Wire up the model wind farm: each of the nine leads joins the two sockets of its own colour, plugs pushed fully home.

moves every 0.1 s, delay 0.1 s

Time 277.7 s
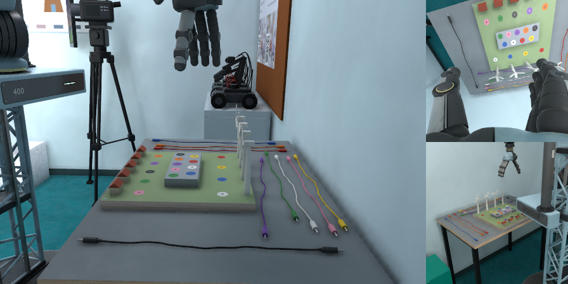C516 R490515461500600500528500596152t500408676i530590678m500590678r470590678e392386475

hold
Ri500503499r500503499
Ri500513494r500513494
Ri500520490r500520490
Ri500527483r500527483
Ri500521485r500521485
Ri500514489r500514489
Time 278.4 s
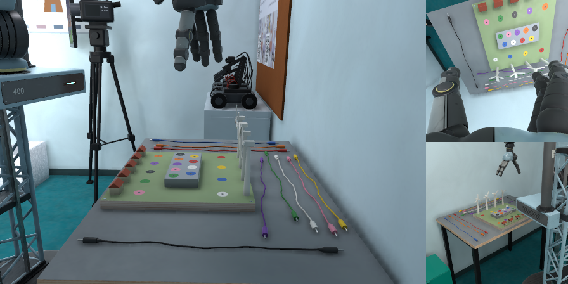C516 R490515461499600500528500596152t500407676i530618663m500590678r470618663e392386475

Ri500507494r500507494
hold
hold
B500500505
B500500519
R500500501 B500500537
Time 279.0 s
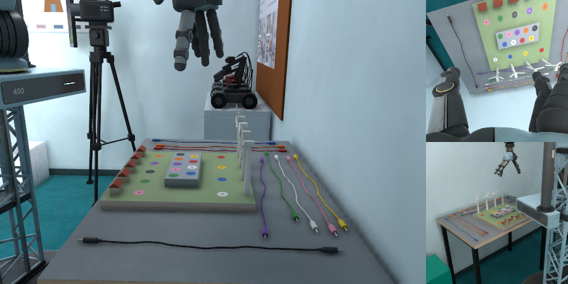C516 R490515462500600500527500596152t500407676i530624657m500590678r470624657e393386476

B500500551
R500500502 B500500558
R500500501 B500500558
B500500550
B500500536
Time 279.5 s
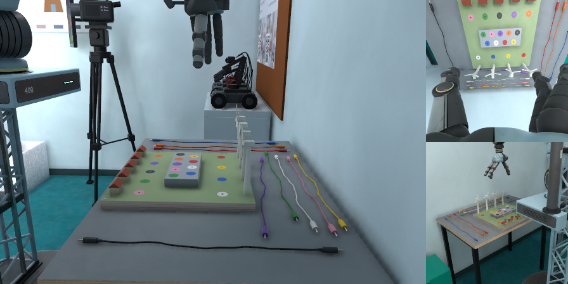C516 R495515493499600500509500600152t500407676i530624657m500590678r470624657e397386488

B500500519
R500500498
R500500497
hold
hold
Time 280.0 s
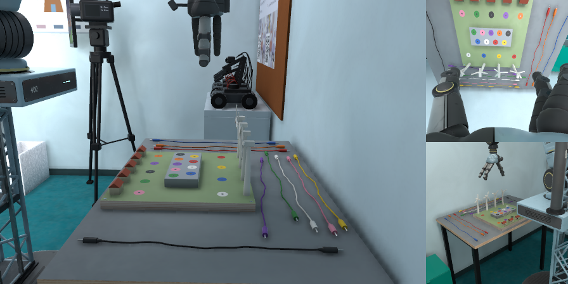C516 R496515500499600500504500600152t500407676i530624657m500590678r470624657e398386490

hold
R503511478500510500500t500503500m500498500
R506521457500520500500t500505500m500495500
R508528445500525500500
R508527445500526499500t500504500m500496500
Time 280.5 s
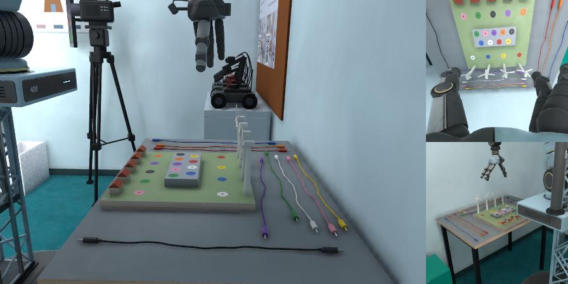C516 R497520488499600500522500597151t500411676i530625657m500586678r470625657e402389486

R507526447500526499500t500504500m500496500
R508526446500526499500m500496500
R508527445499525500500t500503500m500496500
R507527446499525500500t500503499m500496499
R508527447499525500500m500496499
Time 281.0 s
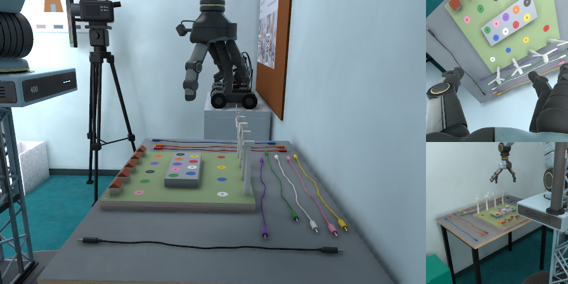C516 R501534460499600500564500577140t500417676i530625657m500580679r470625657e412396476

R508527446500525499500t500503500m500496500
R507527446500525499500t500503500m500495500
R507526446499525499500t500504500m500495500
R508526447499524500500t500504500m500495500
R508527447499521500500t500503500m500495500
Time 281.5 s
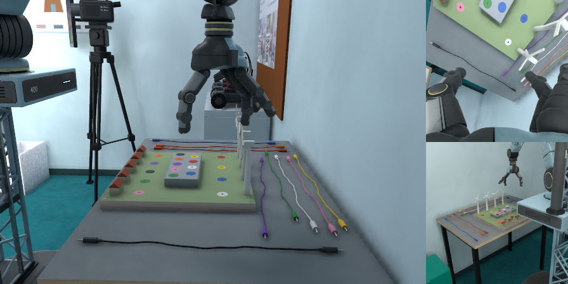C516 R504548432500600501592500540127t500422676i530625657m500572678r470625657e424408465

R507528447499516499500t500503500m500495500
R507529448499510499500t500503500m500495500
R507529449499505499500t500504500m500495500
R507528452t500504500m500494500
R504517469t500504499m500494500
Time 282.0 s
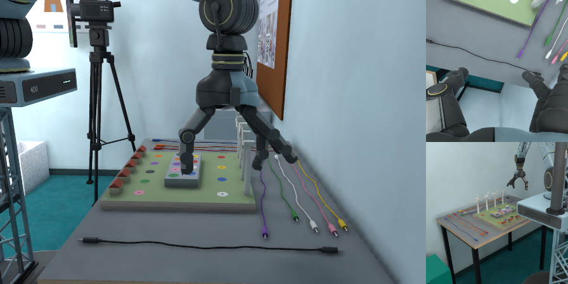C516 R507562407499600500598500519116t500426676i530625657m500566678r470625657e431420453

R502506489t500504499m500494500
Rt500504500m500494500
R500499502t500504500m500494500
R500500500500500500500t500505500m500495500
Rt500505500m500495500
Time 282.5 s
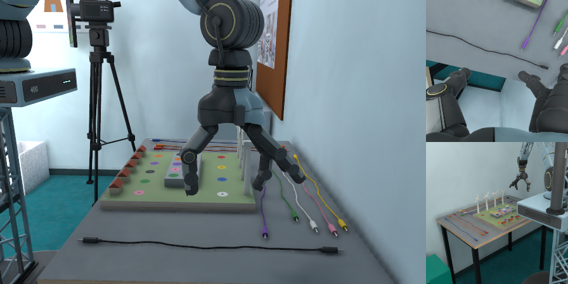C516 R508567399500600500598500519102t500431676i530625657m500557678r470625657e433425448

Rt500505500m500495500 B498500500
Rt500505500m500495500 B490500500
Rt500505500m500495500 B477500500
Rt500505500m500495500 B464500500
Rt500505500m500495500 B453500500
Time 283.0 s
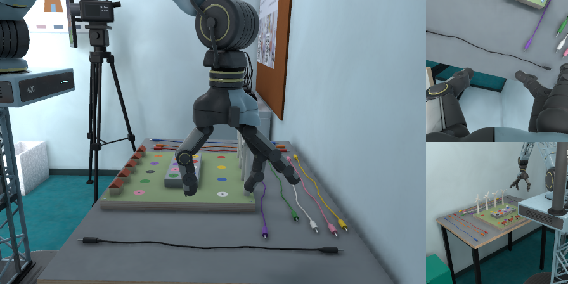C516 R502567399500600500598500519087t500439676i530625657m500549678r470625657e424426449

Rt500505500m500495500 B444500500
Rt500505500m500495500 B438500500
Rt500505500m500495500 B436500499
Rt500505500m500495500 B436500499
Rt500505500m500495500 B440500499
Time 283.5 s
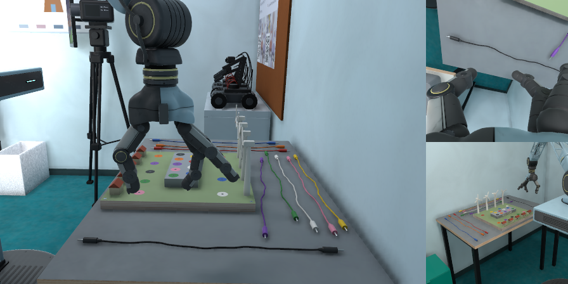C516 R471567400500600500598500519073t500446676i530625657m500542678r470625657e393425450

Rt500505500m500495500 B447500500
Rt500505500m500495500 B457500500
R501501501t500505500m500495500 B468500500
Rt500505500m500495500 B481500500
Rt500505500m500495500
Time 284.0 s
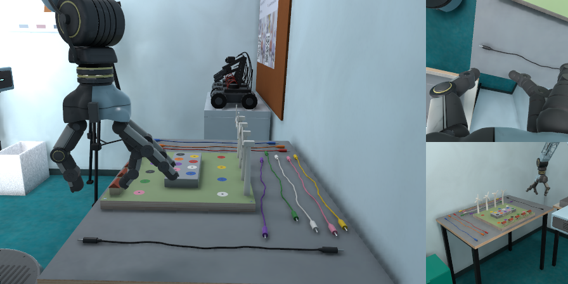C516 R448566401500600500598500519059t500452676i530625657m500535678r470625657e372425451

Rt500505500m500495500
Rt500505500m500495500
Rt500505500m500495500
Rt500505500m500495500
Rt500505500m500495500
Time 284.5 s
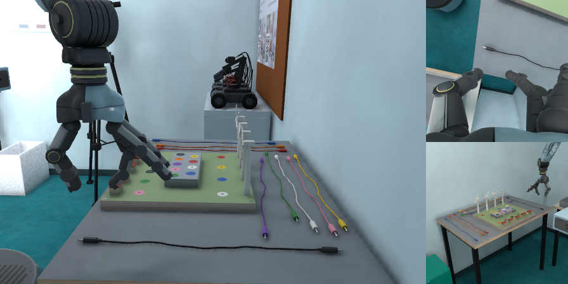C516 R447567401500600500598500519046t500458676i530625657m500528678r470625657e372425451

Rt500505500m500495500
Rt500505500m500495500
Rt500505500m500495500
Rt500505500m500495500
Rt500505500m500495500
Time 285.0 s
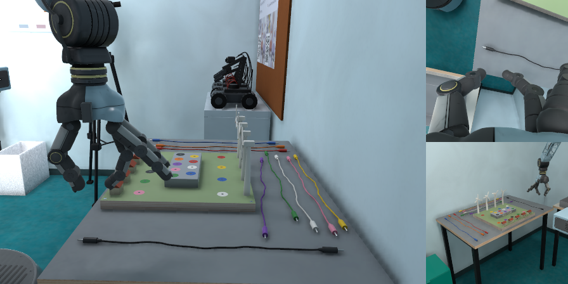C516 R447567401500600500598500519032t500465676i530625657m500520678r470625657e372425451

R500504500t500505500m500495500e500504500
R500511500t500505500m500495500e500511500
R500520500t500505500m500495500e500519500
R500525500t500505500m500495500e501523499
R500525500t500505500m500495500e501523499
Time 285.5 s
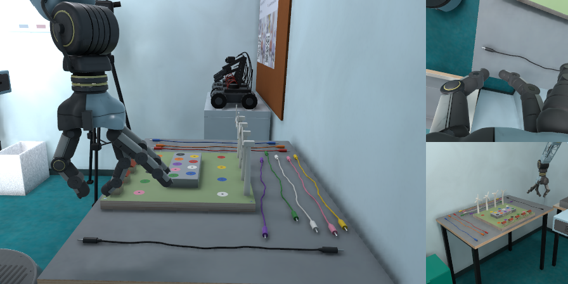C516 R447573401500600500598500519017t500473676i530625657m500512678r470625657e372432450

R500522500t500505500m500495500e501521500
R500517500t500505500e499519501
R500510500t500505500e497513502
Rt500505500
Rt500505500
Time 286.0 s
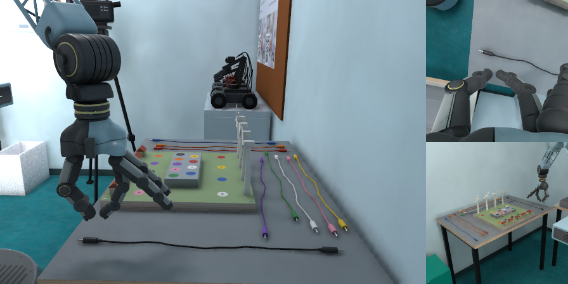C516 R447582401500600500598500519004t500479676i530625657m500507678r470625657e372440451

Rt500505500
Rt500505500
Rt500505500
R500510501501500495500t500505500
R500524501503500487500t500505500
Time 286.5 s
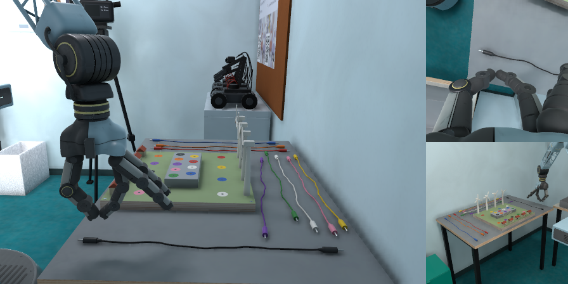C516 R448582401501600500598499519000t500486676i530625657m500507678r470625657e371440450

R498524500503500488500t500502499m500497499
Rt500503499i500496504m500494498r500496504
R501501502500499498500t500503498i500493506r500493506
Ri500493506r500493506
Ri500495504r500495504
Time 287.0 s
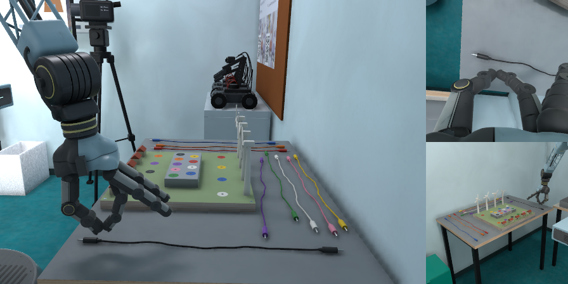C516 R448589402513599502597487519000t500487676i530622660m500507678r470622660e368441444

Rt500503499i500495504r500495504
R503503503501500497500i500495503m500495498r500495503
R508507505502499493500t500502499
R513512507503497490500i500497502m500496498r500497502
R516515510503497487500i500498502r500498502
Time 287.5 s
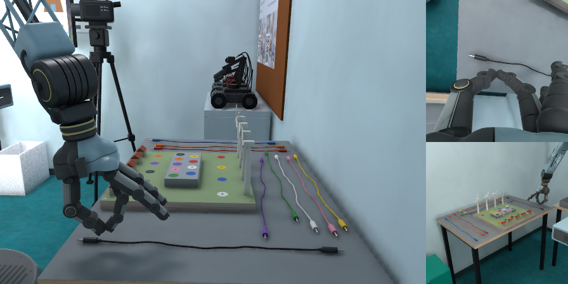C516 R449590402518598504596482520000t500487676i530613666m500507678r470613666e366441442

R514515509503497488500
R508512506502498492500i500498501r500498501
R500509503501499496500i500499500r500499500
R491507502
R482504500t500504498i500501499m500492497r500501499
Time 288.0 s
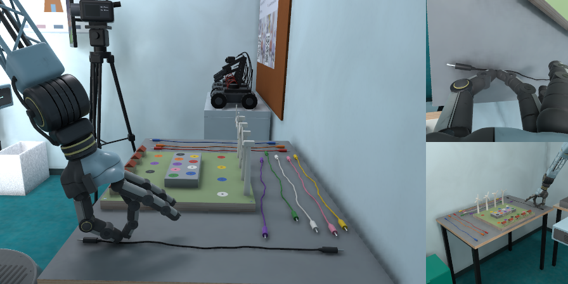C516 R455597406533594508591466523000t500488675i530610668m500507678r470610668e360446431

R475503500t500506498i500497502m500487495r500497502
R470502500i500493505m500486494r500493505
R469502500i500492505r500492505
R470502500t500505498i500492505r500492505
R471502500i500494503r500494503
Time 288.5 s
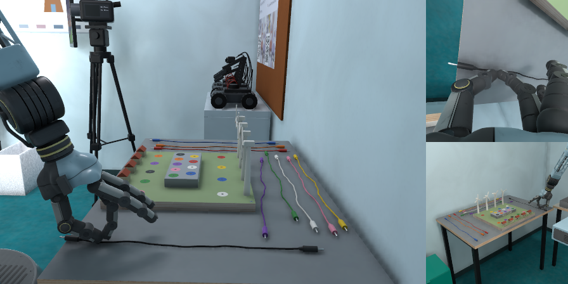C516 R442597406533594508591466523000t500490675i530604672m500508678r470604672e351442427

R474501499i500495503r500495503
R479501500i500496502r500496502
R483502501i500497501r500496501
R485502500r500498501
R489502500i500498501r500498501
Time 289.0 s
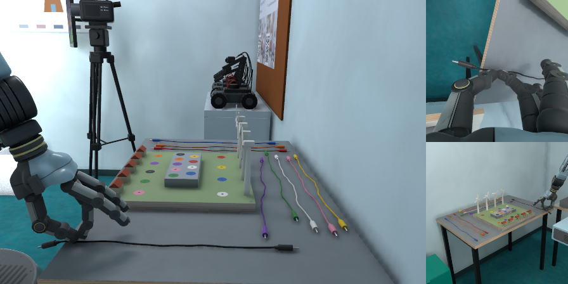C516 R431597407533594508591466523000t500490675i530597676m500508678r470596676e345439425

hold
R499500501498500503500t500503498i500503498m500490495r500503498
R499498501494500507500t500496500i500516491m500500498r500516491e525490530
R501496502491500510500t500490501i500523486m500510500r500523486e534487542
R502494502491500511500t500489501i500520487m500512500r500520486e535489545
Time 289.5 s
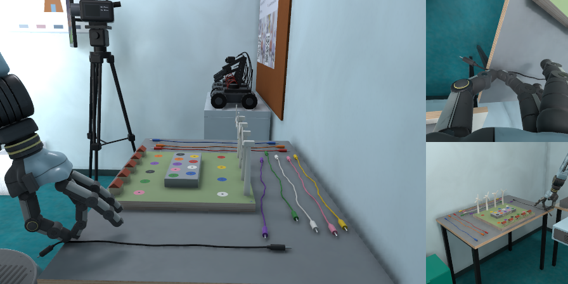C516 R429597407528596503593472524000t500488675i530605671m500508677r470605671e352435434

R500493501491496511500t500490501i500515488r500515488e529491539
R494496500491480508500t500495501e511496517
R488501498492464505500i500505496r500505496e493500492
R485504496495458503500e479504473
R486505497498458501500e472508464
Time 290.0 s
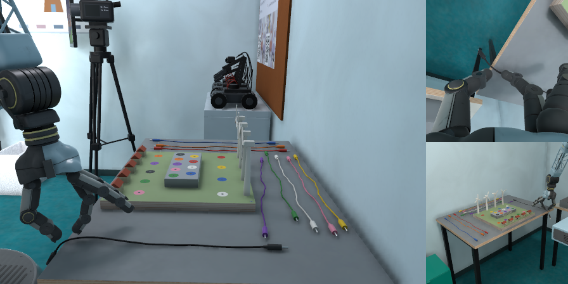C516 R426596407516599495585489551018t500478676i530625657m500519678r470624657e356433441

R486506498500457500500
R485506497500455500500
R486507496500455500500
R491512497501456500500
R496515498501462500500
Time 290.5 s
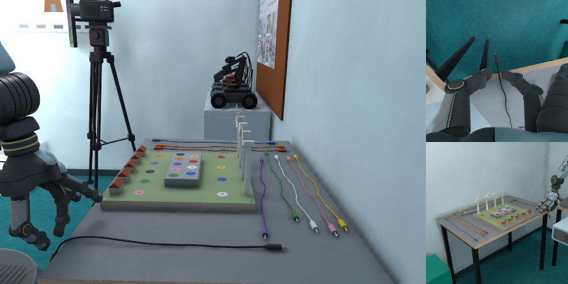C516 R418599406514599507514491599019t500477676i530625657m500520678r470625657e338443417

R499510500500478500500
R500503501500493500500
hold
hold
hold
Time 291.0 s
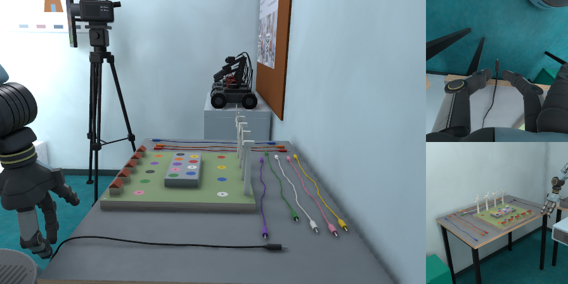C516 R418603405511599511486490599019t500477676i530625657m500520678r470625657e336447413

hold
hold
hold
R503505503499499504500
R506511505498499508500
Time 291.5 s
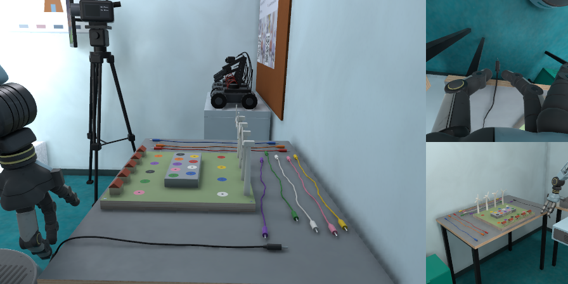C516 R418603406509599511486491599019t500477676i530625657m500520678r470625657e338448414

R507516506498499508500
R503515503498499506500
R501513501
R501510502
R500506501
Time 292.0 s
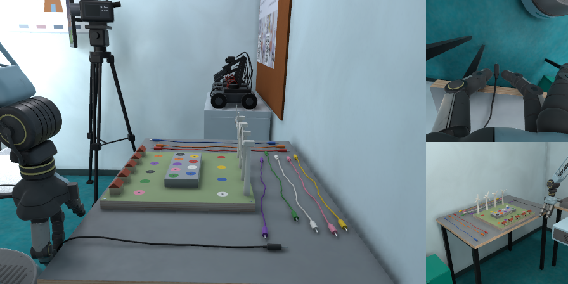C516 R420610407500600509485491599019t500477676i530625657m500520678r470625657e347453416

hold
R500500500
Rt500503499m500499500
Rt500506499m500496500
Rt500506500
Rm500496500
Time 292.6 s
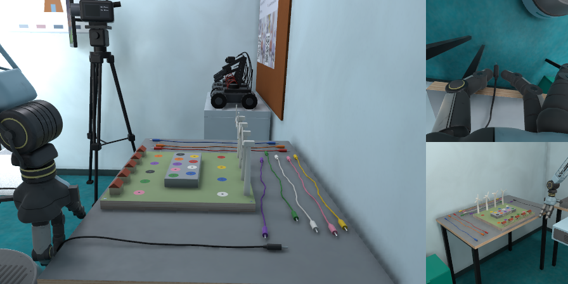C516 R420611407500600509485492599014t500481676i530625657m500518678r470625657e348453416

Rt500504500m500496500
Rt500501500m500499500
Rt500505498i500498501m500492497r500498502
Rt500511495i500495505m500483492r500494505
Rt500515493i500493506m500477489r500493506
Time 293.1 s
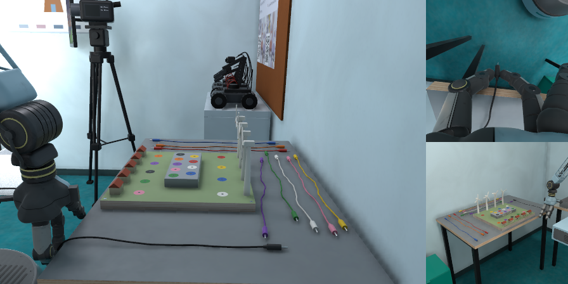C516 R420611407500600509485492599007t500484676i530622659m500514677r470623659e348453416

R498497501i500492506m500479490r500492506
R497493501i500492506m500479490r500492506
R496491500i500492506r500492506
R497492500i500492505r500492505
R498495499i500492505r500492505
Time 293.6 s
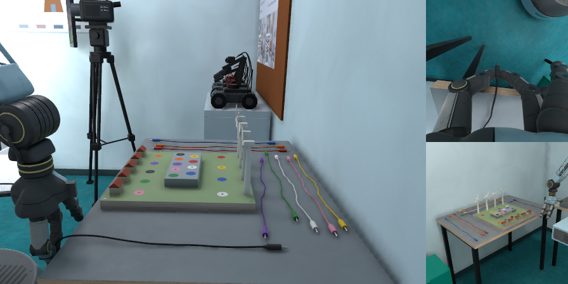C516 R418608407500600509485492599005t500485675i530612667m500514677r470612667e346451416

Ri500492505r500492505
Ri500492505r500492505
Ri500493504r500492504
R500498501t500516493i500496502m500475488r500494503
R497489501t500518492i500498501m500472486r500495502
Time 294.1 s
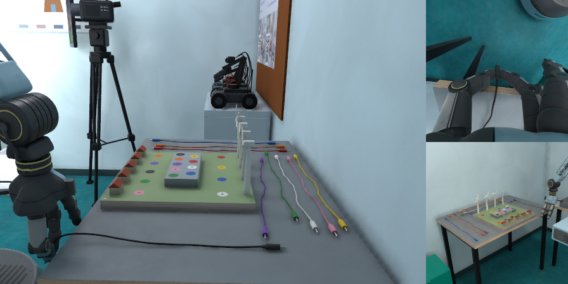C516 R418607407500600509485491599005t500485675i530599675m500514677r470598675e345450416

R495478500499500499500i500498501m500471485r500496502
R494461501496501497500t500518492e479468513
R494448502494502495500
R488439501494504497500
R482436501496507501500
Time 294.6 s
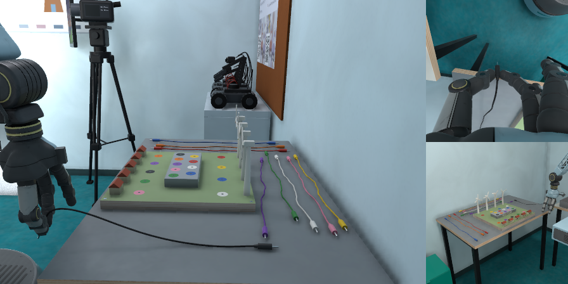C516 R415589408505600502487499599005t500486675i530598675m500514677r470595676e338437422

R479435500498510504500
R477435501499511505500
R476435500499511505500
R476435500499511506500
R476435500500511506500
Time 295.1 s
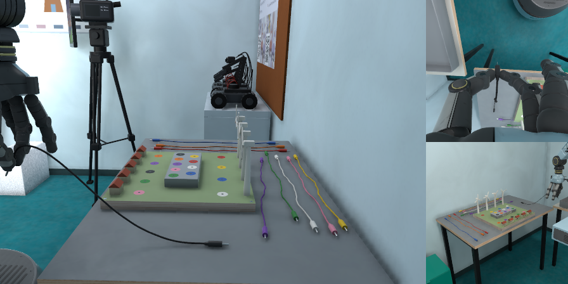C516 R402552408498600497507503600005t500486675i530598675m500514677r470595676e320411446

R476435500500511506500
R476435499500511506500
R476435500500511506500
R476435500501511506500
R476435500501512505500
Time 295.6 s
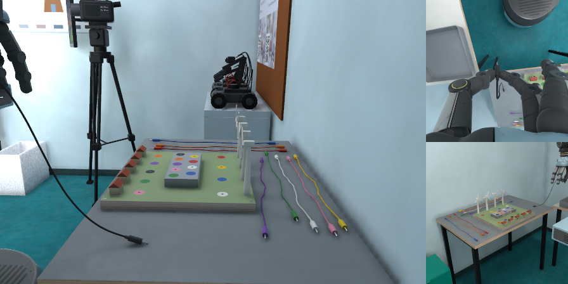C516 R391521409490599497524505597005t500486675i530598675m500514677r470595676e311401463

R479441503500513505500
R483451509500515505500
R494477525499520503500
R506506542498526501500
R513524553496529501500e502498513
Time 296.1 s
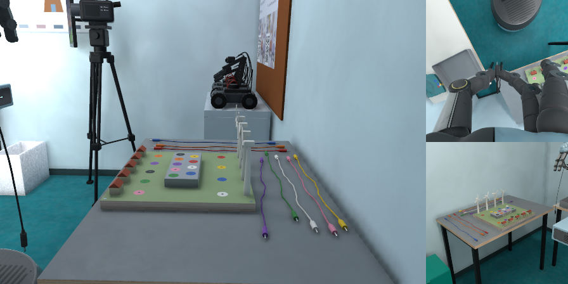C516 R384501419484599500555509583005t500486675i530598675m500514677r470595676e306395481

R516529555496530500500
R515529554496529500500
R515527555496528500500
R516526556496528500500
R517523558496528499500
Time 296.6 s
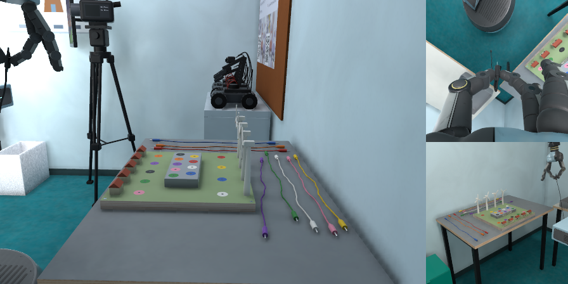C516 R393516447483599500589516543005t500486675i530598675m500514677r470595676e309394486

R517520559497528499500
R518518561497527499500
R518516561497526499500
R518514562497526498500e515503501
R518514562497526499500
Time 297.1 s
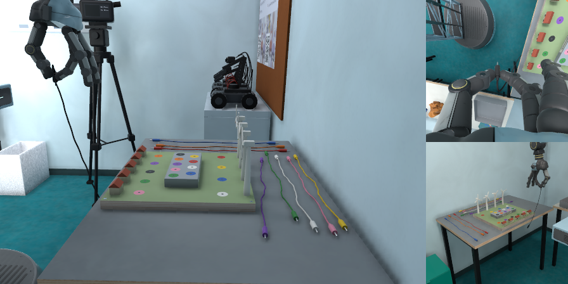C516 R402524476484599500599516499005t500486675i530598675m500514677r470595676e315395488

R517514560497526499500
R519514559497525500500
R523514555496524500500
R529516550495524500500
R537518540494522501500
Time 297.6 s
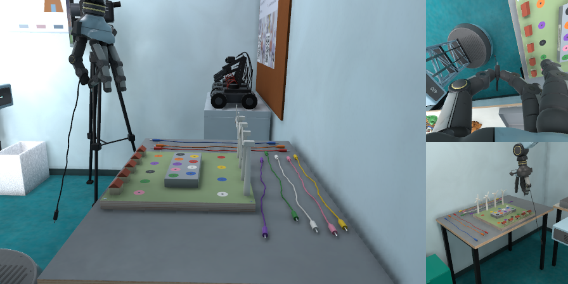C516 R414533508483599498586514451005t500486675i530598675m500514677r470595676e333400489

R545519529493519501500
R553520516493516501500e558530501
R559521508492514500500e559535503
R560520502491512501500e558538507
R559520500491511502500e556540512
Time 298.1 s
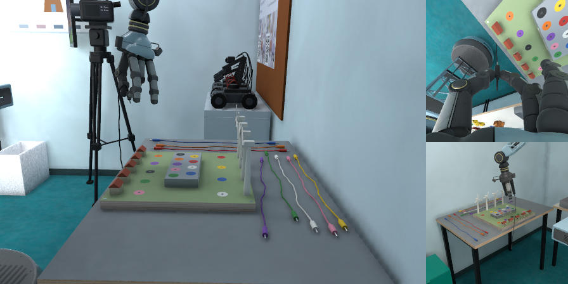C516 R442543516478597490567508426005t500486675i530598675m500514677r470595676e364417490

R557520499491510502500e552543514
R555522499492510502500
R549525499493509501500
R540528499494507501500
R529530498496505501500
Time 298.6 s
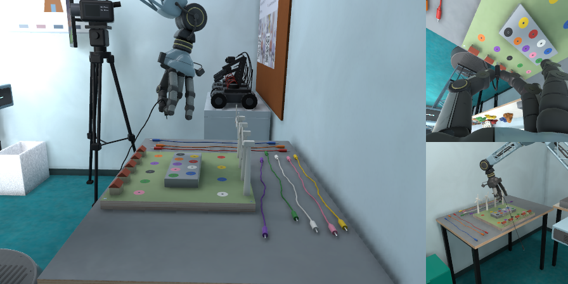C516 R469555516471594481553500415005t500486675i530598675m500514677r470595676e389441498

R519533499
R512535498499501499500
R507535499e513521499
R505533499
R504527498
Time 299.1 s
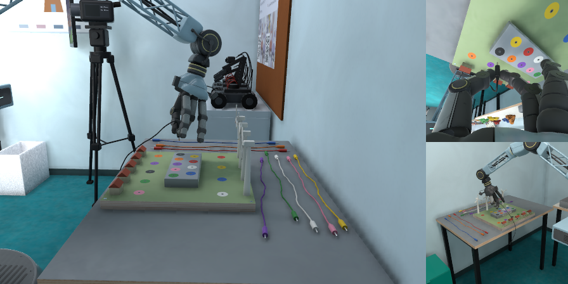C516 R475574515469593480551498414005t500486675i530598675m500514677r470595676e399455500

R502517500
R500508500
hold
hold
hold
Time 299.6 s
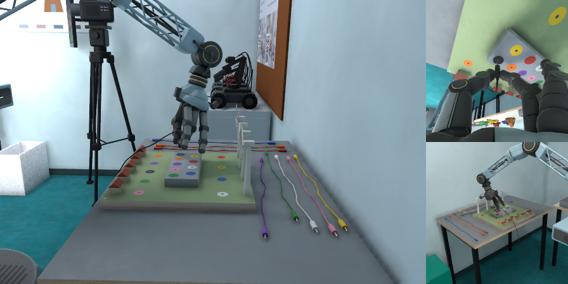C516 R476578515470593480551498414005t500486675i530598675m500514677r470595676e400457500

hold
hold
R500499499
hold
hold
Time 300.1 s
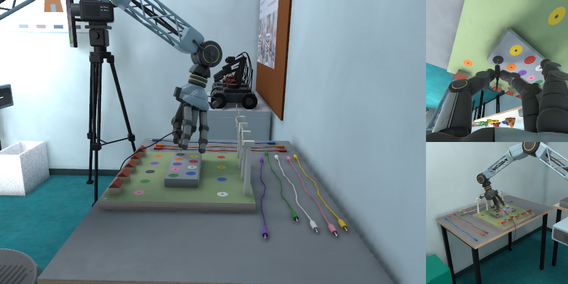C516 R476578515470593480551498414005t500486675i530598675m500514677r470595676e400457500

hold
hold
hold
hold
hold
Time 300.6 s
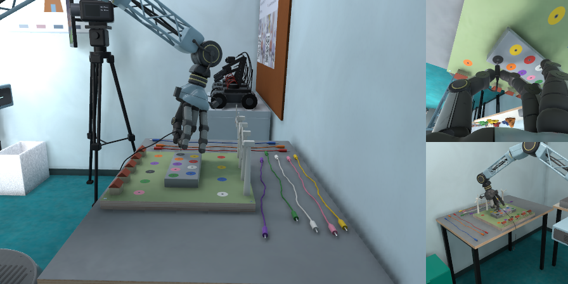C516 R476578515470593480551498414005t500486675i530598675m500514677r470595676e400457500

R500503499
R500507498t500516493i500499500m500472486
R500508498m500473487
R500505499
R501503501t500515493i500498501m500474487
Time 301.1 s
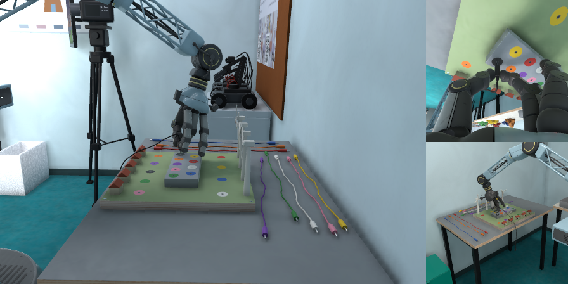C516 R476581515470593480551498414005t500486675i530596676m500514677r470595676e401458500

hold
R502502501
R501504501t500514494i500499500m500475488
R501505501
R500506501
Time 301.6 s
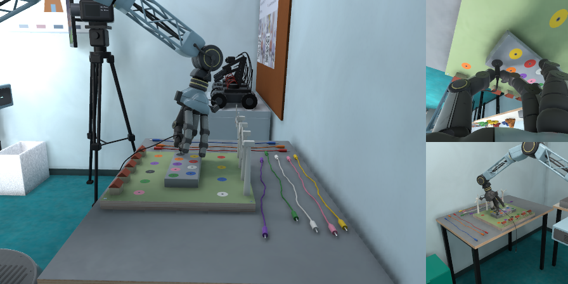C516 R476581515470593480551498414005t500486675i530594677m500514677r470595676e401460500

R500505500
hold
hold
hold
hold
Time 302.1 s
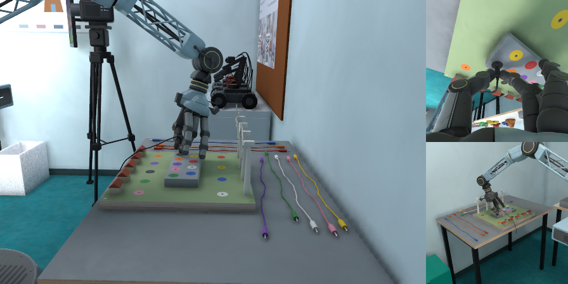C516 R476582515470593480551498414005t500486675i530594676m500514677r470595676e402460501

hold
hold
hold
hold
hold
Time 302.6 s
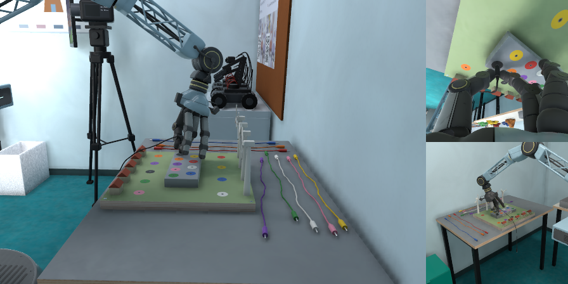C516 R476582515470593480551498414005t500486675i530594676m500514677r470595676e402460500

hold
R500504501t500524488i500503499m500462477r500503499
R500508501t500534480m500449462
R501510501t500535479i500501499m500448461r500501499
R501512501i500499500r500499500
R500514501t500534479m500448463r500498500
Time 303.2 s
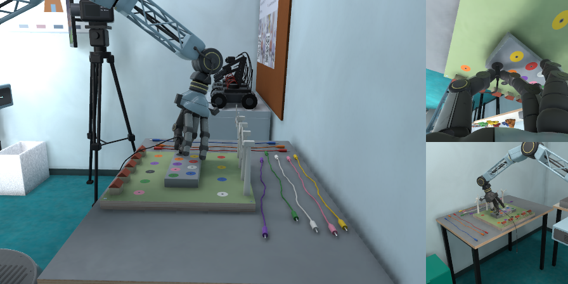C516 R477584515470593480551498414003t500487674i530596676m500514676r470596676e402461501

R500516501i500499501
R501512501
hold
R501508501
R501504501
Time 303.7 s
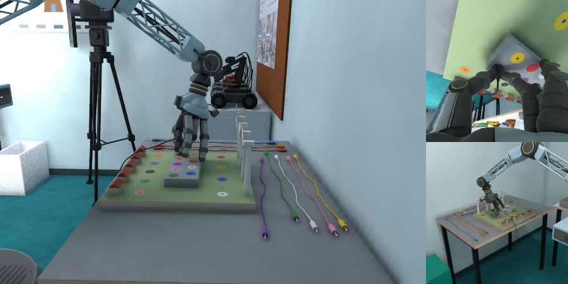C516 R476585515470593480551498414003t500487674i530595676m500514676r470595676e402461501

R501501501
R501498501
R501498501
R501498501t500527485m500458474
Rt500510496m500484494
Rt500500499m500499500
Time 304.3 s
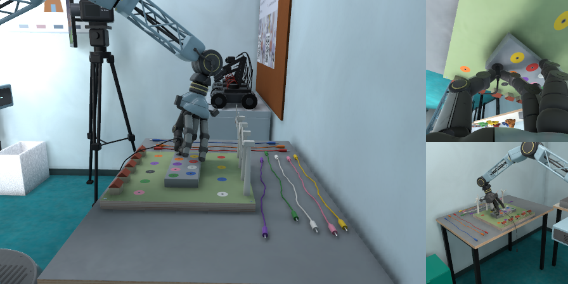C516 R476584515470593480551498414004t500487674i530595676m500514677r470595676e402461501

Rt500500499m500500499
Rt500500499m500500499
Rt500500499
Rt500498500i500502499m500501500r500502499
Rt500497500
Rm500501499
Rt500499500m500500499
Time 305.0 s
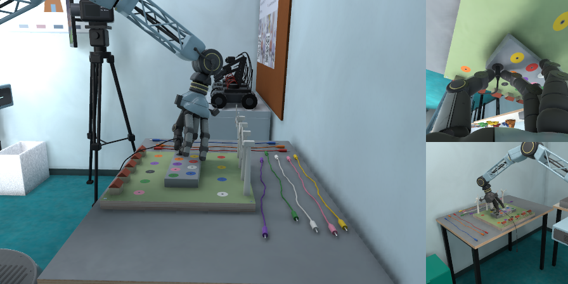C516 R477584515470593480551498414012t500482674i530596676m500518677r470596675e402461501

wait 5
R500499500
R500496499
R501493499
R501491498t500499500i500507497r500507497e498497496
R501492498t500497501i500516491m500502501r500514492e498497496
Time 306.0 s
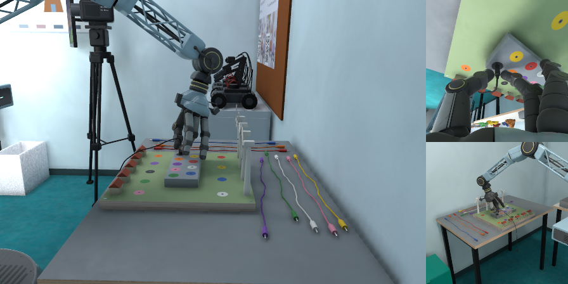C516 R477583515470593480551498414012t500482674i530596676m500518677r470596675e402460501

R500495499i500518489r500516490e499498498
R500498500t500497501i500515490r500515490
Rt500497501i500513490m500501501r500510493
Ri500509492r500507495
R500499500i500506495r500505496
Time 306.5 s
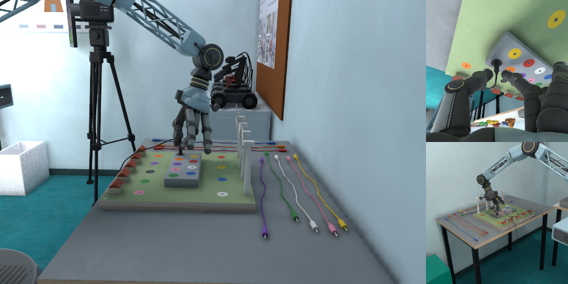C516 R477580515470593480551498414017t500479675i530618663m500520678r470616663e401459500

R500492500r500504497
R500484500i500502499r500504498
R500472500
R499464500500499500500r500502498
R495460500500494500500r500501499
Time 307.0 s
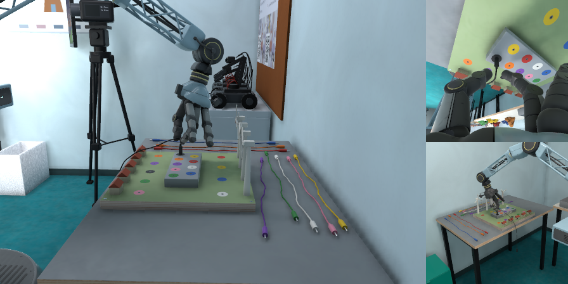C516 R477572515470593480551498414019t500478675i530623658m500520678r470623658e398454500

R489463500500487499500i500502498e481470496
R478475501501475498500e474462492
R468488502503462498500e467456489
R461495502504454498500i500503497e462455487
R458497502504451499500e459457483
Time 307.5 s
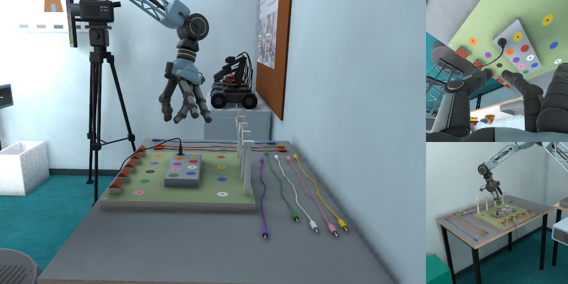C516 R467559515484595473583498444019t500478676i530623659m500520678r470625657e383433496

R456498500505450499500
R456499500505449500500
R457499500505450502500
R459500500505451503500e463477472
R462500499504454503500e467483470
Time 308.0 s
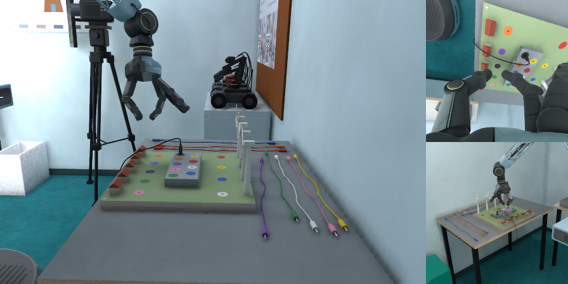C516 R447559516507597476597499524019t500478676i530622659m500520678r470625657e365418489

R464500498504457503500
R466500499503459504500
R467501498502459505500
R468502498502459505500e482500465
R470507499502462505500e490506464
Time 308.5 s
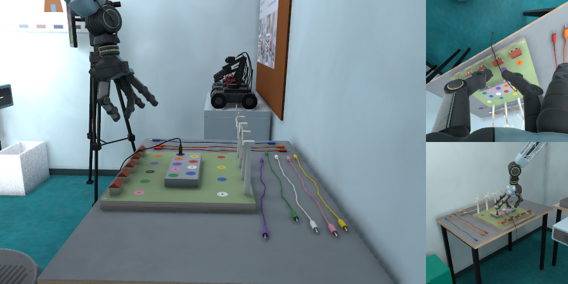C516 R428559517515599491549500587019t500478676i530622659m500520678r470625657e349411475

R474516499501466504500e500512467
R480528500500474503500
R487538500500482502500
R493546500500491502500
R498551500e539526502
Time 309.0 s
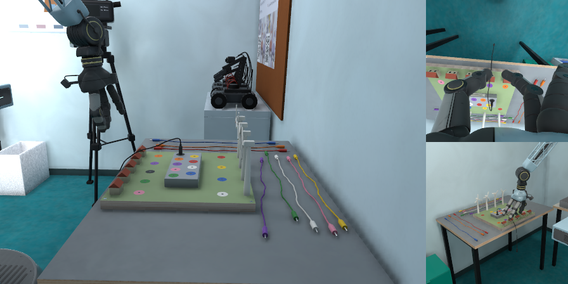C516 R415572517511599500494500600019t500478676i530622659m500520678r470625657e355419462

R499543500e533522505
R500530500e523515506
R500515500e512507505
Re504502502
hold
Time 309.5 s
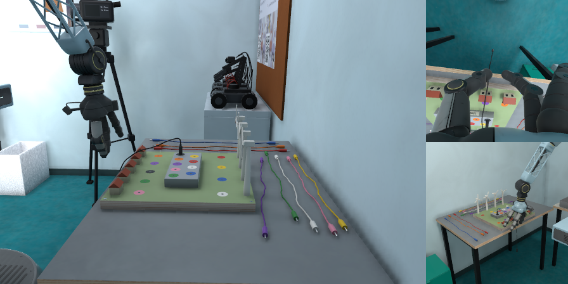C516 R415589517510599500493500600019t500478676i530622659m500520678r470624657e365426464

hold
R503504495506499501500
R507508489512498503500
R511513481516497503500e494533438
R512516482517497502500e494537440
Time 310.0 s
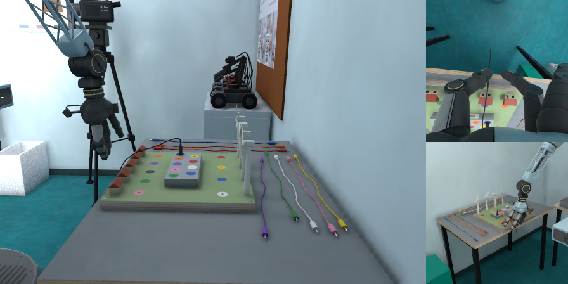C516 R416590515508599508492493599019t500478676i530622659m500520678r470624657e365430455

R508516489512498500500e498525465
R503515494505500498500e503509493
R500513500501501496500e508496514
R500513501500501496500e510491523
R500512499499501496500e511490528
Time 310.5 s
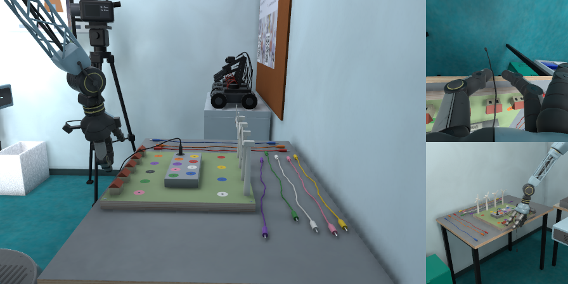C516 R419598511509596525489476597019t500478676i530622659m500520678r470624657e365440442

R500512499499501496500e511491529
R499512500499501496500e513490534
R499513499499501497500e516489543
R499512500500500497500e516488550
R498511501e515490553
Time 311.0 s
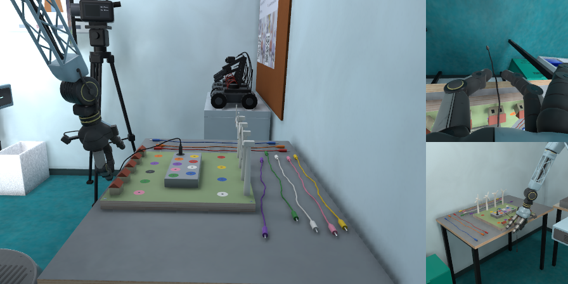C516 R419606510516596524489478597019t500478676i530622659m500520678r470624657e374434463

R498510500499500498500e514492552
R498509500499500498500e514493558
R500506502498501497500
R501504501
R500505500499501498500
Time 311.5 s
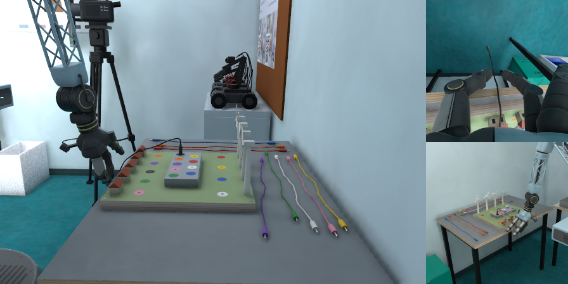C516 R419610511521595523489479597019t500478676i530622659m500520678r470624657e380432487

R500507499499500498500
R500506500499500498500
R500507500499500498500
R499507499499501498500
R499507500499501497500
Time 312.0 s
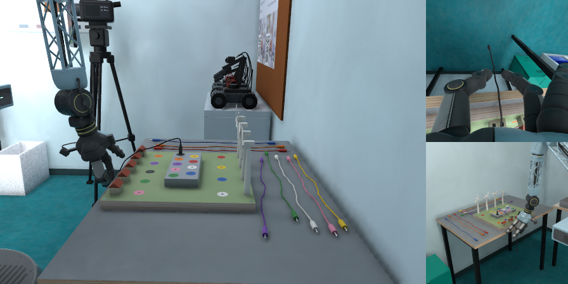C516 R419613510524595522489480597019t500478676i530622659m500520678r470624657e384434498

R500507500e507506516
R500507500499500498500e507507511
R500506500499500498500e506506510
R499506501499500497500e506507512
R500507500e506508512
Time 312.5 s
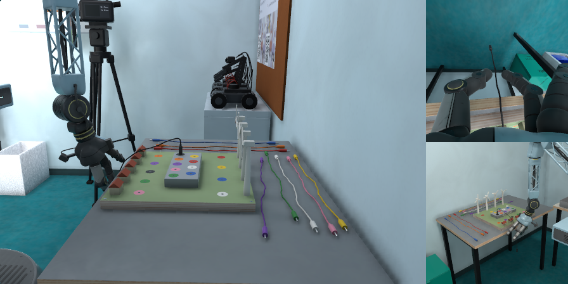C516 R419617510528594520489482598019t500478676i530622659m500520678r470624657e387438504

R500507499499501498500e506508510
R500507500499501498500e505507509
R499507500499501497500e506508509
R498517501499501494500e514521516
R498531501497501490500e526538521
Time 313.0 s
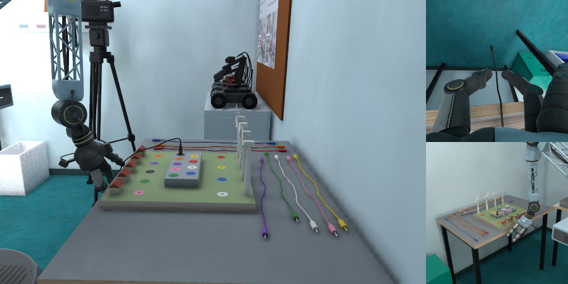C516 R419621510533593519489484598019t500478676i530622659m500520678r470624657e392443509

R498541501496501488500e532553518
R500543500494501488500e530558523
R502542500491501489500e524559539
R503532502491501492500
R501516502
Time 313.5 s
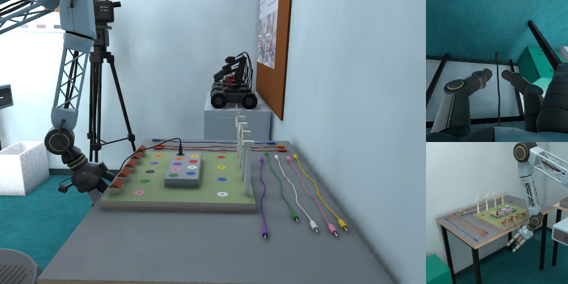C516 R419641510549587508488497599019t500478676i530622659m500520678r470624657e405470524

hold
hold
hold
hold
R502508501500500502500t500501500i500502498
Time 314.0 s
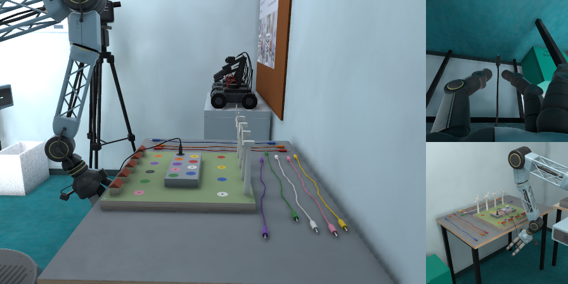C516 R420643511551586506489500599019t500478676i530622659m500520678r470624657e405472526

R504516502500499505500i500503497
R506519503500499506500
R506517502500500504500i500504496
R506515502
R505512502500500501500
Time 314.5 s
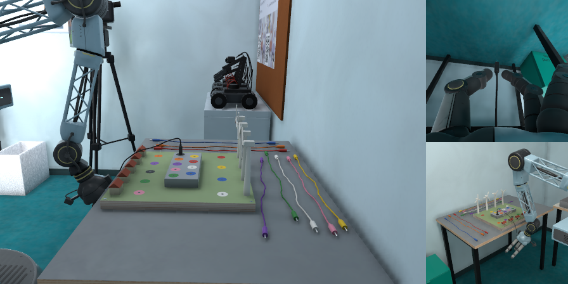C516 R422651511545589506489499599018t500478675i530622659m500520678r470624657e407477525

R503506501
hold
hold
Ri500503497m500498500
Rt500504501m500495500
Rm500495500
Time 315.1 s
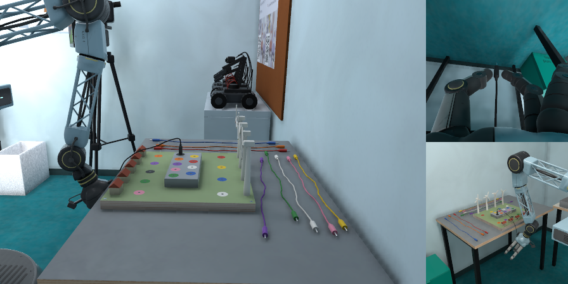C516 R423653512545589506488499599018t500478675i530622660m500520678r470624657e408479525

Rt500505500m500495500
Rt500506500m500495500
Rt500501500m500499500
Rt500506498i500502498m500490496r500498502
Rt500511495i500498501m500482491r500493506
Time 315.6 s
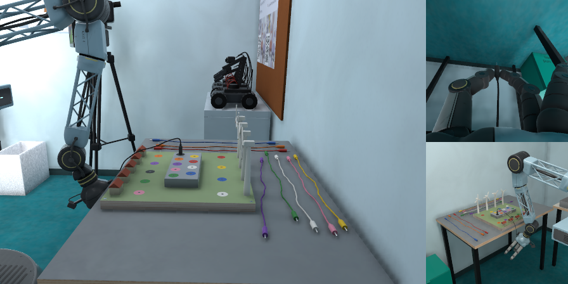C516 R423653512545589506488499599009t500483677i530621660m500515679r470624657e408479525

Rt500515493i500495504m500476488r500493506
R499497500i500494505r500492506
R497493500t500515493i500495504r500492506
R496491500i500496503r500492506
R497492500t500514494r500492505
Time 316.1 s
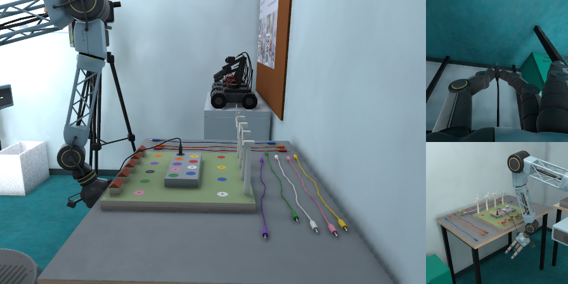C516 R422652512545589506488499599005t500485675i530612668m500514678r470614666e407477525

R499495500i500497502r500492505
Rr500492505
Rm500477489r500492505
hold
R499499500t500517493i500499500m500473487
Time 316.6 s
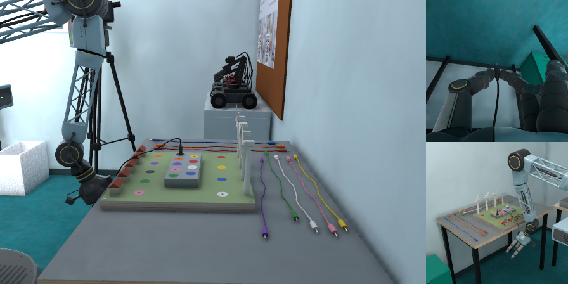C516 R422650512545589506488499599005t500485675i530608670m500514678r470601674e407475526

R495493501496500500500t500519491m500470484r500499500
R491486501491500499500i500498501m500469484
R489476503487500500500i500495503r500499500
R490467503486501502500i500494503r500497501e470468552
R494458502489502504500e464456543
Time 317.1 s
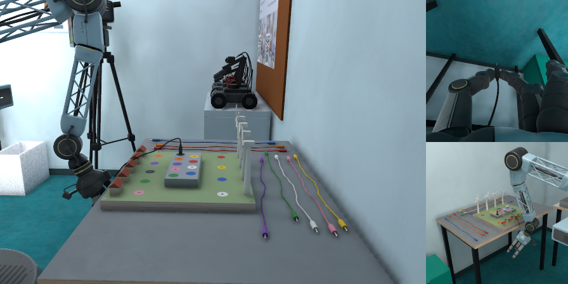C516 R419645512544590497488509599005t500485675i530605672m500513678r470599675e402471539

R498453501493502507500i500497502r500497501e459450535
R501450501495502510500i500496502r500498501e457446520
R502449500495502511500e460444502
R502449500496503510500i500499500
R503447501496503511500i500499500
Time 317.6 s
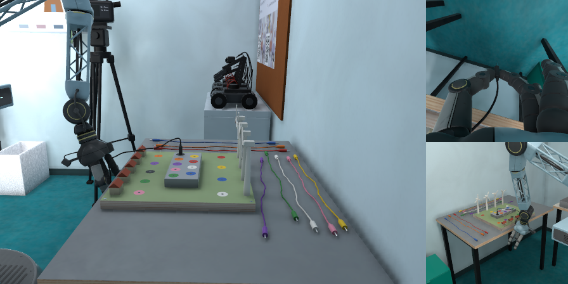C516 R417618512530594484488520597005t500485675i530597676m500513678r470595676e379439550

R503444501496503512500
R504442499497503512500i500497501
R505444497501503510500
R509446495503502508500
R517445491
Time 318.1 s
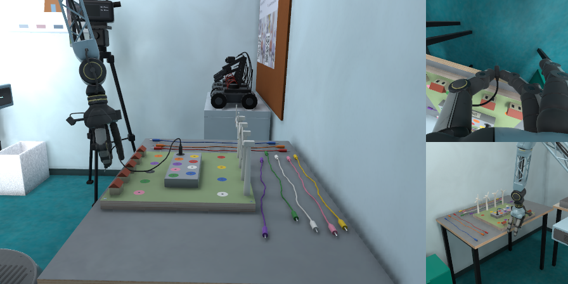C516 R418590512512598481489520597005t500485675i530595676m500513678r470595676e361416534

R523444489499500502500
R525444488497500501500
R526445487497501500500
R527448486497501500500
R531454485497502500500
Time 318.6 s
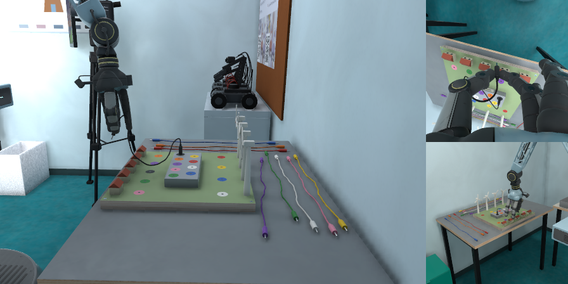C516 R428564507509598480489521597005t500485675i530595676m500513678r470595676e349407526

R538467482498504500500
R543480479498506500500e519511500
R545496477499508500500e531519503
R542511479499510499500
R531528484500510499500
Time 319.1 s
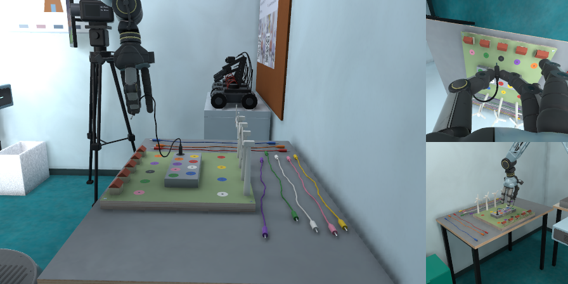C516 R450550496507597476499524597005t500485675i530595676m500513678r470595676e358413524

R519541491501509499500
R508550496502508497500
R502552499505506494500
R497542499509503491500e512508488
R496530497512501488500e504499477
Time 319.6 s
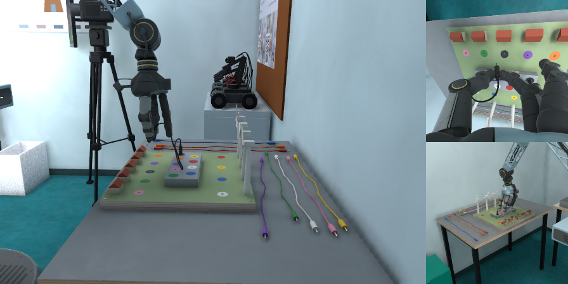C516 R457573492508598480514519597005t500485675i530595676m500513678r470595676e372423522

R496523497513500487500e501496465
R497519497511499488500e500496459
R498515498509499490500e500498456
R498510499507500492500e499498460
Re499499475
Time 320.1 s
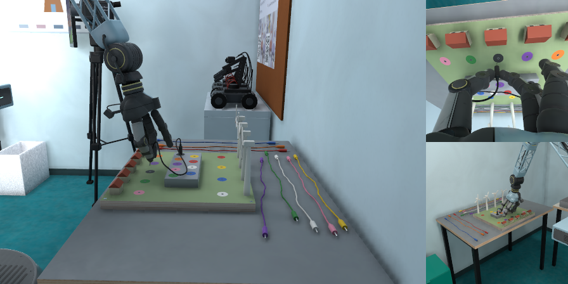C516 R457584492527596498516498599005t500485675i530595676m500513678r470595676e373422504

R499501500502500498500
hold
hold
hold
R499503501
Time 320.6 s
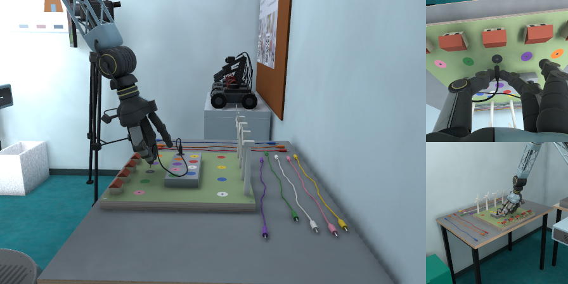C516 R456584492530595500516495599005t500485675i530595676m500513678r470595676e372422501

R499506501t500518492m500471485
R499507501
R499506501t500517492m500472486
R498505501
R498503500t500516493m500473487
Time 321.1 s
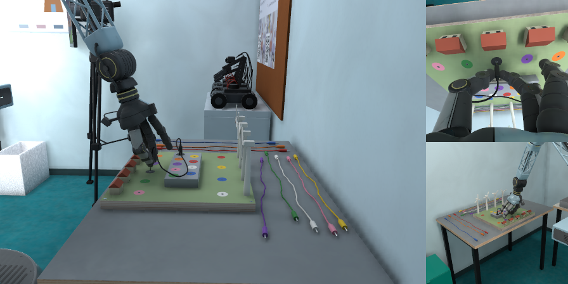C516 R456587492530595500516495599005t500485675i530595676m500513678r470595676e374424500

R497501500501499500500
R496501500m500474487
R496502500
R498503500
R499505500
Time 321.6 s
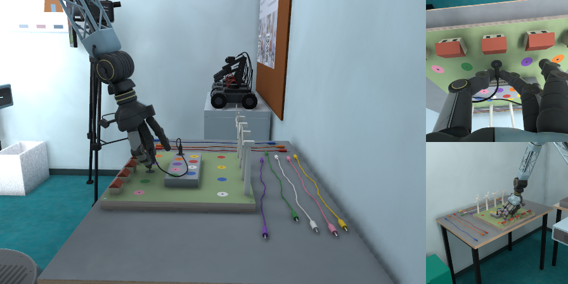C516 R454588492530595501515494599005t500485675i530595676m500513678r470595676e374423498

R499506500
hold
R499502500
hold
hold
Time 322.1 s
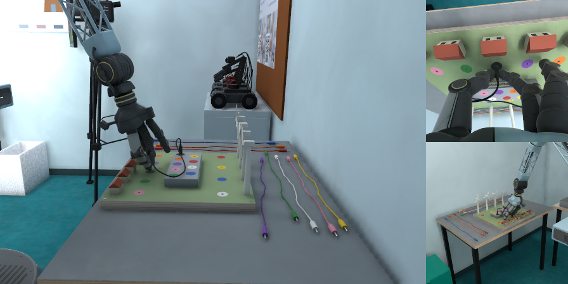C516 R454589492530595501515494599005t500485675i530595676m500513678r470595676e374424498

R500504500t500525487i500503499m500461476r500503499
R500507500t500536479m500447461
R499509500t500536478i500501500m500447460r500500499
R499510500i500498500r500499500
R499512501i500498501m500446459r500498500
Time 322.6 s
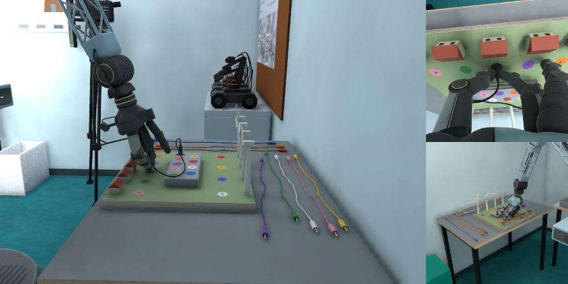C516 R455591492530595501515494599004t500486675i530597676m500513677r470596676e376426497

R499512501
R498512501t500535478i500499500m500447460r500499501
R498511501
R498508501
R498504501
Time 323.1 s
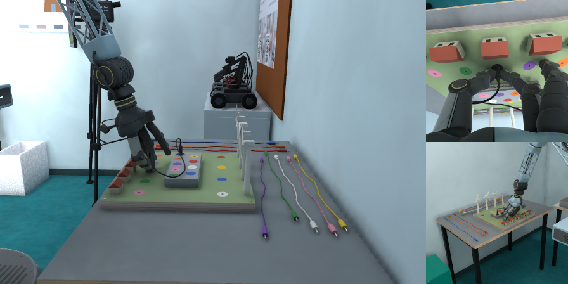C516 R455591492531595501515494599003t500487674i530594676m500514677r470595676e376426497

R498501501
R498498501
hold
Rt500528485m500457473
Rt500510496m500484493
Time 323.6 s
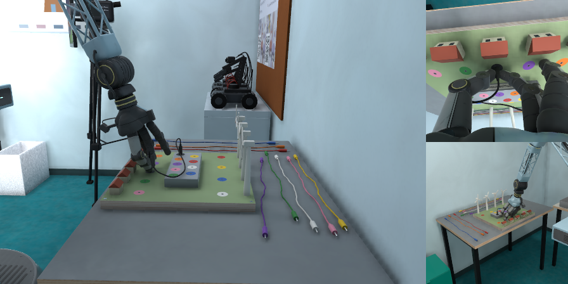C516 R455591492530595501515494599004t500486674i530594676m500513677r470595677e376426497

Rt500500499m500499500
Rt500500499m500500499
Rt500500499m500500499
Rt500500499m500500499
Rt500498500i500502499m500502500r500502499
Rt500497500m500503500
hold
Rt500499500i500503499r500503499
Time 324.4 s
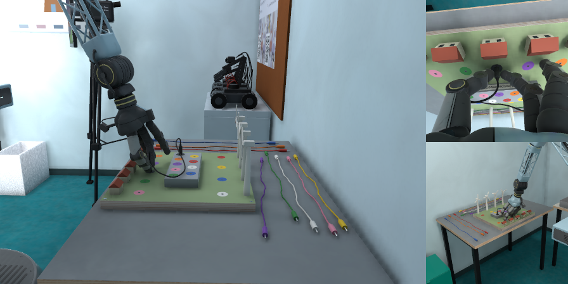C516 R454591492530595501515494599014t500481675i530596675m500518677r470596676e375425497

Rt500499500i500515492r500515492
Rt500498501i500520489r500517490
Ri500519488m500501501r500520487
Rt500498501i500513490r500513490
Ri500509493r500510492
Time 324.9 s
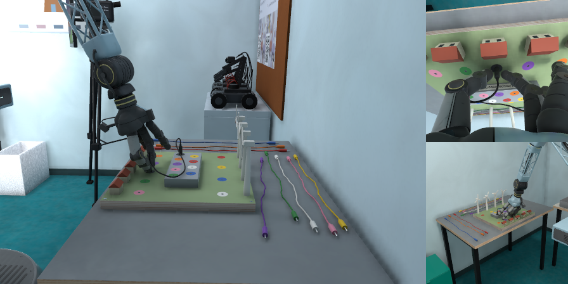C516 R454591492530595501515494599017t500479675i530618662m500520678r470618662e375425497

R500498500i500506495r500506495e499499504
R500492500e495495505
R501484500501500501500t500499500i500501499e491491503
R501475498506499507500e489491490
R503469497512498513500i500501499e491494477
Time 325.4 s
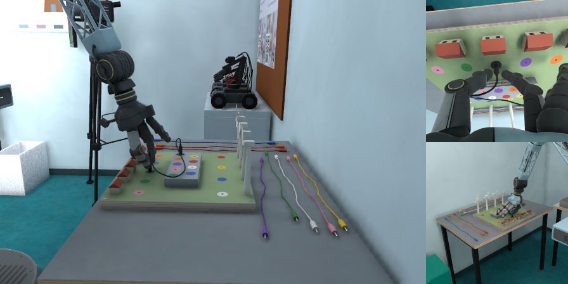C516 R454585492526596504515491599018t500478676i530624657m500520678r470624657e372422497

R503466496515494516500e495499472
R503463496515491517500
R502458499512487514500r500500499
R502452503507482508500
R502455515502479503500r500501499
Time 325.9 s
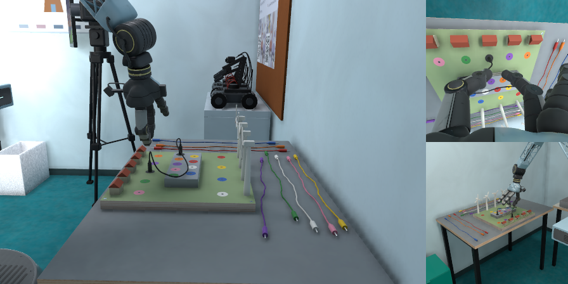C516 R455564492500596527500473596019t500478676i530624657m500520678r470623658e369421487

R502468532500478501500
R503484548500478501500
R503494557501478501500
R503499562500478500500e511507523
R503501563500478500500e513509526
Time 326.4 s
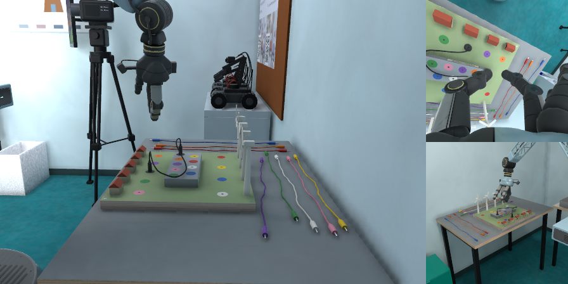C516 R456555513490596526466473590019t500478676i530624657m500520678r470625657e369420493

R503501564500478500500e514510526
R503502561500478500500e515512524
R502508558500478500500t500503500m500496500e517516524
R502516555501479500500t500504500m500494499e520520523
R502526549501479500500t500504500
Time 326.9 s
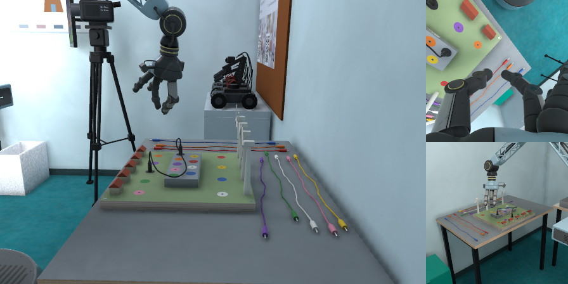C516 R458558547480596519431473567014t500480676i530624657m500517678r470625657e379429508

R502535543500478500500t500504500m500495500
R502544539500478500500t500504500m500496500
R502549537500479500500t500504500m500496500
R501549530501481499500t500504500m500495500
R500544524501485499500t500504500m500495500
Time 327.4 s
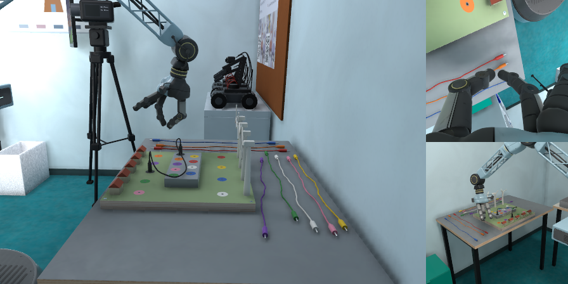C516 R460581567474596510411472535002t500485676i530624657m500510678r470625657e394447519

R500531515500490499500t500504500
R500515506t500504500
Rt500501500m500497499r500499501
Rt500503499i500496504m500494498r500496504
Ri500494505r500493506
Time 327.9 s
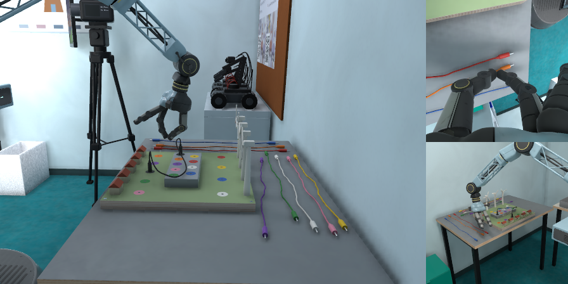C516 R460589571474596507408473527000t500488676i530624657m500508678r470624658e397453522

R503503498501499503500i500493506m500494498
R506508493503497509500i500494505
R509515490503496513500i500494505r500495503e522540494
R509518489503496514500i500495503r500495504e522546496
R504515493503497511500i500498501r500494504e516537498
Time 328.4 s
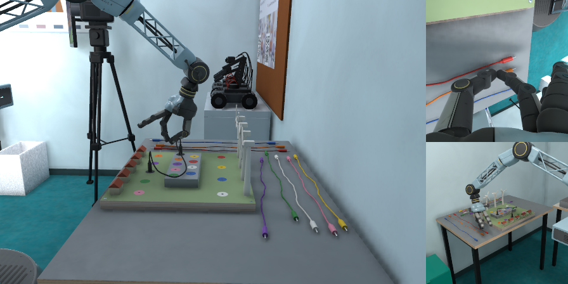C516 R462593568461592509411460522000t500488676i530615665m500507678r470615664e402462520

R498511496i500499500e508518498
R488506499i500498502m500495498
R477502500t500504498i500498501m500493497
R470501498t500507497i500495503m500488495r500497502
R468501497t500508497i500494504m500487494r500492505
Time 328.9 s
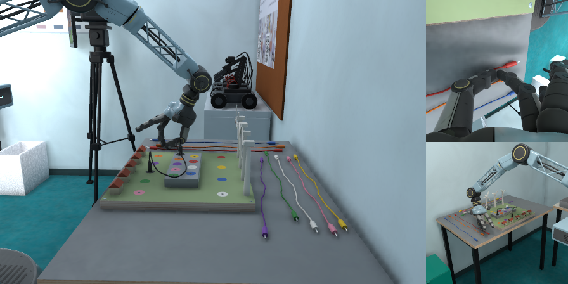C516 R455597567455589511414454519000t500489675i530610668m500507678r470610668e404466518

R468501497i500492505r500492505
R469501498t500507497i500492505r500492505
R469501499i500493504r500493504
R469501499i500495503
R472500499i500496502
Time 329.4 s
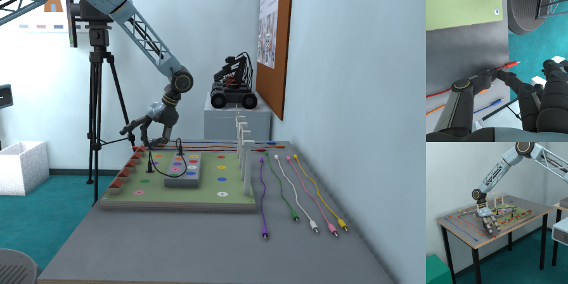C516 R441597566455589511413454520000t500489675i530601674m500507678r470600674e400457516

R476501499r500498501
R481501499
R485501498i500498500r500498500e495493502
R489501499
Ri500498501r500498501
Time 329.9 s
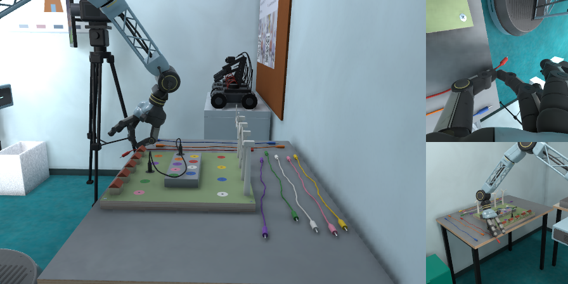C516 R430597566455589511414454520000t500489675i530596676m500507678r470596676e396450515

R497499500500500496500t500505498i500502499m500490495r500502499
R498495500501501487500t500499499i500513493m500499497r500513493
R496493500501505479500t500491500i500521488m500509499r500524485
R495493499501510475500t500489500i500519488m500512500
R493495499500514475500t500491501i500515488m500511501r500515489
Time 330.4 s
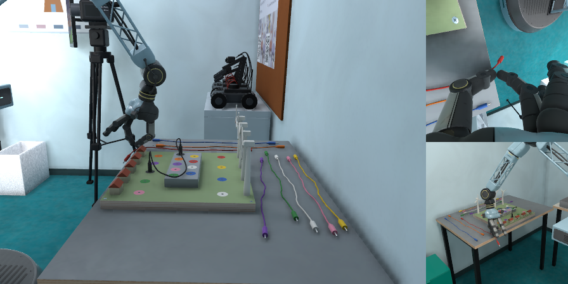C516 R428595566480597513406477526007t500483675i530614665m500514677r470616664e386436516

R492500499499527482500i500510491r500509493
R490506499499541491500i500507494
R490511498499550498500
R489512498500551500500e484495542
R488512498500549500500e485498542
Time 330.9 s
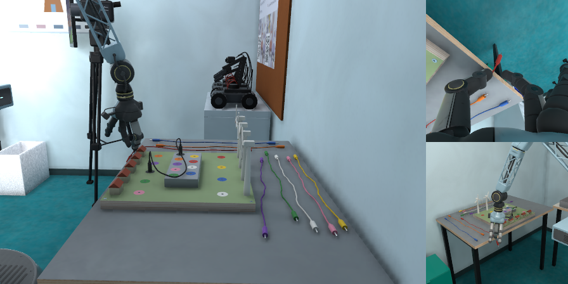C516 R424598565506599513445492583017t500480675i530625657m500520678r470625657e374427532

R487514498499544500500t500498501
R493509499499529500500
hold
hold
R500500499
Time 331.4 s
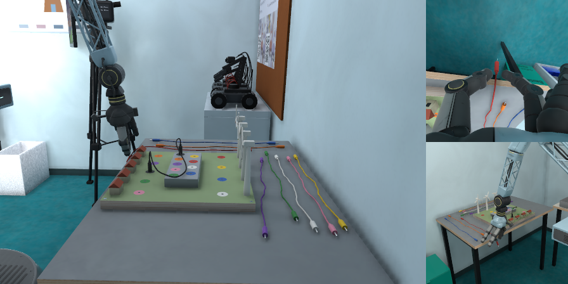C516 R421602564511599509486493599019t500478676i530625657m500520678r470625657e370427543

hold
hold
R503506501501498505500m500499500
R506512502501497509500
R507515501501497508500
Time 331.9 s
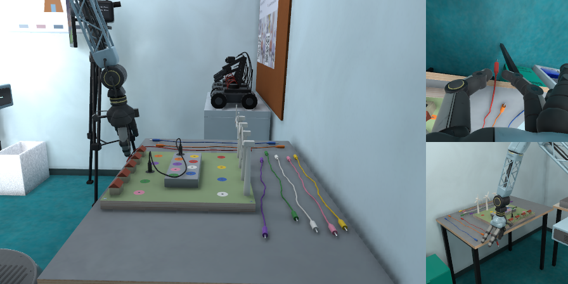C516 R422603565507599510484492598018t500478676i530625657m500520678r470625657e372428542

R503514502501498505500
R500512501
R500510501
R500505501
hold
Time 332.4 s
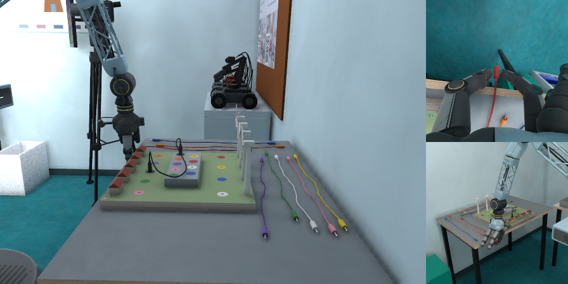C516 R423610565500599510482490598018t500478676i530625657m500519678r470625657e379436541

R500500500
Rt500504500m500497500
Rt500505500m500496500
Rt500505500m500495500
Rt500505500m500495500
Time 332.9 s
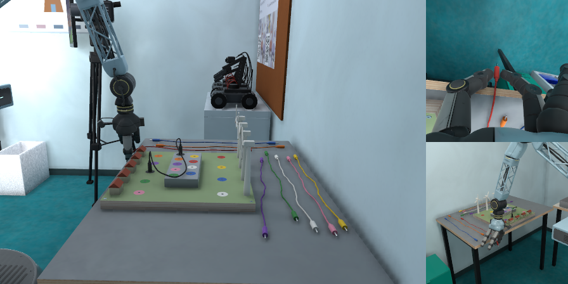C516 R423610565500599511482490598011t500482676i530625657m500516678r470625657e380436541

Rt500505500m500495500
Rt500505498i500498502m500493497r500499501
Rt500510495i500494505m500484492r500495504
Rt500514493i500493506m500477488r500491507
R500498500i500492506r500492506
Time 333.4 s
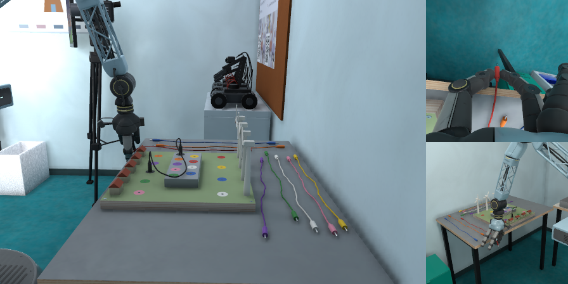C516 R423610565500599511482490598006t500484675i530620661m500514677r470619661e380436541

R498495500t500514494i500492506m500478490r500492506
R497492500i500492506r500492505
R496491500i500492505r500492505
R497493500i500492505r500492505
R498497500i500492505r500492505
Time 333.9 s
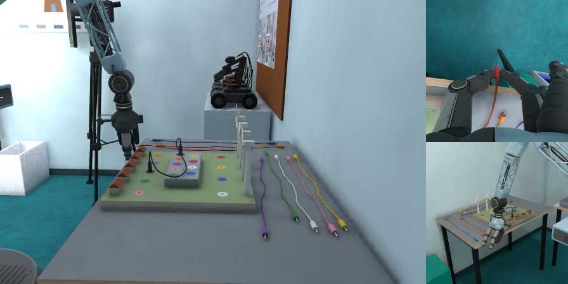C516 R421607565500599511482490598006t500485675i530608669m500514677r470608669e377433540

Ri500492505r500492505
Ri500492504r500491504
Ri500493503r500493503
R498494500t500518492i500495502m500472486r500495502
R496484500499500499500t500519491i500497502m500470485
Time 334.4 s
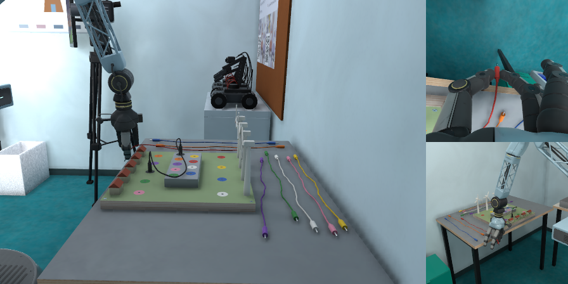C516 R421606565500599511482490598005t500485675i530597675m500514677r470596675e376432540

R494467500496501498500i500498501m500470484
R493450501493502496500e453465513
R489438503492504496500e446459503
R484433501493507499500e445460494
R480433499495509503500e447463490
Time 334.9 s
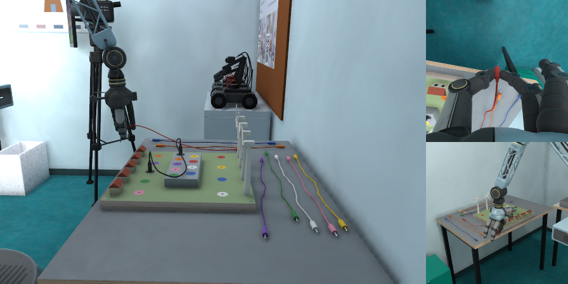C516 R416580566505600501488500599005t500485675i530595676m500514677r470595676e354415542

R477434500497510505500e449467485
R477434500498511505500e451471481
R476434500498511505500e453475478
R477433500499511506500e455478476
R477433500499510506500
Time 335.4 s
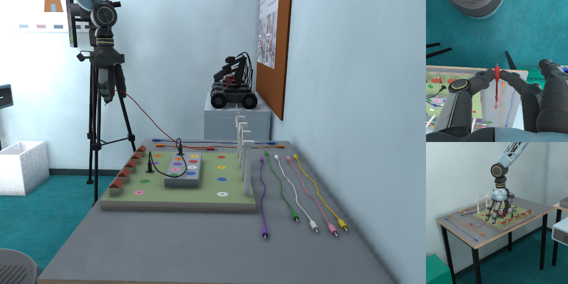C516 R404546566497600498507502600005t500485675i530595676m500514677r470595676e327399532

R477433500499510506500
R476434500499511506500
R476434500499511506500
R476434499499511506500
R480441496499513506500
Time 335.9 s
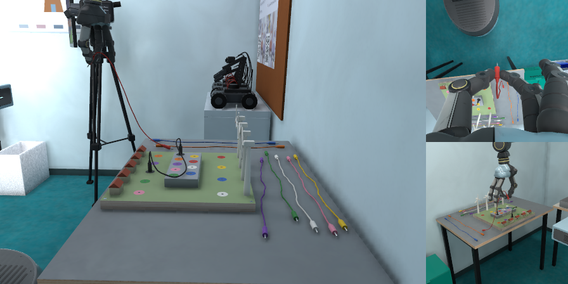C516 R392515567489599499523504597005t500485675i530595676m500514677r470595676e311394521

R485454490499517505500
R496481478498524504500
R510512464495533502500
R520535453493539501500
R523542449493541500500
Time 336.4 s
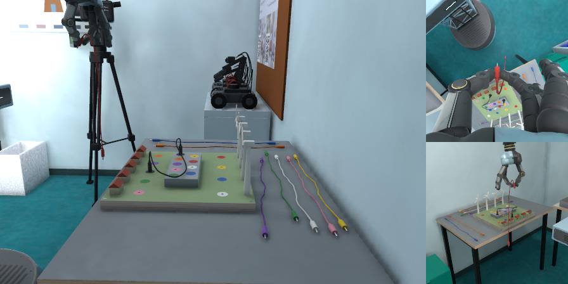C516 R391507553484599500567511573005t500485675i530595676m500514677r470595676e304392514

R523538446494541500500
R524534444494540499500
R526530442493539499500
R526526441493539499500
R529524441493538499500e532508509
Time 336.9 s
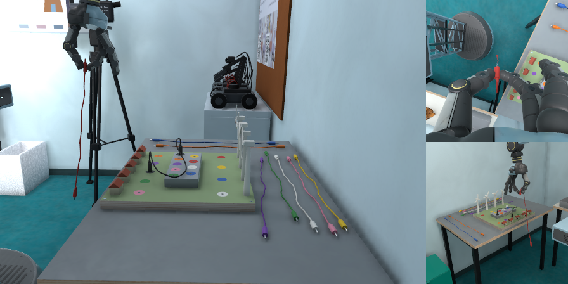C516 R403524523484599501598516508005t500485675i530595676m500514677r470595676e317394516

R532523444492536499500
R536522452492533500500
R543521461492528500500
R550520473491522499500
R555519486491516499500
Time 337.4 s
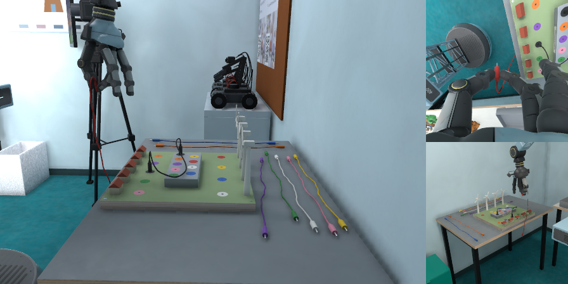C516 R420535501482598498588515455005t500485675i530595676m500514677r470595676e336401521

R559518494491512499500
R564519499490510499500e554534507
R568520502490510499500e555535492
R567519501490510500500e555538483
R565519501491509500500e553542480
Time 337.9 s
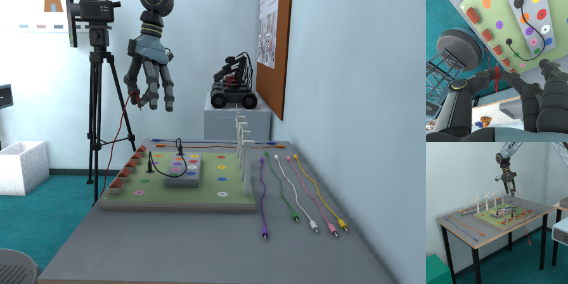C516 R455545497479596484574505433005t500485675i530595676m500514677r470595676e371422523

R560520503492508500500e549545477
R554521502493507500500e545547478
R545524501495506500500e539546488
R536528501496505500500e533544498
R524532501497503499500
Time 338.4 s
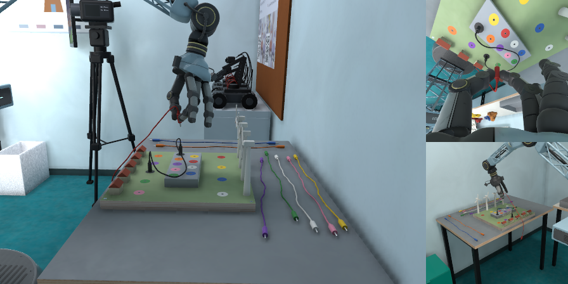C516 R479556497474594476565499424005t500485675i530595676m500514677r470595676e390441515

R515534501
R509535500
R507535501
R504531500500500500500
R503522500
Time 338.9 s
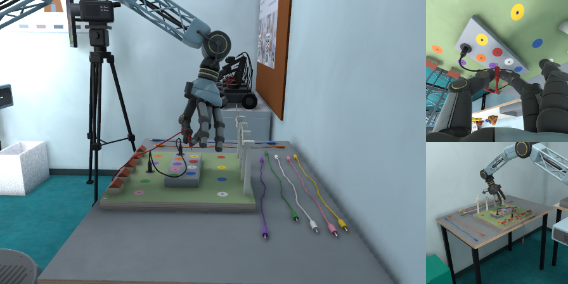C516 R486575497474593475564497423005t500485675i530595676m500514677r470595676e401459516

R502511500
hold
hold
hold
hold
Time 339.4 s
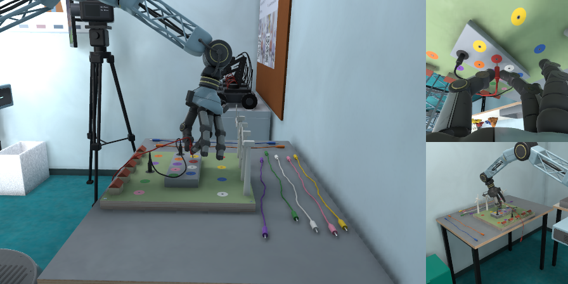C516 R487578497474593475564497423005t500485675i530595676m500514677r470595676e402461516

hold
hold
R500500500
R500502500t500518492m500471485
R500505501t500517492m500472486
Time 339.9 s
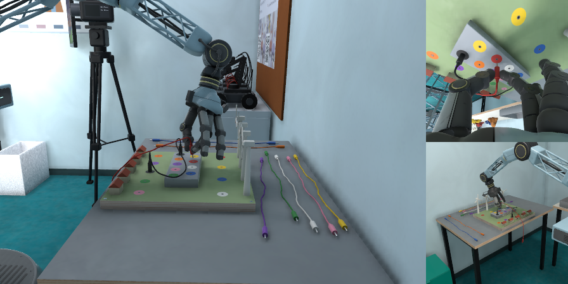C516 R487578497474593475564497423005t500485675i530595676m500514677r470595676e402461516

R501507502
R501507501t500516493m500473487
R501506501
R501504501
R502502502m500474487
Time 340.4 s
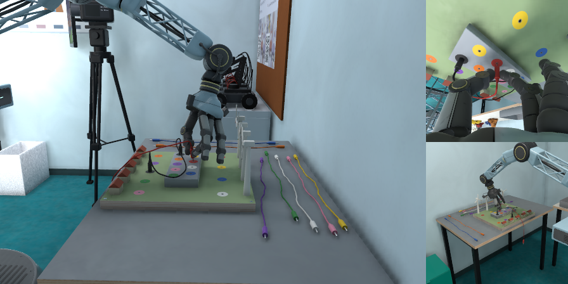C516 R487582498474593475564497423005t500485675i530595676m500514677r470595676e403463516

R502502502500499500500
R502503502
R501505502
R501505501
hold
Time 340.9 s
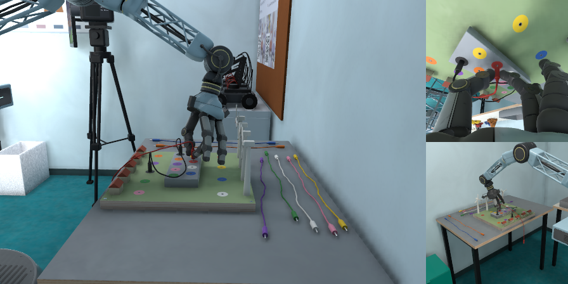C516 R488583498474593474564497424005t500485675i530595676m500514677r470595676e404465517

hold
hold
hold
hold
R500505501t500519491i500501500m500469483r500501500
R500508501t500531483i500503499m500454469r500502499
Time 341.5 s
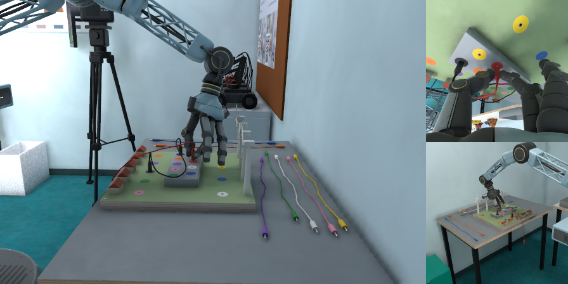C516 R488583498474593474564497424005t500485675i530595676m500514677r470595676e404465517

R500510500t500536478i500501499m500447460r500501500
R500512500
R500514500i500499500r500499501
R500516501i500499501m500447461r500498501
hold
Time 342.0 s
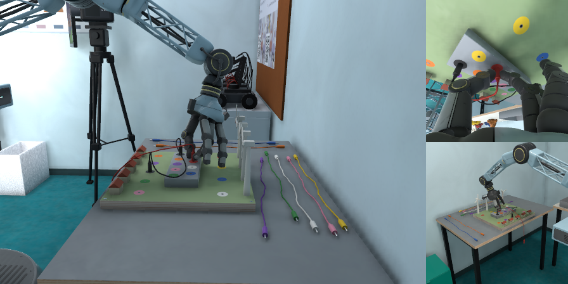C516 R488585498474593474564497424004t500486674i530596675m500514677r470596676e404466517

hold
R500508500
R500504500
R500501500
R500498500
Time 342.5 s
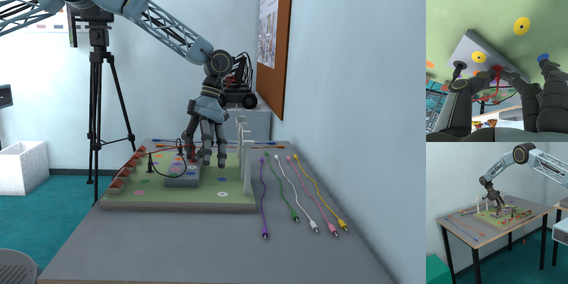C516 R488585498474593474564497424004t500486674i530595676m500514677r470595676e404466517

hold
R500498501t500527485m500457473
Rt500510496m500484494
Rt500499500m500499500
Rm500500499
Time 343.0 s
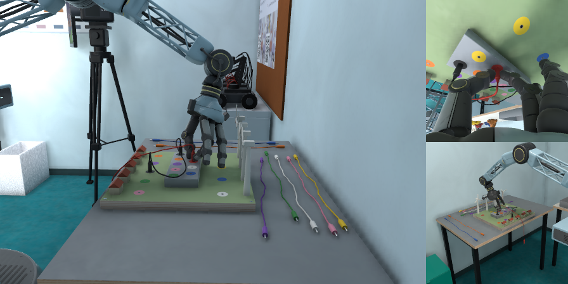C516 R488585498474593474564497424007t500485675i530595676m500515678r470595676e404466517

R500499500t500500499m500500499
Rt500500499
Rt500498499m500501499
Rt500497499
Rm500501500
Rt500499500
hold
Rt500499501i500514492m500501500r500514492
Rt500498502i500517491r500519489
Rt500497502i500519488m500502501r500523486
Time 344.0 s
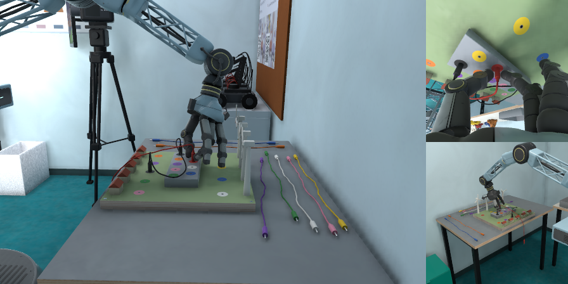C516 R488585499474593475564497424014t500481674i530602673m500518677r470602673e404466517

Ri500516489r500516488
R500499500i500512490r500510492
R500493500i500508493r500506495
R500484500
R500473500i500503498
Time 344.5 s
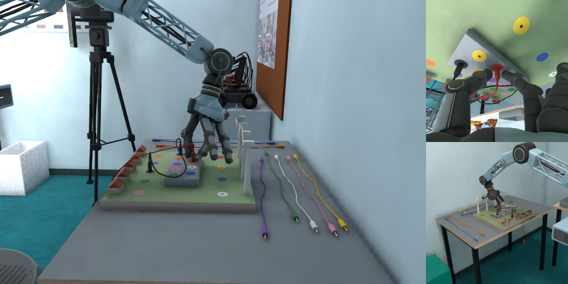C516 R488583499474593475564497424018t500479676i530623658m500520678r470624658e403464517

R500465500
R498459500500498500500
R494457500500495500500
R483465501501486499500e475460508
R473476501502476499500e466450509
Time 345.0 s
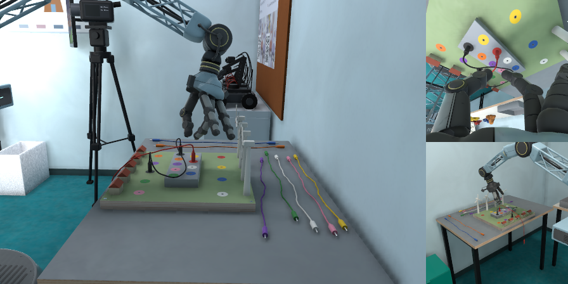C516 R486563499476594474569497427018t500479676i530625657m500520678r470624657e395449518

R465486501503469499500
R462493500503465499500
R460499500504463499500
R456499501504460500500
R453499499505458501500
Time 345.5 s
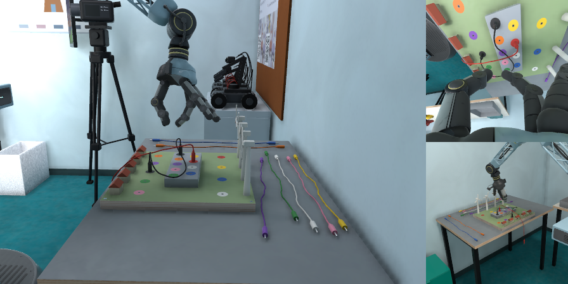C516 R468559499496596471598497480018t500479676i530625657m500520678r470624657e374424516

R452499499505457501500
R453499499505457502500
R454499499504458503500
R458499498503461504500
R460500498503463504500
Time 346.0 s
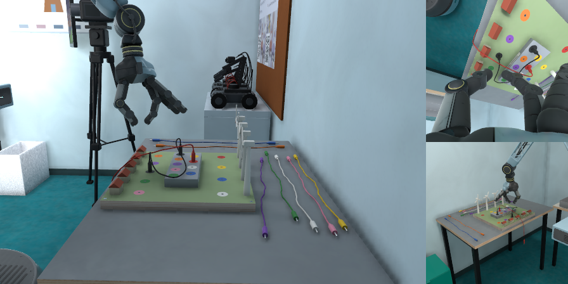C516 R446559500512597481587498549018t500478676i530625657m500520678r470624657e356410505

R462501499503465504500
R463502498502466504500
R464503498502466505500
R466509498501467505500
R469518498501470504500
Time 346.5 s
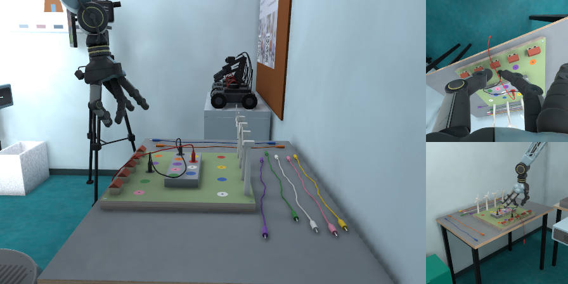C516 R425559500514599494539500592018t500478676i530625657m500520678r470624657e342403493

R477530500501477504500
R485540500501485503500
R493547500500493502500
R497549500
R499541501500500500500
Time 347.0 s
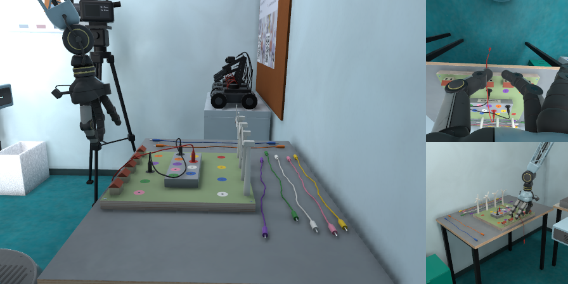C516 R415578500510599500503500600018t500478676i530625657m500520678r470624657e354411486

R500528500
R500513499
hold
hold
hold
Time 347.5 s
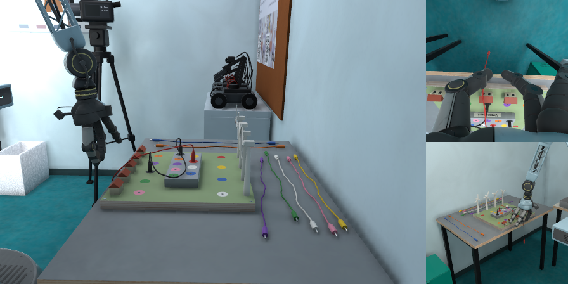C516 R415589500510599500503500600018t500478676i530625657m500520678r470624657e361415488

R501503493501497501500
R502509484502494501500
R502519475503491500500
R503526474502490498500
R502525483501493496500
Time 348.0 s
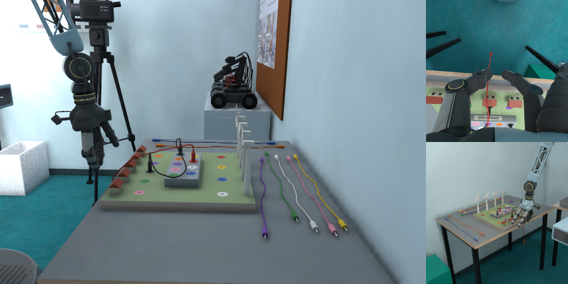C516 R415594493510599504493497600018t500478676i530625657m500520678r470624657e365421476

R500520493499498495500
R498516500498500495500
R499515502498500495500
R499515500498500495500
R498515500498500495500
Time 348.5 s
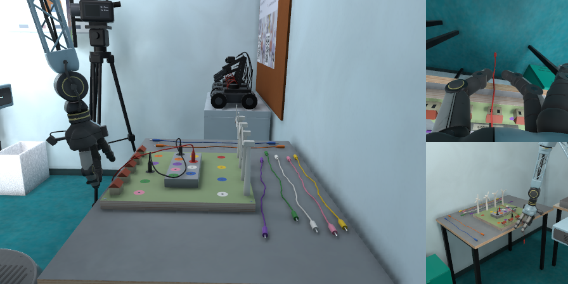C516 R415604490517599503489499599018t500478676i530625657m500520678r470624657e372424485

R499515501498500494500
R499515500498500494500e517514537
R499521500498500493500e522522537
R499530500497500490500e531535539
R499537501496499488500e536546535
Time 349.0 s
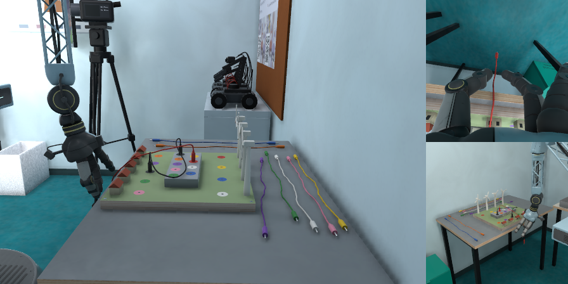C516 R415614490528596500489503599018t500478676i530625657m500520678r470624657e386436508

R498538500497499488500e536550520
R501535498503500492500e530544491
R503529498509500496500e521533466
R503517498508500498500e511518469
Re504507485
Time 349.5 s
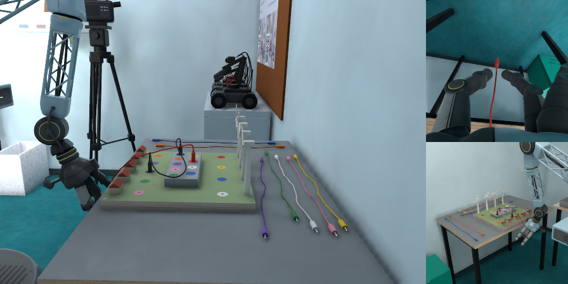C516 R416631489542591504489501599018t500478676i530625657m500520678r470624657e399455503

hold
hold
hold
R500501500
R503505500
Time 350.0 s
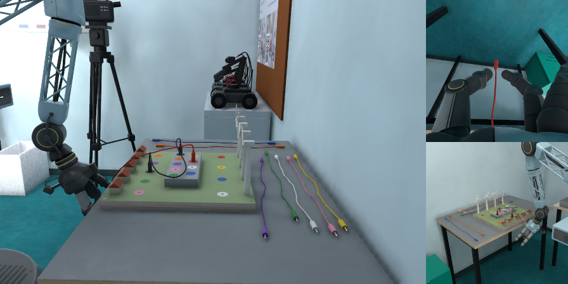C516 R416631489542591505489500599018t500478676i530625657m500520678r470624657e399455502

R506510500
R509515500
R510518500
R509516501
R506513501
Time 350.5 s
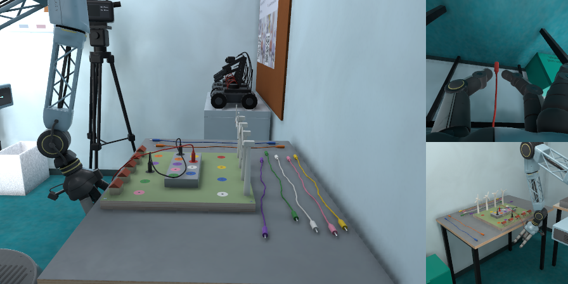C516 R420638489542591505489500599018t500478676i530625657m500520678r470624657e403463503

R506510501
R504509501
R502505501
R501501500
hold
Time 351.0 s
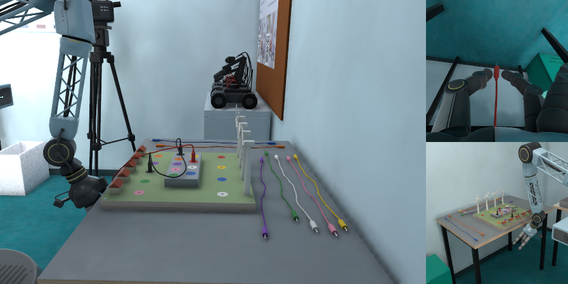C516 R422643490542591505489500599018t500478676i530625657m500520678r470624657e405466503

Rt500504500m500496500
Rt500505500m500495500
Rt500505500m500494500
Rt500505500m500494500
Rt500501500m500499500
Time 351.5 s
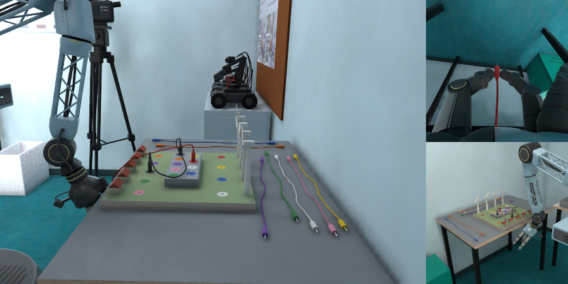C516 R422642490542591505489500599009t500483676i530625657m500515679r470624657e405466503

Rt500505498i500498501m500491496r500498502
Rt500511495i500495504m500482491r500494505
Rt500515493i500493506m500477488r500493506
R499498500i500492506m500478489r500492506
R497495500i500492506m500478490r500492506
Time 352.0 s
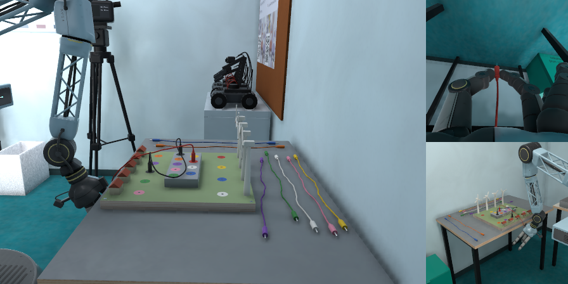C516 R422642490542591505489500599006t500484675i530618663m500513677r470617663e405466503

R497492500t500514494i500492506r500492506
R497491500i500492505r500492505
R497493500i500492505r500492505
Ri500492505r500492505
Ri500492505r500492505
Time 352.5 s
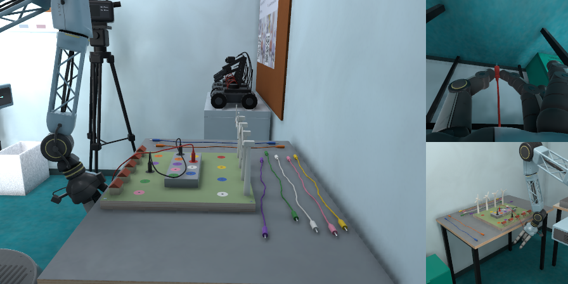C516 R421639490542591505489500599006t500484675i530605671m500514677r470605671e403463503

Ri500492504r500494503
hold
R498497501497500500500t500518492m500472486e498497507
R494491502491500499500t500519491i500497501m500470485r500497501e496493528
R491483503485500499500r500496501e491487547
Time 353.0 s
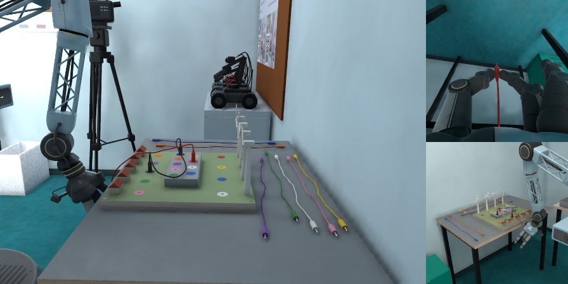C516 R420638490542591502489503599005t500485675i530597675m500513677r470599675e403462504

R490474503482500500500i500498501r500496501e484479557
R491467502483501502500e476472560
R495458502489502506500e465460556
R498452501493503510500e458451541
R501448500496504512500e455447521
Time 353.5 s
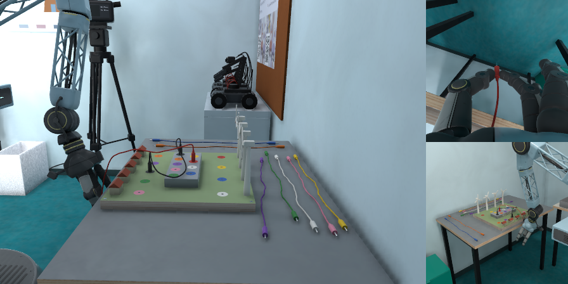C516 R416619491535591480488526596005t500485675i530595676m500513677r470594676e389444533

R502448499497504512500e455449507
R503448500498504513500
R503448500501504513500
R504447499504504512500
R509446500504503509500
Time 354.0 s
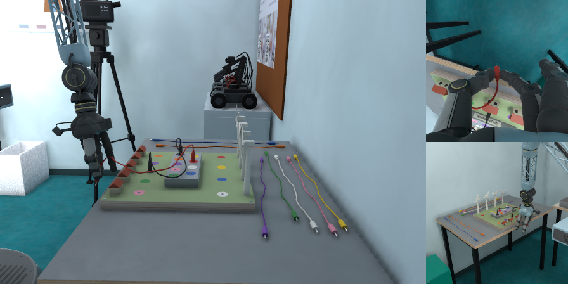C516 R416595491516596478489524597005t500485675i530595676m500513677r470594676e371424531

R518443506501501505500
R524442511498500502500
R525442512497501500500
R527444512497501500500
R530449513497500500500
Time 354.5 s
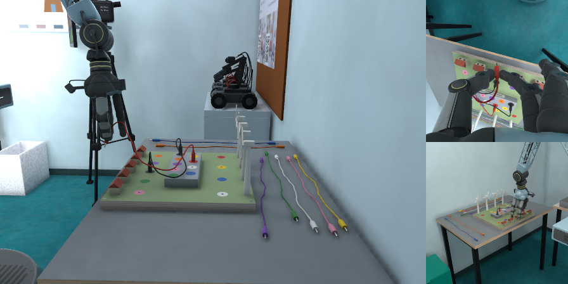C516 R428563496510597478489523597005t500485675i530595676m500513677r470594676e349407527

R535459516497500500500
R540469518
R547480522
R553490524499501500500
R556496526
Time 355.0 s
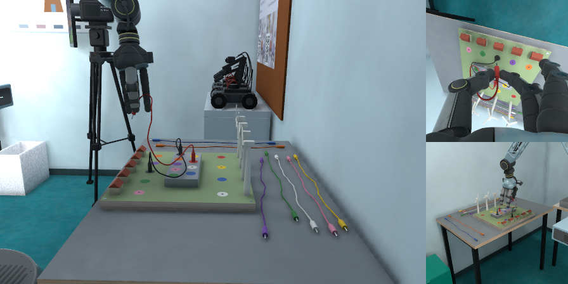C516 R450549505509596475489526596005t500485675i530595676m500513677r470594676e353411531

R557499527
R557500526e535530516
R558501525
R558501527
R557500526
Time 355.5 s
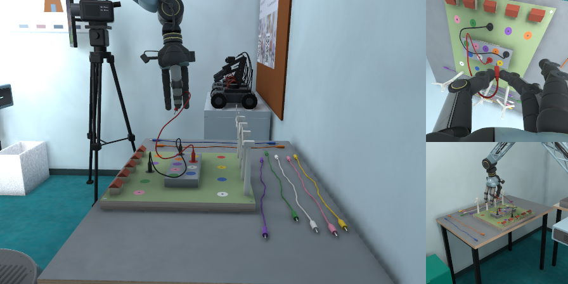C516 R481549519509596475490526596005t500485675i530595676m500513677r470594676e373427538

R553503525
R549509522
R538523517
R525537511
R513548505502499497500e517526505
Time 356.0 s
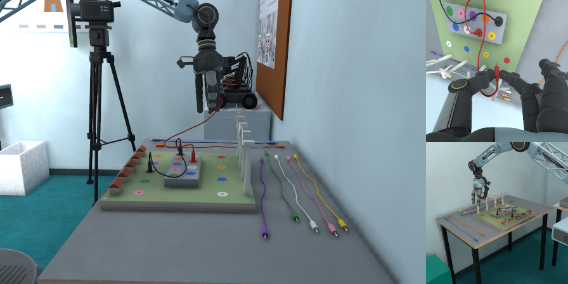C516 R502555529508596475490526596005t500485675i530595676m500513677r470594676e387445540

R507552500506499496500e512517498
R507549496512498493500
R510543494518498489500
R511532494520499488500
R510522495519499489500
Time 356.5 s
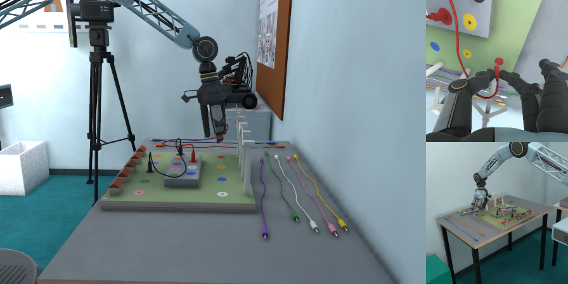C516 R508580529520598493490509599005t500485675i530595676m500513677r470594676e395453534

R507513497513499492500
hold
hold
hold
R499500498501500500500
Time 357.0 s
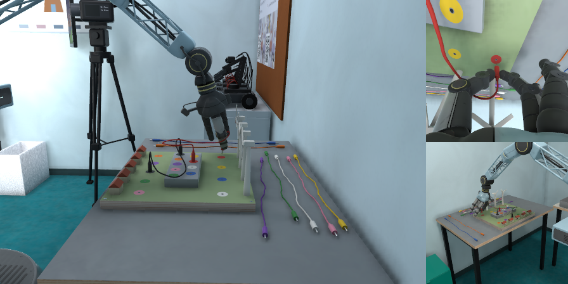C516 R511584529528596507489496599005t500485675i530595676m500513677r470594676e396452520

hold
R500500500
R500503500t500518492m500472486
R499507500
R498508499t500517493m500473487
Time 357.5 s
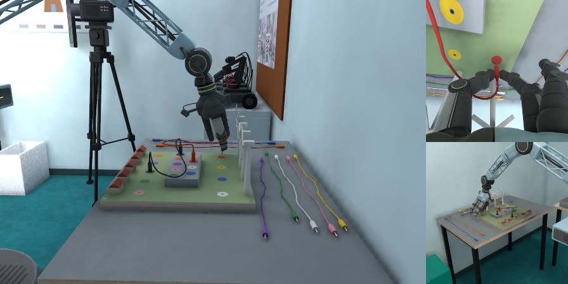C516 R510586528528596508489495599005t500485675i530595676m500513677r470594676e397452519

R498506500
R498504500
R497503500
R497502499t500516493m500474488
R497503499
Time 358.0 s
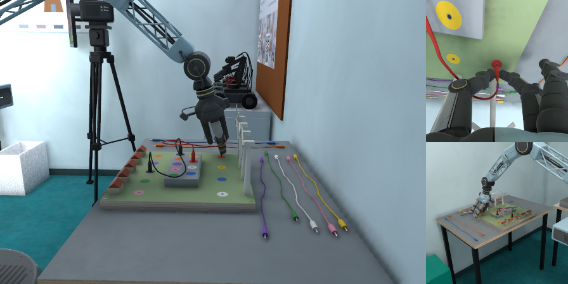C516 R509588528529595508489495599005t500485675i530595676m500513678r470594676e397453519

R498505499
R498506500
hold
hold
hold
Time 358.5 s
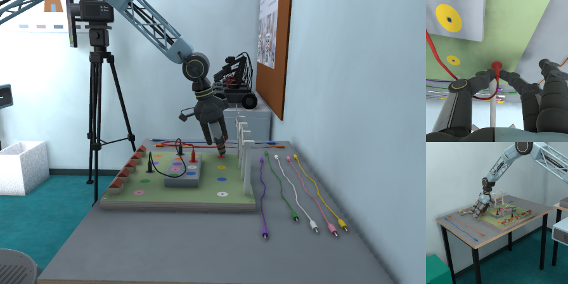C516 R509588528529595508489495599005t500485675i530595676m500514678r470594676e397453519

R499502500t500518492m500471486
R499501500m500471485
hold
R499502500
R499503500
R499504500
R499505500
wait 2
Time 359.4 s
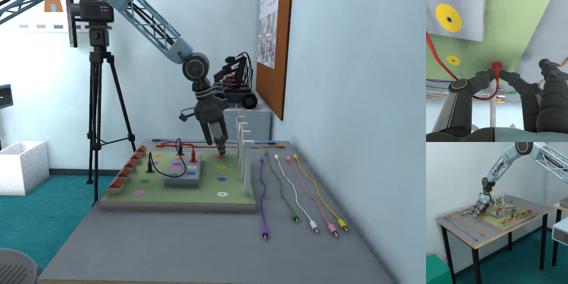C516 R509589528529595508489495599005t500485675i530595676m500513677r470594676e397453519

R499504500t500520490m500468483
R499505500t500521490m500467482
R499506500
R499507500
hold
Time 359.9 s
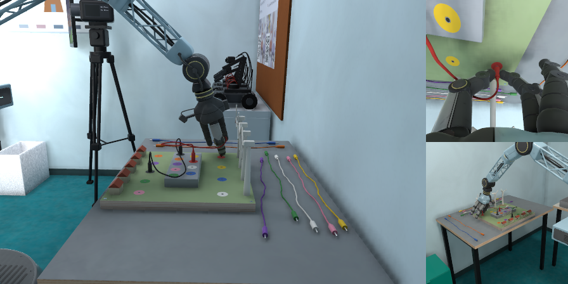C516 R509589528529595508489495599005t500485675i530595676m500513677r470594676e398453519

hold
R498504500
R498502500
R499501500
hold
hold
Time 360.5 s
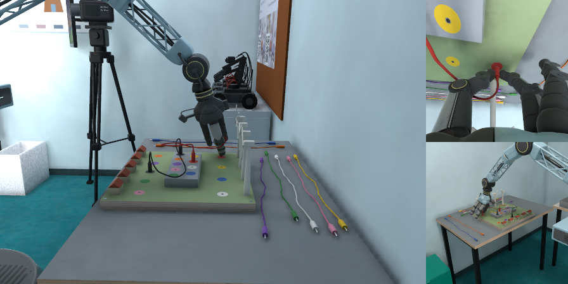C516 R509589528529595508489495599005t500485675i530595676m500513677r470594676e397453519

R499505500t500530483i500501499m500454470r500502500
R499508500t500535478m500448461r500501500
R499511500t500536478m500447460
R499514500i500500501
R499515500i500499501
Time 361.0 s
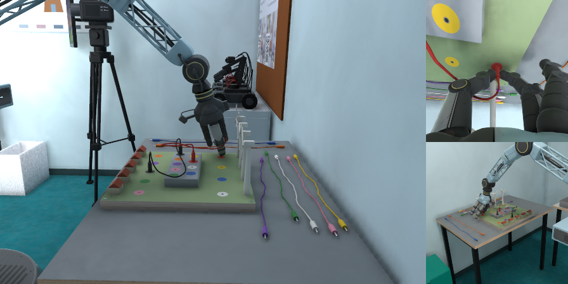C516 R509590528529595508489495599004t500487674i530596676m500514677r470595676e398454519

R499517500
hold
hold
R499510501
R499506501
R499503500
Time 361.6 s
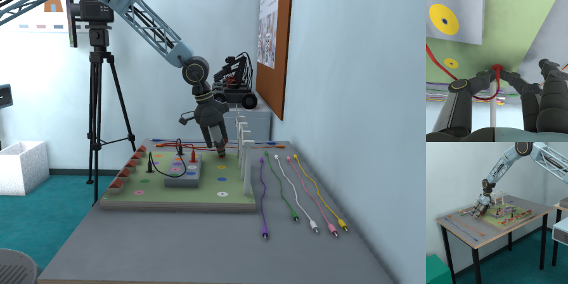C516 R509591528529595508489495599004t500487674i530594677m500514677r470595676e398454518

R499500500
R499499500
Rt500534479m500447461
Rt500525486i500508496m500458473r500507497
Rt500507496i500517491m500483492r500520489
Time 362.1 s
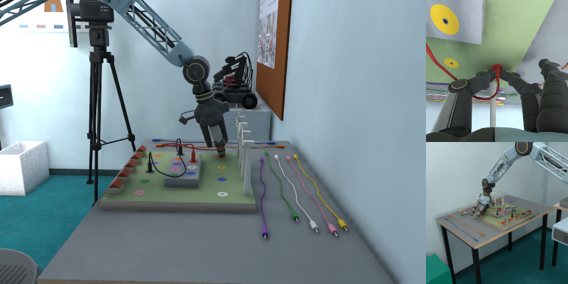C516 R509591528529595508489495599004t500486674i530595676m500514677r470595676e398454518

Rt500493501i500521487m500504500r500522486
Rt500492502i500518488m500507501r500520486
Rt500492502i500515489m500508501r500513490
Rt500495501i500510492m500505501
Rt500498500m500501500
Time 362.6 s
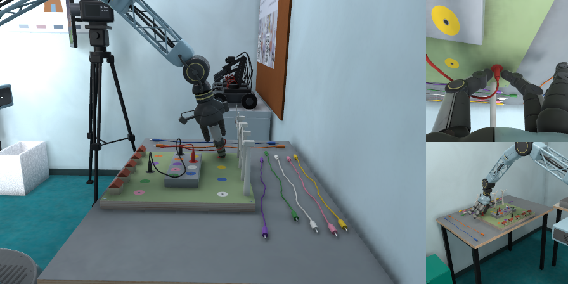C516 R509591528528596508489495599020t500477676i530623658m500521678r470624658e398454518

hold
Rt500501500i500501499
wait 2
R500492500
R500484500501499501500i500502498
R501474499505499508500e501499488
R503470498509498516500e509512474
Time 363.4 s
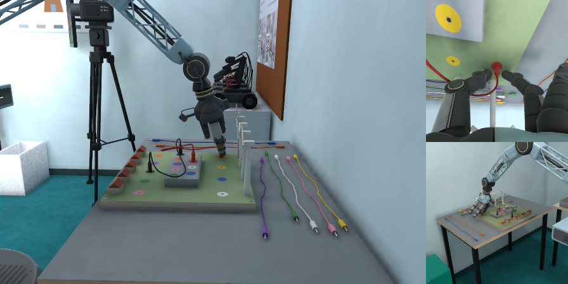C516 R509586528527596509488494599019t500478676i530623659m500521678r470624657e397452517

R505467497511495519500e515522465
R504466496510492519500e517530468
R501465499508490516500
R495463507505485510500
R486465517502480504500
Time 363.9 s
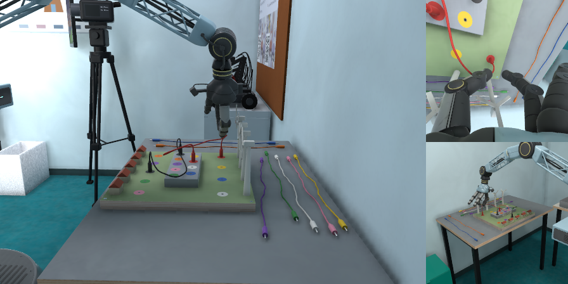C516 R509569529496597526481474595019t500478676i530623659m500521678r470624657e403463505

R474477531501478501500
R466493543500478501500
R462500548500479501500
R461499550500479500500
R460499548500478500500
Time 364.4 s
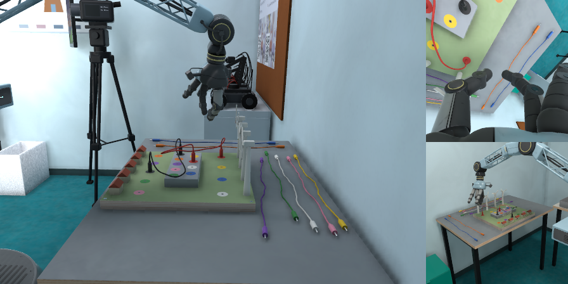C516 R494561548485596523447473580019t500478676i530623659m500520678r470624657e397452512

R460500549500478501500
R461500548500479501500e489488525
R461502548500479501500t500502500i500502498m500498500
R462506546500479500500t500505500m500495500
R465513543500479500500
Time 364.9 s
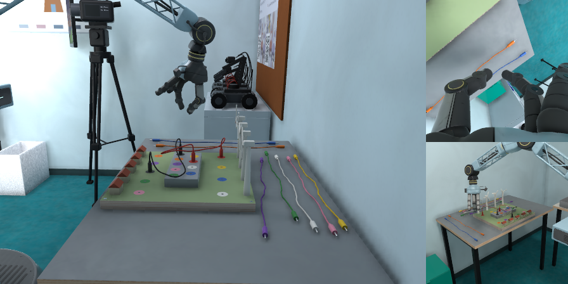C516 R475561571478596516422473556018t500478676i530623659m500520678r470624657e393446522

R468523540500478501500t500505500m500495500
R470532537500478501500t500505500m500495500
R473541534500479501500t500505500m500495500
R476543529500480500500t500505500m500495500
R480543524500484500500t500505500m500495500
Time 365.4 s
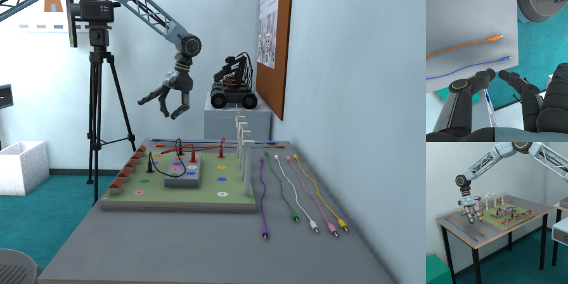C516 R458577593473596505406472518003t500486676i530622660m500512678r470624657e394453536

R486534517500489500500t500501500m500499500
R494518507t500503499i500502498m500494498r500499501
R498505501t500507497i500498502m500490495r500495504
R500499499501500499500t500508497i500494505m500488495r500491508
Rt500504499i500490508m500494498
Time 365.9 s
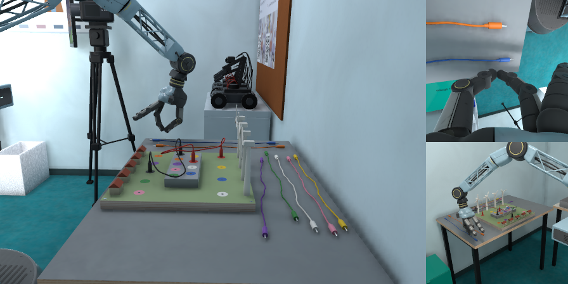C516 R453589599472596501404472505000t500489676i530620661m500508677r470621660e396458540

R500500500500500500500t500502499i500494505m500497499r500492506
R502501499500501502500i500499501r500496503
R506507495500502507500i500503498
R510513491501504513500t500502499r500499501
R511518489501505515500i500502498r500499500
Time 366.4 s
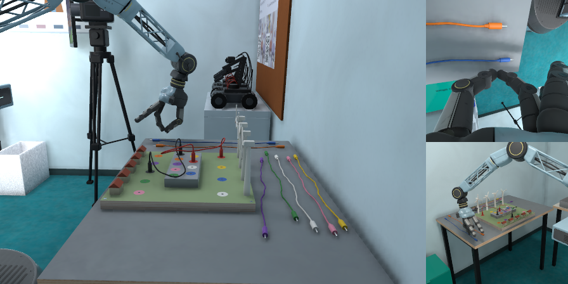C516 R454590598469595502405469506000t500489676i530614666m500509678r470613666e398461539

R509517490501505512500i500502498r500501499
R501513495501503507500
R493508499r500498501
R482503502i500505496r500498501e495487502
R473501503t500505498i500505496m500492496r500497502
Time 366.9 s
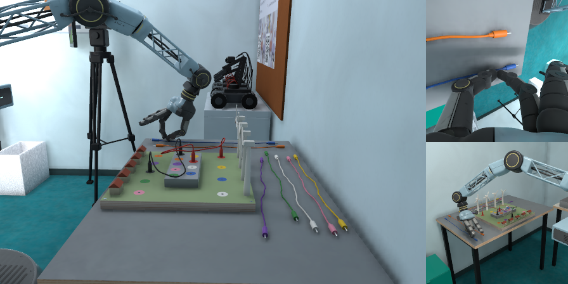C516 R455597595453588506412453511000t500489675i530611668m500509678r470612667e404475537

R468501503t500507497i500502499m500489495r500494504
R468501503i500499500m500488495r500492505
R469500503i500498501r500492505
R471500503i500496502r500493504
R476500503i500492505r500495503
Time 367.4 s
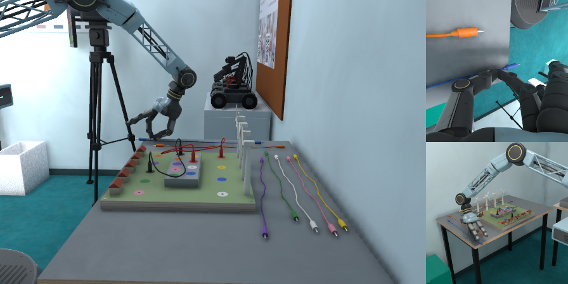C516 R439597597454589506412453511000t500490675i530610669m500508677r470603673e400464536

R481500502i500492505r500496502
R484501502i500493504r500497501
R488500501
R492500501i500497501r500498501
R497499500501500497500i500499500m500490496
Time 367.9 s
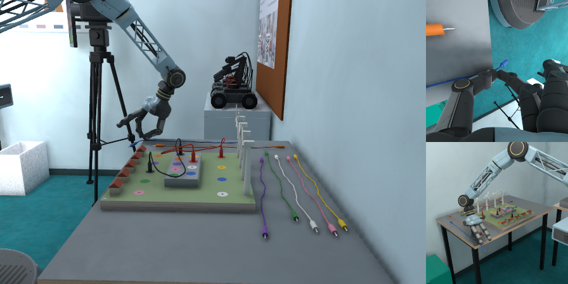C516 R431597598454588506412453511000t500490675i530601674m500508677r470598675e398460536

R498496500503502488500t500501499i500508495m500496498r500508496
R496492499504505479500t500492501i500516490m500506500r500520487e476456488
R494492499503513476500t500488501i500516490m500511500r500521487e469450490
R493495498503521477500i500516489m500511501r500516489
R492501499501533484500i500512491r500511491
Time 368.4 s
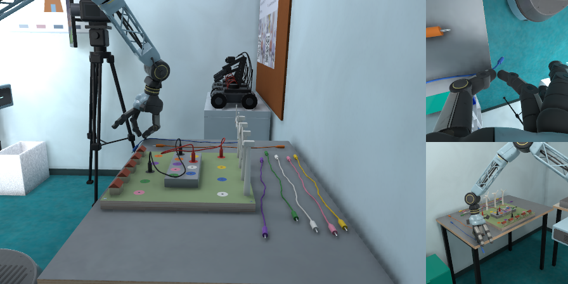C516 R429595598482597513405479522009t500482676i530615665m500515677r470617664e386440534

R490507499500545493500
R490511499500551499500m500501500
R490511498500551500500r500505496
R489511498500548500500e473494542
R488513499500545500500t500497501
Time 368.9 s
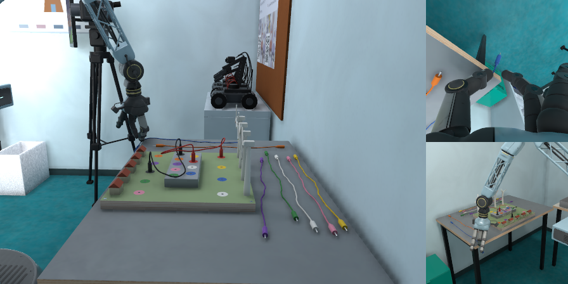C516 R425599597506598517451488586017t500480675i530623658m500520678r470623659e372432550

R492509500500532500500r500501499
R496503500499515500500t500499500
hold
hold
R500500500500499500500
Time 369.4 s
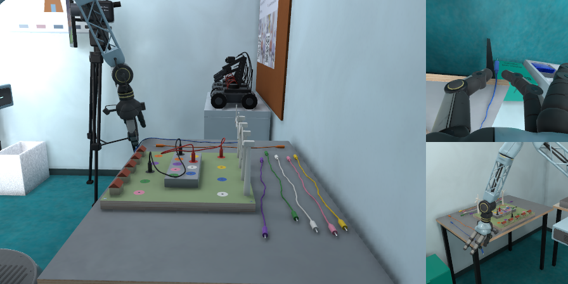C516 R422602597511599513487489599019t500478676i530623658m500520678r470625657e367433560

hold
R500501500500500501500t500501500
R503505501500499506500
R506510501500499510500
R506513500500499509500
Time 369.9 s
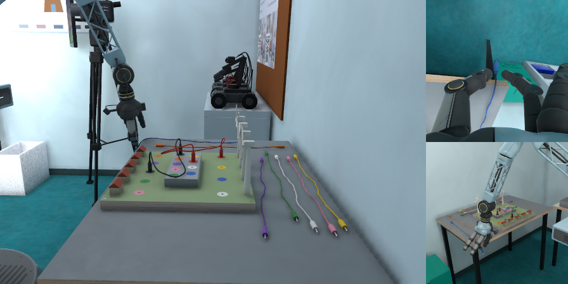C516 R423603598506599513487488598018t500478676i530623658m500520678r470625657e371436558

R502513501
R499511502
R500509501
hold
hold
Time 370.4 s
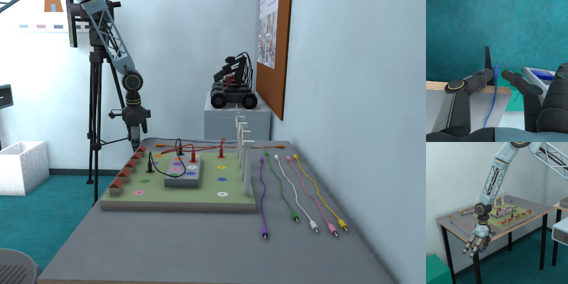C516 R424609598500599513487487598018t500478676i530623658m500520678r470625657e376440558

R500500500
Rt500504500m500496500
Rt500505500m500495500
Rm500495500
Rt500505500m500495500
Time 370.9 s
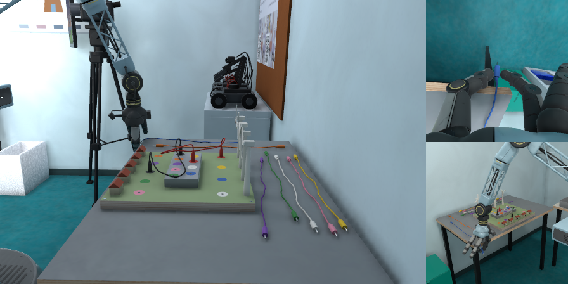C516 R424609598500599513487487598011t500482676i530623658m500516678r470625657e376441558

R500500500500500501500t500501500m500499500
Rt500505498i500499500m500490496r500497502
Rt500510495i500496503m500482491r500494505
Rt500514493i500493506m500477488r500493506
R499497500i500493505m500478490r500492506
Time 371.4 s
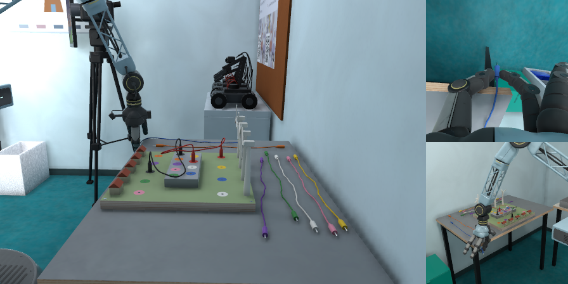C516 R424610598499599513487487598006t500484675i530617663m500514677r470621660e376441557

R498494499t500514494i500495504r500492506
R497492499i500495503m500478490r500492506
R496492500i500494504r500492505
R497494500r500492505
R498496500i500494504r500492505
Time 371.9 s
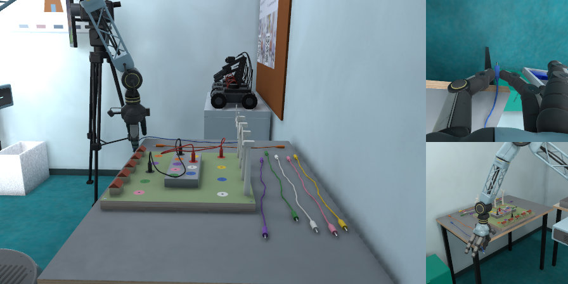C516 R422606598499599513487487598006t500485675i530608670m500514677r470607670e374438557

Rr500492505
hold
Ri500499500
R499493500500500499500t500517492i500501499m500472486
R496483500499500499500t500518492i500500499m500470485
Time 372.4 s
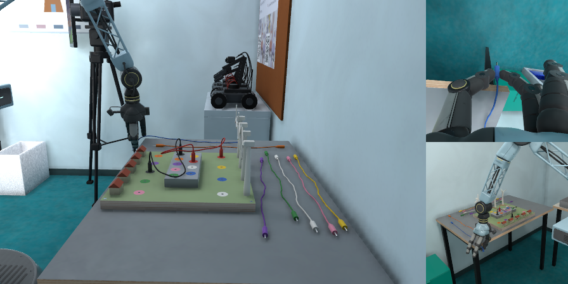C516 R422605598500599513487487598005t500485675i530603673m500513677r470599675e373437557

R493465501495501497500t500519492i500497501e467475510
R492447502489502495500i500495502e452466513
R487435503489504496500i500494503e451462502
R482432501492508500500i500494503e455462489
R478432499496510503500e459465482
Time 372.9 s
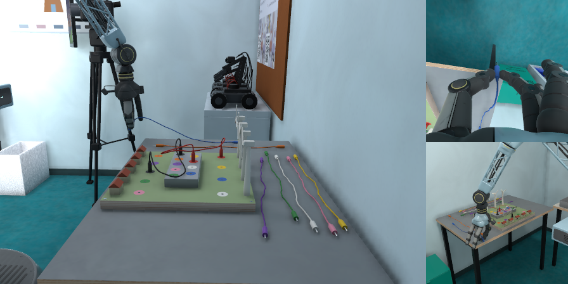C516 R416579598504600500493500600005t500485675i530597675m500513678r470599675e353420557

R476432501497510505500e460468480
R476432501498511506500e463471479
R476433500498511506500
R476433500499511506500
R476432501499511506500
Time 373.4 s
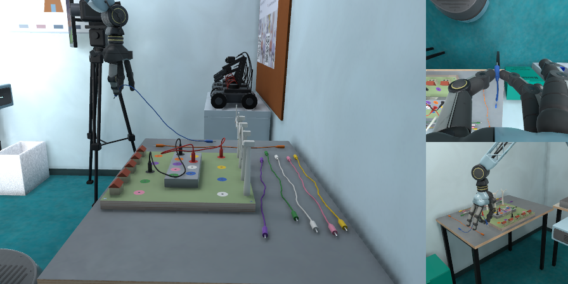C516 R404544599496600498512502599005t500485675i530595676m500513678r470599675e332405545

R476432501499511506500
R476433500499511506500
R476433500499511506500
R476433500499511506500
R480444493499513505500
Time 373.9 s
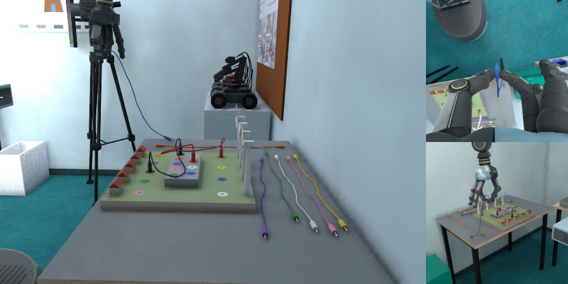C516 R391509599487599499531505595005t500485675i530595676m500513678r470599675e317396532

R487461481499516504500
R498487463498520503500
R508512448496525501500
R513526439495528500500
R514530437495528500500
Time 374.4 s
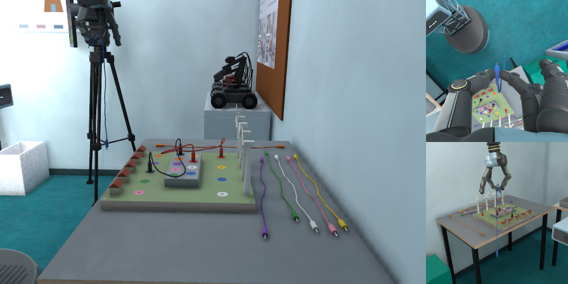C516 R390503582484599501561509579005t500485675i530595676m500514678r470599675e310394524

R515528436495527501500
R516528436495527501500
R516526435495526500500
R515522434495526499500
R515518433495525499500
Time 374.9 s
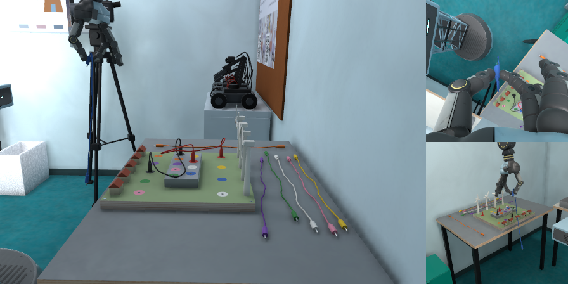C516 R397518549483599501591515539005t500485675i530595676m500513678r470599675e312393518

R516516433495524499500e509502498
R517515432495523499500
R517513433495523499500
R518513431495523499500
R518513432495523500500
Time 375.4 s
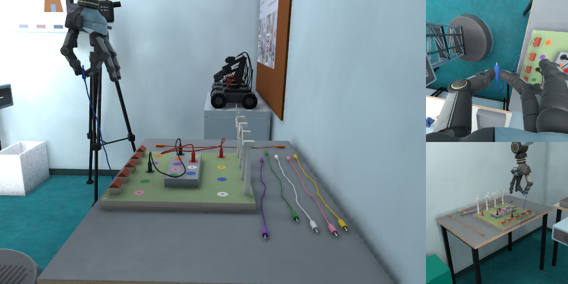C516 R405527509484599501598516491005t500485675i530595676m500514678r470599675e320395516

R518513434495523500500
R520514436495522500500
R527514444494520500500
R535515455493518500500e548520509
R545516470492516500500e552525514
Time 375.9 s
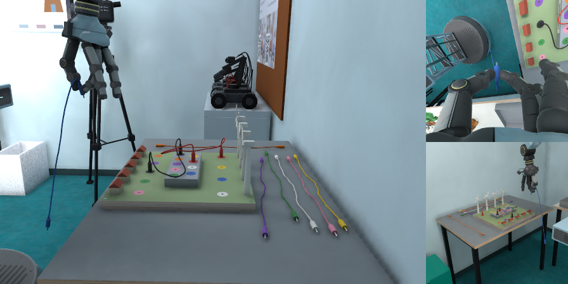C516 R417534478483598499587515453005t500485675i530595676m500514678r470599675e340402516

R553517483492513499500e553530517
R561518493491511499500e553532511
R566519500490510500500e551533498
R570520502490510500500e551535486
R571520503490510500500e551540480
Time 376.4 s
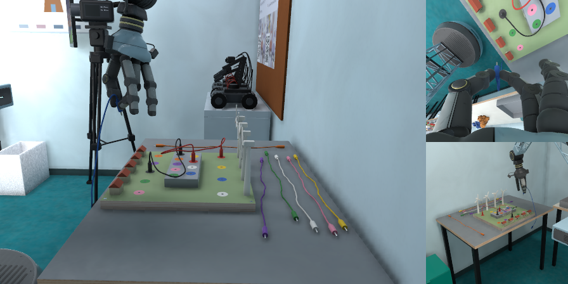C516 R444542472480597489575508434005t500485675i530595676m500514678r470599675e363415519

R569520504490509500500e549543476
R564521504491508500500e546546474
R555523502493508500500e542548478
R545526502495506500500e537547490
R534530503496504500500e531543499
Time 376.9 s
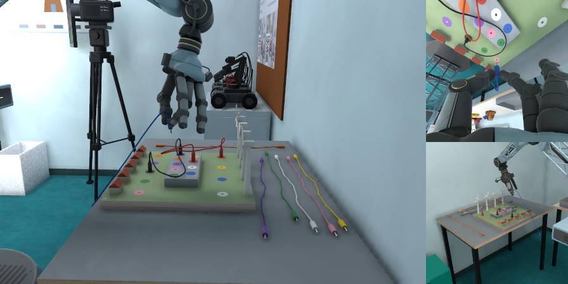C516 R478555471474594477562498422005t500485675i530595676m500513678r470599675e392444506

R522533503498502500500
R513536502
R508536501
R506534502
R505528501
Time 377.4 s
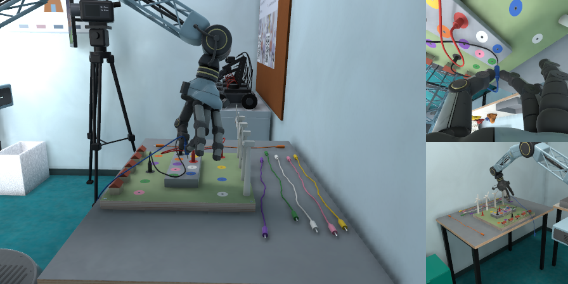C516 R485573472472593476560497420005t500485675i530595676m500513678r470599675e401459506

R503518501
R501508501
hold
hold
hold
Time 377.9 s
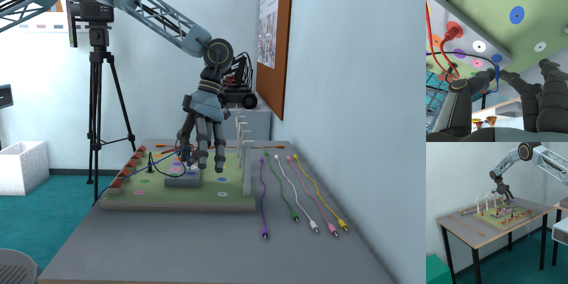C516 R486578472473593476561497421005t500485675i530595676m500513678r470599675e403462506

R500500500
hold
hold
R500503500t500517492m500472485
R501507501m500473486
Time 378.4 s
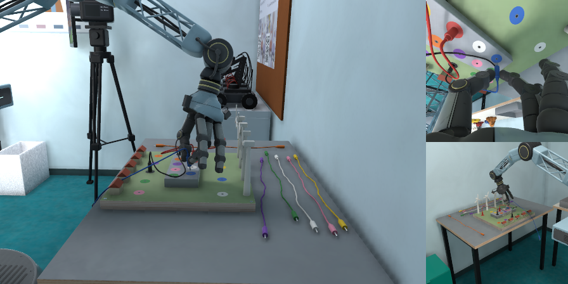C516 R486578472473593476561497421005t500485675i530595676m500514678r470599675e403462506

R501508501t500516493m500473487
R501506501
R501503502499500499500
R502502503
R502502503t500515493m500474487
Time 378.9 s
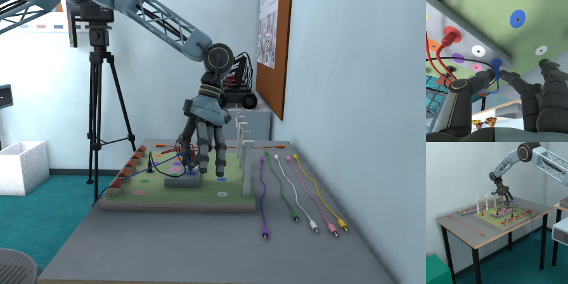C516 R487581473474593475560496420005t500485675i530595676m500514678r470599675e404464506

R502503502
R502504501
R501505501
hold
R500503501
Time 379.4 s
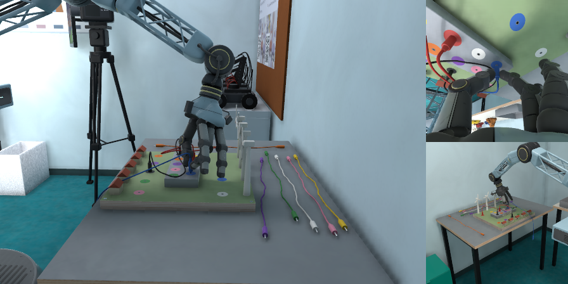C516 R487582473474593475560496420005t500485675i530595676m500514678r470599675e404465507

hold
hold
hold
hold
hold
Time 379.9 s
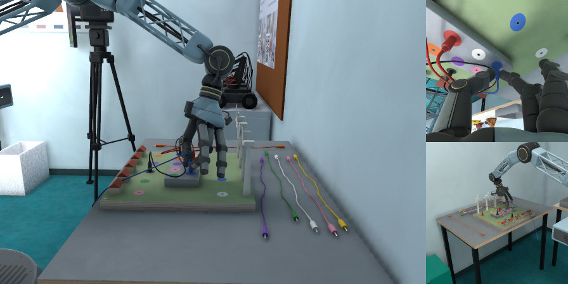C516 R487582473474593475560496420005t500485675i530595676m500514678r470599675e404465507

hold
hold
hold
hold
hold
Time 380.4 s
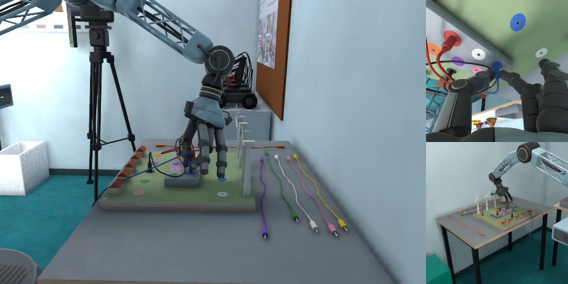C516 R487582473474593475561496420005t500485675i530595676m500514678r470599675e404465507

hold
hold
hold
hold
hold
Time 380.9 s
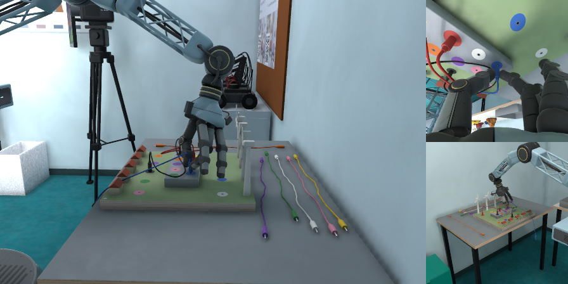C516 R487582473474593475560496420005t500485675i530595676m500514678r470599675e404465507

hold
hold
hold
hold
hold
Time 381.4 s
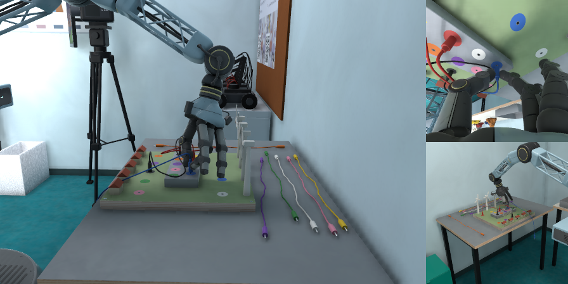C516 R487582473474593475560496420005t500485675i530595676m500514678r470599675e404465507

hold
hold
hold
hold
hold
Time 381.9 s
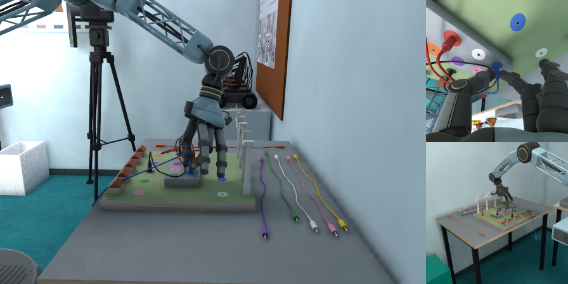C516 R487582473474593475560496420005t500485675i530595676m500514678r470599675e404465507

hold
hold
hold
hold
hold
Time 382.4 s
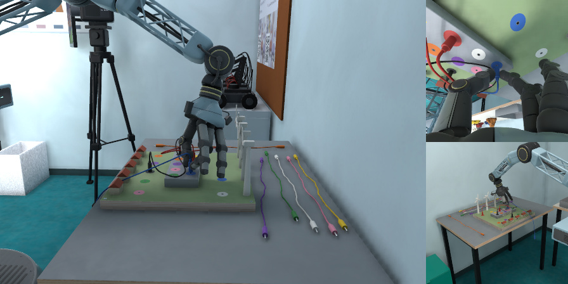C516 R487582473474593475560496420005t500485675i530595676m500514678r470599675e404465507

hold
R501505500t500524488i500502499m500461476r500501499
R501508500t500534480m500448461
R500511501t500535479i500501499m500447460r500500499
R500513501r500497501
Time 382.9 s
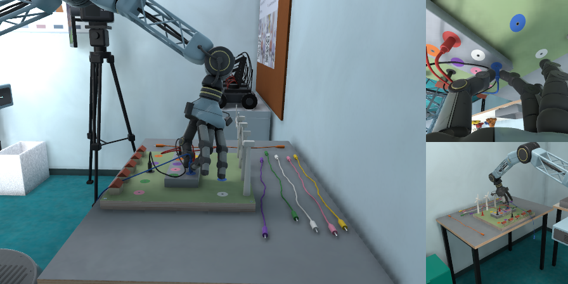C516 R488583473474593475560496420004t500486674i530596676m500513677r470599674e405466507

R500515501i500499500m500447460r500496502
R500513500
R500513500
hold
R500509500
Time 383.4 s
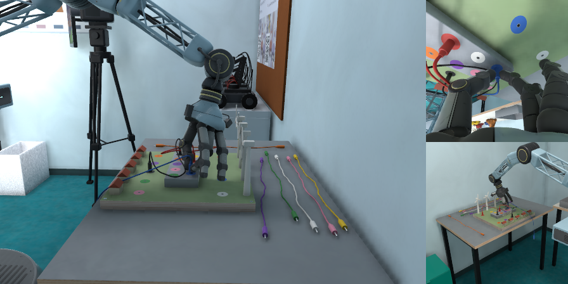C516 R488585474474593475560495421004t500486674i530595676m500513677r470596676e405467507

R500505500
R500502500
R500499500
R500498500
Rt500527485m500457473r500499500
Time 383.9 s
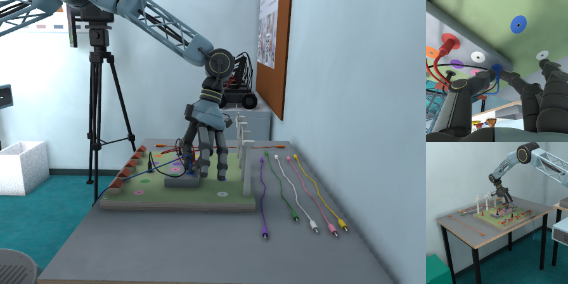C516 R488584473474593475561496421004t500486674i530595676m500513677r470595676e405466507

Rt500510496m500484493r500499500
Rt500499500m500499500r500501500
Rm500500499r500501500
Rt500500499m500500499
Rt500500499m500500499
Rt500498500m500501500
Rt500498500m500502500
hold
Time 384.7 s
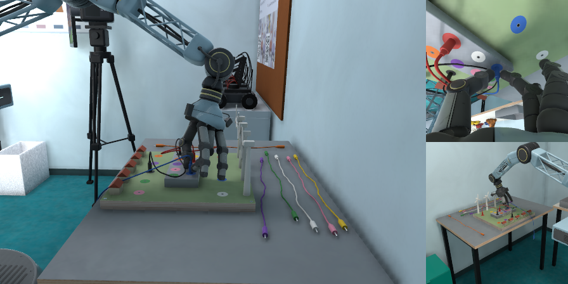C516 R488584474474593475561496421011t500483674i530595676m500517677r470596676e405466507

Ri500504498r500503498
Rt500498500i500515492m500501500r500516491
Rt500497501i500517491m500502500r500520488
Rt500497501i500516490r500516490
Ri500514490r500514490
Ri500512491r500510492
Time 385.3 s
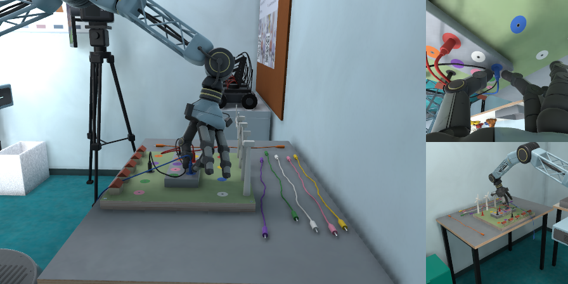C516 R488584474474593475561496421017t500479675i530613666m500520678r470615665e405466507

R499499500i500509493r500507494
R499493500
R500484500r500502498
R501473500m500500501
R500464500500499500500
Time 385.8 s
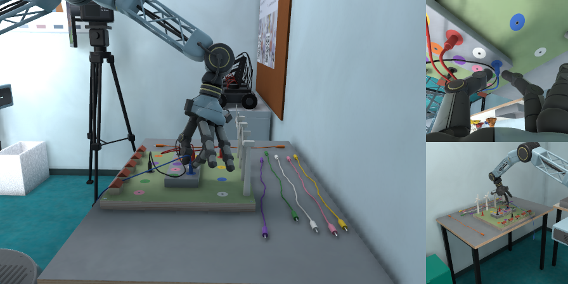C516 R488578474474593475561496421018t500479675i530624657m500520678r470624657e403463507

R497459500500497500500
R493458500500494500500
R482467501501484499500e475459512
R472477501502474499500e467451522
R464487501503468499500e461448517
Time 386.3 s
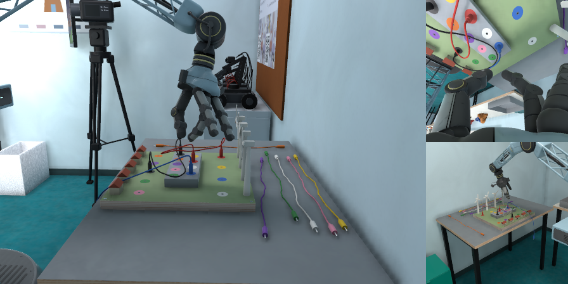C516 R481560474482594472577496436018t500479675i530624657m500520678r470625657e392444512

R461494500504465499500
R459499499504463500500
R456498499504460500500
R454499500505457500500
R453499499505457501500
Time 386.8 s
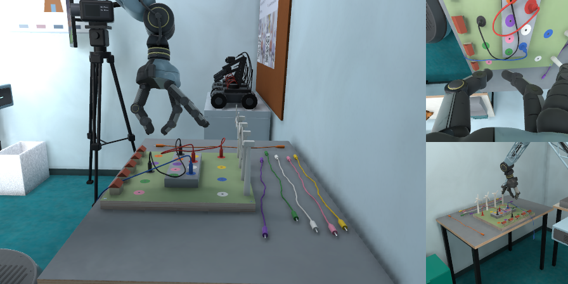C516 R459559474503596473600497502018t500479675i530624657m500520678r470625657e369419508

R455499499504459502500
R459500500504461503500
R462500499503465504500
R465500497503467504500
R467500499503468504500
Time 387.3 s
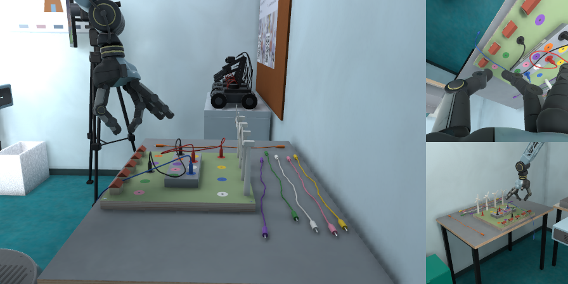C516 R440559475514598484579499561018t500479675i530624657m500520678r470625657e353408497

R467501498502468504500
R467502498502468504500
R467504499502468504500
R467510498501469504500
R469519499501471504500
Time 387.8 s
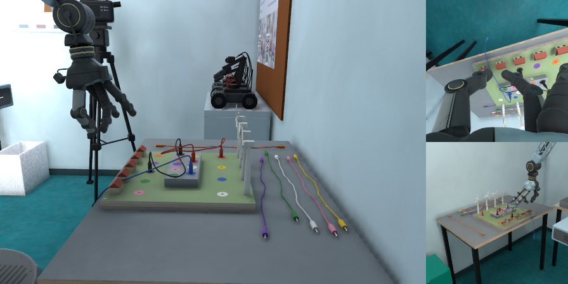C516 R421561475513599496526500597018t500479675i530624657m500520678r470625657e338403483

R478532500501478503500
R487542499500486502500
R494549500
R498548500
R499538500500500500500
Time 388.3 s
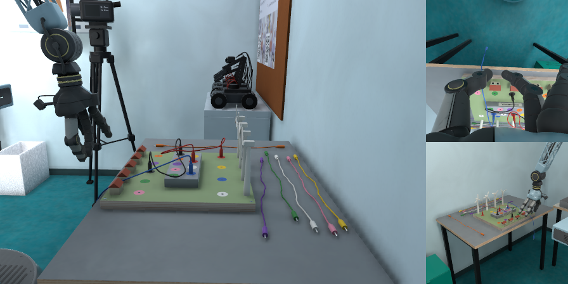C516 R414580475510599500503500600018t500479675i530624657m500520678r470625657e347409475

R499525500
R500511501
R500503500
hold
hold
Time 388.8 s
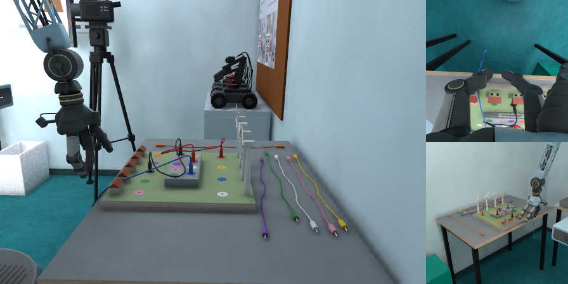C516 R414589475511599500503500600018t500479675i530624657m500520678r470625657e357415475

R500503492501498501500
R500506482501495501500
R500511469502492501500
R500516464502491501500
R499521473500494499500
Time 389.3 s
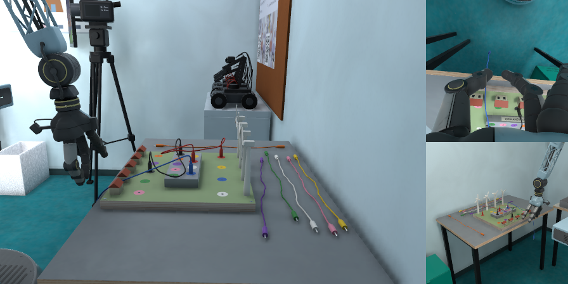C516 R413593464509600503493498600018t500479675i530624657m500520678r470625657e356421461

R499524488498497495500
R499525498496498493500
R499525498496499493500
R498524498496499493500
R498523500496499493500
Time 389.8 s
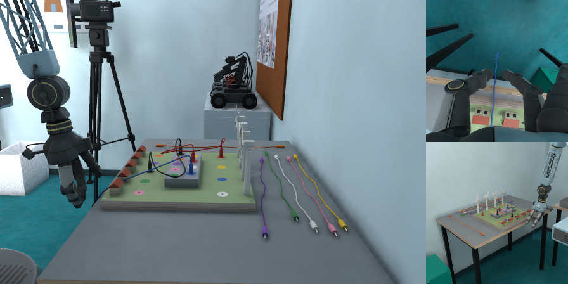C516 R413606460518598499489504599018t500479675i530624657m500520678r470625657e368427467

R499522502495500493500
R499522501495500493500e532520538
R499521501495499493500e528522527
R498521500496499493500e526524520
R499526501497500492500e527529510
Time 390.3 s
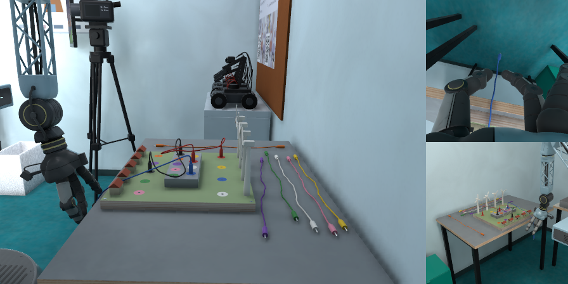C516 R413618460530595492488512599018t500479675i530624657m500520678r470625657e384438482

R500535500501500491500
R501538498506499492500
R503528498511499496500e505528453
R503514499512500500500e493513456
R501504499508500501500e491503472
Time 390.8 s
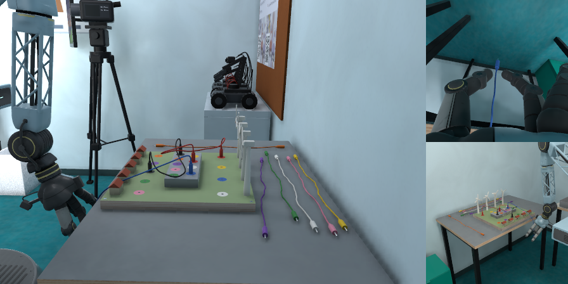C516 R414632460539592502489503599018t500479675i530624657m500520678r470625657e390453467

hold
hold
hold
R503505500
R507510500
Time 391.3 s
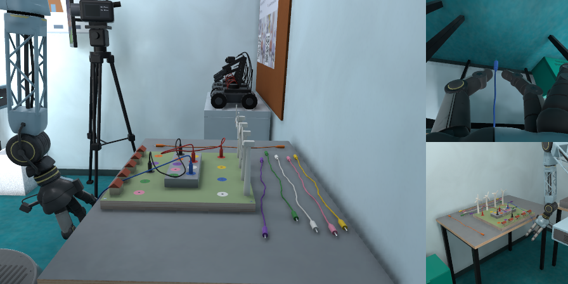C516 R414633460539592504489500599018t500479675i530624657m500520678r470625657e390454464

R510515501
R512516501
R510516501501500501500
R508513500
R504510500500500500500
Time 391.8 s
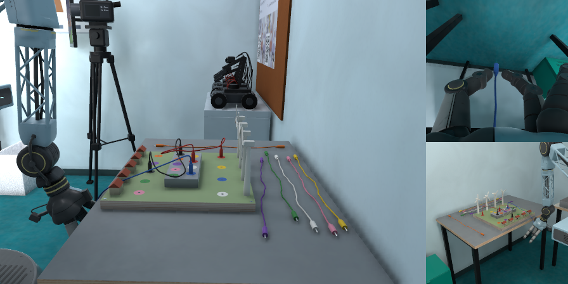C516 R419641460538592505489499599018t500479675i530624657m500520678r470625657e393462463

R503508501
R502505501
hold
hold
Rt500501501m500497500
Rt500504501m500494500
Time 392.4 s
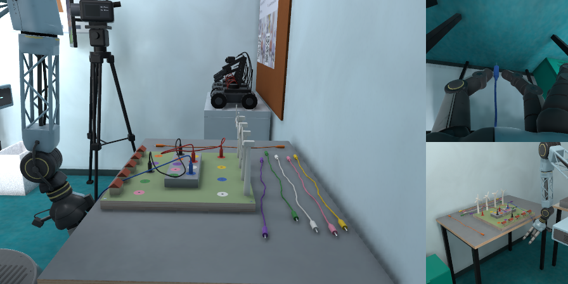C516 R420643460538592505489499599018t500479675i530624657m500520678r470625657e395464464

hold
Rt500506500m500494500
Rt500506500m500494500
Rt500504498m500494497
Rt500508496i500496504m500485493r500495505
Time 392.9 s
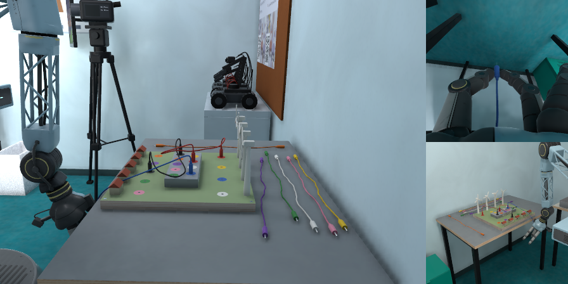C516 R420643460538592505489499599008t500483677i530624657m500515680r470625657e395464464

Rt500513493i500493506m500477488r500493506
R500499500t500515493i500493506m500476488r500493506
R499496500i500492506r500490508
R497493500i500492506r500493505
R496492500i500492506
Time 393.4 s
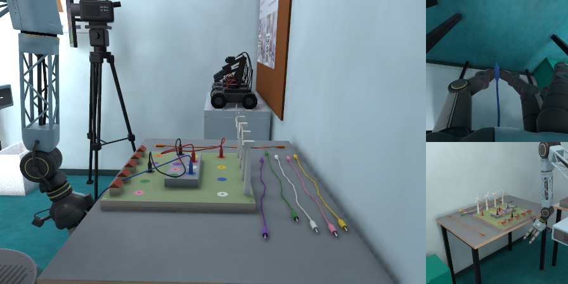C516 R420642460538592505489499599005t500484675i530615665m500513678r470613667e394463464

R496492500i500492505r500497502
Ri500493504r500496502
R500498500
Ri500494503r500496502
Ri500493504r500494503
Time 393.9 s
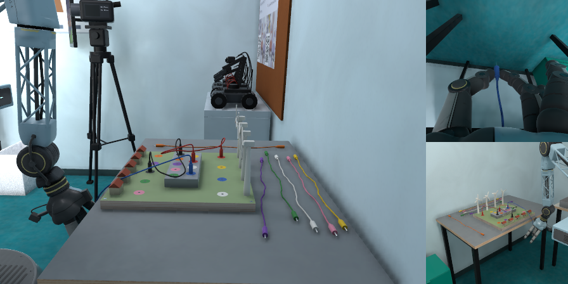C516 R419640460538592505489499599005t500484675i530605672m500513678r470606671e393460464

R499499500499500500500t500517492m500473486r500494503
R497496501494500499500t500519491i500495502m500469484r500494503e507497522
R496492503488500498500m500469483r500495502e513495544
R494487504484500499500t500519491r500496502e513492560
R494482503482500499500i500498501r500496501e510491567
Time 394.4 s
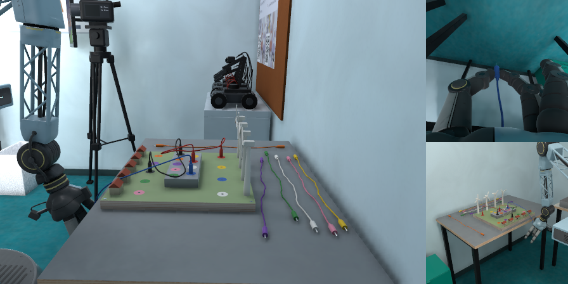C516 R418637461539592495489510599005t500485675i530596676m500513678r470597675e397458478

R495472502484501502500e499480565
R497459501490502506500e484461553
R499450500496503509500e470448534
R501448499500503510500e462445515
R502450500502503511500e459449503
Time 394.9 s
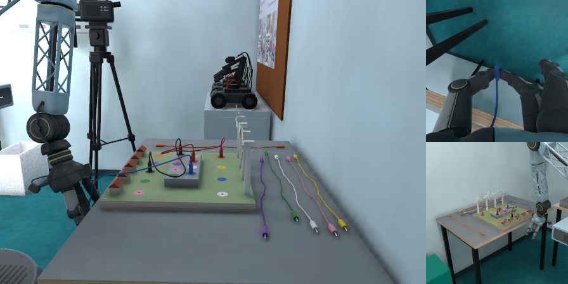C516 R416619461531593479489526596005t500485675i530595676m500513678r470594676e388439499

R502448499503503512500e456452497
R503443499503503513500e453454494
R504441498504503512500e453459489
R510443501506502509500e456466481
R516445502506501505500
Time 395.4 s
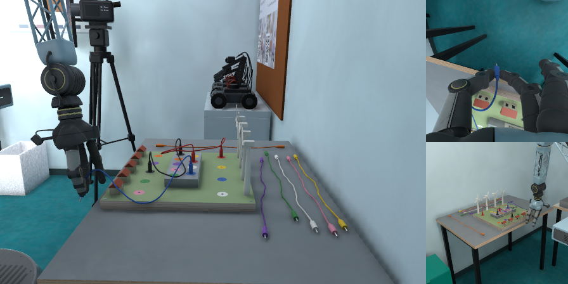C516 R417591461512598484489517598005t500485675i530595676m500513678r470594676e365416495

R521444503
R525443506500500501500
R527445508498500501500
R530449508497501500500
R535457508
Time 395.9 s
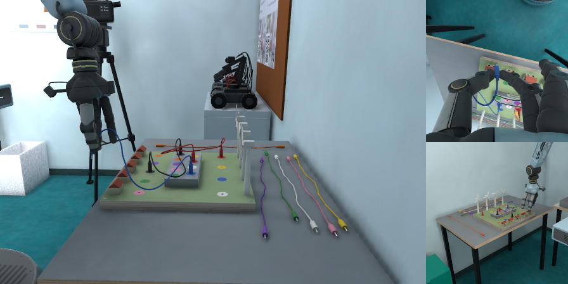C516 R429562464509599486489515598005t500485675i530595676m500513678r470594676e350407498

R541466510498500500500
R548479511
R553488513
R558496513
R560499513
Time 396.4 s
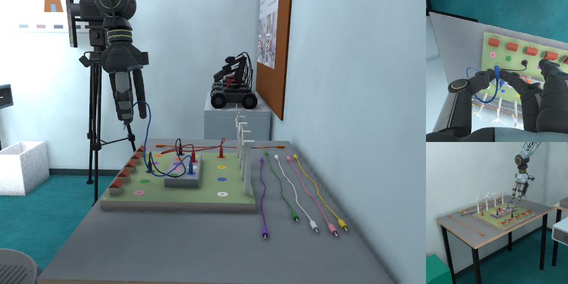C516 R450549468508598484489517598005t500485675i530595676m500513678r470594676e356410500

R561501514
R561500515
R561500515
R559502514
R554508512e536538508
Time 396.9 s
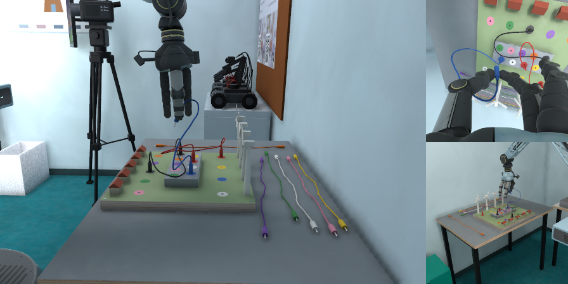C516 R485548476508598484489517598005t500485675i530595676m500513678r470594676e380430501

R545517510e532537507
R531532507
R517544503500500498500
R509552500503500496500
R506551499507499494500
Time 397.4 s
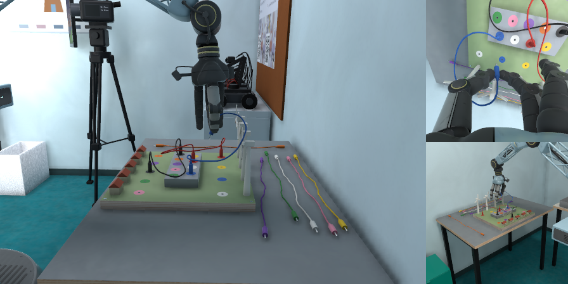C516 R503563479508598484489517598005t500485675i530595676m500513678r470594676e394447502

R508546496512499490500
R510537496516499488500
R510527496515499488500
R508517496512500490500
R504508499507500494500
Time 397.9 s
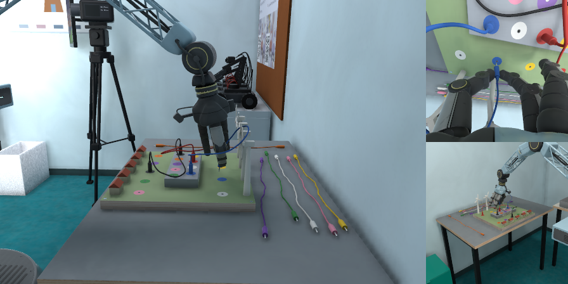C516 R509583479525597505489498599005t500485675i530595676m500513678r470594676e396453484

R500502499
hold
hold
hold
R499504500
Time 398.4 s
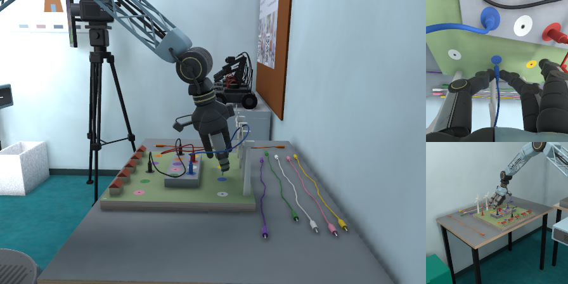C516 R509584478528596509489494599005t500485675i530595676m500513678r470594676e395453481

R499507501t500518492m500470484
R499508501
R499506500t500517493m500471485
R498504500
R498503499501500500500t500516493m500472486
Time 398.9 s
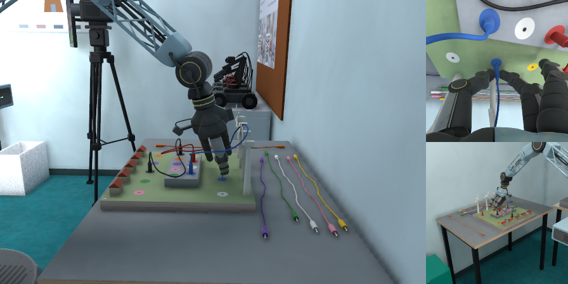C516 R509587479528596509489494599005t500485675i530595676m500513678r470594676e396454481

R498502499
R498503499501500500500m500473486
R498504500
R499506500
hold
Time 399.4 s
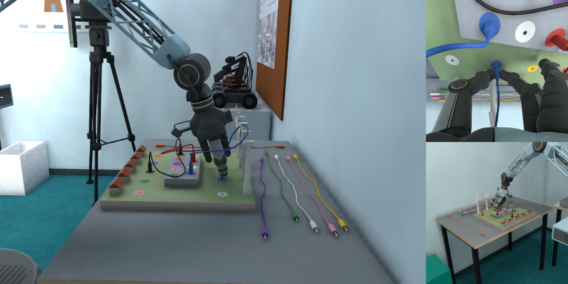C516 R508588478529595510489493599005t500484675i530595676m500513678r470594676e395455479

R499504500
hold
hold
R500505500
R499508500t500525488i500503499m500460476r500503499
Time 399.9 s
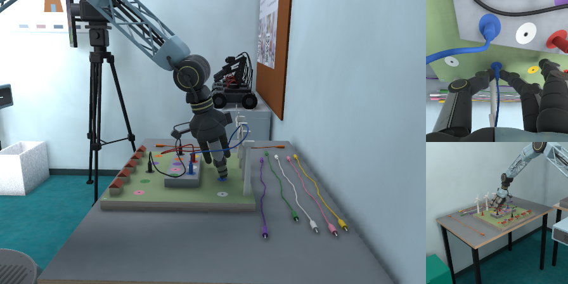C516 R508589478529595510489493599005t500485675i530595676m500513678r470594676e396455479

R499511500t500535479m500447460
R499513500t500536478i500501499m500446458r500501500
R499515500t500535479i500499500
R498517500t500535479i500498500m500446460r500498501
hold
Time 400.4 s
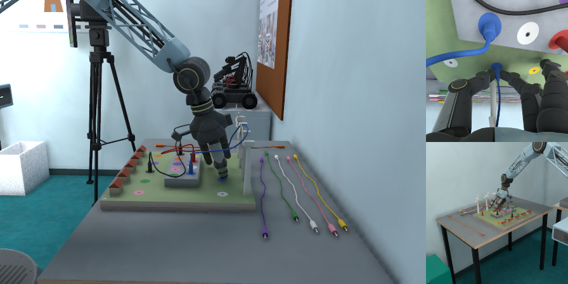C516 R509591478529595510489493599003t500486674i530596676m500513677r470596675e396457479

hold
R498509500
R498505500
R498501500
R499498500
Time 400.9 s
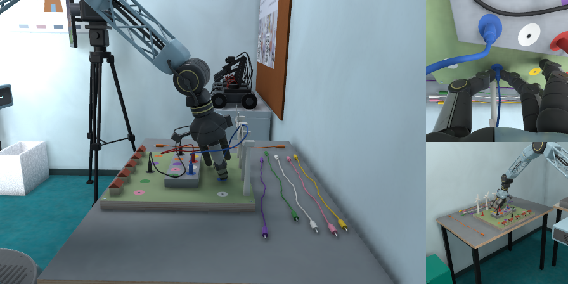C516 R508591478529595510489493599004t500486674i530595676m500513677r470595676e396456479

hold
R499498500t500527485m500456472
Rt500510496m500483493
Rt500499500m500499500
Rm500500499
Rt500500499m500500499
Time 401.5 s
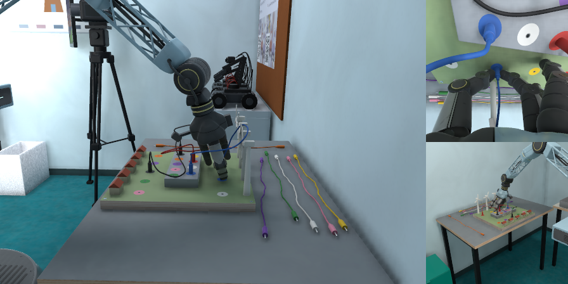C516 R508591478529595510489493599008t500484675i530595676m500515679r470595676e396456479

Rt500500499m500500499
Rt500498499i500502499m500502499r500502499
Rt500496500m500503500
Rm500503500
Ri500509496r500509496
Rt500499501i500518490r500518490
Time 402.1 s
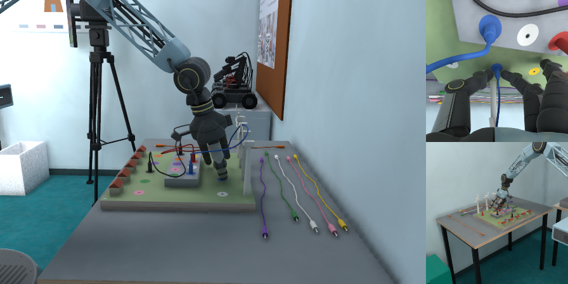C516 R508591478528595510489493599015t500480674i530597675m500519678r470597675e396456479

Rt500499501i500520488r500519488
Rt500498501i500517488r500516489
Ri500511491r500511491
Ri500507494r500507494
Rr500504496
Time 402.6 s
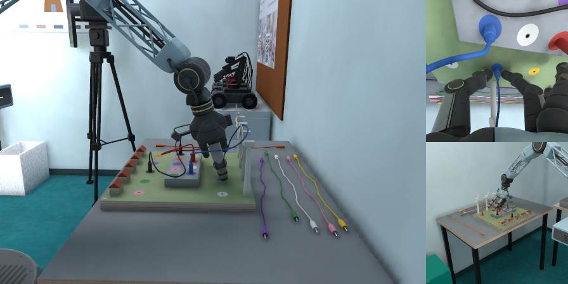C516 R508591478528595510489493599018t500478675i530622659m500520678r470622659e396456479

Rr500503498
Ri500501499
R500496500i500501499
R500489500
R499478501497500500500e495486513
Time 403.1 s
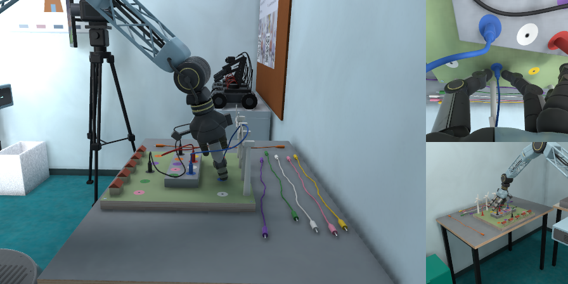C516 R508589478528595510489493599018t500478675i530624657m500520678r470625657e395455479

R499470502492500499500e492478528
R500464504485500498500e491473542
R500462504479500497500e489473553
R500460505476500497500e488476560
R499460506474500497500e488481561
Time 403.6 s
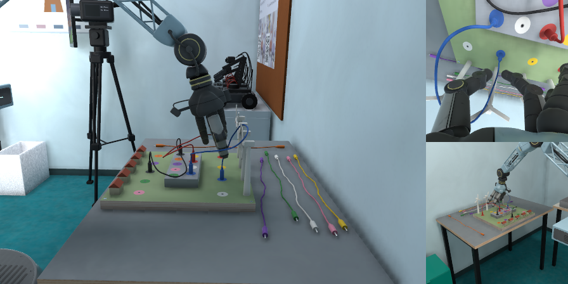C516 R508573479531594489489516598018t500478675i530624657m500520678r470624657e392445494

R500459505474500497500e488485557
R500460504475500497500e489490550
R500460503478501497500e489493544
R500461502482501498500e489494537
R501462502487500498500
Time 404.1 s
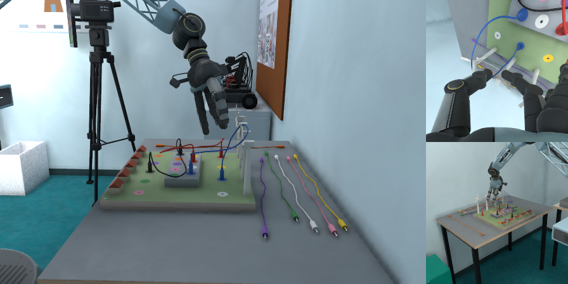C516 R508550480535579450491556582018t500478675i530624657m500520678r470624657e385436523

R501465501492500499500
R500465500
R500466499
R500470500
R500476500
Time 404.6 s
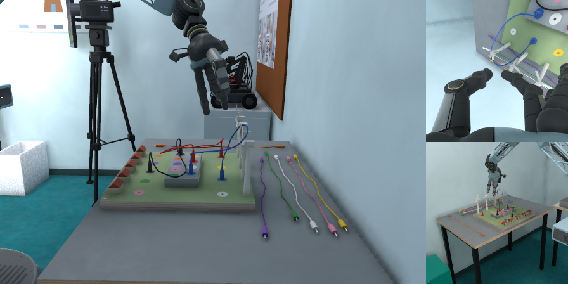C516 R508534480536576445491561578018t500478675i530624657m500520678r470624657e380431525

R500484500
R500492499
hold
hold
hold
hold
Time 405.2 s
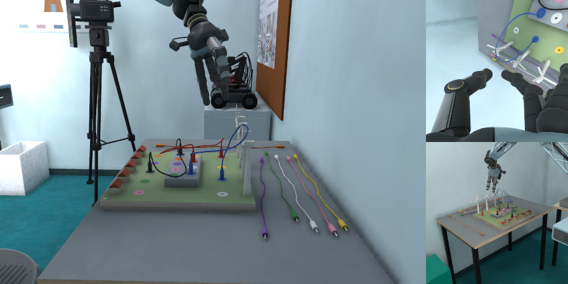C516 R508528480536576445491561578018t500478675i530624657m500520678r470624657e378429524

R500498499506502502500
R501497498512503505500
R501495495518503508500e508502466
R502496495522503510500e511507460
R502496496524503510500
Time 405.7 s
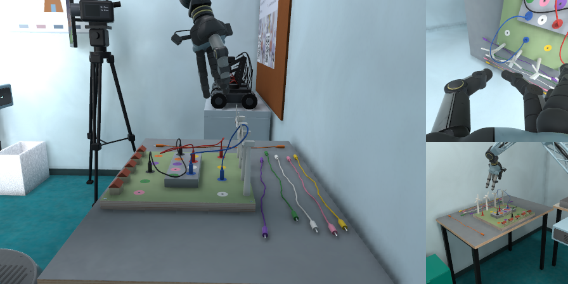C516 R508527480527587459490545589018t500478675i530624657m500520678r470624657e379429516

R502497496525502511500
R501498499528500513500
R501500501530499514500
R498504506529497514500e526542460
R494509518526493513500
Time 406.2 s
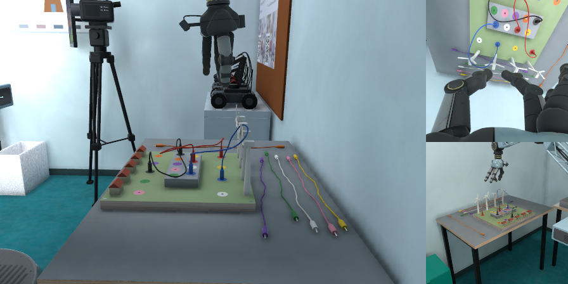C516 R508527481505600508486492599018t500478675i530624657m500520678r470624657e391444489

R490515534519489510500
R487521544510486506500
R484525552504484503500
R482526557502484501500
R482526556501484500500
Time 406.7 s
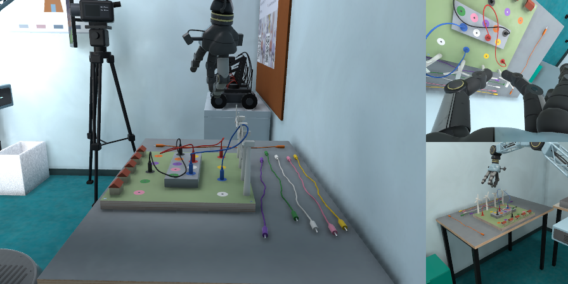C516 R501538505490596525465473589018t500478675i530624657m500520678r470624657e394450490

R482526555500484500500
R482526557500484500500
R482527556500484500500
R482526555500484500500
R482526556500484500500
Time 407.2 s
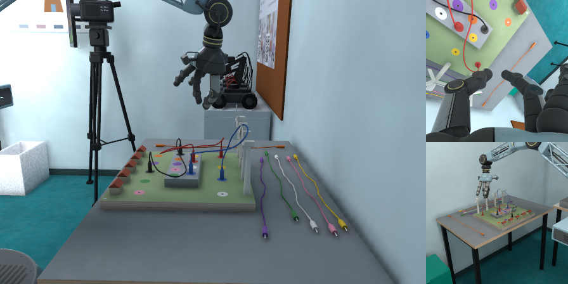C516 R493550531484596522442473577018t500478675i530624657m500520678r470624657e395449499

R483526556500485500500e505507529
R482526556501485501500
R482526556501484500500t500503500m500497500
R482527556500484500500t500504500m500495500
R480527553500484500500
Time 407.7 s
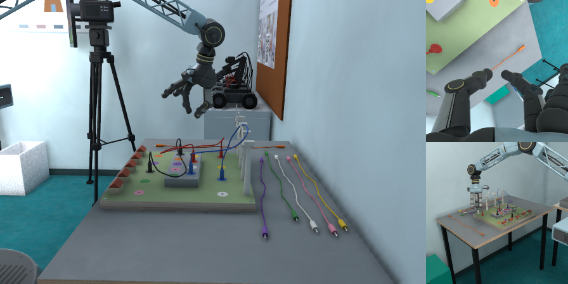C516 R484564560478596516423473557016t500479675i530624657m500518678r470624657e398453513

R477528548500484500500t500504500m500495500
R471530536500484500500t500504500m500495500
R462532523500485500500t500504500m500495500
R460533511501486500500t500504500m500495500
R465532503501489500500t500504500m500495500
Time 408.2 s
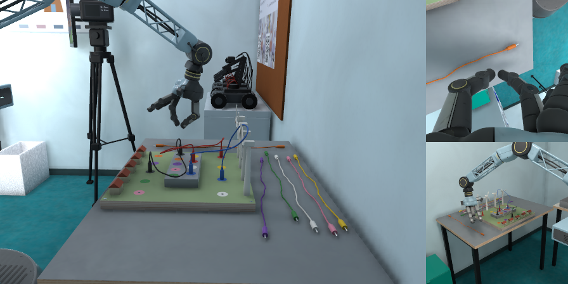C516 R467582580474596508409472531002t500485675i530624657m500510678r470624657e399457525

R477525500500493500500t500504500
R489512500500497500500t500504501
Rt500501500m500498499e498498503
Rt500503499i500498502m500493498r500498501
Ri500496504r500496504
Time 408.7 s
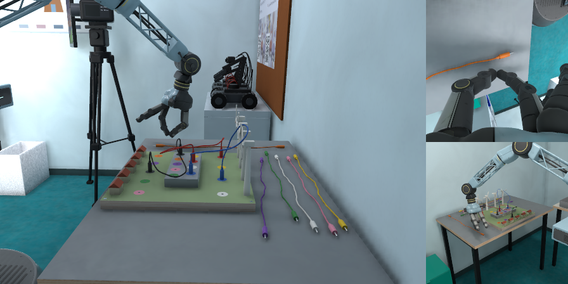C516 R461589580474596507407473524000t500488676i530624657m500508679r470624658e398456526

Ri500495504r500495504
R502503498501501503500i500493506r500497502
R505510493502503509500i500493506r500498502
R509516489503504513500i500494505r500495503
R509518488504504514500i500495504
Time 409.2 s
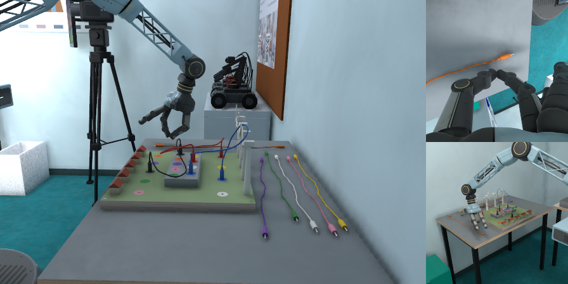C516 R462592578464593510411462527000t500488676i530615665m500507679r470617664e403465523

R504516492504502511500i500498501m500495498
R497512496502501505500m500496498r500498501
R488506500i500499500r500499501
R476502502t500505498i500499501m500490496r500499501
R470502501t500508497i500493504m500486494r500494504
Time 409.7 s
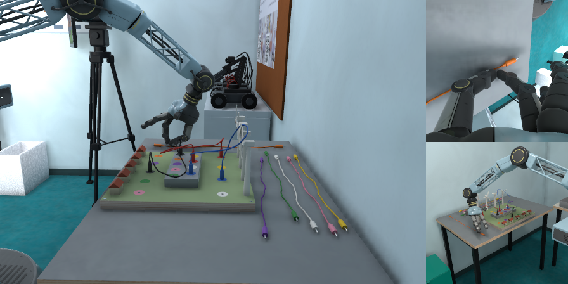C516 R460597576456588514416453527000t500488676i530612666m500508679r470612666e407473520

R467502501i500492505r500492505
R467502500i500492505r500492505
R468502500i500492505r500492505
R468501500t500507497i500492504r500492504
R468501501i500494503r500493504
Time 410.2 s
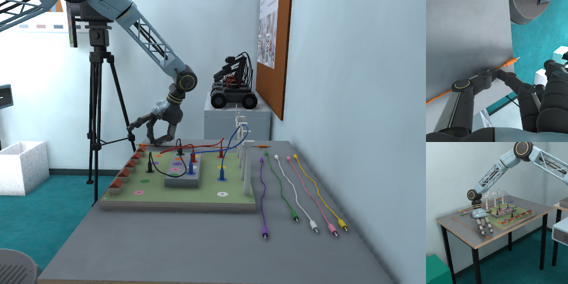C516 R443597577456589514416454527000t500489675i530600674m500507679r470601674e401460518

R470501501i500495502r500495502e492485501
R475502501r500496502
R480501501
R483501500i500499501
R487501500
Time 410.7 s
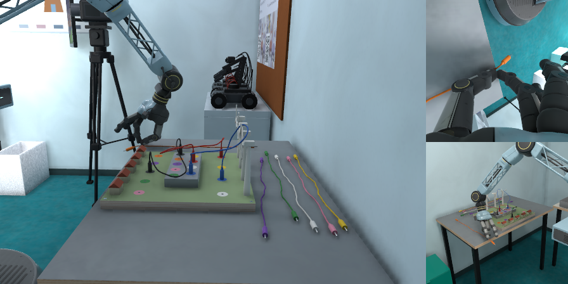C516 R431597578456589514416454527000t500489675i530596676m500507679r470595676e398454517

hold
R496499500500501495500t500505498i500502499m500489495r500503498
R496496500500502485500t500499499i500514492m500498497r500514492
R493496500500502477500t500491500i500517490m500509499r500521487
R489501499499503474500t500489501i500522486m500513500r500522486
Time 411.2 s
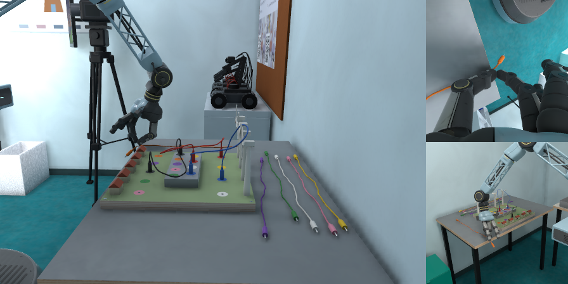C516 R429596578469594515411466529000t500488675i530603672m500508678r470603672e394447518

R486506497499507476500t500491501i500516489r500518487
R486506498499522485500t500493501i500512490
R488508497499540495500t500494501m500502500e477484534
R491510496499550500500t500495501e480490539
R492509497500552501500i500505496e480494541
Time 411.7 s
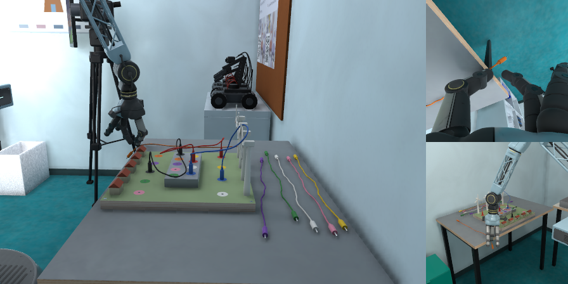C516 R424599577502599515424491565016t500480675i530621661m500520678r470624657e378430530

R494507498500550500500t500495502e480496540
R495506499500545500500t500498501e481499539
R496505500499528500500t500501500e487501527
R498502500499510500500t500502499e494501513
R500500499i500502498
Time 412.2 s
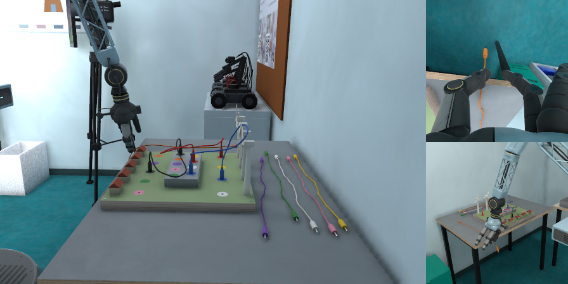C516 R421602576511599510486492599020t500476676i530624658m500520678r470624657e369429549

hold
Rt500501500
R500500500500500500500
hold
hold
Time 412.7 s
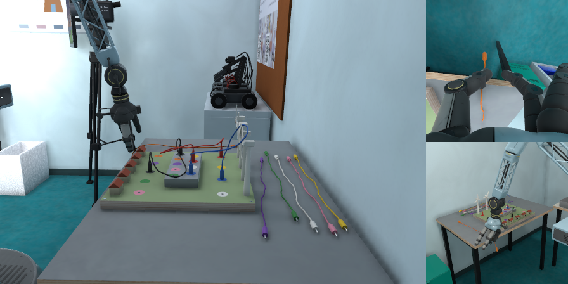C516 R422602576511599510486492599019t500478676i530623659m500520678r470624657e369429549

hold
hold
hold
hold
hold
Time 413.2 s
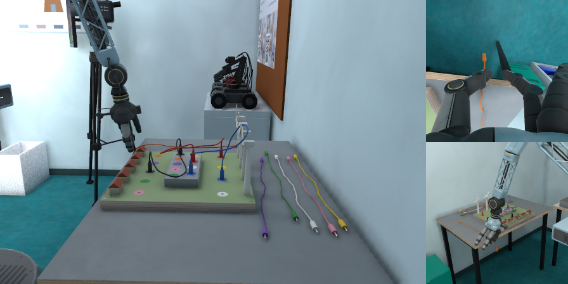C516 R422602576511599510486492599019t500478676i530623659m500520678r470624657e369429549

R500505498498499501500
R500511494496498502500
R500518491493497502500
R501521489492496502500
R501523490491496502500
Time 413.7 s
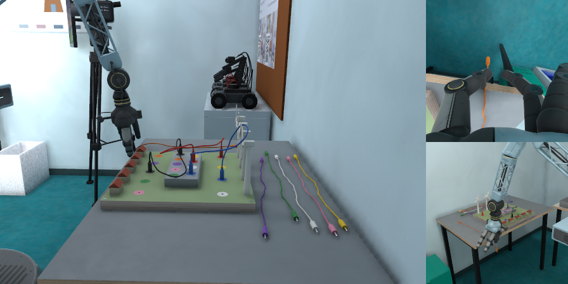C516 R421607574508600503483498598019t500478676i530623659m500520678r470624657e370432554

R501522489492497502500
R501519493494498501500
R500516495497499501500
R500513498
R500509499
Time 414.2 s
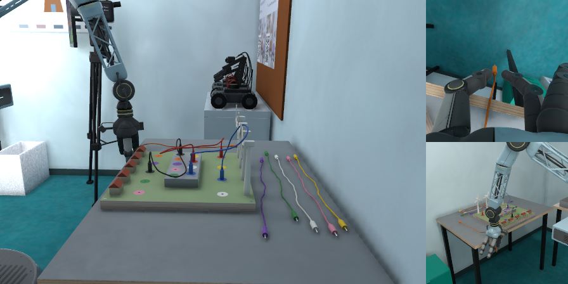C516 R422618569505600494478507597019t500478676i530623659m500520678r470624657e374443564

R500505499
hold
R500500500
Rt500502500i500502498m500498500
Rt500505500m500495500
hold
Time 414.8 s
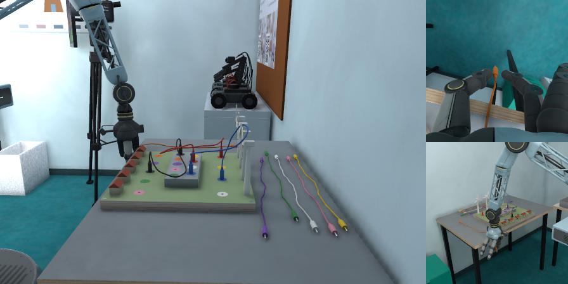C516 R422620569505600494478507597017t500479676i530623659m500519678r470624657e374444565

Rt500505500m500495500
Rt500505500m500495500
Rt500505500m500495500
Rt500502499i500502498m500495498
Rt500507497i500499501m500488494r500495504
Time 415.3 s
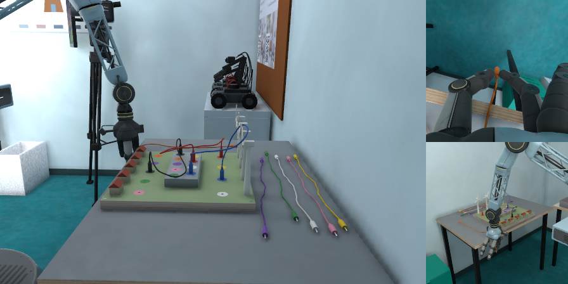C516 R422620569505600494478507597007t500484676i530622659m500514679r470624657e374444565

Rt500511494i500495504m500481490r500493506
Rt500513494i500492506m500480491r500492506
Rt500514494i500491507m500480491r500492506
R499497500i500492506r500492506
R497493500t500514494i500492505m500479491r500492505
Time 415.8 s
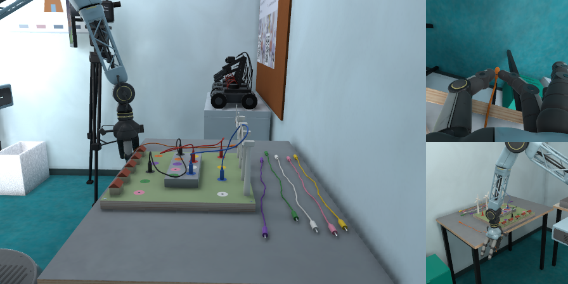C516 R422620569505600494478507597004t500485675i530614666m500512677r470616664e374444565

R496491499i500496503m500479490r500492505
R496492499t500515494i500496502r500492505
R498495500i500496502r500492505
Ri500498501r500492504
Ri500496502r500491504
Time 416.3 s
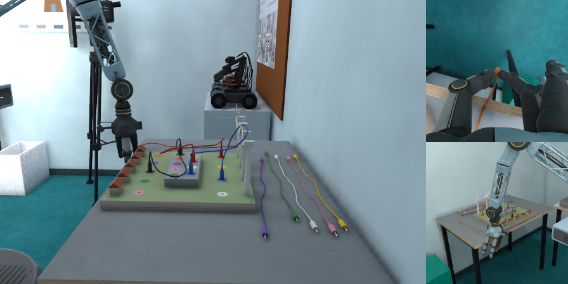C516 R420616569505600494478507597004t500485676i530604672m500512677r470602672e372441564

Ri500495502
hold
R502503500i500495502
R503507500i500495502r500499501
R504509500
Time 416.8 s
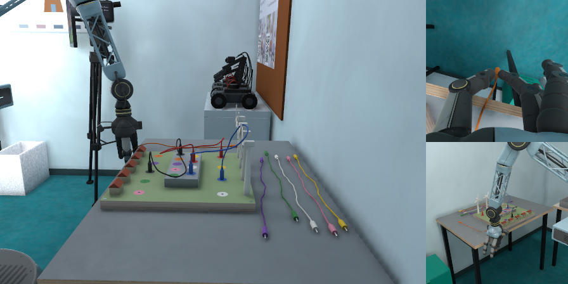C516 R421617569505600494478507597004t500485676i530598675m500512677r470595676e373442564

R503507500t500511495i500498501m500484493
R502504500t500504499i500501500m500494498
Rt500499500i500503499m500501500r500500499
Ri500502499
Rt500499500
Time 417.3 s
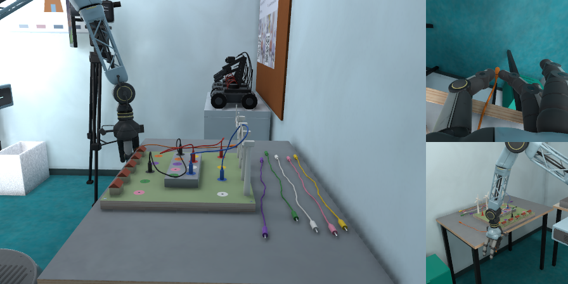C516 R422620569505600494478507597007t500484676i530597675m500514678r470594676e375444564

Rm500500499r500501500
Rt500497500i500502499m500503500r500503499
Rt500494500i500510494m500506500r500510495
Ri500518489r500519490
Rt500497500i500519488r500518490
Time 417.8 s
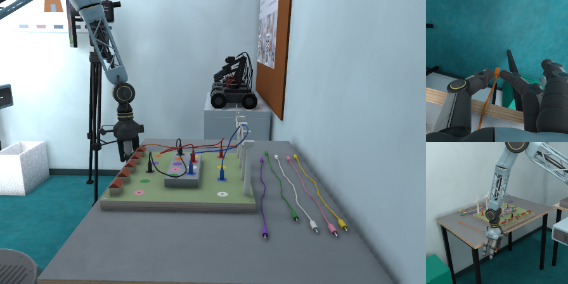C516 R422620569505600494478507597015t500479676i530603672m500518678r470601673e375444564

R500499499i500516489r500514491
R499494500i500510493r500511491
R499489500i500506495r500509493e491492502
R499484500r500506495e489489502
R500482501i500502498e489487499
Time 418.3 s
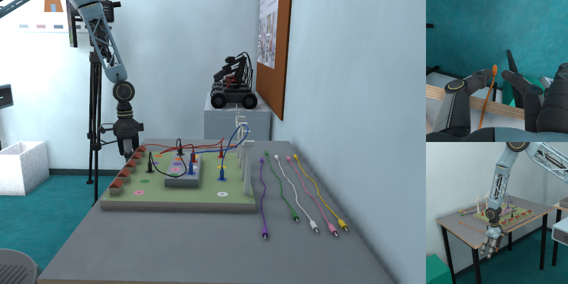C516 R421617569505600494478507597019t500478676i530623659m500520678r470623658e372441565

R500482501e490487497
R499486500r500503497e492490497
R499491500e495494499
Re498498500
R500500500
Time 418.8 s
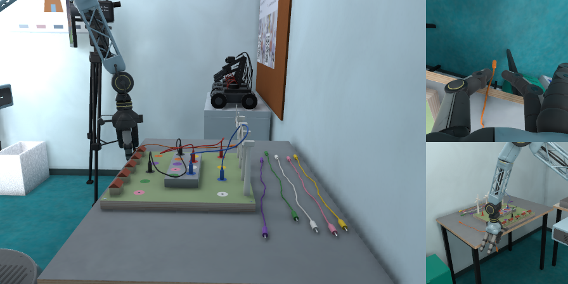C516 R421610570505600494478507597019t500478676i530622659m500520678r470622659e368437564

hold
hold
hold
R501506499500500499500t500501500
R502513497500500497500
R502519496501499496500
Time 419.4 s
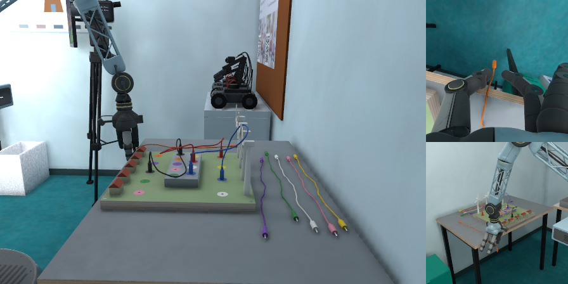C516 R422611569506600494478507597019t500478676i530622659m500520678r470622659e369437564

R502521496501499496500
R502519497501500497500
R502516499501500498500
R502512499
R501510499
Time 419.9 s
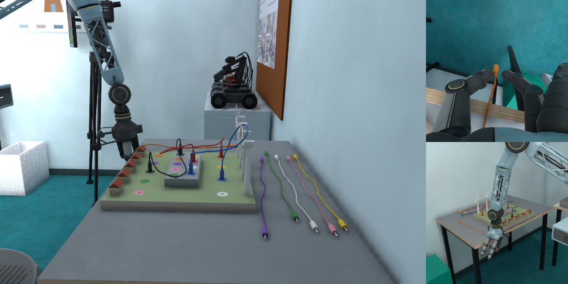C516 R423621568511599495478507597018t500479676i530622659m500520678r470622659e375445565

hold
R500501500
Rt500502500i500502498m500499500r500502498
Rt500506500m500496500
hold
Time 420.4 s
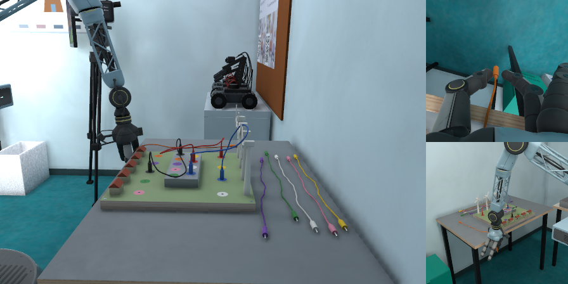C516 R423623568511599495478507597015t500480676i530622659m500519678r470622660e375446565

Rt500506500m500496500r500503497
Rt500506500m500496500
Rt500503500m500499500
Rt500504498i500502498m500493497r500502498
Rt500507496i500498501m500487494r500499501
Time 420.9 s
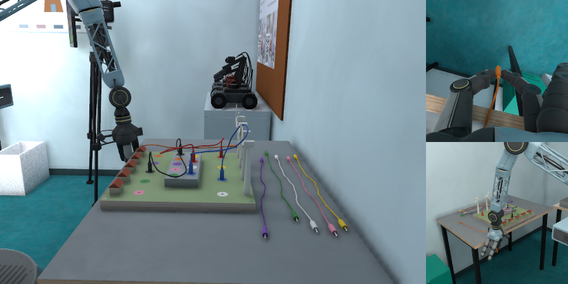C516 R423623568511599495478507597007t500486676i530621660m500516678r470621661e375446565

Rt500510495i500494505m500482492r500495504
R498497500i500493506r500493506
R497493500t500510496i500494504m500482493r500492506
R496491500i500495504m500483493r500493505
R497492500i500495503
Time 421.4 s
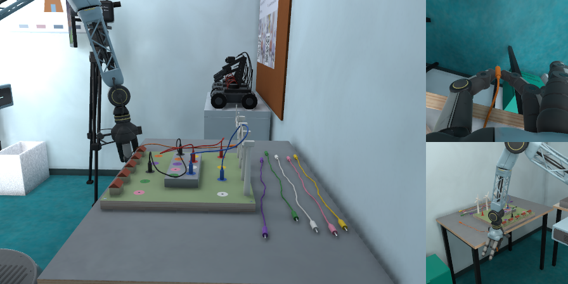C516 R422621568511599495478507597005t500487675i530611668m500515677r470609669e374444565

R498495500i500494504r500499501
hold
Ri500496503
hold
Ri500500499
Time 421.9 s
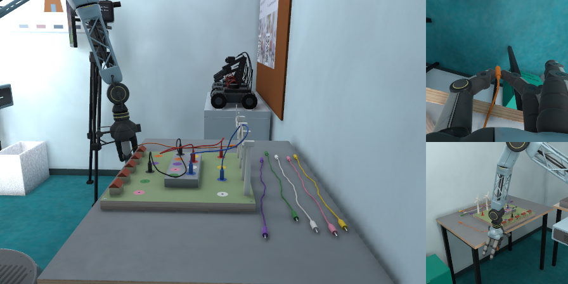C516 R421619568511599495478507597005t500487675i530605672m500515677r470608670e373443565

R501503499i500503498
R503507500
R504509500
R504507500t500508497i500503498m500487495
R502504500t500503499i500499500m500495499
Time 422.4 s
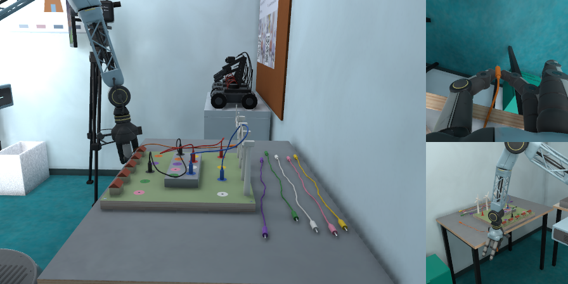C516 R423622568511599495478507597005t500487675i530605672m500515677r470608670e375445565

Rt500499500i500499501m500501500
hold
Rt500499500
Rt500499500m500500499
Rt500496500i500505497m500503500r500502499
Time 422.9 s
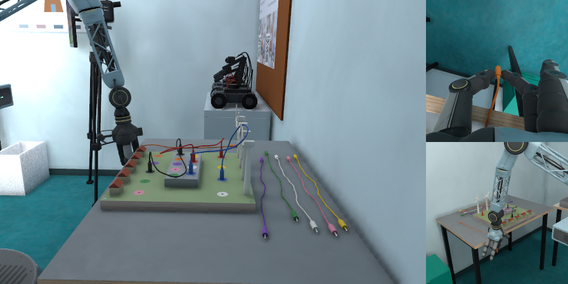C516 R423623568511599495478507597009t500485676i530601674m500517678r470608670e376446565

Rt500494500m500505500
Ri500506496m500504500r500503498
Rt500496500i500508494m500501500r500506496
R500499500i500514490
R498493499r500505496
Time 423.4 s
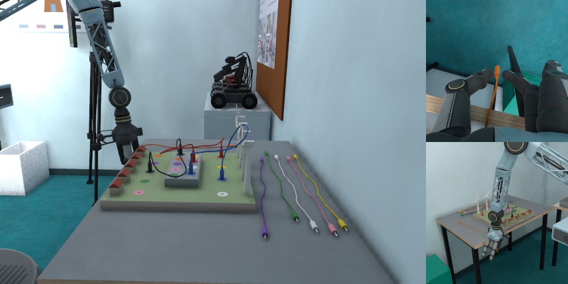C516 R423623568511599495478507597018t500479676i530608670m500521678r470612667e375446565

R496487499r500505496
R494481500r500505496
R493480500i500505496r500512489
R493481500i500505496
R494484499i500505496r500510491
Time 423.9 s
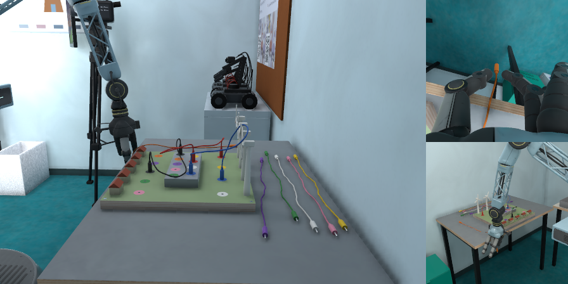C516 R420614568512599495478507597019t500478676i530620661m500520678r470618663e370438564

R497491500i500504496r500507494
R499497500i500503497r500503497
Rr500505496
hold
hold
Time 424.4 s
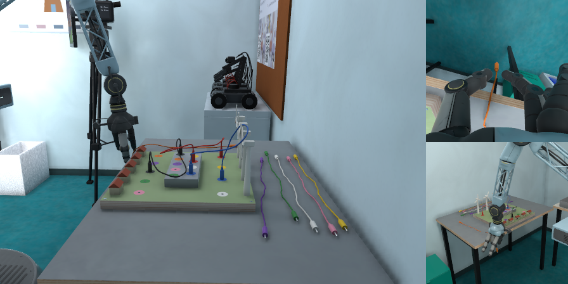C516 R419612568511599495478507597019t500478676i530624657m500520678r470621660e368436563

R503508501499500501500
R506515502499500502500
R507520503500500503500
R506519502
R503517500500501501500
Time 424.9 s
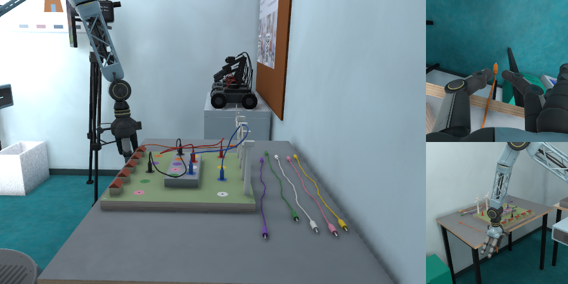C516 R422619569508600495478507597019t500478676i530624657m500520678r470623659e374443564

R501513500
R500507500500500500500
hold
hold
Rt500502500r500502498
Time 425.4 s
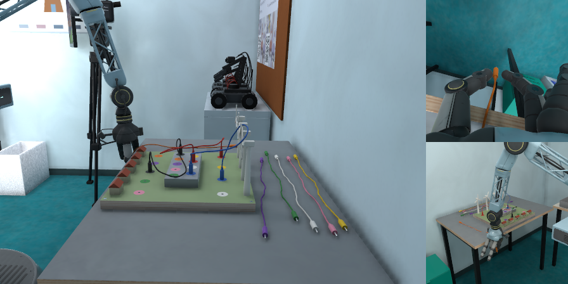C516 R422622569508600494478507597019t500478676i530624657m500520678r470623659e376446565

Rt500505500m500496500
hold
Rt500505500m500496500r500502498
Rt500505500m500496500
Rt500505500m500496500
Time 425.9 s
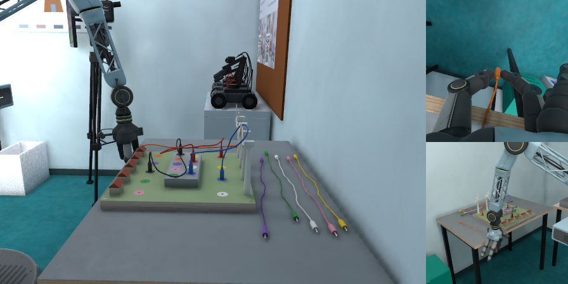C516 R422622569508600494478507597010t500483676i530624657m500517678r470622659e376446565

Rt500503498i500499501m500495498r500502498
Rt500507496i500494505m500487494r500499501
Rt500512494i500493506m500478490r500495504
Rt500513494i500492506m500478490r500492506
R500499499t500514494i500492506r500492506
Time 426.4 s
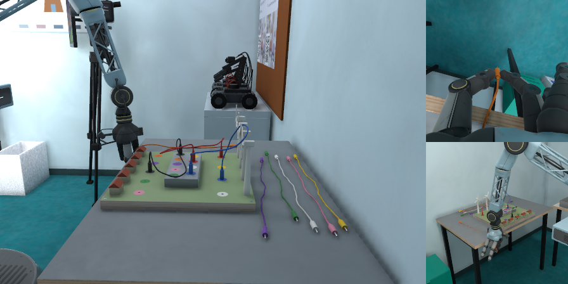C516 R422622569508600494478507597006t500485675i530618663m500515677r470616664e376446565

R499496499i500492506r500492506
R497493500i500492505r500492505
R496492500i500492505r500493504
R497492500i500492505
R498495500i500492505r500494503
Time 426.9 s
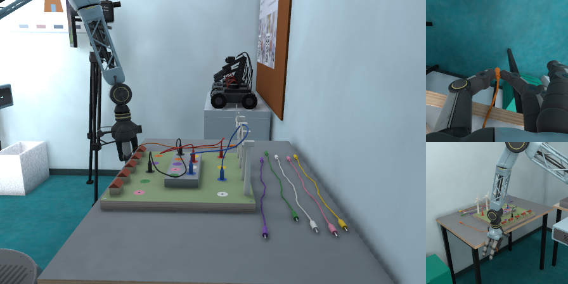C516 R421619569508600495478507597006t500485675i530606671m500515677r470605671e374443564

R499498500i500492505r500493504
hold
Rr500495502
R500498500t500516493i500499500m500475488
R497490500t500518492i500500499m500472486r500498501
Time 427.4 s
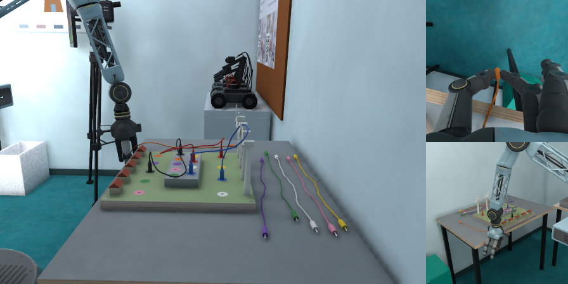C516 R420619569508600494478507597006t500486675i530598676m500515677r470597675e373443564

R495477499501500500500m500471485r500498501e486482495
R496458499503500500500i500498501
R498443499504500501500i500497501
R497434499503502502500
R493433499502505502500
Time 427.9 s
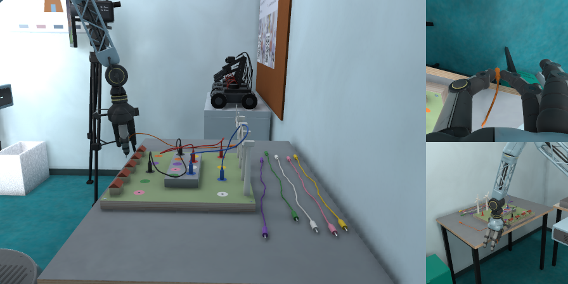C516 R419596569507600499479502598005t500486675i530595676m500515677r470595676e361425555

R487433500501509503500
R482434500499513504500e449464488
R478434501498515505500e448468490
R477435502497515505500
R477434500497516505500
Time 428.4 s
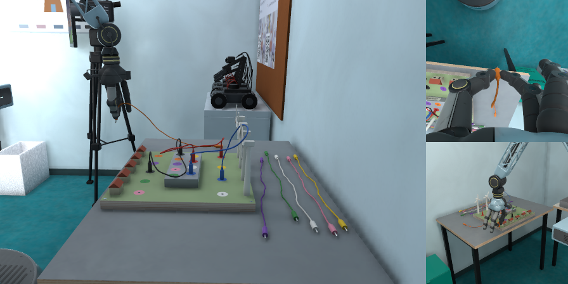C516 R410565569502600498498502600005t500486675i530594676m500515677r470595676e341409548

R477434500498516505500
R477434501498516506500
R478435500498516506500
R478435500499516506500
R477434499499516506500
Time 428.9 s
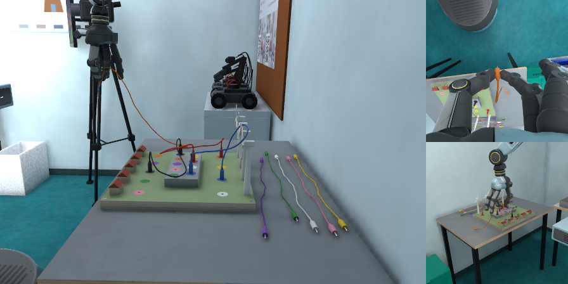C516 R398531569493600497526505597005t500486675i530594676m500515677r470595676e318397534

R477433499499516506500
R478437499499517506500
R483449495499521504500
R490466488498526503500
R501493478496534501500
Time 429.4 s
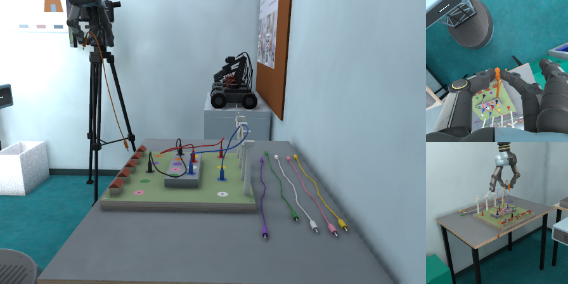C516 R387499567485599500560509580005t500486675i530594676m500515677r470595676e302392515

R510517470494541500500
R515530466493544500500
R516532466493544500500
R517531464493544500500
R517529463493545500500
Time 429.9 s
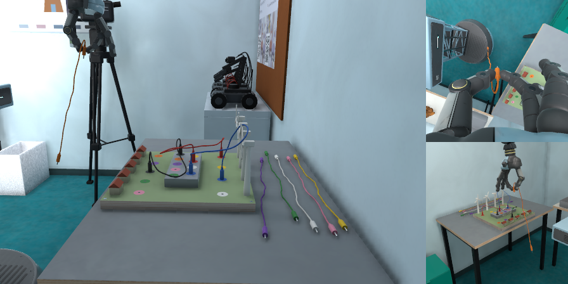C516 R394512550485599500598515513005t500486675i530594676m500515677r470595676e306392517

R518526461493545500500e515504512
R518523460494544499500e515504512
R519520458493544498500e515504511
R520518456493545498500
R521517455493545499500
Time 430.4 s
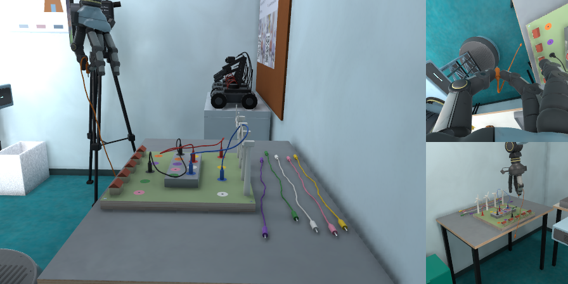C516 R402524531485599501580513442005t500486675i530594676m500515677r470595676e313394522

R522517456492544500500
R526517459492542500500
R530518463493540501500
R537518470495535501500
R543518477496530501500e552528526
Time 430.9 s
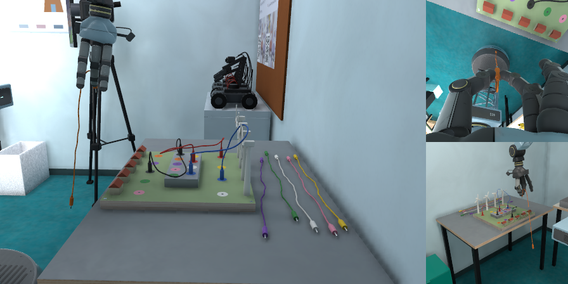C516 R417534508483599501510503401005t500486675i530594676m500515677r470595676e336402533

R549518486497524501500
R554518492498519500500
R558519494498516499500
R561519496498516499500
R563519498499516499500
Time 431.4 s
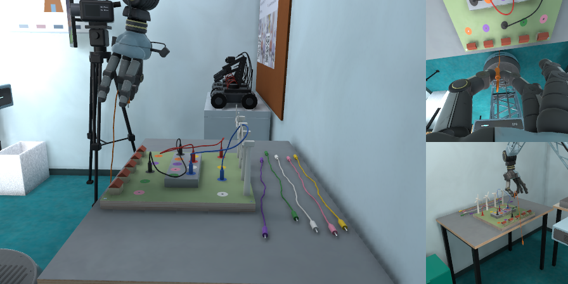C516 R443542502482598503476499403005t500486675i530594676m500515677r470595676e359417540

R564520498499516499500
R560521497499515499500
R552523498499513499500e540544497
R540526499500510499500
R528528499500507499500
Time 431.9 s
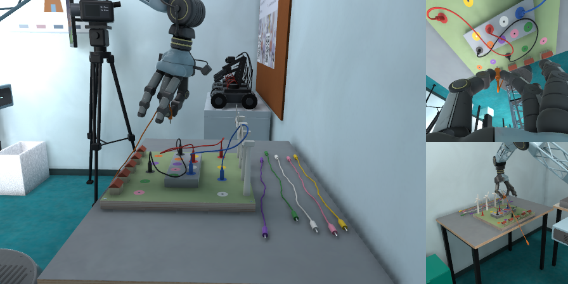C516 R475555500482598505449495414005t500486675i530594676m500515677r470595676e388445539

R517530500500504499500
R508532500
R503533501
R501534501m500470484
R499529502
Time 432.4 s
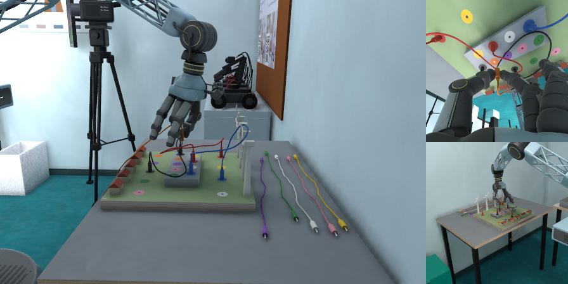C516 R480572500483598506446496416005t500486675i530594676m500515677r470595676e395456538

R496520503
R494510505
R492504507t500519491m500471485
R494500506
hold
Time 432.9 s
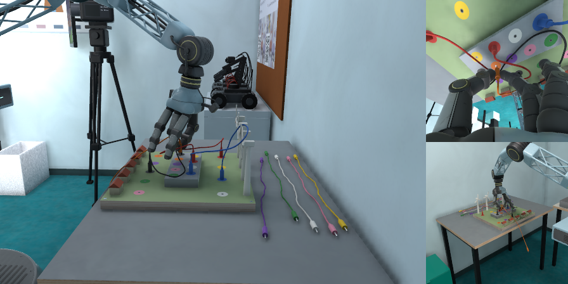C516 R477578503483598506446496416005t500486675i530594676m500515677r470595676e395457540

hold
R500500500
hold
hold
hold
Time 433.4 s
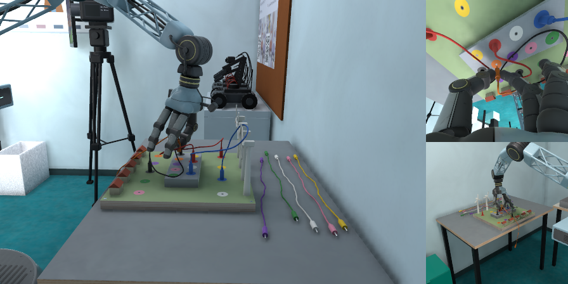C516 R477578503483598506446496416005t500486675i530594676m500515677r470595676e395456540

R499503501
R499507501t500517492m500472486
R499508501m500473487e502505504
R500507500
R500506501t500516493m500474488
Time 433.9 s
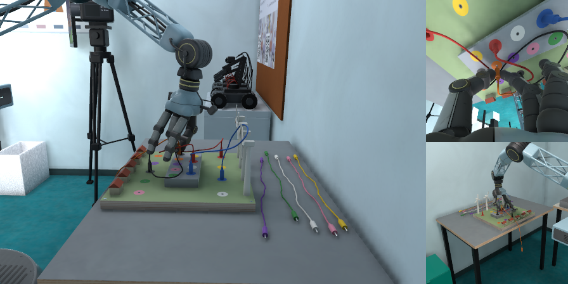C516 R477581503483598506447496416005t500486675i530594676m500515677r470595676e395458541

R500506500
R500505500
R500505500t500515493m500475488
hold
hold
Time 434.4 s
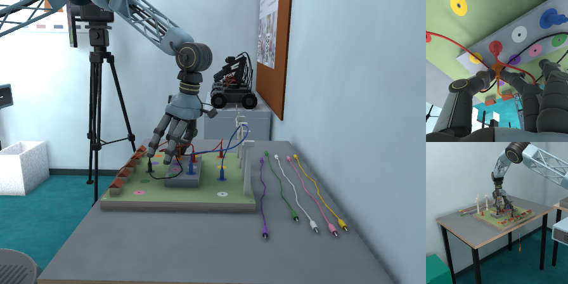C516 R477583503483598506447496416005t500486675i530594676m500515677r470596676e396459541

hold
hold
hold
hold
hold
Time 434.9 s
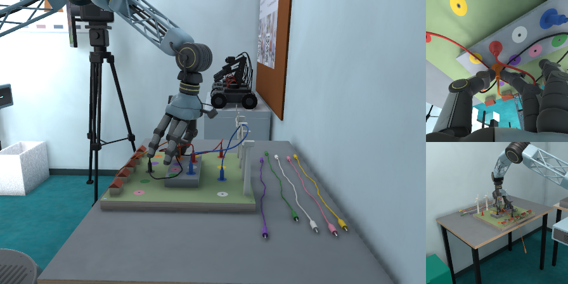C516 R477583503483598506447496416005t500486675i530594676m500515677r470596676e396459541

hold
hold
hold
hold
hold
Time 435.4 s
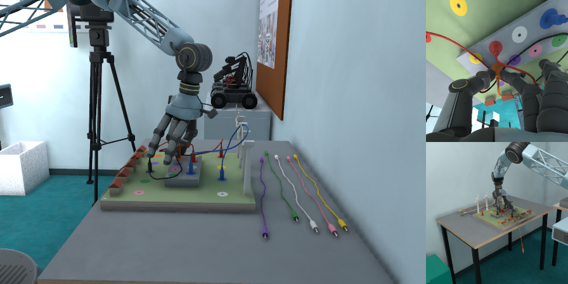C516 R477583503483598506447496416005t500486675i530594676m500515677r470596676e396459541

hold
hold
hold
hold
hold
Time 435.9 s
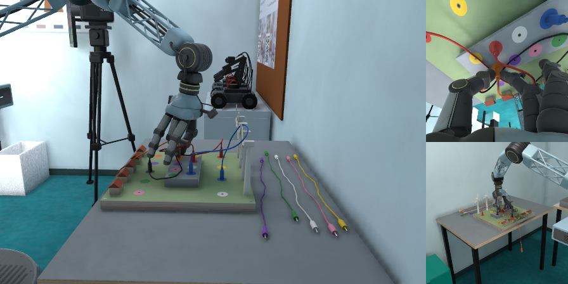C516 R477583503483598506447496416005t500486675i530594676m500515677r470595676e396459541

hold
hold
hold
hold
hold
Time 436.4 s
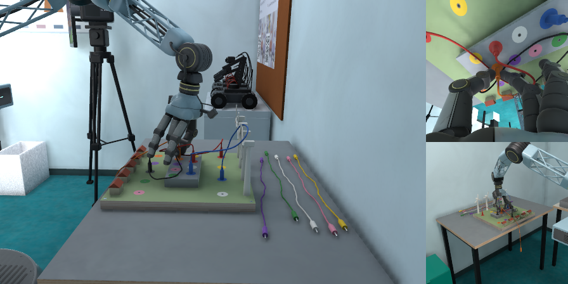C516 R477583503483598506447496416005t500486675i530594676m500515677r470595676e396459541

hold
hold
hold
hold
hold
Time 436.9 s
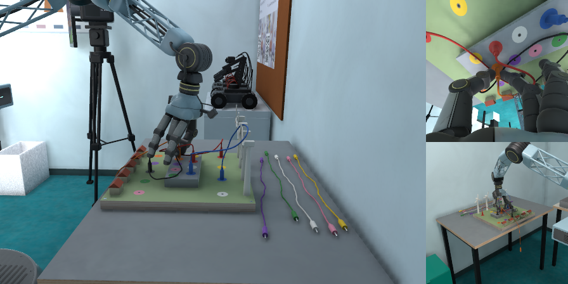C516 R477583503483598506447496416005t500486675i530594676m500515677r470595676e396459541

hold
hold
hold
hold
R500504500t500519491i500502500m500470485r500501500
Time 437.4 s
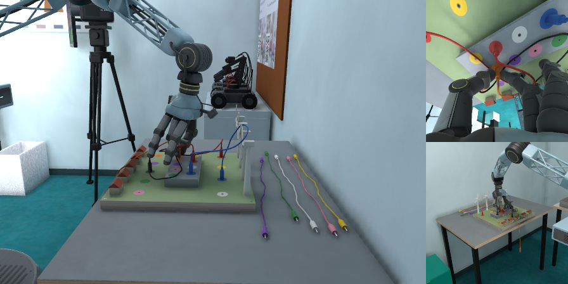C516 R477583503483598506447496416005t500486675i530594676m500515677r470595676e396459541

R500507500t500530483i500503499m500455471r500502499
R499510499t500535478i500501499m500448462r500501499
R499512499t500535478i500499500r500499500
R499512499r500498501
R499512498i500499501
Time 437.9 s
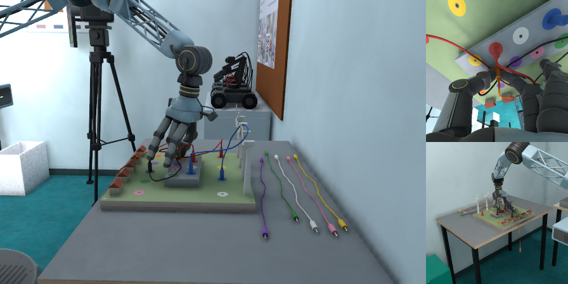C516 R477585503484598506447496416004t500488674i530596675m500515677r470597675e397460541

R499513498
R498512498
R498509498
R498505499
R499502499
R499499498
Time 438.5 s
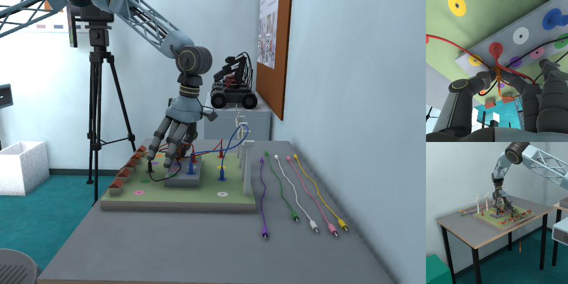C516 R477585503483598505447496416004t500488674i530595676m500515677r470596676e397460541

R499499498
Rt500534480m500448463
Rt500525487i500507496m500459475r500506497
Rt500506497i500517491m500483493r500517490
Rt500492501i500522487m500503500r500517490
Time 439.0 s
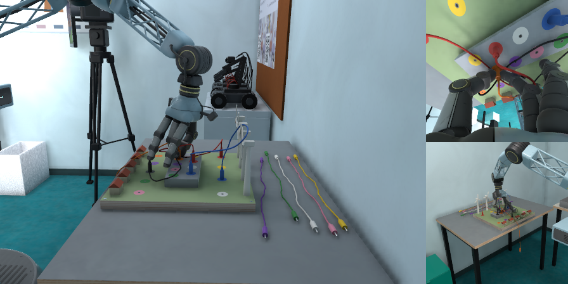C516 R477585503483598506447496416004t500487674i530599674m500515677r470599674e396460541

Rt500491501i500519487m500506501r500516489
Rt500492501i500512491m500507501r500514489
Rt500493501i500508493r500511491
Rt500498501m500501501
hold
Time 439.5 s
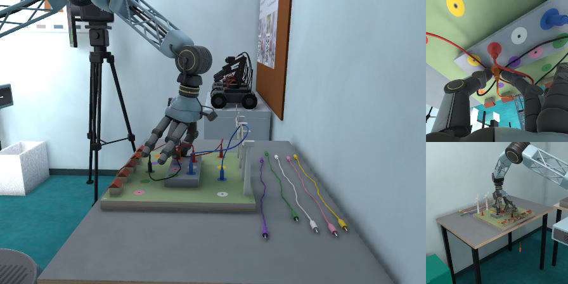C516 R477585503483598506446496416020t500477675i530622659m500521678r470621659e396460541

Rt500501500m500499500
Rt500501500i500501499
R500498500
R500492500
R500484500
R499473500
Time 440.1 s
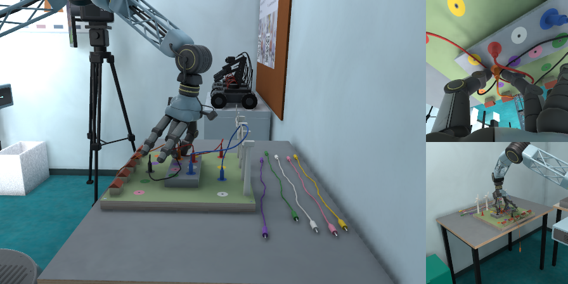C516 R477583503483598506446496416019t500477676i530625657m500520678r470624657e396459541

R499464500
R499458500500498500500e487481502
R497457500500493500500
R491466501500483500500
R483477501500472500500
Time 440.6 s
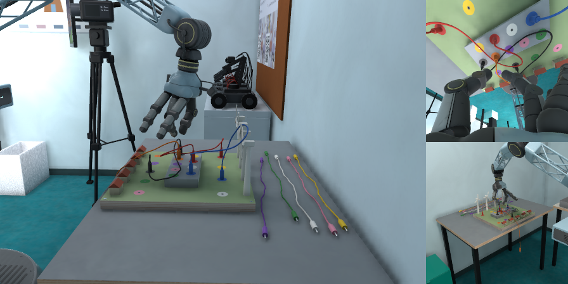C516 R476563503484599504453496412019t500477676i530625657m500520678r470624657e388447541

R477489501500461500500
R473495501500453500500
R471499501500450500500
R471499501500450500500
R470499501500449500500
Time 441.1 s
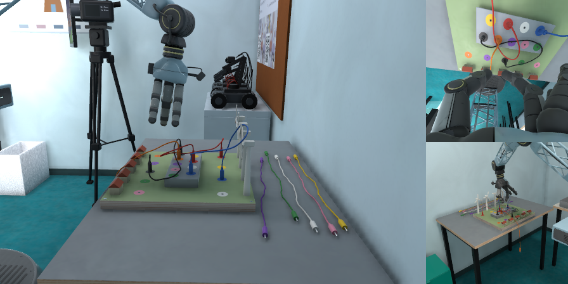C516 R462559503486599493528497404019t500477676i530625657m500520678r470624657e376431540

R469499501501448500500e470468490
R468499501501448500500
R469500501501448500500
R469500501501448501500
R469499500501449501500
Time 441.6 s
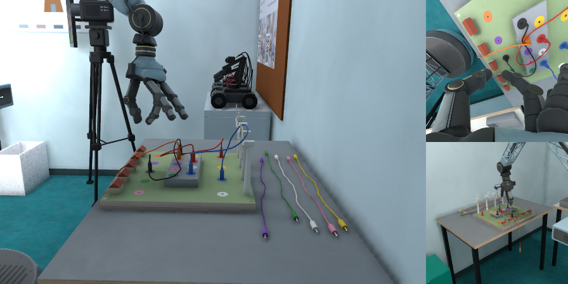C516 R447559504498599486594497467019t500477676i530625657m500520678r470624657e360415532

R471499500501451501500
R472499500500453501500
R473500500500455501500
R473500500500456502500
R474500499501457502500
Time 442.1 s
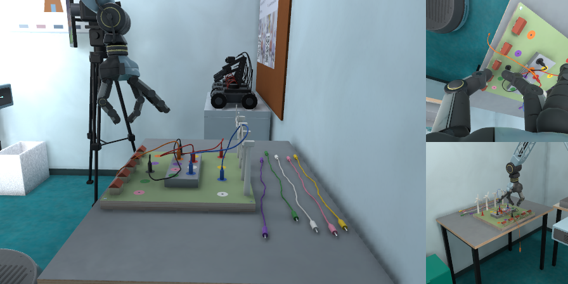C516 R433559505507599489589499545019t500477676i530625657m500520678r470624657e349406520

R475500499501458502500
R476501499500459501500
R477506499500462501500
R479514500500465501500
R484525499500472501500e510505489
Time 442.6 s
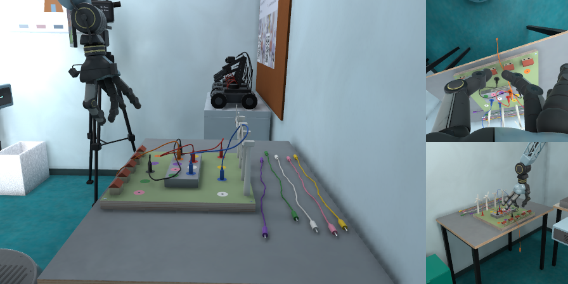C516 R419560505511599497527500596019t500477676i530625657m500520678r470624657e340401506

R489536500500480501500
R494546500500489501500
R498551500
R499545500
R499532500
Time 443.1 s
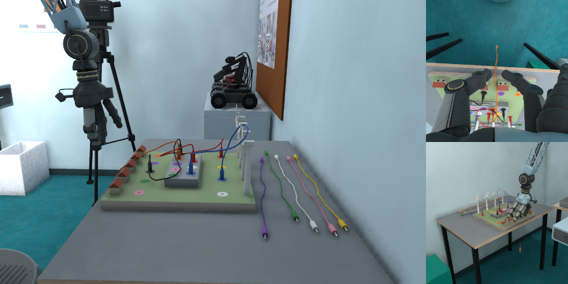C516 R415582505510600500502500600019t500477676i530625657m500520678r470624657e358411504

R499518500
hold
hold
hold
hold
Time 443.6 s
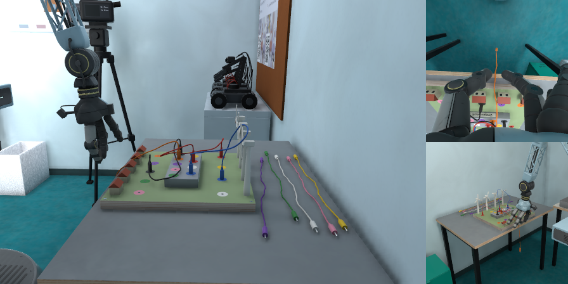C516 R414589505510599499502500600019t500477676i530625657m500520678r470624657e362414504

R501506499498495501500
R501515498496491501500
R500530498495491498500
R499542499495493494500
R498549500497495491500
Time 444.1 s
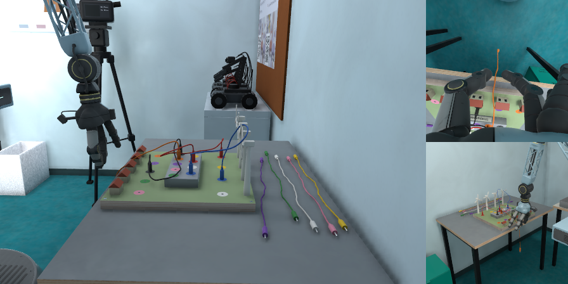C516 R415597504512599496492505599019t500477676i530625657m500520678r470624657e371421512

R498551501498497489500
R497550500499499488500e540546524
R497548500500499488500e539548510
R498546498500499489500e538551505
R498546499500499489500e537555504
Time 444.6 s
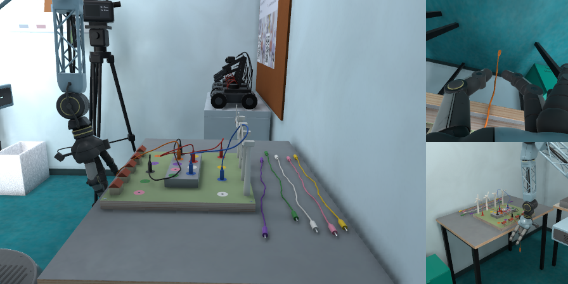C516 R414621504528596494489510599019t500477676i530625657m500520678r470624657e388440521

R498546501501499489500e536558502
R500542499504499491500e530555493
R503532498509500495500e522539474
R504520498511500499500e514523465
R502509498e507509476
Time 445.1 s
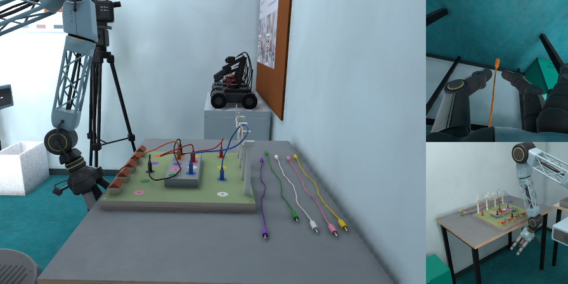C516 R415643504542591501489504599019t500477676i530625657m500520678r470624657e405468514

R501503500503500500500e502503490
hold
hold
R505505499t500501500
R509513499501499500500
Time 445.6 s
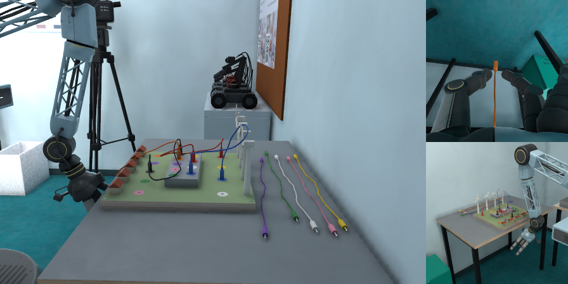C516 R416645504542591505489500599019t500477676i530625657m500520678r470624657e406469511

R511517499502500500500
R511517499
R508514500501500500500
R506511501
R503506501
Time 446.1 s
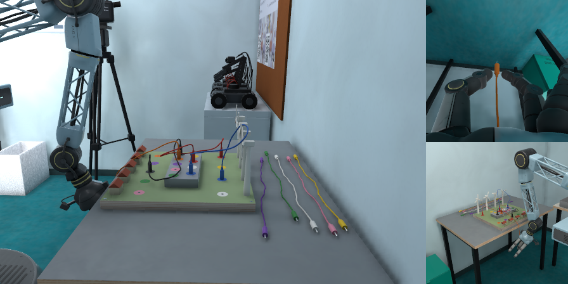C516 R420652504542591507489498599018t500478676i530625657m500520678r470624657e408476509

R501502501
hold
Rt500502500m500498500
Rt500505500m500495500
hold
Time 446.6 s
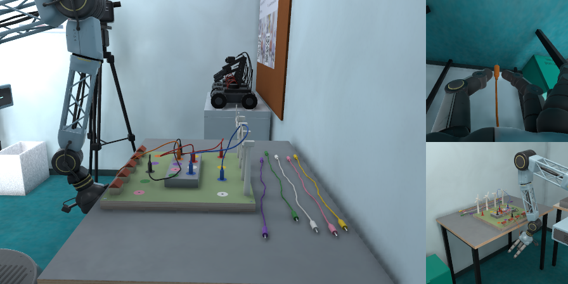C516 R421654504542591507489498599017t500479676i530625657m500519678r470624657e409477509

Rt500505500m500495500
Rt500505500m500495500
Rt500502499m500496498
Rt500507497i500495504m500487495r500497503
Rt500512494i500493506m500479490r500494505
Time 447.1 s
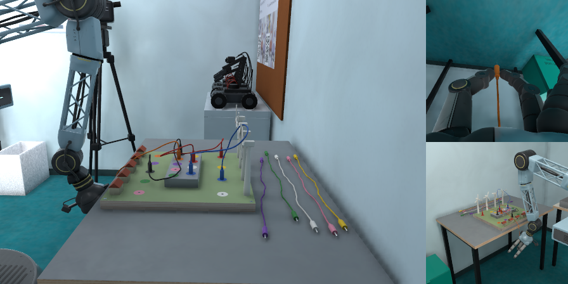C516 R421654504542591507489498599008t500483676i530625657m500515679r470624657e409477509

Rt500514493i500492506m500477489r500492506
R499497500t500515493i500492506m500477489r500492506
R497493500t500514494i500492506r500492506
R496491500i500492505r500492505
R497492500i500492505r500492505
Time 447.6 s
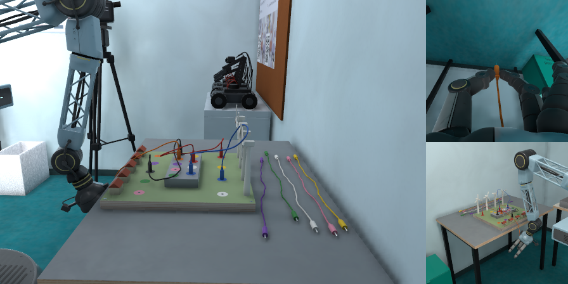C516 R421653504542591507489498599005t500485675i530614665m500514678r470614665e408476509

R498495500i500492505r500492505
Ri500492505r500493504
Ri500492504r500493504
Ri500491504r500493504
R500499500499500500500t500516493m500474487r500494503
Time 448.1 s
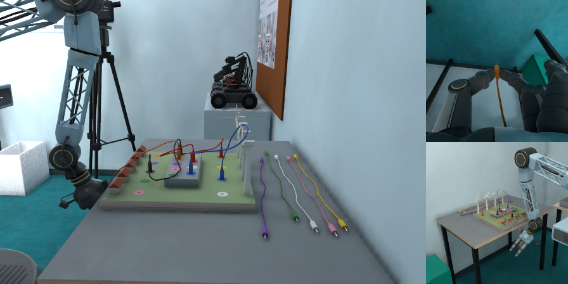C516 R420650504542591507489498599005t500485675i530601673m500514678r470603672e408474509

R497494501494500499500t500519492i500496502m500470485r500494503e497495518
R493486502488500499500m500470484e493488536
R492472502486500501500t500519491e483472551
R494459502487501504500m500469484e472457557
R497451502491501506500e463447551
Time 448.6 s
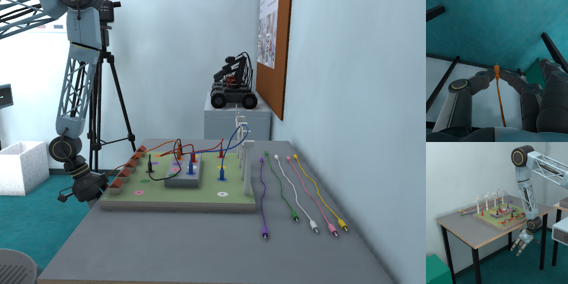C516 R417642504541591493488512599005t500485675i530595676m500514678r470595676e402463527

R500447502495502509500e457443539
R502446500497502510500e456442522
R503445500497502510500
R502447499498503510500
R502445500498503511500
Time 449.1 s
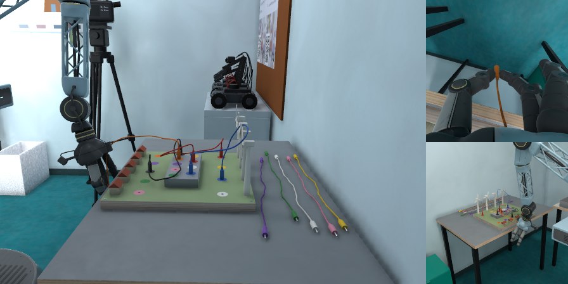C516 R417615505526595486489518598005t500485675i530595676m500513678r470595676e380434535

R503443500498502511500
R504442501500502510500
R507445502503502509500
R512447504504501506500
R519446510
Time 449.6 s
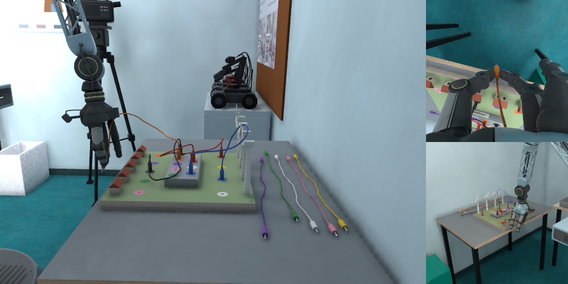C516 R418590505511598486489515598005t500485675i530595676m500513678r470595676e363416524

R523444515499500501500
R524444517497500500500
R524445516497501500500
R524446516497501500500
R528459519
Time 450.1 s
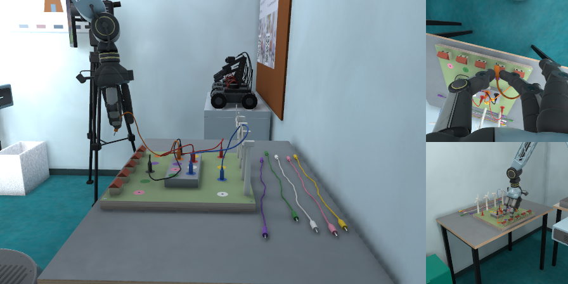C516 R429561512509598485489516598005t500485675i530595676m500513678r470595676e347406521

R535485523498500500500
R539512526
R538534525e542529523
R533544522501500499500e543531521
R529548519503500498500e540531515
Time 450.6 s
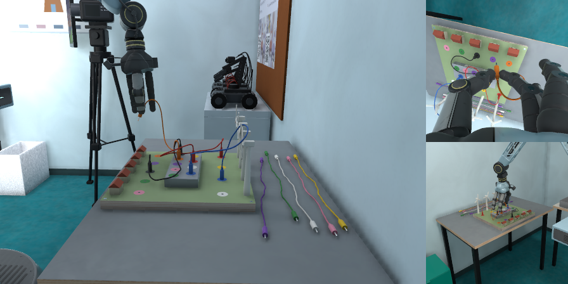C516 R448559524508598483490518598005t500485675i530595676m500513678r470595676e360415530

R523546515507499495500
R513541508513499490500e521513482
R505534501517499487500e514504467
R500525497516499488500e510501461
R500518497513500490500e509502458
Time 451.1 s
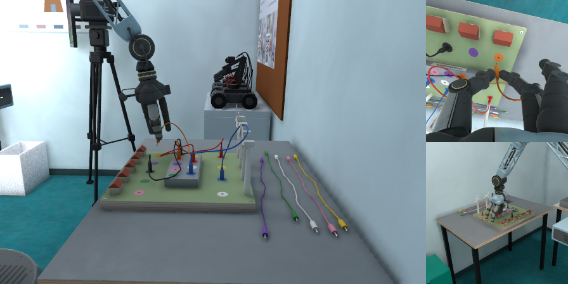C516 R457579530519598498490504599005t500485675i530595676m500513678r470595676e370422525

R499510498508500494500e506501469
R499503498
hold
hold
hold
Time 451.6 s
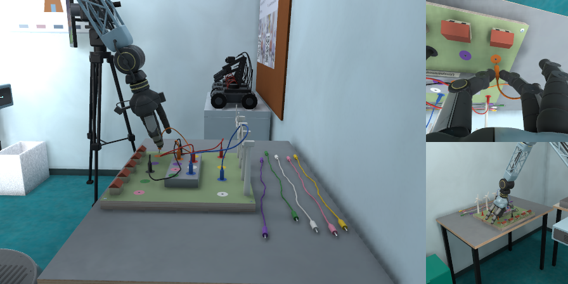C516 R457584530528596509490494599005t500485675i530595676m500513678r470595676e373423514

R499504499
R498507499t500518492m500471485
R499508499
R499506499t500517492m500473486
R498503499
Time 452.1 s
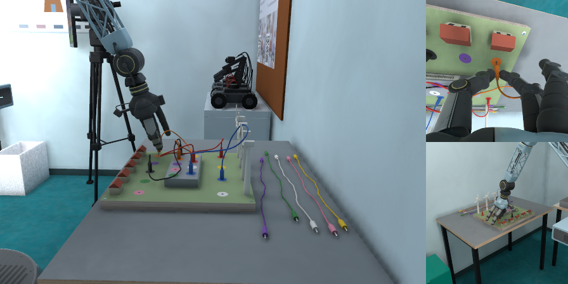C516 R456587529528596509490493599005t500485675i530595676m500514678r470595676e375424513

R497502499
R497502499501499500500t500516493m500474487
R497503499
R498504499
R498506500500500500500
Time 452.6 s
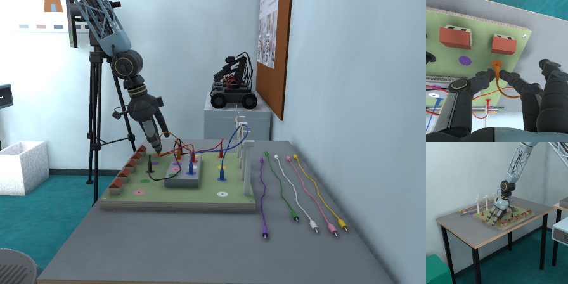C516 R455588529528595510489492599005t500485675i530595676m500514678r470595676e375424511

hold
hold
R499502500
hold
Rt500519491i500501500m500469484r500501500
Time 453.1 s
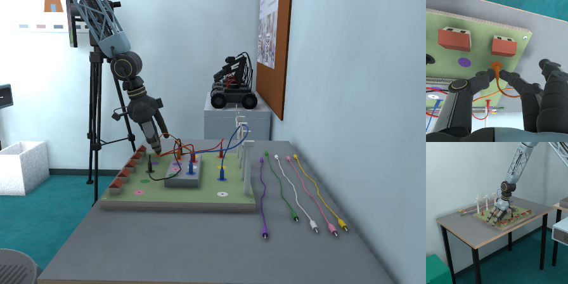C516 R455588529529595510489492599005t500485675i530595676m500514678r470595676e375425511

R499505500t500531483i500503499m500454469r500503499
R499508500t500536478i500501500m500447460r500501500
R499510500
R499512500i500498501r500498501
R499514500m500446460
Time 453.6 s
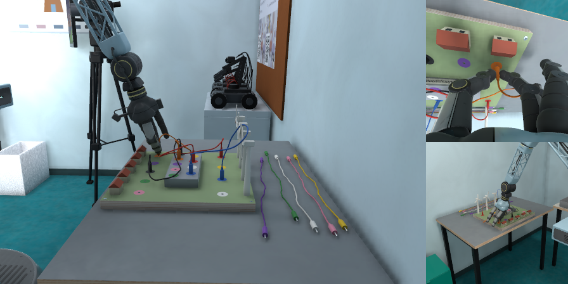C516 R455589529529595510489492599003t500487674i530596676m500514677r470596676e376425511

R499516500
R499515500
R499510500
R500507500
R500504500
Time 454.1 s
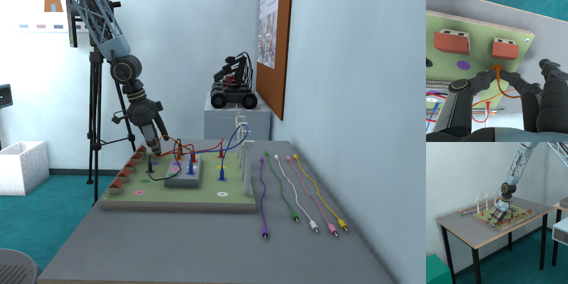C516 R455591529529595511489492599003t500488673i530595676m500514677r470595676e377426510

R500501500
R500498500
R500498500
R500498500t500527486m500457473
Rt500510496m500483493
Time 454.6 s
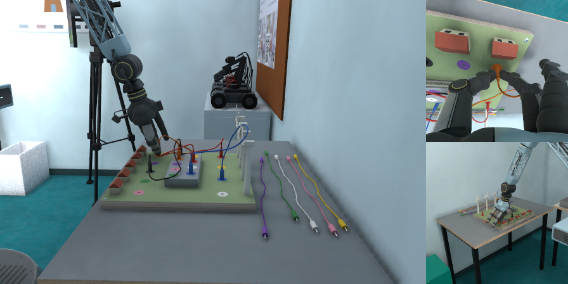C516 R455591529528595511489492599003t500487674i530595676m500514678r470595676e376426511

Rt500500499m500499500
Rt500500499m500500499
Rt500500499m500500499
Rt500500499m500500499
Rt500498500m500501500
Rt500497500m500502500
hold
Rt500499500i500502499r500502499
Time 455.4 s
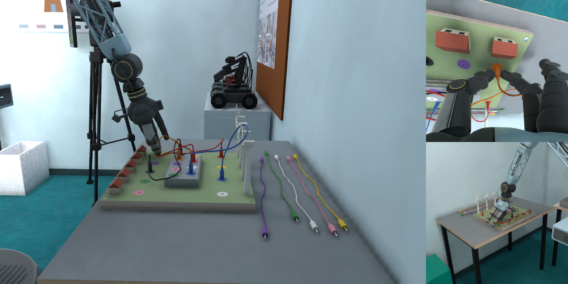C516 R455590529528595510489493599012t500482674i530595676m500518678r470595676e376426511

Rt500498501i500515492m500502500r500515492
Rt500497501i500519489r500517491
Ri500519488r500519487
Rt500497501i500515489r500513490
Ri500511492r500511491
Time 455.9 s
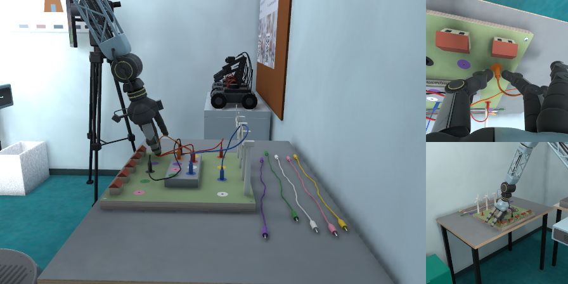C516 R455590529528595510489493599017t500479675i530617663m500520678r470616664e376426511

R499499500i500507494r500508494
R500492500r500505496
R500483500499500501500
R501474500497500508500i500501499
R503469501494500515500r500503497
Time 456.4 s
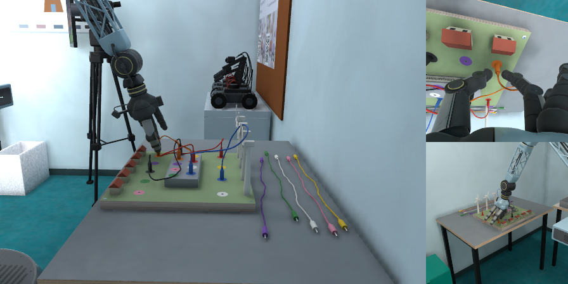C516 R455584529524597509489494599018t500478676i530624657m500520678r470622660e373422514

R507463495493504519500
R509457487493509519500e497501523
R511452476496517513500
R513451468498523506500
R514455459499526502500
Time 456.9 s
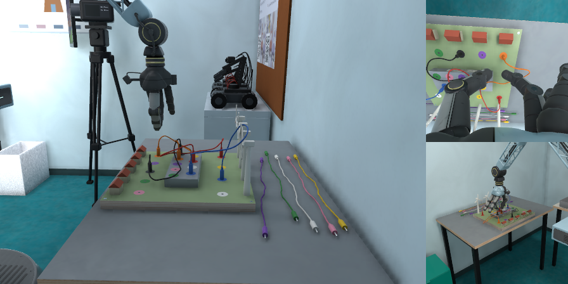C516 R459562520501600500512500599018t500478676i530624657m500520678r470622659e369420521

R516462455500526501500
R518473451500526500500
R519482447500527500500
R520492443500527500500e515512489
R522498441499526500500
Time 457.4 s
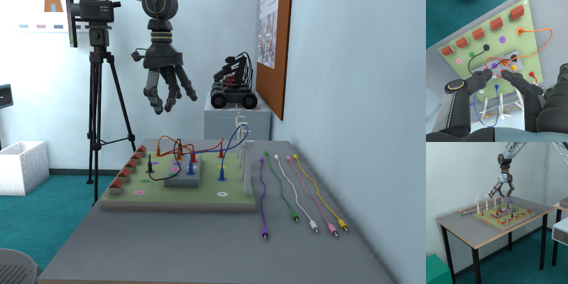C516 R466549497500600500553500585018t500478676i530624657m500520678r470623659e369419516

R521500439499526500500
R521500438500526500500
R521500438500526500500
R522501439500526500500
R521501441499526499500
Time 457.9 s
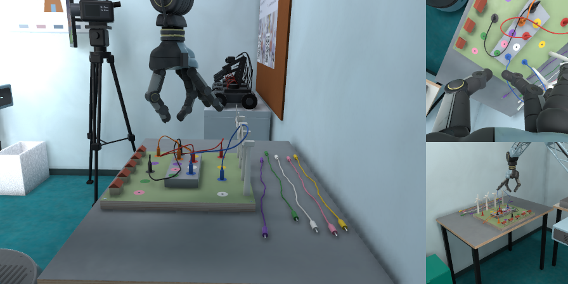C516 R477548465499600500586501551018t500478676i530624657m500520678r470623659e380429506

R521501439499526499500e524529478
R521502440500525499500e524533475
R522505440500525499500
R521507440500526499500
R520508442499525499500
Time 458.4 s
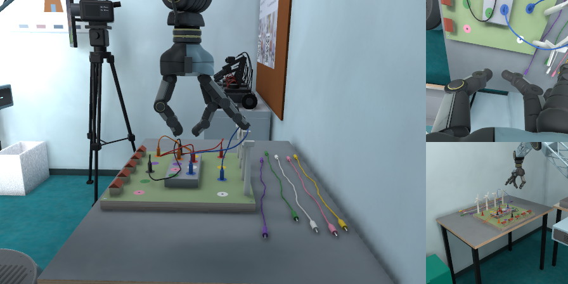C516 R488550433499600500600501505018t500478676i530624657m500520678r470623659e392446492

R513506462500516500500
R504503486500506500500
R500499500
hold
hold
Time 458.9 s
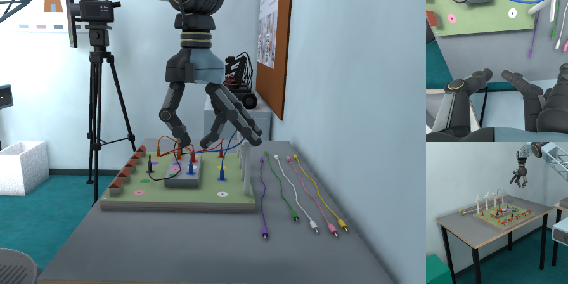C516 R492551420499600500599501486018t500478676i530624657m500520678r470623659e398459481

B508500500
B523500500
B539500500
R502503501500500500500 B548500500
B548500501
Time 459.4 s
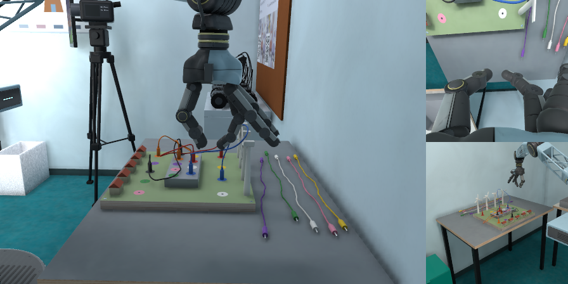C516 R506552419500600500599500486018t500478676i530624657m500520678r470623659e411458481

B540500501
R500499499 B526500501
hold
hold
hold
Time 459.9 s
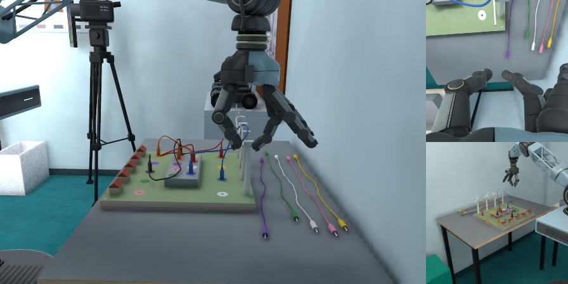C516 R518551419500600500599500486018t500478676i530624657m500520678r470623659e423458480

hold
hold
hold
hold
hold
R505522498t500502500m500497500r500502498
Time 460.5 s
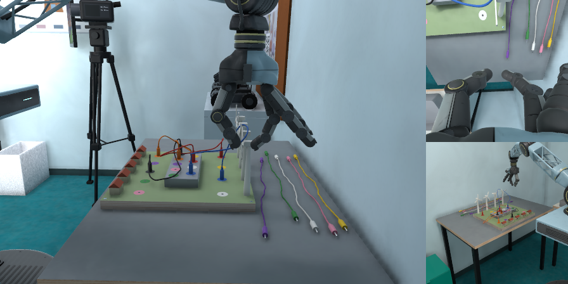C516 R518552419500600500599500486018t500478676i530624657m500520678r470623659e423458481

R509544496t500504500m500495500
R512559494t500504500m500495500
R513555495t500504500m500495500
R517550493t500504500m500495500
R522546490t500504500m500495500
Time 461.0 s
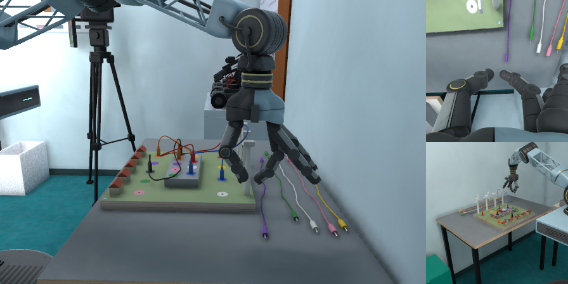C516 R523574417499600500599501486008t500482676i530624657m500514678r470622660e430477474

R518538491t500504500m500495500
R512528495t500504500m500495500
R505514499t500504500m500496500
R502505500t500504500
Rt500501500m500497499
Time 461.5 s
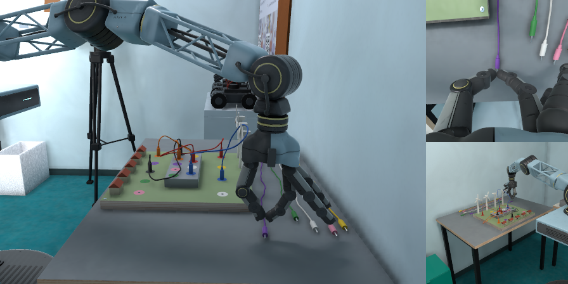C516 R530589414499600500599501486000t500487676i530624657m500508679r470622660e432493469

Rt500503499i500496503m500493497r500501499
R500501500i500494505r500499501
R501507504i500494505r500497502
R501514508i500495504r500498502
R502519511i500494505r500498502
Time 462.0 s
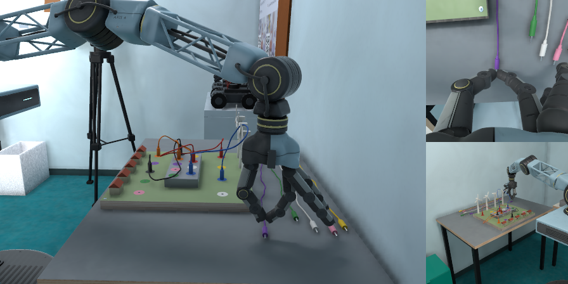C516 R530591415500600500599500486000t500488676i530619662m500507678r470619662e433493470

R502518510i500494505r500496503
R501514506i500494504r500498501
R499509502
R492507499500506500500t500505498i500499500m500492497e501495508
R484507497500515500500r500506495e500484511
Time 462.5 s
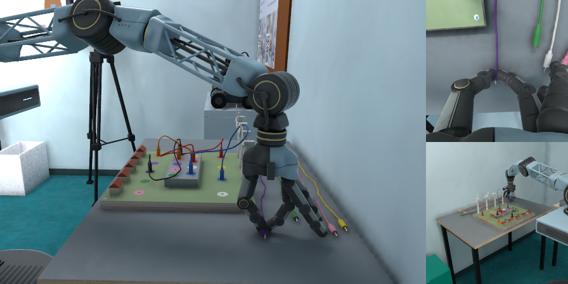C516 R531597418500600500599500485000t500488676i530610668m500507678r470611668e434494472

R470507494500526500500i500502499e498471515
R459507491501535501500
R453507489501540501500
R452507489500541501500
R451507492500541502500
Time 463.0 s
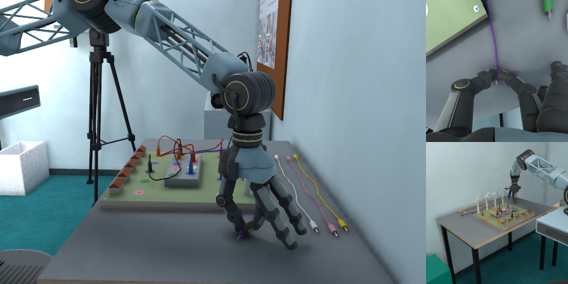C516 R514597415502600500577499436000t500489676i530613666m500508678r470612668e431477480

R451507495501541502500
R452507499501541501500e496481520
R451507502500541501500
R453507505500537502500
R454507505501531502500
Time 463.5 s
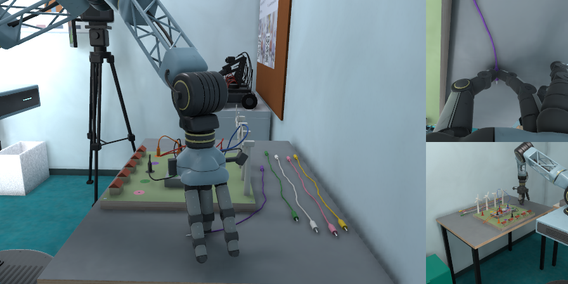C516 R493597414502600500521499402000t500489675i530613666m500507677r470612667e429466488

R455507505501521502500
R458507506500512502500
R460507506500505502500e494487507
R460507505e493487504
R460506505e492486501
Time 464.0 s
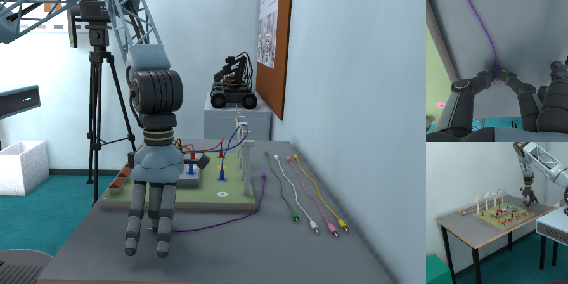C516 R473597417501600499487500401000t500489675i530613666m500507677r470612667e424456494

R461506505e492486500
R461507505e492486499
R461507505e491487498
R461506506e491487497
R461506506e491488496
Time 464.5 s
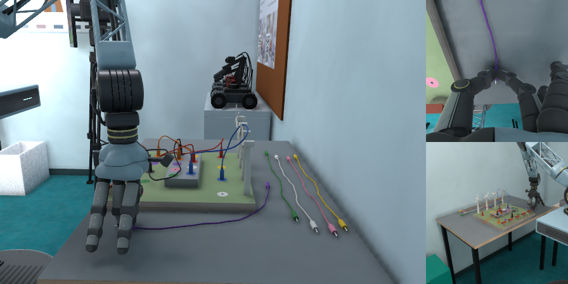C516 R454597419501600499487499401000t500489675i530613666m500507677r470612667e419447494

R461507506
R461506505
R466506504
R474506503
R485506503
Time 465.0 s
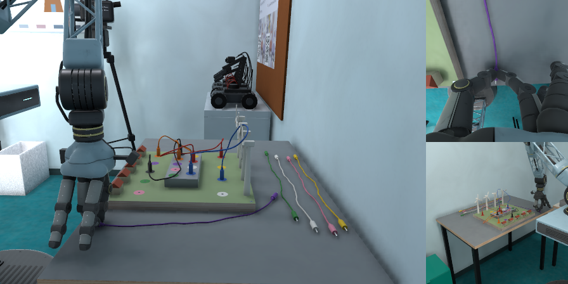C516 R435597422501600499487500401000t500489675i530613666m500507677r470612667e411438491

R493505502
R498498501
R499489500
R499483500
R500480500
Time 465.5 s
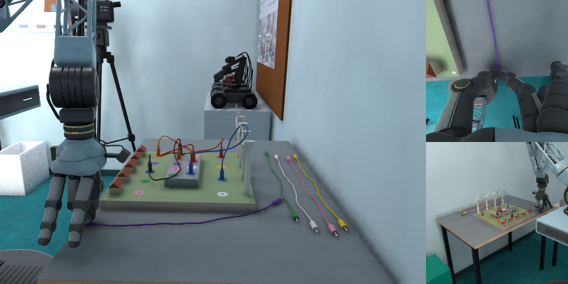C516 R432594423500600500487500401000t500489675i530613666m500506678r470612667e409435493

R500488501t500505498i500498501m500491496r500505496
R500495500t500506497i500496502m500489495r500504497
Rt500507497i500495503m500488495r500503498
Rt500508497i500495503m500487494r500502499
Rt500509496i500495503m500486493r500501499
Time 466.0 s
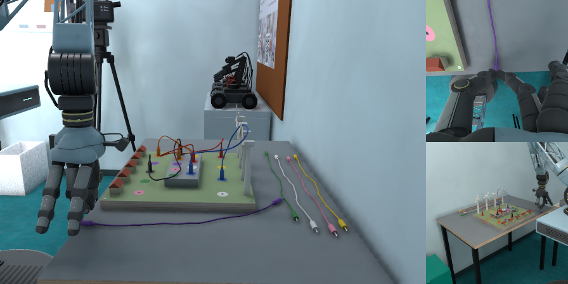C516 R432590423500600500487500401000t500488676i530608669m500506678r470613667e408433494

Rt500504498i500492505m500494497r500495504
Rt500502499i500495503m500496498r500497502
R501501500t500501499i500501500m500497498r500499501
Ri500505497r500502498
Ri500506496r500503498
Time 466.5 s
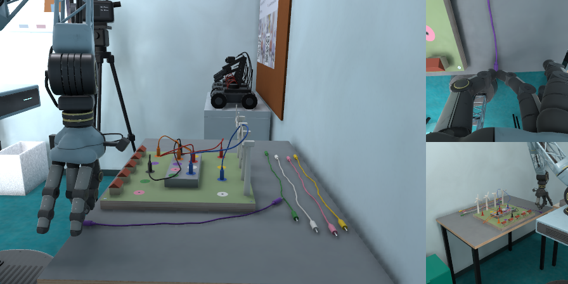C516 R433590423500600500487500401000t500487676i530603672m500507678r470611668e408433494

Ri500505497r500504497
Ri500504498
B496500500
Ri500501499r500502498 B484500500
B468500500
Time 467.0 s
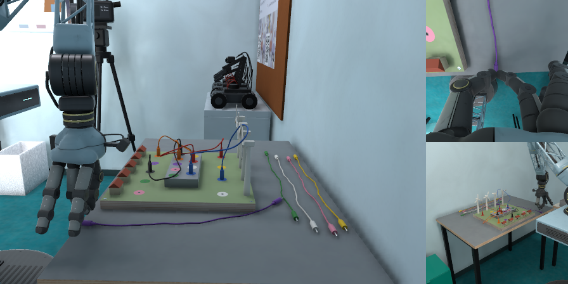C516 R432590423500600500487500401000t500487675i530610668m500507678r470615665e406433494

B455500500
B451500500
B456500500
B469500500
B486500500
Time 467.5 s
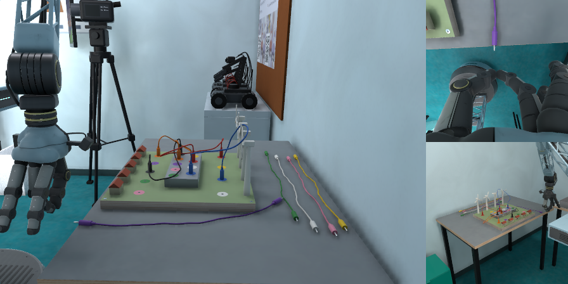C516 R409590424500600500487500401000t500487675i530610668m500507678r470611668e384433495

Rt500501499m500497499
R501501500
hold
hold
hold
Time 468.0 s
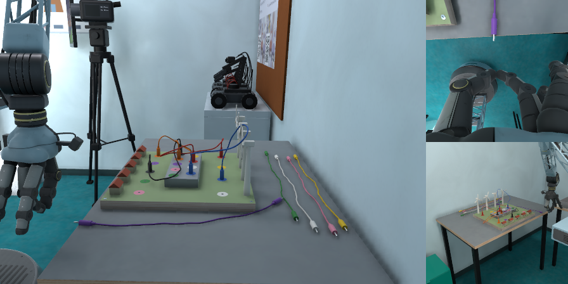C516 R408590424500600500487500401000t500487675i530610668m500507678r470611668e383433495

R515499497500479500500
R530497494500457500500t500502499
R538497492500447500500
R538497493500446500500e501504481
R538496493500446500500
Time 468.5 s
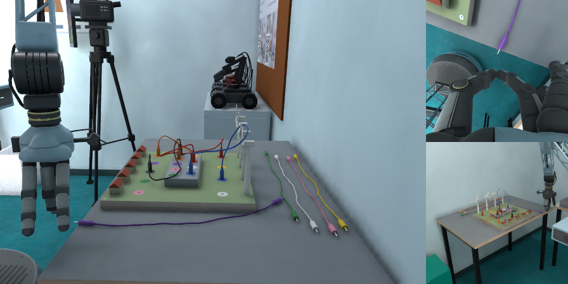C516 R418590422500600500536500407000t500487675i530610668m500507678r470611668e383433490

R536497494499449499500
R526500495496461493500
R515502497494476487500
R505500499495489489500
hold
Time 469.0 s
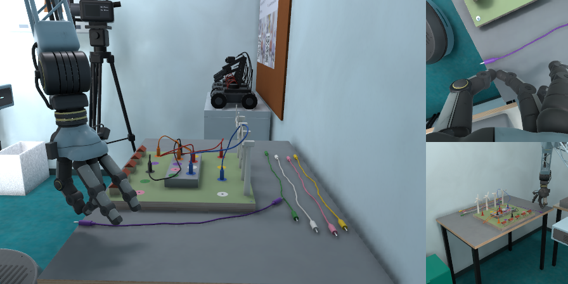C516 R434589418511599495592488462000t500487675i530610668m500507678r470611668e378431478

hold
hold
hold
hold
hold
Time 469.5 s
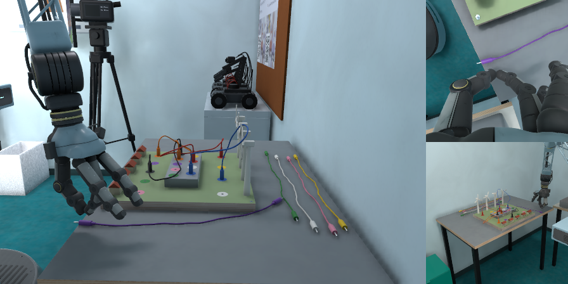C516 R434589418513599494591486462000t500487675i530610668m500507678r470611668e377431477

R499500500
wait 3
R503502502500495499500
R507504504499488497500
R511506505499481494500
R513507506499477492500
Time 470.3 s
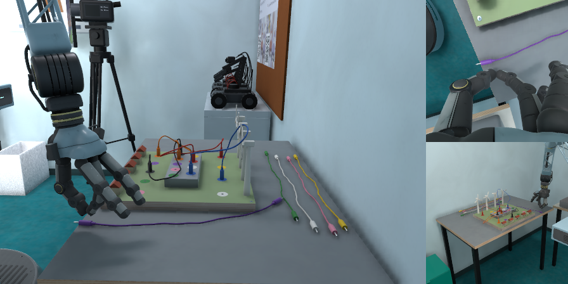C516 R436590420516599495595483473000t500487675i530610668m500507678r470611668e375430472

R515508506499475491500e485502463
R515508506500475491500e488506465
R515509507501476491500m500496499e486510460
R512509504501481493500e486511460
R508508502501488495500e490510470
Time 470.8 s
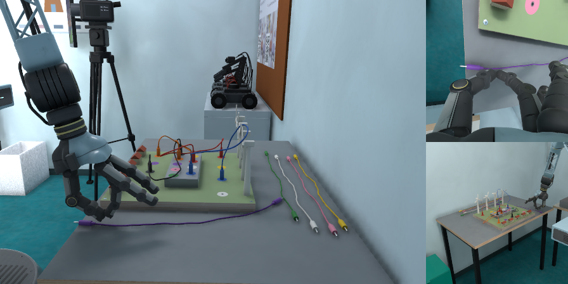C516 R444595423531595505594469515000t500487675i530610668m500507678r470611668e368434454

R500506501501494497500
R489505501
R481503500t500504499i500501500m500494497
R476502500t500506498i500498502m500490495r500504497
R476501499t500507498i500492505m500488495r500501499
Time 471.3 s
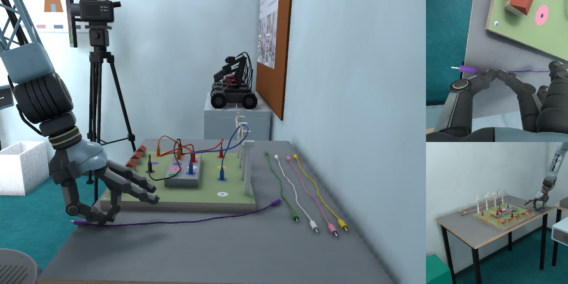C516 R441597424533594508591466523000t500488675i530611668m500507678r470611668e364434447

R479501500m500488495r500499501
R483501500i500493504r500498501
R486501501t500506498i500494503m500487494r500499500
R489501500i500494503
Rt500506498i500495502r500502498
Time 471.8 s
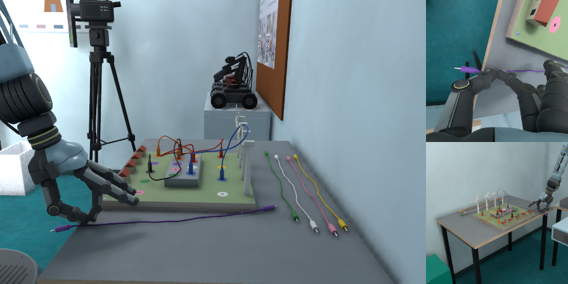C516 R430597424534594508591465523000t500489675i530600674m500507678r470605672e355432442

R499499500499499502500t500505498i500499500m500489495r500503498
R501495501496496506500t500498500i500512493m500499498r500514491
R502491502494495508500t500491501i500517490m500509500r500521485e524492541
R503489502493495509500t500489501i500521486m500513500r500517487e522492542
R500490499493491508500i500517487r500509493
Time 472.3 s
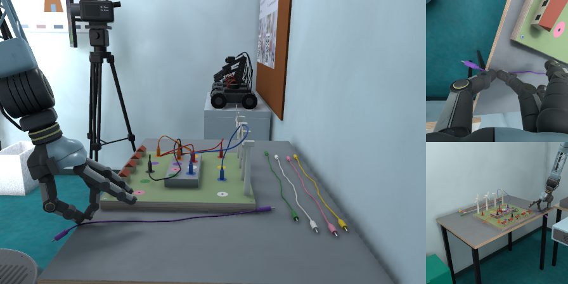C516 R430595424526596504592474529003t500485675i530610668m500511677r470615665e363429455

R496494499495479505500i500510492r500505496
R491497497498467502500t500498500i500505496r500505496
R487500494500458500500i500503498r500505495
R486503495500452500500
R487507496500450500500e486512466
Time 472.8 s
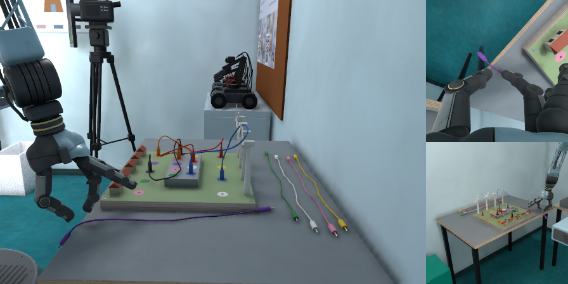C516 R426593423518598510565481573019t500478676i530625657m500520678r470623659e358430447

R489510496500450500500
R490513496501452500500
R492514497500457500500
R494511498500470500500
R498505500500486501500
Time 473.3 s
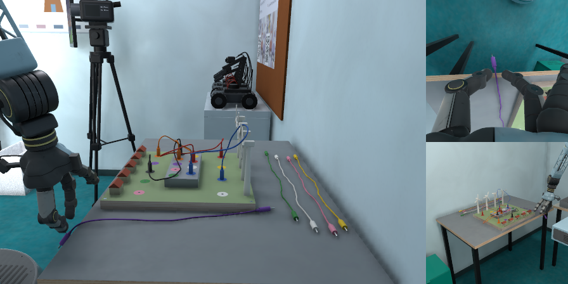C516 R420599421505598519487481597019t500478676i530625657m500520678r470625657e355438434

hold
hold
hold
hold
hold
hold
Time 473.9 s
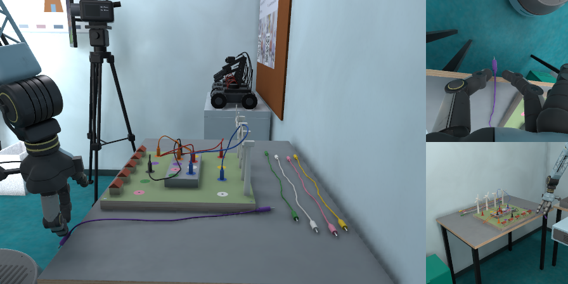C516 R420600421502598520481481596019t500478676i530625657m500520678r470625657e355438433

hold
R501505502494501500500m500499500
R502510503488502501500
R502513505488502502500
R501514504490502502500
R499514501
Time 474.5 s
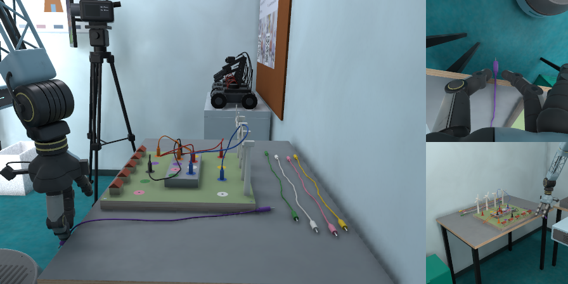C516 R420605422501600505485495599018t500478676i530625657m500519678r470625657e365437444

R500512502
R499507500
hold
hold
Rt500502500m500499500
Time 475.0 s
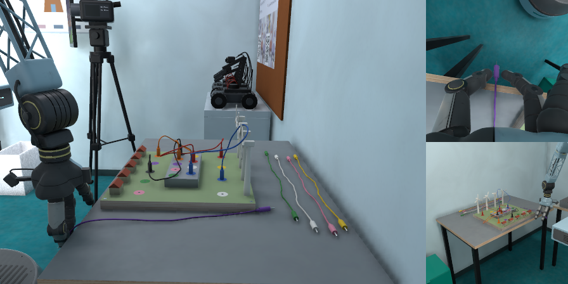C516 R420608422500600503485497599018t500478676i530625657m500519678r470625657e367439445

Rt500505500m500495500
Rt500505500
Rt500505500m500495500
Rt500505500m500495500
Rt500503499i500499501m500496499r500500501
Rt500508496i500495504m500487494r500496504
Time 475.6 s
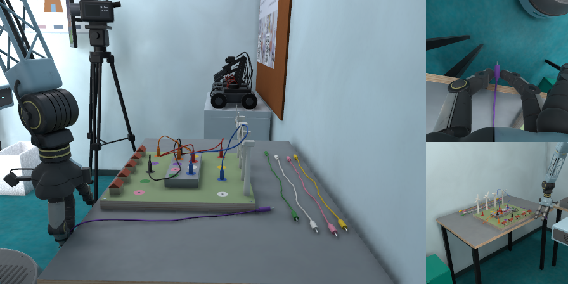C516 R420608422500600503485497599009t500483676i530625657m500515679r470625657e367439445

Rt500513494i500493506m500479490r500493506
Rt500514494i500493506m500477489r500493506
R499497500t500514494i500492506m500477489r500492506
R498493500i500492506r500492506
R496491500i500492506r500492506
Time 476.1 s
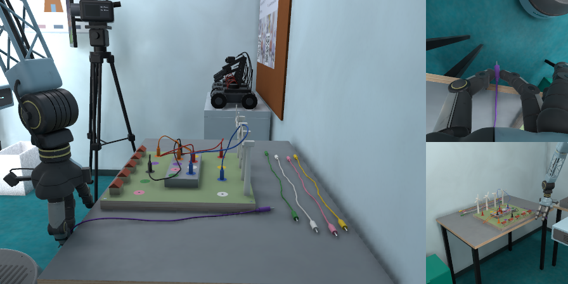C516 R420607422500600503485497599006t500484675i530615665m500514678r470616664e366438445

R496492500i500492505r500492505
R498495500i500492505r500492505
Ri500493504r500492505
Ri500493504r500492505
hold
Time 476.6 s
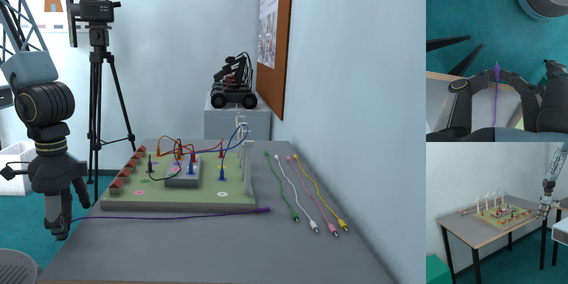C516 R419604422500600503485497599006t500484675i530605672m500514678r470605672e365436446

R499498501t500516493i500495502m500473487r500497501
R497490501499500499500t500519491m500470484
R496477500499500498500i500497501r500499500
R499458500499500496500i500497501m500470484r500497501
R506443500499500496500r500496502
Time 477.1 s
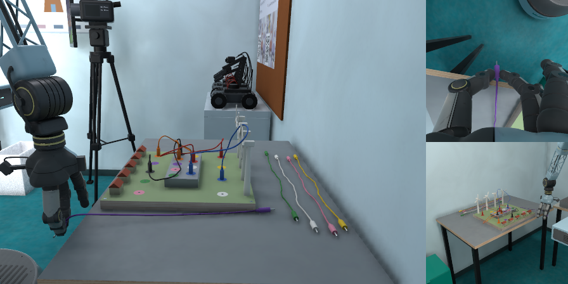C516 R418598422502600502485498599005t500485675i530597675m500513678r470599675e359429449

R515436500499500498500
R526436501499500501500
R531437501499500503500
R532437501500500504500
R532437502500500503500
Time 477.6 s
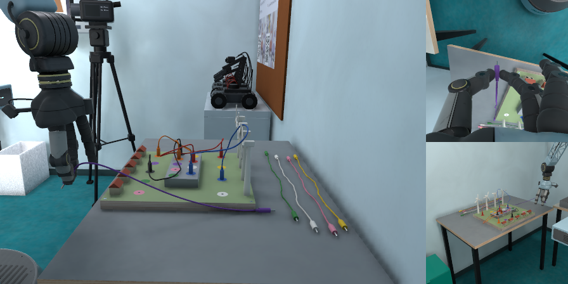C516 R427568422504600500484500599005t500485675i530595676m500513678r470595676e350418458

R535439502500500502500
R538441505500500502500
R541443506
R543445508
R542446508
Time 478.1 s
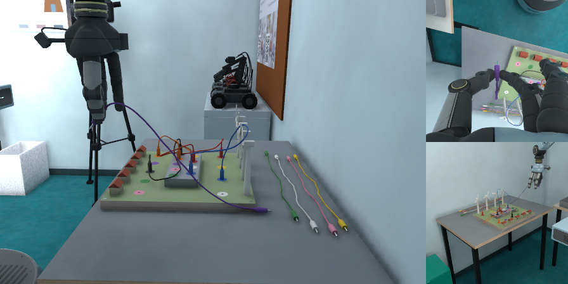C516 R448533424500600500484500599005t500485675i530595676m500513678r470595677e352416465

R535449508500501500500
R522454506499502501500
R494464505499505502500
R467474503499507502500
R445481501499509503500
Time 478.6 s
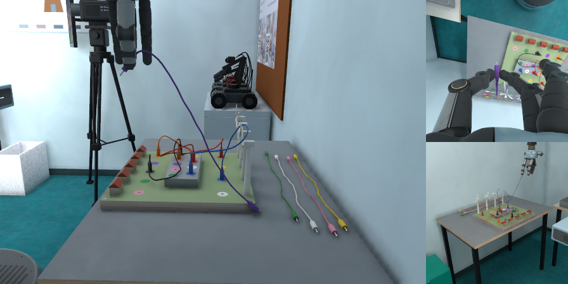C516 R458511427498600499488500599005t500485675i530595676m500513678r470595677e354416468

R435485500499510504500
R432487501499511505500
R431487501499511505500
R431487500499511505500
R431488499500510505500
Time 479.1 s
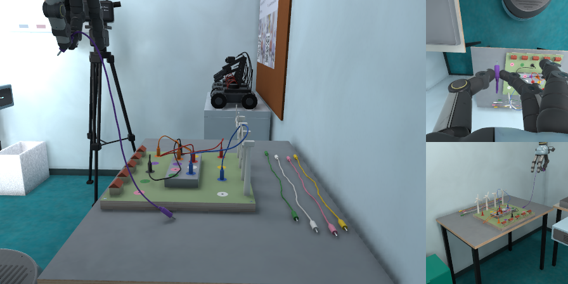C516 R422502429492600498508503600005t500485675i530595676m500513678r470595677e326399482

R431487499500510505500
R432488500500511505500
R441493505500514505500
R454501511499517504500
R480516523498523503500
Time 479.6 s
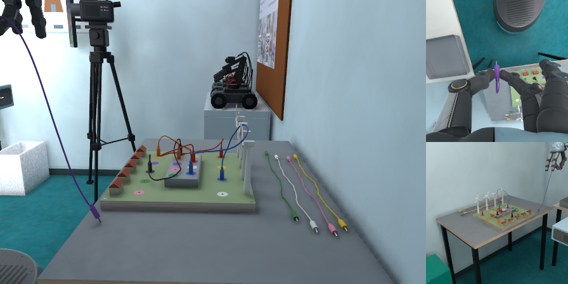C516 R388497431485599500529505596005t500485675i530595676m500513678r470595677e307393494

R504530534496528502500m500469483
R519537540495530501500
R521537542495530500500
R520533543496530499500
R522530544496530499500
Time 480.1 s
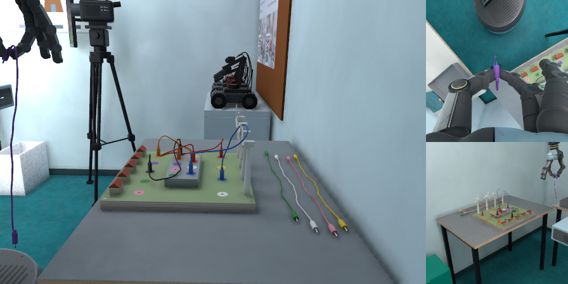C516 R391513449483599500572512569005t500485675i530595676m500513678r470595677e311394495

R523528545496530499500
R523525548496530499500
R524522549496530499500
R527520548495529499500
R531520545495528499500
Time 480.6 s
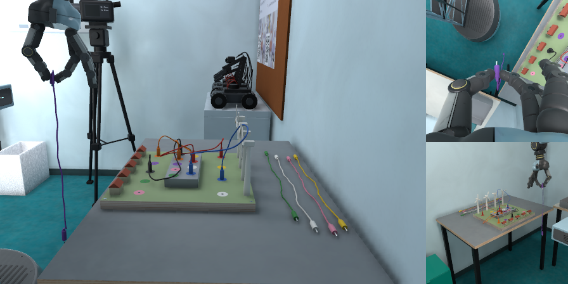C516 R404527473483599500597516520005t500485675i530595676m500513678r470595677e323396496

R536521541494526498500
R544522533492523497500
R551523525490519497500
R558523515488515497500
R562523507486512496500
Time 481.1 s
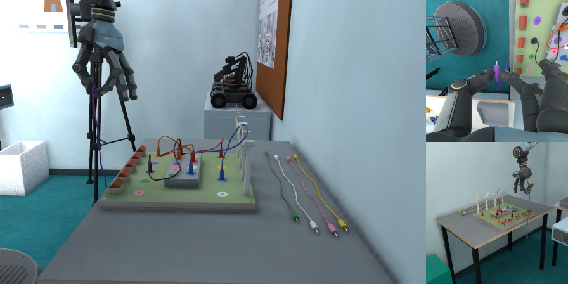C516 R424537489484598493597514480005t500485675i530595676m500513678r470595677e341402498

R563522503486510496500
R561521501486509497500
R558522499487508498500
R553523500487507498500
R545526499489506498500
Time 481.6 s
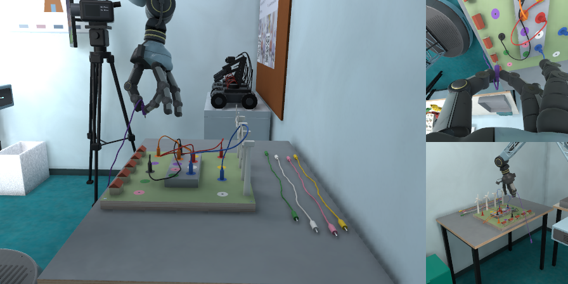C516 R458550491483594471591503458005t500485675i530595676m500513678r470595677e375424509

R536529499491505499500
R525532498495503499500
R516535498497501499500e522526503
R509535498
R506536498
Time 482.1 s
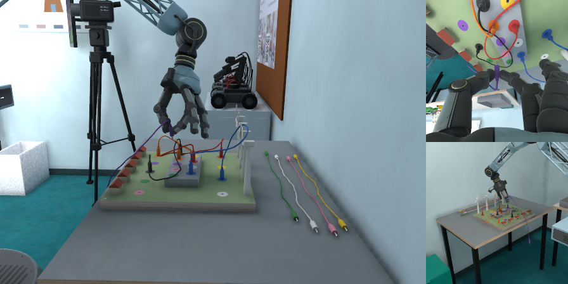C516 R473566491481590461587497452005t500485675i530595676m500513678r470595677e390441513

R504531499
R503523499
R502512499
hold
hold
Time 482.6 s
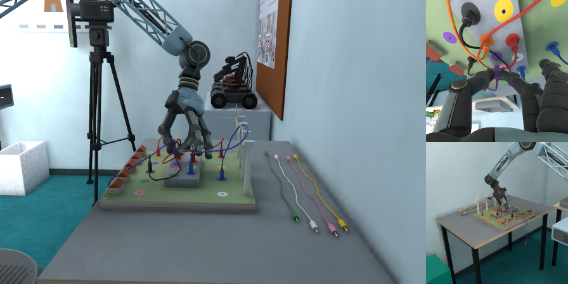C516 R475578490482590461588497452005t500485675i530595676m500513678r470595677e395447514

hold
R500500500
hold
hold
R499503501
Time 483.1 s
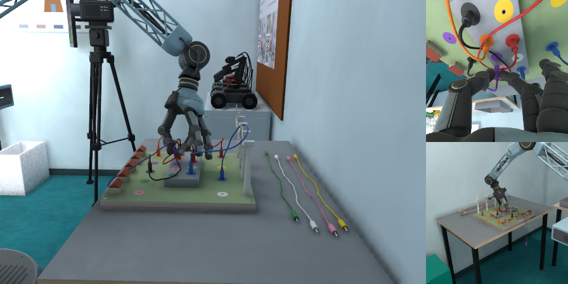C516 R475578490482591461588497452005t500485675i530595676m500513678r470595677e395447514

R498506502
R501506501
R506504499
R509502498
R510500498
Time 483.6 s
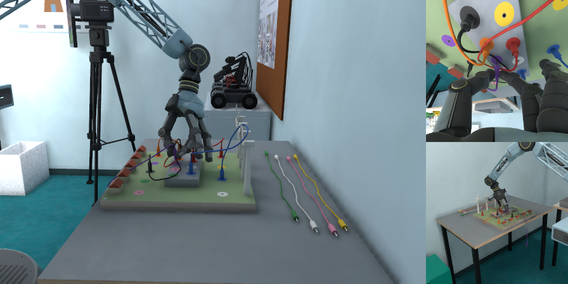C516 R476581490482590461588497452005t500485675i530595676m500513678r470595677e396450514

R509498498
R506497498
R499495500
R494494502
R490495503
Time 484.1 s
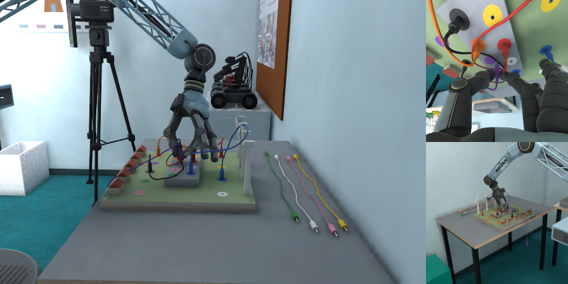C516 R478579490482591461588497452005t500485675i530595676m500513678r470595677e396449514

R490499503
R493499502
hold
hold
hold
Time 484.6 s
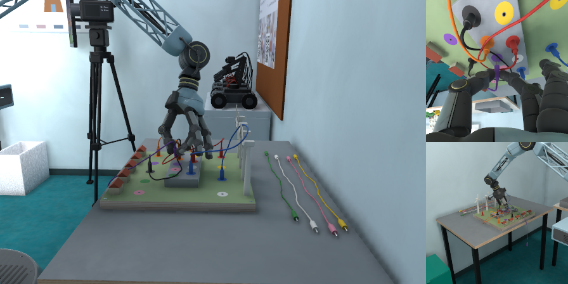C516 R475578491482591461588497452005t500485675i530595676m500513678r470595677e395447514

R500504499t500518492m500472486
R500508499t500517493m500473487
R501509499t500516493m500475487
R501506500m500475488
Rt500515493m500476488
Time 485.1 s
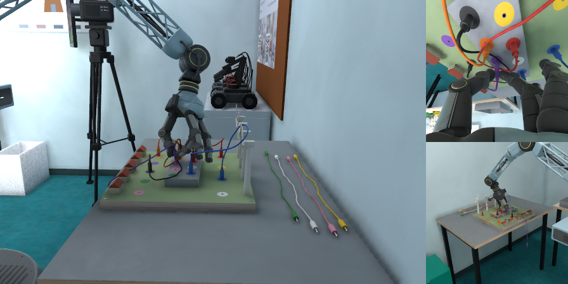C516 R475581491482590461588497452005t500485675i530595676m500513678r470595677e396449514

Rt500515494
hold
hold
R500500502499500499500t500516493m500475488
R500500504499500498500
R501500505499500497500
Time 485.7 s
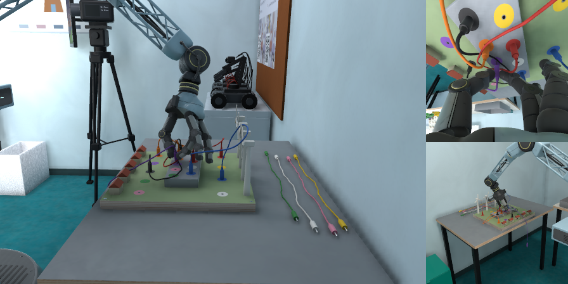C516 R475581491483590461588496452005t500485675i530595676m500513678r470595677e396449515

R502500504
R501501504
R501503503
R501504502
R501505501
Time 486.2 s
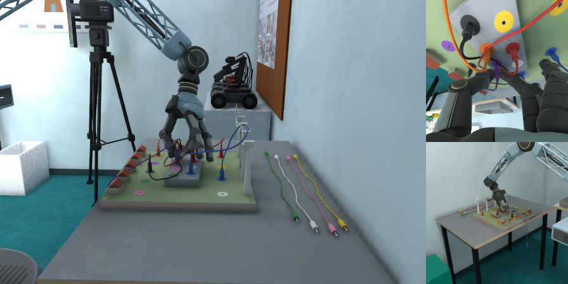C516 R476582492485590460587493452005t500485675i530595676m500513678r470595677e395449517

hold
hold
hold
R500505501t500520491i500501500m500469484r500501499
R500508501t500531483i500503499m500454469r500503498
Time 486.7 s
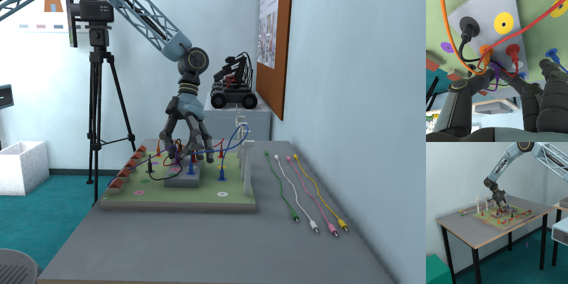C516 R476583493485590460587493452005t500485675i530595676m500513678r470595677e396449517

R501510500500499500500t500536478i500501500m500447461r500502499
R501512500t500536478i500499500m500447460r500501500
R500514500i500498501r500499501
R500515500r500498501
R501514500
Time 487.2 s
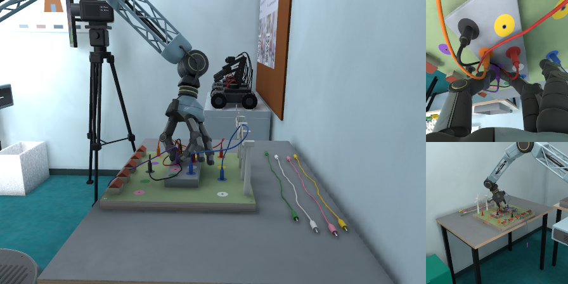C516 R476584493485590459588493453004t500487674i530596676m500514677r470596676e396450517

R501513500
R501510500
R501506500
R501503500
R501500500
hold
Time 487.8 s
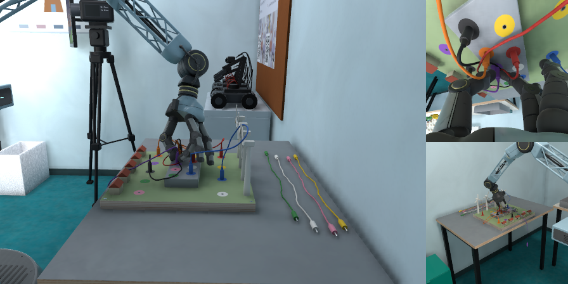C516 R476584493485590459588493453004t500487674i530595676m500514677r470595676e396450517

Rt500534480m500447461
Rt500525486i500507496m500458473r500507496
Rt500507497i500517491m500483492r500517491
Rt500493502i500522486m500504500r500521487
Rt500492502i500520486m500507501r500519488
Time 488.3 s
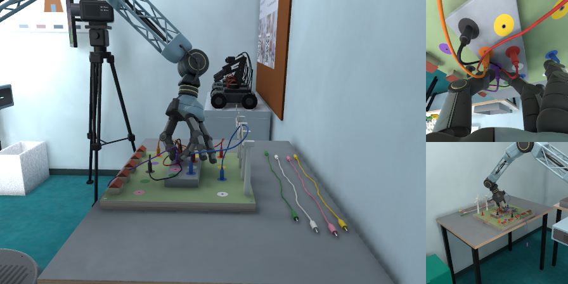C516 R476584493485590460588493453007t500484674i530611668m500514677r470610668e396450517

R500502500t500492502i500514489m500507501r500514489
Rt500494501
Rt500498500m500503500r500505496
hold
Rt500501500
hold
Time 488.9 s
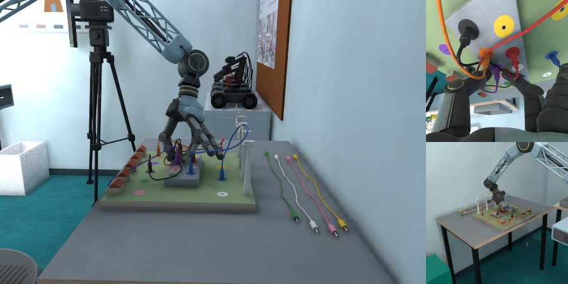C516 R476584493485590460588493453020t500477676i530624657m500521678r470625657e396450517

hold
R500497500
R500495500m500499500
R499493500
R499493500
R500493500e497496495
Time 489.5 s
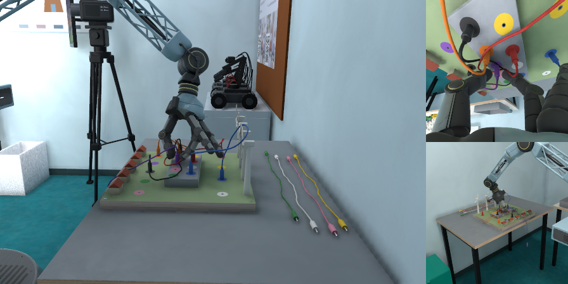C516 R476582493485590460588493453020t500478676i530624657m500521678r470625657e395449517

R500494500
R500496499
hold
hold
Rt500504500m500497500
Rt500506500m500495500
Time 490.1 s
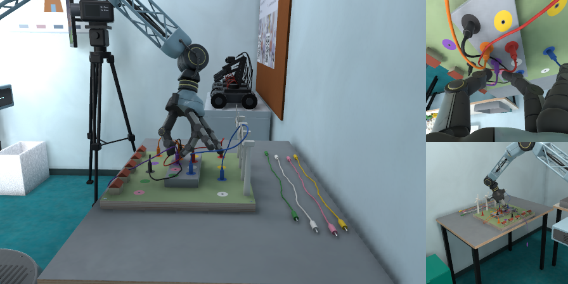C516 R476580493485590460588493453019t500478676i530624657m500520678r470625657e395448516

hold
Rt500506500m500495500
Rt500505500m500495500
Rt500506500m500495500
Rt500500499m500495500
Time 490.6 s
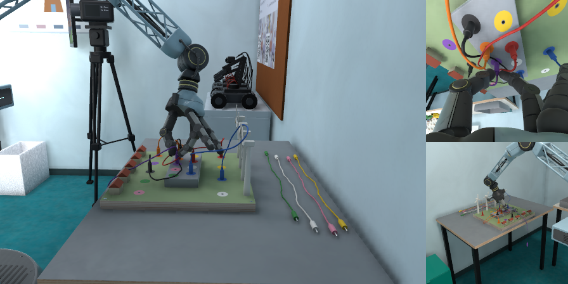C516 R476580493485590460588493453005t500485677i530624657m500514679r470625657e395448516

Rt500507497i500499501m500491496r500499501
R500502500i500497502r500498502
R500505500i500496503r500497502
R500508500i500496503m500492497
R500511500r500498501
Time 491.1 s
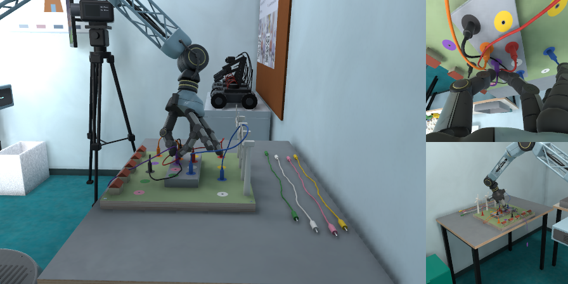C516 R476581493485590460588493453003t500487675i530620660m500513678r470621660e395448516

R500513500i500498502r500497502
R500515499
R500516499
R500516499
hold
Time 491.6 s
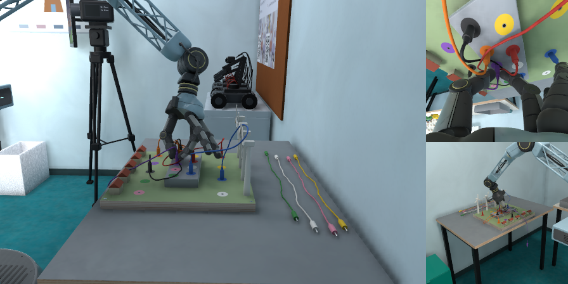C516 R476585493485590460588493453006t500485676i530619662m500515678r470619661e396450517

Rt500509498i500499501m500487496r500499502
hold
R500502498t500510496i500497502m500485494r500497502
R500500498t500511496i500498501m500484494r500500499
R500499498t500512495i500498501m500483493r500502498
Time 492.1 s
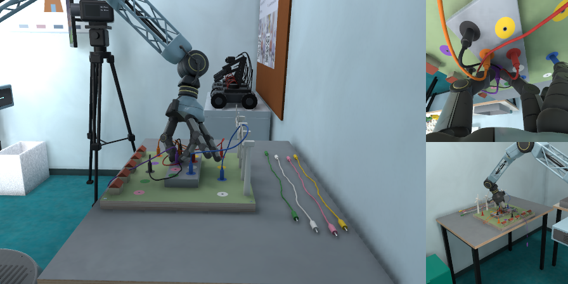C516 R476585493485590460588493453006t500485676i530616664m500515679r470614666e396450517

Ri500499501m500482492r500505496
Rm500483493r500503498
Rt500505497i500503498m500490496r500507495
Rt500497499i500507494m500500499r500509492
Rt500493499i500509493m500505499r500508493
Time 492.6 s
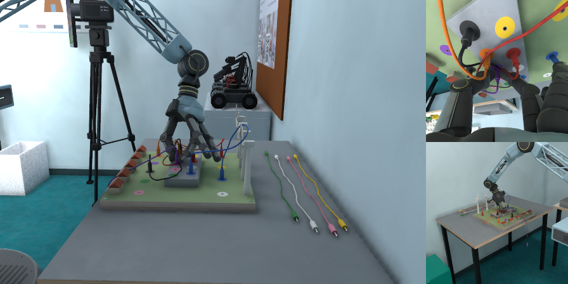C516 R476584493485590460588493453007t500484676i530618662m500515678r470619662e396450516

Rt500493500m500506500r500505496
Rt500494500m500506500r500505496
Rt500497500m500504500
Rt500499500m500503500
hold
Rt500501500r500502498
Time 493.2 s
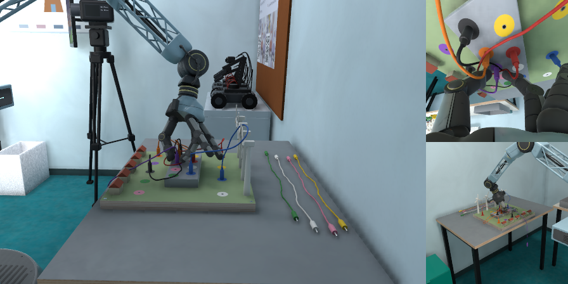C516 R476584493485590460588493453021t500478676i530625657m500522678r470623659e396450516

hold
Rm500499500
hold
R499499500t500499500r500503497
R498496501
R497494501
R497493501
R498494501
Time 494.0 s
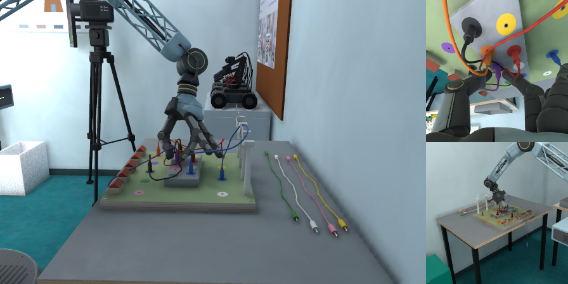C516 R475582493485590460588493453021t500477676i530625657m500521678r470622659e395448517

Rm500499500
hold
Rt500501500r500502498
Rt500505500m500496500
Rm500495500
R499500500t500505500m500499500
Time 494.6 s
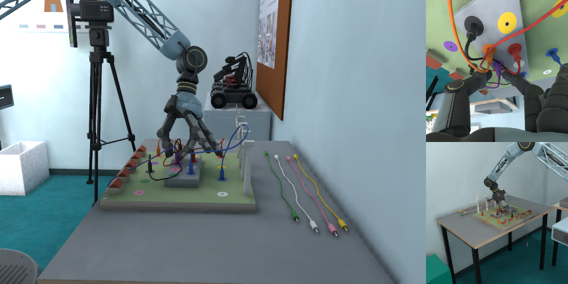C516 R475582493485590460588493453017t500479676i530625657m500520678r470622660e395448517

R499500500t500505500m500501500
Rt500505500
Rt500505500
Rt500505500
Rt500505500
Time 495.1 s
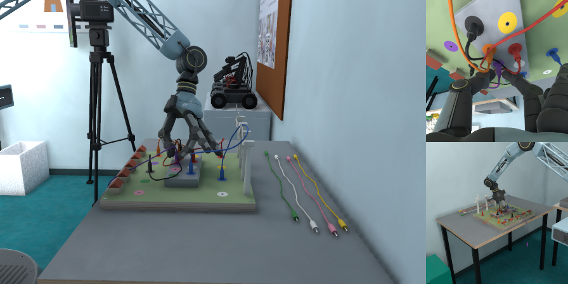C516 R475582493485590460588493453011t500486676i530625657m500521678r470621660e394448517

Rt500505500
Rt500507497i500499501m500487496r500502498
Rt500517491i500495504m500471487r500499501
Rt500526485i500492506m500458477r500495504
R500498500t500526485i500493506m500458476r500493506
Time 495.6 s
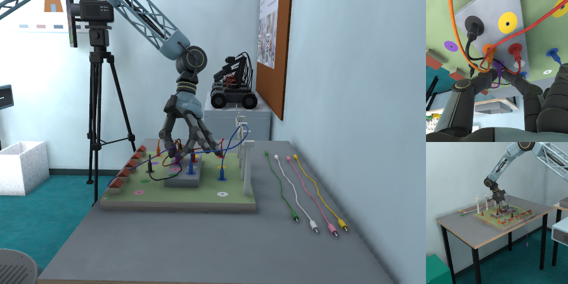C516 R475582493485590460588493453005t500490675i530621660m500519678r470620661e394448517

R500495500i500492506r500492506
R500493500i500492506r500492506
R500492500i500492506r500493505
R500492500i500492505
R500492500i500493505r500498501
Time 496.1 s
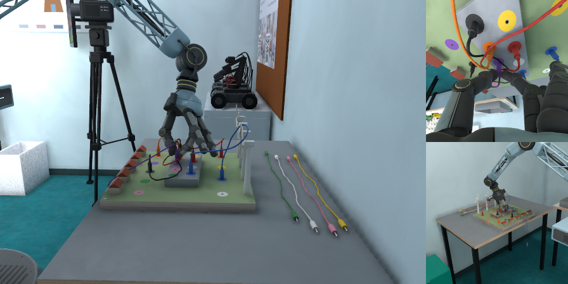C516 R475580493485590460588493453004t500491675i530611668m500518678r470610669e394446517

R500493500
R500494500i500497502r500499500
R500496500i500502498r500497502
Rr500495503
Ri500501499
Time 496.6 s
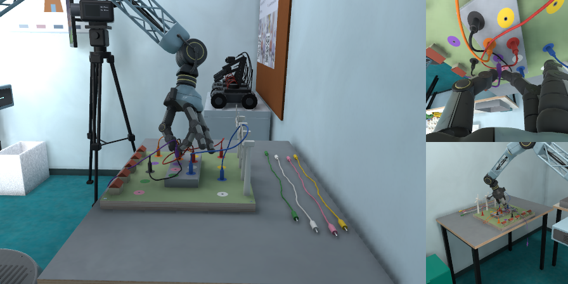C516 R475576493485590460588493453004t500491675i530605672m500518678r470606671e393445516

Ri500495503r500498501
Rt500525486m500460478r500498501
R499501500t500523487m500461479
R499504499m500462480r500498501
R499505499t500522488m500463481
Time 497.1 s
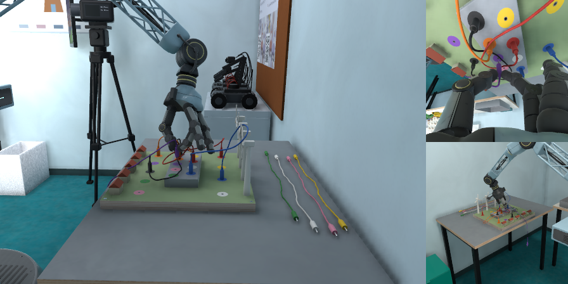C516 R475577493485590460588493453004t500490675i530601674m500518678r470602674e393445516

R499505499m500464481
R499503500m500464482r500499500
hold
R502500500t500521489m500465482r500498501
R506500499r500497501
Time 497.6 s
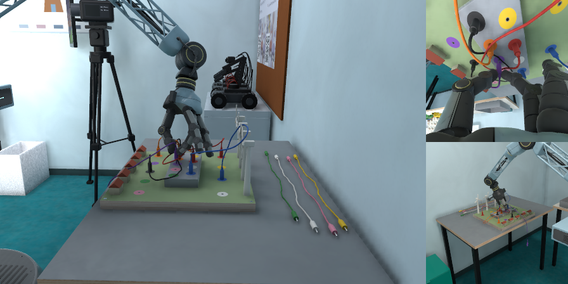C516 R474579493485590460588493453005t500491675i530601674m500518678r470600674e393446517

R508500498
R509500498
R509500498r500498501
R510500498
R509500498
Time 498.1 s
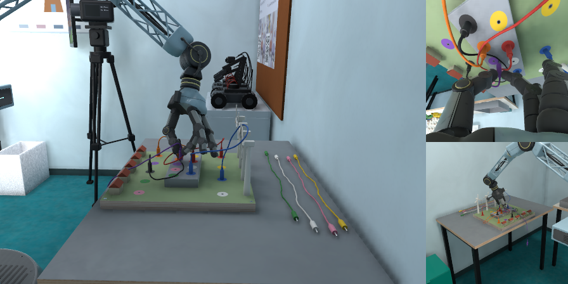C516 R479579492485590460588494452005t500490675i530601674m500518678r470596676e396449516

R508499499
R503497500
R497493501
R491493502
R488496502
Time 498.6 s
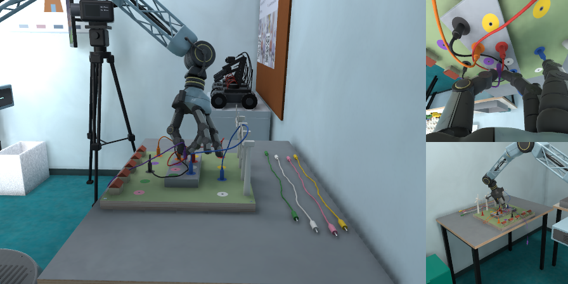C516 R481577492485590460588493453005t500490675i530601674m500518678r470595676e396449516

R487499502
R488499502
R491499501
hold
hold
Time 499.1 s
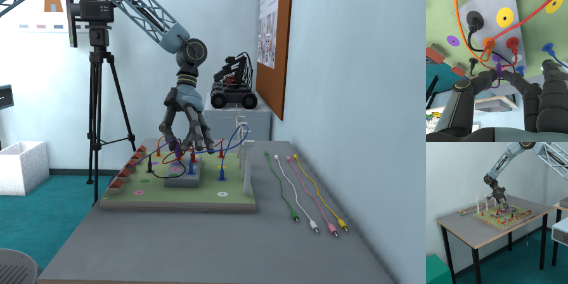C516 R475576493485590460588493453005t500490675i530601674m500518678r470595676e392445517

hold
R500503501
R501506501t500519490m500468485
R501507501t500517491m500470486
R500505500t500516492m500472487
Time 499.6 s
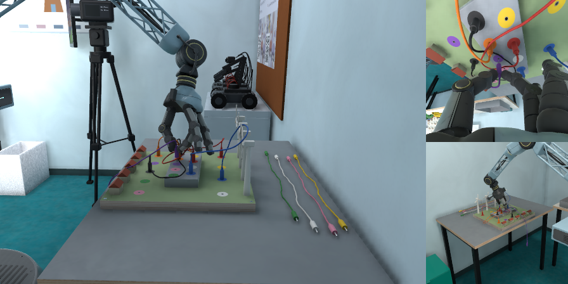C516 R475578493485590460588493453005t500490675i530601674m500519678r470595676e393446517

R500504500m500473488
R500503500t500515493m500474489
R500502500
Rm500475489
Rt500514493
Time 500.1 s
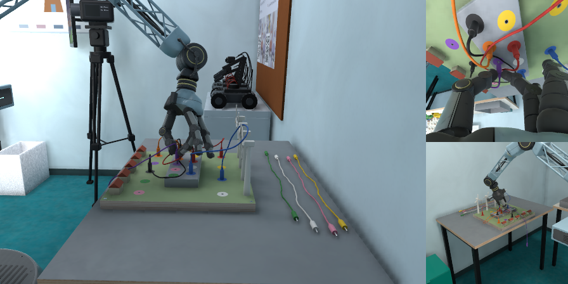C516 R475579493485590460588493453005t500490675i530601674m500519678r470595676e394446517

hold
hold
R500498500
R500496500
R500497501
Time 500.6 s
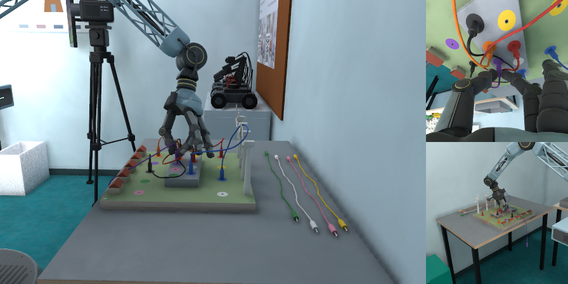C516 R475579493485590460588493453005t500490675i530601674m500519678r470595676e393446517

hold
R501502501
R501503500
R500503500
hold
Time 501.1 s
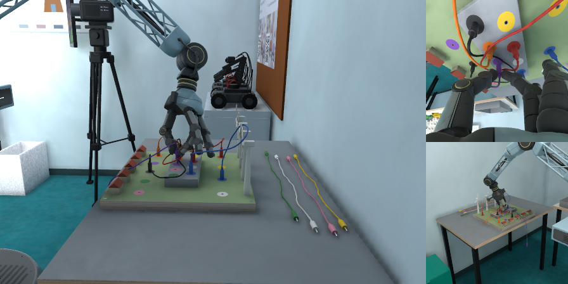C516 R475579494485590460588493453005t500490675i530601674m500519678r470595676e394447517

hold
hold
R500497500
R500495500
R500496501
R501499502
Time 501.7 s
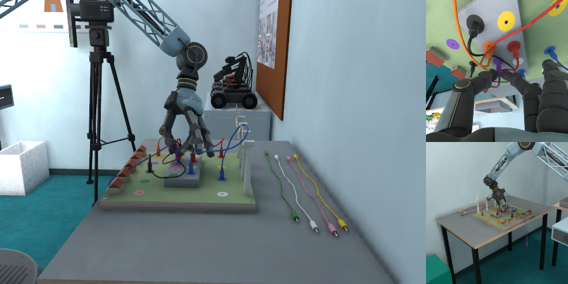C516 R475579494485590460588493453005t500490675i530601674m500519678r470595676e393446517

R501502501
R500503500
hold
R500501500
hold
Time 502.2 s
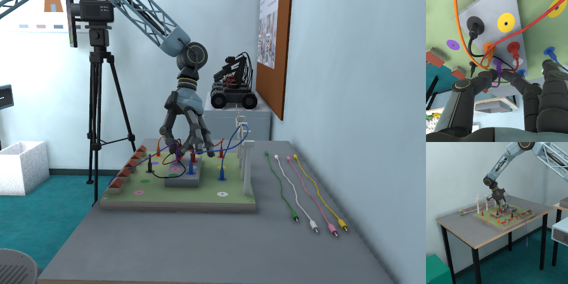C516 R475579494485590460588493453005t500490675i530601674m500519678r470595676e394447518

hold
R500499500
R500497500
R499498499
R499500498
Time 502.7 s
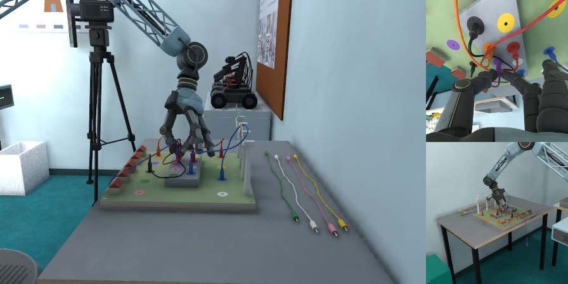C516 R475578494485590460588493453005t500490675i530601674m500519678r470595676e393446518

R499503499
R500504500
hold
hold
R500503499t500515493m500474489
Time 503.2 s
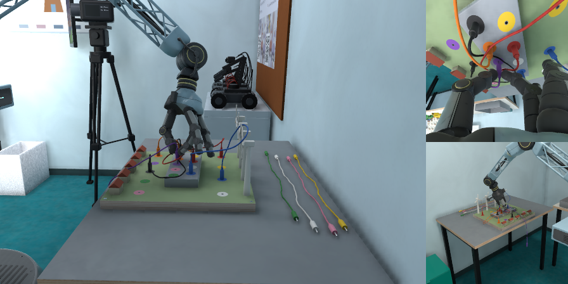C516 R475579494485590460588493453005t500490675i530601674m500519678r470595676e394446518

R500503499501500501500m500473488
R500505499t500516492
R500507499
hold
hold
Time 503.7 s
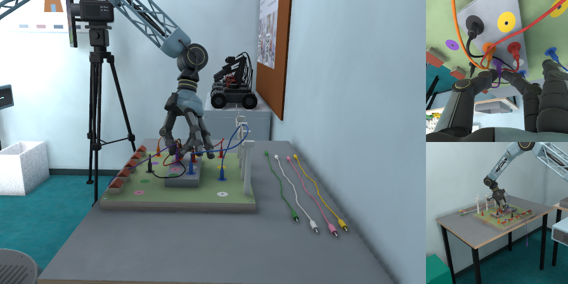C516 R475580493485590460588494452005t500490675i530601674m500519678r470595676e394448517

hold
hold
R500504500t500525486i500501499m500459478r500502499
R500507499t500535477m500446462
R501509499t500536476i500500499m500445461r500501499e504505496
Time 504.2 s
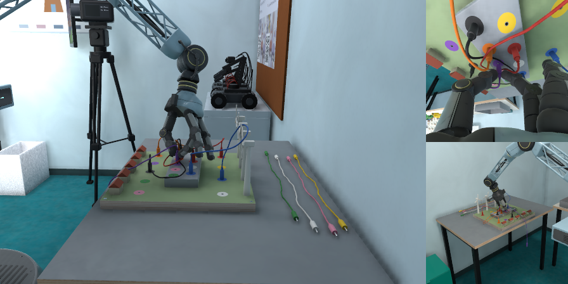C516 R475581493485590460588494452004t500491675i530601674m500518678r470596676e395448517

R502511499i500497501
R502513498i500496502r500499500
R502515499i500495502
hold
hold
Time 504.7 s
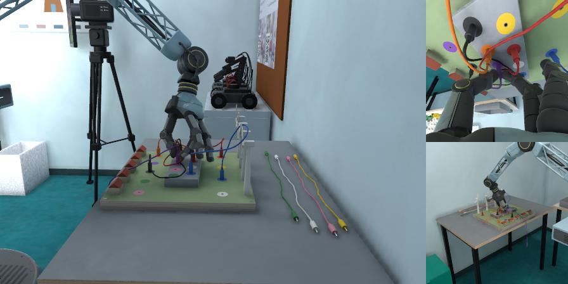C516 R475582493485590460588494452003t500492673i530595676m500519677r470595676e396449516

R502511499
R502507499
R501504499
R501501499
hold
R502501499t500533479m500445462
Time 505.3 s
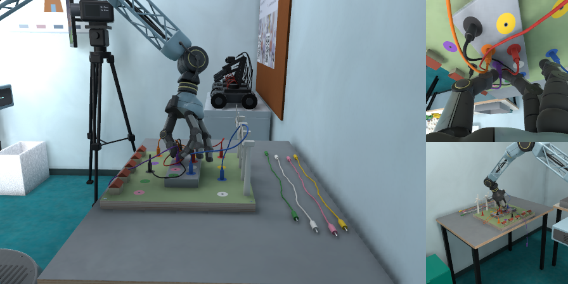C516 R475582493484590460588494452003t500492674i530595676m500519678r470595676e395449516

Rt500523486i500508497m500455474r500507497
Rt500503497i500517491m500479492r500520489
Rt500488502i500522487m500499500r500523486
Rt500487502i500516489m500502501r500521485
Rt500488502i500513490m500504501r500513490
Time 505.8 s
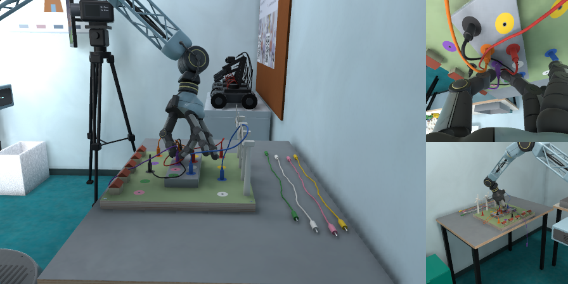C516 R476582493484590460588494453011t500482675i530617663m500517678r470618662e395449516

Ri500505495
Rt500498500i500505496m500502500
Rt500501500i500504496
Ri500503497
Rm500499500
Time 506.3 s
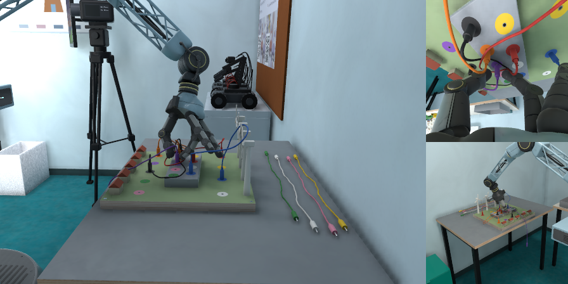C516 R476582493484591460588494453020t500477676i530623658m500520678r470625657e395449516

hold
hold
R500498499
R500495499m500501500
R500494499
R500494500
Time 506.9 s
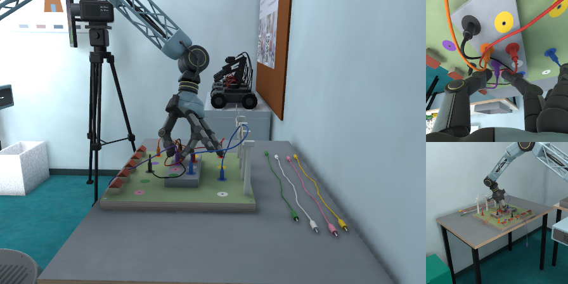C516 R476580493485591460588494453019t500478676i530624657m500520678r470625657e395448516

hold
hold
Rt500502500m500498500
Rt500505500m500495500
Rt500505500m500495500
Rt500505500m500495500
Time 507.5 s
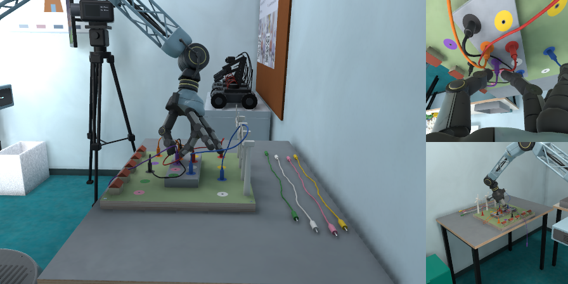C516 R476580493484591460588494453014t500480676i530624657m500518678r470625657e395448516

Rt500505500m500495500
Rt500505500m500495500
Rt500505500m500498500
Rt500506497i500499501m500491496r500499501
Rt500506497i500497503m500490496r500498502
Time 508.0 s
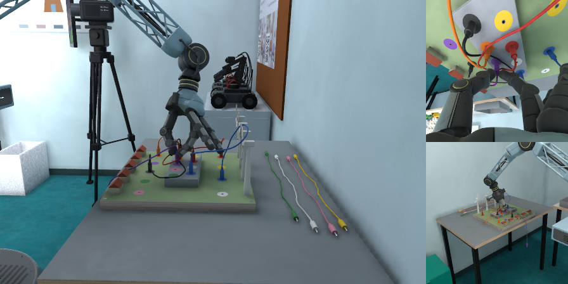C516 R476580493484591460588494453004t500486676i530624657m500513679r470625657e395448516

R500503500i500496504r500497502
R500505500i500496504r500497502
R500507500r500498501
R500510499i500499500r500497502
R499512499
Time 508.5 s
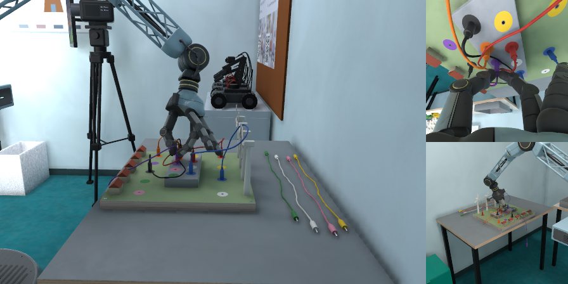C516 R476580493485590460588494453003t500486675i530620661m500513678r470621660e395448516

R499514500
R500513500
R500515499
hold
hold
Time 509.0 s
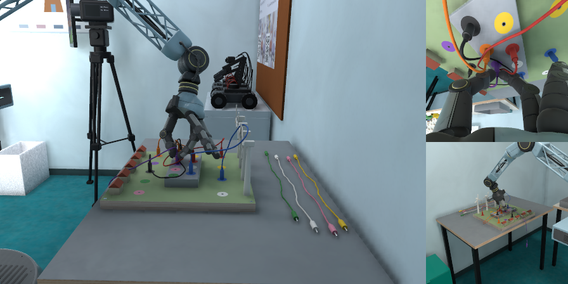C516 R476582493485590460588494453004t500486675i530615665m500513677r470619661e396449516

hold
R499505499t500508498m500487496r500499502
Ri500505496m500486495r500498502
R500501499t500509497m500484494
R500499499t500510497m500483494r500500499
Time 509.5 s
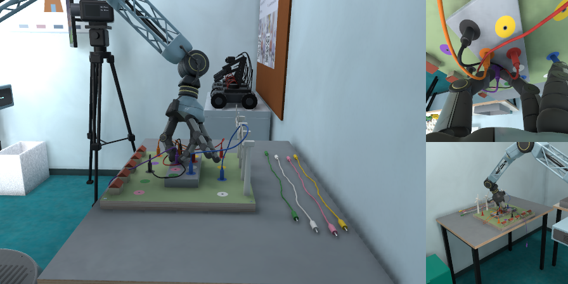C516 R476584493485590460588494453006t500485676i530616664m500515679r470615665e396450516

hold
Rt500511496m500482493r500503498
Rt500508496i500504497m500487494r500503498
Rt500500498i500505496m500497497r500505496
Rt500494500i500505496m500504499r500505496
Rt500493500i500504496m500506499r500505496
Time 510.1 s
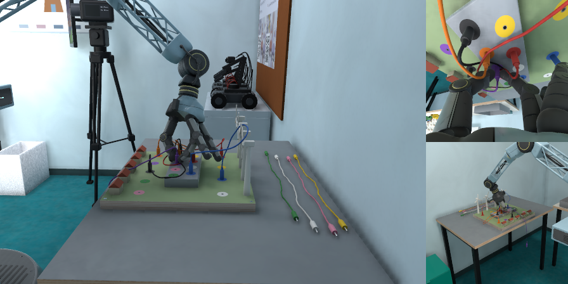C516 R476584493484591460588494453007t500484676i530620661m500515679r470616665e396450516

Rt500493500i500503497m500506500r500505496
Rt500497500m500505500r500505496
Rr500505495
hold
Rr500504496
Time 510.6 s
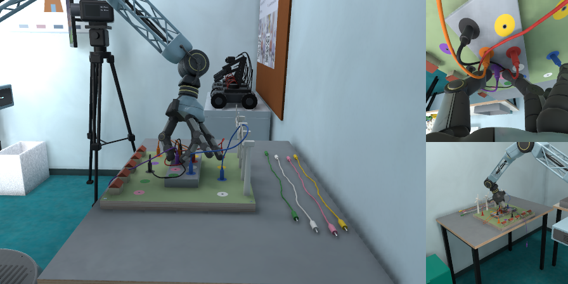C516 R476584492484591460588494453021t500477676i530624657m500521678r470621660e396450516

Rm500499500r500503497
Rr500503497
Rm500498500
R500499500r500503497
R500493500r500503497
R500485500r500503497
R500474500r500503497
R500465500r500503497
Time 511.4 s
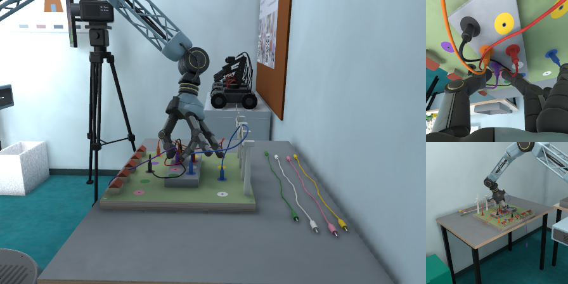C516 R476580493485591460588494453019t500477676i530624657m500520678r470617663e394447516

R497459500500498500500
R494458500500495500500r500505496
R484465500502486500500r500506495
R473475500504476500500r500505496e463457486
R463486500505468500500r500505496e456454480
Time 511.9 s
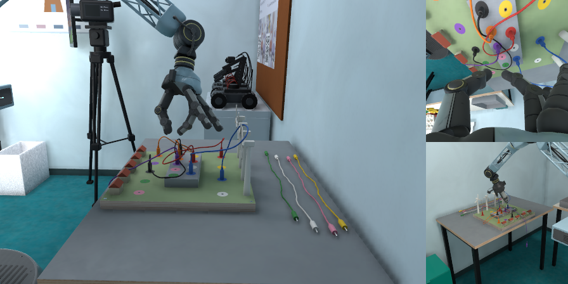C516 R472561493491591460594495466019t500477676i530624657m500520678r470619662e381430513

R458494499506463501500r500505496e454456478
R456499500507460502500r500505496e455461476
R457499499507460503500e457467473
R458499498506461503500e459473471
R461499498505464504500
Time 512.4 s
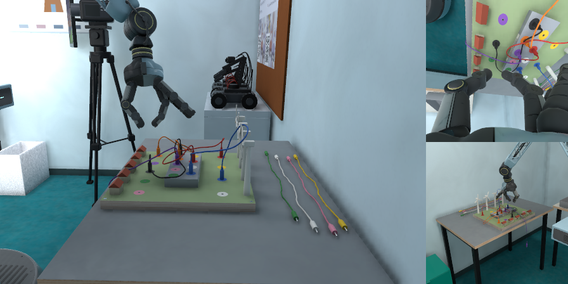C516 R452559493512595471596497527019t500477676i530624657m500520678r470624658e362413504

R466499499504468504500r500502498
R469500499504471505500
R470501498504472505500
R470501498503472505500
R471501498502471505500
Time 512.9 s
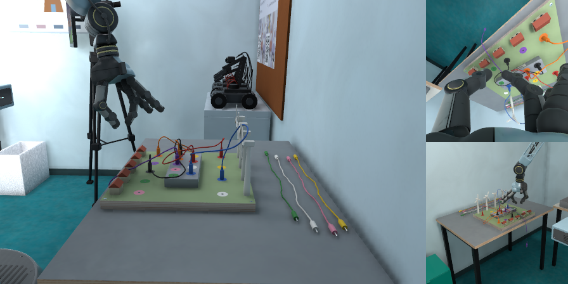C516 R432559494518598488560498580019t500477676i530624657m500520678r470623659e343404489

R471503499502471506500r500503497
R471510499502471506500
R472519499501472506500
R478531499500478504500
R486540500500486503500
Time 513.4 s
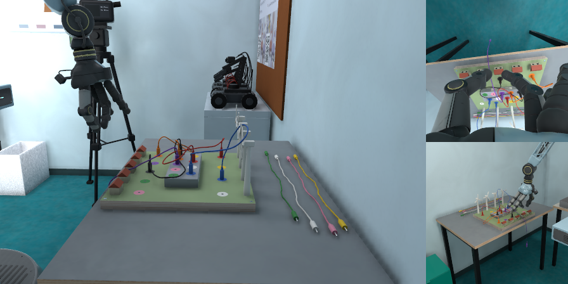C516 R417564494512599498512500599019t500477676i530624657m500520678r470622659e341405479

R493548500500493502500
R498549501
R499540501
R499526500
R500512499
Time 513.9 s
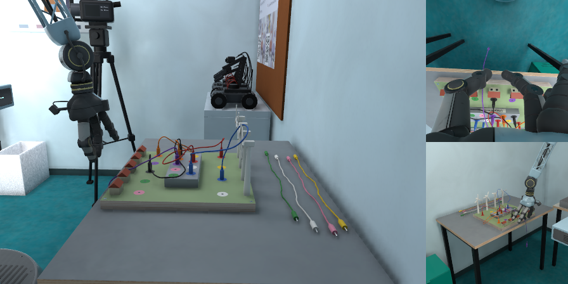C516 R414587494510599499502500600019t500477676i530624657m500520678r470622659e359415479

hold
R500500500
hold
R500500499501500500500
R501502494502498500500
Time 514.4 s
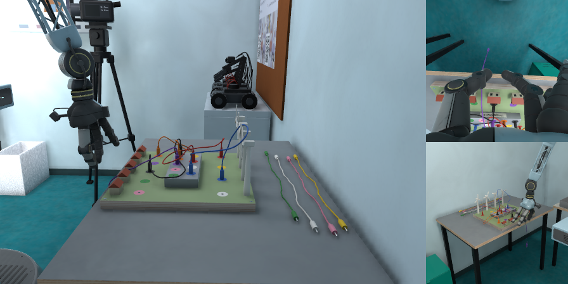C516 R414589494510599499502500600019t500477676i530624657m500520678r470622659e359416479

R501505486503496501500
R501510477505493502500
R502514470507491502500e498520447
R502520475505493499500e505517470
R500524487501496496500e516512501
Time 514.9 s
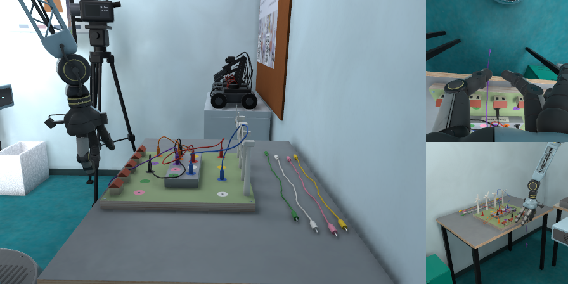C516 R415593484508599508492492599019t500477676i530624657m500520678r470622659e359423460

R499527496498498494500
R499526497497499494500
R498523498497500494500
R499519501497500494500
R499517501497500495500
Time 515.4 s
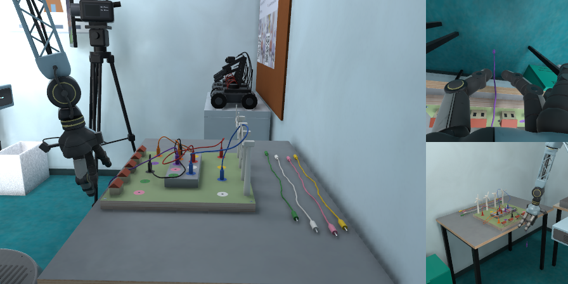C516 R414606481516598507489495599019t500477676i530624657m500520678r470622659e370427471

R499518501497500495500e523512536
R499518500497500495500e522515530
R499517500497500495500
R499520501497500494500e523520527
R499530502496500492500e530533525
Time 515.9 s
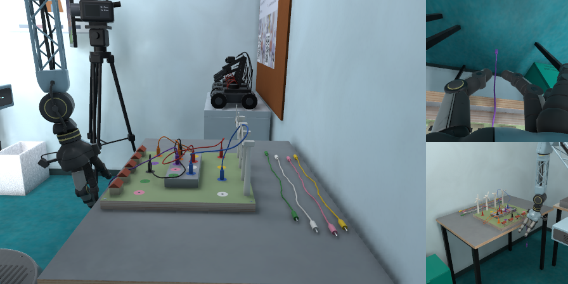C516 R414615481525597502488501599019t500477676i530624657m500520678r470622659e382434487

R498540501495500489500e537546519
R498544501495500488500e538554504
R498544500497499489500e534558491
R499543499500499490500e528557476
R501533499506500494500e513541457
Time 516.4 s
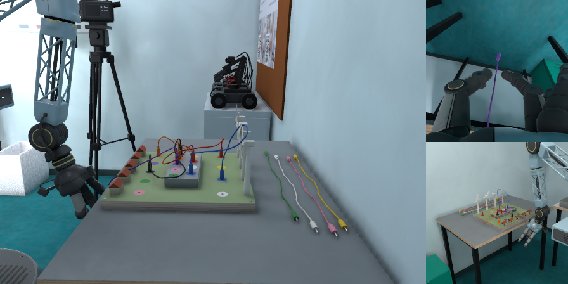C516 R414637481542590496488510599019t500477676i530624657m500520678r470622659e402463489

R503520499511500498500
R503508498509500500500
hold
hold
hold
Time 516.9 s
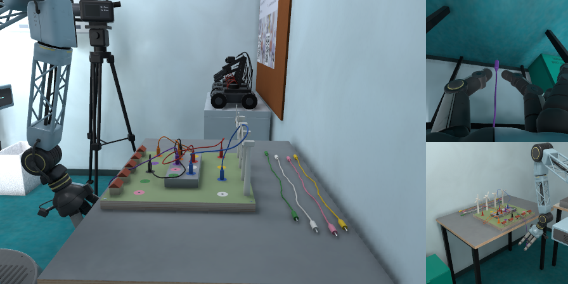C516 R415644481545589505489500599019t500477676i530625657m500520678r470622659e402469475

R503504500501500500500r500502498
R507510501t500501500r500504497
R510515501501500500500
R512516501501500499500r500502498
R510515501
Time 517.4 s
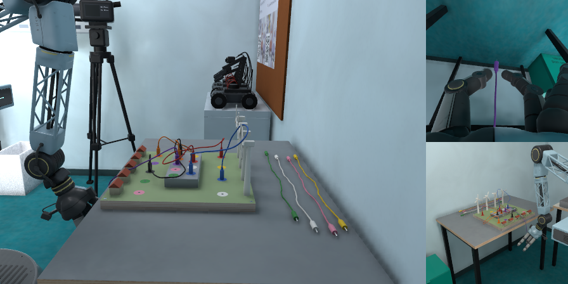C516 R418648481545589506489499599018t500478676i530625657m500520678r470624657e403472474

R508512501
R505510501501500500500
R504508500
R502505500
hold
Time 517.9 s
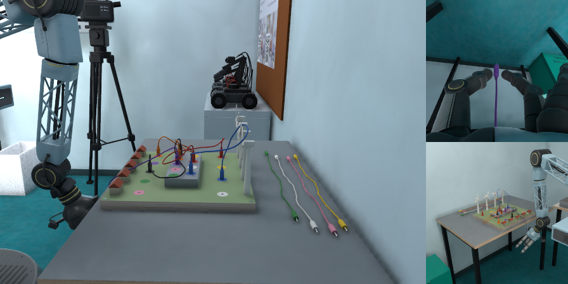C516 R422654482546589507489498599018t500478676i530625657m500520678r470625657e405479473

hold
Rt500502500m500499500
Rt500505500m500496500
Rt500505500
Rt500505500m500496500
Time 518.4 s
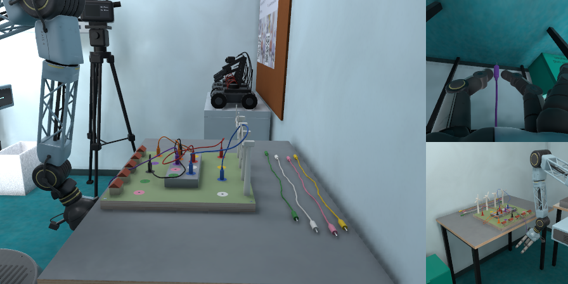C516 R422655482546589507489498599012t500482676i530625657m500517678r470625657e405479473

Rt500505500m500496500
Rt500501500m500499500
Rt500505497i500497502m500491496r500497503
Rt500510495i500493506m500483492r500493506
R500499500t500514493i500492506m500477489r500493506
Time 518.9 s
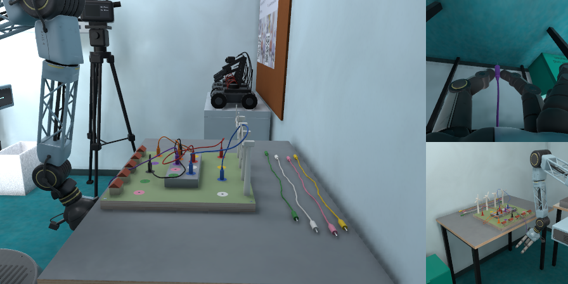C516 R422655482546589507489498599007t500485675i530621659m500515677r470622659e405479473

R499496500i500492506m500479490r500492506
R497493500i500492506r500492506
R496492500t500513495i500492505m500479491r500492506
R497492500i500492505r500492505
R498495500i500492505r500492505
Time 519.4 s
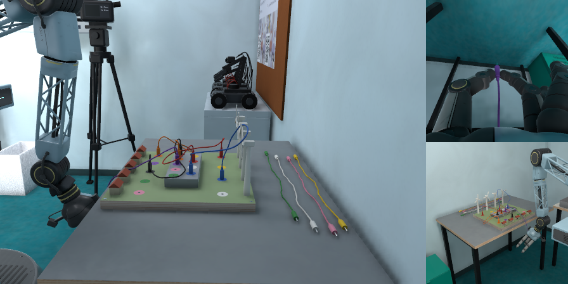C516 R421652482546589507489498599006t500485675i530609668m500515677r470610669e404476473

Ri500492505r500492505
Ri500492504r500492504
Ri500492504
R499499500499500500500t500515493i500493503m500475488r500496502e500499501
R496494501493500499500t500517492m500472486r500495502e503495518
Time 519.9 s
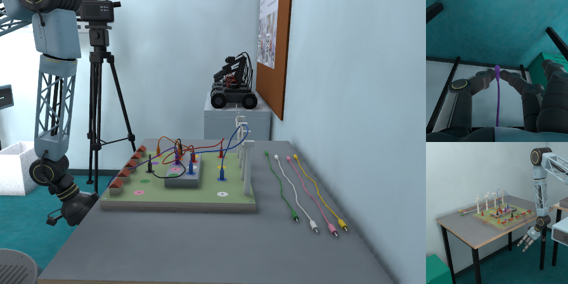C516 R420651482546589507489498599006t500485675i530597675m500515677r470599674e404475473

R492486502487500498500t500518491m500471485e506489542
R489473503484500500500i500499501e501476553
R489463503484501502500e493463551
R493457502489501506500e483451547
R498455501496502509500e474444536
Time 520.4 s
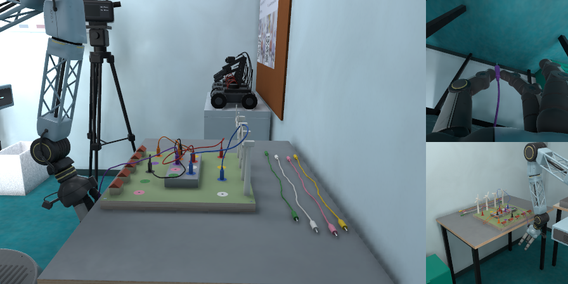C516 R416637482543589487489520597005t500486675i530595676m500514677r470595676e402461495

R501453500500502510500e466441522
R501453498501502510500e462443511
R502453499501502511500e461447508
R503452500502503511500
R503448500502502512500
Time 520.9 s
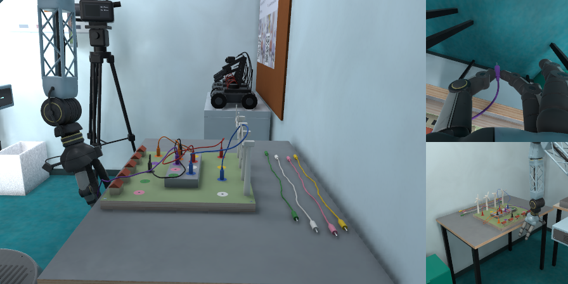C516 R416613482527596487489516598005t500486675i530595676m500514677r470595676e383432502

R502444499502502513500
R505441501504502513500
R508442502507501511500
R514444507506500507500
R521444513502500503500
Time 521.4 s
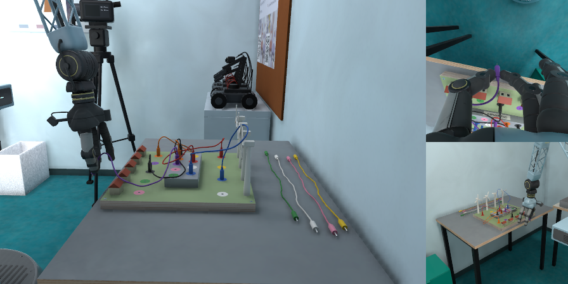C516 R418587483509599495488506599005t500486675i530595676m500514677r470595676e365416502

R526445521498501501500
R528446521497501501500
R531453522497502500500
R536462525498503500500
R542476531498506500500
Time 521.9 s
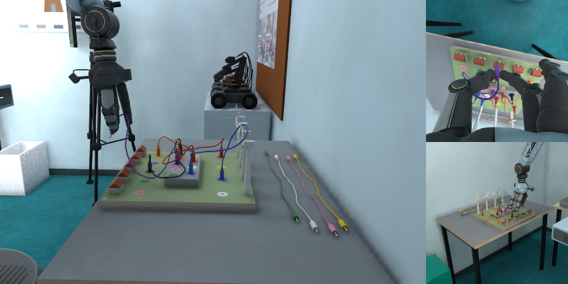C516 R434558495508599492491509599005t500486675i530595676m500514677r470595676e350406511

R547487534499508500500
R546500533500509500500
R541511529500510500500
R529528521500510499500
R515544511501509497500
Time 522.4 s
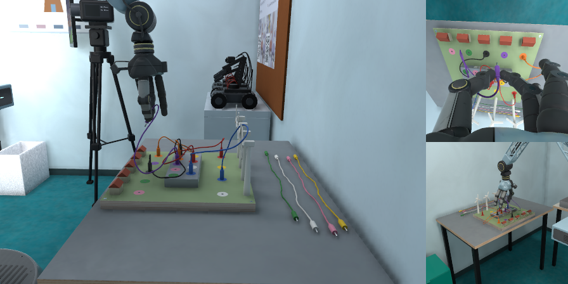C516 R456560510506599489508510599005t500486675i530595676m500514677r470595676e365416521

R504551503504507493500
R498549498507504487500
R496540497508502484500
R495529498507500484500
R496517498505500488500
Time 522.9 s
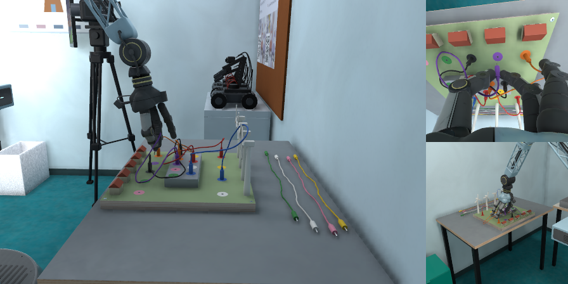C516 R457583511524597498516498599005t500486675i530595676m500514677r470595676e373422516

hold
hold
hold
hold
R500500500
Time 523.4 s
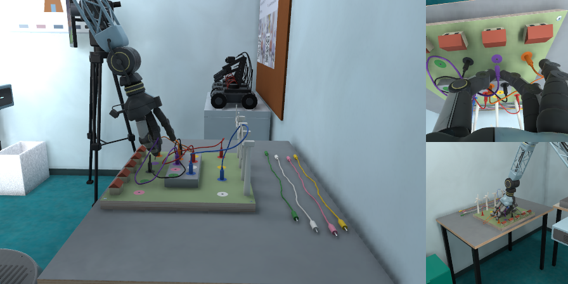C516 R457584510530596500516496599005t500486675i530595676m500514677r470595676e373422512

R500501500t500517492
R499505500t500516493m500472486
R498508500m500473487
R498508500t500515494m500474487
R498506500
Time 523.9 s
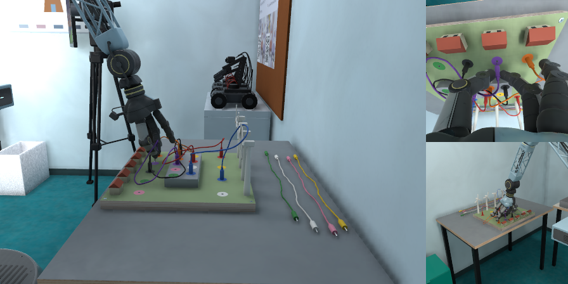C516 R456587510529596500516496599005t500486675i530595676m500514677r470595676e374423512

R497503500501499500500
R497501500
R496501499501500500500t500515494m500475488
R497503500501500500500
R498504500t500515493m500476489
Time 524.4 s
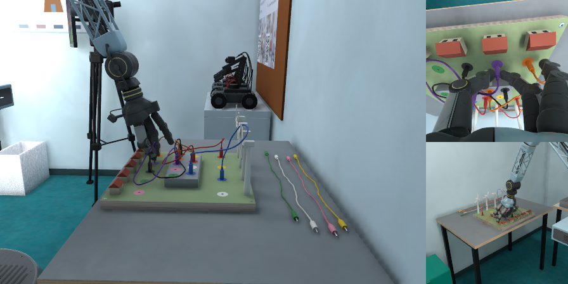C516 R455588510530595501515494599005t500485675i530595676m500514677r470595676e374423510

R499505500
hold
R499502500
hold
hold
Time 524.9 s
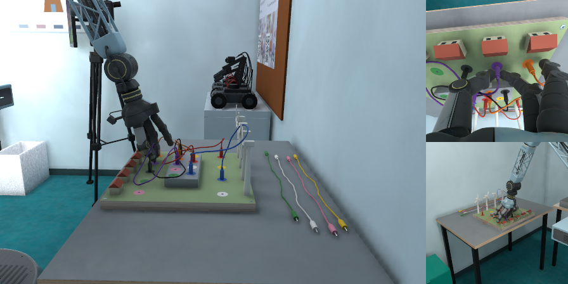C516 R455589510530595501515494599005t500486675i530595676m500515677r470595676e375424509

R499504500t500519491i500501499m500470485r500501500
R499507500t500530483i500503499m500455471r500503499
R500510500t500535478i500502499m500448462r500501499
R499511500t500535478i500500501r500499500
R499511500i500498501
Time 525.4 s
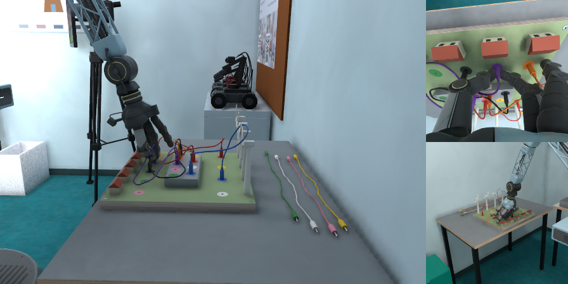C516 R455591510530595501515494599004t500487674i530597675m500515677r470596675e376425509

R499512500
R499512501
R499511501
R499508501
R499505501
R499501501
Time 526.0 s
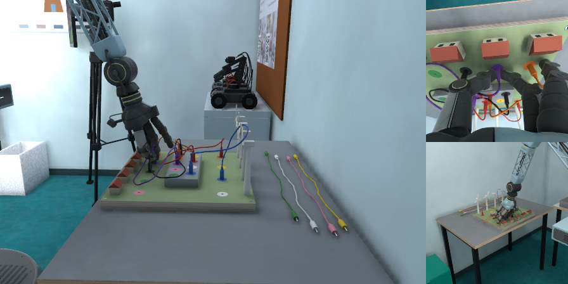C516 R455591510530595502515494599004t500488673i530595676m500515677r470596675e377425508

R499499501
R499498501
R499499501500500500500t500533480
Rt500524487i500508496m500458475r500507497
Rt500506497i500518490m500483493r500516491
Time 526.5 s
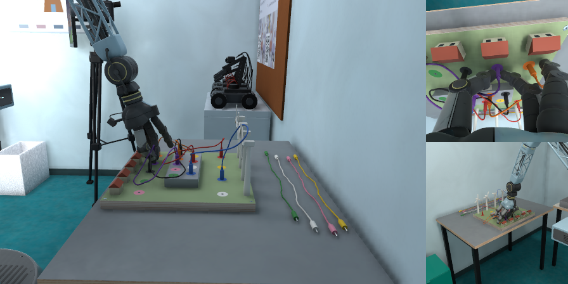C516 R455591510530595502515494599004t500487674i530595676m500515677r470596675e376425509

R499499500t500492502i500522486m500503501r500524485
Rt500491502i500520486m500506501r500516489
Rt500491502i500514489m500507501r500513490
Rt500494501r500508494
Rt500498500m500501500
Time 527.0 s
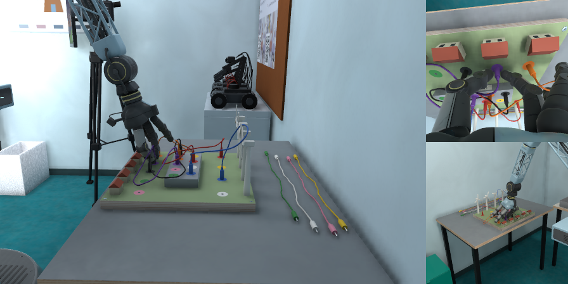C516 R455591510530595502515494599017t500479676i530621660m500519678r470619661e376425509

hold
Rt500501500m500499500
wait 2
R500492500
R500483500500500501500
R502474500499499508500e488490511
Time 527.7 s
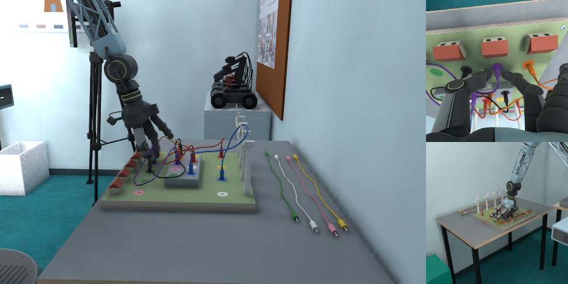C516 R455589510530595502515494599019t500478676i530624657m500520678r470625657e375424509

R503469500499499516500
R505462502498499520500
R504457499498499520500
R506454493498499514500
R511455485499498506500
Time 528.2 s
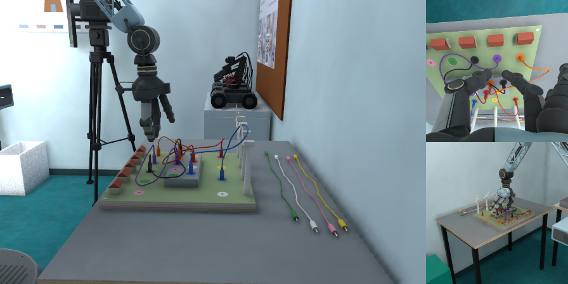C516 R456568510502600500514500599019t500478676i530624657m500520678r470625657e370420513

R518462470500498502500
R526472457500498501500e506504483
R532481450500498501500
R533482449500498500500
R532481448500498500500
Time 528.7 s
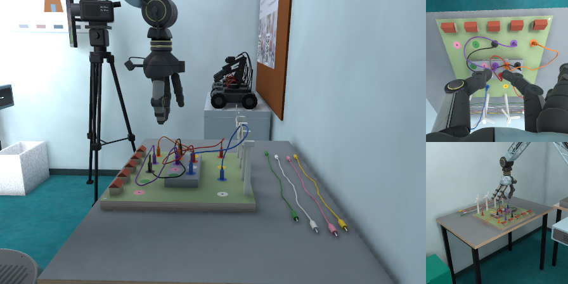C516 R469553489500600500510500600019t500478676i530624657m500520678r470625657e373422503

R532481448500498500500
R532482449499498500500
R532481449499498499500
R532481449500498499500
R532482449500498499500
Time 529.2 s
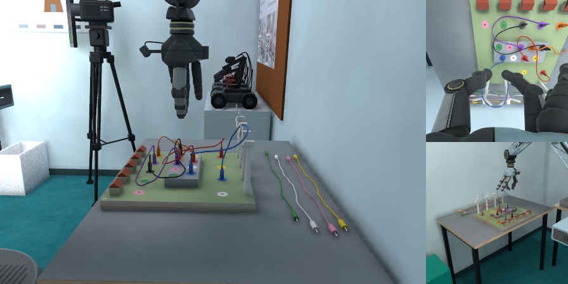C516 R485542461500600500506500600019t500478676i530624657m500520678r470625657e381432490

R532482450500498499500
R531482452499498500500
R521488467499498500500
R509496486
hold
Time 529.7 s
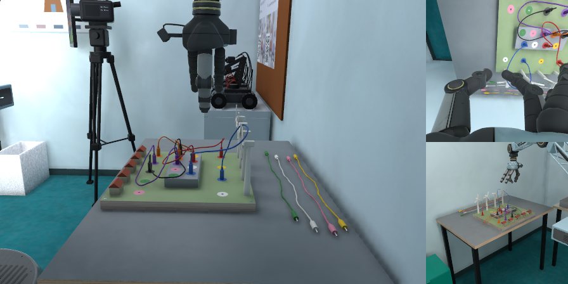C516 R497535441499600500502500600019t500478676i530624657m500520678r470625657e390446478

hold
hold
hold
B502500500
B512500500
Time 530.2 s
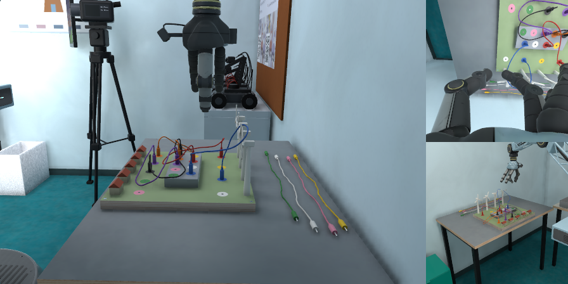C516 R497535442500600500502500600019t500478676i530624657m500520678r470625657e390445479

B528500500
B543500500
B552500500
B555500500
B552500500
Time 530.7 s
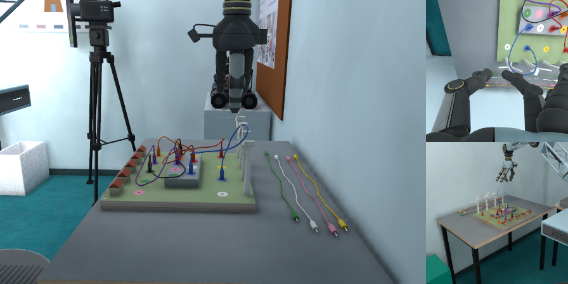C516 R519535441500600500502500600019t500478676i530624657m500520678r470625657e411445478

B544500500
B530500500
B514500500
hold
hold
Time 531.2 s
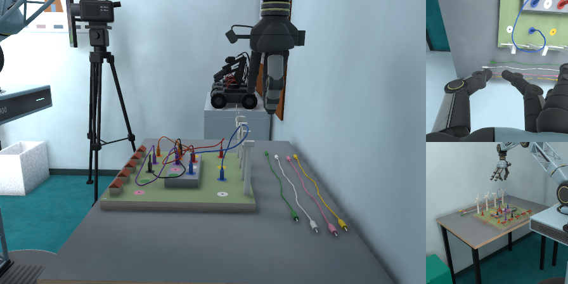C516 R532535440500600500502500600019t500478676i530624657m500520678r470625657e425445477

hold
hold
hold
hold
hold
R506524498
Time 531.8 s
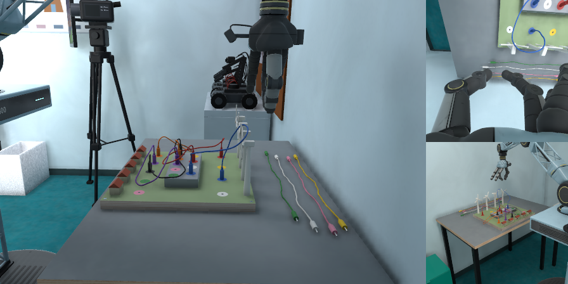C516 R532535440500600500502500600019t500478676i530624657m500520678r470625657e425445477

R512549496t500502500m500498500
R516565495t500505500m500495500
R516562495t500505500m500495500
R516559495t500505500m500495500
R518558495t500505500m500495500
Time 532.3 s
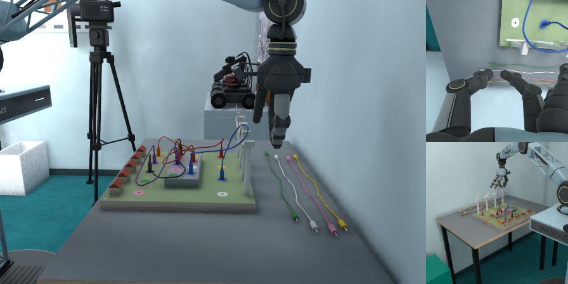C516 R538558439499600500502500600012t500481676i530624657m500517678r470625657e432459474

R522549493500500499500t500505500m500495500
R525538493500500498500t500505500m500494500
R524532493500500496500t500505500m500494500
R515528496500500491500t500501500m500498500
R506522498500500487500t500504498i500498502m500494497r500499501
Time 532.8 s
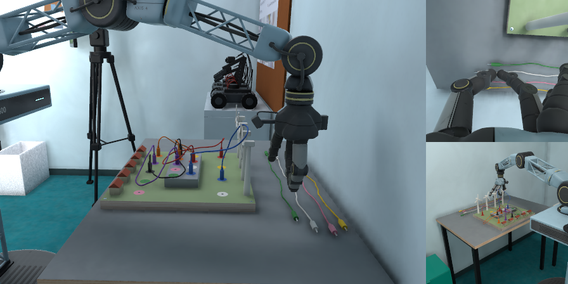C516 R550584435502600500502500600000t500488676i530624657m500509679r470625657e441486470

R500510499500500489500t500507497i500494505m500489495r500495504
R499504500t500508497i500493506m500489495r500492507
Rt500503499i500492506m500495498r500493506
Ri500492506r500492506
Ri500492506m500496498r500497502
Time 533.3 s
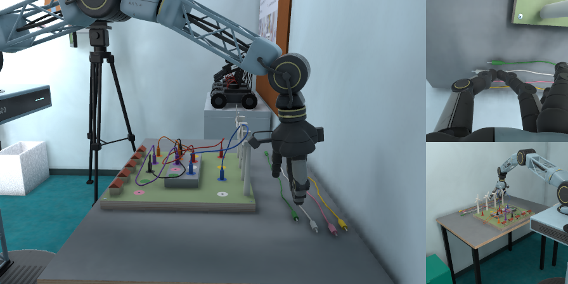C516 R551588434514599500503500600000t500489676i530617663m500508678r470619662e439478469

R501505500i500494504
R503511500t500502499i500497502r500498501
R504517501r500497502
R505518501r500496502
R503515501i500501500m500496499r500497502
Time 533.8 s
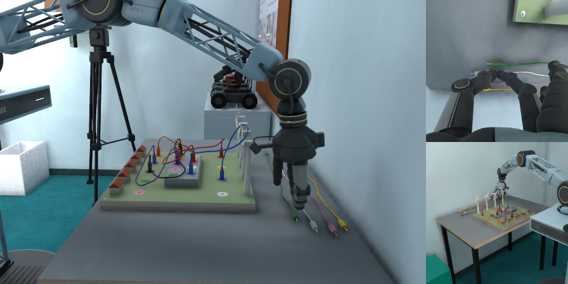C516 R552593434514599500503500600000t500489676i530609668m500508678r470612667e441484469

R500512500
R493506500500496503500
R485503501499492508500t500502499i500501499
R484501502499491509500t500504498i500502498m500493497
R487501503499492509500t500507497i500499501m500489495r500496503
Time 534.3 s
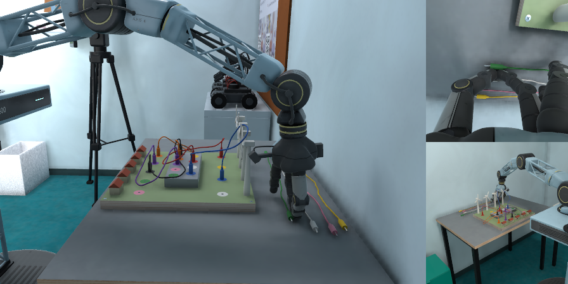C516 R549597435507600500495500600000t500488676i530611668m500508678r470610668e442487469

R492500501500494506500i500493504m500488495r500493504
R497500500t500507497i500492505r500492504
Ri500495503m500489495r500494503
Rt500508497i500494503r500493503
Rt500507497r500494503
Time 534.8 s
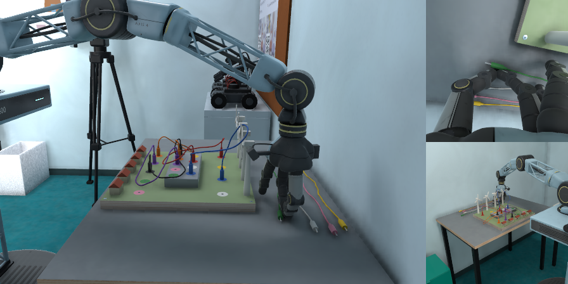C516 R546597435500600500488500599000t500489675i530605672m500507678r470602673e442489469

Rt500504498i500493504m500493497r500491504
Rt500501499i500497501m500497498r500500501
R500496500i500503498m500498499r500507497
R500487500500501500500i500508495r500511494
R499473500500508500500i500509495r500510494
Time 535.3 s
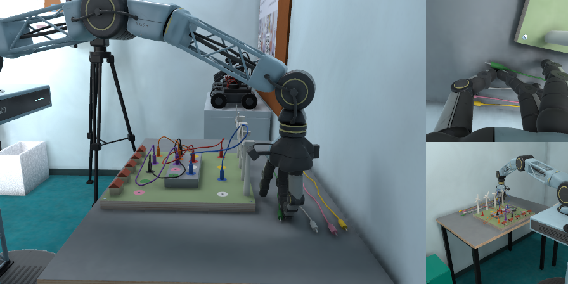C516 R546597435500600500488500599000t500488675i530599675m500508678r470598675e442489469

R499457499500522500500i500507496r500507496e495475510
R498446499500534500500i500505497r500505497
R497442499500541500500
R497443498500544501500r500502499
R497445497500545501500
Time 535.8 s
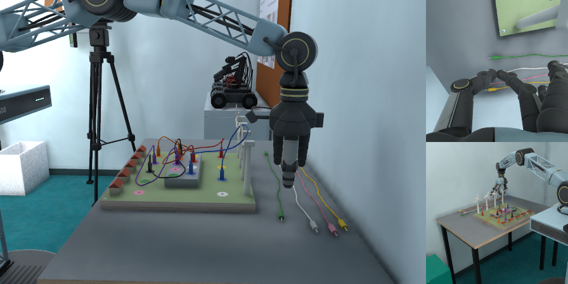C516 R545575435501600500532500595000t500488675i530609669m500508678r470609669e439476473

R497456499500544500500
R496494498500545500500
R496536497501546501500
R497561497501546501500i500501500
R497561498500545500500
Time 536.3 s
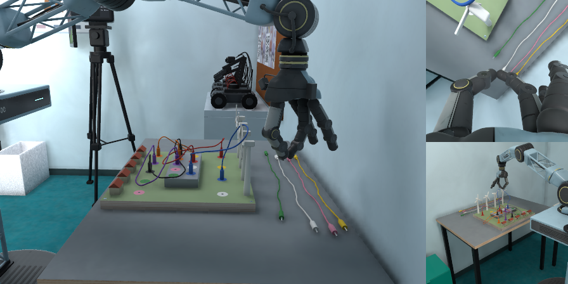C516 R543568434500600500595500533000t500488675i530610668m500508678r470610668e440474477

R496550498500536499500
R498542498500523499500
R499525499500511499500i500501499
R499509501
Ri500500499
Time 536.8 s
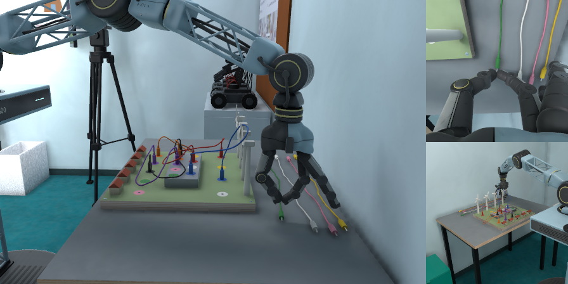C516 R542589433500600500599500486000t500488675i530611668m500508678r470610668e443482478

Ri500499500
R500501500
R501506503
R503513507500501500500
R504518510500502501500
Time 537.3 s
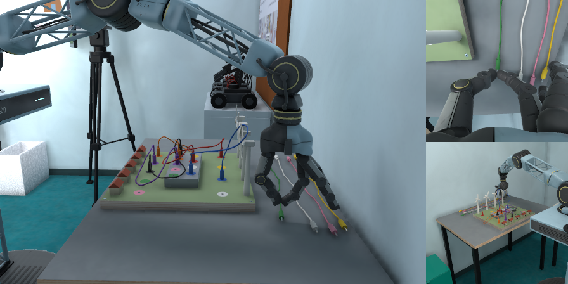C516 R542591434500600500599500487000t500488675i530610668m500508678r470610668e443483478

R503519510500503500500
R502516507
R500511503
R496507496500505500500t500504499i500502499m500494498r500501499
R490507491500512500500r500502499e500496503
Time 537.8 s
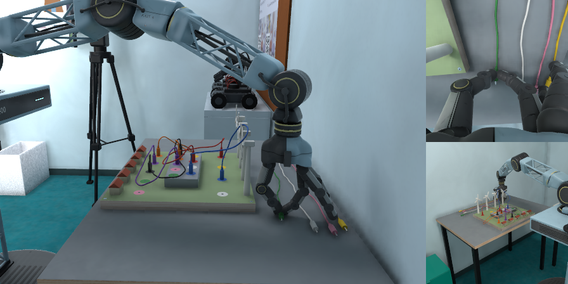C516 R543597437501600500599499483000t500489675i530610668m500508677r470610668e444486480

R479507481500523501500m500494498r500502498
R469507473500532501500
R464507467500538501500t500504499
R462507467500540501500t500503499m500494498
R462507467500541501500t500505499m500493498
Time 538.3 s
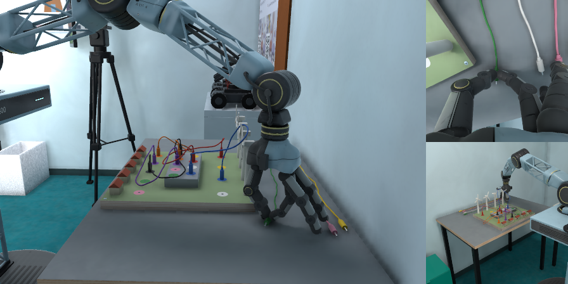C516 R533597428501600500582499443000t500489675i530612667m500508677r470612667e442479480

R461507466500541501500
R460507470500540501500
R459507477500540501500e497488506
R456507487500538501500e497486512
R455507496500534501500e496483515
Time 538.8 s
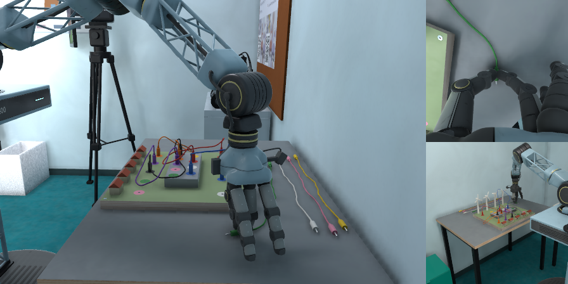C516 R513597414501600500517500401000t500489676i530612667m500508677r470612666e439468482

R456507502500524502500
R458507503500513502500
R460507504
R460507504
R462507505
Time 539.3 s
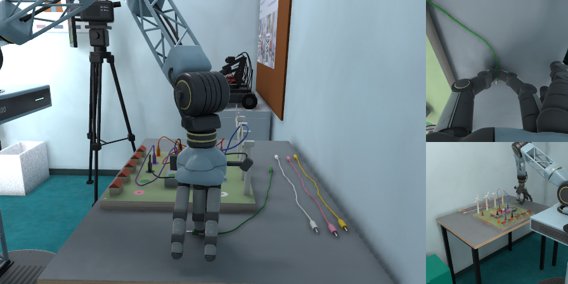C516 R492597415501600500487500401000t500489676i530612667m500508677r470612666e434456486

R462507505
R462507504
R461507504
R461507504
R461507504e492488499
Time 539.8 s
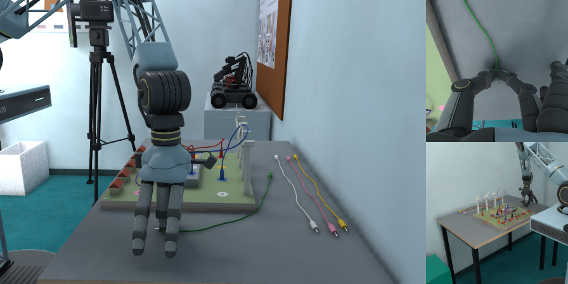C516 R474597417501600499487500401000t500489676i530612667m500508677r470612666e427446486

R461507504e492489499
R461507505
R461507505
R462507505
R462507505
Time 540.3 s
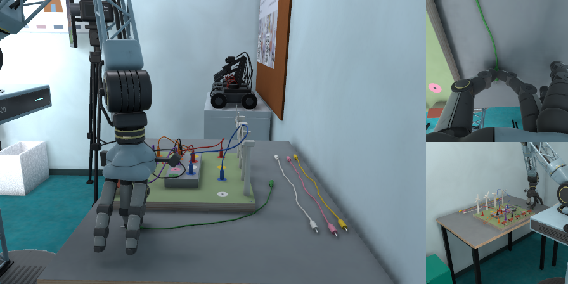C516 R458597419501600499487500401000t500489676i530612667m500508677r470612666e422440485

R461507505
R461507504
R461507504
R466507504
R472507504
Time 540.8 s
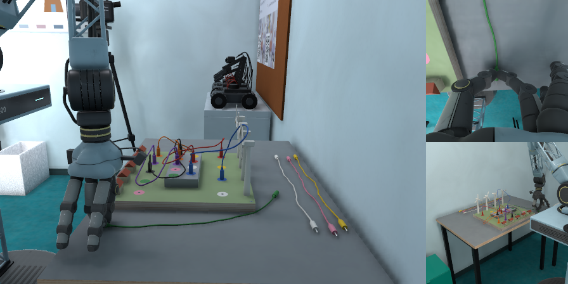C516 R440597422501600499487500401000t500489676i530612667m500508677r470612666e415432481

R483507503
R492506502
R497500501
R498492500
R499484500
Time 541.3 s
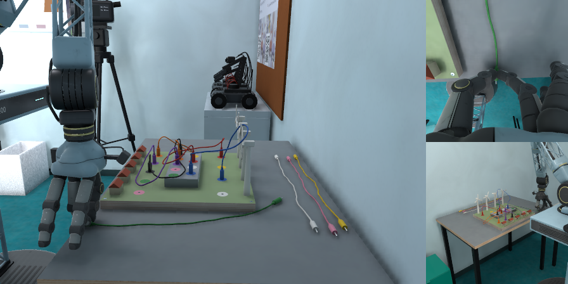C516 R432597423500600500487500401000t500490675i530612667m500507677r470612666e411429480

R500479500m500493497
R500485500t500505498i500499501m500492497r500499501
Rt500506497i500497502m500490496r500497502
Rt500507497i500496503m500489495r500496503
Rt500508496i500495503m500487494r500495503
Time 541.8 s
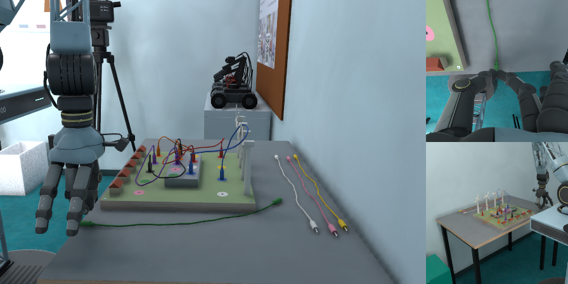C516 R432590423500600500487500401000t500489676i530610668m500508678r470611667e409425483

Rt500509496i500495503m500486493r500495503
Rt500505498i500492505m500492497r500492505
Rt500502499i500494503m500496498 B498500500
Rt500501499i500499500m500497499r500499500 B488500500
Ri500505497r500505497 B472500500
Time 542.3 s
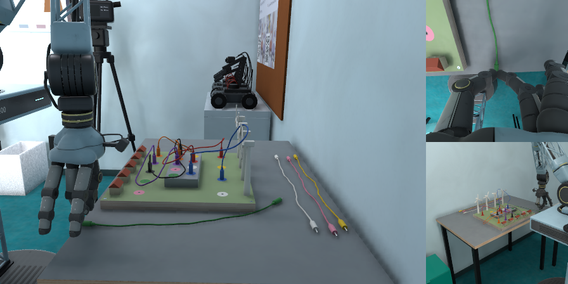C516 R432590423500600500487500401000t500489676i530601673m500508678r470602673e407425483

Ri500507496r500507496 B457500500
Ri500506497 B448500500
Rr500503498 B445500500
Ri500502499r500502499 B446500500
Ri500501499r500502499 B454500500
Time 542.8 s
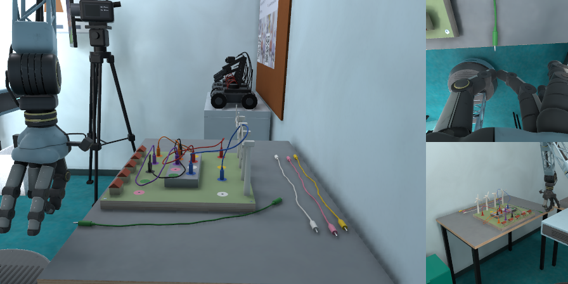C516 R407590424500600500487500401000t500488676i530610669m500508678r470609669e381425484

B466500500
Rm500497498 B482500500
hold
Rt500502499
hold
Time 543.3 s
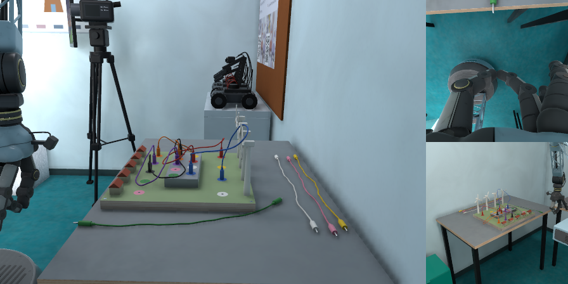C516 R396590424500600500487500401000t500488676i530610668m500508678r470610668e372425484

hold
R522498497500478500500
R545497494500457500500
R556497492500447500500
R555497493500446500500
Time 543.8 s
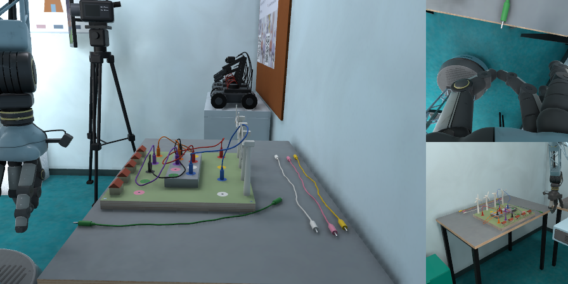C516 R407589422500600500526500404000t500488675i530610668m500508678r470610668e374428481

R555496493500446500500
R553497493499448499500
R538500495496461493500
R522502498494476487500
R508500500495489489500
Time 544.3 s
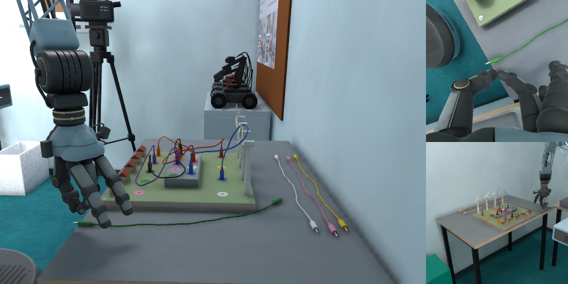C516 R432589419505600497590494457000t500488675i530610668m500509678r470610668e373431471

R502500500
Rt500501499m500497499
R499500500500501499500
hold
hold
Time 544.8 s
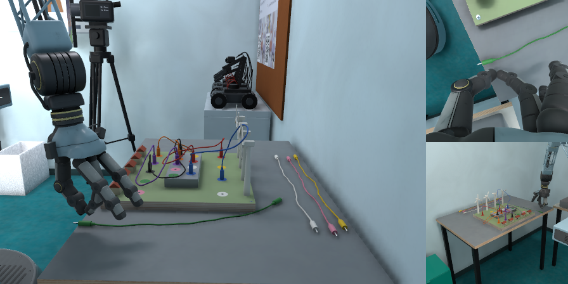C516 R433589418513599494592486463000t500488675i530610668m500508678r470610668e372430470

R503501502500495498500t500502499
R507503503499489496500
R511507504499481494500
R515509506499475492500m500497499e488504469
R516509506499473491500e488507465
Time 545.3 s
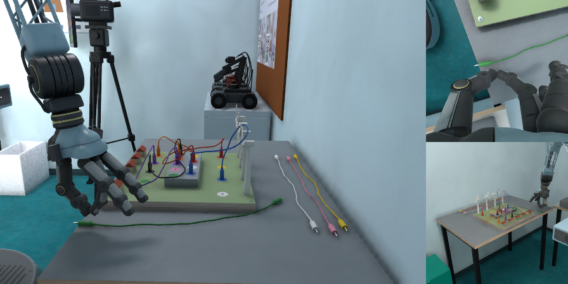C516 R437591420520598496596480482000t500488675i530610668m500508678r470610668e368430462

R516509506500473490500e487510462
R516510505501475491500e488514460
R511511502501483493500e490514466
R504509502501491496500e492510474
R493506502
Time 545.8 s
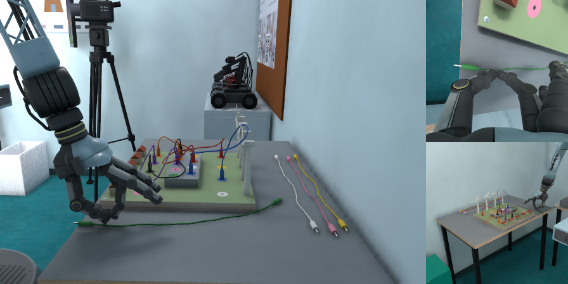C516 R445595422532595506593467519000t500488675i530610668m500508678r470610668e364435448

R485503500m500496499
R478502500t500505498m500492497
R476501500t500507498i500495503m500488495r500496502
R478501500t500507498i500492505r500494504
R481501500i500492505r500492505
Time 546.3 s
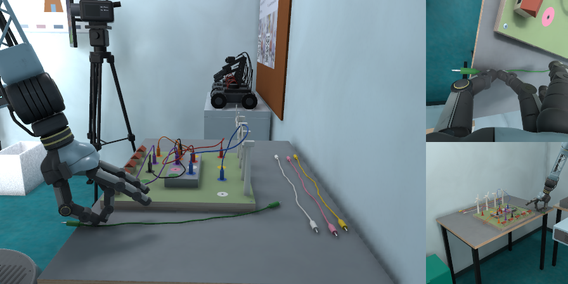C516 R436597423533594507591466522000t500490675i530608669m500508678r470608669e356434440

R485501500i500492505r500492504
R488500500t500507498i500494503m500488495r500495503
R493500500r500495502
R497500501500499501500r500496502
R500497501498497504500t500502498i500507496m500493496r500504498
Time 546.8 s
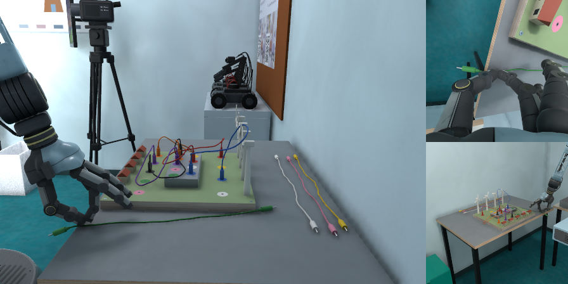C516 R430597423533594507591466522000t500491675i530598675m500508678r470598675e352432439

R502492502495495507500t500493500i500517490m500503499r500517490
R503489502493494508500t500488501i500521486m500511500r500523485e523490543
R502489501492493509500t500489501i500516489m500511501r500519486e519492538
R497491498494482506500i500512490r500512490e504496513
R492495497497469503500
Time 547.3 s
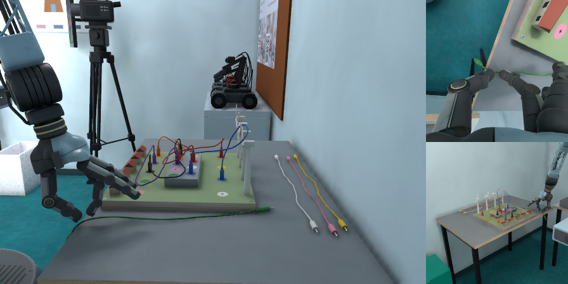C516 R430593424521598502591479535014t500480676i530619661m500518678r470620661e360428453

R487500495499461501500
R487503495500455500500
R488506496501451500500
R488509495501449500500
R489512495500451500500e492520469
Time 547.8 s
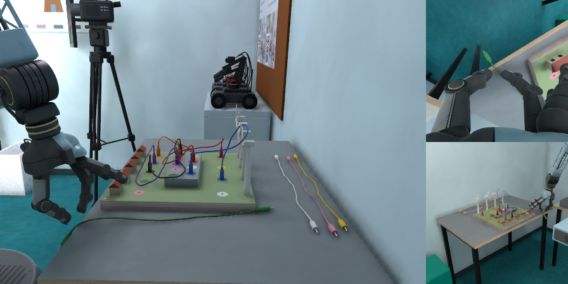C516 R424594422515598513548481586018t500478676i530624657m500520678r470624657e352432439

R491514497500455500500e498520476
R494512498500464500500
R496508499500481500500
hold
hold
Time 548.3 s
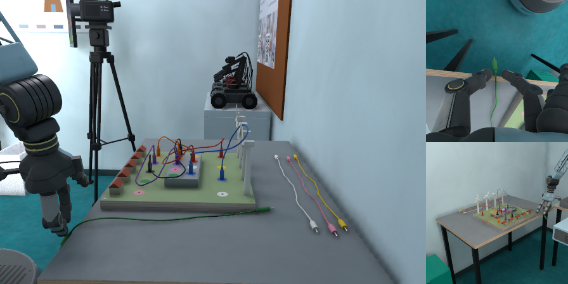C516 R420600421503598520481481596018t500478676i530624657m500520678r470625657e349441427

hold
R500506501494501499500
R501511504489502497500
R502514506488502497500
R501515504490502497500
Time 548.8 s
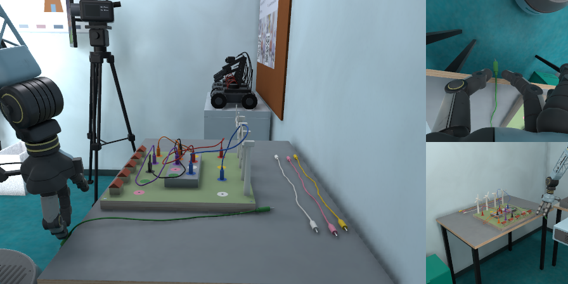C516 R420602421505599512482489598018t500478676i530624657m500520678r470625657e353439432

R501514502
R501512501
R501507500499500500500
hold
hold
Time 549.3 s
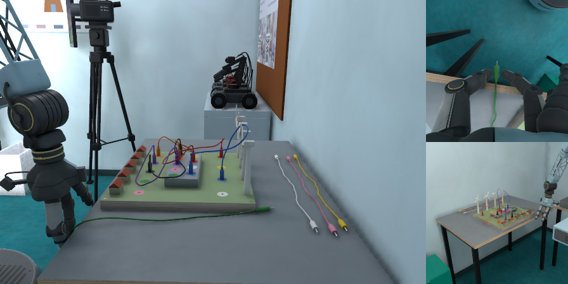C516 R420608422507600503484498599018t500478676i530624657m500520678r470625657e360440438

R499500500
Rt500502500m500498500
Rt500506500m500494500
hold
Rt500506500m500494500
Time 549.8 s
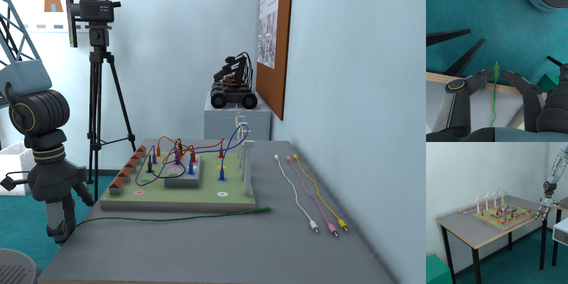C516 R420608422507600503484498599015t500479676i530624657m500518678r470625657e360440438

Rt500503500m500497500
Rt500505498i500499501m500490496r500498502
Rt500510495i500496503m500482491r500494505
Rt500515493i500493506m500476488r500493506
R500499500i500492506r500492506
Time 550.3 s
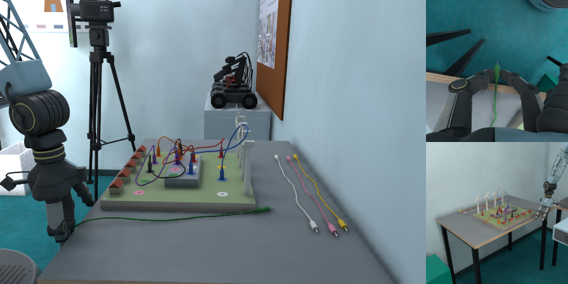C516 R420608422507600503484498599006t500484676i530622658m500513678r470621660e360440438

R498496500t500515494i500492506m500477489r500492506
R497493500i500492506r500492506
R496492500i500492505r500492505
R497492500t500514494i500492505r500492505
R498495500i500492505r500492505
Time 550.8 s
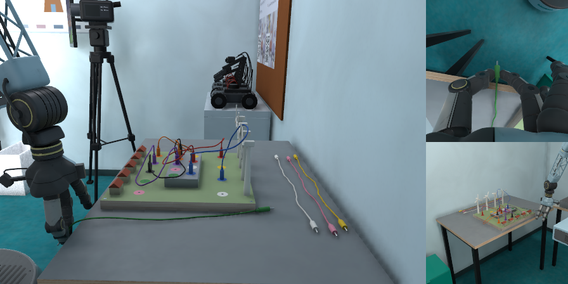C516 R419606422507600503484498599005t500484675i530611667m500513678r470610668e359438439

Ri500494504r500492505
R500500500i500494504r500492504
Ri500493504r500493504
R500498500t500517493i500493504m500473487r500495502
R497489500t500519491i500494503m500470484r500496502
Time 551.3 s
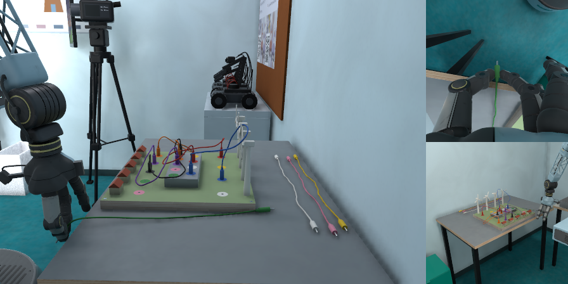C516 R419605422507600503484498599005t500484675i530600674m500513678r470598675e358437439

R496477500m500469484
R499458500499500501500t500519491
R506444501
R517436501499500502500
R524436500499500503500
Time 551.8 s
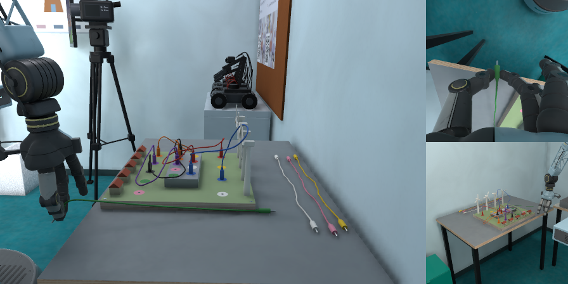C516 R420586422507600502484500599005t500485675i530595676m500513678r470595677e348424447

R530437500499500504500e494482525
R531437502
R532437503500500503500
R533438502500500503500
R538441504
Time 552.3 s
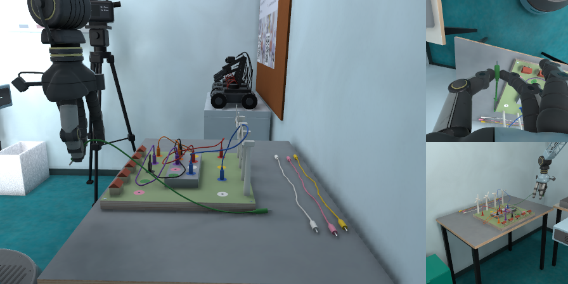C516 R435552422501600500484500599005t500485675i530595676m500513678r470594677e346417457

R540443507
R542444508
R542446508
R537448508499501501500
R526453507499502501500
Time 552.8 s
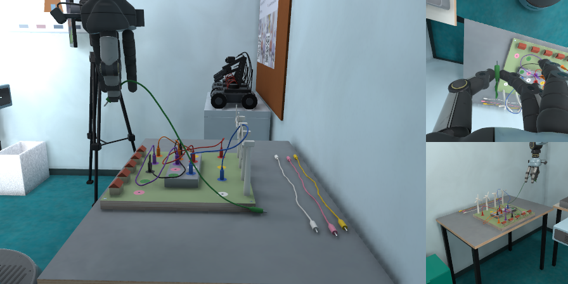C516 R453525425500600501484499599005t500485675i530595676m500513678r470594677e350418460

R499462505499505501500
R471472503499509502500
R448480501498511503500
R438485501498512503500
R433488501499513504500
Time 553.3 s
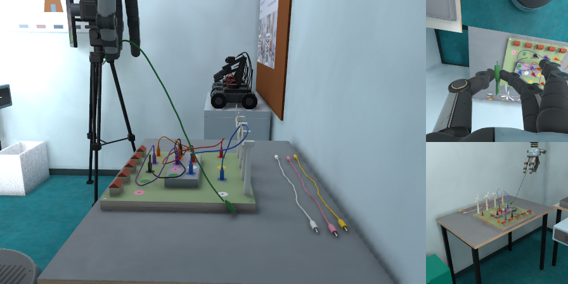C516 R445507428496600498497502600005t500485675i530595676m500513678r470594677e340408470

R431487500500513505500
R432487500500513505500
R432487500499513505500
R431487500499513505500
R432488500500513505500
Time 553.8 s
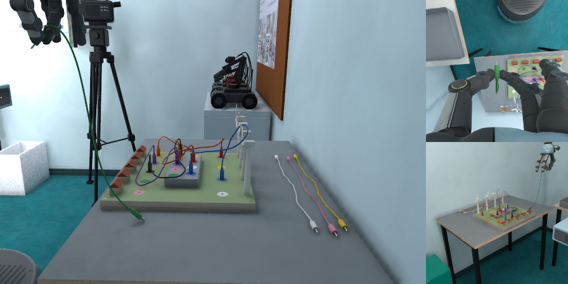C516 R409500429490599498520504598005t500485675i530595676m500513678r470594677e317396484

R438492501500515505500
R448497505499519504500
R473512513498525503500
R498526519496532501500
R514534522495534501500
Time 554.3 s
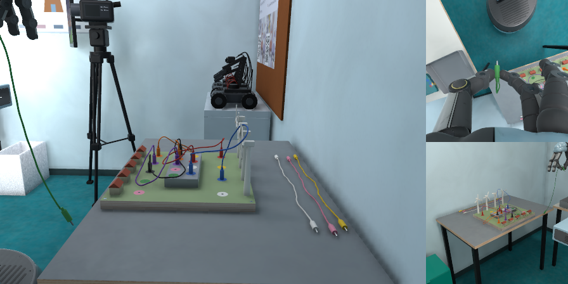C516 R385500433485599500553508584005t500485675i530595676m500513678r470594677e306393493

R517533524495534500500
R517531525495534500500
R519529525495534499500
R521527526495533499500
R520524527495533499500
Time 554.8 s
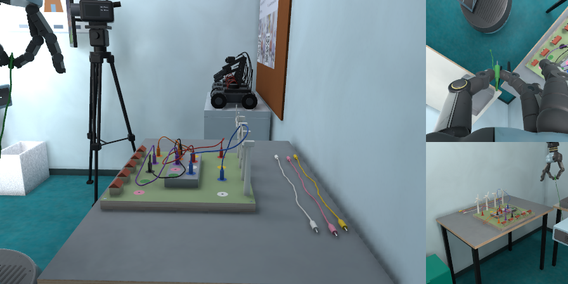C516 R394517445484599500592515536005t500485675i530595676m500513678r470594677e315395490

R521522528495533499500
R522520528495533499500
R524519528495533499500
R527519527494532499500
R531519526494531500500
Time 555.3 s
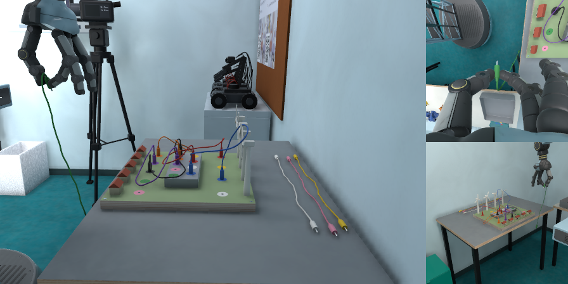C516 R406528460484599500596515476005t500485675i530595676m500513678r470594677e326398490

R539521523492529500500e539515497
R548523518491526501500
R555523512490521502500
R558522507489516502500
R557521503489512502500
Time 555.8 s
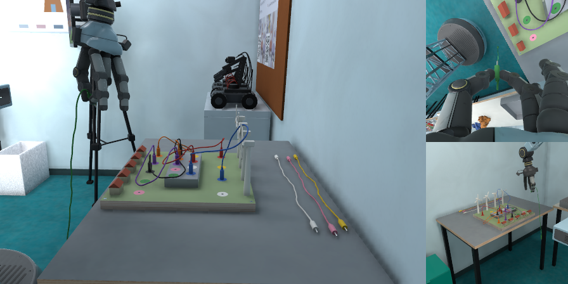C516 R430539468479597492574511433005t500485675i530595676m500513678r470594677e353410489

R554520501490510503500
R552519500491510503500
R550520500491510503500
R547521500492509503500
R541526500493507503500
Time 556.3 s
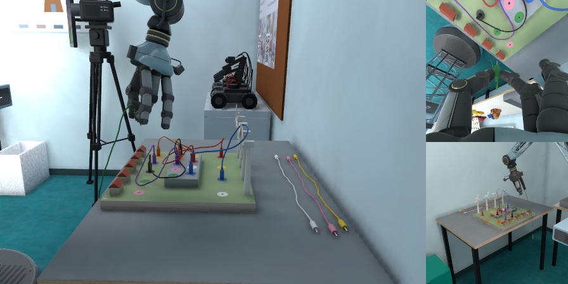C516 R458550468469593481559503419005t500485675i530595676m500513678r470594677e381432494

R534530499494505502500
R524533500496503501500
R515534500498502500500e520529498
R508535499
R505535499
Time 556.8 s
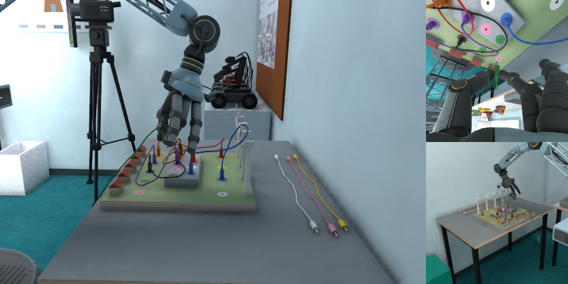C516 R471564468464590477552499415005t500485675i530595676m500513678r470594677e394449495

R504530500
R504523500
R502513499
R500505500
hold
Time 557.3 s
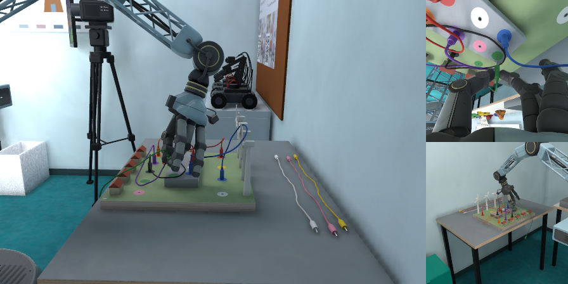C516 R473578468465591477552499415005t500485675i530595676m500513678r470594677e399457495

hold
hold
hold
hold
R500503500
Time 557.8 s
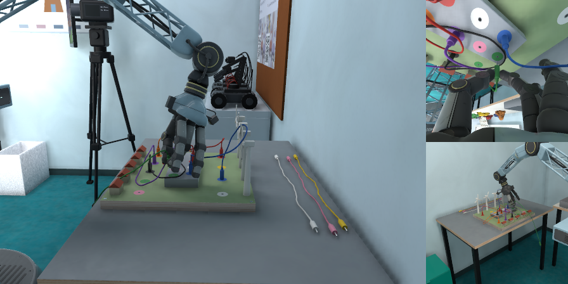C516 R473578468465591477552498415005t500485675i530595676m500513678r470594677e399457495

R501505500t500517492m500472486
R501507500t500516493m500473487
R501506501m500474487
R501504501t500515493m500475488
R501503500
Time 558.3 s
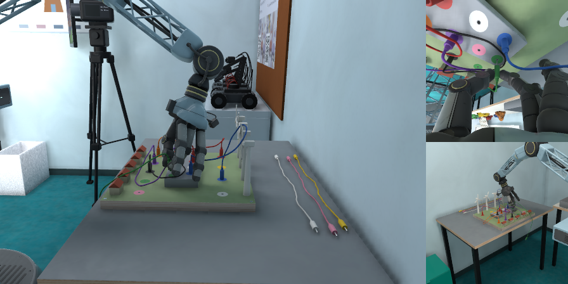C516 R474581468465591477552498415005t500485675i530595676m500513678r470594677e400459495

Rm500476488
hold
Rt500514494m500476489
hold
hold
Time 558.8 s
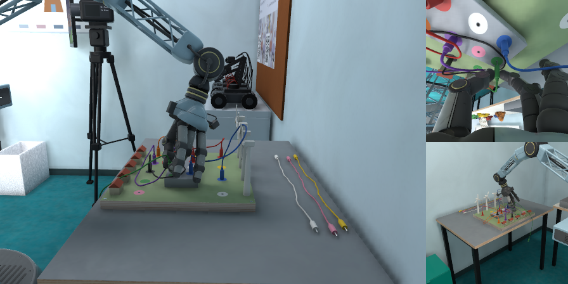C516 R474582468465591477552498415005t500485675i530595676m500513678r470594677e400460495

hold
hold
R501500502
R502499503499500500500t500516493m500474487
R503499503
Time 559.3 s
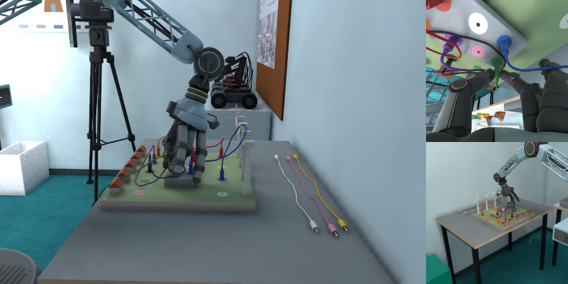C516 R474582468465591477552498415005t500485675i530595676m500513678r470594677e400460495

R504500503499500499500
R503501502
R502503502
R502505501
R501506501
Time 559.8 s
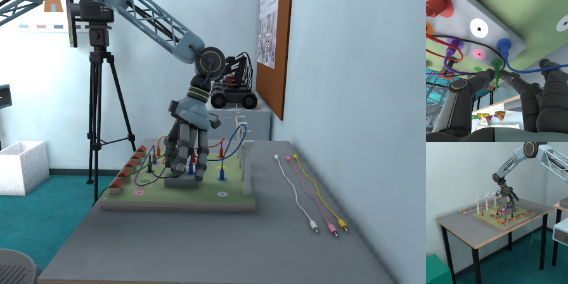C516 R475582469466591475552497415005t500485675i530595676m500513678r470594677e400460496

hold
hold
hold
R500501500
R500500500t500518492m500471485
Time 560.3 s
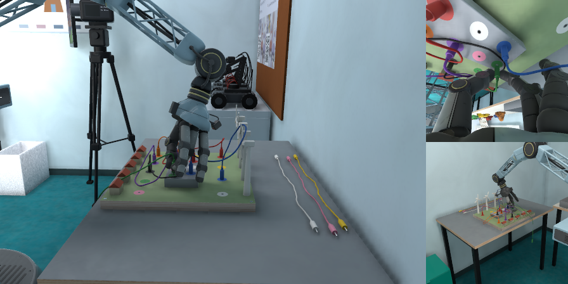C516 R476582469466591475552497415005t500485675i530595676m500513678r470594677e401461496

R499500499
R498501499m500470485
R499502499
R500503500
R500503500
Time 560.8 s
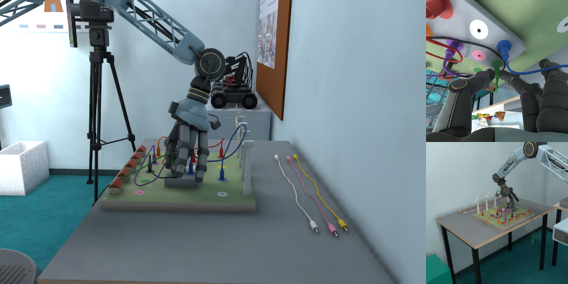C516 R475582469466591475552497415004t500485675i530595676m500513678r470594677e401461496

hold
hold
R499506500t500528485i500502499m500457473r500502499
R499509500t500535478i500501499m500448460
R499510500t500536478m500447460r500501499
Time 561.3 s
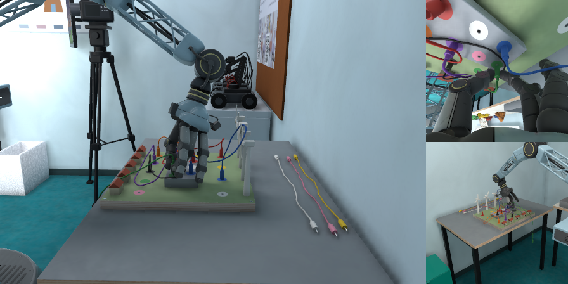C516 R475583469466591475552497415004t500486675i530596676m500513678r470595676e401461496

R500511500i500499501
R500513500m500446460r500499500
R500514500
R500511500
R500510500
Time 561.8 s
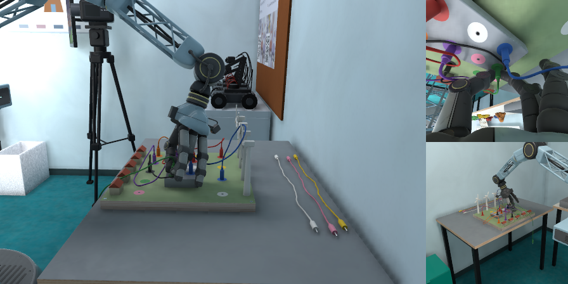C516 R474586469465590475552496415000t500488673i530595676m500511677r470595676e401462496

R503504501501499500500
R507499503t500530482i500499500m500454463
R507495503
R507492503
R507492503t500531481m500453462
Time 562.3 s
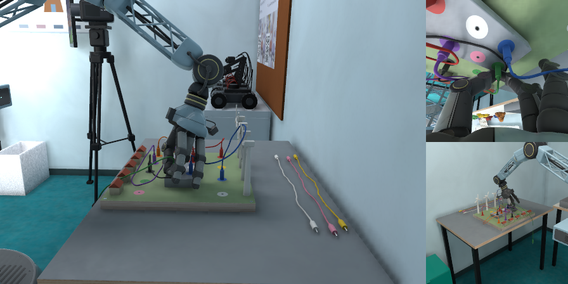C516 R473586468465590476552498415000t500491672i530594676m500506676r470595676e401462496

Rt500493504i500524486m500508502r500524486
Rt500490504m500511502
Rt500488502m500513501r500520487
Rt500490501i500513490m500511500r500512490
Rt500494500
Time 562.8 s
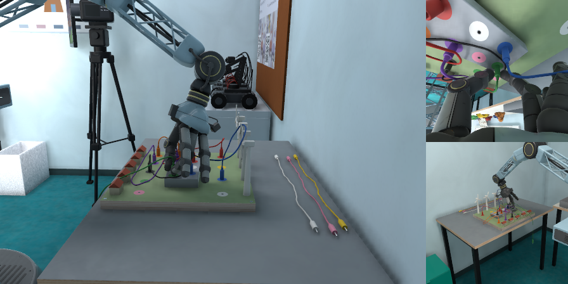C516 R475584469466591475553497415016t500480676i530619662m500519678r470620661e401461496

Rt500498500m500502500r500505496
Rm500499500
hold
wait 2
R500492500
R500483500
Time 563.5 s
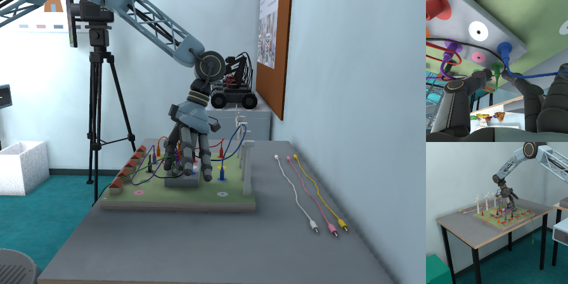C516 R475584469466591476553497415020t500477676i530624657m500520678r470625657e401461496

R500471500
R499464500
R498458500500497500500e486475498
R493458500500493500500
R485467501501483499500
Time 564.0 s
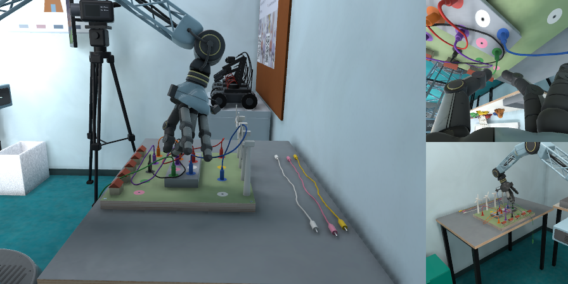C516 R475567469467591475555497417020t500477676i530624657m500520678r470625657e394449496

R476479503503473498500
R469489502504465498500
R466495500504462498500
R463498501505459498500
R460498501506455499500e450458482
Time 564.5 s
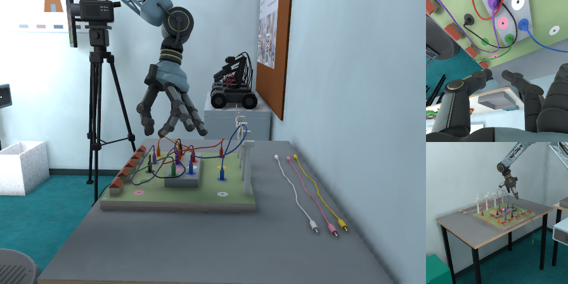C516 R461559469487593467591498459019t500477676i530624657m500520678r470625657e374424495

R458498500506453500500
R461499499506456501500
R465500500506460502500
R469500499505464503500
R472500498504467503500
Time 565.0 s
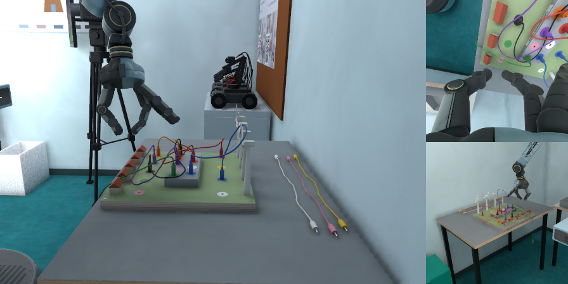C516 R441559471511597476593499537019t500477676i530624657m500520678r470625657e351410485

R474499498504470503500
R475500498504471503500
R475500498503471504500
R475501499502470504500
R475501499502470504500
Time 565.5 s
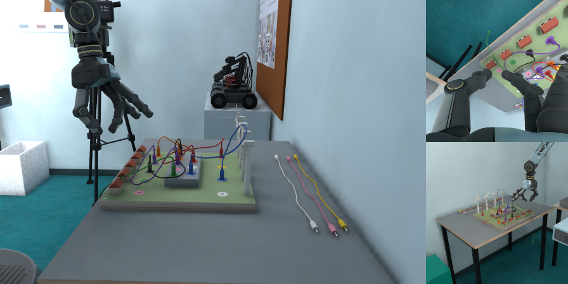C516 R428559471515598489559500581019t500477676i530624657m500520678r470625657e338406475

R475506498502469504500e484502470
R475514498501468505500e490507467
R478525499501472505500e502512470
R484536500501481503500e516517476
R492545500500489502500
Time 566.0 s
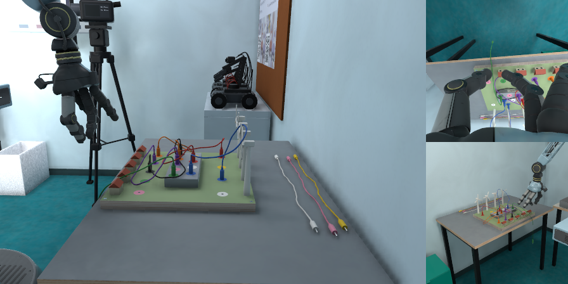C516 R415566471511599499509500600019t500477676i530624657m500520678r470625657e335409461

R496551500
R499546501500499500500
R500533501
R500518500
hold
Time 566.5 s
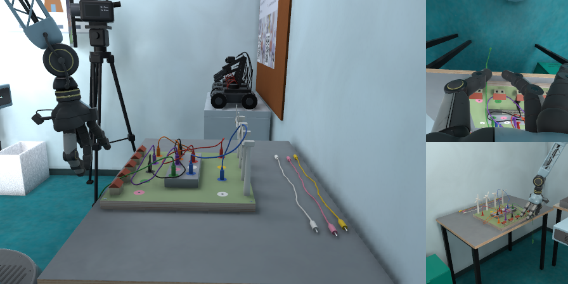C516 R413588471510599500502500600019t500477676i530624657m500520678r470625657e351419458

hold
hold
hold
R500504493504498501500e495509478
R501507485508495502500e490518457
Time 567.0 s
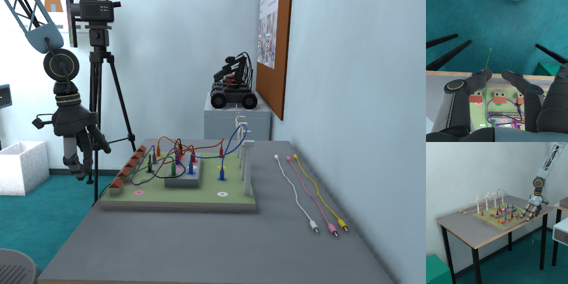C516 R414589471510599500502500600019t500477676i530624657m500520678r470625657e351420456

R502513477511492502500e488527443
R502516477512491501500e488533441
R501523483508493498500e499526463
R499530491501497495500e515514496
R499534499496500492500e529506519
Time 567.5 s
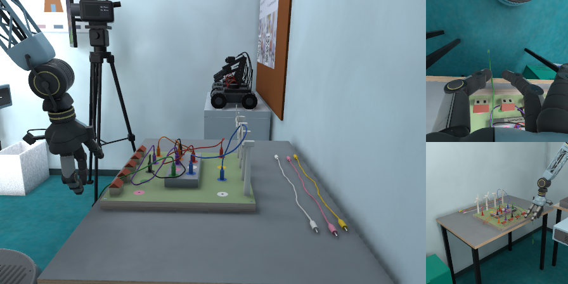C516 R414596462508598517490484598019t500477676i530624657m500520678r470625657e347431436

R499531501495500492500
R498525500495500493500
R499521501495501494500
R499519502495501494500
R499519501495500494500e534506543
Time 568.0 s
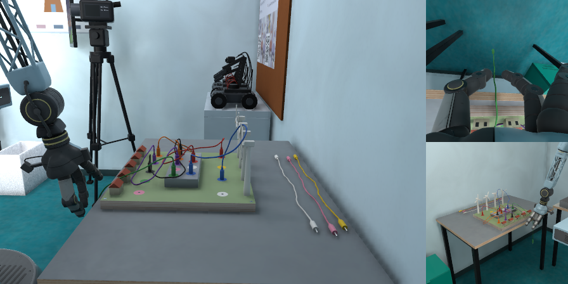C516 R414612461521597509489493599019t500477676i530624657m500520678r470625657e366435451

R498519501495500494500e532510539
R498521501495500494500e532515535
R499528502493500492500e539526534
R499537502492500490500e544539531
R498542501491500489500e544549524
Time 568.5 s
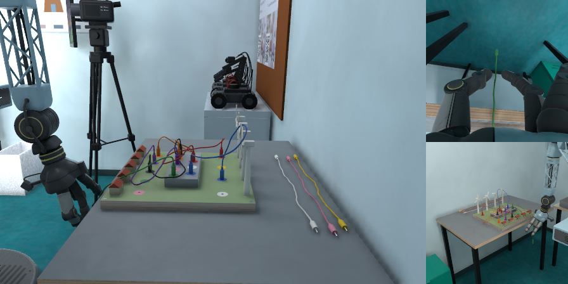C516 R413625462533594500488504599019t500477676i530624657m500520678r470625657e385447467

R498543500495500490500e534554502
R499542500500499491500
R502532499507499495500
R503519499511500499500
R502507498509500500500
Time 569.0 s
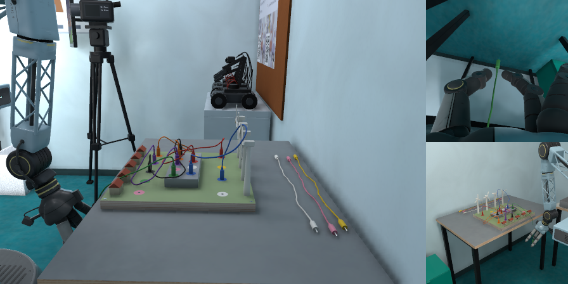C516 R414644461545589500489506599019t500477676i530624657m500520678r470625657e393468457

R501502500
hold
hold
R506506500501500501500t500501500
R511512501t500503499m500496499r500499501
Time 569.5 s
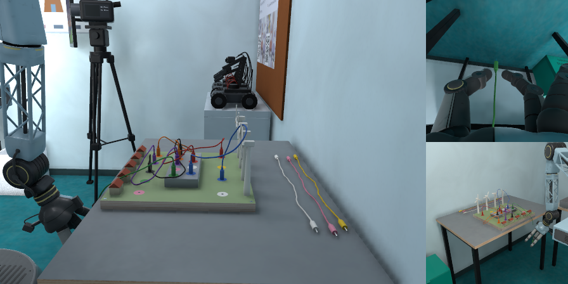C516 R415645461545589505488500599019t500477676i530624657m500520678r470625657e391469452

R513516501500500502500t500501500m500499500r500499500
R512516501t500503499i500499500m500495499r500498501
R509515501t500499501i500500499m500501501r500501499
R506512501i500501499
R503506501
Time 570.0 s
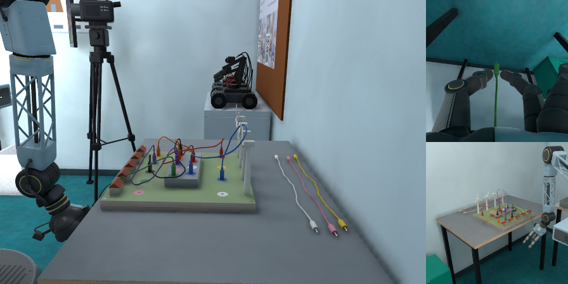C516 R420652462543590506488499599014t500479675i530623658m500517677r470623657e394475453

hold
Rm500501500
Rt500503500m500498500
Rt500506500m500495500
hold
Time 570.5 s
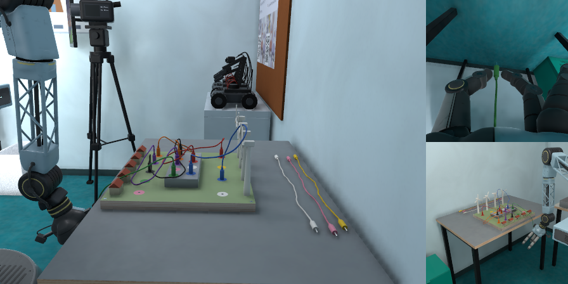C516 R421654462543590506488499599016t500479676i530625657m500518678r470625656e395476454

Rt500506500m500495500
Rt500503500m500498500
Rt500506497i500497502m500491496r500497502
Rt500511495i500493506m500482492r500493506
Rt500515493i500493506m500476488r500493506
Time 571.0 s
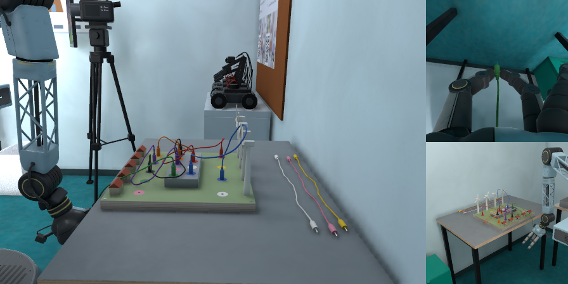C516 R421654462543590506488499599006t500484676i530622659m500514678r470622659e395476454

Ri500492506r500492506
R498497500i500492506m500477489r500492506e496497495
R497493500i500492506r500492506e495494495
R496491499i500492505r500492505e495491497
R497492501i500492505r500492505e497492500
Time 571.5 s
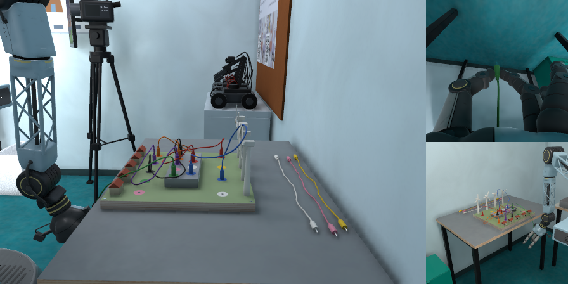C516 R420652462543590505489499599005t500485675i530611668m500514678r470611667e394475452

R498496501i500492505r500492505e498496500
Ri500492505r500492505e499498499
Ri500493504r500492504
Rr500493503
R499499500t500517493m500473487r500495502
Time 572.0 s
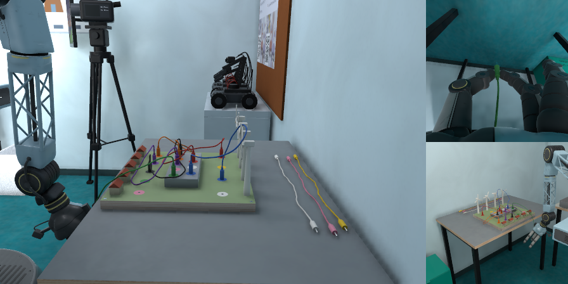C516 R420651462543590506488499599005t500485675i530599675m500514678r470599674e393473452

R496495501494500499500t500519491i500498501m500470484e508495521
R493488502488500499500m500469484r500498501e514490541
R491479504483500499500t500519491e515483555
R489470503482501500500i500499500e508475554
R491461501487502504500e495461545
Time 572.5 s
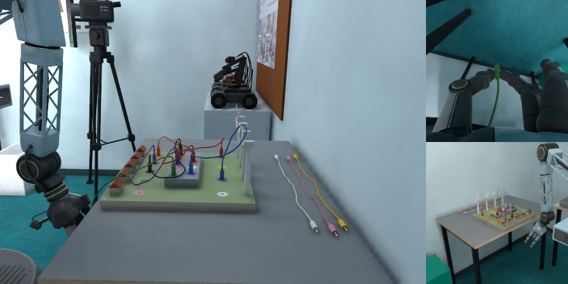C516 R417644462544589490488516598005t500485675i530597676m500513678r470595676e397469465

R496455500494502507500e482448533
R500451499500502509500i500498501e472442523
R501451499503503511500e466442516
R502450499504503511500e462446512
R503448499505502512500e460449511
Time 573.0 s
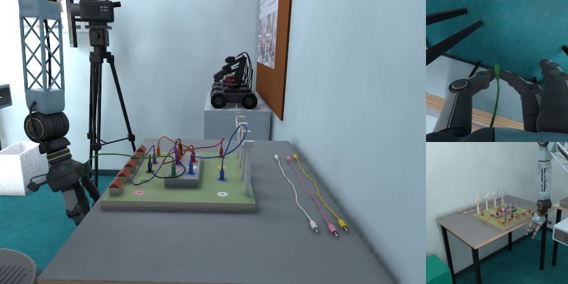C516 R415618462530594485489519598005t500485675i530595677m500513678r470595676e383438481

R502445499505502513500e458452511
R503443499506502513500e457457504
R503442499510501513500e455464490
R507442498510501511500e459470488
R517443502506501506500
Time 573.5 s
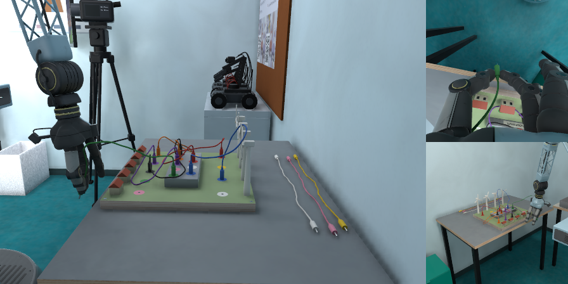C516 R416589462509600498489503599005t500485675i530595677m500513678r470595676e361417481

R527446508501500503500
R531446511498500501500
R532448510497500500500
R534452510497502500500
R539461512497504500500
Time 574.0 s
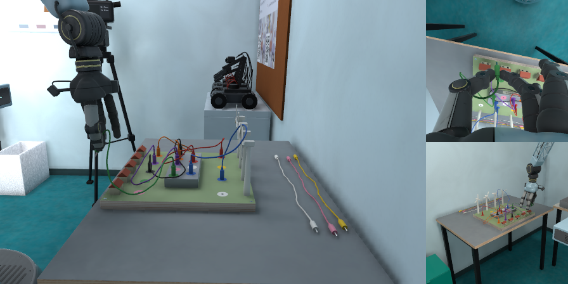C516 R430564466508600497489504599005t500485675i530595677m500513678r470595676e352409490

R546475514498506500500
R549491515499508500500
R546508514500511500500
R536523511500512499500e534524511
R520539506501511498500e531524508
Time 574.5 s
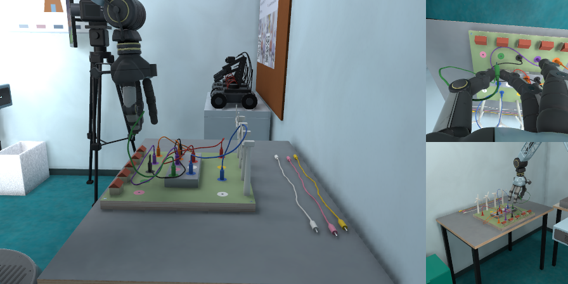C516 R455560473506600494506506600005t500485675i530595677m500513678r470595676e364417498

R507550502502509494500
R499550499504506488500
R495542498506503484500
R495530498506501484500
R496520498504500488500
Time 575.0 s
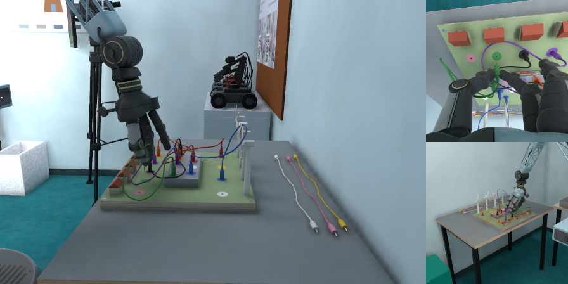C516 R456582473524597499516497599005t500485675i530595677m500513678r470595676e371423489

R498509499502500493500
hold
hold
hold
hold
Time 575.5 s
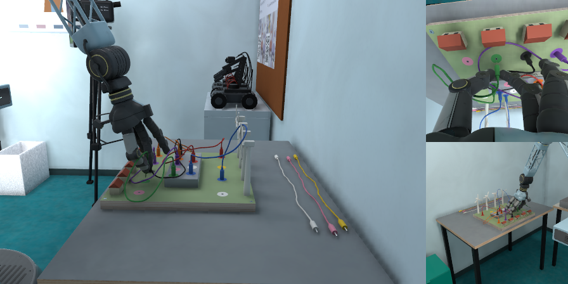C516 R456584473530595501516494599005t500485675i530595677m500513678r470595676e370424484

hold
hold
hold
R499504500m500471485
R498507500
R498508501t500517492m500473486
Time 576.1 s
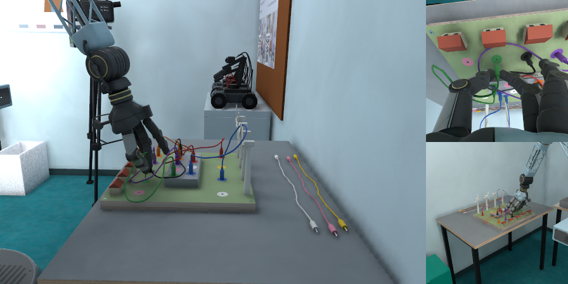C516 R456586473530595501516494599005t500485675i530595677m500513678r470595676e371424483

R499506501
R498504501500499500500
R497503500m500474487
R496502500t500516493
R497503500
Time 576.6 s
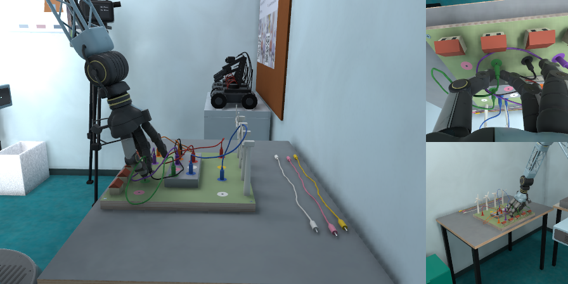C516 R455588473530595501515494599005t500485675i530595677m500514678r470595676e371425482

R498504500
R498505500
hold
hold
hold
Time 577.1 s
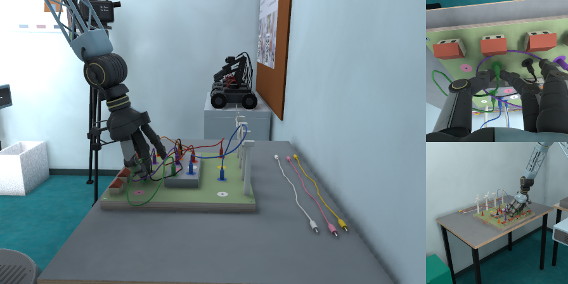C516 R454589473530595501515494599005t500485675i530595677m500514678r470595676e372426482

R499504500t500525487i500503498m500461477r500503499
R499507500t500536478m500448461
R499510500t500536477i500501499m500447460r500501500
R499511500i500499501r500498501
R499512500i500498501
R499512500
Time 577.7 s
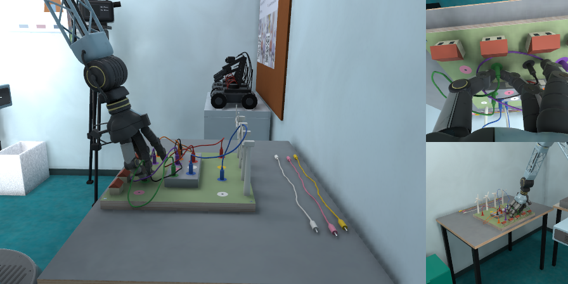C516 R455591473530595501515494599003t500487674i530597675m500514677r470596676e373427481

hold
hold
R498507501
R498504501
R498501501
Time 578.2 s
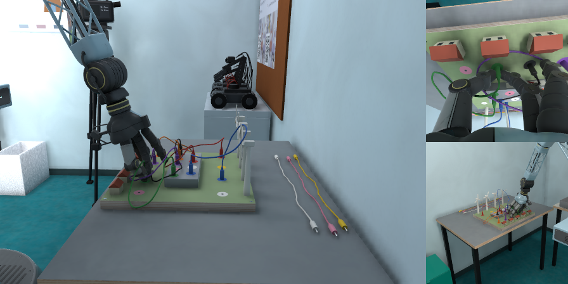C516 R455591473531595501515494599003t500488673i530596676m500514677r470596676e373427481

R498498501
R499498501
R499498501t500534480m500447461
Rt500525487i500506497m500458474r500507496
Rt500506497i500517491m500483492r500517491
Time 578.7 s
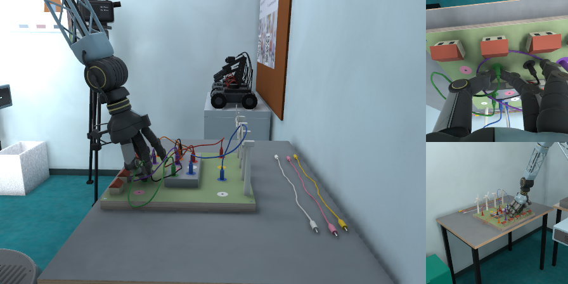C516 R455591473530595501515494599003t500487674i530596676m500514677r470596676e373427481

Rt500493501i500522487m500504500r500522486
Rt500491502i500519487m500507501r500520486
Rt500491502i500512491m500507501r500513490
Rt500494501i500508493r500508493
Rt500498500m500502500
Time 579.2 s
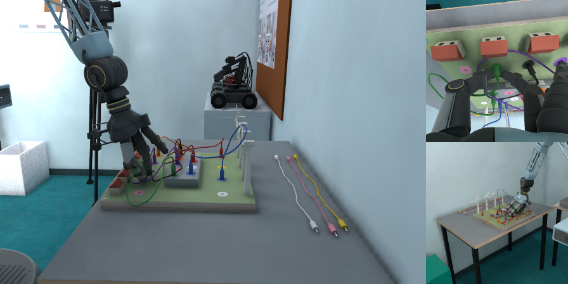C516 R454590473530595501515494599018t500478676i530621660m500520678r470623659e373427482

Rm500500499
Rt500501500m500499500
hold
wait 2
R500492500
R500484500500500501500
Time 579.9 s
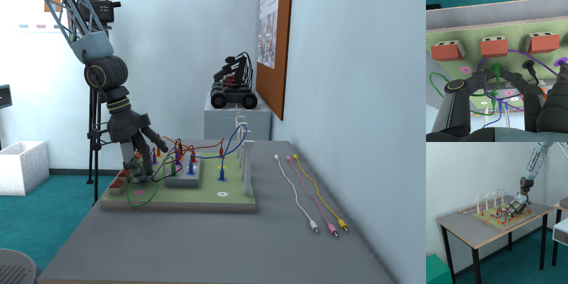C516 R454590473530595501515494599019t500477676i530625657m500520678r470624657e372426482

R501475500500499508500
R502470500499499515500e499493528
R505463501499499519500e502496531
R505459500498499520500
R513460488498498515500
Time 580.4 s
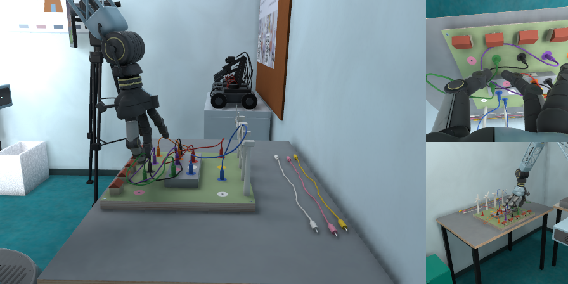C516 R455575474510600501514497599019t500477676i530625657m500520678r470624657e370423490

R524464475499498507500
R532469464500497502500
R537472460500497501500
R539473459500497501500
R539474459500497500500
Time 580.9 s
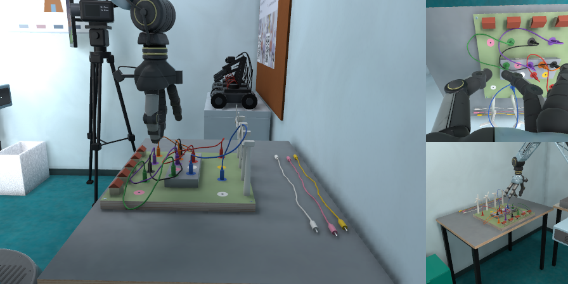C516 R471556456499600501509500600019t500477676i530625657m500520678r470624657e376429485

R538474459499497499500
R538474459499497499500
R538475461500497500500
R536476462500497500500
R526483472
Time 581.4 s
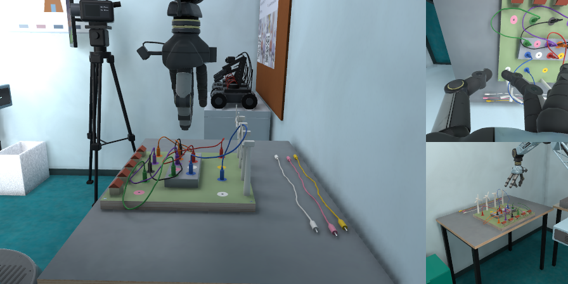C516 R490542435499600501503499600019t500477676i530625657m500520678r470624657e386444474

R512492487
hold
hold
hold
B504500500
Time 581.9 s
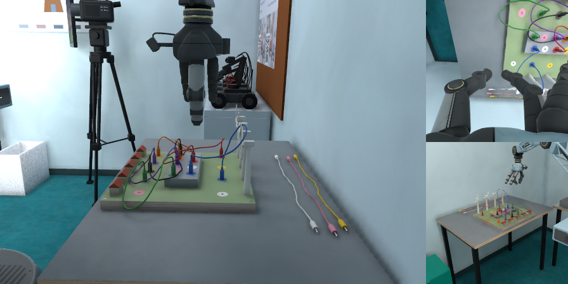C516 R493540431500600500502500600019t500477676i530625657m500520678r470624657e388448472

B515500500
B530500500
B544500500
B554500500
B559500500
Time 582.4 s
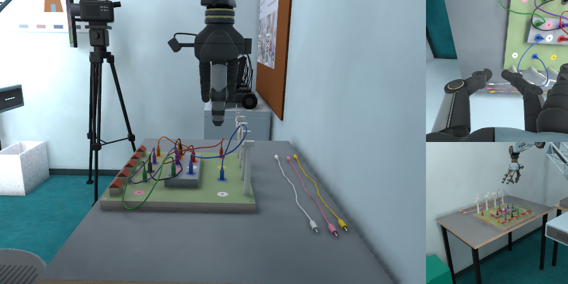C516 R507540431500600500503500600019t500477676i530625657m500520678r470624657e398448471

B560500500
B556500500
B548500500
B536500500
B521500500
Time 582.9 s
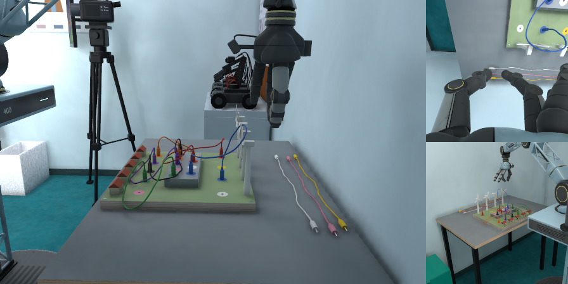C516 R535541430499600500503500600019t500477676i530625657m500520678r470624657e428448470

hold
hold
hold
hold
R507524498
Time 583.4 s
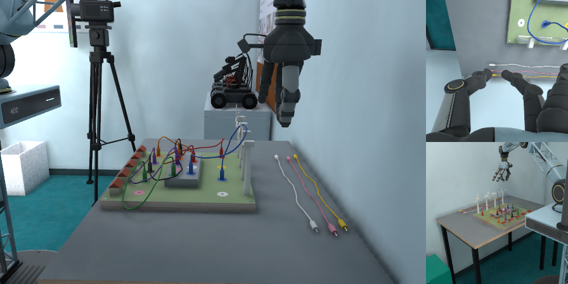C516 R538540430500600500503500600019t500477676i530625657m500520678r470624657e433448470

R512548496t500502500m500498500
R516564494t500505500m500495500
R516562495t500505500m500495500
R516558495t500505500m500494500
R518556495t500505500m500494500
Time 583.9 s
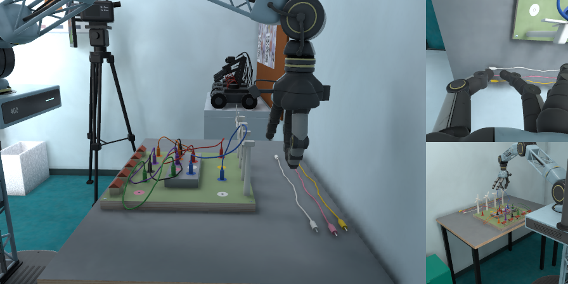C516 R545565427499600500503500600010t500482676i530625657m500515678r470624657e441463467

R520541493t500505500m500494500
R523524493500499498500t500505500m500494500
R525514492t500505500
R521515493500500496500t500501500m500498499
R512517496499500492500t500504498i500498502m500493497r500498502
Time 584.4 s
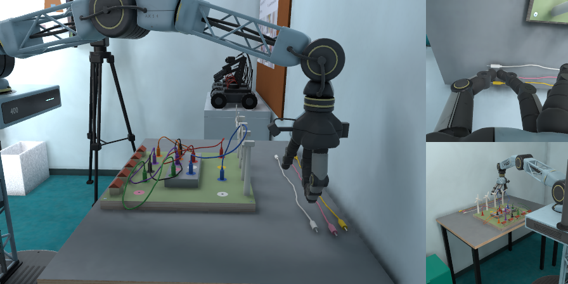C516 R557584423501600501502499600000t500488676i530625657m500509679r470624657e450493463

R505514498499500489500i500494505r500496504
R501510500500500490500t500504499i500493506m500494498r500495505
R500506500500500494500t500503499i500494505r500493506
R500501500i500494505r500493506
Rr500496503
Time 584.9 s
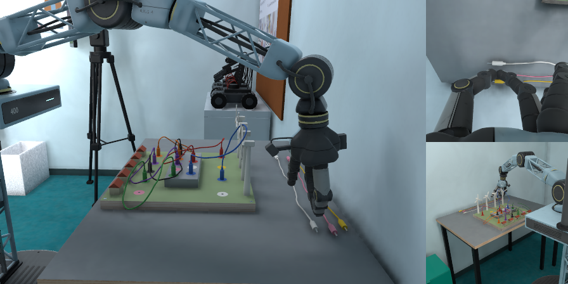C516 R559588422514599500502500600000t500488676i530617664m500507678r470617663e447483462

Ri500497502r500498502
R500503500i500499500m500495498r500500499
R502509501r500502498
R504515501i500497502r500501499
R505519501t500502499r500495503
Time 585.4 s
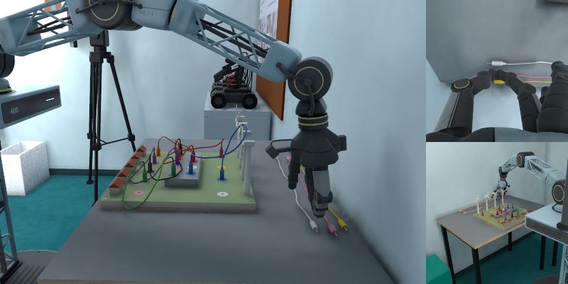C516 R560592423514599500502500600000t500488676i530613666m500507678r470616664e448486462

R503517501r500495503
R501513501m500496498r500496503
R495508501500501501500r500499501
R485504502500502503500
R477502503500503505500t500503498m500494497
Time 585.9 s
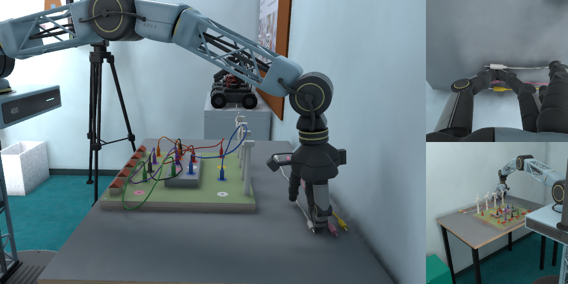C516 R559597423512599500503500600000t500488676i530611668m500507678r470611668e449490462

R473500503500503507500t500504498i500497502m500493497r500497502
R475499503500504508500i500496502m500494498r500496502
R479500503501504507500t500505498i500496502m500493497r500496502
R485500503501502505500t500506498i500495503m500491496r500495503e500495506
R492500501500501503500t500507498i500493504m500490496r500493504e502499506
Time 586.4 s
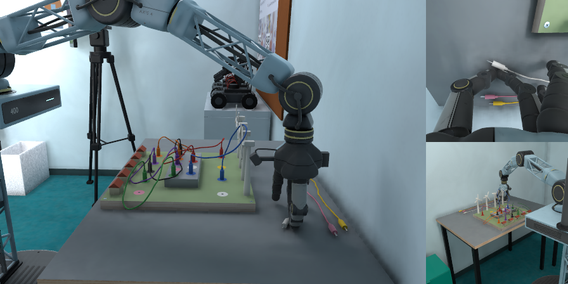C516 R546598425501600500509500600000t500488675i530606670m500507678r470606670e447482464

Ri500492504m500489495r500492504e501501502
Rt500508497i500493503m500488495r500493503
Rt500502499i500493503m500495498r500493503
Ri500502499m500496498r500502499
Ri500508497r500507497
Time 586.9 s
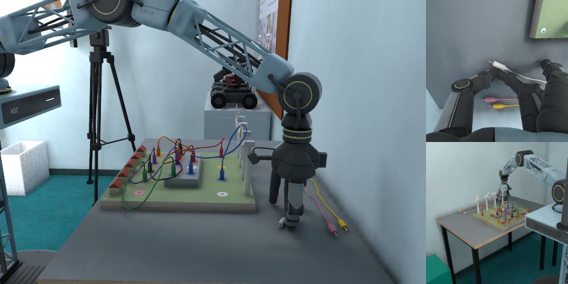C516 R546598425500600500510500600000t500488676i530596675m500507678r470597675e448482464

Rt500502499i500510495m500496498r500510495
R500498500i500508496r500508495
R500491500i500505497r500506496
R500483500500504500500i500504497
R499482500500519500500t500502499r500503499
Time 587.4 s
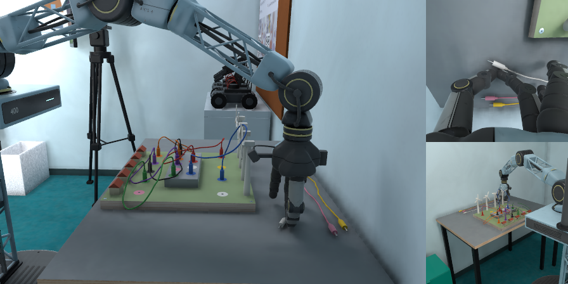C516 R546594425500600500512500599000t500488676i530608669m500508678r470608669e447480465

R499486500500534500500r500502499
R498492501501543500500
R498494500500545500500
R498495499500546500500m500497499
R499495500500546500500t500501499
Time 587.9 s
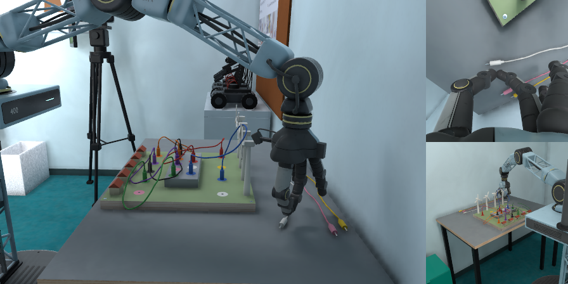C516 R545590425500600500575500566000t500488676i530610668m500507678r470610668e448477469

R498495500500545500500
R498495500500545500500e503498514
R497496499500545500500t500502499m500497498e503499514
R498497500500545500500e503500513
R498496499500546500500
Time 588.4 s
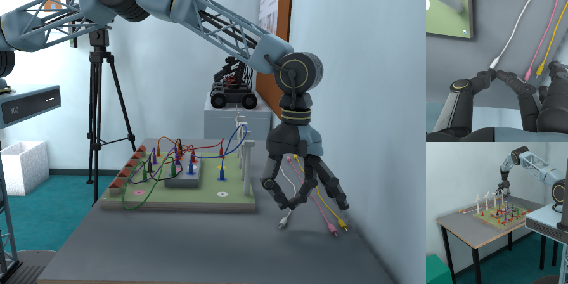C516 R544588425500600500599500488000t500487675i530610668m500507678r470610668e449476476

R496498500500538500500
R491506499500522500500
R491509499500509500500
R495506500
hold
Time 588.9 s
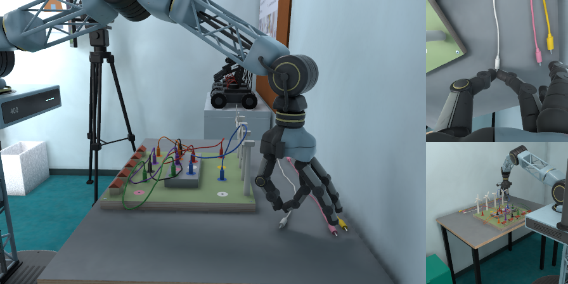C516 R541589424500600500588500452000t500487675i530610668m500508677r470610668e449475478

hold
hold
R502507503
R504514506
R506520509
R506519508
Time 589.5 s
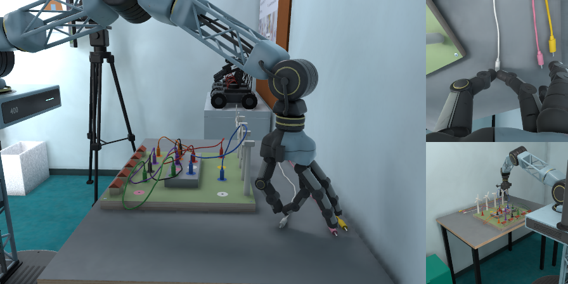C516 R542593426499600500588500452000t500487675i530610668m500508677r470610668e451478479

R503515505
R500510501500501499500
R495507495500506499500t500504498i500502499m500494498r500502499
R491506488500514500500
R482506477500525501500t500504499i500502499
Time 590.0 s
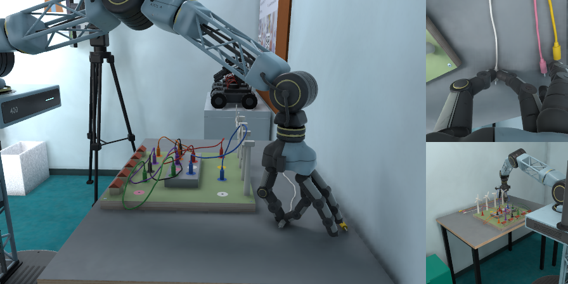C516 R543597427501600500585499447000t500488675i530611667m500507677r470611667e451480479

R476506468501533501500t500505499m500493499
R472506463500538500500t500504499m500494499e498497493
R471507462500540500500t500505499m500493499e498498494
R470507463500540501500e498500493
R470507462500539501500e498501491
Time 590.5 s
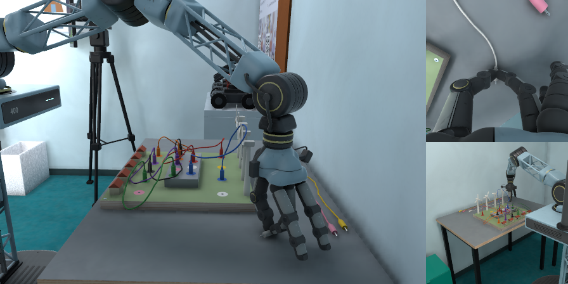C516 R531597412501600500538500408000t500487675i530612667m500506677r470612667e450477476

R470507462500536501500t500507498m500494498
R470507463500532501500
R468507465500520501500
R467507471500509501500
R465507485
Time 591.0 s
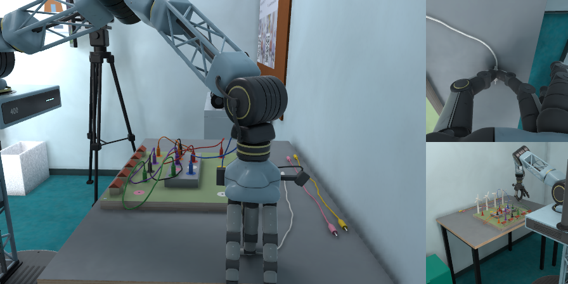C516 R516597393501600501488501401000t500488675i530612667m500506677r470612667e447475469

R465506499
R463507508
R463507510
R463507510e494481510
R463507510
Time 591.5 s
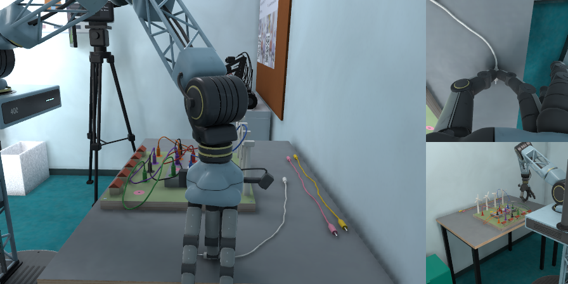C516 R499597394501600500487500401000t500488675i530612667m500507678r470612667e442462472

R463507510
R463507511
R463507511
R463507511
R463507511
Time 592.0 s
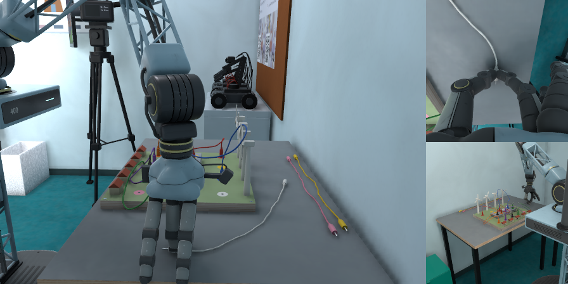C516 R484597398501600500487500401000t500488675i530612667m500506677r470612667e438453475

R463507511
R463507511
R462507510e492488501
R463507510
R463507510
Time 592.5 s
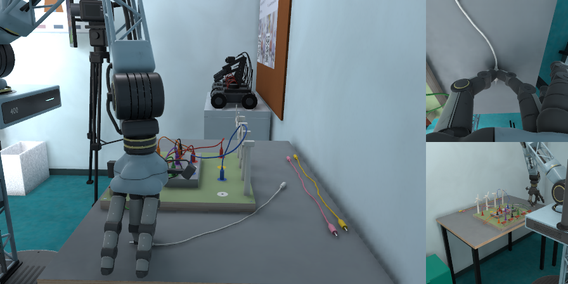C516 R464597404501600500487500401000t500488675i530612667m500506677r470612667e431442476

R462507510
R462507511
R463507511
R463507511
R463507510
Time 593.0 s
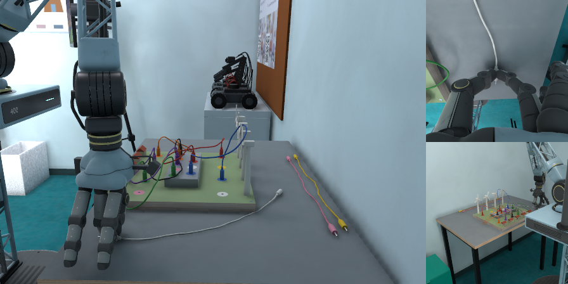C516 R449597409501600500487500401000t500488675i530612667m500506677r470612667e425436474

R464507510
R469507510
R475507508
R484507505
R492505503
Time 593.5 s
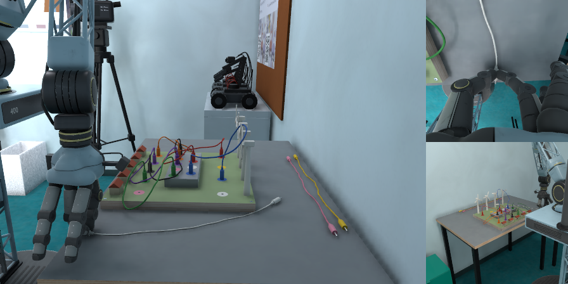C516 R434597413501600500487500401000t500488675i530612667m500506677r470612667e418429471

R497498501
R499490501
R499483501t500504498m500493497
R499480500m500492497
R500487500t500505498i500498501m500491496r500499501
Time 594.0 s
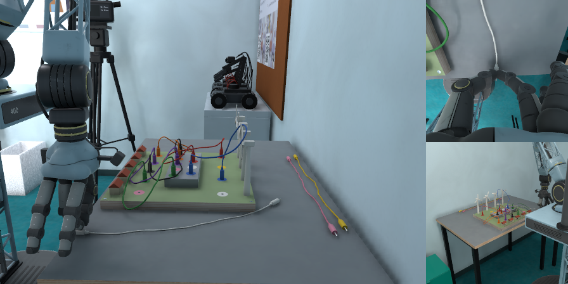C516 R432592414500600500487500401000t500489675i530612667m500506678r470612667e415425475

Rt500507497i500497502m500489495r500497502
Ri500496503m500488494r500496503
Rt500508497i500495503m500487494r500496502
Rt500509496i500495503m500486493r500496502 B499500500
Rt500507497i500493504m500489495r500494504 B492500500
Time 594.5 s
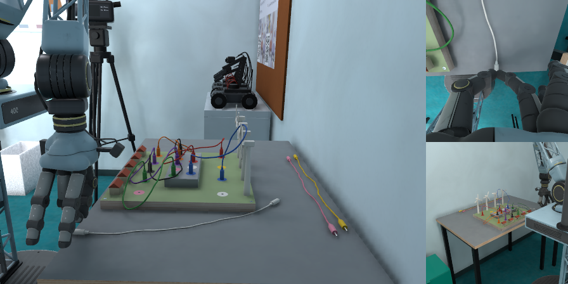C516 R432590414500600500487500401000t500489675i530607670m500506678r470608670e414425475

Rt500502499i500492504m500496498r500492505 B479500500
Ri500498501m500497498r500497502 B463500500
Rt500501499i500504498r500502498 B451500500
Ri500507496m500496498r500506496 B443500499
Ri500506496r500506496 B440500499
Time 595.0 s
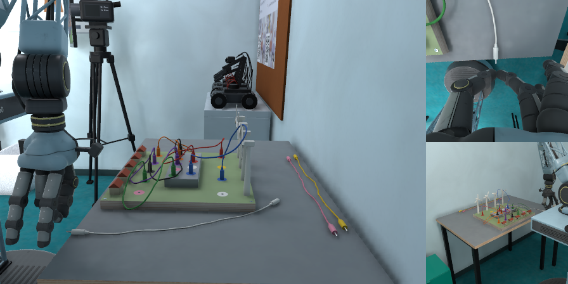C516 R415590415500600500487500401000t500488675i530604672m500508678r470603672e395425476

Ri500504497r500505497 B442500499
Ri500503498 B449500500
Rr500502499 B460500500
B474500500
Ri500501500 B489500500
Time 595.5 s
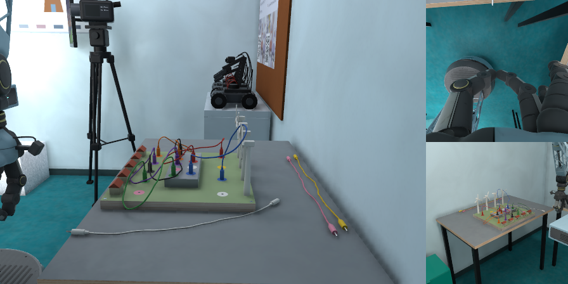C516 R389590415500600500487500401000t500488675i530609668m500507678r470610668e371425477

hold
hold
hold
R504499500500496500500
R527499497500478500500
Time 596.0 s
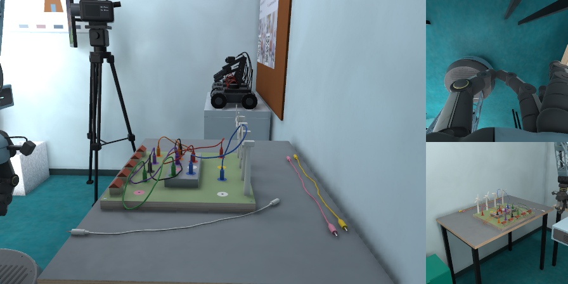C516 R388590415500600500487500401000t500488675i530610668m500507678r470610668e370425477

R551498494500459500500
R564497493500449500500m500497498
R565496493500447500500
R565496493500446499500m500497499
R563497493499449498500t500501499
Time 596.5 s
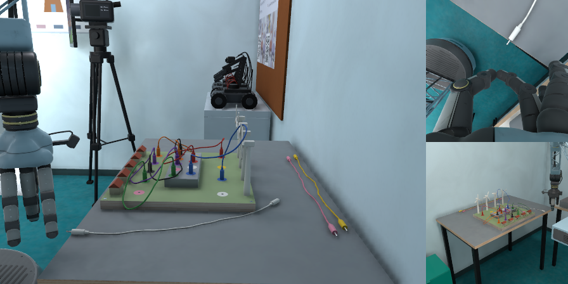C516 R415589412499600501561501421000t500488675i530610668m500508678r470610668e375431472

R547500495495461493500
R529502498493475487500
R511501499495488489500
hold
R500500500
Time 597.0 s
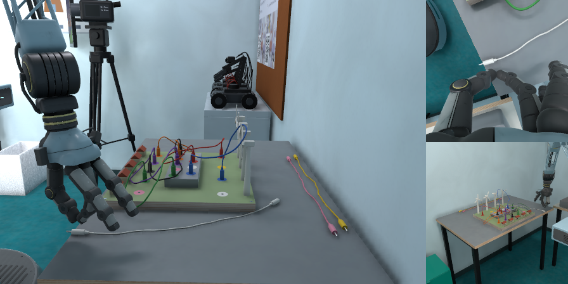C516 R433589410512599495592487463000t500487675i530610668m500507678r470610668e373432465

hold
hold
hold
hold
Rt500502500
hold
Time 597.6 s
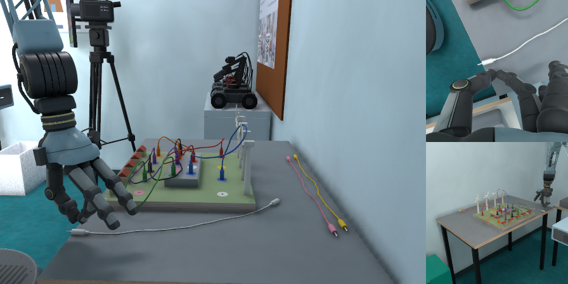C516 R433589410513599495591486462000t500487675i530610668m500507678r470610668e372431465

hold
R505503503499494497500t500502499
R512507505498487493500m500496498
R517510507498481490500e488503474
R520511507499479489500e487506468
R519511507499480490500e486509464
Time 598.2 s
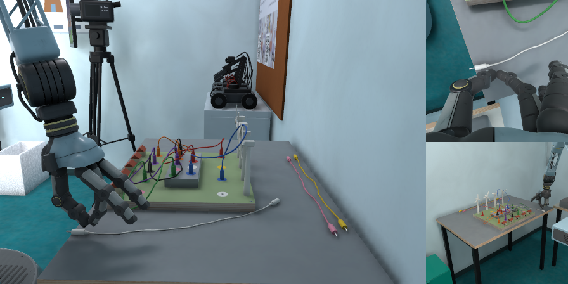C516 R440593412525597497596475485000t500487675i530610668m500507678r470610668e368433456

R515511505499484491500m500497499e484510461
R507510503500489493500e486509468
R498508501e489506478
R487505500m500496499e488500485
R477502499t500505498m500491496e483495486
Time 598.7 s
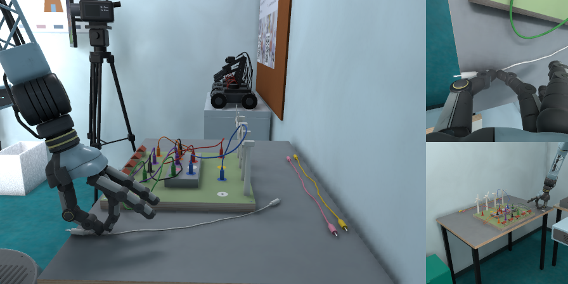C516 R442597414534594501594466502000t500489674i530610668m500508678r470610668e362436444

R473501499t500507498i500496502m500488495r500495503
R475501498i500494504r500493504
R481501499i500493504m500488495r500492505
R485500499i500493504r500492504
R489500500t500506498m500487494r500494503
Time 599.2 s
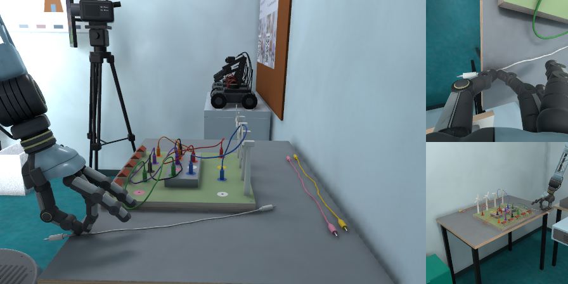C516 R431597414535594501594465502000t500490675i530603673m500508678r470601673e354433438

Ri500495502r500495502
R498500500499500503500t500504498i500499500m500490495r500501499
R498497500498500507500t500497500i500512493m500499498r500513492
R497494501497501509500t500490501i500520488m500509500r500520488e524493537
R497492500497501510500t500489501i500522485m500512500r500518489
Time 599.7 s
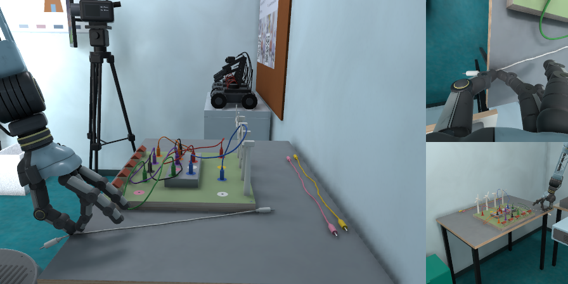C516 R429596414527596499596473502000t500487675i530611668m500510677r470609668e359431447

R496493499497501510500i500513490r500513491
R498493500497500510500i500507494r500509493e521498534
R496494499496494509500i500503497r500506495e513499521
R491497497497477507500e498499498
R488502497498461504500
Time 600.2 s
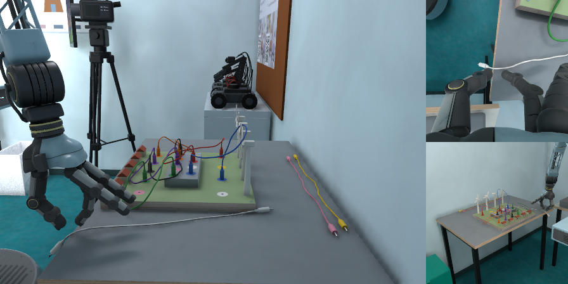C516 R425593413513599496598488516018t500478676i530623659m500520678r470624657e366430457

R490505497499452502500i500503497
R493506498500448501500i500504496
R495506498500447500500
R494506497501447500500
R494506498501447500500i500503497
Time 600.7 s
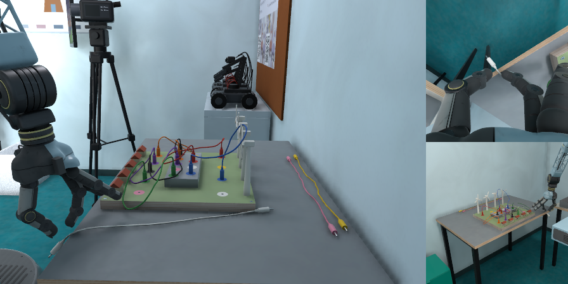C516 R422596412510599505554490584018t500478676i530622660m500520678r470625657e357432442

R496506498502450500500e484516468
R496508498505457500500
R497508498507469500500
R498505498505484500500i500503497
hold
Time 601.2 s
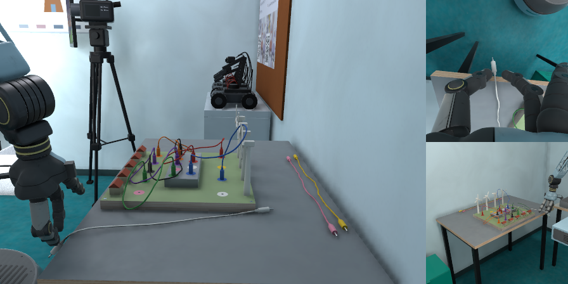C516 R419600411502598518481483597018t500478676i530621661m500520678r470625657e347443423

hold
Ri500503497
R500501500498501499500
R501502502494501499500i500503497
R501504504489502498500i500503497
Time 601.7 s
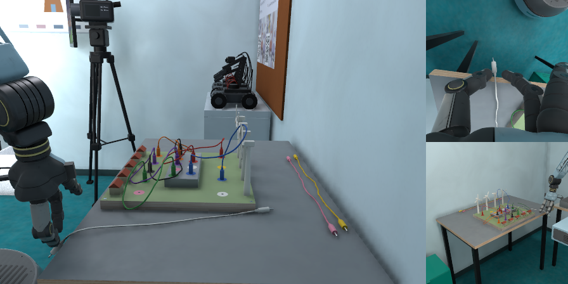C516 R419600412503599514481486597018t500478676i530619662m500520678r470625657e349442425

R501507504485502497500i500503497e523483535
R501508504484502497500i500503497e525486536
R501509502489502498500i500503497e521494527
R501510501494501499500
R501510499i500505496
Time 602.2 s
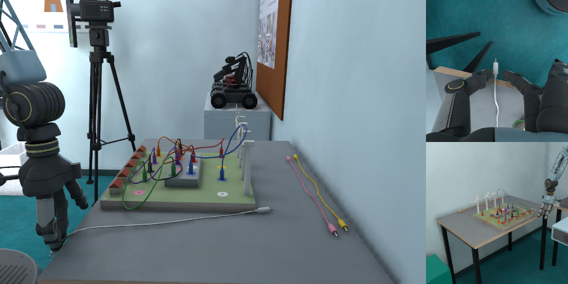C516 R420605412507600494484507598019t500478676i530615665m500520678r470625657e359437439

R501508500i500506495
R500504500
Ri500505496
R500500500i500505496
Rt500503500i500506495m500498500
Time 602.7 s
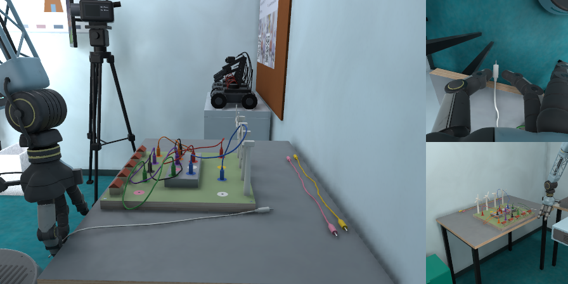C516 R420607412507600493484508598019t500478676i530621660m500520678r470625657e361439439

Rt500505500m500496500
Rm500496500
Rt500505500m500496500
Rt500505500m500496500
Rt500501500m500499500
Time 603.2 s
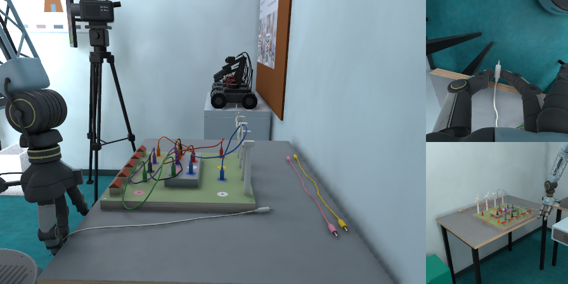C516 R420607412507600493484508598009t500484676i530625657m500516678r470625657e361439439

Rt500504498i500499501m500492497r500499501
Rt500509496i500495504m500483493r500495504
Rt500514493i500492507m500477489r500491507
Ri500493506r500492506
R499498500t500514494i500492506m500478490r500492506
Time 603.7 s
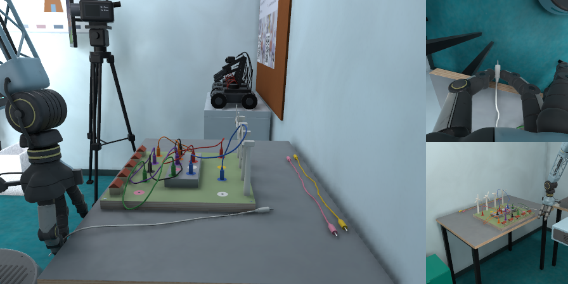C516 R420607412507600493484508598006t500485675i530619662m500514677r470617663e361439439

R498495500i500491506r500492505
R497493500i500493505r500492505
R496492500i500492505r500492505
R496493500i500492505r500492505
Rr500492505
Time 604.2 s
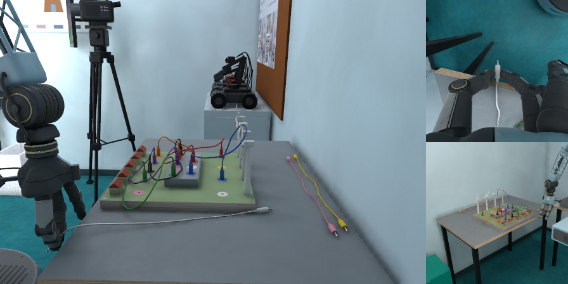C516 R419604412507600493484508598006t500485675i530607670m500514678r470606670e359437439

Ri500495503r500491504
hold
Ri500497501r500495502
hold
R500499500t500515494i500498501m500476488
R498491500501500500500t500518492i500496502m500471485
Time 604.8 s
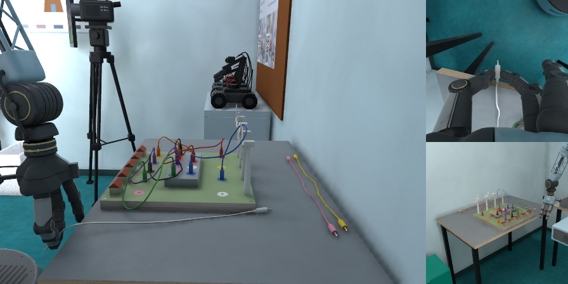C516 R419603412507600493484508598006t500485675i530600674m500514677r470595676e358436439

R496480500m500470484
R499461500504500500500t500519491
R505446500507500501500
R516437499506500502500
R526437502503500503500
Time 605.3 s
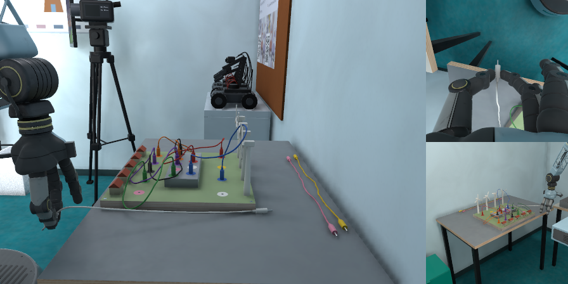C516 R419585412506600499484502599005t500486675i530596676m500514677r470595676e345427439

R533437505500500503500
R534437505500500503500
R535437505500500503500
R536440507500500503500
R538441509
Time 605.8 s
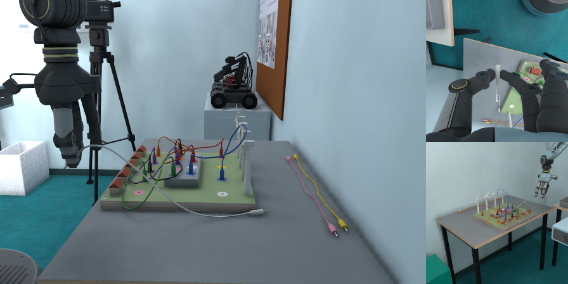C516 R436553414501600500484500599005t500486675i530596676m500514677r470595676e345420448

R540443511
R542444511
R542445512
R535448512500501501500
R525452511
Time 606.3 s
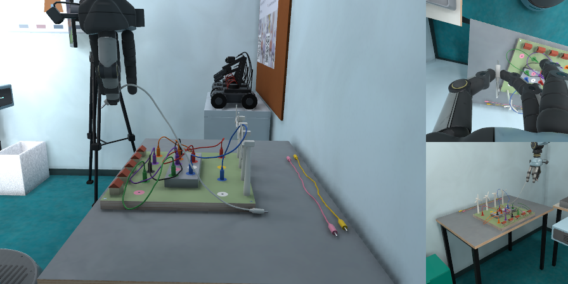C516 R457523419500600500484500599005t500486675i530596676m500514677r470595676e352421454

R499462508499502501500
R471472505499504502500
R447480502499505503500
R437484500500505504500
R432487500500505505500
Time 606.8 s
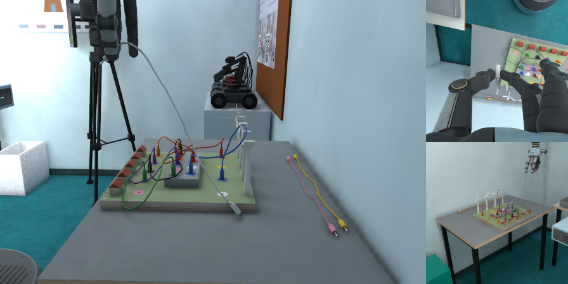C516 R449507422497600499489501599005t500486675i530596676m500514677r470595676e344414459

R431487500500506505500
R431487500500506505500
R432487500500505505500
R431487500500505505500
R431488501500506505500
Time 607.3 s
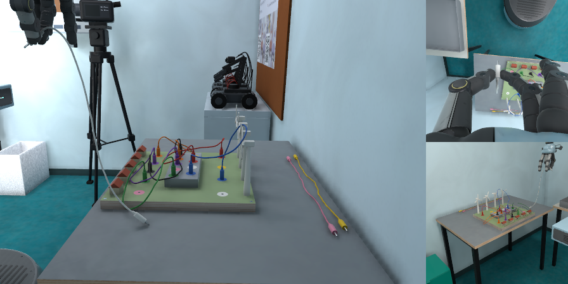C516 R413501423490600499498501600005t500486675i530596676m500514677r470595676e321400474

R436491503500507505500
R445496507500508505500
R470512519499511504500
R498530533498515502500
R518541544498518502500
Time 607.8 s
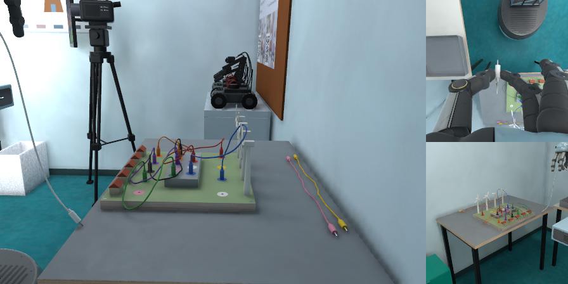C516 R384501430484599500516503599005t500486675i530596676m500514677r470595676e306393490

R524543548497520501500
R525540551497520500500
R527536553497519499500
R529531555498519499500
R530527557498519499500
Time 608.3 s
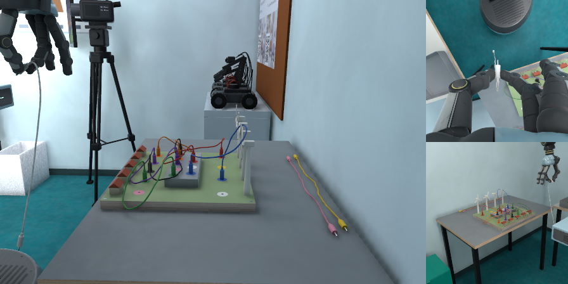C516 R398521455482598500549509587005t500486675i530596676m500514677r470595676e317396487

R533524555497518498500e528508493
R537523550497516497500
R543522539496514495500t500518492i500499500m500469484
R549521530496511493500
R555520519494508490500
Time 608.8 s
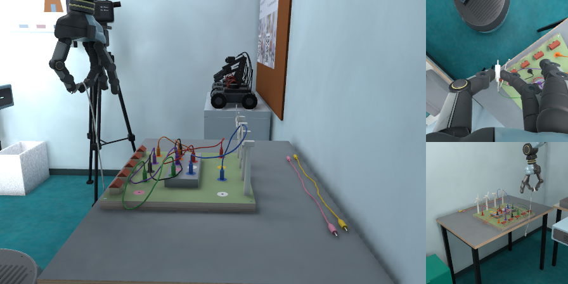C516 R417534480486599497572512568005t500486675i530595676m500514677r470595676e334401485

R561519510493505488500
R565518504492504487500
R567518501491504486500
R567518500490504486500
R567518501489503486500
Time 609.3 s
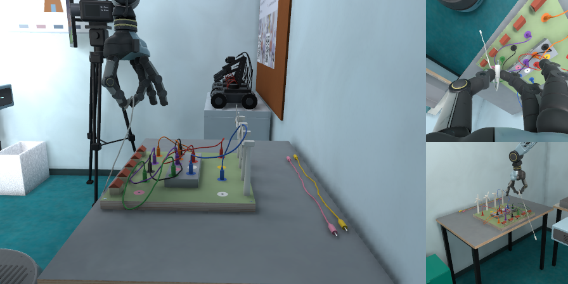C516 R450544483504599484581507559005t500486675i530595676m500514677r470595676e356411487

R564519500489503487500
R559521500490503488500
R550523499492503490500e535526518
R539526499494502492500e531526515
R527530498496501494500e525523512
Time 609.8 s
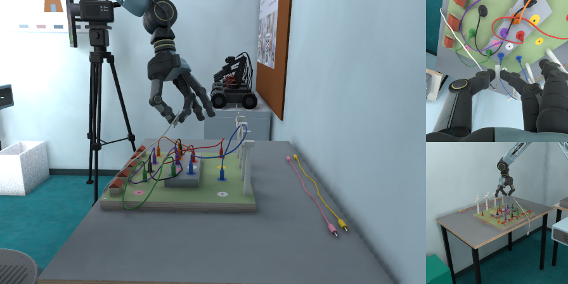C516 R480556483519593467585501552005t500486675i530595676m500514677r470595676e376425496

R517533498497500496500e522521510
R510535498
R507536498
R505531499
R503524499
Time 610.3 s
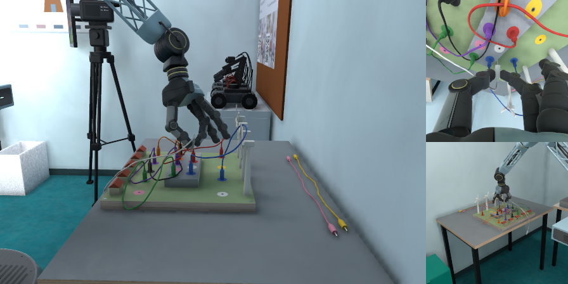C516 R488574483522591464586499552005t500486675i530595676m500514677r470595676e386436500

R501513499
R500505499
hold
hold
hold
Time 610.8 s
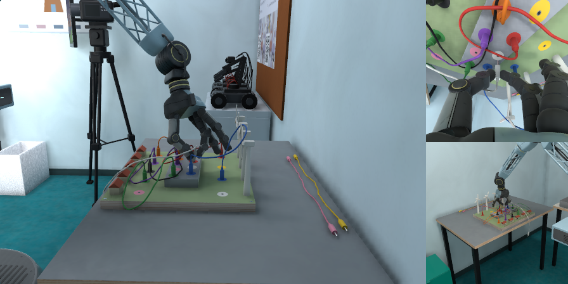C516 R488579482523590464585499552005t500486675i530595676m500514677r470595676e388438501

hold
R500499500
hold
hold
hold
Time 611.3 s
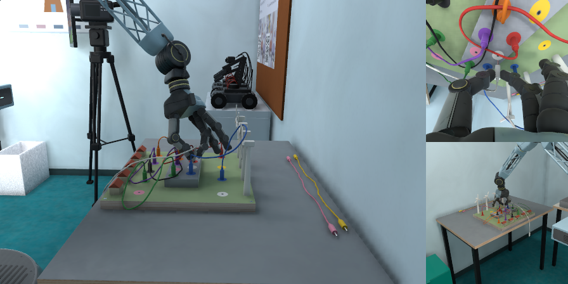C516 R488579482523590464585499552005t500486675i530595676m500514677r470595676e388438501

hold
hold
hold
R500503500t500517493m500470484
R500505500t500516493m500472485
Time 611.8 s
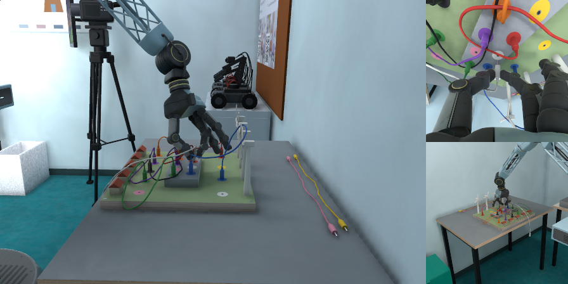C516 R488579482523590464585499552005t500486675i530595676m500514677r470595676e388438501

R500507500t500515494m500473486
R500506501t500514494m500474487
R499505501m500475487
R499503501m500475488
Rt500513495
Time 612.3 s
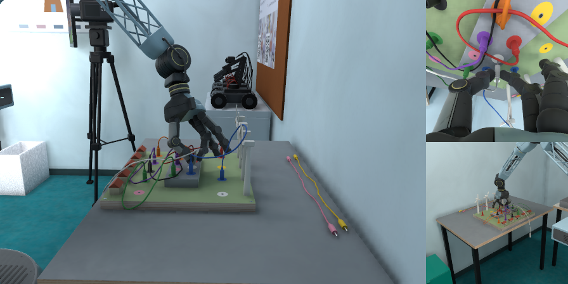C516 R488582483523590464585499552005t500485675i530595676m500514677r470595676e389439501

R500501500
Rm500476488
hold
hold
R499499501t500514494m500475487
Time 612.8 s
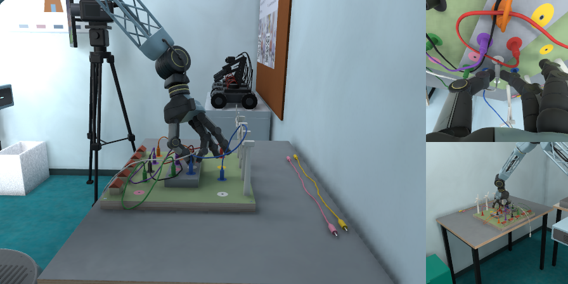C516 R488582483523590464585499552005t500485675i530595676m500514677r470595676e389440501

R499499502500500501500
R498498504
R498499504
R497499505
R497499505
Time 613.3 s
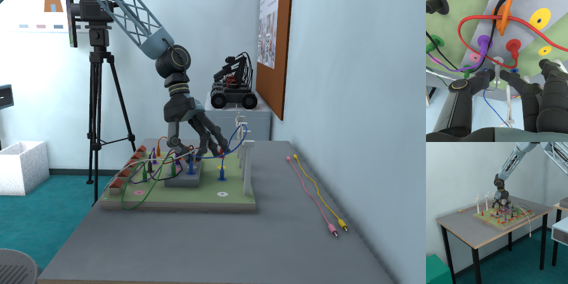C516 R488582484522591464585500552005t500485675i530595676m500514677r470595676e389439502

R497501504
R498502503
R498504502
R499505502
R499506501
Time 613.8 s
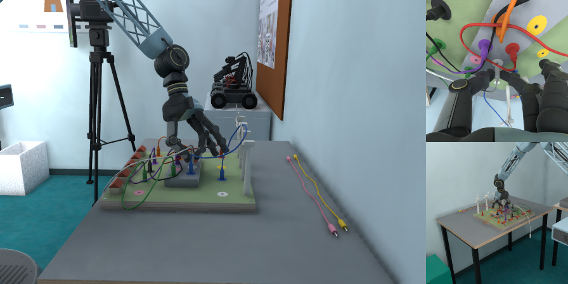C516 R487582485523591464585500552005t500485675i530595676m500514677r470595676e388439503

hold
hold
hold
hold
hold
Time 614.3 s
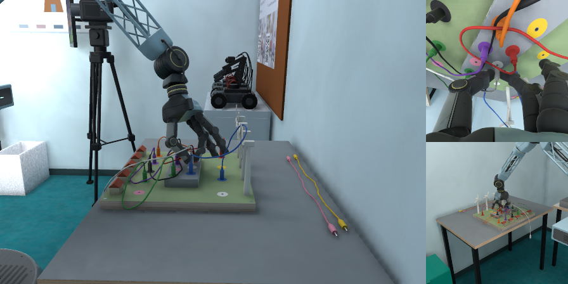C516 R486583486522591464585500552005t500485675i530595676m500513677r470595676e389439503

R500501500t500517493m500473487
R501500500t500518492m500472486
R502500500
R502501500
R501503500
R501504501
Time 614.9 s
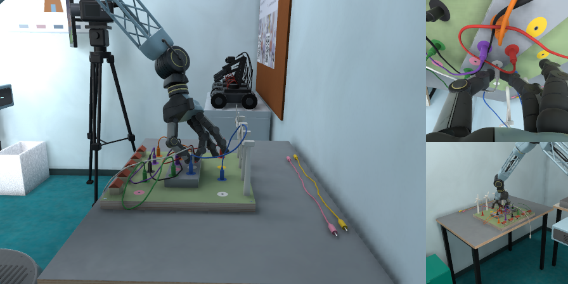C516 R487582486522591464585500552005t500485675i530595676m500513677r470595676e389439503

hold
hold
hold
R500506500t500527486i500502499m500458474r500502499
R500509500t500535479i500501499m500449462r500501500
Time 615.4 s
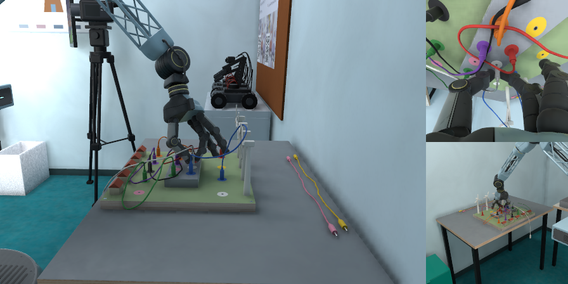C516 R487583486522591464585500552005t500485675i530595676m500513677r470595676e389440503

R500511500t500536478m500448461
R500511501i500499500r500499501
R500514501
R500516501
hold
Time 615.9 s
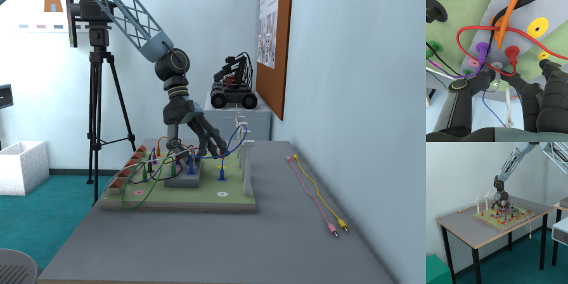C516 R487584485523590464585499552003t500487674i530595676m500514676r470595676e390441504

hold
R498507504i500500501m500451464
R496499509m500456467
R497496510500499501500m500456467
R497493510t500492504i500529481m500506504r500530481
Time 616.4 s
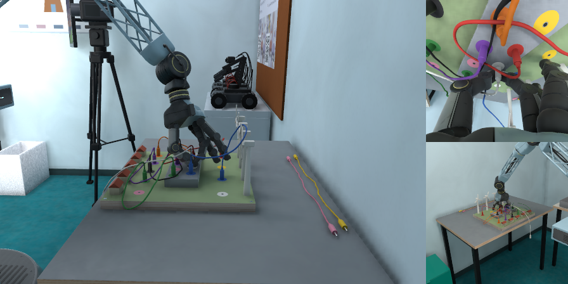C516 R488586483522591464586500552000t500491672i530595676m500506674r470595676e391442503

Rm500502504
R497495509t500493503i500518488m500508503r500517489
R498498504t500493500i500508493m500510500r500508493
R499500501t500493499m500511499
R500500499t500494499m500508499
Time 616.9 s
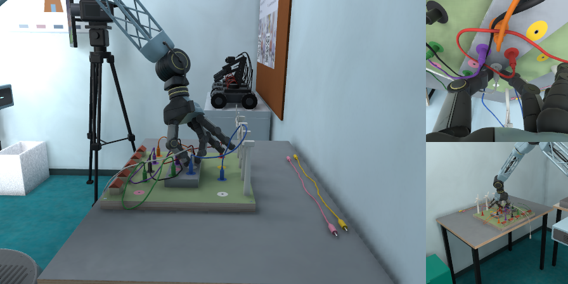C516 R487584486522591464585500553013t500480676i530622659m500517678r470622659e390440504

Rt500497500m500502500
R500500498t500501500
Rm500498500
R499500500
R500500501
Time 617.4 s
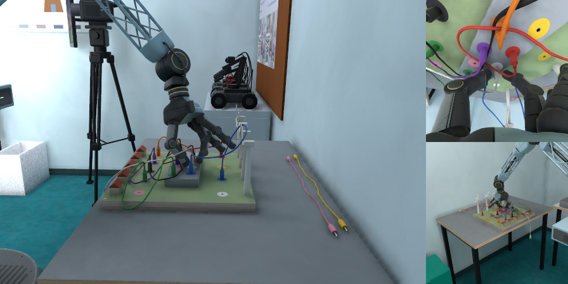C516 R487584485522591464585500552020t500477676i530625657m500521678r470624657e390440503

R500500502
hold
hold
hold
R500497500
R499494500
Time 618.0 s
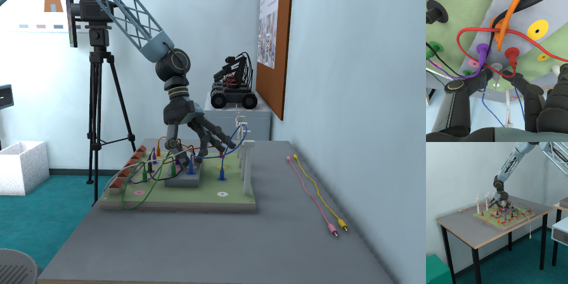C516 R487584486522591464585500552019t500478676i530625657m500520678r470624657e390440504

R499492500
R499492500e496495495
R500492500
R500492500
hold
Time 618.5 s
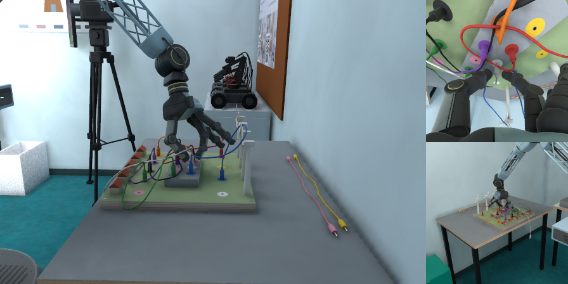C516 R487581486522591464585500552019t500478676i530625657m500520678r470624657e388438502

hold
R499500499
Rt500503500m500497500
Rt500505500m500495500
hold
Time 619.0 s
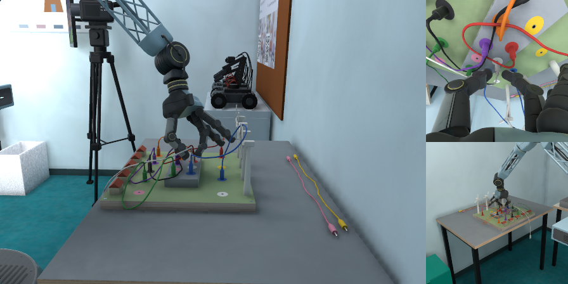C516 R486579486522591464585500552016t500479676i530625657m500519678r470625657e388438502

Rt500505500m500495500
Rt500505500m500495500
Rm500495500
Rt500505500m500495500
Rt500507497i500499501m500489495r500499501
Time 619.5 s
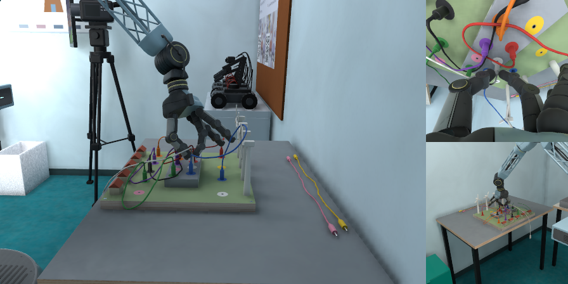C516 R486579486522591464585500552005t500485676i530625657m500513679r470625657e388438502

Rt500519491i500495505m500471485r500496504
Rt500515493i500493506m500476488r500495505
R500501500i500493506r500493506
R500504500t500515494m500476489r500493505
R500507500t500516493i500495504m500475488
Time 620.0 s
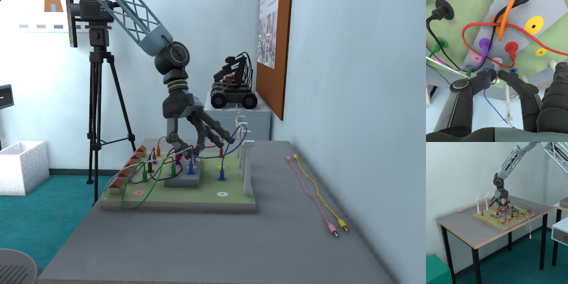C516 R486579486522591464585500552001t500487675i530618662m500511678r470620661e388438502

R500510500m500474487r500495504
R499512499t500517492m500473486r500495504
R499515499t500516493m500475488
R499517499t500512495m500480491r500498501
R500516500t500511495i500500499m500482492
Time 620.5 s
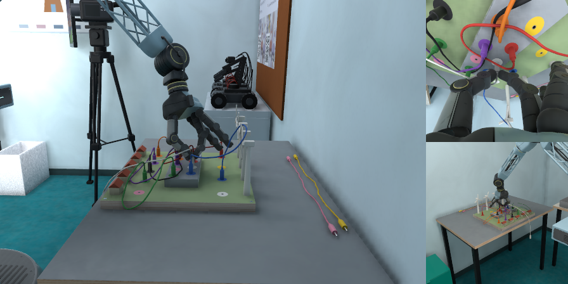C516 R487581486522590464585500552000t500488675i530614666m500511677r470611668e389439503

R499517500t500507497i500501499m500487495r500502499
Rt500504499i500501499m500492498r500503498
Ri500502498r500504497
Ri500502498r500504497
hold
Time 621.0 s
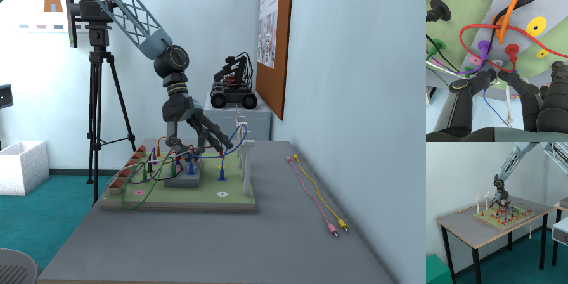C516 R487582486523590464585500552002t500487675i530614665m500512677r470614666e389439503

R500513501i500503498r500503498
R500509501
R500505501
R499501500r500501499
R499500500
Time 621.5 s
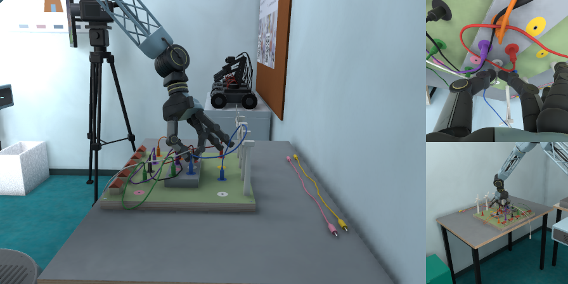C516 R487581486522590464585500552002t500486675i530618662m500511677r470618663e389439503

hold
Rt500504499i500501500m500493498r500501499
R500501501t500499500i500503498m500499499r500503497
Rt500493500i500505496m500506500r500505495
Rt500492500i500505495m500508500r500506495
Rt500492500m500508500r500504497
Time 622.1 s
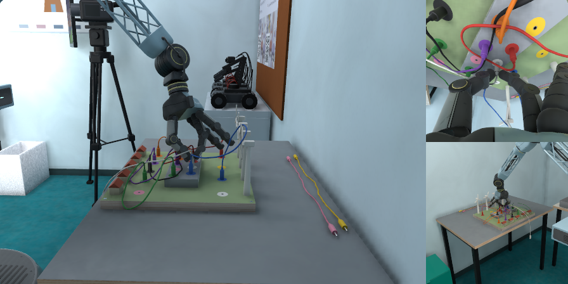C516 R486581486522591464585500552011t500482676i530622659m500516678r470623658e388439503

Rt500496500
Rm500501500
hold
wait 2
R500492500
R500482499
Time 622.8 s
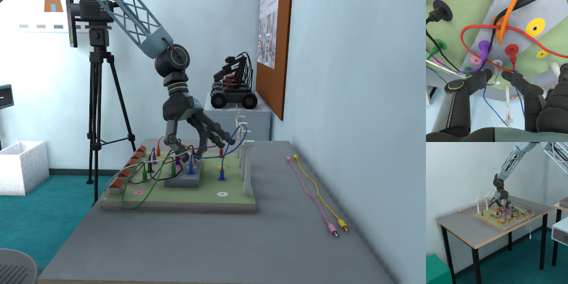C516 R486581486522591464585501552019t500478676i530625657m500520678r470625657e388439503

R500470499
R498463499
R493459500501497500500
R483462500502493501500
R465474499504486503500
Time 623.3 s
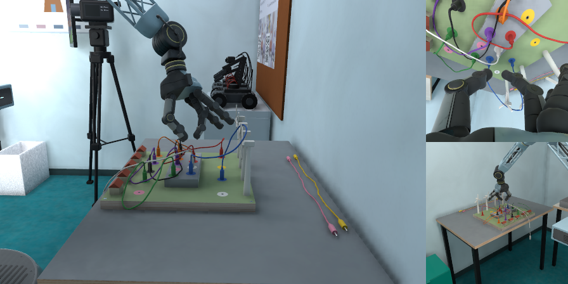C516 R483562486523591466583500557019t500478676i530625657m500520678r470625657e378427500

R448487499505480505500e458467470
R439495498505477506500
R439499498505477507500
R442501499505478507500
R445501499505479507500e466482483
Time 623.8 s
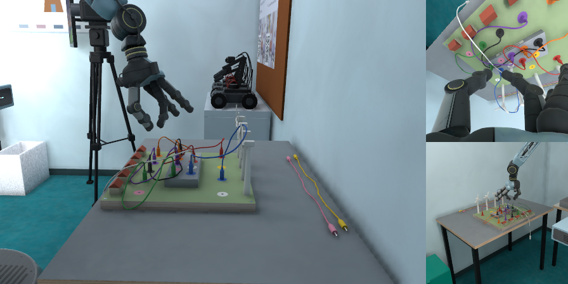C516 R454558487525595483555500584019t500478676i530625657m500520678r470625657e356412486

R446500499504479508500e468483491
R447501500503479508500
R447502500503479508500
R448507499502480508500
R452514500502481508500
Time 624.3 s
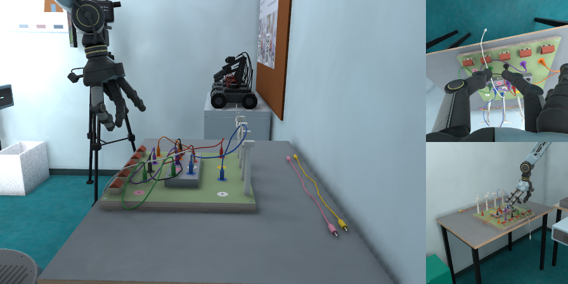C516 R426559487517599496520501598019t500478676i530625657m500520678r470625657e339404480

R462526501501485506500
R474537499501490505500
R485547500501494503500
R494553500
R498547501
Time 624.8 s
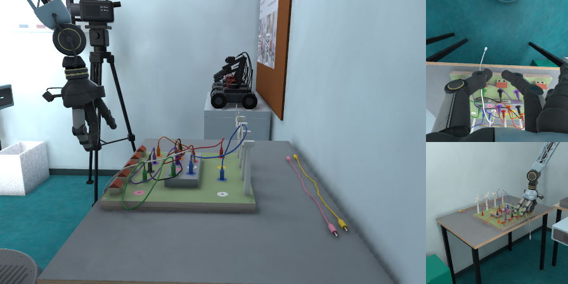C516 R414579487511599500502500600019t500478676i530625657m500520678r470625657e349411474

R500533501
R499517500
R499506500
hold
hold
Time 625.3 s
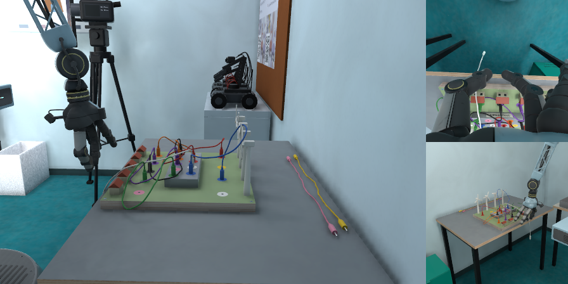C516 R414589488510599500503500600019t500478676i530625657m500520678r470625657e358416476

R501500499
R501502493501498501500
R501504486502497501500
R501507475504495501500e497512462
R502509469505493502500e495516454
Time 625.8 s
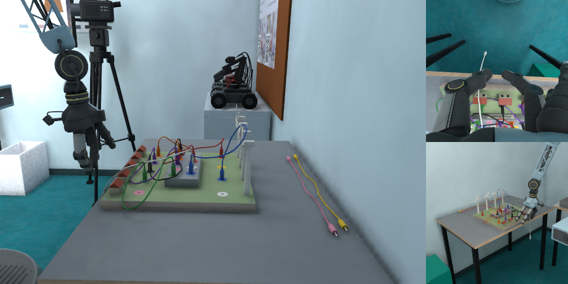C516 R414590482509600503498497600019t500478676i530625657m500520678r470625657e357418467

R502517469504492500500e502518464
R500528475502494496500e513517484
R499531486499496493500e522514505
R499526494497499493500
R499520500496500493500
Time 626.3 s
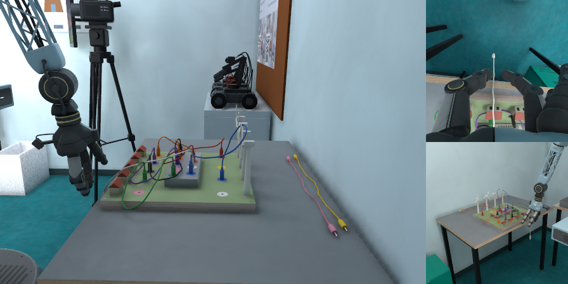C516 R414601472514599507488494599019t500478676i530625657m500520678r470625657e361425458

R499518502496500493500
R498517502497500494500
R499517501497500494500e526511537
R498520501496500493500e528516535
R499529501495500491500e535528533
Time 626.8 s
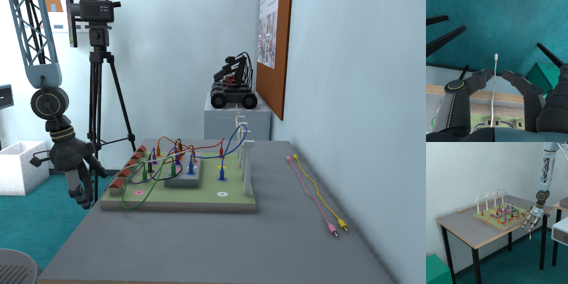C516 R414611472525597502488501599019t500478676i530625657m500520678r470625657e375430475

R499538501495500488500e542541525
R500539500497500489500e537545506
R502531498504500494500e521536479
R503521498509500498500e506523466
R502510499e500511475
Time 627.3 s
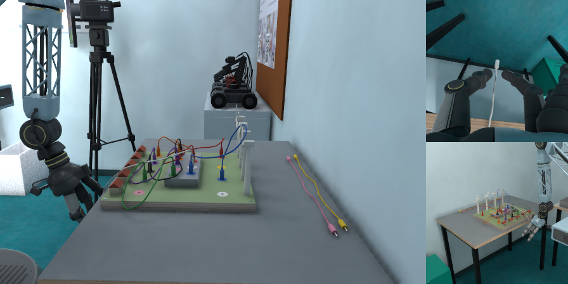C516 R415628471538592501489504599019t500478676i530625657m500520678r470625657e391448479

Re499503489
hold
hold
R505507500
R510513500500500501500
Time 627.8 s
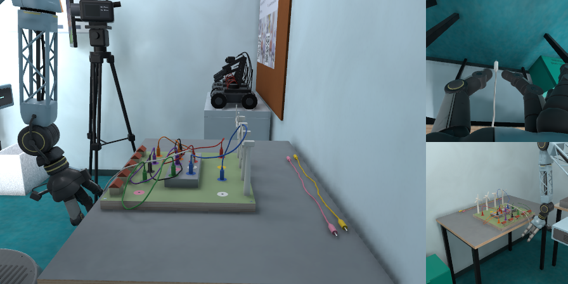C516 R416630472539592504489500599019t500478676i530625657m500520678r470625657e392451473

R512518501
R510517501501500501500
R508515501
R506512500500500500500
R502507501
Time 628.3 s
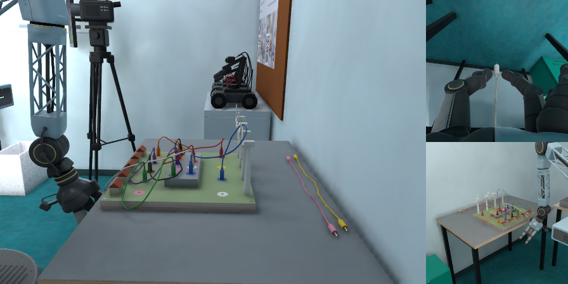C516 R421639472537593505489499599019t500478676i530625657m500520678r470625657e396459472

R501502500
hold
Rt500502500m500499500
Rt500505500m500496500
hold
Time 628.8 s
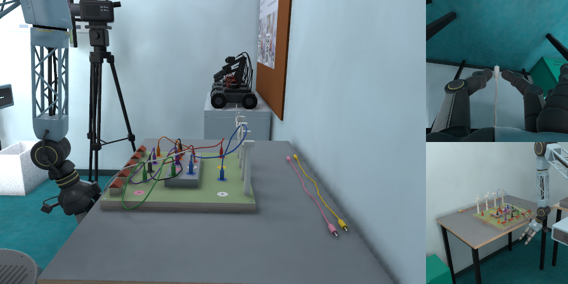C516 R421639472537593505489499599016t500479676i530625657m500519678r470625657e397460473

Rt500505500m500496500
Rt500505500m500496500
Rt500505500m500495500
Rt500503499i500499501m500495498r500499501
Rt500508496i500496504m500486494r500496504
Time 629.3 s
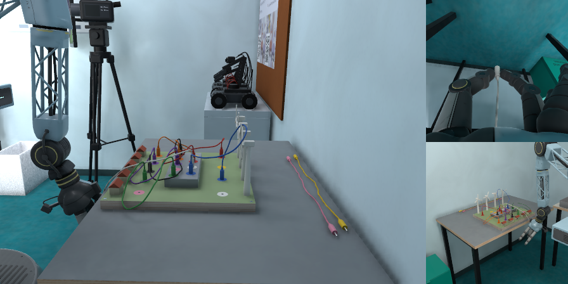C516 R421639472537593505489499599008t500484676i530624657m500516679r470625657e397460473

Rt500513493i500493506m500478489r500493506
Rt500514493i500492506m500478489r500491507
R499499500t500514494i500492506m500477490r500491507
R498496500i500492506r500494505
R497493500i500492505r500497502
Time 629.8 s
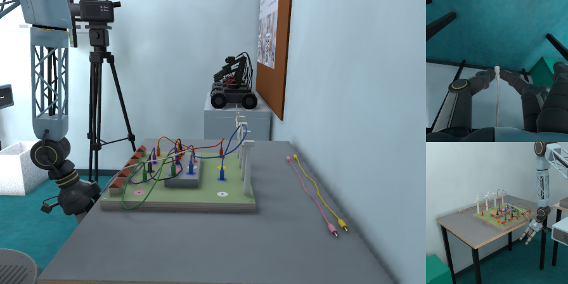C516 R421639472537593505489499599005t500485675i530615664m500514678r470610669e397460473

R497492500i500492505
R497492500i500492505r500498501
R498495500i500492505m500477489r500497502
Ri500492505r500496502
Ri500491504
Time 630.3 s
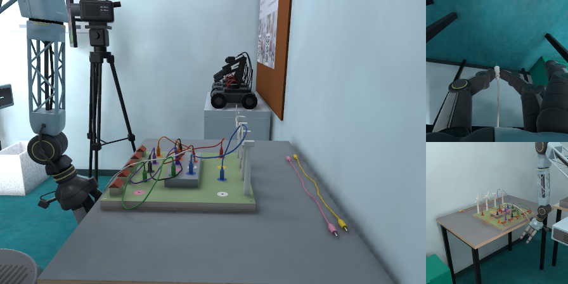C516 R419636472537593505489499599005t500485675i530601673m500514678r470606671e395456473

hold
R499499500499500500500t500516493i500496502m500474487r500496502
R497495501494500499500t500519492m500470485r500495502e504496524
R495490503488500499500t500519491m500470484r500495502e506493546
R494481504484500500500r500496502e502485559
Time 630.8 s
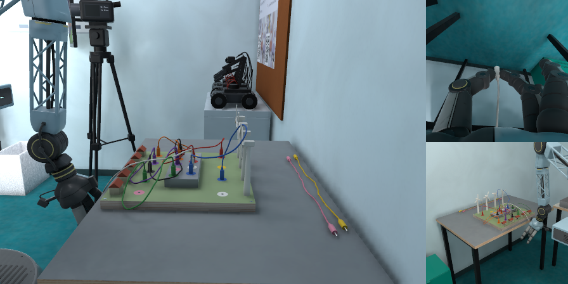C516 R418634472538593498489507599005t500486675i530595676m500514678r470599674e396455482

R493473503483501501500r500495502e496478563
R495465501488501504500e483466544
R499459501495502507500e472457524
R501455499500503509500
R502451500501503511500
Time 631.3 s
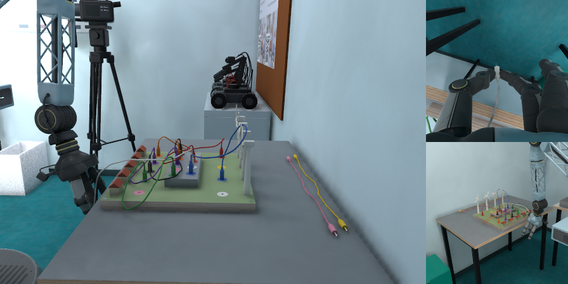C516 R416616472530594483489521597005t500486675i530595676m500514678r470594676e387437500

R502448499502502512500
R503446499504502513500
R502444497507502513500
R503441498508502511500
R501438498503502506500
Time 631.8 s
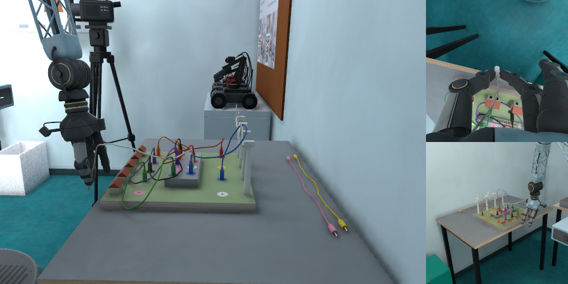C516 R417588472510599491489510599005t500486675i530595676m500514678r470594676e363415496

R502439500499502502500
R504442502497502500500
R510448498497502500500
R520458497497502501500
R532470497498502501500
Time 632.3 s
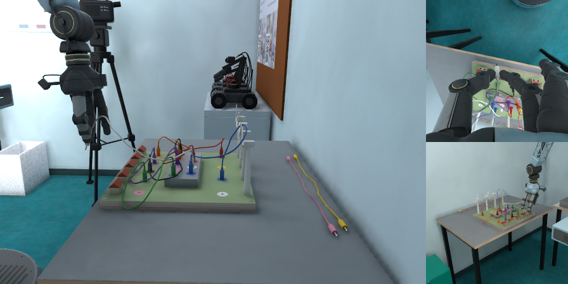C516 R421560472508599488492513599005t500486675i530595676m500514678r470594676e344403502

R544482495499502500500
R553491494499502500500e529516503
R558497494499502500500e537521503
R561500494500502500500e540524500
R561500492500502499500
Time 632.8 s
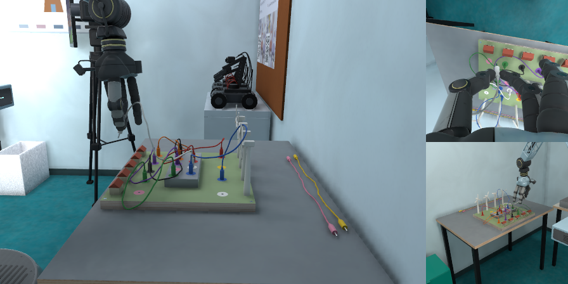C516 R448555469507599486495514599005t500486675i530595676m500514678r470594676e359412503

R561501492500502499500
R561501493
R561500493500501499500
R560500493500502499500
R559501493
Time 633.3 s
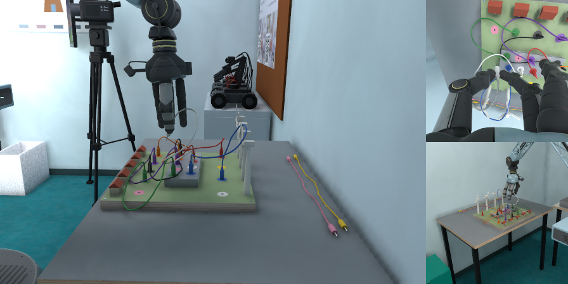C516 R477555464506599486498514599005t500486675i530595676m500514678r470594676e375425500

R557504493499502499500
R548513494e533541498
R533528496500501498500e527537499
R519540496501501497500
R510545494503501494500
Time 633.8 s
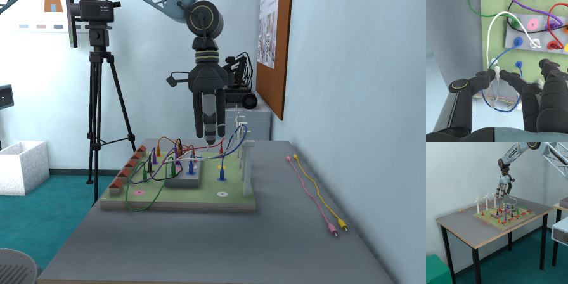C516 R502565461506599487501513599005t500486675i530595676m500514678r470594676e395449496

R508543490507500491500
R509537484511499487500
R510528482512499486500
R508521484511500487500
R505518487508501491500
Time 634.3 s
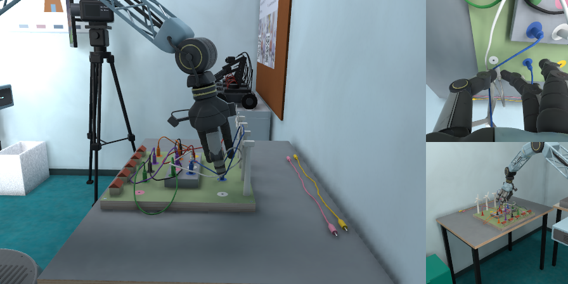C516 R507580456524597501502499600004t500490673i530595676m500517678r470594676e396453483

R503514490
R501510492
Rt500503501r500498501
hold
hold
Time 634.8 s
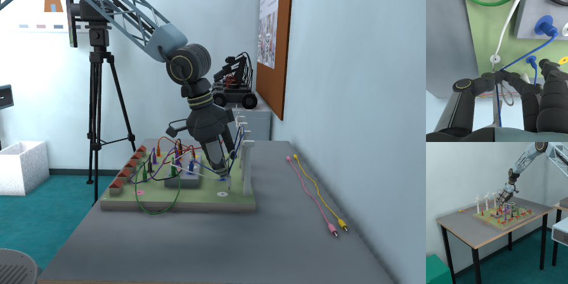C516 R508583454530595506502493600000t500501667i530595676m500514677r470598675e394454475

R500507497m500469484
hold
hold
hold
R499502496t500501502m500471486
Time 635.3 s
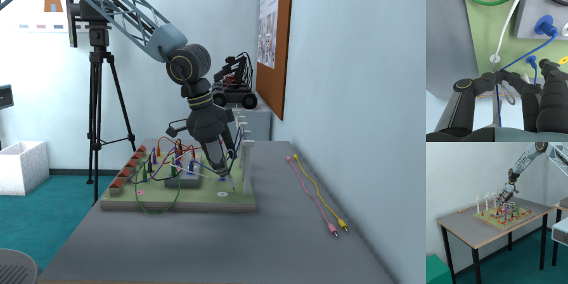C516 R508583454530595506502494600000t500501667i530595676m500514678r470598675e394454475

R498497496t500498503i500499500m500476489
R498493497t500496504m500479491
R498488497m500480491
R499485497t500496503m500482492
R498484498t500497503i500501500m500483493
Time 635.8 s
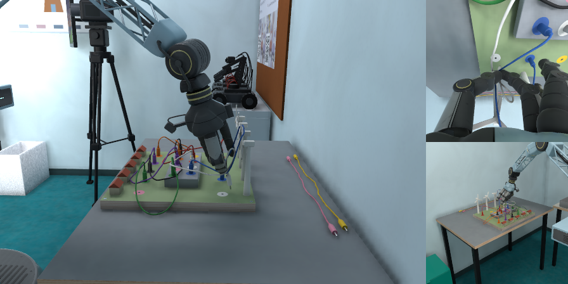C516 R507578453529596505502494600000t500498670i530594676m500513678r470596675e392451475

R497485499t500497503m500484493
R497485500
R497486500m500485493
R498488501
R499493500
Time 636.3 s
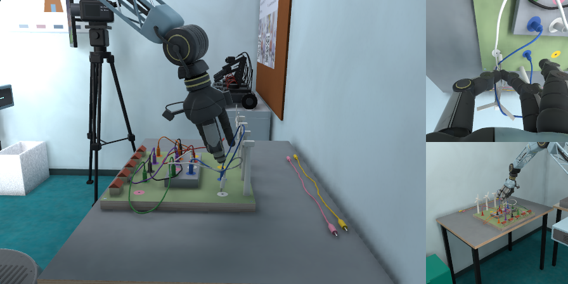C516 R506571453529595505503494600000t500497671i530595676m500513679r470595676e390447476

R500498500m500486493
hold
hold
R501500503m500486494
R503500505t500492504i500508496m500493496r500507497
R504500506499500500500t500482505i500517491m500504498r500517491
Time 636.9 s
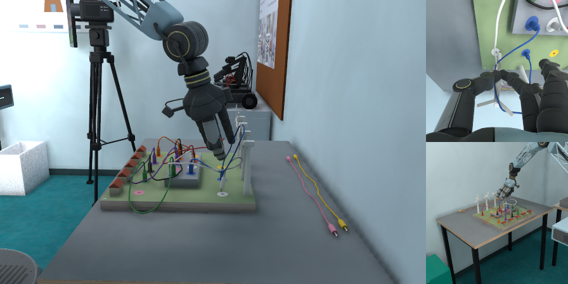C516 R506570454529595505503494600000t500497671i530595676m500513679r470595676e390447476

R504500505t500475505i500521488m500512499r500522487
R502500504i500518488m500514500
R501501501t500488501i500512491r500515489
R500505500i500508493
R500511500i500505495
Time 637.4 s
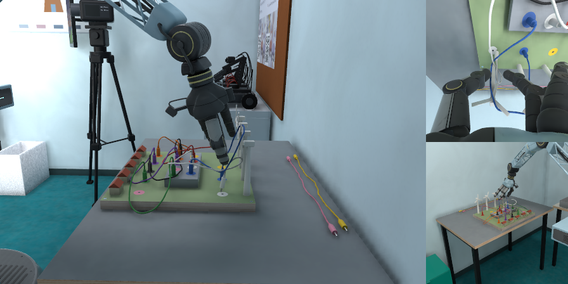C516 R508571456529596504503495600029t500473676i530620661m500525678r470621660e391448478

R500515500i500504496
R500516499i500505496
R500516500i500503497e506507501
R499517500i500504497e506508501
R500517501e505508500
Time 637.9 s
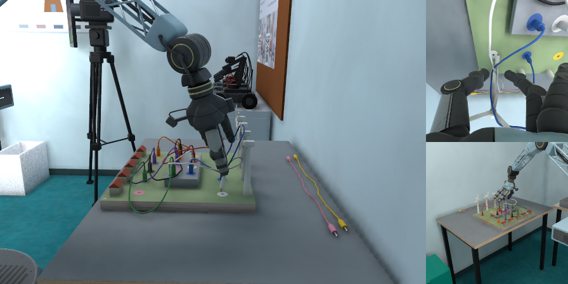C516 R508578456529596504503495600031t500471676i530623658m500526678r470624657e393451477

R500516499i500501499e504509498
R500513500e504507499
R499513501
R500510502i500503498
R500508501
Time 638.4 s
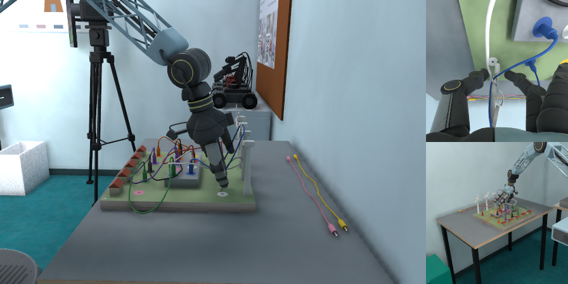C516 R508586456529596504503495600031t500471676i530622659m500526678r470624657e396455477

R500504501i500502498
hold
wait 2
R500499500t500504500m500497500
Rt500505500m500495500
R501499501t500505500
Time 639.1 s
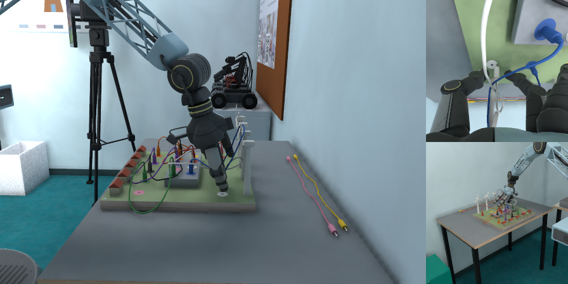C516 R508588456529596504503495600029t500473676i530625656m500525678r470624657e396456477

Rt500502500i500499501
Rt500506498i500496504m500491497r500496503
Rt500503500i500499500m500498500r500501500
Rt500504500i500501499m500497501r500501499
Rt500503501i500502498m500499502
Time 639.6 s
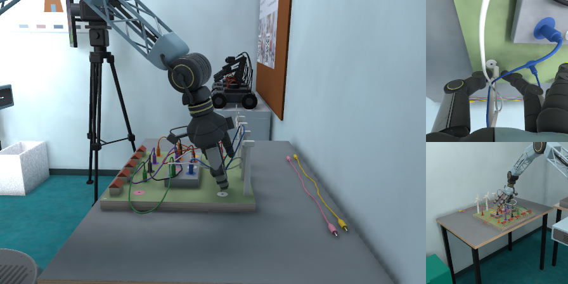C516 R508588457529596504503495600016t500479675i530623659m500518677r470623658e396456477

Rt500504501m500496501
Rt500504500m500495500
Rt500505500m500494500
Rt500502499m500496498
Rt500508497i500496504m500487495r500496503
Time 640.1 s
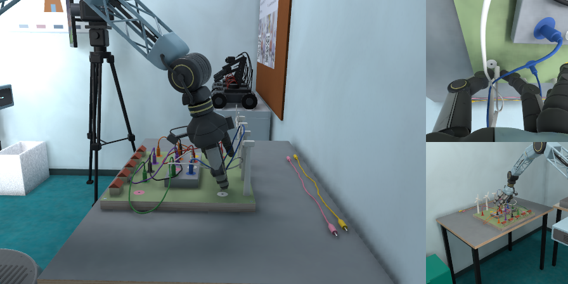C516 R508588457529596504503495600008t500483676i530625657m500515679r470624657e396456477

Rt500514494i500493506m500478490r500493506
Rt500517493i500493506m500475488r500492506
R499499500i500492506r500492506
R500496499i500492506r500492506
R500493499i500492506r500492505
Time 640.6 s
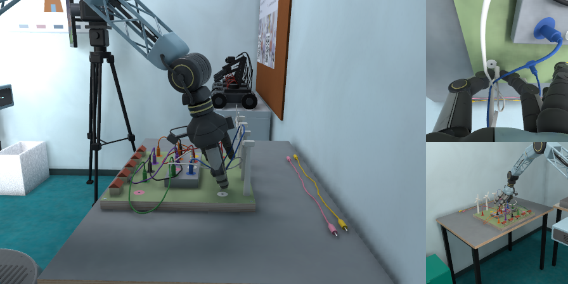C516 R508588457529596504503495600005t500484676i530616664m500513678r470615664e396456477

R501493497i500492505r500492505
R502495494i500492505r500492505
R503497492i500493504r500492505
R503498492i500493504r500492504
R502498495i500494503r500491504
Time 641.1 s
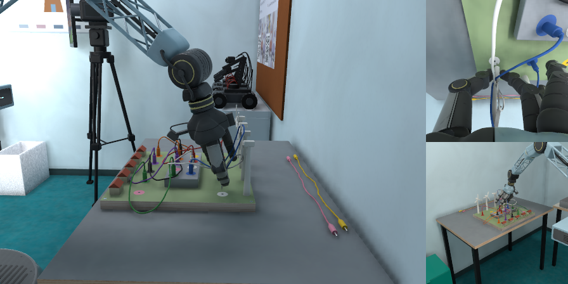C516 R509585454529596504502495600005t500485676i530604672m500513678r470603672e395456476

hold
Ri500496502r500495503
hold
Rt500516493i500496501m500474488
R500503500500500500500t500517493m500473487
R500506501498501500500i500498501
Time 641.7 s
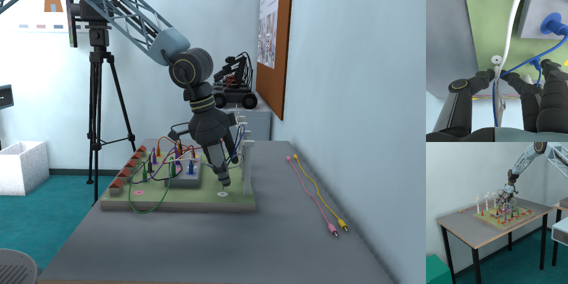C516 R509585453529596504502495600005t500485676i530596676m500513678r470598675e395456476

R500507501
R500507501
R499506500499500500500
R498505500
R497503501
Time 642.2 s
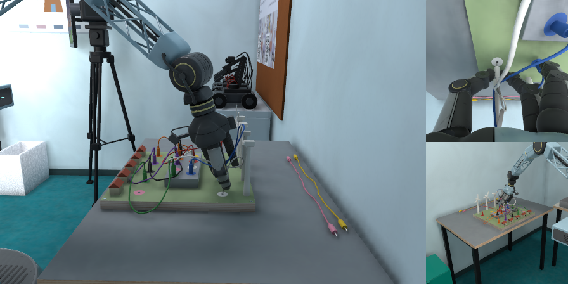C516 R509588453530596501503498600005t500485676i530595677m500513678r470597675e396457477

R496501500
R496501500
R497503500
R498505500
R499506500
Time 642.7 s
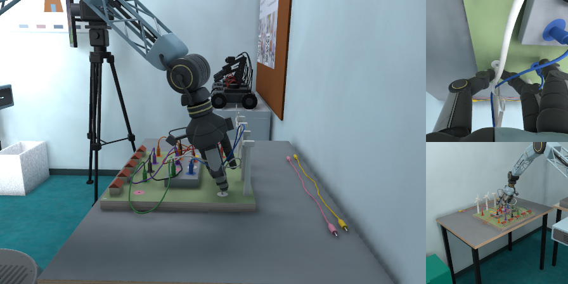C516 R508588454530595501503498600005t500485676i530595677m500514678r470596676e396456477

R499506500
hold
hold
R498504500t500518492m500472486
R498502500m500471485
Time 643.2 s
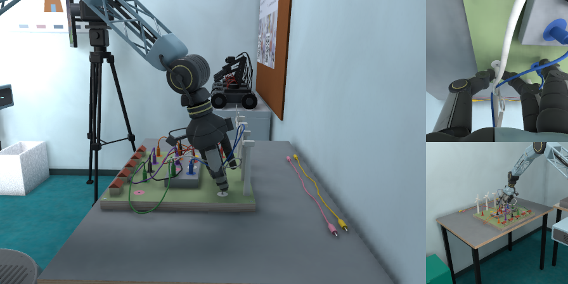C516 R508588454530595501503498600005t500485675i530595677m500514678r470596676e396456477

R499500500
R500500500m500470485
R500501500
R500503500
R500505500
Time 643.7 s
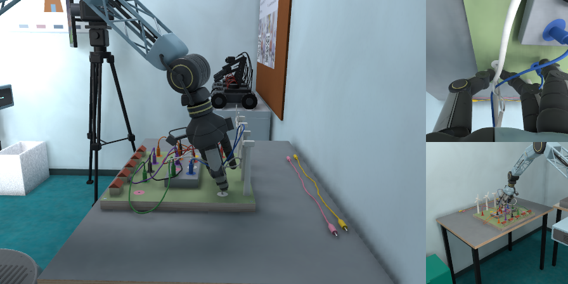C516 R508588454530595501503498600005t500485675i530595677m500513678r470596676e396456477

R499506500
R499506500
hold
hold
hold
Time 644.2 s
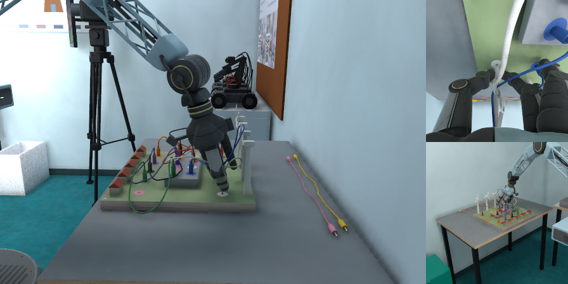C516 R508589454530595501503498600005t500485675i530595677m500513678r470596676e396457477

hold
R499501500t500520491m500468483
R498500500t500521490m500466482
Rt500522489m500466481
R497502500
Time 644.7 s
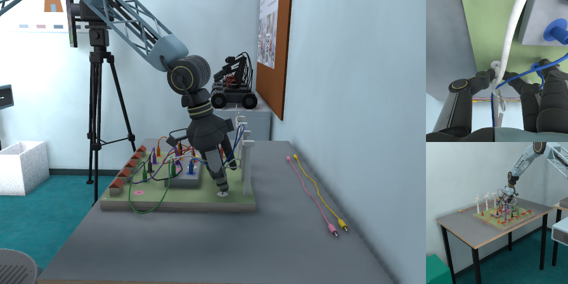C516 R508589454530595501503498600005t500485675i530595677m500513678r470596676e396456477

R498504500
R498505500
hold
hold
hold
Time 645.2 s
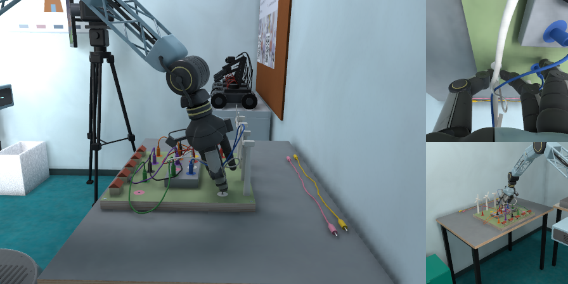C516 R508589454530595501503498600005t500486675i530595677m500514678r470596676e396456477

R499507500t500531483i500501499m500452468r500500499
R498510499t500536478m500446459r500499500
R498513499t500536477m500445458
R498514499
R498516499i500499500
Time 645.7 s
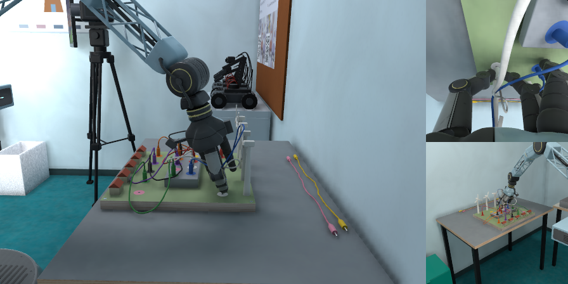C516 R508590454531595501503498600004t500487674i530595676m500514678r470596675e396457477

R497518499
R497518500
R497517500
R497513500
R497509500
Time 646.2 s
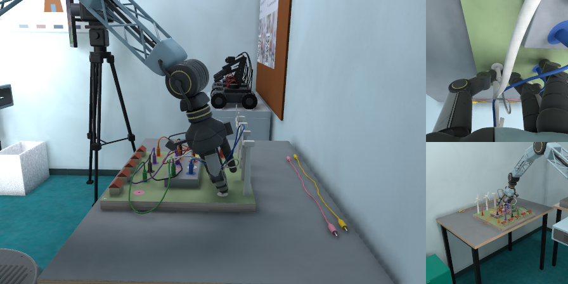C516 R508591453531595501503498600003t500489673i530594676m500515678r470596675e396458476

R497506500
R497503501
R498502501
Rt500533481i500501500m500444459
R498503500t500524488i500508497m500455472r500506497
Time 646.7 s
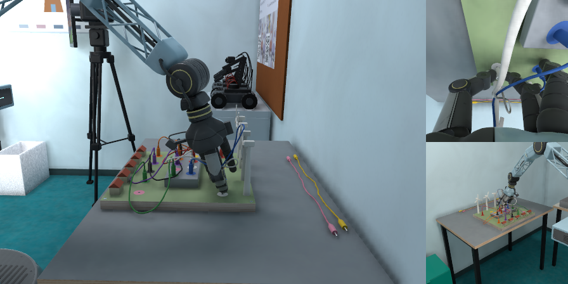C516 R508591454530595501503498600003t500488673i530594676m500515678r470596675e396457476

Rt500505498i500520489m500481491r500519490
Rt500492502i500522487m500503499r500523486
Rt500490502i500519487m500506499r500520486
Rt500490502i500513490m500506500r500513489
Rr500507494
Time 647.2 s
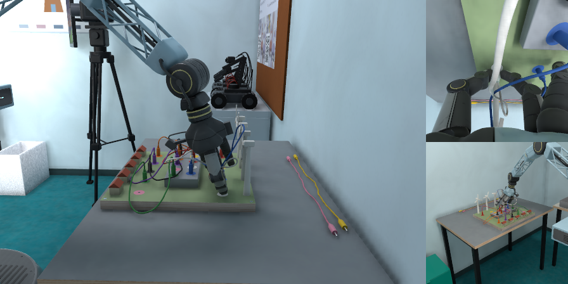C516 R507591454529596501503498600014t500481675i530619662m500518677r470620661e397458477

Rt500498501
Rm500500501
Rt500501500m500499500
Rm500499500r500499501
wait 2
R500496500
R500493500
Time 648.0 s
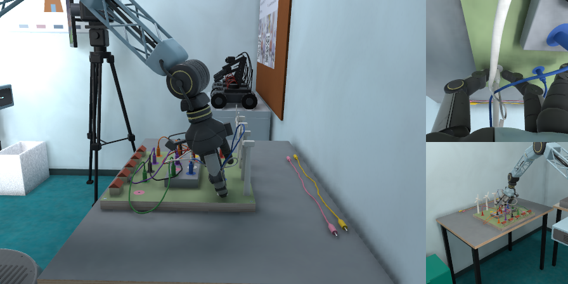C516 R507591454529596501503498600020t500477676i530624657m500520678r470625657e397457477

R500491500
R500491501
R500491501
R500492500e499496504
R500495500
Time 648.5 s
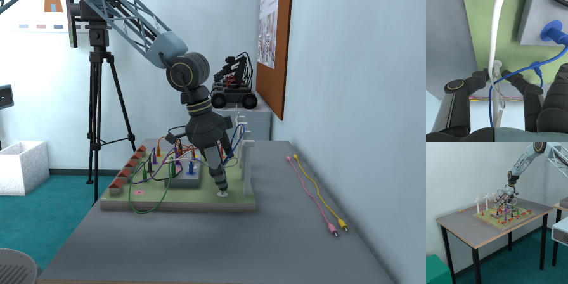C516 R507587454529596501503498600020t500477676i530624657m500520678r470625657e395455477

hold
hold
R500500500t500502500m500498500
Rt500505500m500495500
Rt500505500m500495500
Rt500505500m500495500
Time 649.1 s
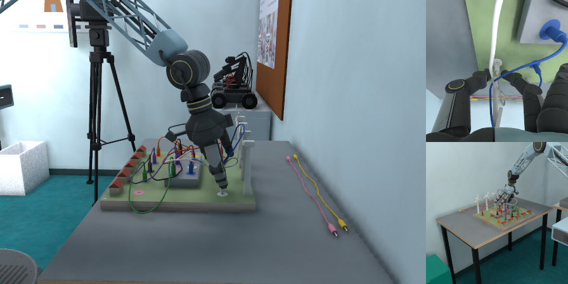C516 R507586454529596501503498600012t500481676i530624657m500516678r470624657e395454478

Rt500505500m500495500
Rt500505500m500495500
Rt500505500m500498500
Rt500505498m500491496r500499501
R500501500i500498501r500497503
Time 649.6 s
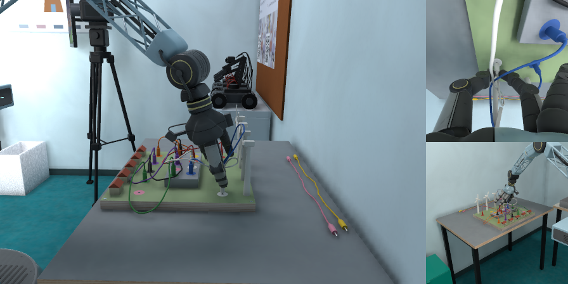C516 R507586454529596501503498600005t500485676i530624657m500513679r470624657e395454478

R500503500t500505497i500497502m500490496r500496503
R500505500t500505498i500497502r500498502
R500508500i500497503r500498501
R500510500i500497503r500497502
R500512500r500498502
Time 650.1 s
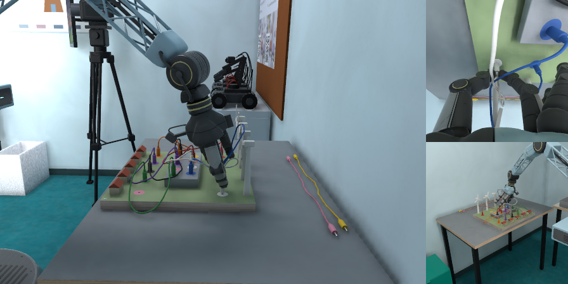C516 R508586454530595501503498600003t500486675i530621660m500512678r470620661e396455478

R499515500r500499501
R499517500
R499517500
hold
hold
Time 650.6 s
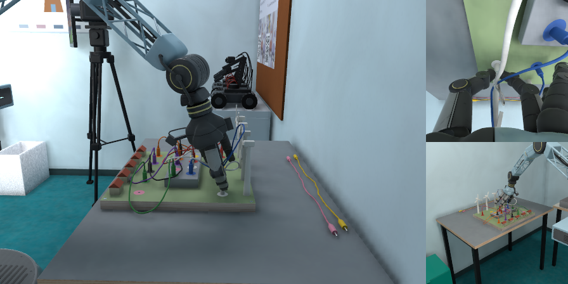C516 R508588454530595501503498600003t500486675i530619662m500512677r470618662e396456478

R499510500
R499506500
R499503500
R499500500
R499499500
R499500500
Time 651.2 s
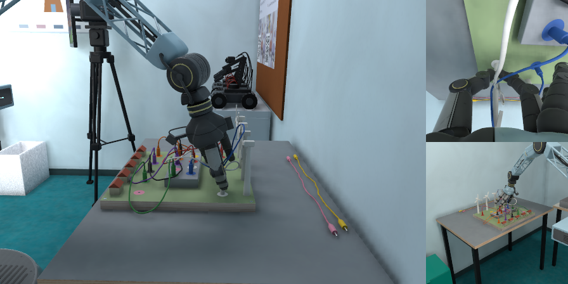C516 R508588454530596501503498600003t500485676i530619662m500512678r470618662e396456478

Rt500502499i500501499m500496499r500501499
Rt500497500i500504496m500503500r500504496
Rt500493500i500506495m500508500r500506495
Rt500493500m500508500
Rt500494500m500507500
Rt500497500m500503500
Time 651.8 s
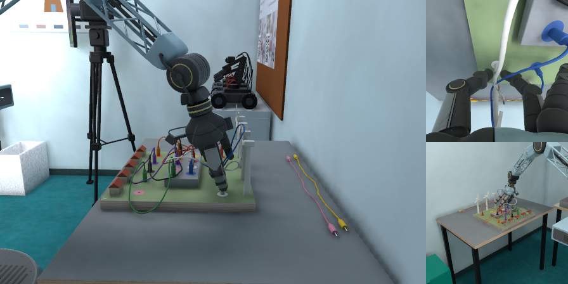C516 R507588454529596501503498600017t500478676i530625657m500519678r470624657e396455478

Rt500499500
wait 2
R500493500
R500486500
R500482500
R500485500
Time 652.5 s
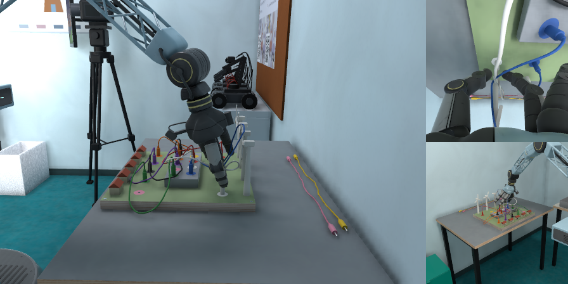C516 R507583454530596501503498600020t500477676i530625657m500520678r470624657e394453478

R500491500
hold
hold
hold
hold
R499493500t500498500m500502500
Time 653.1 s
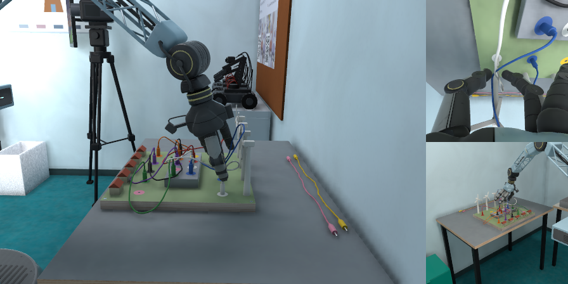C516 R507581454529596501503498600020t500477676i530625657m500520678r470624657e394452478

R499486500
R498479500
R497477500
R496474500
R494470500e489483505
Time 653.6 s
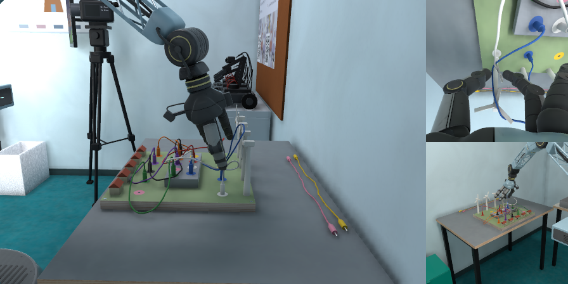C516 R506570454530596501503498600023t500476676i530625657m500522678r470624657e390446479

R491466500e487480505
R489463500e484477505
R489468500
R493477500
R497489500
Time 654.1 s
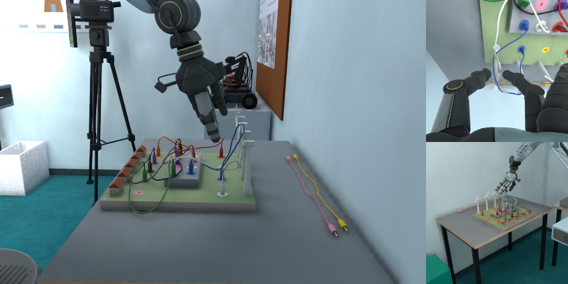C516 R502554454530595501503498600023t500476676i530625657m500522678r470624657e382435481

hold
hold
hold
hold
R501495499500499509500
R502491499499499518500
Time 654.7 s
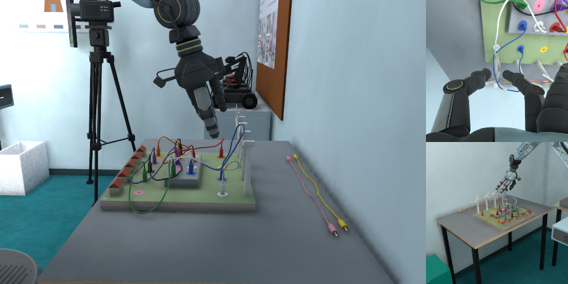C516 R501553454528596501503498600023t500476676i530625657m500522678r470624657e382435482

R503488495498500521500
R496484478498501517500
R489479459499501511500
R484477446500500506500
R484479449
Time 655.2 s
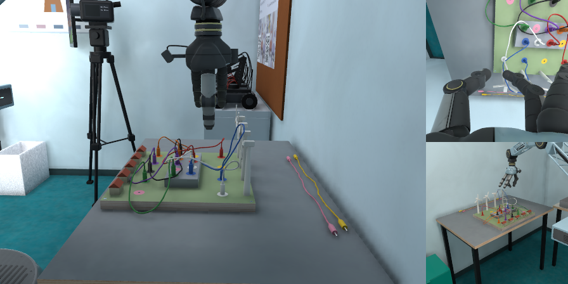C516 R497544439500600500502500600023t500476676i530625657m500522678r470624657e391448477

R490487469
R496495489
hold
hold
B501500500
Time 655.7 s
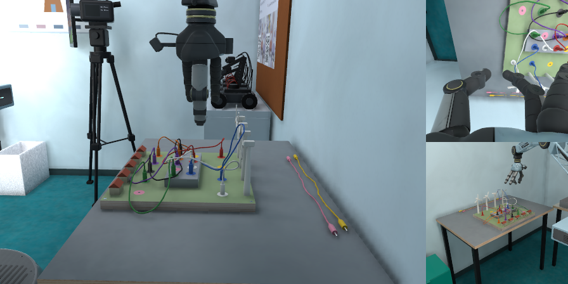C516 R494540431500600500502500600023t500475676i530625657m500522678r470624657e389448473

B509500500
B523500500
B538500499
B550500499
B557500500
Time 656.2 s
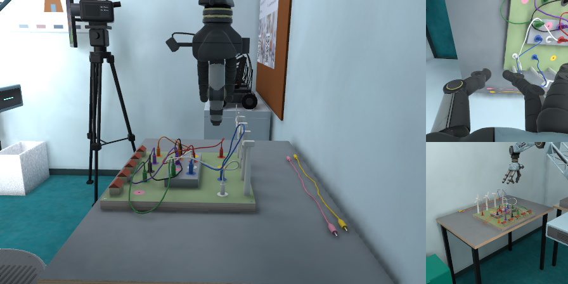C516 R505540431500600500502500600023t500475676i530625657m500522678r470624657e398447472

B560500500
B558500500
B552500500
B540500500
B526500500
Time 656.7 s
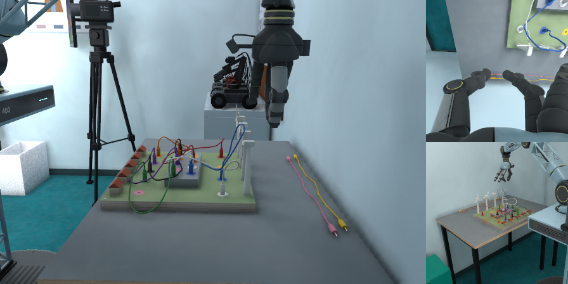C516 R537541429500600500502500600023t500475676i530625657m500522678r470624657e431448471

hold
hold
hold
hold
hold
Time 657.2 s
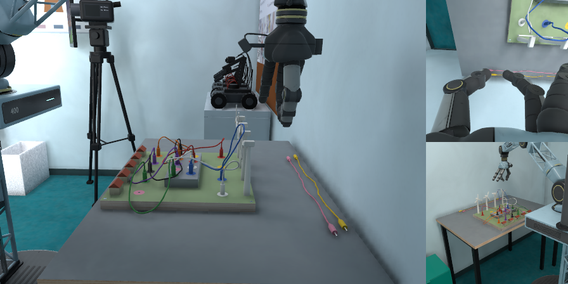C516 R539540429500600500502500600023t500475676i530625657m500522678r470624657e434448471

hold
R502503499500500499500t500501500
R512523495500500496500t500504500m500497500
R522545490500500492500t500505500m500495500
R529557487500500490500t500505500
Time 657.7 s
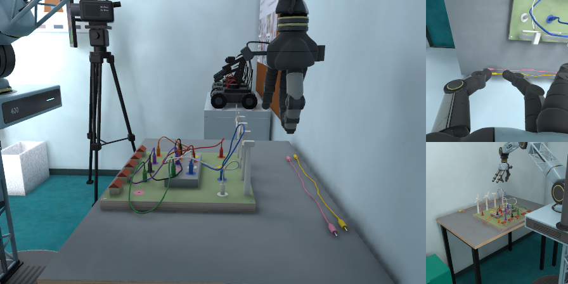C516 R544549427505600500503500600018t500478676i530625657m500520678r470624657e436452469

R529557487500500489500t500505500m500495500
R529557487500500489500t500505500m500495500
R529557487500500489500t500505500m500495500
R530553489500500490500t500505500m500495500
R529545491499500492500t500505500m500495500
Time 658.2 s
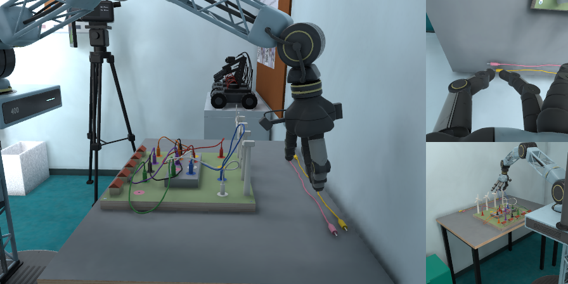C516 R559578420522598500503500600004t500485676i530625657m500513678r470624657e443472461

R525532495t500505500m500495500
R519520499t500505500m500495500
R510508500t500503499i500499500m500496498r500499501
Rt500507497i500496503m500490496r500495504
R500500500500500499500t500504499i500493506m500494498r500493506
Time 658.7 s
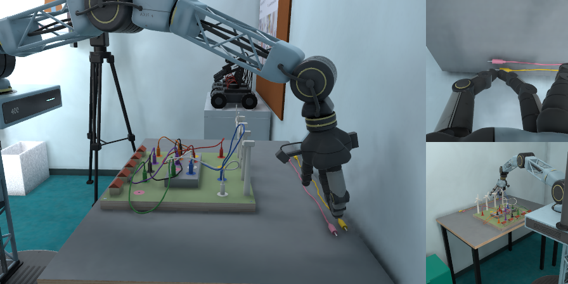C516 R568588419525597499503500600000t500489676i530622659m500509678r470623658e448486460

Ri500492506r500492506
R501501500t500503499i500492506m500495498r500493506
R503507501t500504498i500494504r500494504
R505514501i500496503
R506520502t500503498i500497502r500499500
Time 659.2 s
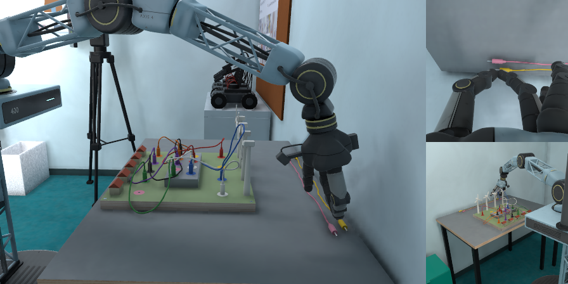C516 R569591419525597499503500600000t500490676i530613666m500509678r470612667e448489460

R505519501m500495498r500498501
R500515501
R495510500500501501500
R485505501500501503500t500503499m500496498
R476503503500501506500t500505498i500498501m500492497r500498501
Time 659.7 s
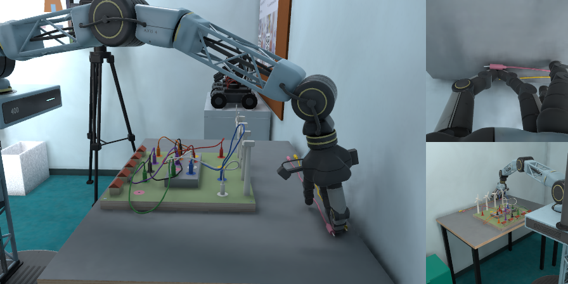C516 R568597419525597499503500600000t500490676i530611668m500509678r470611668e449494460

R469502503501502508500t500506498i500493504m500490496r500493504
R468502504501503510500t500507497i500492505m500489495r500492505e499484508
R469502504501503511500t500508497i500492504m500488495r500492504
R471502505500503511500t500508497i500492504m500487495r500492504
R474501504500502511500i500493504r500493504
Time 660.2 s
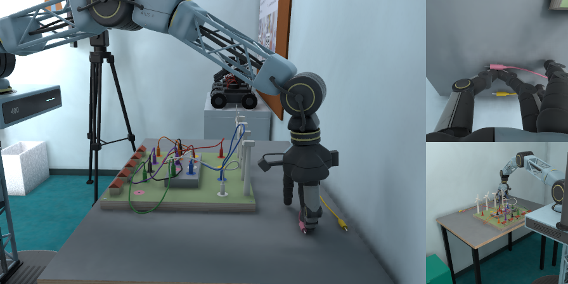C516 R552597422509600499508500600000t500490675i530600673m500508678r470600673e448483463

R478501504501502509500i500495503r500495503
R488501502
Ri500498501r500498501
R499500500500500501500
hold
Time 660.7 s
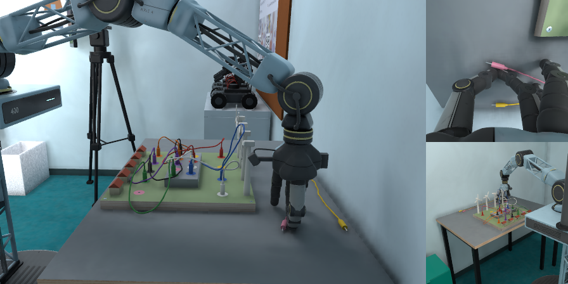C516 R546598423501600500510500600000t500490676i530595676m500508678r470595676e448482464

hold
hold
R500498500i500498500m500489495r500498501
R500491500t500503499i500499500m500496498r500499500
R500484500500503500500t500502499i500507497r500506497
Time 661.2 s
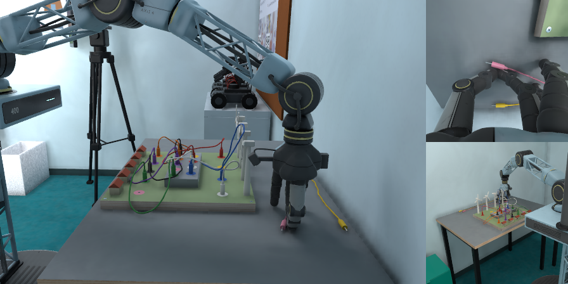C516 R546597423500600500510500600000t500490676i530593676m500508678r470594677e448481464

R499482500500516500500i500512495m500496498r500511494
R499485500500531500500i500512494m500496498r500512494
R498490501500540500500i500508495r500509495
R498494500500544500500i500505497r500506497
R498495499501545500500i500503498
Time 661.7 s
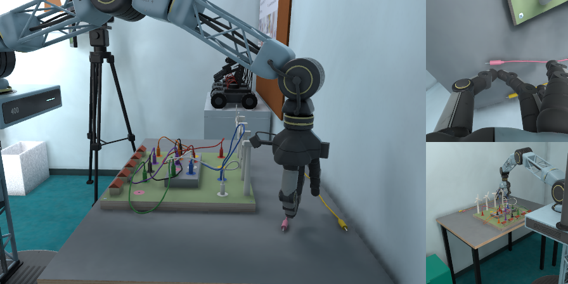C516 R545590423500600499560500580000t500489676i530608670m500509678r470608669e448477468

R499495499501545500500t500502498i500502499r500502499
R498495500500545500500i500501499m500496498
R498495500500545500500t500502499i500501499
R498495499500545500500t500502499e503500513
R498495499500545500500m500497499e504501513
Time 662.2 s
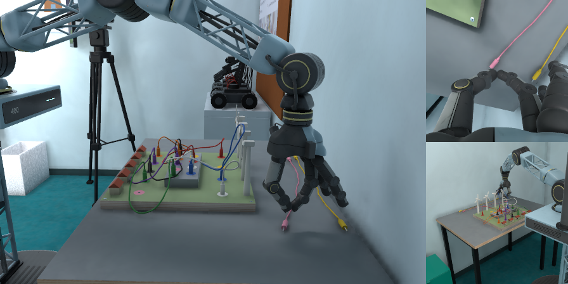C516 R544587422500600500600500510000t500489675i530610668m500509678r470610669e449476474

R497496500500544500500e504500511
R494501499500531500500t500502499e501498507
R491509497500515500500e500498503
R493509498e500499501
hold
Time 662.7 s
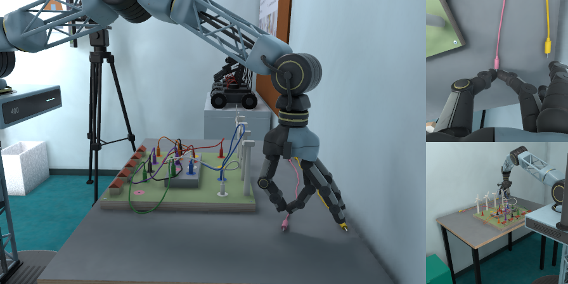C516 R542589422500600500593500464000t500489675i530610668m500509678r470610669e450476477

Rr500501499
R500500500
hold
hold
R502507504
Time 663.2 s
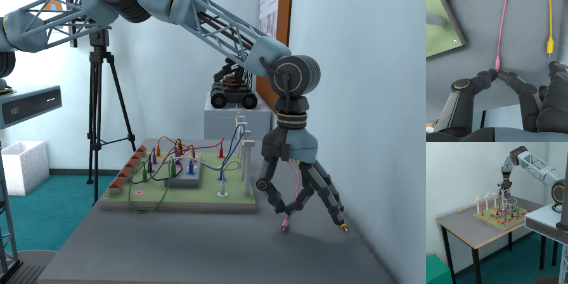C516 R541589422500600500594500465000t500489675i530610668m500509678r470611668e450476477

R504514508
R506520510
R505520509
R502516505
R500510501500501500500
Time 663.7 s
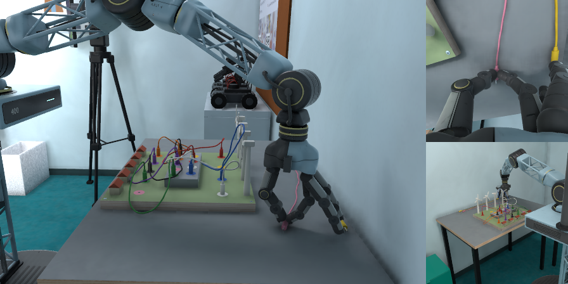C516 R544597425500600500594500465000t500489675i530610668m500508678r470611668e452481478

R494507494500507500500t500504499i500501499m500494498
R489506486501515500500i500502499r500501499
R479506474501526500500t500505499m500493498
R472506464500535500500r500502499
R468506459500539501500
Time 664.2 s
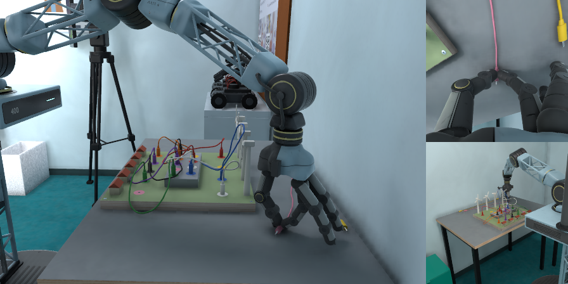C516 R537597417501600500577499436000t500490675i530612667m500508677r470612667e451478476

R467507459500541501500t500504499m500494498e497498492
R466507458500542501500t500505499m500493498e498500492
R465507459500541501500
R465507461500539501500
R465507465500535501500
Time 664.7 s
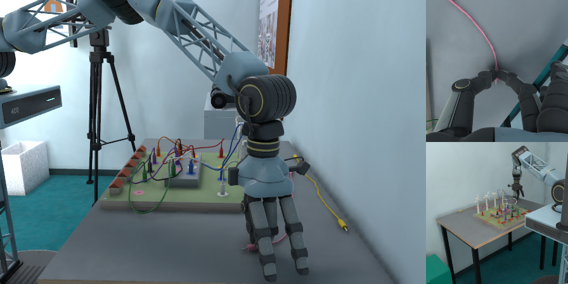C516 R521597398501600501515500401000t500490676i530612667m500508678r470613666e449476471

R464507477500526501500
R463507487499517501500
R462507498499508501500t500506498m500492497
R462507506
R462507510e494480511
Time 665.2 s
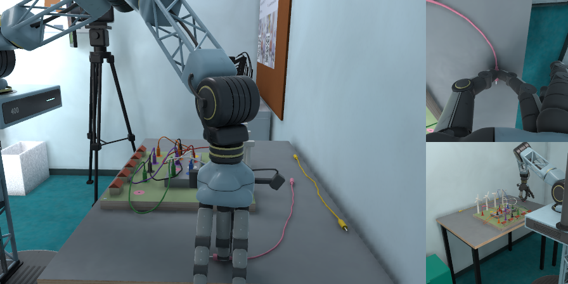C516 R505597392501600500487500401000t500490676i530612667m500508678r470613666e446470471

R461507510e494481510
R461507511e493482508
R461507510
R462507511
R462507511
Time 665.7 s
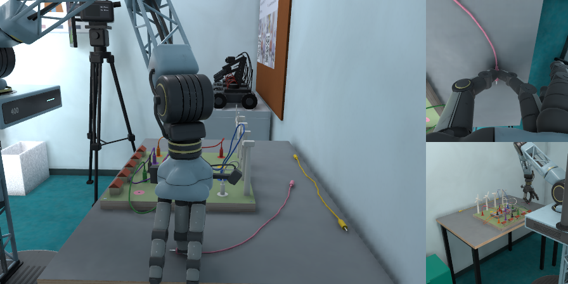C516 R486597398501600499487499401000t500490676i530612667m500508678r470613666e440455476

R461507511
R461507510
R461507510
R461507510
R461507511
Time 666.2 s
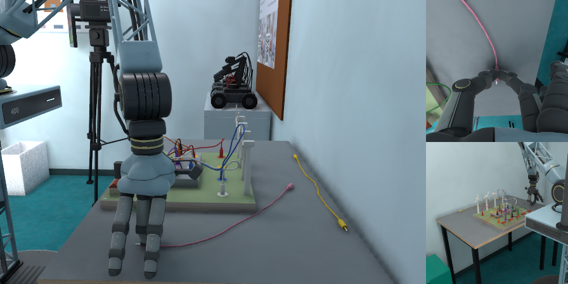C516 R470597403501600499488499401000t500490676i530612667m500508678r470613666e435447477

R461507511e492488499
R461507511
R461507511
R461507511
R461507511
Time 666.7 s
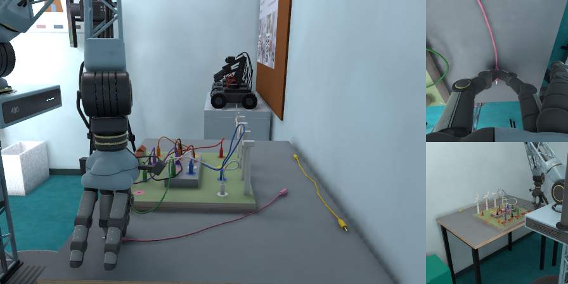C516 R450597409501600499488499401000t500490675i530612667m500508677r470613666e427436476

R461507511
R462506511
R467507510
R474507508
R484506505
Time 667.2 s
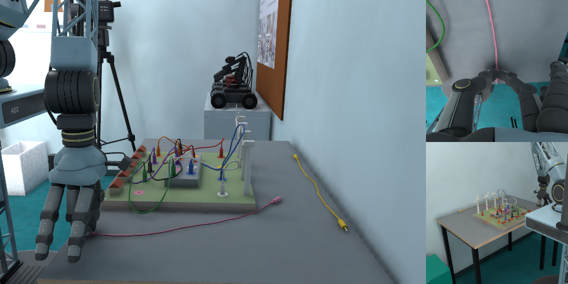C516 R435597413501600499487499401000t500490675i530612667m500508677r470613666e420430473

R492505502
R497498501
R499490501
R499483501
R499480500t500505498m500492497r500499501
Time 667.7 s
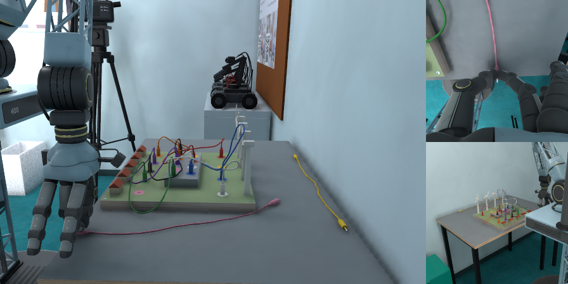C516 R432593414500600500487500401000t500491676i530612667m500508678r470613666e417427475

R500487500t500506498i500498501m500490496r500498501
Rt500507497i500497502m500489495r500497502
Ri500496503m500487494
Rt500509496i500495503m500486494r500496503
Rm500485493r500495503
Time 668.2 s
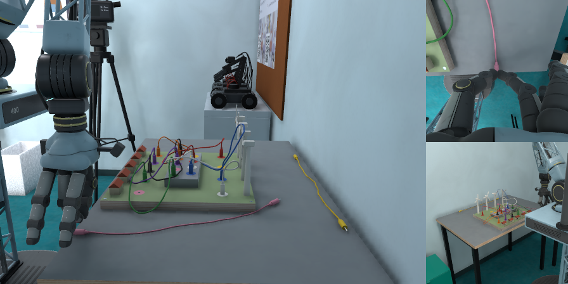C516 R432590414500600500487500401000t500490676i530609669m500508678r470610668e416425477

Rt500504498i500492505m500493497r500492505
Rt500502499i500495503m500496498r500497502
Ri500500499r500500499
Ri500505497r500503497
Ri500507496r500504497
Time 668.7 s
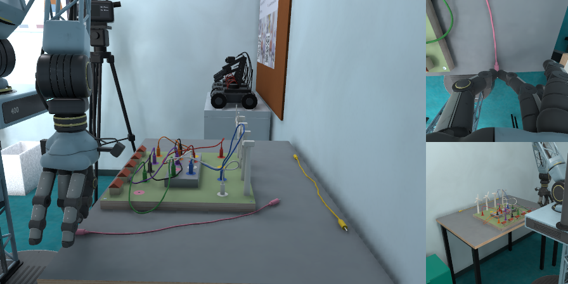C516 R432590414500600500487500401000t500490676i530602672m500509678r470604672e416425477

Rt500502498i500505497m500496498r500505497
Ri500503498
B497500500
Rt500502499r500501499 B486500500
B471500500
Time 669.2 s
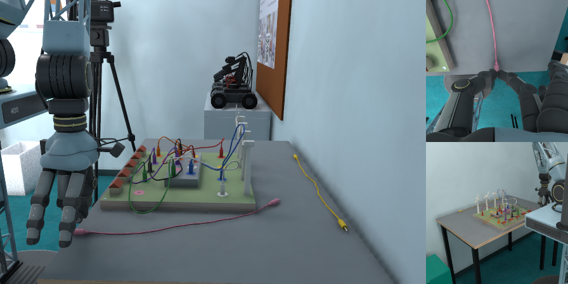C516 R431590414500600500487500401000t500489675i530609669m500509678r470609668e414425477

B456500500
Rt500502499r500501500 B446500500
B441500500
Ri500501499 B440500500
Rm500497499 B444500500
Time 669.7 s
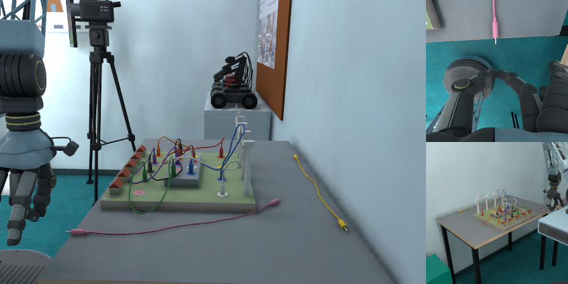C516 R403590415500600500487500401000t500489675i530610668m500509678r470611668e387425478

Rt500502499 B452500500
B464500500
B479500500
R501501500
hold
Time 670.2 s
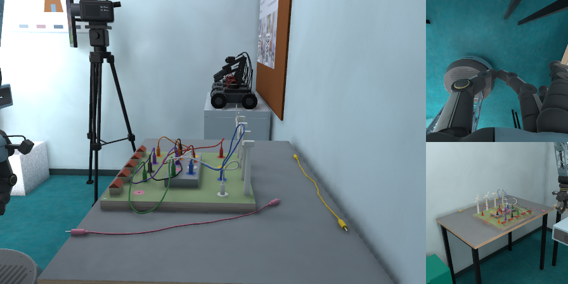C516 R387590416500600500487500401000t500489675i530610668m500509678r470610668e370425478

hold
hold
R521499498500483500500
R543498495500466500500
R554497493500458500500
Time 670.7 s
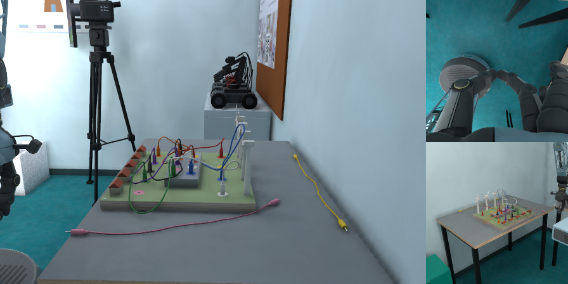C516 R393590415500600500503500400000t500489675i530610668m500509678r470610668e371426478

R553497493500458500500
R553497494500458500500
R554498494500457500500
R553498494500457499500
R549498494499460498500e507513487
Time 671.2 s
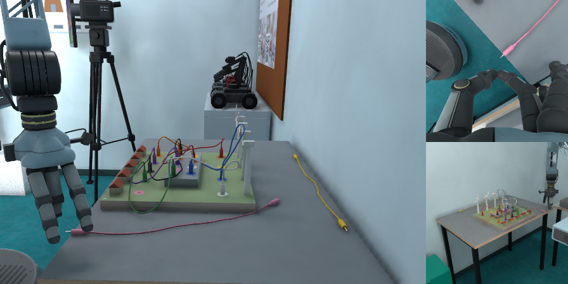C516 R423589411499600500578501438000t500489675i530610668m500509678r470610668e377433472

R534499496496472492500e497502489
R517502499494485487500e485490487
R504501499496495489500
hold
Rt500501499
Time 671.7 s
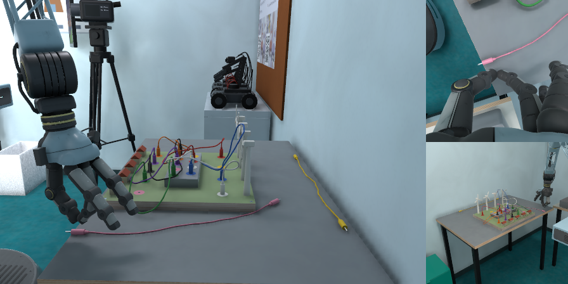C516 R433589409512599495592487462000t500489675i530610668m500509678r470610668e374432467

hold
R499499500
Rt500502499
hold
R499499500
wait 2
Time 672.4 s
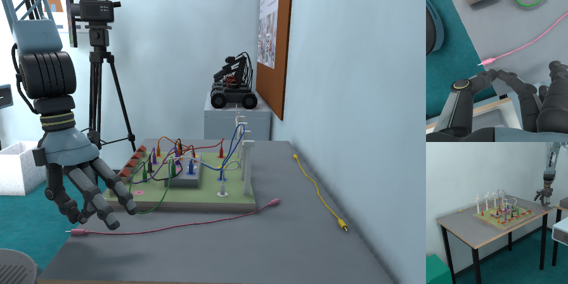C516 R433589409513599495591486462000t500488675i530610668m500509678r470610668e373432467

hold
R507504503498498497500
R514508506497496493500
R520512509496495489500
R522513508496495488500
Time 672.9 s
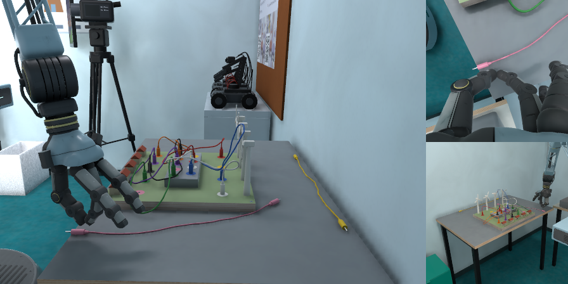C516 R437591411519598493592480466000t500488675i530610668m500509678r470610668e373432465

R519512507497495490500
R512511505498496492500
R502509503
R492507501
R483504501t500503499m500496498
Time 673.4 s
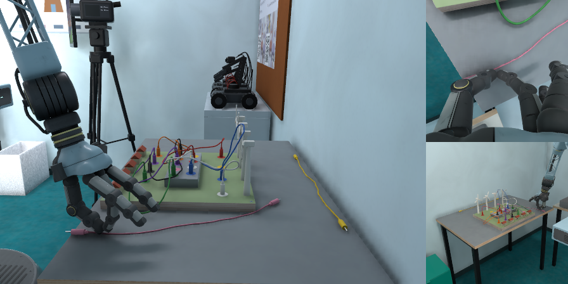C516 R443597414532594490590466473000t500489675i530610668m500509678r470610668e368434453

R475501499t500506499m500492497
R475500500t500507498i500495503m500488495r500495503
R479501500t500507498i500493504r500493504
R483501501i500492505m500487495r500492505
R486500500t500507498i500493504r500492504
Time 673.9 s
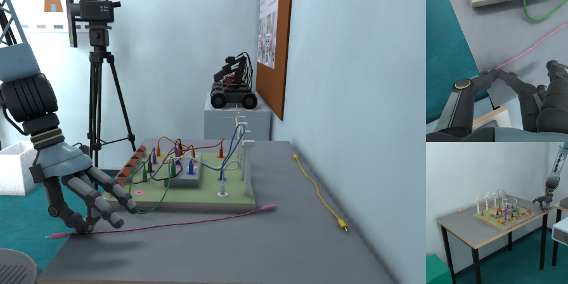C516 R432597414533594490590466472000t500491675i530604671m500509678r470604672e360431447

R492500500i500493504r500493503
Ri500494503r500496502
R500499500500499504500t500502498i500503498m500492496r500506497
R500496501499497508500t500493500i500516491m500503499r500518489
R502494501499497510500t500487500i500522486m500510499r500523485
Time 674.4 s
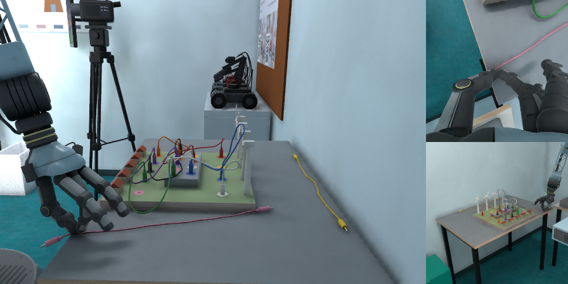C516 R429597414530595491591469473000t500490675i530600673m500509678r470602673e360431449

R502493500499497510500t500488501i500519487m500511500r500518487e522501534
R501493499499497510500i500512490r500511491
R498496499499488508500
R496499499499473505500i500503497r500505496
R492503497499462502500
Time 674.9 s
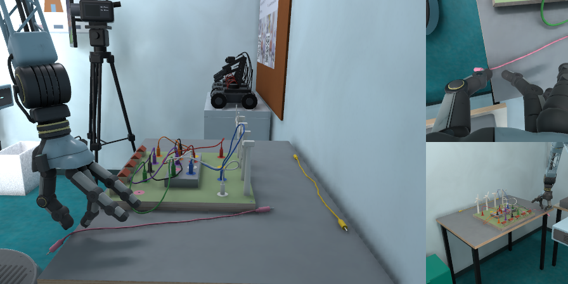C516 R429594414516599493599484495019t500478676i530624657m500520678r470623659e368431460

R492503497500456501500r500502498
R492503499500453501500
R491503498499452501500
R491504498499452501500
R492504498499453501500
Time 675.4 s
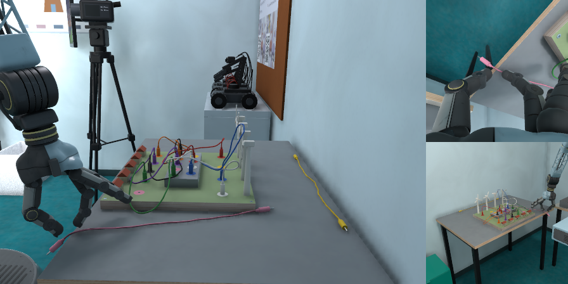C516 R424596413514599505569487571019t500478676i530624657m500520678r470625657e356433441

R492504498499453501500
R492503499499452501500e487511476
R492503498500454501500
R493506498503461500500
R495507497506471500500
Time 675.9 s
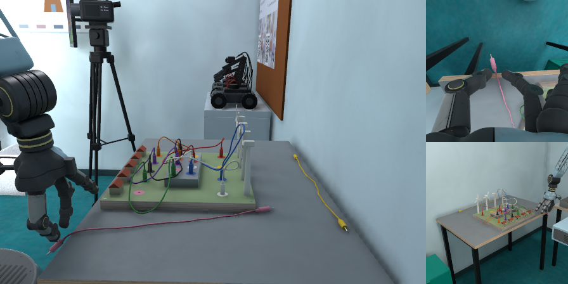C516 R420598413506599512500488599019t500478676i530624657m500520678r470625657e350438430

R497504499505485500500
R500500500
hold
R500500500
R500498500
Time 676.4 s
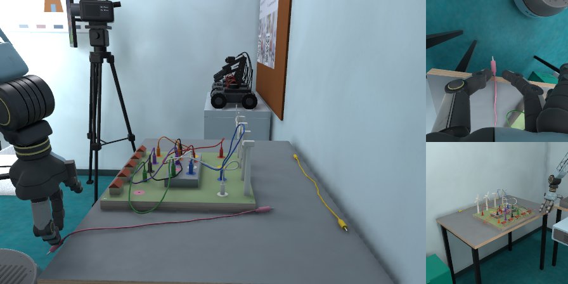C516 R419599412503598518481483597019t500478676i530624657m500520678r470625657e346443422

R501488501499500500500
R506477502498501500500
R517468505496503500500
R524469507494511499500
R520484507495528500500
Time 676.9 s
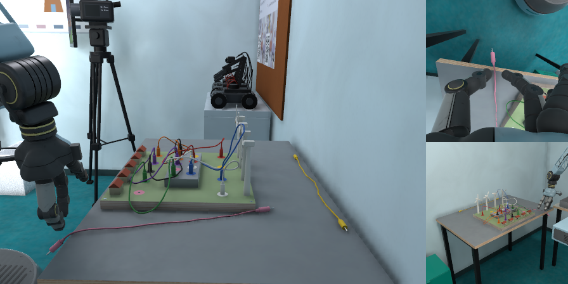C516 R424589413504599514484487598019t500478676i530624657m500520678r470625657e345438427

R511499504498544500500
R507506502500551500500
R507506502500551500500
R508505503500551500500
R507506503500551499500
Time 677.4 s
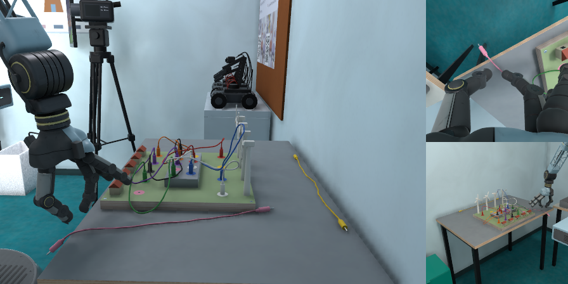C516 R430589415510599505561490579019t500478676i530624657m500520678r470625657e355432442

R506506502500550500500
R506505502501547499500t500503500m500498500
R505507502503539493500t500506500m500495500
R502509500505528486500
R498509499505515485500t500506500m500495500e478500469
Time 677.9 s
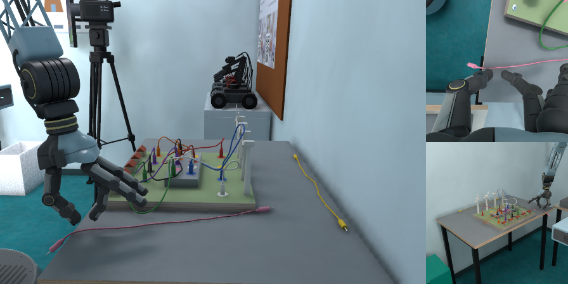C516 R433592416517598497598483509013t500481676i530624657m500518678r470625657e365431455

R497508499504504488500t500506500m500495500
R499508501502499490500t500506500m500495500
R498507499t500506500m500495500
R498507499501499497500t500506500m500495500
R496504500t500506500m500495500
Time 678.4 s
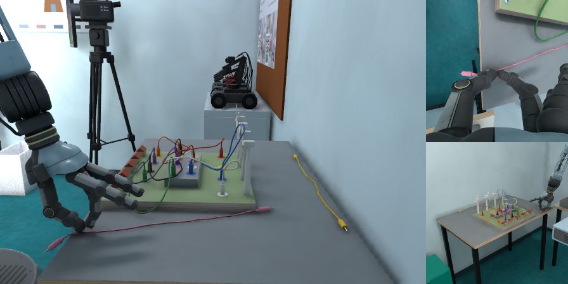C516 R433597416534594500594466500000t500490676i530624657m500511678r470625657e354433439

R494502498t500506500m500494500
R495502498m500492499
R498501500500500501500t500497499m500497498
R500500500500500505500t500491499m500500498
R501499500499500509500t500486499m500504498
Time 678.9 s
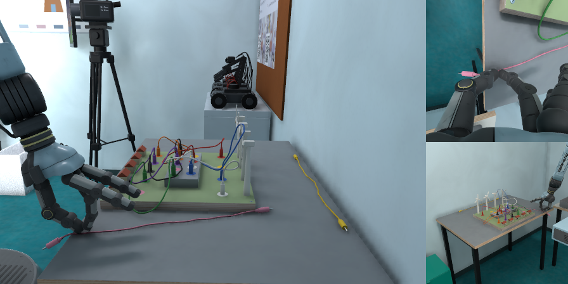C516 R431597415532595500595468500000t500491676i530624657m500512679r470625657e355433440

R503497501498500511500t500483499m500507499e530498537
R502495501498499512500t500482499m500508499
R503489500497495516500t500486500e528501537
R504484501496491520500t500497501m500503500e526503534
R504478501495486521500t500504501e520503527
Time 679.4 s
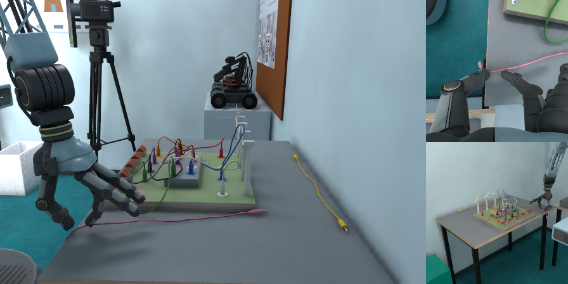C516 R432594415511599499599489505024t500472675i530624657m500519678r470625657e366432454

R502467500495473515500t500506501e502493516
R499458500496460509500e484481508
R491458498497453505500e473475501
R484473497497452503500e470478495
R480501495498452502500
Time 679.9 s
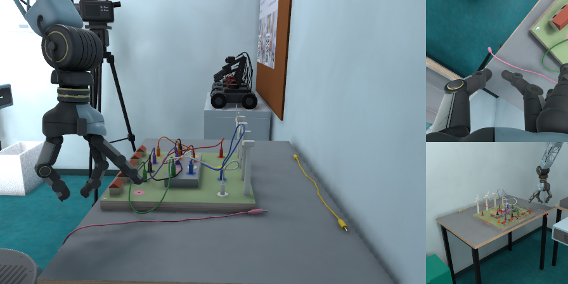C516 R429576415496599490572510569019t500477676i530624657m500520678r470625657e361424460

R479527495499452501500
R482543495500452501500
R485546496501454500500
R488541497504461499500
R492533497507470500500
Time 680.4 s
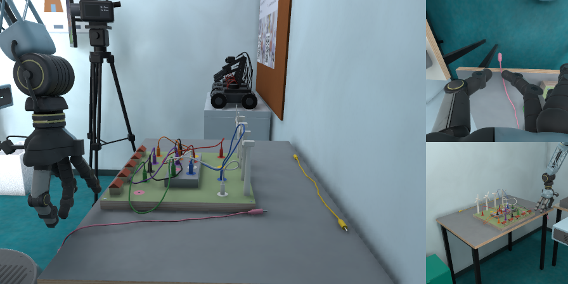C516 R420592413503599490503510599019t500477676i530624657m500520678r470625657e357429448

R495519498506483500500
hold
hold
hold
R500506499501501498500m500499500
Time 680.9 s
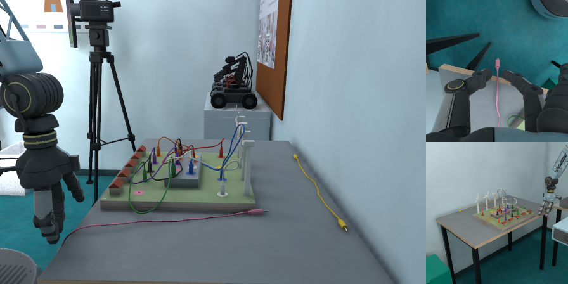C516 R419599412505600497482504598019t500478676i530624657m500520678r470625657e352436434

R500512500501501495500t500501500
R499519501502500493500
R499521501503500493500
R499519501502500494500
R501515501
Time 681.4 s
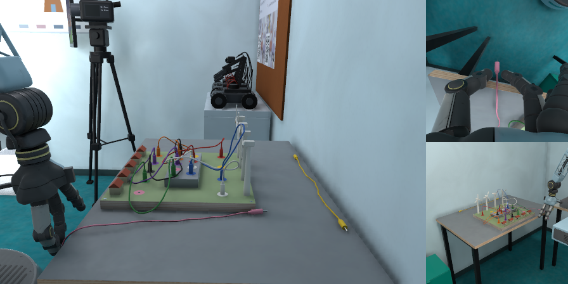C516 R419608412515599500483503598017t500478676i530624657m500519678r470625657e351441428

R502511501m500501500
R502509500
R500506499
R500502500
hold
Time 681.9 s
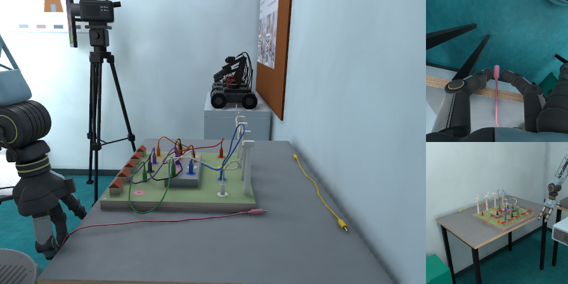C516 R420612413516599500483503598018t500478676i530624657m500520678r470625657e353444427

Rt500502500m500498500
Rt500505500m500495500
hold
Rt500505500m500495500
Rt500505500m500495500
Rt500502499m500496498
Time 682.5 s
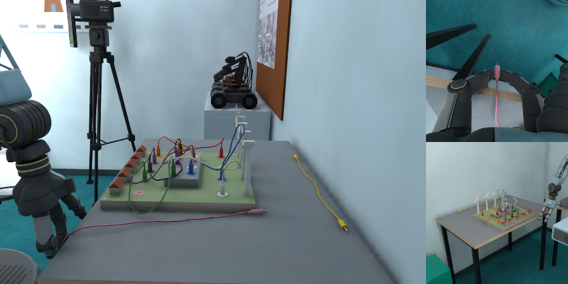C516 R420612413516599500483503598009t500483676i530624657m500516679r470625657e353443427

Rt500507496i500496503m500487494r500495504
Rt500512494i500493506m500479490r500493506
Rt500514494i500492506m500478490r500493506
R498497500i500492506m500478490r500492506
R497493500i500492506r500492506
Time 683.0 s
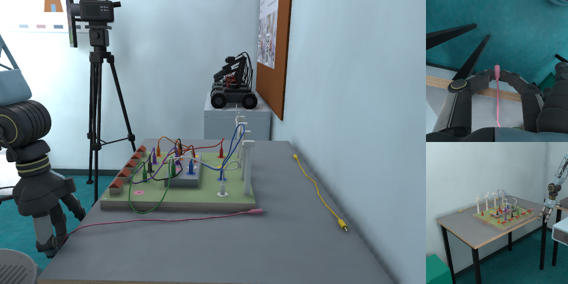C516 R419612413516599500483503598006t500484675i530616663m500514677r470617664e353443427

R496491500i500492505r500492506
R497492500i500492505r500492505
R498495500i500492505r500492505
Ri500493504r500493504
Ri500493504r500493504
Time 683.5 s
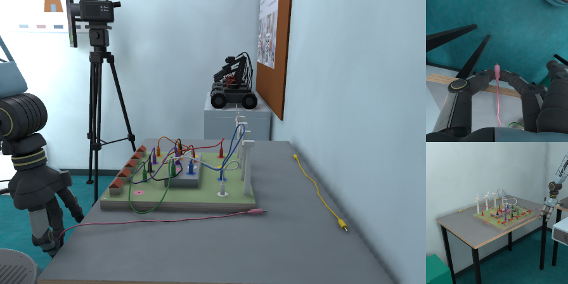C516 R418608413516599500483503598006t500484675i530604671m500514677r470605672e350441428

Ri500493504r500494503
R500498500t500516493i500494503m500475488
R498489500t500518492i500495503m500472486r500497501
R496477500501500501500t500519492m500471485r500496501
R498458500501501505500i500498501r500496501
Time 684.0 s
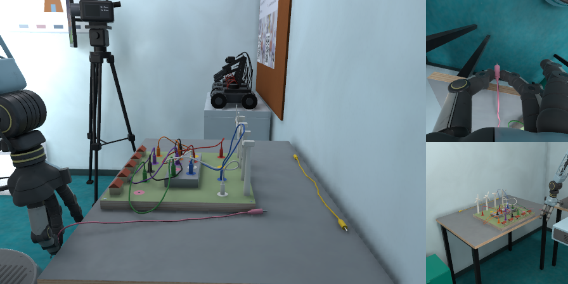C516 R418606413516599500483503598005t500485675i530596675m500513677r470598675e349440428

R504443500501501508500
R516435503500500508500
R525435503500500506500
R531436503500500505500
R532436504500500504500
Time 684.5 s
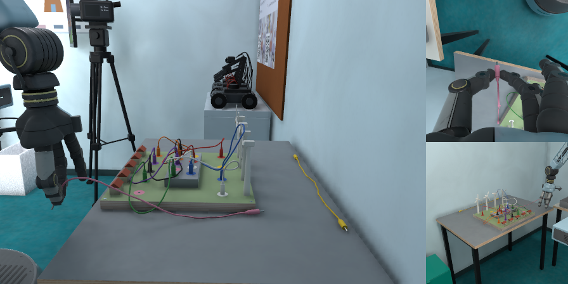C516 R425572413504600500483500599005t500485675i530595676m500514677r470594676e341425438

R534436505500500503500
R535437505500500503500
R537439507
R539442509
R541443511
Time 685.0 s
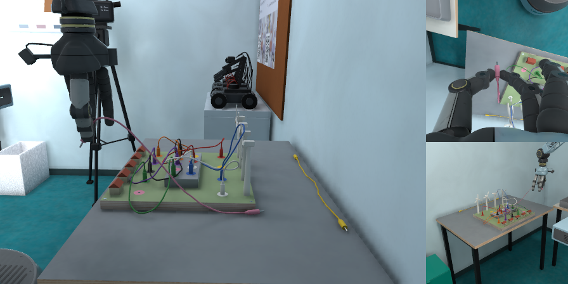C516 R444540416500600501483500599005t500485675i530595676m500514677r470594676e344421446

R542444512499500501500
R540445512
R533448511500501500500
R510457508500503501500
R484467505499505502500
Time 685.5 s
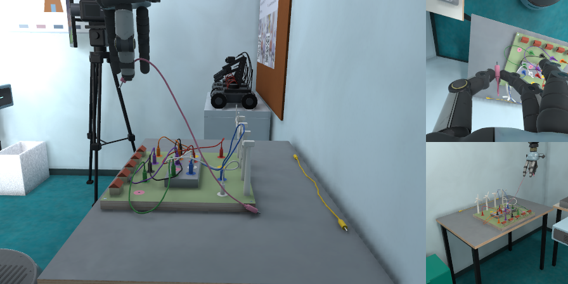C516 R460513421499600500485500599005t500485675i530595676m500514677r470594676e351422452

R458476504499507503500
R440483502499509503500
R431487500499509504500
R431487500499509504500
R432487501500509505500
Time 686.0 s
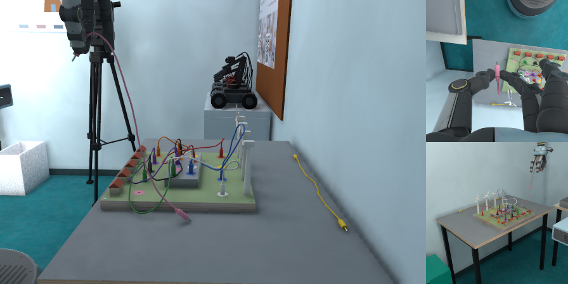C516 R430504423494600498499502600005t500485675i530595676m500514677r470594676e330406464

R431487500500509505500
R430487500500510505500
R431487500500510505500
R433488501500510505500
R440492503500511505500
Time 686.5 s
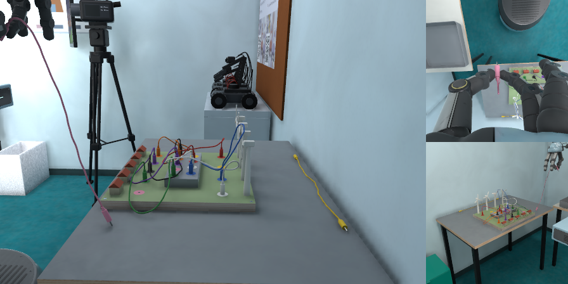C516 R395498424487599499516503599005t500485675i530595676m500514677r470594676e310395482

R463508515499518504500
R490525528497525502500
R510536535496528502500
R518538538496529501500
R522537539496529500500
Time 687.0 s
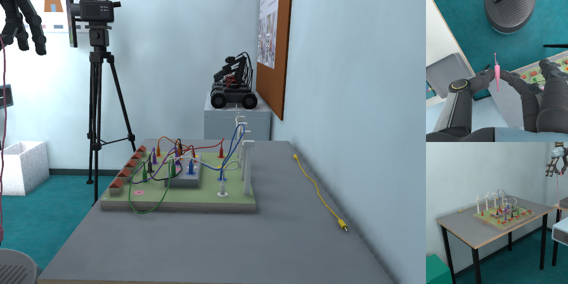C516 R389510438483599500556509582005t500485675i530595676m500514677r470594676e308394488

R524534541496528499500
R524530543496528499500
R525526545495528499500e519505493
R527524546496528499500
R531523545496528499500
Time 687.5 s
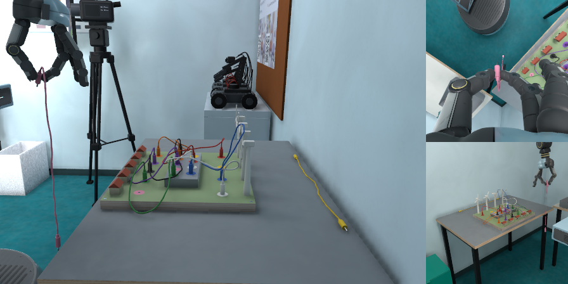C516 R402525460483599500589515543005t500485675i530595676m500514677r470594676e319396484

R535523544495528498500
R542524538494525497500
R548523529493521496500
R556523518492517494500
R561523510491513493500
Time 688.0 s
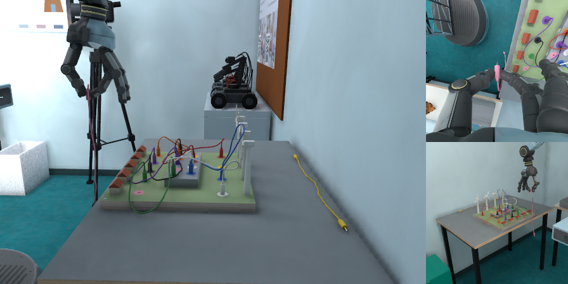C516 R423537477485599495599515504005t500485675i530595676m500514677r470594676e335402483

R564522505490510492500
R566522501489509492500
R564523500489508492500
R560524500489508493500e547532512
R550526500491507495500e542532512
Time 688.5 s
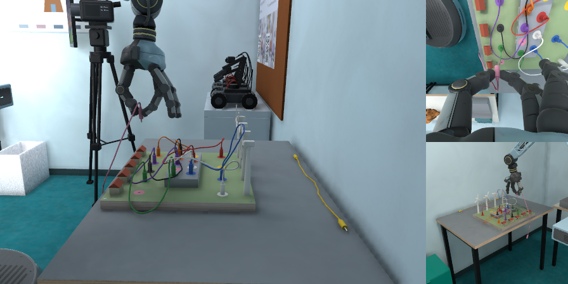C516 R456549478494598479599503484005t500485675i530595676m500514677r470594676e362416486

R540528499493505496500e536530512
R528531498495503497500e528525509
R517533498497501497500e523522505
R510536498
R506536498
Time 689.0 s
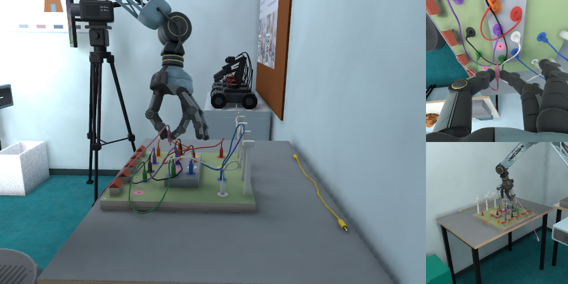C516 R473567478496596471597497477005t500485675i530595676m500514677r470594676e382433490

R505532498
R504525499
R502514500
R500505499
hold
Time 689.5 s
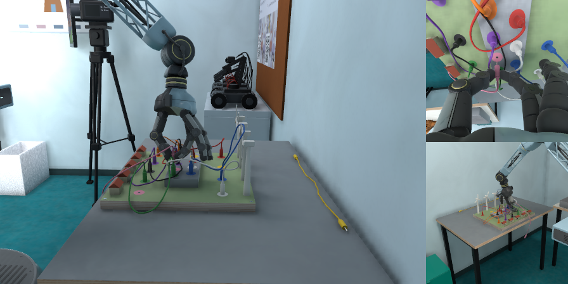C516 R474578477497595470597496477005t500485675i530595676m500514677r470594676e387439491

hold
R500500500
hold
hold
R500502501
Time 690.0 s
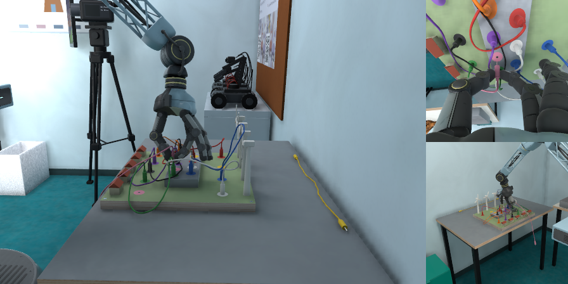C516 R474578477497596470597496477005t500485675i530595676m500514677r470594676e387439491

R501504502t500517492m500472486
R501505503t500516493m500474487
R501505503t500515493m500475488
R500504502
R500503501m500476489
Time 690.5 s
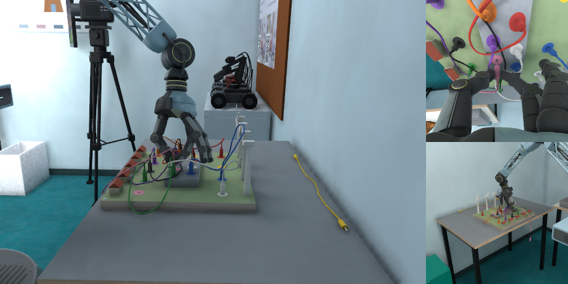C516 R475580478497595470597496477005t500485675i530595676m500514677r470594676e388441491

R500503500t500514494
R500503501
hold
Rm500477489
hold
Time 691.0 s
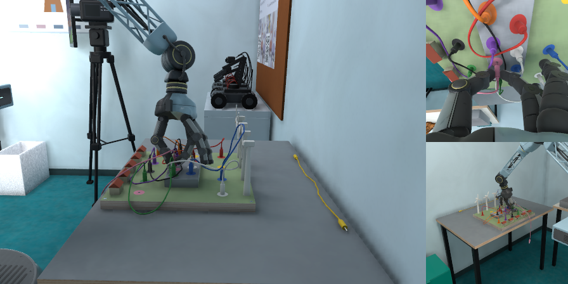C516 R475581479497595470597496477005t500485675i530595676m500514678r470594676e389441492

hold
hold
hold
hold
hold
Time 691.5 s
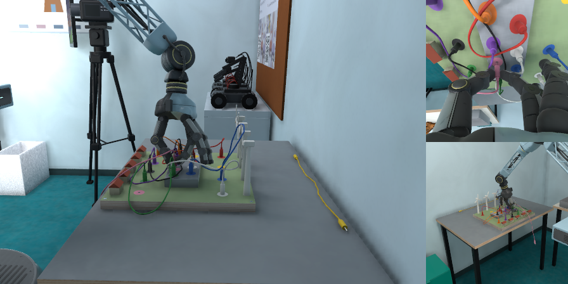C516 R475581479497595470597496477005t500485675i530595676m500514678r470594676e389441492

hold
hold
hold
R500500501t500515493m500475488
R500499503
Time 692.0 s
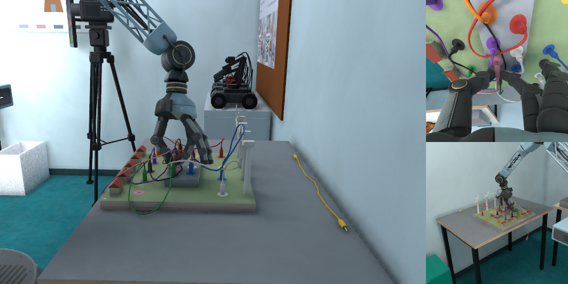C516 R475581479497595470597496477005t500485675i530595676m500514678r470594676e389441492

R500499505
R501500505500499500500
R501501504
R501503503
R500504502
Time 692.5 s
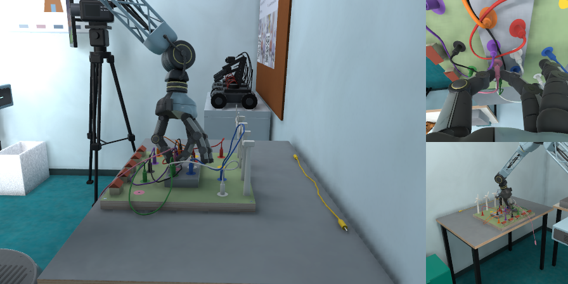C516 R475581480497595470597496478005t500485675i530595676m500514677r470594676e389441493

R500506502
hold
hold
hold
hold
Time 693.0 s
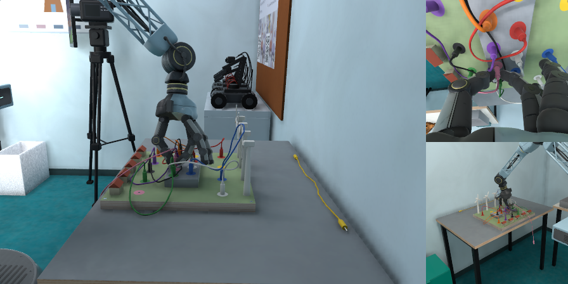C516 R475582481498595470597496478005t500486675i530595676m500514678r470594676e389442493

hold
hold
hold
hold
hold
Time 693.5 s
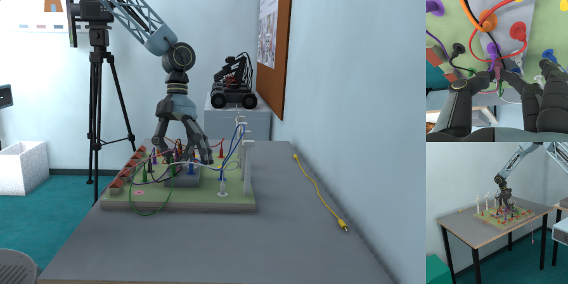C516 R475582481498595470597496478005t500486675i530595676m500514678r470594676e389442493

hold
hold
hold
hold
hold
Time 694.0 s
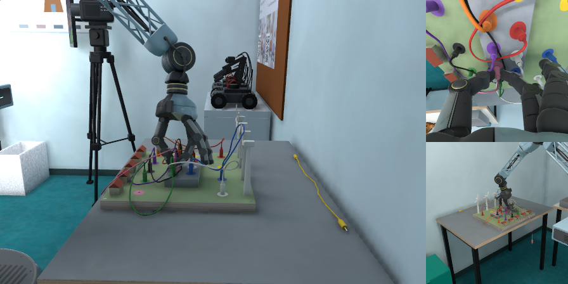C516 R475582481498595470597496478005t500486675i530595676m500514678r470594676e389442493

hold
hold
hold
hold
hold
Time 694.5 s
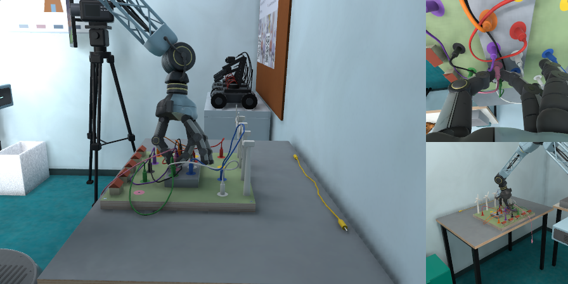C516 R475582481498595470597496478005t500486675i530595676m500514678r470594676e389442493

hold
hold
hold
R500502500
R500505500t500524487i500502499m500461477r500503499
R500508500t500535479m500448462
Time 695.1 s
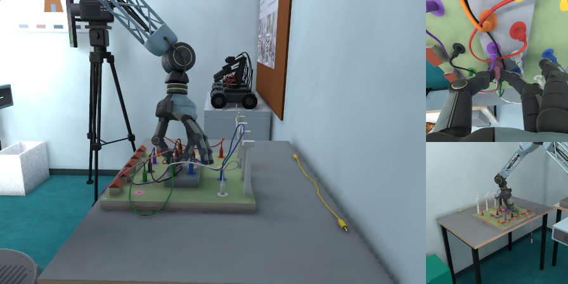C516 R475583481498595470597496478005t500486675i530595676m500514677r470595676e390442493

R500510500t500535478i500501500m500447460r500501500
R499513500r500499501
R499515500i500499501r500498501
R499517500i500498501
R500516500
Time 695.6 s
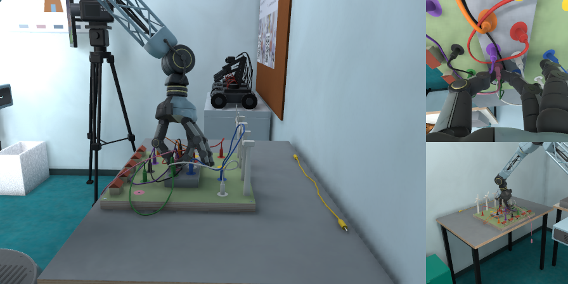C516 R475585480498595470597495478003t500488673i530596676m500514677r470596676e390443493

hold
R500509501
R500505501
R500501501e500501495
R500498501
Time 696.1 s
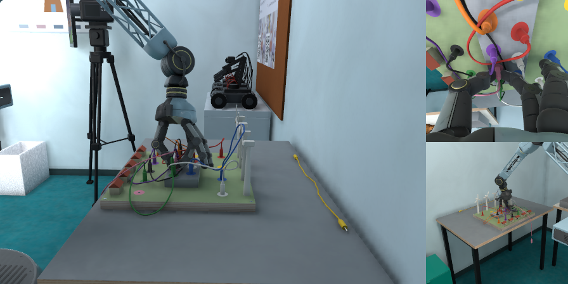C516 R475585480498595470597495478003t500488673i530595676m500514677r470595676e390443493

R500498501
R500498501t500533480m500447461
Rt500524487i500508496m500458474r500508496
Rt500506497i500517491m500483492r500520489
Rt500492502i500521487m500503500r500522487
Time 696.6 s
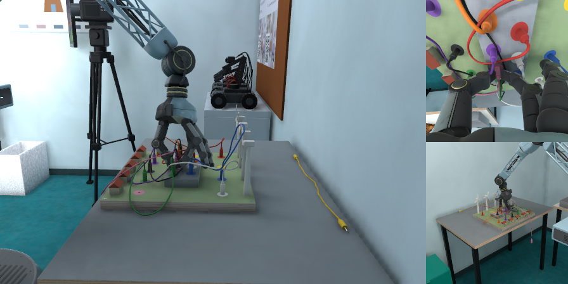C516 R475585480498595470597495478004t500486674i530603673m500514677r470603672e390443492

Rt500491502i500518488m500506500r500516489
Rt500491502i500514489m500507500r500513490
Rt500493502i500509492m500506501
Rt500495501
Rt500497501i500505496m500503501
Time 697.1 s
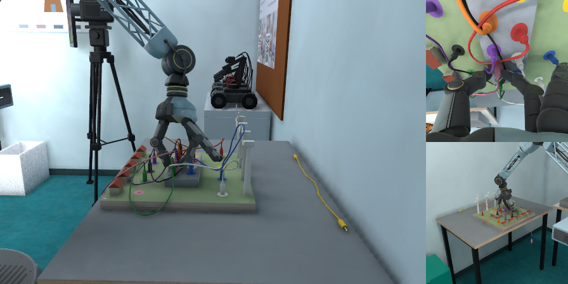C516 R475584481498595470597496478022t500476676i530620661m500521678r470624657e390443492

Ri500505496
Rm500501500
Rt500501500
Rm500499500
R500499500
R500492500t500501500
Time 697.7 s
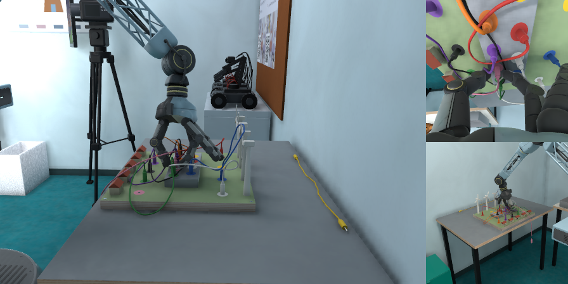C516 R475584481497595470597496478022t500476676i530625657m500522678r470625657e390443492

R500484500
R500472500t500502499m500499500
R499463500
R497458500501498500500
R492458500501493500500
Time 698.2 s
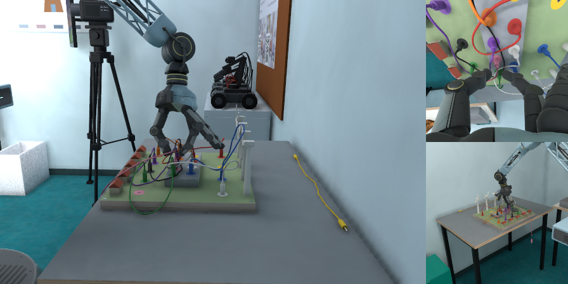C516 R475574481498595470597496478020t500477676i530625657m500521678r470625657e386437492

R478466499502482500500
R464476499503472501500
R454488499504464502500e456465477
R452496500504461502500e456470473
R452500500504461503500
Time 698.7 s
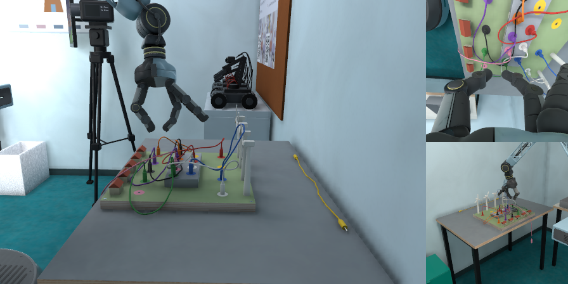C516 R459559481509597477597497523019t500478676i530625657m500520678r470625657e362417484

R455500499503464503500
R459500499503466504500
R460501499503467504500
R461501499502468504500
R462501500502469504500
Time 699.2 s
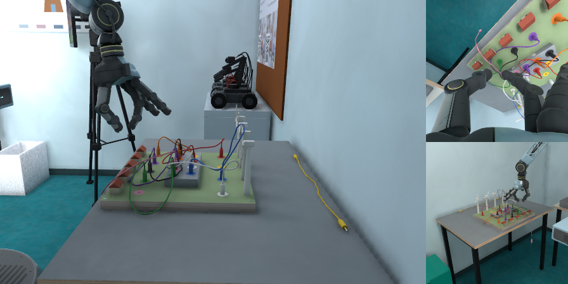C516 R437559482515598490564498577019t500478676i530625657m500520678r470625657e344408474

R463503500501469504500
R462510499501468504500
R463519499501469504500e489505472
R472531500500476504500e505512475
R482542500500485503500
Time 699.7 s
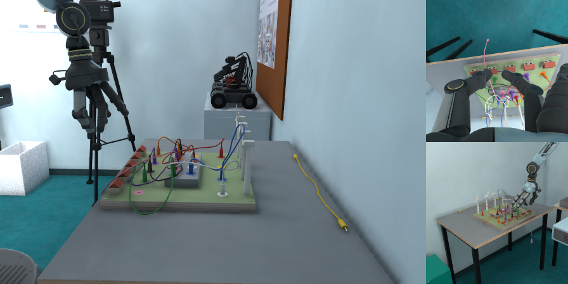C516 R417564482512599499512500599019t500478676i530625657m500520678r470625657e337409462

R492549501500493501500
R497550501
R499539501500500500500
R500526500
R500511499
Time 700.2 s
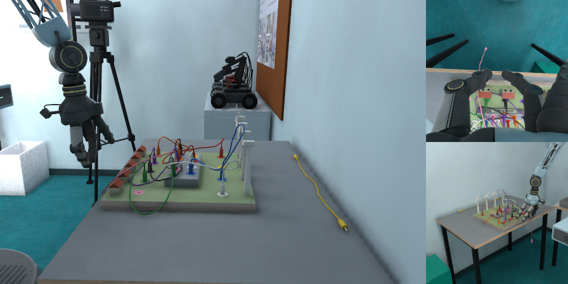C516 R414586482510599500502500600019t500478676i530625657m500520678r470625657e351417461

R500503500
hold
hold
R501502491504498501500
R501505481507496502500e491514459
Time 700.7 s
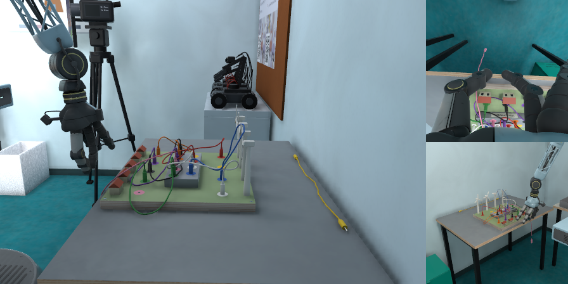C516 R413589482510599500502500600019t500478676i530625657m500520678r470625657e353420459

R500508473510495502500e487520450
R500509475510494501500e485523448
R501509475510494501500e483527447
R500515476508495500500e490526458
R499533482503497495500e509521482
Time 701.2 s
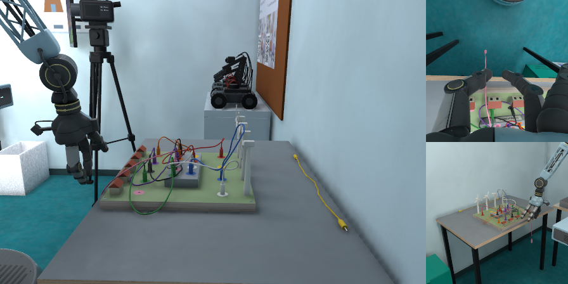C516 R414593470507598518492483598019t500478676i530625657m500520678r470625657e346432434

R499542489498498491500e527513508
R499534496496499492500e531504524
R499521500496500494500e529497532
R498515502496501495500e529495537
R499515502496501495500
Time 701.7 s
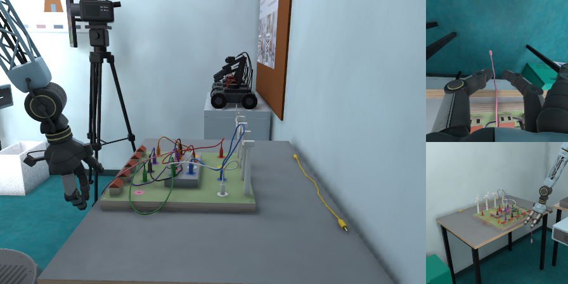C516 R413609466517597515488486598019t500478676i530625657m500520678r470625657e360435442

R499516501496501495500
R499516501496500495500
R499515501496500496500
R499516501496501496500
R499521501495501494500e534517539
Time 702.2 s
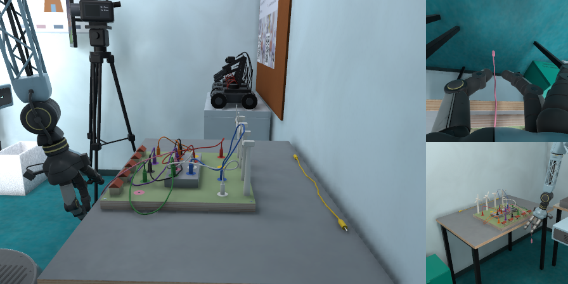C516 R413617466526596509489494599019t500478676i530625657m500520678r470625657e376438461

R499527501494500492500e537526536
R499531500493500492500e537533529
R498532501493500491500e535538524
R499532500496500492500e528540509
R502533499503500495500e516539480
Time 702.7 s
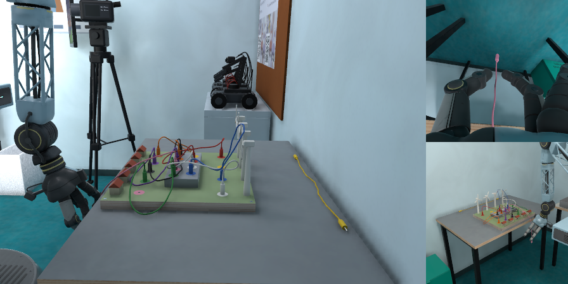C516 R413630466537593500489504599019t500478676i530625657m500520678r470625657e390450472

R504528498507500497500e505531465
R502515499e500517475
R500504502e498505489
Re499500498
hold
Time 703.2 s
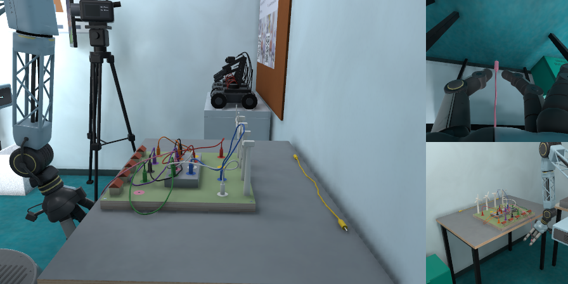C516 R414641466542591505489500599019t500478676i530625657m500520678r470625657e394463463

R502503500
R506509501
R510516501
R512518501
R510516501
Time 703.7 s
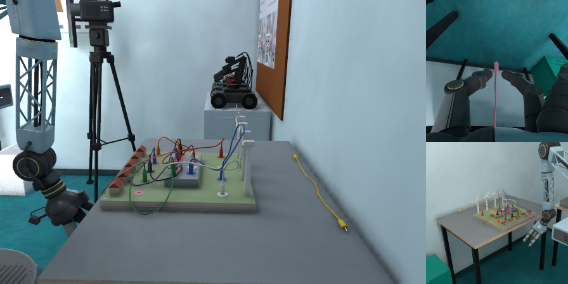C516 R417645466542591505489500599019t500478676i530625657m500520678r470625657e397468463

R507514501
R505510501
hold
hold
Rm500499500
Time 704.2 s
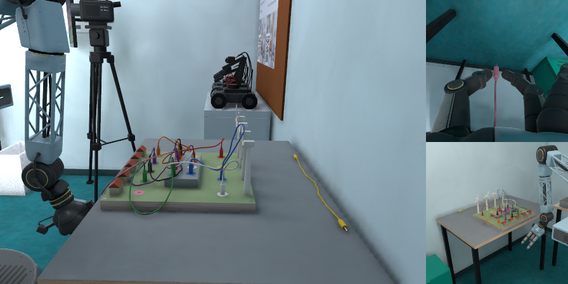C516 R420651467542591505489500599019t500478676i530625657m500520678r470625657e399473464

Rt500504500m500495500
hold
Rt500504500m500495500
Rt500504500m500495500
Rt500504500m500495500
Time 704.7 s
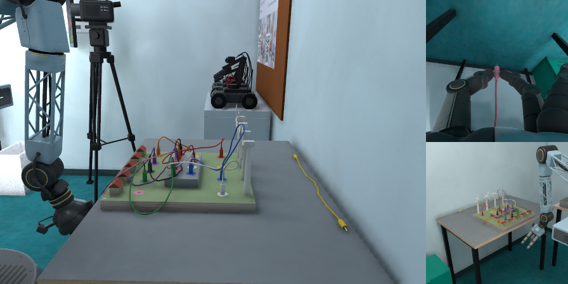C516 R420651467542591505489500599009t500482676i530625657m500515678r470625657e399473464

Rt500501500m500497499
Rt500505497i500497503m500490495r500497502
Rt500510495i500493506m500483491r500493506
Rt500513495i500492506m500480491r500493506
Rt500513495i500492506r500492506
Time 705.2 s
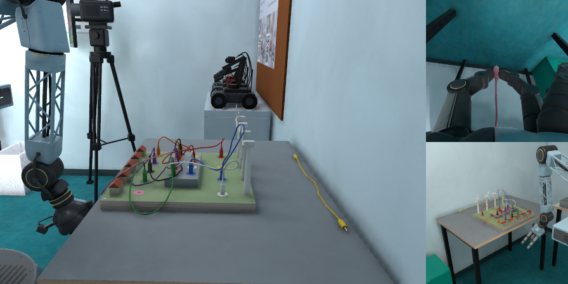C516 R420651467542591505489500599006t500483675i530620661m500512677r470620661e399473464

R499497500i500492506m500481491r500492506
R497494500i500492505m500480491r500492506
R496491500t500513495i500492505r500492505
R496492500i500492505m500479490r500492505
R498495500500500501500i500492505r500492505
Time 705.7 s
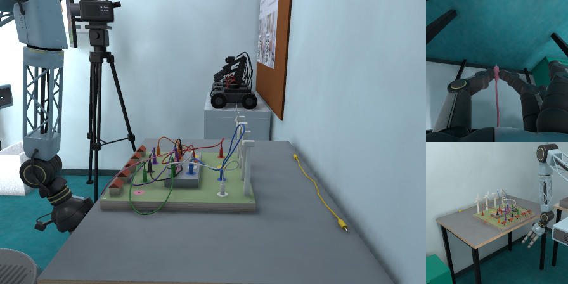C516 R419648467542591505489500599005t500484675i530608669m500512677r470608670e398471464

Ri500492505r500492504
Ri500493504
hold
R500499500t500515493m500476488r500496502
R498496501495500499500t500518492i500498500m500472486r500496502e504498514
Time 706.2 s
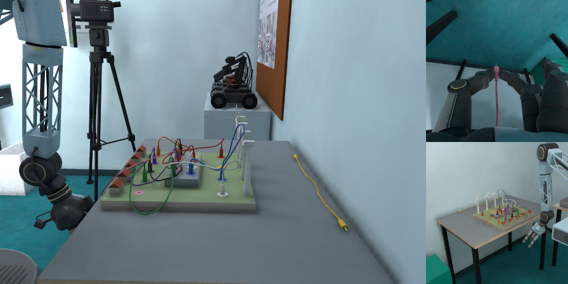C516 R418647467541591505489500599005t500484675i530598675m500512677r470599675e398469464

R496492502489500498500m500471485e509495534
R494485504483500498500t500519492i500498501e511490552
R493477503481501500500e507483562
R494465502485501503500
R497455502492502507500
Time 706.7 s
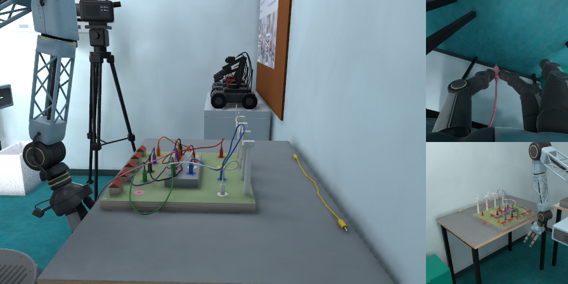C516 R416637467541589483489524596004t500484675i530595676m500512677r470595676e400461487

R500450500498503509500
R502450500501503510500
R502450499502503511500
R502448500503502512500
R502445500503502512500
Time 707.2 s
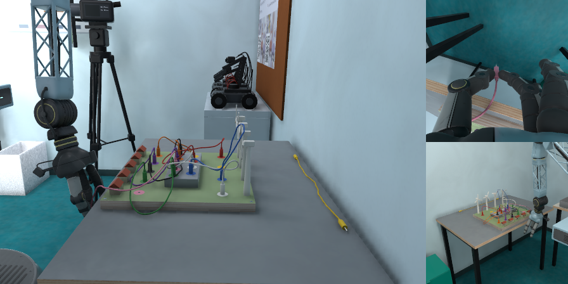C516 R416614467527595482489521597004t500484675i530595677m500512677r470595676e387438496

R502444498505502512500
R503443498508502512500
R508443495508502510500
R517444494
R524445495500500502500e472479510
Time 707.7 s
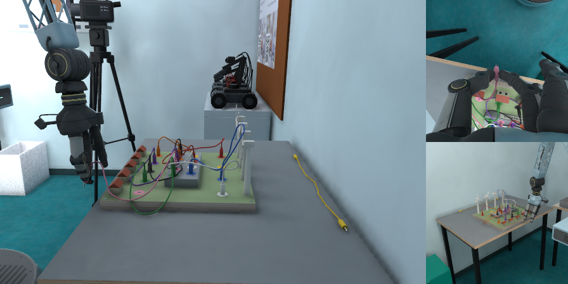C516 R419582466509599492489509599004t500484675i530595677m500512677r470595676e359413492

R526445494497500501500
R526445493497500500500
R526446492497500500500
R528457492498502500500
R531475492498505500500
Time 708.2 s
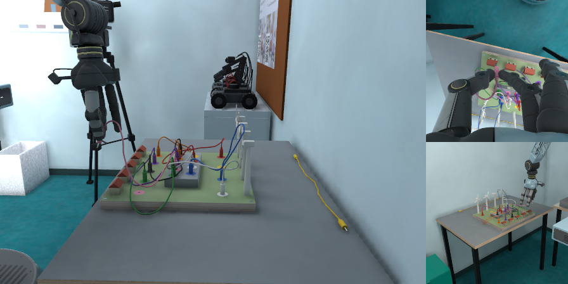C516 R433555462508599488490513599004t500484675i530595677m500512677r470595676e349406498

R534502490498508500500
R536527490499511500500
R536543491500513499500
R534547491501512497500
R525545492504509493500
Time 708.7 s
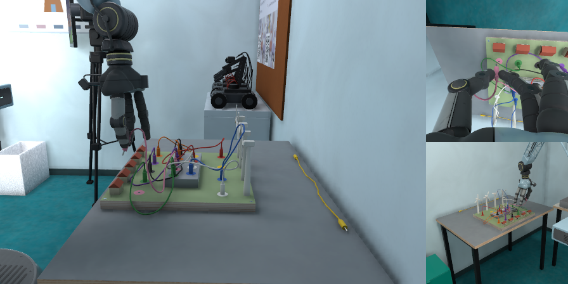C516 R449565457506599486507514599004t500484675i530595677m500512677r470595676e364416497

R514542494508505486500e515516472
R504534495510503483500e501507464
R499524496509501485500e494503459
R498516498506500488500e491502460
R498508499t500519491i500499500m500470484
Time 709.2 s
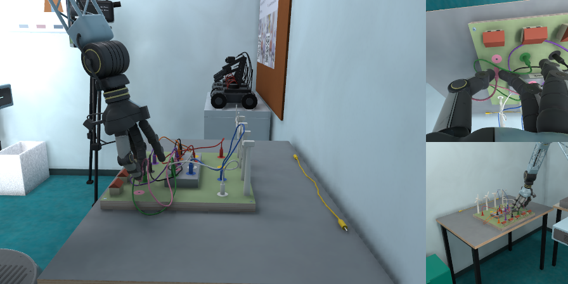C516 R455584455528596498516497599004t500484675i530595677m500512677r470595676e371425480

hold
hold
hold
hold
hold
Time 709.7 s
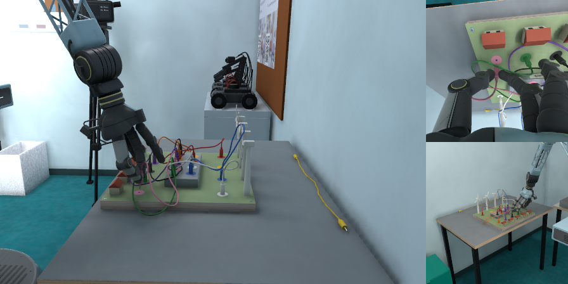C516 R455584455530596499515496599004t500484675i530594677m500512677r470595676e370425478

R499503500t500518492m500471485
R499506501t500517492m500473486
R499507501t500516493m500474487
R499506501t500515494m500475488
R499505500m500476488
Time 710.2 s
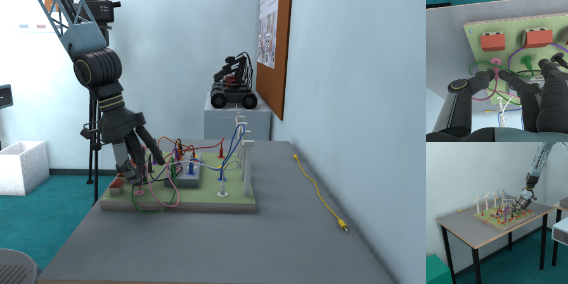C516 R454586455530596499515496599005t500484675i530594677m500512677r470595676e371425477

R499504500t500514494
Rm500477489
hold
hold
R498500500501500500500m500476488
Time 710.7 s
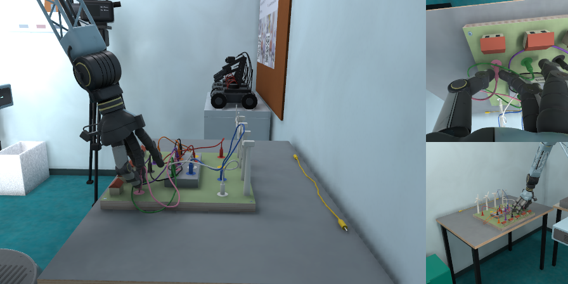C516 R454588455530596499515496599005t500484675i530594677m500512677r470595676e371426477

R497501500502500500500t500515493m500475488
R497502500
R498503500
R499504500
R499505500
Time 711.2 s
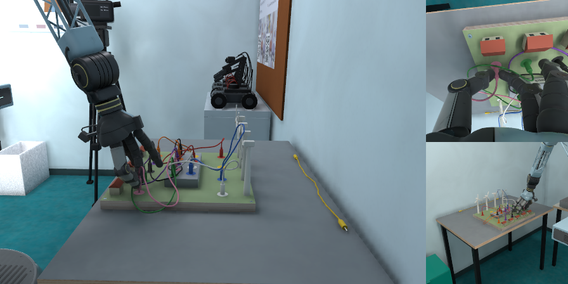C516 R453588455530595500515495599005t500484675i530594677m500512678r470595676e371427474

hold
hold
hold
R500500500
R500499500i500501499
Rt500510496i500508496m500482492r500507496
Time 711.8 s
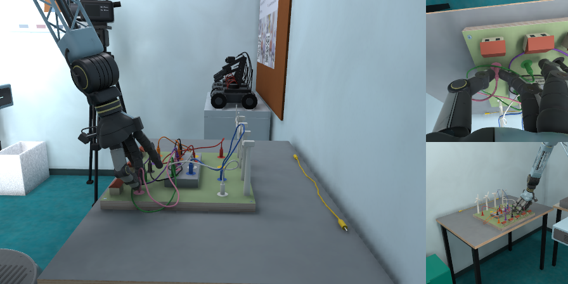C516 R453589455530595501515495599005t500484675i530594676m500512678r470595676e371427474

Rt500501499i500520489m500496497r500517491
Rt500494501i500520488m500506500r500522487
Rt500494501i500520487m500508501r500519487
Rt500494501i500513490m500508501r500512490
Rt500497501i500509493r500509493
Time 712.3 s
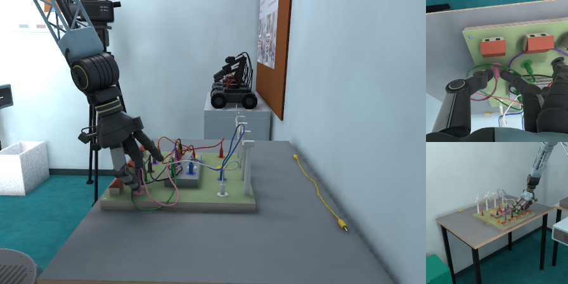C516 R453589455530596501515495599017t500479676i530620661m500519678r470619661e371427474

Rt500499500m500504500
R500500500500499501500
R501498501499499506500
R503495501498500511500m500501500e514503530
R507495502497500510500m500500501e515506529
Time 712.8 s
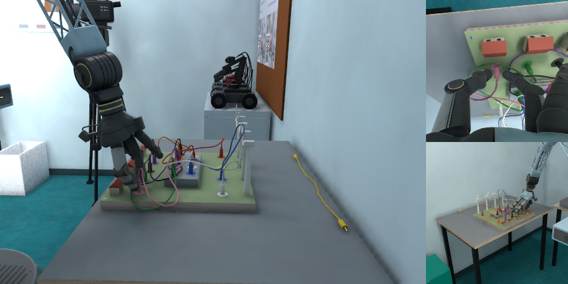C516 R453588455522597500515497599021t500478676i530625657m500522678r470625657e374427480

R509498499497500507500m500499500e513508520
R507503498498500504500m500498500
R505507500
R502509500
R500509500
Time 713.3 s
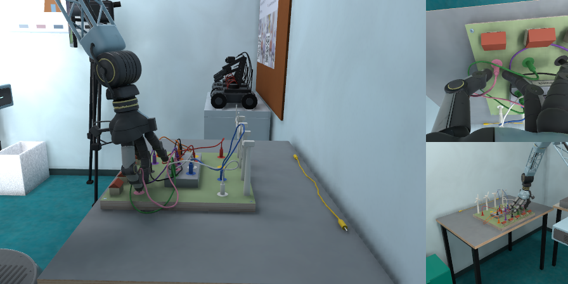C516 R456590455515599497515500599019t500478676i530625657m500521678r470625657e379431484

R496506500
R491502501
R488499501
R488499502
R491496501
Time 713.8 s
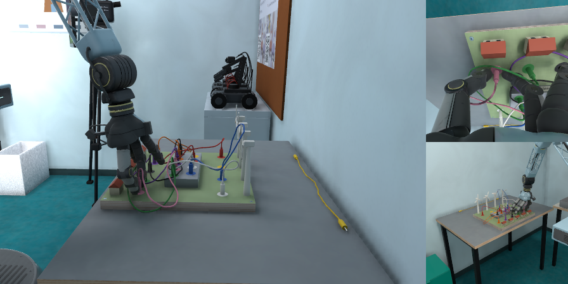C516 R452591456516599497515500599019t500478676i530625657m500520678r470625657e378430484

R495490500
R499486500
R501486500m500499500
R505490499
R509493498
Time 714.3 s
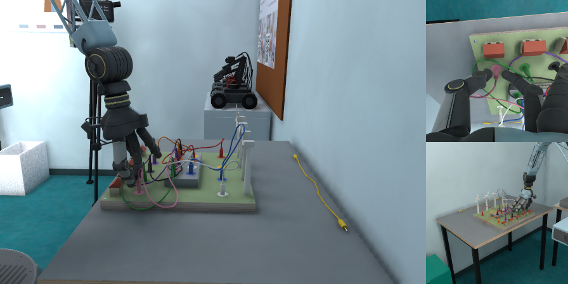C516 R452585456516599497515500599018t500478676i530625657m500520678r470625657e374427485

R508496499
R504498500
hold
hold
R500503499
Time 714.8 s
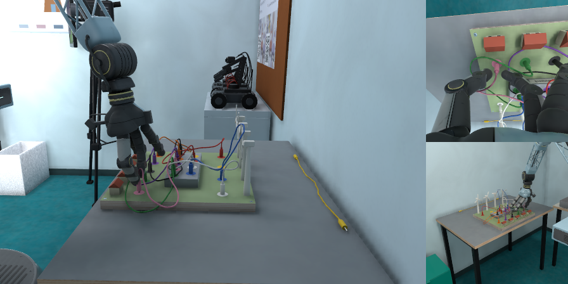C516 R454584455516599497515500599018t500478676i530625657m500520678r470625657e375427485

R500505499
hold
hold
Rt500502500m500498500
Rt500505500m500495500
Rm500495500
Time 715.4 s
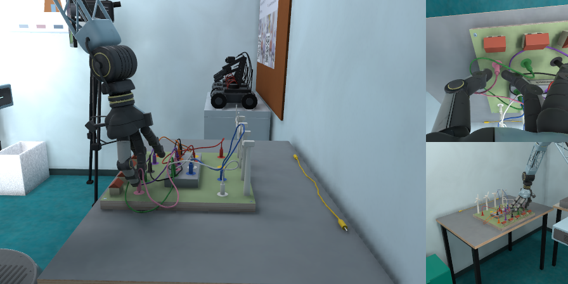C516 R454586455516599497515500599018t500478676i530625657m500519678r470625657e376428485

Rt500505500m500495500
Rt500505500m500495500
Rt500505500m500495500
Rt500505500m500495500
Rt500505498m500491497r500499501
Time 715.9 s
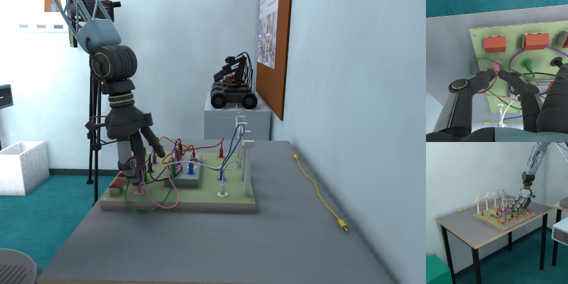C516 R454586455516599497515500599005t500485676i530625657m500513679r470625657e376428485

R500501500t500506498i500498502m500490496r500497503
R500503500i500497502m500490496r500495504
R500506500t500506498i500497502r500496503
R500508500i500498501
R500510500i500497502r500498501
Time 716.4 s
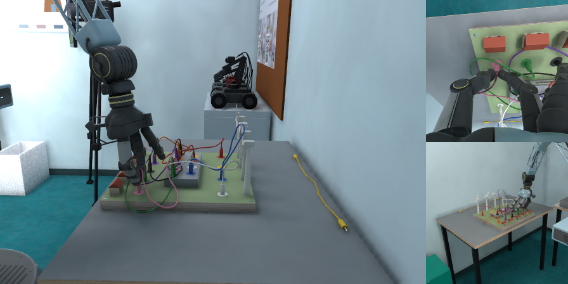C516 R454586455516599497515500599002t500486676i530621660m500512678r470620661e376428484

R500511500
R500511500
R500513500
R500515500
R500515500
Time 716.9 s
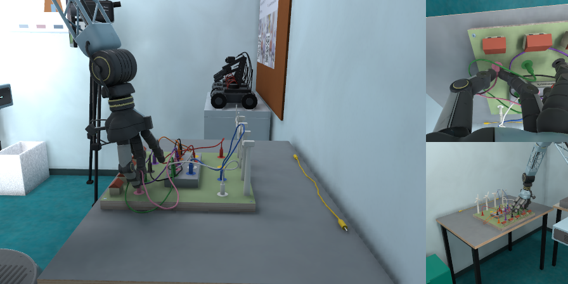C516 R454588455516599497515500599002t500487676i530619661m500512678r470618662e377429484

hold
hold
R500510500
R500507500
R500503500
R500500500
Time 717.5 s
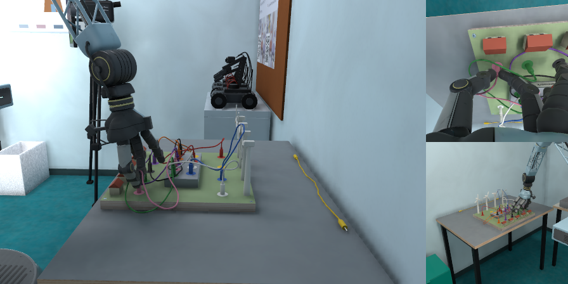C516 R454588455516599497515500599002t500487676i530619661m500512678r470618662e376429484

R500500500
Ri500499501
Rt500502498i500501500m500495497r500502499
Rt500496499i500504497m500502499r500504497
Rt500492500i500506495m500508500r500506496
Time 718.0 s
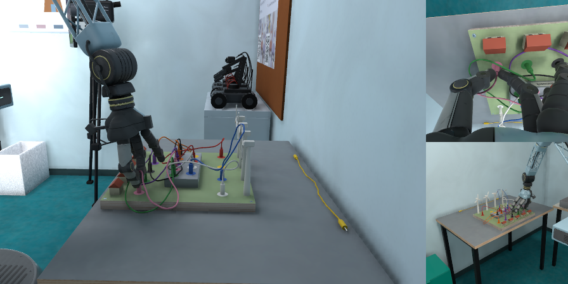C516 R454587455516599497515500599003t500485676i530620661m500512678r470619661e376429484

Rt500492500m500508500r500505496
Rm500507500
Rm500503500
Rt500499500m500501500
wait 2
R500502500
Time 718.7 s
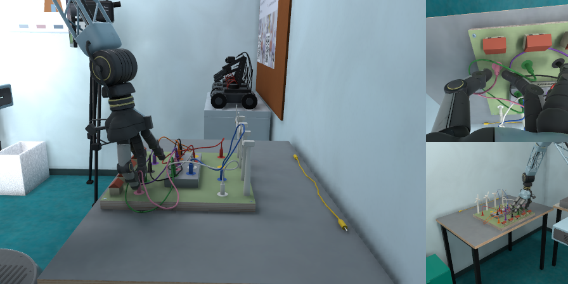C516 R454587455516599497515500599020t500477676i530624657m500520678r470625657e376429484

R500504501
R500506501e504504502
R500505501e504503502
Re503502501
hold
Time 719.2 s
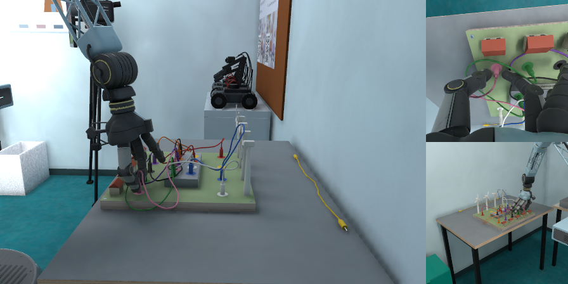C516 R454590455516599497515500599020t500477676i530625657m500520678r470625657e378430484

R500500500
Rt500502500m500499500
Rt500505500m500496500
hold
Rt500505500m500496500
Rt500499500m500496500
Rt500499500m500496500
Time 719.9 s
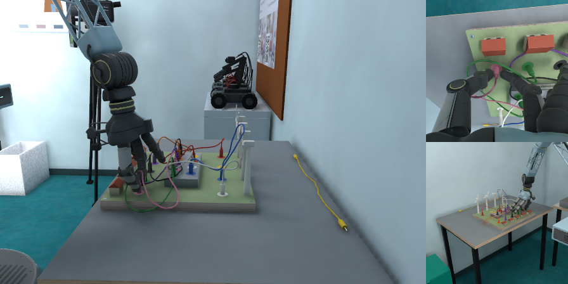C516 R454590455516599497515500599011t500482676i530625657m500516678r470625657e378430484

Rm500496500
Rt500501500m500499500
Rt500515494i500497503m500479490r500497503
Rt500530485i500493506m500459474r500493506
R500501499t500539476m500447459r500493506
R500503500t500537477i500492506m500448460r500492506
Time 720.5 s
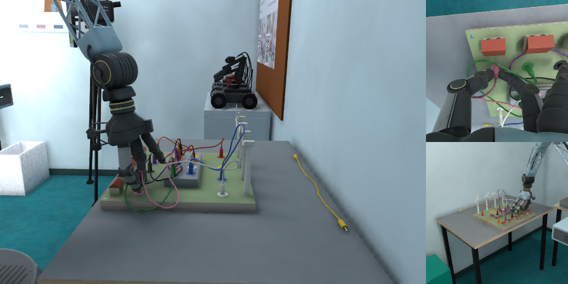C516 R454590455516599497515500599005t500484675i530620661m500512677r470620661e378430484

R500506500t500536478i500492506r500492506
R500509500i500492506m500448461r500492506
R500512500i500492505r500492505
R500515500i500492505r500492505
R500517500i500492505r500493504
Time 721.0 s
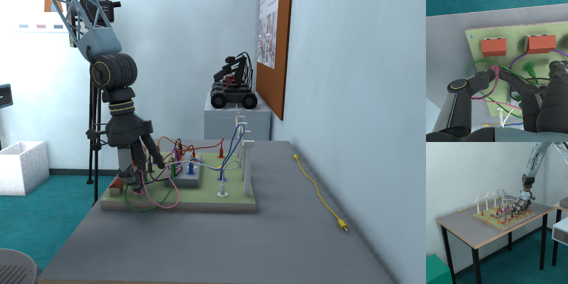C516 R454590455516599497515500599004t500485674i530608669m500512676r470608670e378431483

R500517501i500492505m500448462r500492504
hold
R500510501i500496502r500494503
R500506501r500494503
R500502501
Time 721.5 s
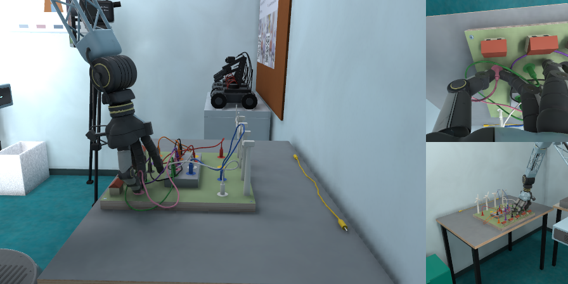C516 R454591455516599498515500599004t500485674i530599675m500512676r470598675e378431483

R500499501i500498500
R500498500
Rt500535480i500499500m500449462
Rt500526486i500507497m500460474r500508496
Rt500508497i500516491m500485493r500517491
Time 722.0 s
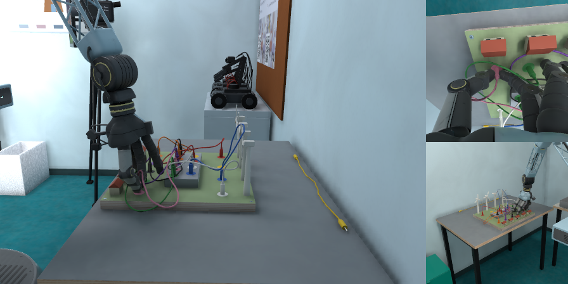C516 R454591455516599498515500599004t500485674i530598675m500512677r470596676e378431483

R500499500t500495501i500524484m500505500r500521488
Rt500493502i500521485m500508501r500516489
Rt500493501i500513490m500508501r500512491
Rt500495501m500506501r500510492
Rt500498500m500502500
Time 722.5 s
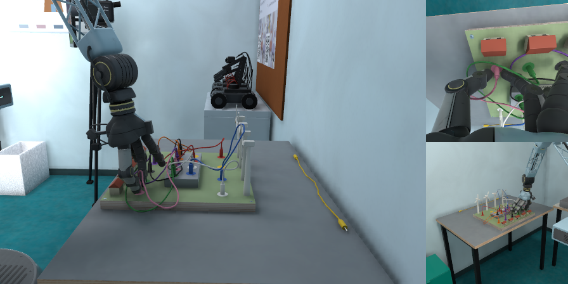C516 R454590455516599497515500599018t500478676i530624658m500520678r470620661e378431484

hold
Rt500501500m500499500
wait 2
R500492500
R500483500500500501500
R500472500501500505500
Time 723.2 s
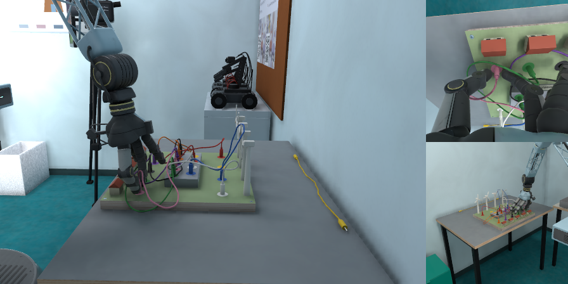C516 R454589455515599497515500599019t500478676i530624657m500520678r470625657e377429484

R503467500501500509500
R511462500501499511500e500498514
R520458500501496510500e503502511
R531455499501494506500e504504505
R539454497500492503500e506505500
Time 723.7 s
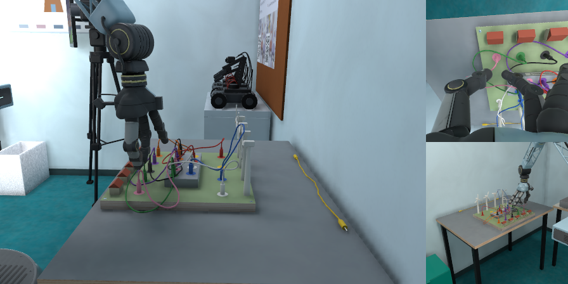C516 R459569455501600500511500599019t500478676i530624657m500520678r470625657e376427489

R543454492500491501500e509509496
R545456488500491500500
R545460481500491500500
R546462477500491500500
R543466475500492500500
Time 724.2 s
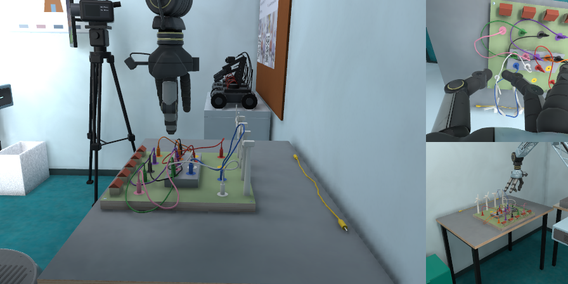C516 R481547449500600500495500600019t500478676i530624657m500520678r470625657e383435484

R540469476500493500500
R529478483500495499500
R514490492
hold
R500499500
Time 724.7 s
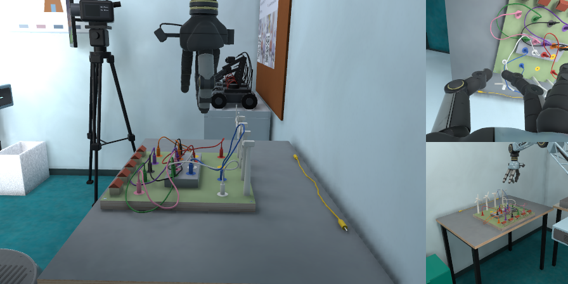C516 R495535440500600501486499599019t500478676i530624657m500520678r470625657e389445479

hold
hold
B501500500
B510500500
B525500500
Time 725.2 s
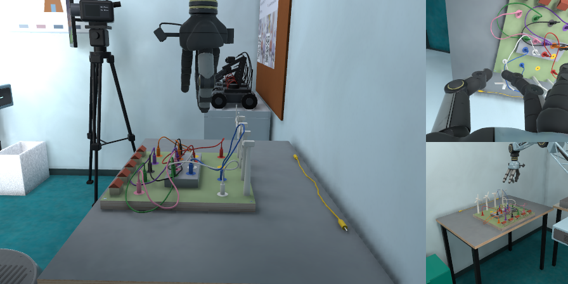C516 R496535440500600500486500599019t500478676i530624657m500520678r470625657e390445479

B540500500
B550500500
B555500500
B553500500
B545500500
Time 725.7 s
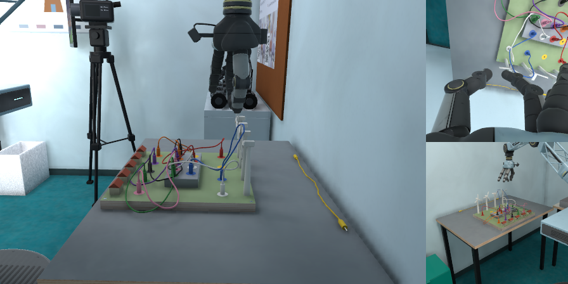C516 R519535439500600500486500599019t500478676i530624657m500520678r470625657e415445478

B533500500
B517500500
hold
hold
hold
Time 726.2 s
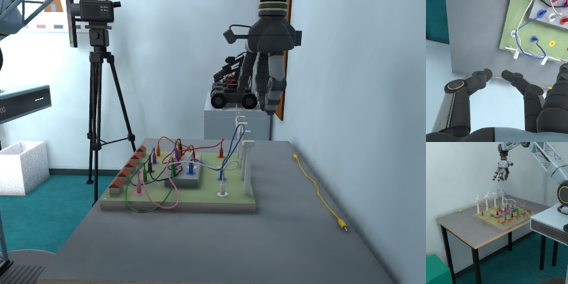C516 R530535439500600500486500599019t500478676i530624657m500520678r470625657e424445477

hold
hold
hold
hold
R515520494501500494500
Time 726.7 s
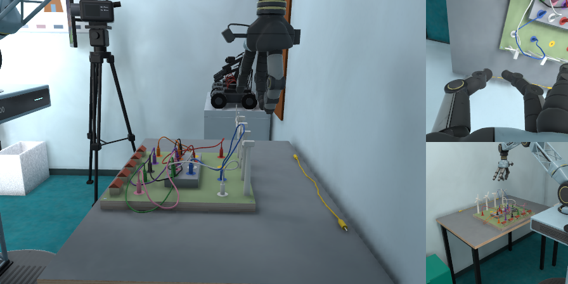C516 R530535438500600500486500599019t500478676i530624657m500520678r470625657e424445477

R531540488502500488500
R539553484503500485500
R539551485503500483500t500501500m500499500
R538549486502500483500t500505500m500496500
R539550485502500483500
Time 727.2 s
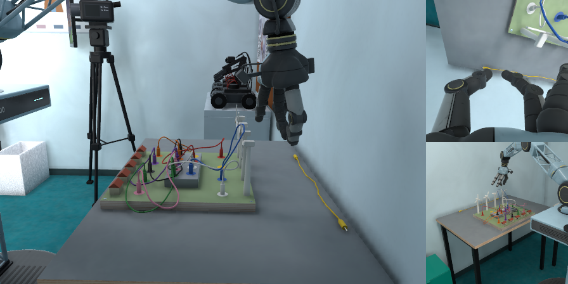C516 R547556432521598504486499599018t500478676i530624657m500520678r470625657e429458468

R540552486503500483500t500505500m500496500
R538551485503500483500t500505500m500496500
R537547487502500485500t500505500m500496500
R535542490501500488500t500505500m500495500
R528530495501500492500t500505500m500495500
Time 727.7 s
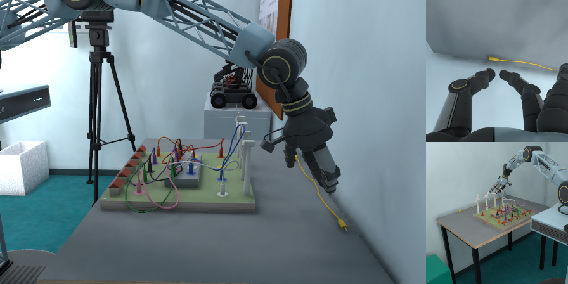C516 R565579425543590507485499599006t500485676i530624657m500514678r470625657e434477458

R520519498t500505500m500495500
R511508500t500501500m500498500
Rt500503499i500499501m500495498r500499501
R501499500t500503499i500494505r500496504
Rt500506497i500493506m500491496r500494505
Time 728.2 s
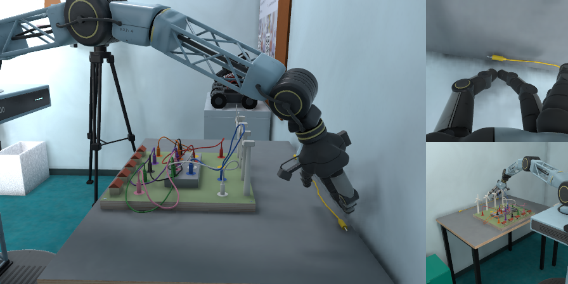C516 R574588424549587508485500599000t500489676i530624658m500509678r470624657e437492456

Rt500503499i500492506m500495499r500493506
Ri500492506m500496499r500494504
Rr500495504
Rt500503499i500495503m500495498
R501500500i500497502r500496503
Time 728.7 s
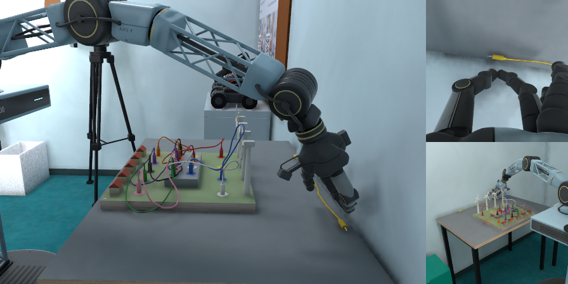C516 R575588424549587508485500599000t500489676i530613666m500509678r470615665e437492456

Rr500498501
R500500500
Rm500496498r500499501
Rr500498501
R501503500
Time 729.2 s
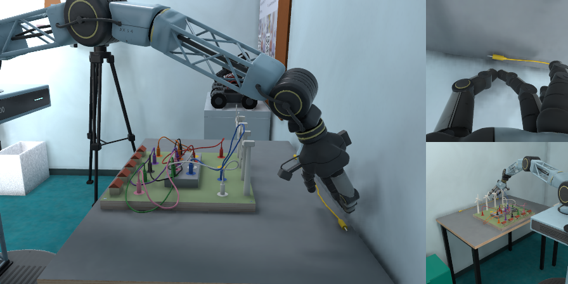C516 R575588424549587508485500599000t500489676i530610668m500509678r470613667e437492456

R503509501r500499500
R504515502t500502499
R505519502
R503516501
R501514500r500500501
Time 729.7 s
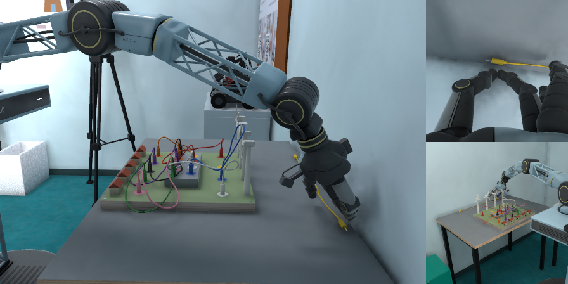C516 R576594424549587508485500599000t500489676i530610668m500509678r470611667e439499457

R495507500499501502500
R486504501499501505500m500497499
R478502503499501508500t500504498i500501499m500495498r500502498e501481509
R474501502498500510500t500507497i500498501m500491496r500502498
R474500503498500511500t500508497i500493504m500489495r500498501
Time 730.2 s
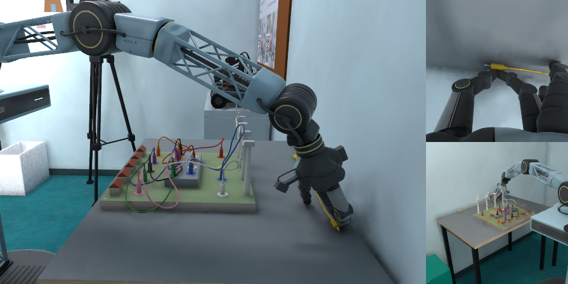C516 R570598425542590506487500599000t500489676i530611668m500509678r470612667e439495460

R474498504498501512500i500492505r500492505
R473499504498501514500i500492505m500488495
R475499505498501515500i500492504r500492505
R475499505498501516500i500493503r500493504
R475500505498501516500i500494502r500494503
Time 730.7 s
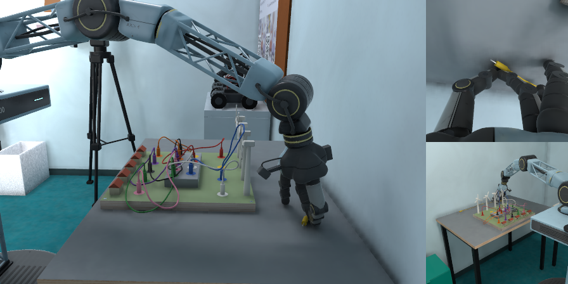C516 R556598427521598503488500599000t500490676i530599674m500509678r470603672e440491465

R477499505498500515500t500504498i500493503m500493497r500494503
R481499504498500513500t500501499i500501500m500497499r500498501
R487499503499501509500i500508497r500504498
R494500502i500512494r500508495
R498500501i500510494r500509495
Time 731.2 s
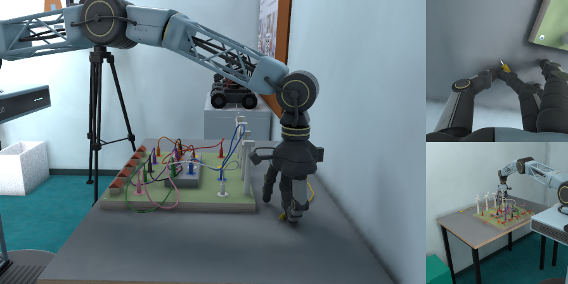C516 R546597429501600500489500599000t500489676i530599674m500509678r470600674e442495468

Ri500507496m500497499r500507496
Ri500505497r500505497
hold
Rt500502499i500502499
Rr500501499
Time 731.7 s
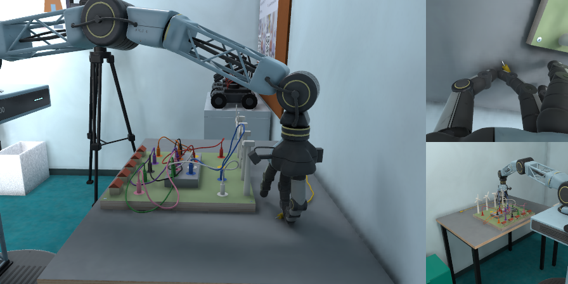C516 R546598429500600500489500599000t500489676i530609669m500509678r470609669e442495468

R500494500
R500486500
R500482500500510500500
R499485501500525500500
R499490502500537500500
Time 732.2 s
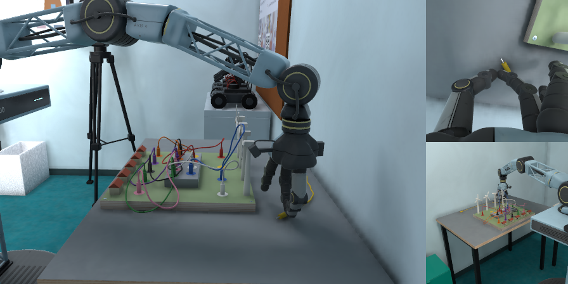C516 R546592429500600500499500600000t500489676i530610668m500509678r470610668e442491469

R499493502500543500500
R498497501500545500500
R499498500500545500500
R499497502500545500500
R499497502501545500500
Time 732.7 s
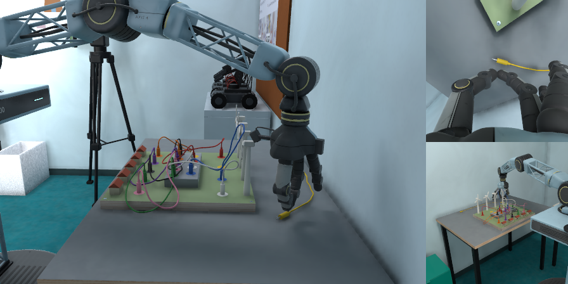C516 R545590430500600500564500577000t500489676i530610668m500509678r470610668e442489472

R499497501501545500500
R499496500500545500500
R499497502500544500500e503499512
R499497502500544500500
R498497501500545500500
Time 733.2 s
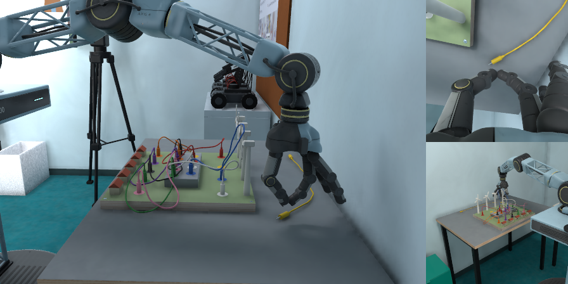C516 R545588431500600500600500505000t500489676i530610668m500509678r470610668e443488476

R498497501500545500500
R498496502500545500500
R498497502500543500500
R496502504500530500500
R494509507500514500500m500498499
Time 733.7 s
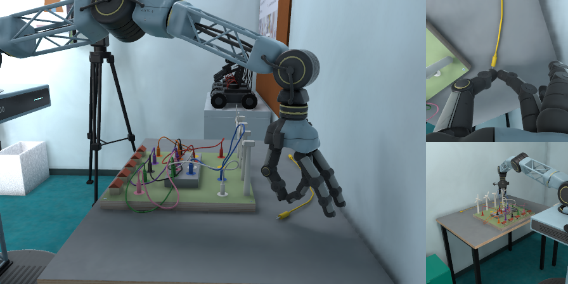C516 R544586432500600500568500426000t500489676i530610668m500509678r470610668e444487482

R495509507
hold
hold
hold
R504507502500499500500
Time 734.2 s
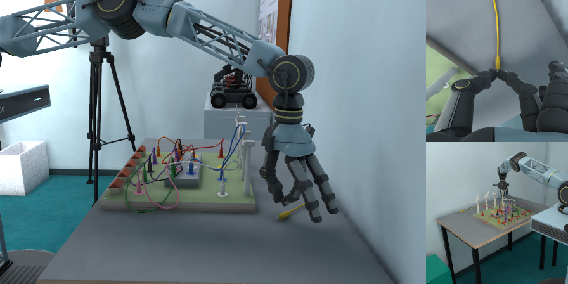C516 R542589434500600500563500422000t500489675i530610668m500509678r470610668e444486484

R507514504500498500500
R509520505500498500500m500497499
R508520505
R505515503500499499500
R501510500500500500500
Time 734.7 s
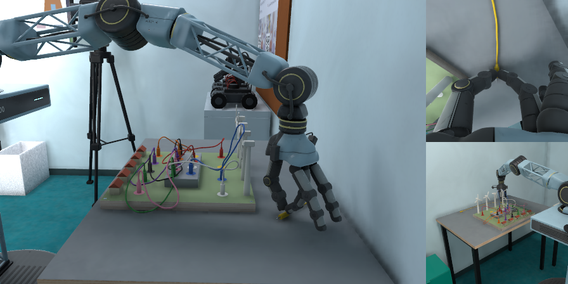C516 R546597436500600500565500424000t500489675i530610668m500509678r470610668e446495482

R497506495500506500500t500504499i500501499m500494498r500501499
R493506488500514500500i500502499r500502499
R485506476500524500500
R479506467500533500500i500501499
R476506463500538500500m500494498e498493494
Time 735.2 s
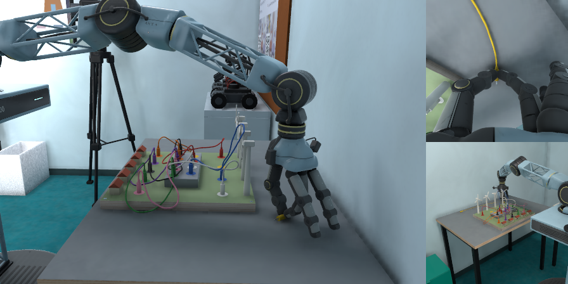C516 R544597432500600500550500413000t500490675i530612667m500509677r470612667e445493481

R475507462500538500500t500505499e498495493
R475506460500532501500e496497489
R473506457500524501500e496497485
R473507456500515501500
R472507455500507500500
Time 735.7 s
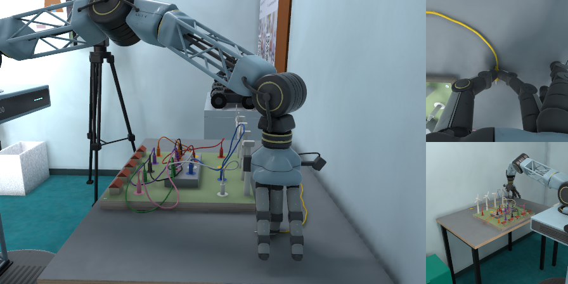C516 R530597411500600500491500400000t500490675i530612667m500509677r470612667e443489474

R471507455
R469507458499501501500
R468506470
R467506482
R464507493i500501500m500493498
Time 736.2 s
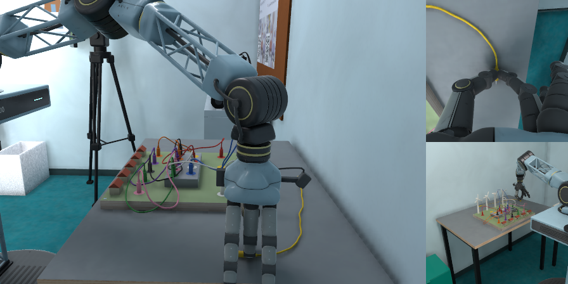C516 R518597394501600500487500401000t500491675i530612667m500508677r470612667e439484467

R463507502
R463507508
R465507510e496478514
R465507510
R464507510
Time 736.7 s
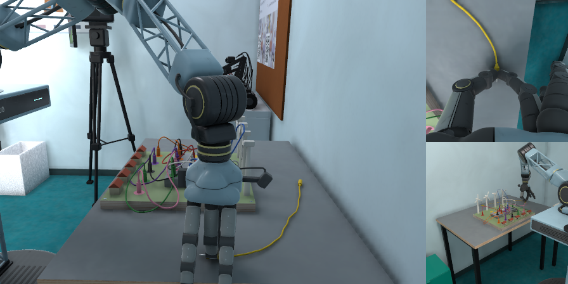C516 R500597394501600499487500401000t500491675i530613666m500509678r470612667e436470471

R464507510
R464507510
R464507510
R464507510
R464507510
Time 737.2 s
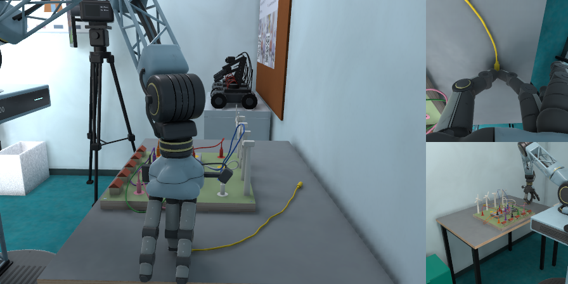C516 R483597399501600499487499401000t500491675i530613666m500509678r470612667e431458475

R464507510
R464507510
R464507509e492487502
R464507510e492488502
R464507510
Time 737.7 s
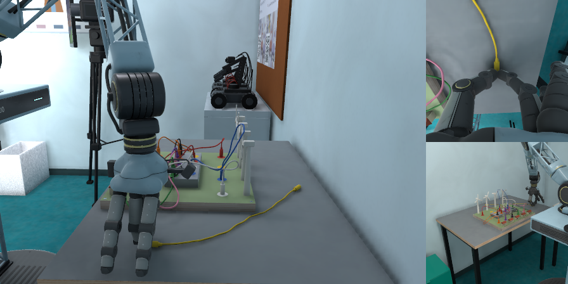C516 R466597404501600499487499401000t500491675i530613666m500509678r470612667e425448477

R464507510
R465506509
R465502510t500503499i500500499m500493497
R465502510t500505498i500499500m500491496r500499501
R465503509i500498501m500490496r500497502
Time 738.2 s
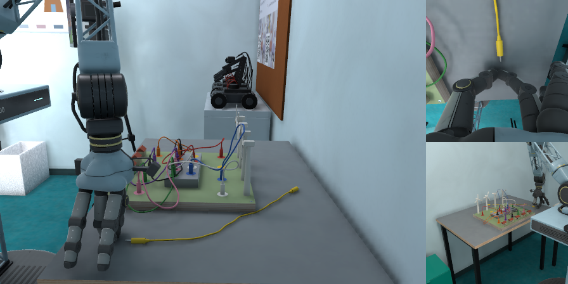C516 R447598410501600499487499401000t500491675i530612667m500509678r470612667e417438476

R465503509t500507498i500496503m500488495r500496502
R470503508t500507497i500494504m500487494r500496502
R477503507t500508497i500494504m500485494r500495503
R486503504t500509496i500495503m500484493r500495503
R494501502i500495503m500483492r500495503
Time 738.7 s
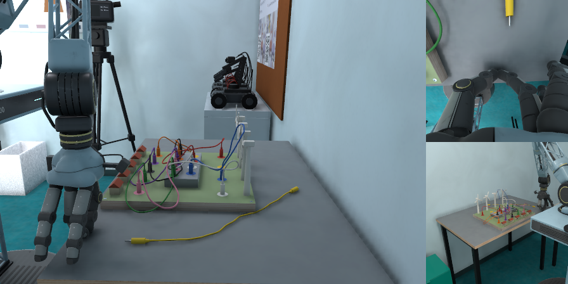C516 R434598413501600499487499401000t500492675i530607670m500509678r470607670e412433474

R498494501t500510495i500495502m500482491r500495503
R499486501t500511495i500495502m500481491r500495503
R499479500i500495502r500495503
R500480500i500496502m500480491r500496502
R501488500i500496502r500497501
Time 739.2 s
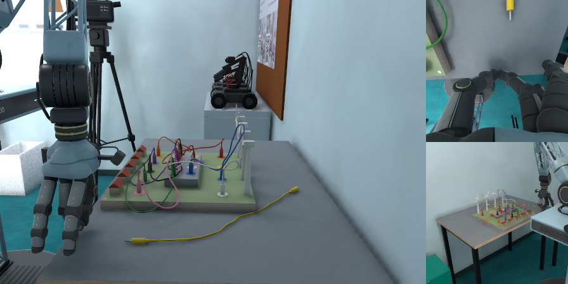C516 R432592414500600500487500401000t500492675i530599674m500509678r470599675e409428477

R500495500
Ri500498501r500498501
Rm500480490
Rt500506498i500492503m500489495r500492503
Rt500501499i500495502m500496498r500496502
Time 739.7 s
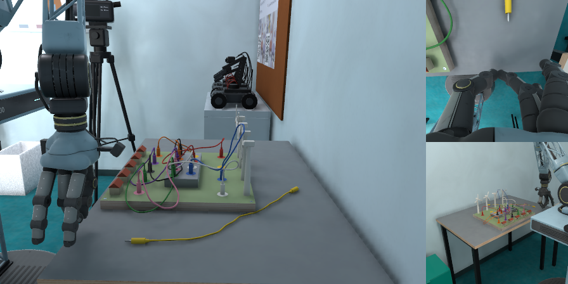C516 R432590414500600500487500401000t500492675i530595676m500509678r470595676e409428478

R500501500t500500499i500505498r500505497
Ri500513494m500496498r500513494
Ri500514493r500514493
Ri500511494r500510494
Ri500507496r500506496
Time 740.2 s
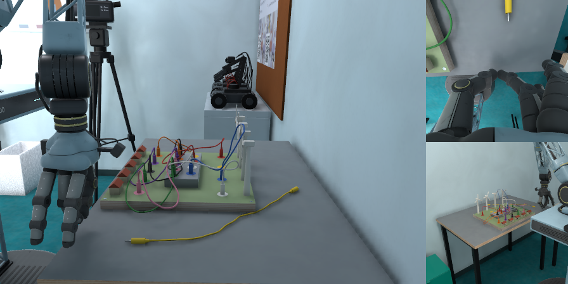C516 R432590414500600500487500401000t500490675i530604672m500509678r470604672e409428478

Ri500504498r500504497
Ri500503499m500497498r500503498 B496500500
Ri500502499r500502499 B485500500
B469500500
Ri500501499r500501500 B455500500
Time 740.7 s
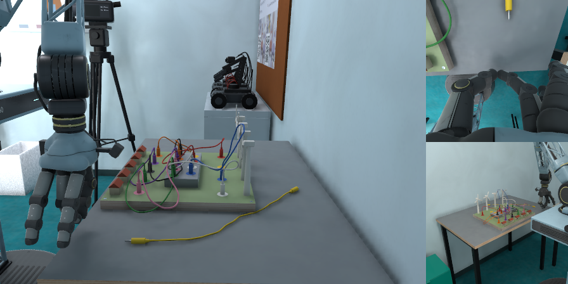C516 R430591414500600500487500401000t500490675i530610668m500510678r470609668e406428478

Ri500500499 B447500500
B446500500
B450500500
B460500500
B475500500
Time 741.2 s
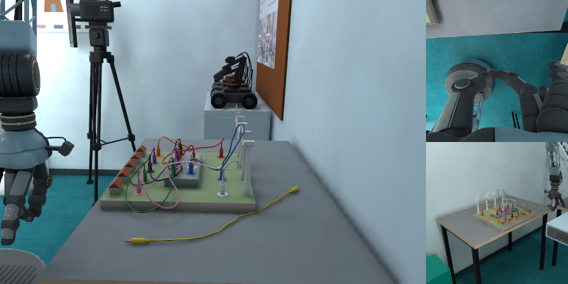C516 R402590415500600500487500401000t500490675i530610668m500510678r470610668e377428479

hold
Rt500501499
hold
hold
R520498497500478500500
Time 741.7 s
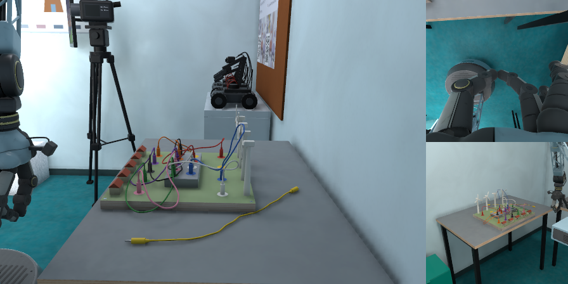C516 R398590415500600500487500401000t500490675i530610667m500510678r470610668e374428479

R542498494500456500500m500497499
R552497492500447500500
R552496492500446500500
R552495492500446500500
R549497493499449499500
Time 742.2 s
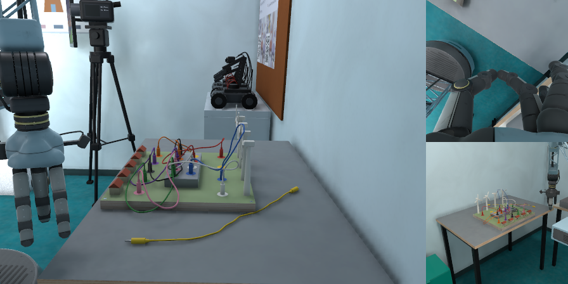C516 R420589412500600500562500422000t500489675i530610667m500510678r470610668e376432471

R535500495496461493500
R520502498494476487500
R507501499495489489500
hold
hold
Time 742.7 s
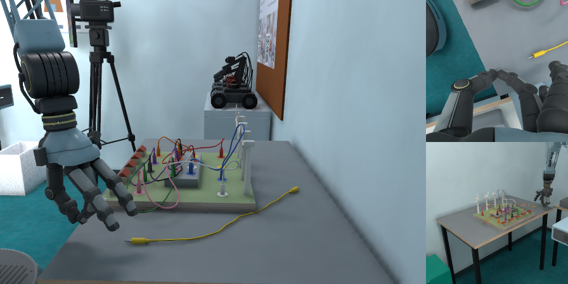C516 R433589409512599495592487463000t500489675i530610667m500510678r470610668e372431464

hold
Rt500502500m500496499
hold
hold
R499500500
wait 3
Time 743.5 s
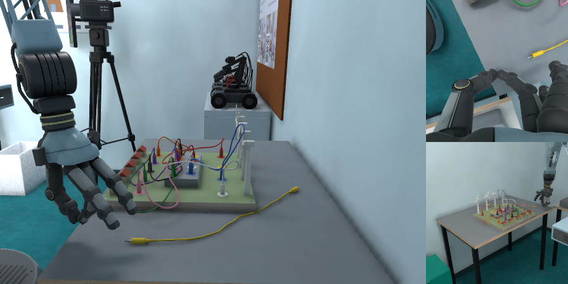C516 R433589409513599495591486462000t500489675i530610667m500509678r470610668e372431464

R501491500502500505500
R504484500504503509500
R517485499505516509500
R527492497504531507500e531523522
R535498496502540504500
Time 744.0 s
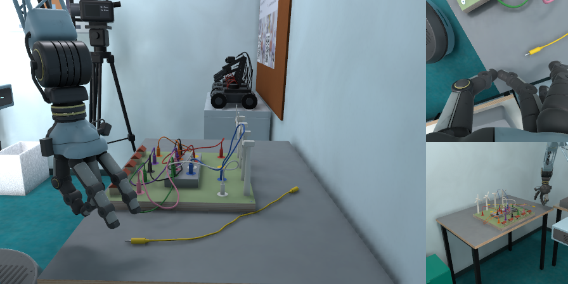C516 R439584409501600500581499442000t500489675i530610667m500509678r470610668e380436471

R537501497500543501500
R536503496500543500500
R535504496500542499500
R533506497500539499500
R524510498499529499500m500497498
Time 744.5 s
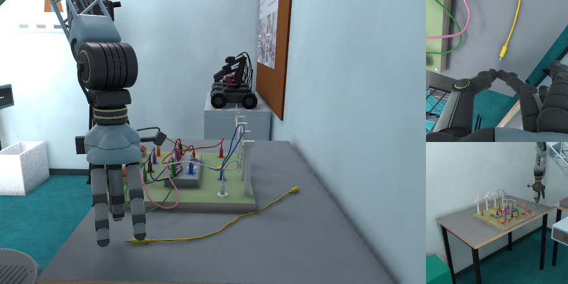C516 R456585407500600500525501403000t500489675i530610667m500509678r470610668e392449477

R515514499499518500500
R506510499500508500500
R502504499500502499500
Rt500501499
hold
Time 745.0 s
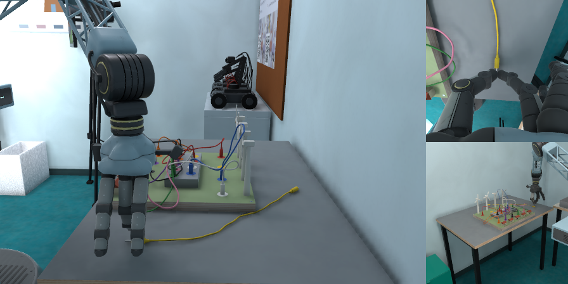C516 R461589406500600500502500400000t500490675i530610667m500510678r470610668e397457479

R501501501
R504507500
R509514500
R512520500
R511520500
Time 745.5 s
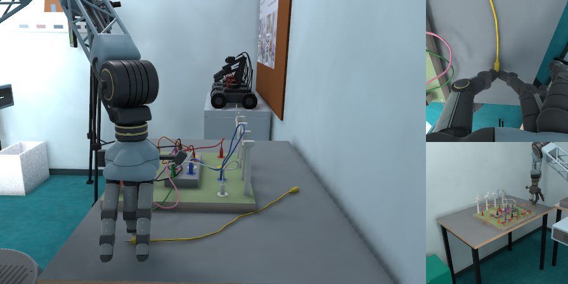C516 R464593406500600500502500400000t500489675i530610667m500510678r470610668e398460478

R506514500
R499509500500502500500
R486506501500506500500t500504499i500501500m500494498r500501499
R473506502500510500500i500502499
R461505504500510500500m500493498r500502499
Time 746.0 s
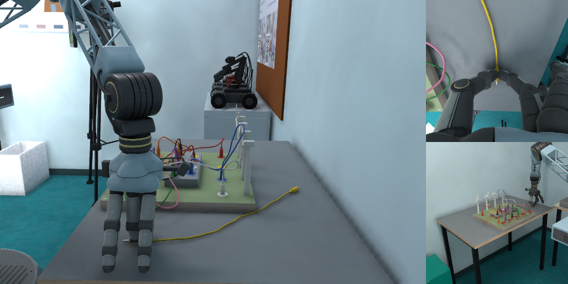C516 R462597406500600500494500400000t500490674i530611667m500509677r470611667e400462478

R457505507500508500500e491480509
R458505510i500501500
R460505511t500504499m500492498
R462506511
R463506511
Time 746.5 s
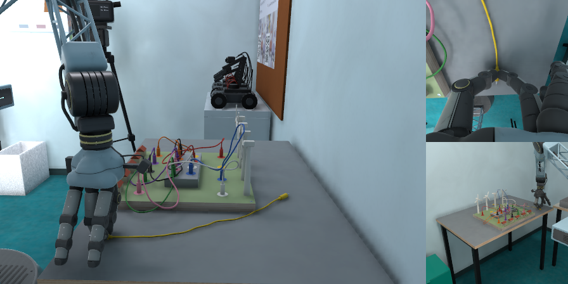C516 R442597411502600499487500401000t500491674i530613666m500509677r470613667e393450481

R468505510
R474506508
R485506505
R493504502501499502500
R498498500501492502500
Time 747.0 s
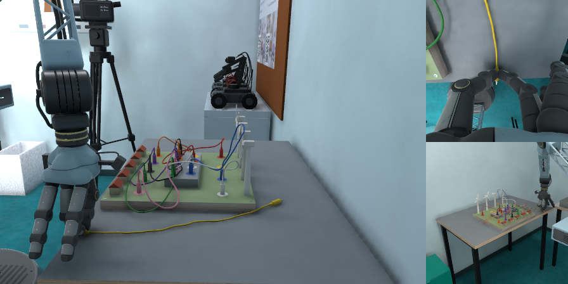C516 R433597414501600499487500401000t500490675i530613667m500509677r470613667e390445482

R499492499500482501500
R500491499500467500500t500505499r500501499
R501492498500455500500m500492497
R501495496500449500500t500506498i500499500m500491496r500499500
R501495496500448500500t500507497i500498501m500489495r500497502
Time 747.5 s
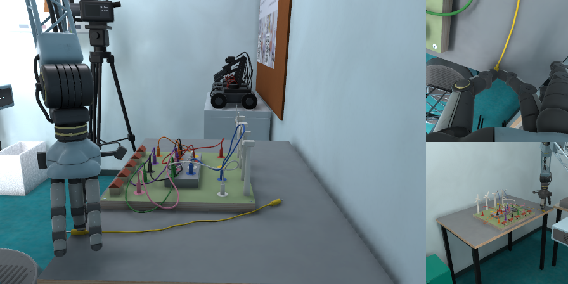C516 R433594413500600500549500413000t500490675i530612667m500509678r470613666e384440474

R501494496500449500500t500508497i500497502m500488495r500495503
R502492495500452500500t500509497i500495503m500487494r500494504e486492481
R501490494497468494500t500509496i500494504m500486493r500494503
R499489494494487488500t500508497i500492505m500487494r500492505
R498491495496498489500t500502499i500492505m500496498r500492505
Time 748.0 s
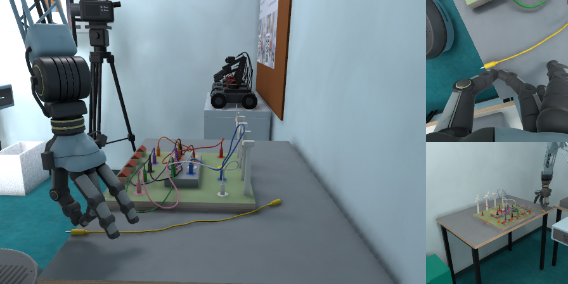C516 R433591411506600498592494462000t500491675i530606671m500509678r470605671e377435466

Rt500501499i500497501r500498501
Ri500503498m500496498r500504498
Ri500507496m500496498r500507496
R499500500499500500500i500507496r500507496
R505503502498498497500
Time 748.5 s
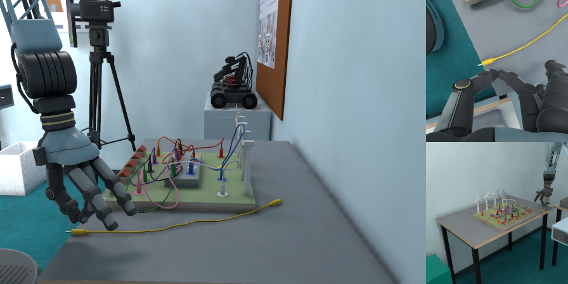C516 R433589410513599495592486462000t500490675i530607670m500510678r470607670e371431464

R512507505498496493500t500501499i500503498r500503498
R519511508497494490500
R523513509496493488500
R520513509497494489500i500501499r500501499
R513511505498495492500
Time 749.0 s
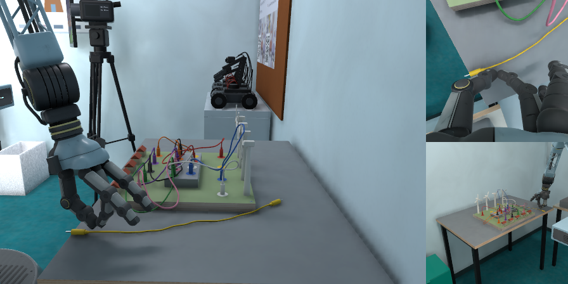C516 R443594413529595491591470473000t500489675i530610668m500509678r470609669e368433455

R503509502499497495500
R494507501
R482504500t500503499i500501499m500495498r500501499
R475501500t500506498i500499501m500490496r500498501
R474501499t500507498i500494504m500488495r500493504
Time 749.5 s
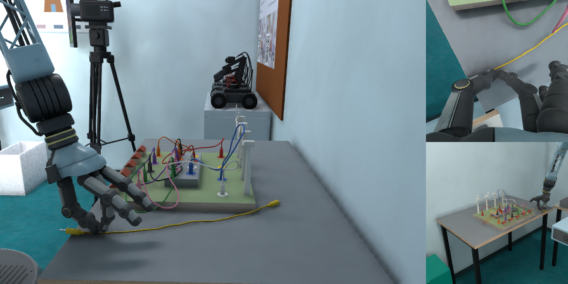C516 R438597414533594491591466475000t500491675i530610668m500509678r470610668e363433448

R479500499i500492505r500493504
R484500499i500492505m500488495r500493504
R486500500i500492504r500493504
R491501500t500507498i500493503m500487495r500493504
R497501501500500501500
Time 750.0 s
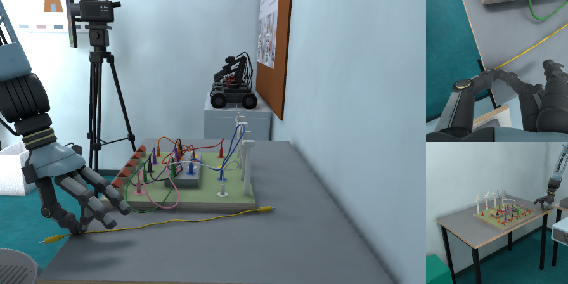C516 R429597414533594491590465475000t500491675i530598674m500509678r470599674e357431444

R500499500500500504500t500503498i500504498m500492496r500503499
R501497500501500508500t500493500i500518490m500501498r500516491
R502495501501500510500t500487500i500518489m500509499r500524484e525499535
R503493500500500511500t500487501i500519487m500510500r500521485e524501533
R502493499500499511500t500491501i500513490r500513490e521502528
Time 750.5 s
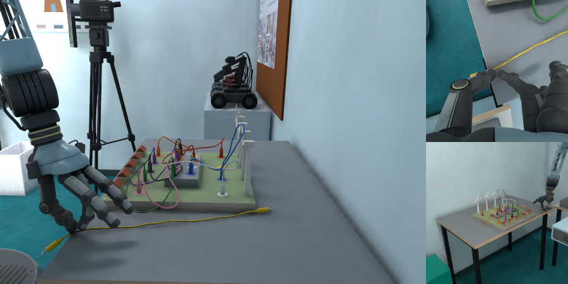C516 R430596414521597492594477475011t500482675i530616664m500516677r470619662e366430456

R502494499500496511500i500509493e517504521
R500494500499481512500e510505510
R497493500499466512500e502503498
R493495499499456508500e491499484
R489499499499453503500
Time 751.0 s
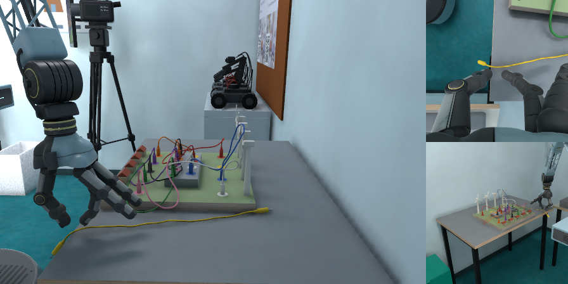C516 R428592414505600496598496518018t500478676i530625657m500520678r470625657e368431458

R487502498500452501500
R488503499500452500500
R490506499500452500500
R491508499500452500500
R492509499500452500500
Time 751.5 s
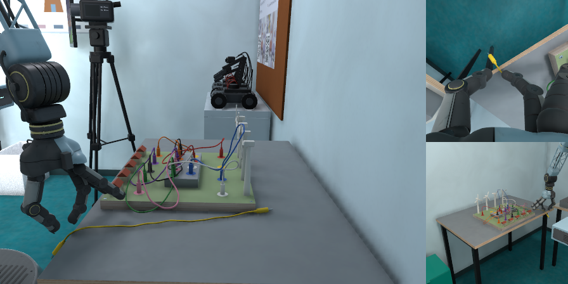C516 R422595413505600500548497588018t500478676i530625657m500520678r470625657e357432442

R492509499501454500500
R492510499505460500500
R494510498507469500500
R497506498506484500500
R500501500503495500500
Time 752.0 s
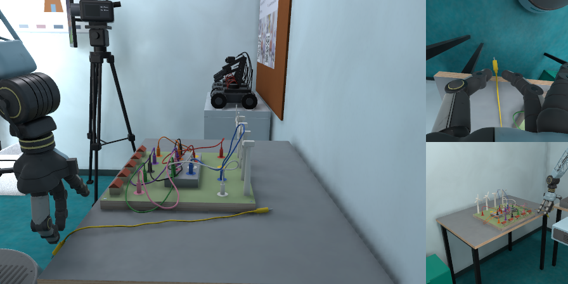C516 R419599413503599511487490599019t500478676i530625657m500520678r470625657e348440425

hold
R500500500
R499502500498500499500
R500507502493498499500
R501512503489497499500
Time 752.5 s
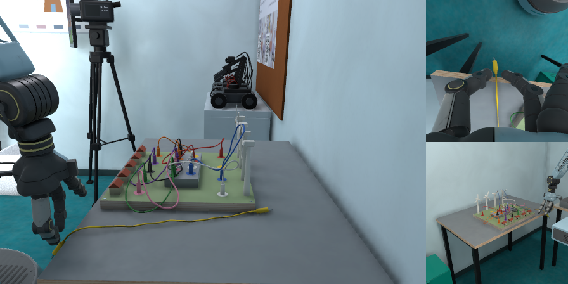C516 R419601413504600507486493599019t500478676i530625657m500520678r470625657e349440427

R502515504490497499500
R501515502493497499500
R500513500496499500500
R501511500
hold
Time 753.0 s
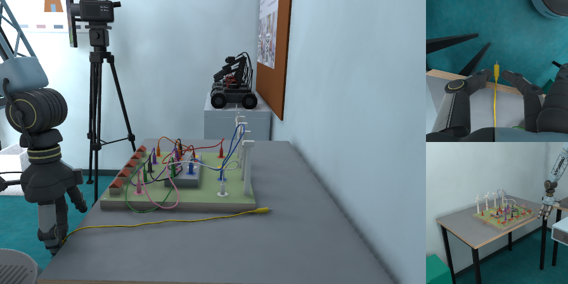C516 R420608414504600497482504598019t500478676i530625657m500520678r470625657e359441434

hold
Rt500501500
Rt500504500m500497500
Rt500506500m500496500
Rm500496500
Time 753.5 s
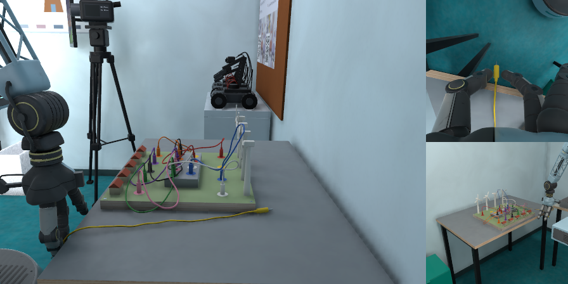C516 R420608413504600497483504598014t500481676i530625657m500518678r470625657e359441434

Rt500506500m500496500
Rt500506500m500495500
Rt500503498m500495498
Rt500508496i500497503m500486494r500497503
Rt500513493i500493506m500478489r500493506
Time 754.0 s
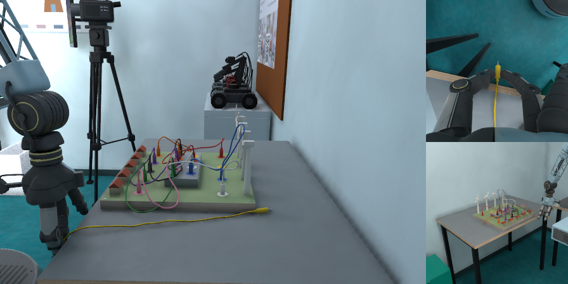C516 R420608413504600497483504598008t500484676i530625657m500516678r470625657e359441434

R499498500t500514493i500491507m500478489r500491508
R497495500t500514494i500492506m500478490r500492506
R496492500i500492506r500492506
R496491500i500492505r500494505
R498494500i500492505
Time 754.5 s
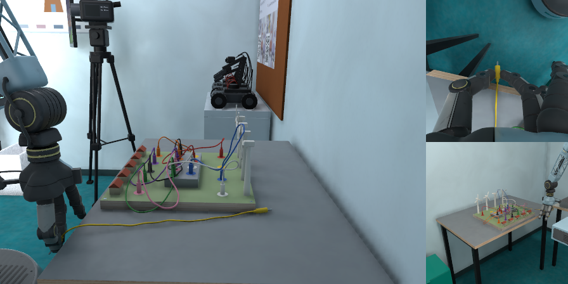C516 R418605413504600497483504598006t500486675i530611668m500515677r470609670e357439435

R499497500i500492505r500499500
Ri500492505r500498501
Ri500492505r500495503
Rr500494503
hold
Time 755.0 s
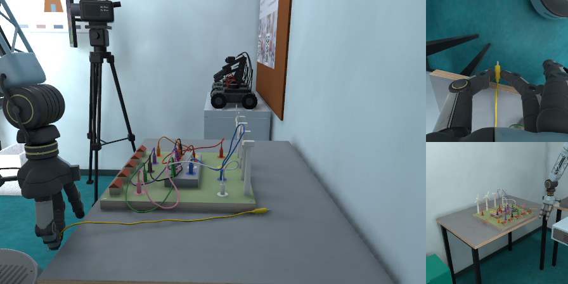C516 R418605413504600497483504598006t500486675i530600675m500515677r470604672e357438435

Ri500499500r500496502
R501499500r500495502
hold
Ri500498501r500496502
Ri500497501r500497501
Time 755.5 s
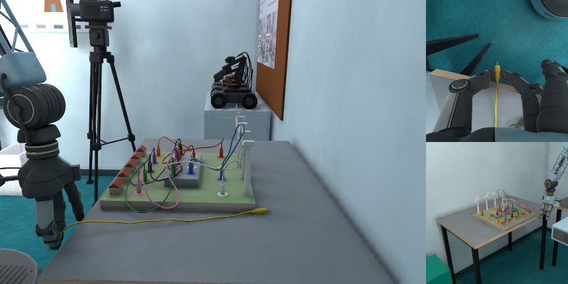C516 R418605413504600497483504598006t500486675i530598675m500515677r470597675e357438435

hold
R499498500t500516493m500473487
R497489500t500518492i500499500m500471485
R496475500501499499500t500519491m500470484
R500456500503499499500
R507442500504500499500
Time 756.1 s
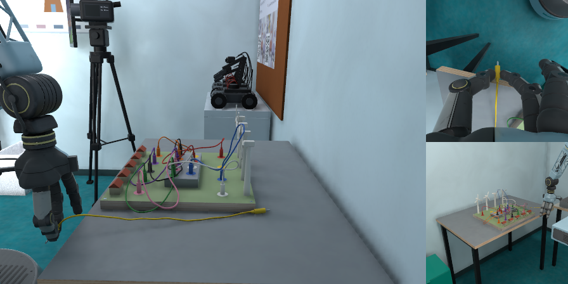C516 R417598413505600497482503598005t500486675i530594676m500514677r470594676e353435435

R519436502503501500500
R528436504501500502500
R534436504500500503500
R534436504500500503500
R534437504500500503500
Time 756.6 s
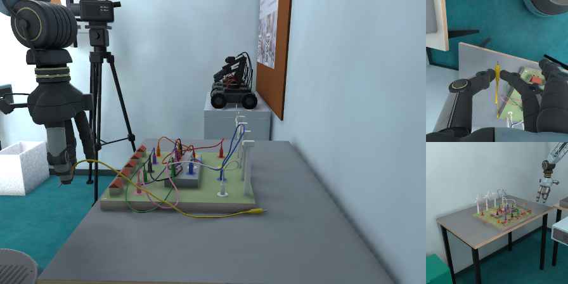C516 R429565415503600500482501598005t500486675i530594676m500514677r470595676e343423442

R536439506500500503500
R539441508
R541442510
R542443511
R541445511
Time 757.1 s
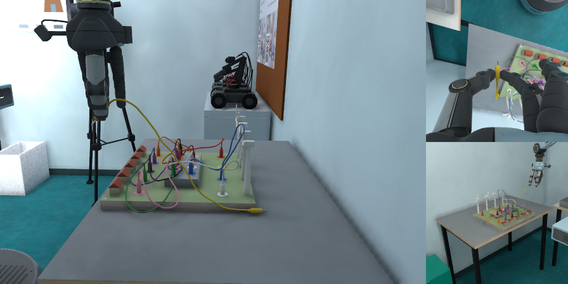C516 R451530418500600500482500598005t500486675i530594676m500514677r470595676e348420450

R535448511500501500500
R521453510500503501500
R493464507499506502500
R465474504498509502500
R444480502498511503500
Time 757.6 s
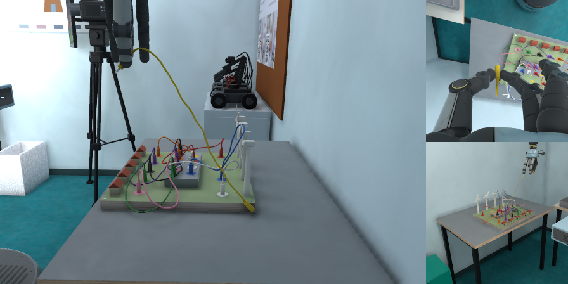C516 R457510422498600499488500599005t500486675i530594676m500514677r470595676e351420455

R434484501499513504500
R432488500499513504500
R431487500499513504500
R431486501499513505500
R431487500500513506500
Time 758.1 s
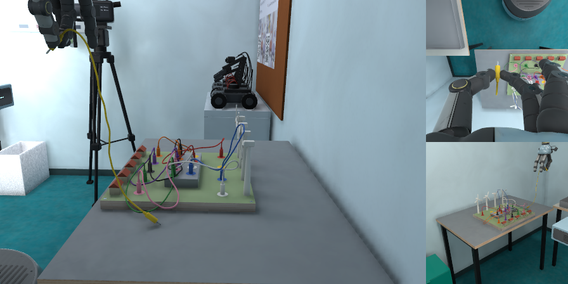C516 R418502424492600497513504599005t500486675i530594676m500514677r470595676e324401472

R431488499500513505500
R432488501500514505500
R438491505500515505500
R451498512499518504500
R477512525498524502500
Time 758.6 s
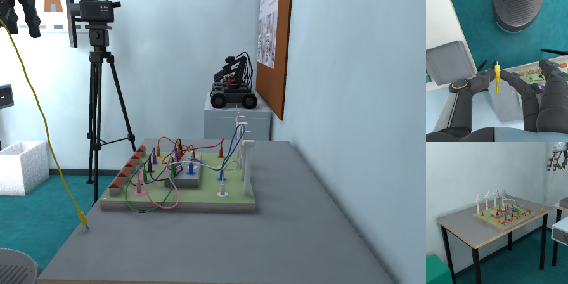C516 R386497427485599500539506592005t500486675i530594676m500514677r470595676e306393490

R500523539497529501500
R513530545496530501500
R515530544495530501500
R515528544495529500500
R517526545496529499500
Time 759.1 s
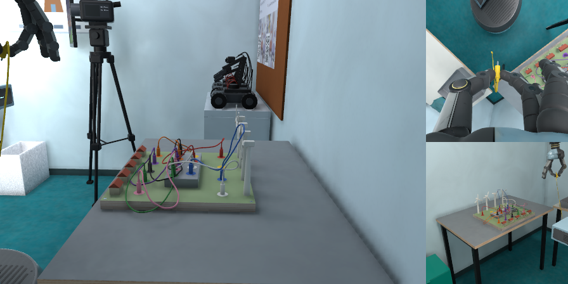C516 R390511448483599500580514559005t500486675i530594676m500514677r470595676e308393493

R517525547496529499500
R517522548497529499500
R518520549497528499500
R518518550496528499500
R518516551496528499500e515504498
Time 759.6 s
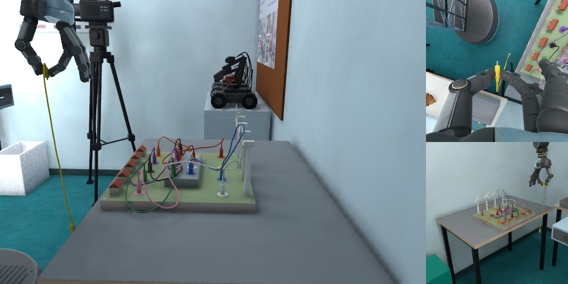C516 R400523473484599500598516510005t500486675i530594676m500514677r470595676e315394493

R519515551496527499500
R520514549496527499500
R521515550496527500500
R525516548496526500500
R534518543495525500500
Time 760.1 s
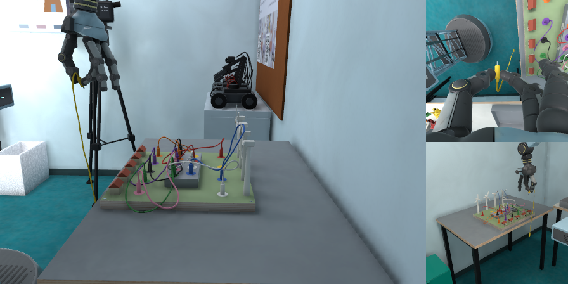C516 R411531499483599499591515461005t500486675i530594676m500514677r470595676e328398493

R543519535493523500500
R551519523492519501500
R555518513491515501500
R558518505491512501500e559534504
R559518502491510502500
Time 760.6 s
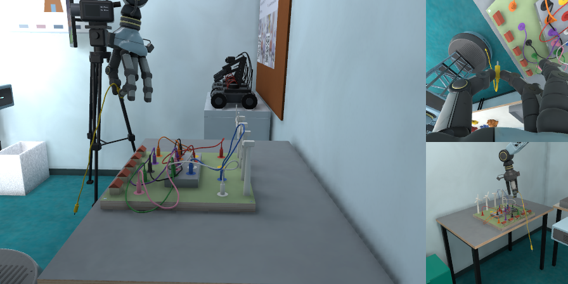C516 R435540510479597491574510434005t500486675i530594676m500514677r470595676e351408494

R558518500491509502500
R557517500491509502500
R554517500492508502500
R550518499493508502500
R547519498493507503500
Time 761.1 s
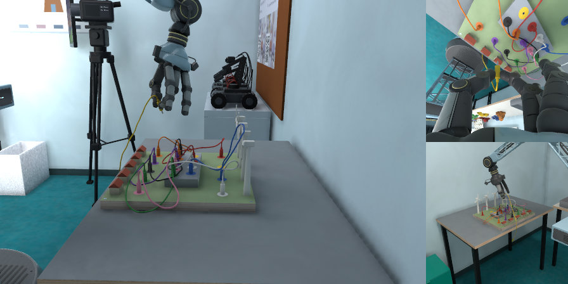C516 R467550510470593480560502420005t500486675i530594676m500514677r470595676e385435501

R542522499493506502500e538549524
R536527500495505502500e532548522
R525531500497503501500e525541513
R516535497498501500500
R509536498
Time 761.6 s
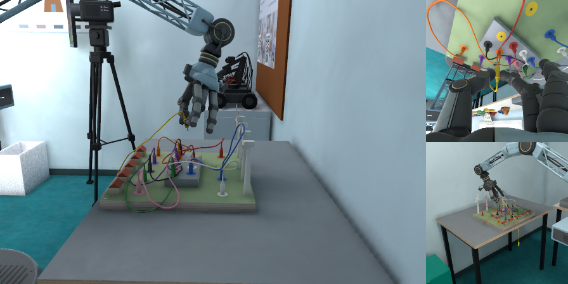C516 R483565509465590476554498416005t500486675i530594676m500514677r470595676e402459509

R506535499500500499500
R504531499
R503524499
R502512500
R501504500
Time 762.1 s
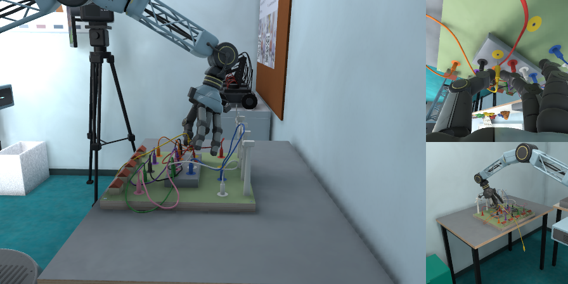C516 R485578509465590476554498416005t500486675i530594676m500514677r470595676e405467509

hold
hold
hold
hold
hold
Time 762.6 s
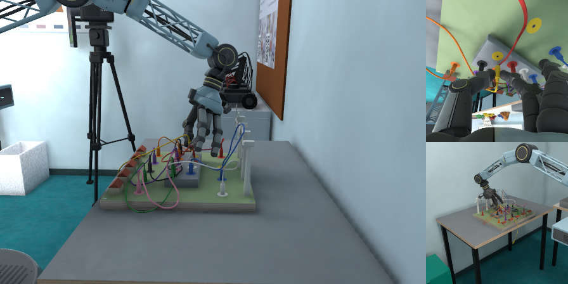C516 R485579509465591476554498416005t500486675i530594676m500514677r470595676e406467510

R501501501t500517492m500471485
R502503501t500516493m500472486
R502505502t500515493m500474487
R502504502t500515494m500475488
R501503501t500514494
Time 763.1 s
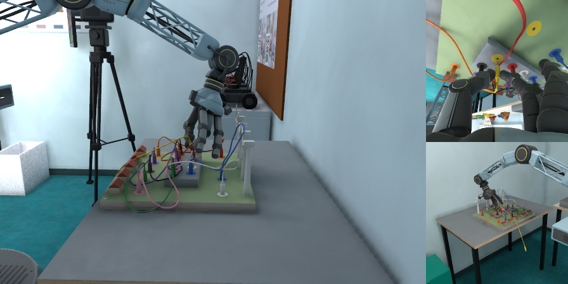C516 R486580510465591476554498416005t500486675i530594676m500514677r470595676e406469510

R501503500m500476488
R501503500
R500502501
R500501501m500476489
Rt500513495
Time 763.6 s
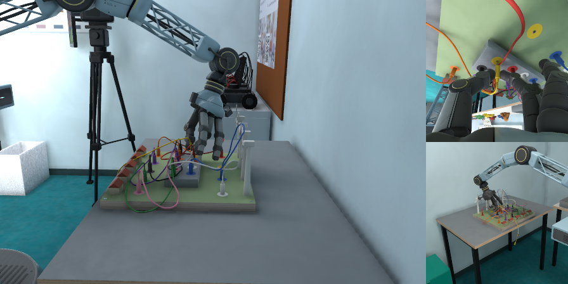C516 R486581510465591476554498416005t500485675i530594676m500514677r470595676e407470510

Rm500477489
hold
hold
hold
hold
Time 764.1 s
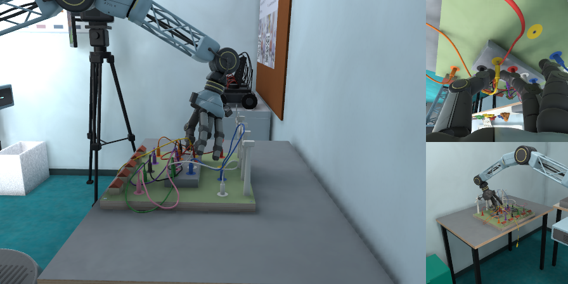C516 R487582510465591476554498416006t500485675i530594676m500514677r470595676e407470510

R501500500
R503499501t500515494m500475488
R504500502
R504500503501499500500
R503502503
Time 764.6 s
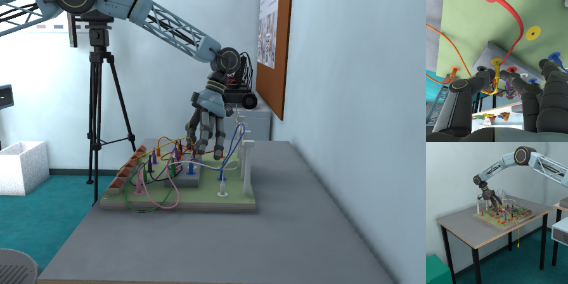C516 R488581510465591476554498416005t500485675i530594676m500514677r470595676e407472511

R503504502
R502505501500500500500
R501504501
R500504500
hold
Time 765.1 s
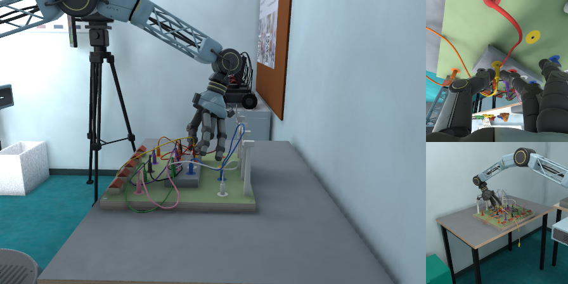C516 R489582511465591476554498416005t500485676i530594676m500514677r470595676e408474511

hold
R500500501
R499499501t500517492m500472486
R499500501t500518492m500471485
R500502500
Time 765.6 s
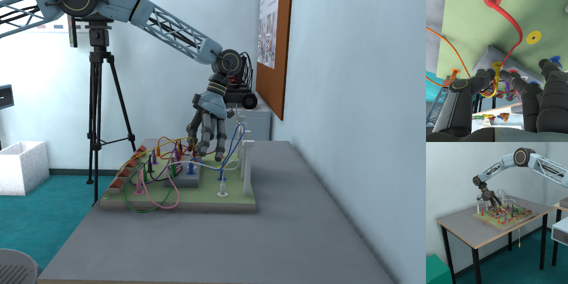C516 R488583511465591476554498416005t500485676i530594676m500514677r470595676e408473511

hold
hold
hold
R500499500t500519491m500470484
R500496500
R500493500
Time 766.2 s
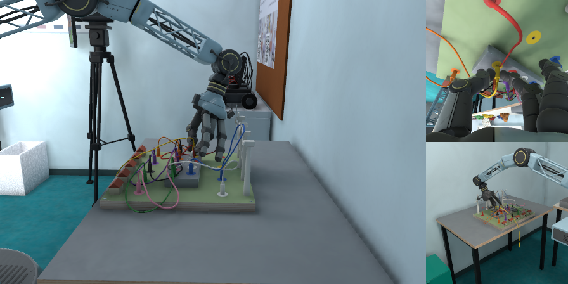C516 R488583511465591476554499416005t500485676i530594676m500514677r470595676e408473511

R500489501
R500487502
R500489503
R500489503
R500489503
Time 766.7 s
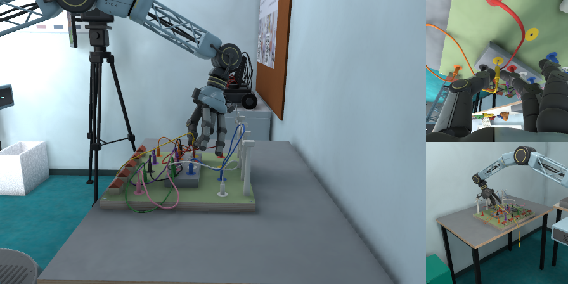C516 R488577512465591476554499416005t500485675i530594676m500514677r470595676e407470512

R500493502
hold
hold
hold
hold
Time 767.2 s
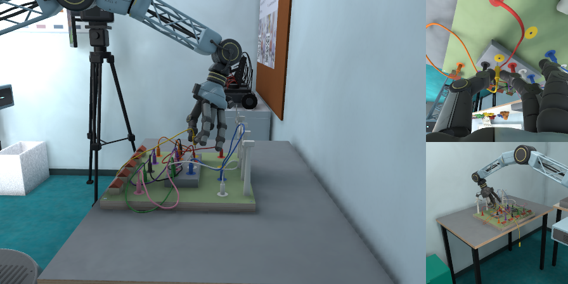C516 R488575513465591476554499416005t500485675i530594676m500514677r470595676e406470512

hold
hold
R499503500
R499506499
R499508499e502504496
R499508499
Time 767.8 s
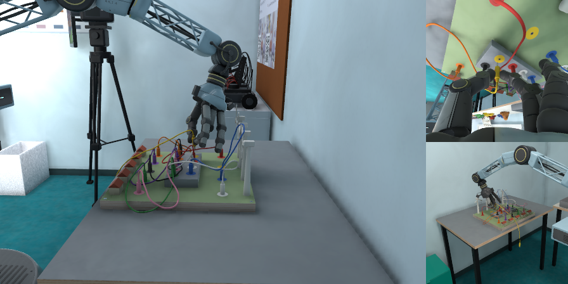C516 R488577512465591476554499416005t500485675i530594676m500514677r470595676e407470512

R499508498
R499507498
R499504496
R499501495
R500500496
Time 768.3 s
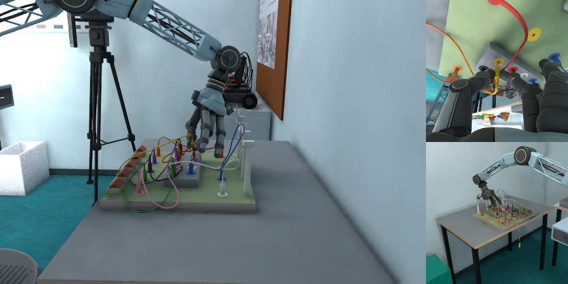C516 R488580511465591476554499416005t500485675i530594676m500514677r470595676e407471510

hold
hold
hold
R500501500m500471486
R500503500t500518491m500473486
R501504501
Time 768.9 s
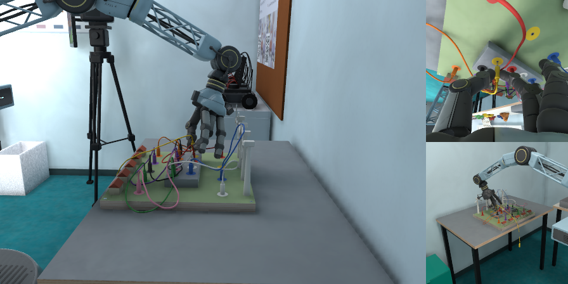C516 R488581511465591476554499416005t500485675i530594676m500514677r470595676e407472510

R502502501t500517492m500474488
R502502502
R502502502m500475488
R501504501499500500500
R500505501
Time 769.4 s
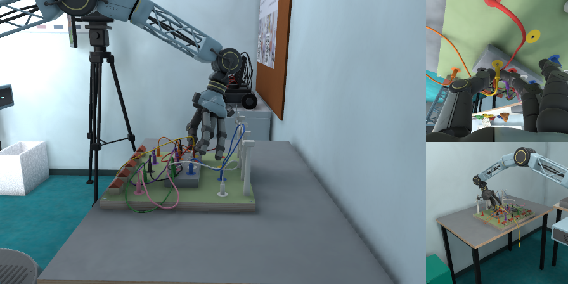C516 R488582511465591476554499416005t500486675i530594676m500514677r470595676e408473511

hold
R500503500
hold
hold
R500501500m500473487
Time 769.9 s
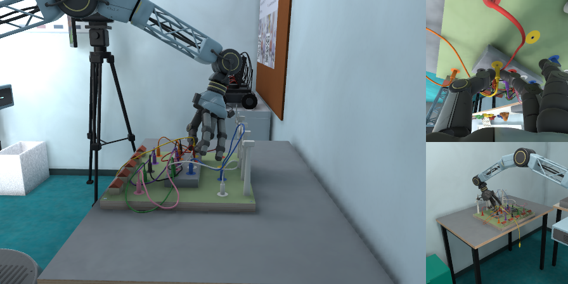C516 R489582511465590475554498416005t500486675i530594676m500514677r470595676e408474511

R500500501t500518491m500472486
hold
R500501501
R500502501
R500503501
hold
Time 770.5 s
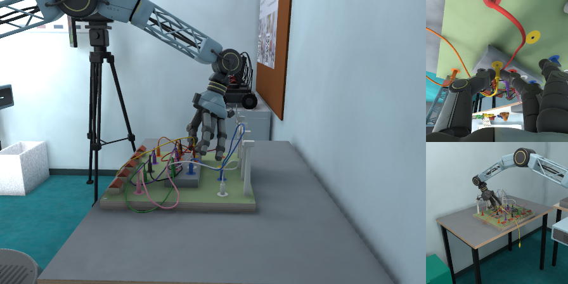C516 R489582511465590475554498416005t500486675i530594676m500515677r470595676e408474511

hold
R500505501t500520491m500469484
R499506501t500521490m500468483
R499507500
R500505500
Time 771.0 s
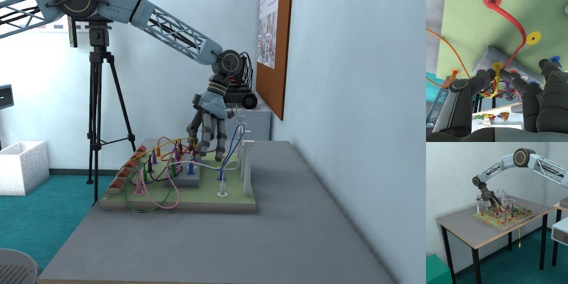C516 R488583511465590475554498416005t500486675i530594676m500514677r470595676e408474511

hold
hold
R499502501
R499501501
R500500501
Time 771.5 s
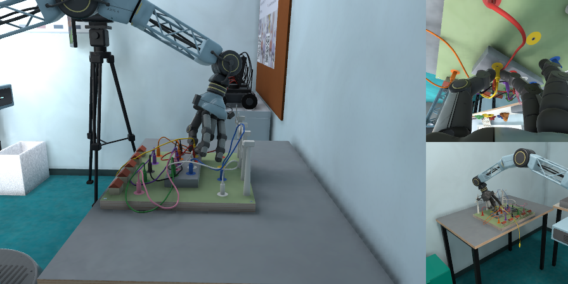C516 R488583511465590475554498416005t500486675i530594676m500514677r470595676e408474511

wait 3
Rt500530483i500502500m500455471r500501500
R500499501t500534479m500450465r500502499
Rt500525486i500508496m500460476r500509496
Rt500507496i500517490m500484493r500520489
Rt500494500i500520488m500502500r500521487
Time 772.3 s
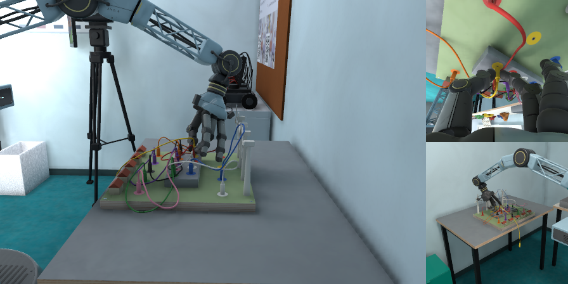C516 R488583511465590475554498416005t500486675i530600674m500514677r470601674e408474511

Rt500492501i500519487m500505501r500519486
Rt500493501i500513490m500506501r500512490
R499499500501500499500t500496501
R499497498503500497500t500499500i500505496m500501500
R499495497505500495500
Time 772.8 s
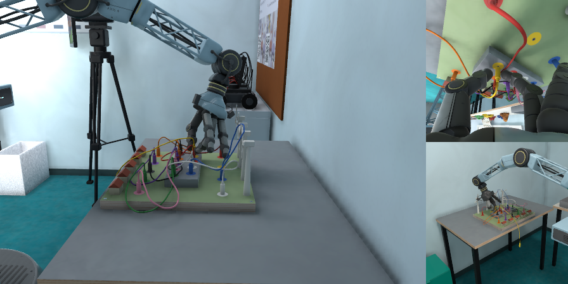C516 R488583512466591476554498416018t500478676i530623658m500520678r470624657e407472510

R499492497506500493500
R499492498507500491500
R499492499507500491500
R499494498506500493500
R499497498
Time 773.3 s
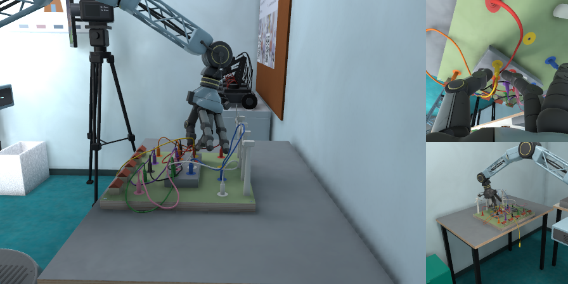C516 R488580511479597486554500416017t500479676i530624658m500520678r470624657e401458503

hold
hold
hold
Rt500503500m500497500
Rt500504500m500495500
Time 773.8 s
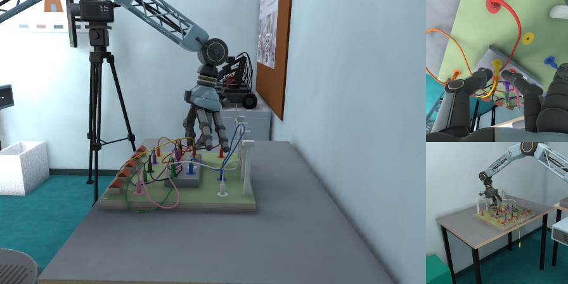C516 R488579510481597487554500416017t500479676i530624658m500520678r470624657e401457503

Rt500504500
Rt500504500m500495500
Rt500504500m500495500
Rt500504500m500495500
Rt500504500m500495500
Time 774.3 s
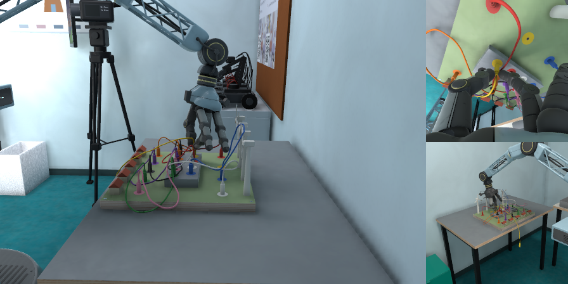C516 R488579510481597488554500416005t500484676i530624658m500513678r470624657e401457503

Rt500513494i500499500m500479490r500497503
Rt500511496i500497502m500483493r500494505
Rt500508497i500498502m500488495r500493506
R500501501t500508497i500501499m500487494r500494505
R500505501t500509497i500502498m500486494r500496503
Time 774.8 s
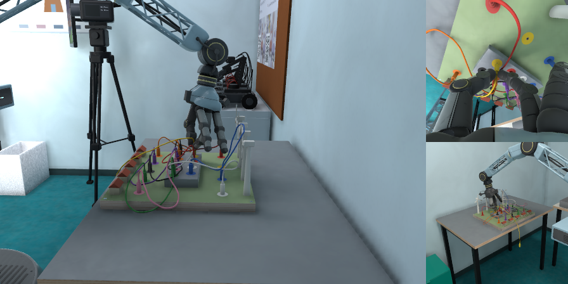C516 R488579510481597487554500416001t500486676i530618663m500511678r470618663e401457503

R500508500t500510496i500501499m500485493r500497502
R500512500t500508497m500486494
R499515500t500504498m500492497
R499516500i500504496r500501499
R499514500
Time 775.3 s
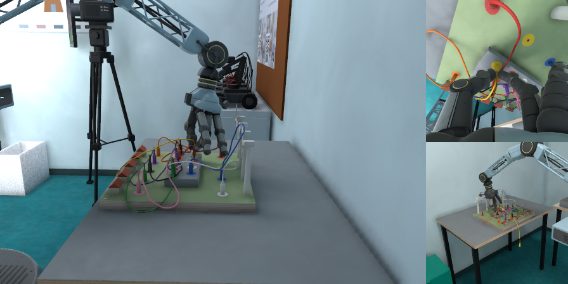C516 R488581510481597487554500416002t500486675i530616665m500511677r470615665e402459503

Rt500505499i500505496r500503498
hold
hold
R499510500
R499506500
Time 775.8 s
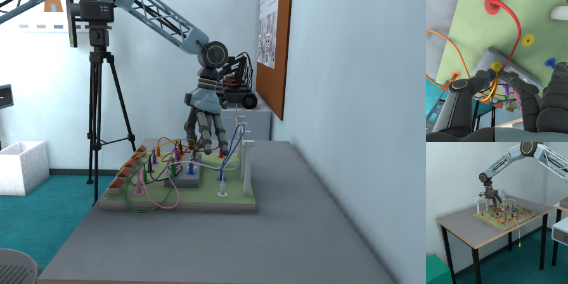C516 R488581510481597487554500416002t500486675i530620661m500511677r470618663e402459503

R499503500
R499500500
R499500500
hold
Rt500502499i500501499m500496498r500502499
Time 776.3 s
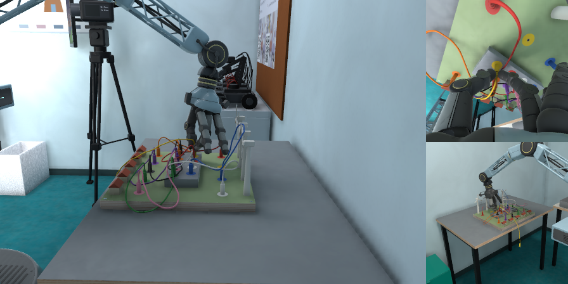C516 R488581511481597487554500416002t500486676i530620661m500511678r470618663e401458503

Rt500496500i500503497m500503500r500505496
Rt500492500i500504496m500508500r500506495
Rt500492500m500508500
Rm500507500
Rm500503500
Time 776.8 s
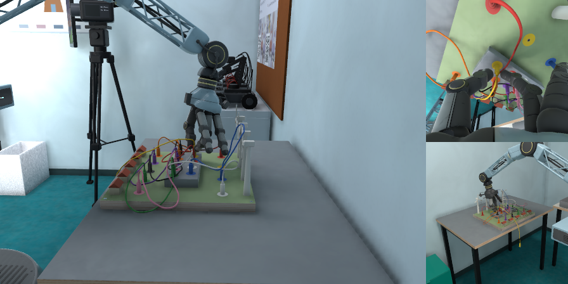C516 R488581511481597487554500416016t500479676i530620661m500519678r470624657e401458503

Rt500499500
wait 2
R500492500
R500483500e494491495
R500472500
R499465499
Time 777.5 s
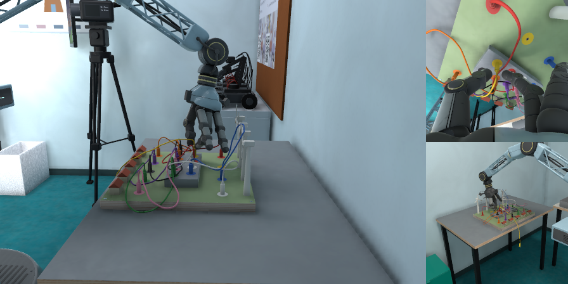C516 R488576511481597488554500416020t500478676i530620661m500520678r470625657e400455502

R496461500500496500500
R489462501501489499500
R476473501501476499500
R463485501501463499500
R454494502501455499500e463455486
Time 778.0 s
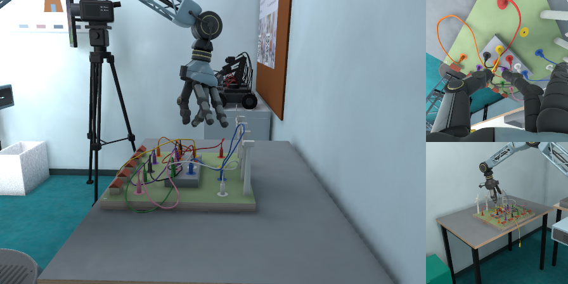C516 R481560511486598485573500432020t500478676i530620661m500520678r470625657e388438500

R450497501502452499500e460458481
R449499501502450500500e459462480
R448499501502448501500
R449499500502449501500
R449500499502450502500
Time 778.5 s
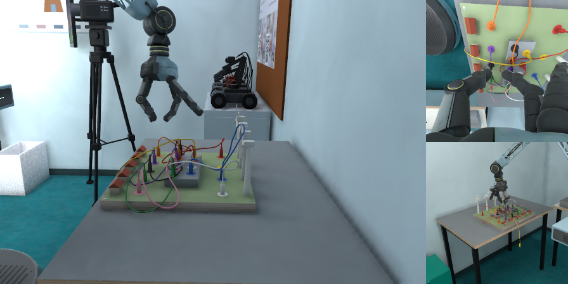C516 R458559512502598482600499507020t500478676i530620661m500520678r470625657e370421493

R452500499502452502500
R454500500502454502500e467483474
R456500499502456503500
R458501498501458503500
R461504499501460503500
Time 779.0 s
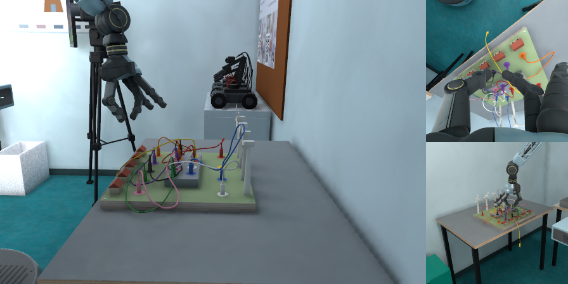C516 R431559512512599493552500586020t500478676i530620661m500520678r470625657e348408480

R465511500501464503500
R471521499501470503500
R480533499501478502500
R487542500501487501500e528518490
R494549501500494501500e537522499
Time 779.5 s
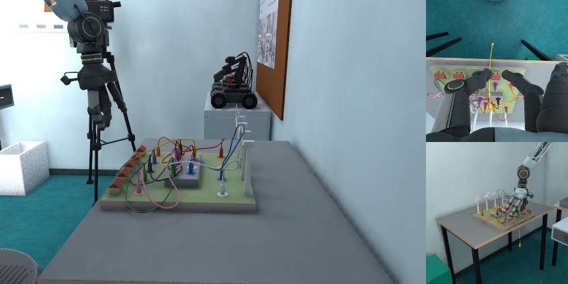C516 R415569513511599500499500600020t500478676i530620661m500520678r470625657e350412472

R498549500e539523508
R500538500e531518511
R500523500e519510509
R500509500
R500503500
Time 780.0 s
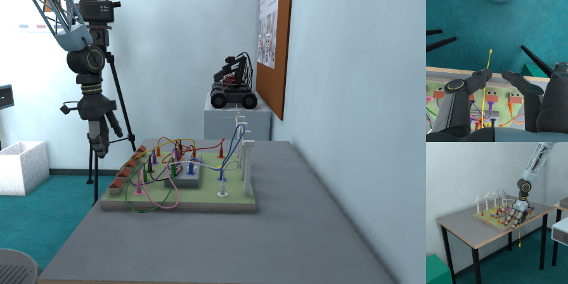C516 R414588513510600500496500600020t500478676i530620661m500520678r470625657e363419475

hold
hold
R500503494505499501500e499505481
R500506488510497502500e497513459
R500511483513496502500e497521444
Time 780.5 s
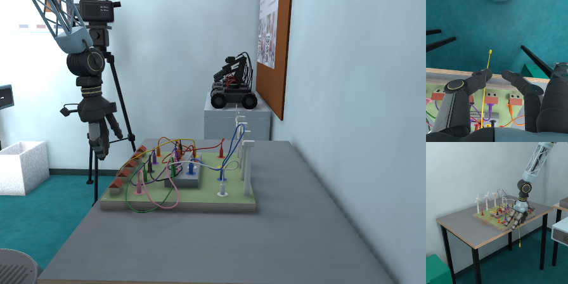C516 R414590512509599505495496600020t500478676i530620661m500520678r470625657e363422468

R500515483514496502500e497529438
R501516485513497501500e496532439
R501516489508498499500e500522465
R499515496503500497500
R499515502500500496500
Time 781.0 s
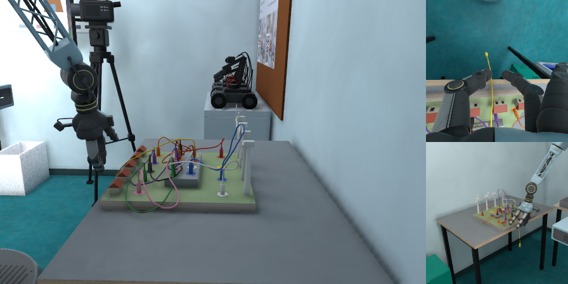C516 R414597505508597524489477597020t500478676i530620661m500520678r470625657e363433447

R499514501499500496500
R499514499499501496500
R499514500498501497500
R499514500498501497500
R499514500499501496500
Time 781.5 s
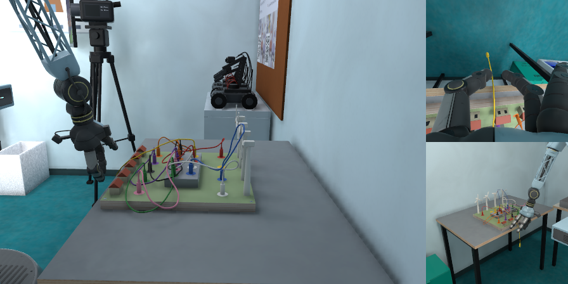C516 R414605505514597522489479597020t500478676i530620661m500520678r470625657e371432462

R499514500499500496500
R499514500498500496500
R499514500498501496500e519503547
R499514501498501496500e517507542
R499514500498501496500e516509537
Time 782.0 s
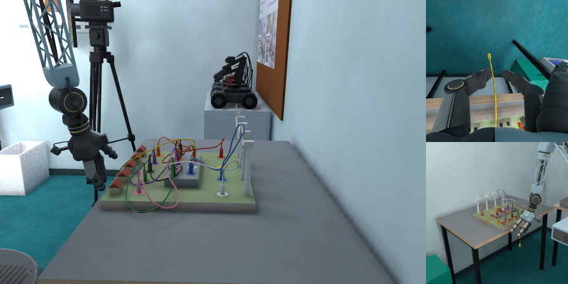C516 R414612505521596520489482598020t500478676i530620661m500520678r470625657e381433484

R500514500497500496500e516511533
R500514500497501496500e516513528
R499515500498501496500e515515524
R499515500498501496500e514516520
R499515501498500496500e514517520
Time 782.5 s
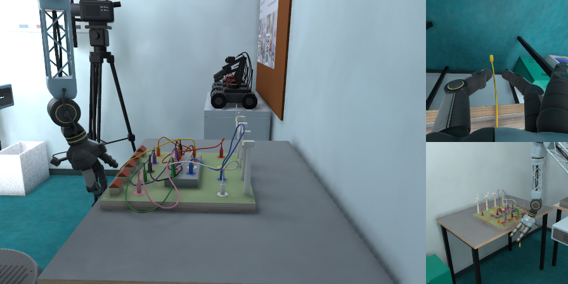C516 R414619505527595517489485598020t500478676i530620661m500520678r470625657e388438495

R501520501494500495500e518522532
R503527502490500495500e520529547
R503525502490501495500e517529547
R501514501494501497500e509517529
Re503505512
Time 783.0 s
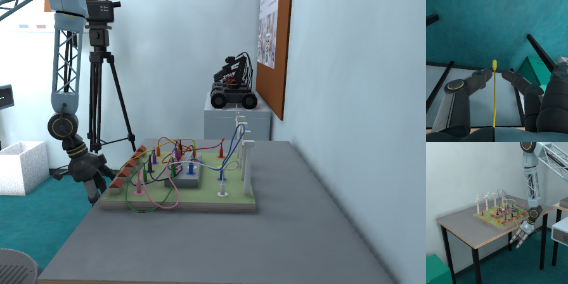C516 R415630506535594507489497599020t500478676i530620661m500520678r470625657e397451511

R500500500
hold
hold
R503504500t500501500
R506510500501500499500t500502499m500498499
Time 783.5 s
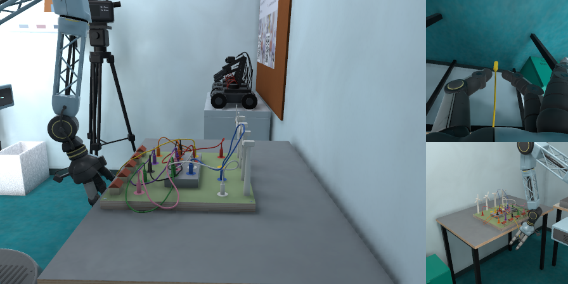C516 R415631505536593505489499599019t500478676i530620661m500520678r470625657e398453514

R509515500502500498500t500506498i500502498m500492497r500498502
R510517499502500498500t500501500i500505496m500499500r500500499
R509516500t500504499i500503497m500495499r500499501
R507513501501500499500t500497501i500505496m500504502r500502498
R505510501i500505496r500504496
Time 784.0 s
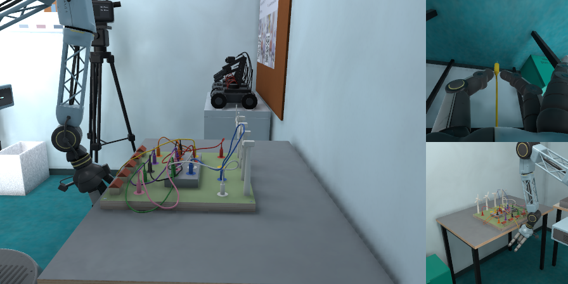C516 R419639505537592506489498599012t500481675i530620661m500517677r470622660e402460512

R504508500t500497501r500503497
R502505501i500503497r500503497
Rr500504496
hold
Rt500501500m500498500r500503497
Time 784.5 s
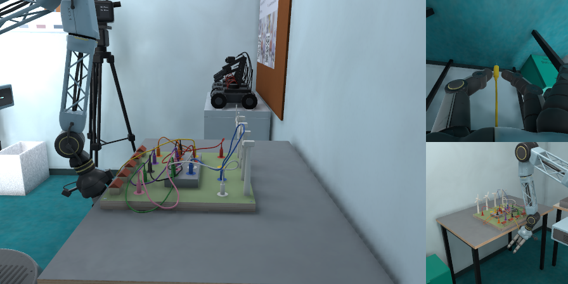C516 R421642506538592507489497599018t500478676i530625657m500520678r470622659e404464512

Rt500505500m500495500
hold
Rt500505500m500495500r500503497
Rt500505500m500495500
Rt500502499i500499501m500495498
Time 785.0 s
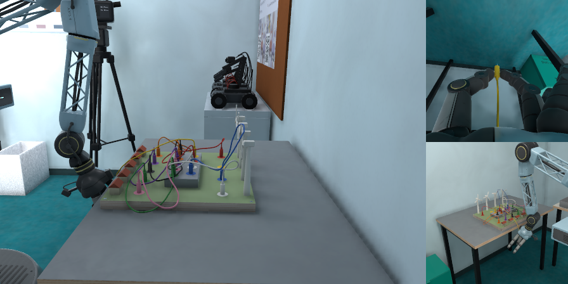C516 R421642506538592507489497599009t500483676i530625657m500515679r470621660e404464512

Rt500507497i500494505m500487494r500501499
Rt500512494i500493506m500479490r500497503
Rt500514493i500492506m500478489r500493505
R499496500t500515494i500492506m500478490r500492506
R497493499t500514494i500492506r500492506
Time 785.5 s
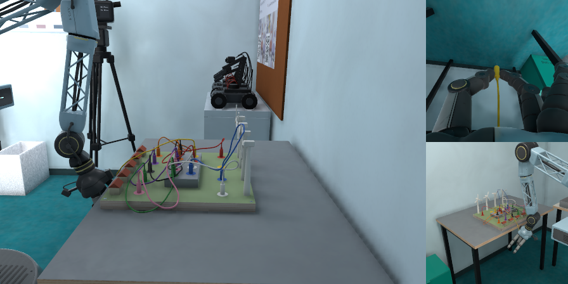C516 R421642506538592507489497599006t500484675i530616664m500513677r470614666e404463512

R496491499i500492505r500492505
R497492500i500492505r500494504e496492495
Ri500492505e498494495
R499498500i500492505r500496502
Ri500492505r500497502
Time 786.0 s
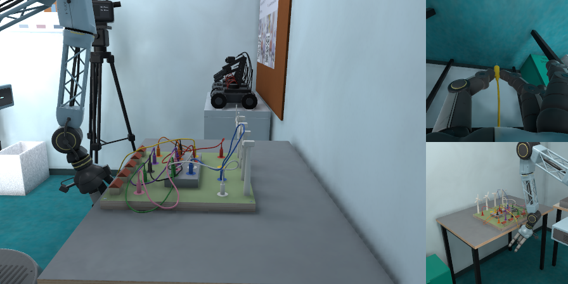C516 R419639506538592507489497599006t500484675i530603672m500513677r470605672e402460510

Ri500493503r500497501
R499499500499500500500t500516493i500496502m500474487r500497501
R497494501494500499500t500518492i500497501m500471485r500498501e495495524
R493486502488500499500t500519492i500498501m500470485r500496502e488488546
R492471503486500502500t500519491r500495502e476471555
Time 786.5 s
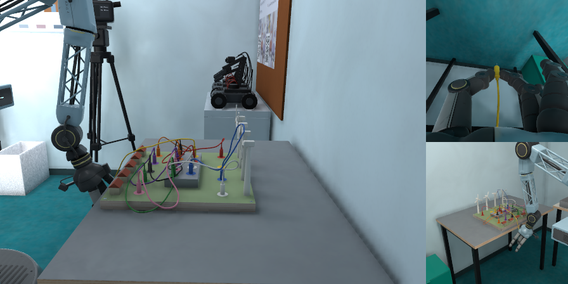C516 R418636506539592500489505599005t500485675i530596676m500513677r470601674e400458519

R495457503486501505500r500497501e464455548
R498449502491501508500i500499500m500470484r500497501e456447534
R500447501495502510500e454446518
R502445500497502512500e453447505
R503442500498503513500
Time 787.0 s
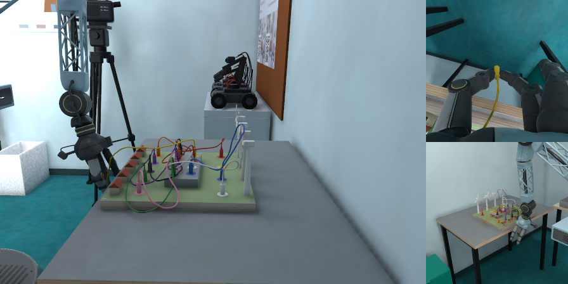C516 R416614506527595487489517598005t500485675i530594676m500513677r470596676e384438533

R504440500498503513500
R506440499501502511500
R510442498504501508500e463464464
R518442497503501505500e465471475
R524441500500501502500
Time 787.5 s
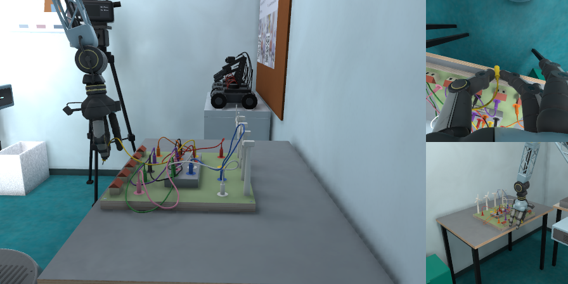C516 R419584506510599489489512599005t500485675i530594676m500513677r470596676e362415523

R527442502498500501500
R529443500497500500500
R534450499497501500500
R538458500497501500500
R546470500498502500500
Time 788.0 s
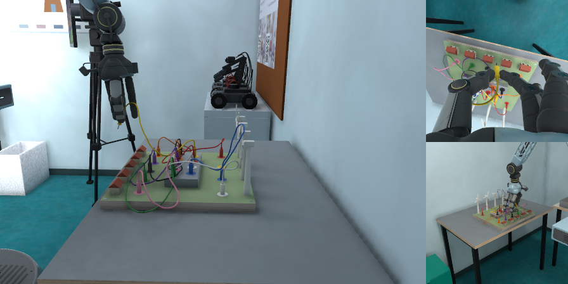C516 R436554506509599485489516598005t500485675i530594676m500513677r470596676e348406521

R552480499499502500500
R558490499499502500500e534521508
R562497500499502499500
R563500500500503499500
R564500499500503499500
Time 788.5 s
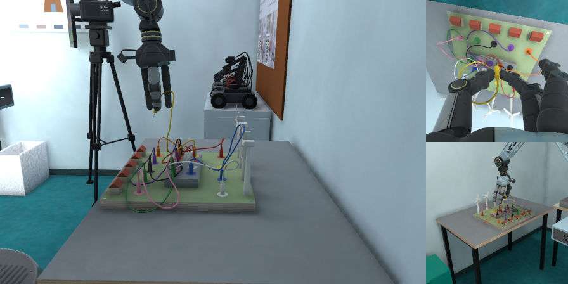C516 R467549505507598484493517598005t500485675i530594676m500513677r470596676e365417523

R564500498500503499500
R562502500500502499500
R558506500500502499500
R550513500500503499500e536542502
R536528499500503499500e530538504
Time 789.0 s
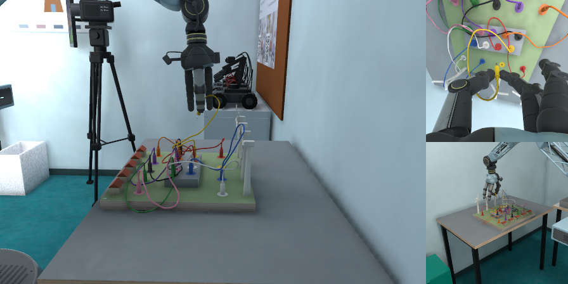C516 R495550504506598483497517599005t500485675i530594676m500513677r470596676e383433522

R522542500500502498500
R512550499502501496500
R507552499505501494500
R507548498510500490500
R510540497513500486500
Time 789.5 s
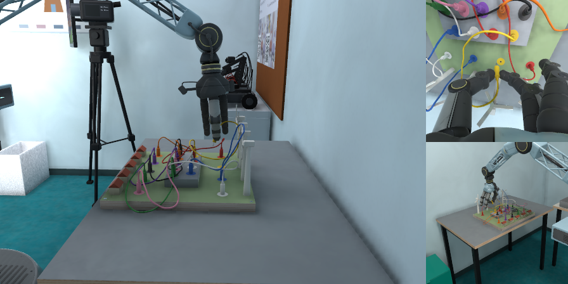C516 R506575504513599490502510599005t500485675i530594676m500513677r470596676e396451518

R510529497513500486500
R508520498511500488500
R505510499507499492500
hold
hold
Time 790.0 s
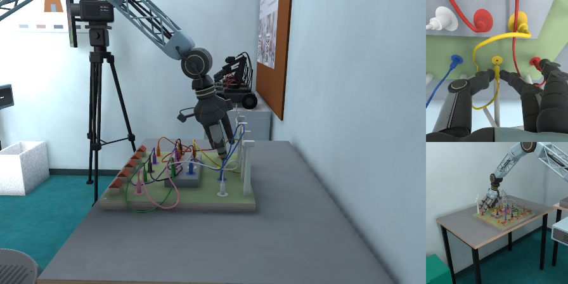C516 R510585503529596504502495600005t500485675i530594676m500513677r470596676e397450506

hold
hold
hold
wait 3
R499503500t500518492m500472485r500499501
R499506500
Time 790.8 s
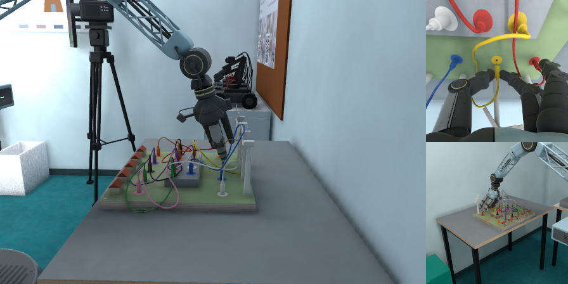C516 R510585503529596504502495600005t500485675i530594676m500513677r470596676e397450506

R499507500t500517493m500473487
R499506500
R498504500
R497502500t500516493m500474487
R497502500
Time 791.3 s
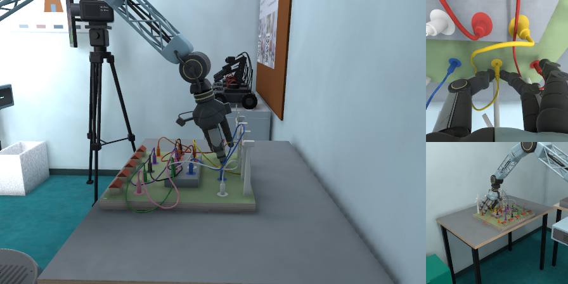C516 R509588503529595504502495600005t500485675i530594676m500513678r470595677e397451505

R498503499
R499504499
R499505500m500475488
hold
hold
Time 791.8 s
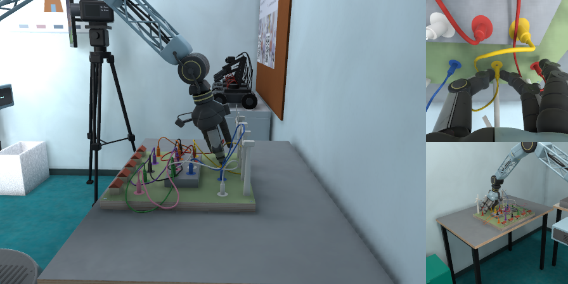C516 R509589503530595504502495600005t500485675i530594676m500513678r470595677e398451505

hold
hold
R499505500t500525487i500503499m500461477r500502498
R499508500t500535478m500448461
R499511500t500536478i500501500m500447460r500501499
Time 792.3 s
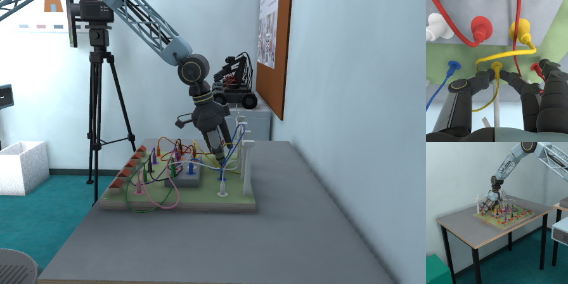C516 R509589503530595504502495600005t500485675i530596676m500513677r470595676e398452505

R499513500
R499515500i500498501r500499501
R499516500
hold
hold
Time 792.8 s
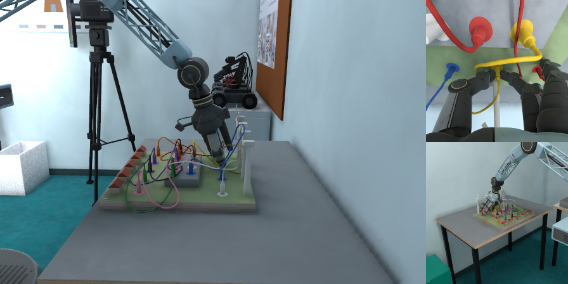C516 R509591503530595505502495600004t500487674i530596676m500514677r470596676e399453505

R498510500
R498506500
R499502500e500501503
R499499500500500501500e500500503
Re499499502
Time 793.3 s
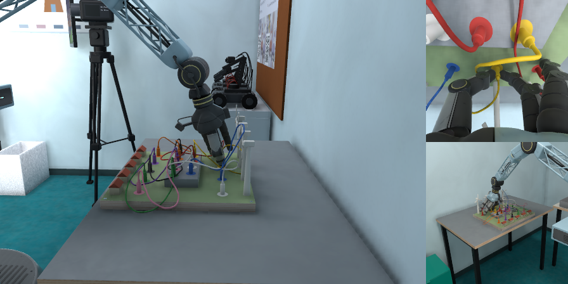C516 R509591503530595505502494600004t500486674i530595676m500513677r470595676e398453505

R499499500t500534479m500447461
Rt500525486i500507496m500458474r500507496
Rt500507496i500517491m500484492r500519490
Rt500493501i500522486m500504500r500522486
Rt500492502i500520486m500507501r500520486
Rt500492502i500513490m500508501r500511490
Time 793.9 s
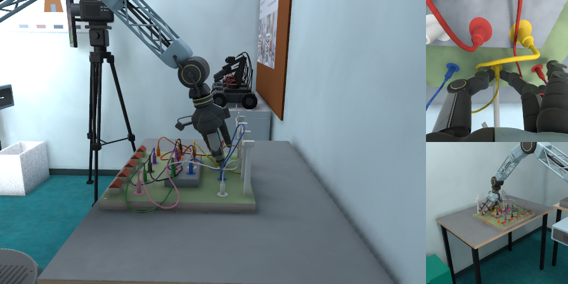C516 R509591503529595505502494600010t500482674i530614666m500515677r470615666e398453505

Rt500495501i500508493r500510491
Rt500499500m500502500r500505496
Rm500499500r500503497
Ri500501499r500504496
Rr500502498
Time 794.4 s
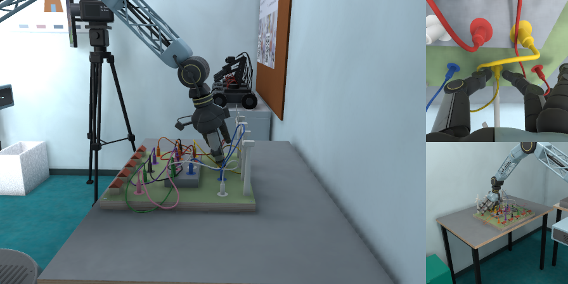C516 R508591503529595505502495600020t500477676i530624657m500521678r470623659e398453505

R500499500
R500492500
R500484500
R500473500
R500464500t500498500m500503500
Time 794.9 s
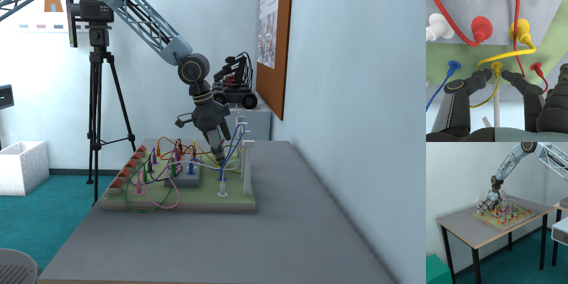C516 R509586503529595505502495600019t500477676i530625657m500520678r470625657e396449505

R500456500t500495500m500506500
R499452500e483477504
R495454500e481475504
R489458500500500499500e479473503
R479465498499500498500
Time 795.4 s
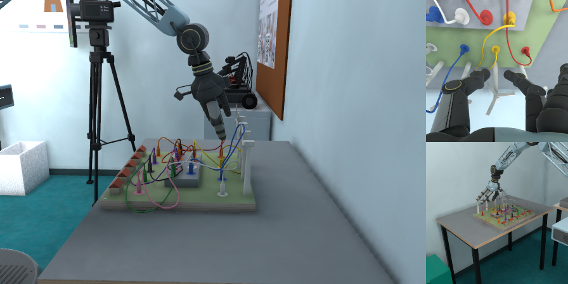C516 R508566503530595505502494600029t500473676i530625657m500525678r470625657e389439507

R470473497498500497500
R459481497498500496500
R451487497498500496500
R445490497497501495500
R443492497497501495500
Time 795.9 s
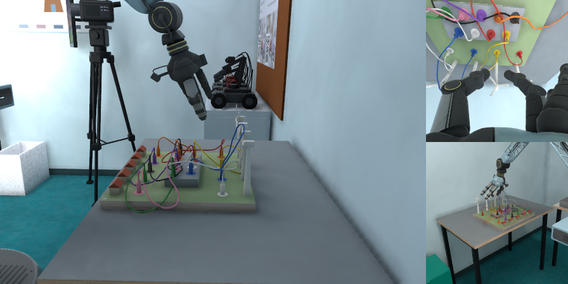C516 R490552502536593502502497600030t500472676i530625657m500526678r470625657e372421507

R443492497497500495500
R443492495497500495500
R444493496497500495500
R444493497497500495500
R445493496497500495500
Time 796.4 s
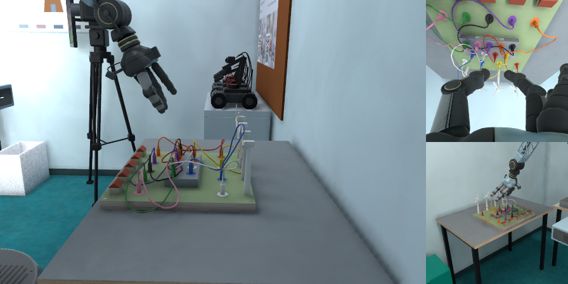C516 R458548501547588496502503600030t500472676i530625657m500526678r470625657e343403510

R448493497497500495500
R461495497498500497500
R476497498499500499500
R490499498499500500500
R497500500
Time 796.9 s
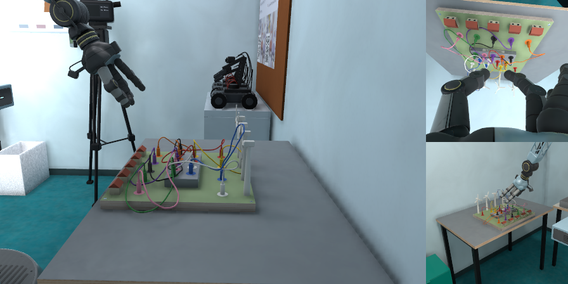C516 R437545499553585493502506600030t500472676i530625657m500526678r470625657e328397512

hold
hold
R500500500
hold
hold
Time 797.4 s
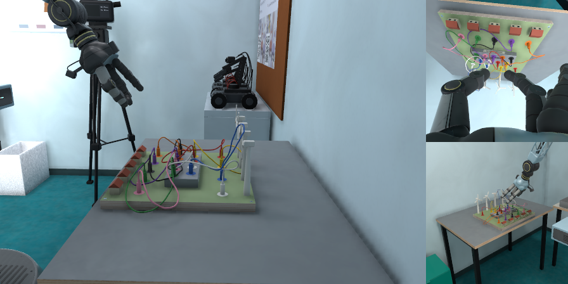C516 R437545500553585493502507600030t500472676i530625657m500526678r470625657e328397513

hold
R500500501
hold
hold
hold
hold
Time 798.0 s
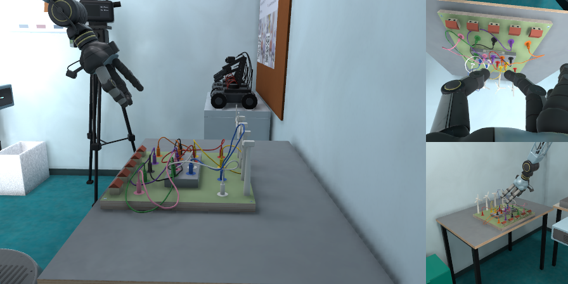C516 R437545500553585493502507600030t500472676i530625657m500526678r470625657e328397513

hold
hold
hold
hold
hold
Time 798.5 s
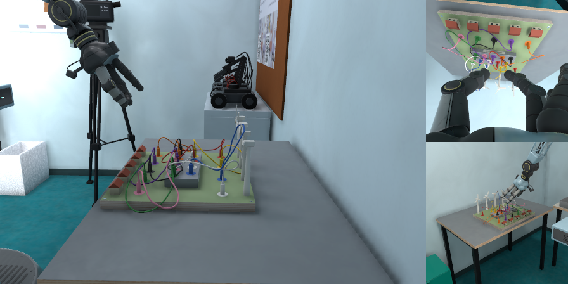C516 R437545500553585493502507600030t500472676i530625657m500526678r470625657e328397513

hold
hold
hold
hold
hold
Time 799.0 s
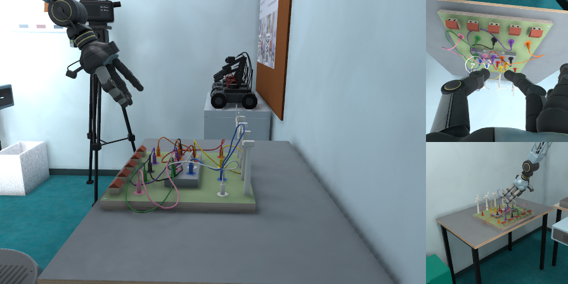C516 R437545500553585493502507600030t500472676i530625657m500526678r470625657e328397513

done
